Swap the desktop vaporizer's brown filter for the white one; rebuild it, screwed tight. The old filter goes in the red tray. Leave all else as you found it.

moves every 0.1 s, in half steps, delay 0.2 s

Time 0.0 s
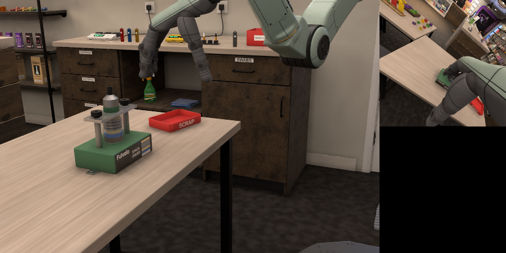C519 R488546460500600500410500543115t519487648i527625649m505626650r484626645e564541501

hold
E510500
E534500
E567500
E597500
E617500
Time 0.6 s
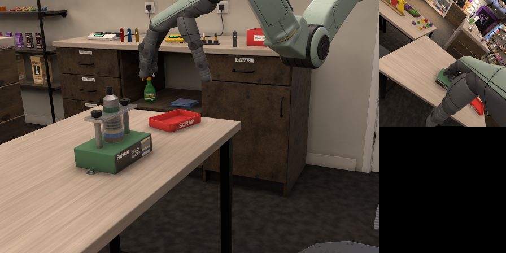C519 R488546460500600500410500543115t519487648i527625649m505626650r484626645e564541501

E621500
E608500
E579500
hold
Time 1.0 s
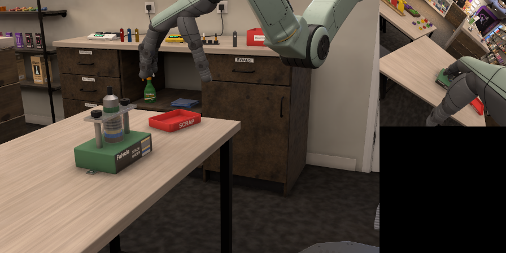C519 R488546460500600500410500543115t519487648i527625649m505626650r484626645e564541501

hold
hold
hold
hold
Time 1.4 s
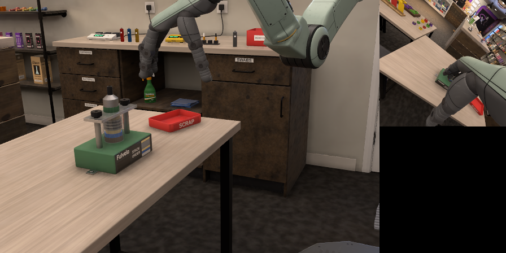C519 R488546460500600500410500543115t519487648i527625649m505626650r484626645e564541501

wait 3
Ri501500500r500494501
Ri502500500m501500500r500468498
Ri503500500m502500500r501430472
Rm503500500r503432442
Rr507463442
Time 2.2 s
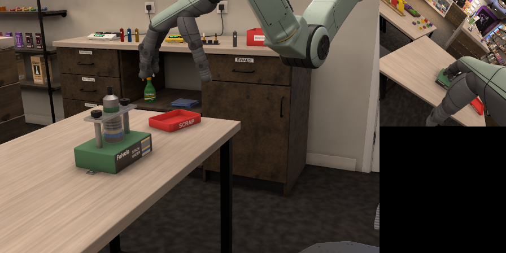C519 R488546460500600500410500543115t519487648i529625649m506626650r483603645e564541501

Rr503493467
Rr499499490
Rr499499495
hold
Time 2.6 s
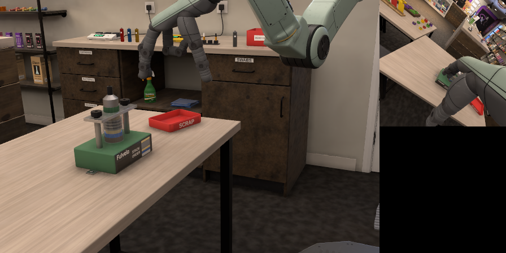C519 R488546460500600500410500543115t519487647i530625649m508626650r487549584e564541501

Rr500500497
Re501498502
Re504494505
Re505492506
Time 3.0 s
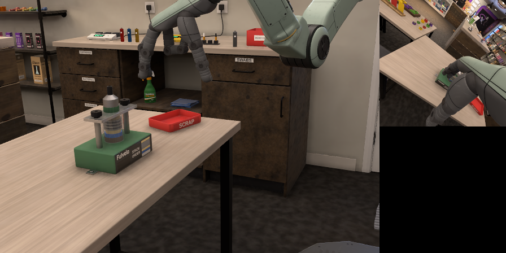C519 R488546460500600500410500543115t519487647i530625649m508626650r486548580e564540501

R501502502e505492506
Re506492505
Re507488507
Re507484507
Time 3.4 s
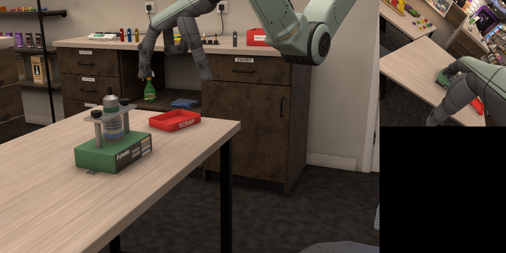C519 R488546460500600500410500543115t519487647i530625649m508626650r487548580e565539502

Re509484509
Re510482510
R500500500e510480510
Re510480510
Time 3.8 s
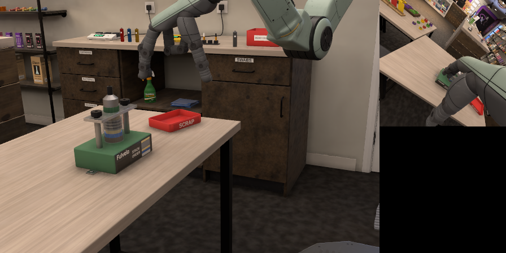C519 R488546460500600500410500543115t519487647i530625649m508626650r487548580e567534505

Re510480510
R500500500e510478510
Re510476510
Re510476510
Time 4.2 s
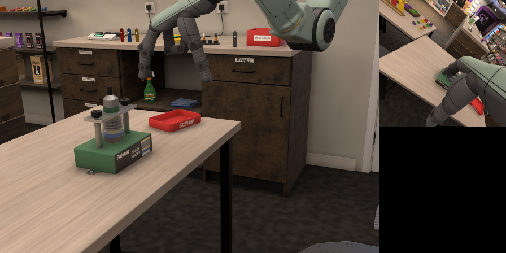C519 R488546460500600500410500543115t519487647i530625649m508626650r487548580e569529507

Re509476509
Re509476509
Re509474509
Re509472509
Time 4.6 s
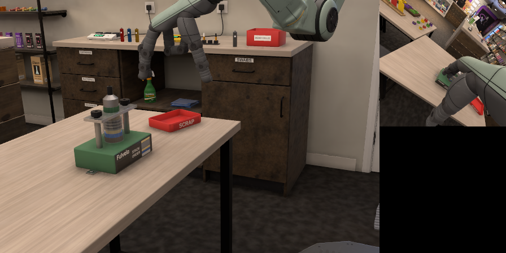C519 R488547460500600500410500543115t519487647i530625649m508626650r487548580e571524509

Re509472509
Re509472509
Re507470507
R500498500e507470507
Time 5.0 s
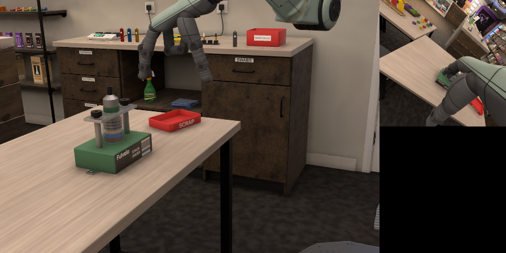C519 R488547460500600500410500543115t519487647i530625649m508626650r487548580e572517511

Re507470507
Re507470507
Re505474506
Re504480505
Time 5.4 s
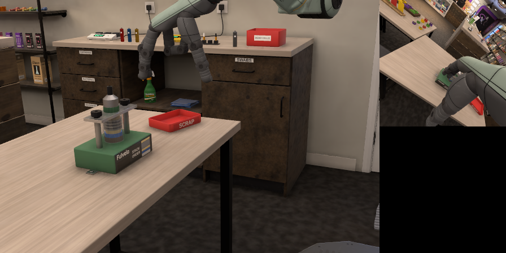C519 R488546460500600500410500543115t519487647i530625649m508626650r487548580e574510512

Re502486503
R500498500e502488503
Re501490502
hold
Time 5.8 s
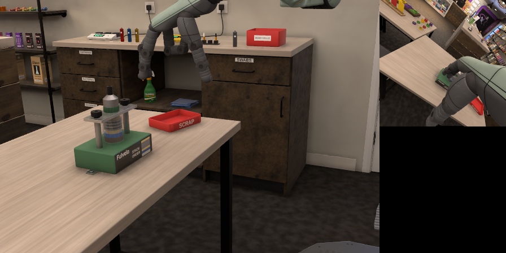C519 R488547460500600500410500543115t519487647i530625649m508626650r487548580e574507513

hold
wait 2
B500500501
B500500505
B500500510
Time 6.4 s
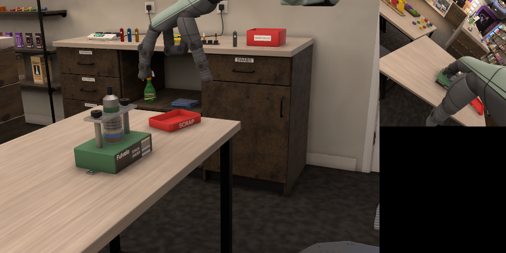C519 R488546460500600500410500543115t519487647i530625649m508626650r487548580e575506513

B500500516
B500500521
R502498499 B500500525
B500500530
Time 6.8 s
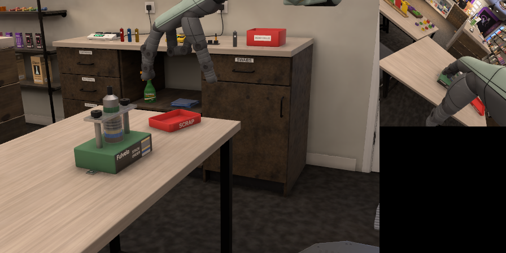C519 R492546454500600500408500540115t519487647i530625649m508626650r487548580e577506510

R502500499 B500500535
R502500499 B500500539
B500500543
B500500547
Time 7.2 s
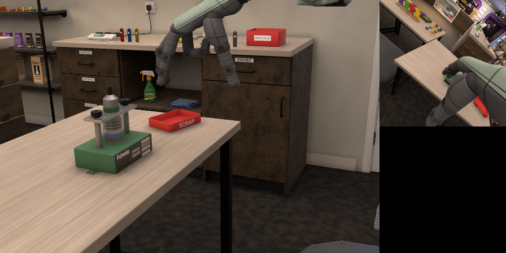C519 R503546440500600500405500531115t519487647i530625649m508626650r487548580e582506504

B500500550
B500500554
B500500557
R502500499 B500500560
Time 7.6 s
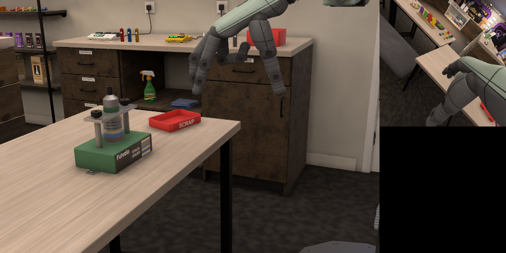C519 R522546421500600500401500516115t519487647i530625649m508626650r487548580e591506495

B500500562
B500500564
B500500566
B500500567
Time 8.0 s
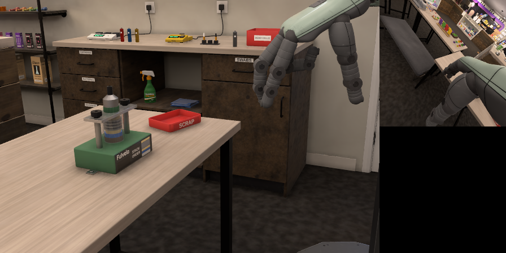C519 R546546403500600500400500500115t519487647i530625649m508626650r487548580e600506489

B500500568
B500500569
B500500569
B500500568
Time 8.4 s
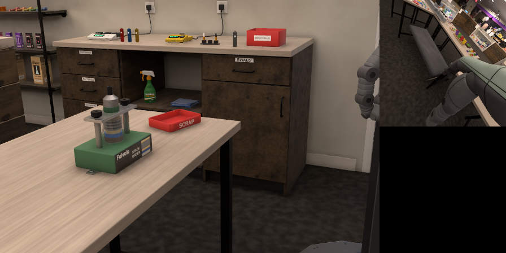C519 R584546386500600500403500476115t519487647i530625649m508626650r487548580e619506481

B500500568
B500500567
B500500565
B500500563
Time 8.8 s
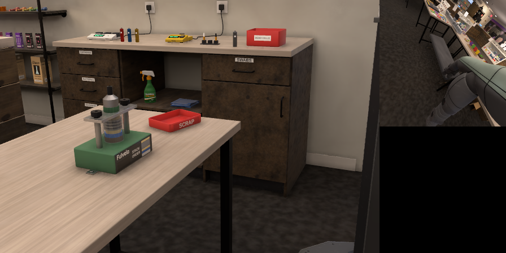C519 R617546378500600500409500459115t519487647i530625649m508626650r487548580e631506479

B500500561
B500500559
B500500556
B500500553
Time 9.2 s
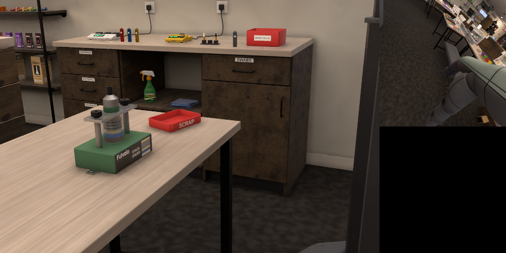C519 R657546378500600500420500440115t519487647i530625649m508626650r487548580e650506479

B500500549
B500500546
B500500542
B500500537
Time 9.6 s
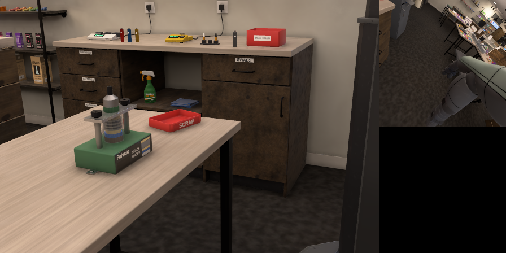C519 R685546383500600500431500428115t519487647i530625649m508626650r487548580e662506482

R497498500 B500500532
B500500528
B500500523
R499500499 B500500518
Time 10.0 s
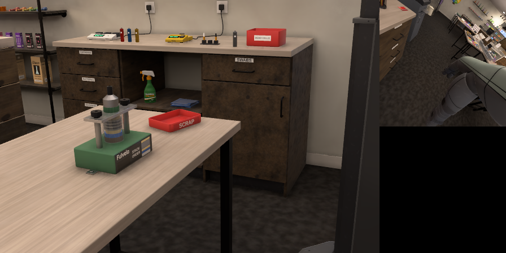C519 R704546389500600500440500420115t519487647i530625649m508626650r487548580e669506484

B500500513
B500500509
hold
B505500500
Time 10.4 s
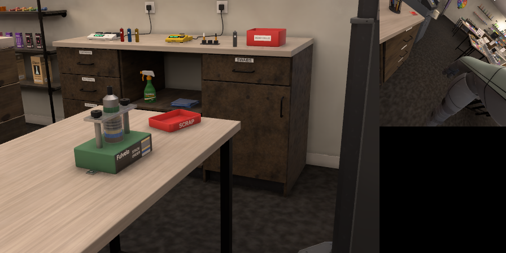C519 R712546393500600500444500417115t519487647i530625649m508626650r487548580e672506486

B515500499
B525500500
B534500500
B542500500
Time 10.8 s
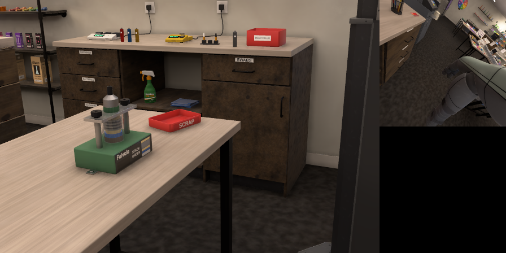C519 R711546390500600499444499417115t519487647i530625649m508626650r487548580e669506481

B549500500
B553500500
B556500500
B557500500
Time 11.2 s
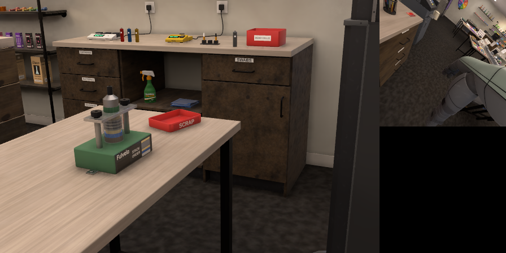C519 R700546373500600500444500417115t519487647i530625649m508626650r487548580e657506463

B557500500
B554500500
B550500500
R500498503 B543500501
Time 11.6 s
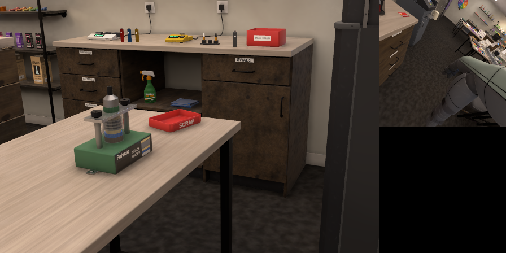C519 R685546352500600500444500417115t519487647i530625649m508626650r487548580e643506442

B535500501
B527500500
B518500500
hold
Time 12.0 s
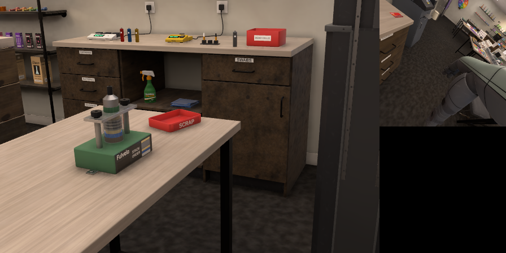C519 R675546337500600500444500417115t519487647i530625649m508626650r487548580e634506429

B501500497
B499500490
B500500483
B500500476
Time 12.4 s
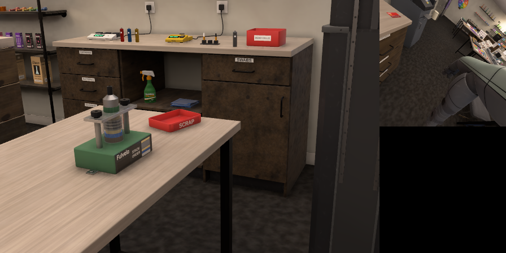C519 R673546334500600500444500417115t519487647i530625649m508626650r487548580e632506427

R494502494 B500500469
B500500462
B500500457
R500498503 B500500452
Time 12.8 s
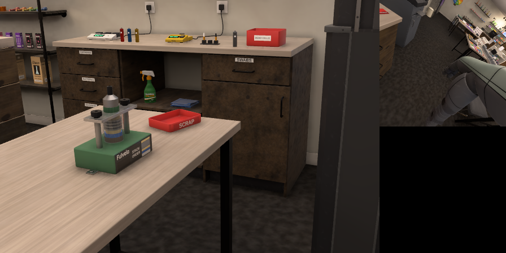C519 R659546328500600500437500422115t519487647i530625649m508626650r487548580e626506424

B500500448
R497500500 B500500443
B500500440
R497500501 B500500437
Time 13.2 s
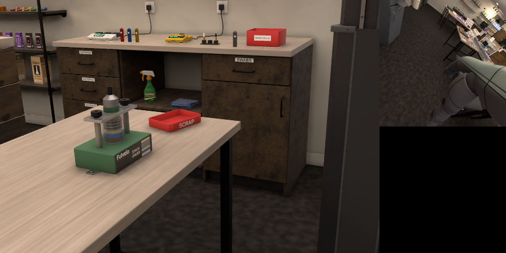C519 R632546321500600500426500433115t519487647i530625649m508626650r487548580e613506421

B500500435
B500500434
B500500434
B500500434
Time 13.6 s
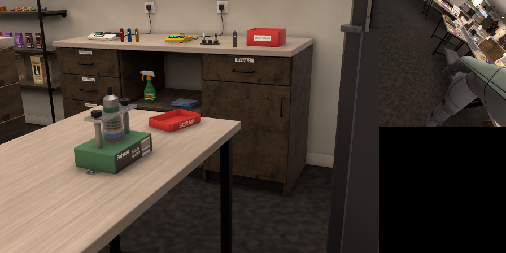C519 R601546318500600500415500447115t519487647i530625649m508626650r487548580e602506420

B500500435
B500500437
B500500440
B500500444
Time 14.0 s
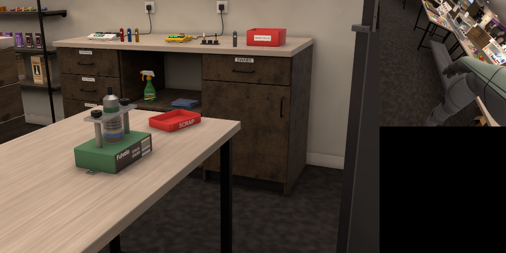C519 R560546323500600500405500467115t519487647i530625649m508626650r487548580e582506422

B500500448
B500500452
R502500500 B500500458
B500500464
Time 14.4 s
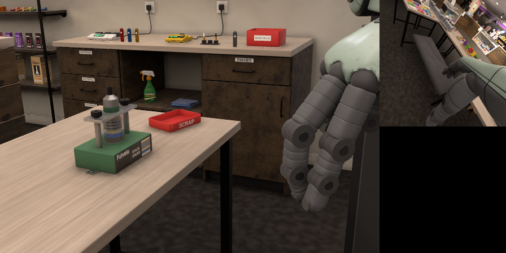C519 R531546332500600500401500484115t519487647i530625649m508626650r487548580e570506426

B500500470
B500500477
R502500498 B500500484
R504500497 B500500491
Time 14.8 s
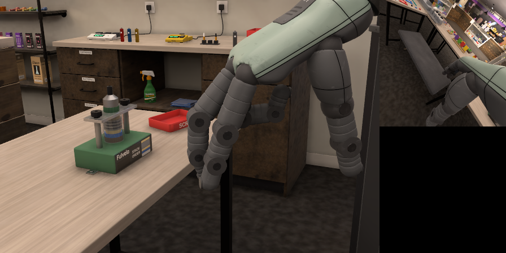C519 R514546341500600500400500495115t519487647i530625649m508626650r487548580e563506429

hold
hold
hold
E490501
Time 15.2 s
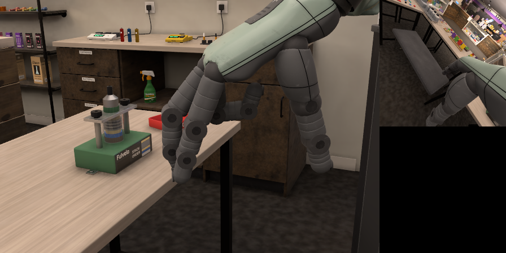C519 R510546342500600500400500497115t519487647i530625649m508626650r487548580e562506429

E469503
E440505
E410508
E383511
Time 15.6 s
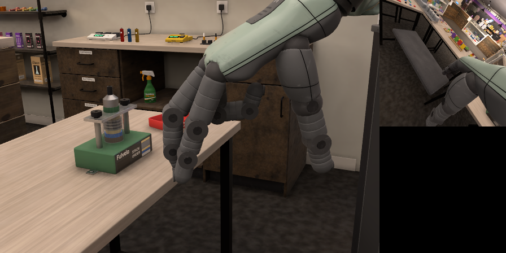C519 R510546342500600500400500497115t519487647i530625649m508626650r487548580e562506429

E361513
E348514
R498500501 E342514
E344514
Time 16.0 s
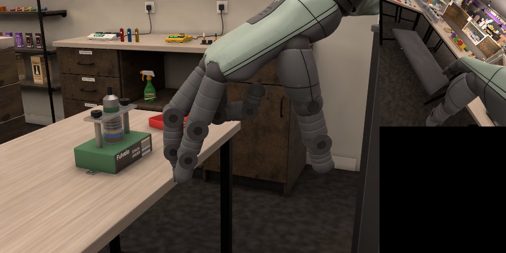C519 R510546342500600500400500497115t519487647i530625649m508626650r487548580e562506429

E355513
E374511
E399509
E429506
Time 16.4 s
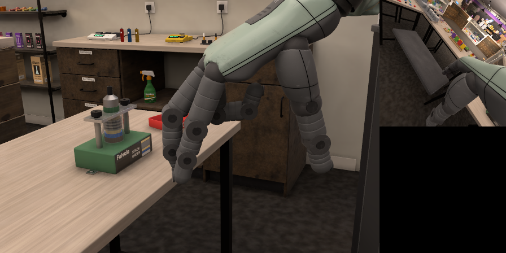C519 R510546342500600500400500497115t519487647i530625649m508626650r487548580e562506429

hold
hold
hold
hold
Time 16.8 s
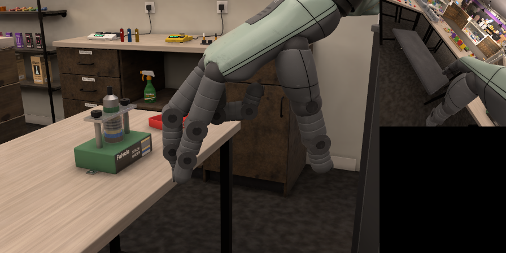C519 R510546342500600500400500497115t519487647i530625649m508626650r487548580e562506429

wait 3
R498498500
R494498501 B497500499
R488500500 B494500499
R484500499 B491500500
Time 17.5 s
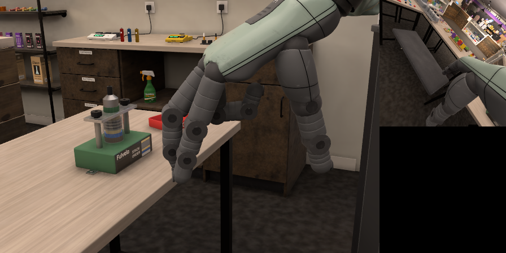C519 R510546342500600500400500497115t519487647i530625649m508626650r487548580e562506429

R482498499 B489500500
R480500499 B488500500
R480500499 B489500500
R484498501 B491500500
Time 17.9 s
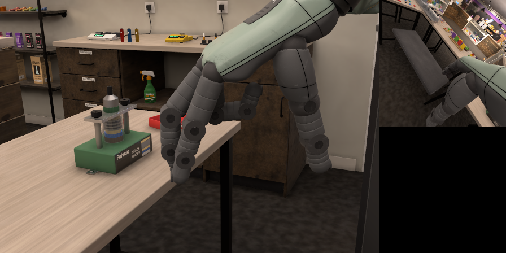C519 R510546343500600500400500497115t519487647i530625649m508626650r487548580e565505429

R490500500 B495500500
R494500501
hold
hold
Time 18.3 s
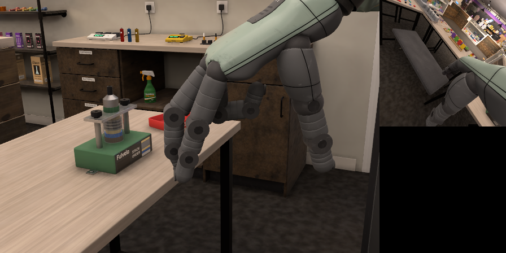C519 R511546342500600500400500497115t519487647i530625649m508626650r487548580e566504429

hold
hold
R493500519500506500500t500501500i500498501m500499500
R485500543500510500500t500504501i500493501m500496500
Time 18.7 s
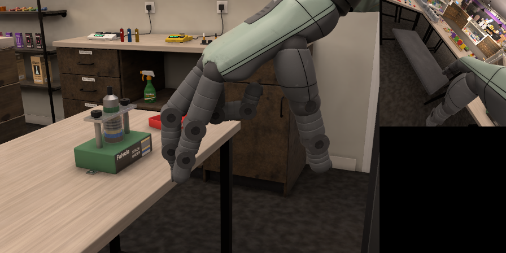C519 R510546343500600500400500497115t519487647i530625649m508626650r487548580e566504429

R476500565500516500500t500507501i500490501m500493500
R469500582500520500500t500509501i500489500m500490500
R464500593500524500500t500510500i500490499m500489500
R465500599500526500500t500510500i500490500m500489500
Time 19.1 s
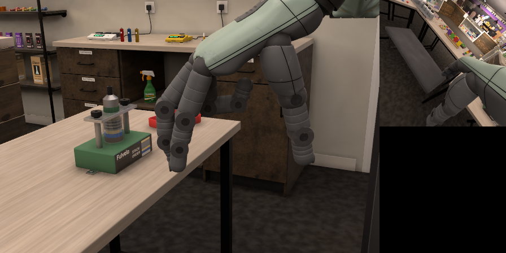C519 R506546353500600500400500507106t520493649i530616650m508620650r487548580e565510436

R463500599502526500500t500511500i500496500m500489500
R462500601502526500500t500505500i500496500m500495500
R462500601502526500500t500505500m500496500
R462502601502526500500t500505500i500497500m500497500r500500499
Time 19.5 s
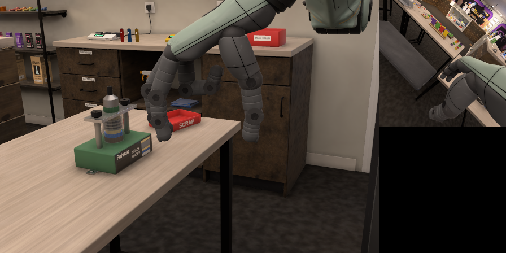C519 R498546375500600499403500526081t520506649i530606650m508606650r487548580e563517447

R463502599502528500500t501520499i500491500m500490499r500501497
R463502599502528500500t500501500i501500500m500499500r500501500
R462502599502526500500r500500501
R462502601502526500500
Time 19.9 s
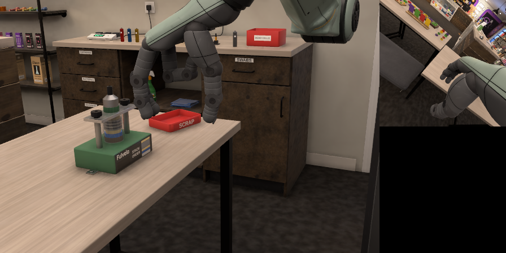C519 R490546398500600499411500545062t520518649i530599650m508599649r487549578e561522457

R462502601502526500500i500501500
R462502599502526500500
R463502599502526502500t500499500
R463502599502526502500
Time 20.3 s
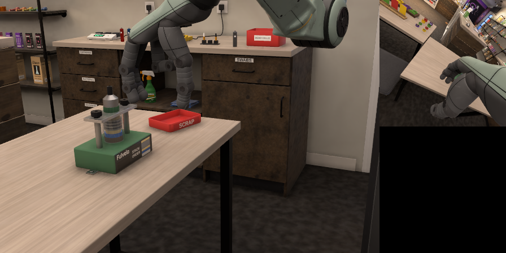C519 R482547418500600499420501560074t520510649i531603650m508603650r487548580e560524464

R463502599502526500500
R462504601502526500500
R462504599502526502500
R462504599502526502500
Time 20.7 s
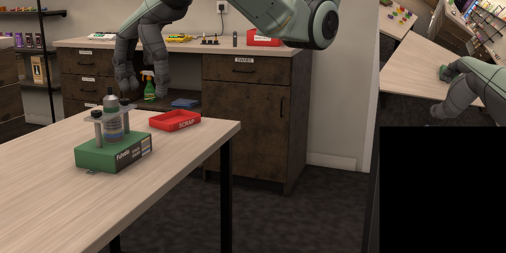C519 R473547443500600499436501577075t520509649i531603650m508603650r487548580e556525473

R463504599500526500500
R463504599500526500500
R462506599502526502500
R462508599502526502500
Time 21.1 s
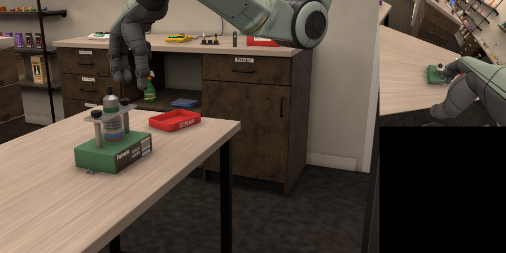C519 R466548463501600499450501587075t520509649i531603650m508603650r487548580e553525478

R463508599502526500500
R463508599502526500500
R461510598502526502500
R461514598502526502500
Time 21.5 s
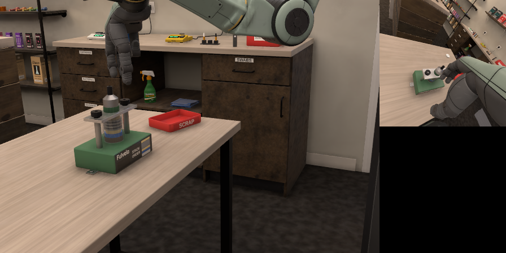C519 R456550488501600499471501596075t520509649i531603650m508603650r487548580e545523485

R464518593502524502500
R467522586500524502500
R474524567500520502500
R483526545502514500500
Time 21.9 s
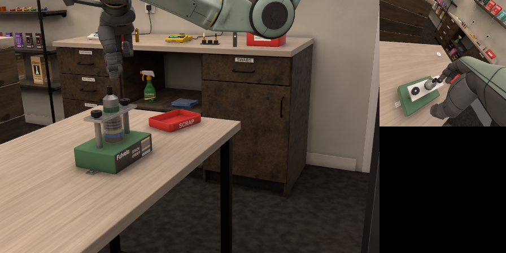C519 R448554510500600500491500600075t520509649i531603650m508603650r487548580e536520491

R491528522502516500500
R497526505502518502500
R500516498
R500506498500504500500
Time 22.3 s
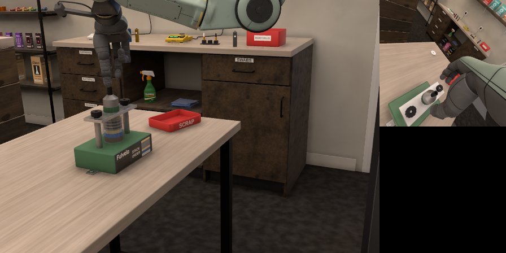C519 R445559518501600499503501600075t520509649i531603650m508603650r487548580e533517493

hold
hold
R500508500500512502500t500502500i500498500m500498500
R500518498500526502500t500505500i500495500m500495500
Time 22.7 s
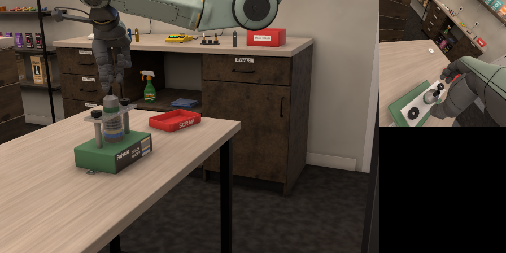C519 R445562518500600500508500600075t520509649i531603650m508603650r487548580e532517493

R497526496500540500500
R495532497500550500500t500504500i500495500m500495500
R494532499500550500500t500504500i500495500m500495500
R496530499498548500500t500504500i500495500m500495500
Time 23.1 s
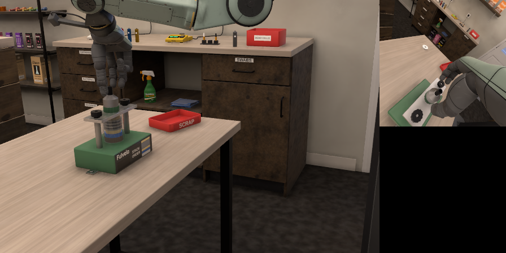C519 R445566518499600500531500595066t520513649i531598650m508598650r487548580e524511493

R498524498498542500500t500504500i500495500m500495500
R500520498500534500500t500504500i500495500m500495500
R500512498500520500500t500504500i500495500m500495500
Rt500504500i500495500m500495500
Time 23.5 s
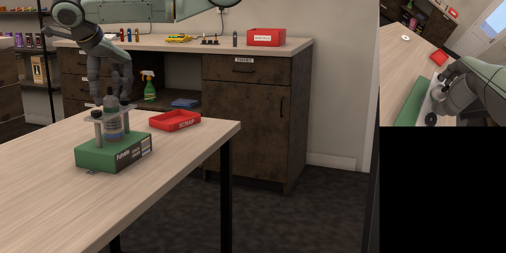C519 R444573517499600500562500578055t520518649i531592650m508592650r487548580e512500494

Rt500504500i500495500m500495500
Rt500504500i500495500m500495500
Rt500504500i500495500m500495500
Rt500505500i500495500m500495500
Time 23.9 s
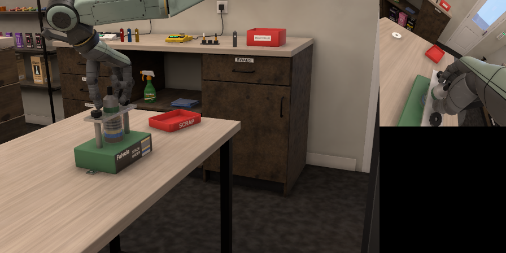C519 R444574517499600500566500575044t520523649i531586650m508586650r487548580e511499494

Rt500505500i500495500m500495500
Rt499505500i499500500m500500499
Rt499505500i500501500m500501500
R498500498500498500500t500507499i499495499m500495499
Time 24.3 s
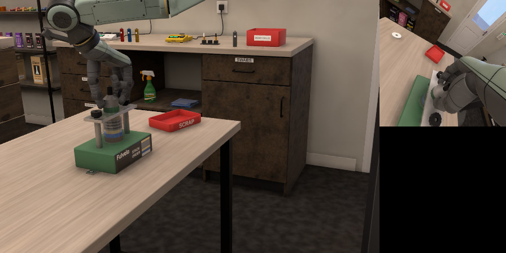C519 R444574517499600500566500575035t520528649i531582650m508582650r487548580e511499494

R500500500500480500500t501515496i499488497m500489497r500500497
R500500500500456500500t502523493i498484496m499485495r500500496
R500500498500442500500t501524493
R498498498500436500500r500500497
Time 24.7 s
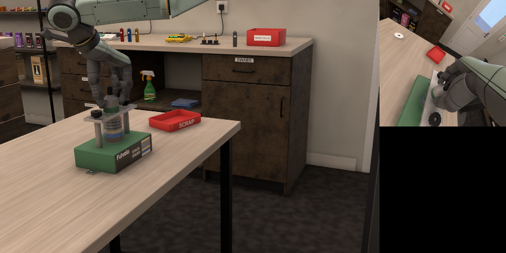C519 R444574517500600500558500582032t521530649i531581650m508581650r487548578e517505493

R498498498500428500500t496523493i499485496r500500497
R498500498500420502500t495523493r500500497
R498498498500418502500t495523493m501489496r500501497
R500498498500420502500t498523493r500501497
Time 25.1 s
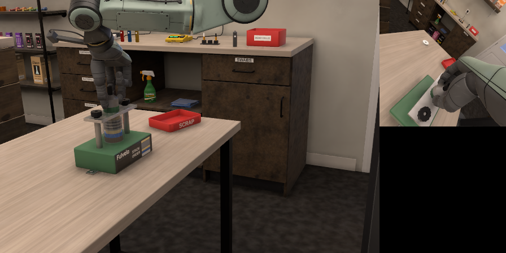C519 R444574517501600500510500599030t523531649i531581650m507580650r487549574e533518493

R500498500500420502500
R500498500500426502500i498487496m500487495r500501497
R500498498500432502500
R500498498500432502500
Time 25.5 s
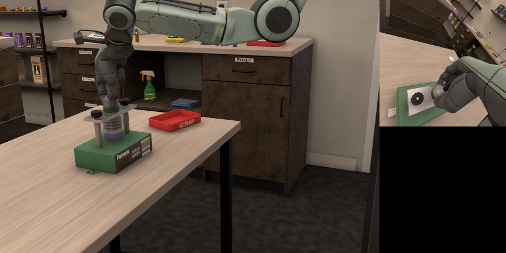C519 R444574517500600500451500587031t519530648i531580650m508580650r487550570e549526496

R500498500498436502500t502524493r500502498
R500498500498440500500
R500498500500442500500
R500498500500442502500
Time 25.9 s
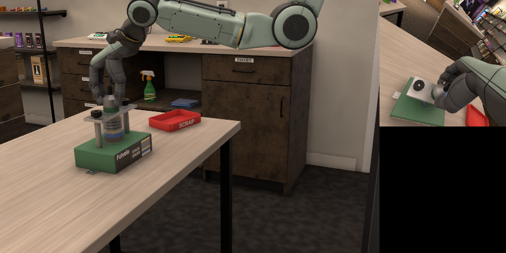C519 R444574517500600500415500553031t519530648i531579650m508580650r487551568e557529500

R500498500500440502500
R500498500500440500500
R500498500500442500500
R500498500500440500500
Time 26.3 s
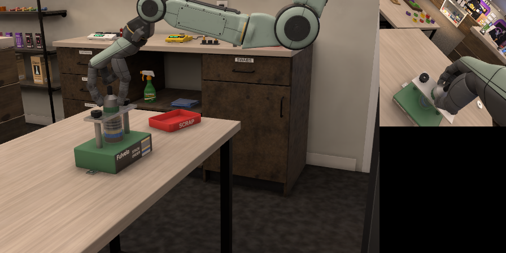C519 R444574517500600500401500515031t519530648i531579650m508580650r487552567e558529502

R500498500500438500500
R500498500500438500500
R500498500500434500500
R500498500500428498500t503525493
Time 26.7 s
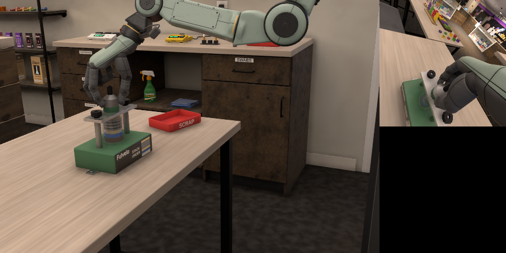C519 R444574517499600501407500464031t519530648i531579650m508580650r487552567e551526508

R498500500500426498500
R498500500500424498500
R500498498500422498500
R500498498500424498500
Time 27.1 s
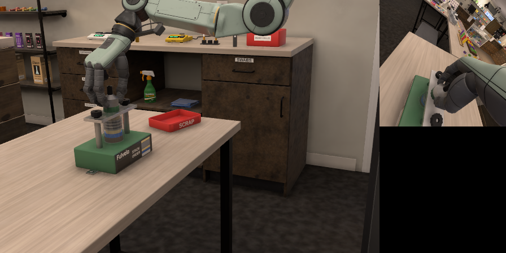C519 R444574517499600501440500420031t521530649i532579650m508580650r487552567e537518516

R500500498500430498500
R500498498500438498500
R500498498500442498500
R500498498500460498500
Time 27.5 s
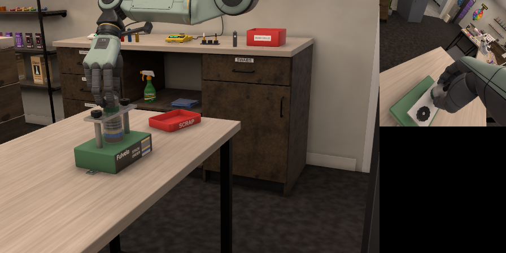C519 R444574517499600500491500400031t521530649i532579650m508579650r487552567e521505520

hold
hold
R502500500500500500500
hold
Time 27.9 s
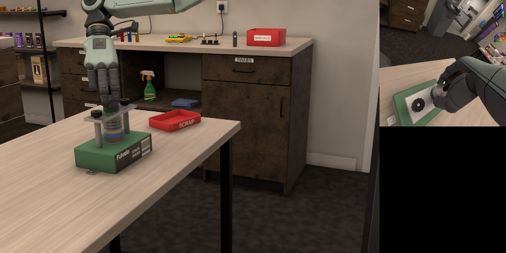C519 R444573517500600499514499401031t521530649i532579650m508579650r487552567e515499521

hold
hold
Rt499524493i498488497m499490496
R500498498t500511498i499494499m500495499
R500500498502500500500t501500500i500501500m501500500
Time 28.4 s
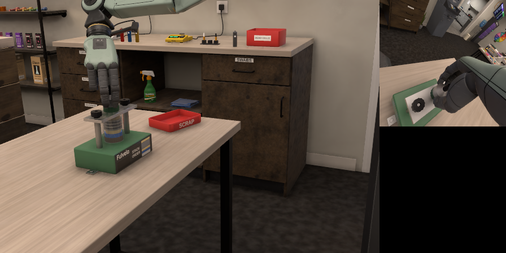C519 R444573517499600499514499401031t521530649i532579650m508580650r487552567e515499521

Rt500499500m501500500
Rm500501500
R500500500500506500500t500500499i500501500
R502500502500514500500t500499500i500502500m500502500
R502500502500534500500t500496500i500506500m500506500r500499501
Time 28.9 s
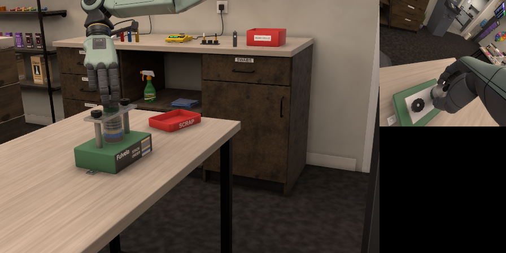C519 R444573517499600500513500401035t521527649i532581650m508581650r487552567e515500521

R500500502500552500500t499495500i499506500m500507499r500498506
R502500500498560500500t499498500r500496508
R502500500498568500500t499500500m500502500r500497508
R502500500500576500500r500499506
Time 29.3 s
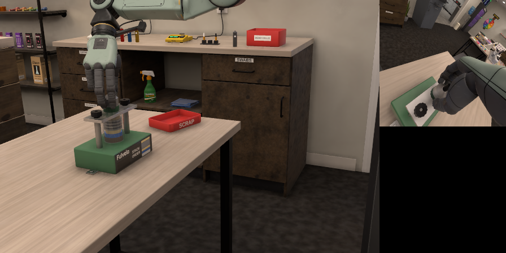C519 R444573517500600500483500401045t521523649i531587650m508587650r487550571e526510519

R500500500500580500500t499501500r500500504
R500500500500578502500r500500503
R500500498500574502500
R502502498500570502500
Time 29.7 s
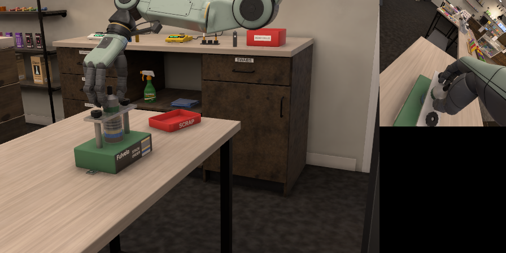C519 R444573518500600500431500427045t520524649i531588650m508588650r487548578e543522513

R500502500500564500500
R500502500502562500500
R500502500502562500500
R500500498500560502500
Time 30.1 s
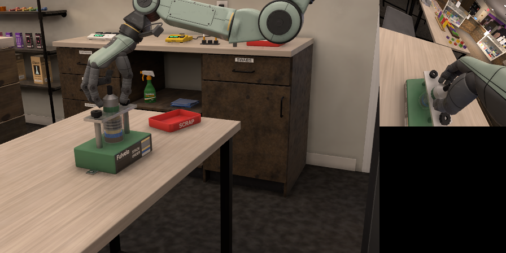C519 R444573517500600499404500472045t520524649i531588650m508588650r487548579e554527506

R500500498500558502500
R500502500502558500500
R500500500502558500500
R500500498500558500500
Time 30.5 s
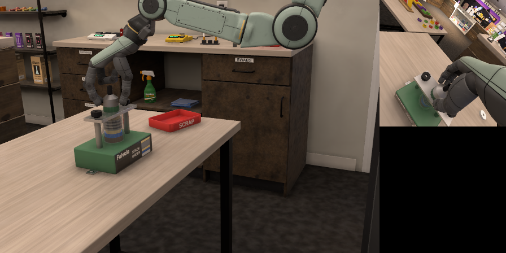C519 R444573517499600499401499513045t520524649i531588650m508588650r487548579e559529503

R500502498500560498500
R500502500502562498500
R498500500502564500500
R498500498500566500500
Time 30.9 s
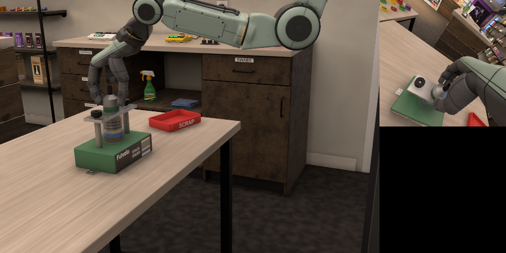C519 R444573517500600499420500560045t520524649i531588650m508588650r487548579e556528498

R500500498500568498500
R500500500500572498500
R498500500500578498500
R498500500500580498500
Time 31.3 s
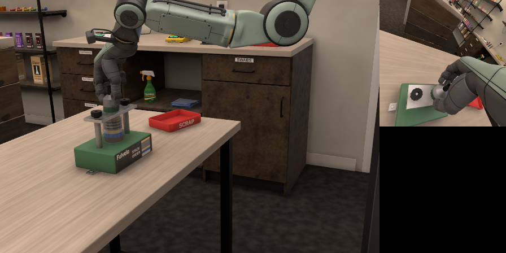C519 R444573517499600500461500592045t520524649i531588650m508588650r487548579e544524495

R500500498500578498500
R500500498500576498500
R500500500498570498500
R500498502497562496500
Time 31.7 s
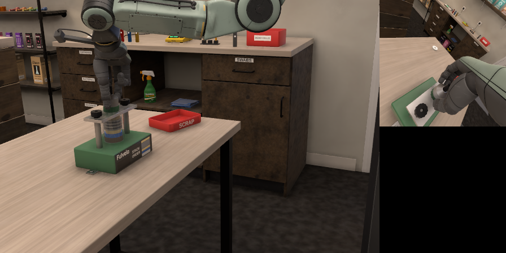C519 R444574517498600500520500598045t520524649i531588650m508588650r487548579e526513492

R500498502497558496500
R500498500498544498500
R502500500500520500500
R502500500500504500500
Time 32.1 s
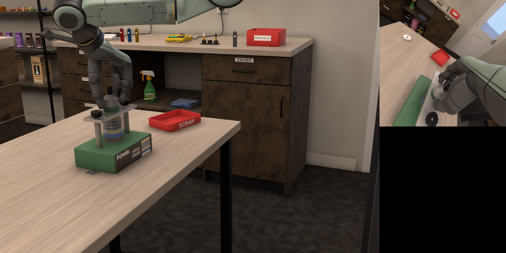C519 R444573517499600500559500580045t520524649i531588650m508588650r487548579e514503494

hold
hold
R498502500t500503500i500496500m500496500
Rt500505500i500495500m500495500
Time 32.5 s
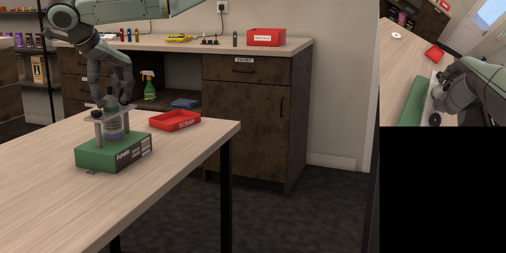C519 R444573517499600500567500575045t520524649i531588650m508588650r487548579e511500494

Ri500495500m500495500
Rt500504500i500495500m500495500
Rt500499500i500495500m500495500
Rt499500500i500499500m500499500
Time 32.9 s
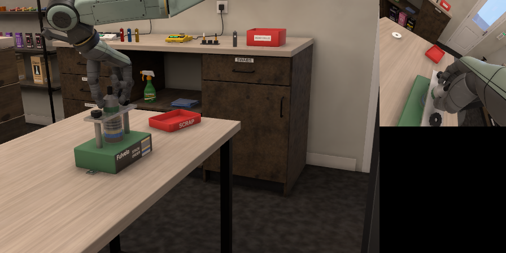C519 R444574517500600500566500575036t520528649i531583650m508583650r487548579e511499494

Rt500506499i499498499m500498499r500500499
R500502498500498500500t501512498i499497499m499496498r500500497
R500500498500476500500t501514497i499495499m499494498r500500496
R500500500500454498500i499494499
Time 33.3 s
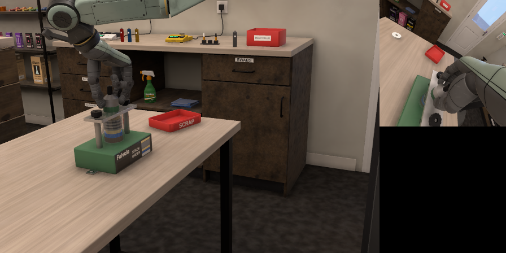C519 R444574517500600500566500575034t520529649i531581650m508582650r487548579e511499494

R502500500500444500500i499492499m500493498r500500497
R502500500500438502500r500500497
R502500500500428500500i500493498r500500497
R500500500500422500500t499512497r500501497
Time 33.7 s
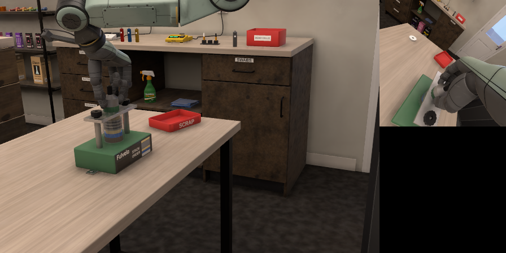C519 R444574517500600500536500593032t520530648i530581650m508581650r487548574e524512493

R500500500500420502500r500501497
R502500500500420502500
R502500500500422502500r500501497
R500500500500428502500
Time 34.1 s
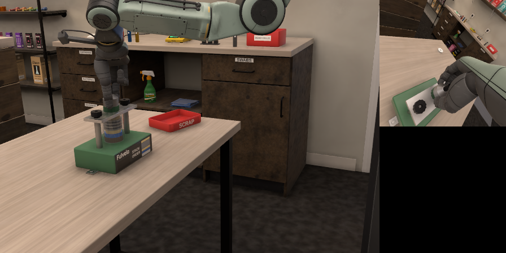C519 R444574517501600500478501597032t520530648i531581650m508581650r487549571e542523495

R500498500500432502500
R500498500500434502500r500502499
R500500502498438500500
R500498502498440500500
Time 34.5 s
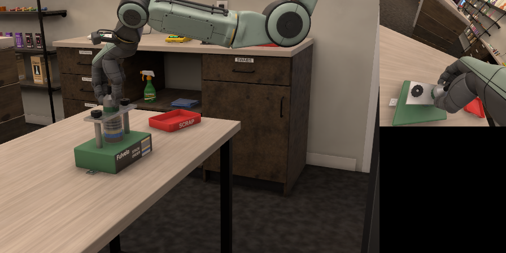C519 R444574517501600501429500571032t520530648i531581650m508581650r487550568e555528498

R500498500498440502500
R500500500498442502500
R500498500498442500500
R500498500498440500500
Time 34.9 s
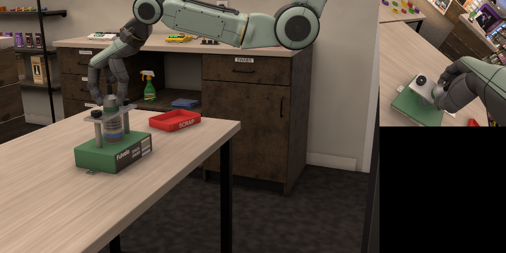C519 R444574517500600501405500531032t520530648i531580650m508581650r487552567e559529501

R500500500498440500500
R500500500498440500500
R500498500500438500500
R498500500500436500500
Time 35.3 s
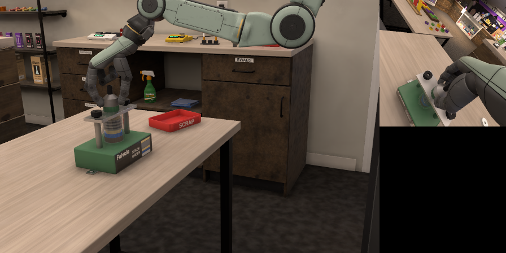C519 R444574517500600500401500486032t520530648i531580650m508581650r487552567e555528506

R498500500500434498500
R500500502500430498500
R500500502498426498500
R498500500498424498500
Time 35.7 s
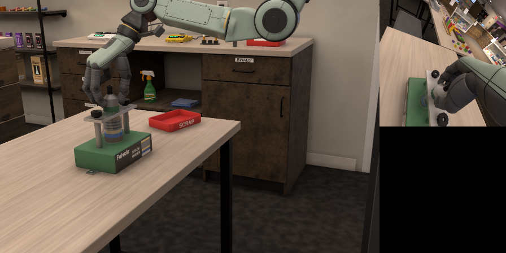C519 R444574517500600501420500440032t520529648i531580650m508581650r487552567e544523512

R498500500500422500500
R500498500500424500500
R500500500500434498500
R498500500502442498500
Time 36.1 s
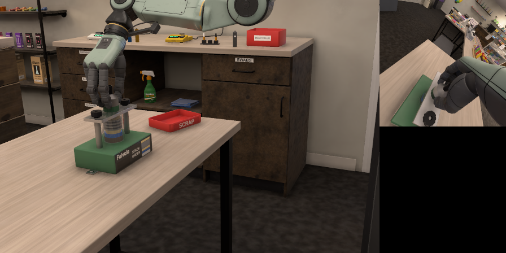C519 R444574517499600500461500408032t520530648i531580650m508581650r487552567e532515518

R498500500502444498500
R500500500500460498500
hold
hold
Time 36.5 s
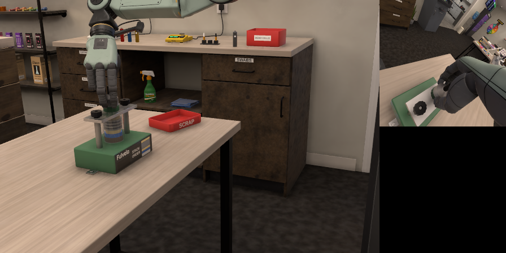C519 R444574517499600500507500400032t520530648i531580650m508581650r487552567e517501521

R500500500502500500500
hold
Rt499511498m500495498
Rt499505499i499497499m500498499
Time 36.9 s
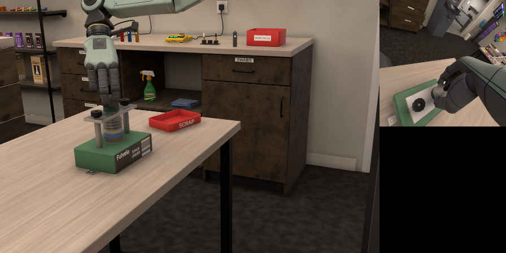C519 R444573517500600500514500401032t520530648i531580650m508581650r487552567e514499521

Rt500499500i500501500m500501500
R500500500500506500500
R500500498500512500500t500499500i500501500
R500500500500528500500i500501500m500501500
R500500500500548500500t500498500i500502500m500502500
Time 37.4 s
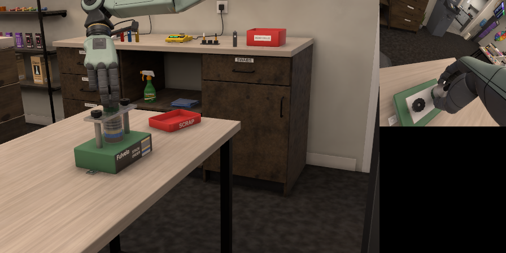C519 R444573517500600500511500401035t520528648i531582650m508582650r487552567e516500521

R502500500500558500500t500496500i500504500m500504500
R502500500500566500500t500496500
R502500500500574502500t500498500i500503500m500504500r500498504
R502500500500578502500r500497507
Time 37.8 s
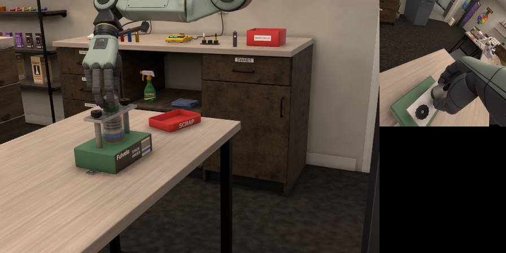C519 R444573517500600500480500402039t520526648i531584650m508584650r487552567e525509519

R500500500500578500500i499501500r500497508
R500502498500574500500r500499507
R500502498500572502500r500500505
R500500500500568502500
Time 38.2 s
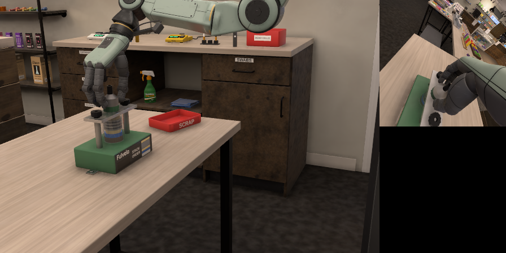C519 R444573518501600500429501430045t520524648i531587650m508588650r487549574e542521513

R500500500502562502500r500500502
R500502500502560500500
R500502498500560500500
R500502498500560500500
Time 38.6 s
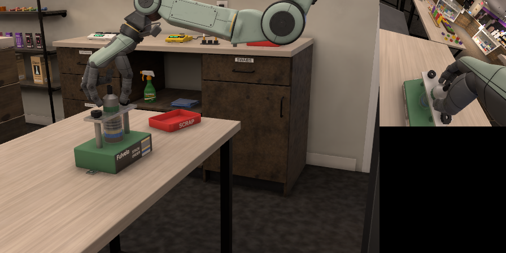C519 R444573517500600500402500481045t520524648i530587650m508588650r487549579e556528505

R500502500502558500500
R498500500502558500500
R498500500502558500500
R500500500502558500500
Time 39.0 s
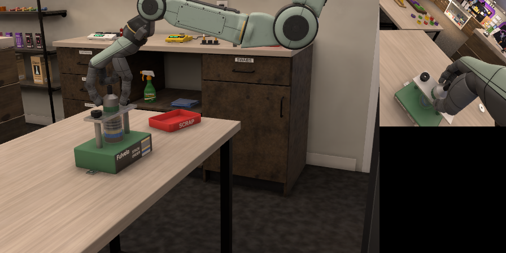C519 R444573518500600499404500527045t520524648i530587650m508588650r487548580e558529501

R500500498500560500500
R500500498500564500500
R500502500502566498500
R498502500502568498500
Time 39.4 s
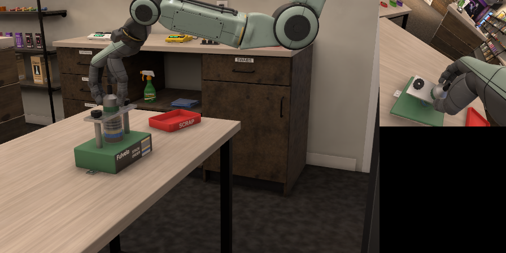C519 R444573517499600499426500567045t520524648i530587650m508588650r487548580e554528498

R498500498500572498500
R500500498500576498500
R500500500500578498500
R500500500500578498500
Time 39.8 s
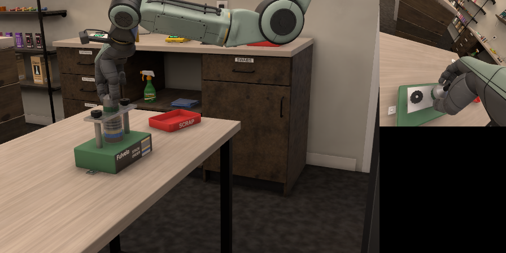C519 R444573517499600500472500596045t520524648i530587650m508588650r487548580e541522494

R500500500500578498500
R500500500500572498500
R500498500500564498500
R500498500498560498500
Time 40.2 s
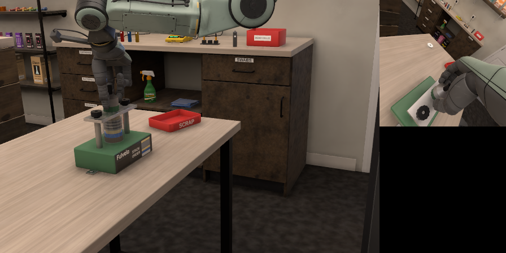C519 R444574517499600501531500595045t520524648i530587650m508588650r487548580e523510493

R500500500498550498500
R500498500498528498500
hold
hold
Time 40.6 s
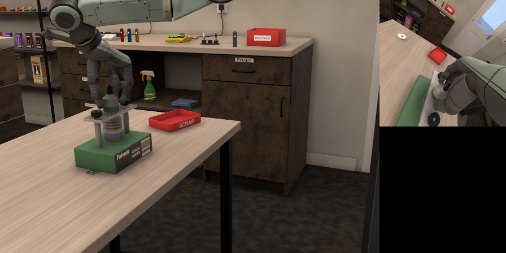C519 R444574517500600500566500575045t520524648i530587650m508588650r487548580e511499494

R502500500
Rt500502500i500498500m500497500
R500502500t500505500i500495500m500495500
R500502500m500495500
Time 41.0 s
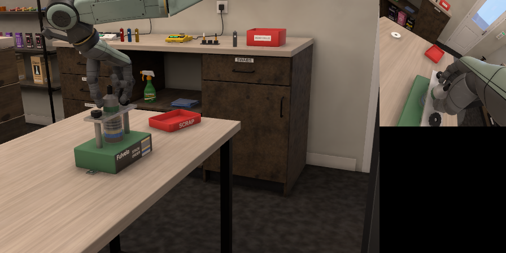C519 R444573517500600500567500574045t520524648i530587650m508588650r487548580e511499494

Rt500504500i500495500m500495500
Rt500503500i500495500m500495500
Rt500498500i501500500m500494500
Rt500503499i500499499m500498499
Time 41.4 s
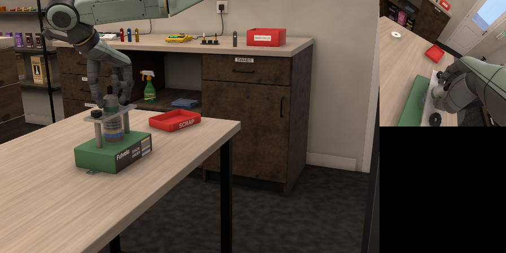C519 R444574517500600500567500574035t520528649i531582650m508582650r487548580e511499494

Rt500509498i499497499m500497498r500500497
R500500498500492500500t501513498i499495499m500496498r500500496
R500500500500470500500t500508499i500497500m500497499
R500498500500450500500t500508499i500495499m500496498r500500497
R502498500502442500500t500509498m500495498r500500497
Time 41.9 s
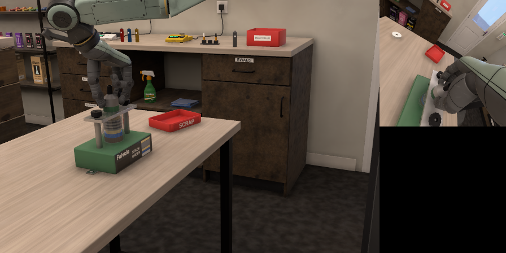C519 R444574517500600499562500578033t520530648i531582650m508581650r487549577e514503494

R500500500502434502500t500510498i499494499m500494498r500500497
R500500500500426502500t499511497r500501497
R500500500500422500500t500511498r500501497
R500500500500420500500r500501497
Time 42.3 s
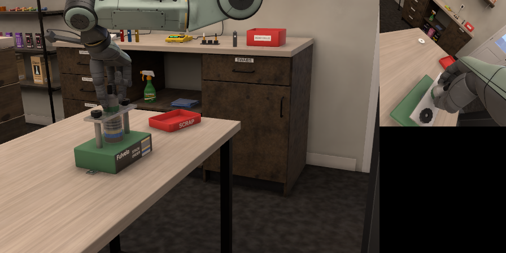C519 R444574517500600500519500598032t520530648i531581650m508581650r487549573e530516493

R500500500500420502500i499494498r500501497
R500500500500424502500
R500500500500428502500
R500500500500432502500r500502498
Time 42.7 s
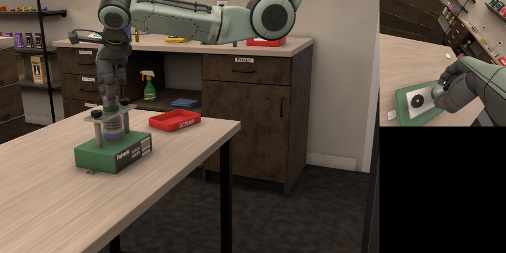C519 R444574517501600500459500591032t520530648i531581650m508581650r487550569e547525496

R500500500500436502500
R500500500500438500500
R500498500500440500500
R500500500500442500500
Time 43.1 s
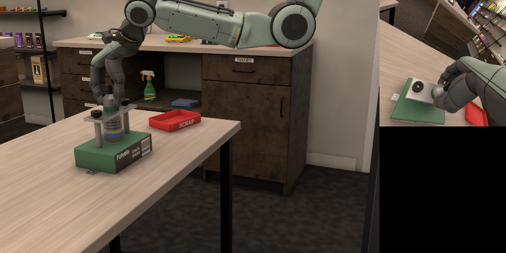C519 R444574517500600500419500559032t520530648i531581650m508581650r487552567e557529499

R500500500498442502500
R502498500498442502500
R500498500500442500500
R500500500500440500500
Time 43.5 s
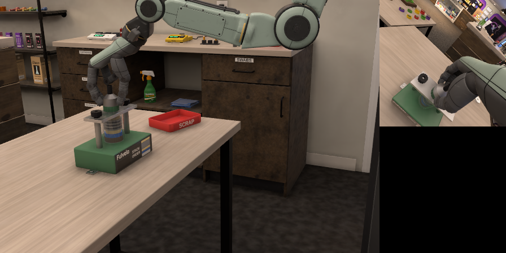C519 R444574517500600500401500517032t520530648i531581650m508581650r487552567e558529503

R500500500500438500500
R500500500500438500500
R500500500500436500500
R500500500500432498500
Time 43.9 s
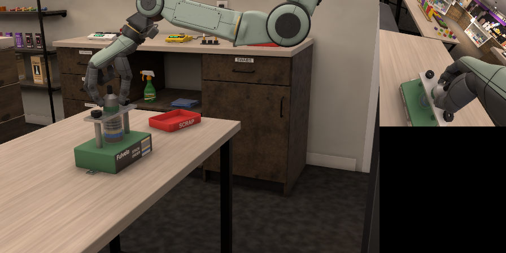C519 R444573517500600501404500471032t520530649i531581649m508581650r487552567e552527508

R500500500498428498500
R500500500498426500500t499511497
R500500500500422500500
R500500500500420498500
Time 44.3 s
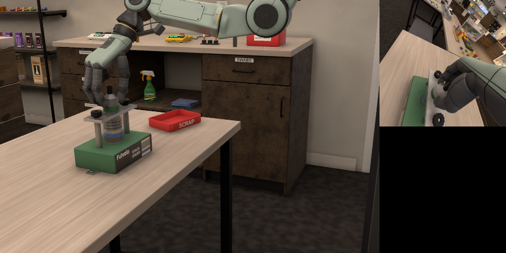C519 R444573518500600500433500426032t520530649i531581649m508581650r487552567e539520515

R500500498500428498500
R500500498500436500500
R500498500500440500500
R502498500502448500500
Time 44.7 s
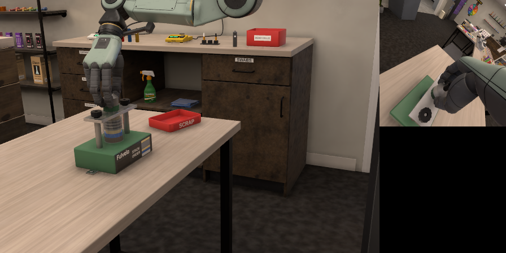C519 R444573517500600500484500401032t520529648i531581649m508581650r487552567e523507520

R502498498502472498500
R500498498500492498500
hold
hold
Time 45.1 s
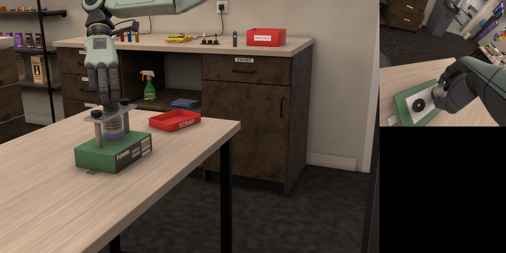C519 R444573517500600500514500401032t520529648i531581649m508581650r487552567e514499521

Rt500508499i500497500m500497499
R500500500502502500500t500502500i500499500m500499500
R500500500502506500500t500499500i500501500m500501500
R502500500500514500500
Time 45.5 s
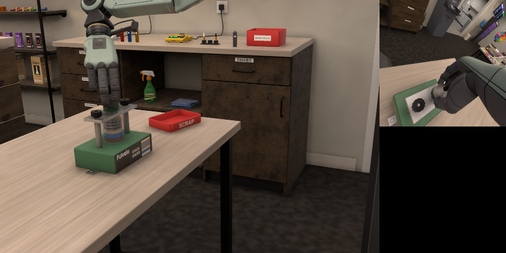C519 R444573517500600500514500401033t520529648i531581650m508581650r487552567e515499521

R502500500500534500500t500499500i500501500m500501500
R500500500500554500500i500501500m500501500
R502500500500562500500t500497500i500504500m500504500
R502500500500568502500m500503500
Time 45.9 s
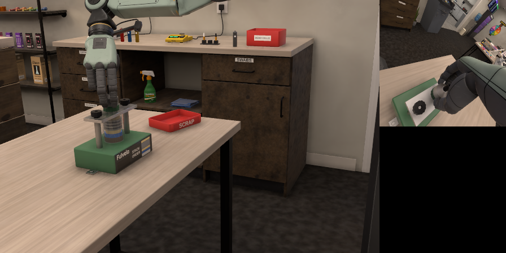C519 R444573517501600500494500400037t519527648i531582650m508582650r487552567e523507520

R500500500500576502500t500498500i500503500m500504500r500498505
R500502500500578502500i500502500r500498506
R500502500500576502500m500502500r500499506
R500500500500574500500r500499506
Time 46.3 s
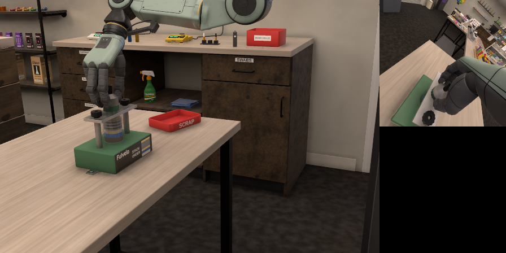C519 R444573517500600500443500418043t519525648i531586650m508587650r487551570e540520515

R500500500500570500500i500501500r500499506
R500502500500566502500r500498505
R500502498500564502500
R500500500502562500500
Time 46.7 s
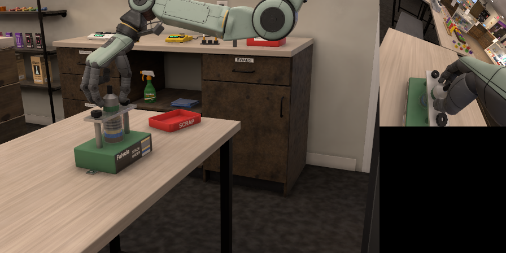C519 R444573517501600499408500461044t519524648i531587650m508588650r487549578e552527508

R500500500502558500500r500500501
R500502498502558500500
R500502498502558500500
R498500500502558500500
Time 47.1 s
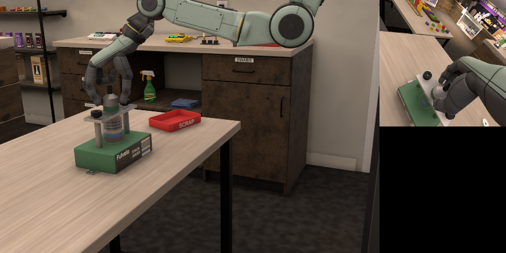C519 R444573517500600499400500507045t519524648i531588650m508588650r487548580e558529503

R500500500500558500500
R500502498500560500500
R500500498502560500500
R498500500502562500500
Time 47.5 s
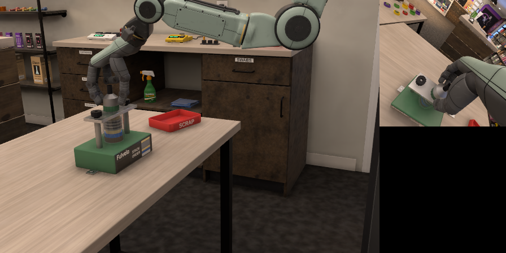C519 R444573517500600499414500551045t519524648i531588650m508588650r487548580e557529499

R500502500500566498500
R500500500500570498500
R498500500502574498500
R498502498500576498500
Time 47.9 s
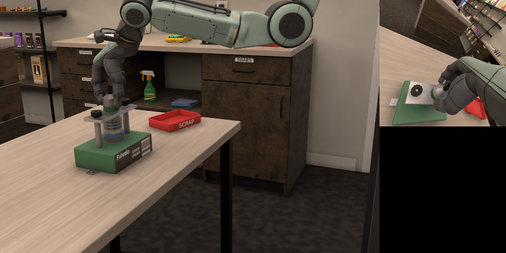C519 R444573517499600499443500582045t519524648i531588650m508588650r487548580e551527497

R500500498500578498500
R500500500499578496500
R500500500499578496500
R500498500500572498500
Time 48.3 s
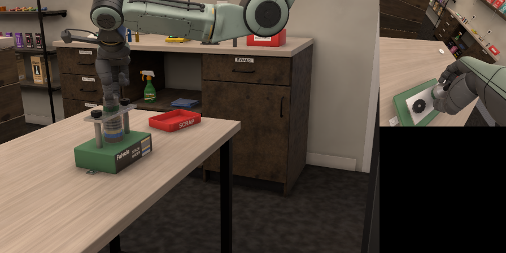C519 R444573517499600500506500600045t519524648i531588650m508588650r487548580e531516493

R500498500500564498500
R500500500498560498500
R500498500498542498500
R500498500500518498500
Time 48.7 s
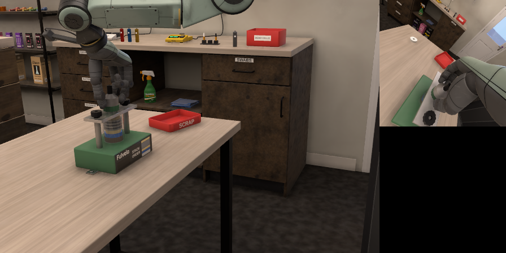C519 R444574517499600501551500586045t519524648i531588650m508588650r487548580e518506493

hold
hold
Rt500502500i500499500m500498500
R500500502498498500500t500505500i500496500m500495500
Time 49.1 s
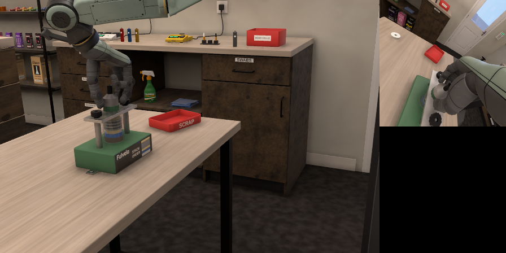C519 R444573517500600500567500574045t519524648i531588650m508588650r487548580e511499494

R500500502m500495500
R502500500500500500500t500504500i500496500m500495500
Rt500499500i500496500m500495500
Ri500496500m500495500
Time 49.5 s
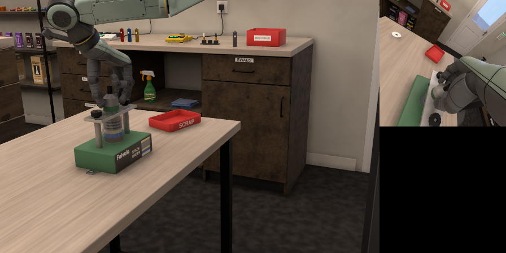C519 R444573517500600499566500575037t519528649i531584650m508583650r487548580e511499494

Ri500496500m500500499
R498500500500496500500t500505500i499499500m500498499r500500499
R498500500500474500500t501510498i499498499m500496498r500500497
R500498498500452500500t501510498r500500496
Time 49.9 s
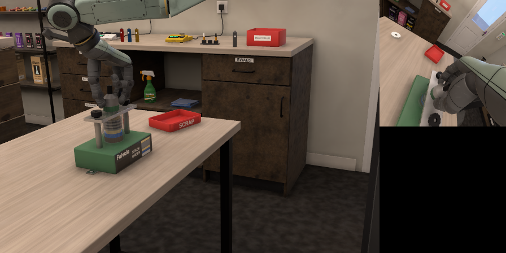C519 R444573518500600500566500575036t519526649i531581650m508581650r487548580e512500494

R502498498500444502500i500497499m500495498r500500496
R502498500500436502500t499509498i500495499m500494498r500500496
R500500500500428500500t499510498m500493498r500500497
R500500500500422502500r500500497
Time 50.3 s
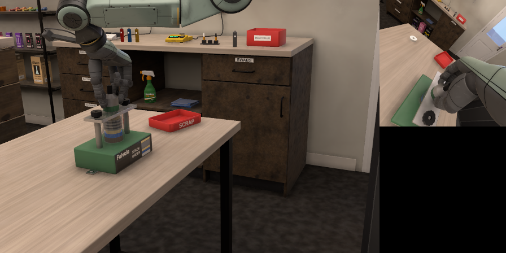C519 R444573517500600499535501593033t521529648i531582650m508581650r487548575e525512493

R500498500500420502500t499511498i499495499r500501497
R500498500500420502500r500501497
R500500500500422502500r500501497
R502498500500428502500
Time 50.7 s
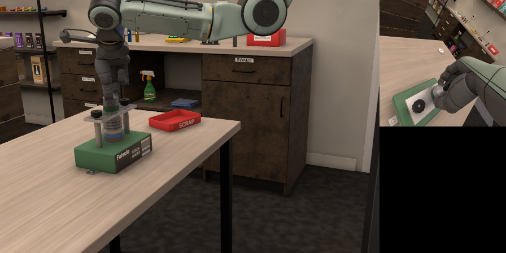C519 R444573517501600499476501597032t520529648i531581650m508581650r487549571e543523495

R502498500500432502500t498510498r500501498
R500500500500434502500
R500500500498438500500
R500498500498440500500r500501499
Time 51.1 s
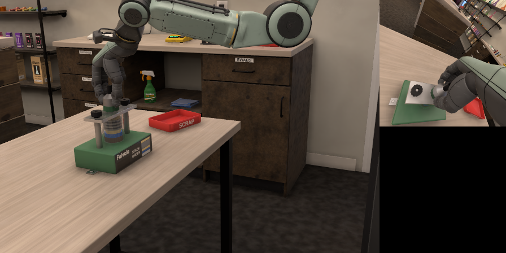C519 R444573517500600500428500570032t520530649i531581650m508581650r487550568e555528498

R500500500498442502500
R502500500498442500500
R502498500498442500500
R500500500498440500500
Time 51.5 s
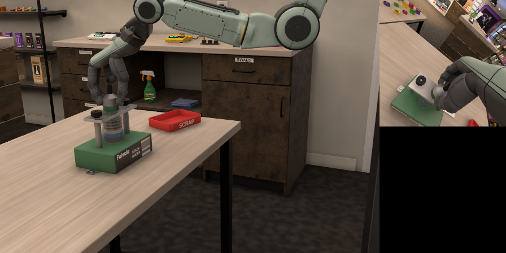C519 R444573517500600500405500530032t520530649i531581650m508581650r487551567e559529501

R500500500498440500500
R500500500498440500500
R500500500498438498500
R500500500498436498500
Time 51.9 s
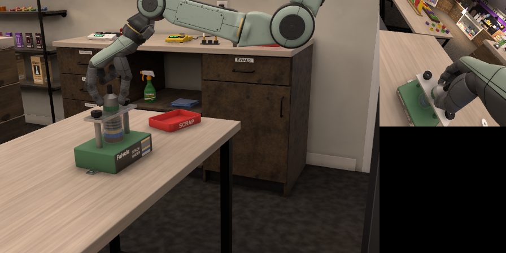C519 R444573517500600500401500485032t519530648i531581650m508581650r487551567e555528506

R500500500500432500500
R502500500500428500500
R502500500500426498500
R500500500500424498500
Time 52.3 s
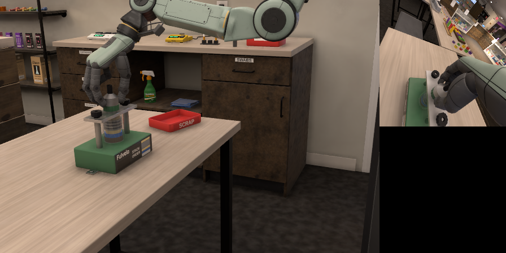C519 R444573517499600500422500438032t519530649i531581650m508581650r487551567e544522513

R500500500500422500500
R500500500500426500500
R500500500500434498500
R500500500500440498500
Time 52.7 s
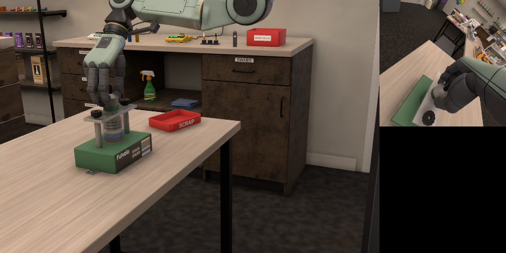C519 R444573517499600500469500405032t519530648i531581650m508581650r487551567e527511519

R500498500500446500500
R502498500500466500500
Rt500509498i500497499m500494498
Rt499508498m500495498
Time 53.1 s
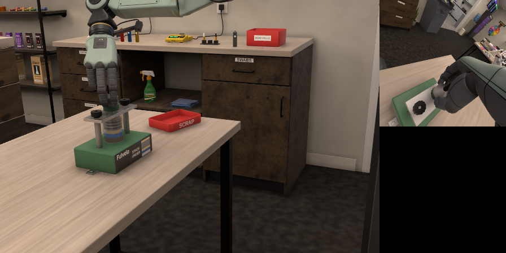C519 R444573517500600500512500401032t519529649i531581650m508581650r487551567e515499521

Rt499507499i500498500m500495499
Rt500505499m500496499
R500500500t500502500i500499500m500499500
R500500500500502500500t501500500i500500499m500500499
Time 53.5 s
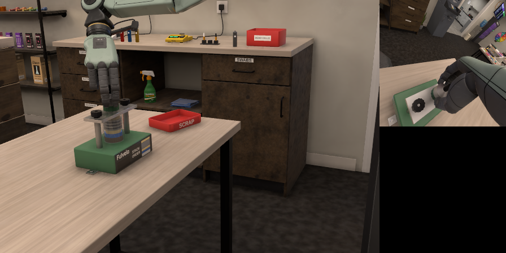C519 R444573517500600500514500401033t518529648i531581649m508581650r487551567e515499521

R500500500500508500500i500501500m500501500
R500500500500516500500t500499500i500502500m500501500
R500500500500534500500m500501500
R500500500500552500500t500497500i500503500m500503500
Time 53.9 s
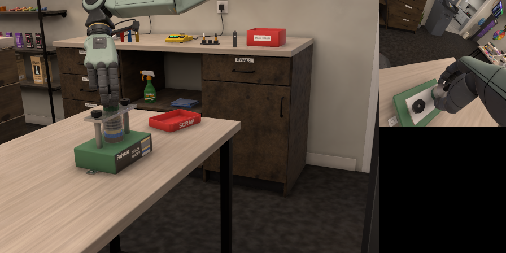C519 R444573517500600500508500400036t518527649i531582650m508582650r487551567e517501521

R502500500500560500500t500496500i500504500m500504500
R502500500500568500500t501497500m500505500r500499502
R500500500500576502500t501499500r500499506
R500500500500578502500i500501500r500497508
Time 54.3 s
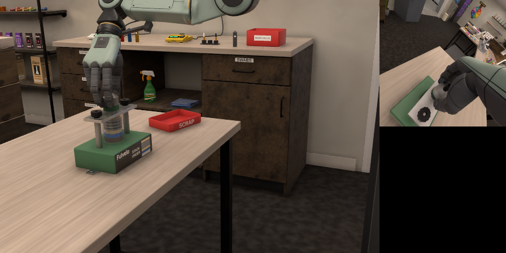C519 R444573517501600500463500407043t518524649i531586650m508586650r487551568e531514518

R502500500500576500500i500501500r500498508
R500502498500574500500r500499506
R500502498500570502500r500500504
R500500500500566502500
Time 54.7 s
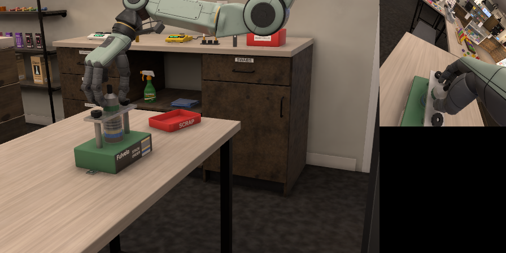C519 R444573517501600499417500444045t519524649i531587650m508588650r487548577e547524511

R500500500502562500500
R500502500502560500500
R500502500502560500500
R500500498502558500500
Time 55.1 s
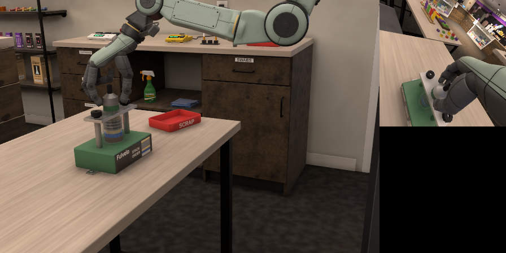C519 R444573517500600499400500490045t519524649i531587650m508588650r487548579e556528505

R500500498500558500500
R498500500500558500500
R500502500502558500500
R500502498502560500500
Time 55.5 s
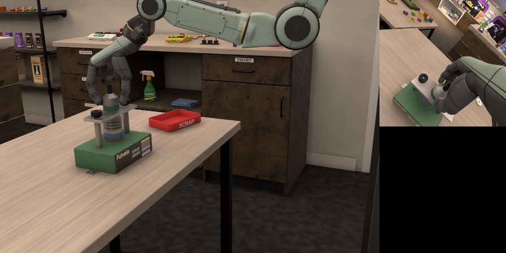C519 R444573517500600499406500535045t519524649i531587650m508588650r487548579e559529501

R498502498502562500500
R498500498500564498500
R500500500500566498500
R498500500502568498500
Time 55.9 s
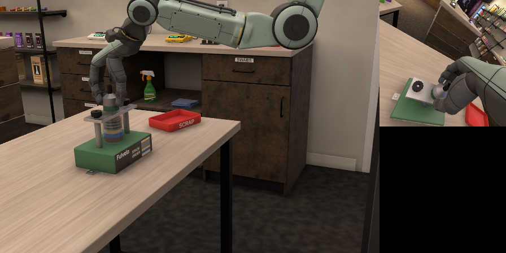C519 R444573517499600499433500574045t519524649i531587650m508588650r487548579e553528497

R500502500500572498500
R500500498500576498500
R500500498500578498500
R498500498500578498500
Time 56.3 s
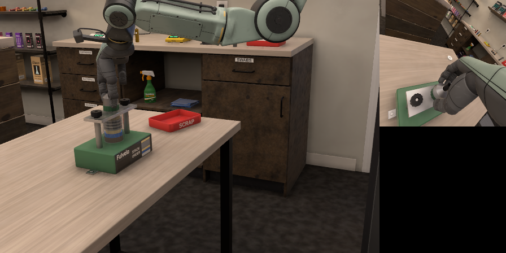C519 R444573517499600499483500599045t519524649i531587650m508588650r487548579e540522494

R500500500499578496500
R500498500499570496500
R500498500500562498500
R500498502498560498500
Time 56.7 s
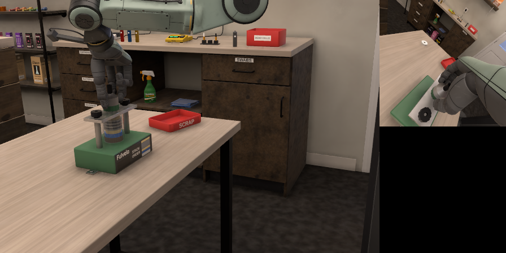C519 R444573517499600500540500592045t519524649i531587650m508588650r487548579e522510493

R500498500498544498500
R500498500500520498500
hold
hold
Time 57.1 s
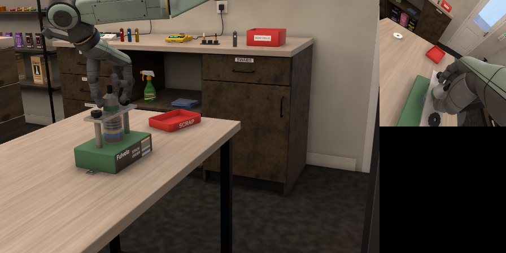C519 R444573517500600500567500574045t519524649i531587650m508588650r487548579e511499494

hold
Rt500504500i500497500m500496500
R500502500t500505500i500496500m500494500
Rt500505500i500496500
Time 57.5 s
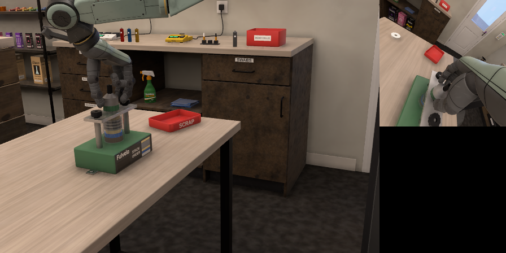C519 R444573517500600500567500574044t519525649i531587650m508587650r487548579e511499494

Rt500505500i500496500m500494500
Rt500499500i500496500m500494500
Ri500496501m500499500
Rt501508498i499498499m500497498
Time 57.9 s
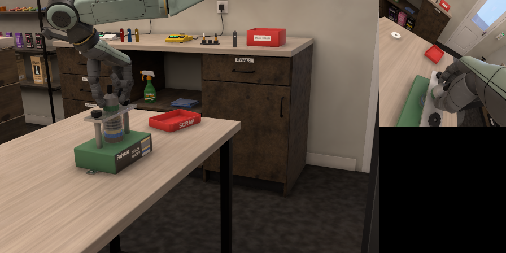C519 R444573517500600500567500575035t519528649i531583650m508582650r487548579e511499494

R498500500498496500500t501517496i499496498m500494497r500500497
R500500498500474500500t502519496i499495498m500493497r500500496
R500498500500450502500t501514497i499495499m500494498
R500498500500440502500t501514497i499494499m500493498r500500497
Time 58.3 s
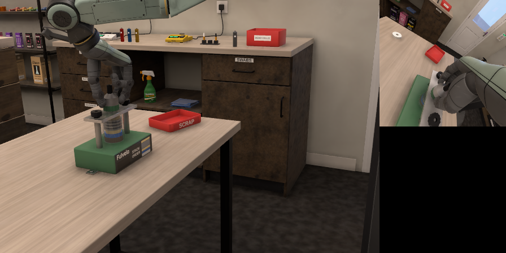C519 R444573517501600500560500580032t520530648i531582649m508581650r487548577e514502494

R500498500500434502500t501515496i499493498m500492497r500500497
R500500500500428500500t500517496i499492498m500491497r500500497
R500498500500422500500t500518496r500501497
R500498500500420502500r500501497
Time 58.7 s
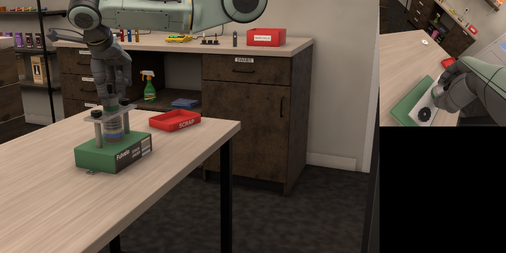C519 R444573517501600499513501599032t520530648i531582649m508581650r487548573e530516493

R500498500500420502500r500501497
R500498500500424502500
R500498500500428502500i499492498r500501498
R500498500500432502500
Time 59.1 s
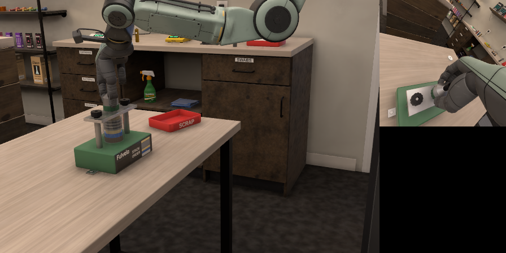C519 R444573517501600500454501589032t520531648i531582649m508581650r487550569e547525496

R500498500500436502500
R500498500500438500500r500501499
R500498500500440500500
R500498500498442502500
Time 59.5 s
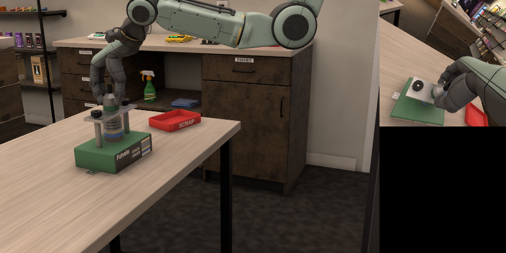C519 R444573517501600500416500555032t519530649i531582649m508581650r487551568e557529499

R500498500498442502500
R500498498500440500500
R500498498500440500500
R500498498500440500500
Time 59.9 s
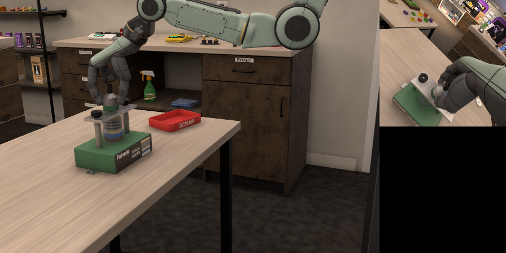C519 R444573517500600500401500512032t519530649i531582649m508581650r487551567e558529503

R500498498500440500500
R500498498498438500500
R500500498498436500500
R500500498500432500500
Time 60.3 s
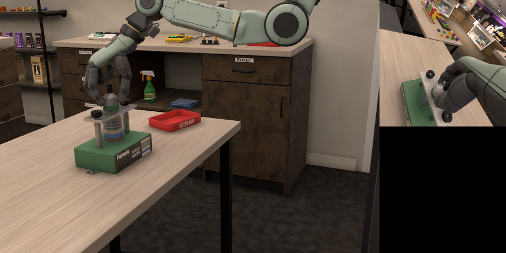C519 R444573518500600500404500472032t519530649i531581649m508581650r487551567e555528506

R502498498500428500500
R502500498500426498500
R500500498500424498500
R500500500500422498500
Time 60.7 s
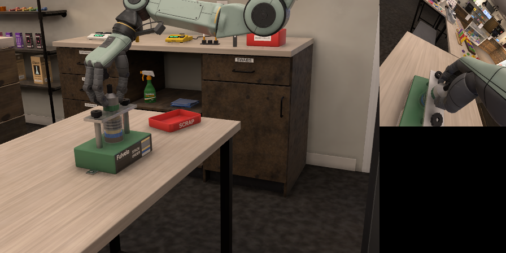C519 R444573517500600500438500422032t519530649i531581649m508581650r487551567e540520515

R502498500498426500500
R502498498500434500500
R500500498500438500500
R502498498500446498500
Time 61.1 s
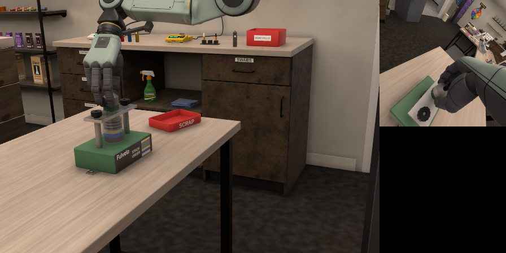C519 R444573517499600500489500401032t519530649i531581649m508581650r487551567e523507520

R502494498500470498500
R500494498
R502496500
hold
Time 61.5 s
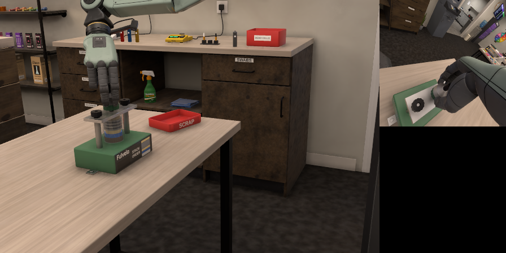C519 R444572517500600499515499401032t519530649i531581649m508581650r487551567e514499521

hold
hold
R502480498500504500500
R501460496500510500500t502516496i499494499m500492497
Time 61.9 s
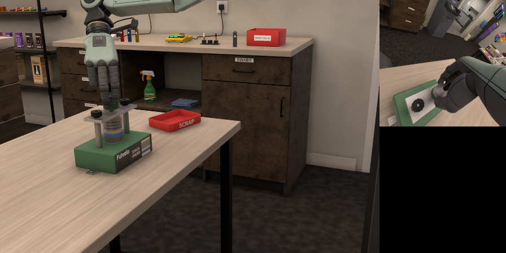C519 R444572517500600499515499401032t519530649i531581649m508581650r487551567e515499521

R493454485500524500500t502514497
R489458469500536500500
R479474447500548500500t501513497i499494499m500493498
R472492426500558500500
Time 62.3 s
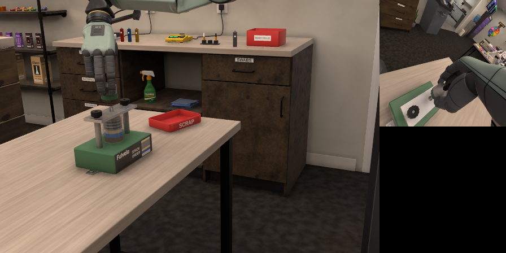C519 R443563514500600499497499400032t520530649i531582650m508581650r487551567e520505519

R468514414500562500500t500512497
R467530412500566500500
R468546414500570502500
R469554420500570502500
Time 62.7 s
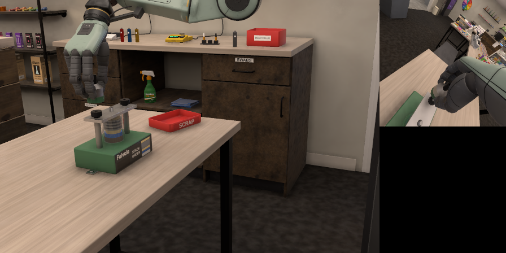C519 R436565496501600500452501412032t520530648i531582650m508581650r487551567e530515509

R475560431500564502500
R476560441501560504500
R482562450501556504500
R485562460501550504500
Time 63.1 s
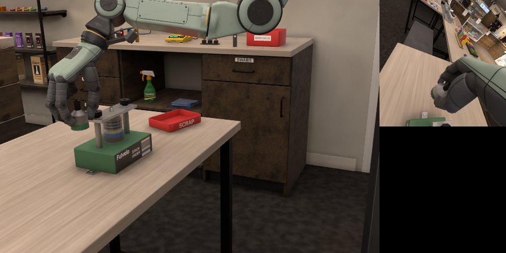C519 R431576482502600500419501442032t519530648i531582650m508581650r487551567e536520501

R486562466500548502500i499495499
R490560473500546502500
R493560481502542502500
R493560485502540502500
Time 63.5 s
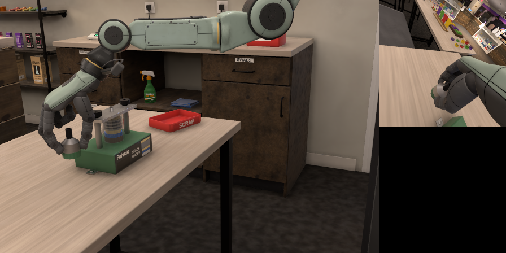C519 R427591472501600499402501482032t519530648i531582650m508581650r487551567e540522492

R496554488500534502500
R499548494500528502500
R500530500502518502500
hold
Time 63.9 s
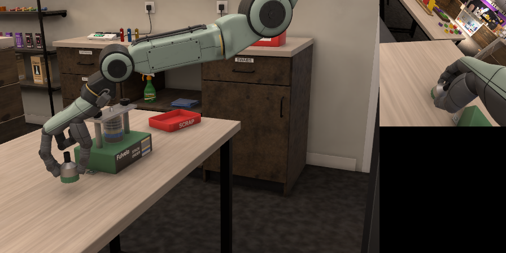C519 R426603470500600499400500509032t519530648i531582650m508581650r487551567e537520488

hold
hold
hold
R500502500
R500502502
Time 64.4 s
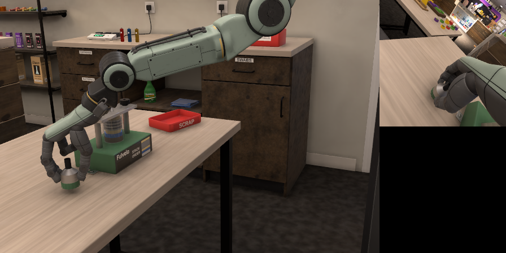C519 R426605470500600500401500511032t519530648i531582650m508581650r487551567e537519487

hold
hold
hold
R500506500
R500514500
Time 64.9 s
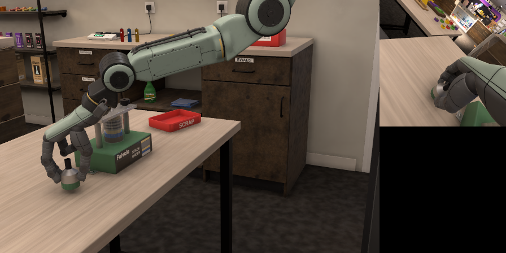C519 R426605470500600500401500511032t519530648i531582650m508581650r487551567e537519487

R500514500
R500512500
hold
hold
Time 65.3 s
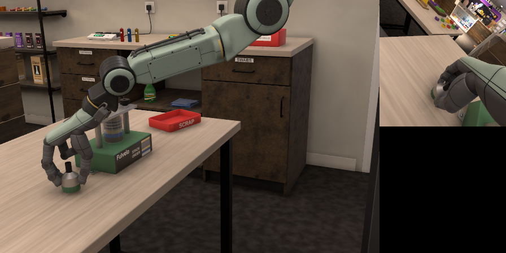C519 R426608470500600500401500511032t519530648i531582650m508581650r487551567e535518487

R500500500
hold
R500500500t500509498i499496499m500495498
Rt500503500i500499500m500498500
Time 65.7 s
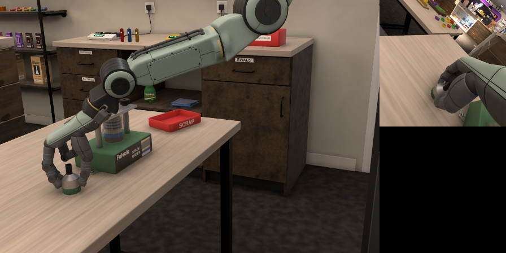C519 R426608470500600500401500511032t519530648i531582650m508581650r487551567e535518487

R500500500t500499500i500501500m500501500
hold
Ri500501500m500501500
Rt500499500i500501500m500501500
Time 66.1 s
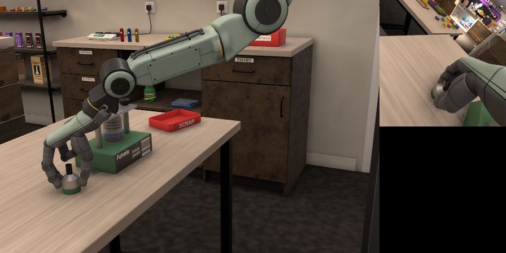C519 R426608470500600500401500511035t519528649i531583650m508582650r487551567e535518487

R500498500t500497500i500503500m500503500
R500482500t500494500i500506500m500508500r500499503
R500466500t500495500m500506500r500498507
R502456500t500498500r500497508
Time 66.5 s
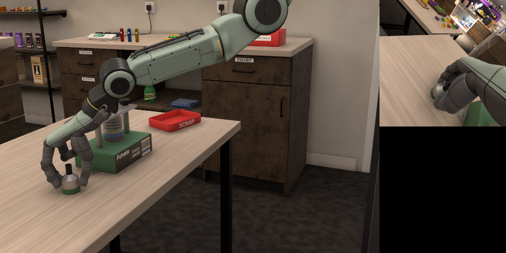C519 R426607470500600500401500511042t519525649i531586650m508586650r487551568e536519487

R502454502r500498508
R500452500500502500500
R500454502500508498500r500500503
R501454504500526498500
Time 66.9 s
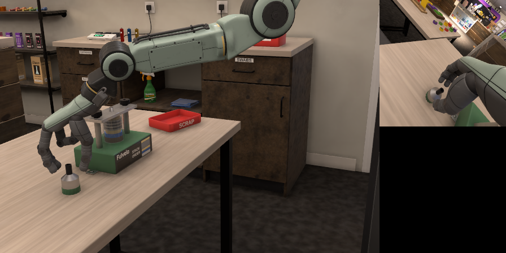C519 R426596470499600500401499512047t519523649i531589650m508589650r487548578e540521488

R502452510500544500500r500500501
R505450517500556500500
R508448525500562500500
R509450533502564498500
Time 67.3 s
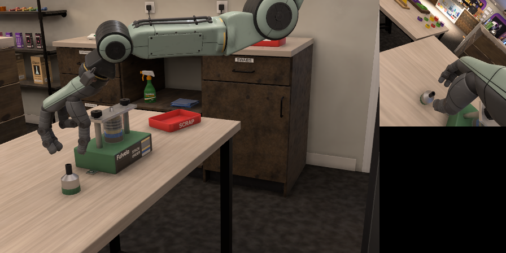C519 R427586473500600499409500541047t519523649i531589650m508589650r487548579e540521485

R513456540502566498500
R514460546502566498500
R516464548502566498500
R514466550502566498500
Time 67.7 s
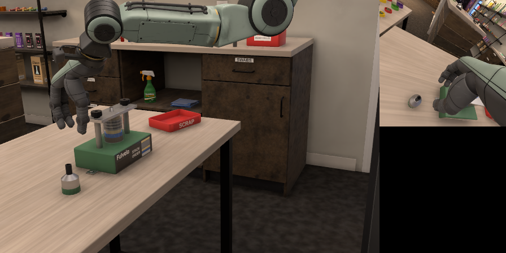C519 R430577480499600499435500576047t519523649i531589650m508589650r487548579e537519483

R517472554502564498500
R517478556502564498500
R517486556502564498500
R517496556502562498500
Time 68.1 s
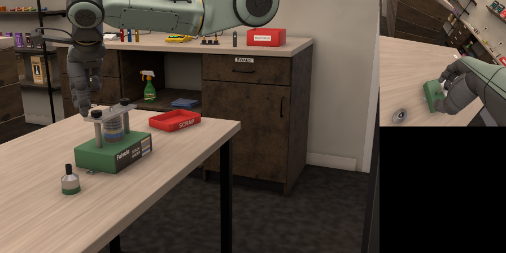C519 R434569493500600499485501599047t519523649i531589650m508589650r487548579e527512483

R516508550500558498500
R510520535500548500500
R505528517502536500500
R503530506502520498500
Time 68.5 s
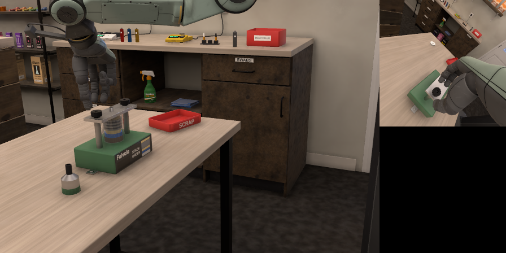C519 R437571503499600499528501596047t519523649i531589650m508589650r487548579e518505486

R502528500
R500518500
hold
R500498500
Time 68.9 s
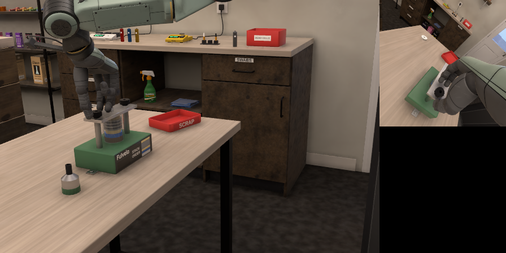C519 R438576504500600500537500593047t519523649i531589650m508589650r487548579e513501486

hold
Rt500502500i499498500m500497500
R500500498t500505500i499494500m500494500
R500500498500498500500
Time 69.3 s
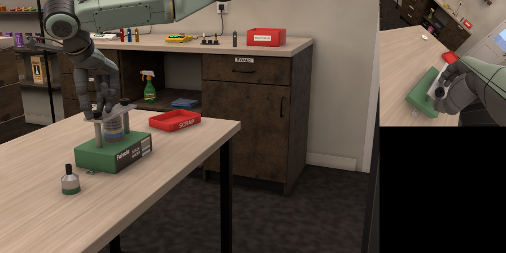C519 R437576504500600500537500593046t519523649i531589650m508589650r487548579e513501486

Rt500504500i500494500m500494499
Rt500504500i500494500m500494499
Rt500504500i500494500m500494500
Rt500504500i500494500m500495500
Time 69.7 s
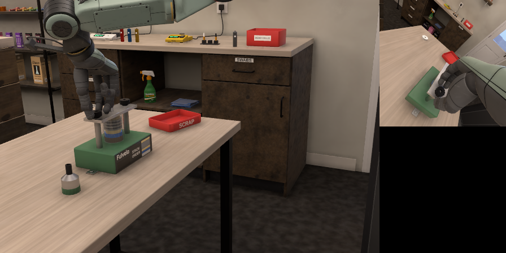C519 R437576504500600500536500593033t519529649i530581650m508581650r487548579e513501486

Rt500504500i500494500m500495500
Rt500504500i500494500m500495500
R500500500t500505500i500497500m500495500
Rt499500500i500500499m500495500
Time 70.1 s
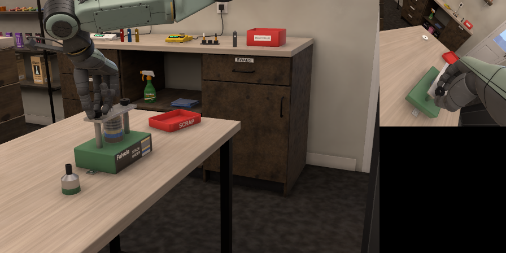C519 R437576504500600500536500593022t520533649i531575651m508574650r487548579e513501486

Rt500502499i500497499m500499499
R500500498500498500500t501511497i499492498m500496498r500501499
R500500498500478500500t502520494i498488497m500492496r500500496
R500500498500456500500t502519495
R500498500500448502500t502520494i498487496m499491496r500500496
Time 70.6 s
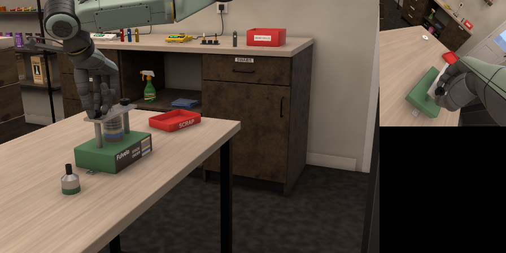C519 R437576504500600500533500594019t519535648i531574650m508573650r487549579e516504486

R500500500500442502500t502523493i498485495m499489495r500500497
R500500500500430500500t502524492r500500497
R500500498500422500500r500501497
R500500498498422502500r500501497
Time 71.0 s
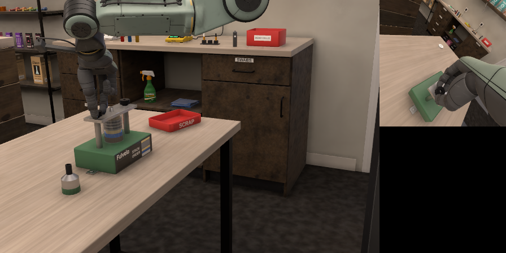C519 R437576504500600500491500600017t520536648i531574650m508572649r487548574e531516488

R500500498498426502500
R500500498500428502500r500501497
R500500498500432500500
R500498498500438500500
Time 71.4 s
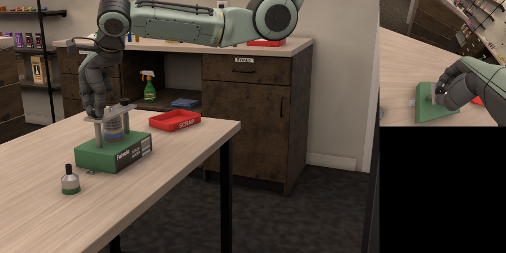C519 R437576504500600500437500578017t519537648i531574650m508572649r487549570e546525493

R500498498498440502500r500502499
R502500498498440502500
R502498498498442500500
R502498498498442500500
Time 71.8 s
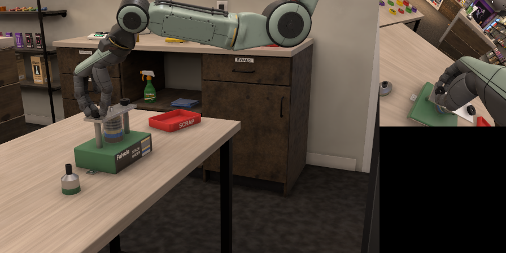C519 R437576504500600500408500540017t519537648i531574650m508572649r487551568e553527497

R502500498498442500500
R502500498500442500500
R502498498500444500500
R502500498498444498500
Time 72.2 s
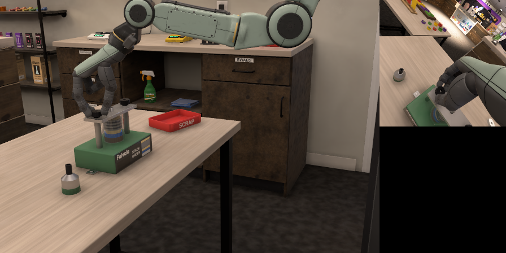C519 R437576504500600500400500496017t519537648i531574650m508572649r487552568e552527501

R502500498498440498500
R502498498498436498500
R502500498500436498500
R502500498500434500500
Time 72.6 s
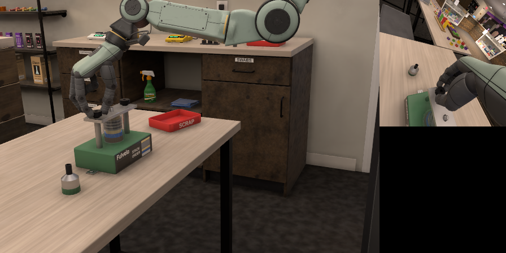C519 R437576504500600500412500453017t519537648i531574650m508572649r487552568e544523506

R504500497500428500500
R502500500500426498500
R502500500500434498500t504523492i497485494
R504498499500444498500
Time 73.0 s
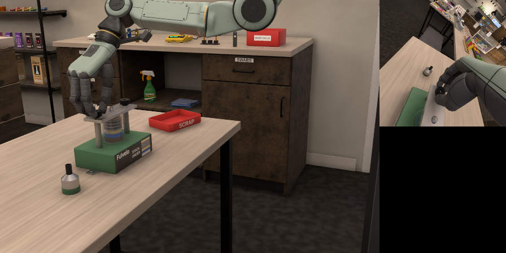C519 R437576504499600500448500414017t519536648i531573650m508572649r487552568e530514512

R504498499500450498500
R502500500500454500500
R502498500500470500500
hold
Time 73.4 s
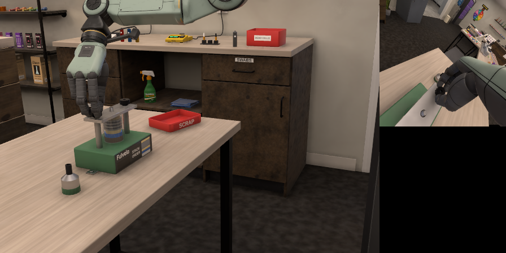C519 R437576503500600499485499401017t519536648i530573650m508571649r487552568e519505514

hold
R502498500500500500500
hold
hold
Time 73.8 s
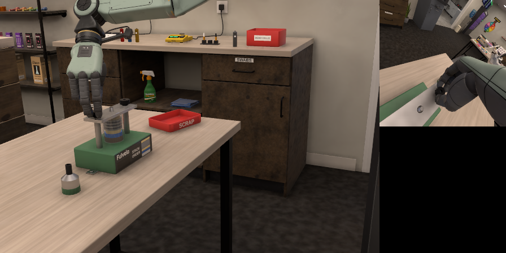C519 R437576503500600499498499400017t519536648i530573650m508571649r487552568e514500515

hold
R502498500502502500500t504521494i499488496m500492496
R502498502502504500500t501509498i499495499m500497499
Rt500499500i499500500m500501500
Ri499501500
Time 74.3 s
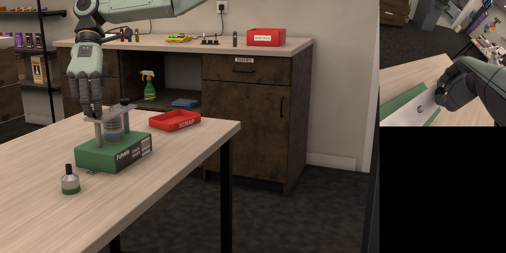C519 R437576503500600499498499400018t519535648i531573650m508571649r487552568e514500515

R502500502500506500500
R502500502500514500500t501500500i500501500m500500499
R502500502502534500500t501498500i500502500m500502500
R500500502502552500500t501495500i500507500m500508500r500499502
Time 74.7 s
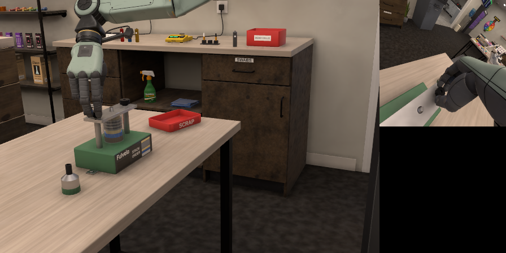C519 R437576503500600499496499400022t518533648i530575650m508573650r487552568e515501515

R500500502500560500500t501493500i501507500m500511500r500498506
R500500500500564500500t500496500r500499506
R500500500500568500500t500501500m500503500r500499507
R500500500500572502500t500502500r500499506
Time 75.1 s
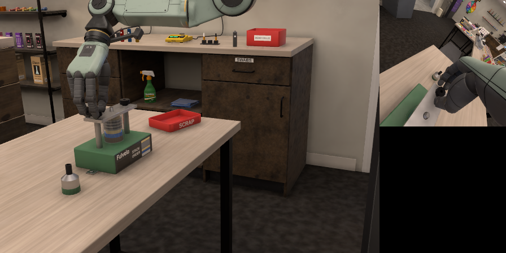C519 R437576504501600500457500409035t519527649i530581650m508582649r487550572e530515512

R500500500500570502500r500498505
R500500498500566502500
R500500498500564502500
R500500500500560500500
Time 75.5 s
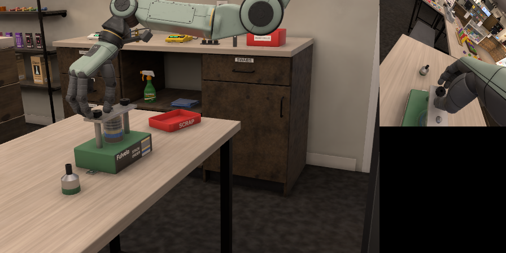C519 R437576504500600499417500444035t520529648i531582650m508584649r487549579e545524506

R500500500502558500500
R500500500502558502500
R500500500502558502500
R500498498500558500500
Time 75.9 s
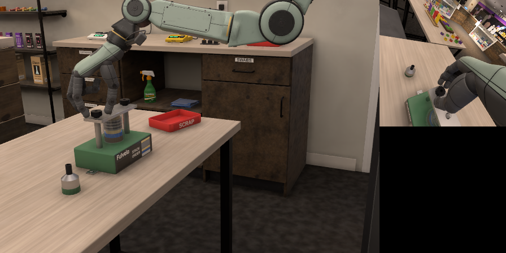C519 R437576504500600499401500488035t520529648i531582650m508583649r487548579e552527501

R500500498500558500500
R498502500502558500500
R498502500502558500500
R500500498500560500500
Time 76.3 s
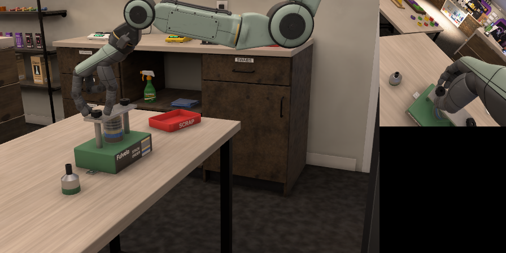C519 R437576504500600499405500532035t520529648i531582650m508583649r487548579e553527497

R502500498500562498500
R500498500502564498500
R498500500502568498500
R498500498500570498500
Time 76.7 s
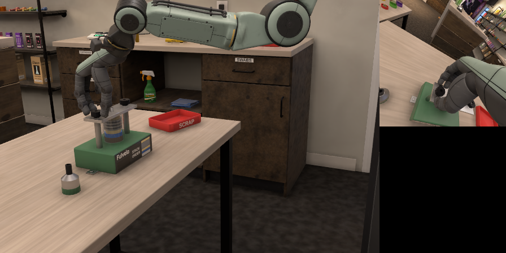C519 R437576504499600499430500572035t520529648i531582650m508583649r487548579e546525493

R500500498500574498500
R500500500500578498500
R500500498500572498500
R500500500499562496500
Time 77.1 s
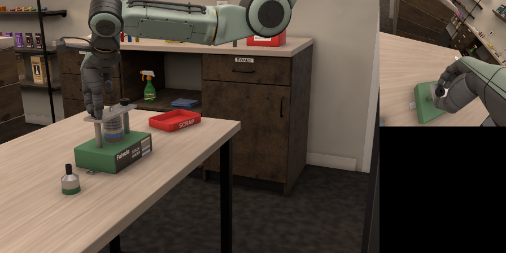C519 R437576504499600499479500598035t520529648i531582650m508583649r487548579e531516488

R500498500499556496500
R500498500500552498500
R500498500500534500500
hold
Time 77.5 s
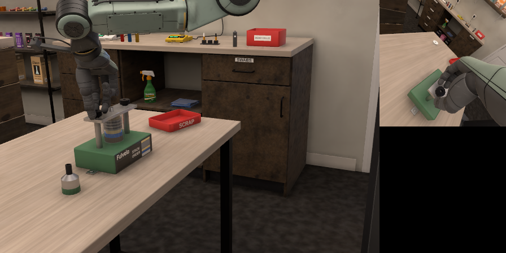C519 R437576503500600500527500596035t520529648i531582650m508583649r487548579e516503486

hold
R502500500500500498500
hold
Rt500503500i500495499m500498500
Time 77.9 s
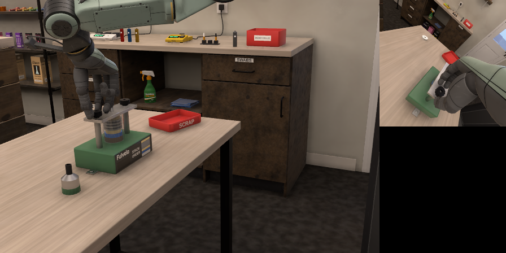C519 R437576503500600500536500593035t520529648i531582650m508583649r487548579e513501486

Rt500504500i500494499m500496500
Rt500504500i500494500
R500500500t500504500i500496500m500496500
Rt500504500i500496500m500496500
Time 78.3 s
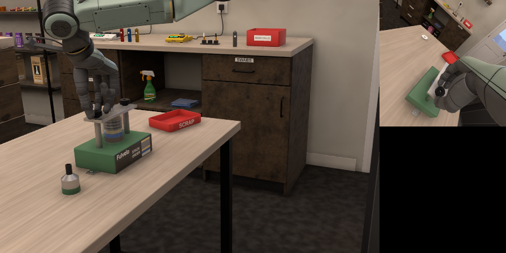C519 R437576503500600500537500593028t520532648i531578650m508581649r487548579e513501486

Rt500504500i500495500m500496500
Rt500499500i499500500m500496500
Ri500501500m500496500
R500500500500490500500m500496501
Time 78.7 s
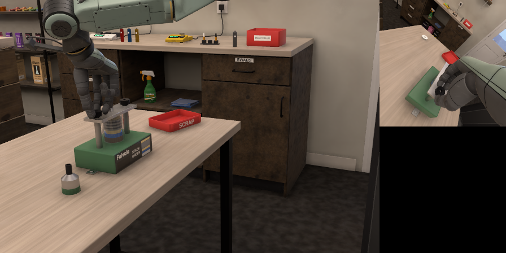C519 R437576503500600500537500593022t520535649i531574650m508576649r487548579e513500486

R500500500500468500500t500504499i500497499m500500499
R500500500500452500500t500509499i499495499m500498499r500500498
R500500500500448500500t501513497i499493498m500496497r500500496
R500500500500440502500t501513497i499493498m500495498
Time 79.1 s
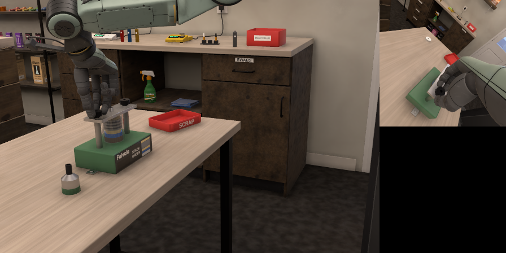C519 R437576504501600500521500598021t520534648i531574650m508574650r487548579e520508486

R500500500500428502500i499492498m500494498r500500496
R500498502500424502500t500511497i499493498m500495498r500500497
R500500500500424502500t500512497i499492498m500494498r500500497
R500500500500428500500i499493498m500495498r500501497
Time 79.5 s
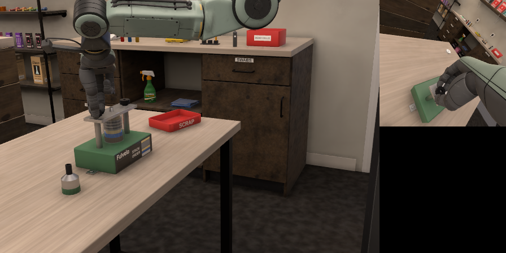C519 R437576503501600500471500596019t520536649i531574650m508574650r487548574e537520489

R500500500500430500500r500501497
R500500500498434502500r500501497
R502500500498438502500
R502500500500440500500r500501498
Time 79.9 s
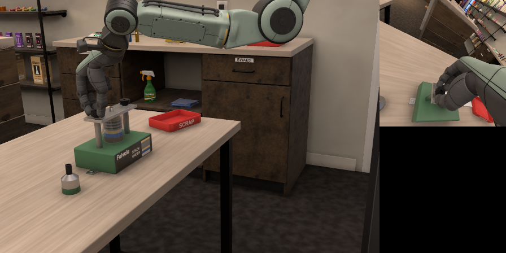C519 R437576504501600500425500566019t519536649i531573650m508574650r487549571e549526494

R500500500500442500500
R500500500498442500500
R502500500498444500500r500502499
R500500500498444500500
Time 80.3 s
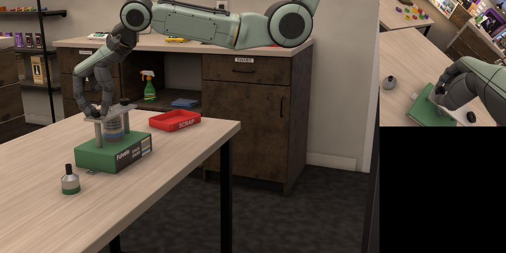C519 R437576504500600500403500526019t519536649i531573650m508574650r487550568e553527498

R500500500500442500500
R502500500500442500500
R500500500500442500500
R500500500500440500500
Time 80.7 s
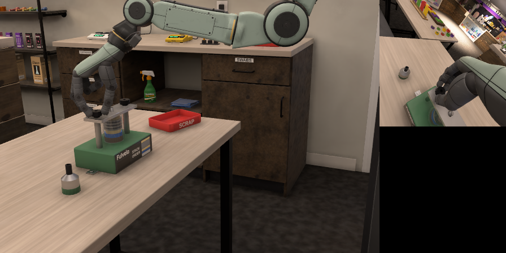C519 R437576504500600500402500482019t519536649i531573650m508574650r487552567e550526503

R500500500498438498500
R500500500498436498500
R500500500500432500500t502513497
R500500500500428500500
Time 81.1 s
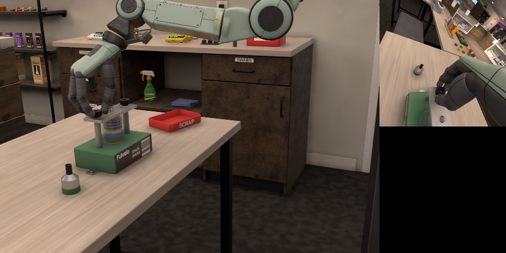C519 R437576504500600500421500439019t519536649i531573650m508574650r487552567e540521508

R502500500500430500500
R502500500500438500500
R500500500500444498500
R500500500500448498500
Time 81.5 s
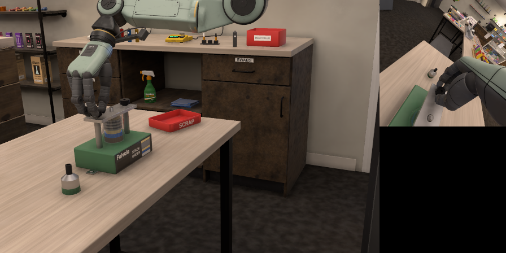C519 R437576504499600500463500407019t519536649i531573650m508574650r487552567e525511513

R502500500500458500500
R502500500500478500500
Rt502509498i499495499m500497499
hold
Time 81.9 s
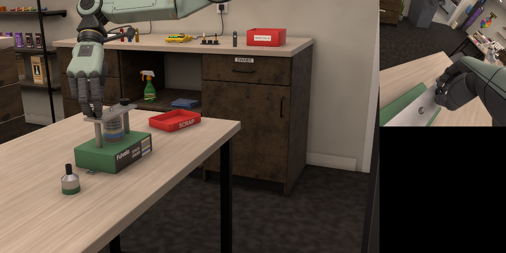C519 R437576504500600499497499400019t520536649i531573650m508574650r487552567e514500515

Rt502511497i499494498m500496499
Rt501507498i499496499m500497499
Rt500501500i500499500m500499500
Rt500499500i500501500m500501500
hold
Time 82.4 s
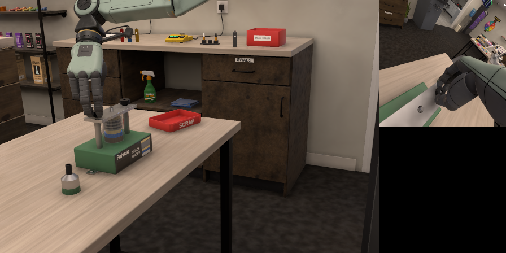C519 R437576504500600499498499400020t519535649i531573650m508575650r487552567e514500515

R500500500500502500500t500499500i500501500m500501500
R500500500500508500500i500502500m500501500
R500500500500520500500t500496500i500505500m500504500
R500500500500538500500t500494500i500508500m500507500r500498505
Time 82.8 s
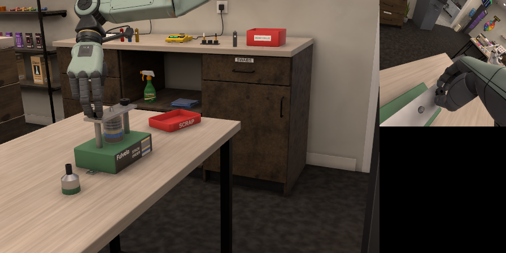C519 R437576504500600499495499400023t519533649i531575650m508576650r487552567e515501515

R500498500502550500500t500496500r500499506
R502500500500556500500t500499500r500499506
R500500500500562502500r500499506
R500500500500568502500r500498505
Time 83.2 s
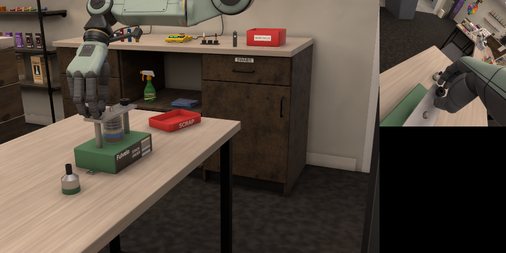C519 R437576504501600500460500408035t519529649i531583650m508583650r487551573e527512513

R500500498500570500500r500498505
R500500498500568500500
R500500500500564502500
R500502498500562502500
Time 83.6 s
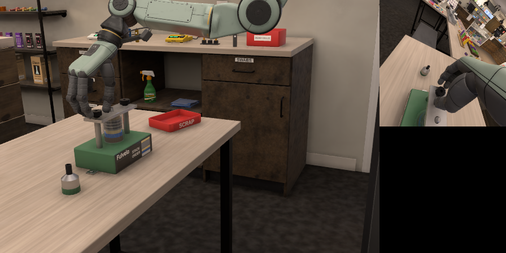C519 R437576504501600499419500441035t519529649i531583650m508583650r487548579e542522507

R500502500502562500500
R500500500502560500500
R500500498502558500500
R500502498502556500500
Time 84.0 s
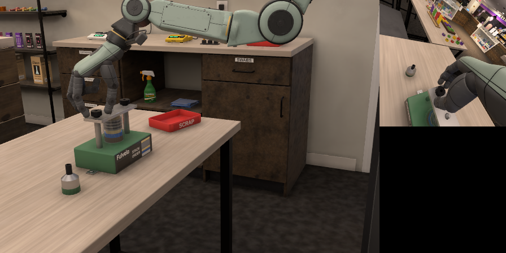C519 R437576504500600499401500485035t519529649i531583650m508583650r487548580e551527502

R500500498500556500500
R500500500500558500500
R500500500502558500500
R500500498502560500500
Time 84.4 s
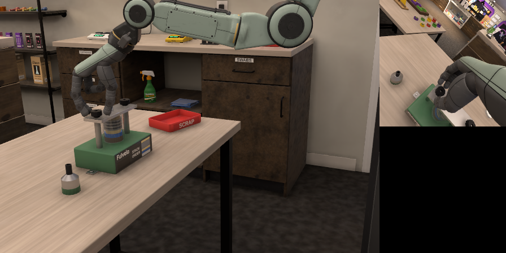C519 R437576504500600499404501529035t519529649i531583650m508583650r487548580e553527498

R500502498502560500500
R498502498500562500500
R498500498500566498500
R500500500502570498500
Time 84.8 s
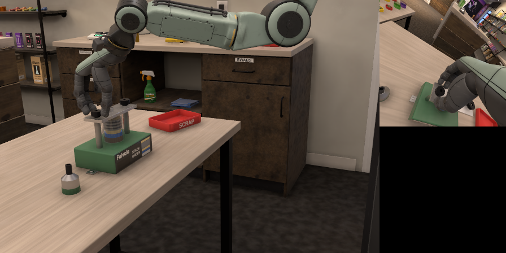C519 R437576504500600500424500565035t519529649i531583650m508583650r487548580e550526495

R500500500502574498500
R500500498500576498500
R498500498500578498500
R500500500500570498500
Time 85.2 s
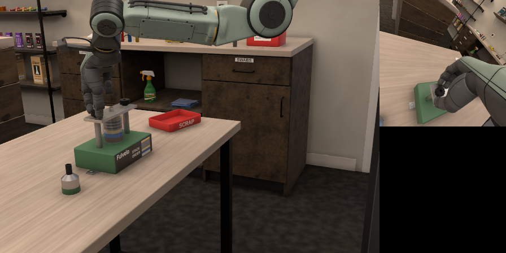C519 R437576504499600500476500597035t519529649i531583650m508583650r487548580e534518489

R500498500500560498500
R500500500500554498500
R500498500500548498500
R500498500500528498500
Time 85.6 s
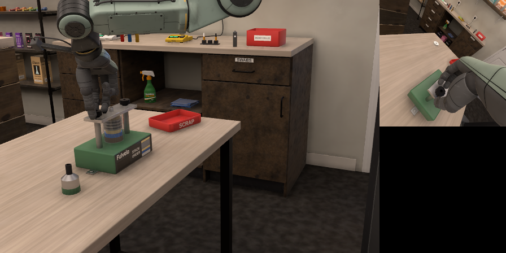C519 R437576503499600500520500598035t519529649i531583650m508583650r487548580e522509486

hold
hold
hold
hold
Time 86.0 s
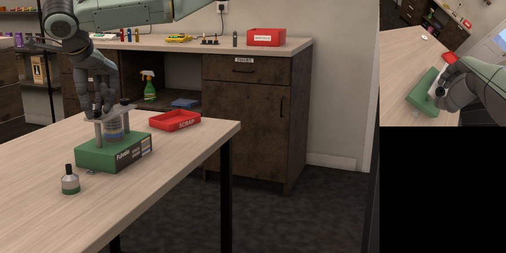C519 R437576504500600500537500593035t519529649i531583650m508583650r487548580e513500486

hold
hold
R500500498
hold
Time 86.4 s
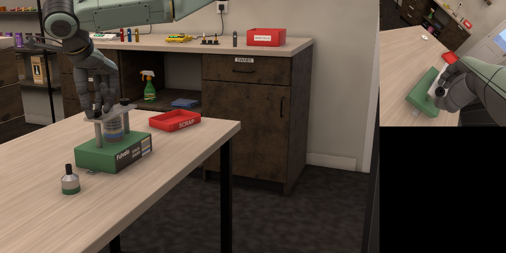C519 R437576503500600500537500593035t519529649i531583650m508583650r487548580e513500486

hold
Rt500501500i500498500m500499500
Rt500505500i500495500m500496500
Rt500506500i500494500m500495500
Rt500506500i500493500m500494500
Rt500505500i500493500m500494500
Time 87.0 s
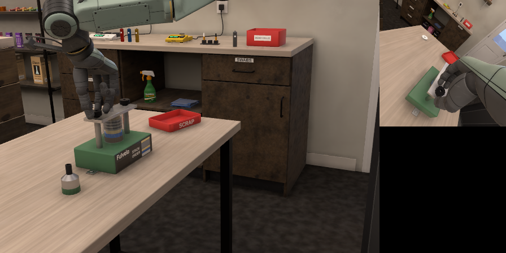C519 R437576503500600500536500593029t519532649i531580650m508581650r487548580e513500486

Rt500505500i500498500m500494500
Rt500500499i499499499m500494500
R500500500t500503499i499495499m500499499
R500500500500496500500t501508498i499492498m500497498r500500498
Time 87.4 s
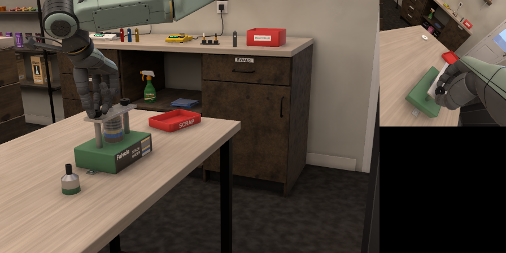C519 R437576503500600500537500593020t519536649i532576651m508574651r487548580e513500486

R498500500500478500500t501512497i499491498r500500496
R500500500500458500500i499493498m500496498
R500498500500448500500r500500496
R500500500500444500500r500500497
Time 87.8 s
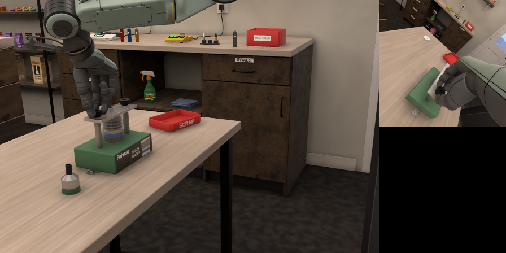C519 R437576503501600500530500596018t519536649i531574650m508574650r487548578e515503486

R500500500500434502500t501511497i498493498m500495498r500500497
R500498500498424502500t501513497i498492498r500501497
R500498500500422502500m500494498r500501497
R500500500500426502500r500501497
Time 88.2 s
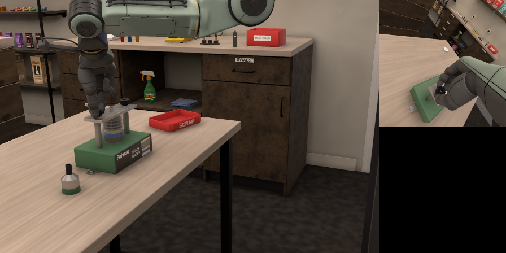C519 R437576503501600500477500597018t519537649i531574651m508574650r487548573e535519489

R500500500500428500500r500501497
R500500500500434500500
R500500500498438502500
R500500500498440500500t501514496r500502499
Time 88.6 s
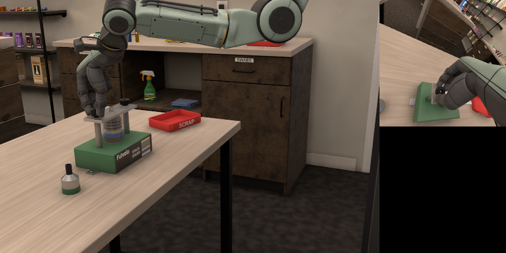C519 R437576503501600500428500570018t519537649i531574651m508574650r487550569e548525494

R500500500500440500500
R500500498500442502500
R500500500500444500500
R500498500500442500500
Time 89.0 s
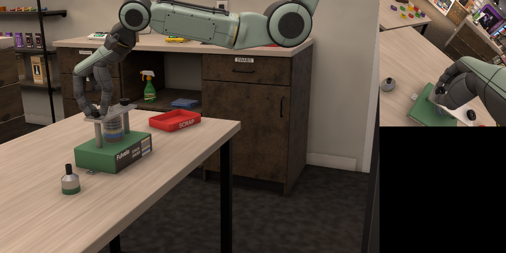C519 R437576503500600500405500530018t519537649i531573651m508573650r487552568e553527498

R500500500498442500500
R500500500498444500500
R500498498500444500500
R500500498500440500500
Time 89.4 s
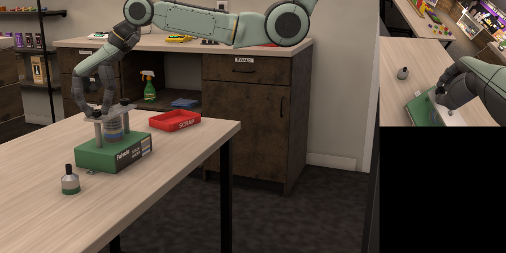C519 R437576504500600500401500486018t519537649i531573651m508573650r487552568e551526502

R500500498500438500500
R500500498500436498500
R500500498500432498500
R500500500498430498500
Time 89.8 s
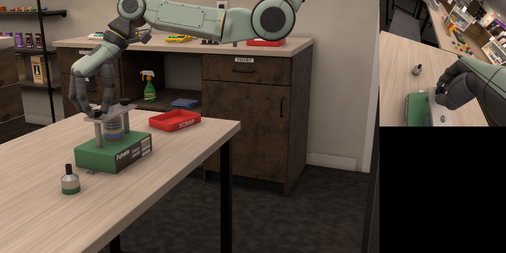C519 R437576503500600500418500443018t519537649i531573651m508573650r487552568e542522507

R500500500498428500500
R500500498500434500500
R500498498500442498500
R500500498500446498500
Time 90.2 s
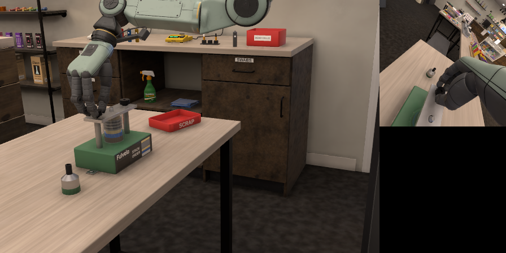C519 R437576504499600499459499409018t519536649i531573651m508573650r487552568e527512513

R500500498502452500500
R502500498502470500500
hold
hold
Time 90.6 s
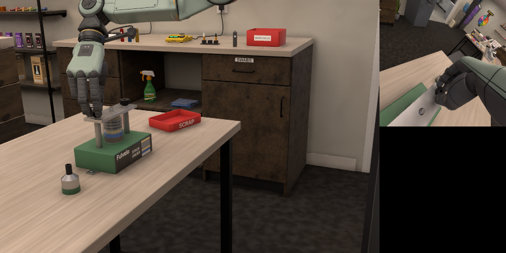C519 R437576504500600500495500400018t520536649i531573651m508573650r487552568e515501515

Rt501511497i499494498m500496498
Rt500504499i500498499m500499499
Rt500499500i500501500m500501500
hold
R502500500500506500500i500501500m500501500
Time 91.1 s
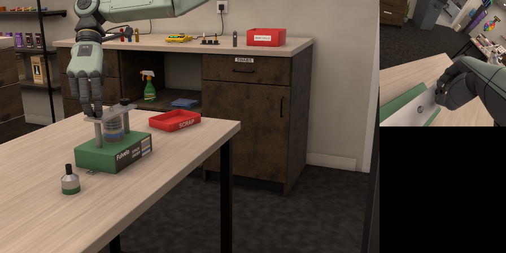C519 R437576503500600500497500400019t519535649i531573650m508573650r487552568e514501515

R500500500500514500500t500500499i500501500m500501500
R500500500500530500500t500498500i500503500m500503500
R500500500500548500500t501495500i499508500m500507500r500499503
R502500500500556500500t501492500i499508500m500508500r500497507
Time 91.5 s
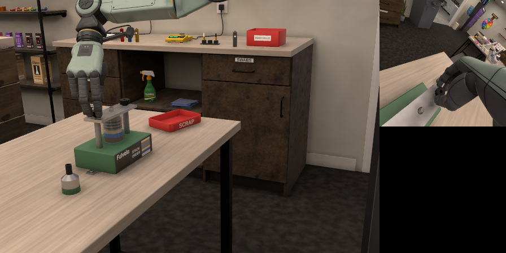C519 R437576503500600500489500401023t519533649i531575651m508575650r487552568e519505514

R502500500500560500500t500495500r500497508
R502500500500566500500t500499500i500502499r500498507
R500500500500570500500t500502500r500499505
R500502500502570502500
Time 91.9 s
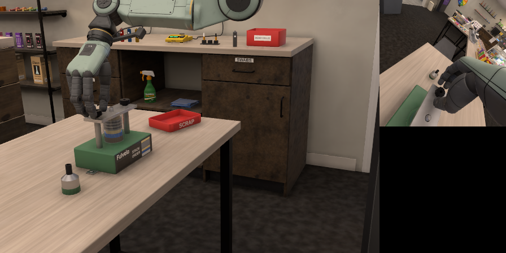C519 R437576503501600500447500415037t520527649i530583651m508583650r487549575e534517510

R500502500502566502500r500500502
R500500498500562500500
R500500498500562500500
R500502500502560502500
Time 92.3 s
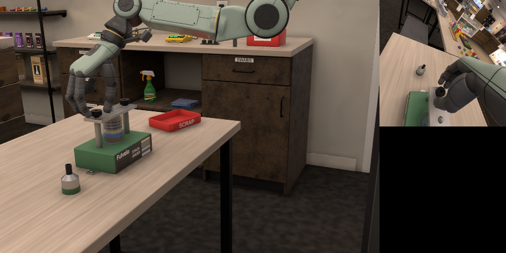C519 R437576503501600500411500453036t520529649i530583650m508583650r487548579e546524505

R500500500502558502500
R500500498500556500500
R500500498500556500500
R500502500502558500500
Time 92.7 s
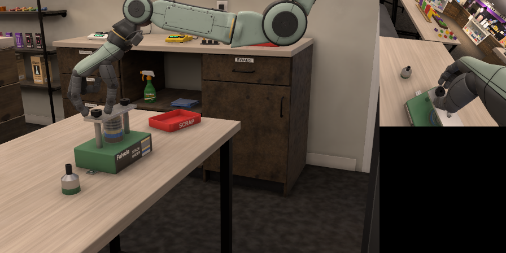C519 R437576504500600500400500493036t520529649i530583650m508583650r487548580e552527501

R500502500502558500500
R500500498502558498500
R500500498500560498500
R500502500500562500500
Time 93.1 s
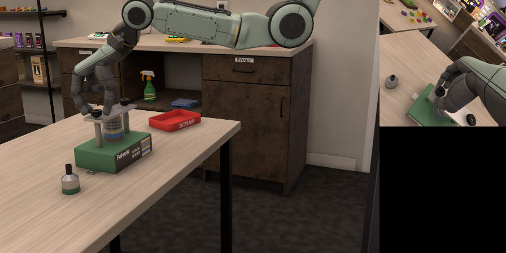C519 R437576503500600500409500542036t520529649i530583650m508583650r487548580e552527496

R498500500502566500500
R500500498502570498500
R500500498500572498500
R500502498500574498500
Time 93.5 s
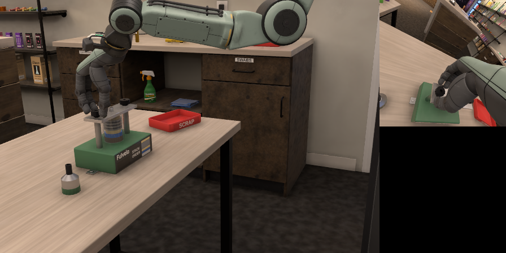C519 R437576504499600500440500580036t520529649i530583650m508583650r487548580e543523491

R498500500500578498500
R500498500500572498500
R500498500501562496500
R500500500499556496500
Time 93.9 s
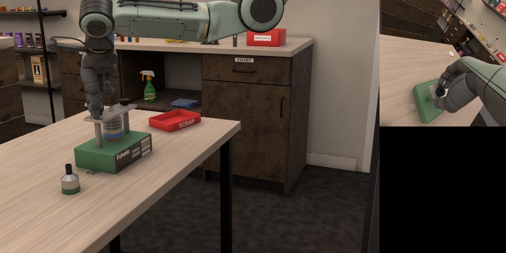C519 R437576503499600499494500600036t520529649i530583650m508583650r487548580e527513487

R500500500500552498500
R500500500500534498500
R500498500
R502498500500502500500
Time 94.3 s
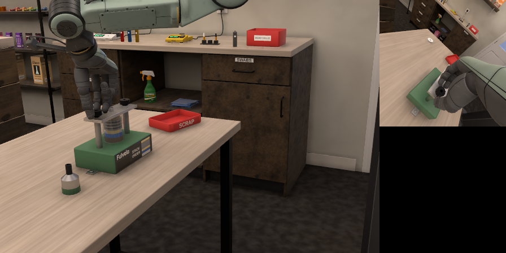C519 R437576503500600500534500594036t520529649i530583650m508583650r487548580e513500486

hold
hold
Rt500502500m500499500
R498502500498498500500t500505500i500497500m500496500
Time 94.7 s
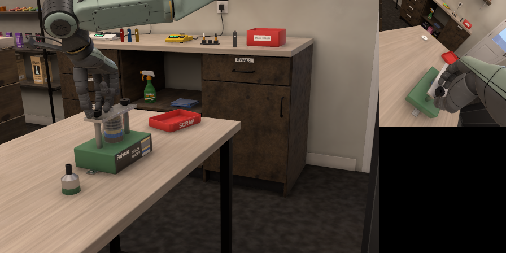C519 R437576503500600500537500593036t520529649i530583650m508583650r487548580e513500486

Rt500506500i500496500m500495500
R500500500500500500500t499505500i500496500m500495500
R502500500t499505500i500496500m500495500
Rt499500500i500496500m500495500
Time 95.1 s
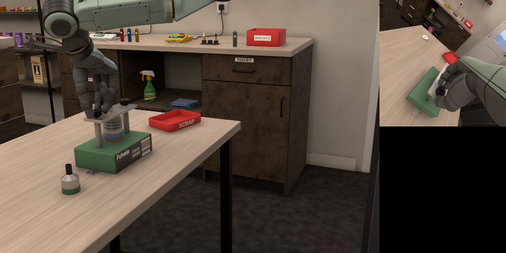C519 R437576503500600499536501593027t520534649i530580650m508579650r487548580e513500486

Ri500496500m500495500
R500500500500496500500i500496501m500499500
R500500500500476500500i500496500
R500500500500456500500t500503499i500500499m500498499
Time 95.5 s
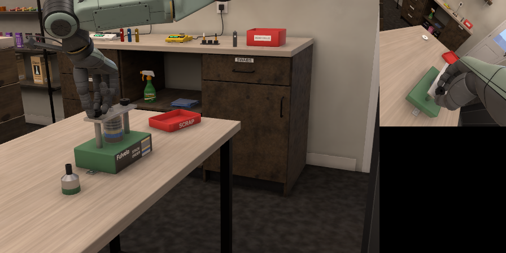C519 R437576503500600500536500593022t519534649i530576650m508575650r487548580e514501486

R500500500500448500500t501508498i500498498m500496498r500500499
R500500498500442500500t501512497i499495498m500494498r500500496
R500500500500432502500t501513497i499493499m500493498
R500498500500424502500i499493498r500500496
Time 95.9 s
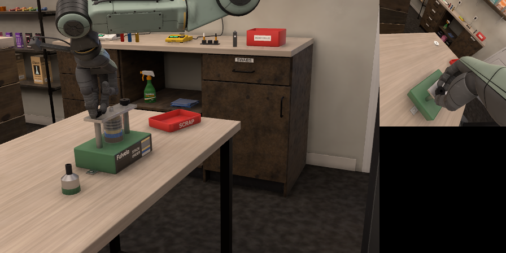C519 R437576503501600499509500600021t520535649i531576650m508574650r487548579e523510486

R500498500500424502500t500511497r500500497
R500500500500426502500r500500497
R500500500498428502500r500500497
R500498500498434500500r500501497
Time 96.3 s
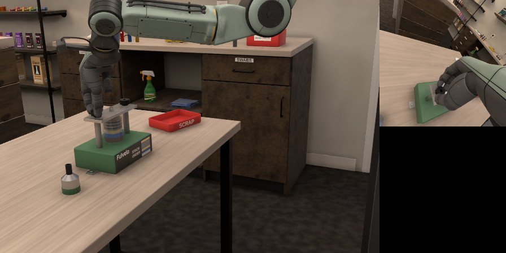C519 R437576504501600500455500589018t520537648i531575650m508573650r487548574e540521490

R500498498500438500500
R500500498500440502500i499494499r500501497
R500498498498442502500
R500498500498442500500
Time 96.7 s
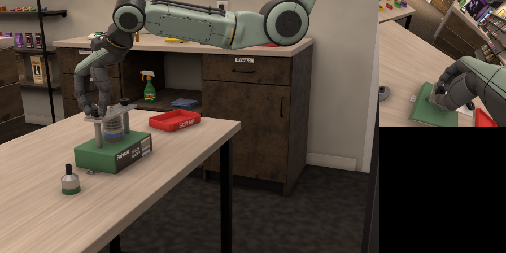C519 R437576504501600500413501550018t520536648i531574649m508573650r487549571e552527496

R500500500500442500500t500512497r500502499
R500500498500444500500
R500498498500444500500
R500500500498442500500
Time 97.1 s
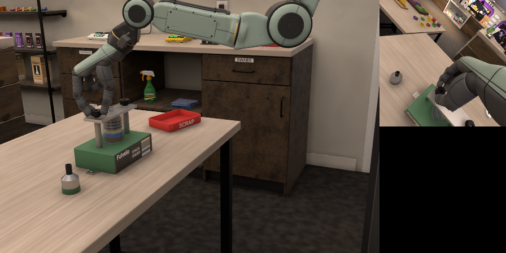C519 R437576504500600500400500507018t520536649i531574650m508573650r487551568e552527500

R500500500498442500500
R502500498500440500500
R500500498500438500500
R500500500498436500500
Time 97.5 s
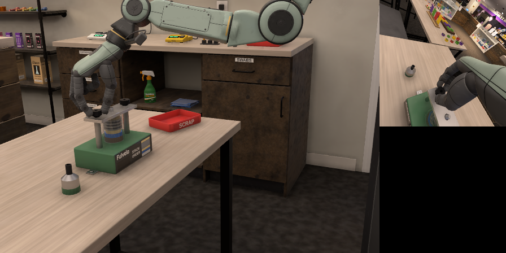C519 R437576504500600500407500463018t519536649i531574650m508573650r487552568e547525505

R500500500500434498500
R500500498500430498500
R500500498500428500500
R500500500500434500500
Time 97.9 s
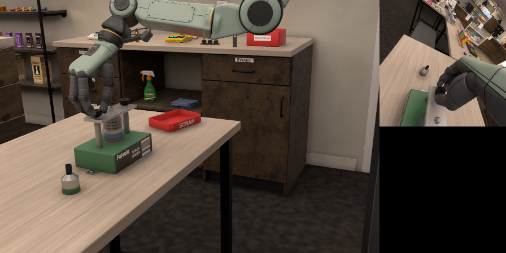C519 R437576503500600500437500423018t519536649i531574650m508573650r487552568e534517511

R500498500500444500500
R502500500500448498500
R500500500500452498500
R500500500500472500500
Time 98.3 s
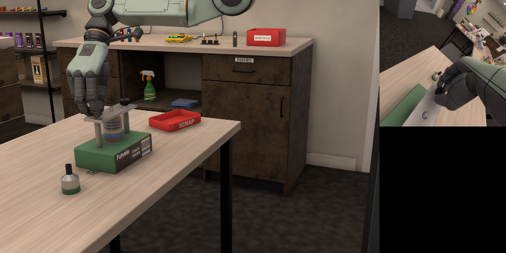C519 R437576504499600500475500403018t520536649i531574650m508572650r487552568e523509514

hold
hold
hold
Rt500506498i500498499m500497498
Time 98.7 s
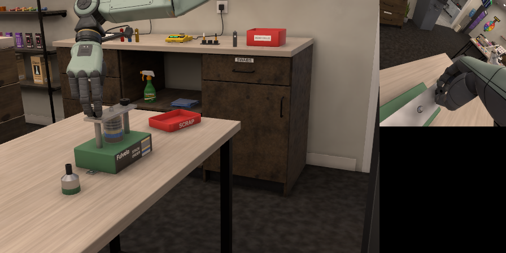C519 R437576504500600499497499400018t520536649i531574650m508572650r487552568e514500515

Rt501500500i500501500m500499500
Rt500499500m500501500
hold
R502500500500504500500t500499500i500501500m500501500
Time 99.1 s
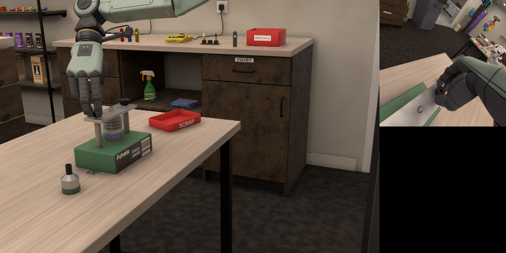C519 R437576503500600499497499400021t520535649i531575650m508573650r487552568e514500515

R502500500500514500500i500502500m500502500
R500500500500532500500t500495500i500506500m500506500r500500501
R500500500500548500500t500493500i500507500m500511500r500498505
R502500500500554500500t500495500m500508500r500499506
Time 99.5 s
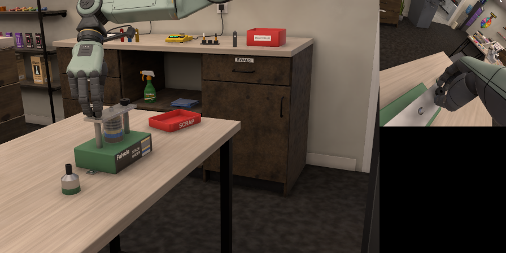C519 R437576503500600500484500401025t520533649i531578650m508576650r487552568e519505514

R502500500500560500500t500499500m500503500r500499506
R500500500500566500500r500499506
R500500498500570500500r500498505
R500500498500570500500r500499504
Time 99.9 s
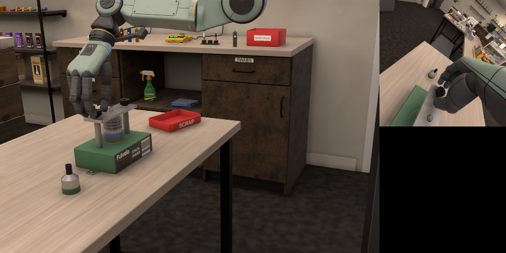C519 R437576504501600499441500419036t520528649i531583650m508583650r487550576e534517511

R500500500500566502500
R500500500502564502500
R500500498502562500500
R500500498500558500500
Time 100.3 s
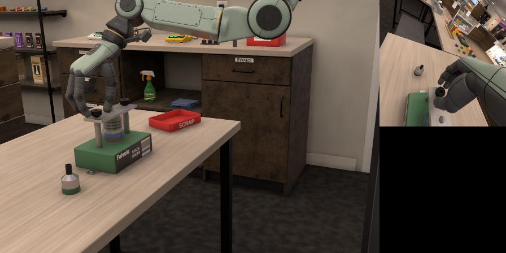C519 R437575504500600499409500459035t520529649i531583650m508583650r487549580e547525505

R500502500500556500500
R500502500502558500500
R500500498502558500500
R500500498502556500500
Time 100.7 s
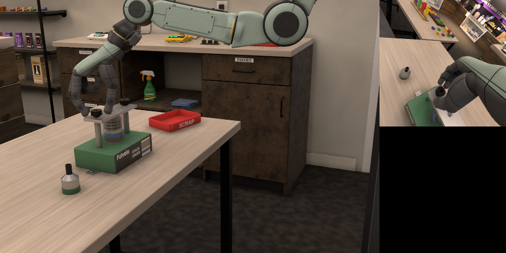C519 R437576504500600499400500498035t520529649i531583650m508583650r487549580e552527501

R500502498502558500500
R500502498500560500500
R500500500500560500500
R500500500502560498500
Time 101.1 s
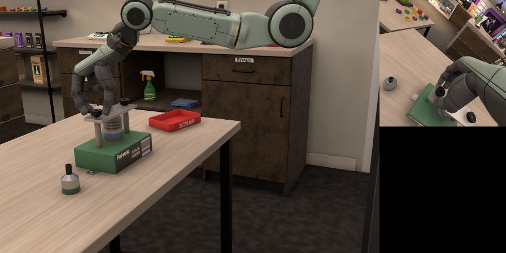C519 R437576503499600499412500547035t520529649i531583650m508583650r487549580e552527496

R498500498502564498500
R500502498502570498500
R500502498500574498500
R498500498500576498500
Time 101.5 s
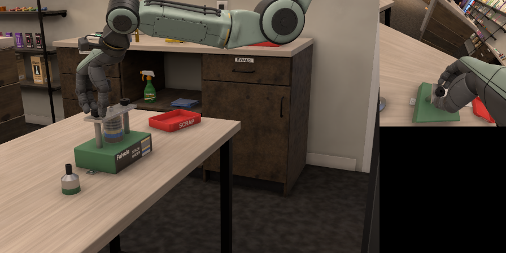C519 R437576503499600500445500584035t520529649i531583650m508583650r487549580e543523491

R498500500500578498500
R500498500500572498500
R500498500501562496500
R500500500499554496500
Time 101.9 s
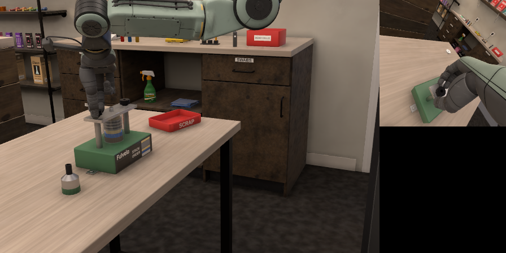C519 R437576503499600499500501600035t520529649i531583650m508583650r487549580e527513487

R500500500500552498500
R502498500500534498500
R500496500500512500500
hold
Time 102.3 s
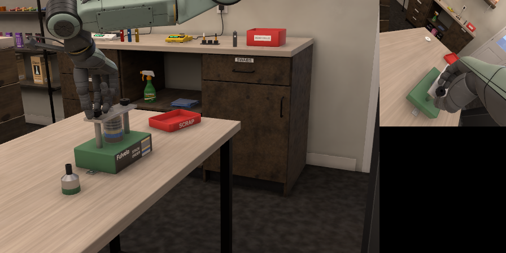C519 R437576503500600500536500593035t520529649i531583650m508583650r487549580e513501486

hold
R502500500t500502500i500499500m500498500
Rt500505500i500495500m500495500
R500502500t499506500m500494500
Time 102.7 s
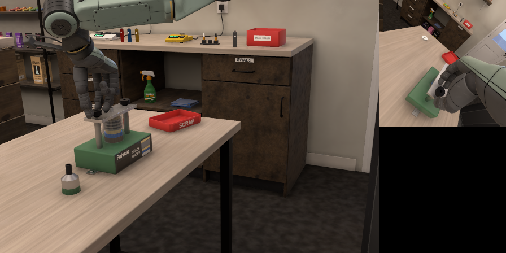C519 R437575503500600500536500593035t520529649i531583650m508583650r487549580e513501486

Rt499505500i500495500m500494500
Rt500505500i500495500m500494500
Rt500499500i500495500m500494500
Rt500499500i500495500m500499500
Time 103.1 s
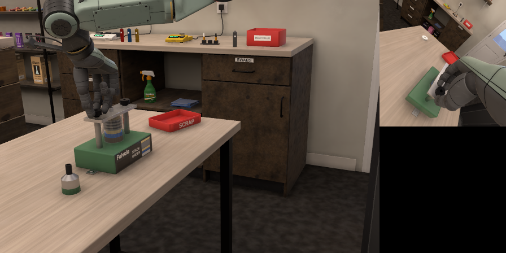C519 R437576503500600500536500593023t519534649i531576650m508575650r487549580e513501486

R500500500500496500500t500504499i499499500m500498499
R500500498498476500500t501511498i499498499m500496498r500500498
R500500498500456500500t501515496i499496498m500494497r500500496
R500500500500448500500i499494498
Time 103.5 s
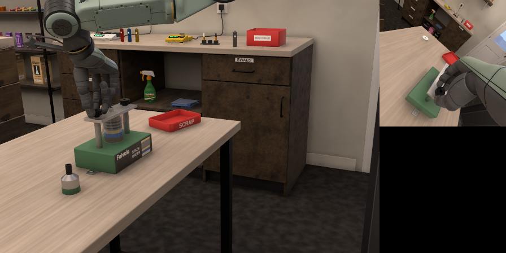C519 R437576503500600499529501596020t520535649i531575650m508574650r487549579e516504486

R500500500500442500500t500513496i499493498m499493497r500500496
R500500502500432502500r500500497
R500500500500424502500r500500497
R500498500500424502500r500501497
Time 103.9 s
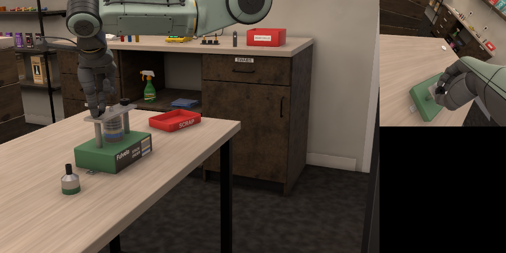C519 R437576503501600499483501599019t520536648i531575650m508574650r487549574e531516488

R500498500500426502500
R500498500500428500500r500501497
R500498500500434500500
R500498500498438502500r500501497
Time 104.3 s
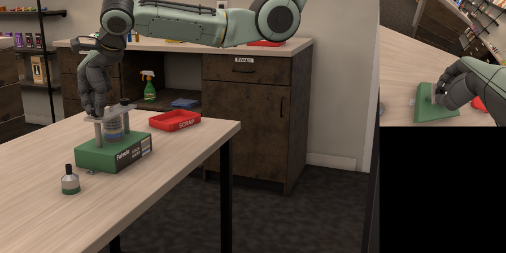C519 R437576503501600500432501573019t520536648i531575650m508574650r487550571e546525493

R500498500498440502500
R500498500500442500500
R500498500500442500500
R500498500498442500500
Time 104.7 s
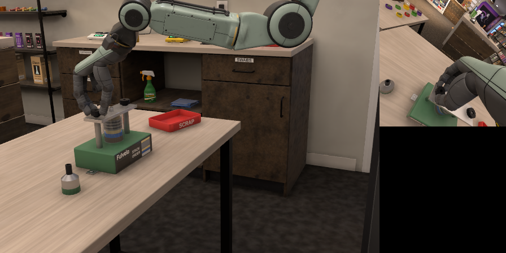C519 R437576504501600500406501534019t520536648i531575650m507573650r487551568e552527497

R500498500498444500500
R500498498500444500500
R500498498500442500500
R500498498498442500500
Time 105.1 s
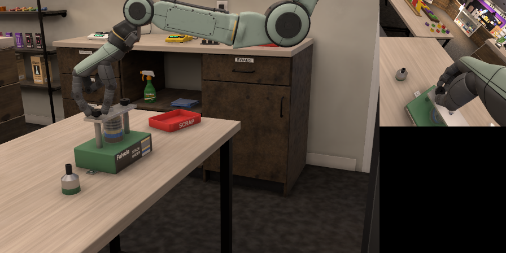C519 R437576504500600500400500491019t520536648i531575650m507573650r487551568e552527501

R500498498498442500500
R500498500500438500500
R502498500500436500500t500513497m500495498r499501499
R502500498500432500500
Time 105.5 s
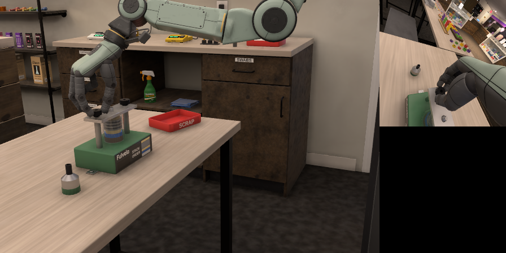C519 R437576504500600500412500453019t520536648i531574650m507573650r487551568e547525505

R500500498500428500500
R500498500500428498500
R500498500500436498500
R500500498500444500500
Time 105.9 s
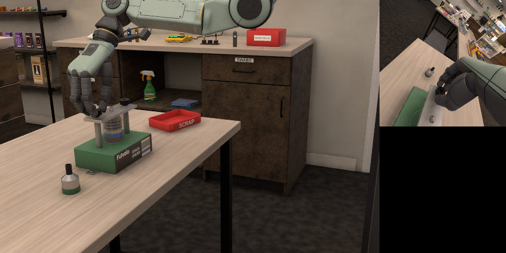C519 R437576504500600500455500411019t519536649i531574650m508573650r486552567e530514512

R502498498500446500500
R502498500500452498500
R500500500500472498500
hold
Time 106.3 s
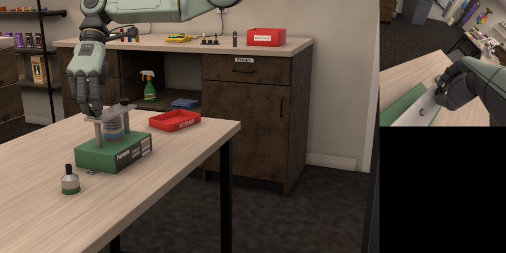C519 R437575504500600500490500400019t519535649i531574650m508573650r486552567e519505514

hold
hold
Rt500510498i499496499m500497499
R502500498500502500500t500503500i500499500m500499500
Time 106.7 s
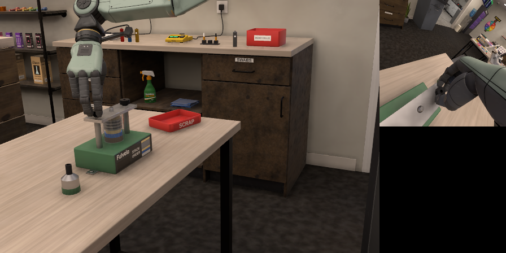C519 R437575504500600500498500400019t519536649i531574650m508573650r486552567e514500515

Rt500499500i500501500m500501500
hold
R500500500500504500500t500500499i500501500m500501500
R500500500500514500500t500500499i500502500m500501500
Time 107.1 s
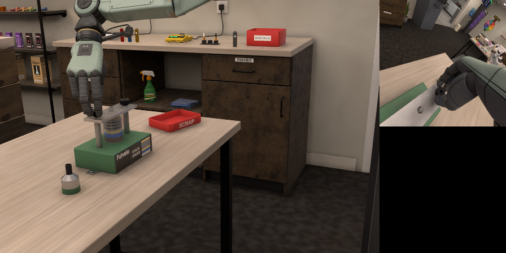C519 R437575503500600500497500400022t519533649i531575650m508574650r486552567e515501515

R500500500500532500500t500497500i500504500m500503500
R500500500500550500500t501494500i500507500m500508500r500498504
R502500500500556500500r500499506
R502500500500562500500t501498500r501499506
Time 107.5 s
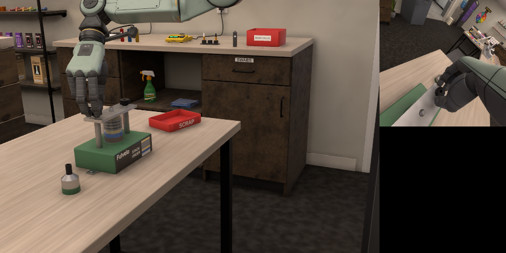C519 R437575503501600500474500404029t519530649i531579650m508578650r486551568e523509513

R500500500500568500500t500501500r501499507
R500500500500570502500r500499506
R500500500500568502500r500499505
R502500498500566500500m501500500
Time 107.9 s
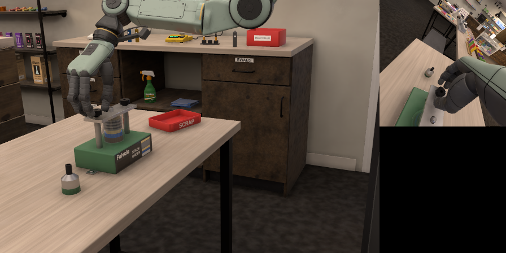C519 R437575504501600499430500429035t520529649i531583650m508583650r487549577e538520509

R500500498502564500500
R500502500502562502500
R500502500500558502500
R500500500500556500500
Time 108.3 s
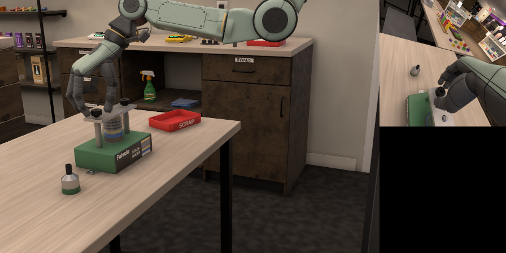C519 R437575503500600499404500471035t520529649i531583650m509583650r487549579e549526503

R500500500502558500500
R500500498502558500500
R500502498502558500500
R500502498502558500500
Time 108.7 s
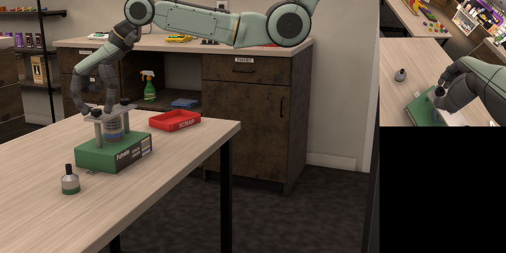C519 R437575504500600499401500516035t520529649i531583650m509583650r487549579e553528499

R500502498500558498500
R500500500500560498500
R498500500502562500500
R498500498502564500500
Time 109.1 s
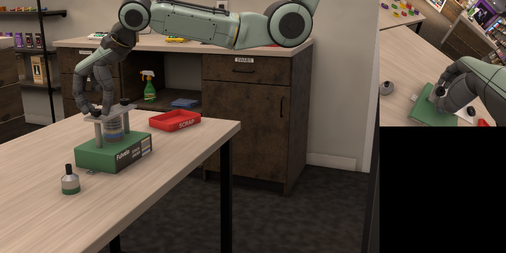C519 R437575504500600499419501558035t520529649i531583650m509583650r487549579e550526495

R500502498500570498500
R500500500500574498500
R500500500500576498500
R500500500499578496500
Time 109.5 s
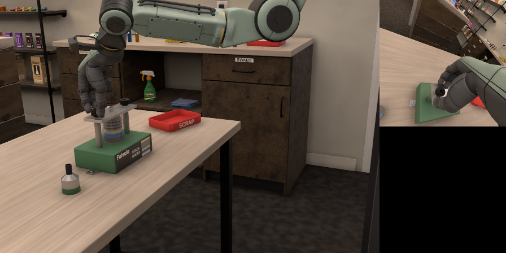C519 R437576503499600499453500588035t520529649i531583650m509583650r487549579e543523491

R500500498499572496500
R500498498502562498500
R500500500500556498500
R500500500500550498500
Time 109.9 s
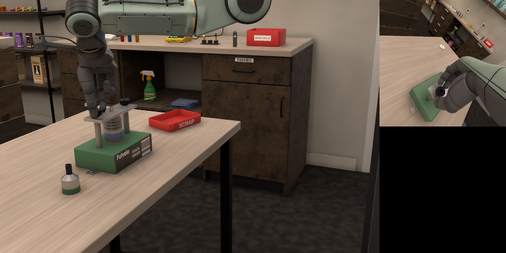C519 R437576503499600500513500599035t520529649i531583650m509583650r487549579e523509486

R500498502500530498500
R500498500500510498500
hold
hold
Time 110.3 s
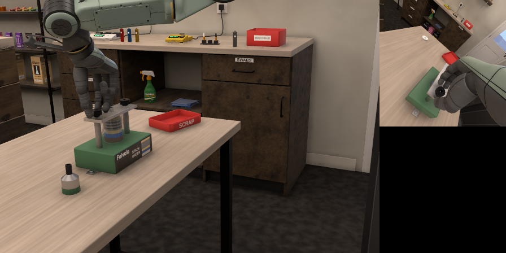C519 R437576504500600500537500593035t520529649i531583650m509583650r487549579e513501486

hold
hold
Rt500504500i500496500m500496500
Rt500505500i500494500m500494500
Rt500505500
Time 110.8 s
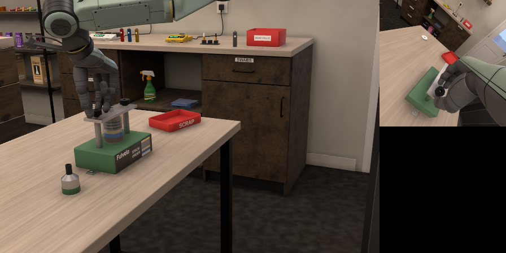C519 R437575503500600500536500593034t520529649i531583650m509582650r487549579e513501486

Rt500505500i500494500m500494500
Rt500504500i500494500m500494500
Rt500501500i500494500m500494500
R498500500t500504499i499498499m499498499
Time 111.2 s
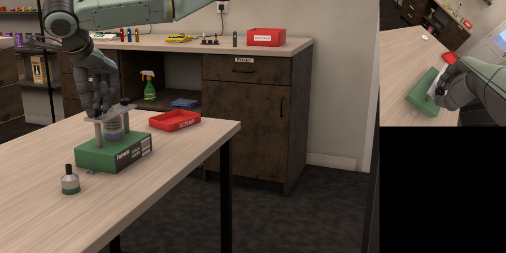C519 R437575503500600500536500593022t520535649i531576650m509576650r487549579e513501486

R498500500500496500500t501512497i499495498m499495497r500500497
R498500498500476500500t502519494i499493497m499493496
R500500500500456500500t502519494i499492497m500492496r500500496
R500498500500448502500t502519494i498490497m500490496r500500497
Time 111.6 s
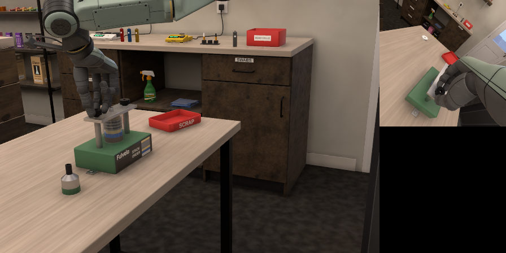C519 R437575504501600500533500594019t520536649i531574650m508574650r487549578e516503486

R500498500500442502500i498490497r500500497
R500498500498432502500t501518495r500500497
R500500500498424500500r500501497
R500498500500424500500
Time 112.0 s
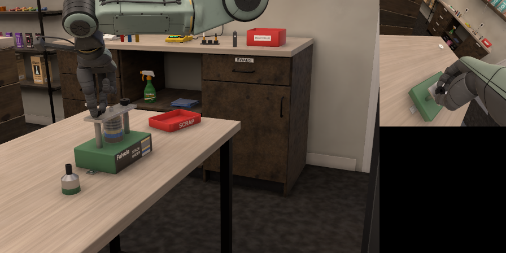C519 R437576503501600500490500600018t520537648i531574650m508574650r487549574e531516488

R500498500500426502500r500501497
R500500500500430502500
R500498500500434502500r500501497
R500498500498438502500
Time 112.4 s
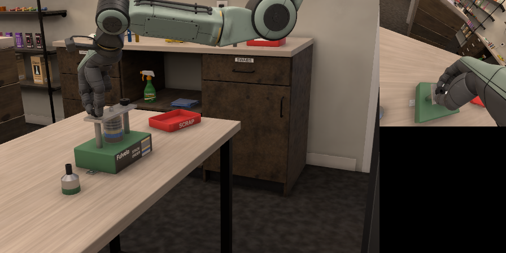C519 R437576504501600500437501578018t520537649i531573650m508574650r487550570e546525493

R500500500498440500500
R500498500500440500500
R500498500500442502500
R500498500500444502500
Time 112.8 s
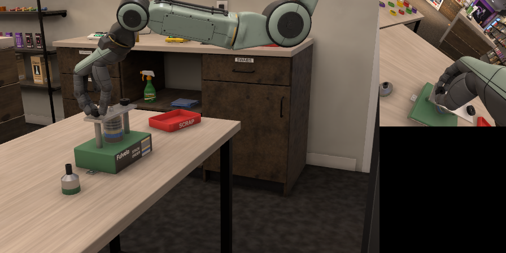C519 R437575504501600500408501540018t519537649i531573650m508574650r487551568e552527497

R500498500500442500500
R500500500498442500500
R500500500498442500500
R500498500500440500500
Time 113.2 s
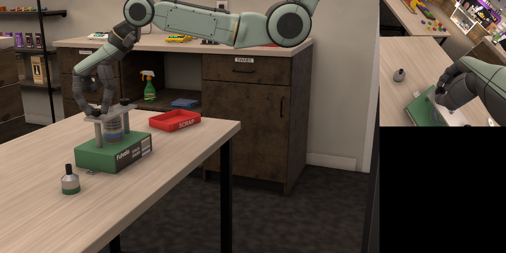C519 R437575504500600500400500496018t519537649i531573650m508574650r487551568e552527501

R500500500500440500500
R500502500500438498500
R500502500500436498500
R502500500500432498500
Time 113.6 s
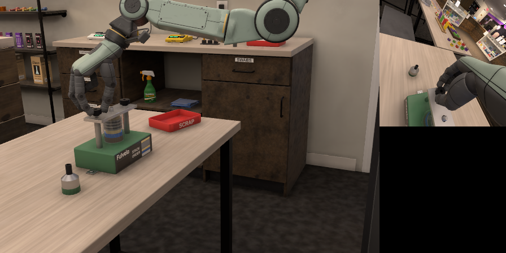C519 R437575504500600500412500452018t519537649i531573650m508574650r487551568e544523506

R502500500500428498500
R500502500500428498500
R500502500498436498500
R502500500500444498500
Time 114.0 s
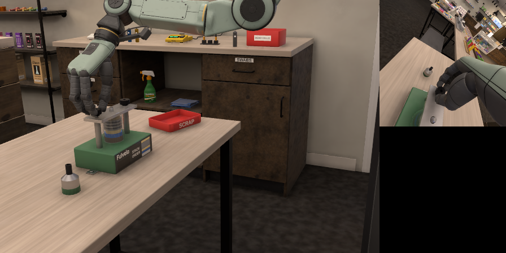C519 R437575504500600500449500414018t519537649i531573650m508574650r487551568e529514512

R502500500500446498500
R502498498500454498500
R502496498502474500500
R502494500502492500500
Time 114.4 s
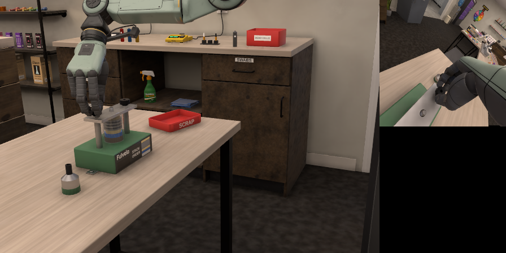C519 R437575504500600499490499400018t519537649i531573650m508574650r487551568e516502515

hold
R500498500
hold
hold
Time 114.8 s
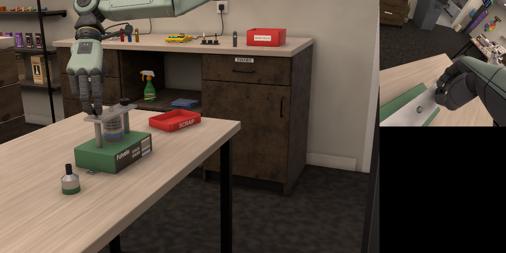C519 R437574503500600500498500400018t519537649i531573650m508574650r487551568e515501515

R500484500
R502470498500504500500t502517495i499492498m500492497r500501499
R504476485500514500500t502516496i499493498
R503492471500526500500t502515496m500493497
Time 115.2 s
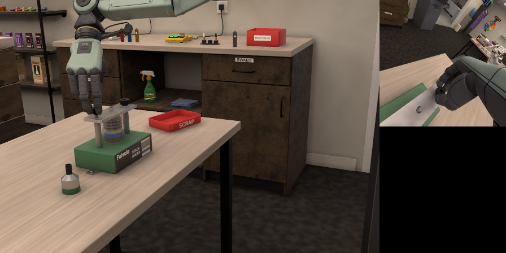C519 R437573504500600500498500400018t519537649i531573650m508574650r487551568e515501515

R504506453500542500500t502514496
R506518436500554500500
R507528428500562500500i498494498
R508534424498566500500
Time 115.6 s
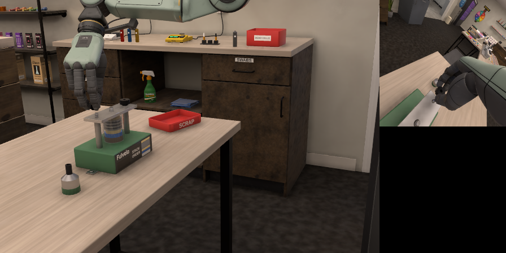C519 R437570497500600500477500403018t519537649i531573650m508574650r487552567e523510511

R508536428498564500500t502513496
R505536434500562502500
R504534439500558502500
R505532444500552502500
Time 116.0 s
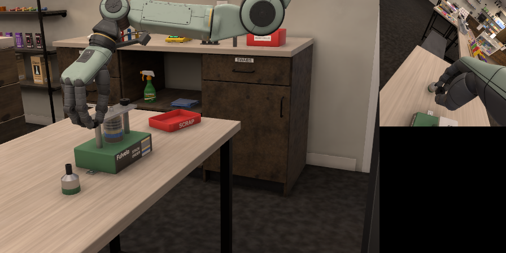C519 R439578479501600499430500429018t520536648i531573650m508574650r487552567e544524499

R504532449500550502500
R504532451500548502500
R504532453500544500500
R503530455500542500500
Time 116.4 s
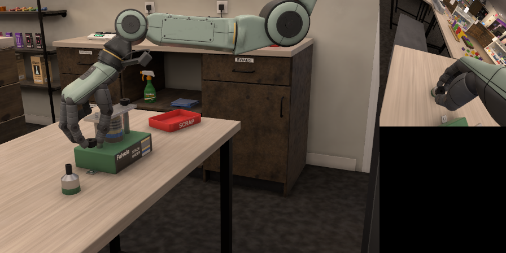C519 R440585467501600499407500462018t520536648i531573650m508574650r487552567e552527492

R503530459502542502500
R504532461502542502500
R503532459500542500500
R504532461500542500500
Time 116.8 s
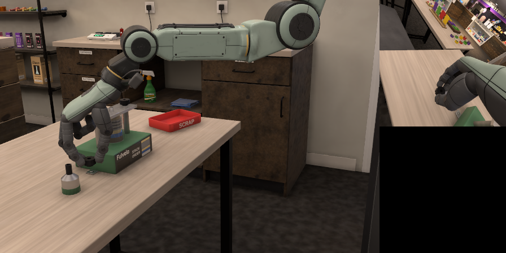C519 R441592458501600500400501495018t520536648i531573650m508574650r487552567e553527487

R502536463500542502500
R502538465500542500500
R502538473500538500500
R501536484500532500500
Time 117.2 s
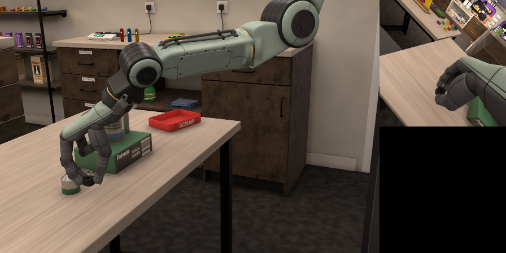C519 R442600449500600500404500527018t520536648i531573650m508574650r487552567e547523479

R501526492500520500500
hold
hold
hold
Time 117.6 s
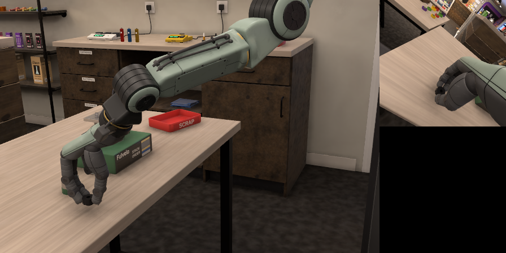C519 R442607446500600500411500546018t520536648i531573650m508574650r487552567e542520473

hold
R500500500
R500502500
R500508500
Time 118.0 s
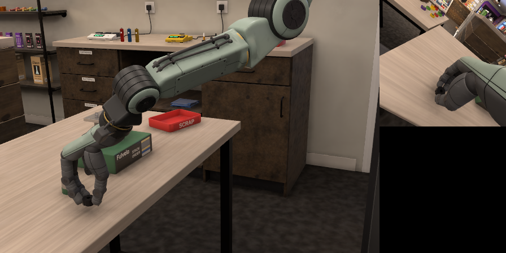C519 R442607446500600500411500545018t520536648i531573650m508574650r487552567e542520474

R500514500
R500516500
R502514500
hold
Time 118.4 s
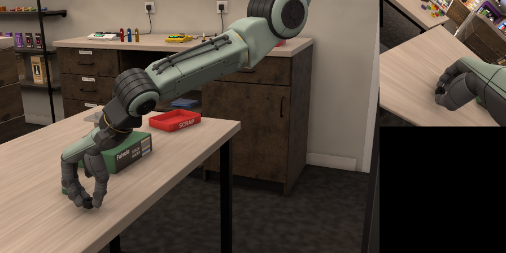C519 R442609446500600500411500545018t520536648i531573650m508574650r487552567e541519473

R500502500
hold
hold
Rt501509498i499496499m500496499
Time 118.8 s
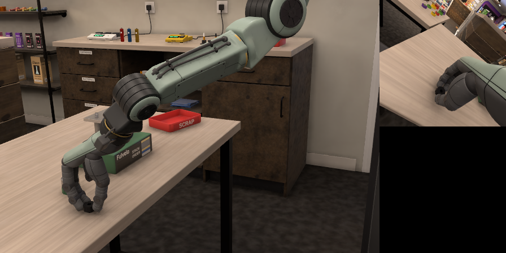C519 R442610446500600500411500545018t520536648i531573650m508574650r487552567e541519473

Rt500503500i500499500m500499500
Rt500499500i500501500m500501500
hold
Rt500499500i500501500m500501500
R500498500t500499500i500501500m500501500
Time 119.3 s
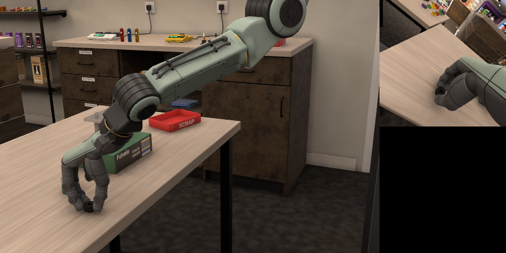C519 R442610446500600500411500545020t520535649i531574650m508575650r487552567e541519473

R500482500t500497500i500504500m500504500
R501462504500504500500t500493500i500510500m500509500r500498504
R502440514500518500500i500508500r500498506
R503428528500534500500t500497500r500499506
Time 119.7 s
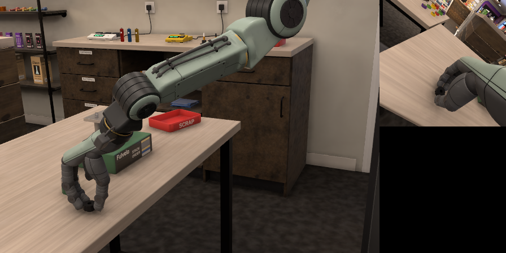C519 R442608446500600500411500546026t519532649i531577650m508578650r487552567e543520474

R504426550500544500500r500499507
R505428570500548500500r500499506
R507432582500550498500r500499505
R509440590502550498500
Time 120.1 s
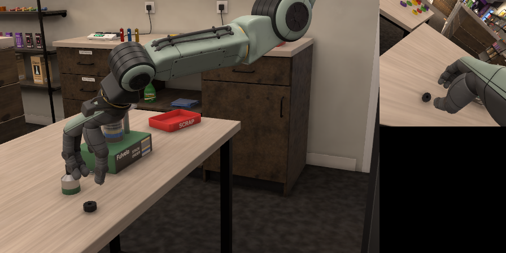C519 R443592454499600499426500568037t519528649i531584650m508584650r487549576e545522476

R509446594502550498500
R510452596502552498500r500500501
R510456598502552498500
R508460600502550500500
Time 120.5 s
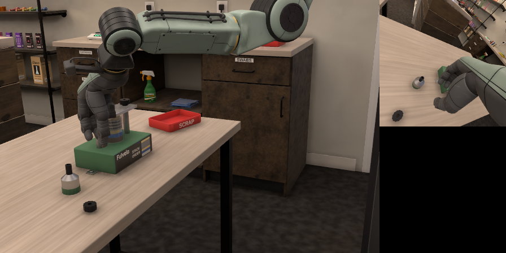C519 R445579474500600499457501590037t519528649i531584650m508584650r487549579e542521480

R509464602502550500500
R511468604502552498500
R511472606502552498500
R509478606502550498500
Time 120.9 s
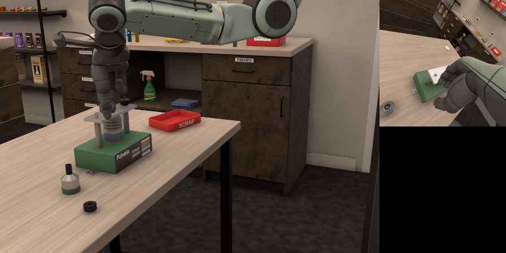C519 R447571496499600499495501600037t519528649i531584650m508584650r487549580e536519486

R509488606502550498500
R511498604502548498500
R508512586502542500500
R506524562502536500500
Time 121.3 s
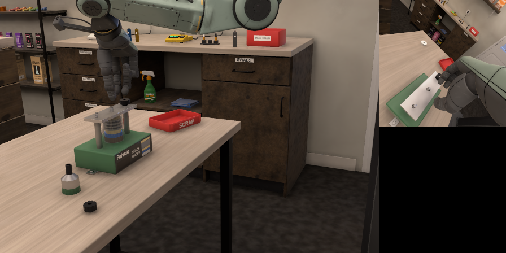C519 R450567519500600499533501594037t519528649i531584650m508584650r487549580e529515495

R504528536502530500500
R500524514502526500500
R500520502502534500500
R500516500500542500500
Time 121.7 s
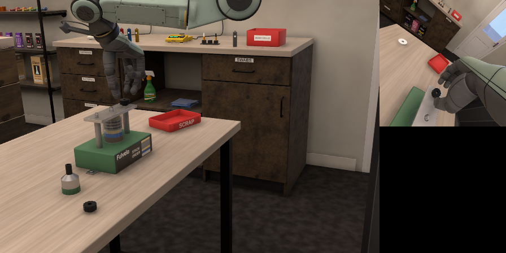C519 R451572531500600499557501582037t519528649i531584650m508584650r487549580e522510500

R500514500500538500500
R500512500500528500500
R500506500500514500500
hold
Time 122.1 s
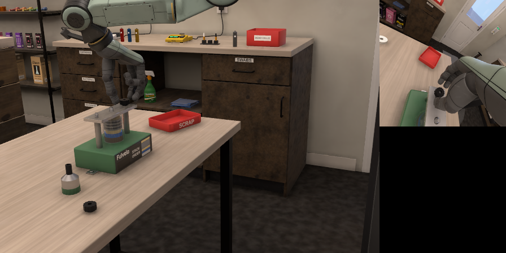C519 R451576531500600500577500563037t519528649i531584650m508584650r487549580e513502502

hold
Rt500502500i500497500m500497500
R500500498t500505500i500494500m500494500
Rt500505500i500494500
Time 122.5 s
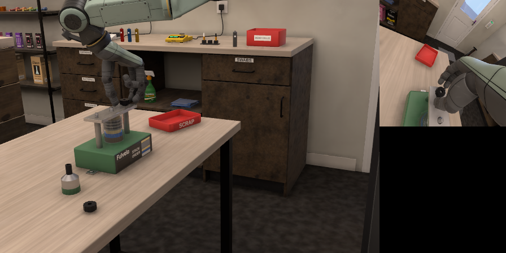C519 R451576531500600500580500560037t519528649i531584650m508584650r487549580e513501503

Rt500505500i500494500m500494500
R500500500t500505500i500494500m500494500
Rt500504500i500494500m500494500
Rt500501500i500499500m500494500
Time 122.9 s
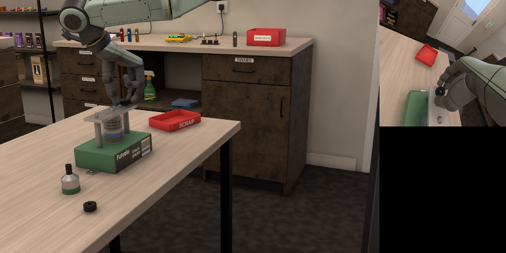C519 R451576531500600500580500560026t519533649i531577650m508578650r487549580e513501503

R500500500498496500500t500505499i499496499m500497499
R500500500498474500500t501515496i498492497m499494497r500500497
R500500500500450500500t502519494i498489496m499492495r500500496
R500500498502440500500t502521493i499489496m500491495
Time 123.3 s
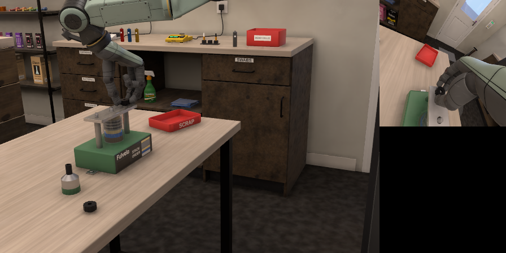C519 R451576531500600499577501564020t520535649i531574651m508574651r487549580e516504502

R500500498502434502500t502522492i498488496m500490495r500500497
R500500500500426502500t501524492i498487496m500489495r500500497
R500498500500422500500r500500497
R500498500500420500500r500501497
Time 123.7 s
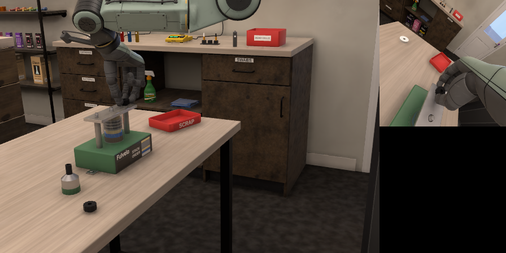C519 R451577531500600500545500589017t520537648i531573650m508573649r487549576e526513499

R500500500500418502500r500501497
R500498500500422502500
R500498500500426502500r500501497
R500500500500428502500
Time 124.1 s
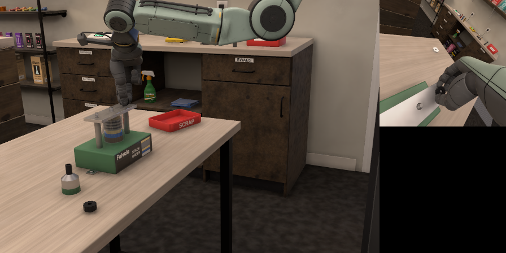C519 R451576531501600500477501597017t520537648i531573650m508573649r487550571e549526499

R500498500500434502500
R500498500498438500500r500501498
R500498500498440500500
R500498500500440502500
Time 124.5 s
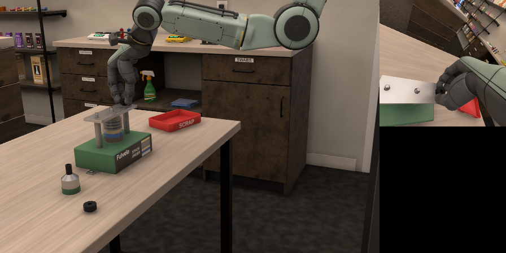C519 R451576531500600500435500576017t520537648i531573650m508573650r487551569e559529501

R500498500500442502500
R500498500500442500500
R500498500500442500500
R500498500500444500500
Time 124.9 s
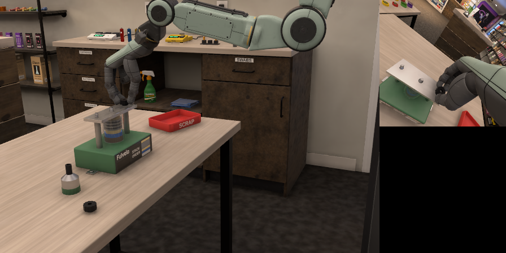C519 R451576531500600500408500539017t519537648i531573650m508573650r487552567e563530503

R500498498500442500500
R500498498498440500500
R500498500498438500500
R500498498500436500500
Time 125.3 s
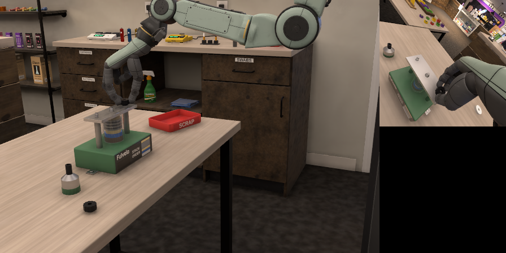C519 R451576531500600500401500490017t519537648i531573650m508573649r487552567e559529509

R500500498500434500500
R500500498500428498500
R500498498500422498500
R500500500500422498500
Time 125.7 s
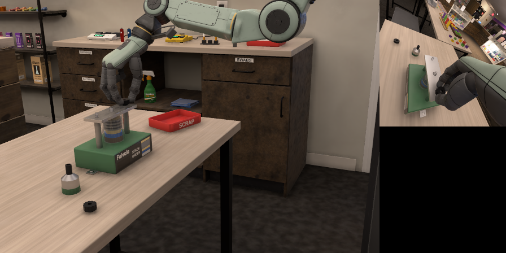C519 R451576531500600500418500443017t519537648i531573650m508573649r487552567e548524516

R500500500500422500500
R500498498500424500500
R500498498500428498500
R500500498500434498500
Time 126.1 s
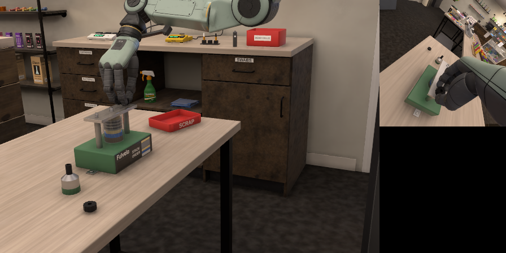C519 R451576531499600500465500406017t519537648i531573650m508573649r487552567e532512524

R500498498500442498500
R502498498502466498500
hold
hold
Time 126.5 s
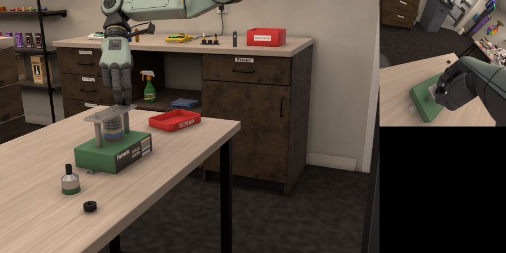C519 R451576531500600499511499401017t520537648i531573650m508573649r487552567e519501528

Rt502517495i498491497m499493497
Rt500505499i499497499m500498499
Rt500499500i500501500m500501500
hold
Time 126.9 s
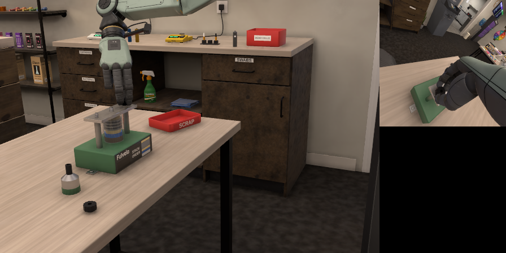C519 R451576531500600500512499401018t520536649i531573650m508573650r487552567e519500527

R500500500500506500500i500501500m500501500
R500500500500514500500t500500499i500501500m500501500
R500500500500536500500t500498500i500504500m500503500
R500500500500558500500t500494500i500509500m500507500r500498504
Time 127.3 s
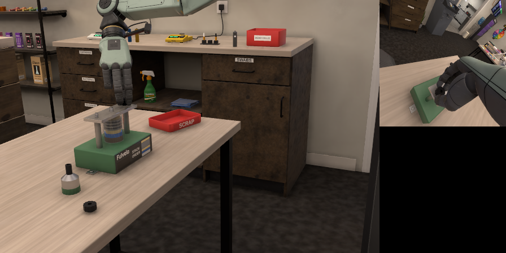C519 R451576531500600500507500400022t519534649i532575650m508575650r487552567e520502527

R502500500500566500500t500493500i499510499m500507500r500497507
R502500500500572502500t500496500i499505500m500505500r500497508
R502502500500578502500t501500500r500499507
R502502500500580500500t500501500i500499500r500500505
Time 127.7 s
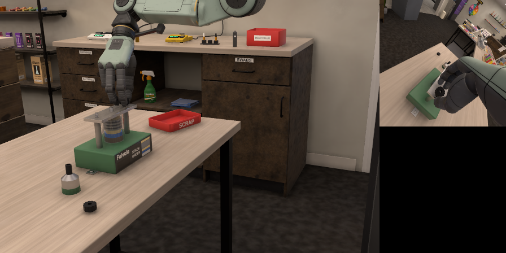C519 R451576531501600500466500406035t519528648i531584650m508582650r487549572e531512525

R500500500500578500500t500501500i500499500r500500504
R500500500500574502500r500500502
R500502500502572502500
R500502500502566500500
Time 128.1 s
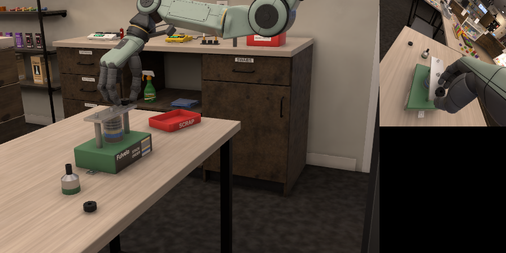C519 R451576531500600499414500448035t520529648i531583650m508583650r487548579e551525515

R500500500500562500500
R500502500502560500500
R500502500502558500500
R500500500502558502500
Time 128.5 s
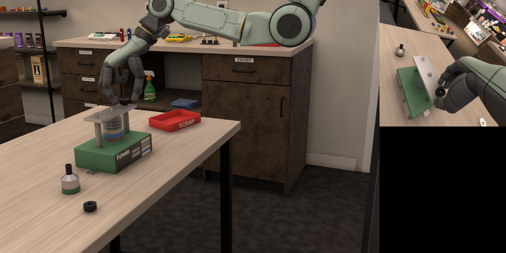C519 R451576531501600499400501496035t520529648i531583650m508583650r487548579e560529507

R500500500502558500500
R500500498502556500500
R500502498502556500500
R500502500500558500500
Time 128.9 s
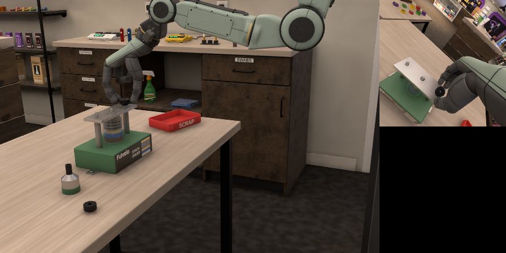C519 R451576531500600499406500534035t520529648i531583650m508583650r487548579e563530504

R498500500500558500500
R500500498500560498500
R500500498500564498500
R498500500502566498500
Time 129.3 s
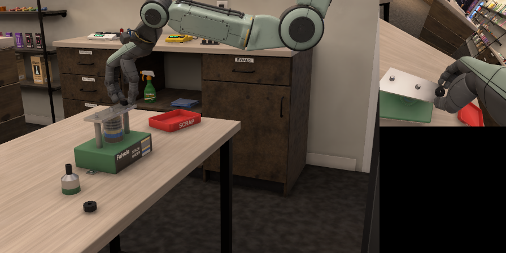C519 R451576531500600499435500576035t519529648i531583650m508583650r487548579e559529501

R498502500502570498500
R498502498500574498500
R500500498500578498500
R500498500500580498500
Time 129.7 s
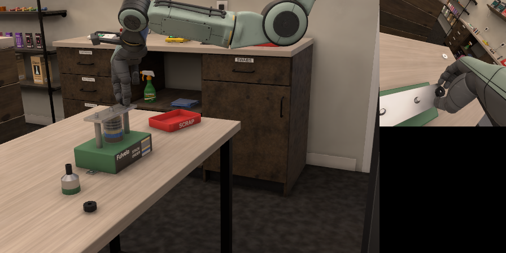C519 R451576531499600500483500599035t519529648i531583650m508583650r487548579e546525499

R500500500500580498500
R498500500500578498500
R500498500497572496500
R500498500497568496500
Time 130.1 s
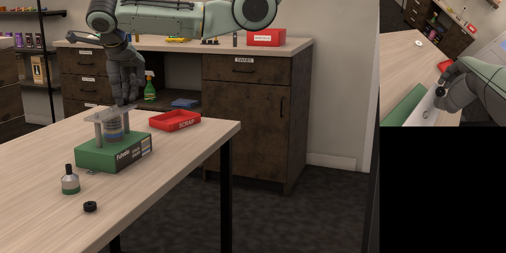C519 R451576531499600501543500590035t520529648i531583650m508583650r487548579e528514499

R500500500498566498500
R500498500498546498500
R500498502500520498500
R500498500500504500500
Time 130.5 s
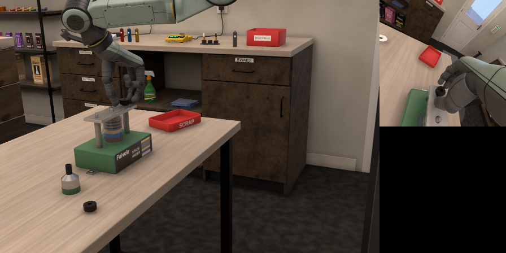C519 R451576531500600500579500562035t519529648i531583650m508583650r487548579e513501502

hold
Ri500499500
R500502500t500503500i500495500m500496500
Rt500504500i500494500m500495500
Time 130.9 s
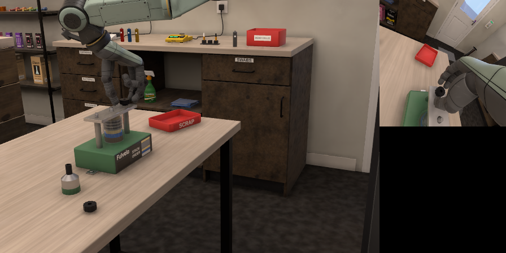C519 R451576531500600500580500560035t519529648i531583650m508583650r487548579e513501503

Rt500504500i500494500m500495500
Rt500504500i500494500m500495500
Rt500504500i500494500m500495500
R502500500500498500500t500504500i500499500m500495500
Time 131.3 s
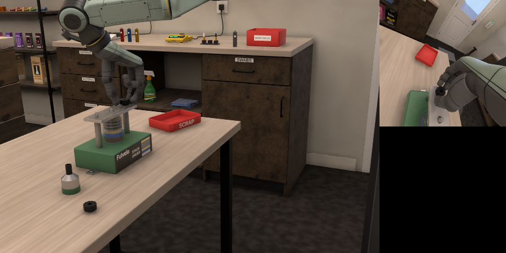C519 R451576531500600500580500560024t520533648i531576650m508577650r487548579e513501503

R500500500t500499500m500495500
Rt500504499i499496499m500499499
R500500500500484500500t500508498i499493498m500498498r500501497
R500500500500458500500t501510498i499492498m500497498r500500496
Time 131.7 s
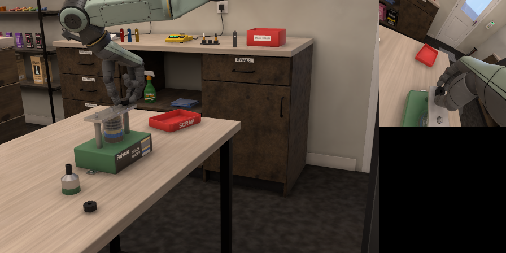C519 R451576531500600500579500561021t520534649i531575651m508574650r487548579e513501503

R500500498500442500500i499494498
R500498498500434502500t501510497i499493498m500496498r500500497
R500500500500426502500t500511497i499492498m500495498r500500497
R500500500500422502500i499491497r500500497
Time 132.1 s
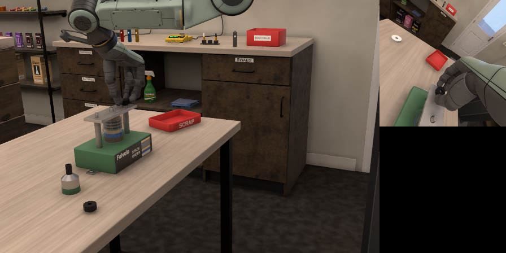C519 R451576531500600499549501587019t520536648i531575650m508574650r487548575e525512499

R500498500500420502500r500501497
R500500500500420502500t501511497r500501497
R500500500500422502500r500501497
R500498498500424502500
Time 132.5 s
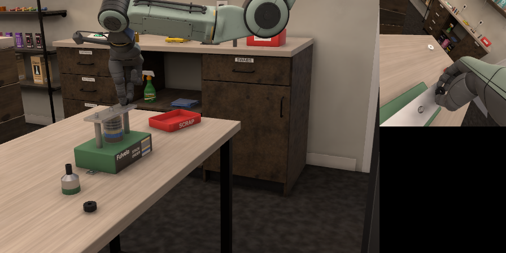C519 R451576531500600499490501599019t520536648i531574650m508573649r487549571e544524499

R500498498500428502500r500501498
R500498498500432502500
R500498500500436502500
R500498500500438502500r500501499
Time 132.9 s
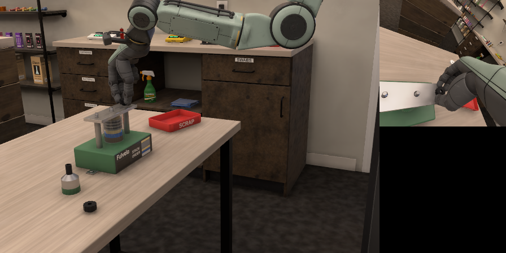C519 R451576531501600500443501582019t520536648i531574650m508573649r487550569e555528500

R500498498498440500500
R500498498498442500500
R500498500500442502500
R502498500500442502500
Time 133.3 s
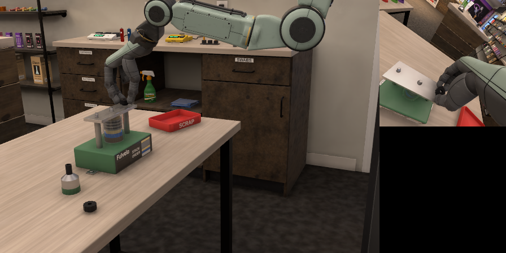C519 R451576531501600499409501542019t520536648i531574650m508573649r487551568e563530503

R502498498500442500500
R500498498500444500500
R500498500498442500500
R502498500498438500500
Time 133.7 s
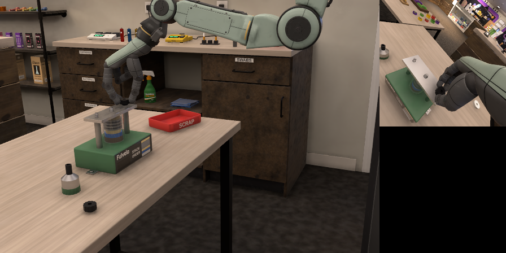C519 R451576531500600500400500499019t520536648i531574650m508573649r487551568e561529507

R500498498500436500500
R500498498500436500500
R502498500500430500500
R502500500500424498500
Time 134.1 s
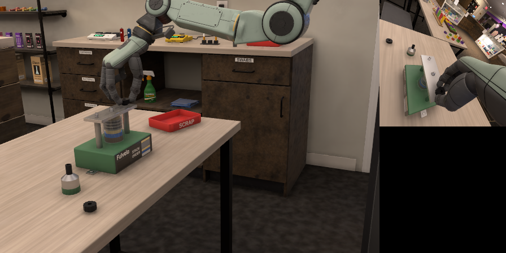C519 R451576531500600500412500452019t520535648i531573650m508573649r487551568e553526514

R500500500500422498500
R500498500498422500500
R502498500498422500500
R502498500500428500500
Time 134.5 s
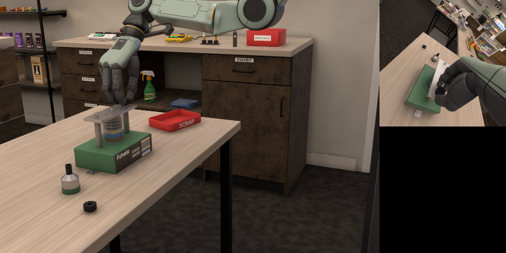C519 R451576531500600499455499411019t520535648i531573650m508573649r487551568e537516522

R500498500502432500500
R500498500502438500500
R500498500500460498500
hold
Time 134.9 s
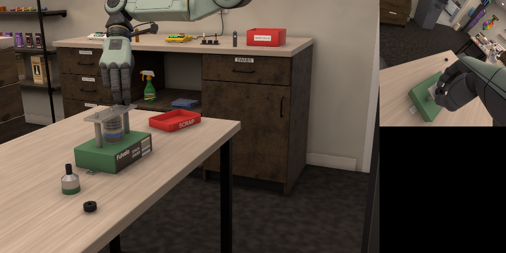C519 R451576531499600500506500400019t520535648i531573650m508573649r487551568e521503527

hold
R502498500
hold
Rt501510498i499494499m500497499
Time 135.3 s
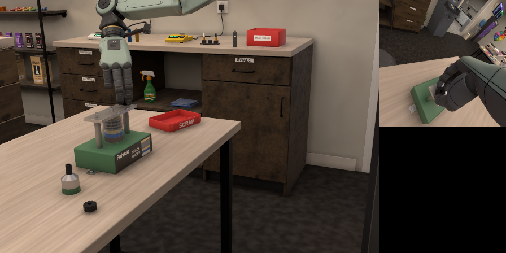C519 R451576531500600499512499401019t520535648i531573650m508573649r487551568e518500528

Rt500504499i500498499m500499499
R502498500500502500500t500499500i500500499m500501500
R500500500500506500500i500501500
R500500500500514500500t500499500m500501500
R502500500500534500500i500501500m500501500
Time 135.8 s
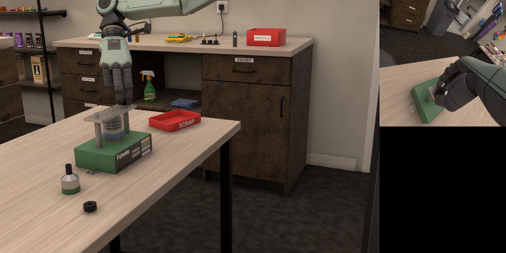C519 R451576531500600499510499401022t520534648i531575650m508574649r487551568e519501527

R502500500500554500500t500498500i500502500m500503500
R502500500500564500500t500494500i500507500m500507500r500499503
R500500500500572502500t500494500i499507500m500507500r500499506
R500500500500578502500t500497500r500499506
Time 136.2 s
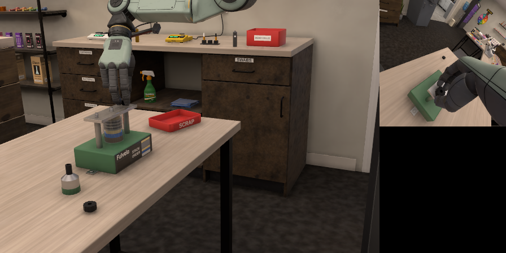C519 R451576531501600499474500403028t519531648i531578650m508578649r487551568e530511525

R502500500500580500500t500501500r500499507
R500500500500578500500r500499506
R500500500500574502500r500499505
R500500500500572502500
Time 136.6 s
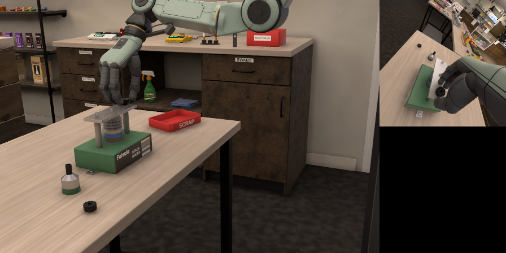C519 R451576531501600499423500436035t519529649i530583650m508583650r487549577e547523517

R500502498502568500500
R500502498502562500500
R500500500502560500500
R500500500502558500500
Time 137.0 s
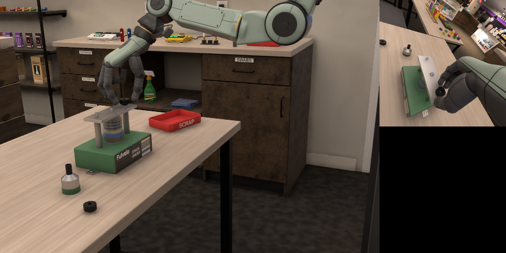C519 R451576531500600499401500483034t520529649i530583650m508583650r487549579e559529509

R498500500502558502500
R500502500502558500500
R500500498500556500500
R500500498500558500500
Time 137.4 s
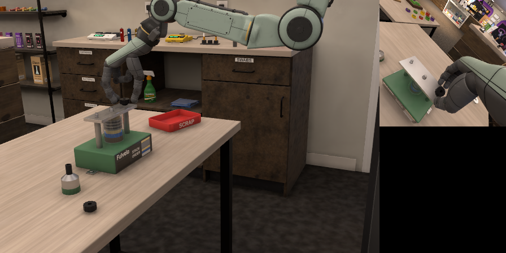C519 R451576531500600499404500528034t520529649i530583650m508583650r487549579e563530504

R500502500502558500500
R498500500502558500500
R498500498500562498500
R500502498500564498500
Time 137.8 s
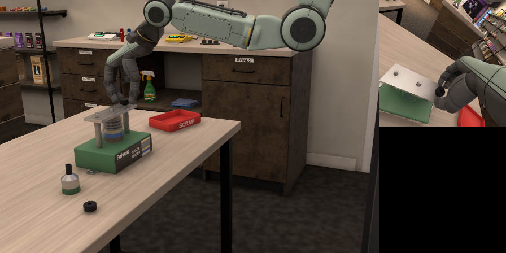C519 R451576531499600499426500567034t520529649i530583650m508583650r487549579e561530501

R500500500500566498500
R498500500500570498500
R498500500500574498500
R500500498502578498500
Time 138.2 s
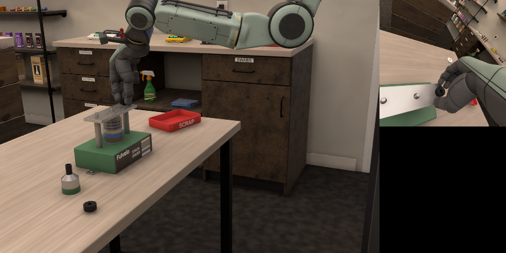C519 R451576531499600499469501595034t520529649i530583650m508583650r487549579e551526499

R500500498500580498500
R498500500500578498500
R498500500499578496500
R500498500497574496500
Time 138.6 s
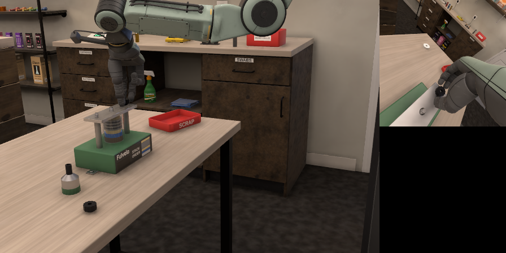C519 R451576531499600500529500596034t520529649i530583650m508583650r487549579e533518498

R500498500498566498500
R500498500498562498500
R500498500498548498500
R500498502500522498500
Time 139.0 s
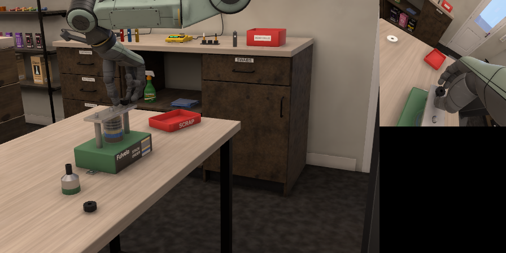C519 R451576531500600500573500568034t520529649i530583650m508583650r487549579e516504501

hold
hold
Rt500501500i500498500m500499500
Rt500505500i500495500m500495500
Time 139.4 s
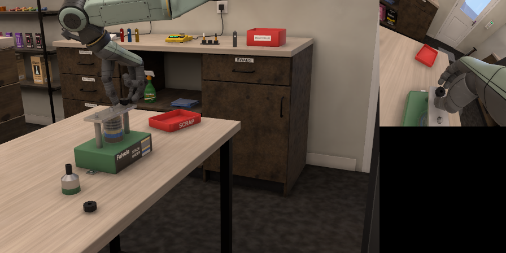C519 R451576531500600500580500560034t520529649i530583650m508583650r487549579e513501503

Ri500495500
Rt500504500i500495500m500495500
Rt500504500i500495500m500495500
Rt500499500i500495500m500495500
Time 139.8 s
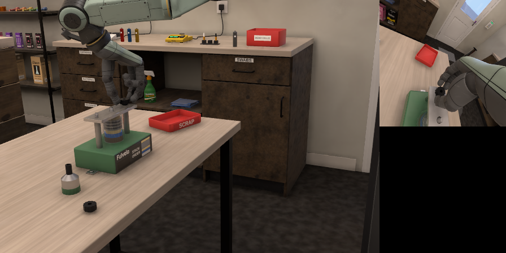C519 R451576531500600500580500561025t520533649i530577650m508578650r487549579e513501503

Ri500495500m500495500
R502500500500496502500t500503499i500499499m500499499
R500500498498474502500t500509498i500498499m500498499r500500498
R500500498500450500500t501514497i499496498m499497498r500500496
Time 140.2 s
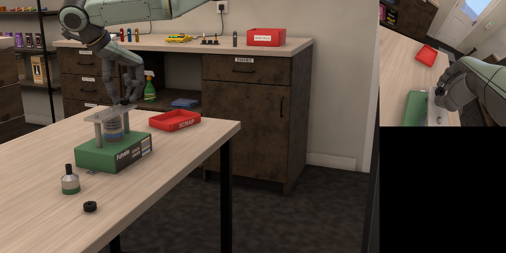C519 R451576531500600500579500562022t520533649i531573650m508574650r487549579e514502502

R500500498502438500500t501513497i499494498m499495498
R502500500500430500500i499493498r500500497
R502500500500424502500m500494498r500500497
R502500500500422502500t500512497r500500497
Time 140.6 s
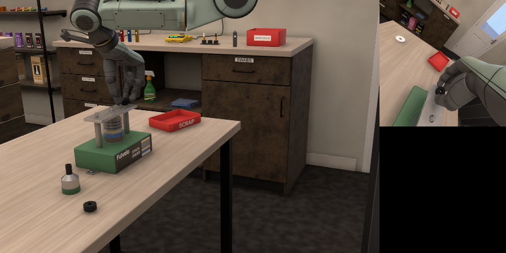C519 R451576531500600499550501586019t520536648i531575650m508574650r487549576e523510500

R500500500500420502500r500500497
R500500500500418502500r500501497
R500500500500422502500
R500500500500426502500t499512497r500501497
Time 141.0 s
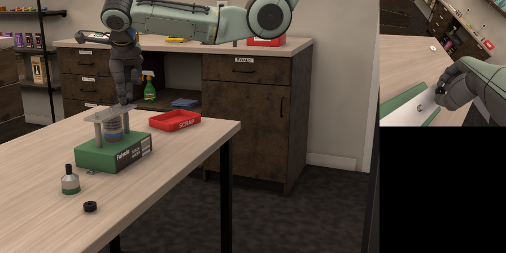C519 R451576531501600499483501599019t520536648i531574650m508574650r487549571e546525499

R500500500500428502500
R500500500500434502500
R500500500498438502500r500501498
R500500500498440502500
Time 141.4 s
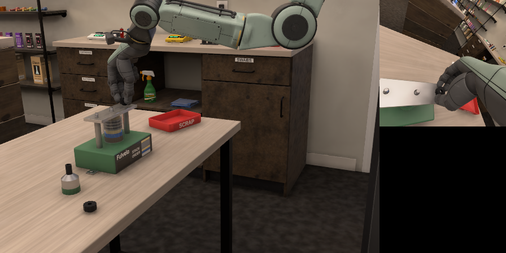C519 R451576531501600500439501579019t520536648i531574650m508574650r487550569e556528500

R500500500498440502500
R500500500498442502500
R500500500500444502500
R500500500500444500500
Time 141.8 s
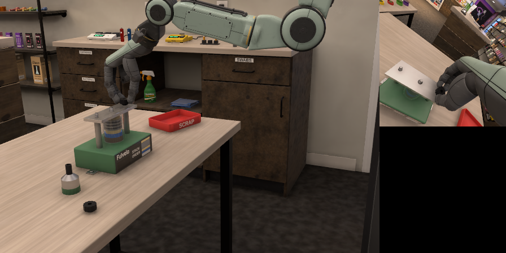C519 R451576531500600499407500538019t519536648i531574650m508574650r487551567e563530503

R500500500500442500500
R500500500498442500500
R500500500498442500500
R500500500500438500500
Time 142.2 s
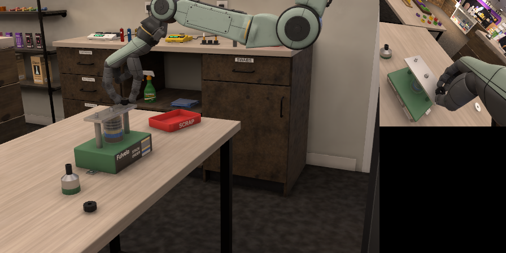C519 R451576531500600500400500494019t519536648i531574650m508574650r487551567e561529507

R500500500500434500500
R500500500500432500500
R500500500500428500500
R500500500500424500500
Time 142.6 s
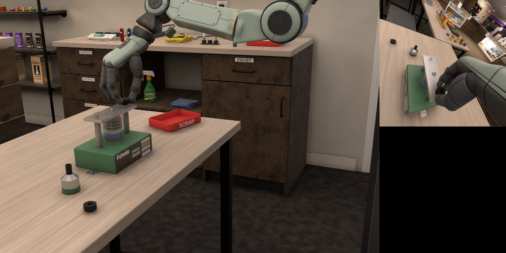C519 R451576531500600500415500447019t519536648i531573650m508574650r487551567e551525514

R500500500500422500500
R500500498500420498500
R500500498500422498500
R500500500500428500500
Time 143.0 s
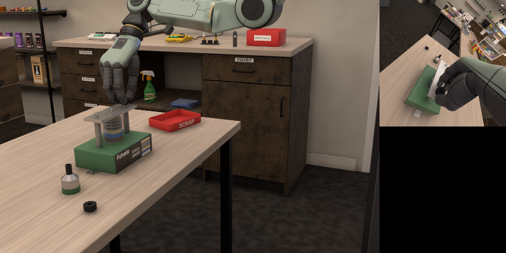C519 R451576531499600500461500408019t519536648i531573650m508574650r487551567e535515523

R500500498500432500500t502512497r500501500
R500500498500446498500
R500500498500474498500
hold
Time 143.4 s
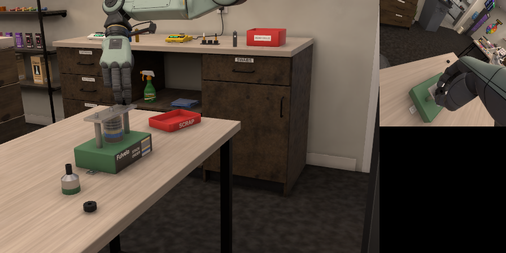C519 R451576531500600499510499400019t520535649i531573650m508574650r487552567e520502527

hold
hold
Rt500507498i499497499m500497499
R500500498500502500500t500501500i500499500m500499500
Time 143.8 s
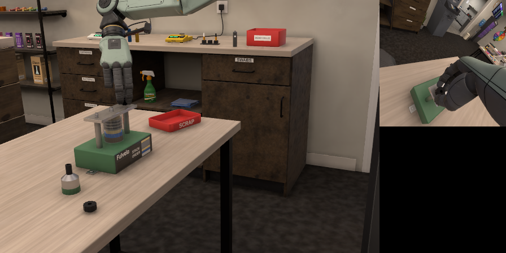C519 R451576531500600499512499401019t520535649i531573650m508573650r487552567e519501528

R500500500500508500500t500499500i500501500m500501500
R500500500500516500500
R500500500500536500500t500499500i500501500m500501500
R500500500500558500500i500502500m500502500
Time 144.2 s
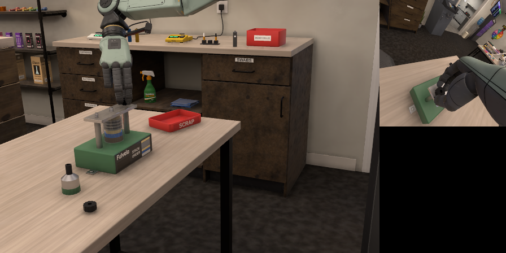C519 R451575531500600499506499400023t520533649i531574650m508575650r487552567e521503527

R502500500500568500500t500496500i500505500m500505500
R502500500500574500500t500495500i500508500m500507500r500498505
R502500500500580500500t500497500m500506500r500496508
R500502500500580502500r500497509
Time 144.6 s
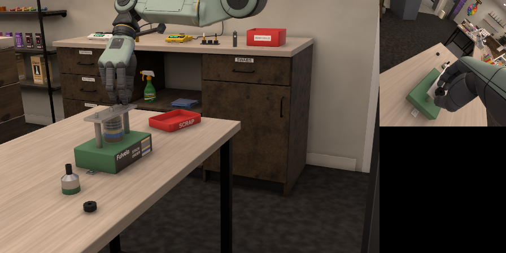C519 R451575531501600499457500410031t520530649i531579650m508579650r487551568e536515523

R500502500500578502500r500499507
R500500500500574500500
R500500500502570500500r500500503
R500500500502566502500
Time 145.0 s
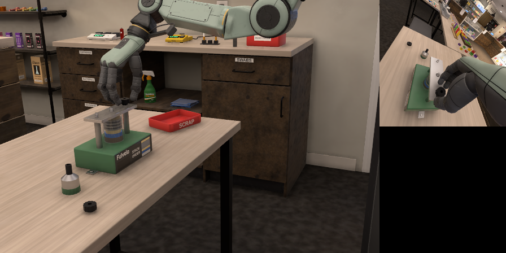C519 R451576531500600499414500450035t520529649i531583650m508583650r487549578e552525514

R500500500502562502500
R500500500500560500500
R498502500500560500500
R498502500502558500500
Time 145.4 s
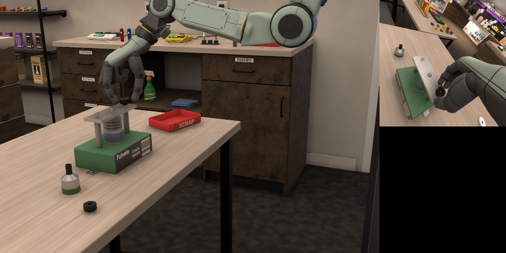C519 R451575531500600499400500491035t520529649i531583650m508583650r487548580e559529509

R500500500502556500500
R500500500502556500500
R500500498502558500500
R500500498500560500500
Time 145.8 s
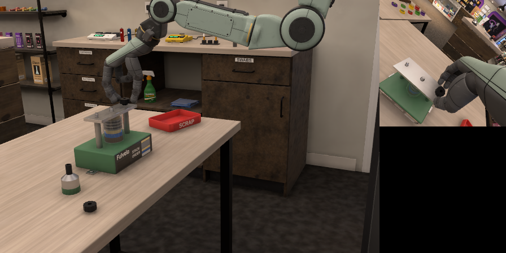C519 R451576531500600499408500540035t520529649i531583650m508583650r487548580e563530503

R500500500500560500500
R498500500500560498500
R498502498500564498500
R498500498502568498500
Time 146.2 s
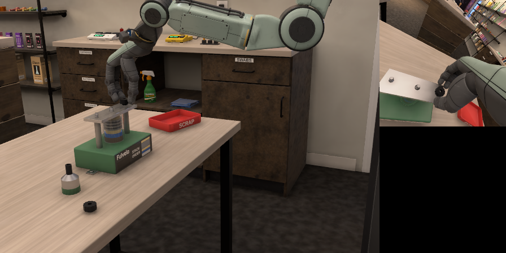C519 R451576531499600499437500577035t520529649i531583650m508583650r487548580e559529501

R500500498502572498500
R500500500500574498500
R498500500498578498500
R498500498500580498500
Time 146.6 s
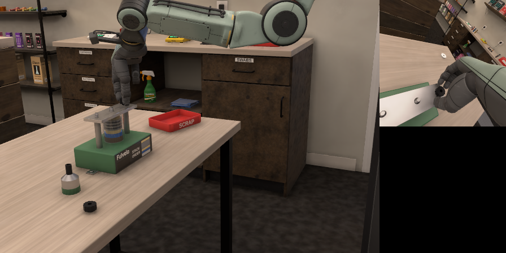C519 R451576531499600500486500599035t520529649i531583650m508583650r487548580e546525499

R500500500499578496500
R500500500497576496500
R500498500498572498500
R500498500500568498500
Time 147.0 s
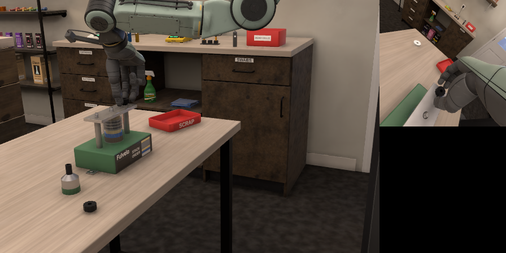C519 R451576531499600500545501589035t520529649i531583650m508583650r487548580e527514499

R500500500498564498500
R500498500498542498500
R500498502
hold
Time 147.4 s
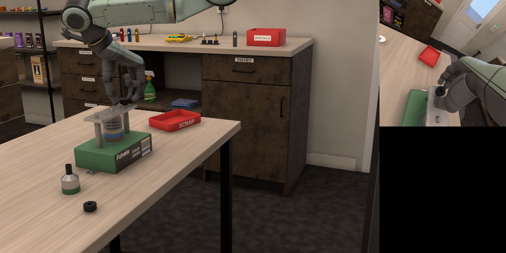C519 R451576531499600500579500561035t520529649i531583650m508583650r487548580e514502502

hold
Rt500502500i500499500m500499500
Rt500505500i500496500m500495500
Rt500506500i500495500
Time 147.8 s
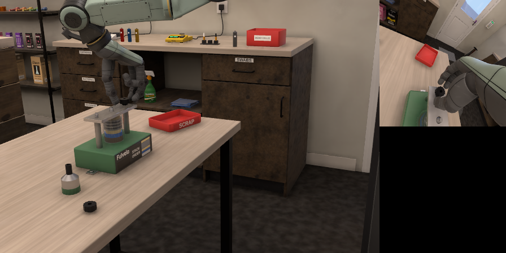C519 R451576531500600500580500561034t520529649i531583650m508583650r487548580e513501503

R500500500500502500500t500505500i500495500m500495500
Rt499505500i500495500m500495500
R500500500500500500500t499501500i500495500m500495500
Rt500499500i500495500m500495500
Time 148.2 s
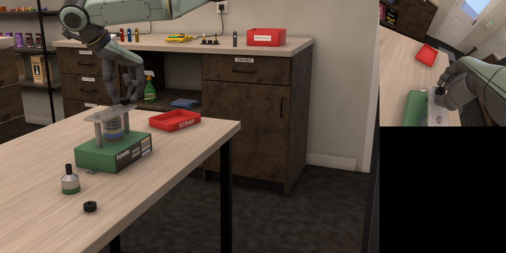C519 R451576531500600500580500560023t520535649i531577650m508576650r487548580e513501503

R500500500500496500500i500495500m500500499
R500500498500472500500t500507498i499499499m500498498
R500500498500448500500t500513497i499498499m500496498r500500497
R500500498500438500500t501515496i499495498m500493498r500500496
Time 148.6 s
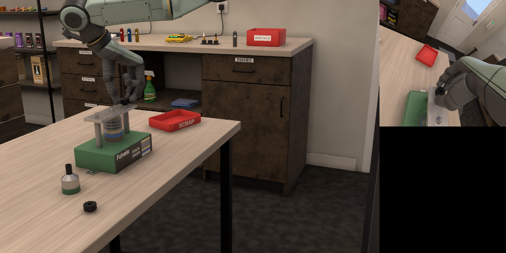C519 R451576531500600499574500567021t520534649i531573650m508575650r487548580e516504502

R502500500500430502500t500513497i499493498
R502500500500424502500r500500496
R500500500502422502500
R500500500502420502500r500500497
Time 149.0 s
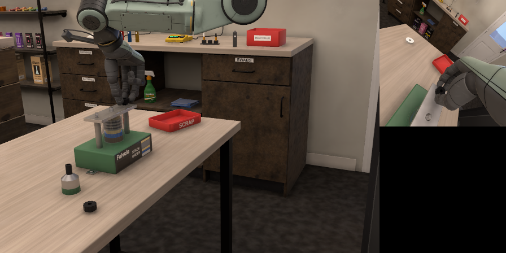C519 R451576531500600499530501595019t521537649i531574650m508575650r487548575e532517499

R500498500500418502500r500501497
R500500500500422502500
R500500500500426502500r500501497
R500498500500430502500
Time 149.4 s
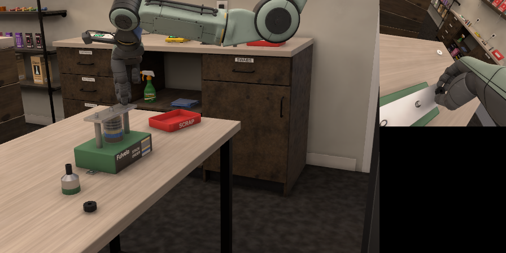C519 R451576531501600500469501595019t520537649i531574650m508575650r487549571e550526499

R500500500500434502500r500501497
R500500500498438502500
R500498500498440502500
R500498500500440502500m499493497r500501499
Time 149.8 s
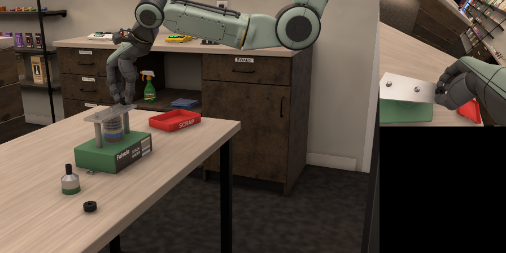C519 R451576531501600500430500571019t520537649i531574650m508575650r487550568e559529501

R500500500500442500500
R500500500498442500500
R500498500498442500500
R500498500500442500500
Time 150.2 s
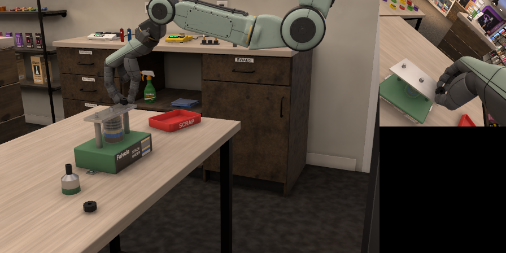C519 R451576531500600500404500527018t520537649i531573650m507574650r487551567e563530504

R500500500500444500500
R500498500500442500500
R500498500500438500500
R500500500498436500500
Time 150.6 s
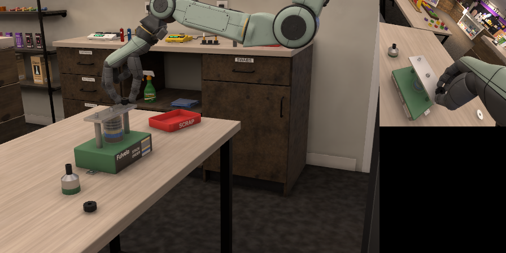C519 R451576531500600500401500483018t520537649i531573650m507574650r487551567e559529509

R500500500498432500500
R500500500500426500500t499513496i499495498
R500500498500424500500
R500500500500422500500
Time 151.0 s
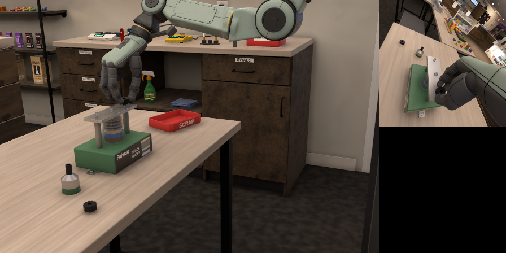C519 R451576531500600500424500435018t520536649i531573650m507574650r487551567e548523517

R500498500500418498500
R500498498500420498500
R500500498500428498500
R500498498500434500500
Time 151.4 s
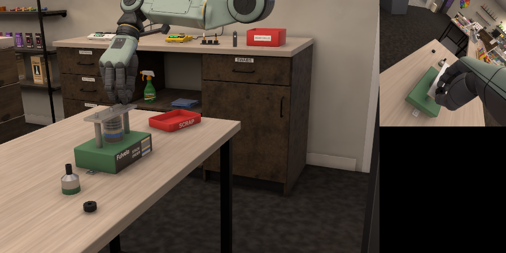C519 R451576531499600499475499403018t519536649i531573649m507574650r487551567e531512525

R500498498500448500500
R500498498502474498500
R500498498502492498500
hold
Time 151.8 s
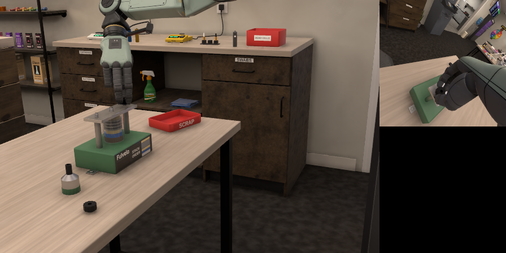C519 R451575531500600499512499401018t519536649i531573649m507574650r487551567e520501527

hold
Rt499507498i500497499m500496498
R500500498502502500500t500501500i500499500m500499500
R500500498500508500500t500499500i500501500m500501500
R500498498500516500500
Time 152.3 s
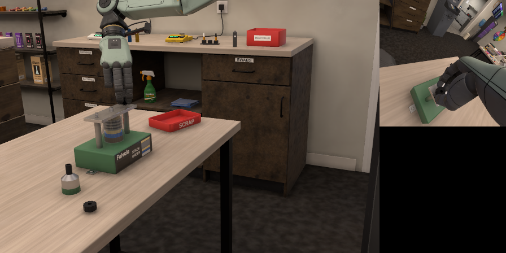C519 R451575531500600499512499401019t519536649i531573649m507574650r487551567e519501527

R500500500500536500500t500500499i500502500m500501500
R500500500500558500500t500500499m500502500
R502500500500568500500t500496500i500505500m500505500
R502500500500574500500t500494500i500508500m500507500r500498505
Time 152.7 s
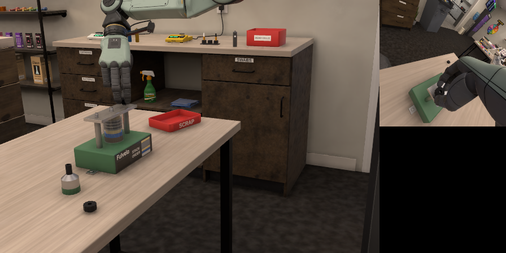C519 R451575531500600500491500400023t519534648i531575650m507575650r487551567e528509526

R502502500500580500500r500497508
R502502500500580500500t500498500i500503500m501503500r500497508
R502502500500576500500t500501500r500499507
R500502500500574502500r500500505
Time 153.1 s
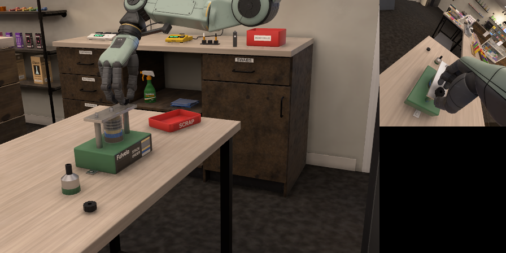C519 R451575531501600499437500422035t519528648i531583650m507582650r487549573e544521519

R500500500502572502500
R500500500502566500500
R500502500502562500500
R500502500502560500500
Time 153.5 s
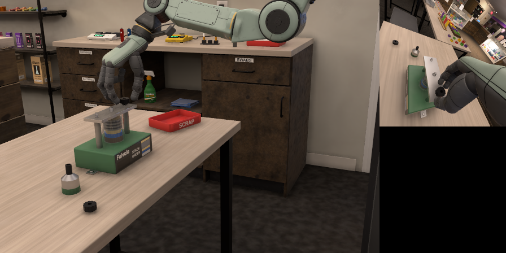C519 R451575531500600499407500462034t519529648i531583650m508583650r487548579e555527512

R500502500502558500500
R500500500502558502500
R500500500500558500500
R500502500500556500500
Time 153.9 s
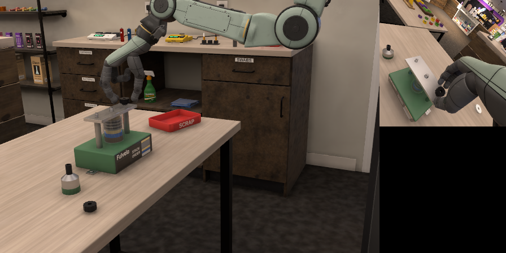C519 R451575531500600499401500514034t519529648i531583650m508583650r487548579e563530505

R500502500502558500500
R500502498502558500500
R498500498500558498500
R498500500500562498500
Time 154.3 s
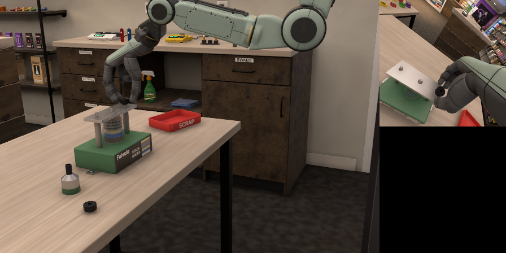C519 R451575531499600499417500556034t519529648i531583650m508583650r487548579e562530502

R498500500502566498500
R500500498502568498500
R500500498500570500500
R500500500500574498500
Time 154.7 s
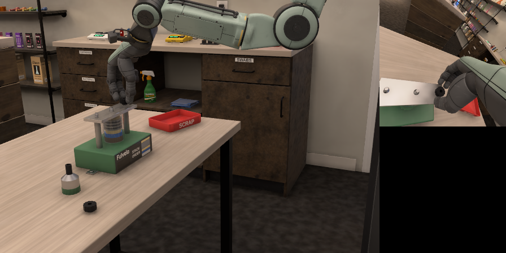C519 R451575531500600499447500585034t519529648i531583650m508583650r487548579e556528500

R498500500500578498500
R498500498500580498500
R500500500499580496500
R500500500499578496500
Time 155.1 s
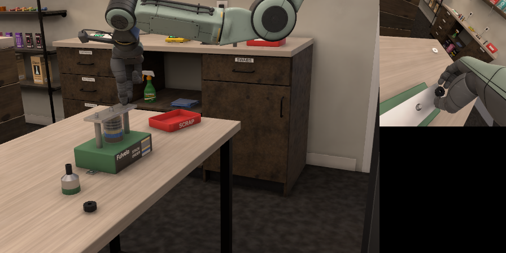C519 R451575531499600500510500600034t519529648i531583650m508583650r487548579e537520498

R500500500498572498500
R500498500498566498500
R500498500498562498500
R500498500498542498500
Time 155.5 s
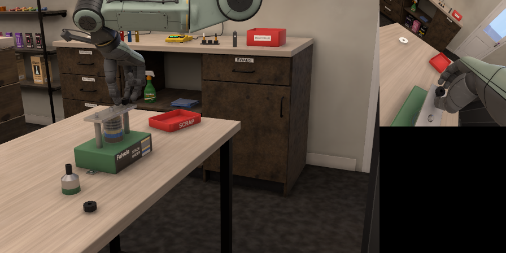C519 R451576531499600500557500582034t519529648i531583650m508583650r487548579e523510500

hold
R500498500500502500500
hold
Rm500499500
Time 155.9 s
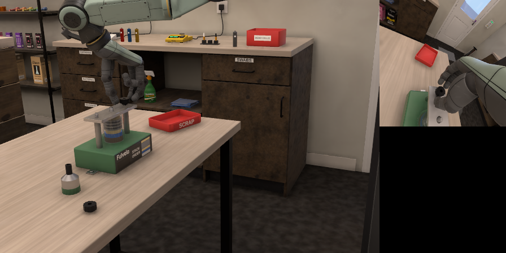C519 R451575531500600500580500560034t519529648i531583650m508583650r487548579e513501503

Rt500504500i500496500m500496500
R500502502m500495500
Rt500504500i500496500m500495500
Rt500503500i500496500m500495500
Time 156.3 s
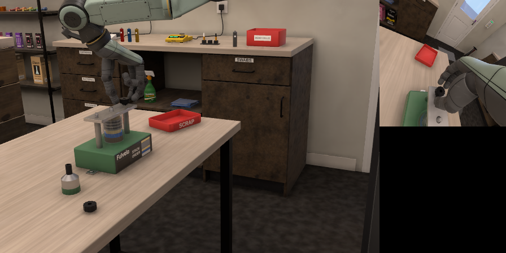C519 R451575531500600500580500560032t519530648i531582650m508582650r487548579e513501503

Rt500503500i500496500m500495500
Rt500504500i500496500m500495500
Rt500499500i500496500m500498500
R500500500500498500500t500501500i499500500
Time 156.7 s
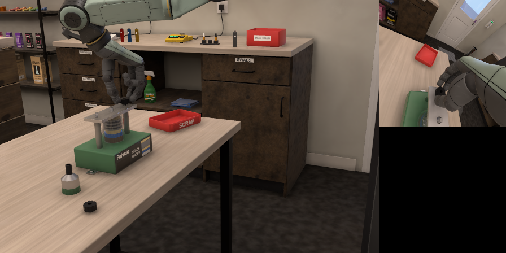C519 R451575531500600500580500560021t520535649i531575650m508574650r487548579e513501503

R500500498500478500500t500509498i499497499m499496498r500500499
R500500498500450500500t501517496i499494498m499492497r500500496
R500500500500436500500t501519494i499491497m499491496
R502500500500430500500m500491496r500500496
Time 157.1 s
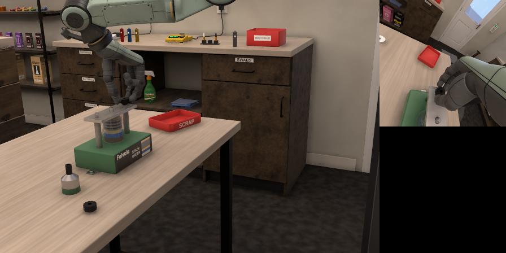C519 R451575531500600499567500574019t520537648i531575650m508574650r487548578e519507501

R502500500500424502500t501518494i499491497m500490496r500500497
R500500500500422502500t500517495r500500497
R500498500502420502500r500501497
R500498500502418502500
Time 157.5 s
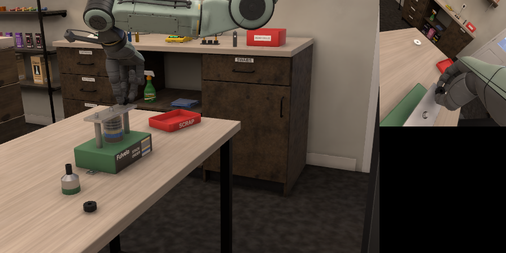C519 R451576531501600499517501599017t521537648i531574649m508573650r487548573e536519498

R500498500500422502500r500501497
R500498500498426502500
R500498500498428502500r500501497
R500498500500432502500
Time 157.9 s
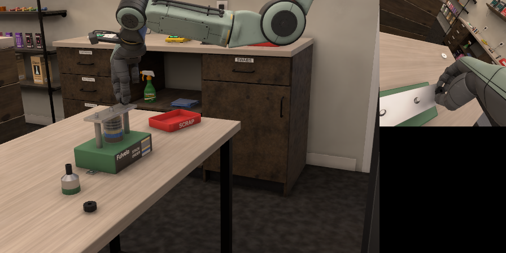C519 R451575531501600500464501593017t521537648i531574649m508573650r487549570e549526499

R500498500500438502500
R500498500498440502500t499518495r500502499
R500498500498440502500
R500498500500442502500
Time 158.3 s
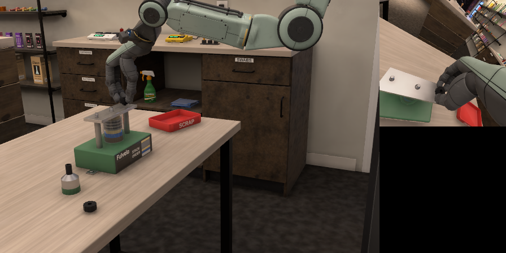C519 R451575531501600500419501559017t520537648i531574649m508573650r487551568e562530502

R500498500500444500500
R500500500498444500500
R500500500498442500500
R500498500500442500500
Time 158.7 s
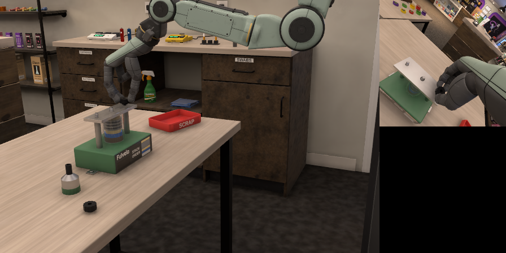C519 R451575531500600500402500518017t520537649i531573649m508573650r487552567e563530505

R500498500500440500500
R500500500500438500500
R500500500500436500500
R500500500498434500500
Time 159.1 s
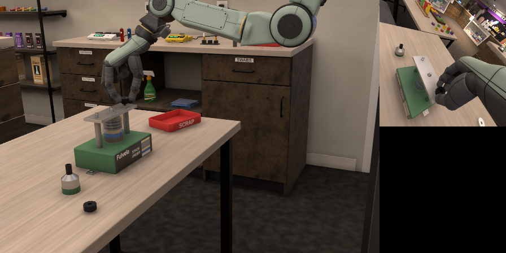C519 R451575531500600500404500472017t519537648i531573649m508573650r487552567e557528510

R500500500498428500500
R500500500500424500500
R500500500500422500500
R500500500500420498500
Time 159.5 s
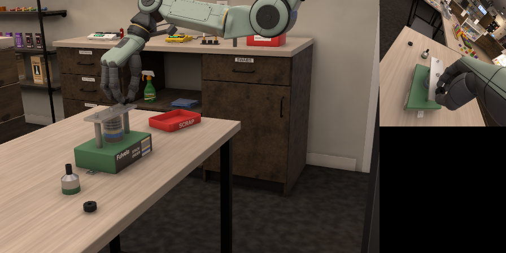C519 R451575531499600500433499426017t519537649i531573649m508573650r487552567e545521519

R500500500500420498500
R500498498500426500500
R500498498500432500500
R500498498500446500500
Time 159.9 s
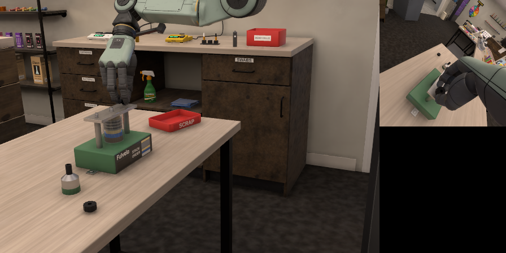C519 R451575531499600499487499401017t519537649i531573649m508573650r487552567e527509526

R500494500500472500500
R500494500
R502496498t501516495i498494498m500491496
Rt501512496i498495499m500493497
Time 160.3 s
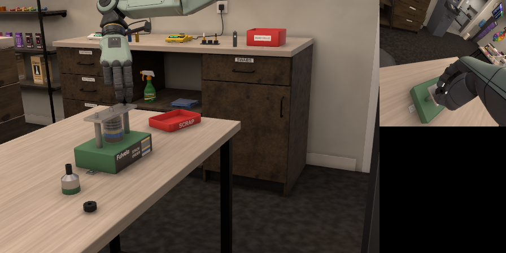C519 R451574531499600499513499401017t519537649i531573649m508573650r487552567e519501527

hold
Rt501514496
R500492500t501513497
R500476500502502500500t501511498i499496499m500494498
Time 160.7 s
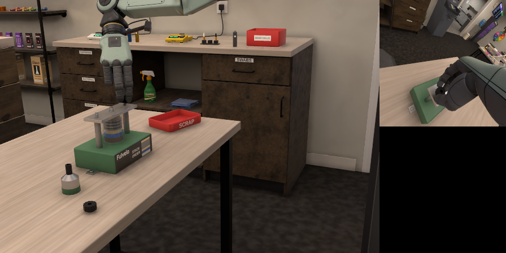C519 R451574531500600499512499401018t519536648i530573650m508573650r487552567e520502527

R500466490502506500500t501510498
R500472474500514500500
R502486451500522498500t500511497
R502504427500530498500t500512496i499495498m500493497
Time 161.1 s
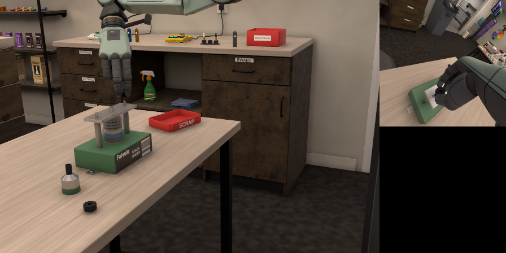C519 R451568529500600500507500400018t520536649i530574650m508573650r487552567e523505525

R504520410498536500500t501513496i499494498
R502532402498538502500
R502540402500540500500
R504546402500542500500
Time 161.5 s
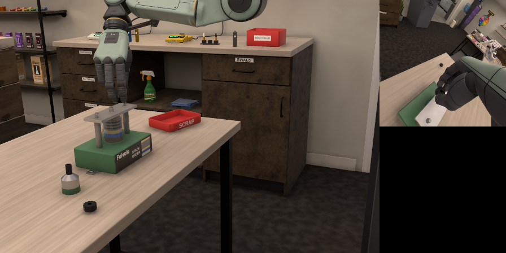C519 R451572510500600500481500402018t520537648i531574650m508573650r487552567e534516515

R503550404498542502500
R503554406498542502500
R504558410498542502500
R502564415500542502500
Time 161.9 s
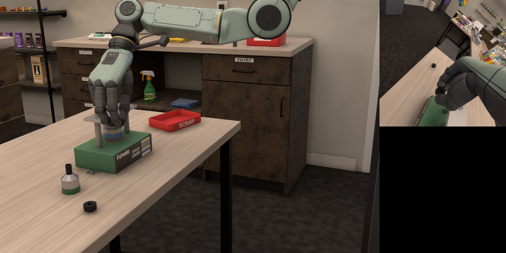C519 R452583488501600500451500413018t520537648i531574650m508573650r487552567e547525504

R501570421500540502500
R501574433498538502500
R502570451498534502500
R502560473500524502500
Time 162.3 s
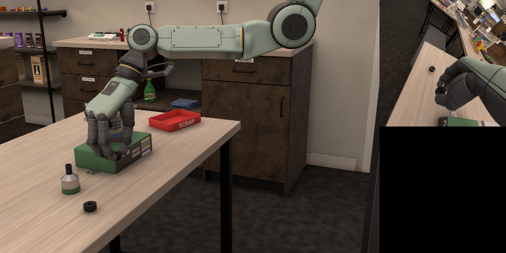C519 R452598471501600499426500432018t520537648i531574650m508573650r487552567e556528497

R500542490500514502500
R500518498500506502500
R500504500t500510498i499496499
Rt500508498i499497499m500495498
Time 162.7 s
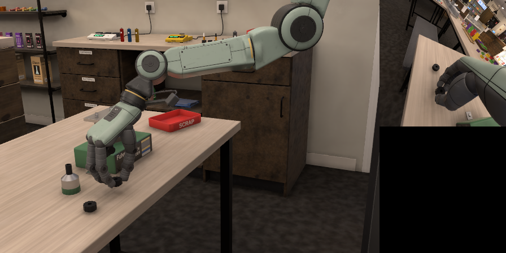C519 R453607467500600499419500442018t520537648i531574650m508573650r487552567e558529495

hold
R500504500
R500512500
R500516500
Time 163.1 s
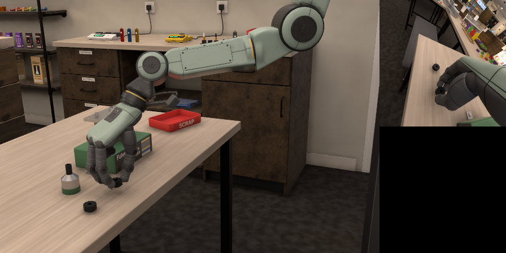C519 R453607467500600500419500442018t519536649i530574650m508573650r487552567e558529495

R500516500
R500512500
hold
hold
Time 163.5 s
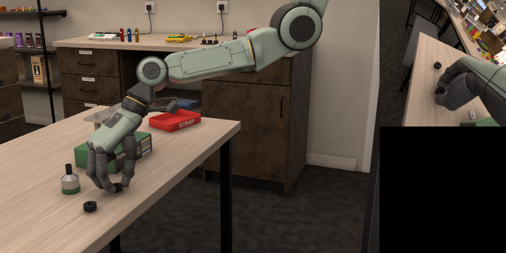C519 R453610467500600500419500442018t519536648i530574650m508573650r487552567e557529495

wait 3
R502502502
hold
hold
R500502500t500510498i499496499m500494498
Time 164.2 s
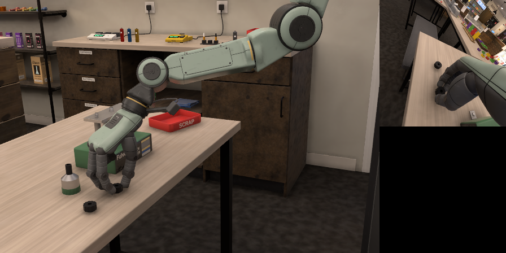C519 R453610467500600500419500442018t519536649i530574650m508573650r487552567e557529495

Rt500512497i499495499m500493497
Rt500506498i500497499m500496498
Rt500501500i500499500m500499500
Rt500499500i500501500m500501500
Rm500501500
Rt500499500i500502500m500502500
Ri500502500
R500492500t500495500i500505500m500505500
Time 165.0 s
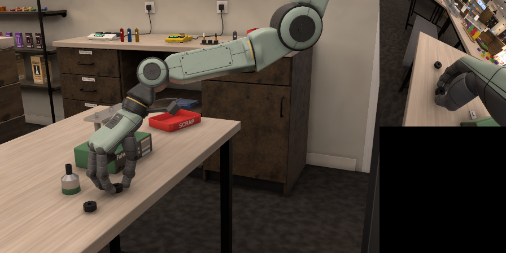C519 R453611467500600500419500442021t519535649i531575650m508574650r487552567e557529495

R500476500t500492500i500509500m500511500r500498505
R498456502500506500500t500490500i500511500m500512500r500496508
R497440509500518500500t500489500i500511500m500512500r500497509
R497428521500528500500t500489500i500511500m500510500r500499507
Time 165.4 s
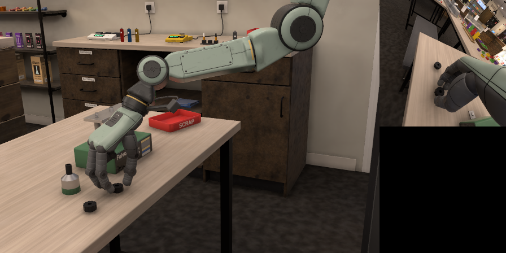C519 R453607467500600500418500443035t519528649i531582650m508583650r487551570e559529495

R494420535500536500500t500489500i500510500m500510500
R490418548500540500500t500494500i500507500r500500503
R488424561500540500500
R487430569500540498500
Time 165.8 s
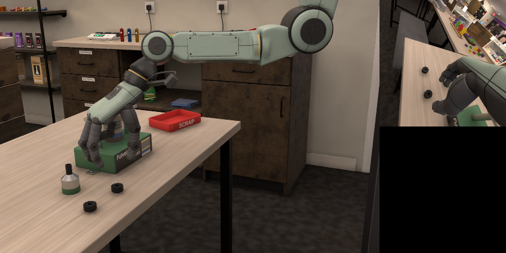C519 R452593472500600499409499459059t519517649i531595650m508595650r487549578e564531495

R488436573502540498500
R485442580502540500500
R484450586502542500500
R484460588502540498500
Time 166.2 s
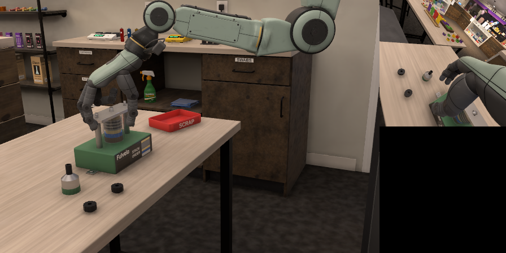C519 R449575489500600499400499493065t519514649i531598650m508598650r487548580e564531497

R482474590500538498500
R483492584500536500500
R487512567502532500500
R491532546502526500500
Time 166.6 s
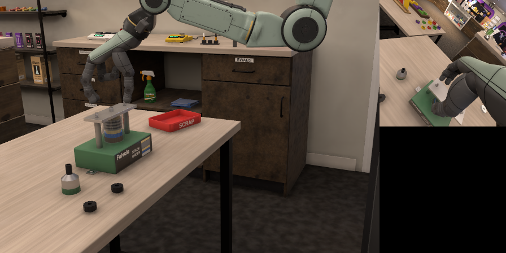C519 R446568508500600498403500524065t519514649i531598650m508598650r487548580e559529500

R494550525502522500500
R498554512502518500500
R499544504
R500528500
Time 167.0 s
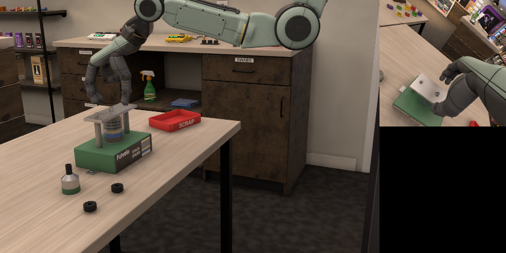C519 R444576517500600499409501542065t519514649i531598650m508598650r487548580e558529500

R500512498
hold
hold
hold
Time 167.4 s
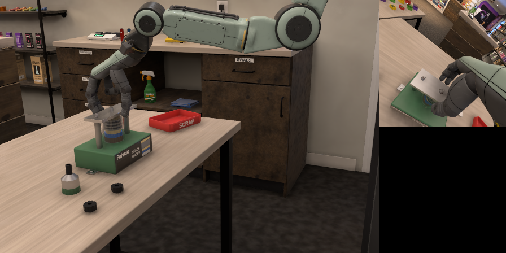C519 R444581518500600499410500544065t519514649i531598650m508598650r487548580e558529500

hold
Rt500505500i500497500m500497500
Rt500507500i500495500m500495500
Ri500495500m500495500
Rt500504500i500495500m500495500
Rt500498500i500495500m500495500
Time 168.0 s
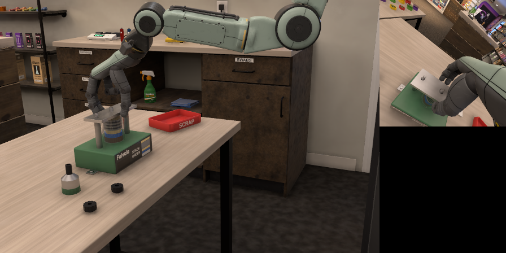C519 R444581517500600499410500544059t519518649i531595650m508596650r487548580e558529500

Rt501500500i500499500m500499500
Rt501510499i499497500m500497499r500500499
Rt502521497i499493499m500493498r500500496
Rt502527495i499489498m500489497
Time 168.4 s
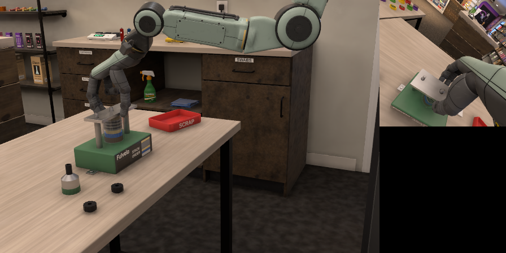C519 R444581517500600499410500544054t519518649i531591650m508591650r487548580e558529500

Ri499488498r500500496
Rt501526494i499486497m499486496r500500497
Rr500500497
R500492500i499486498r500500497
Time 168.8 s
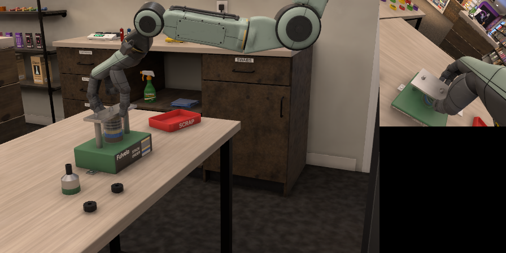C519 R444581517500600499410500544051t520522649i531591650m508591650r487548576e558529500

R500474500r500501497
R502458500
R502448498r500501497
R500448486
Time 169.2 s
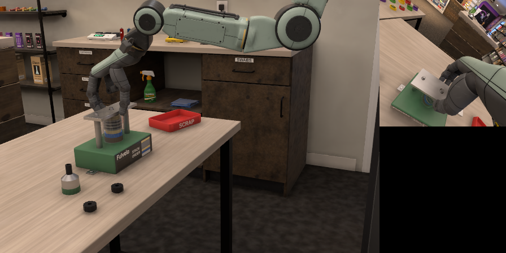C519 R444577517500600499410500544050t519522649i531591650m508591650r487549571e558529500

R500458465
R503474443r500501498
R504492422
R505510408502502500500
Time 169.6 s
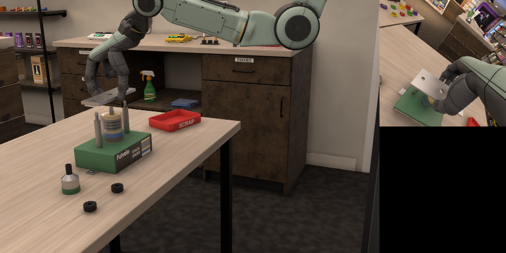C519 R444568512500600499410500544050t519522649i531591650m508591650r487550569e558529498

R504524402
R505534404
R505540406498500500500
R506548410
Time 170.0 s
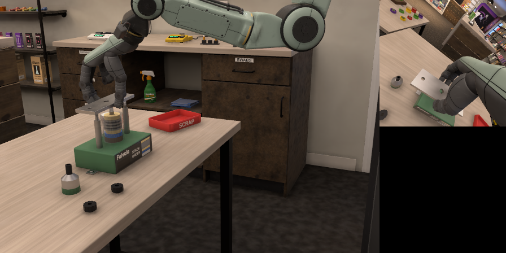C519 R445571492500600501411500545050t519522649i531591650m508591650r487551567e558529492

R504552414
R503558418
R504566424
R505574434498502500500
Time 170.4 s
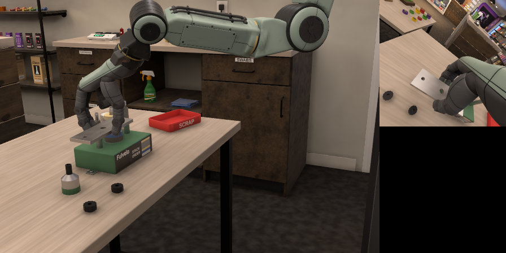C519 R446582472500600500411500545050t519522649i531591650m508591650r487551567e557528487

R504574449
R502568465
R501556482
R501536496
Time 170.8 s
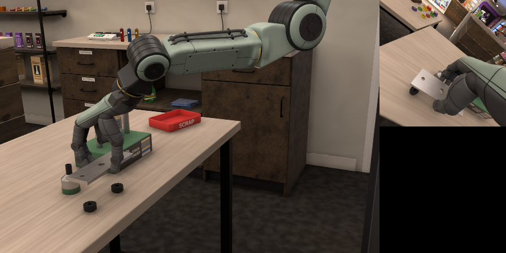C519 R447599458500600500411500546050t519522649i531591650m508591650r487551567e553526482

R502514500
R500500500
hold
hold
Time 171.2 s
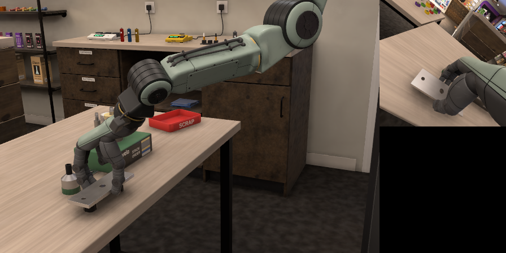C519 R447606457500600500411500546050t519522649i531591650m508591650r487551567e552526481

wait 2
R498498502
hold
R500496500
hold
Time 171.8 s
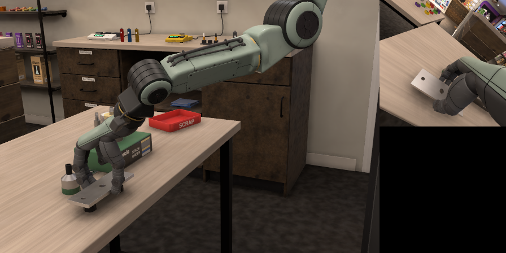C519 R447606457500600500411500546050t519522649i531591650m508591650r487551567e552526481

hold
R502502500
R502506500
R502508498
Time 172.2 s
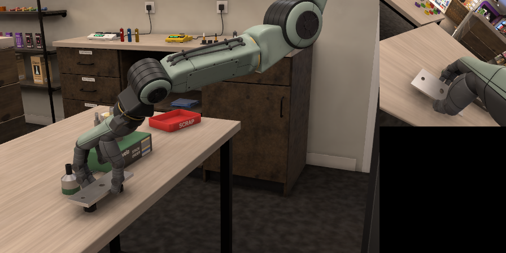C519 R447605457500600500411500546050t519522649i531591650m508591650r487551567e552526481

R502506498
R500508498
R500510500
R500506500
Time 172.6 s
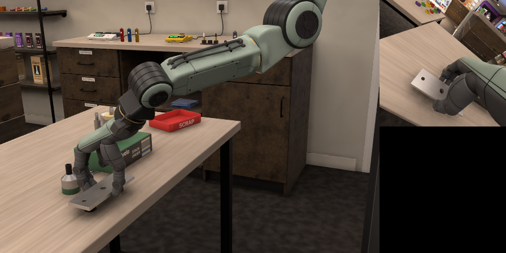C519 R447607456500600500411500546050t519522649i531591650m508591650r487551567e551525481

hold
hold
hold
R502500502t501513498i499493499m500493499
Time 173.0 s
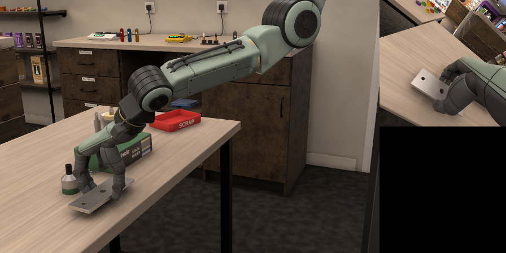C519 R447609456500600500411500546050t519522649i531591650m508591650r487551567e551525480

Rt499500500i500499500m500499500
R500500500t500499500i500501500m500501500
hold
Rt500501500i500501500m500501500
Rt501500500i500501500m500501500
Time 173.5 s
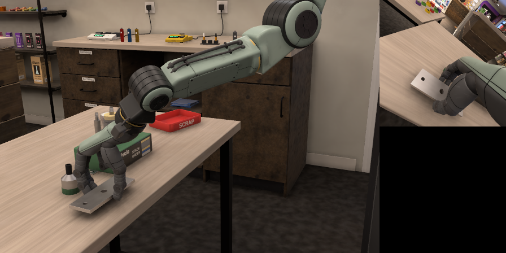C519 R447609456500600500411500546054t519519649i531592650m508592650r487551567e551525481

Rt500496500i500505500m500505500r500500501
R500498500t501492500i500508500m500508500r500498506
R500482500t500494500i500506500m500506500r500499506
R500464502i500502500m500502500r500499507
R501448508r500499507
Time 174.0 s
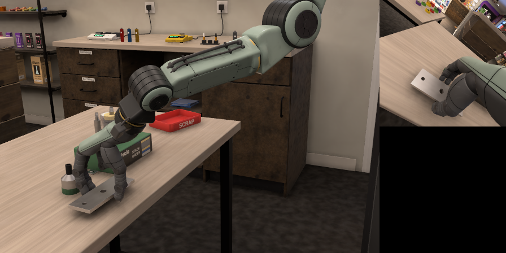C519 R447607456500600500411500546068t519513649i531599650m508600650r487549572e552526481

R501434516
R500426535t500501500
R496424551r500500501
R496428565
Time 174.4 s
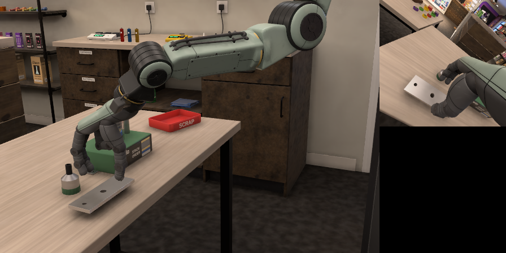C519 R447593460499600500411500546068t519512649i531599650m508599650r487548579e556527484

R494434574r500500501
R495442582502498498500
R496448586
R494456588
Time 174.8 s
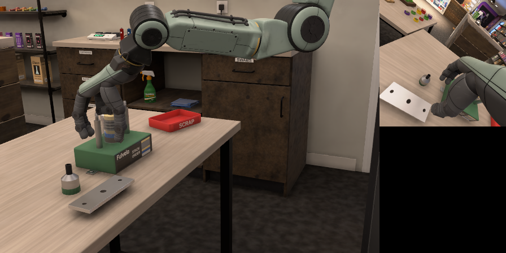C519 R446578477500600500411500545067t519513649i531599650m508599650r487548580e558529489

R494462590
R495472594
R495482596
R495498592
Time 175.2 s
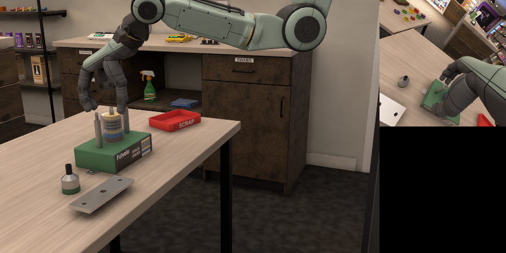C519 R445570497500600500411500545067t519513649i531599650m508599650r487548580e558529495

R495512582
R498532561
R498546539
R499554518500498502500
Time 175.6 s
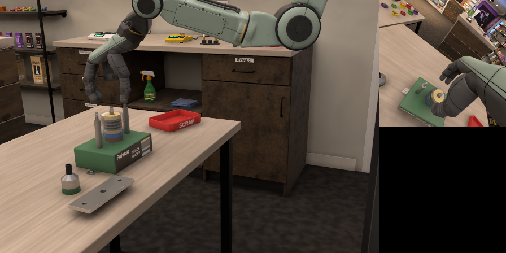C519 R444572515501600499411501545067t519513649i531599650m508599650r487548580e558529499

R499552506
R500544500
R502534500
R502518500
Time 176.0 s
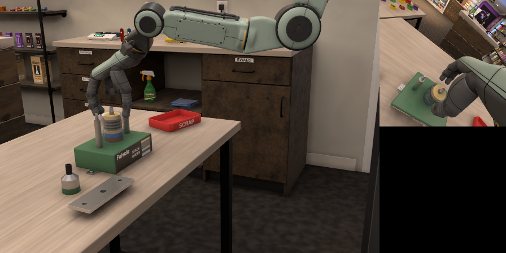C519 R444583518500600499410500544067t519513649i531599650m508599650r487548580e559529500

hold
hold
Rt500502500i500499500m500498500
Rt500505500i500496500m500495500
Ri500495500m500495500
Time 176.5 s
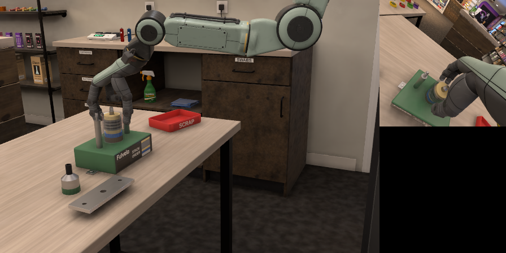C519 R444586518500600500410500544067t519513649i531599650m508599650r487548580e559529500

Rt500504500i500495500m500495500
Rt500504500i500495500m500495500
Rt500504500i500495500m500494500
Rt500504500i500494500m500494500
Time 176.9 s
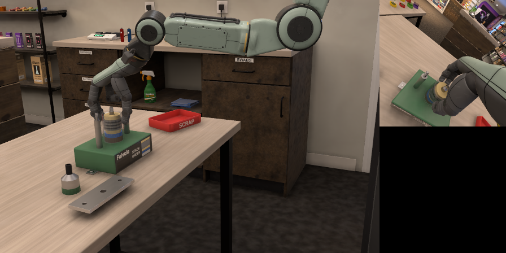C519 R444586518500600500410500544055t519519649i531593650m508593650r487548580e559529500

Ri500498499m500498499
Rt501511498i500496499m500496498r500501497
Rt502519497i499493499m500493498r500500496
R500496500t501520497i499491499m500492498
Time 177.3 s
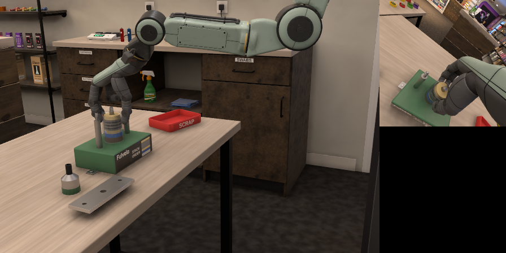C519 R444586518500600500410500544053t519519649i531591650m508590650r487548579e559529500

R500480498t501520497i499489499m500490498r500500497
R500464498502502500500i499489498m500489497r500500497
R500452500r500500497
R500446500r500500497
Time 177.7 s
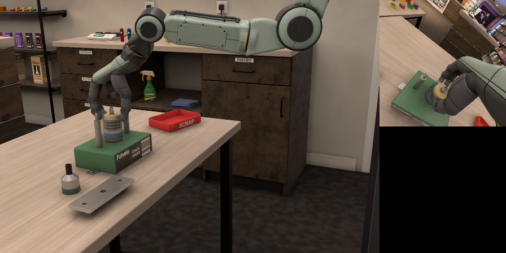C519 R444582517500600500411500545051t520521649i531591650m508590650r487549575e559529500

R500446500r500501497
R498446500
R498446500r500501497
R500446500
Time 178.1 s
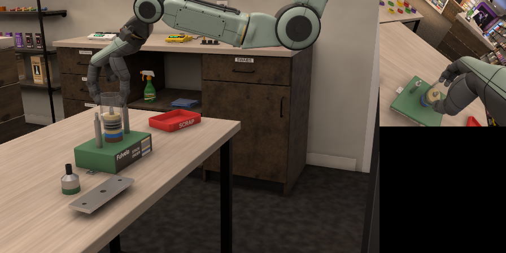C519 R444570517500600500411500545051t519520649i531590650m508590650r487549571e558529500

R502452502
R507460507r500501498
R527474518
R548488531
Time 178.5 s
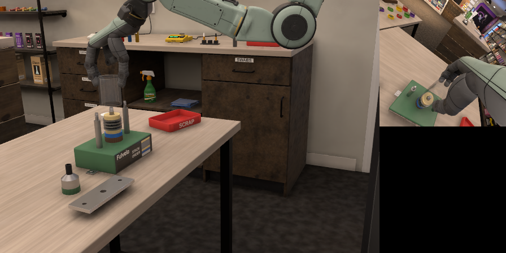C519 R445559518500600501411499545051t519520649i531590650m508590650r487550568e556528500

R566504546
R580516556
R584528557
R582540554
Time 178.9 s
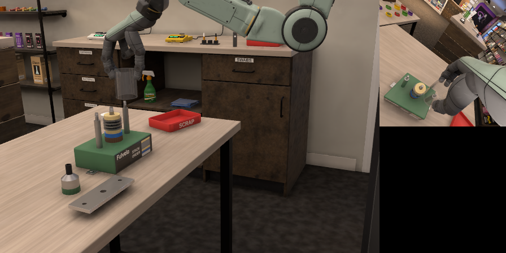C519 R459559528500600500411499545051t519520649i531590650m508590650r487551567e567531501

R577552552
R571562549
R564572542
R554582536
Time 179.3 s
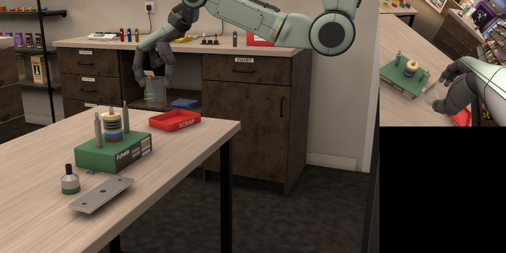C519 R476570539500600500411500545051t519520649i531590650m508590650r487551567e583533499

R541586528
R527586518
R514572510
R507552503
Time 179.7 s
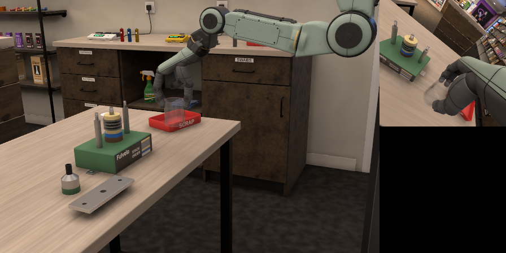C519 R486589546500600500411500545051t519520649i531590650m508590650r487551567e590533495

R502526500
hold
hold
hold
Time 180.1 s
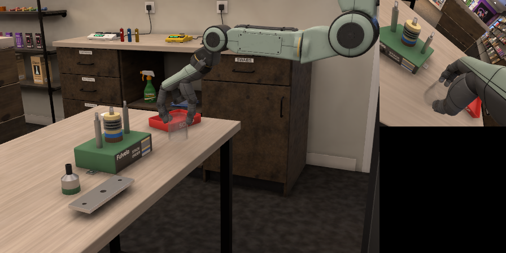C519 R486596546500600500411500545051t519520649i531590650m508590650r487551567e591533495

hold
R498506500
R500514500
R500516500
R500514500
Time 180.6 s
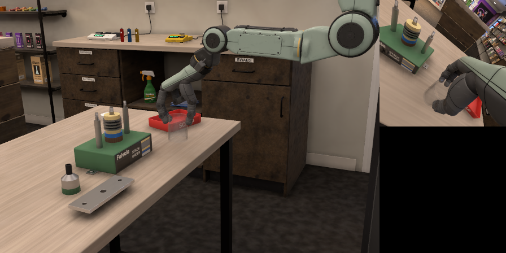C519 R486598546500600500411500545051t520520649i531590650m508590650r487551567e591533495

hold
hold
hold
hold
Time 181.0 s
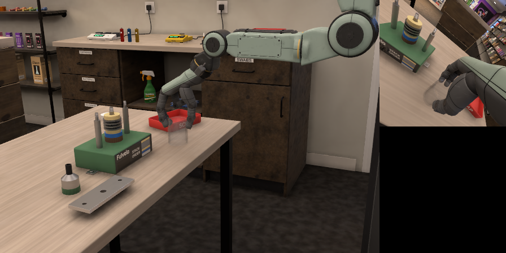C519 R486599546500600500411500545051t519520649i531590650m508590650r487551567e590533495

hold
Rt500510498i500495499m500495499
R500502500500498500500t500501500i500499500m500499500
Rt500499500i500501500m500501500
hold
Rt501500500i500501500m500501500
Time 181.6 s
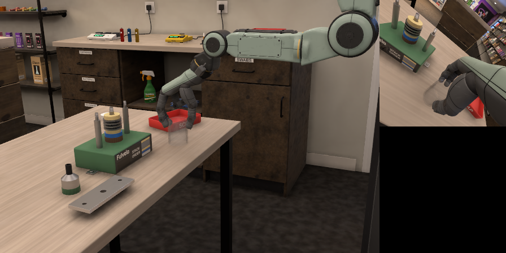C519 R486600546500600500410500544053t519519649i531591650m508591650r487551567e590533495

Rt500499500i500501500m500501500
Rt500496500i500505500m500506500r500500501
R500496500500502500500t500494500i500507500m500507500r500498506
R500482500t500496500i500505500
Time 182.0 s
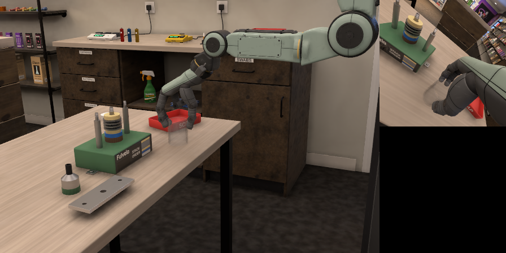C519 R486600546500600500410500544057t519517649i531594650m508593650r487551567e590533495

R500466500r500499507
R498452498r500500507
R493444495t500501500
R479436485
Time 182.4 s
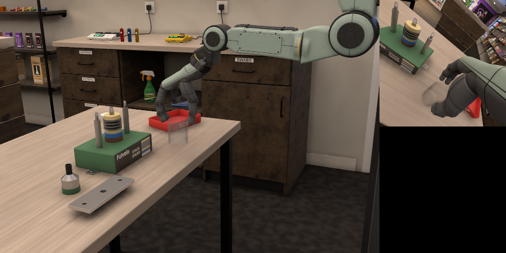C519 R486593546500600500411500545066t519513649i531598650m508599650r487549576e591533495

R461432474r500500501
R443436463
R430444457
R425456449
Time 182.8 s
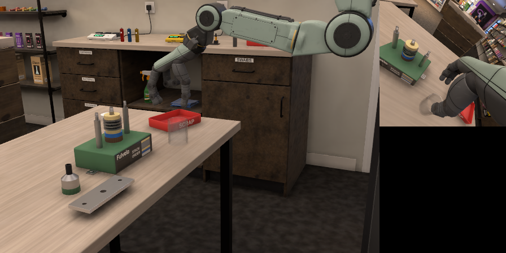C519 R478578540500600501411499545066t519514649i531598650m508599650r487549579e586533498

R422466446r500500501
R420478444
R418486444
R423502448
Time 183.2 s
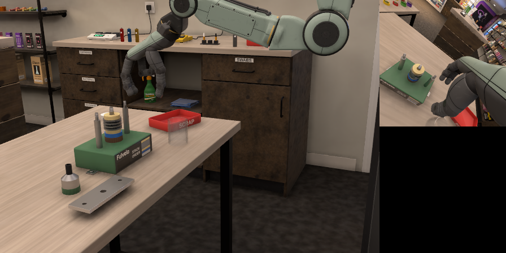C519 R461571529500600501411500545066t519514649i531598650m508599650r487549580e572532501

R430518455
R450534466
R468546479
R487552492
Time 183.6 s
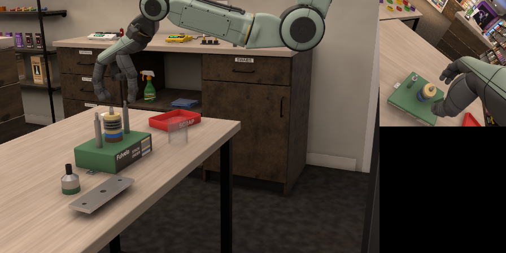C519 R446574519501600501411500545066t519514649i531598650m508599650r487549580e559529500

R498552498
R502546502
R502536502
R502520500
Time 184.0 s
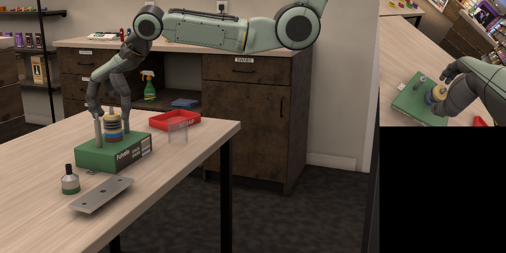C519 R444585517500600500411500545066t519514649i531598650m508599650r487549580e558529500

hold
R500500500
hold
Rt500502500i500498500m500498500
Rt500505500i500495500m500495500
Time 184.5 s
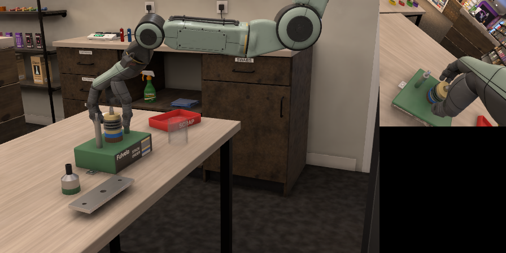C519 R444588517500600500411500545066t519514649i531598650m508599650r487549580e559529500

Rm500495500
Rt500504500i500495500m500495500
Rt500504500i500495500m500495500
Rt500504500i500495500m500495500
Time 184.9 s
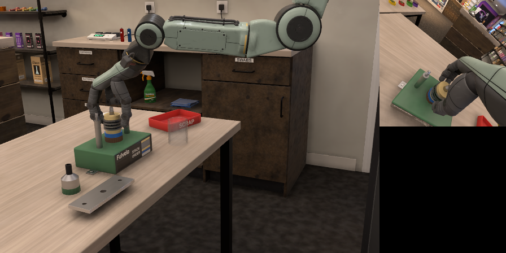C519 R444588517500600500411500545056t520519649i531593650m508593650r487549580e559529500

Rt500504500i500495500m500495500
Rt500504500i500495500m500495500
Rt500504500i500495500m500495500
Rt499500500i500495500m500495500
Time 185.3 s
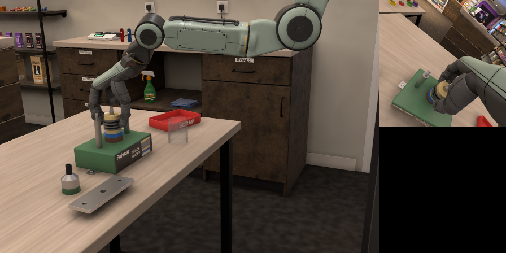C519 R444588517500600500411500545045t520523649i531587650m508587650r487549580e559529500

Rt500501500i499499500m500499500
Rt500507499i499498500m500498499r500500498
Rt501514498i499496499m500496498r500500496
Rt501517497i499493499m500493498
R500496500i499493498r500500496
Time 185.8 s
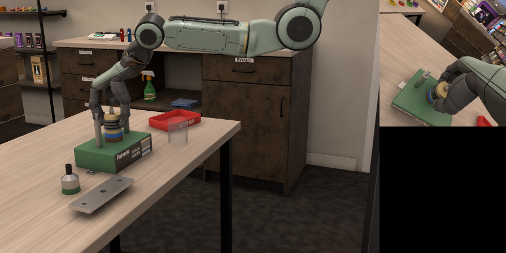C519 R444588517500600500411500545042t519524649i531585650m508585650r487549579e559529500

R500482500t501516497i499491498m499491498r500500497
R500464500r500500497
R500452500r500500497
R500446500498498500500r500501497
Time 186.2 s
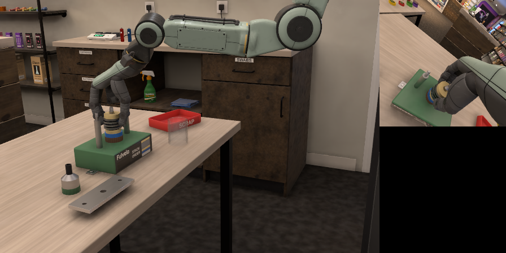C519 R444585517500600500411500545040t519525649i531584650m508585650r487549574e559529500

R500446500
R500450502r500501497
R500458510
R502468522
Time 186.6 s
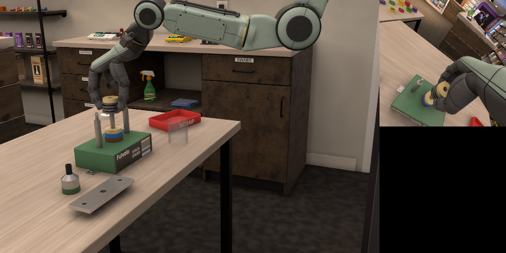C519 R444574517499600500410500544040t519525649i531584650m508584650r487550571e558529500

R505482546r499501498
R508496572
R510510587
R512520597
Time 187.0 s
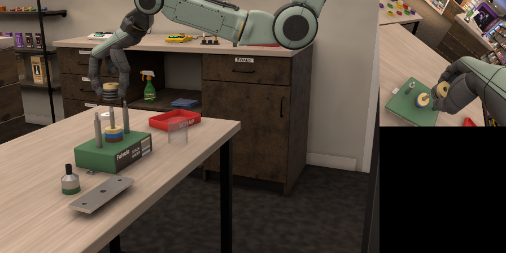C519 R445568525500600500410500544040t519525649i531584650m508584650r486551568e557529503

R512530597
R513540593502502500500
R513552589
R510560584
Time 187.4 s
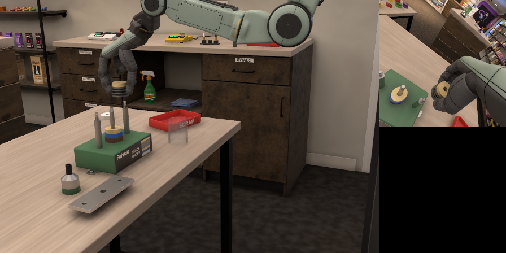C519 R447574546500600499410500544040t519525649i531584650m508584650r486551567e556528509

R508570574
R508580562
R505584544
R505582528
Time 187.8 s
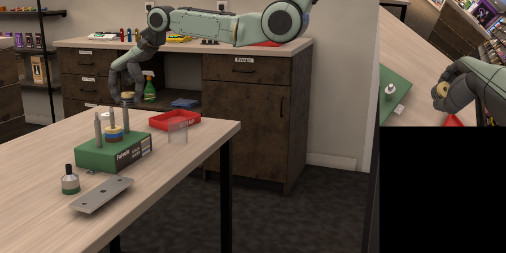C519 R449588564500600499410501545040t519525649i531584650m508584650r486551567e554526516

R502566514
R503548504
R500524498
R500506498
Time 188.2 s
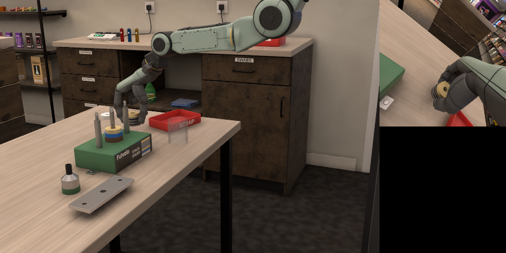C519 R450605570500600499411501545040t519525649i531584650m508584650r486551567e550524519

hold
hold
hold
R500508500
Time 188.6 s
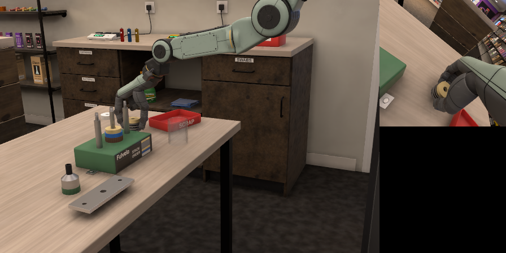C519 R450607570500600500411500545040t519525649i531584650m508584650r486551567e550524519

R500514500
R500514500
R500514500
hold
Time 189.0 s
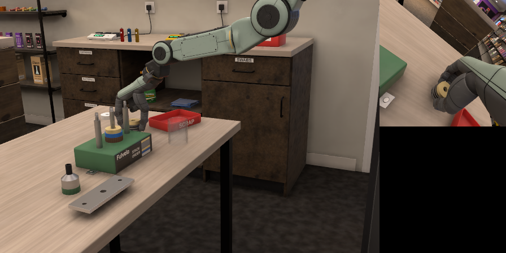C519 R450609570500600500411500545040t519525649i531584650m508584650r486551567e549523519

hold
hold
R500504498500498500500t500513498i500494499m500494498
Rt500504500i500498500m500498500
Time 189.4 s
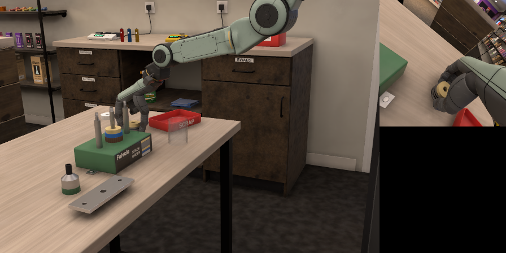C519 R450610570500600500411500545040t519525649i530584650m508584650r486551567e549523520

Rt500499500i500501500m500501500
hold
Ri500501500m500501500
Rt500499500i500501500m500501500
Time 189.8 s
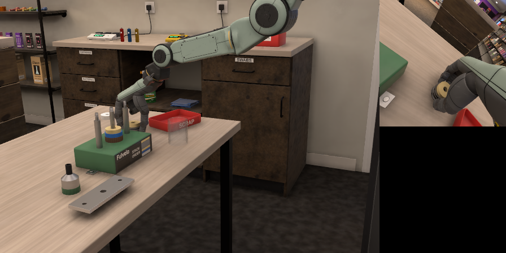C519 R450610570500600500410500544043t519523649i531585650m508585650r486551567e549523520

Rt500497500i500503500m500503500
R502496500t501493500i500507500m500508500r500499504
R500482500t500493500i500509500m500510500r501498507
R500464502t500496500m500507500r501497508
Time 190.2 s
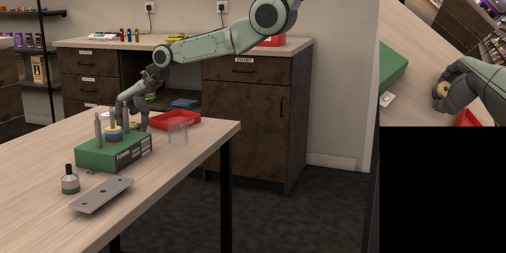C519 R450610570500600500410500544047t519521649i531587650m508588650r486551567e549523520

R500454500r500499507
R499448496r500500505
R498436486
R497428470t500501500r500500502
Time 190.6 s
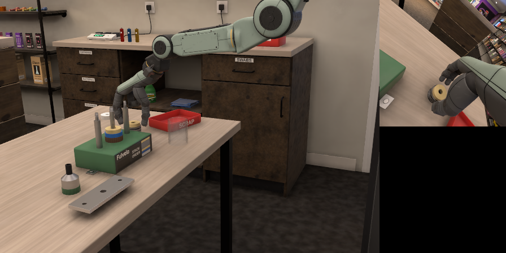C519 R450602570500600500410500544061t519516649i531595650m508596650r486548577e551524518

R494426450
R491428435
R490434425
R488442417
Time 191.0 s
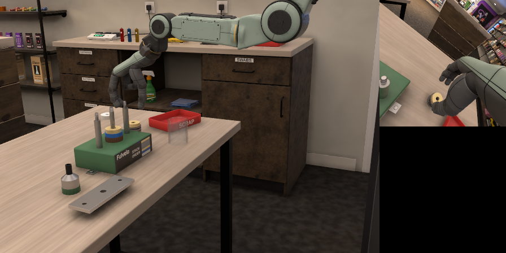C519 R449584559499600500410499544060t519517649i531595650m508596650r486549579e556527512

R489450411
R489458409
R489470405
R486482403
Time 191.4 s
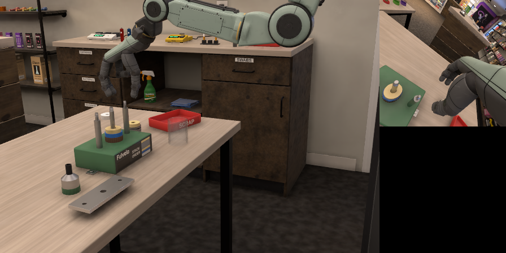C519 R447573540499600501410499544060t519517649i531595650m508596650r486549579e558529506

R488500415
R491520431
R494542452
R495556472
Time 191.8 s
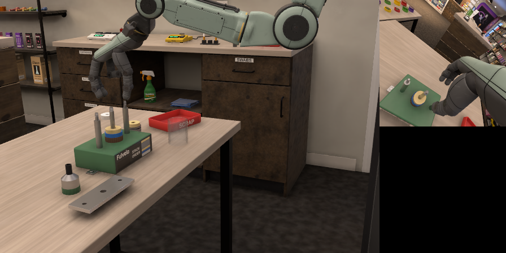C519 R444572521500600501410500544060t519517649i531595650m508596650r486549579e558529501

R498558488
R501554496
R502552500
R500550500
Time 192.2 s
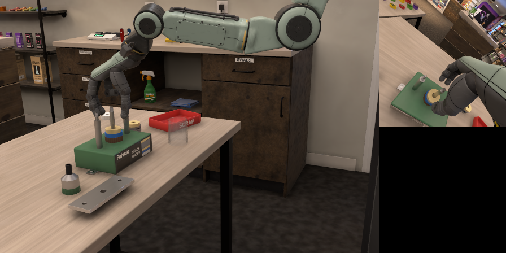C519 R444585517500600500410500544060t519517649i531595650m508596650r486549579e559529500

R500542500
R500530500
R500516500
hold
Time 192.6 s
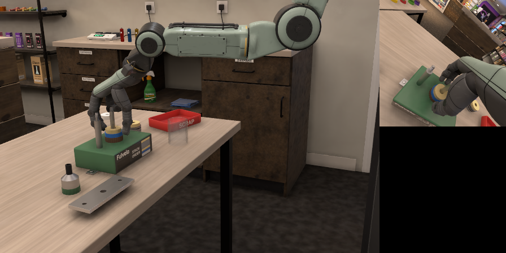C519 R444594517500600500410500544060t519517649i531595650m508596650r486549579e558529500

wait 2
Rt500502500i500498500m501498500
Rt500505500i500495500m501494500
Ri500495500
Rt500505500i500495500m500494500
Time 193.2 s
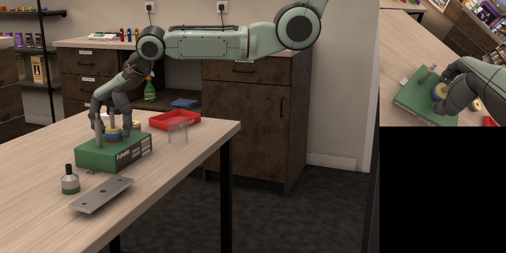C519 R444595517500600500410500544058t519517649i531594650m508595650r486549579e558529500

Rt500504500i500495500m500494500
Rt500504500i500494500m500494500
Rt500504500i500495500m500494500
Rt500500499i500494500m500499500
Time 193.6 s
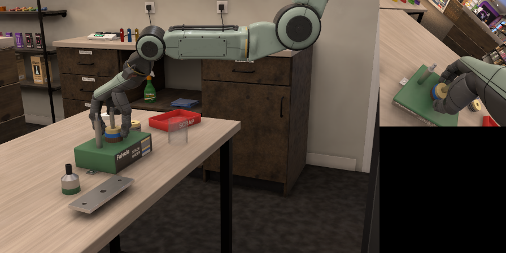C519 R444595517500600500410500544045t519523649i531587650m509587650r486549579e558529500

Rt500504499i500498500m500498499
Rt501510498i499497499m499496498r500500498
Rt501515498i499495499m499493498r500500496
Rt501516498i499494499
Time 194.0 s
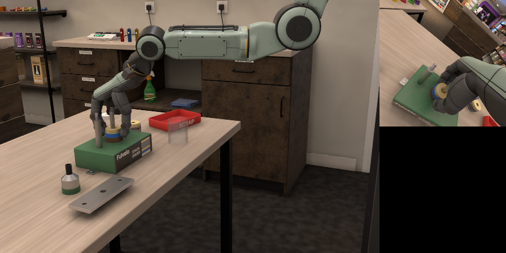C519 R444595517500600500410500544043t519523649i531584650m509585650r486549579e558529500

R500498500i499493499m500492498r500500497
R500482500i499492498r500500497
R500464500t501514497r500500497
R500454500r500501497
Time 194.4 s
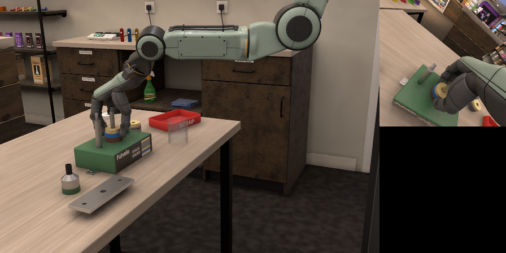C519 R444595517500600500410500544040t520525649i531585650m508585650r486549575e558529500

R502450500r500501497
R500448500
R500448500r500501497
R500448502
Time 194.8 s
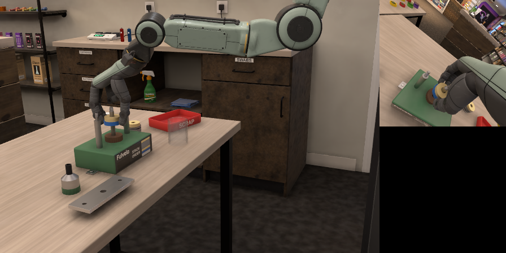C519 R444584517500600500410500544040t520525649i530584650m508584650r486550571e559529500

R500450502
R502456510t500515497r500501498
R502464524
R504478550
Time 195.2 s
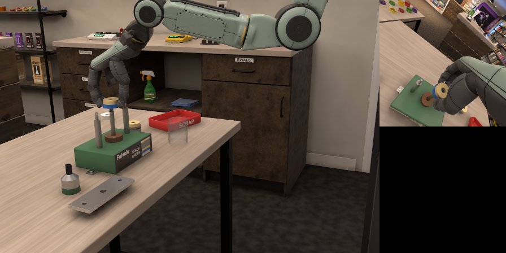C519 R444572518500600500410500544040t520525649i530584650m508584650r486550569e558529500

R508494574
R511510589
R512520597
R514530599
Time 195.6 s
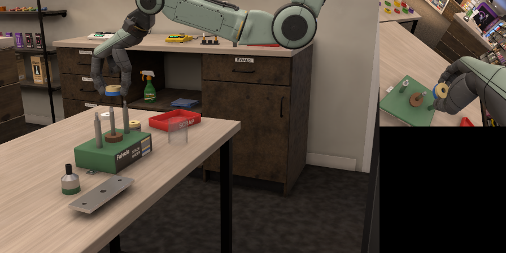C519 R445569530500600500410500544040t519525649i530584650m508584650r486551567e557529504

R514536597
R513542593
R511548589
R509554580
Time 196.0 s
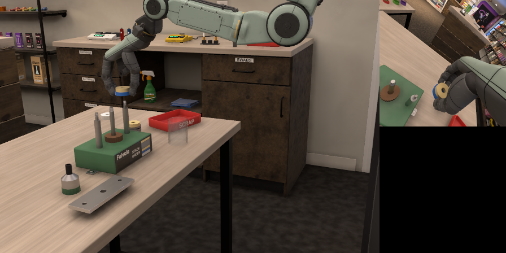C519 R448576552500600499410500544040t519525649i530584650m508584650r486551567e556527511

R508556563
R506550539
R503542518502502500500
R501522504
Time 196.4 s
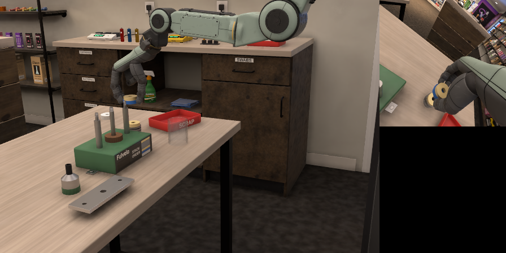C519 R450588569500600499410501544040t519525649i530584650m508584650r486551567e554526517

R500506498
hold
hold
R498506500
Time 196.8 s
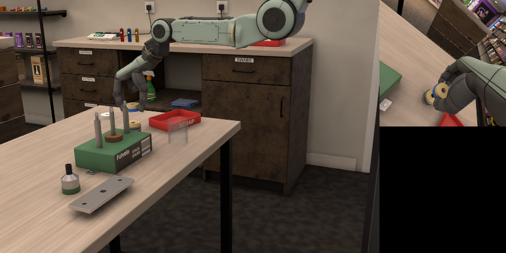C519 R451593570500600500410500545040t519525649i530584650m508584650r486551567e553525517

R498514500
R498516498
R498518498
R498526500500500502500
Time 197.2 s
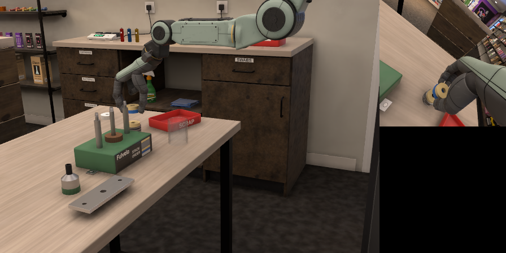C519 R450595570500600500410500545040t519525649i530584650m508584650r486551567e553525517

R500534500
R502530500
R500518500
R500508500
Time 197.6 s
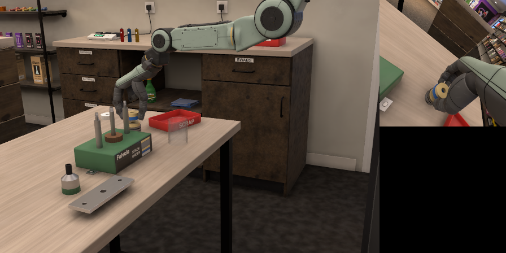C519 R450601570500600500410500544040t519525649i530584650m508584650r486551567e552525518

hold
hold
R500502500500498500500t501507499i500496499m500496499
Rt501500500i500499500m500499500
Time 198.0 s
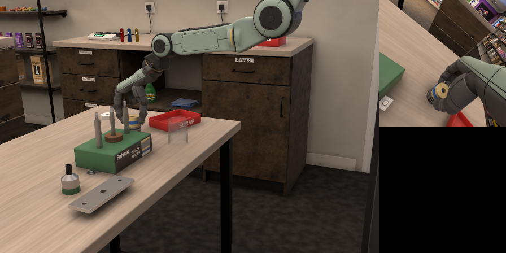C519 R450603570499600500410499545040t519525649i530584650m508584650r486551567e551524518

Rt500499500i500501500m500501500
hold
Rt499500500i500502500m500501500
R500498500t500499500m500502500
R500480500t500495500i500505500m500506500r500500501
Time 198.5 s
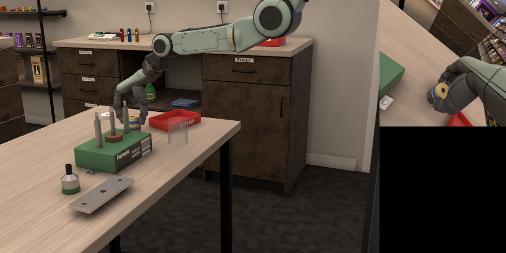C519 R450603570500600500410500544044t519523649i531585650m508586650r486551567e551524518

R500462498t500492500i500509500m500510500r500498506
R499450494t500494500r500497508
R499444484t501498500i500505500r500497508
R496436460r500499506
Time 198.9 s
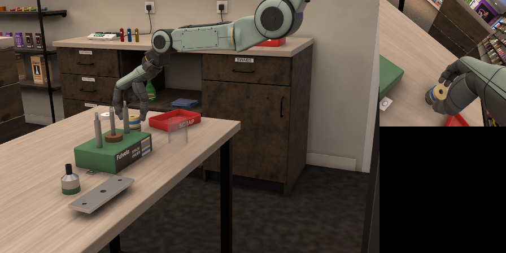C519 R450597570499600500410499544057t519517649i531592650m508594650r486550571e553525517

R492434438r500500504
R491438422r500501503
R490442413
R489448407r500500501
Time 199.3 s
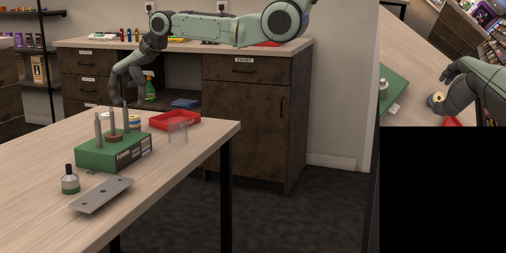C519 R449583559499600501410499544060t520516649i531595650m508596650r486548578e556527511

R488456403498500498500
R488468399
R488480399
R489500411
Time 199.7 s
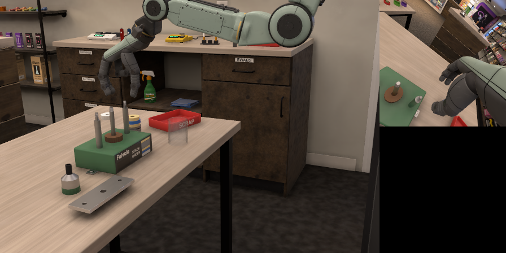C519 R447572538499600500410499544060t520516649i531595650m508596650r486548580e558529505

R490520425
R494542448
R497558472
R498560488
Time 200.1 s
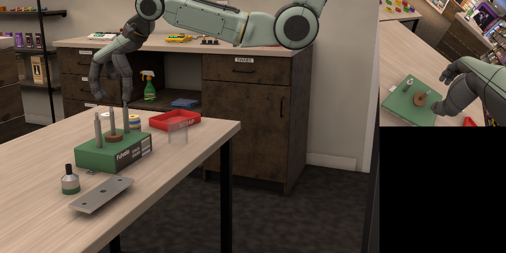C519 R444573521500600500410500544060t520516649i531595650m508596650r486548580e558529501

R499556496
R500554500
R502552502
R500548500
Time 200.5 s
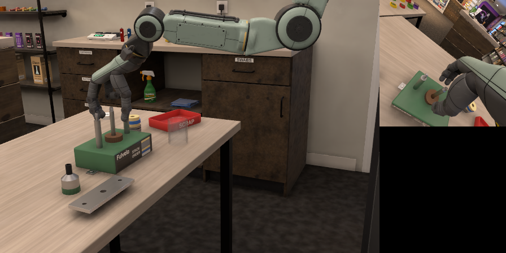C519 R444587517500600500410500544060t520516649i531595650m508596650r486548580e559529500

R500540500
R500522500
R500506500
hold
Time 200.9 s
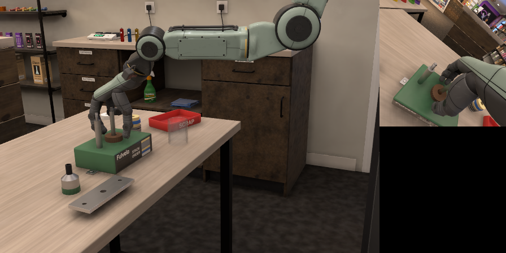C519 R444596517500600500410500544060t520516649i531595650m508596650r486548580e558529500

hold
Rt500504500i500496500m500496500
Rt500505500i500495500m500494500
Rt500505500i500495500
Rt500504500i500495500m500494500
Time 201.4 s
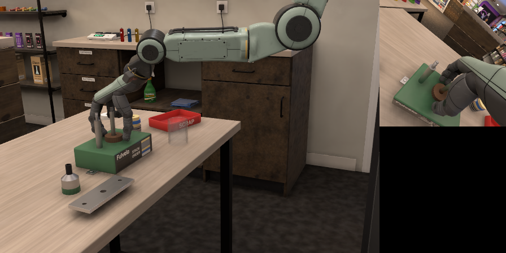C519 R444597517500600500410500544057t520518649i531593650m508594650r486548580e558529500

Rt500504500i500495500m500494500
Rt500504500i500495500m500494500
Rt500504500i500495500m500494500
Rt500499500i500495500m500499499
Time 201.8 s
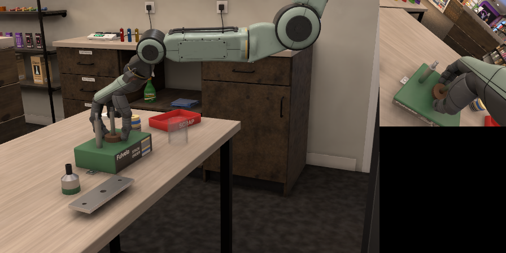C519 R444597517500600500410500544045t520523649i531587650m508587650r486548580e558529500

Rt500503500i500499500m500498499
Rt500509498i499497499m500496498r500500498
Rt501514497i499495498m500493498r500500496
Rt501514497
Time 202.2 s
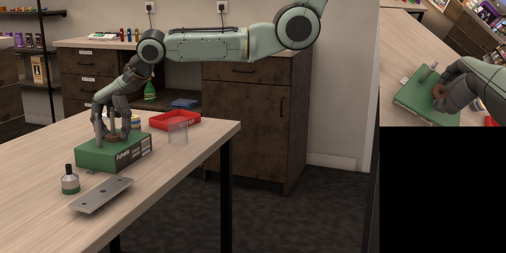C519 R444597517500600500410500544043t520523649i531585650m508585650r486548580e558529500

R500490500i500493499m500492498r500500496
R500472500r500500497
R500458500500502500500i499493499r500500497
R500450500r500501497
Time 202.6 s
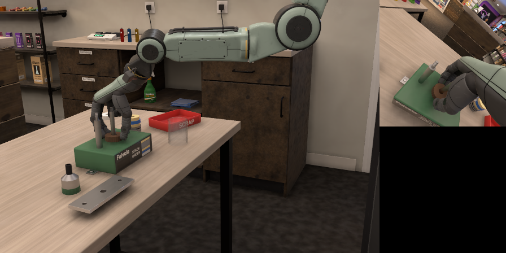C519 R444595517500600500410500544040t520525648i531585650m508585650r486548575e559529500

R500448500
R500448500r500501497
R500448500
R500448500r500501497
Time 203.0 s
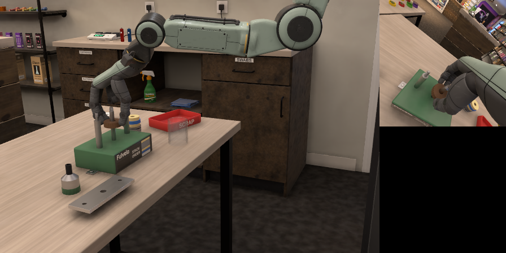C519 R444585517500600500411500545040t520525648i531584650m508584650r486549572e559529500

R502450502
R503452504500498500500
R507462515500494500500r500501499
R518476534500488498500
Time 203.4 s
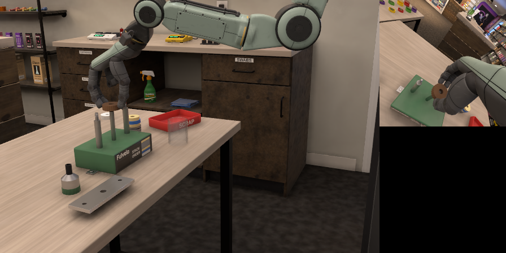C519 R444573518500600500410500544040t520525648i531584650m508584650r486550568e558529500

R529490556500484498500
R539502577500482500500
R547512588500478500500
R547518592500476500500
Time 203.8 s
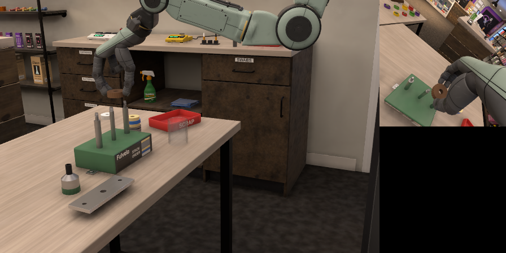C519 R449568527500600500406500535040t520525648i531584650m508584650r486551567e562530503

R547526592500476500500
R547530590502478500500
R547532588502478500500
R547534588502476500500
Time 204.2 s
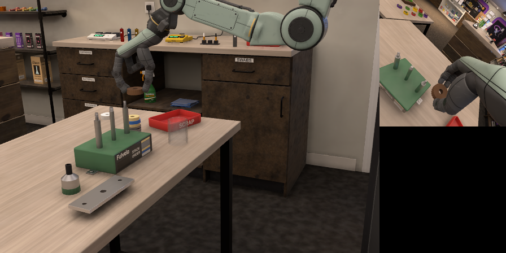C519 R458572545500600499402500520040t520525648i531584650m508584650r486551567e566530508

R545536588502476498500
R545538588500476498500
R544540586500476500500
R544546584502476500500
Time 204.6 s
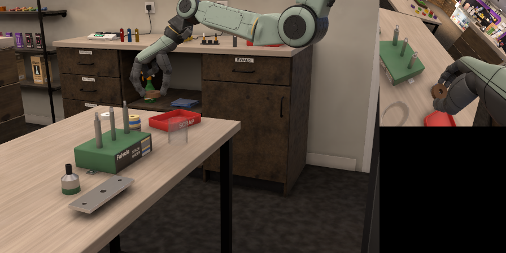C519 R470581567500600500400500499040t520525648i531584650m508584650r486551567e565529518

R541548578502476500500
R538550571500478500500
R529550554502484500500
R515544530502490500500
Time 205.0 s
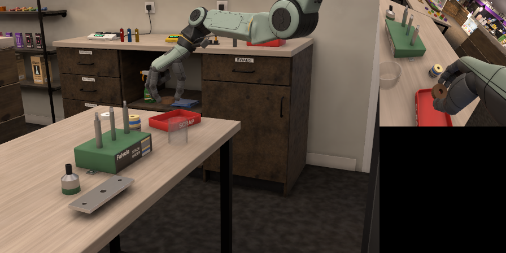C519 R480591585499600500402499481040t520525648i531584650m508584650r486551567e561524531

R506530511502494498500
R502512502
hold
R500500498
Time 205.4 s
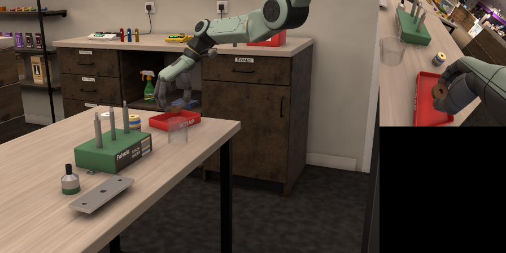C519 R483600591500600500404500473040t520525648i531584650m508584650r486551567e559521537

hold
R500504500
R500514500
R500522500
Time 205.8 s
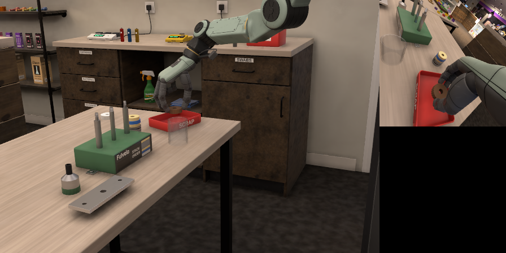C519 R483600591500600500404500474040t520525648i531584650m508584650r486551567e559521536

R500526500
R500526500
R500528500
R500524498
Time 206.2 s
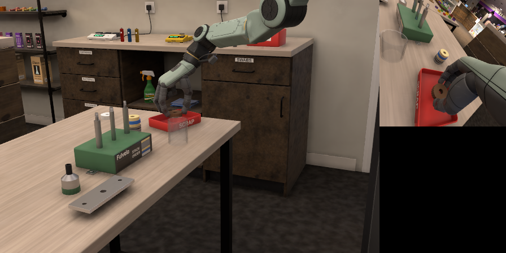C519 R483604591500600500404500474040t520525648i531584650m508584650r486551567e558520538

R500516498
R500510500
hold
hold
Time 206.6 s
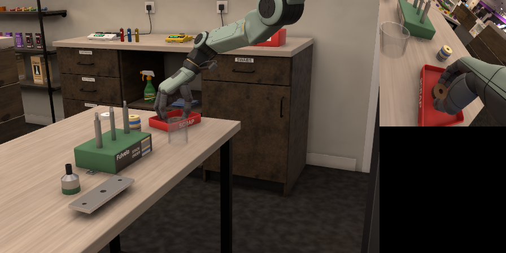C519 R483609591500600500404500474040t520525648i531584650m508584650r486551567e557519540

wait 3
R500502498
hold
R502502498500498500500
hold
R500502500
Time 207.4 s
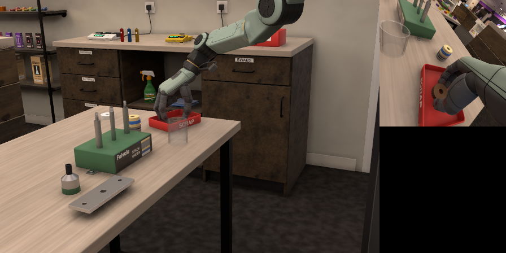C519 R483610591500600500404500473040t520525648i531584650m508584650r486551567e557519540

Rt500510499i500495499m500495499
Rt500503500i500498500m500498500
Rt500499500i500501500m500501500
hold
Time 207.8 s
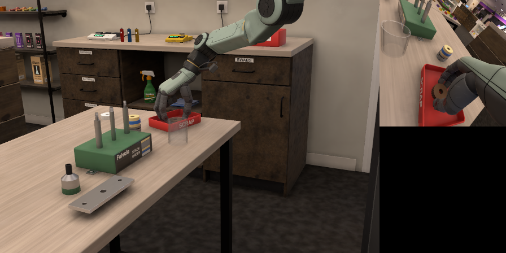C519 R483610591500600500404500473041t520524649i531584650m508584650r486551567e557519540

Ri500501500m500501500
Rt500499500i500501500m500501500
R500496500t500497500i500504500m500503500
R500482500t500493500i500510500m500510500r500499503
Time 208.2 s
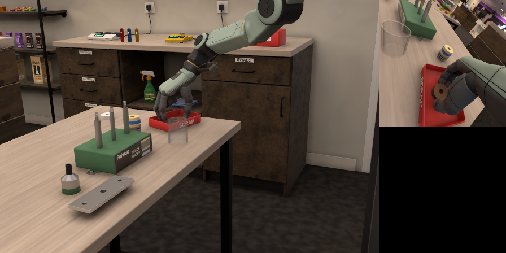C519 R483610591500600500404500473044t520522649i531586650m508586650r486551567e557519540

R498464500500502500500t500491500i500511500m500512500r500497507
R488450504500512500500t500492500i500509500m500510500r500497508
R473446508500524500500t500496500i500505500r500499507
R448448517500534500500t500499500r500500505
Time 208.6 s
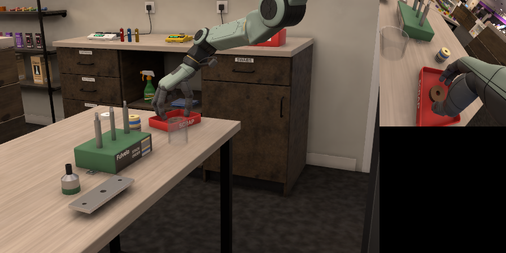C519 R482603592500600500403500477064t520514649i531597650m508598650r486548574e559521537

R423452525500542500500r500500504
R408460531500546500500
R404470532500548502500
R400474533500548502500
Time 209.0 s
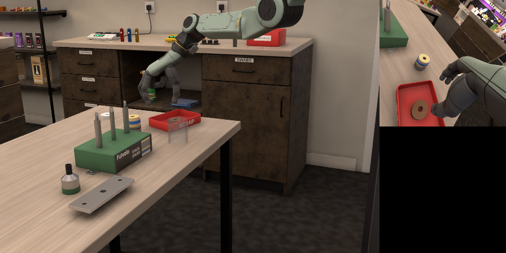C519 R467592597501600500400501507068t520513649i531599650m508599650r486548579e553519536

R404480530502546502500
R415484526502540502500
R429492524502532500500
R439494522502528500500
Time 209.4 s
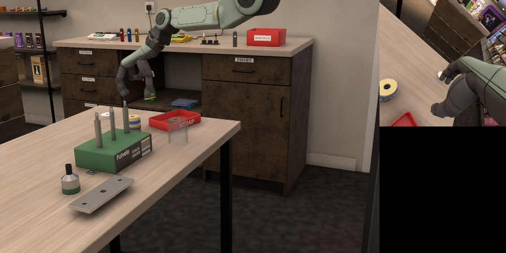C519 R448588603500600499407500538067t520513649i531599650m508599650r486548580e542512539

R454496516502522502500
R465498512502516502500
R477498508502512500500
R488498502
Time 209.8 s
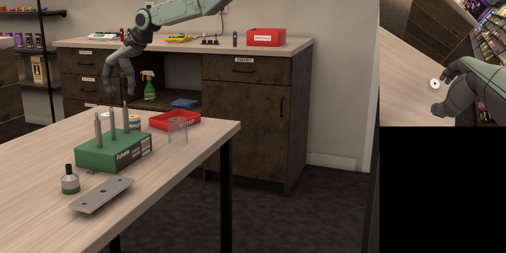C519 R435587607500600500417500556068t520513649i531599650m508599650r486548580e525496546

hold
hold
hold
hold
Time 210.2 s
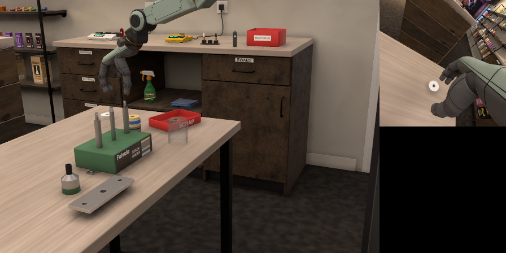C519 R433587607500600500419500558068t520513649i531599650m508599650r486548580e522493546

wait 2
R500498500e506514497
Re509526494
Re511530492
Re511532492
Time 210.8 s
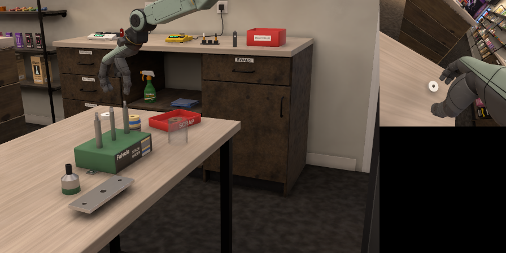C519 R433587607500600500419500558068t520513649i531599650m508599650r486548580e523494546

Re511536492
Re511540492
Re511540492
Re509542494
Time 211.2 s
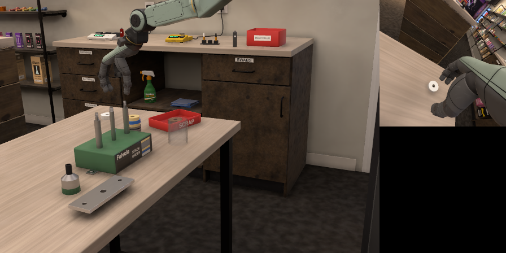C519 R433587607500600500419500558068t520513649i531599650m508599650r486548580e526504544

Re509544494
R500498500e507544495
Re508544497
Re506546497
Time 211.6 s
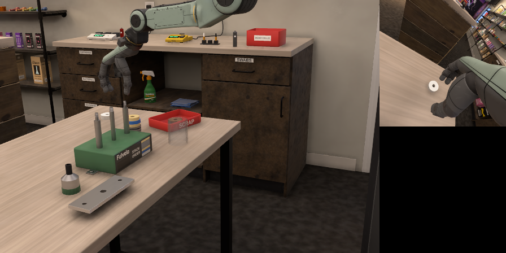C519 R433587607500600500419500558068t520513649i531599650m508599650r486548580e528514542

Re504546497
Re502544500
Re502542500
Re500540500
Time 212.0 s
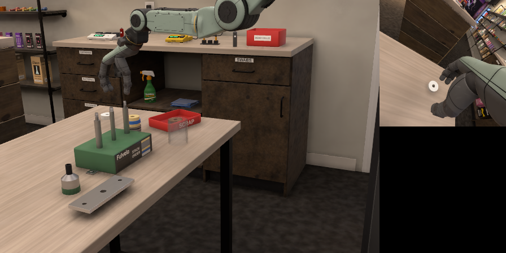C519 R433587607500600500419500558068t520513649i531599650m508599650r486548580e529524541

Re500538502
Re498538502
Re498538502
Re498536502
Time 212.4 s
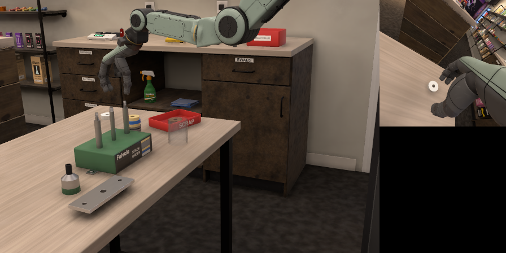C519 R433587607500600500419500558068t520513649i531599650m508599650r486548580e529533541

Re496534503
Re497534505
Re497534505
R500500500e495534505
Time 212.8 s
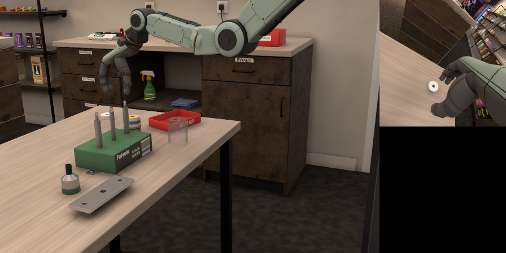C519 R433587607500600500419500558068t520513649i531599650m508599650r486548580e528541542

Re495534505
Re495532505
R500500500e495530505
Re493528505
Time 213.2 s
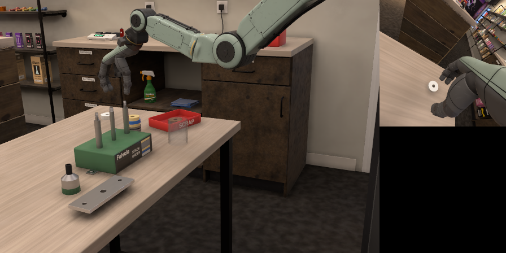C519 R433587607500600500419500558068t520513649i531599650m508599650r486548580e528547542

Re495524505
R500500500e495520505
Re497516505
Re496512503
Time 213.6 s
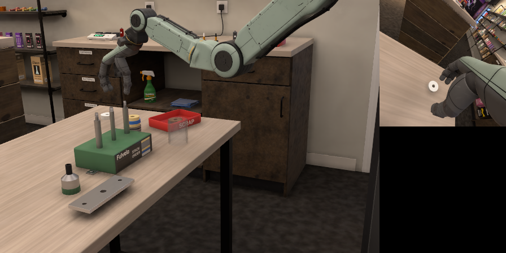C519 R433587607500600500419500558068t520513649i531599650m508599650r486548580e526555544

hold
R500502500e498508502
Re498508502
hold
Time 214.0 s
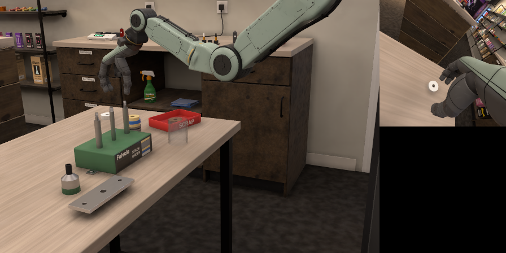C519 R433587607500600500419500558068t520513649i531599650m508599650r486548580e526557544

hold
hold
R491508508
R478520516498500500500
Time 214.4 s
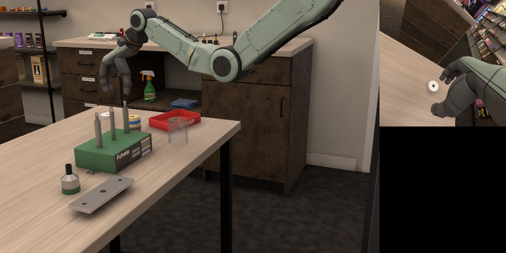C519 R433587608500600500419500558068t520513649i531599650m508599650r486548580e525557544

R469534521
R467548524
R467552522
R469550521
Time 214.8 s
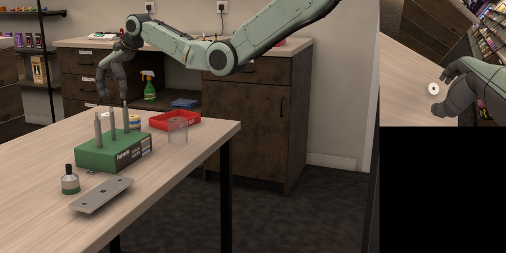C519 R428592611500600499419501558068t520513649i531599650m508599650r486548580e523553546

R475544518
R480534513
R487518508
R494506503
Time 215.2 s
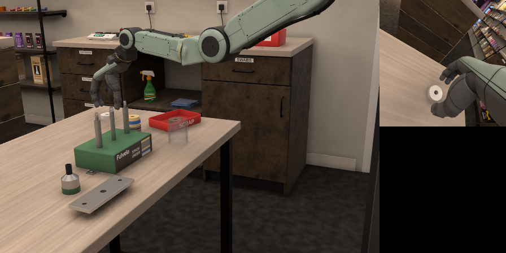C519 R422603616501600499419501558068t520513649i531599650m508599650r486548580e518544550

hold
hold
R500514500t500503500i500497500m500497500
R500526498t500502500i500499500m500499500
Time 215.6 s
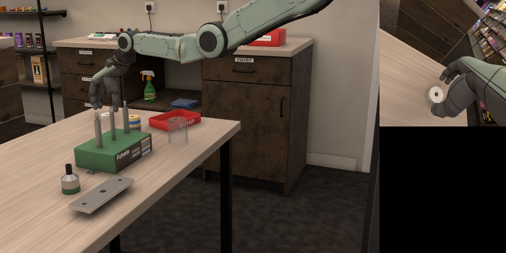C519 R421604616500600499419500558068t520513649i531599650m508599650r486548580e517541551

R502530498t500506500i500498500m500497499r500500499
R500524500t500501500i500499500m500498500r500501500
R500512500m500499500r500500501
Rt500504500i500497500m500497500r500500499
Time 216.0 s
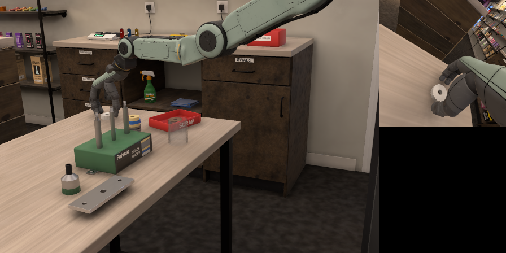C519 R421610616500600499419500558061t520517649i531597650m508596650r486548579e516540551

Rt500501500i500499500m500499500r500499500
Rt500502500i500499500m500498500
Ri500498500r500500501
Rt500504500i500495500m500495500
Ri500495500m500495500
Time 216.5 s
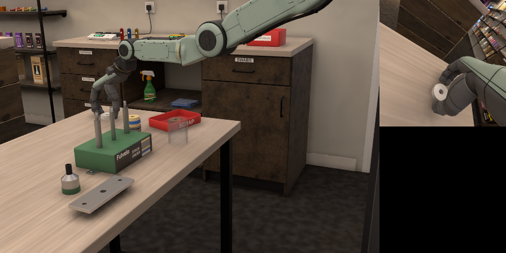C519 R421611616500600499419500558057t520518649i531595650m508594650r486548580e516541551

Rt500504500i500495500m500495500
Rt500504500i500495500m500495500
Rt500504500i500494500m500495500
Rt500504500i500495500m500495500
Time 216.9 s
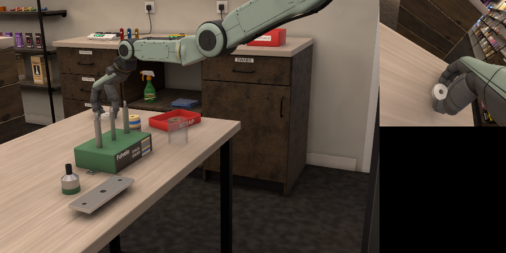C519 R421611616500600499419500558046t520523649i531588650m508588650r486548580e516541551

Rt499499500i500494500m499500500
Rt500503499i500498499m500499499r500500499
Rt500509499i499497499m500497499r500501497
Rt501515498i499496499m500494499r500500496
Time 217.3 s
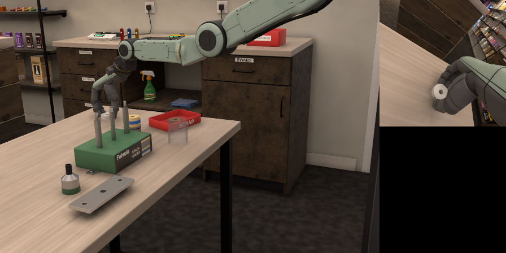C519 R421611616500600499419500558043t519522649i531584650m508585650r486548580e516541551

Ri499495499m500494499
R500498500t501513498i499493499m500493498r500500497
R500484500r500500497
R501468496r500500497
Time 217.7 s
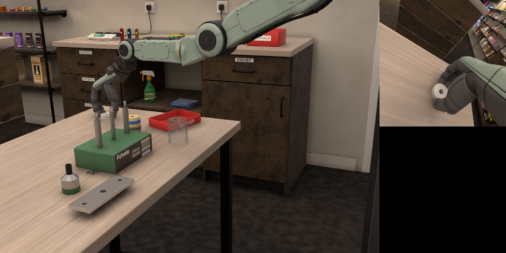C519 R421610616500600499419500558041t520525649i531585650m508585650r486548576e516541551

R505460481r500501497
R508458464502498500500r500501497
R512460451502496500500
R513460441r500501497
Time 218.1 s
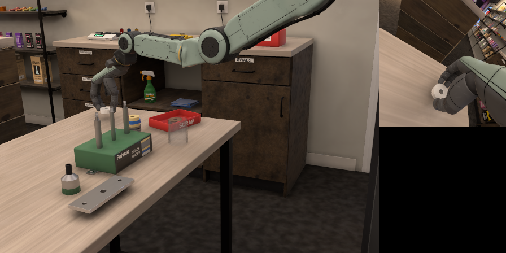C519 R422602612500600500418499558041t520525649i531585650m508585650r486549572e519548547

R514460435498496498500
R518458424498496498500
R518456412500496500500r500501498
R519456408500496498500
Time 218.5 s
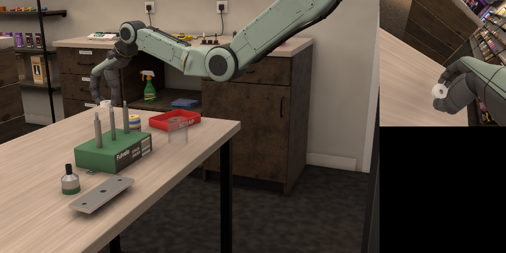C519 R425593598499600500417499556041t520525649i531585650m508585650r486550569e523559539

R521458407498494498500
R521460407498494498500
R521462405
R519464406498496498500
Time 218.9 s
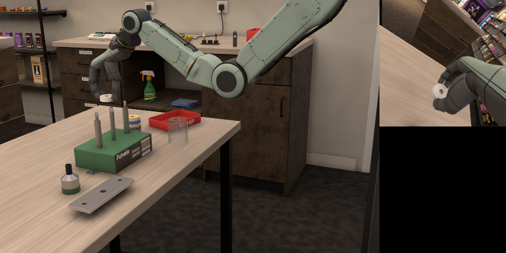C519 R430583577499600501415498553041t520525649i531585650m508585650r486551567e527567529

R519466404498494498500
R521466403499494496500
R521468403499496496500
R520470401498496498500
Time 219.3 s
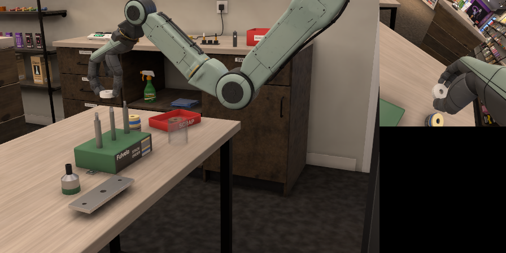C519 R435576556499600501413499550041t520525649i531585650m508585650r486551567e528571520

R520472401498494498500t502513497
R520476401
R521480403500496498500
R518488412500494498500
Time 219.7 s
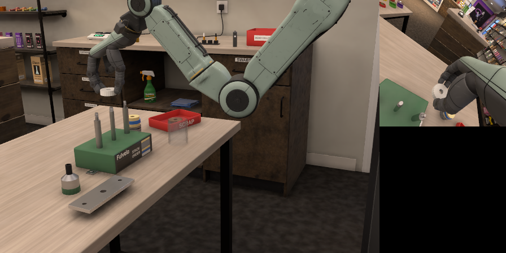C519 R440569535499600500412499548041t520525648i531585650m508585650r486551567e528573511

R516498426
R510510450
R505518471498498500500
R502514488
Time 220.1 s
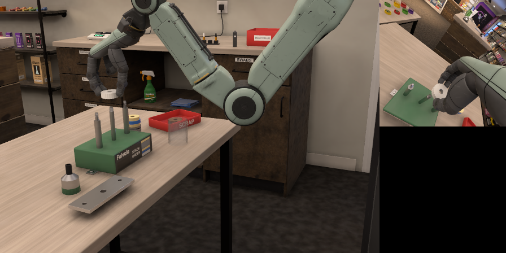C519 R444569519499600501411499545041t520525648i531585650m508585650r486551567e530575503

hold
hold
hold
hold
R500508500500500498500
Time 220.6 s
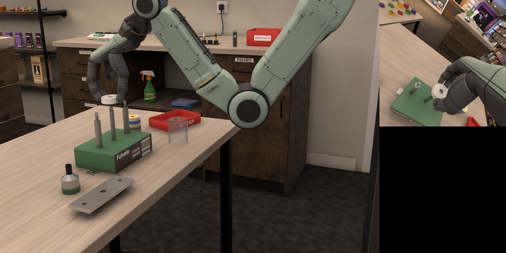C519 R444570517499600500411499545041t520525648i531585650m508585650r486551567e531576502

R500518502
R500520502
R500516500
hold
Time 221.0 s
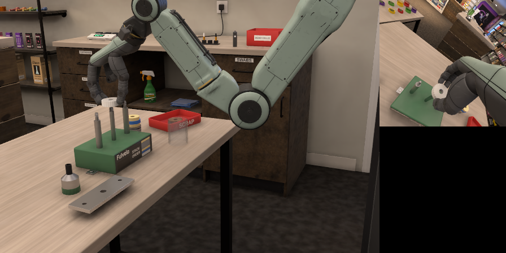C519 R444573518500600500411500545041t520525648i531585650m508585650r486551567e533577502

hold
R500500500
hold
R500502500
R502508500
R502514500
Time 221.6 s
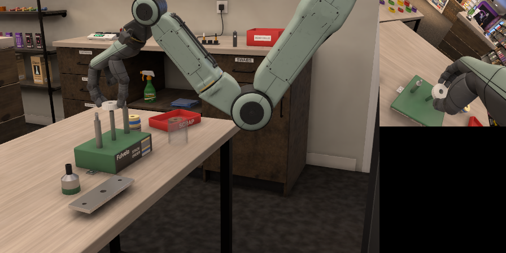C519 R444575517500600500411500545041t520525648i531585650m508585650r486551567e533578502

R500520500
R500528500
R500538500
R500544500
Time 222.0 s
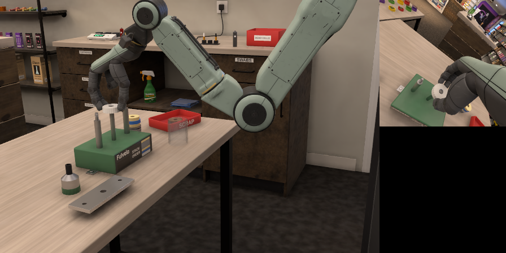C519 R444578517500600500411500545041t521525648i531585650m508585650r486551567e536580502

R500546500t500513498i500493498m499493498
R502546500
R500544500
R500542500
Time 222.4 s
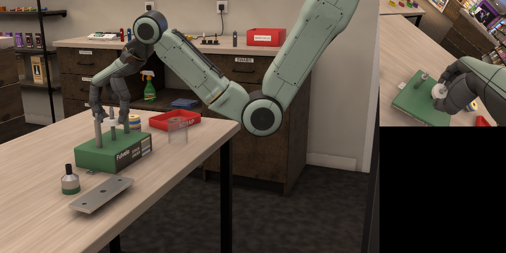C519 R444588517500600500411501545040t520525648i531584650m508585650r486551567e542583501

R500534500
R502522500
R500510500
hold
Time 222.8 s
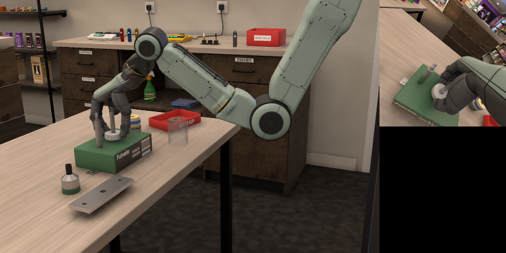C519 R444597517500600500411501545040t520525648i531584650m507584650r486551567e546584501

hold
R500502500500498500500t500507499i499497499m500497499
Rt499500500i500500501m500499500
Rt500499500i500501500m500501500
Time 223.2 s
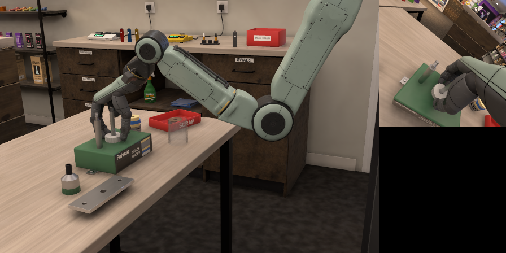C519 R444597517500600500410500545040t520525648i531584650m507584649r486551567e546584501

hold
Rt500499500i500501500m500501500
R500498500i500501500m500501500
R500482500t500495500i500505500m500506500r500500501
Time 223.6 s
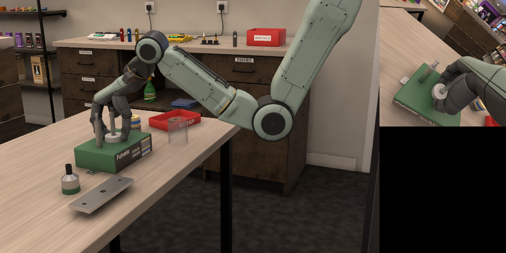C519 R444597517500600500410500544044t520523649i531586650m507586650r486551567e546585501

R500464500t500492500i500509500m500510500r500498506
R500452500t500490500i500512500m501512500
R500448500t500494500r500499506
R500448500i499504500r500499507
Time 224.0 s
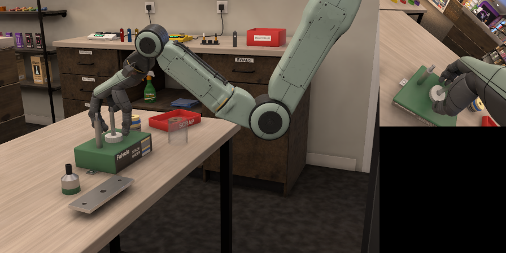C519 R444591517500600500410500544061t520515649i531595650m508595650r486549572e543583501

R500448500
R501444508r500499504
R501442518
R504454540r500500501
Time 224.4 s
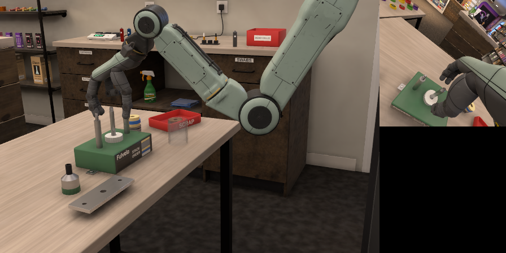C519 R444578518500600500410500544068t520513649i531599650m508599650r486548579e536579502

R508468562
R509488582
R511508595
R512524601
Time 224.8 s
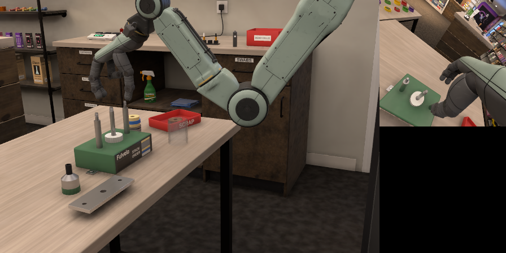C519 R446571531500600500410500544068t520512649i530599650m508599650r486548580e532576509

R512536597
R511546593
R510552587
R509556578
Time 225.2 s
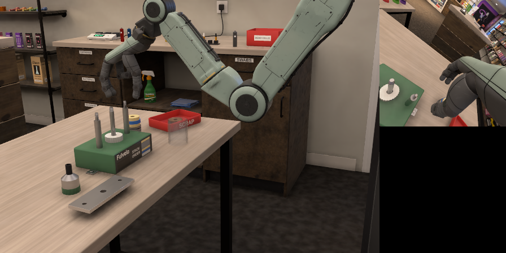C519 R448579553500600499410501544068t520512649i530599650m508599650r486548580e537577519

R509558567
R506550550502502502500
R503538532
R502520514
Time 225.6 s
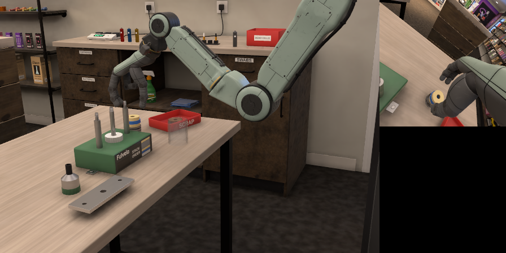C519 R450591568500600499410500544068t520512649i530599650m508599650r486548580e542579523

hold
R500500500
hold
hold
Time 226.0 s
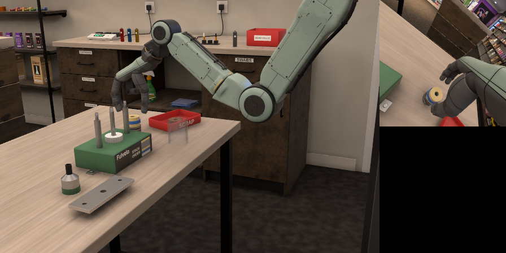C519 R450593570500600500410500544068t520512649i530599650m508599650r486548580e543580523

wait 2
Re502492498
Re506488497
Re506486497
Re507484495
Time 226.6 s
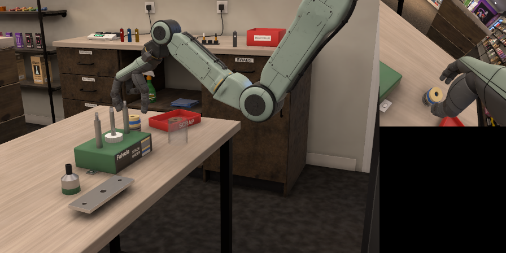C519 R450593570500600500410500544068t520512649i530599650m508599650r486548580e544579523

R500502500e507482495
Re509480494
Re509478494
Re511474494
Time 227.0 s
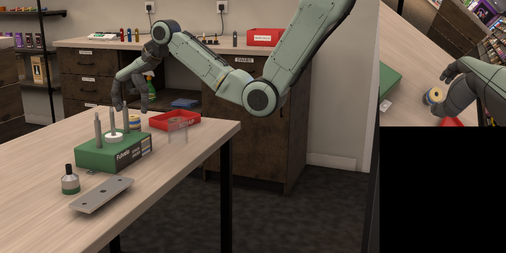C519 R450594570500600500410500544068t520512649i530599650m508599650r486548580e546574522

Re511472494
Re511470492
Re511468492
Re511466492
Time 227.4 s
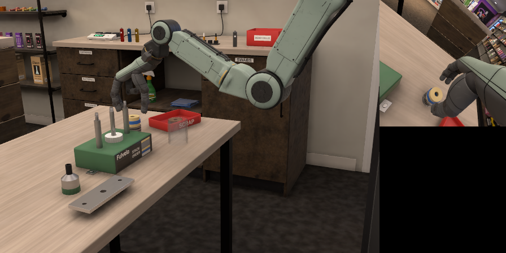C519 R450594570500600500410500544068t520512649i530599650m508599650r486548580e548568520

Re511466494
Re509466494
Re509466494
Re509466494
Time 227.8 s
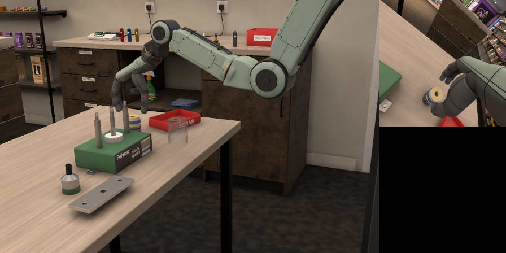C519 R450594570500600500410500544068t520512649i530599650m508599650r486548580e550560519

Re507464495
Re507462495
Re506462497
Re506462497
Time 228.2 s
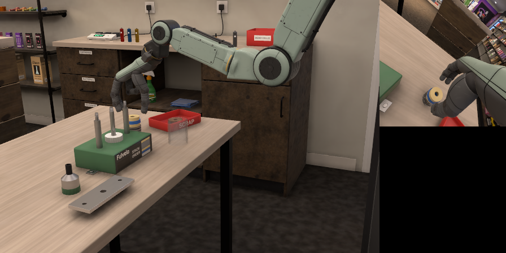C519 R450594570500600500410500544068t520512649i530599650m508599650r486548580e552552518

Re506462497
Re504462497
Re502462498
Re502462498
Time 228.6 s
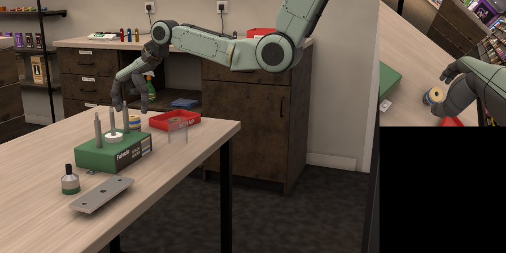C519 R450594570500600500410500544068t520512649i530599650m508599650r486548580e553544517

Re502460500
Re500458500
Re498458500
R500498500e498466500
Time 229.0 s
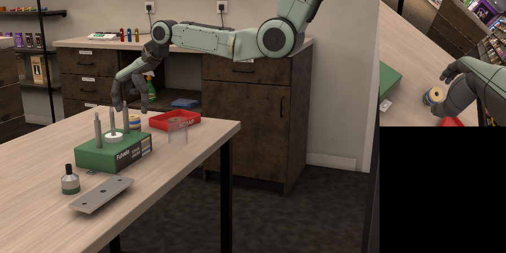C519 R450594570500600500410500544068t520512649i530599650m508599650r486548580e554534517

Re498474500
Re498478500
Re498480500
hold
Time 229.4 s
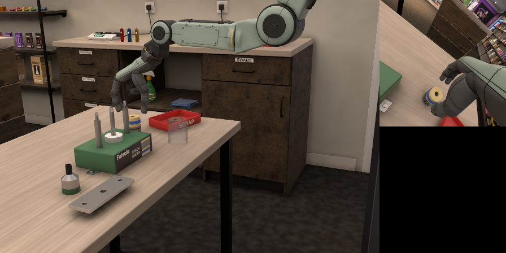C519 R450594570500600500410500544068t520512649i530599650m508599650r486548580e553528517

Re498488500
hold
hold
hold
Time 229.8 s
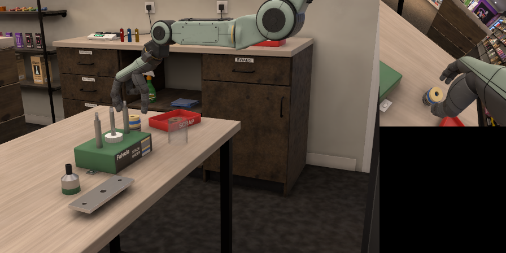C519 R450593570500600500410500544068t520512649i530599650m508599650r486548580e553525517

hold
R502518498t500501500i500499500m500499500
R502536498500500498500t500505500i500496500m500496500
R502540500t500503500i500499500m500499500
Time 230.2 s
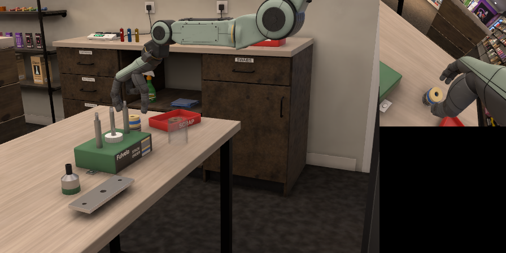C519 R450595570500600500410500545067t520513649i530599650m508599650r486548580e553525517

R500534500t500507500i500497500m500497500r500500498
R500520500t500502500r501500500
Rt500502500r500500501
Rt500506499i500496499m500496499r500500499
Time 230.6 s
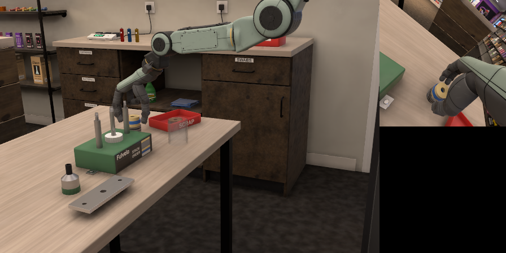C519 R450603570501600500410501544059t520518649i530596650m508596650r486548579e551524518

Rt499500500i500499500m500499500r500500501
Rt500499500
Rr500500501
Rt500503500i500496500m500497500
Rt500505500i500495500m500495500
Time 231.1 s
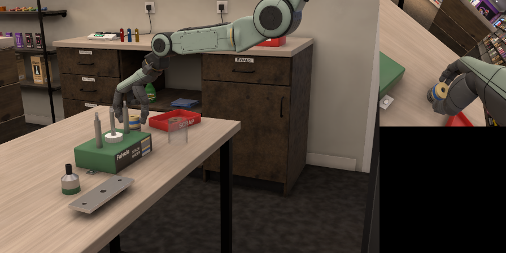C519 R450602570501600500410501544056t520519649i530594650m508594650r487548580e551524518

Ri500495500
Rt500504500i500495500m500495500
Rt500503500i500495500m500495500
Rt500503500i500495500m500495500
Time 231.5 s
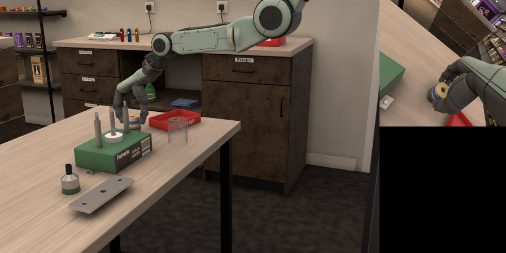C519 R450602570501600500410501544046t520524649i530588650m508589650r487548580e551524518

Rt500499500i500499500m500501500
Rt500505499i500498499m500499499r500500499
Rt501511498i500496499m500496499r500500496
Rt501515497i499494498m500494498
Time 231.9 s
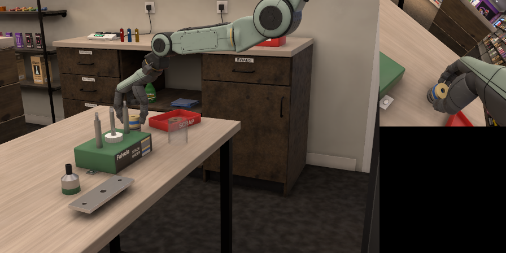C519 R450602570501600500410501544043t520524649i531586650m508587650r487548580e551524518

R500490500i499494499r500500496
R500472498i499493499m500493498r500500497
R498452490t501513498r500500497
R498434474r500500497
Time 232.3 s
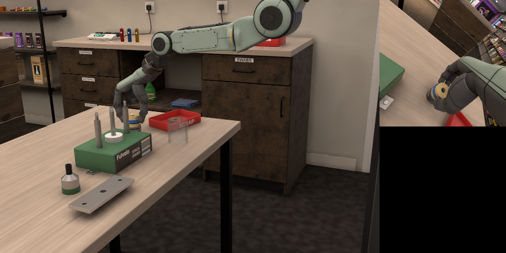C519 R450600570500600500410500545041t520526648i531585650m508586649r487548575e552525518

R495428454r500501497
R492428437
R490436425r500501497
R489442419
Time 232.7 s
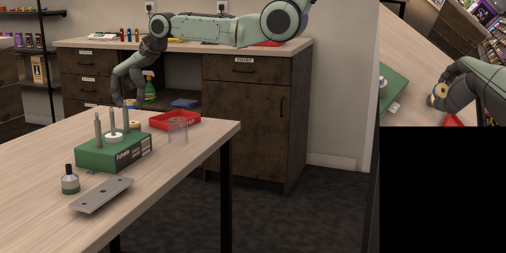C519 R449584560500600500410500545040t520526648i531585650m508586649r487549571e556527513

R490448413
R487454411r500501498
R487462407
R489468405
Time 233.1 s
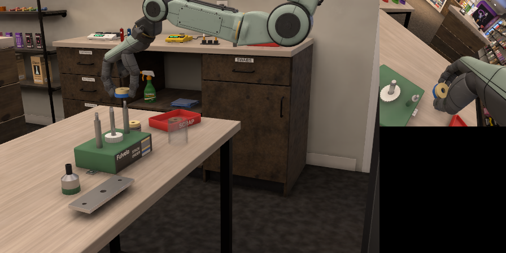C519 R447572542500600500411500545040t520526648i531585650m508586649r487550569e557528507

R489480411r500501500
R489494423
R493508442
R495520468
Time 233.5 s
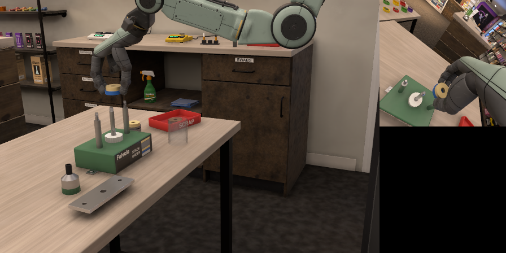C519 R444568522500600500411500545040t520526648i531585650m508586649r487551568e557529501

R498522486
hold
hold
hold
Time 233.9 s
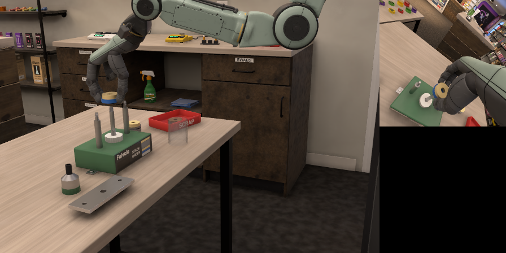C519 R444572517501600500410501545040t520526648i531585650m508586649r487551568e557529500

hold
hold
hold
R500498500
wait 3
R500506500
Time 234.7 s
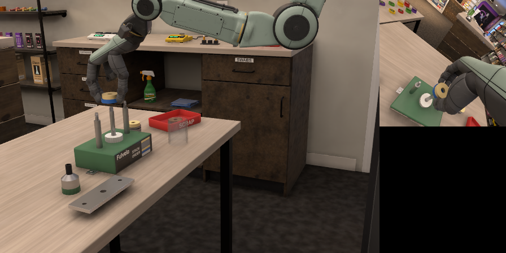C519 R444571517501600500410501544040t520526648i531585650m508586649r487551568e557529500

R500512500
R502514498
R502512498
R500512500
R500510500
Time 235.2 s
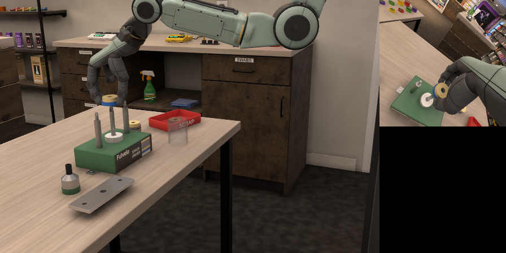C519 R444574517501600500410501545040t520526648i531585650m508586649r487551568e557529500

hold
hold
hold
R500506500
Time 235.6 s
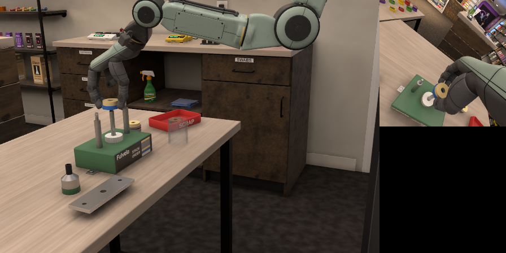C519 R444576517501600500410501545040t520526648i531585650m508586649r487551568e558529500

R502514502
R502518502
R500520500
R500526500
R500530500
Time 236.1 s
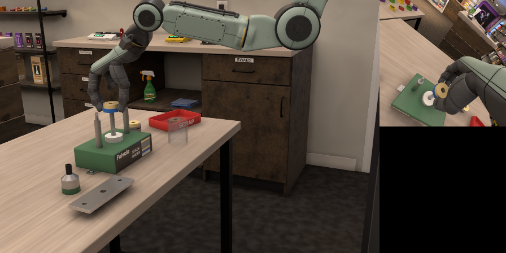C519 R444579517501600500410501544040t520526648i531585650m508586649r487551568e558529500

R500538500t502514498m499494499
R500542500
R502542500
R502538500
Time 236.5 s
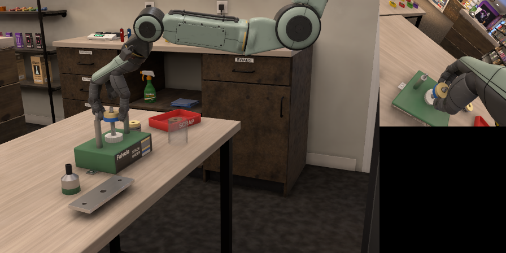C519 R444585517501600500410501544040t520526648i531585650m508586649r487551568e558529500

R500528500
R500518500
hold
hold
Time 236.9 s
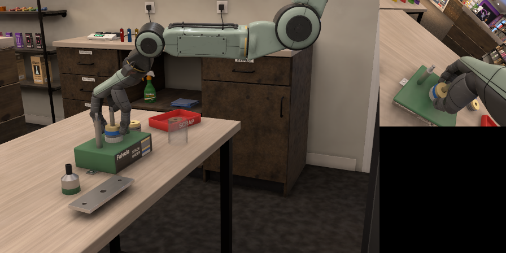C519 R444594517501600500410501544040t520526649i531585650m508586650r487551568e558529500

hold
hold
Rt501507499i500496499m500497499
Rt500501500i500499500m500499500
Rt500499500i500501500m500501500
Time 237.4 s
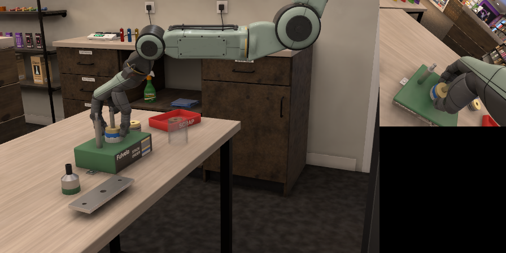C519 R444594517501600500410501545041t520526649i531585650m508586650r487551568e558529500

hold
Rt500499500i500501500m500501500
R500498500i500501500m500502500
R500482500500498500500t500495500i500505500m500505500r500500501
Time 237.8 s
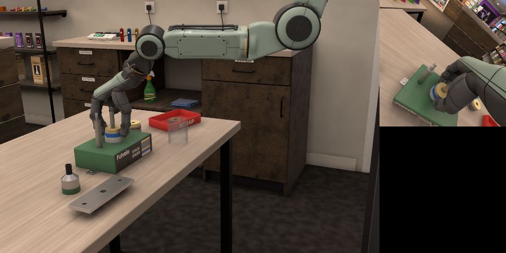C519 R444594517501600500410501545044t520524649i531587650m508587650r487551568e558529500

R500464500t500493500i500508500m500508500r500498505
R500454500t500490500i500510500m500510500r500499506
R500452500t500490500i500511500m500510500r500499506
R500448500r500499506
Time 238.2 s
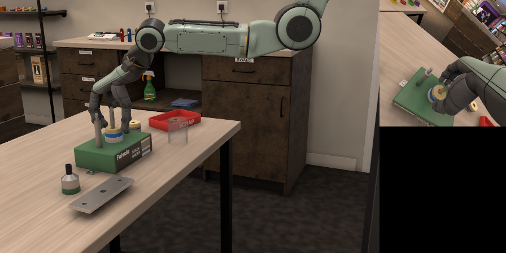C519 R444588517500600500410500544059t520517649i531595650m508595650r487550572e559529500

R500446502r500499505
R501446516r500499504
R503450532
R505464556
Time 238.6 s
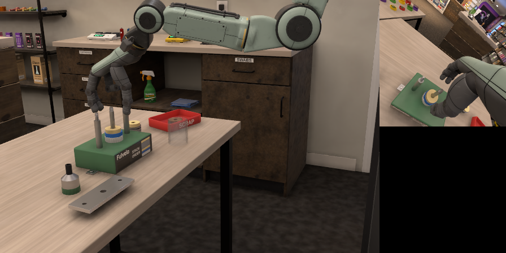C519 R444576519500600500410500544073t520510649i531602650m508602650r487549579e558529500

R509484578
R511504591
R512522597
R511536595
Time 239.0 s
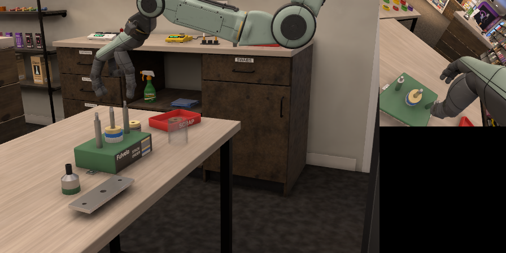C519 R446572535501600500410501544073t520510649i531602650m508602650r487548579e557528505

R511546589
R510554586
R509560580502502502500
R509566569
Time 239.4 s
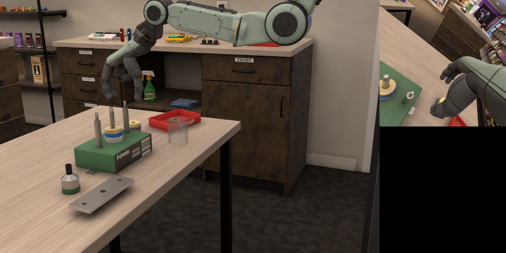C519 R448581555501600499410501544073t520510649i531602650m508602650r487548579e556527511

R507566558
R507554541
R504540524
R502522510
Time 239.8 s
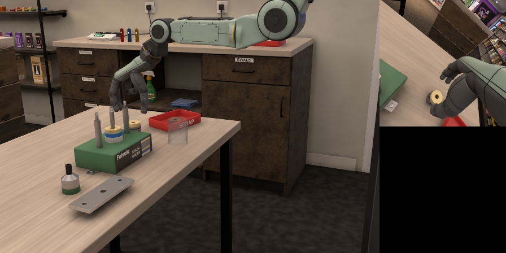C519 R450594568501600499410501544073t520510649i531602650m508602650r487548579e553526516

hold
hold
hold
R500500500
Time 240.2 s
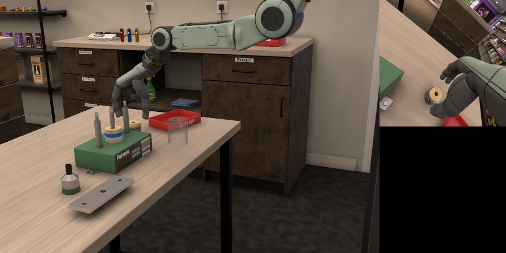C519 R450598570500600500410500544073t520510649i531602650m508602650r487548579e552525518

hold
R500508500t500503500i500497500m500496500
R498522500t500504500i500495500m500495500
R498534500t500504500m500495500
R500542500t499504500i500495500m500495500
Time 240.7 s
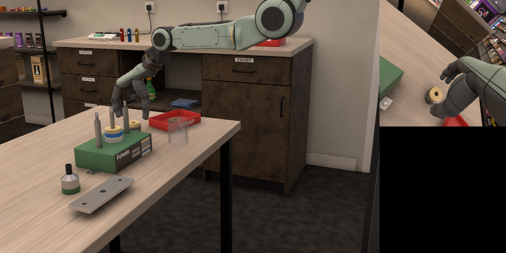C519 R450600570500600500410500544070t520511649i531601650m508600650r487548579e552525518

R500540500t499504500i500496500
R500530500t500504500
R502518500m500498500
R502508500t500500499m501500500
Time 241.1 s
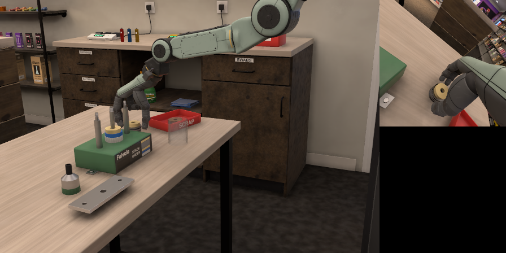C519 R450608570500600500410500544059t519516649i531595650m508594650r487548579e549523519

Rt500501500
Rm500501500
hold
Rt500503500i500496500m500496500
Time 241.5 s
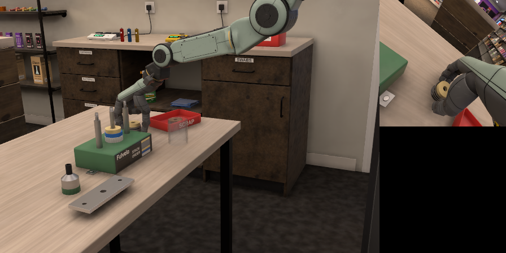C519 R450610570500600500410500544057t520518649i531594650m508594650r487548579e549523520

Rt500505500i500495500m500495500
Rt500505500i500495500m500495500
Rt500505500i500494500m500495500
Rt500504500i500494500m500495500
Rt500504500i500494500m500495500
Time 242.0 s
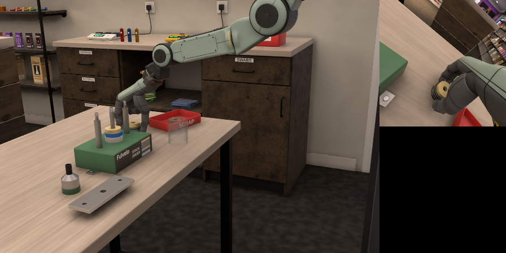C519 R450610570500600500410500544047t520523649i531589650m508589650r487548579e549523520

Rt500500499i500499500m500499500
Rt500506499i499497499m500498499r500500499
Rt501513498i499495499m500495498r500500496
Rt501517497i499492498m500493497
R500490500r500500496
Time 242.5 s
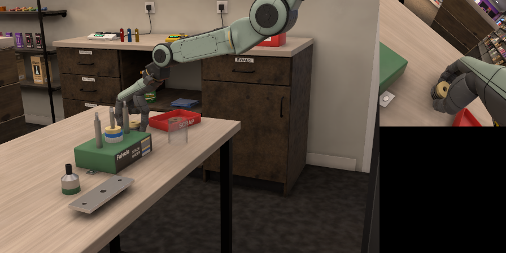C519 R450610570500600500410500544042t520524649i531585650m508586650r487548579e549523520

R498472500t501516497i499491498m500492498r500500497
R499452492r500500497
R498434478r500501497
R496424462
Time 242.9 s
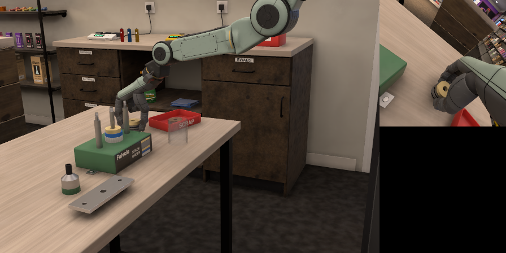C519 R450606570500600500410500544040t520526649i531585650m508585650r487549574e551524518

R494420448r500501497
R490424439
R489428433r500501497
R490432429
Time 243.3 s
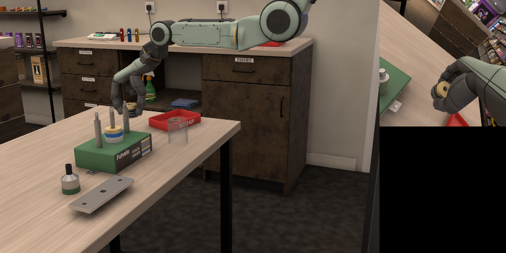C519 R449589561500600501410500544040t520525649i531585650m509585650r487550570e556527512

R491436422
R489440419r500501499
R488444417
R488452415498500498500
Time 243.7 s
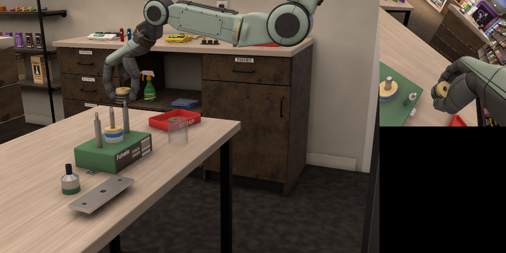C519 R447574544500600501410499544040t520525649i531585650m509585650r487551568e557528507

R488462415
R490478425
R492498438
R495516456
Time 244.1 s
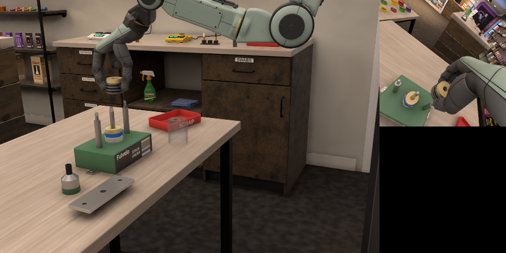C519 R445565526500600500410500545040t520525649i531585650m509585650r487551567e556528502

R498528478
R499524492
R500512498
hold
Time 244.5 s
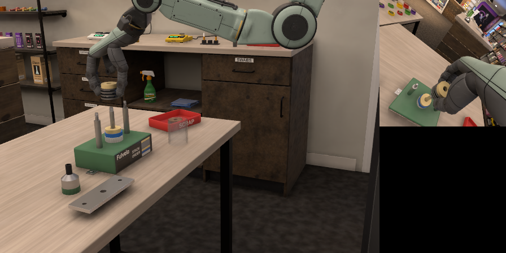C519 R444569518501600500410501545040t520525649i531585650m509585650r487551567e557529500

hold
hold
R500508498
R502518498
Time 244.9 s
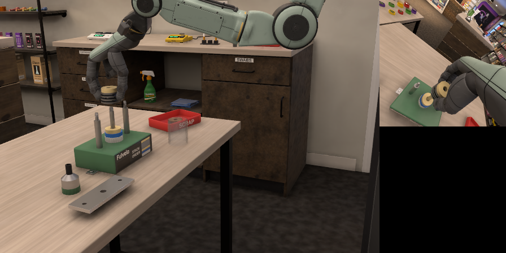C519 R444570518501600500410501544040t520525649i531585650m509585650r487551567e557529500

R502520500
R500516500
R500508500
hold
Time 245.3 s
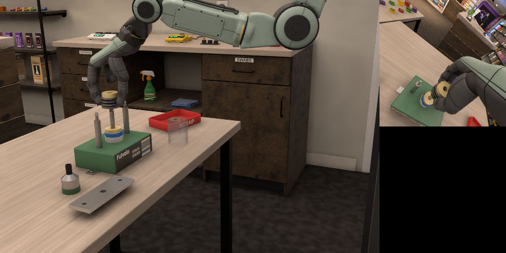C519 R444574517501600500410501544040t520525649i531585650m509585650r487551567e558529500

hold
R500504502
R500512502
R500516500
R500518500
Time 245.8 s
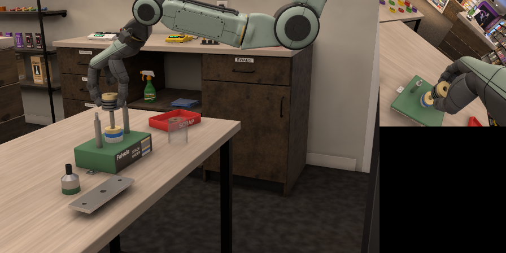C519 R444575518500600500410500544040t520525649i531585650m509585650r487551567e558529500

R500520500
R502522500
R500522500
R500524500
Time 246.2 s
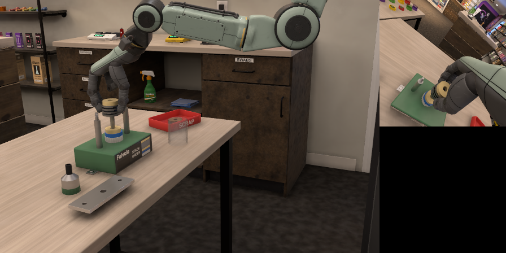C519 R444580518501600500410501544040t520525649i531585650m509585650r487551567e558529500

R500526500
R500526500
R500520500
R502514500
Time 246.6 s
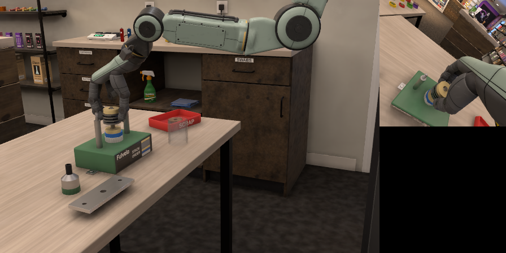C519 R444585518501600500410501544040t520525649i531585650m509585650r487551567e558529500

R502508500
hold
R500502500
hold
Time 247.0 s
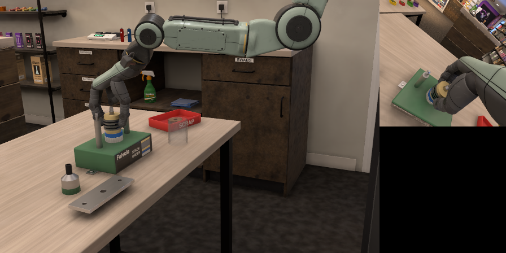C519 R444588518500600500410500544040t520525649i531584650m509585650r487551567e558529500

Rt502512498i500494499m499494499
Rt501504500i500498500m500498500
Rt500499500i500501500m500501500
hold
Ri500501500m500501500
Rt500499500i500501500m500501500
R500498500t500497500i500503500m500503500
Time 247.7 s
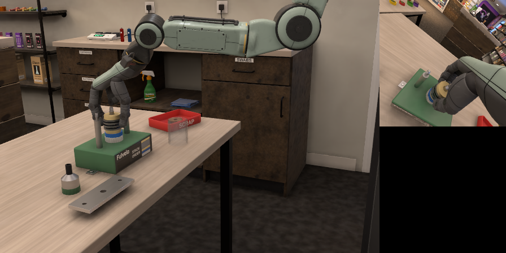C519 R444588518500600500410500544044t520523649i531586650m508586650r487551567e558529500

R500484500500498500500t500493500i500507500m500507500r500499503
R500468500t500492500i500510500m500510500r500497507
R500456500t500491500i500511500m500511500r500497508
R502452502t500490500i500511500m500511500r500498507
R509452507t500490500i500510500m500510500r500500505
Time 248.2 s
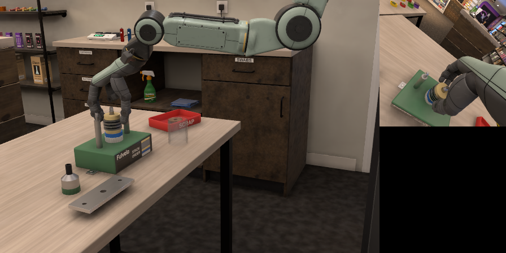C519 R444585518500600500410500544057t519517649i531593650m508593650r487550571e559529500

R521454515r500500504
R541460528
R561470541r500500501
R575486549
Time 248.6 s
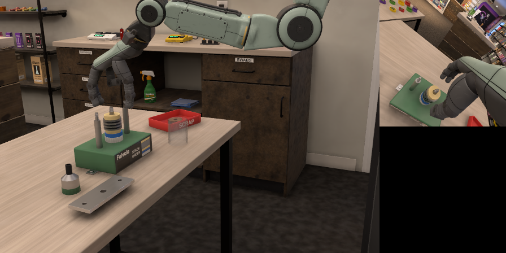C519 R447573520500600500410500544082t519506649i531606650m509606650r487548579e562530501

R580500554
R578514554
R575526553
R573538549
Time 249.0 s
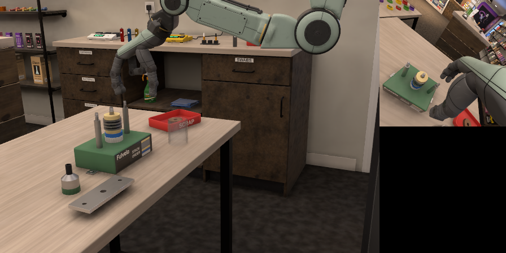C519 R464570531500600500410500544083t519505649i531606650m508607650r487548580e576533500

R568548546502502500500
R559554539
R548556531
R532548521
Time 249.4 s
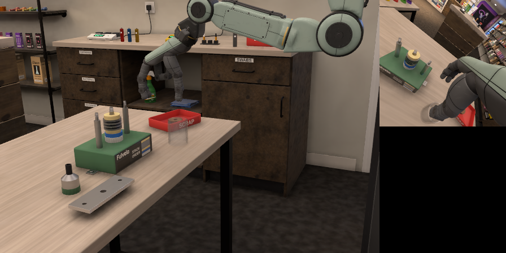C519 R480579542500600500410500544083t519505649i531606650m508607650r487548580e588533497

R520536513
R511520506
hold
R500500500
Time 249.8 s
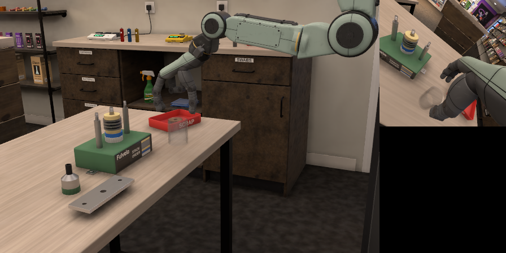C519 R486589546500600500410500544083t519505649i531606650m508607650r487548580e591533495

hold
R498502500t500501500i500499500m500498500
R498512498t500504500i500496500m500495500
R499524496
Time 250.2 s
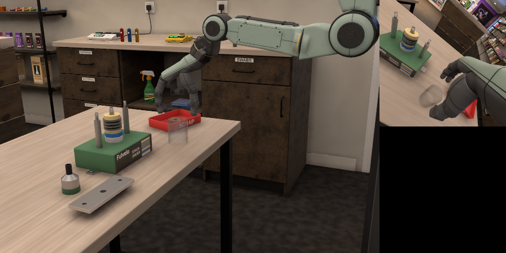C519 R486589546500600500410500544082t519505649i531606650m508606650r487548580e591533495

R499534496t500504500i500496500m500495500
R500538498t500504500i500496500
R500530500
R500522500t500499500i499500500
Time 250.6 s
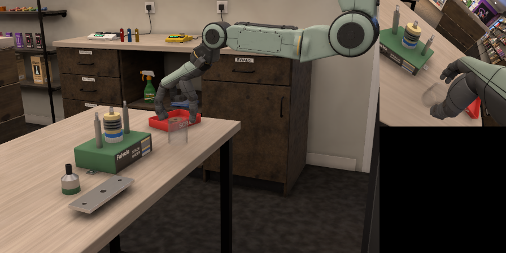C519 R486596545500600500410500544072t520510649i531601650m508600650r487548580e591533495

R502512500t500503500i500498500m500497499
Rt500501500i500499500m500499500
Rt500501500m500499500
Rt500501500m500501500
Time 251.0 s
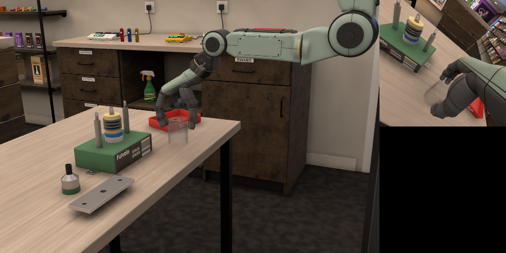C519 R486599545500600500410500544068t520512649i531599650m508598650r487548580e591533495

Ri500498500m500498500
Rt500504500i500495500m500495500
Rt500504500
Rt500504500i500495500m500495500
Rt500504500i500495500m500495500
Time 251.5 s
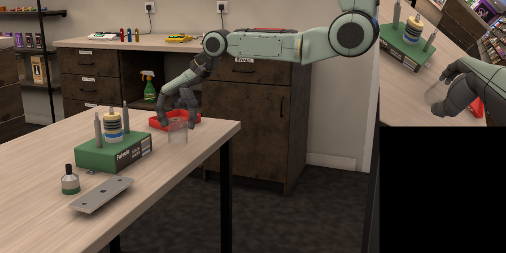C519 R486599545500600500410500544061t520515649i531595650m508594650r487548580e591533495

Rt500504500i500495500m500495500
Rt500504500i500494500m500495500
Rt500501500i500499500m500499500
Rt500509499i500497499m500497499r500500499
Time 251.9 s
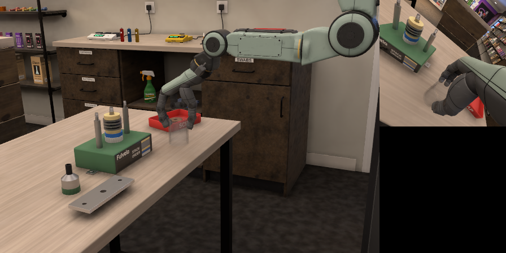C519 R486599545500600500410500544054t520517649i531589650m508590650r487548580e591533495

Rt501516498i499494499m500494498r500500496
R498498500t501521496i499491498m499491497
R498482500t501519497r500500496
R498460498t501520496i499489498m500489497r500500497
R491440493t501520497r500500497
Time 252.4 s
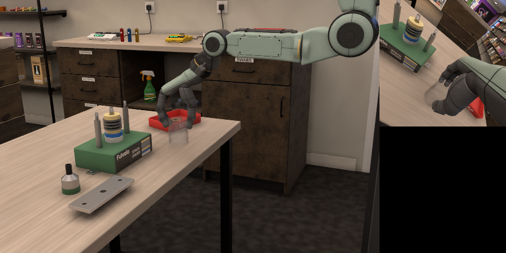C519 R486598545500600500410500544051t520520649i531589650m508590650r487548575e591533495

R480426487r500501497
R464418478r500501497
R452418469
R446422464r500501497
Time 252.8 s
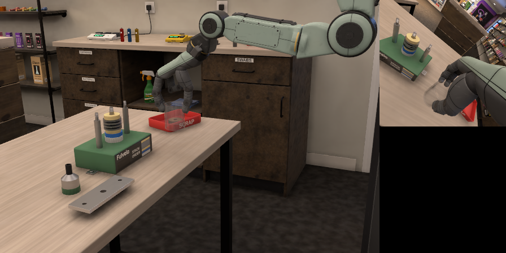C519 R482582542500600500410500544051t520519649i531589650m508589650r487549571e588533497

R441428461
R436434458
R432440456r500502499
R428448453
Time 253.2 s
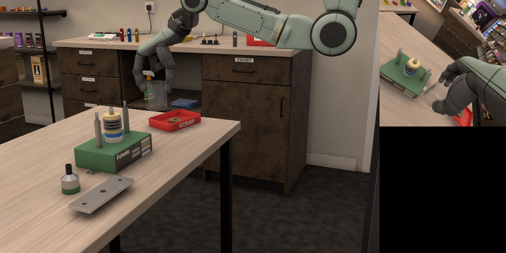C519 R471568535500600501410500545051t520519649i531589650m508589650r487550569e580533499

R425458451
R427476451
R432492454
R448506464498500500500
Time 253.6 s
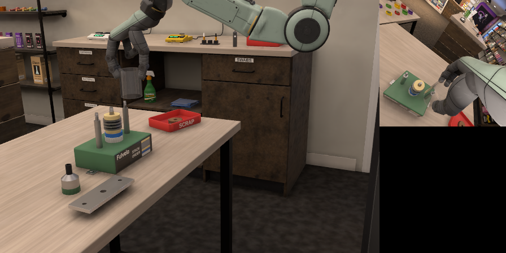C519 R452557523501600501410500545051t520519649i531589650m508589650r487552568e561530501

R466514475
R484512488
hold
hold
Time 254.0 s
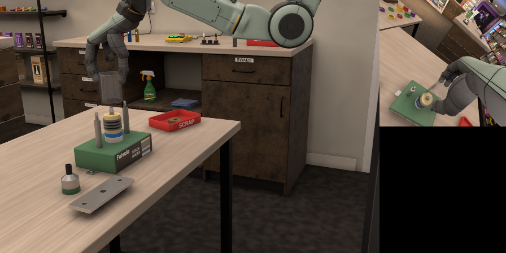C519 R444559517501600500410501545051t520519649i531589650m508589650r487552568e554528500

hold
hold
R498512500
R498526500
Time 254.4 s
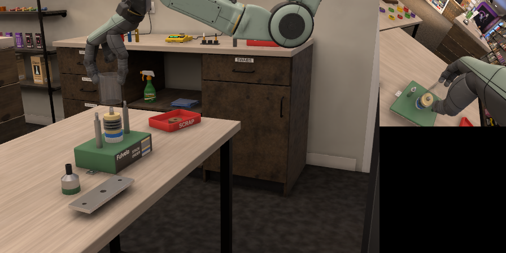C519 R444559517501600500410501545051t520519649i531589650m508589650r487552568e554528500

R500534500
R500534500
R500532500
R500528500
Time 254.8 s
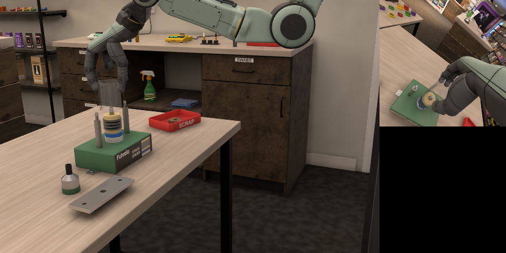C519 R443566517501600500410501545051t520519649i531589650m508589650r487552568e556528500

R502522500
R502514500500500502500
R500506500
hold
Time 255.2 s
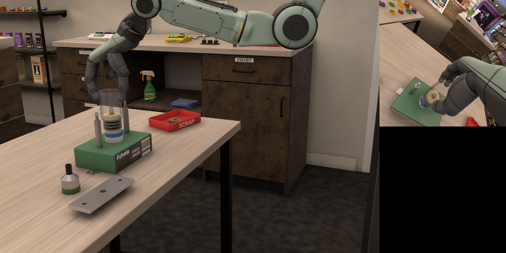C519 R444571517500600500410501544051t520519649i531589650m508589650r487552568e557529500

hold
R500500500
hold
R502506500
R502512500
R500518500
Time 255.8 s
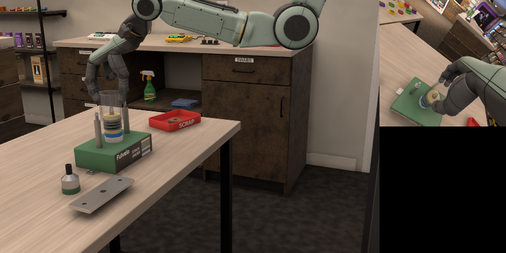C519 R443571517500600500410500544051t520519649i531589650m508589650r487552568e557529500

R500524500
R500534500
R500540500
R500538500
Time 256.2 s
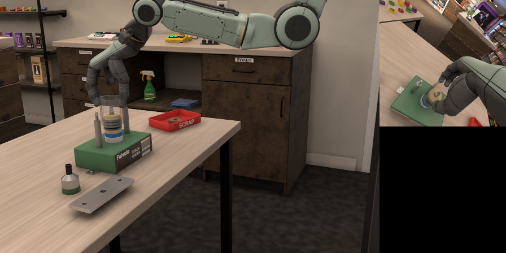C519 R444576517500600500410500545051t520519649i531589650m508589650r487552568e558529500

R500532500
R500524500
R502516502
R500508500
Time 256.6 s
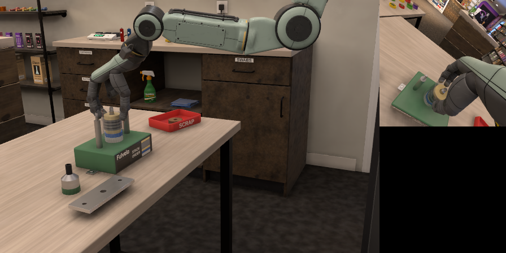C519 R443584517500600500410500544051t520519649i531589650m508589650r487552568e558529500

R500502500
hold
hold
Rt501516498i499492499m500492498
R502502500500498500500t500505500i500497500m500497500
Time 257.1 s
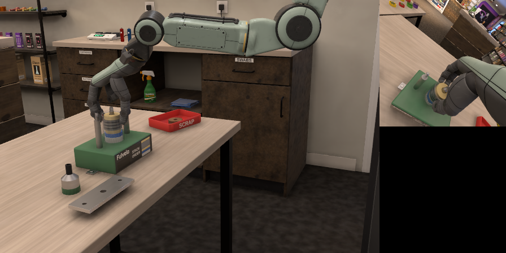C519 R443586517500600500410500544051t520519649i531589650m508589650r487552568e558529500

Rt500499500i500501500m500501500
hold
Ri500501500m500501500
Rt500499500i500501500m500501500
Rt500498500i500503500m500503500
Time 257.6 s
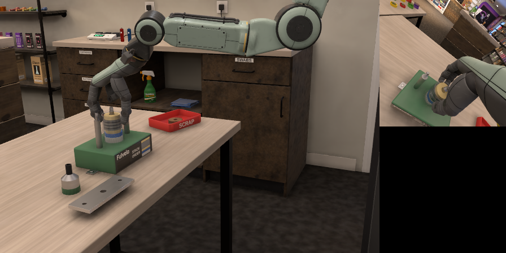C519 R444586517500600500410500544054t519517649i531590650m508591650r487552568e559529500

R500498500500502500500t500494500i500508500m500508500r500499503
R500482500t500492500i500510500m500510500r500499506
R498464500i500509500m500509500r500499506
R500452498t500497500r500499506
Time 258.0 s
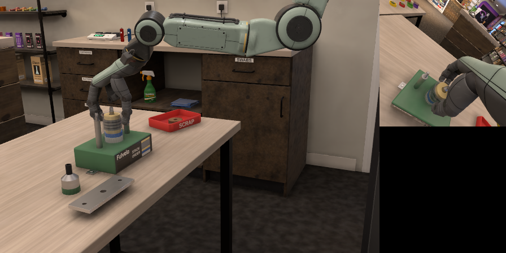C519 R444585517500600500410500545067t519512649i531598650m509598650r487551571e559529500

R501448494r500498505
R501448480r500498505
R501452459
R502466435
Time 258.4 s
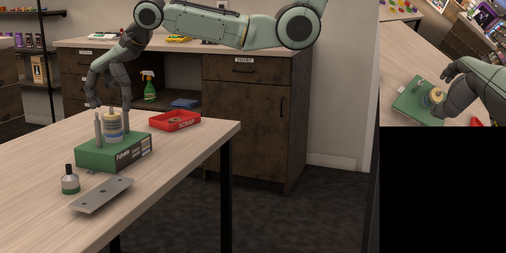C519 R444575516500600500410500545075t519509649i531603650m509603650r487549577e558529500

R503482416
R505500406
R505516404
R505530406
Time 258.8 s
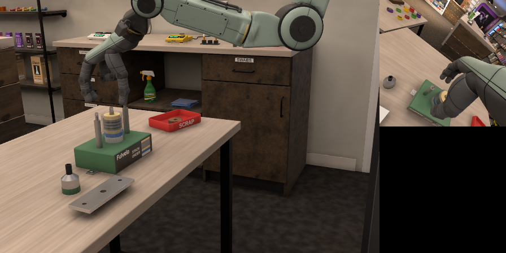C519 R445569498500600500411500545075t519509649i531603650m509603650r487548580e558529495

R503540408
R504548414
R505554420500502500500
R504564424
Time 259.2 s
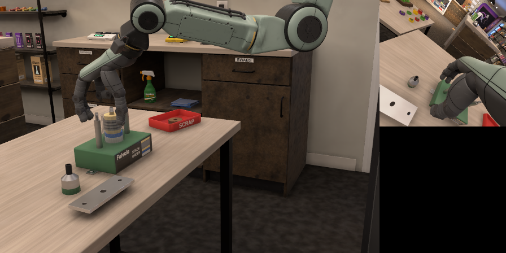C519 R446577478500600500411500545075t519509649i531603650m509603650r487548580e558529489

R503570431
R503570443
R502566453498500500500
R503556467
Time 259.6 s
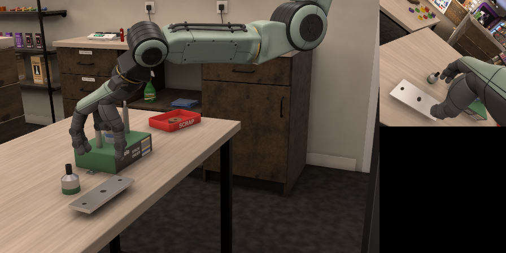C519 R446592462500600501411500546075t519509649i531603650m509603650r487548580e555527484

R502540477
R500520490
hold
hold
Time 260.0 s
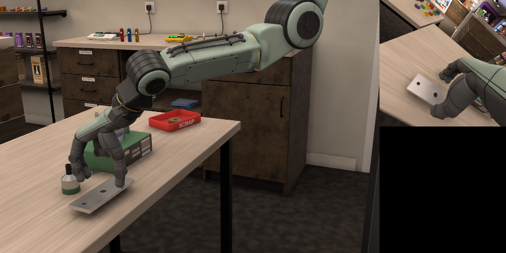C519 R447602457500600501411500546075t519509649i531603650m509603650r487548580e552526481

hold
R502516502t500502500i499498500m500498500
R502532502t500505500i499495500m500495500
R502534500
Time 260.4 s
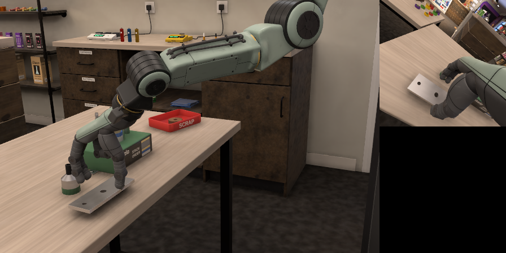C519 R447603457500600500411500546075t519509649i531603650m509603650r487548580e552526481

R500526500t500504500i500498500m500498500
R500514500t500501500i500499500m500499500
Rt500502500i500498500m500498500
Rt500501500i501500500m500499500
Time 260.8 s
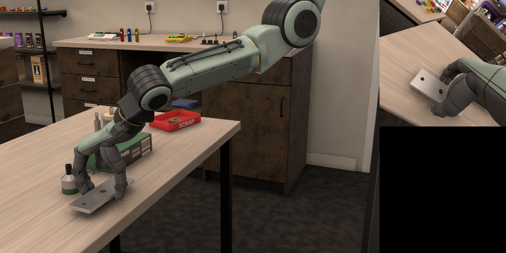C519 R447609457500600500411500546066t519514649i530598650m509599650r487548580e551525481

Rt500500499
Rt500501500i500498500m500498500
Rt500504500i500495500m500495500
Rt500505500
Rt500505500i500495500m500495500
Rt500504500i500495500m500495500
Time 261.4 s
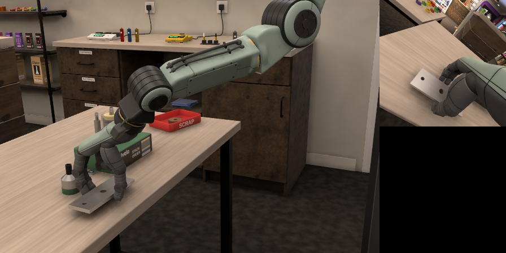C519 R447609457500600500411500546057t520518649i531594650m508594650r487548580e551525481

Rt500499500i500495500m500495500
Rt500504500i500498500m500498500
Rt501515498i499495499m499495498r500500497
Rt502526495i499491498m499491497r500500496
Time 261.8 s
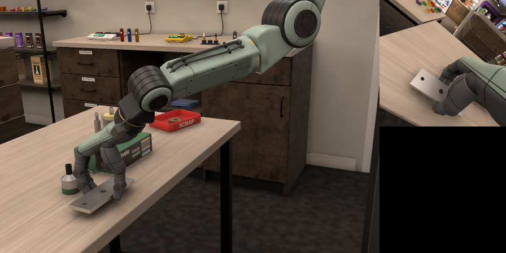C519 R447609457500600500411500546054t519517649i531590650m508590650r487548580e551525481

Rt502527495i499489498m499489497
Rt502527495i499486498m500487497r500500496
Rt501526495
R500496500500498500500r500500497
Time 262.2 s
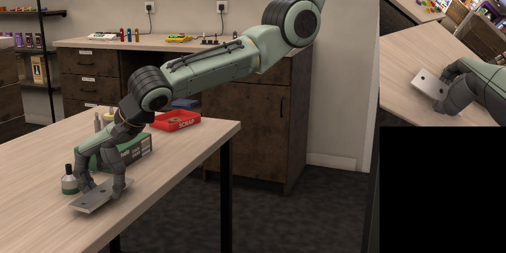C519 R447609457500600500411500546050t520521648i531591650m508590650r487548575e551525481

R500480500r500501497
R499458504
R499436516r500501497
R499422531
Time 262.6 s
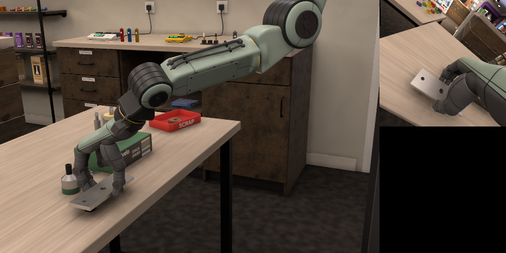C519 R447605457500600500411500545050t519521649i531590650m508590650r487549571e552526481

R498418547r500501497
R496420561
R496426574
R495432580r499501499
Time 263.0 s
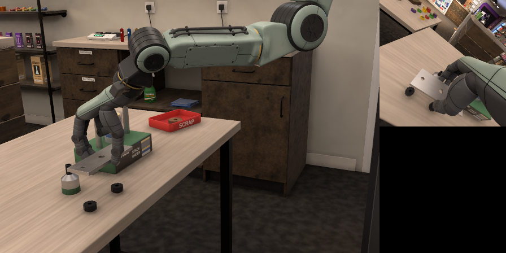C519 R446587467500600500411500545050t519521649i531590650m508590650r487550568e557528486

R494440586
R494446590
R495452592500500500500
R495460594
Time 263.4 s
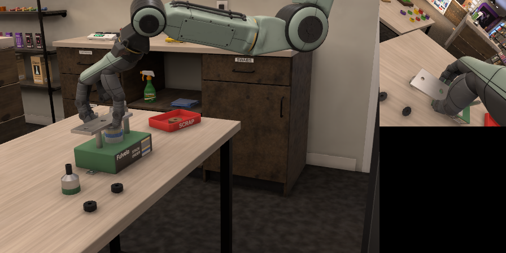C519 R445573486500600500410500545050t519521649i531590650m508590650r486551567e558529492

R493470596
R493480596
R495496584
R496514565t503526494
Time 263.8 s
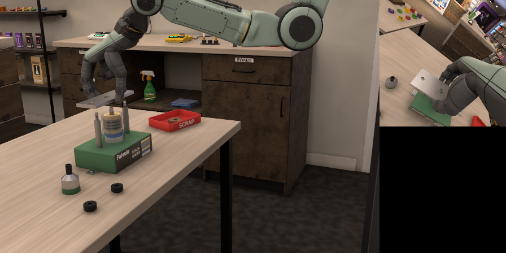C519 R444567507500600499410500544050t519521649i531590650m508590650r486551567e557529497

R499528541
R499532518
R501520504
hold
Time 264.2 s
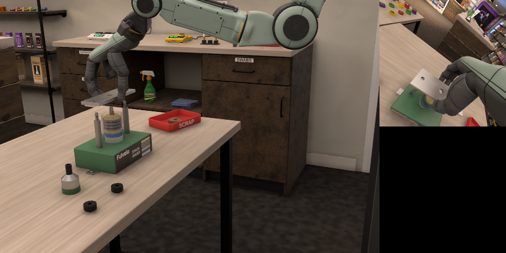C519 R443572518500600499410500545050t520521648i531590650m508590650r486551567e557529500

R500498500
hold
hold
R502498500498498502500
R504500499
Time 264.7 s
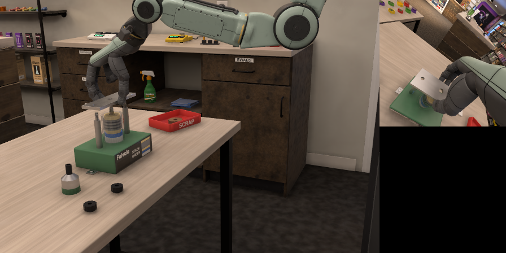C519 R443573518500600500411500545050t520521648i531590650m508590650r486551567e557529500

R504506499
R502512500
R502516500
R500516500
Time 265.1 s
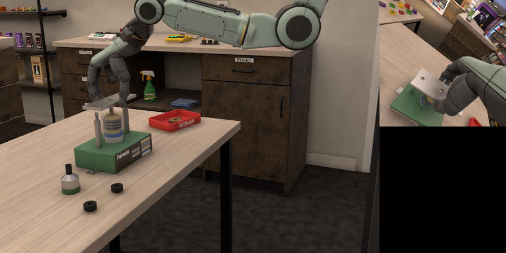C519 R444574518499600499410500544050t520521648i531590650m508590650r486551567e559529500

R500514500500500502500
R502512500
hold
hold
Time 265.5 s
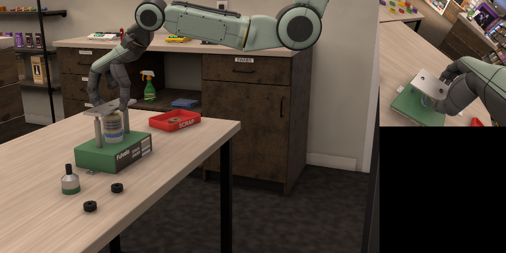C519 R444578518498600499410499544050t520521648i531590650m508590650r486551567e560529500

hold
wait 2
R500500498
R500504498
R500510500
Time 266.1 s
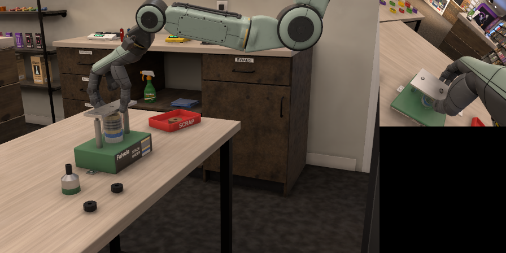C519 R444578518498600499410499544050t520521648i531590650m508590650r486551567e560529500

R500512500
R500510500
R500506500
hold
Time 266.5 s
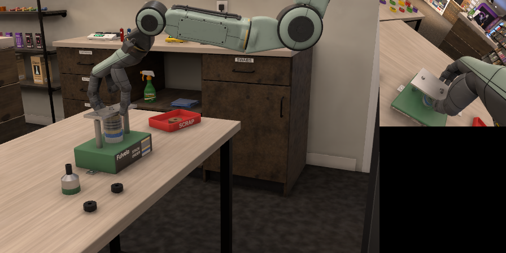C519 R444580518498600499410499544050t520521648i531590650m508590650r486551567e560529500

hold
R500500500t501513498i499493499m500493498
Rt500499500i500499500m500499500
Ri500501500m500501500
hold
Rt500501500i500501500m500501500
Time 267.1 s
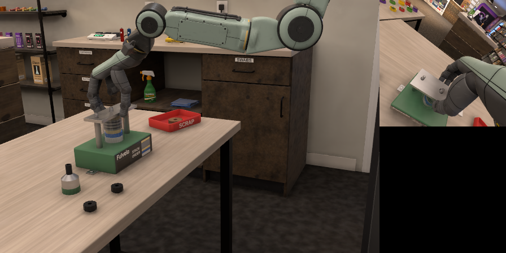C519 R444581518498600499410499544054t520519648i531592650m509592650r486551567e560529500

Rt500499500i500501500m500501500
Rt500496500i500505500m500505500r500500501
R500498500t500493500i500507500m500507500r500498506
R500482500500500498500t500495500r501497508
R500466498501500496500t500498500i500502499m500502499r501497508
R501452492502490498500r500499506
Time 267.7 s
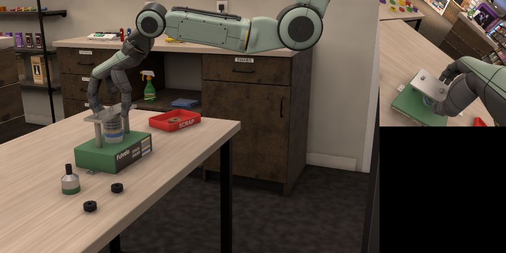C519 R444580518499600499410499544065t520514649i531598650m509598650r486550571e559529500

R503450481500478498500t500501500r500500504
R508458462500472500500r500501503
R511472443500470500500
R514496423500464498500r500500501
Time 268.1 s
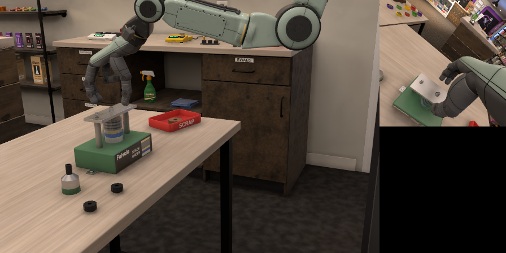C519 R444570514500600500406500534066t520513648i531598649m509598649r486548578e559529500

R514514411500460500500
R514532411500458500500
R514546415498456500500
R515558420498456500500
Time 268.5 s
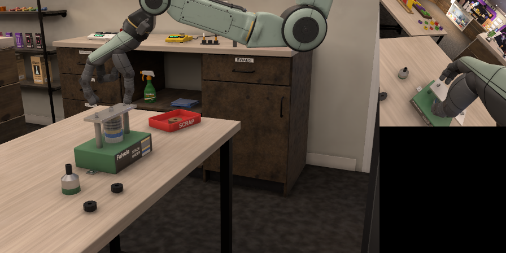C519 R447569499500600500400500510066t520514649i531598649m509598649r487548580e562530498

R514564427498458500500
R511572433498458500500
R510578440498458500500
R508576450498460500500
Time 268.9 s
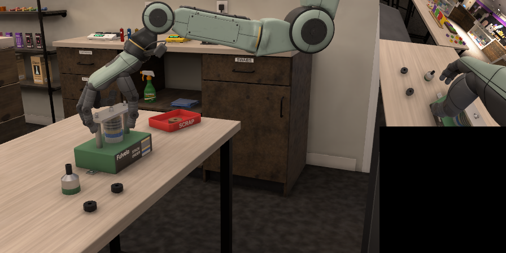C519 R451583479500600501404500472066t520514649i531598649m509598649r487548580e564531496

R506572461498464500500
R506560473498472500500
R503544481498480500500
R501522492
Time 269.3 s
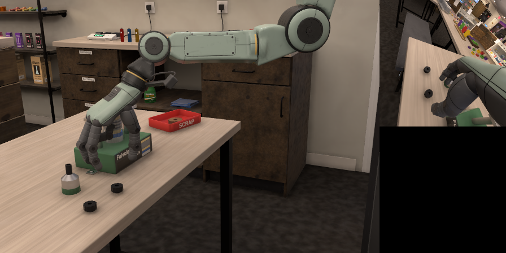C519 R453600469500600500416501445066t520514649i531598649m509598649r487548580e559529495

R502506500500498500500
R500500502
hold
Rt500502500i499498500m500499500
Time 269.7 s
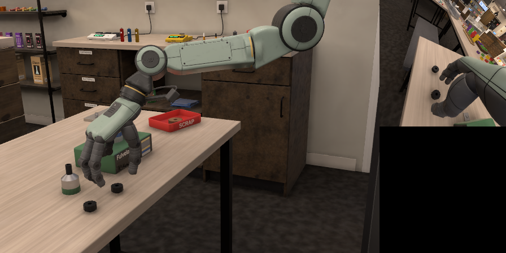C519 R453604467500600500420500440066t520514649i531598649m509598649r487548580e558529495

Rt500506500i499494500m500495500
Rt500509500i500491500m500492500
Rt500511500i500489500m500490500
Rt500501500i500499500m500498500
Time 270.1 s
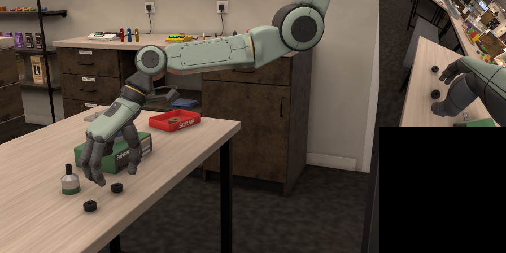C519 R453604467500600500420500440056t520519649i531593649m509594649r487548580e558529495

Rt500505499i500498500m500498500r500500499
R500502500500498500500t500499500r500500501
R500516500t500503500i500496500m500496500r500500501
R500528500t500503500i500496500m500496500r500500501
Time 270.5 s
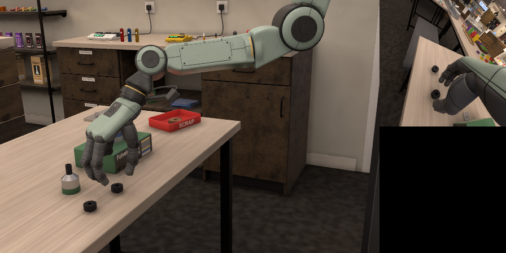C519 R453604467500600500420500440045t520524648i531588649m509589649r487548579e558529495

R500528500500502500500t500504500m500496500
R500524500t500507499i500497500m499497499r500500498
R500514500t500499500i500500501m500499500r500500499
R500504500t500501500i500500501
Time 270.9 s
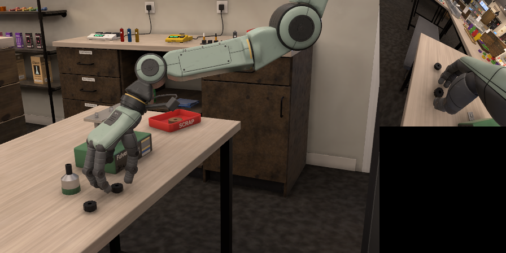C519 R453610467501600500420500440037t520528648i531584649m508585649r487548580e556528495

Rt500509498i499495499m500495499r500500498
Rt500499501i500500499m500500501r500500501
Rt500498501i500498500m500500501r500500501
Rt500498501i501497501m500498501
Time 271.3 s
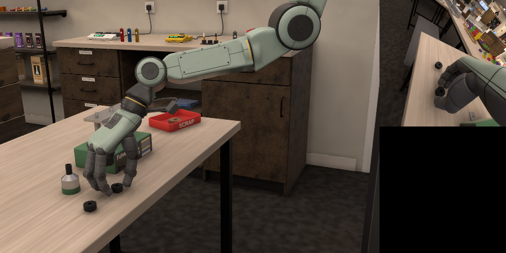C519 R453610467500600500420500440029t520533647i530581649m508582649r487548578e556528495

Rt500504500i500497500m500495500
Ri500495500m500495500
Rt500504500i500495500m500495500
Rt500504500m500495500
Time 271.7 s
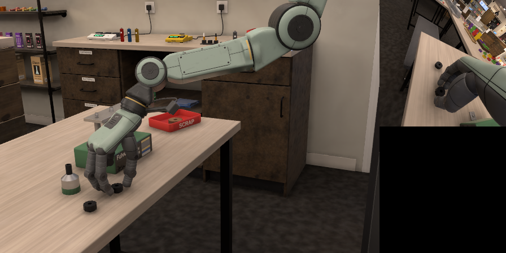C519 R453610467500600500420500440027t520533648i531579650m508579650r487548580e556528495

Ri500495500m500495500
Rt500499500i500494500m500495500
Rt500502499i500498499m500499499
Rt500508498i499498498m500498498r500500498
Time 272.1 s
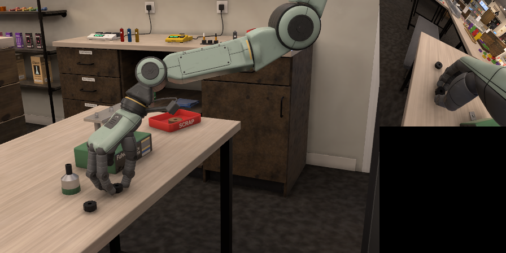C519 R453610467500600500420500440021t520534649i531574651m508574650r487548580e556528495

Rt501515497i499497499m500497498r500500496
Rt501514497i499495499m500495498
R500496500t501512497i499494498r500500496
R500482500500498500500i499492497m499493497r500500497
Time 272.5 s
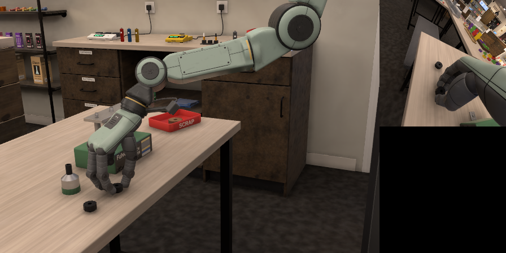C519 R453610467500600500420500440018t520537648i531574650m508574650r487548576e556528495

R500464502500492500500i499493498m499493498r500500497
R500444514500482500500r500501497
R499432531500472500500
R496428549500466500500r500501497
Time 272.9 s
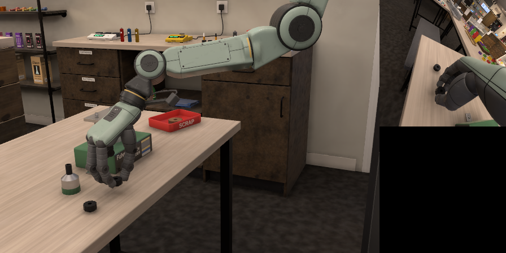C519 R453603468500600500424500435018t520537648i531574650m508574650r487549572e557529496

R496428563500462498500
R497432571500460498500r500501497
R496438578500460498500
R495444584500460498500
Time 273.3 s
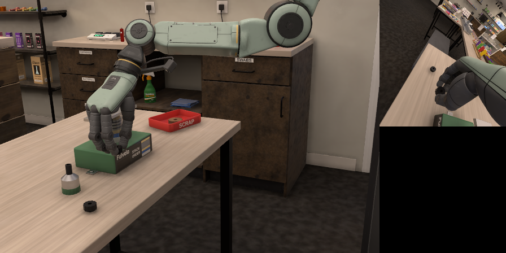C519 R452589479499600500442500418018t520537648i531573650m508573650r487550570e553527499

R496448586500460498500r500501499
R496452590502460498500
R495458594502460498500
R495466594500460498500
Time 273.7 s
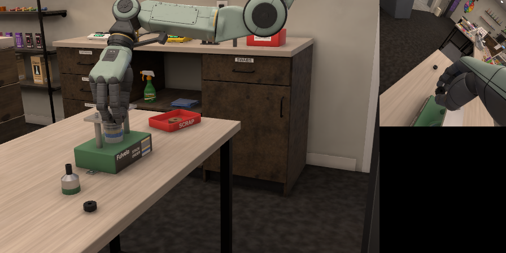C519 R452576500499600500473500404018t520537648i531573650m508573650r486551568e539520510

R497472594500462498500
R497482592502464498500
R497492584502466500500
R498500565502474500500
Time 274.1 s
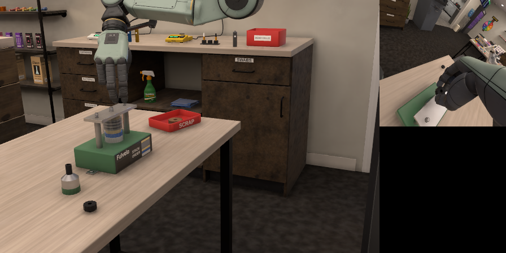C519 R451570521500600499502499400018t520537648i531573650m508573650r486551567e526509521

R499504545502482498500
R498504523502490500500
hold
hold
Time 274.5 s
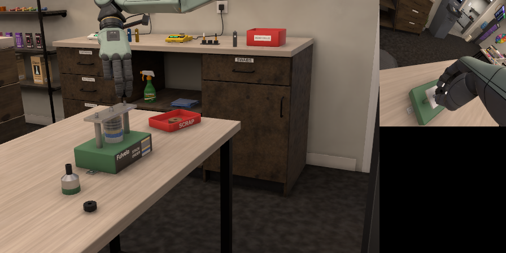C519 R451570531500600499517499401018t520537648i531573650m508573650r486551567e518500527

hold
R502508502
R502516502
R502518502
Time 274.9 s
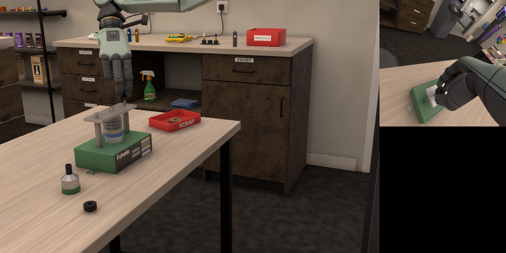C519 R451571531500600500517500402018t520537648i531573650m508573650r486551567e518500527

R500514500
R500514500
R500512500500504500500
R500508500500526500500
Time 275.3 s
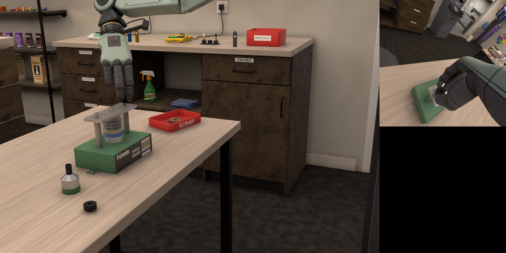C519 R451575531500600500517500401018t520537648i531573650m508573650r486551567e518500527

R500502500500550500500
R502500500500560500500
R500502500500568500500
R500502500500574500500
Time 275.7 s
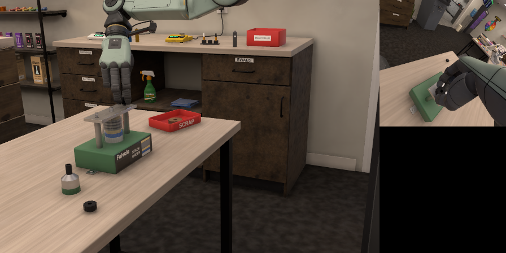C519 R451575531500600500486500401018t519537648i531573650m508574650r486551567e527508526

R500502500500578502500
R500502500500580502500
R500502500500580502500
R500502500500578502500
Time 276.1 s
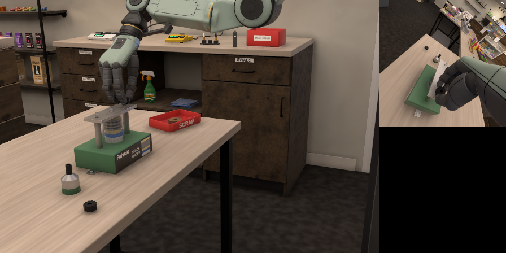C519 R451576531501600500434500425018t519537648i531573650m508573650r486551567e544521519

R500500500500572500500
R500502500500568500500
R500502500500564502500
R502500500502560502500
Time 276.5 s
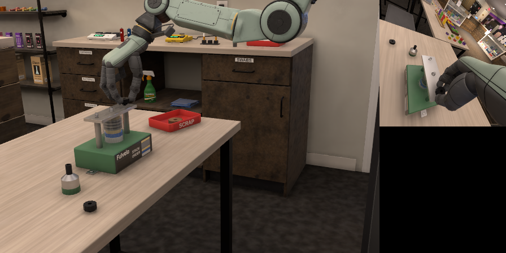C519 R451576531501600499404500473018t519536648i531573650m508573650r486551567e557528511

R500500500502560500500
R500502500500558500500
R500500500500556500500
R500500500502556500500
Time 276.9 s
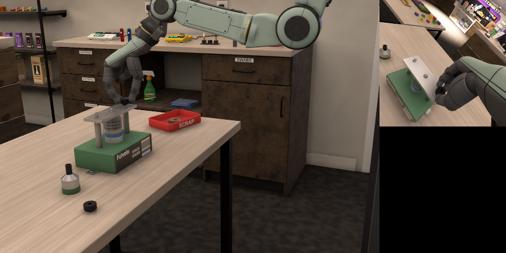C519 R451576531500600499401500513018t519537648i531573650m508573650r486551567e562530506

R500502500502556500500
R500500500500558500500
R500500500500560500500
R500502500500560500500
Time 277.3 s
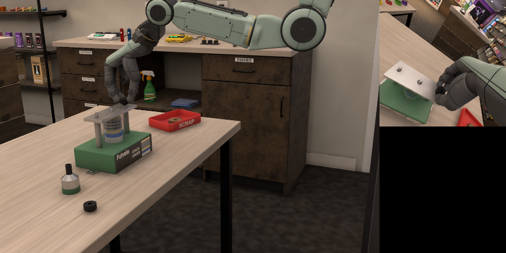C519 R451576531500600500416500554018t519537648i531573650m508573650r486551567e563530502

R500502500500562498500
R500502500500566498500t502512497i498493498
R500502500500570498500
R500502500500574498500
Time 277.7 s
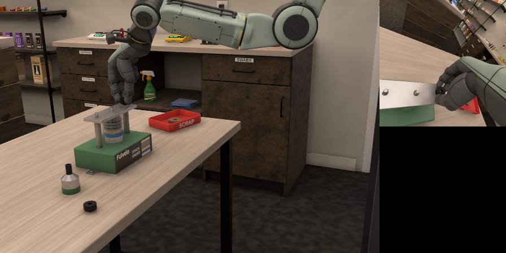C519 R451576531500600499456500590018t519537648i531573650m508573650r486551567e554528500

R500502500500578498500
R500502500500580498500
R500502500500578498500
R500502500500576498500
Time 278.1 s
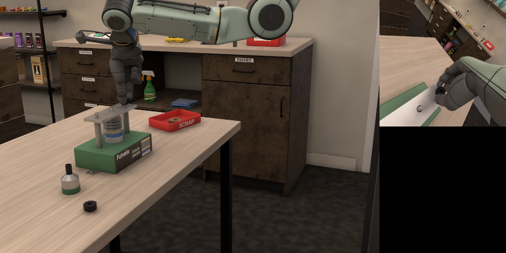C519 R451576531500600500514501599018t520536648i531573650m508573650r486551567e537520498

R500502500500574500500
R500500500500568500500
R500500500500562498500
R500502502498558498500
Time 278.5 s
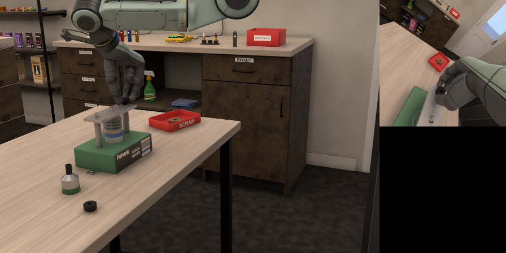C519 R451576531499600500565500576018t520536648i531573650m508573650r486551567e520508500

R500502502498544500500
R500500500500520500500
hold
hold
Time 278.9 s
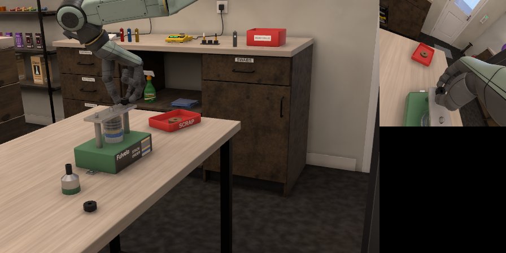C519 R451576531500600500586500551018t520536648i531573650m508573650r486551567e510497504

Rt501509498i499495499m500496499
Rt500503499i500498499m500499499
Rt500499500i500501500m500501500
hold
R500502500500494500500t500499500i500501500m500501500
R500502500500486500500i500501500m500501500
R500500500500466500500t500497500i500503500m500503500
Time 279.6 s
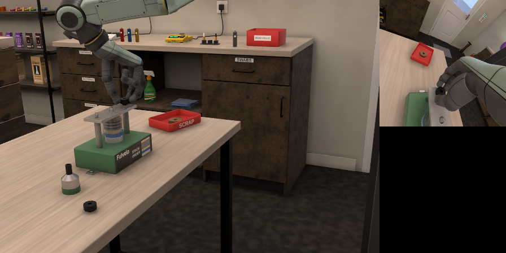C519 R451576531500600500585500552021t519535649i531574650m507574650r486551567e510498504

R500500500500448500500t500493500i499509500m500509500r500499503
R500500500500440500500t500494500i500508500m500510500r500497507
R502500498500434502500t500497500i500505500m501506500r500497508
R502500500500428502500t500501500m501501500r500499507
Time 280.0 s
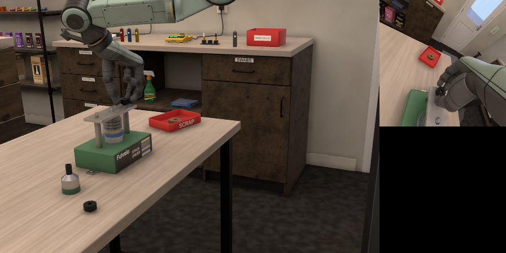C519 R451576531500600500566500575032t519530649i531580650m508580650r487551569e520508500

R502500500500424500500t500501500r500500505
R500502500500422502500m500499500r500500504
R500502500500420502500
R500500500502422502500
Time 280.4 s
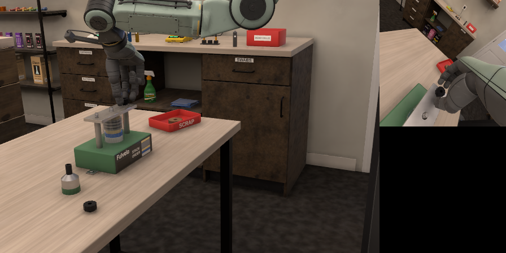C519 R451576531501600499515501599035t519529649i531583650m508584650r487548578e539521498

R500500500500426502500
R500502500500428502500
R500502500500432502500
R500500500498436502500
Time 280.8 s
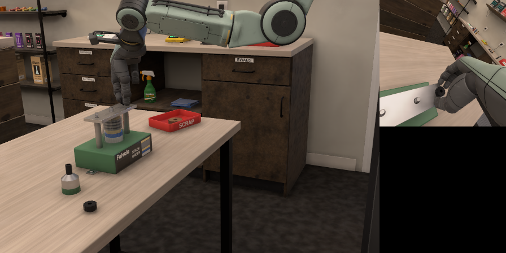C519 R451576531501600500457500590035t519529649i531583650m508583650r487548580e554528500

R500500500498438502500
R500502500498440500500
R498502500498442500500
R498500500498444502500
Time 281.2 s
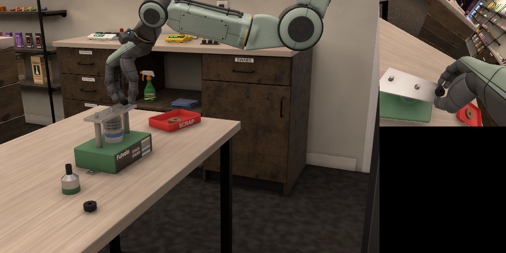C519 R451576531500600500423500564035t519529649i531583650m508583650r487548580e561530501

R500500500498444502500
R500500500498442500500
R500500500500442500500
R500502502500444500500
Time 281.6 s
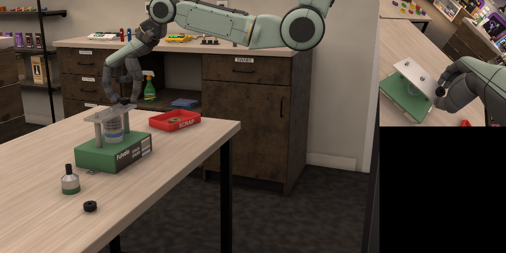C519 R451576531500600500402500518035t519529649i531583650m508583650r487548580e562530505

R498500502498442500500
R500500500498436498500
R500500500500434500500
R500500500500430500500
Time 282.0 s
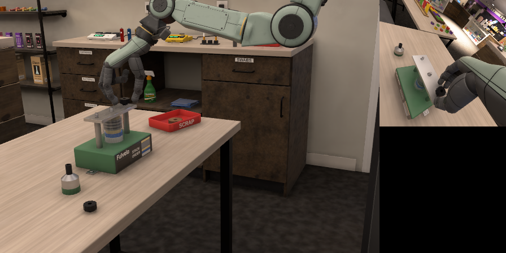C519 R451576531500600500404500473035t519529649i531583650m508583650r487548580e556527511

R500500502500426498500
R498500502500424498500
R498500500500424498500
R500500500500422498500
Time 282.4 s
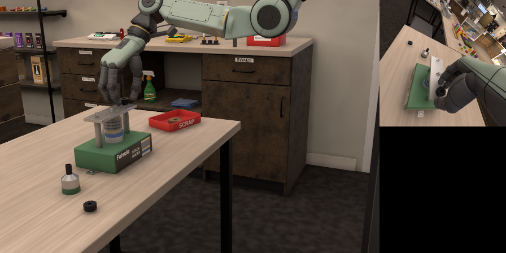C519 R451576531500600501432500426035t519529649i531583650m508583650r487548580e543520520

R500498500500424498500
R500498500500432498500
R500498500500438498500
R500498498500444498500
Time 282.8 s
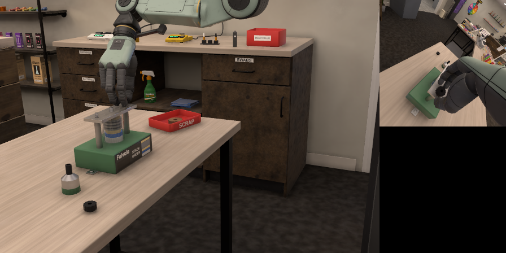C519 R451576531499600500478500402035t519529649i531583650m508583650r487548580e530511525

R500498498500466500500
hold
hold
hold
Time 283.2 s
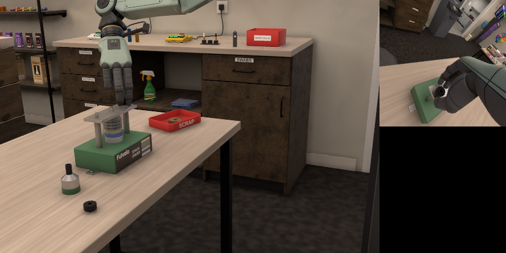C519 R451576531500600499517500402035t519529649i531583650m508583650r487548580e517499528

Rt500503500i500496500m500496500
R500500502t500505500i500494500m500495500
R500500500502500498500i500494500m500495500
Rt500504500i500494500m500495500
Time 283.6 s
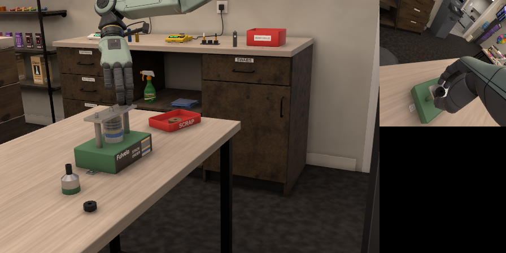C519 R451576531500600500517500401034t519530649i531582650m508583650r487548580e517499527

R500498500500500500500t500504500i500494500m500495500
Rt500499500i500494500m500495500
Ri500499500m500495500
R500500500500504500500t500504499i499497499m500498499
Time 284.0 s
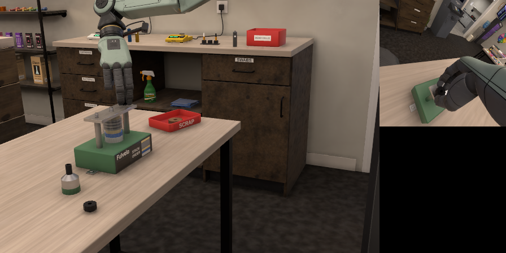C519 R451576531500600500517500401022t520534649i531575651m508575650r487548580e517499528

R500500502500526500500t501510498i499495498m500497498r500501497
R500500502500548500500t501514497i499493498m499495497r500500496
R500500500500558500500i499493498m499494497
R502500500500564502500t502513497i499492497m499493497r500500497
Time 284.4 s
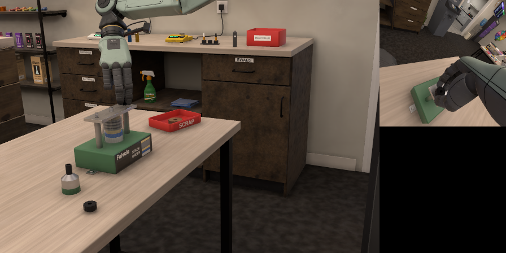C519 R451576531501600500503500400020t519535648i531573650m508574650r487549578e523505527

R500500500500572502500r500500497
R500500500500578500500r500500497
R500500500500578500500i498493498r500501497
R500500500500578502500r500501497
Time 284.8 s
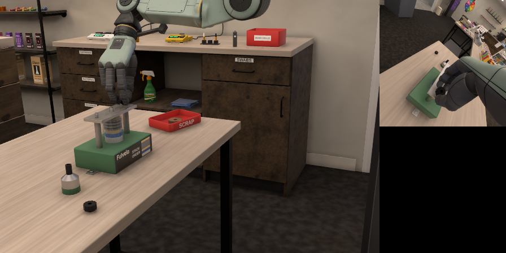C519 R451576531501600500453500412019t519535649i531572650m508574650r487549574e539518521

R500500500500576502500
R502500500500570502500m500494498r500501497
R500500500500566500500
R500500500500564500500
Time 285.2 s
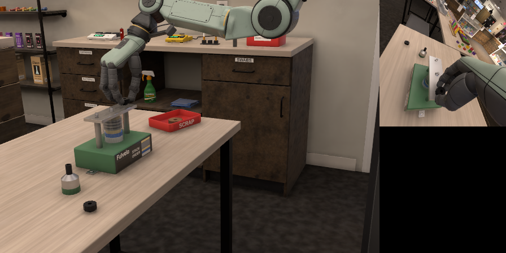C519 R451576531501600500412500453019t519535649i531573650m508574650r487550570e554526513

R502500500502562500500r500502498
R502500500502560500500
R500500500502558500500
R500500500500556500500
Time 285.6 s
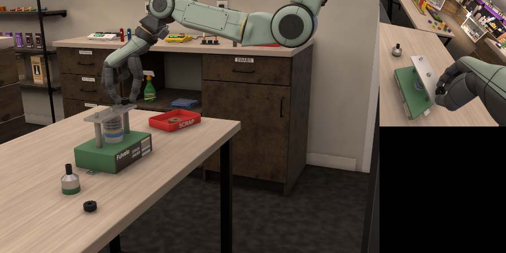C519 R451576531501600500400501501019t519535649i531573650m508574650r486552568e562530506

R500500500500558500500
R500500500502558500500
R500500500502558500500
R502500500500560500500
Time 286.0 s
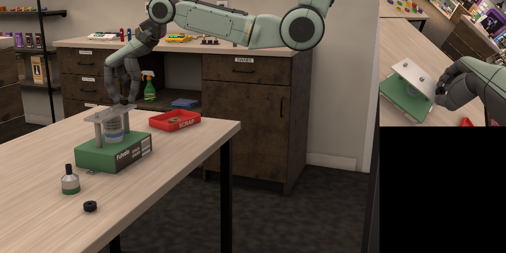C519 R451576531500600500410501544019t519535649i531573650m508574650r486552567e563530502

R500500500500562500500
R500500500500562500500
R502500500502566500500
R500500500502570498500
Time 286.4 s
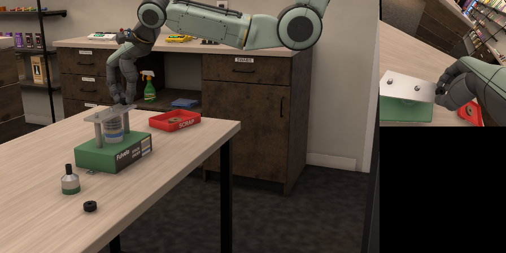C519 R451576531500600500435500576019t519535649i531573650m508574650r486552567e559529501

R500500500500574498500
R500500500500578500500
R500500500500580500500
R500500500500578498500
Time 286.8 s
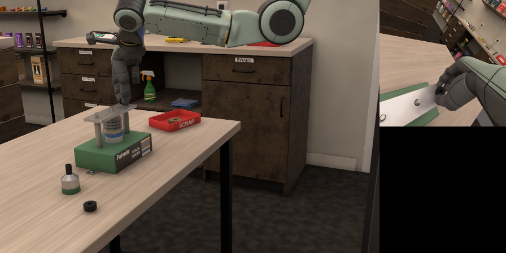C519 R451576531500600500491500600019t519535649i531573650m508574650r486552567e542523498

R500500500500576498500
R500500500500574498500
R500500500498568500500
R500500502498560500500
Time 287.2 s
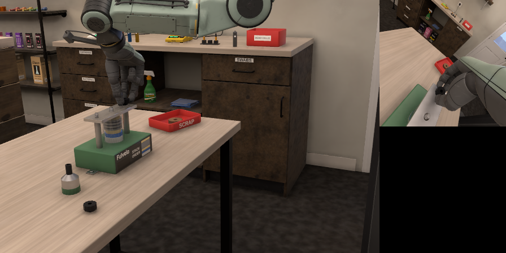C519 R451576531500600501549500587019t519535649i531573650m508574650r486552567e523510499

R500500500500556500500
R500500500500544500500
R500500500498522498500
hold
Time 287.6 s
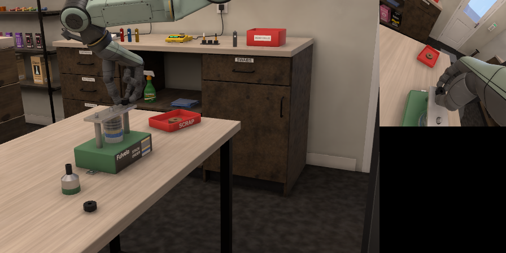C519 R451576531500600501583500556019t519535649i531573650m508574650r486552567e510498503

R502500500500500500500
hold
hold
Rt501507498i499496499m500497499
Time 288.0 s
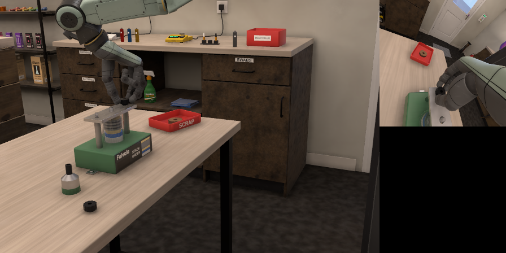C519 R451576531500600500586500551019t519535649i531573650m508574650r486552567e509497504

Rt500501500i500499500m500499500
Rt500499500i500501500m500501500
hold
R500500500500494500500t500499500i500501500m500501500
R500500500500486500500i500501500m500502500
R500500500500466500500t500496500i500505500m500505500
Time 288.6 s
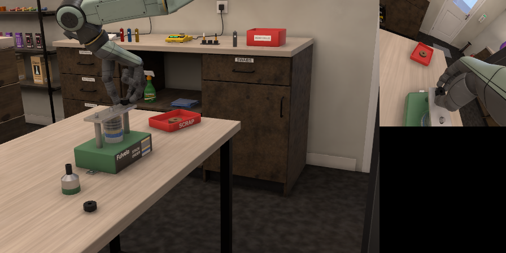C519 R451576531500600500585500552023t519533649i531574650m508575650r486552567e510498504

R500500500500448500500t500494500i500509500m500508500r500498505
R500500498500440502500t500496500i500507500m500506500r500498506
R500500498500434502500t500499500r500499506
R502500500500428500500t501501500r500499507
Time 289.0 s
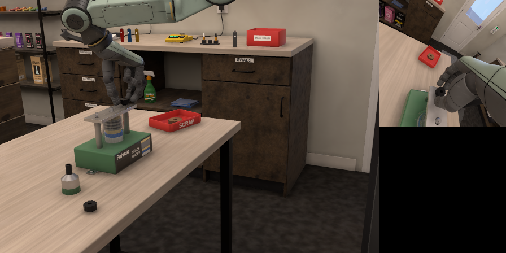C519 R451576531501600499566500575034t519528649i531581650m508581650r487551570e521508500

R500500500502424500500r500499506
R500502500502420502500r500498505
R502502500500420502500t500501500
R502500502500422502500
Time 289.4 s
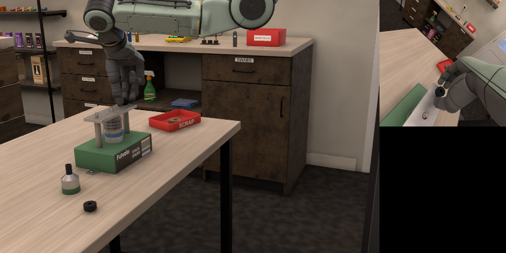C519 R451576531501600500515500599035t520529649i531583650m508583650r487549578e538521498

R500500502500426502500
R500502500498428500500
R498502500498432500500
R498500500498438502500
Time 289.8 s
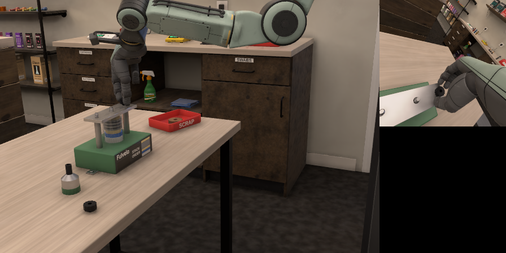C519 R451576531501600500457500590034t520529649i531583650m508583650r487548579e555528500

R500500500498440502500
R500500500498440502500
R500502500498442502500
R500502500498444500500
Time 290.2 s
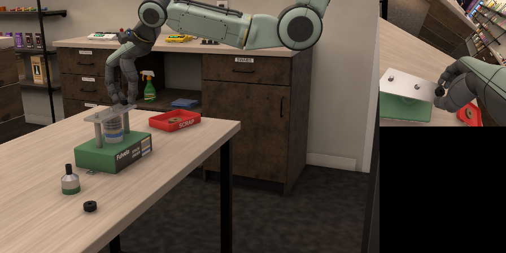C519 R451576531501600500419501559034t520529649i531583650m508583650r487548579e562530502

R498500500500442500500
R498500500500442500500
R500502500498444500500
R500500502498444500500
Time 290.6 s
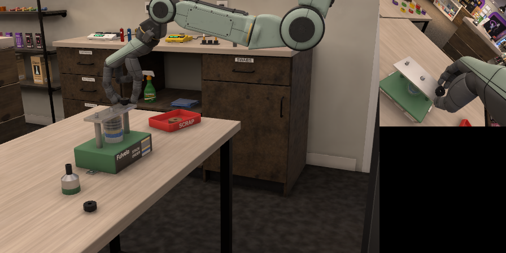C519 R451576531501600501402500518034t520529649i531583650m508583650r487548579e562530505

R498500502498440500500
R500502500498436500500
R500500500500434500500
R500500502500432498500
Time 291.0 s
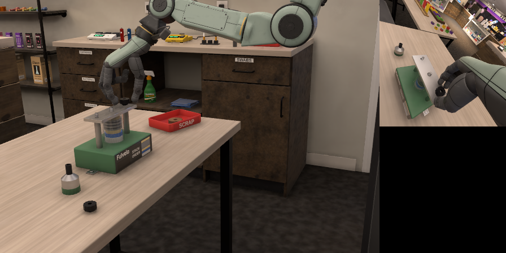C519 R451576531500600500404500473034t520529649i531583650m508583650r487548579e556527511

R500500502500428498500
R498500500498424498500
R498500500498422498500
R500498500500422498500
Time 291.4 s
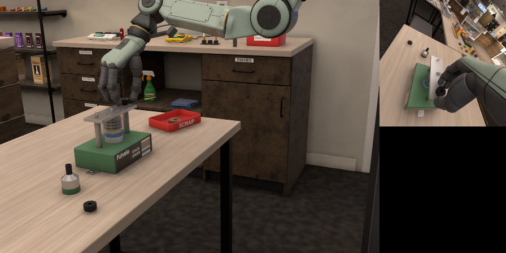C519 R451576531500600501432500427034t520529649i531583650m508583650r487548579e543520520

R500498500500424498500
R500498500500432498500
R500498500500438498500
R502498498500444498500
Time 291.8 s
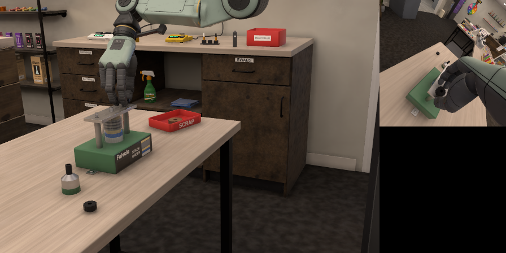C519 R451576531500600500484500401034t520529649i531583650m508583650r487548579e526507526

R500498500500466500500
R500500500502488500500
hold
hold
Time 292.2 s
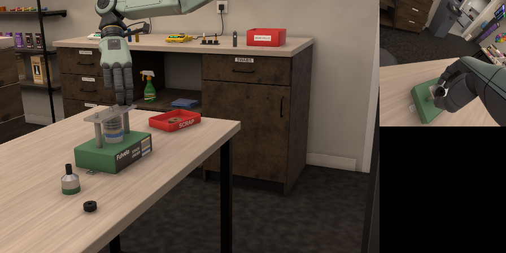C519 R451576531500600499517499401034t520529649i531583650m508583650r487548579e517499528

R500500500500502500500t500502500i500497500m500498500
Rt500506500i500493500m500495500
Rm500495500
Rt500505500i500493500m500495500
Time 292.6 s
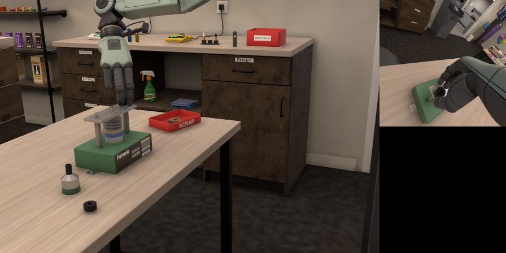C519 R451576531500600500517500401032t520531649i531581650m508582650r487548579e517499528

R500498500t500505500i500493500m500495500
Rt500500499i500493500m500495500
Ri500498499m500494499
R500500500500504500500t500506498i499496498m500498498
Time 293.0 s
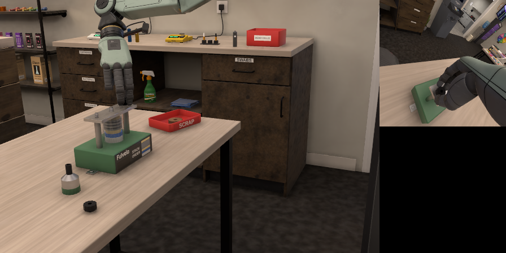C519 R451576531500600500517500401020t520535649i531574651m508576650r487548579e517499528

R500500500500526500500t501513498i499494498m500497498r500501497
R500500502500548500500t501515497i498493498m500497498r500500496
R500500500500558502500t501513497
R500500500500566502500t502513496i498492497m500495498r500500497
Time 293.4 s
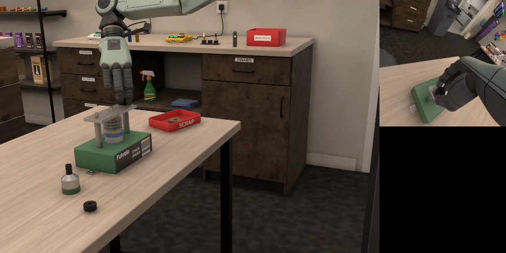C519 R451576531501600500508500400019t519536648i531572650m508574649r487548579e520502527

R500500498500572500500i498491497m500494498r500500497
R500500498500576500500r500500497
R500500500500578502500r500501497
R500500500500578502500r500501497
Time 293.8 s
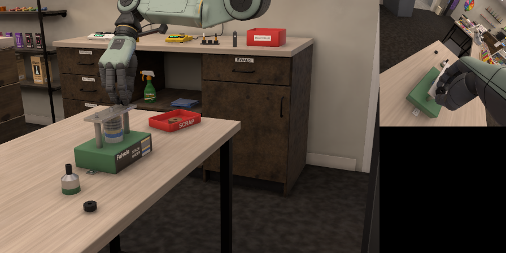C519 R451576531501600500452501412018t519536648i531572650m508574649r487548574e540518521

R500500500500576502500
R500500500500570502500r500501497
R500500500500566500500
R500500500500564500500
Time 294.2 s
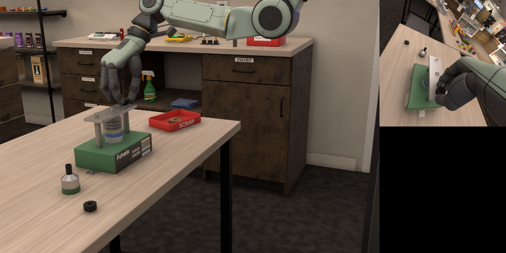C519 R451576531500600500411500454018t519537648i531573650m508574650r487549570e554527512

R500498500500562500500r500502499
R500498500500560500500
R500500500502558500500
R500498500502556500500
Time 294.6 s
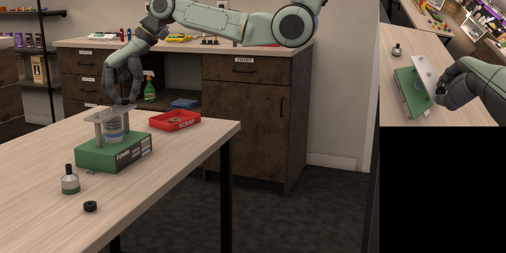C519 R451576531500600499400500501018t519537648i531573650m508574650r486551568e562530506

R500498500500556500500
R500500500500556500500
R500500500500558500500
R500498500502560500500
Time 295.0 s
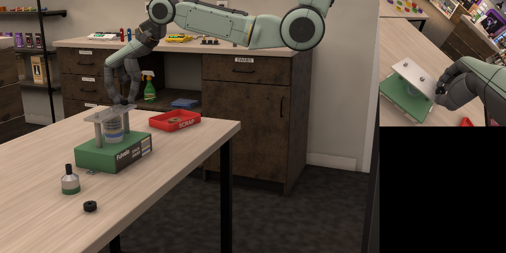C519 R451576531500600499410501544018t519537648i531573650m508574650r486552568e563530502

R500500500502560500500
R500500502500562500500
R500500502500566500500
R500500500500570498500
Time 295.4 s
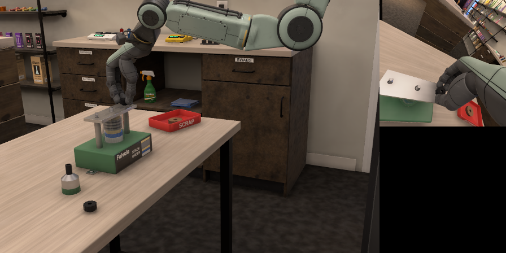C519 R451576531500600500439500579018t519537648i531573650m508574650r486552568e557529500

R500500500500574498500
R500500500500576498500
R500500500500580500500
R500500500500580500500
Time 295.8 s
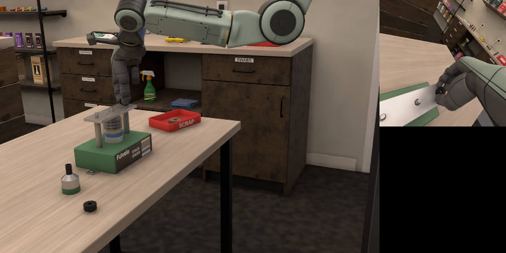C519 R451576531500600500490500600018t519536648i531572650m508574650r486552568e542523498

R500500500500576498500
R500500500500574498500
R502500500498568498500
R502500500498560500500
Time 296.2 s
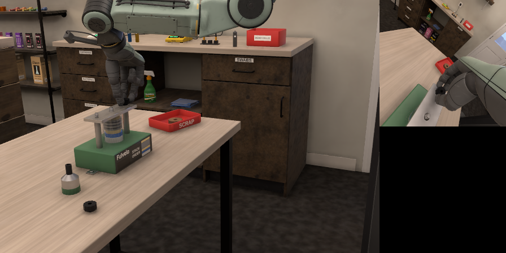C519 R451576531500600500542500591018t519536648i531572650m508574650r486552568e528514499

R500500500500556500500
R500500500500548498500
R500500500498526498500
R500500500498506500500
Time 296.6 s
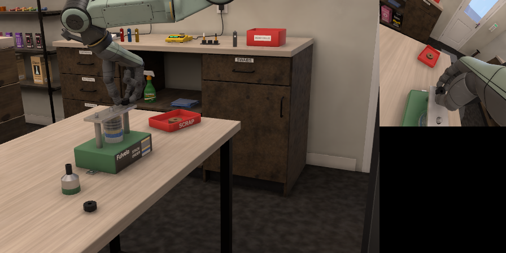C519 R451576531500600501582500557018t519536648i531572650m508574650r486552568e510497504

hold
Rt503510498i499493498m500497499
Rt501506499i499496499m500498499
Rt500501500i500499500m500499500
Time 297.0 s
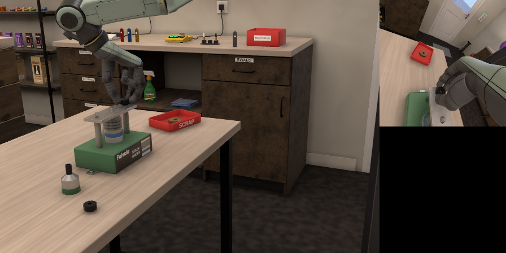C519 R451576531500600500586500551018t519536648i531573650m508574650r486552568e509496504

Rt499500500i499500500m500501500
Rt500499500i500501500
R502500500500498500500m500501500
R502500500500492500500t500499500i500501500m500501500
R500500500500480500500t500496500i500504500m500504500
R500500500500462500500t500492499i499511499m500507500r500498505
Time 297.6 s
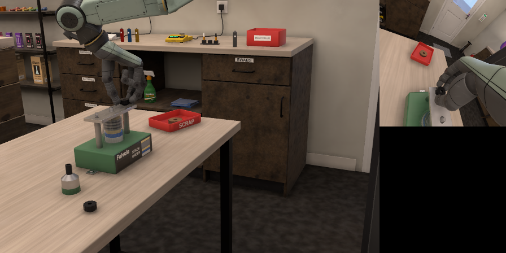C519 R451576531500600500585500552022t520534649i531574651m508575650r486552568e510498504

R500500500500446500500t500494500i499509499m500507500r500499506
R500500498502440500500t500498500i500505499m500504500r500499506
R502500498502434502500t500501500r500499506
R502500500500428502500i500499500r500498505
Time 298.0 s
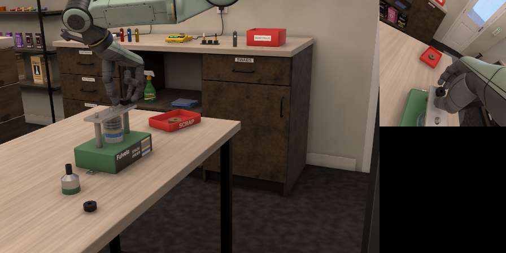C519 R451576531501600499564500577037t519528648i530584650m508583650r487551573e521509500

R500500500500424500500t500501500r500498504
R500500500500422500500
R500502500500420502500r500500501
R500502502500422502500r500500501
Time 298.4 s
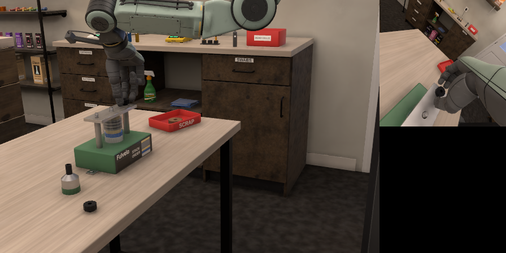C519 R451576531501600499512500599035t520529648i531583650m508583650r487548579e539521498

R502500500500426502500
R500500500500430502500
R500502500500434502500
R500502500498438502500
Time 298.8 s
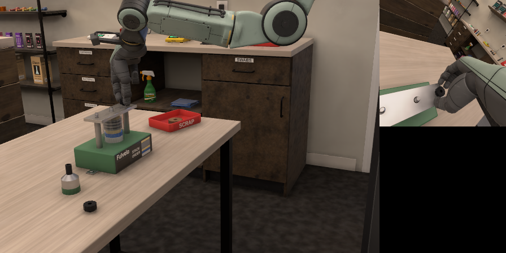C519 R451576531501600500455500589035t520529649i531583650m508583650r487548580e555528500

R500502500498440500500
R500502500498440500500
R498500500498442502500
R498500500498444502500
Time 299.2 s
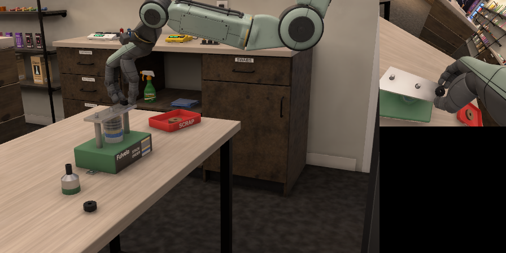C519 R451576531501600500418500558035t520529649i531583650m508583650r487548580e562530502

R500500500498444500500
R500500502500442500500
R500502502500442500500
R500502500498442500500
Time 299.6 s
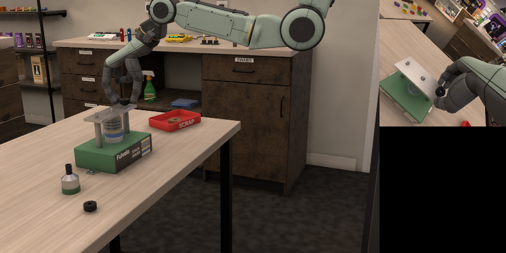C519 R451576531500600500401500517035t520529649i531583650m508583650r487548580e562530505

R498500500498440500500
R500500502500436498500
R500500502500434498500
R500500500498430500500
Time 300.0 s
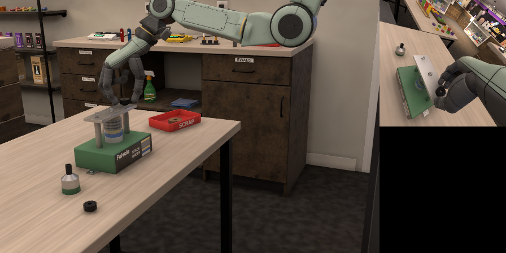C519 R451576531500600500404500471035t520529649i531583650m508583650r487548580e556527511

R498500500498426500500
R498500500500424498500
R500500502500422498500
R500500500500422498500
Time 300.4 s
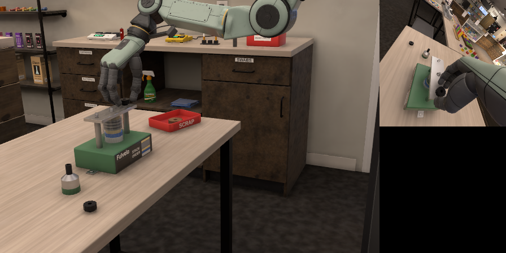C519 R451576531499600500434499425035t520529649i531583650m508583650r487548580e542520520

R500498500500426498500
R500498500500434498500
R500498500502438498500
R502498498502446500500
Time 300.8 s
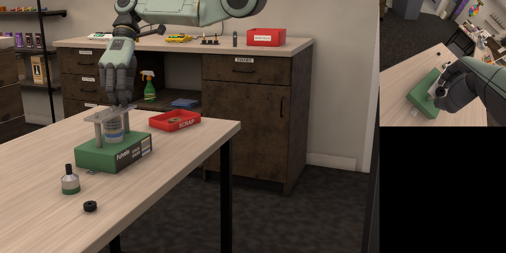C519 R451576531499600500486499401035t520529649i531583650m508583650r487548580e525507526

R502498498500470500500
hold
hold
hold
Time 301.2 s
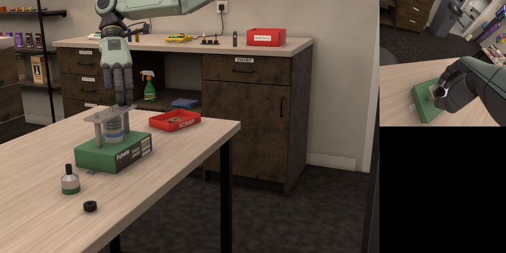C519 R451576531500600500517500402035t520529649i531583650m508583650r487548580e518499527

R498500502t500502500i500498500m500497500
Rt500504500i500496500m500495500
Rt500504500i500496500m500495500
Rt500504500i500496500m500495500
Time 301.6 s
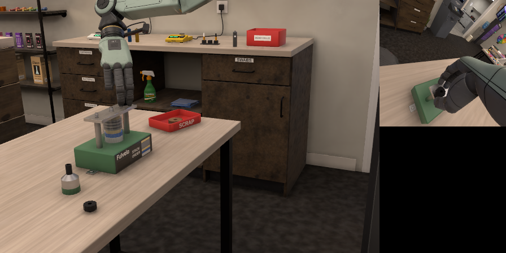C519 R451576531500600500517500401033t520530649i531582650m508582650r487548580e517499528

Rt500504500i500496500m500495500
Rt500504500i500496500m500495500
Rt500499500i500496500m500498500
R500500500500504498500i500496500m500500499
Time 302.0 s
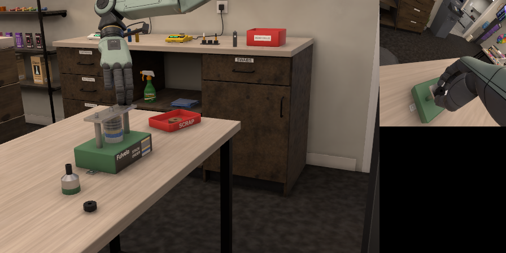C519 R451576531500600500517500401023t520534649i531577650m508576650r487548580e517499528

R500500500500526498500t500503499i500499500m500498499
R500500500502548500500t501510498i500499499m500496498r500500498
R500500500500556502500t501513497i499496498m500493498r500500496
R502500500500562502500t501513497i499495498m499492497
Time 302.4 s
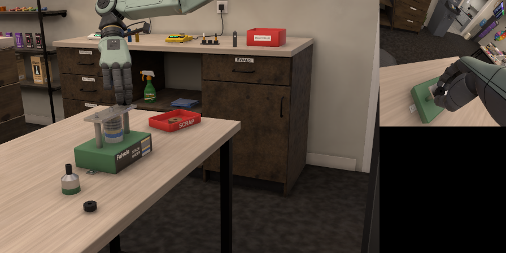C519 R451576531501600500503500400022t519534648i531574650m508575650r487548580e523505527

R502500500500572500500r500500496
R500500500500576500500r500500497
R500500500500578502500t502512497r500500497
R502500500500578502500i499495499r500501497
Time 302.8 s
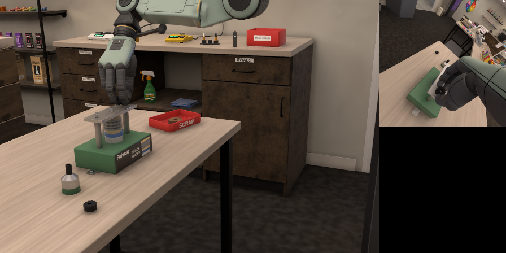C519 R451576531501600500454501411019t519536648i531574649m508574650r487548575e539518522

R500500498500576502500
R500500498500572502500r500501497
R500500500502568502500
R500500498502564500500r500501497
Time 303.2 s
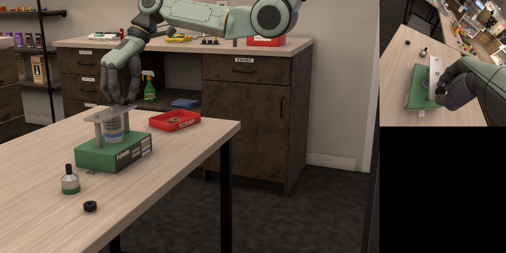C519 R451576531501600500412500453018t518536648i531574650m507573649r487549571e554526513

R500500498500560500500
R500500500500558502500
R500500500502558500500t503512497r500502499
R498500498502558500500
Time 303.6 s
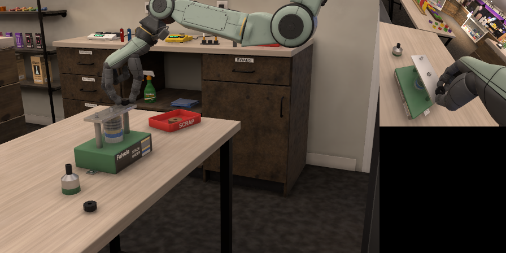C519 R451576531500600499400500499018t518536648i531574650m507573649r487550568e562530506

R498500498502558500500
R500500500502556500500
R500500500500556500500
R498500500500558500500
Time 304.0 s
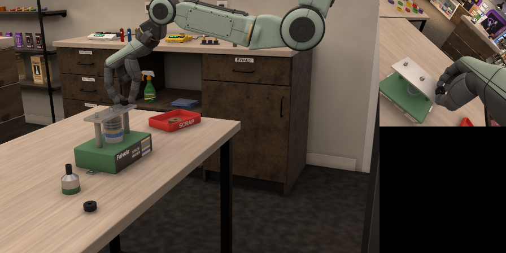C519 R451576531500600500410500543018t519536648i531574650m507573649r487552567e563530503

R498500498502562500500
R498500500502562500500
R498500500500564498500
R498500500500570498500
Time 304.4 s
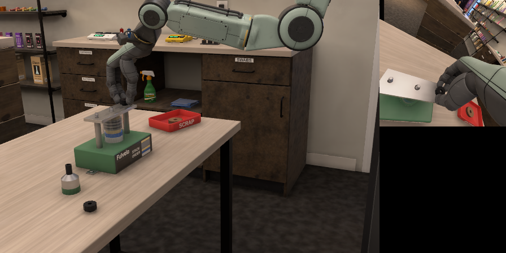C519 R451576531500600500438500579018t519536648i531574650m507573649r487552567e557529500

R498500500500574498500
R498500500500578498500
R498500500500580498500
R498500500500580498500
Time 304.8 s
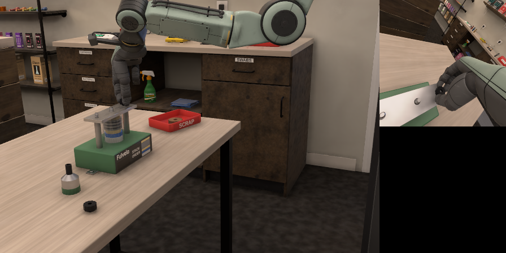C519 R451576531499600500488500599018t519536648i531574650m507573649r487552567e543523498

R498500500500578498500
R498500502500576498500
R500500502498568498500
R500500502498560498500
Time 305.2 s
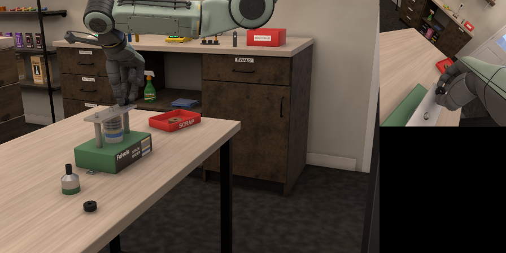C519 R451576531499600501547500588018t518536648i531574650m507573649r487552567e524511499

R498500502498556498500
R500500502498550498500
R500500502498530498500
hold
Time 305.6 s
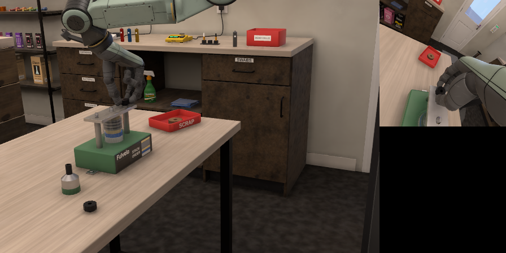C519 R451576531499600501581500558018t518536648i531573650m507573649r487552567e511499503

hold
Rt504511497m500494498
Rt502505499i499498499m500497499
Rt499500500i500501500m500501500
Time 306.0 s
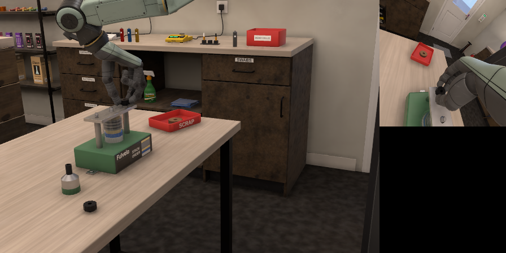C519 R451576531500600501586500551018t518536648i531573650m507573649r487552567e509497504

R500500502498494498500t500499500
R500500500498484498500i500501500m500501500
R500500500498466500500t501499500i500501500m500501500
R500500500500450500500t500499500i500502500m500501500
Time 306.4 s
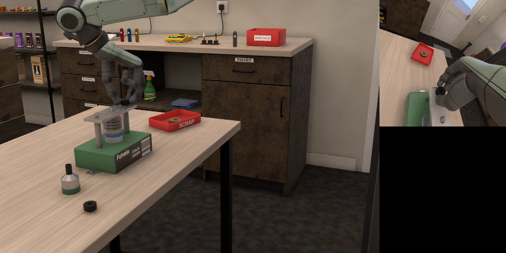C519 R451576531500600500584499554021t517535649i531575650m507575650r487552567e511498503

R502502500500442500500t500495500i500506500m500505500r500499501
R502502500500436500500t501493499i500507500m501508499r500498506
R502502500500428500500t501495500m501506500r500497508
R502500498500424500500t501499500r500497508
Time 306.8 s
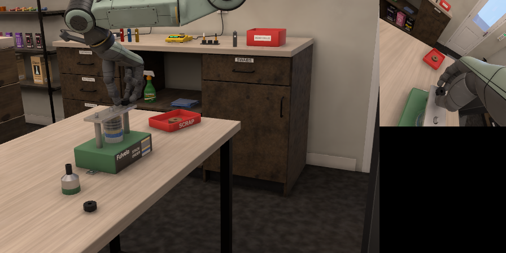C519 R451576531500600500557500582028t518531649i531579650m507579650r487552568e524511500

R502500500500422500500r500499506
R500502500500420502500r500500504
R500502500500422502500
R502502500500426502500
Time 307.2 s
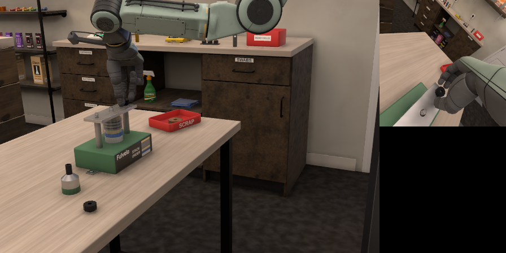C519 R451576531501600500501500600035t519529648i531583650m508583650r487548578e543523498

R500502500500428500500r500500501
R500502500498432500500
R500502500498436502500
R500502500498438502500
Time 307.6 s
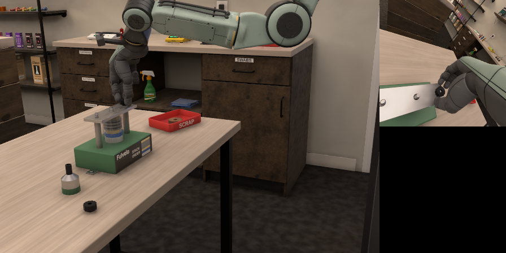C519 R451576531501600501447500585035t519529648i531583650m508583650r487549579e557528500

R500500500498440500500
R500500500498442500500
R498502500498442502500
R500502500498444502500
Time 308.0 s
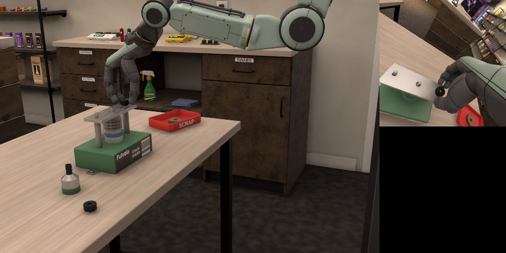C519 R451576531501600501414501551035t519529648i531583650m508583650r487549580e563530503

R500502502498444500500
R500500502498442500500
R500500500498442500500
R498500500500442500500
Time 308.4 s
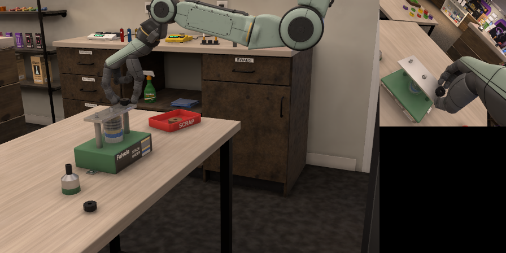C519 R451576531500600501400500509035t519529648i531583650m508583650r487549580e562530506

R500502500500438498500
R500500500500434498500
R500500502498432498500
R500500502498428498500
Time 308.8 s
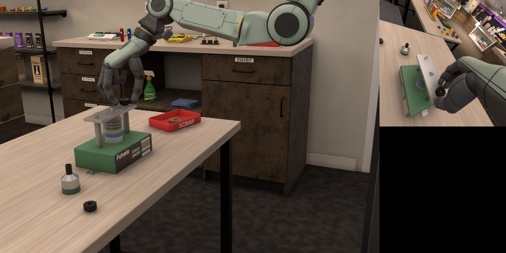C519 R451576531500600501405500468035t519529648i531583650m508583650r487549580e556527511

R498500500500424498500
R500500500500422498500
R500500500500422498500
R500498500500424498500
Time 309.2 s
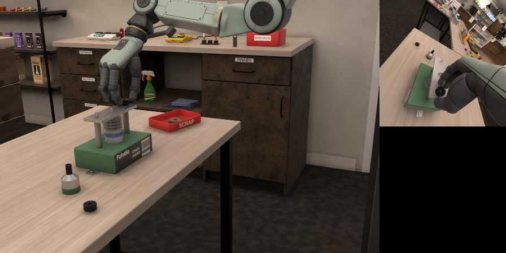C519 R451577531500600501437500423035t519529648i531583650m508583650r487549580e543520519

R500498500500432498500
R500500500500440498500
R500498500500442498500
R500498500500462500500
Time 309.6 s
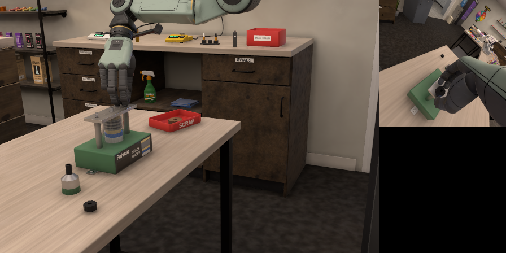C519 R451577531500600500494500400035t519529648i531583650m508583650r487549580e523504527

R500498498500486500500
hold
R502498500
hold
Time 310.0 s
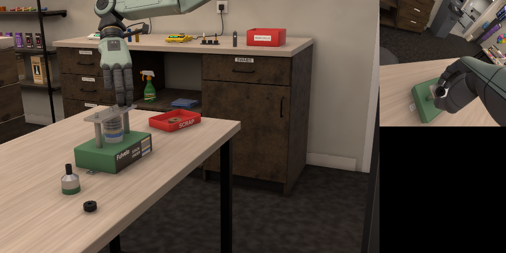C519 R451576531500600500517500402035t519529648i531583650m508583650r487549580e517499528

Rm500499500
Rt500504500i500496500m500496500
R500502500500502500500m500495500
Rt500504500i500496500m500495500
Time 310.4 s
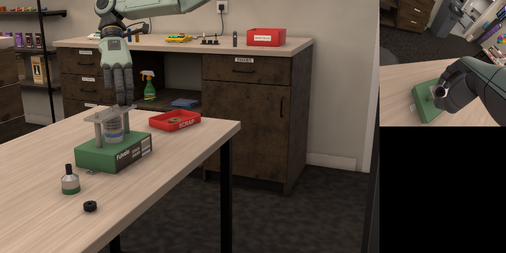C519 R451576531500600500517500401034t519529648i531583650m508582650r487549580e517499528

R500500500500500500500t500503500i500496500m500495500
Rt500503500i500496500m500495500
Rt500504500i500496500m500495500
Rt500499500i500496500m500498500
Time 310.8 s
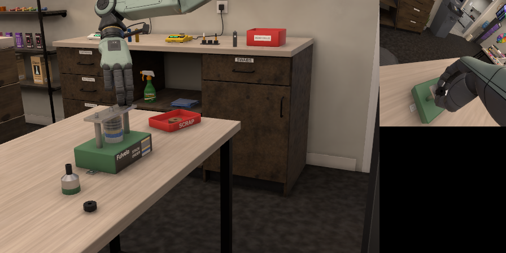C519 R451576531500600500517500401024t519534648i531577650m508576650r487549580e517499528

Rt500502500i500499500
R500500500500520500500t501512497i499496498m500494497r500500498
R500500500500544500500t502522494i498492497m499490496r500500496
R500500500500554500500t503526492i498489497m499488495
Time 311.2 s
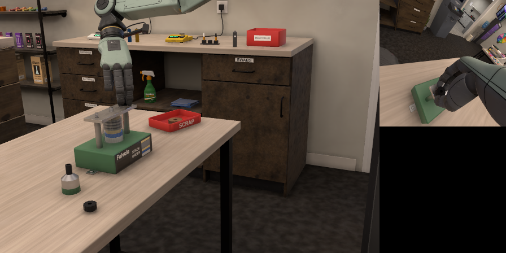C519 R451576531500600500510500401021t519535649i531574650m508574650r487549579e519501527

R502500500500558500500t503524492r500500496
R502500500500568500500t503524492i499488496m500488495r500500497
R502500500500576500500r500500497
R502500500500578502500r500501497
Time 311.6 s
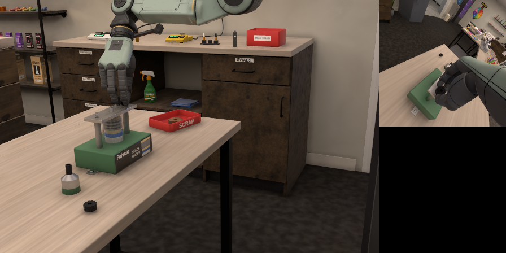C519 R451577531501600500464500407018t519537648i531574650m508573650r487549574e533514524

R502500500500578502500r500501497
R502498498500576502500
R502498498502572500500r500501497
R502500498502568500500
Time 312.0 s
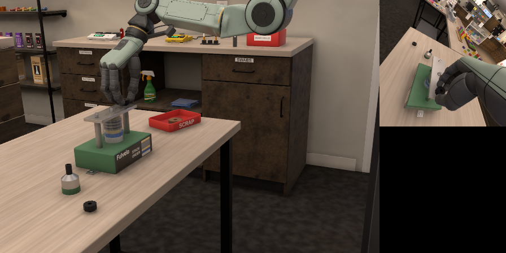C519 R451577532500600500418500443018t519536648i531574650m509573650r487550571e550524516

R500498498502566502500
R500498498500562502500r500501498
R500498498500560500500
R500498498502558500500
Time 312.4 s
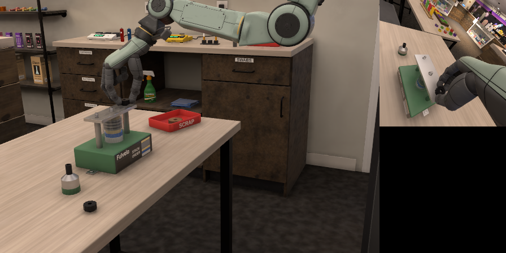C519 R451577532500600499400500490018t519537648i531574649m509573650r487551568e560529508

R500498498502558500500
R500498498502558500500
R500498498502556500500
R500498500502556500500t506525492
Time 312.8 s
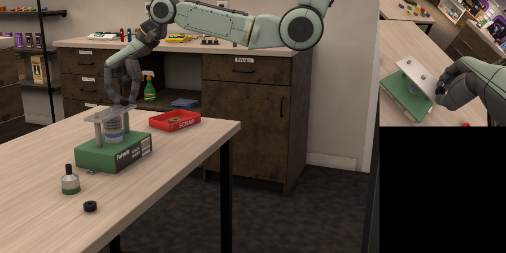C519 R451577531500600499404501530018t518536648i531573649m509573650r487552567e563530504

R498498500502560500500
R498498500502562500500
R500498500502562500500
R500498500500564498500t509525492m498485494
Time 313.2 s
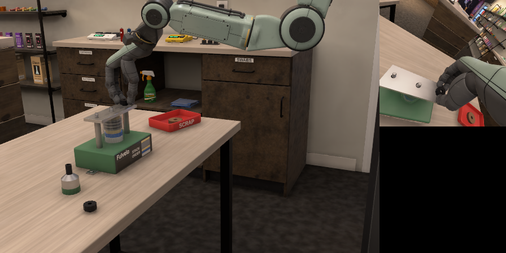C519 R451577531500600500431500572018t516537648i531572649m509575650r487552567e560529501

R500498502500570498500
R500498502500574500500t511523492i497491497m499484493
R500498502500576500500
R500498502500580498500
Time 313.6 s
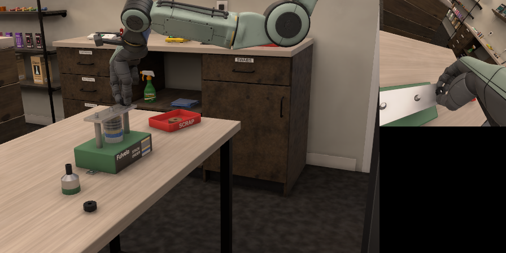C519 R451577531500600500469500595016t517537648i532572649m508573650r487552567e552527499

R498498500500580498500t509524492m499487494
R500498502500578498500
R500498502500578498500
R502498502500574498500
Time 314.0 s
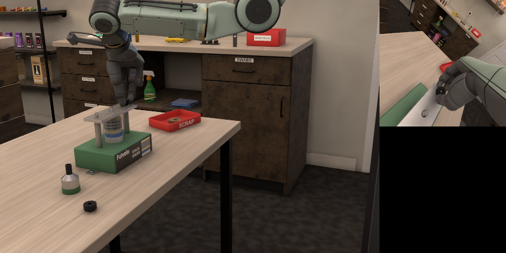C519 R451577531500600500535500593016t516538648i531571649m508574650r487552567e530516499

R504498499500564500500t512524492m499485493
R504498499498558500500
R504498499498556500500t515524492m499484493
R506498497498538498500
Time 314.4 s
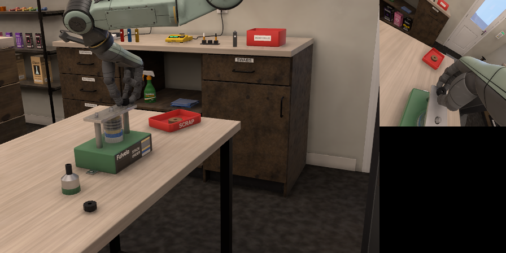C519 R450577532500600501576500565016t513538648i531570649m507575650r487552567e514502502

R506498497498516498500t518524492i498494498
hold
hold
R504498499500500500500t519525491i497493497m500483492
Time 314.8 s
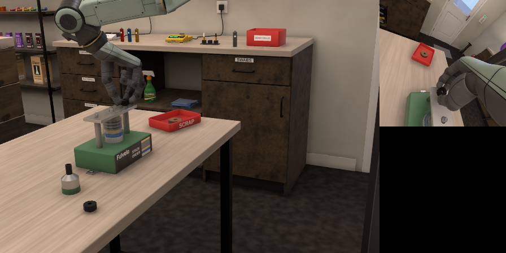C519 R450577532501600501585499552016t513538648i531569649m507575651r487552567e509496504

hold
hold
hold
R504498497t514518495i498495498m499487495
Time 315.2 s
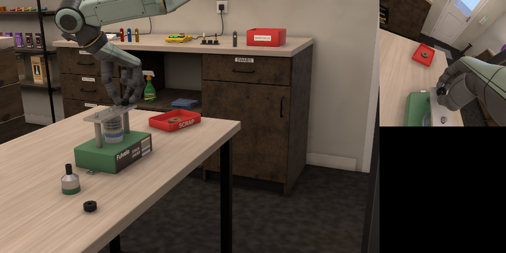C519 R450577532501600501585499553016t513538648i531570649m508575650r487552567e508496504

R505498495498504502500t504505499i499499500m500496499
R505498495498506502500t500499500i500501500m500501500
hold
R503500495498502500500t501500500i500500499m500501500
Rt501500500i500500499m500501500
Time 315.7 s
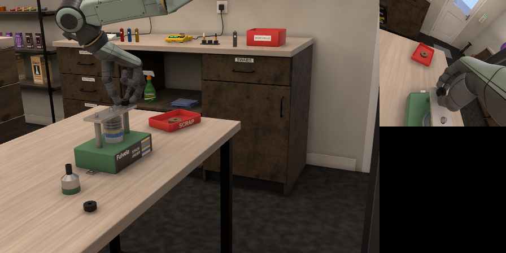C519 R451576532500600501586499551020t512535648i532572649m508576651r487552567e509496504

Rt500498500i500502500m500504500
R500500500500498500500t503493500i499507500m500507499r500498504
R500494500500490500500t505490500i500513500m500509499r500497507
R500488500500478500500t505490501i499514501m500509500r500498509
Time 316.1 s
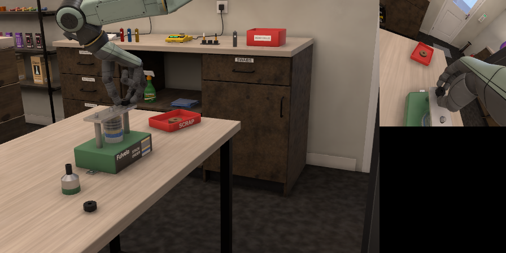C519 R451576531500600500586500552026t513533648i532576649m508580650r487551568e509497504

R500486500500462500500i499509501r500499507
R502488500500452500500m500503500r500500505
R502490498500452500500t501499500r500500503
R500490498500458500500r500500502
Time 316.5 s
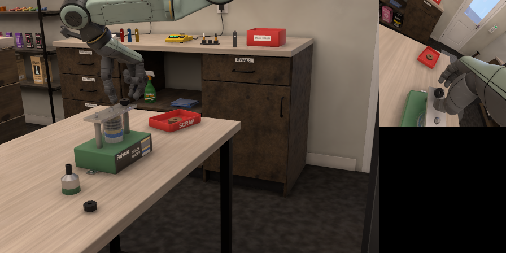C519 R451574531500600500569500572047t518523649i531589650m508589650r487548578e518506501

R498482490502466500500
R496474476502472502500
R494476450500470502500
R492484426500464500500
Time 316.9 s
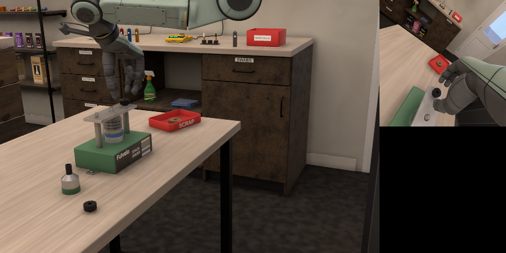C519 R450569529500600500546500589047t519523649i531589650m508589650r487548579e526513498

R491494408500458500500
R490504400500454500500
R490516398500452500500
R488522399500450500500
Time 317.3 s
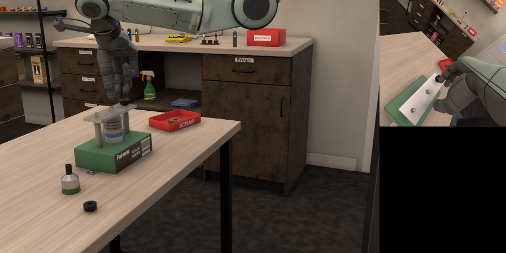C519 R448568510500600500516500599047t519523649i531589650m508589650r487548579e533517490

R488526401498450500500
R490530402498452500500
R490538402498452500500
R488544405498452500500
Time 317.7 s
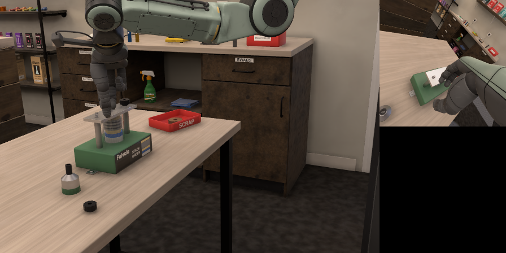C519 R446573487501600501478499597047t519523649i531589650m508589650r487548579e539520482

R489548409498452500500
R489554411498450500500
R490560414498450500500
R491564420496452501500
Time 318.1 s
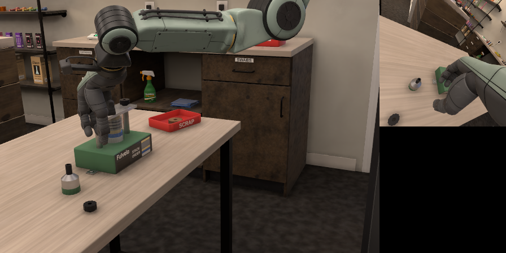C519 R443584466501600501443500582047t519523649i531589650m508589650r487548579e543521477

R492566428496456503500
R494566440498458502500
R495556456498466500500
R495540472496478501500
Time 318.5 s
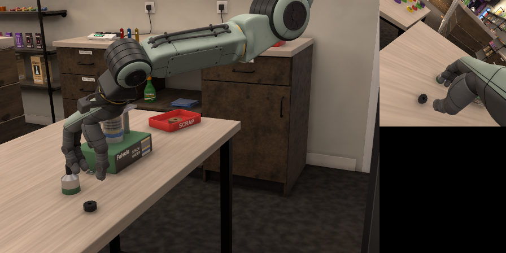C519 R442598450501600501418500557047t519523649i531589650m508589650r487548579e543520474

R498522486496488503500
hold
hold
hold
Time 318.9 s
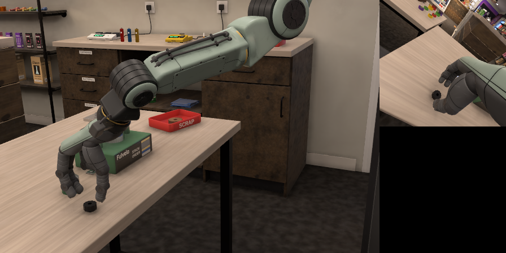C519 R441604446500600500412500547047t519523649i531589650m508589650r487548579e542520473

hold
hold
R498500502
hold
hold
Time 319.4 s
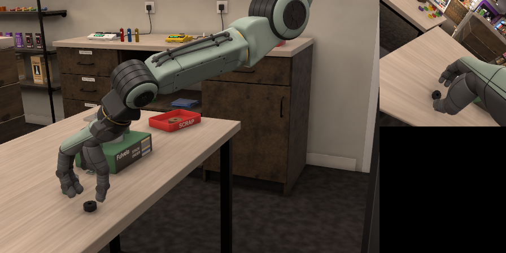C519 R441604446500600500412500548047t519523649i531589650m508589650r487548579e543520474

hold
R502514502t500504500i500497500m500496500
R504528501t501503500i500499500m500499500
R504530501t501511498i500495499m500495498r500500498
R502524500t500502500i500498500m500498500r500500501
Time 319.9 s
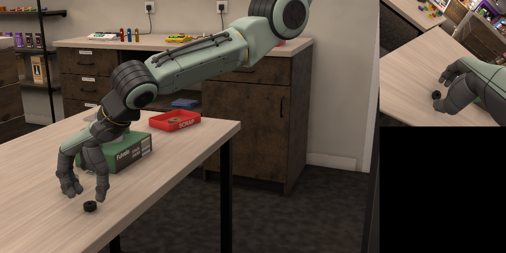C519 R442606446500600500412500548044t519525649i531588650m508587650r487548579e542519473

R502514500t500504500i500497500m500497500r500500501
Rt501511498i499494499m500494499r500500498
Rt500499500i500501500m501500500r500500501
Ri500501501m500501501r500500501
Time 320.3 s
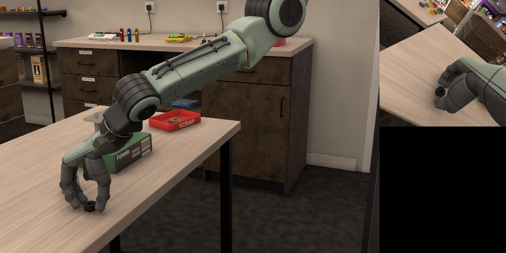C519 R442611446500600500412500548035t520530648i531584650m508584649r487548580e541519472

Rm500503501
Rt500499501m500499500
Rt500504501i500496500m500495500
Ri500493499
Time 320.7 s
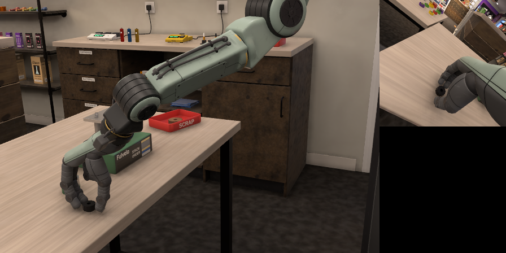C519 R442610446500600500412500548036t519529648i530584650m508584650r487548580e541519473

Rt500505500i500493500m500495500
Rt500506500i500494500m500495500
Ri500495500m500495500
Rt500502500i500494500m500495500
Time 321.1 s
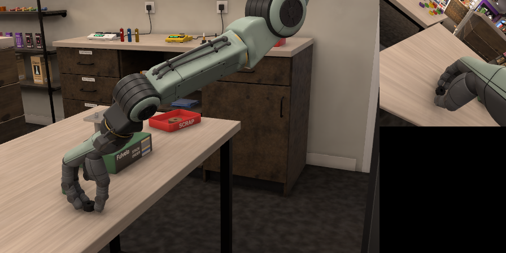C519 R442610446500600500412500548025t520534649i530577650m508578650r487548580e541519473

Rt500504498i500498499m500499499
Rt500509497i500497498m500498498r500500497
Rt501515496i499496498m500496498r500500496
R498498500i499494498m500494498
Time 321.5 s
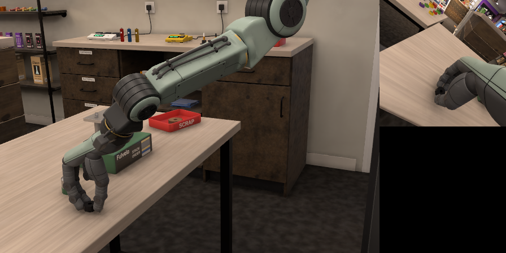C519 R442610446500600500412500548020t520535649i531574650m508575650r487548580e541519473

R498484502500496500500r500500496
R498468502500490500500i499493498
R500460510500476498500r500500497
R499454520500462498500r500501497
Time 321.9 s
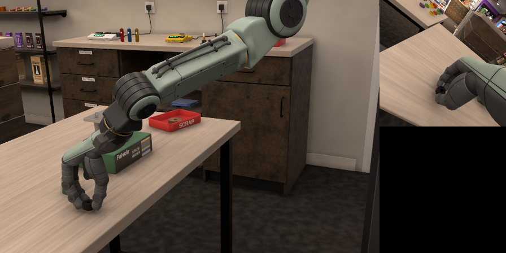C519 R442608446500600500411500546018t519538648i531575650m508576650r487549575e543520474

R499456529500458500500
R497460533500458500500r500501497
R497464533500456500500
R498466535500456500500t502512497r500501497
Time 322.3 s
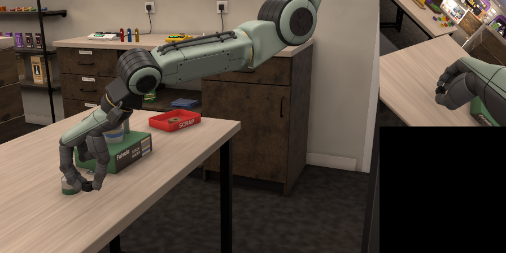C519 R441598451501600500402501519018t519538648i531575650m508576650r487550571e551525483

R496468537500458500500
R496468537500458500500
R496468539500458500500r500501499
R497470541500458500500
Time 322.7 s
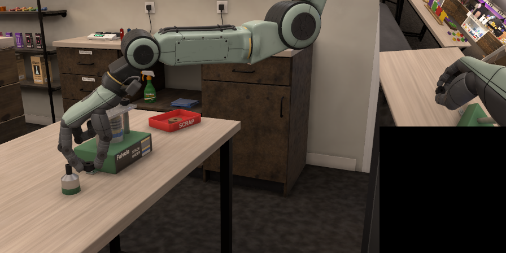C519 R441591459500600500401500486018t520538648i531575650m508575650r487551568e553527489

R497470543500456500500
R497470545500454500500
R496468549500450498500
R495468554500446498500
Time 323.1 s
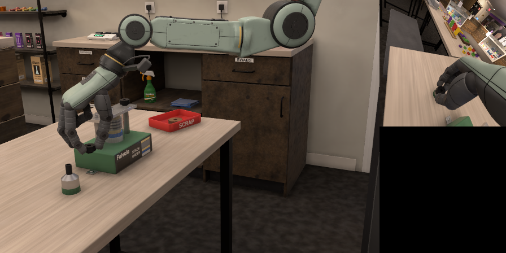C519 R440584468500600500411500454018t520538649i531575650m508575650r487551567e550526495

R494468560500442498500
R493468566500438498500
R493468570500436498500
R493470572502434498500
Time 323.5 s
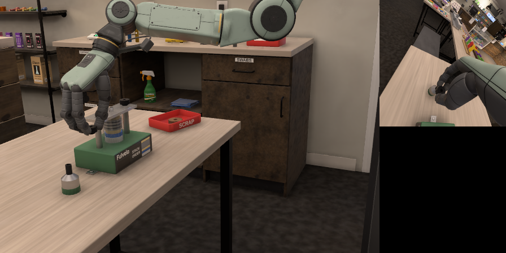C519 R439576481500600500439500421018t520538649i531575650m508575650r487551567e538520502

R493478570502438498500
R495484566502444498500
R497494553502454498500
R496500539502466498500
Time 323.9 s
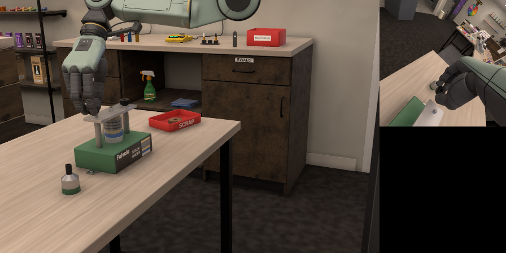C519 R437571496499600500482499402018t520538649i531575650m508575650r487551567e520507511

R499500520502482498500
hold
hold
hold
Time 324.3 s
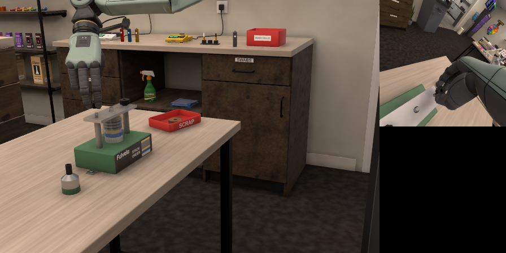C519 R437570504500600500504500400018t520538649i531575650m508575650r487551567e513499515

R500502500500500500500
R500506502
R501512504500498500500
R501516504
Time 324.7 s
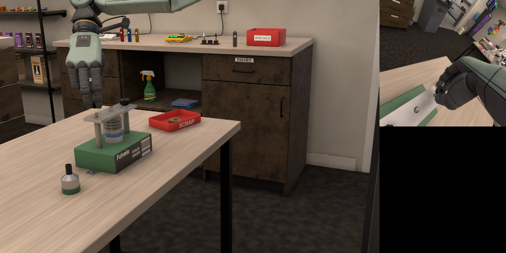C519 R437570503500600500504500400018t520538649i531575650m508575650r487551567e513499515

R501516504
R500516502
R500514500
R500514500500510500500
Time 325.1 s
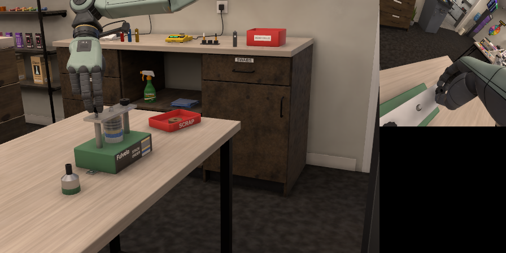C519 R437573504500600500504500400018t520538649i531575650m508575650r487551567e512498515

R500508500500530500500
R502502502500544500500
R504500499500548502500
R502502500500552502500t503511497m499494497
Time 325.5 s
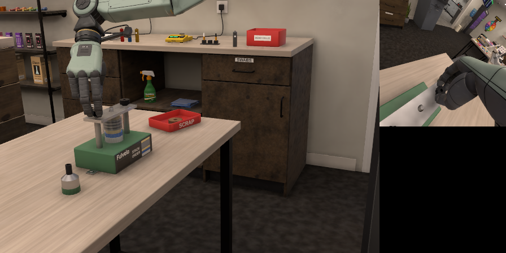C519 R437576504501600500494500400018t520538648i531575650m508575650r487551567e515501515

R502502500500562500500
R502502500500570500500
R502502500500572500500
R502500500500570500500
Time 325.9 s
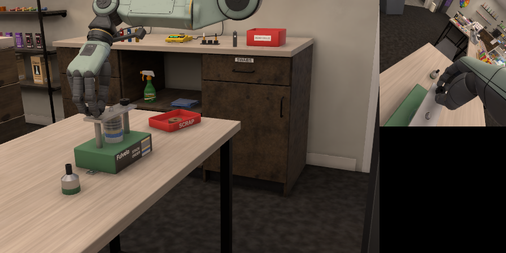C519 R437576504500600500448500414018t520538648i531575650m508575649r487551567e534517511

R502502498500568502500
R502502498502566502500
R502500498502562500500
R502500498500558500500
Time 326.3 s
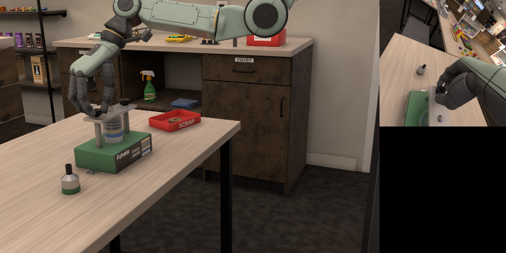C519 R437576504500600500412500452018t520538648i531575650m508575649r487551567e547525505

R502500498500558502500
R502500498502558502500
R500500498502558500500
R500500498500558500500
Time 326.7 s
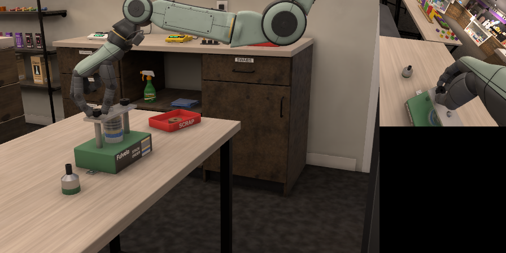C519 R437576504500600500400500496018t520538648i531575650m508575649r487551567e553527500

R500500498500558502500
R500500498502560500500
R500500498502562500500
R500502498502562500500
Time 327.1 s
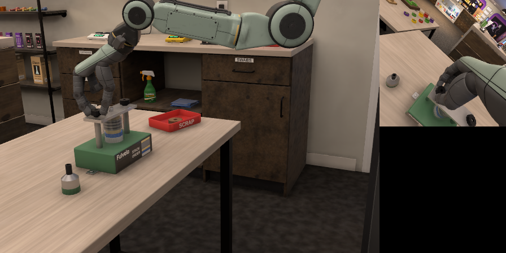C519 R437576503500600500408500539018t520538648i531575650m508575649r487551567e552527496

R498500498500564500500
R498500498500568500500
R498502498502570500500
R498502498502572498500
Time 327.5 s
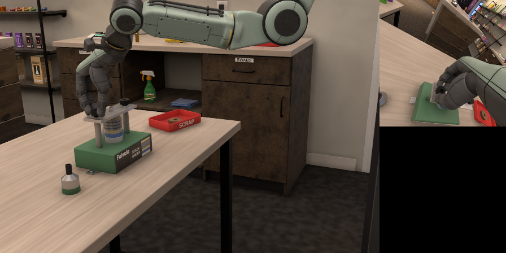C519 R437576503500600499438500578018t520538648i531575650m508575649r487551567e544523492

R498500500500574498500
R498502500500574498500
R498502500500566498500
R498500500500554498500
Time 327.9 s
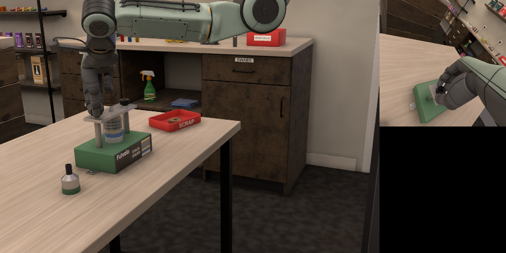C519 R437576503499600500488500599018t520538648i531574650m508575649r487551567e528514487

R498500500500546498500
R498502500500544498500i498493498m501496499
R498502500500540500500
R498500500500522500500
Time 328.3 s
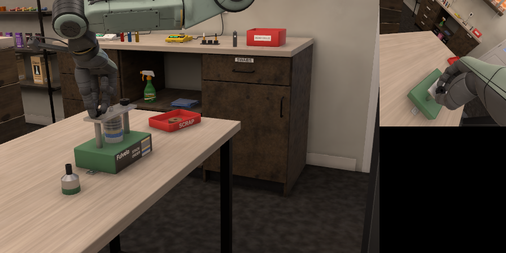C519 R437576503500600500529500596018t520538648i531574650m508575649r487551567e514501485

hold
hold
Rt503510497
Rt501505499i499497499m500498499
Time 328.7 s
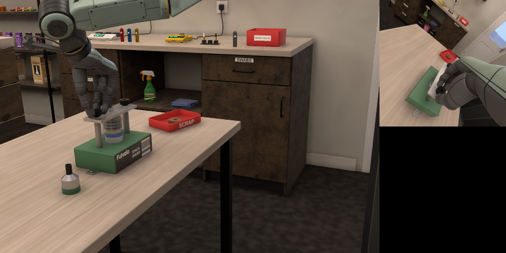C519 R437576503500600501542500591018t519538648i531575650m508575649r487551567e510497485

R500502502500494500500t500499500i500501500m500501500
R500502502500486500500
R500502502500470500500i500501500m500501500
R500502502500454498500t501500500i500501500m500501500
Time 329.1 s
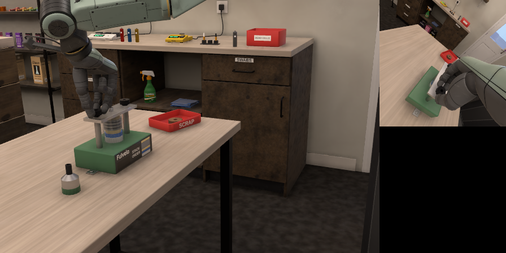C519 R437576503500600501537500593021t519536649i531576650m508576649r487551567e512500485

R502500500500448500500t500499500i500502500m500502500
R502500500500444500500t499494500i500506500m500506500r500499502
R502502502500434500500t499493499i500506500m500506500r500498506
R502502502500426500500m500504500r500499506
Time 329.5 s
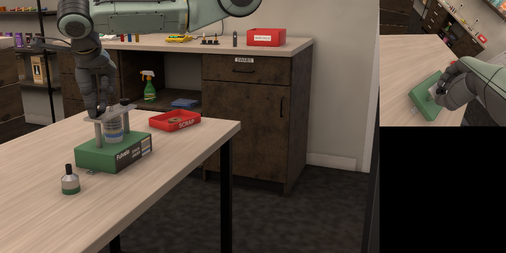C519 R437576503501600500500500600026t520534649i531578650m508579649r487551568e525512487

R502500502500424502500t500498500r500499507
R502500500500426502500r500499506
R502500500500430500500r500499505
R500500500498432500500t500501500
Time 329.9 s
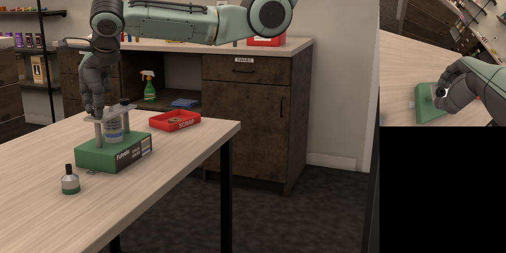C519 R437576503501600501446500584035t519529648i531582650m508583649r487549576e542523491

R500500500498436502500
R500500500498440502500r500500501
R500500500498442500500
R500500500500442500500
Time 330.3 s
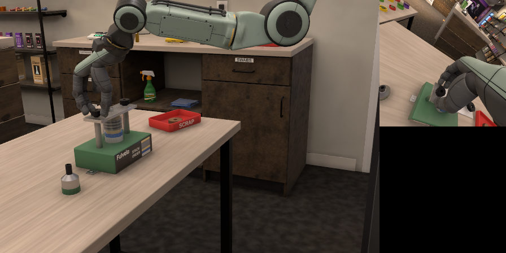C519 R437576503501600500412500548035t519529648i531582650m508583649r487549579e551527496

R500500500498442502500
R500502500498444500500
R500502502498444500500
R500500502498442500500
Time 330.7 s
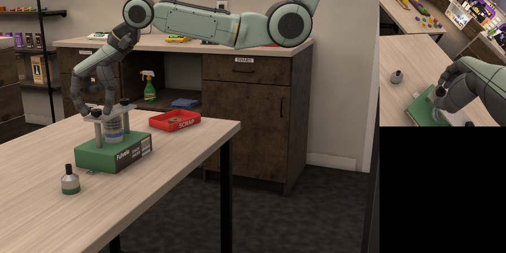C519 R437576503500600501400500505035t519529648i531582650m508583649r487549580e553527500

R500500500500442500500
R500500500500442500500
R500500500498438498500
R500498500498436498500
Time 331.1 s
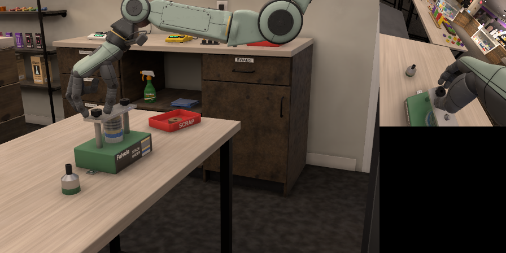C519 R437576503500600501408500461035t519529648i531582650m508583649r487549580e548525504

R500500502500434498500
R500502502500430500500
R500500500500426498500
R500498500500430498500
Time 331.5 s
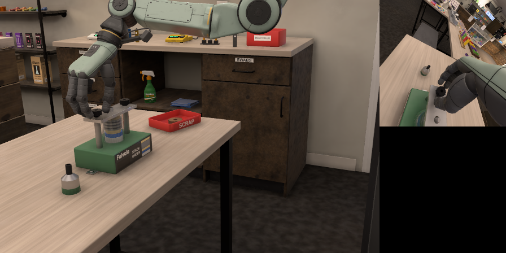C519 R437576503499600500440500420035t519529648i531582650m508583649r487549580e535518510

R498498500500440498500
R500500500500448498500
R500498500500452500500
R500498500500458500500
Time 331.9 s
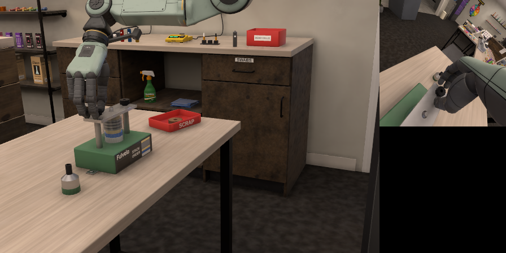C519 R437576503500600500484500401035t519529648i531583650m508583649r487549580e519505514

R500498500500474498500
hold
R502500500
hold
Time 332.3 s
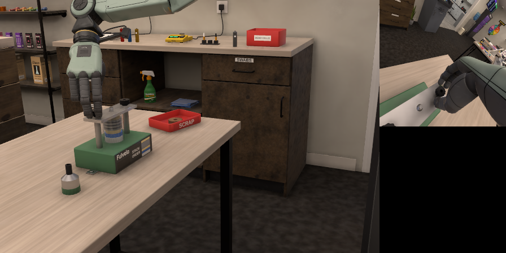C519 R437576503500600500504500400035t519529648i531582650m508583649r487549580e511497515

Rt500501500i500499500m500499500
R500498500t500504500i500496500m500496500
Rt500504500
Rt500504500i500496500m500496500
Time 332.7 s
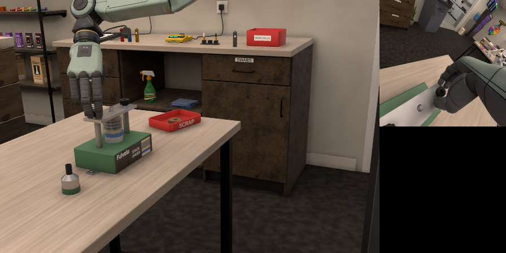C519 R437576503500600500504500400032t519530648i531581650m508582649r487549580e511497515

Rt500504500i500496500m500496500
Rt500501500i500496500m500496500
Rt500498500i500496500m500496500
Rt500498500i500496500m500496500
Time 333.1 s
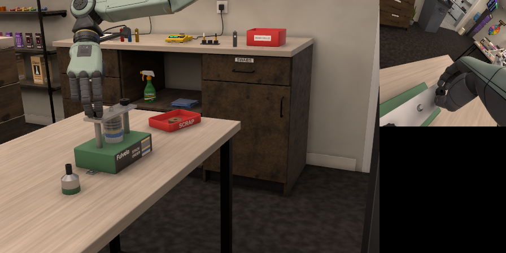C519 R437576504500600500504500400023t519534649i531576650m508576649r487549580e511497515

R500500500500504500500i500501500m500496500
R500500500500520500500t500501500i500499500m500501500
R500500502500538502500t501506499i500498499m500499499r500500499
R502500502500548502500t501510498i499495499m500497499r500500496
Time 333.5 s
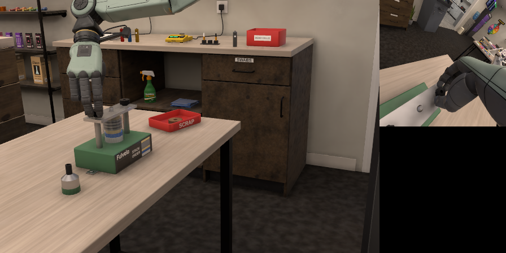C519 R437576503501600500497500400023t519532649i531575650m508574650r487549580e514500515

R502500500500550500500t501513497i499494498m499494498
R500500500500556500500r500500496
R500500500500568500500i499494498m499492497r500500497
R500500500500574500500r500500497
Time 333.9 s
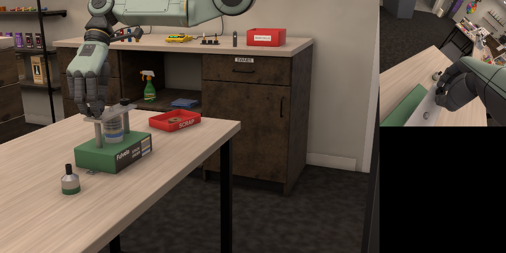C519 R437576503500600500459500409019t519535648i531573649m508575650r487549576e528513512

R500500500500572502500r500500497
R500500500500568502500r500501497
R500500500500564500500
R500500500500562500500r500501497
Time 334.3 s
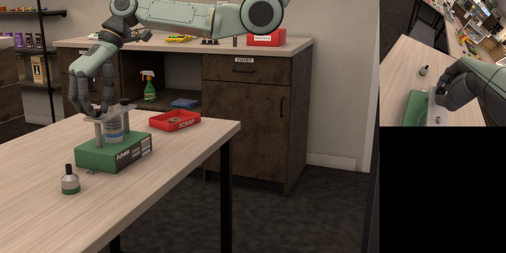C519 R437576503500600500417500444019t519535648i531572649m508574650r487549572e543523507

R502500500502558500500
R502500500502556500500
R502500500500558500500m500493497r500501498
R502500500500558500500
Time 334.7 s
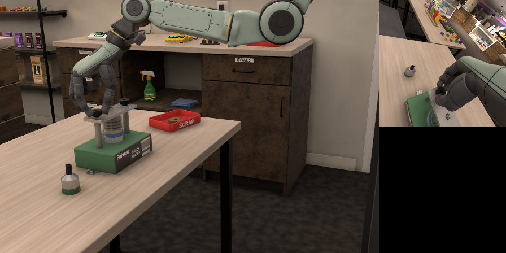C519 R437576503500600500401500487019t519535648i531572649m508574650r487550569e551527502

R502500500502558500500
R502500500502558500500
R502500500502558500500
R502500500502560500500
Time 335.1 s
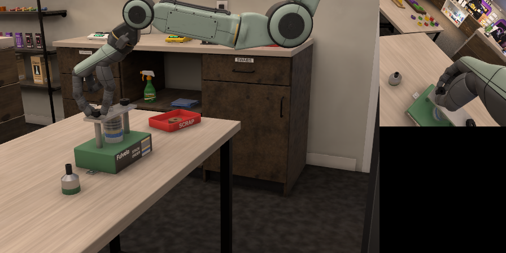C519 R437576503500600500405500532019t519536648i531572649m508574650r487551567e553527497

R502500500500560498500
R502500500500562498500
R502500500500566498500
R502500500502570498500
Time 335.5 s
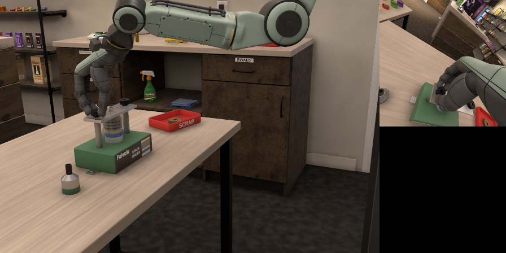C519 R437576504500600500430500571019t519536648i531572649m508574650r487551567e547525493

R502500500502572498500
R502500500500574500500
R502500500500576500500
R502500500500570498500
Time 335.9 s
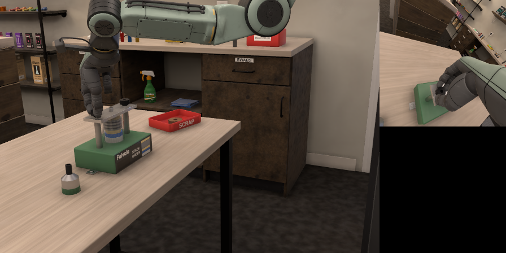C519 R437576504500600500471500596019t519536648i531572649m508574650r487551567e537520489

R502500500500558498500
R500500498500550498500
R500500498500548498500
R502500500500540500500
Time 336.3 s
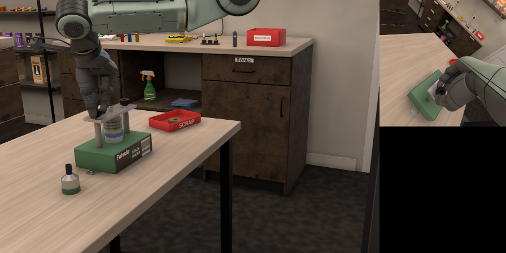C519 R437576504500600500521500598019t520536648i531572649m508574649r487551567e521508486

R502498500500520500500
hold
hold
Rt500507498i500497499m500496498
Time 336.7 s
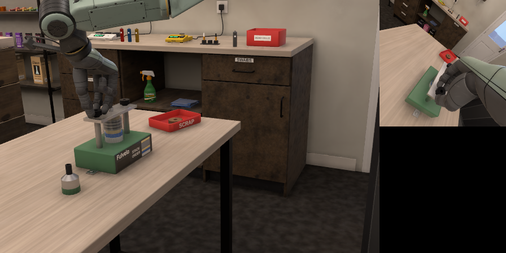C519 R437576504500600501543499590019t520535648i531572649m508574649r487551567e511498486

Rt500501500i500499500m500499500
R500500498500492500500t499500500i500501500m500501500
R500500498500484500500t500499500
R500500498498468500500i500501500m500501500
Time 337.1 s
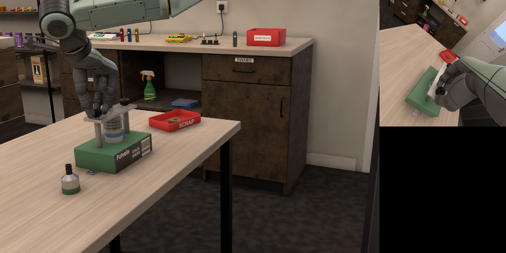C519 R437576504500600501541499591021t520534648i531573650m508575650r487551567e511498486

R500500500498452500500t500499500i500501500m500501500
R502500500500446500500t500496500i499504500m500504500
R500500500500440502500t500494500i499508500m500507500r500498505
R500500500500430502500t500496500i499509500r500497507
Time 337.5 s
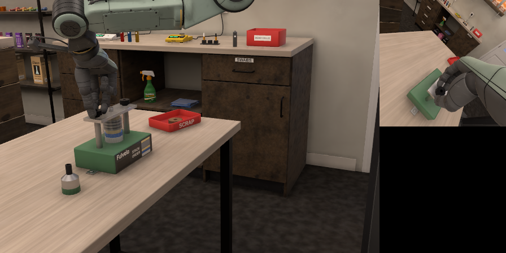C519 R437576503501600500510500600025t520533648i531576650m508577650r487551567e523509486

R500500500500424502500t500499500i500505500r500497508
R500500502500426502500i501501500r500499507
R500500502500428502500
R500500500500428502500i500499500r500501503
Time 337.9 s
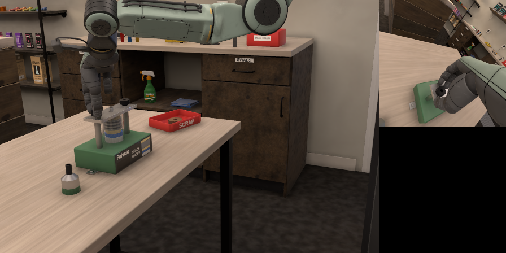C519 R437576503501600500456500590035t520529648i530584650m508583650r487547576e539521490

R500500500500434500500
R500500500500438500500
R498500502498440502500r500500501
R500500502498442502500
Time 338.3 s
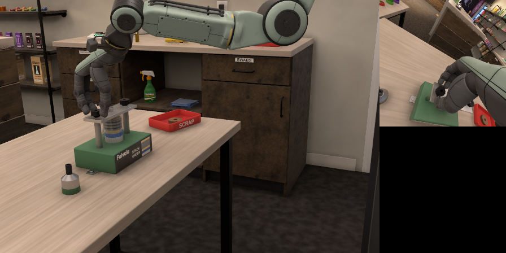C519 R437576503501600501420500560035t520529648i531583650m508583650r487548579e548525494

R500500502498442500500
R500502500498444500500
R498500500498444500500
R500500502498444500500
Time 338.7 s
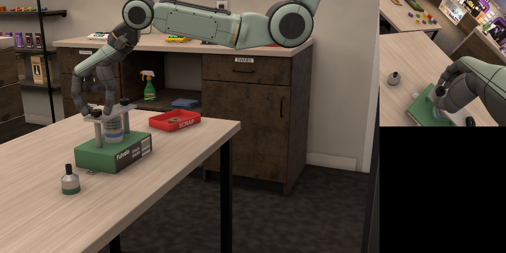C519 R437576503500600501401500514035t520529648i530583650m508583650r487548580e553527499

R498500502498442500500
R500502500500442500500
R498500500500442500500
R500500500500438498500
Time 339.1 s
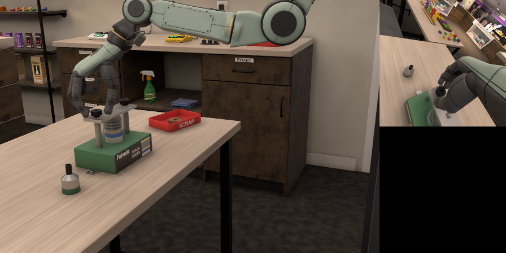C519 R437576503500600500403500475035t520529648i530583650m508583650r487548580e551526502

R500498502498434498500
R500500502498434498500
R498500502500430498500
R498500500500426498500
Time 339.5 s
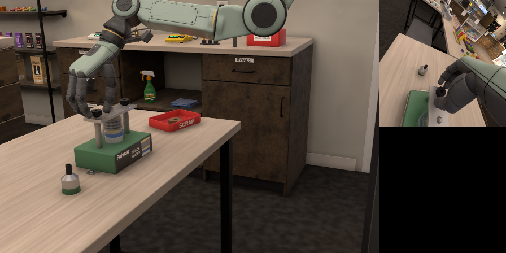C519 R437576503500600500431500428035t520529648i530583650m508583650r487548580e538520509

R500498500500432498500
R500498500500442500500
R500498500500450500500
R500500500500452498500
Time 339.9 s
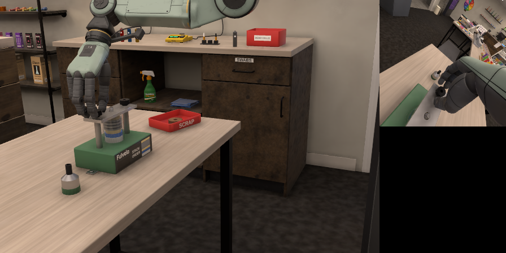C519 R437576503499600500476500403035t520529648i530583650m508583650r487548580e523508513

R500500500500460498500
R500498500500478500500
hold
hold
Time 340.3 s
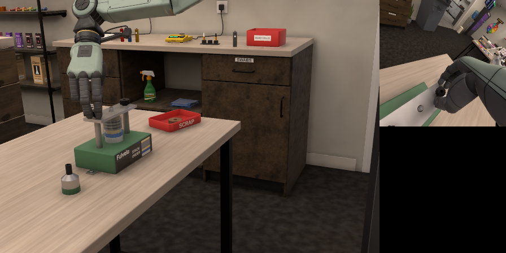C519 R437576503500600500504500400035t520529648i530583650m508583650r487548580e512498515

hold
hold
Rt500502500i500498500m500498500
Rt500504500i500495500m500495500
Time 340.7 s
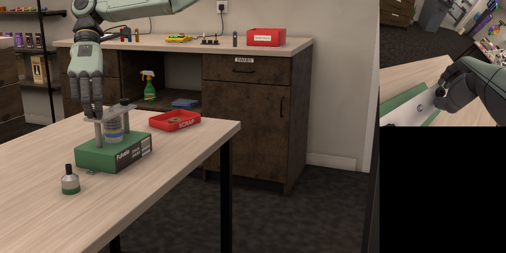C519 R437576503500600500504500400035t520529648i530583650m508583650r487548580e512498515

Rt500504500
Rt500504500i500495500m500495500
Rt500504500i500495500m500495500
Ri500495500m500495500
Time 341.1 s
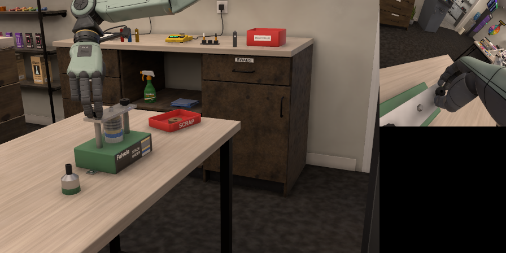C519 R437576503500600500504500400025t520533648i530578650m508578650r487548580e512498515

Rt500499500i500495500m500495500
R500500500500504500500t500501500i500499500m500499500
R500500500500520500500t500507499i500498499m500498499r500500498
R500502502500538500500t501513497i499496498m500496497r500500496
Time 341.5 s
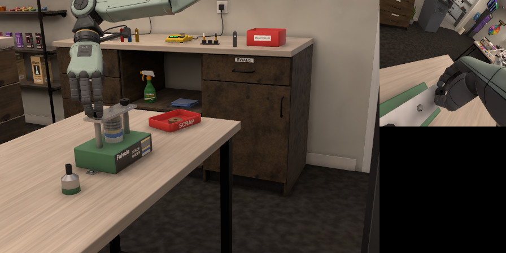C519 R437576503500600500503500400021t520533649i531574650m508573650r487548580e512498515

R500500500500546500500t501513496i499495498m500495497
R500500500500550500500t502513496i499493498m500494497r500500496
R500500500500558500500r500500497
R500500500500568502500t502512497m500494498r500500497
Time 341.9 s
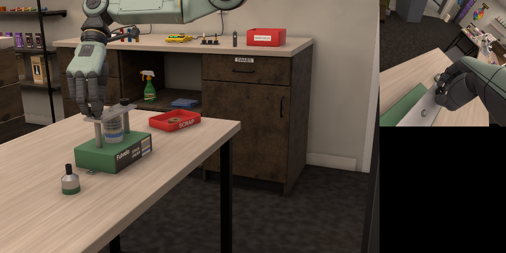C519 R437576504501600500470500405019t519536648i531574650m508573649r487548576e524510513

R500500500500574502500r500501497
R502498500500572500500
R500500500500566500500r500501497
R500500498500564502500
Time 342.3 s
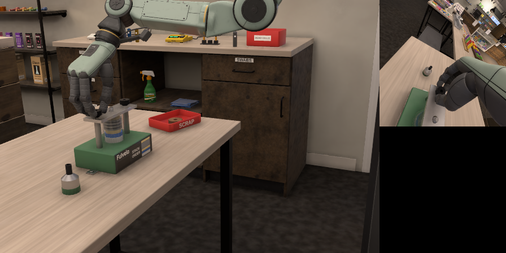C519 R437576504500600500429500429019t520536648i531574650m508573650r487549572e536519510

R502498498502562502500r500501497
R502500498502560500500
R500500500500558500500
R500500500500556500500r500501499
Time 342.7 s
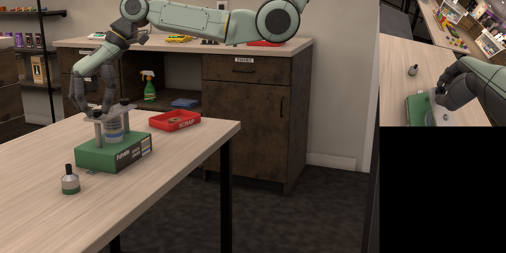C519 R437576504500600500404500471018t520536648i531574650m508573650r487550569e548525504

R500500498502556500500
R500500498502558500500
R500500500500558500500
R500500500500558500500
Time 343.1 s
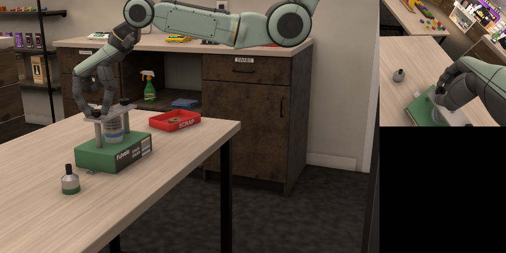C519 R437576504500600500401500515018t520536648i531574650m508573650r487551568e553527500

R500500500502560500500
R500500500502560500500
R500500498500562498500
R500500500500566498500
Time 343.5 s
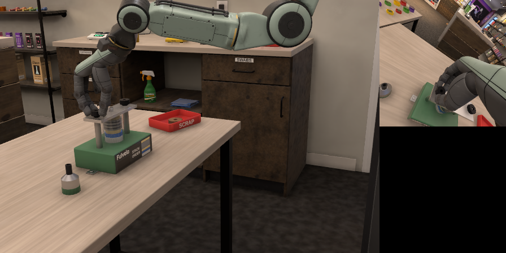C519 R437576504499600500422499562018t520536648i531574650m508573650r487551568e550526494

R500500500500570498500
R500500498500572498500
R500500498502574498500
R500500500502574498500
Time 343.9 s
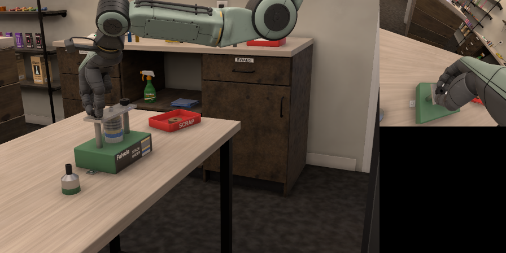C519 R437576504500600500464500593018t520536648i531574650m508573650r487551568e538520490

R500500500500568500500
R500500500500556500500
R500500500498550498500t503512497i498493498
R500500500498548498500
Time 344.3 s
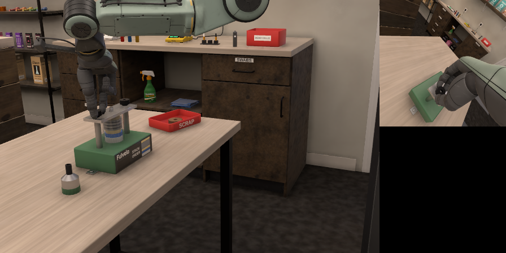C519 R437576504499600501514499599018t520536648i531574650m508573650r487551568e522509486

R500500500500542498500
R500500500500524498500
hold
hold
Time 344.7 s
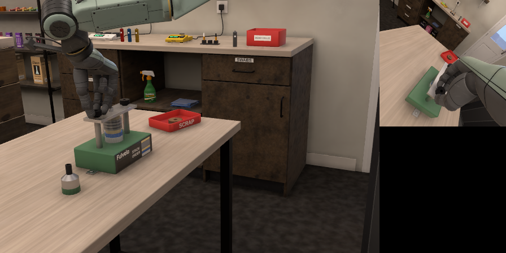C519 R437576504500600501542499591018t521536648i531574650m508573649r487551568e511498485

hold
hold
Rt501509498i499495499m500496499
Rt500503500i500498500m500499500
R500500500500494500500t500499500i500501500m500501500
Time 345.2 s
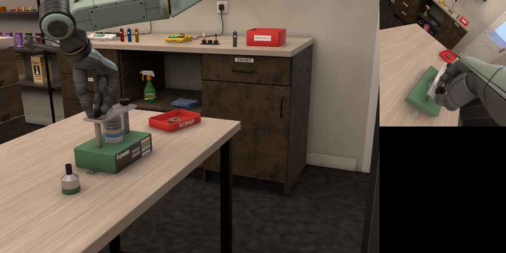C519 R437576504500600500542500591018t521536648i531574650m508573649r487551568e510497486

R500500500500486500500
R500500500500468500500t500499500i500501500m500501500
R500500500500452500500t500499500i500501500m500501500
R500500500500446500500t500497500i500503500m500504500
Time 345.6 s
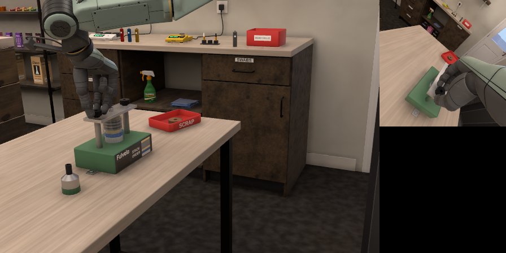C519 R437576504500600500534500594022t521534649i531576650m508574650r487551567e512500486

R500500500500440502500t499494500i500507500m500510500r500499504
R500502500500432502500t499495500m500510500r500499506
R500502502500426500500t499498500m500505500r500499506
R500500502500424500500r500499507
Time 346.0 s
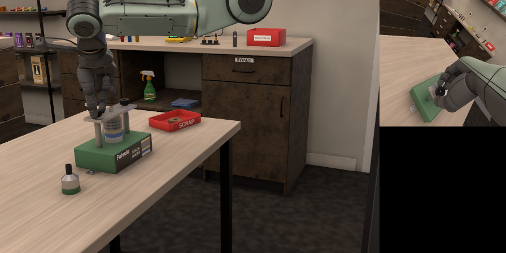C519 R437576503500600500483500599034t520529649i531582650m508583650r487550571e531516488

R502500500500428502500m500498500r500499506
R502500500498430502500m500499500r500499505
R500502500498434500500
R500502500500438500500
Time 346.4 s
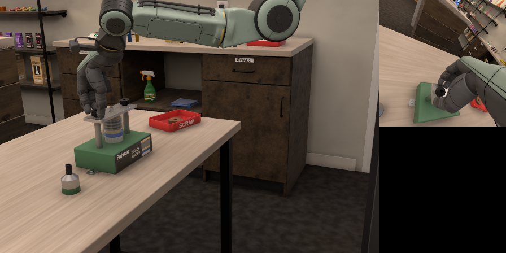C519 R437576503501600500433500574035t520529649i531583650m508583650r487549579e546524493

R500502500498440502500
R500500502498442500500
R500500502498442500500
R500502500498444500500
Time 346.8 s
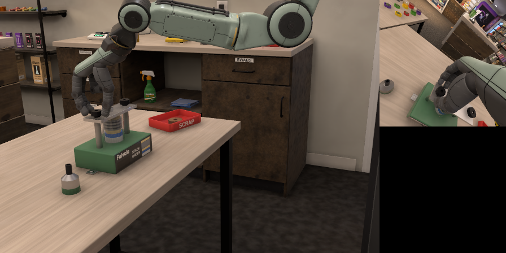C519 R437576503501600501406500535035t520529649i531583650m508583650r487549580e552527497

R500502500498444500500
R500500500500442500500
R500500500500442500500
R500502502498442500500
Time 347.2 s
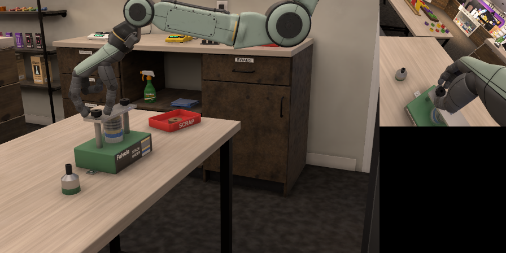C519 R437576503500600501400500491035t520529649i531583650m508583650r487549580e552527501

R498500502498442498500
R500500500500438498500
R500500500500434498500
R500502500498434498500
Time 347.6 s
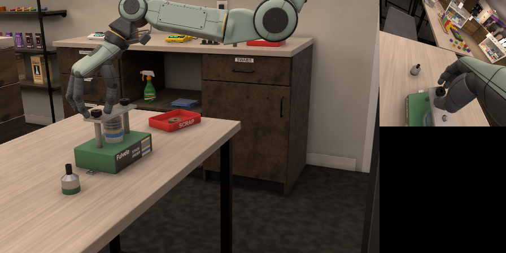C519 R437576503500600501412500453035t520529649i531583650m508583650r487549580e547525505

R500500502498430498500
R500500500500426498500
R498498500500432500500
R500498500500442498500
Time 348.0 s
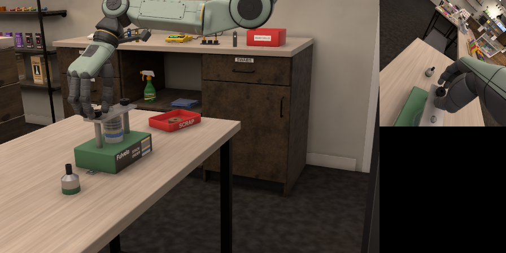C519 R437576503500600500454500411035t520529649i531583650m508583650r487549580e530514512

R502500500500450498500
R500500500500452500500
R500498502500460500500
R500498500500478498500
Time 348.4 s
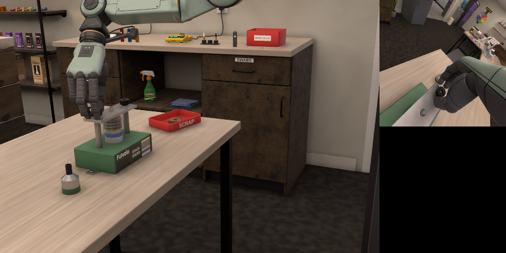C519 R437576503499600500494500400035t520529649i531583650m508583650r487549580e516502515

hold
hold
hold
hold
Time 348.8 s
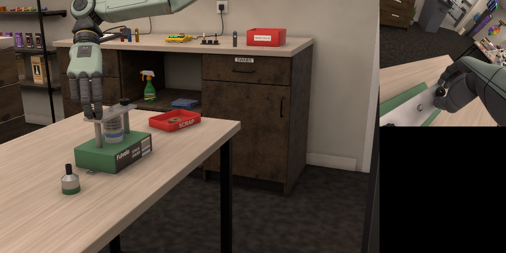C519 R437576503500600500504500400035t520529649i531583650m508583650r487549580e511497515

Ri500498500m500499500
Rt500504500i500494500m500496500
Rt500505500i500493500m500495500
R500498500i500493500m500495500
Rt499504500i500493500m500495500
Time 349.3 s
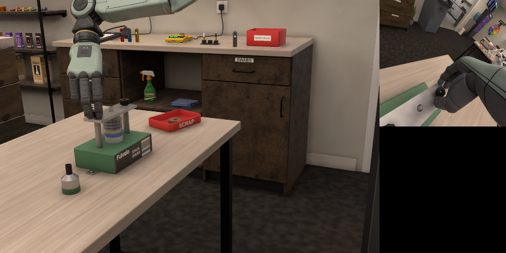C519 R437576503500600500504500400030t520531649i531579650m508581650r487549580e511497515

Rt499499500i500493500m500495500
R500500500m500495500
R500500500500502500500i499499499m500495500
R500502502502520500500t500504499i499495498m500499499
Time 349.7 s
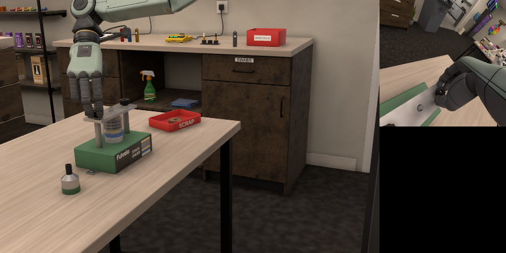C519 R437576503500600500504500400022t519533649i531573651m508575650r487549580e511497515

R498500502502538500500t501510498i499493498m500498498r500500498
R500500502500546502500t501514497i499491498m500495497r500500496
R500500502498548502500t502513497m499493497
R500500502500556502500i498492497r500500496
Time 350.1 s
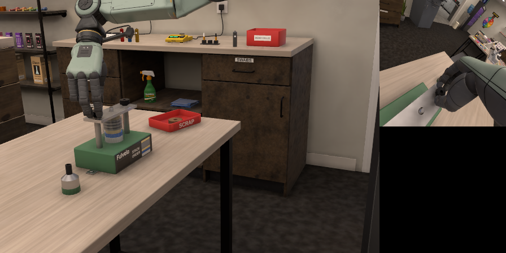C519 R437576503501600501485501401020t519534649i531571650m508574650r487549579e520507514

R500500502500568500500i498492497r500500497
R500500502500574500500r500500497
R500500502500572502500r500501497
R500500502500568502500
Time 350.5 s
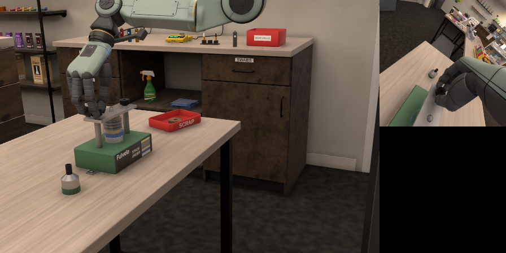C519 R437576503501600500441500419018t519535648i531571650m508574650r487549574e536518510

R500500502502564500500i498491497r500501497
R500500502502562500500
R502500502502560502500r500501497
R502500502502558502500
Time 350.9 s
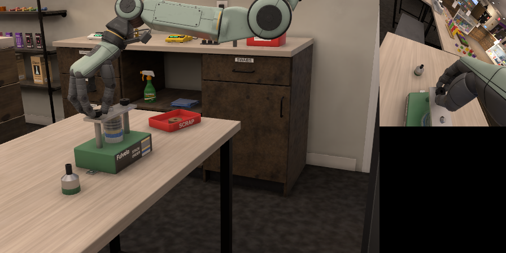C519 R437576503501600500411500453018t519535648i531571650m507574650r487550571e545524505

R502500502502558500500
R502500500500558500500
R502500500502556500500
R502500502502556500500
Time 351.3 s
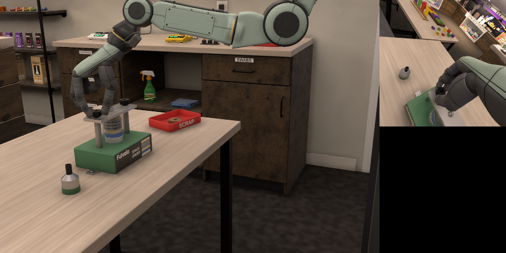C519 R437576503500600499400500503018t519535648i531571650m507574649r487551568e553527500

R502500502502558500500
R502500500502560498500
R502500500502562498500
R502500500500562500500
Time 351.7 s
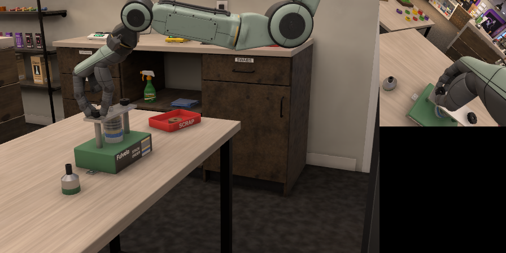C519 R437576504500600500411500546018t519535648i531571650m507573649r487551568e551527496

R502500500500566500500
R502500500502570498500i498490497m500495498r500501499
R502500500502572498500
R502500498500572498500
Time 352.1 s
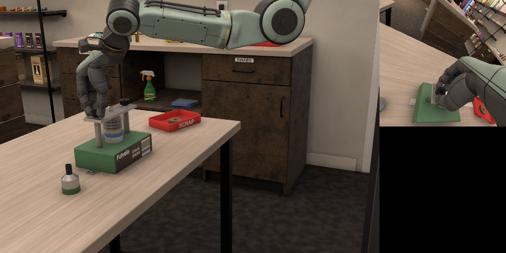C519 R437576504499600500445500583018t519535648i531571650m507573649r487551568e541522491

R502500498500572498500
R502500500500568498500
R502500498500558498500
R500500498500550500500
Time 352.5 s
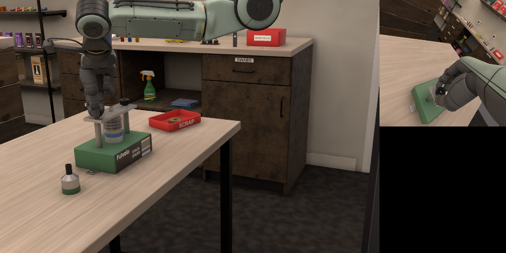C519 R437576504500600500497500600018t519535648i531570651m508574649r487552567e525511487

R500500498498546500500
R500500498498542498500
R500500498500526498500
hold
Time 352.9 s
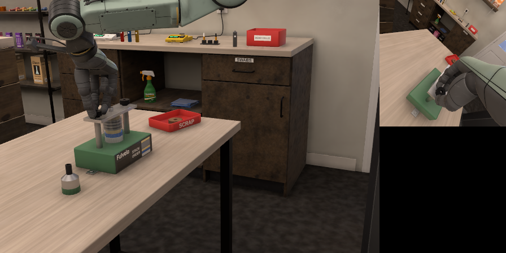C519 R437576504500600500535500594018t519535648i531570651m508574649r487552567e512499486

hold
R502500498498500500500
Rt504512497
hold
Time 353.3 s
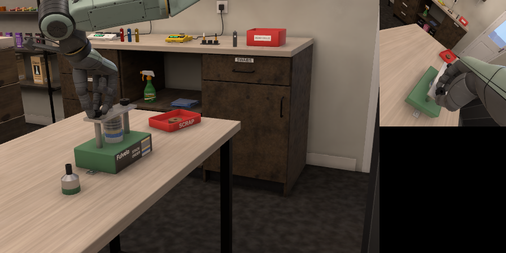C519 R437576504500600501543499590018t519535648i531570651m508574649r487552567e510497486

Rt503509498i498492497m500496499
Rt501503499i499497499m500499499
R500500498500498500500t499500500i500501500m500501500
Rt499499500
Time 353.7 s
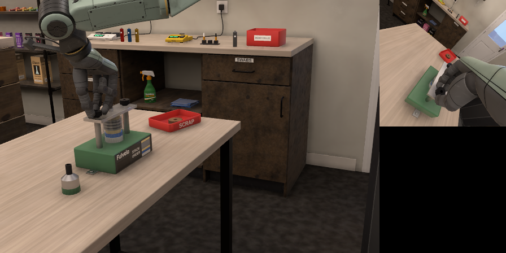C519 R437576504500600500543500590018t519535648i531571651m508574650r487552567e510497486

Ri500501500m500501500
R500500498498494500500t500499500m500501500
R500500498498486500500t500497500i500502500m500503500
R500500500500470500500t500494500i499508499m500507500r500499504
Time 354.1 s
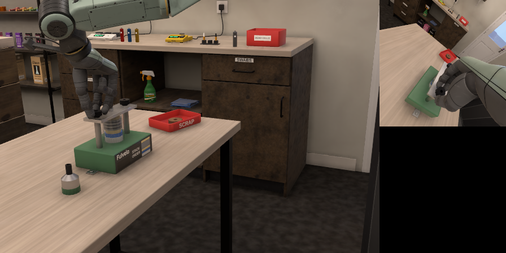C519 R437576504500600500542500591022t519533649i532573651m508576650r487552567e511498486

R500500500500456500500i499512498m500508500r500497507
R502500500500450502500t501497500i499509499m500505500r500497508
R502500500500446502500t501500500i500503500r500498507
R500502502500438500500t501501500r500500505
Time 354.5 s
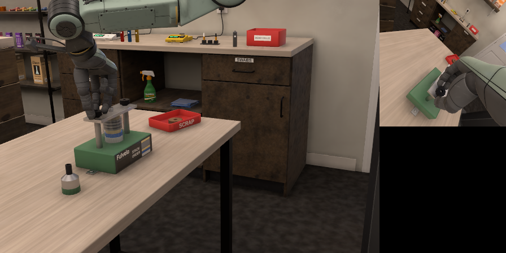C519 R437576503501600500517500599036t519528649i531582649m508583650r487549572e522509486

R500500502500428500500r500500504
R500500502500424502500t500501500
R500500500500426502500
R502500500500430502500
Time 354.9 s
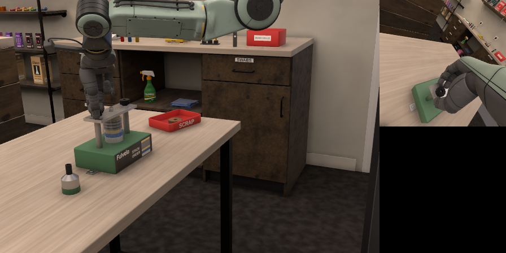C519 R437576503501600500474501596036t520529649i531583650m508584650r487549579e534518489

R500502500500432502500
R500502500498436500500
R500500500498440500500
R498500500498442502500
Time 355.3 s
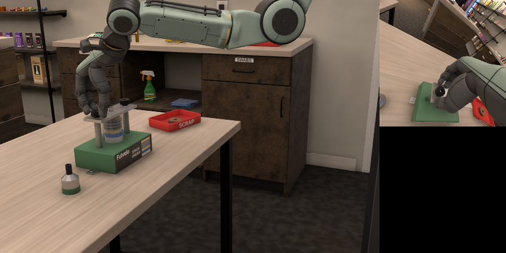C519 R437576503501600501423500563035t520529649i531583650m508584650r487548580e550526495

R500502502498442500500
R500500502498442500500
R498502500498444500500
R498502500500444500500
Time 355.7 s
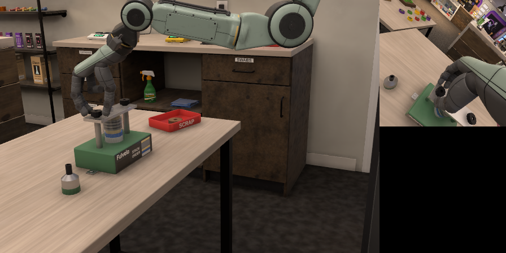C519 R437576503501600500403500522035t520529649i531583650m508584650r487548580e553527499

R500500500500442500500
R500500500498442500500
R500500502498442500500
R500500502500438498500
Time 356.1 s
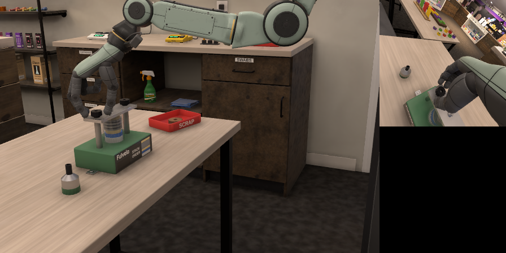C519 R437576503500600501402500478035t520529649i531583650m508584650r487548580e550526503

R498500500500436498500
R498500500498434498500
R500500500498430498500
R500500500500428498500
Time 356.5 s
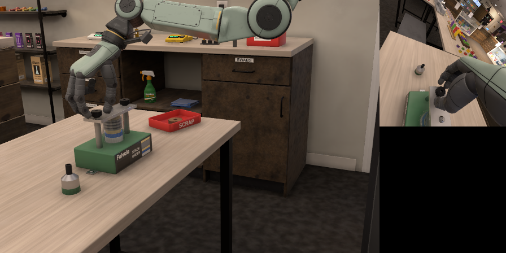C519 R437576503500600501424500435035t520529649i531583650m508584650r487548580e539521508

R500500502500428498500
R500498502500438498500
R500498500500448500500
R500500498500452500500
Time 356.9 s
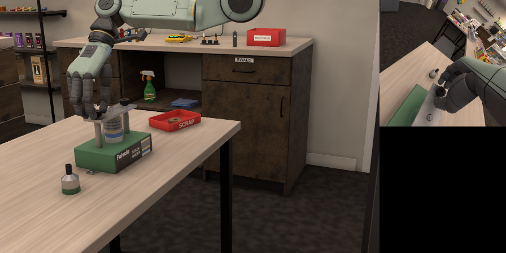C519 R437576504500600500468500405035t520529649i531583650m508584650r487548580e523509513

R500498500500456498500
R500498500502472498500
hold
hold
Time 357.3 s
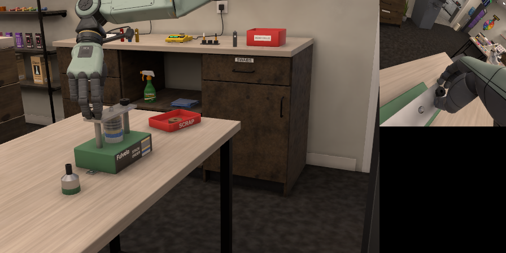C519 R437576504500600500502500400035t520529649i531583650m508584650r487548580e512497515

hold
hold
hold
R500500500498500500500t500503500i500497500m501497500
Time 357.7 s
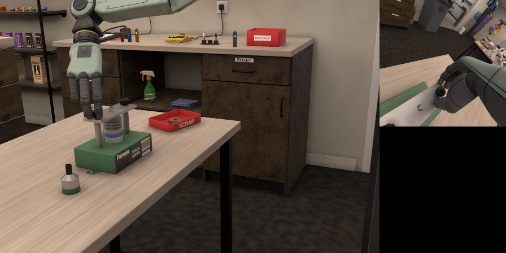C519 R437576503500600500504500400035t520529649i531583650m508584650r487548580e511497515

Rt500504500i500495500m501495500
Rt500504500m500495500
Rt500504500i500495500m500495500
Rt500504500i500495500m500495500
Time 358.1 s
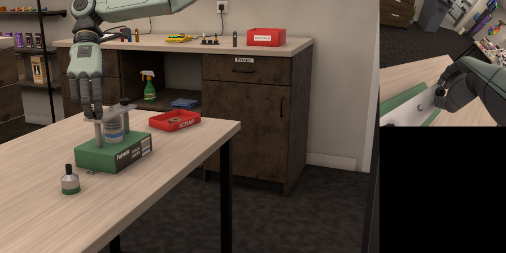C519 R437576503500600500504500400029t520532649i531580650m509580650r487548580e511497515

Rt500504500i500495500m500495500
Rt500499500i500495500m500495500
R500500500500502500500t500501500i500499500m500499500
R500500500500520500500t500506499i499498499m500498499r500500499
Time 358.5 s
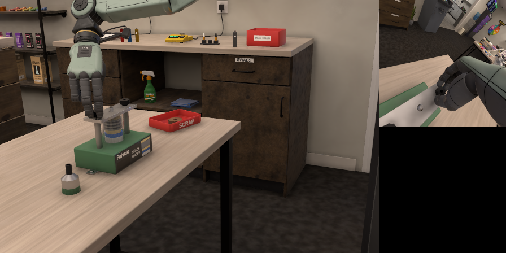C519 R437576504500600500504500400021t520535649i531575650m508575650r487548580e512497515

R500500502500538500500t501512497i499496498m500497498r500500497
R500500500500546500500t501514496i499494498m499495497r500500496
R500500500500548500500i499494498
R500500500500554500500t502513497i499493498m500494498r500500497
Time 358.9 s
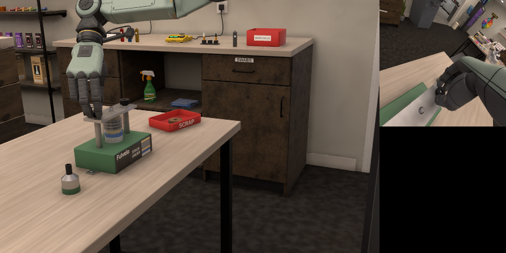C519 R437576504500600500485500401019t519536649i531574650m508574650r487548578e520506514

R500500500500566502500r500500497
R500500498500572502500r500500497
R502500498500570500500i498493498r500501497
R502500500500566500500r500501497
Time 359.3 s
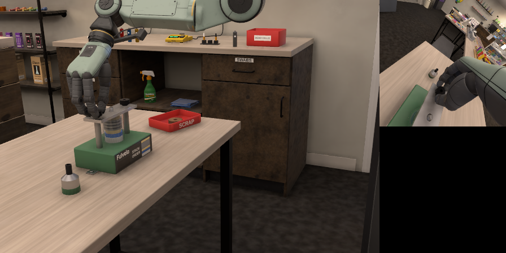C519 R437576504500600500442500419019t520536649i532574650m509573649r487548574e536518510

R500500500500566500500
R500500498500562500500r500501497
R500500498502558502500
R500500500502558502500
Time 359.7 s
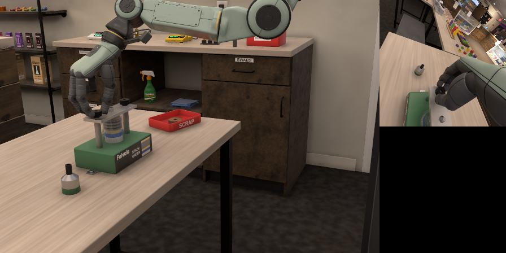C519 R437576504501600499409500458019t519536649i531574650m509573650r487549570e548525504

R500500500500558500500m499495498r500502499
R500500498500558500500
R500500498502558500500
R500500500502558500500
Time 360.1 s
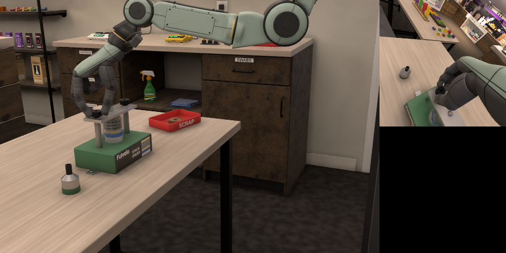C519 R437576504500600499400500502019t519536649i531574650m508573650r487551568e553527500

R500500500500558500500
R500500500500558500500
R500500500500560498500
R500500500502562498500
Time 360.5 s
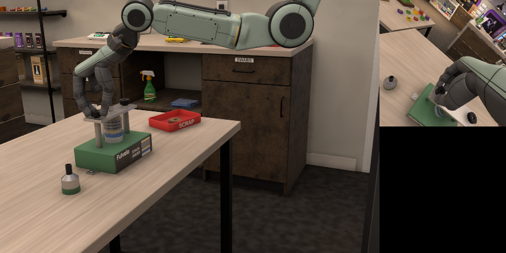C519 R437576504499600499411500545019t519536649i531574650m508573650r487552568e552527496

R500500500502566498500
R500500500500570500500
R500500500500572500500
R500500500500572498500
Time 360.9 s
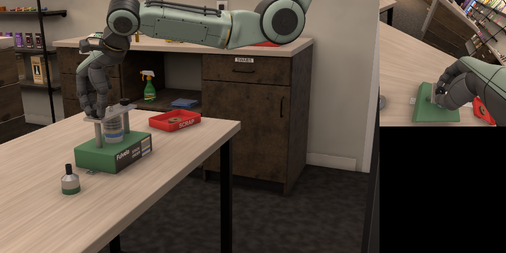C519 R437576504500600500443500582018t520536649i531574650m508573650r487552568e542522491

R500500500500572498500
R500500500500570498500
R500500500500560498500
R500500500500550500500
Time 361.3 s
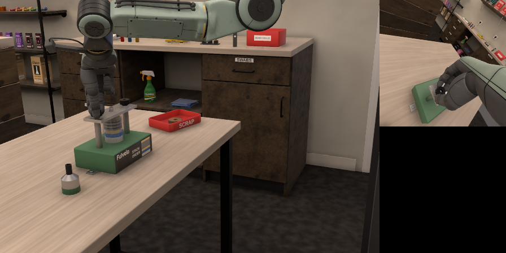C519 R437576504500600500489500599018t520536649i531574650m508573649r487552568e530515488

R500500500500546500500
R500500500500544498500
R500500500500528498500
hold
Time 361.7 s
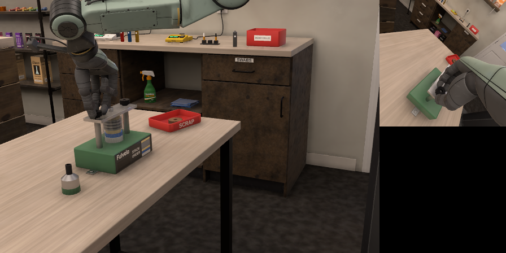C519 R437576503500600500535500594018t519536649i531574650m508573649r487552568e512499486

hold
hold
hold
Rt501510497i499494498m500496498
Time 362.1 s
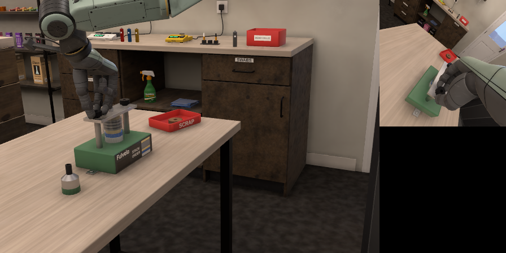C519 R437576503500600500542500591018t520536649i531574650m508573649r487552568e510497486

Rt501504499i500498499m500499499
Rt500499500i500501500m500501500
R500500500
R500500500500496500500t500499500i500501500m500501500
R500500500500486500500t500499500i500501500m500501500
R500500500500470500500t500497500i500503500m500503500
R500500500500456500500t500494500i500506500m500508500r500499503
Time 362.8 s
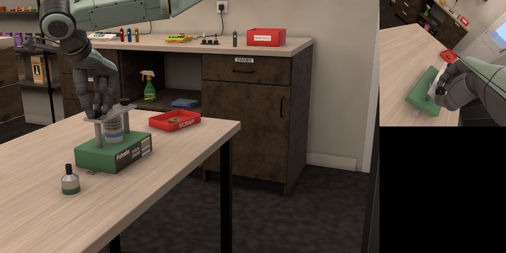C519 R437576503500600500540500592022t520534649i531576650m508575649r487552568e512499486

R502500500500450502500t500495500i500506500m500509500r500498506
R502500500500448502500t500498500m500506500r500499506
R500500502500438500500m500501500r500499506
R498502500500426500500r500499506
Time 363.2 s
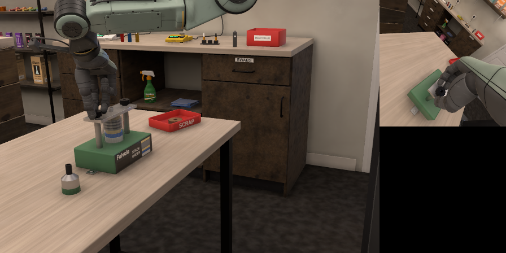C519 R437576503500600500512500599033t519529649i531581650m508582649r487551571e522509486

R500502502500424502500r500498505
R502500502500428502500
R502500500498430502500
R500500500498432502500
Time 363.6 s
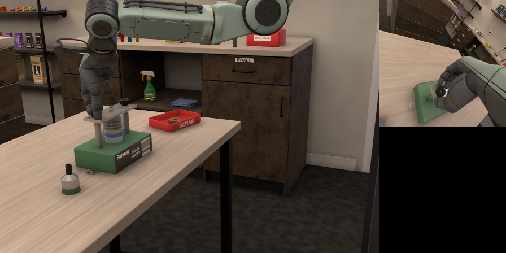C519 R437576504501600500453500588034t519529649i531583650m508583649r487549579e542522491

R500502500500436500500
R500502500500438500500
R498500500498440502500
R500500500498444502500
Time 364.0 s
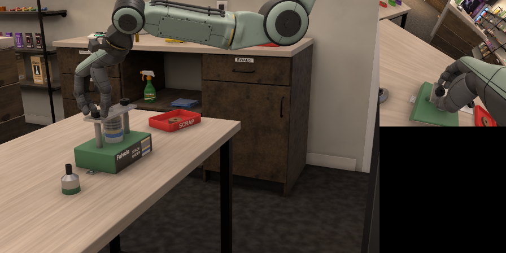C519 R437576503501600501416500554034t519529649i531583650m508583649r487548579e551527496

R500500500498444500500
R500502500498444500500
R498502502498444500500
R500502502500442500500
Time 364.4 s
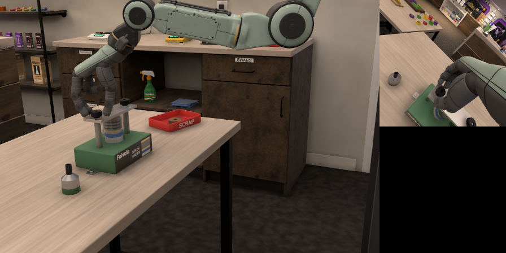C519 R437576503500600500401500512034t519529649i531583650m508583649r487548579e553527500

R500500500500442500500
R498500500498442498500
R500500500498438498500
R500500500500434500500
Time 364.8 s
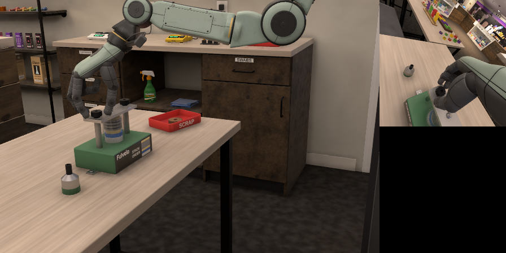C519 R437576503500600500405500468034t519529649i531583650m508583649r487548579e548525504

R498500502500434500500
R500500502500432498500
R500500500500426498500
R500500500500428498500
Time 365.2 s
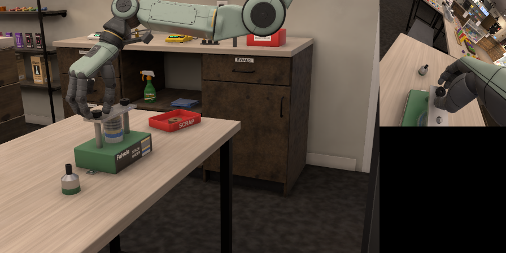C519 R437577504499600500433500426034t519529649i531583650m508583649r487548579e536518510

R500498500500440498500
R500498500500450498500
R500500500500454498500
R500500500500454498500
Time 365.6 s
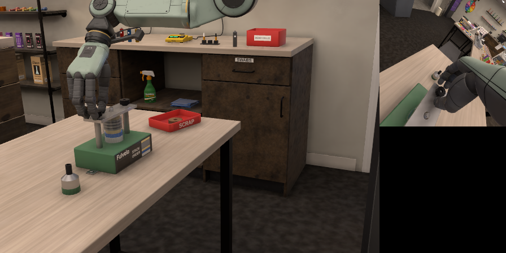C519 R437577504499600500477500403034t519529649i531583650m508583649r487548579e520506514

R500498500500470500500
R500498500500490500500
hold
hold
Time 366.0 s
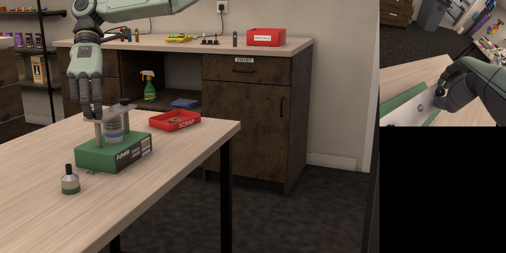C519 R437577503500600500504500400034t519529649i531583650m508583649r487548579e512497515

hold
hold
R498500500t500503500i500497500m500498500
Rt500505500i500495500m500496500
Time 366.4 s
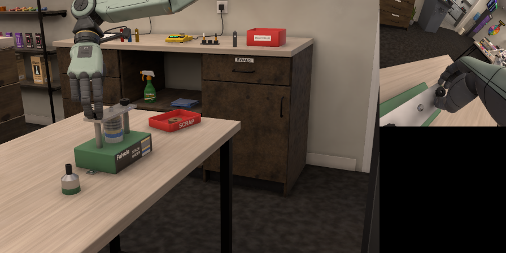C519 R437576504500600500504500400034t519529649i531583650m508583649r487548579e511497515

Rt500505500i500495500
Rt500505500i499495500m501496500
Rt500501500i499495500m501496500
Rt500499500i500495500m500496500
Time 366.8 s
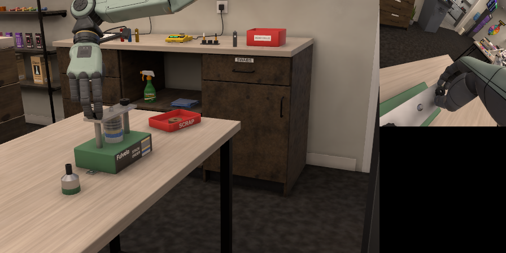C519 R437576504500600500504500400026t519534649i531578650m508579649r487548579e511497515

Ri500495500m500496501
R500500500500502500500i500500499m500495501
R500500500500520500500t500502500i500498500m500499500
R500500500500538500500t501512497i499494498m499497497r500500499
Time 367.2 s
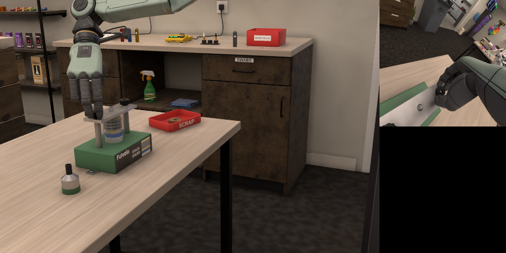C519 R437576503500600500504500400022t519533649i531574650m508575650r487548579e511497515

R502500502500544500500t502521494i498489497m499493495r500500496
R502500502500546500500t503527491i498487496m499489495
R500500500500554500500t504525492i498487496r500500496
R500498500500564502500r500500497
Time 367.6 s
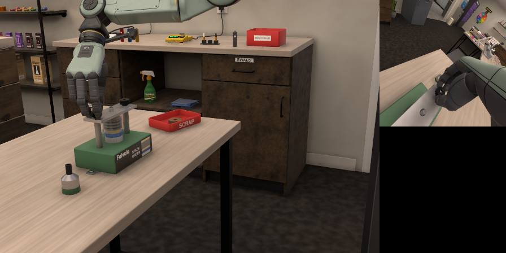C519 R437577504500600500476500403018t518536648i531572650m508574649r487548577e523509513

R500498500500572502500t505524492i497487495r500500497
R500500498500572500500m500490496r500501497
R500498498500566500500r500501497
R500498500502564500500
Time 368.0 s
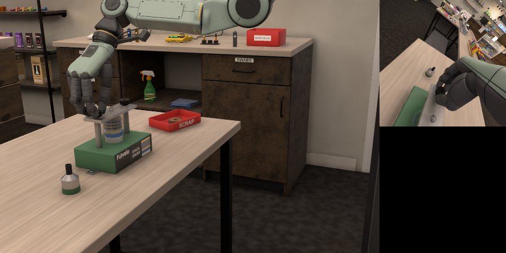C519 R437577504500600499432500427016t518537648i531572650m507573649r487548573e539520509

R500498500502562500500t506524492r500501497
R500498500500560502500
R500498498500558502500
R500498498500558500500r500502499
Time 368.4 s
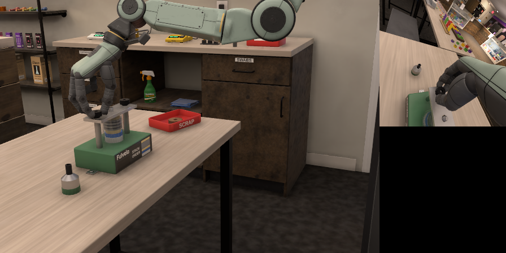C519 R437577504501600500405500468017t518537648i531572650m508572649r487550569e549526503

R500498498500558500500
R500498498502558500500
R500498498502558500500
R500498498500558500500
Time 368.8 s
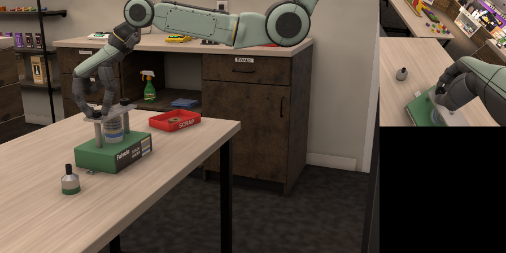C519 R437577504500600499401500512017t518537648i531572650m508572649r487552568e553527499

R500498500500558498500
R500498500502560498500
R500498498502562498500t506522493m500491496
R500498498500566498500t506518494i498489496m500493497r499500499
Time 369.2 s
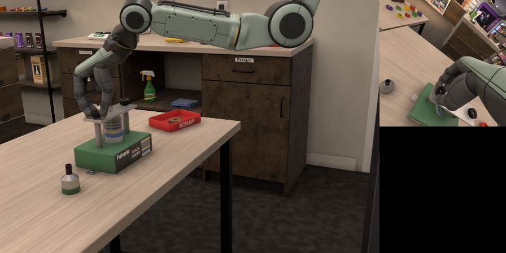C519 R437577504500600499416500554017t518537648i531572650m508572649r487552568e550526495

R500498500500570498500t507520494i498488496m500492497
R500498500500572498500t508523493i497487496m500490496
R500498500500574498500t509524492i497487495
R500498500502574498500t510524492m499489495
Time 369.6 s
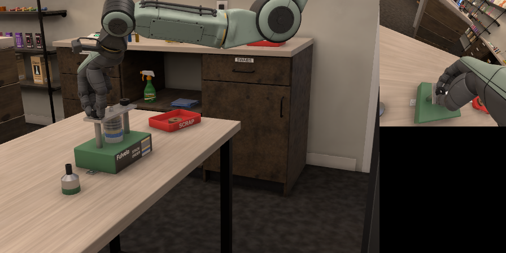C519 R437577504500600499454500589016t516537648i532571650m508573649r486552567e539521490

R502498500502572498500t512524492
R502498500500562498500
R504498499498552498500
R504498499498550500500t516524492m499487494
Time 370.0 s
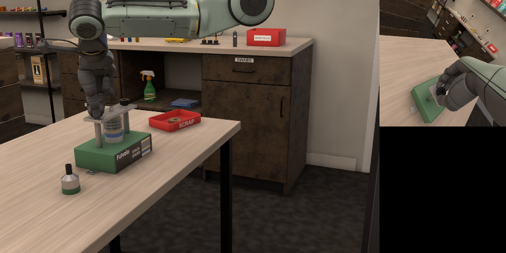C519 R436577503500600500506500600015t513538648i532570649m508574650r486552567e522509486

R504498499500548498500
R506498499500532498500
R506498499t519524492m499486494
R506498499498506500500
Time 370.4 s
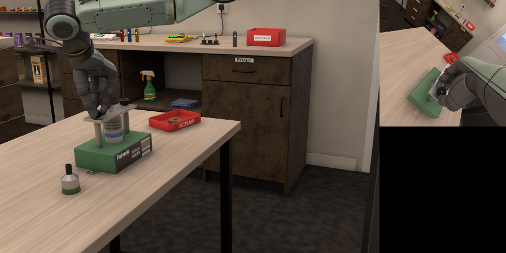C519 R436577504500600500539500592016t512538647i532569649m508575650r486552567e511498486

hold
Rt521525492
R502498500500500500500
hold
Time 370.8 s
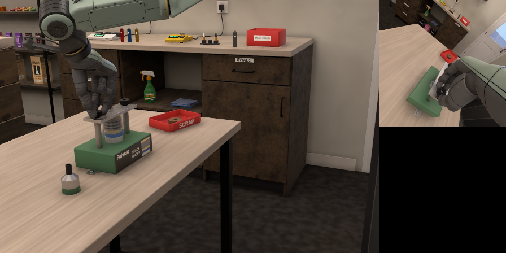C519 R436577504499600500542500591016t512538647i532570649m508575650r486552567e510497486

hold
Ri496487495
R500500500500500500500
hold
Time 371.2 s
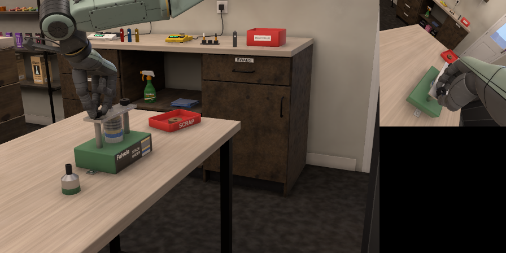C519 R436577504500600500541500591016t512537648i532570649m507575650r486552567e511498486

R502498500
hold
hold
R500500500500500500500
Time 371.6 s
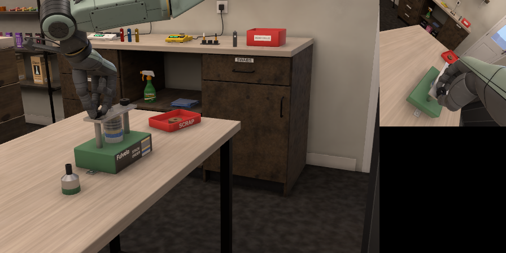C519 R436577504499600501539500592016t512537648i532570649m507575650r486552567e511498485

hold
hold
hold
R504498499500506500500t514516496i497491497m500490496
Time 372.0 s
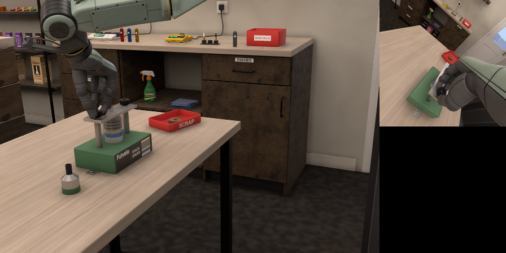C519 R436577504500600501538500593016t512537648i532570649m507575650r486552567e511498485

R506498499498510498500t503504499i499498499m500498499
Rt500499500i500501500m500501500
R504498499
Rt501499500m500501500
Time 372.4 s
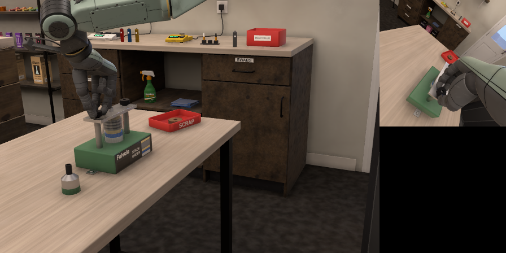C519 R437577504500600500541500591018t512536648i532571650m508575650r486552567e510497486

Ri500500499m500501500
R500500500500502500500t501497500i500503499m500504500
R500496500t504493500i500510499m500507500r500498505
R500482500t506490501i500515500m500510500r500499506
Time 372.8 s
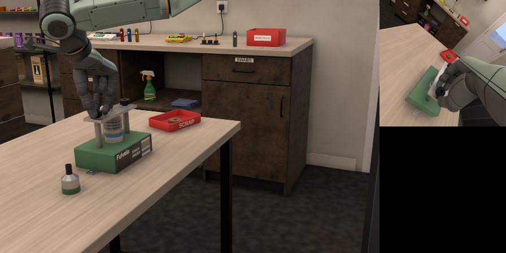C519 R437577504500600500542500591021t512535648i532573649m507577650r486552567e510497486

R502470498500498500500t505490501i499514501m500511500r501499506
R499468492500484500500t503490501i499511501m501512500r501499506
R495474485500466500500t502490500i499509500m501511500r500499506
R489482467500450500500t501489500i499510500m500511500r500498505
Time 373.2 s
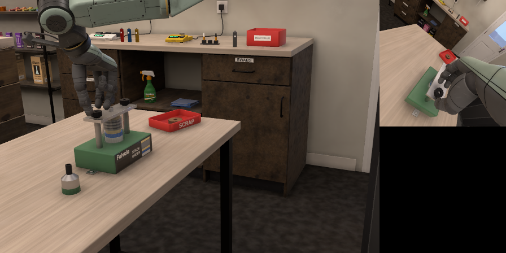C519 R437572503500600500540500592046t518524649i532589650m508589650r486550573e513500486

R484492452500440500500i499508500r500499503
R482502442500434502500m500503500
R480512442500432502500i500502500
R481520446500430502500
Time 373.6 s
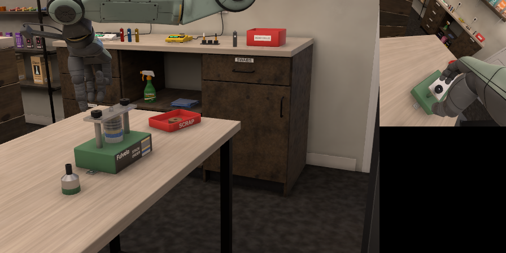C519 R435569496501600499508501600067t519513649i531599650m508600650r486548579e520507483

R483528448500430502500
R484534450500432500500
R484540454498432500500
R487544458498430502500
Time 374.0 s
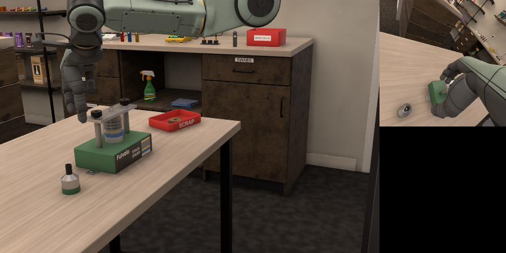C519 R430574483501600500450500586070t519512649i531601650m508601650r487549579e532516482

R488548463498430502500
R489550469498434502500
R492548475498442502500
R495540483496454503500
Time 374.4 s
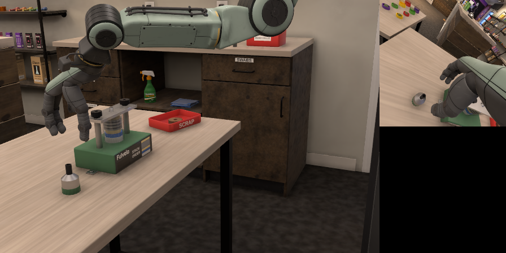C519 R427583474501600501412500548070t519512649i531601650m508601650r487549579e539520485

R496528490496466501500
R499516496498482500500
hold
R500502500
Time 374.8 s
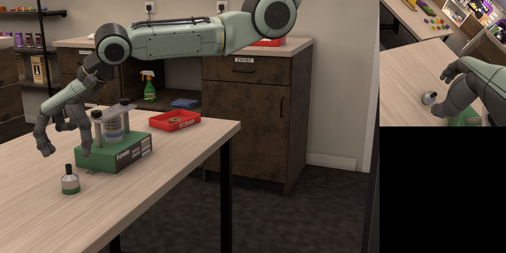C519 R426590470501600501402500520070t519512649i531601650m508601650r487549579e539521487

hold
R500502500t501502500i500498500m500498500
R500516500t501506500i500494500m500495500
R502530498i500491500m500492500
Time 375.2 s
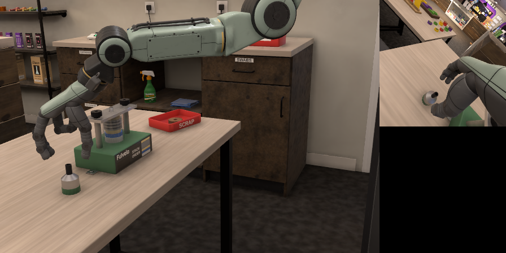C519 R426591470500600500402500518070t519512649i531601650m508601650r487549579e540521487

R502538498t500505500i500495500m500495500
R500544500t500504500i500495500m500495500
R500546500m500496500
R500544500t500504500
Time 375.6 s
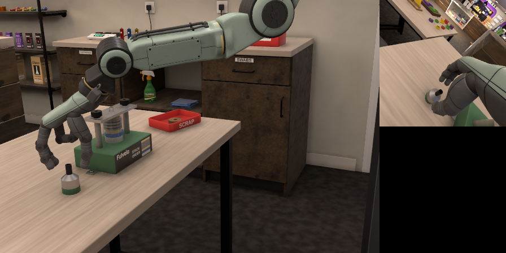C519 R426600470500600500402500518056t520518649i531593650m508593650r487549579e538520486

R500536500
R500526500t500511499i500494500m500495499r500500498
R500512500t499500500i501500500m500499500r500500501
Rt500498500i500501500m500501500r500500501
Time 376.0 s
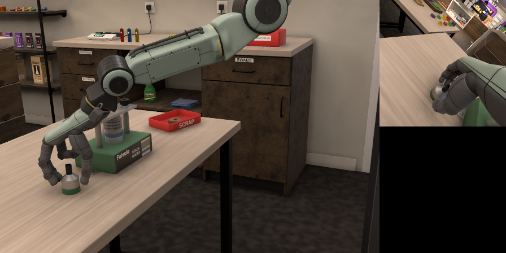C519 R426608470500600500402500518046t520524649i531589650m508589650r487549579e534518486

hold
hold
hold
hold
hold
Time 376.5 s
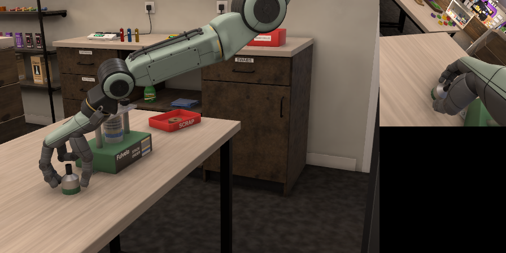C519 R426608470500600500402500518049t520522649i531590650m508590650r487549580e534518486

R502500500
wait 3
Rt500503500i500497500m500497500
Rt500505500i500495500m500496500
Rm500496500
Rt500504500i500495500m500496500
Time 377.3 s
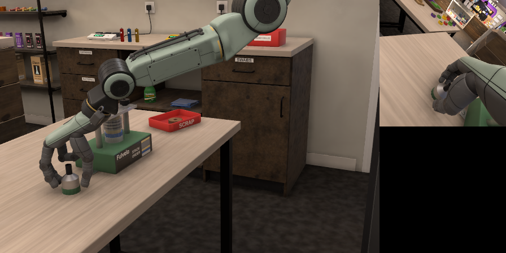C519 R426608470500600500402500518048t520522649i531590650m508589650r487549580e534518486

Rt500504500i500495500m500496500
Ri500495500m500496500
Rt500504500i500499500m500496500
Rt500499500i500501500m500499500
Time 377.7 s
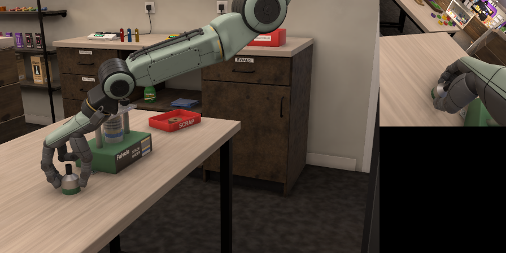C519 R426608470500600500402500518036t520528649i531583650m508583650r487549580e534518486

Rt500505499i500498499m500499499r500500499
Rt500509498i499495499m500497499r500500496
Rt500508498i500496499m500498499
Ri500496499m500497499r500500496
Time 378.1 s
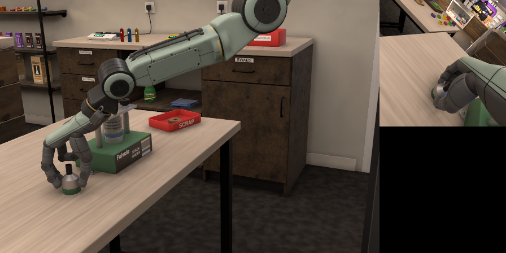C519 R426608470500600500402500518034t520529649i531582650m508582649r487549579e534518486

R500490500500498500500t501508499m500496499r500500497
R500472500500492500500i499495499r500500497
R500456502500484500500r500500497
R501446506500472500500t501509498m500496499r500501497
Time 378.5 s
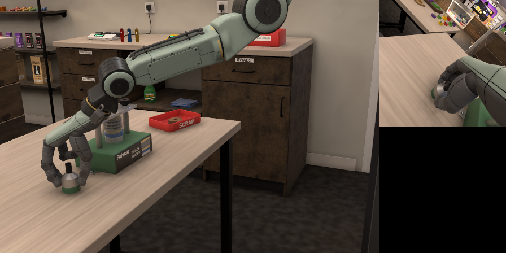C519 R426606470500600500401500515033t519529649i531581650m508582649r487549574e536519486

R503444508500462500500t501511497i499494499m500495498r500501497
R504442512500458500500t502513497m500494498r500501497
R507442517500456500500r500501497
R507440521498456500500t501512498r500501498
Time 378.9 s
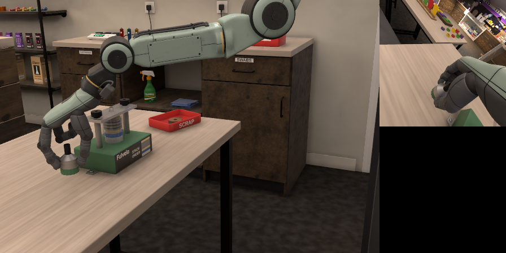C519 R427593471500600501401500489033t520530648i531581650m508582649r487550570e541522491

R511440529498454498500
R512440537500450498500r500501499
R516440546500446498500
R519442556500442498500
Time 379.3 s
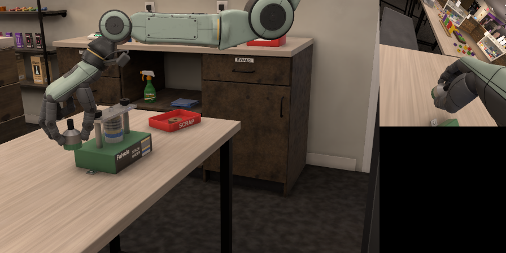C519 R429580477499600500411499454033t520530649i531581650m508582649r486551568e540522497

R523444565500440498500
R526450573500438498500
R527460579500434498500
R530472586499434496500
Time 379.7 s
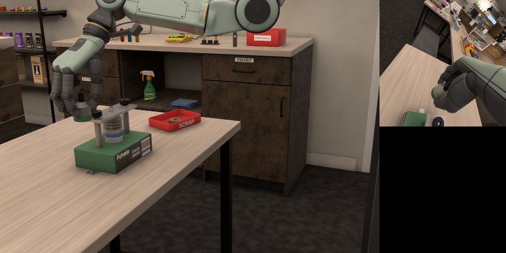C519 R434568491499600500441499419033t520530649i531581650m508582649r486551567e534518505

R532484586499436496500
R529500580499440496500
R526512571501448496500
R521518551502460498500
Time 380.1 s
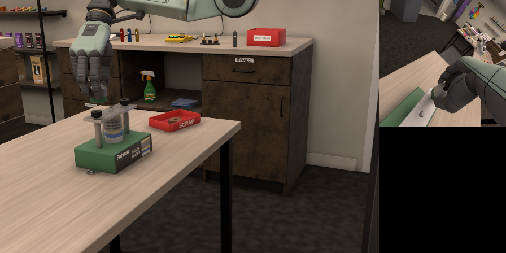C519 R440564507499600499481499402033t520530649i531581650m508582649r486551567e526511514

R513518532502472498500
R507510515502486498500
R503502504
hold
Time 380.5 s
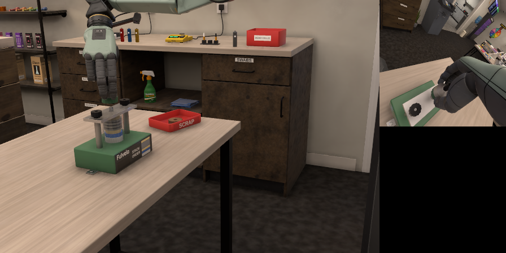C519 R444568517500600499509499400033t520530649i531581650m508582649r486551567e517502520

hold
R500508500
R498518502
R498518502
R500514502
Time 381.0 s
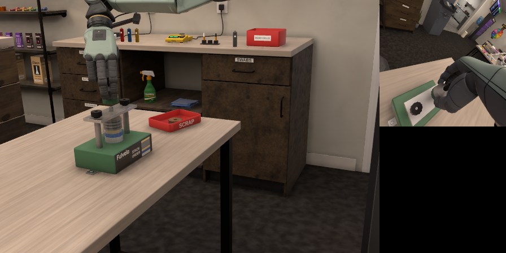C519 R444569517500600500509500400033t520530649i531581650m508582649r486551567e517501521

R500512500
R502512500500504500500
R500506500500526500500
R500502500500550500500
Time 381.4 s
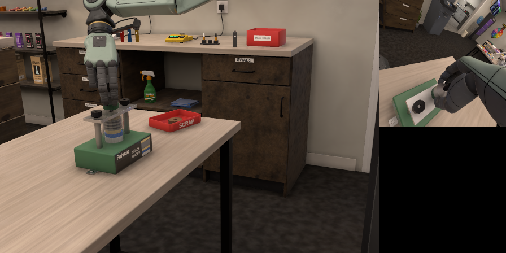C519 R444573518500600500508500400033t520530649i531581650m508582649r486551567e517501521

R500502500500560502500t502512498
R500502500500568502500
R500502500500578500500
R500502500500580500500
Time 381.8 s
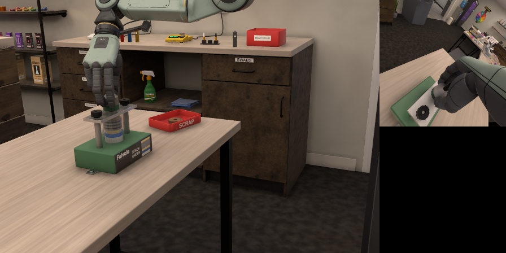C519 R444573518500600500471500404033t520530649i531581650m508582649r486551567e530513518

R500502500500578502500
R500502500500574502500
R500502500500570500500
R500502500500566500500
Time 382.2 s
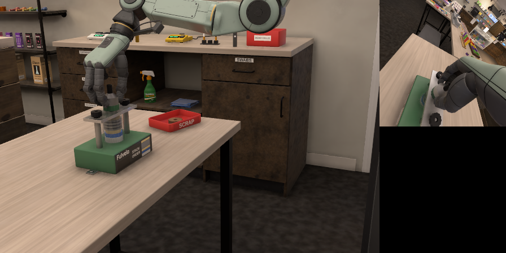C519 R444573517500600500423500437033t520530649i531581650m508582649r486551567e546524511

R500502500500564502500
R500502500500562502500
R500502500502560500500
R500502500502558500500
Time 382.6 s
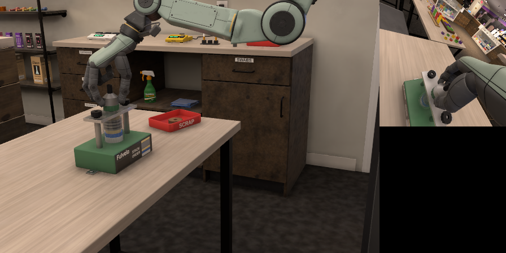C519 R444573517500600499402500482033t520530649i531581650m508582649r486551567e556528505

R500502500500558502500
R500502500500558500500
R500502500502558500500
R500502500502558500500
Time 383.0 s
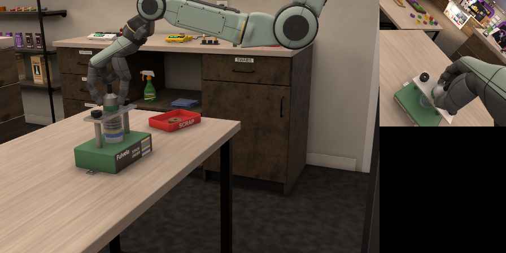C519 R444573517500600499404500528033t520530649i531581650m508582649r486551567e558529501

R500502500500560500500
R500502502500564500500
R500502502500566498500
R500502500500568498500
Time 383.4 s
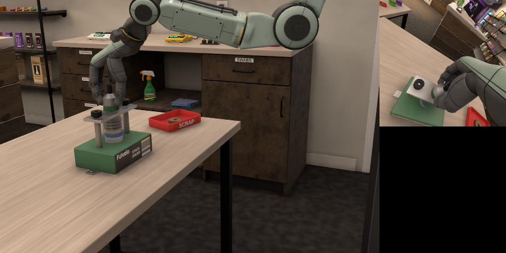C519 R444573517500600499426500568033t520530649i531581650m508582649r486551567e554528498

R500502500502574500500
R500502500502576500500
R500502500500578498500
R500502502500580498500
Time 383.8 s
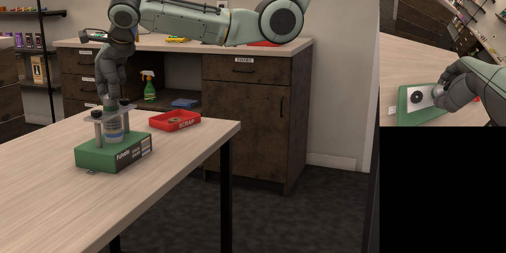C519 R444573517499600500473500596033t520530649i531581650m508581649r486551567e541522494

R500502502500578498500
R500502502500570498500
R500502502500562500500
R500502502500558500500t502512497m499496499
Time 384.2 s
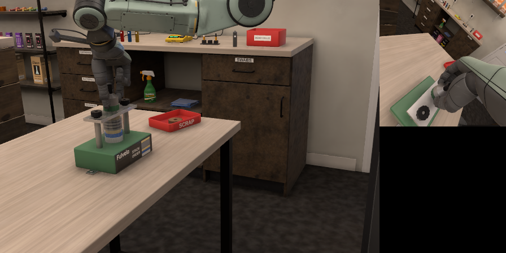C519 R444573517500600500532500595033t520530649i531581650m508581649r486551567e522510493

R500502500498540498500
R500502500498516498500
hold
hold
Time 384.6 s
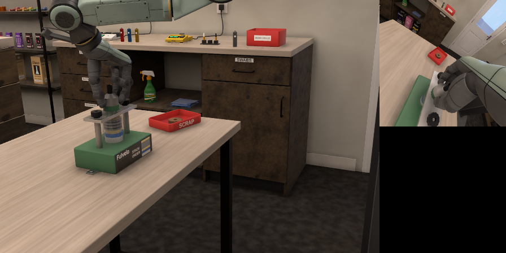C519 R444573517500600500563500577033t520530649i531581650m508581649r486551567e512500494

Rt501508498i499496499m500497499
R500502500500498500500t500502500i500499500m500499500
R500502500500492500500t499500500i500501500m500501500
R500502498500484500500t499500500
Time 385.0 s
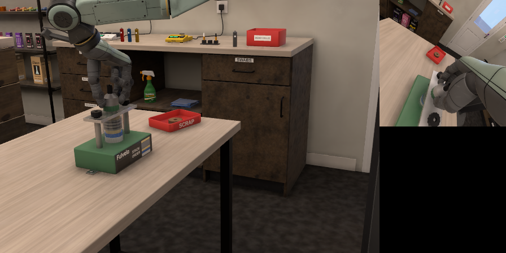C519 R444573517500600500564500577033t521529648i531581650m508581649r486551567e512500494

R500502498498464502500t499500500i500501500m500502500
R500502500498444502500t500499500i500501500m500502500
R502500500500436500500t500496500i500504500m500504500
R500500500502430502500t500496500
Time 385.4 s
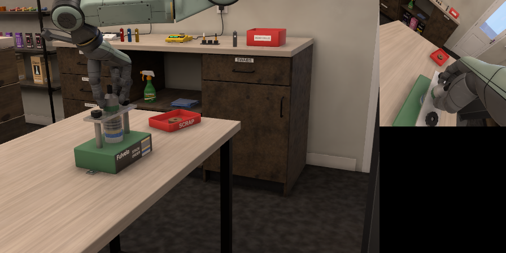C519 R444574517500600499547501588036t520528649i531583650m508583649r486551567e521509493

R500500500500424502500i500504500m500503500r500499502
R500500500500422502500t500499500r500499506
R500500500500422502500r500497508
R500500500500422502500m501501500r500498508
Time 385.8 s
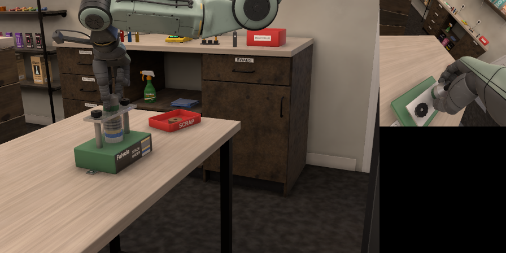C519 R444574517501600499493501600044t520524649i531587650m508587649r487551568e538521494

R500500500500426502500r500499506
R500500500500432502500r500500504
R500500500498434502500
R500500500498438502500
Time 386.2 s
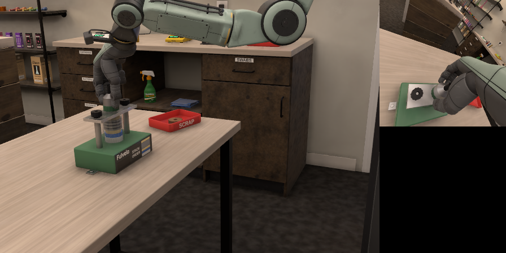C519 R444574517501600500439500579045t520524649i531588650m508588649r487548578e552527497

R498500500498440502500
R498500500498442502500
R500500500498442500500
R500500500500442500500
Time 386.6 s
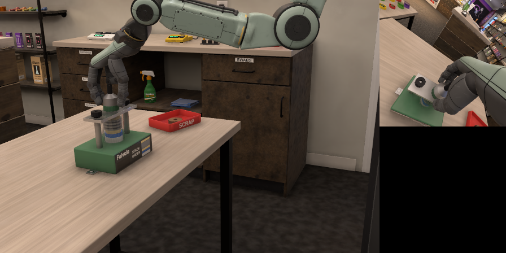C519 R444574517500600500409500542045t520524649i531588650m509588649r487548579e558529500

R498498502500442502500
R498500502498442500500
R500500500498440500500
R500500500498438500500
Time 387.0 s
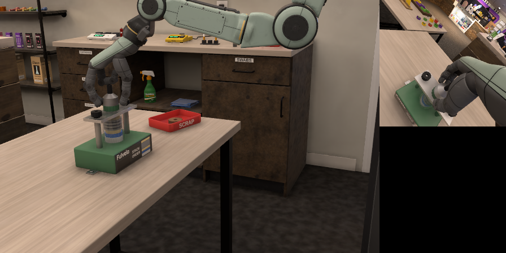C519 R444574517500600501400500498045t520524649i531588650m509588649r487548579e557528504

R500500500500438498500
R500500500500434498500
R500500500498430500500
R498500502498428500500
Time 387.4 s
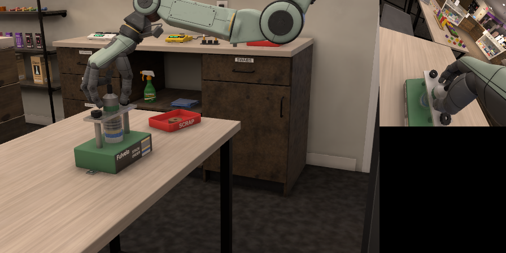C519 R444574517500600501413500451045t520524649i531588650m509588649r487548579e548524510

R498500502500424498500
R500500500500420498500
R500498500500424498500
R500498500500432498500
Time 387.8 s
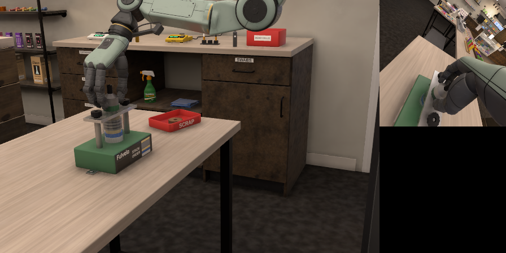C519 R444574517499600500453500412045t520524649i531588650m509588649r487548579e532515518

R500498498500438498500
R502498498502450498500
R502498500500476500500
R502500500500494500500
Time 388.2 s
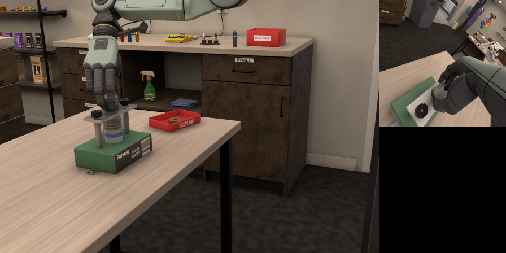C519 R444574517500600499503499400045t520524649i531588650m509588649r487548579e517501521

R502500500
hold
Rt500504500i500497500m500497500
R498498500500502500500t500505500i500495500m500496500
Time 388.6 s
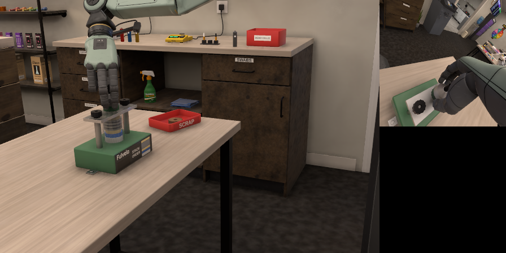C519 R444573517500600500509500400045t520524649i531588650m509588649r487548579e516501521

Rt499505500i500495500m500496500
Rt499500500i500495500m500496500
R500500500i500495500m500496500
Ri500495500m500496501
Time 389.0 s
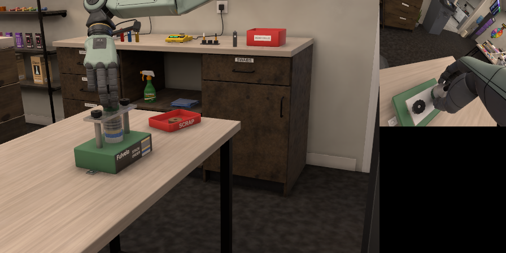C519 R444573517500600500508500400038t520527649i531583650m509584649r487548579e516501521

R500500500502500500500t500503500i499499500m499500500
Rt500508499i499497499m500499499r500500499
R500500502500510500500t501513497i499495498m500496498r500500496
R500500500500534500500t501513497i499493498m500495498
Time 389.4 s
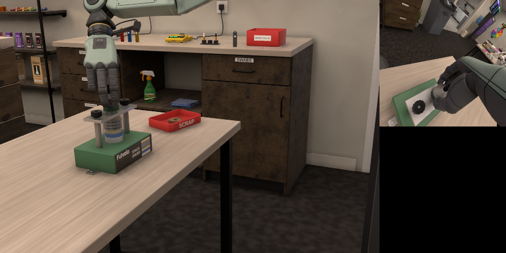C519 R444573517500600500508500400035t520527649i531581650m508582650r487548579e517501521

R500500500500554500500t501513497i499492498m500493498r500500496
R500498500500562500500r500500497
R500498500500568502500r500500497
R500500500500576502500r500501497
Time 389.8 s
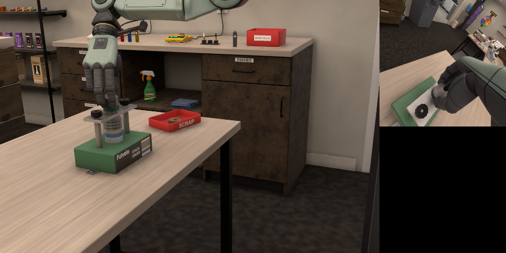C519 R444573517501600500479500402033t519529648i531580650m508581649r487549575e528511519

R500500500500578502500
R500498500500576500500t502513497m499494498r500501497
R500498500500572500500
R500500500500568502500r500501497
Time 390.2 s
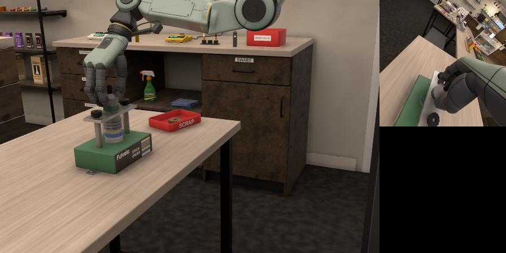C519 R444573517500600500434500425032t519529648i531580650m509581649r487549571e541520514

R500498500500564502500
R500498500500562500500
R500498500502560500500r500501499
R500498500502558500500
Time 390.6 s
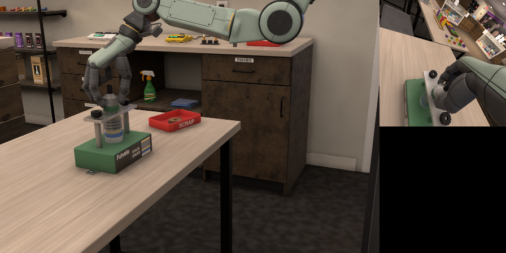C519 R444573517500600500405500469032t519529648i531580650m508581649r487550568e553527507

R500498500500558500500
R500498500500558500500
R500498500500558500500
R502498500502558500500
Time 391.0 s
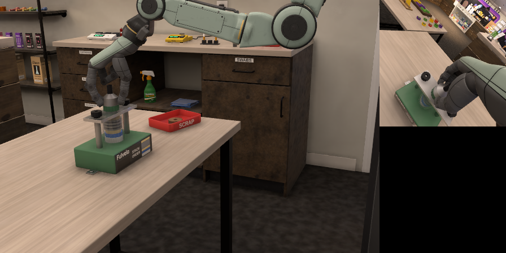C519 R444574517500600500402500520032t519529648i531580650m508581649r486551567e558529502

R502498500502560500500
R500498500500562500500
R500498500500564500500
R500498500500566500500
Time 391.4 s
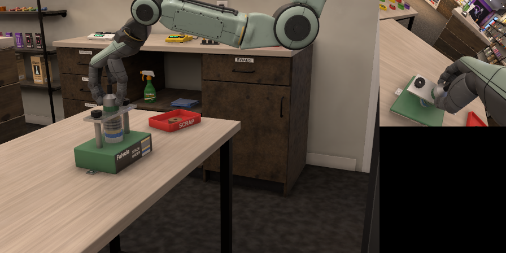C519 R444574517500600500421500561032t519529648i531580650m508581649r486551567e555528498

R500500500500570500500
R500500500500574498500
R500498500500576498500t503513497
R500500498500578498500
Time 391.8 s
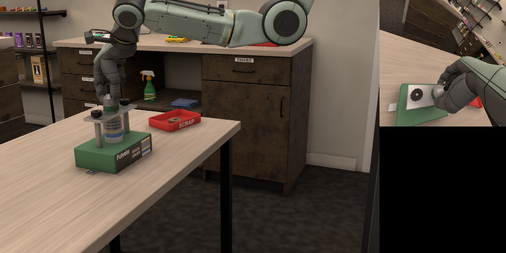C519 R444574517499600500463500593032t519529648i531580650m508581649r486551567e543523495

R500500500500580498500
R500498500500576498500
R500498500500568498500
R500500500500562500500
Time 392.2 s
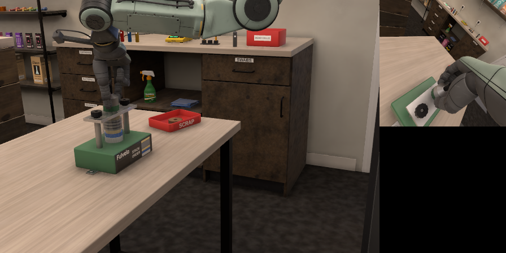C519 R444574517500600500523500597032t519529648i531580650m508581649r486551567e525512493

R500500500498554500500
R500498500498534500500
hold
hold
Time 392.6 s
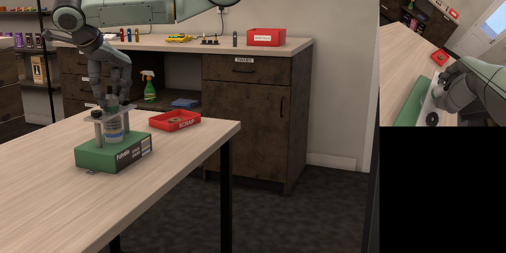C519 R444574517500600500562500578032t519529648i531580650m508581649r486551567e513501494

hold
hold
Rt501506499i499496499m500497499
R500498498500498500500t499500500i500500501m500500501
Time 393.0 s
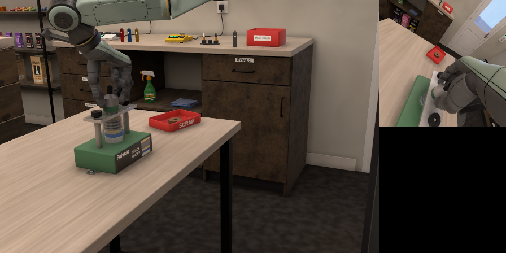C519 R444574517500600500564500577032t519529648i531580650m508581649r486551567e512500494

R500498498500492500500t500499500i500501500m500501500
R500500500500484500500
R500502500500466500500t500499500i500500499m500501499
R500500500500446500500t500499500i500501500
R502500500500436500500t500496500i500505500m500504500
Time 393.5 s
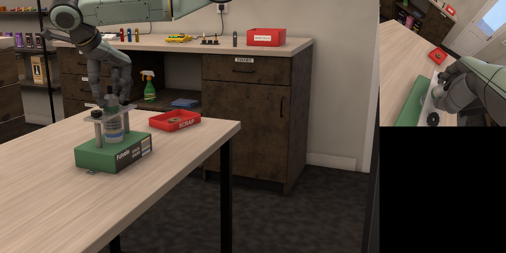C519 R444573518500600500556500583036t519527648i531582650m508582650r486551567e517505493

R502500500500430500500i500504500m500505500
R502500500500424500500t500498500i500503500m500504500r500499501
R500502500500422502500i500502500r500498506
R500502502500422502500r500497508
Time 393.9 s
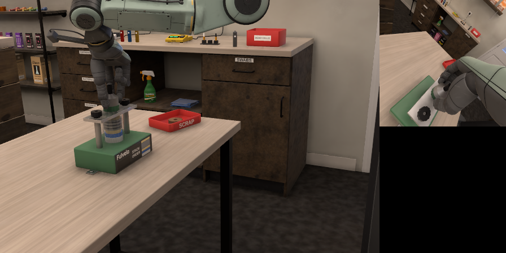C519 R444573517501600500515500599042t519525648i531586650m508586649r486551567e529515493

R502500502500424502500r500498508
R502500500500428502500r500499506
R500502500500432502500r500500504
R500502500500434500500
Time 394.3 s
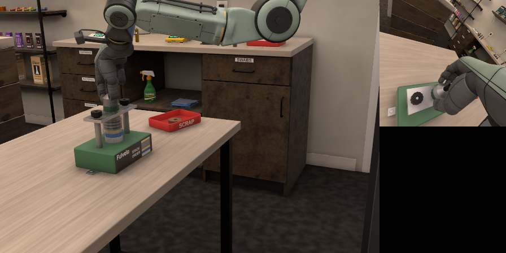C519 R444573517501600500450500587044t519524648i531588650m508588649r487548576e550526496

R500500500498436500500
R498500500498440500500r500500501
R500502500498442502500
R500502500498442500500
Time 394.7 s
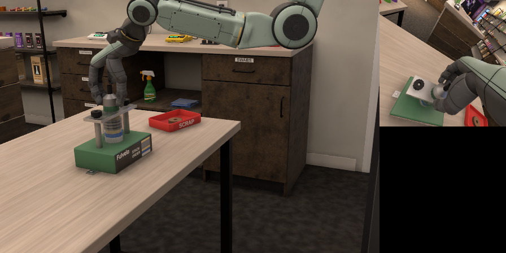C519 R444573517501600501414500552044t519524648i531588650m508588649r487548579e557529500

R500500500498442500500
R498500500498442500500
R498500500498442500500
R500500500498440500500
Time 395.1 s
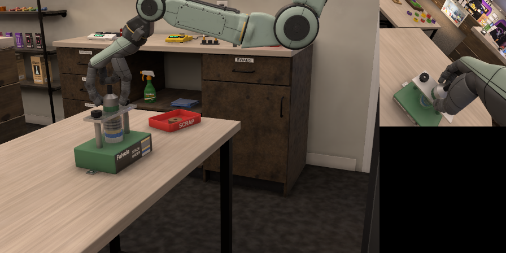C519 R444573517500600501400500509044t519524648i531588650m508588649r487548580e558529503

R500502502500440500500
R500502502500438498500
R500500500498434498500
R500500500498430498500
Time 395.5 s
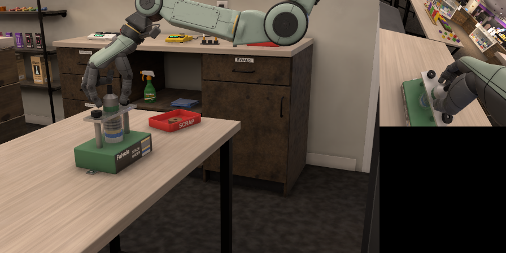C519 R444574517500600501407500463044t519524648i531588650m508588649r487548580e551526509

R500500500500426498500
R500500502500424498500
R500500500500422498500
R500500500500424498500
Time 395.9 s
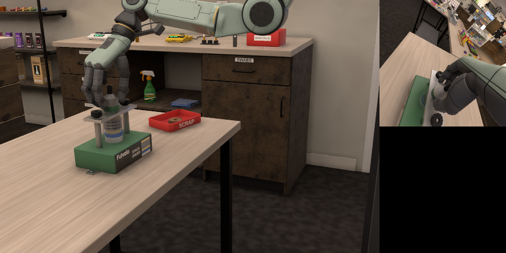C519 R444574517500600501440500420044t519524648i531588650m508588649r487548580e537518516

R500498500500432498500
R500498500500438498500
R500498498500450500500
R500498500500474500500
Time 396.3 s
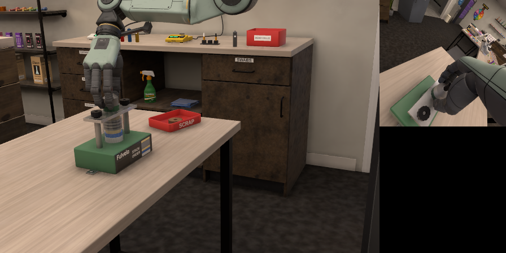C519 R444574517500600500492500400044t519524648i531588650m508588649r487548580e520504520

hold
hold
Rt500501500i499498500
R500500498500502500500t500504500i499494500m500496500
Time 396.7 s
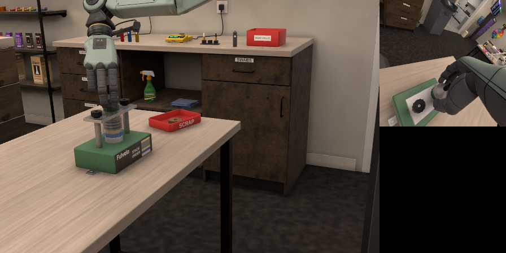C519 R444573517500600500509500400044t519524648i531588650m508588649r487548580e516501521

Rt500504500
Rt500504501i500494500m500496501
Rt500499500i500494500m500496500
Ri500499500m500495500
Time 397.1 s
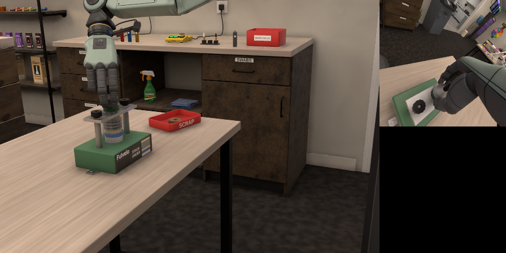C519 R444573517500600500508500400037t519527648i530582650m508584649r487548580e516501521

Rm500495500
R500502502500504500500m501495500
R500500502500524500500t500504499i500496499m500499499
R500500502500548500500t501509499i500494499m500498499r500501497
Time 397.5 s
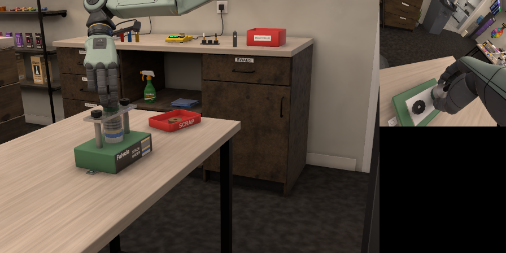C519 R444573517500600500508500400036t519526649i530581650m508580650r487548580e517501521

R502500502500558500500t501513498i499492498m500496498r500500496
R502500502500566500500m500494498
R500500500500576500500t502512498i499492498m500493497r500500497
R500500500500580502500t503512498r500500497
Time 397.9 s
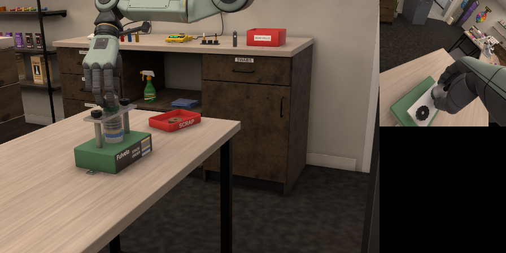C519 R444574517500600500472500404032t518529648i531580650m508580650r487549577e530513518

R502500500500576502500r500500497
R502500500500574500500i499492498r500501497
R502500500500570500500r500501497
R502500500500566502500
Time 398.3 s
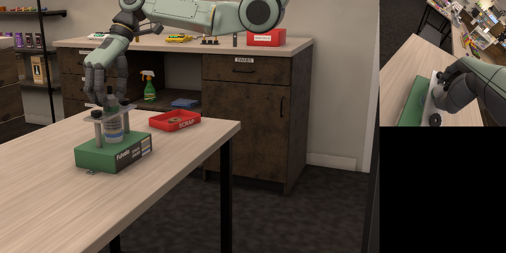C519 R444574517501600500423500436032t518529648i531579650m508580650r487549573e546523511

R502500500502564502500r500501497
R502500500502562500500
R502500500500560500500
R502500498500558502500t503512498m499493498r500501498
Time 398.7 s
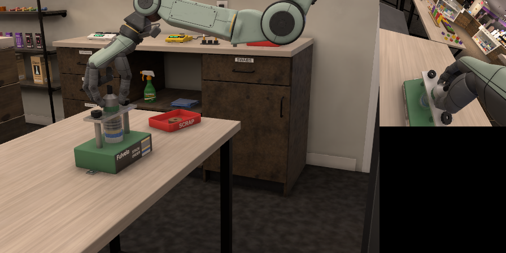C519 R444574517500600500402500482032t519529648i531580650m508580650r486550569e555528505

R502500498502558502500
R502500498502558500500
R502500498502558500500
R502500498502560500500
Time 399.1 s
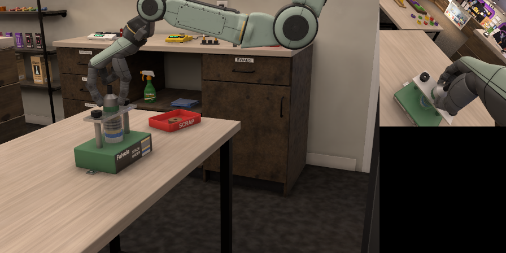C519 R444574517500600499404500526032t519529648i531580650m508580650r486551567e558529501

R502500498502560500500
R502500498500564498500
R500500498500566498500
R500500498502568500500
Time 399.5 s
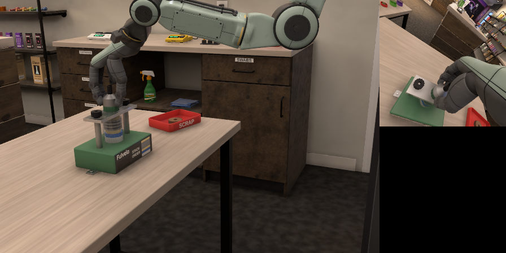C519 R444574518500600500425500567032t519529649i531580650m508580650r486551567e554528498

R500500498502572500500
R500500498502576498500
R500500498500580498500
R500500498500580498500
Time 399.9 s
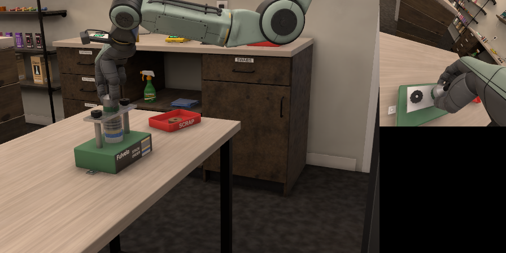C519 R444574518499600500471500596032t519529649i531580650m508580650r486551567e541522494

R500500498500580498500
R500500498502572498500
R500500498500564498500
R498500498500560498500i498490498m500494498
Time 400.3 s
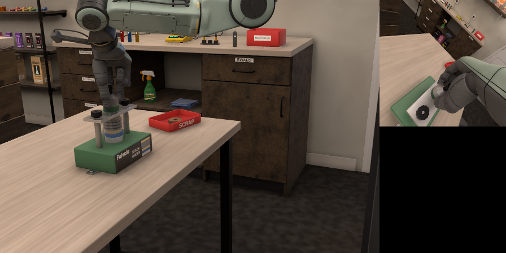C519 R444574517499600500530500595032t519529649i531580650m508580650r486551567e523511493

R498500498500544498500
hold
R500500498498504498500
R500500498
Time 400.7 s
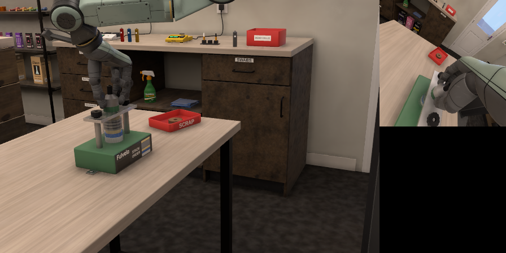C519 R444574517499600501563500578032t519529649i531580650m508580650r486551567e513501494

Ri499491497
Rt501505499i499496499m500497499
Rt499500500i500500501m500501500
Rt500499500i500501500
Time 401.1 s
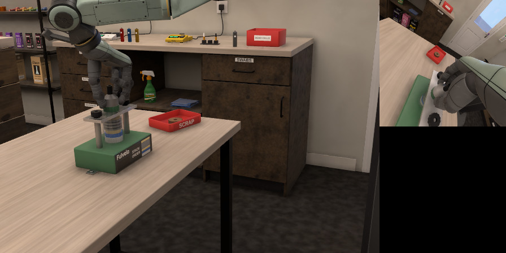C519 R444574517500600500564500577034t519528649i531581651m508581650r486551567e512500494

Rt500499500
R500500500500496500500t500499500i500500499m500501500
R500500500500490500500t500498500i500501500m500501500
R500500500500474500500t500495500i499505500m500506500r500499501
R500500500500454500500i499508500r500498506
R502500500502442500500t500498500i500506500r500497508
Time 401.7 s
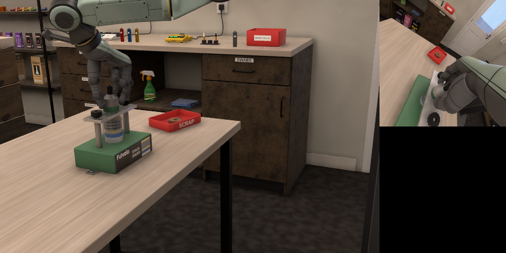C519 R444574517500600500558500581037t519527649i531583651m508583650r486551567e516504493

R502500498502434500500i500502500r500498508
R500500500500428500500t500501500r500500506
R500502500500422502500i500499500r500500504
R502500502500422502500r500500503
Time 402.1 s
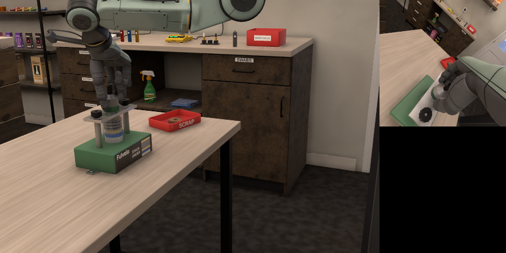C519 R444574517501600500515500599046t519523649i531589650m508588650r487548576e531516493

R502500502500424502500
R500500500500426502500
R500502500500430500500
R500502502498432500500
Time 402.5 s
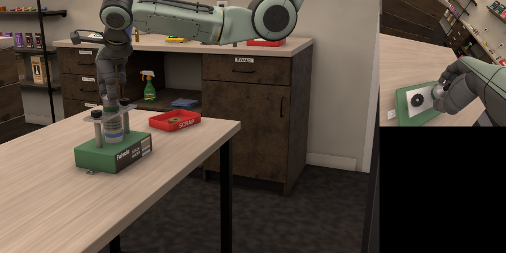C519 R444574517501600500457500590045t519524649i531588650m508588650r487548579e548525496

R500502500498436502500
R500500500498440502500
R500500500498440500500
R498502500498442500500
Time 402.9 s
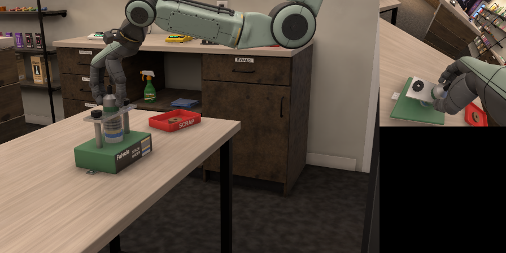C519 R444574517500600501418500557045t519524649i531588650m508588650r487548580e557529499

R498502500498442500500
R500500502500442500500
R500500502500442500500
R500500500498442500500
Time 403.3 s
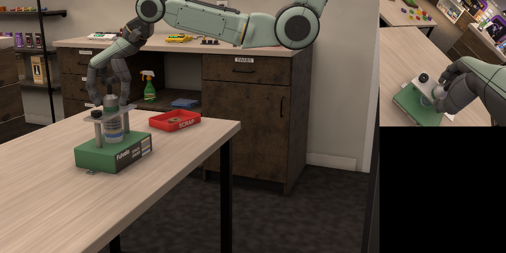C519 R444574517501600501401500515045t519524649i531588650m508588650r487548580e558529503

R498500500498440500500
R500500502498438500500
R500500502500436498500
R500502500500432498500
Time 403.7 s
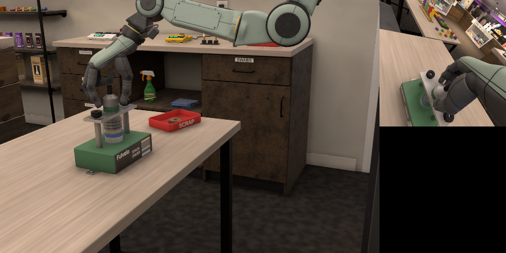C519 R444574517500600501405500469045t519524649i531588650m508588650r487548580e552527508

R498500500498428498500
R500500500500424498500
R500500500500422498500
R500500500500422498500
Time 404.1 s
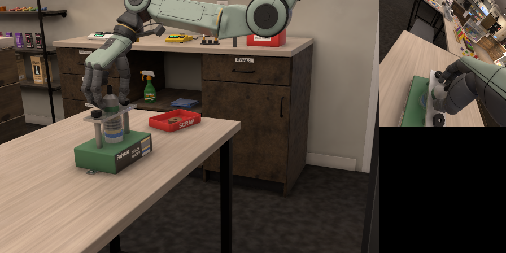C519 R444574517500600500429500430045t519524649i531588650m508588650r487548580e543522513

R500498500500428498500
R500498500500436498500
R500498500500442498500
R502498500500462498500
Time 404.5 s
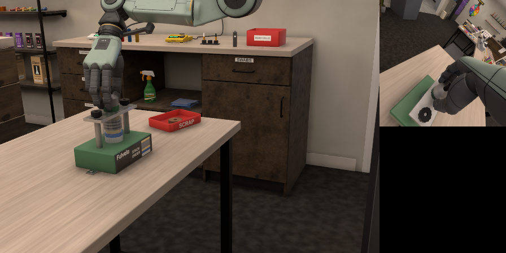C519 R444574517499600500486500401045t519524649i531588650m508588650r487548580e522506520

hold
R502500498500498500500
hold
R500500500t500501500i500497500m500498500
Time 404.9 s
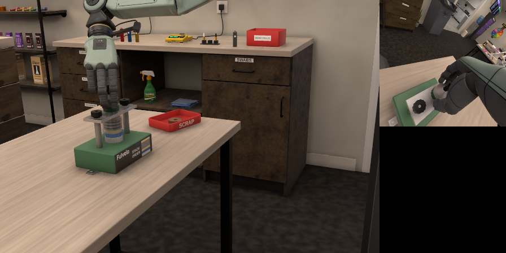C519 R444574517500600500509500400045t519524649i531588650m508588650r487548580e516501521

Rt500505500i500493500m500495500
Rm500495500
Rt500505500i500493500m501494500
R500500500t500499500i500493500m501494500
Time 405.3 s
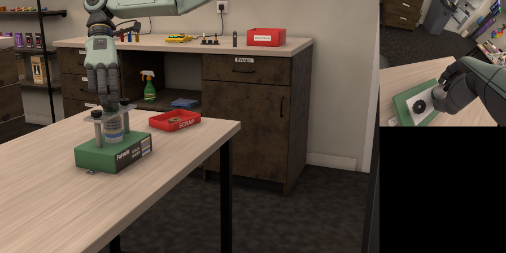C519 R444574517500600500509500400039t519527649i531584651m508585650r487548580e516501521

Ri500498500m500494500
Rt500505499i500496499m500498499
Rt501511498i499495498m500498498r500501497
R500500502500504500500t501516497i499493498m500496498r500500496
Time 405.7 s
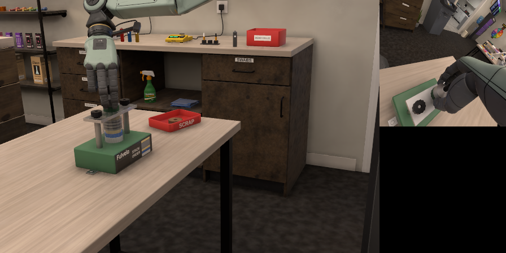C519 R444574517500600500509500400035t519526649i531580651m508580651r487548580e516501521

R500500500500524500500m499495498
R500500500500546500500i499492498m499494498r500500497
R500498500500556500500r500500497
R500500500500564500500t502513497r500500497
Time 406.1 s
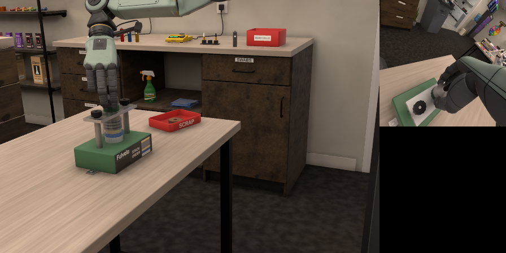C519 R444574517500600500496500400032t519529648i531580650m508581650r487548576e522506520

R500500500500574502500r500501497
R500500500500578502500r500501497
R500500500500576500500
R500500500500574500500r500501497
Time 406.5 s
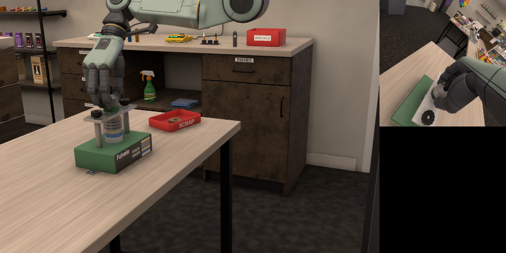C519 R444574517500600500446500416032t519529648i531580650m508580650r487549572e539519515

R500500500502572502500
R502498500502566502500
R502498500500562500500r500502499
R500500500500560500500
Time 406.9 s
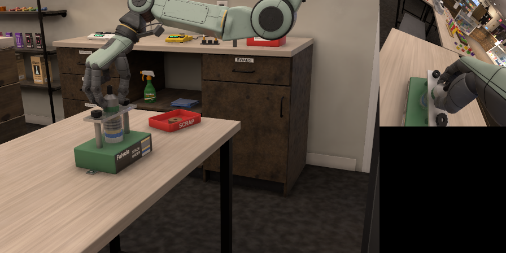C519 R444574517500600500409500458032t519529648i531580650m508580650r486550569e552526508

R500500500500560500500
R502498500502558500500
R502498498502558500500
R500500500500558500500
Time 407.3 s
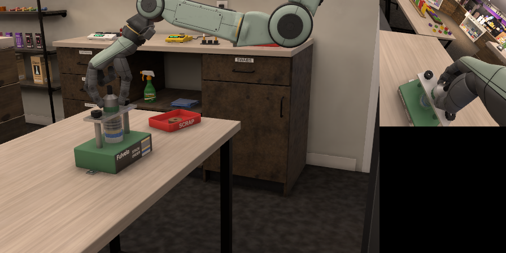C519 R444574517500600499400500503032t519529648i531580650m508581650r486552568e558529503

R502498500500558500500
R502498498502558500500
R500500498502560500500
R500500500500564498500
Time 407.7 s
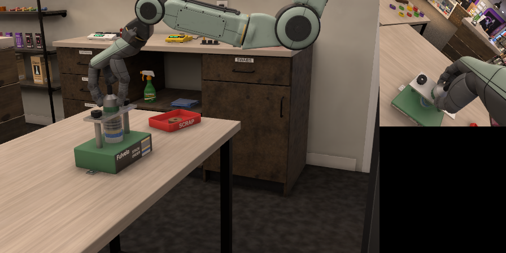C519 R444574517500600500409500541032t519529648i531580650m508581650r486552568e558529500

R500498500500566498500
R500500498500568498500
R500500498500572498500
R500500498500576498500
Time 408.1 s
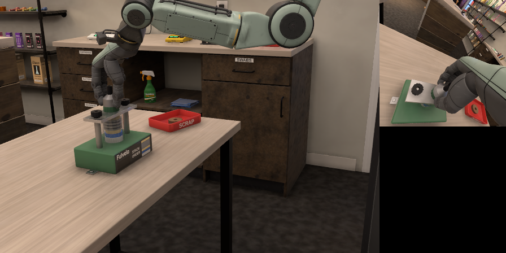C519 R444574517500600500439500579032t519529648i531580650m508581650r486552568e552527497

R500500498500578498500
R500500498500578498500
R500500498500576498500
R500500498500570498500
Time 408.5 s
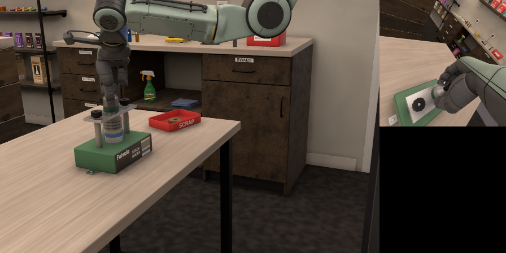C519 R444574517499600500492500600032t519529648i531580650m508581650r486552568e537520493

R500500500498562498500t503513498i498491498
R500500500498560498500
R500500498498550498500
R500500498498526498500
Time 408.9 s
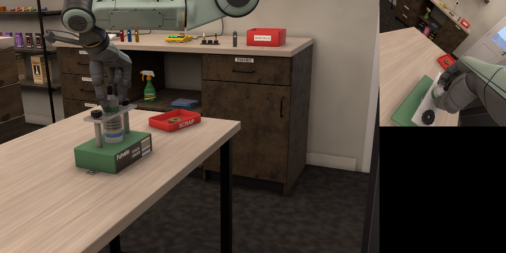C519 R444574518499600501549500587032t519529648i531580650m508581650r486552568e516504493

hold
hold
Rt503511498i499492498
Rt501504499i500497499m500498499
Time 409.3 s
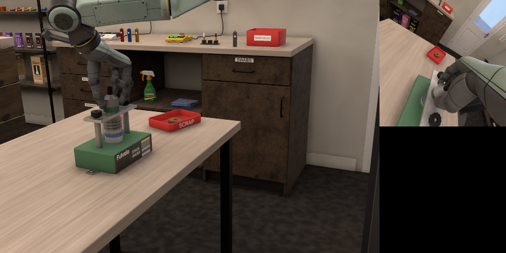C519 R444574517500600501564500577032t519530649i531580651m508581650r486552568e512500494

Rt499500500i500501500m500501500
Rt499499500
R500500500500494500500m500501500
R500500500500484500500t500499500i499500500m500501500
R502500500500466500500t500498500i500502500m500502500
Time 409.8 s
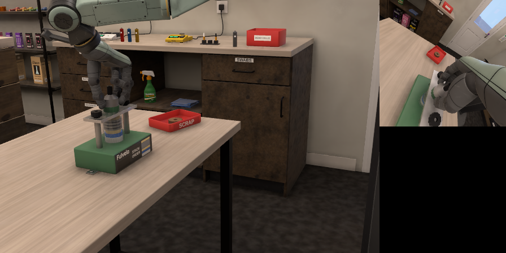C519 R444574517500600500563500578035t519528649i531582651m508582650r486552568e513501494

R502500500500448500500t500494500i500507500m500506500r500499502
R502500498500438500500t500495500i500508499m500505500r500497507
R500500500500432500500t500497500i500504499r500497508
R500502502500426500500t500501500r500498508
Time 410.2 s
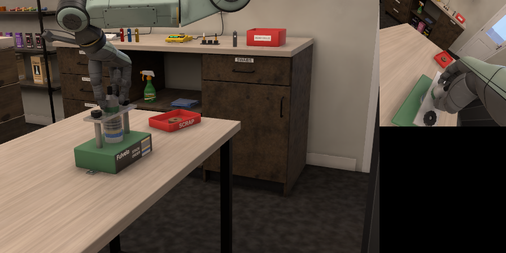C519 R444574517500600500542500591040t519526649i531585651m508585650r487552568e520508493

R502502500500422502500i500499500r500499505
R502500500500422502500i500499500
R502500502500422502500r500500502
R500500502500426502500m501500500
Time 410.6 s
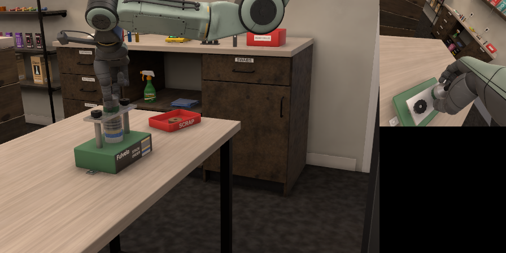C519 R444574517501600500479501598045t519524649i531589650m508588650r487548578e542523494

R500502500500432502500
R498502500500434502500
R500502500498436500500
R500500500498440500500
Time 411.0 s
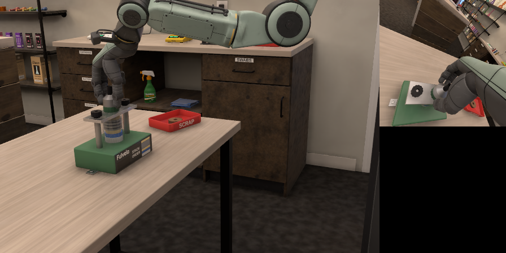C519 R444574517501600501430500572045t519524649i531588650m508588650r487548580e555528498

R500500500498442500500
R500502500498442500500
R498502500498442502500
R498500500498442500500
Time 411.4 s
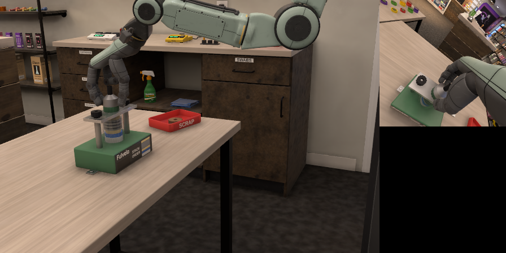C519 R444574517501600500405501532045t519524649i531588650m509588650r487548580e558529501

R500500502500442500500
R500500502500440500500
R500500500498440498500
R500500500498438498500
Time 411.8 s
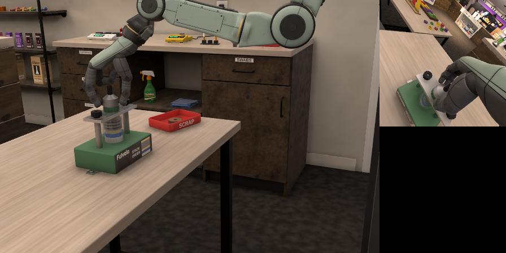C519 R444574517500600501400500493045t519524649i531588650m509588650r487548580e557528504

R500502500500434500500
R500502500500430500500
R500500500500426498500
R500498502500424498500
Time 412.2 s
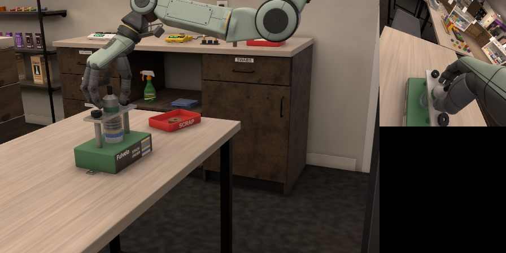C519 R444574517499600501419500441045t519524649i531588650m509588650r487548580e545523512

R500500502500422498500
R500500500499426496500
R500498498499432496500
R500498498500438498500
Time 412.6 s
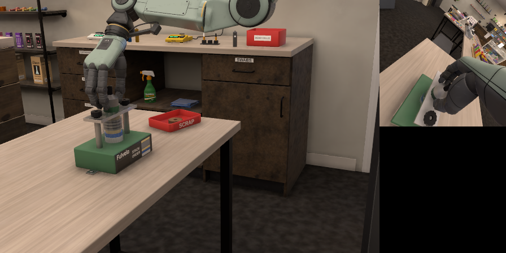C519 R444574517499600501465500406045t519524649i531588650m509588650r487548580e529512519

R500498500500448498500
R500498500500472498500
R500498500500492500500
R502500500
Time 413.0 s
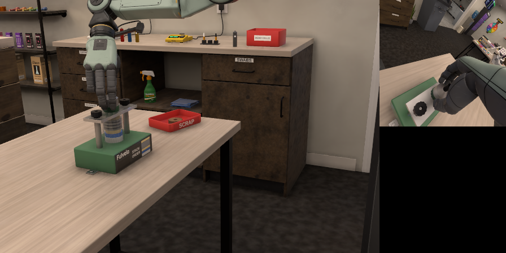C519 R444574517500600500507500400045t519524649i531588650m509588650r487548580e516500521

hold
Rt500503500i500498500m500497500
Rt500505500i500495500m500494500
Rt500505500i500495500
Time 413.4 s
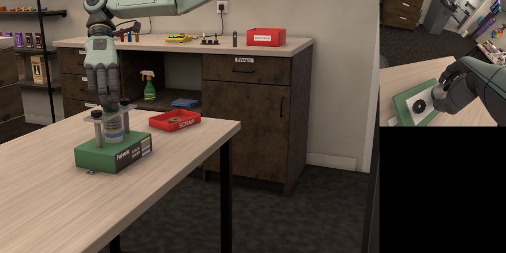C519 R444574517500600500509500400045t519525649i531588650m509588650r487548580e516501521

Rt500505500i500495500m500494500
Rt500499500i500495500m500494500
Ri500495500m500499500
Rt500504499i500499500m500498499
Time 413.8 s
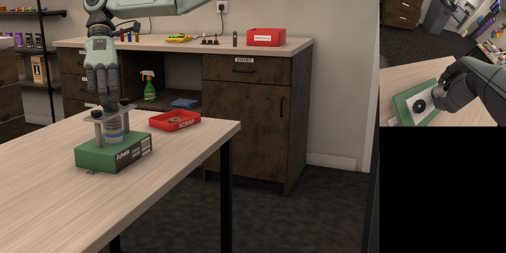C519 R444574517500600500508500400035t519528649i531582650m509582650r487548580e516501521

Rt501515497i499496499m499494498r500500498
R500500502500508500500t502522495i499493498m499491497r500500496
R500500500500530500500
R502500500500550500500i499492498m500490497r500500496
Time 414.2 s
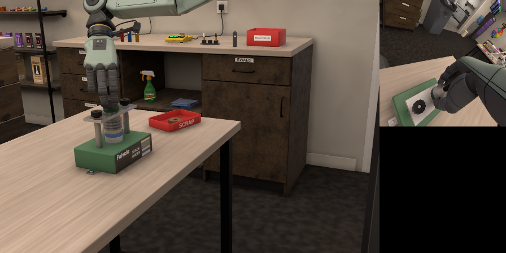C519 R444574517500600500508500400033t519528649i531581650m508581650r487548579e516501521

R502500500500560500500t502522494i499491497m500489496r500500497
R502500500500568500500t503524494i499489497m500488496r500500497
R500500500500576500500t503527493i499488497m499487495r500501497
R502500500500578502500r500501497
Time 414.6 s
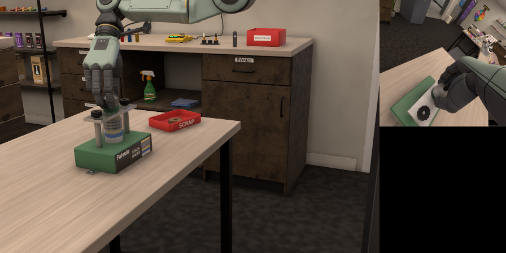C519 R444574517501600500469500405031t519530648i531580650m508580650r487549574e531514518

R502500498500576502500r500501497
R500500498500574500500r500501497
R500500498502570500500
R500500498502566502500
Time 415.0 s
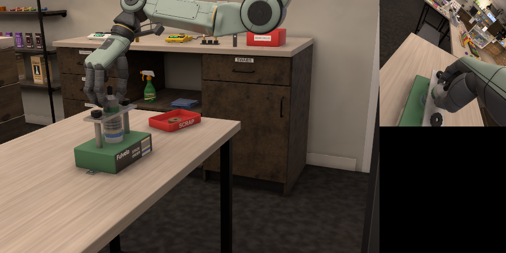C519 R444574517501600500422500438031t518531649i531580650m508581650r487550570e547524511

R500500500500562502500r500502499
R500500500500560502500
R500500498502560500500
R500500498502558500500
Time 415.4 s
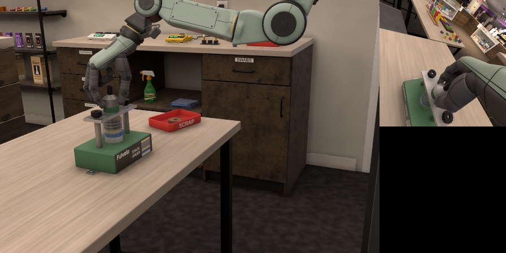C519 R444574517500600499401500484031t518531649i531580650m508581650r487551568e556528505

R500500500502558500500t505526492i498488496
R500500500502558500500
R500500498502558500500
R500500498502560500500
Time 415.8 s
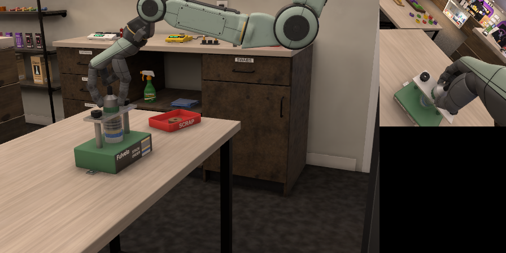C519 R444574517500600500404500529031t519531649i531580650m508581650r487552568e559529501

R500500498500562500500
R500500498500564500500
R498500498502566500500
R498500500502568498500
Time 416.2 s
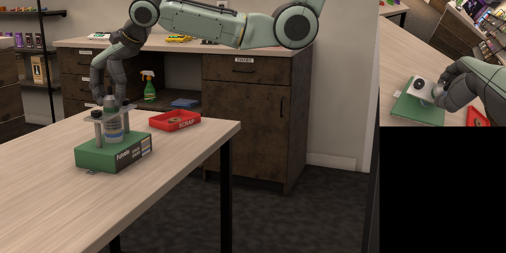C519 R444574517500600499423500564031t520531649i531581650m508581650r487552568e556528498

R498500500500572498500
R498500500500576498500t502525493
R498500500502578498500
R500500500502578498500
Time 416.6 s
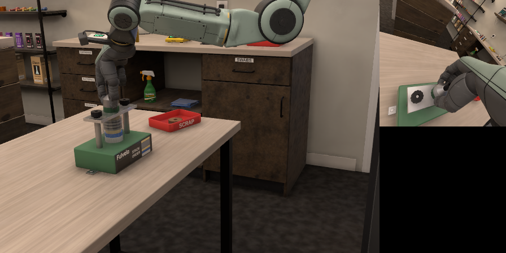C519 R444574517499600499474500596031t519531649i531581650m508581650r487552568e540522494

R500500500500576498500
R502500500500570498500t508525493i497488497m500485495
R502500500500562498500
R502500500500560498500
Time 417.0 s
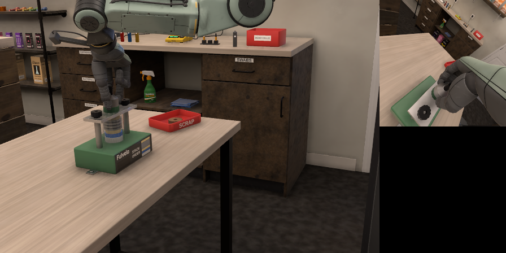C519 R444574517499600500531500595030t514531648i532580649m508582650r487552568e523510493

R500498500500544500500t513525493
R498498500500520500500
Rt516525493i497486496m499488495
hold
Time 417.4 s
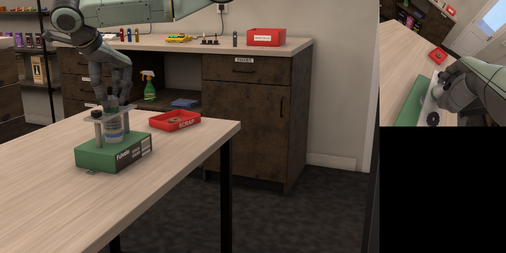C519 R445574517500600501563499578029t511532648i531581650m509579650r487552568e513501494

R500500500500500500500t517525493
hold
hold
Ri497485495m499492497
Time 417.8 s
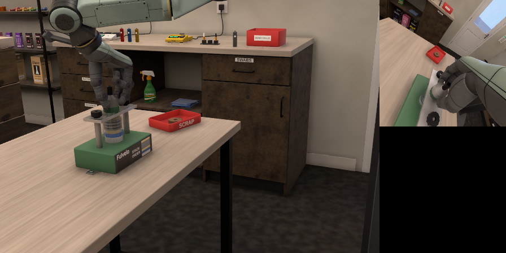C519 R445574517501600501563499578028t515532648i531581650m508577649r487552568e513501493

hold
R495500505t509514497i498491498m500496499
R493500505t501501500i500499500m501500500
R491500506t500499500i501500500m501501500
R491500506498500502500i500501500
Rt501500500i500501500m500501500
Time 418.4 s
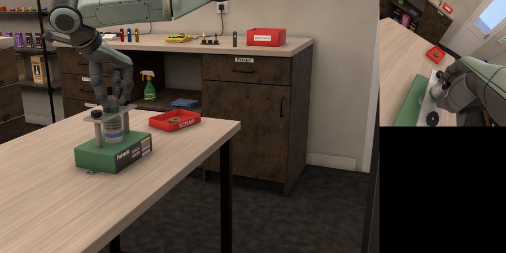C519 R445574517501600501563499577030t514530648i531582650m508577649r487552568e512500494

Rt501500500i500501500
Rt502497500i500504500m500503499
Rt504493500i500507500m500510500r500498505
R496494501500496500500t506489500i500510500m500515500r500497508
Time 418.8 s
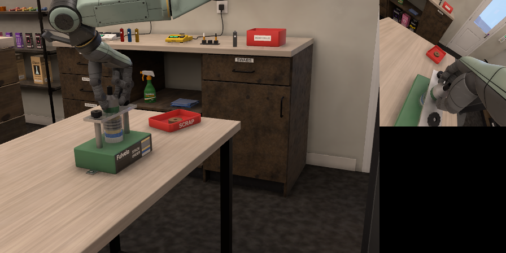C519 R444574517500600500564500577034t513528648i531584650m508580649r487552568e512500494

R498484500500492500500t504489500i500511500m500516500r500497508
R500476500500482500500t502490500i500511500m500511500r500499506
R502472500500468500500t500493500m500506500r500499504
R502470500500460500500i500503500
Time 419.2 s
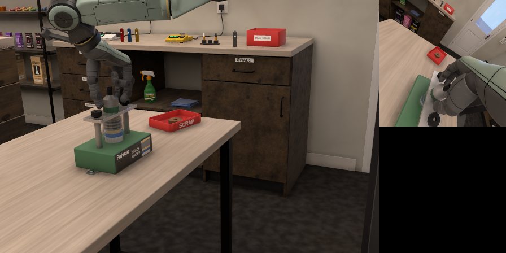C519 R444572517500600500560500580060t519517648i531596650m508597649r487549576e515503494

R503468504500462500500
R504464513500462500500r500500501
R508460527500456500500
R514456538500452500500
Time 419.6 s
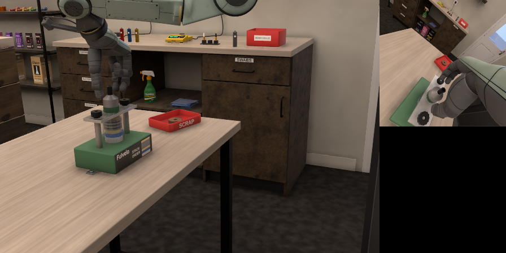C519 R444565518500600500535500594070t519512648i531601650m508600649r487548579e525512493

R521458551500446502500
R526464563502442502500
R527470568502438500500
R526474573500436500500
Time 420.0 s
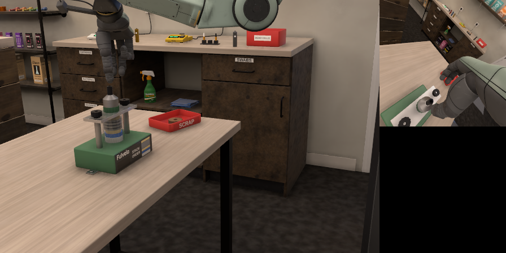C519 R448555528500600499496501600070t519511648i531601650m508600649r487548580e539521498

R528480572500438500500
R528484570502442500500
R527490568502444502500
R527496568500442502500
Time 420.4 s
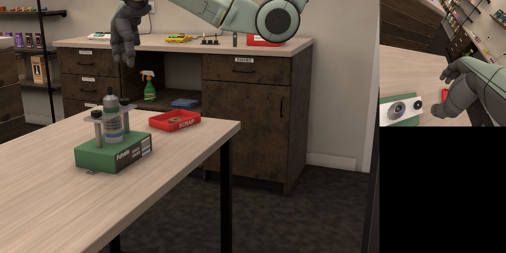C519 R454550543501600500450501587070t519511648i531601650m508600649r487548580e552526505

R524498563500448500500
R518502550500460500500
R511504531500476500500
R504504512502490500500
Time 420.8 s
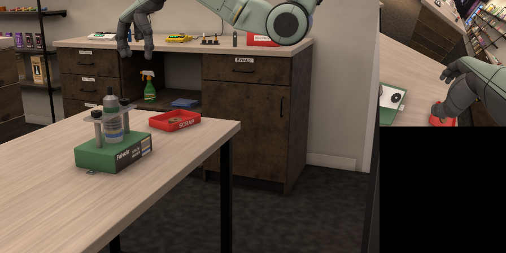C519 R459549558500600500419500559070t519511648i531601650m508600649r487548580e558528512

hold
R500500498500500500500
hold
hold
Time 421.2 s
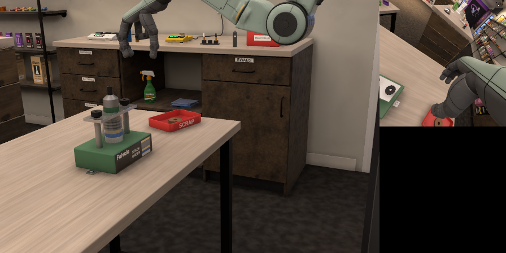C519 R460550560500600500415500552070t519511648i531601650m508600649r487548580e558528512

hold
hold
hold
hold
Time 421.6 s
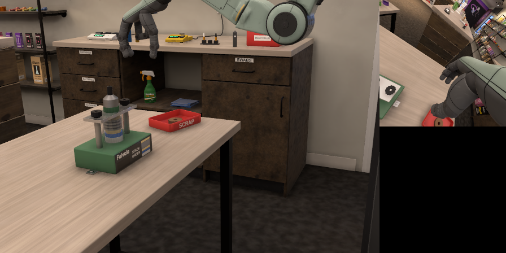C519 R460550561500600500415500553070t519511648i531601650m508600649r487548580e558528512

hold
hold
hold
hold
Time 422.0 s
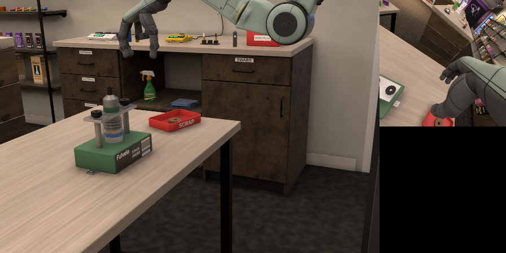C519 R460550560500600500415500553070t519511648i531601650m508600649r487548580e558528512

hold
hold
hold
hold
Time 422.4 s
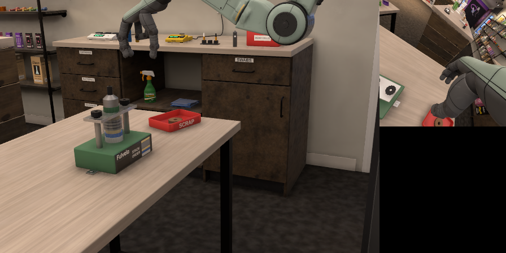C519 R460550560500600500415500553070t519511648i531601650m508600649r487548580e558528512

hold
hold
hold
hold
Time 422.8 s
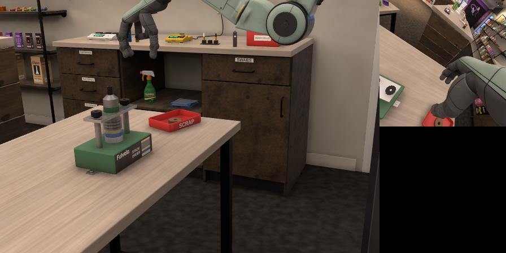C519 R460550560500600500415500553070t519511648i531601650m508600649r487548580e558528512

done
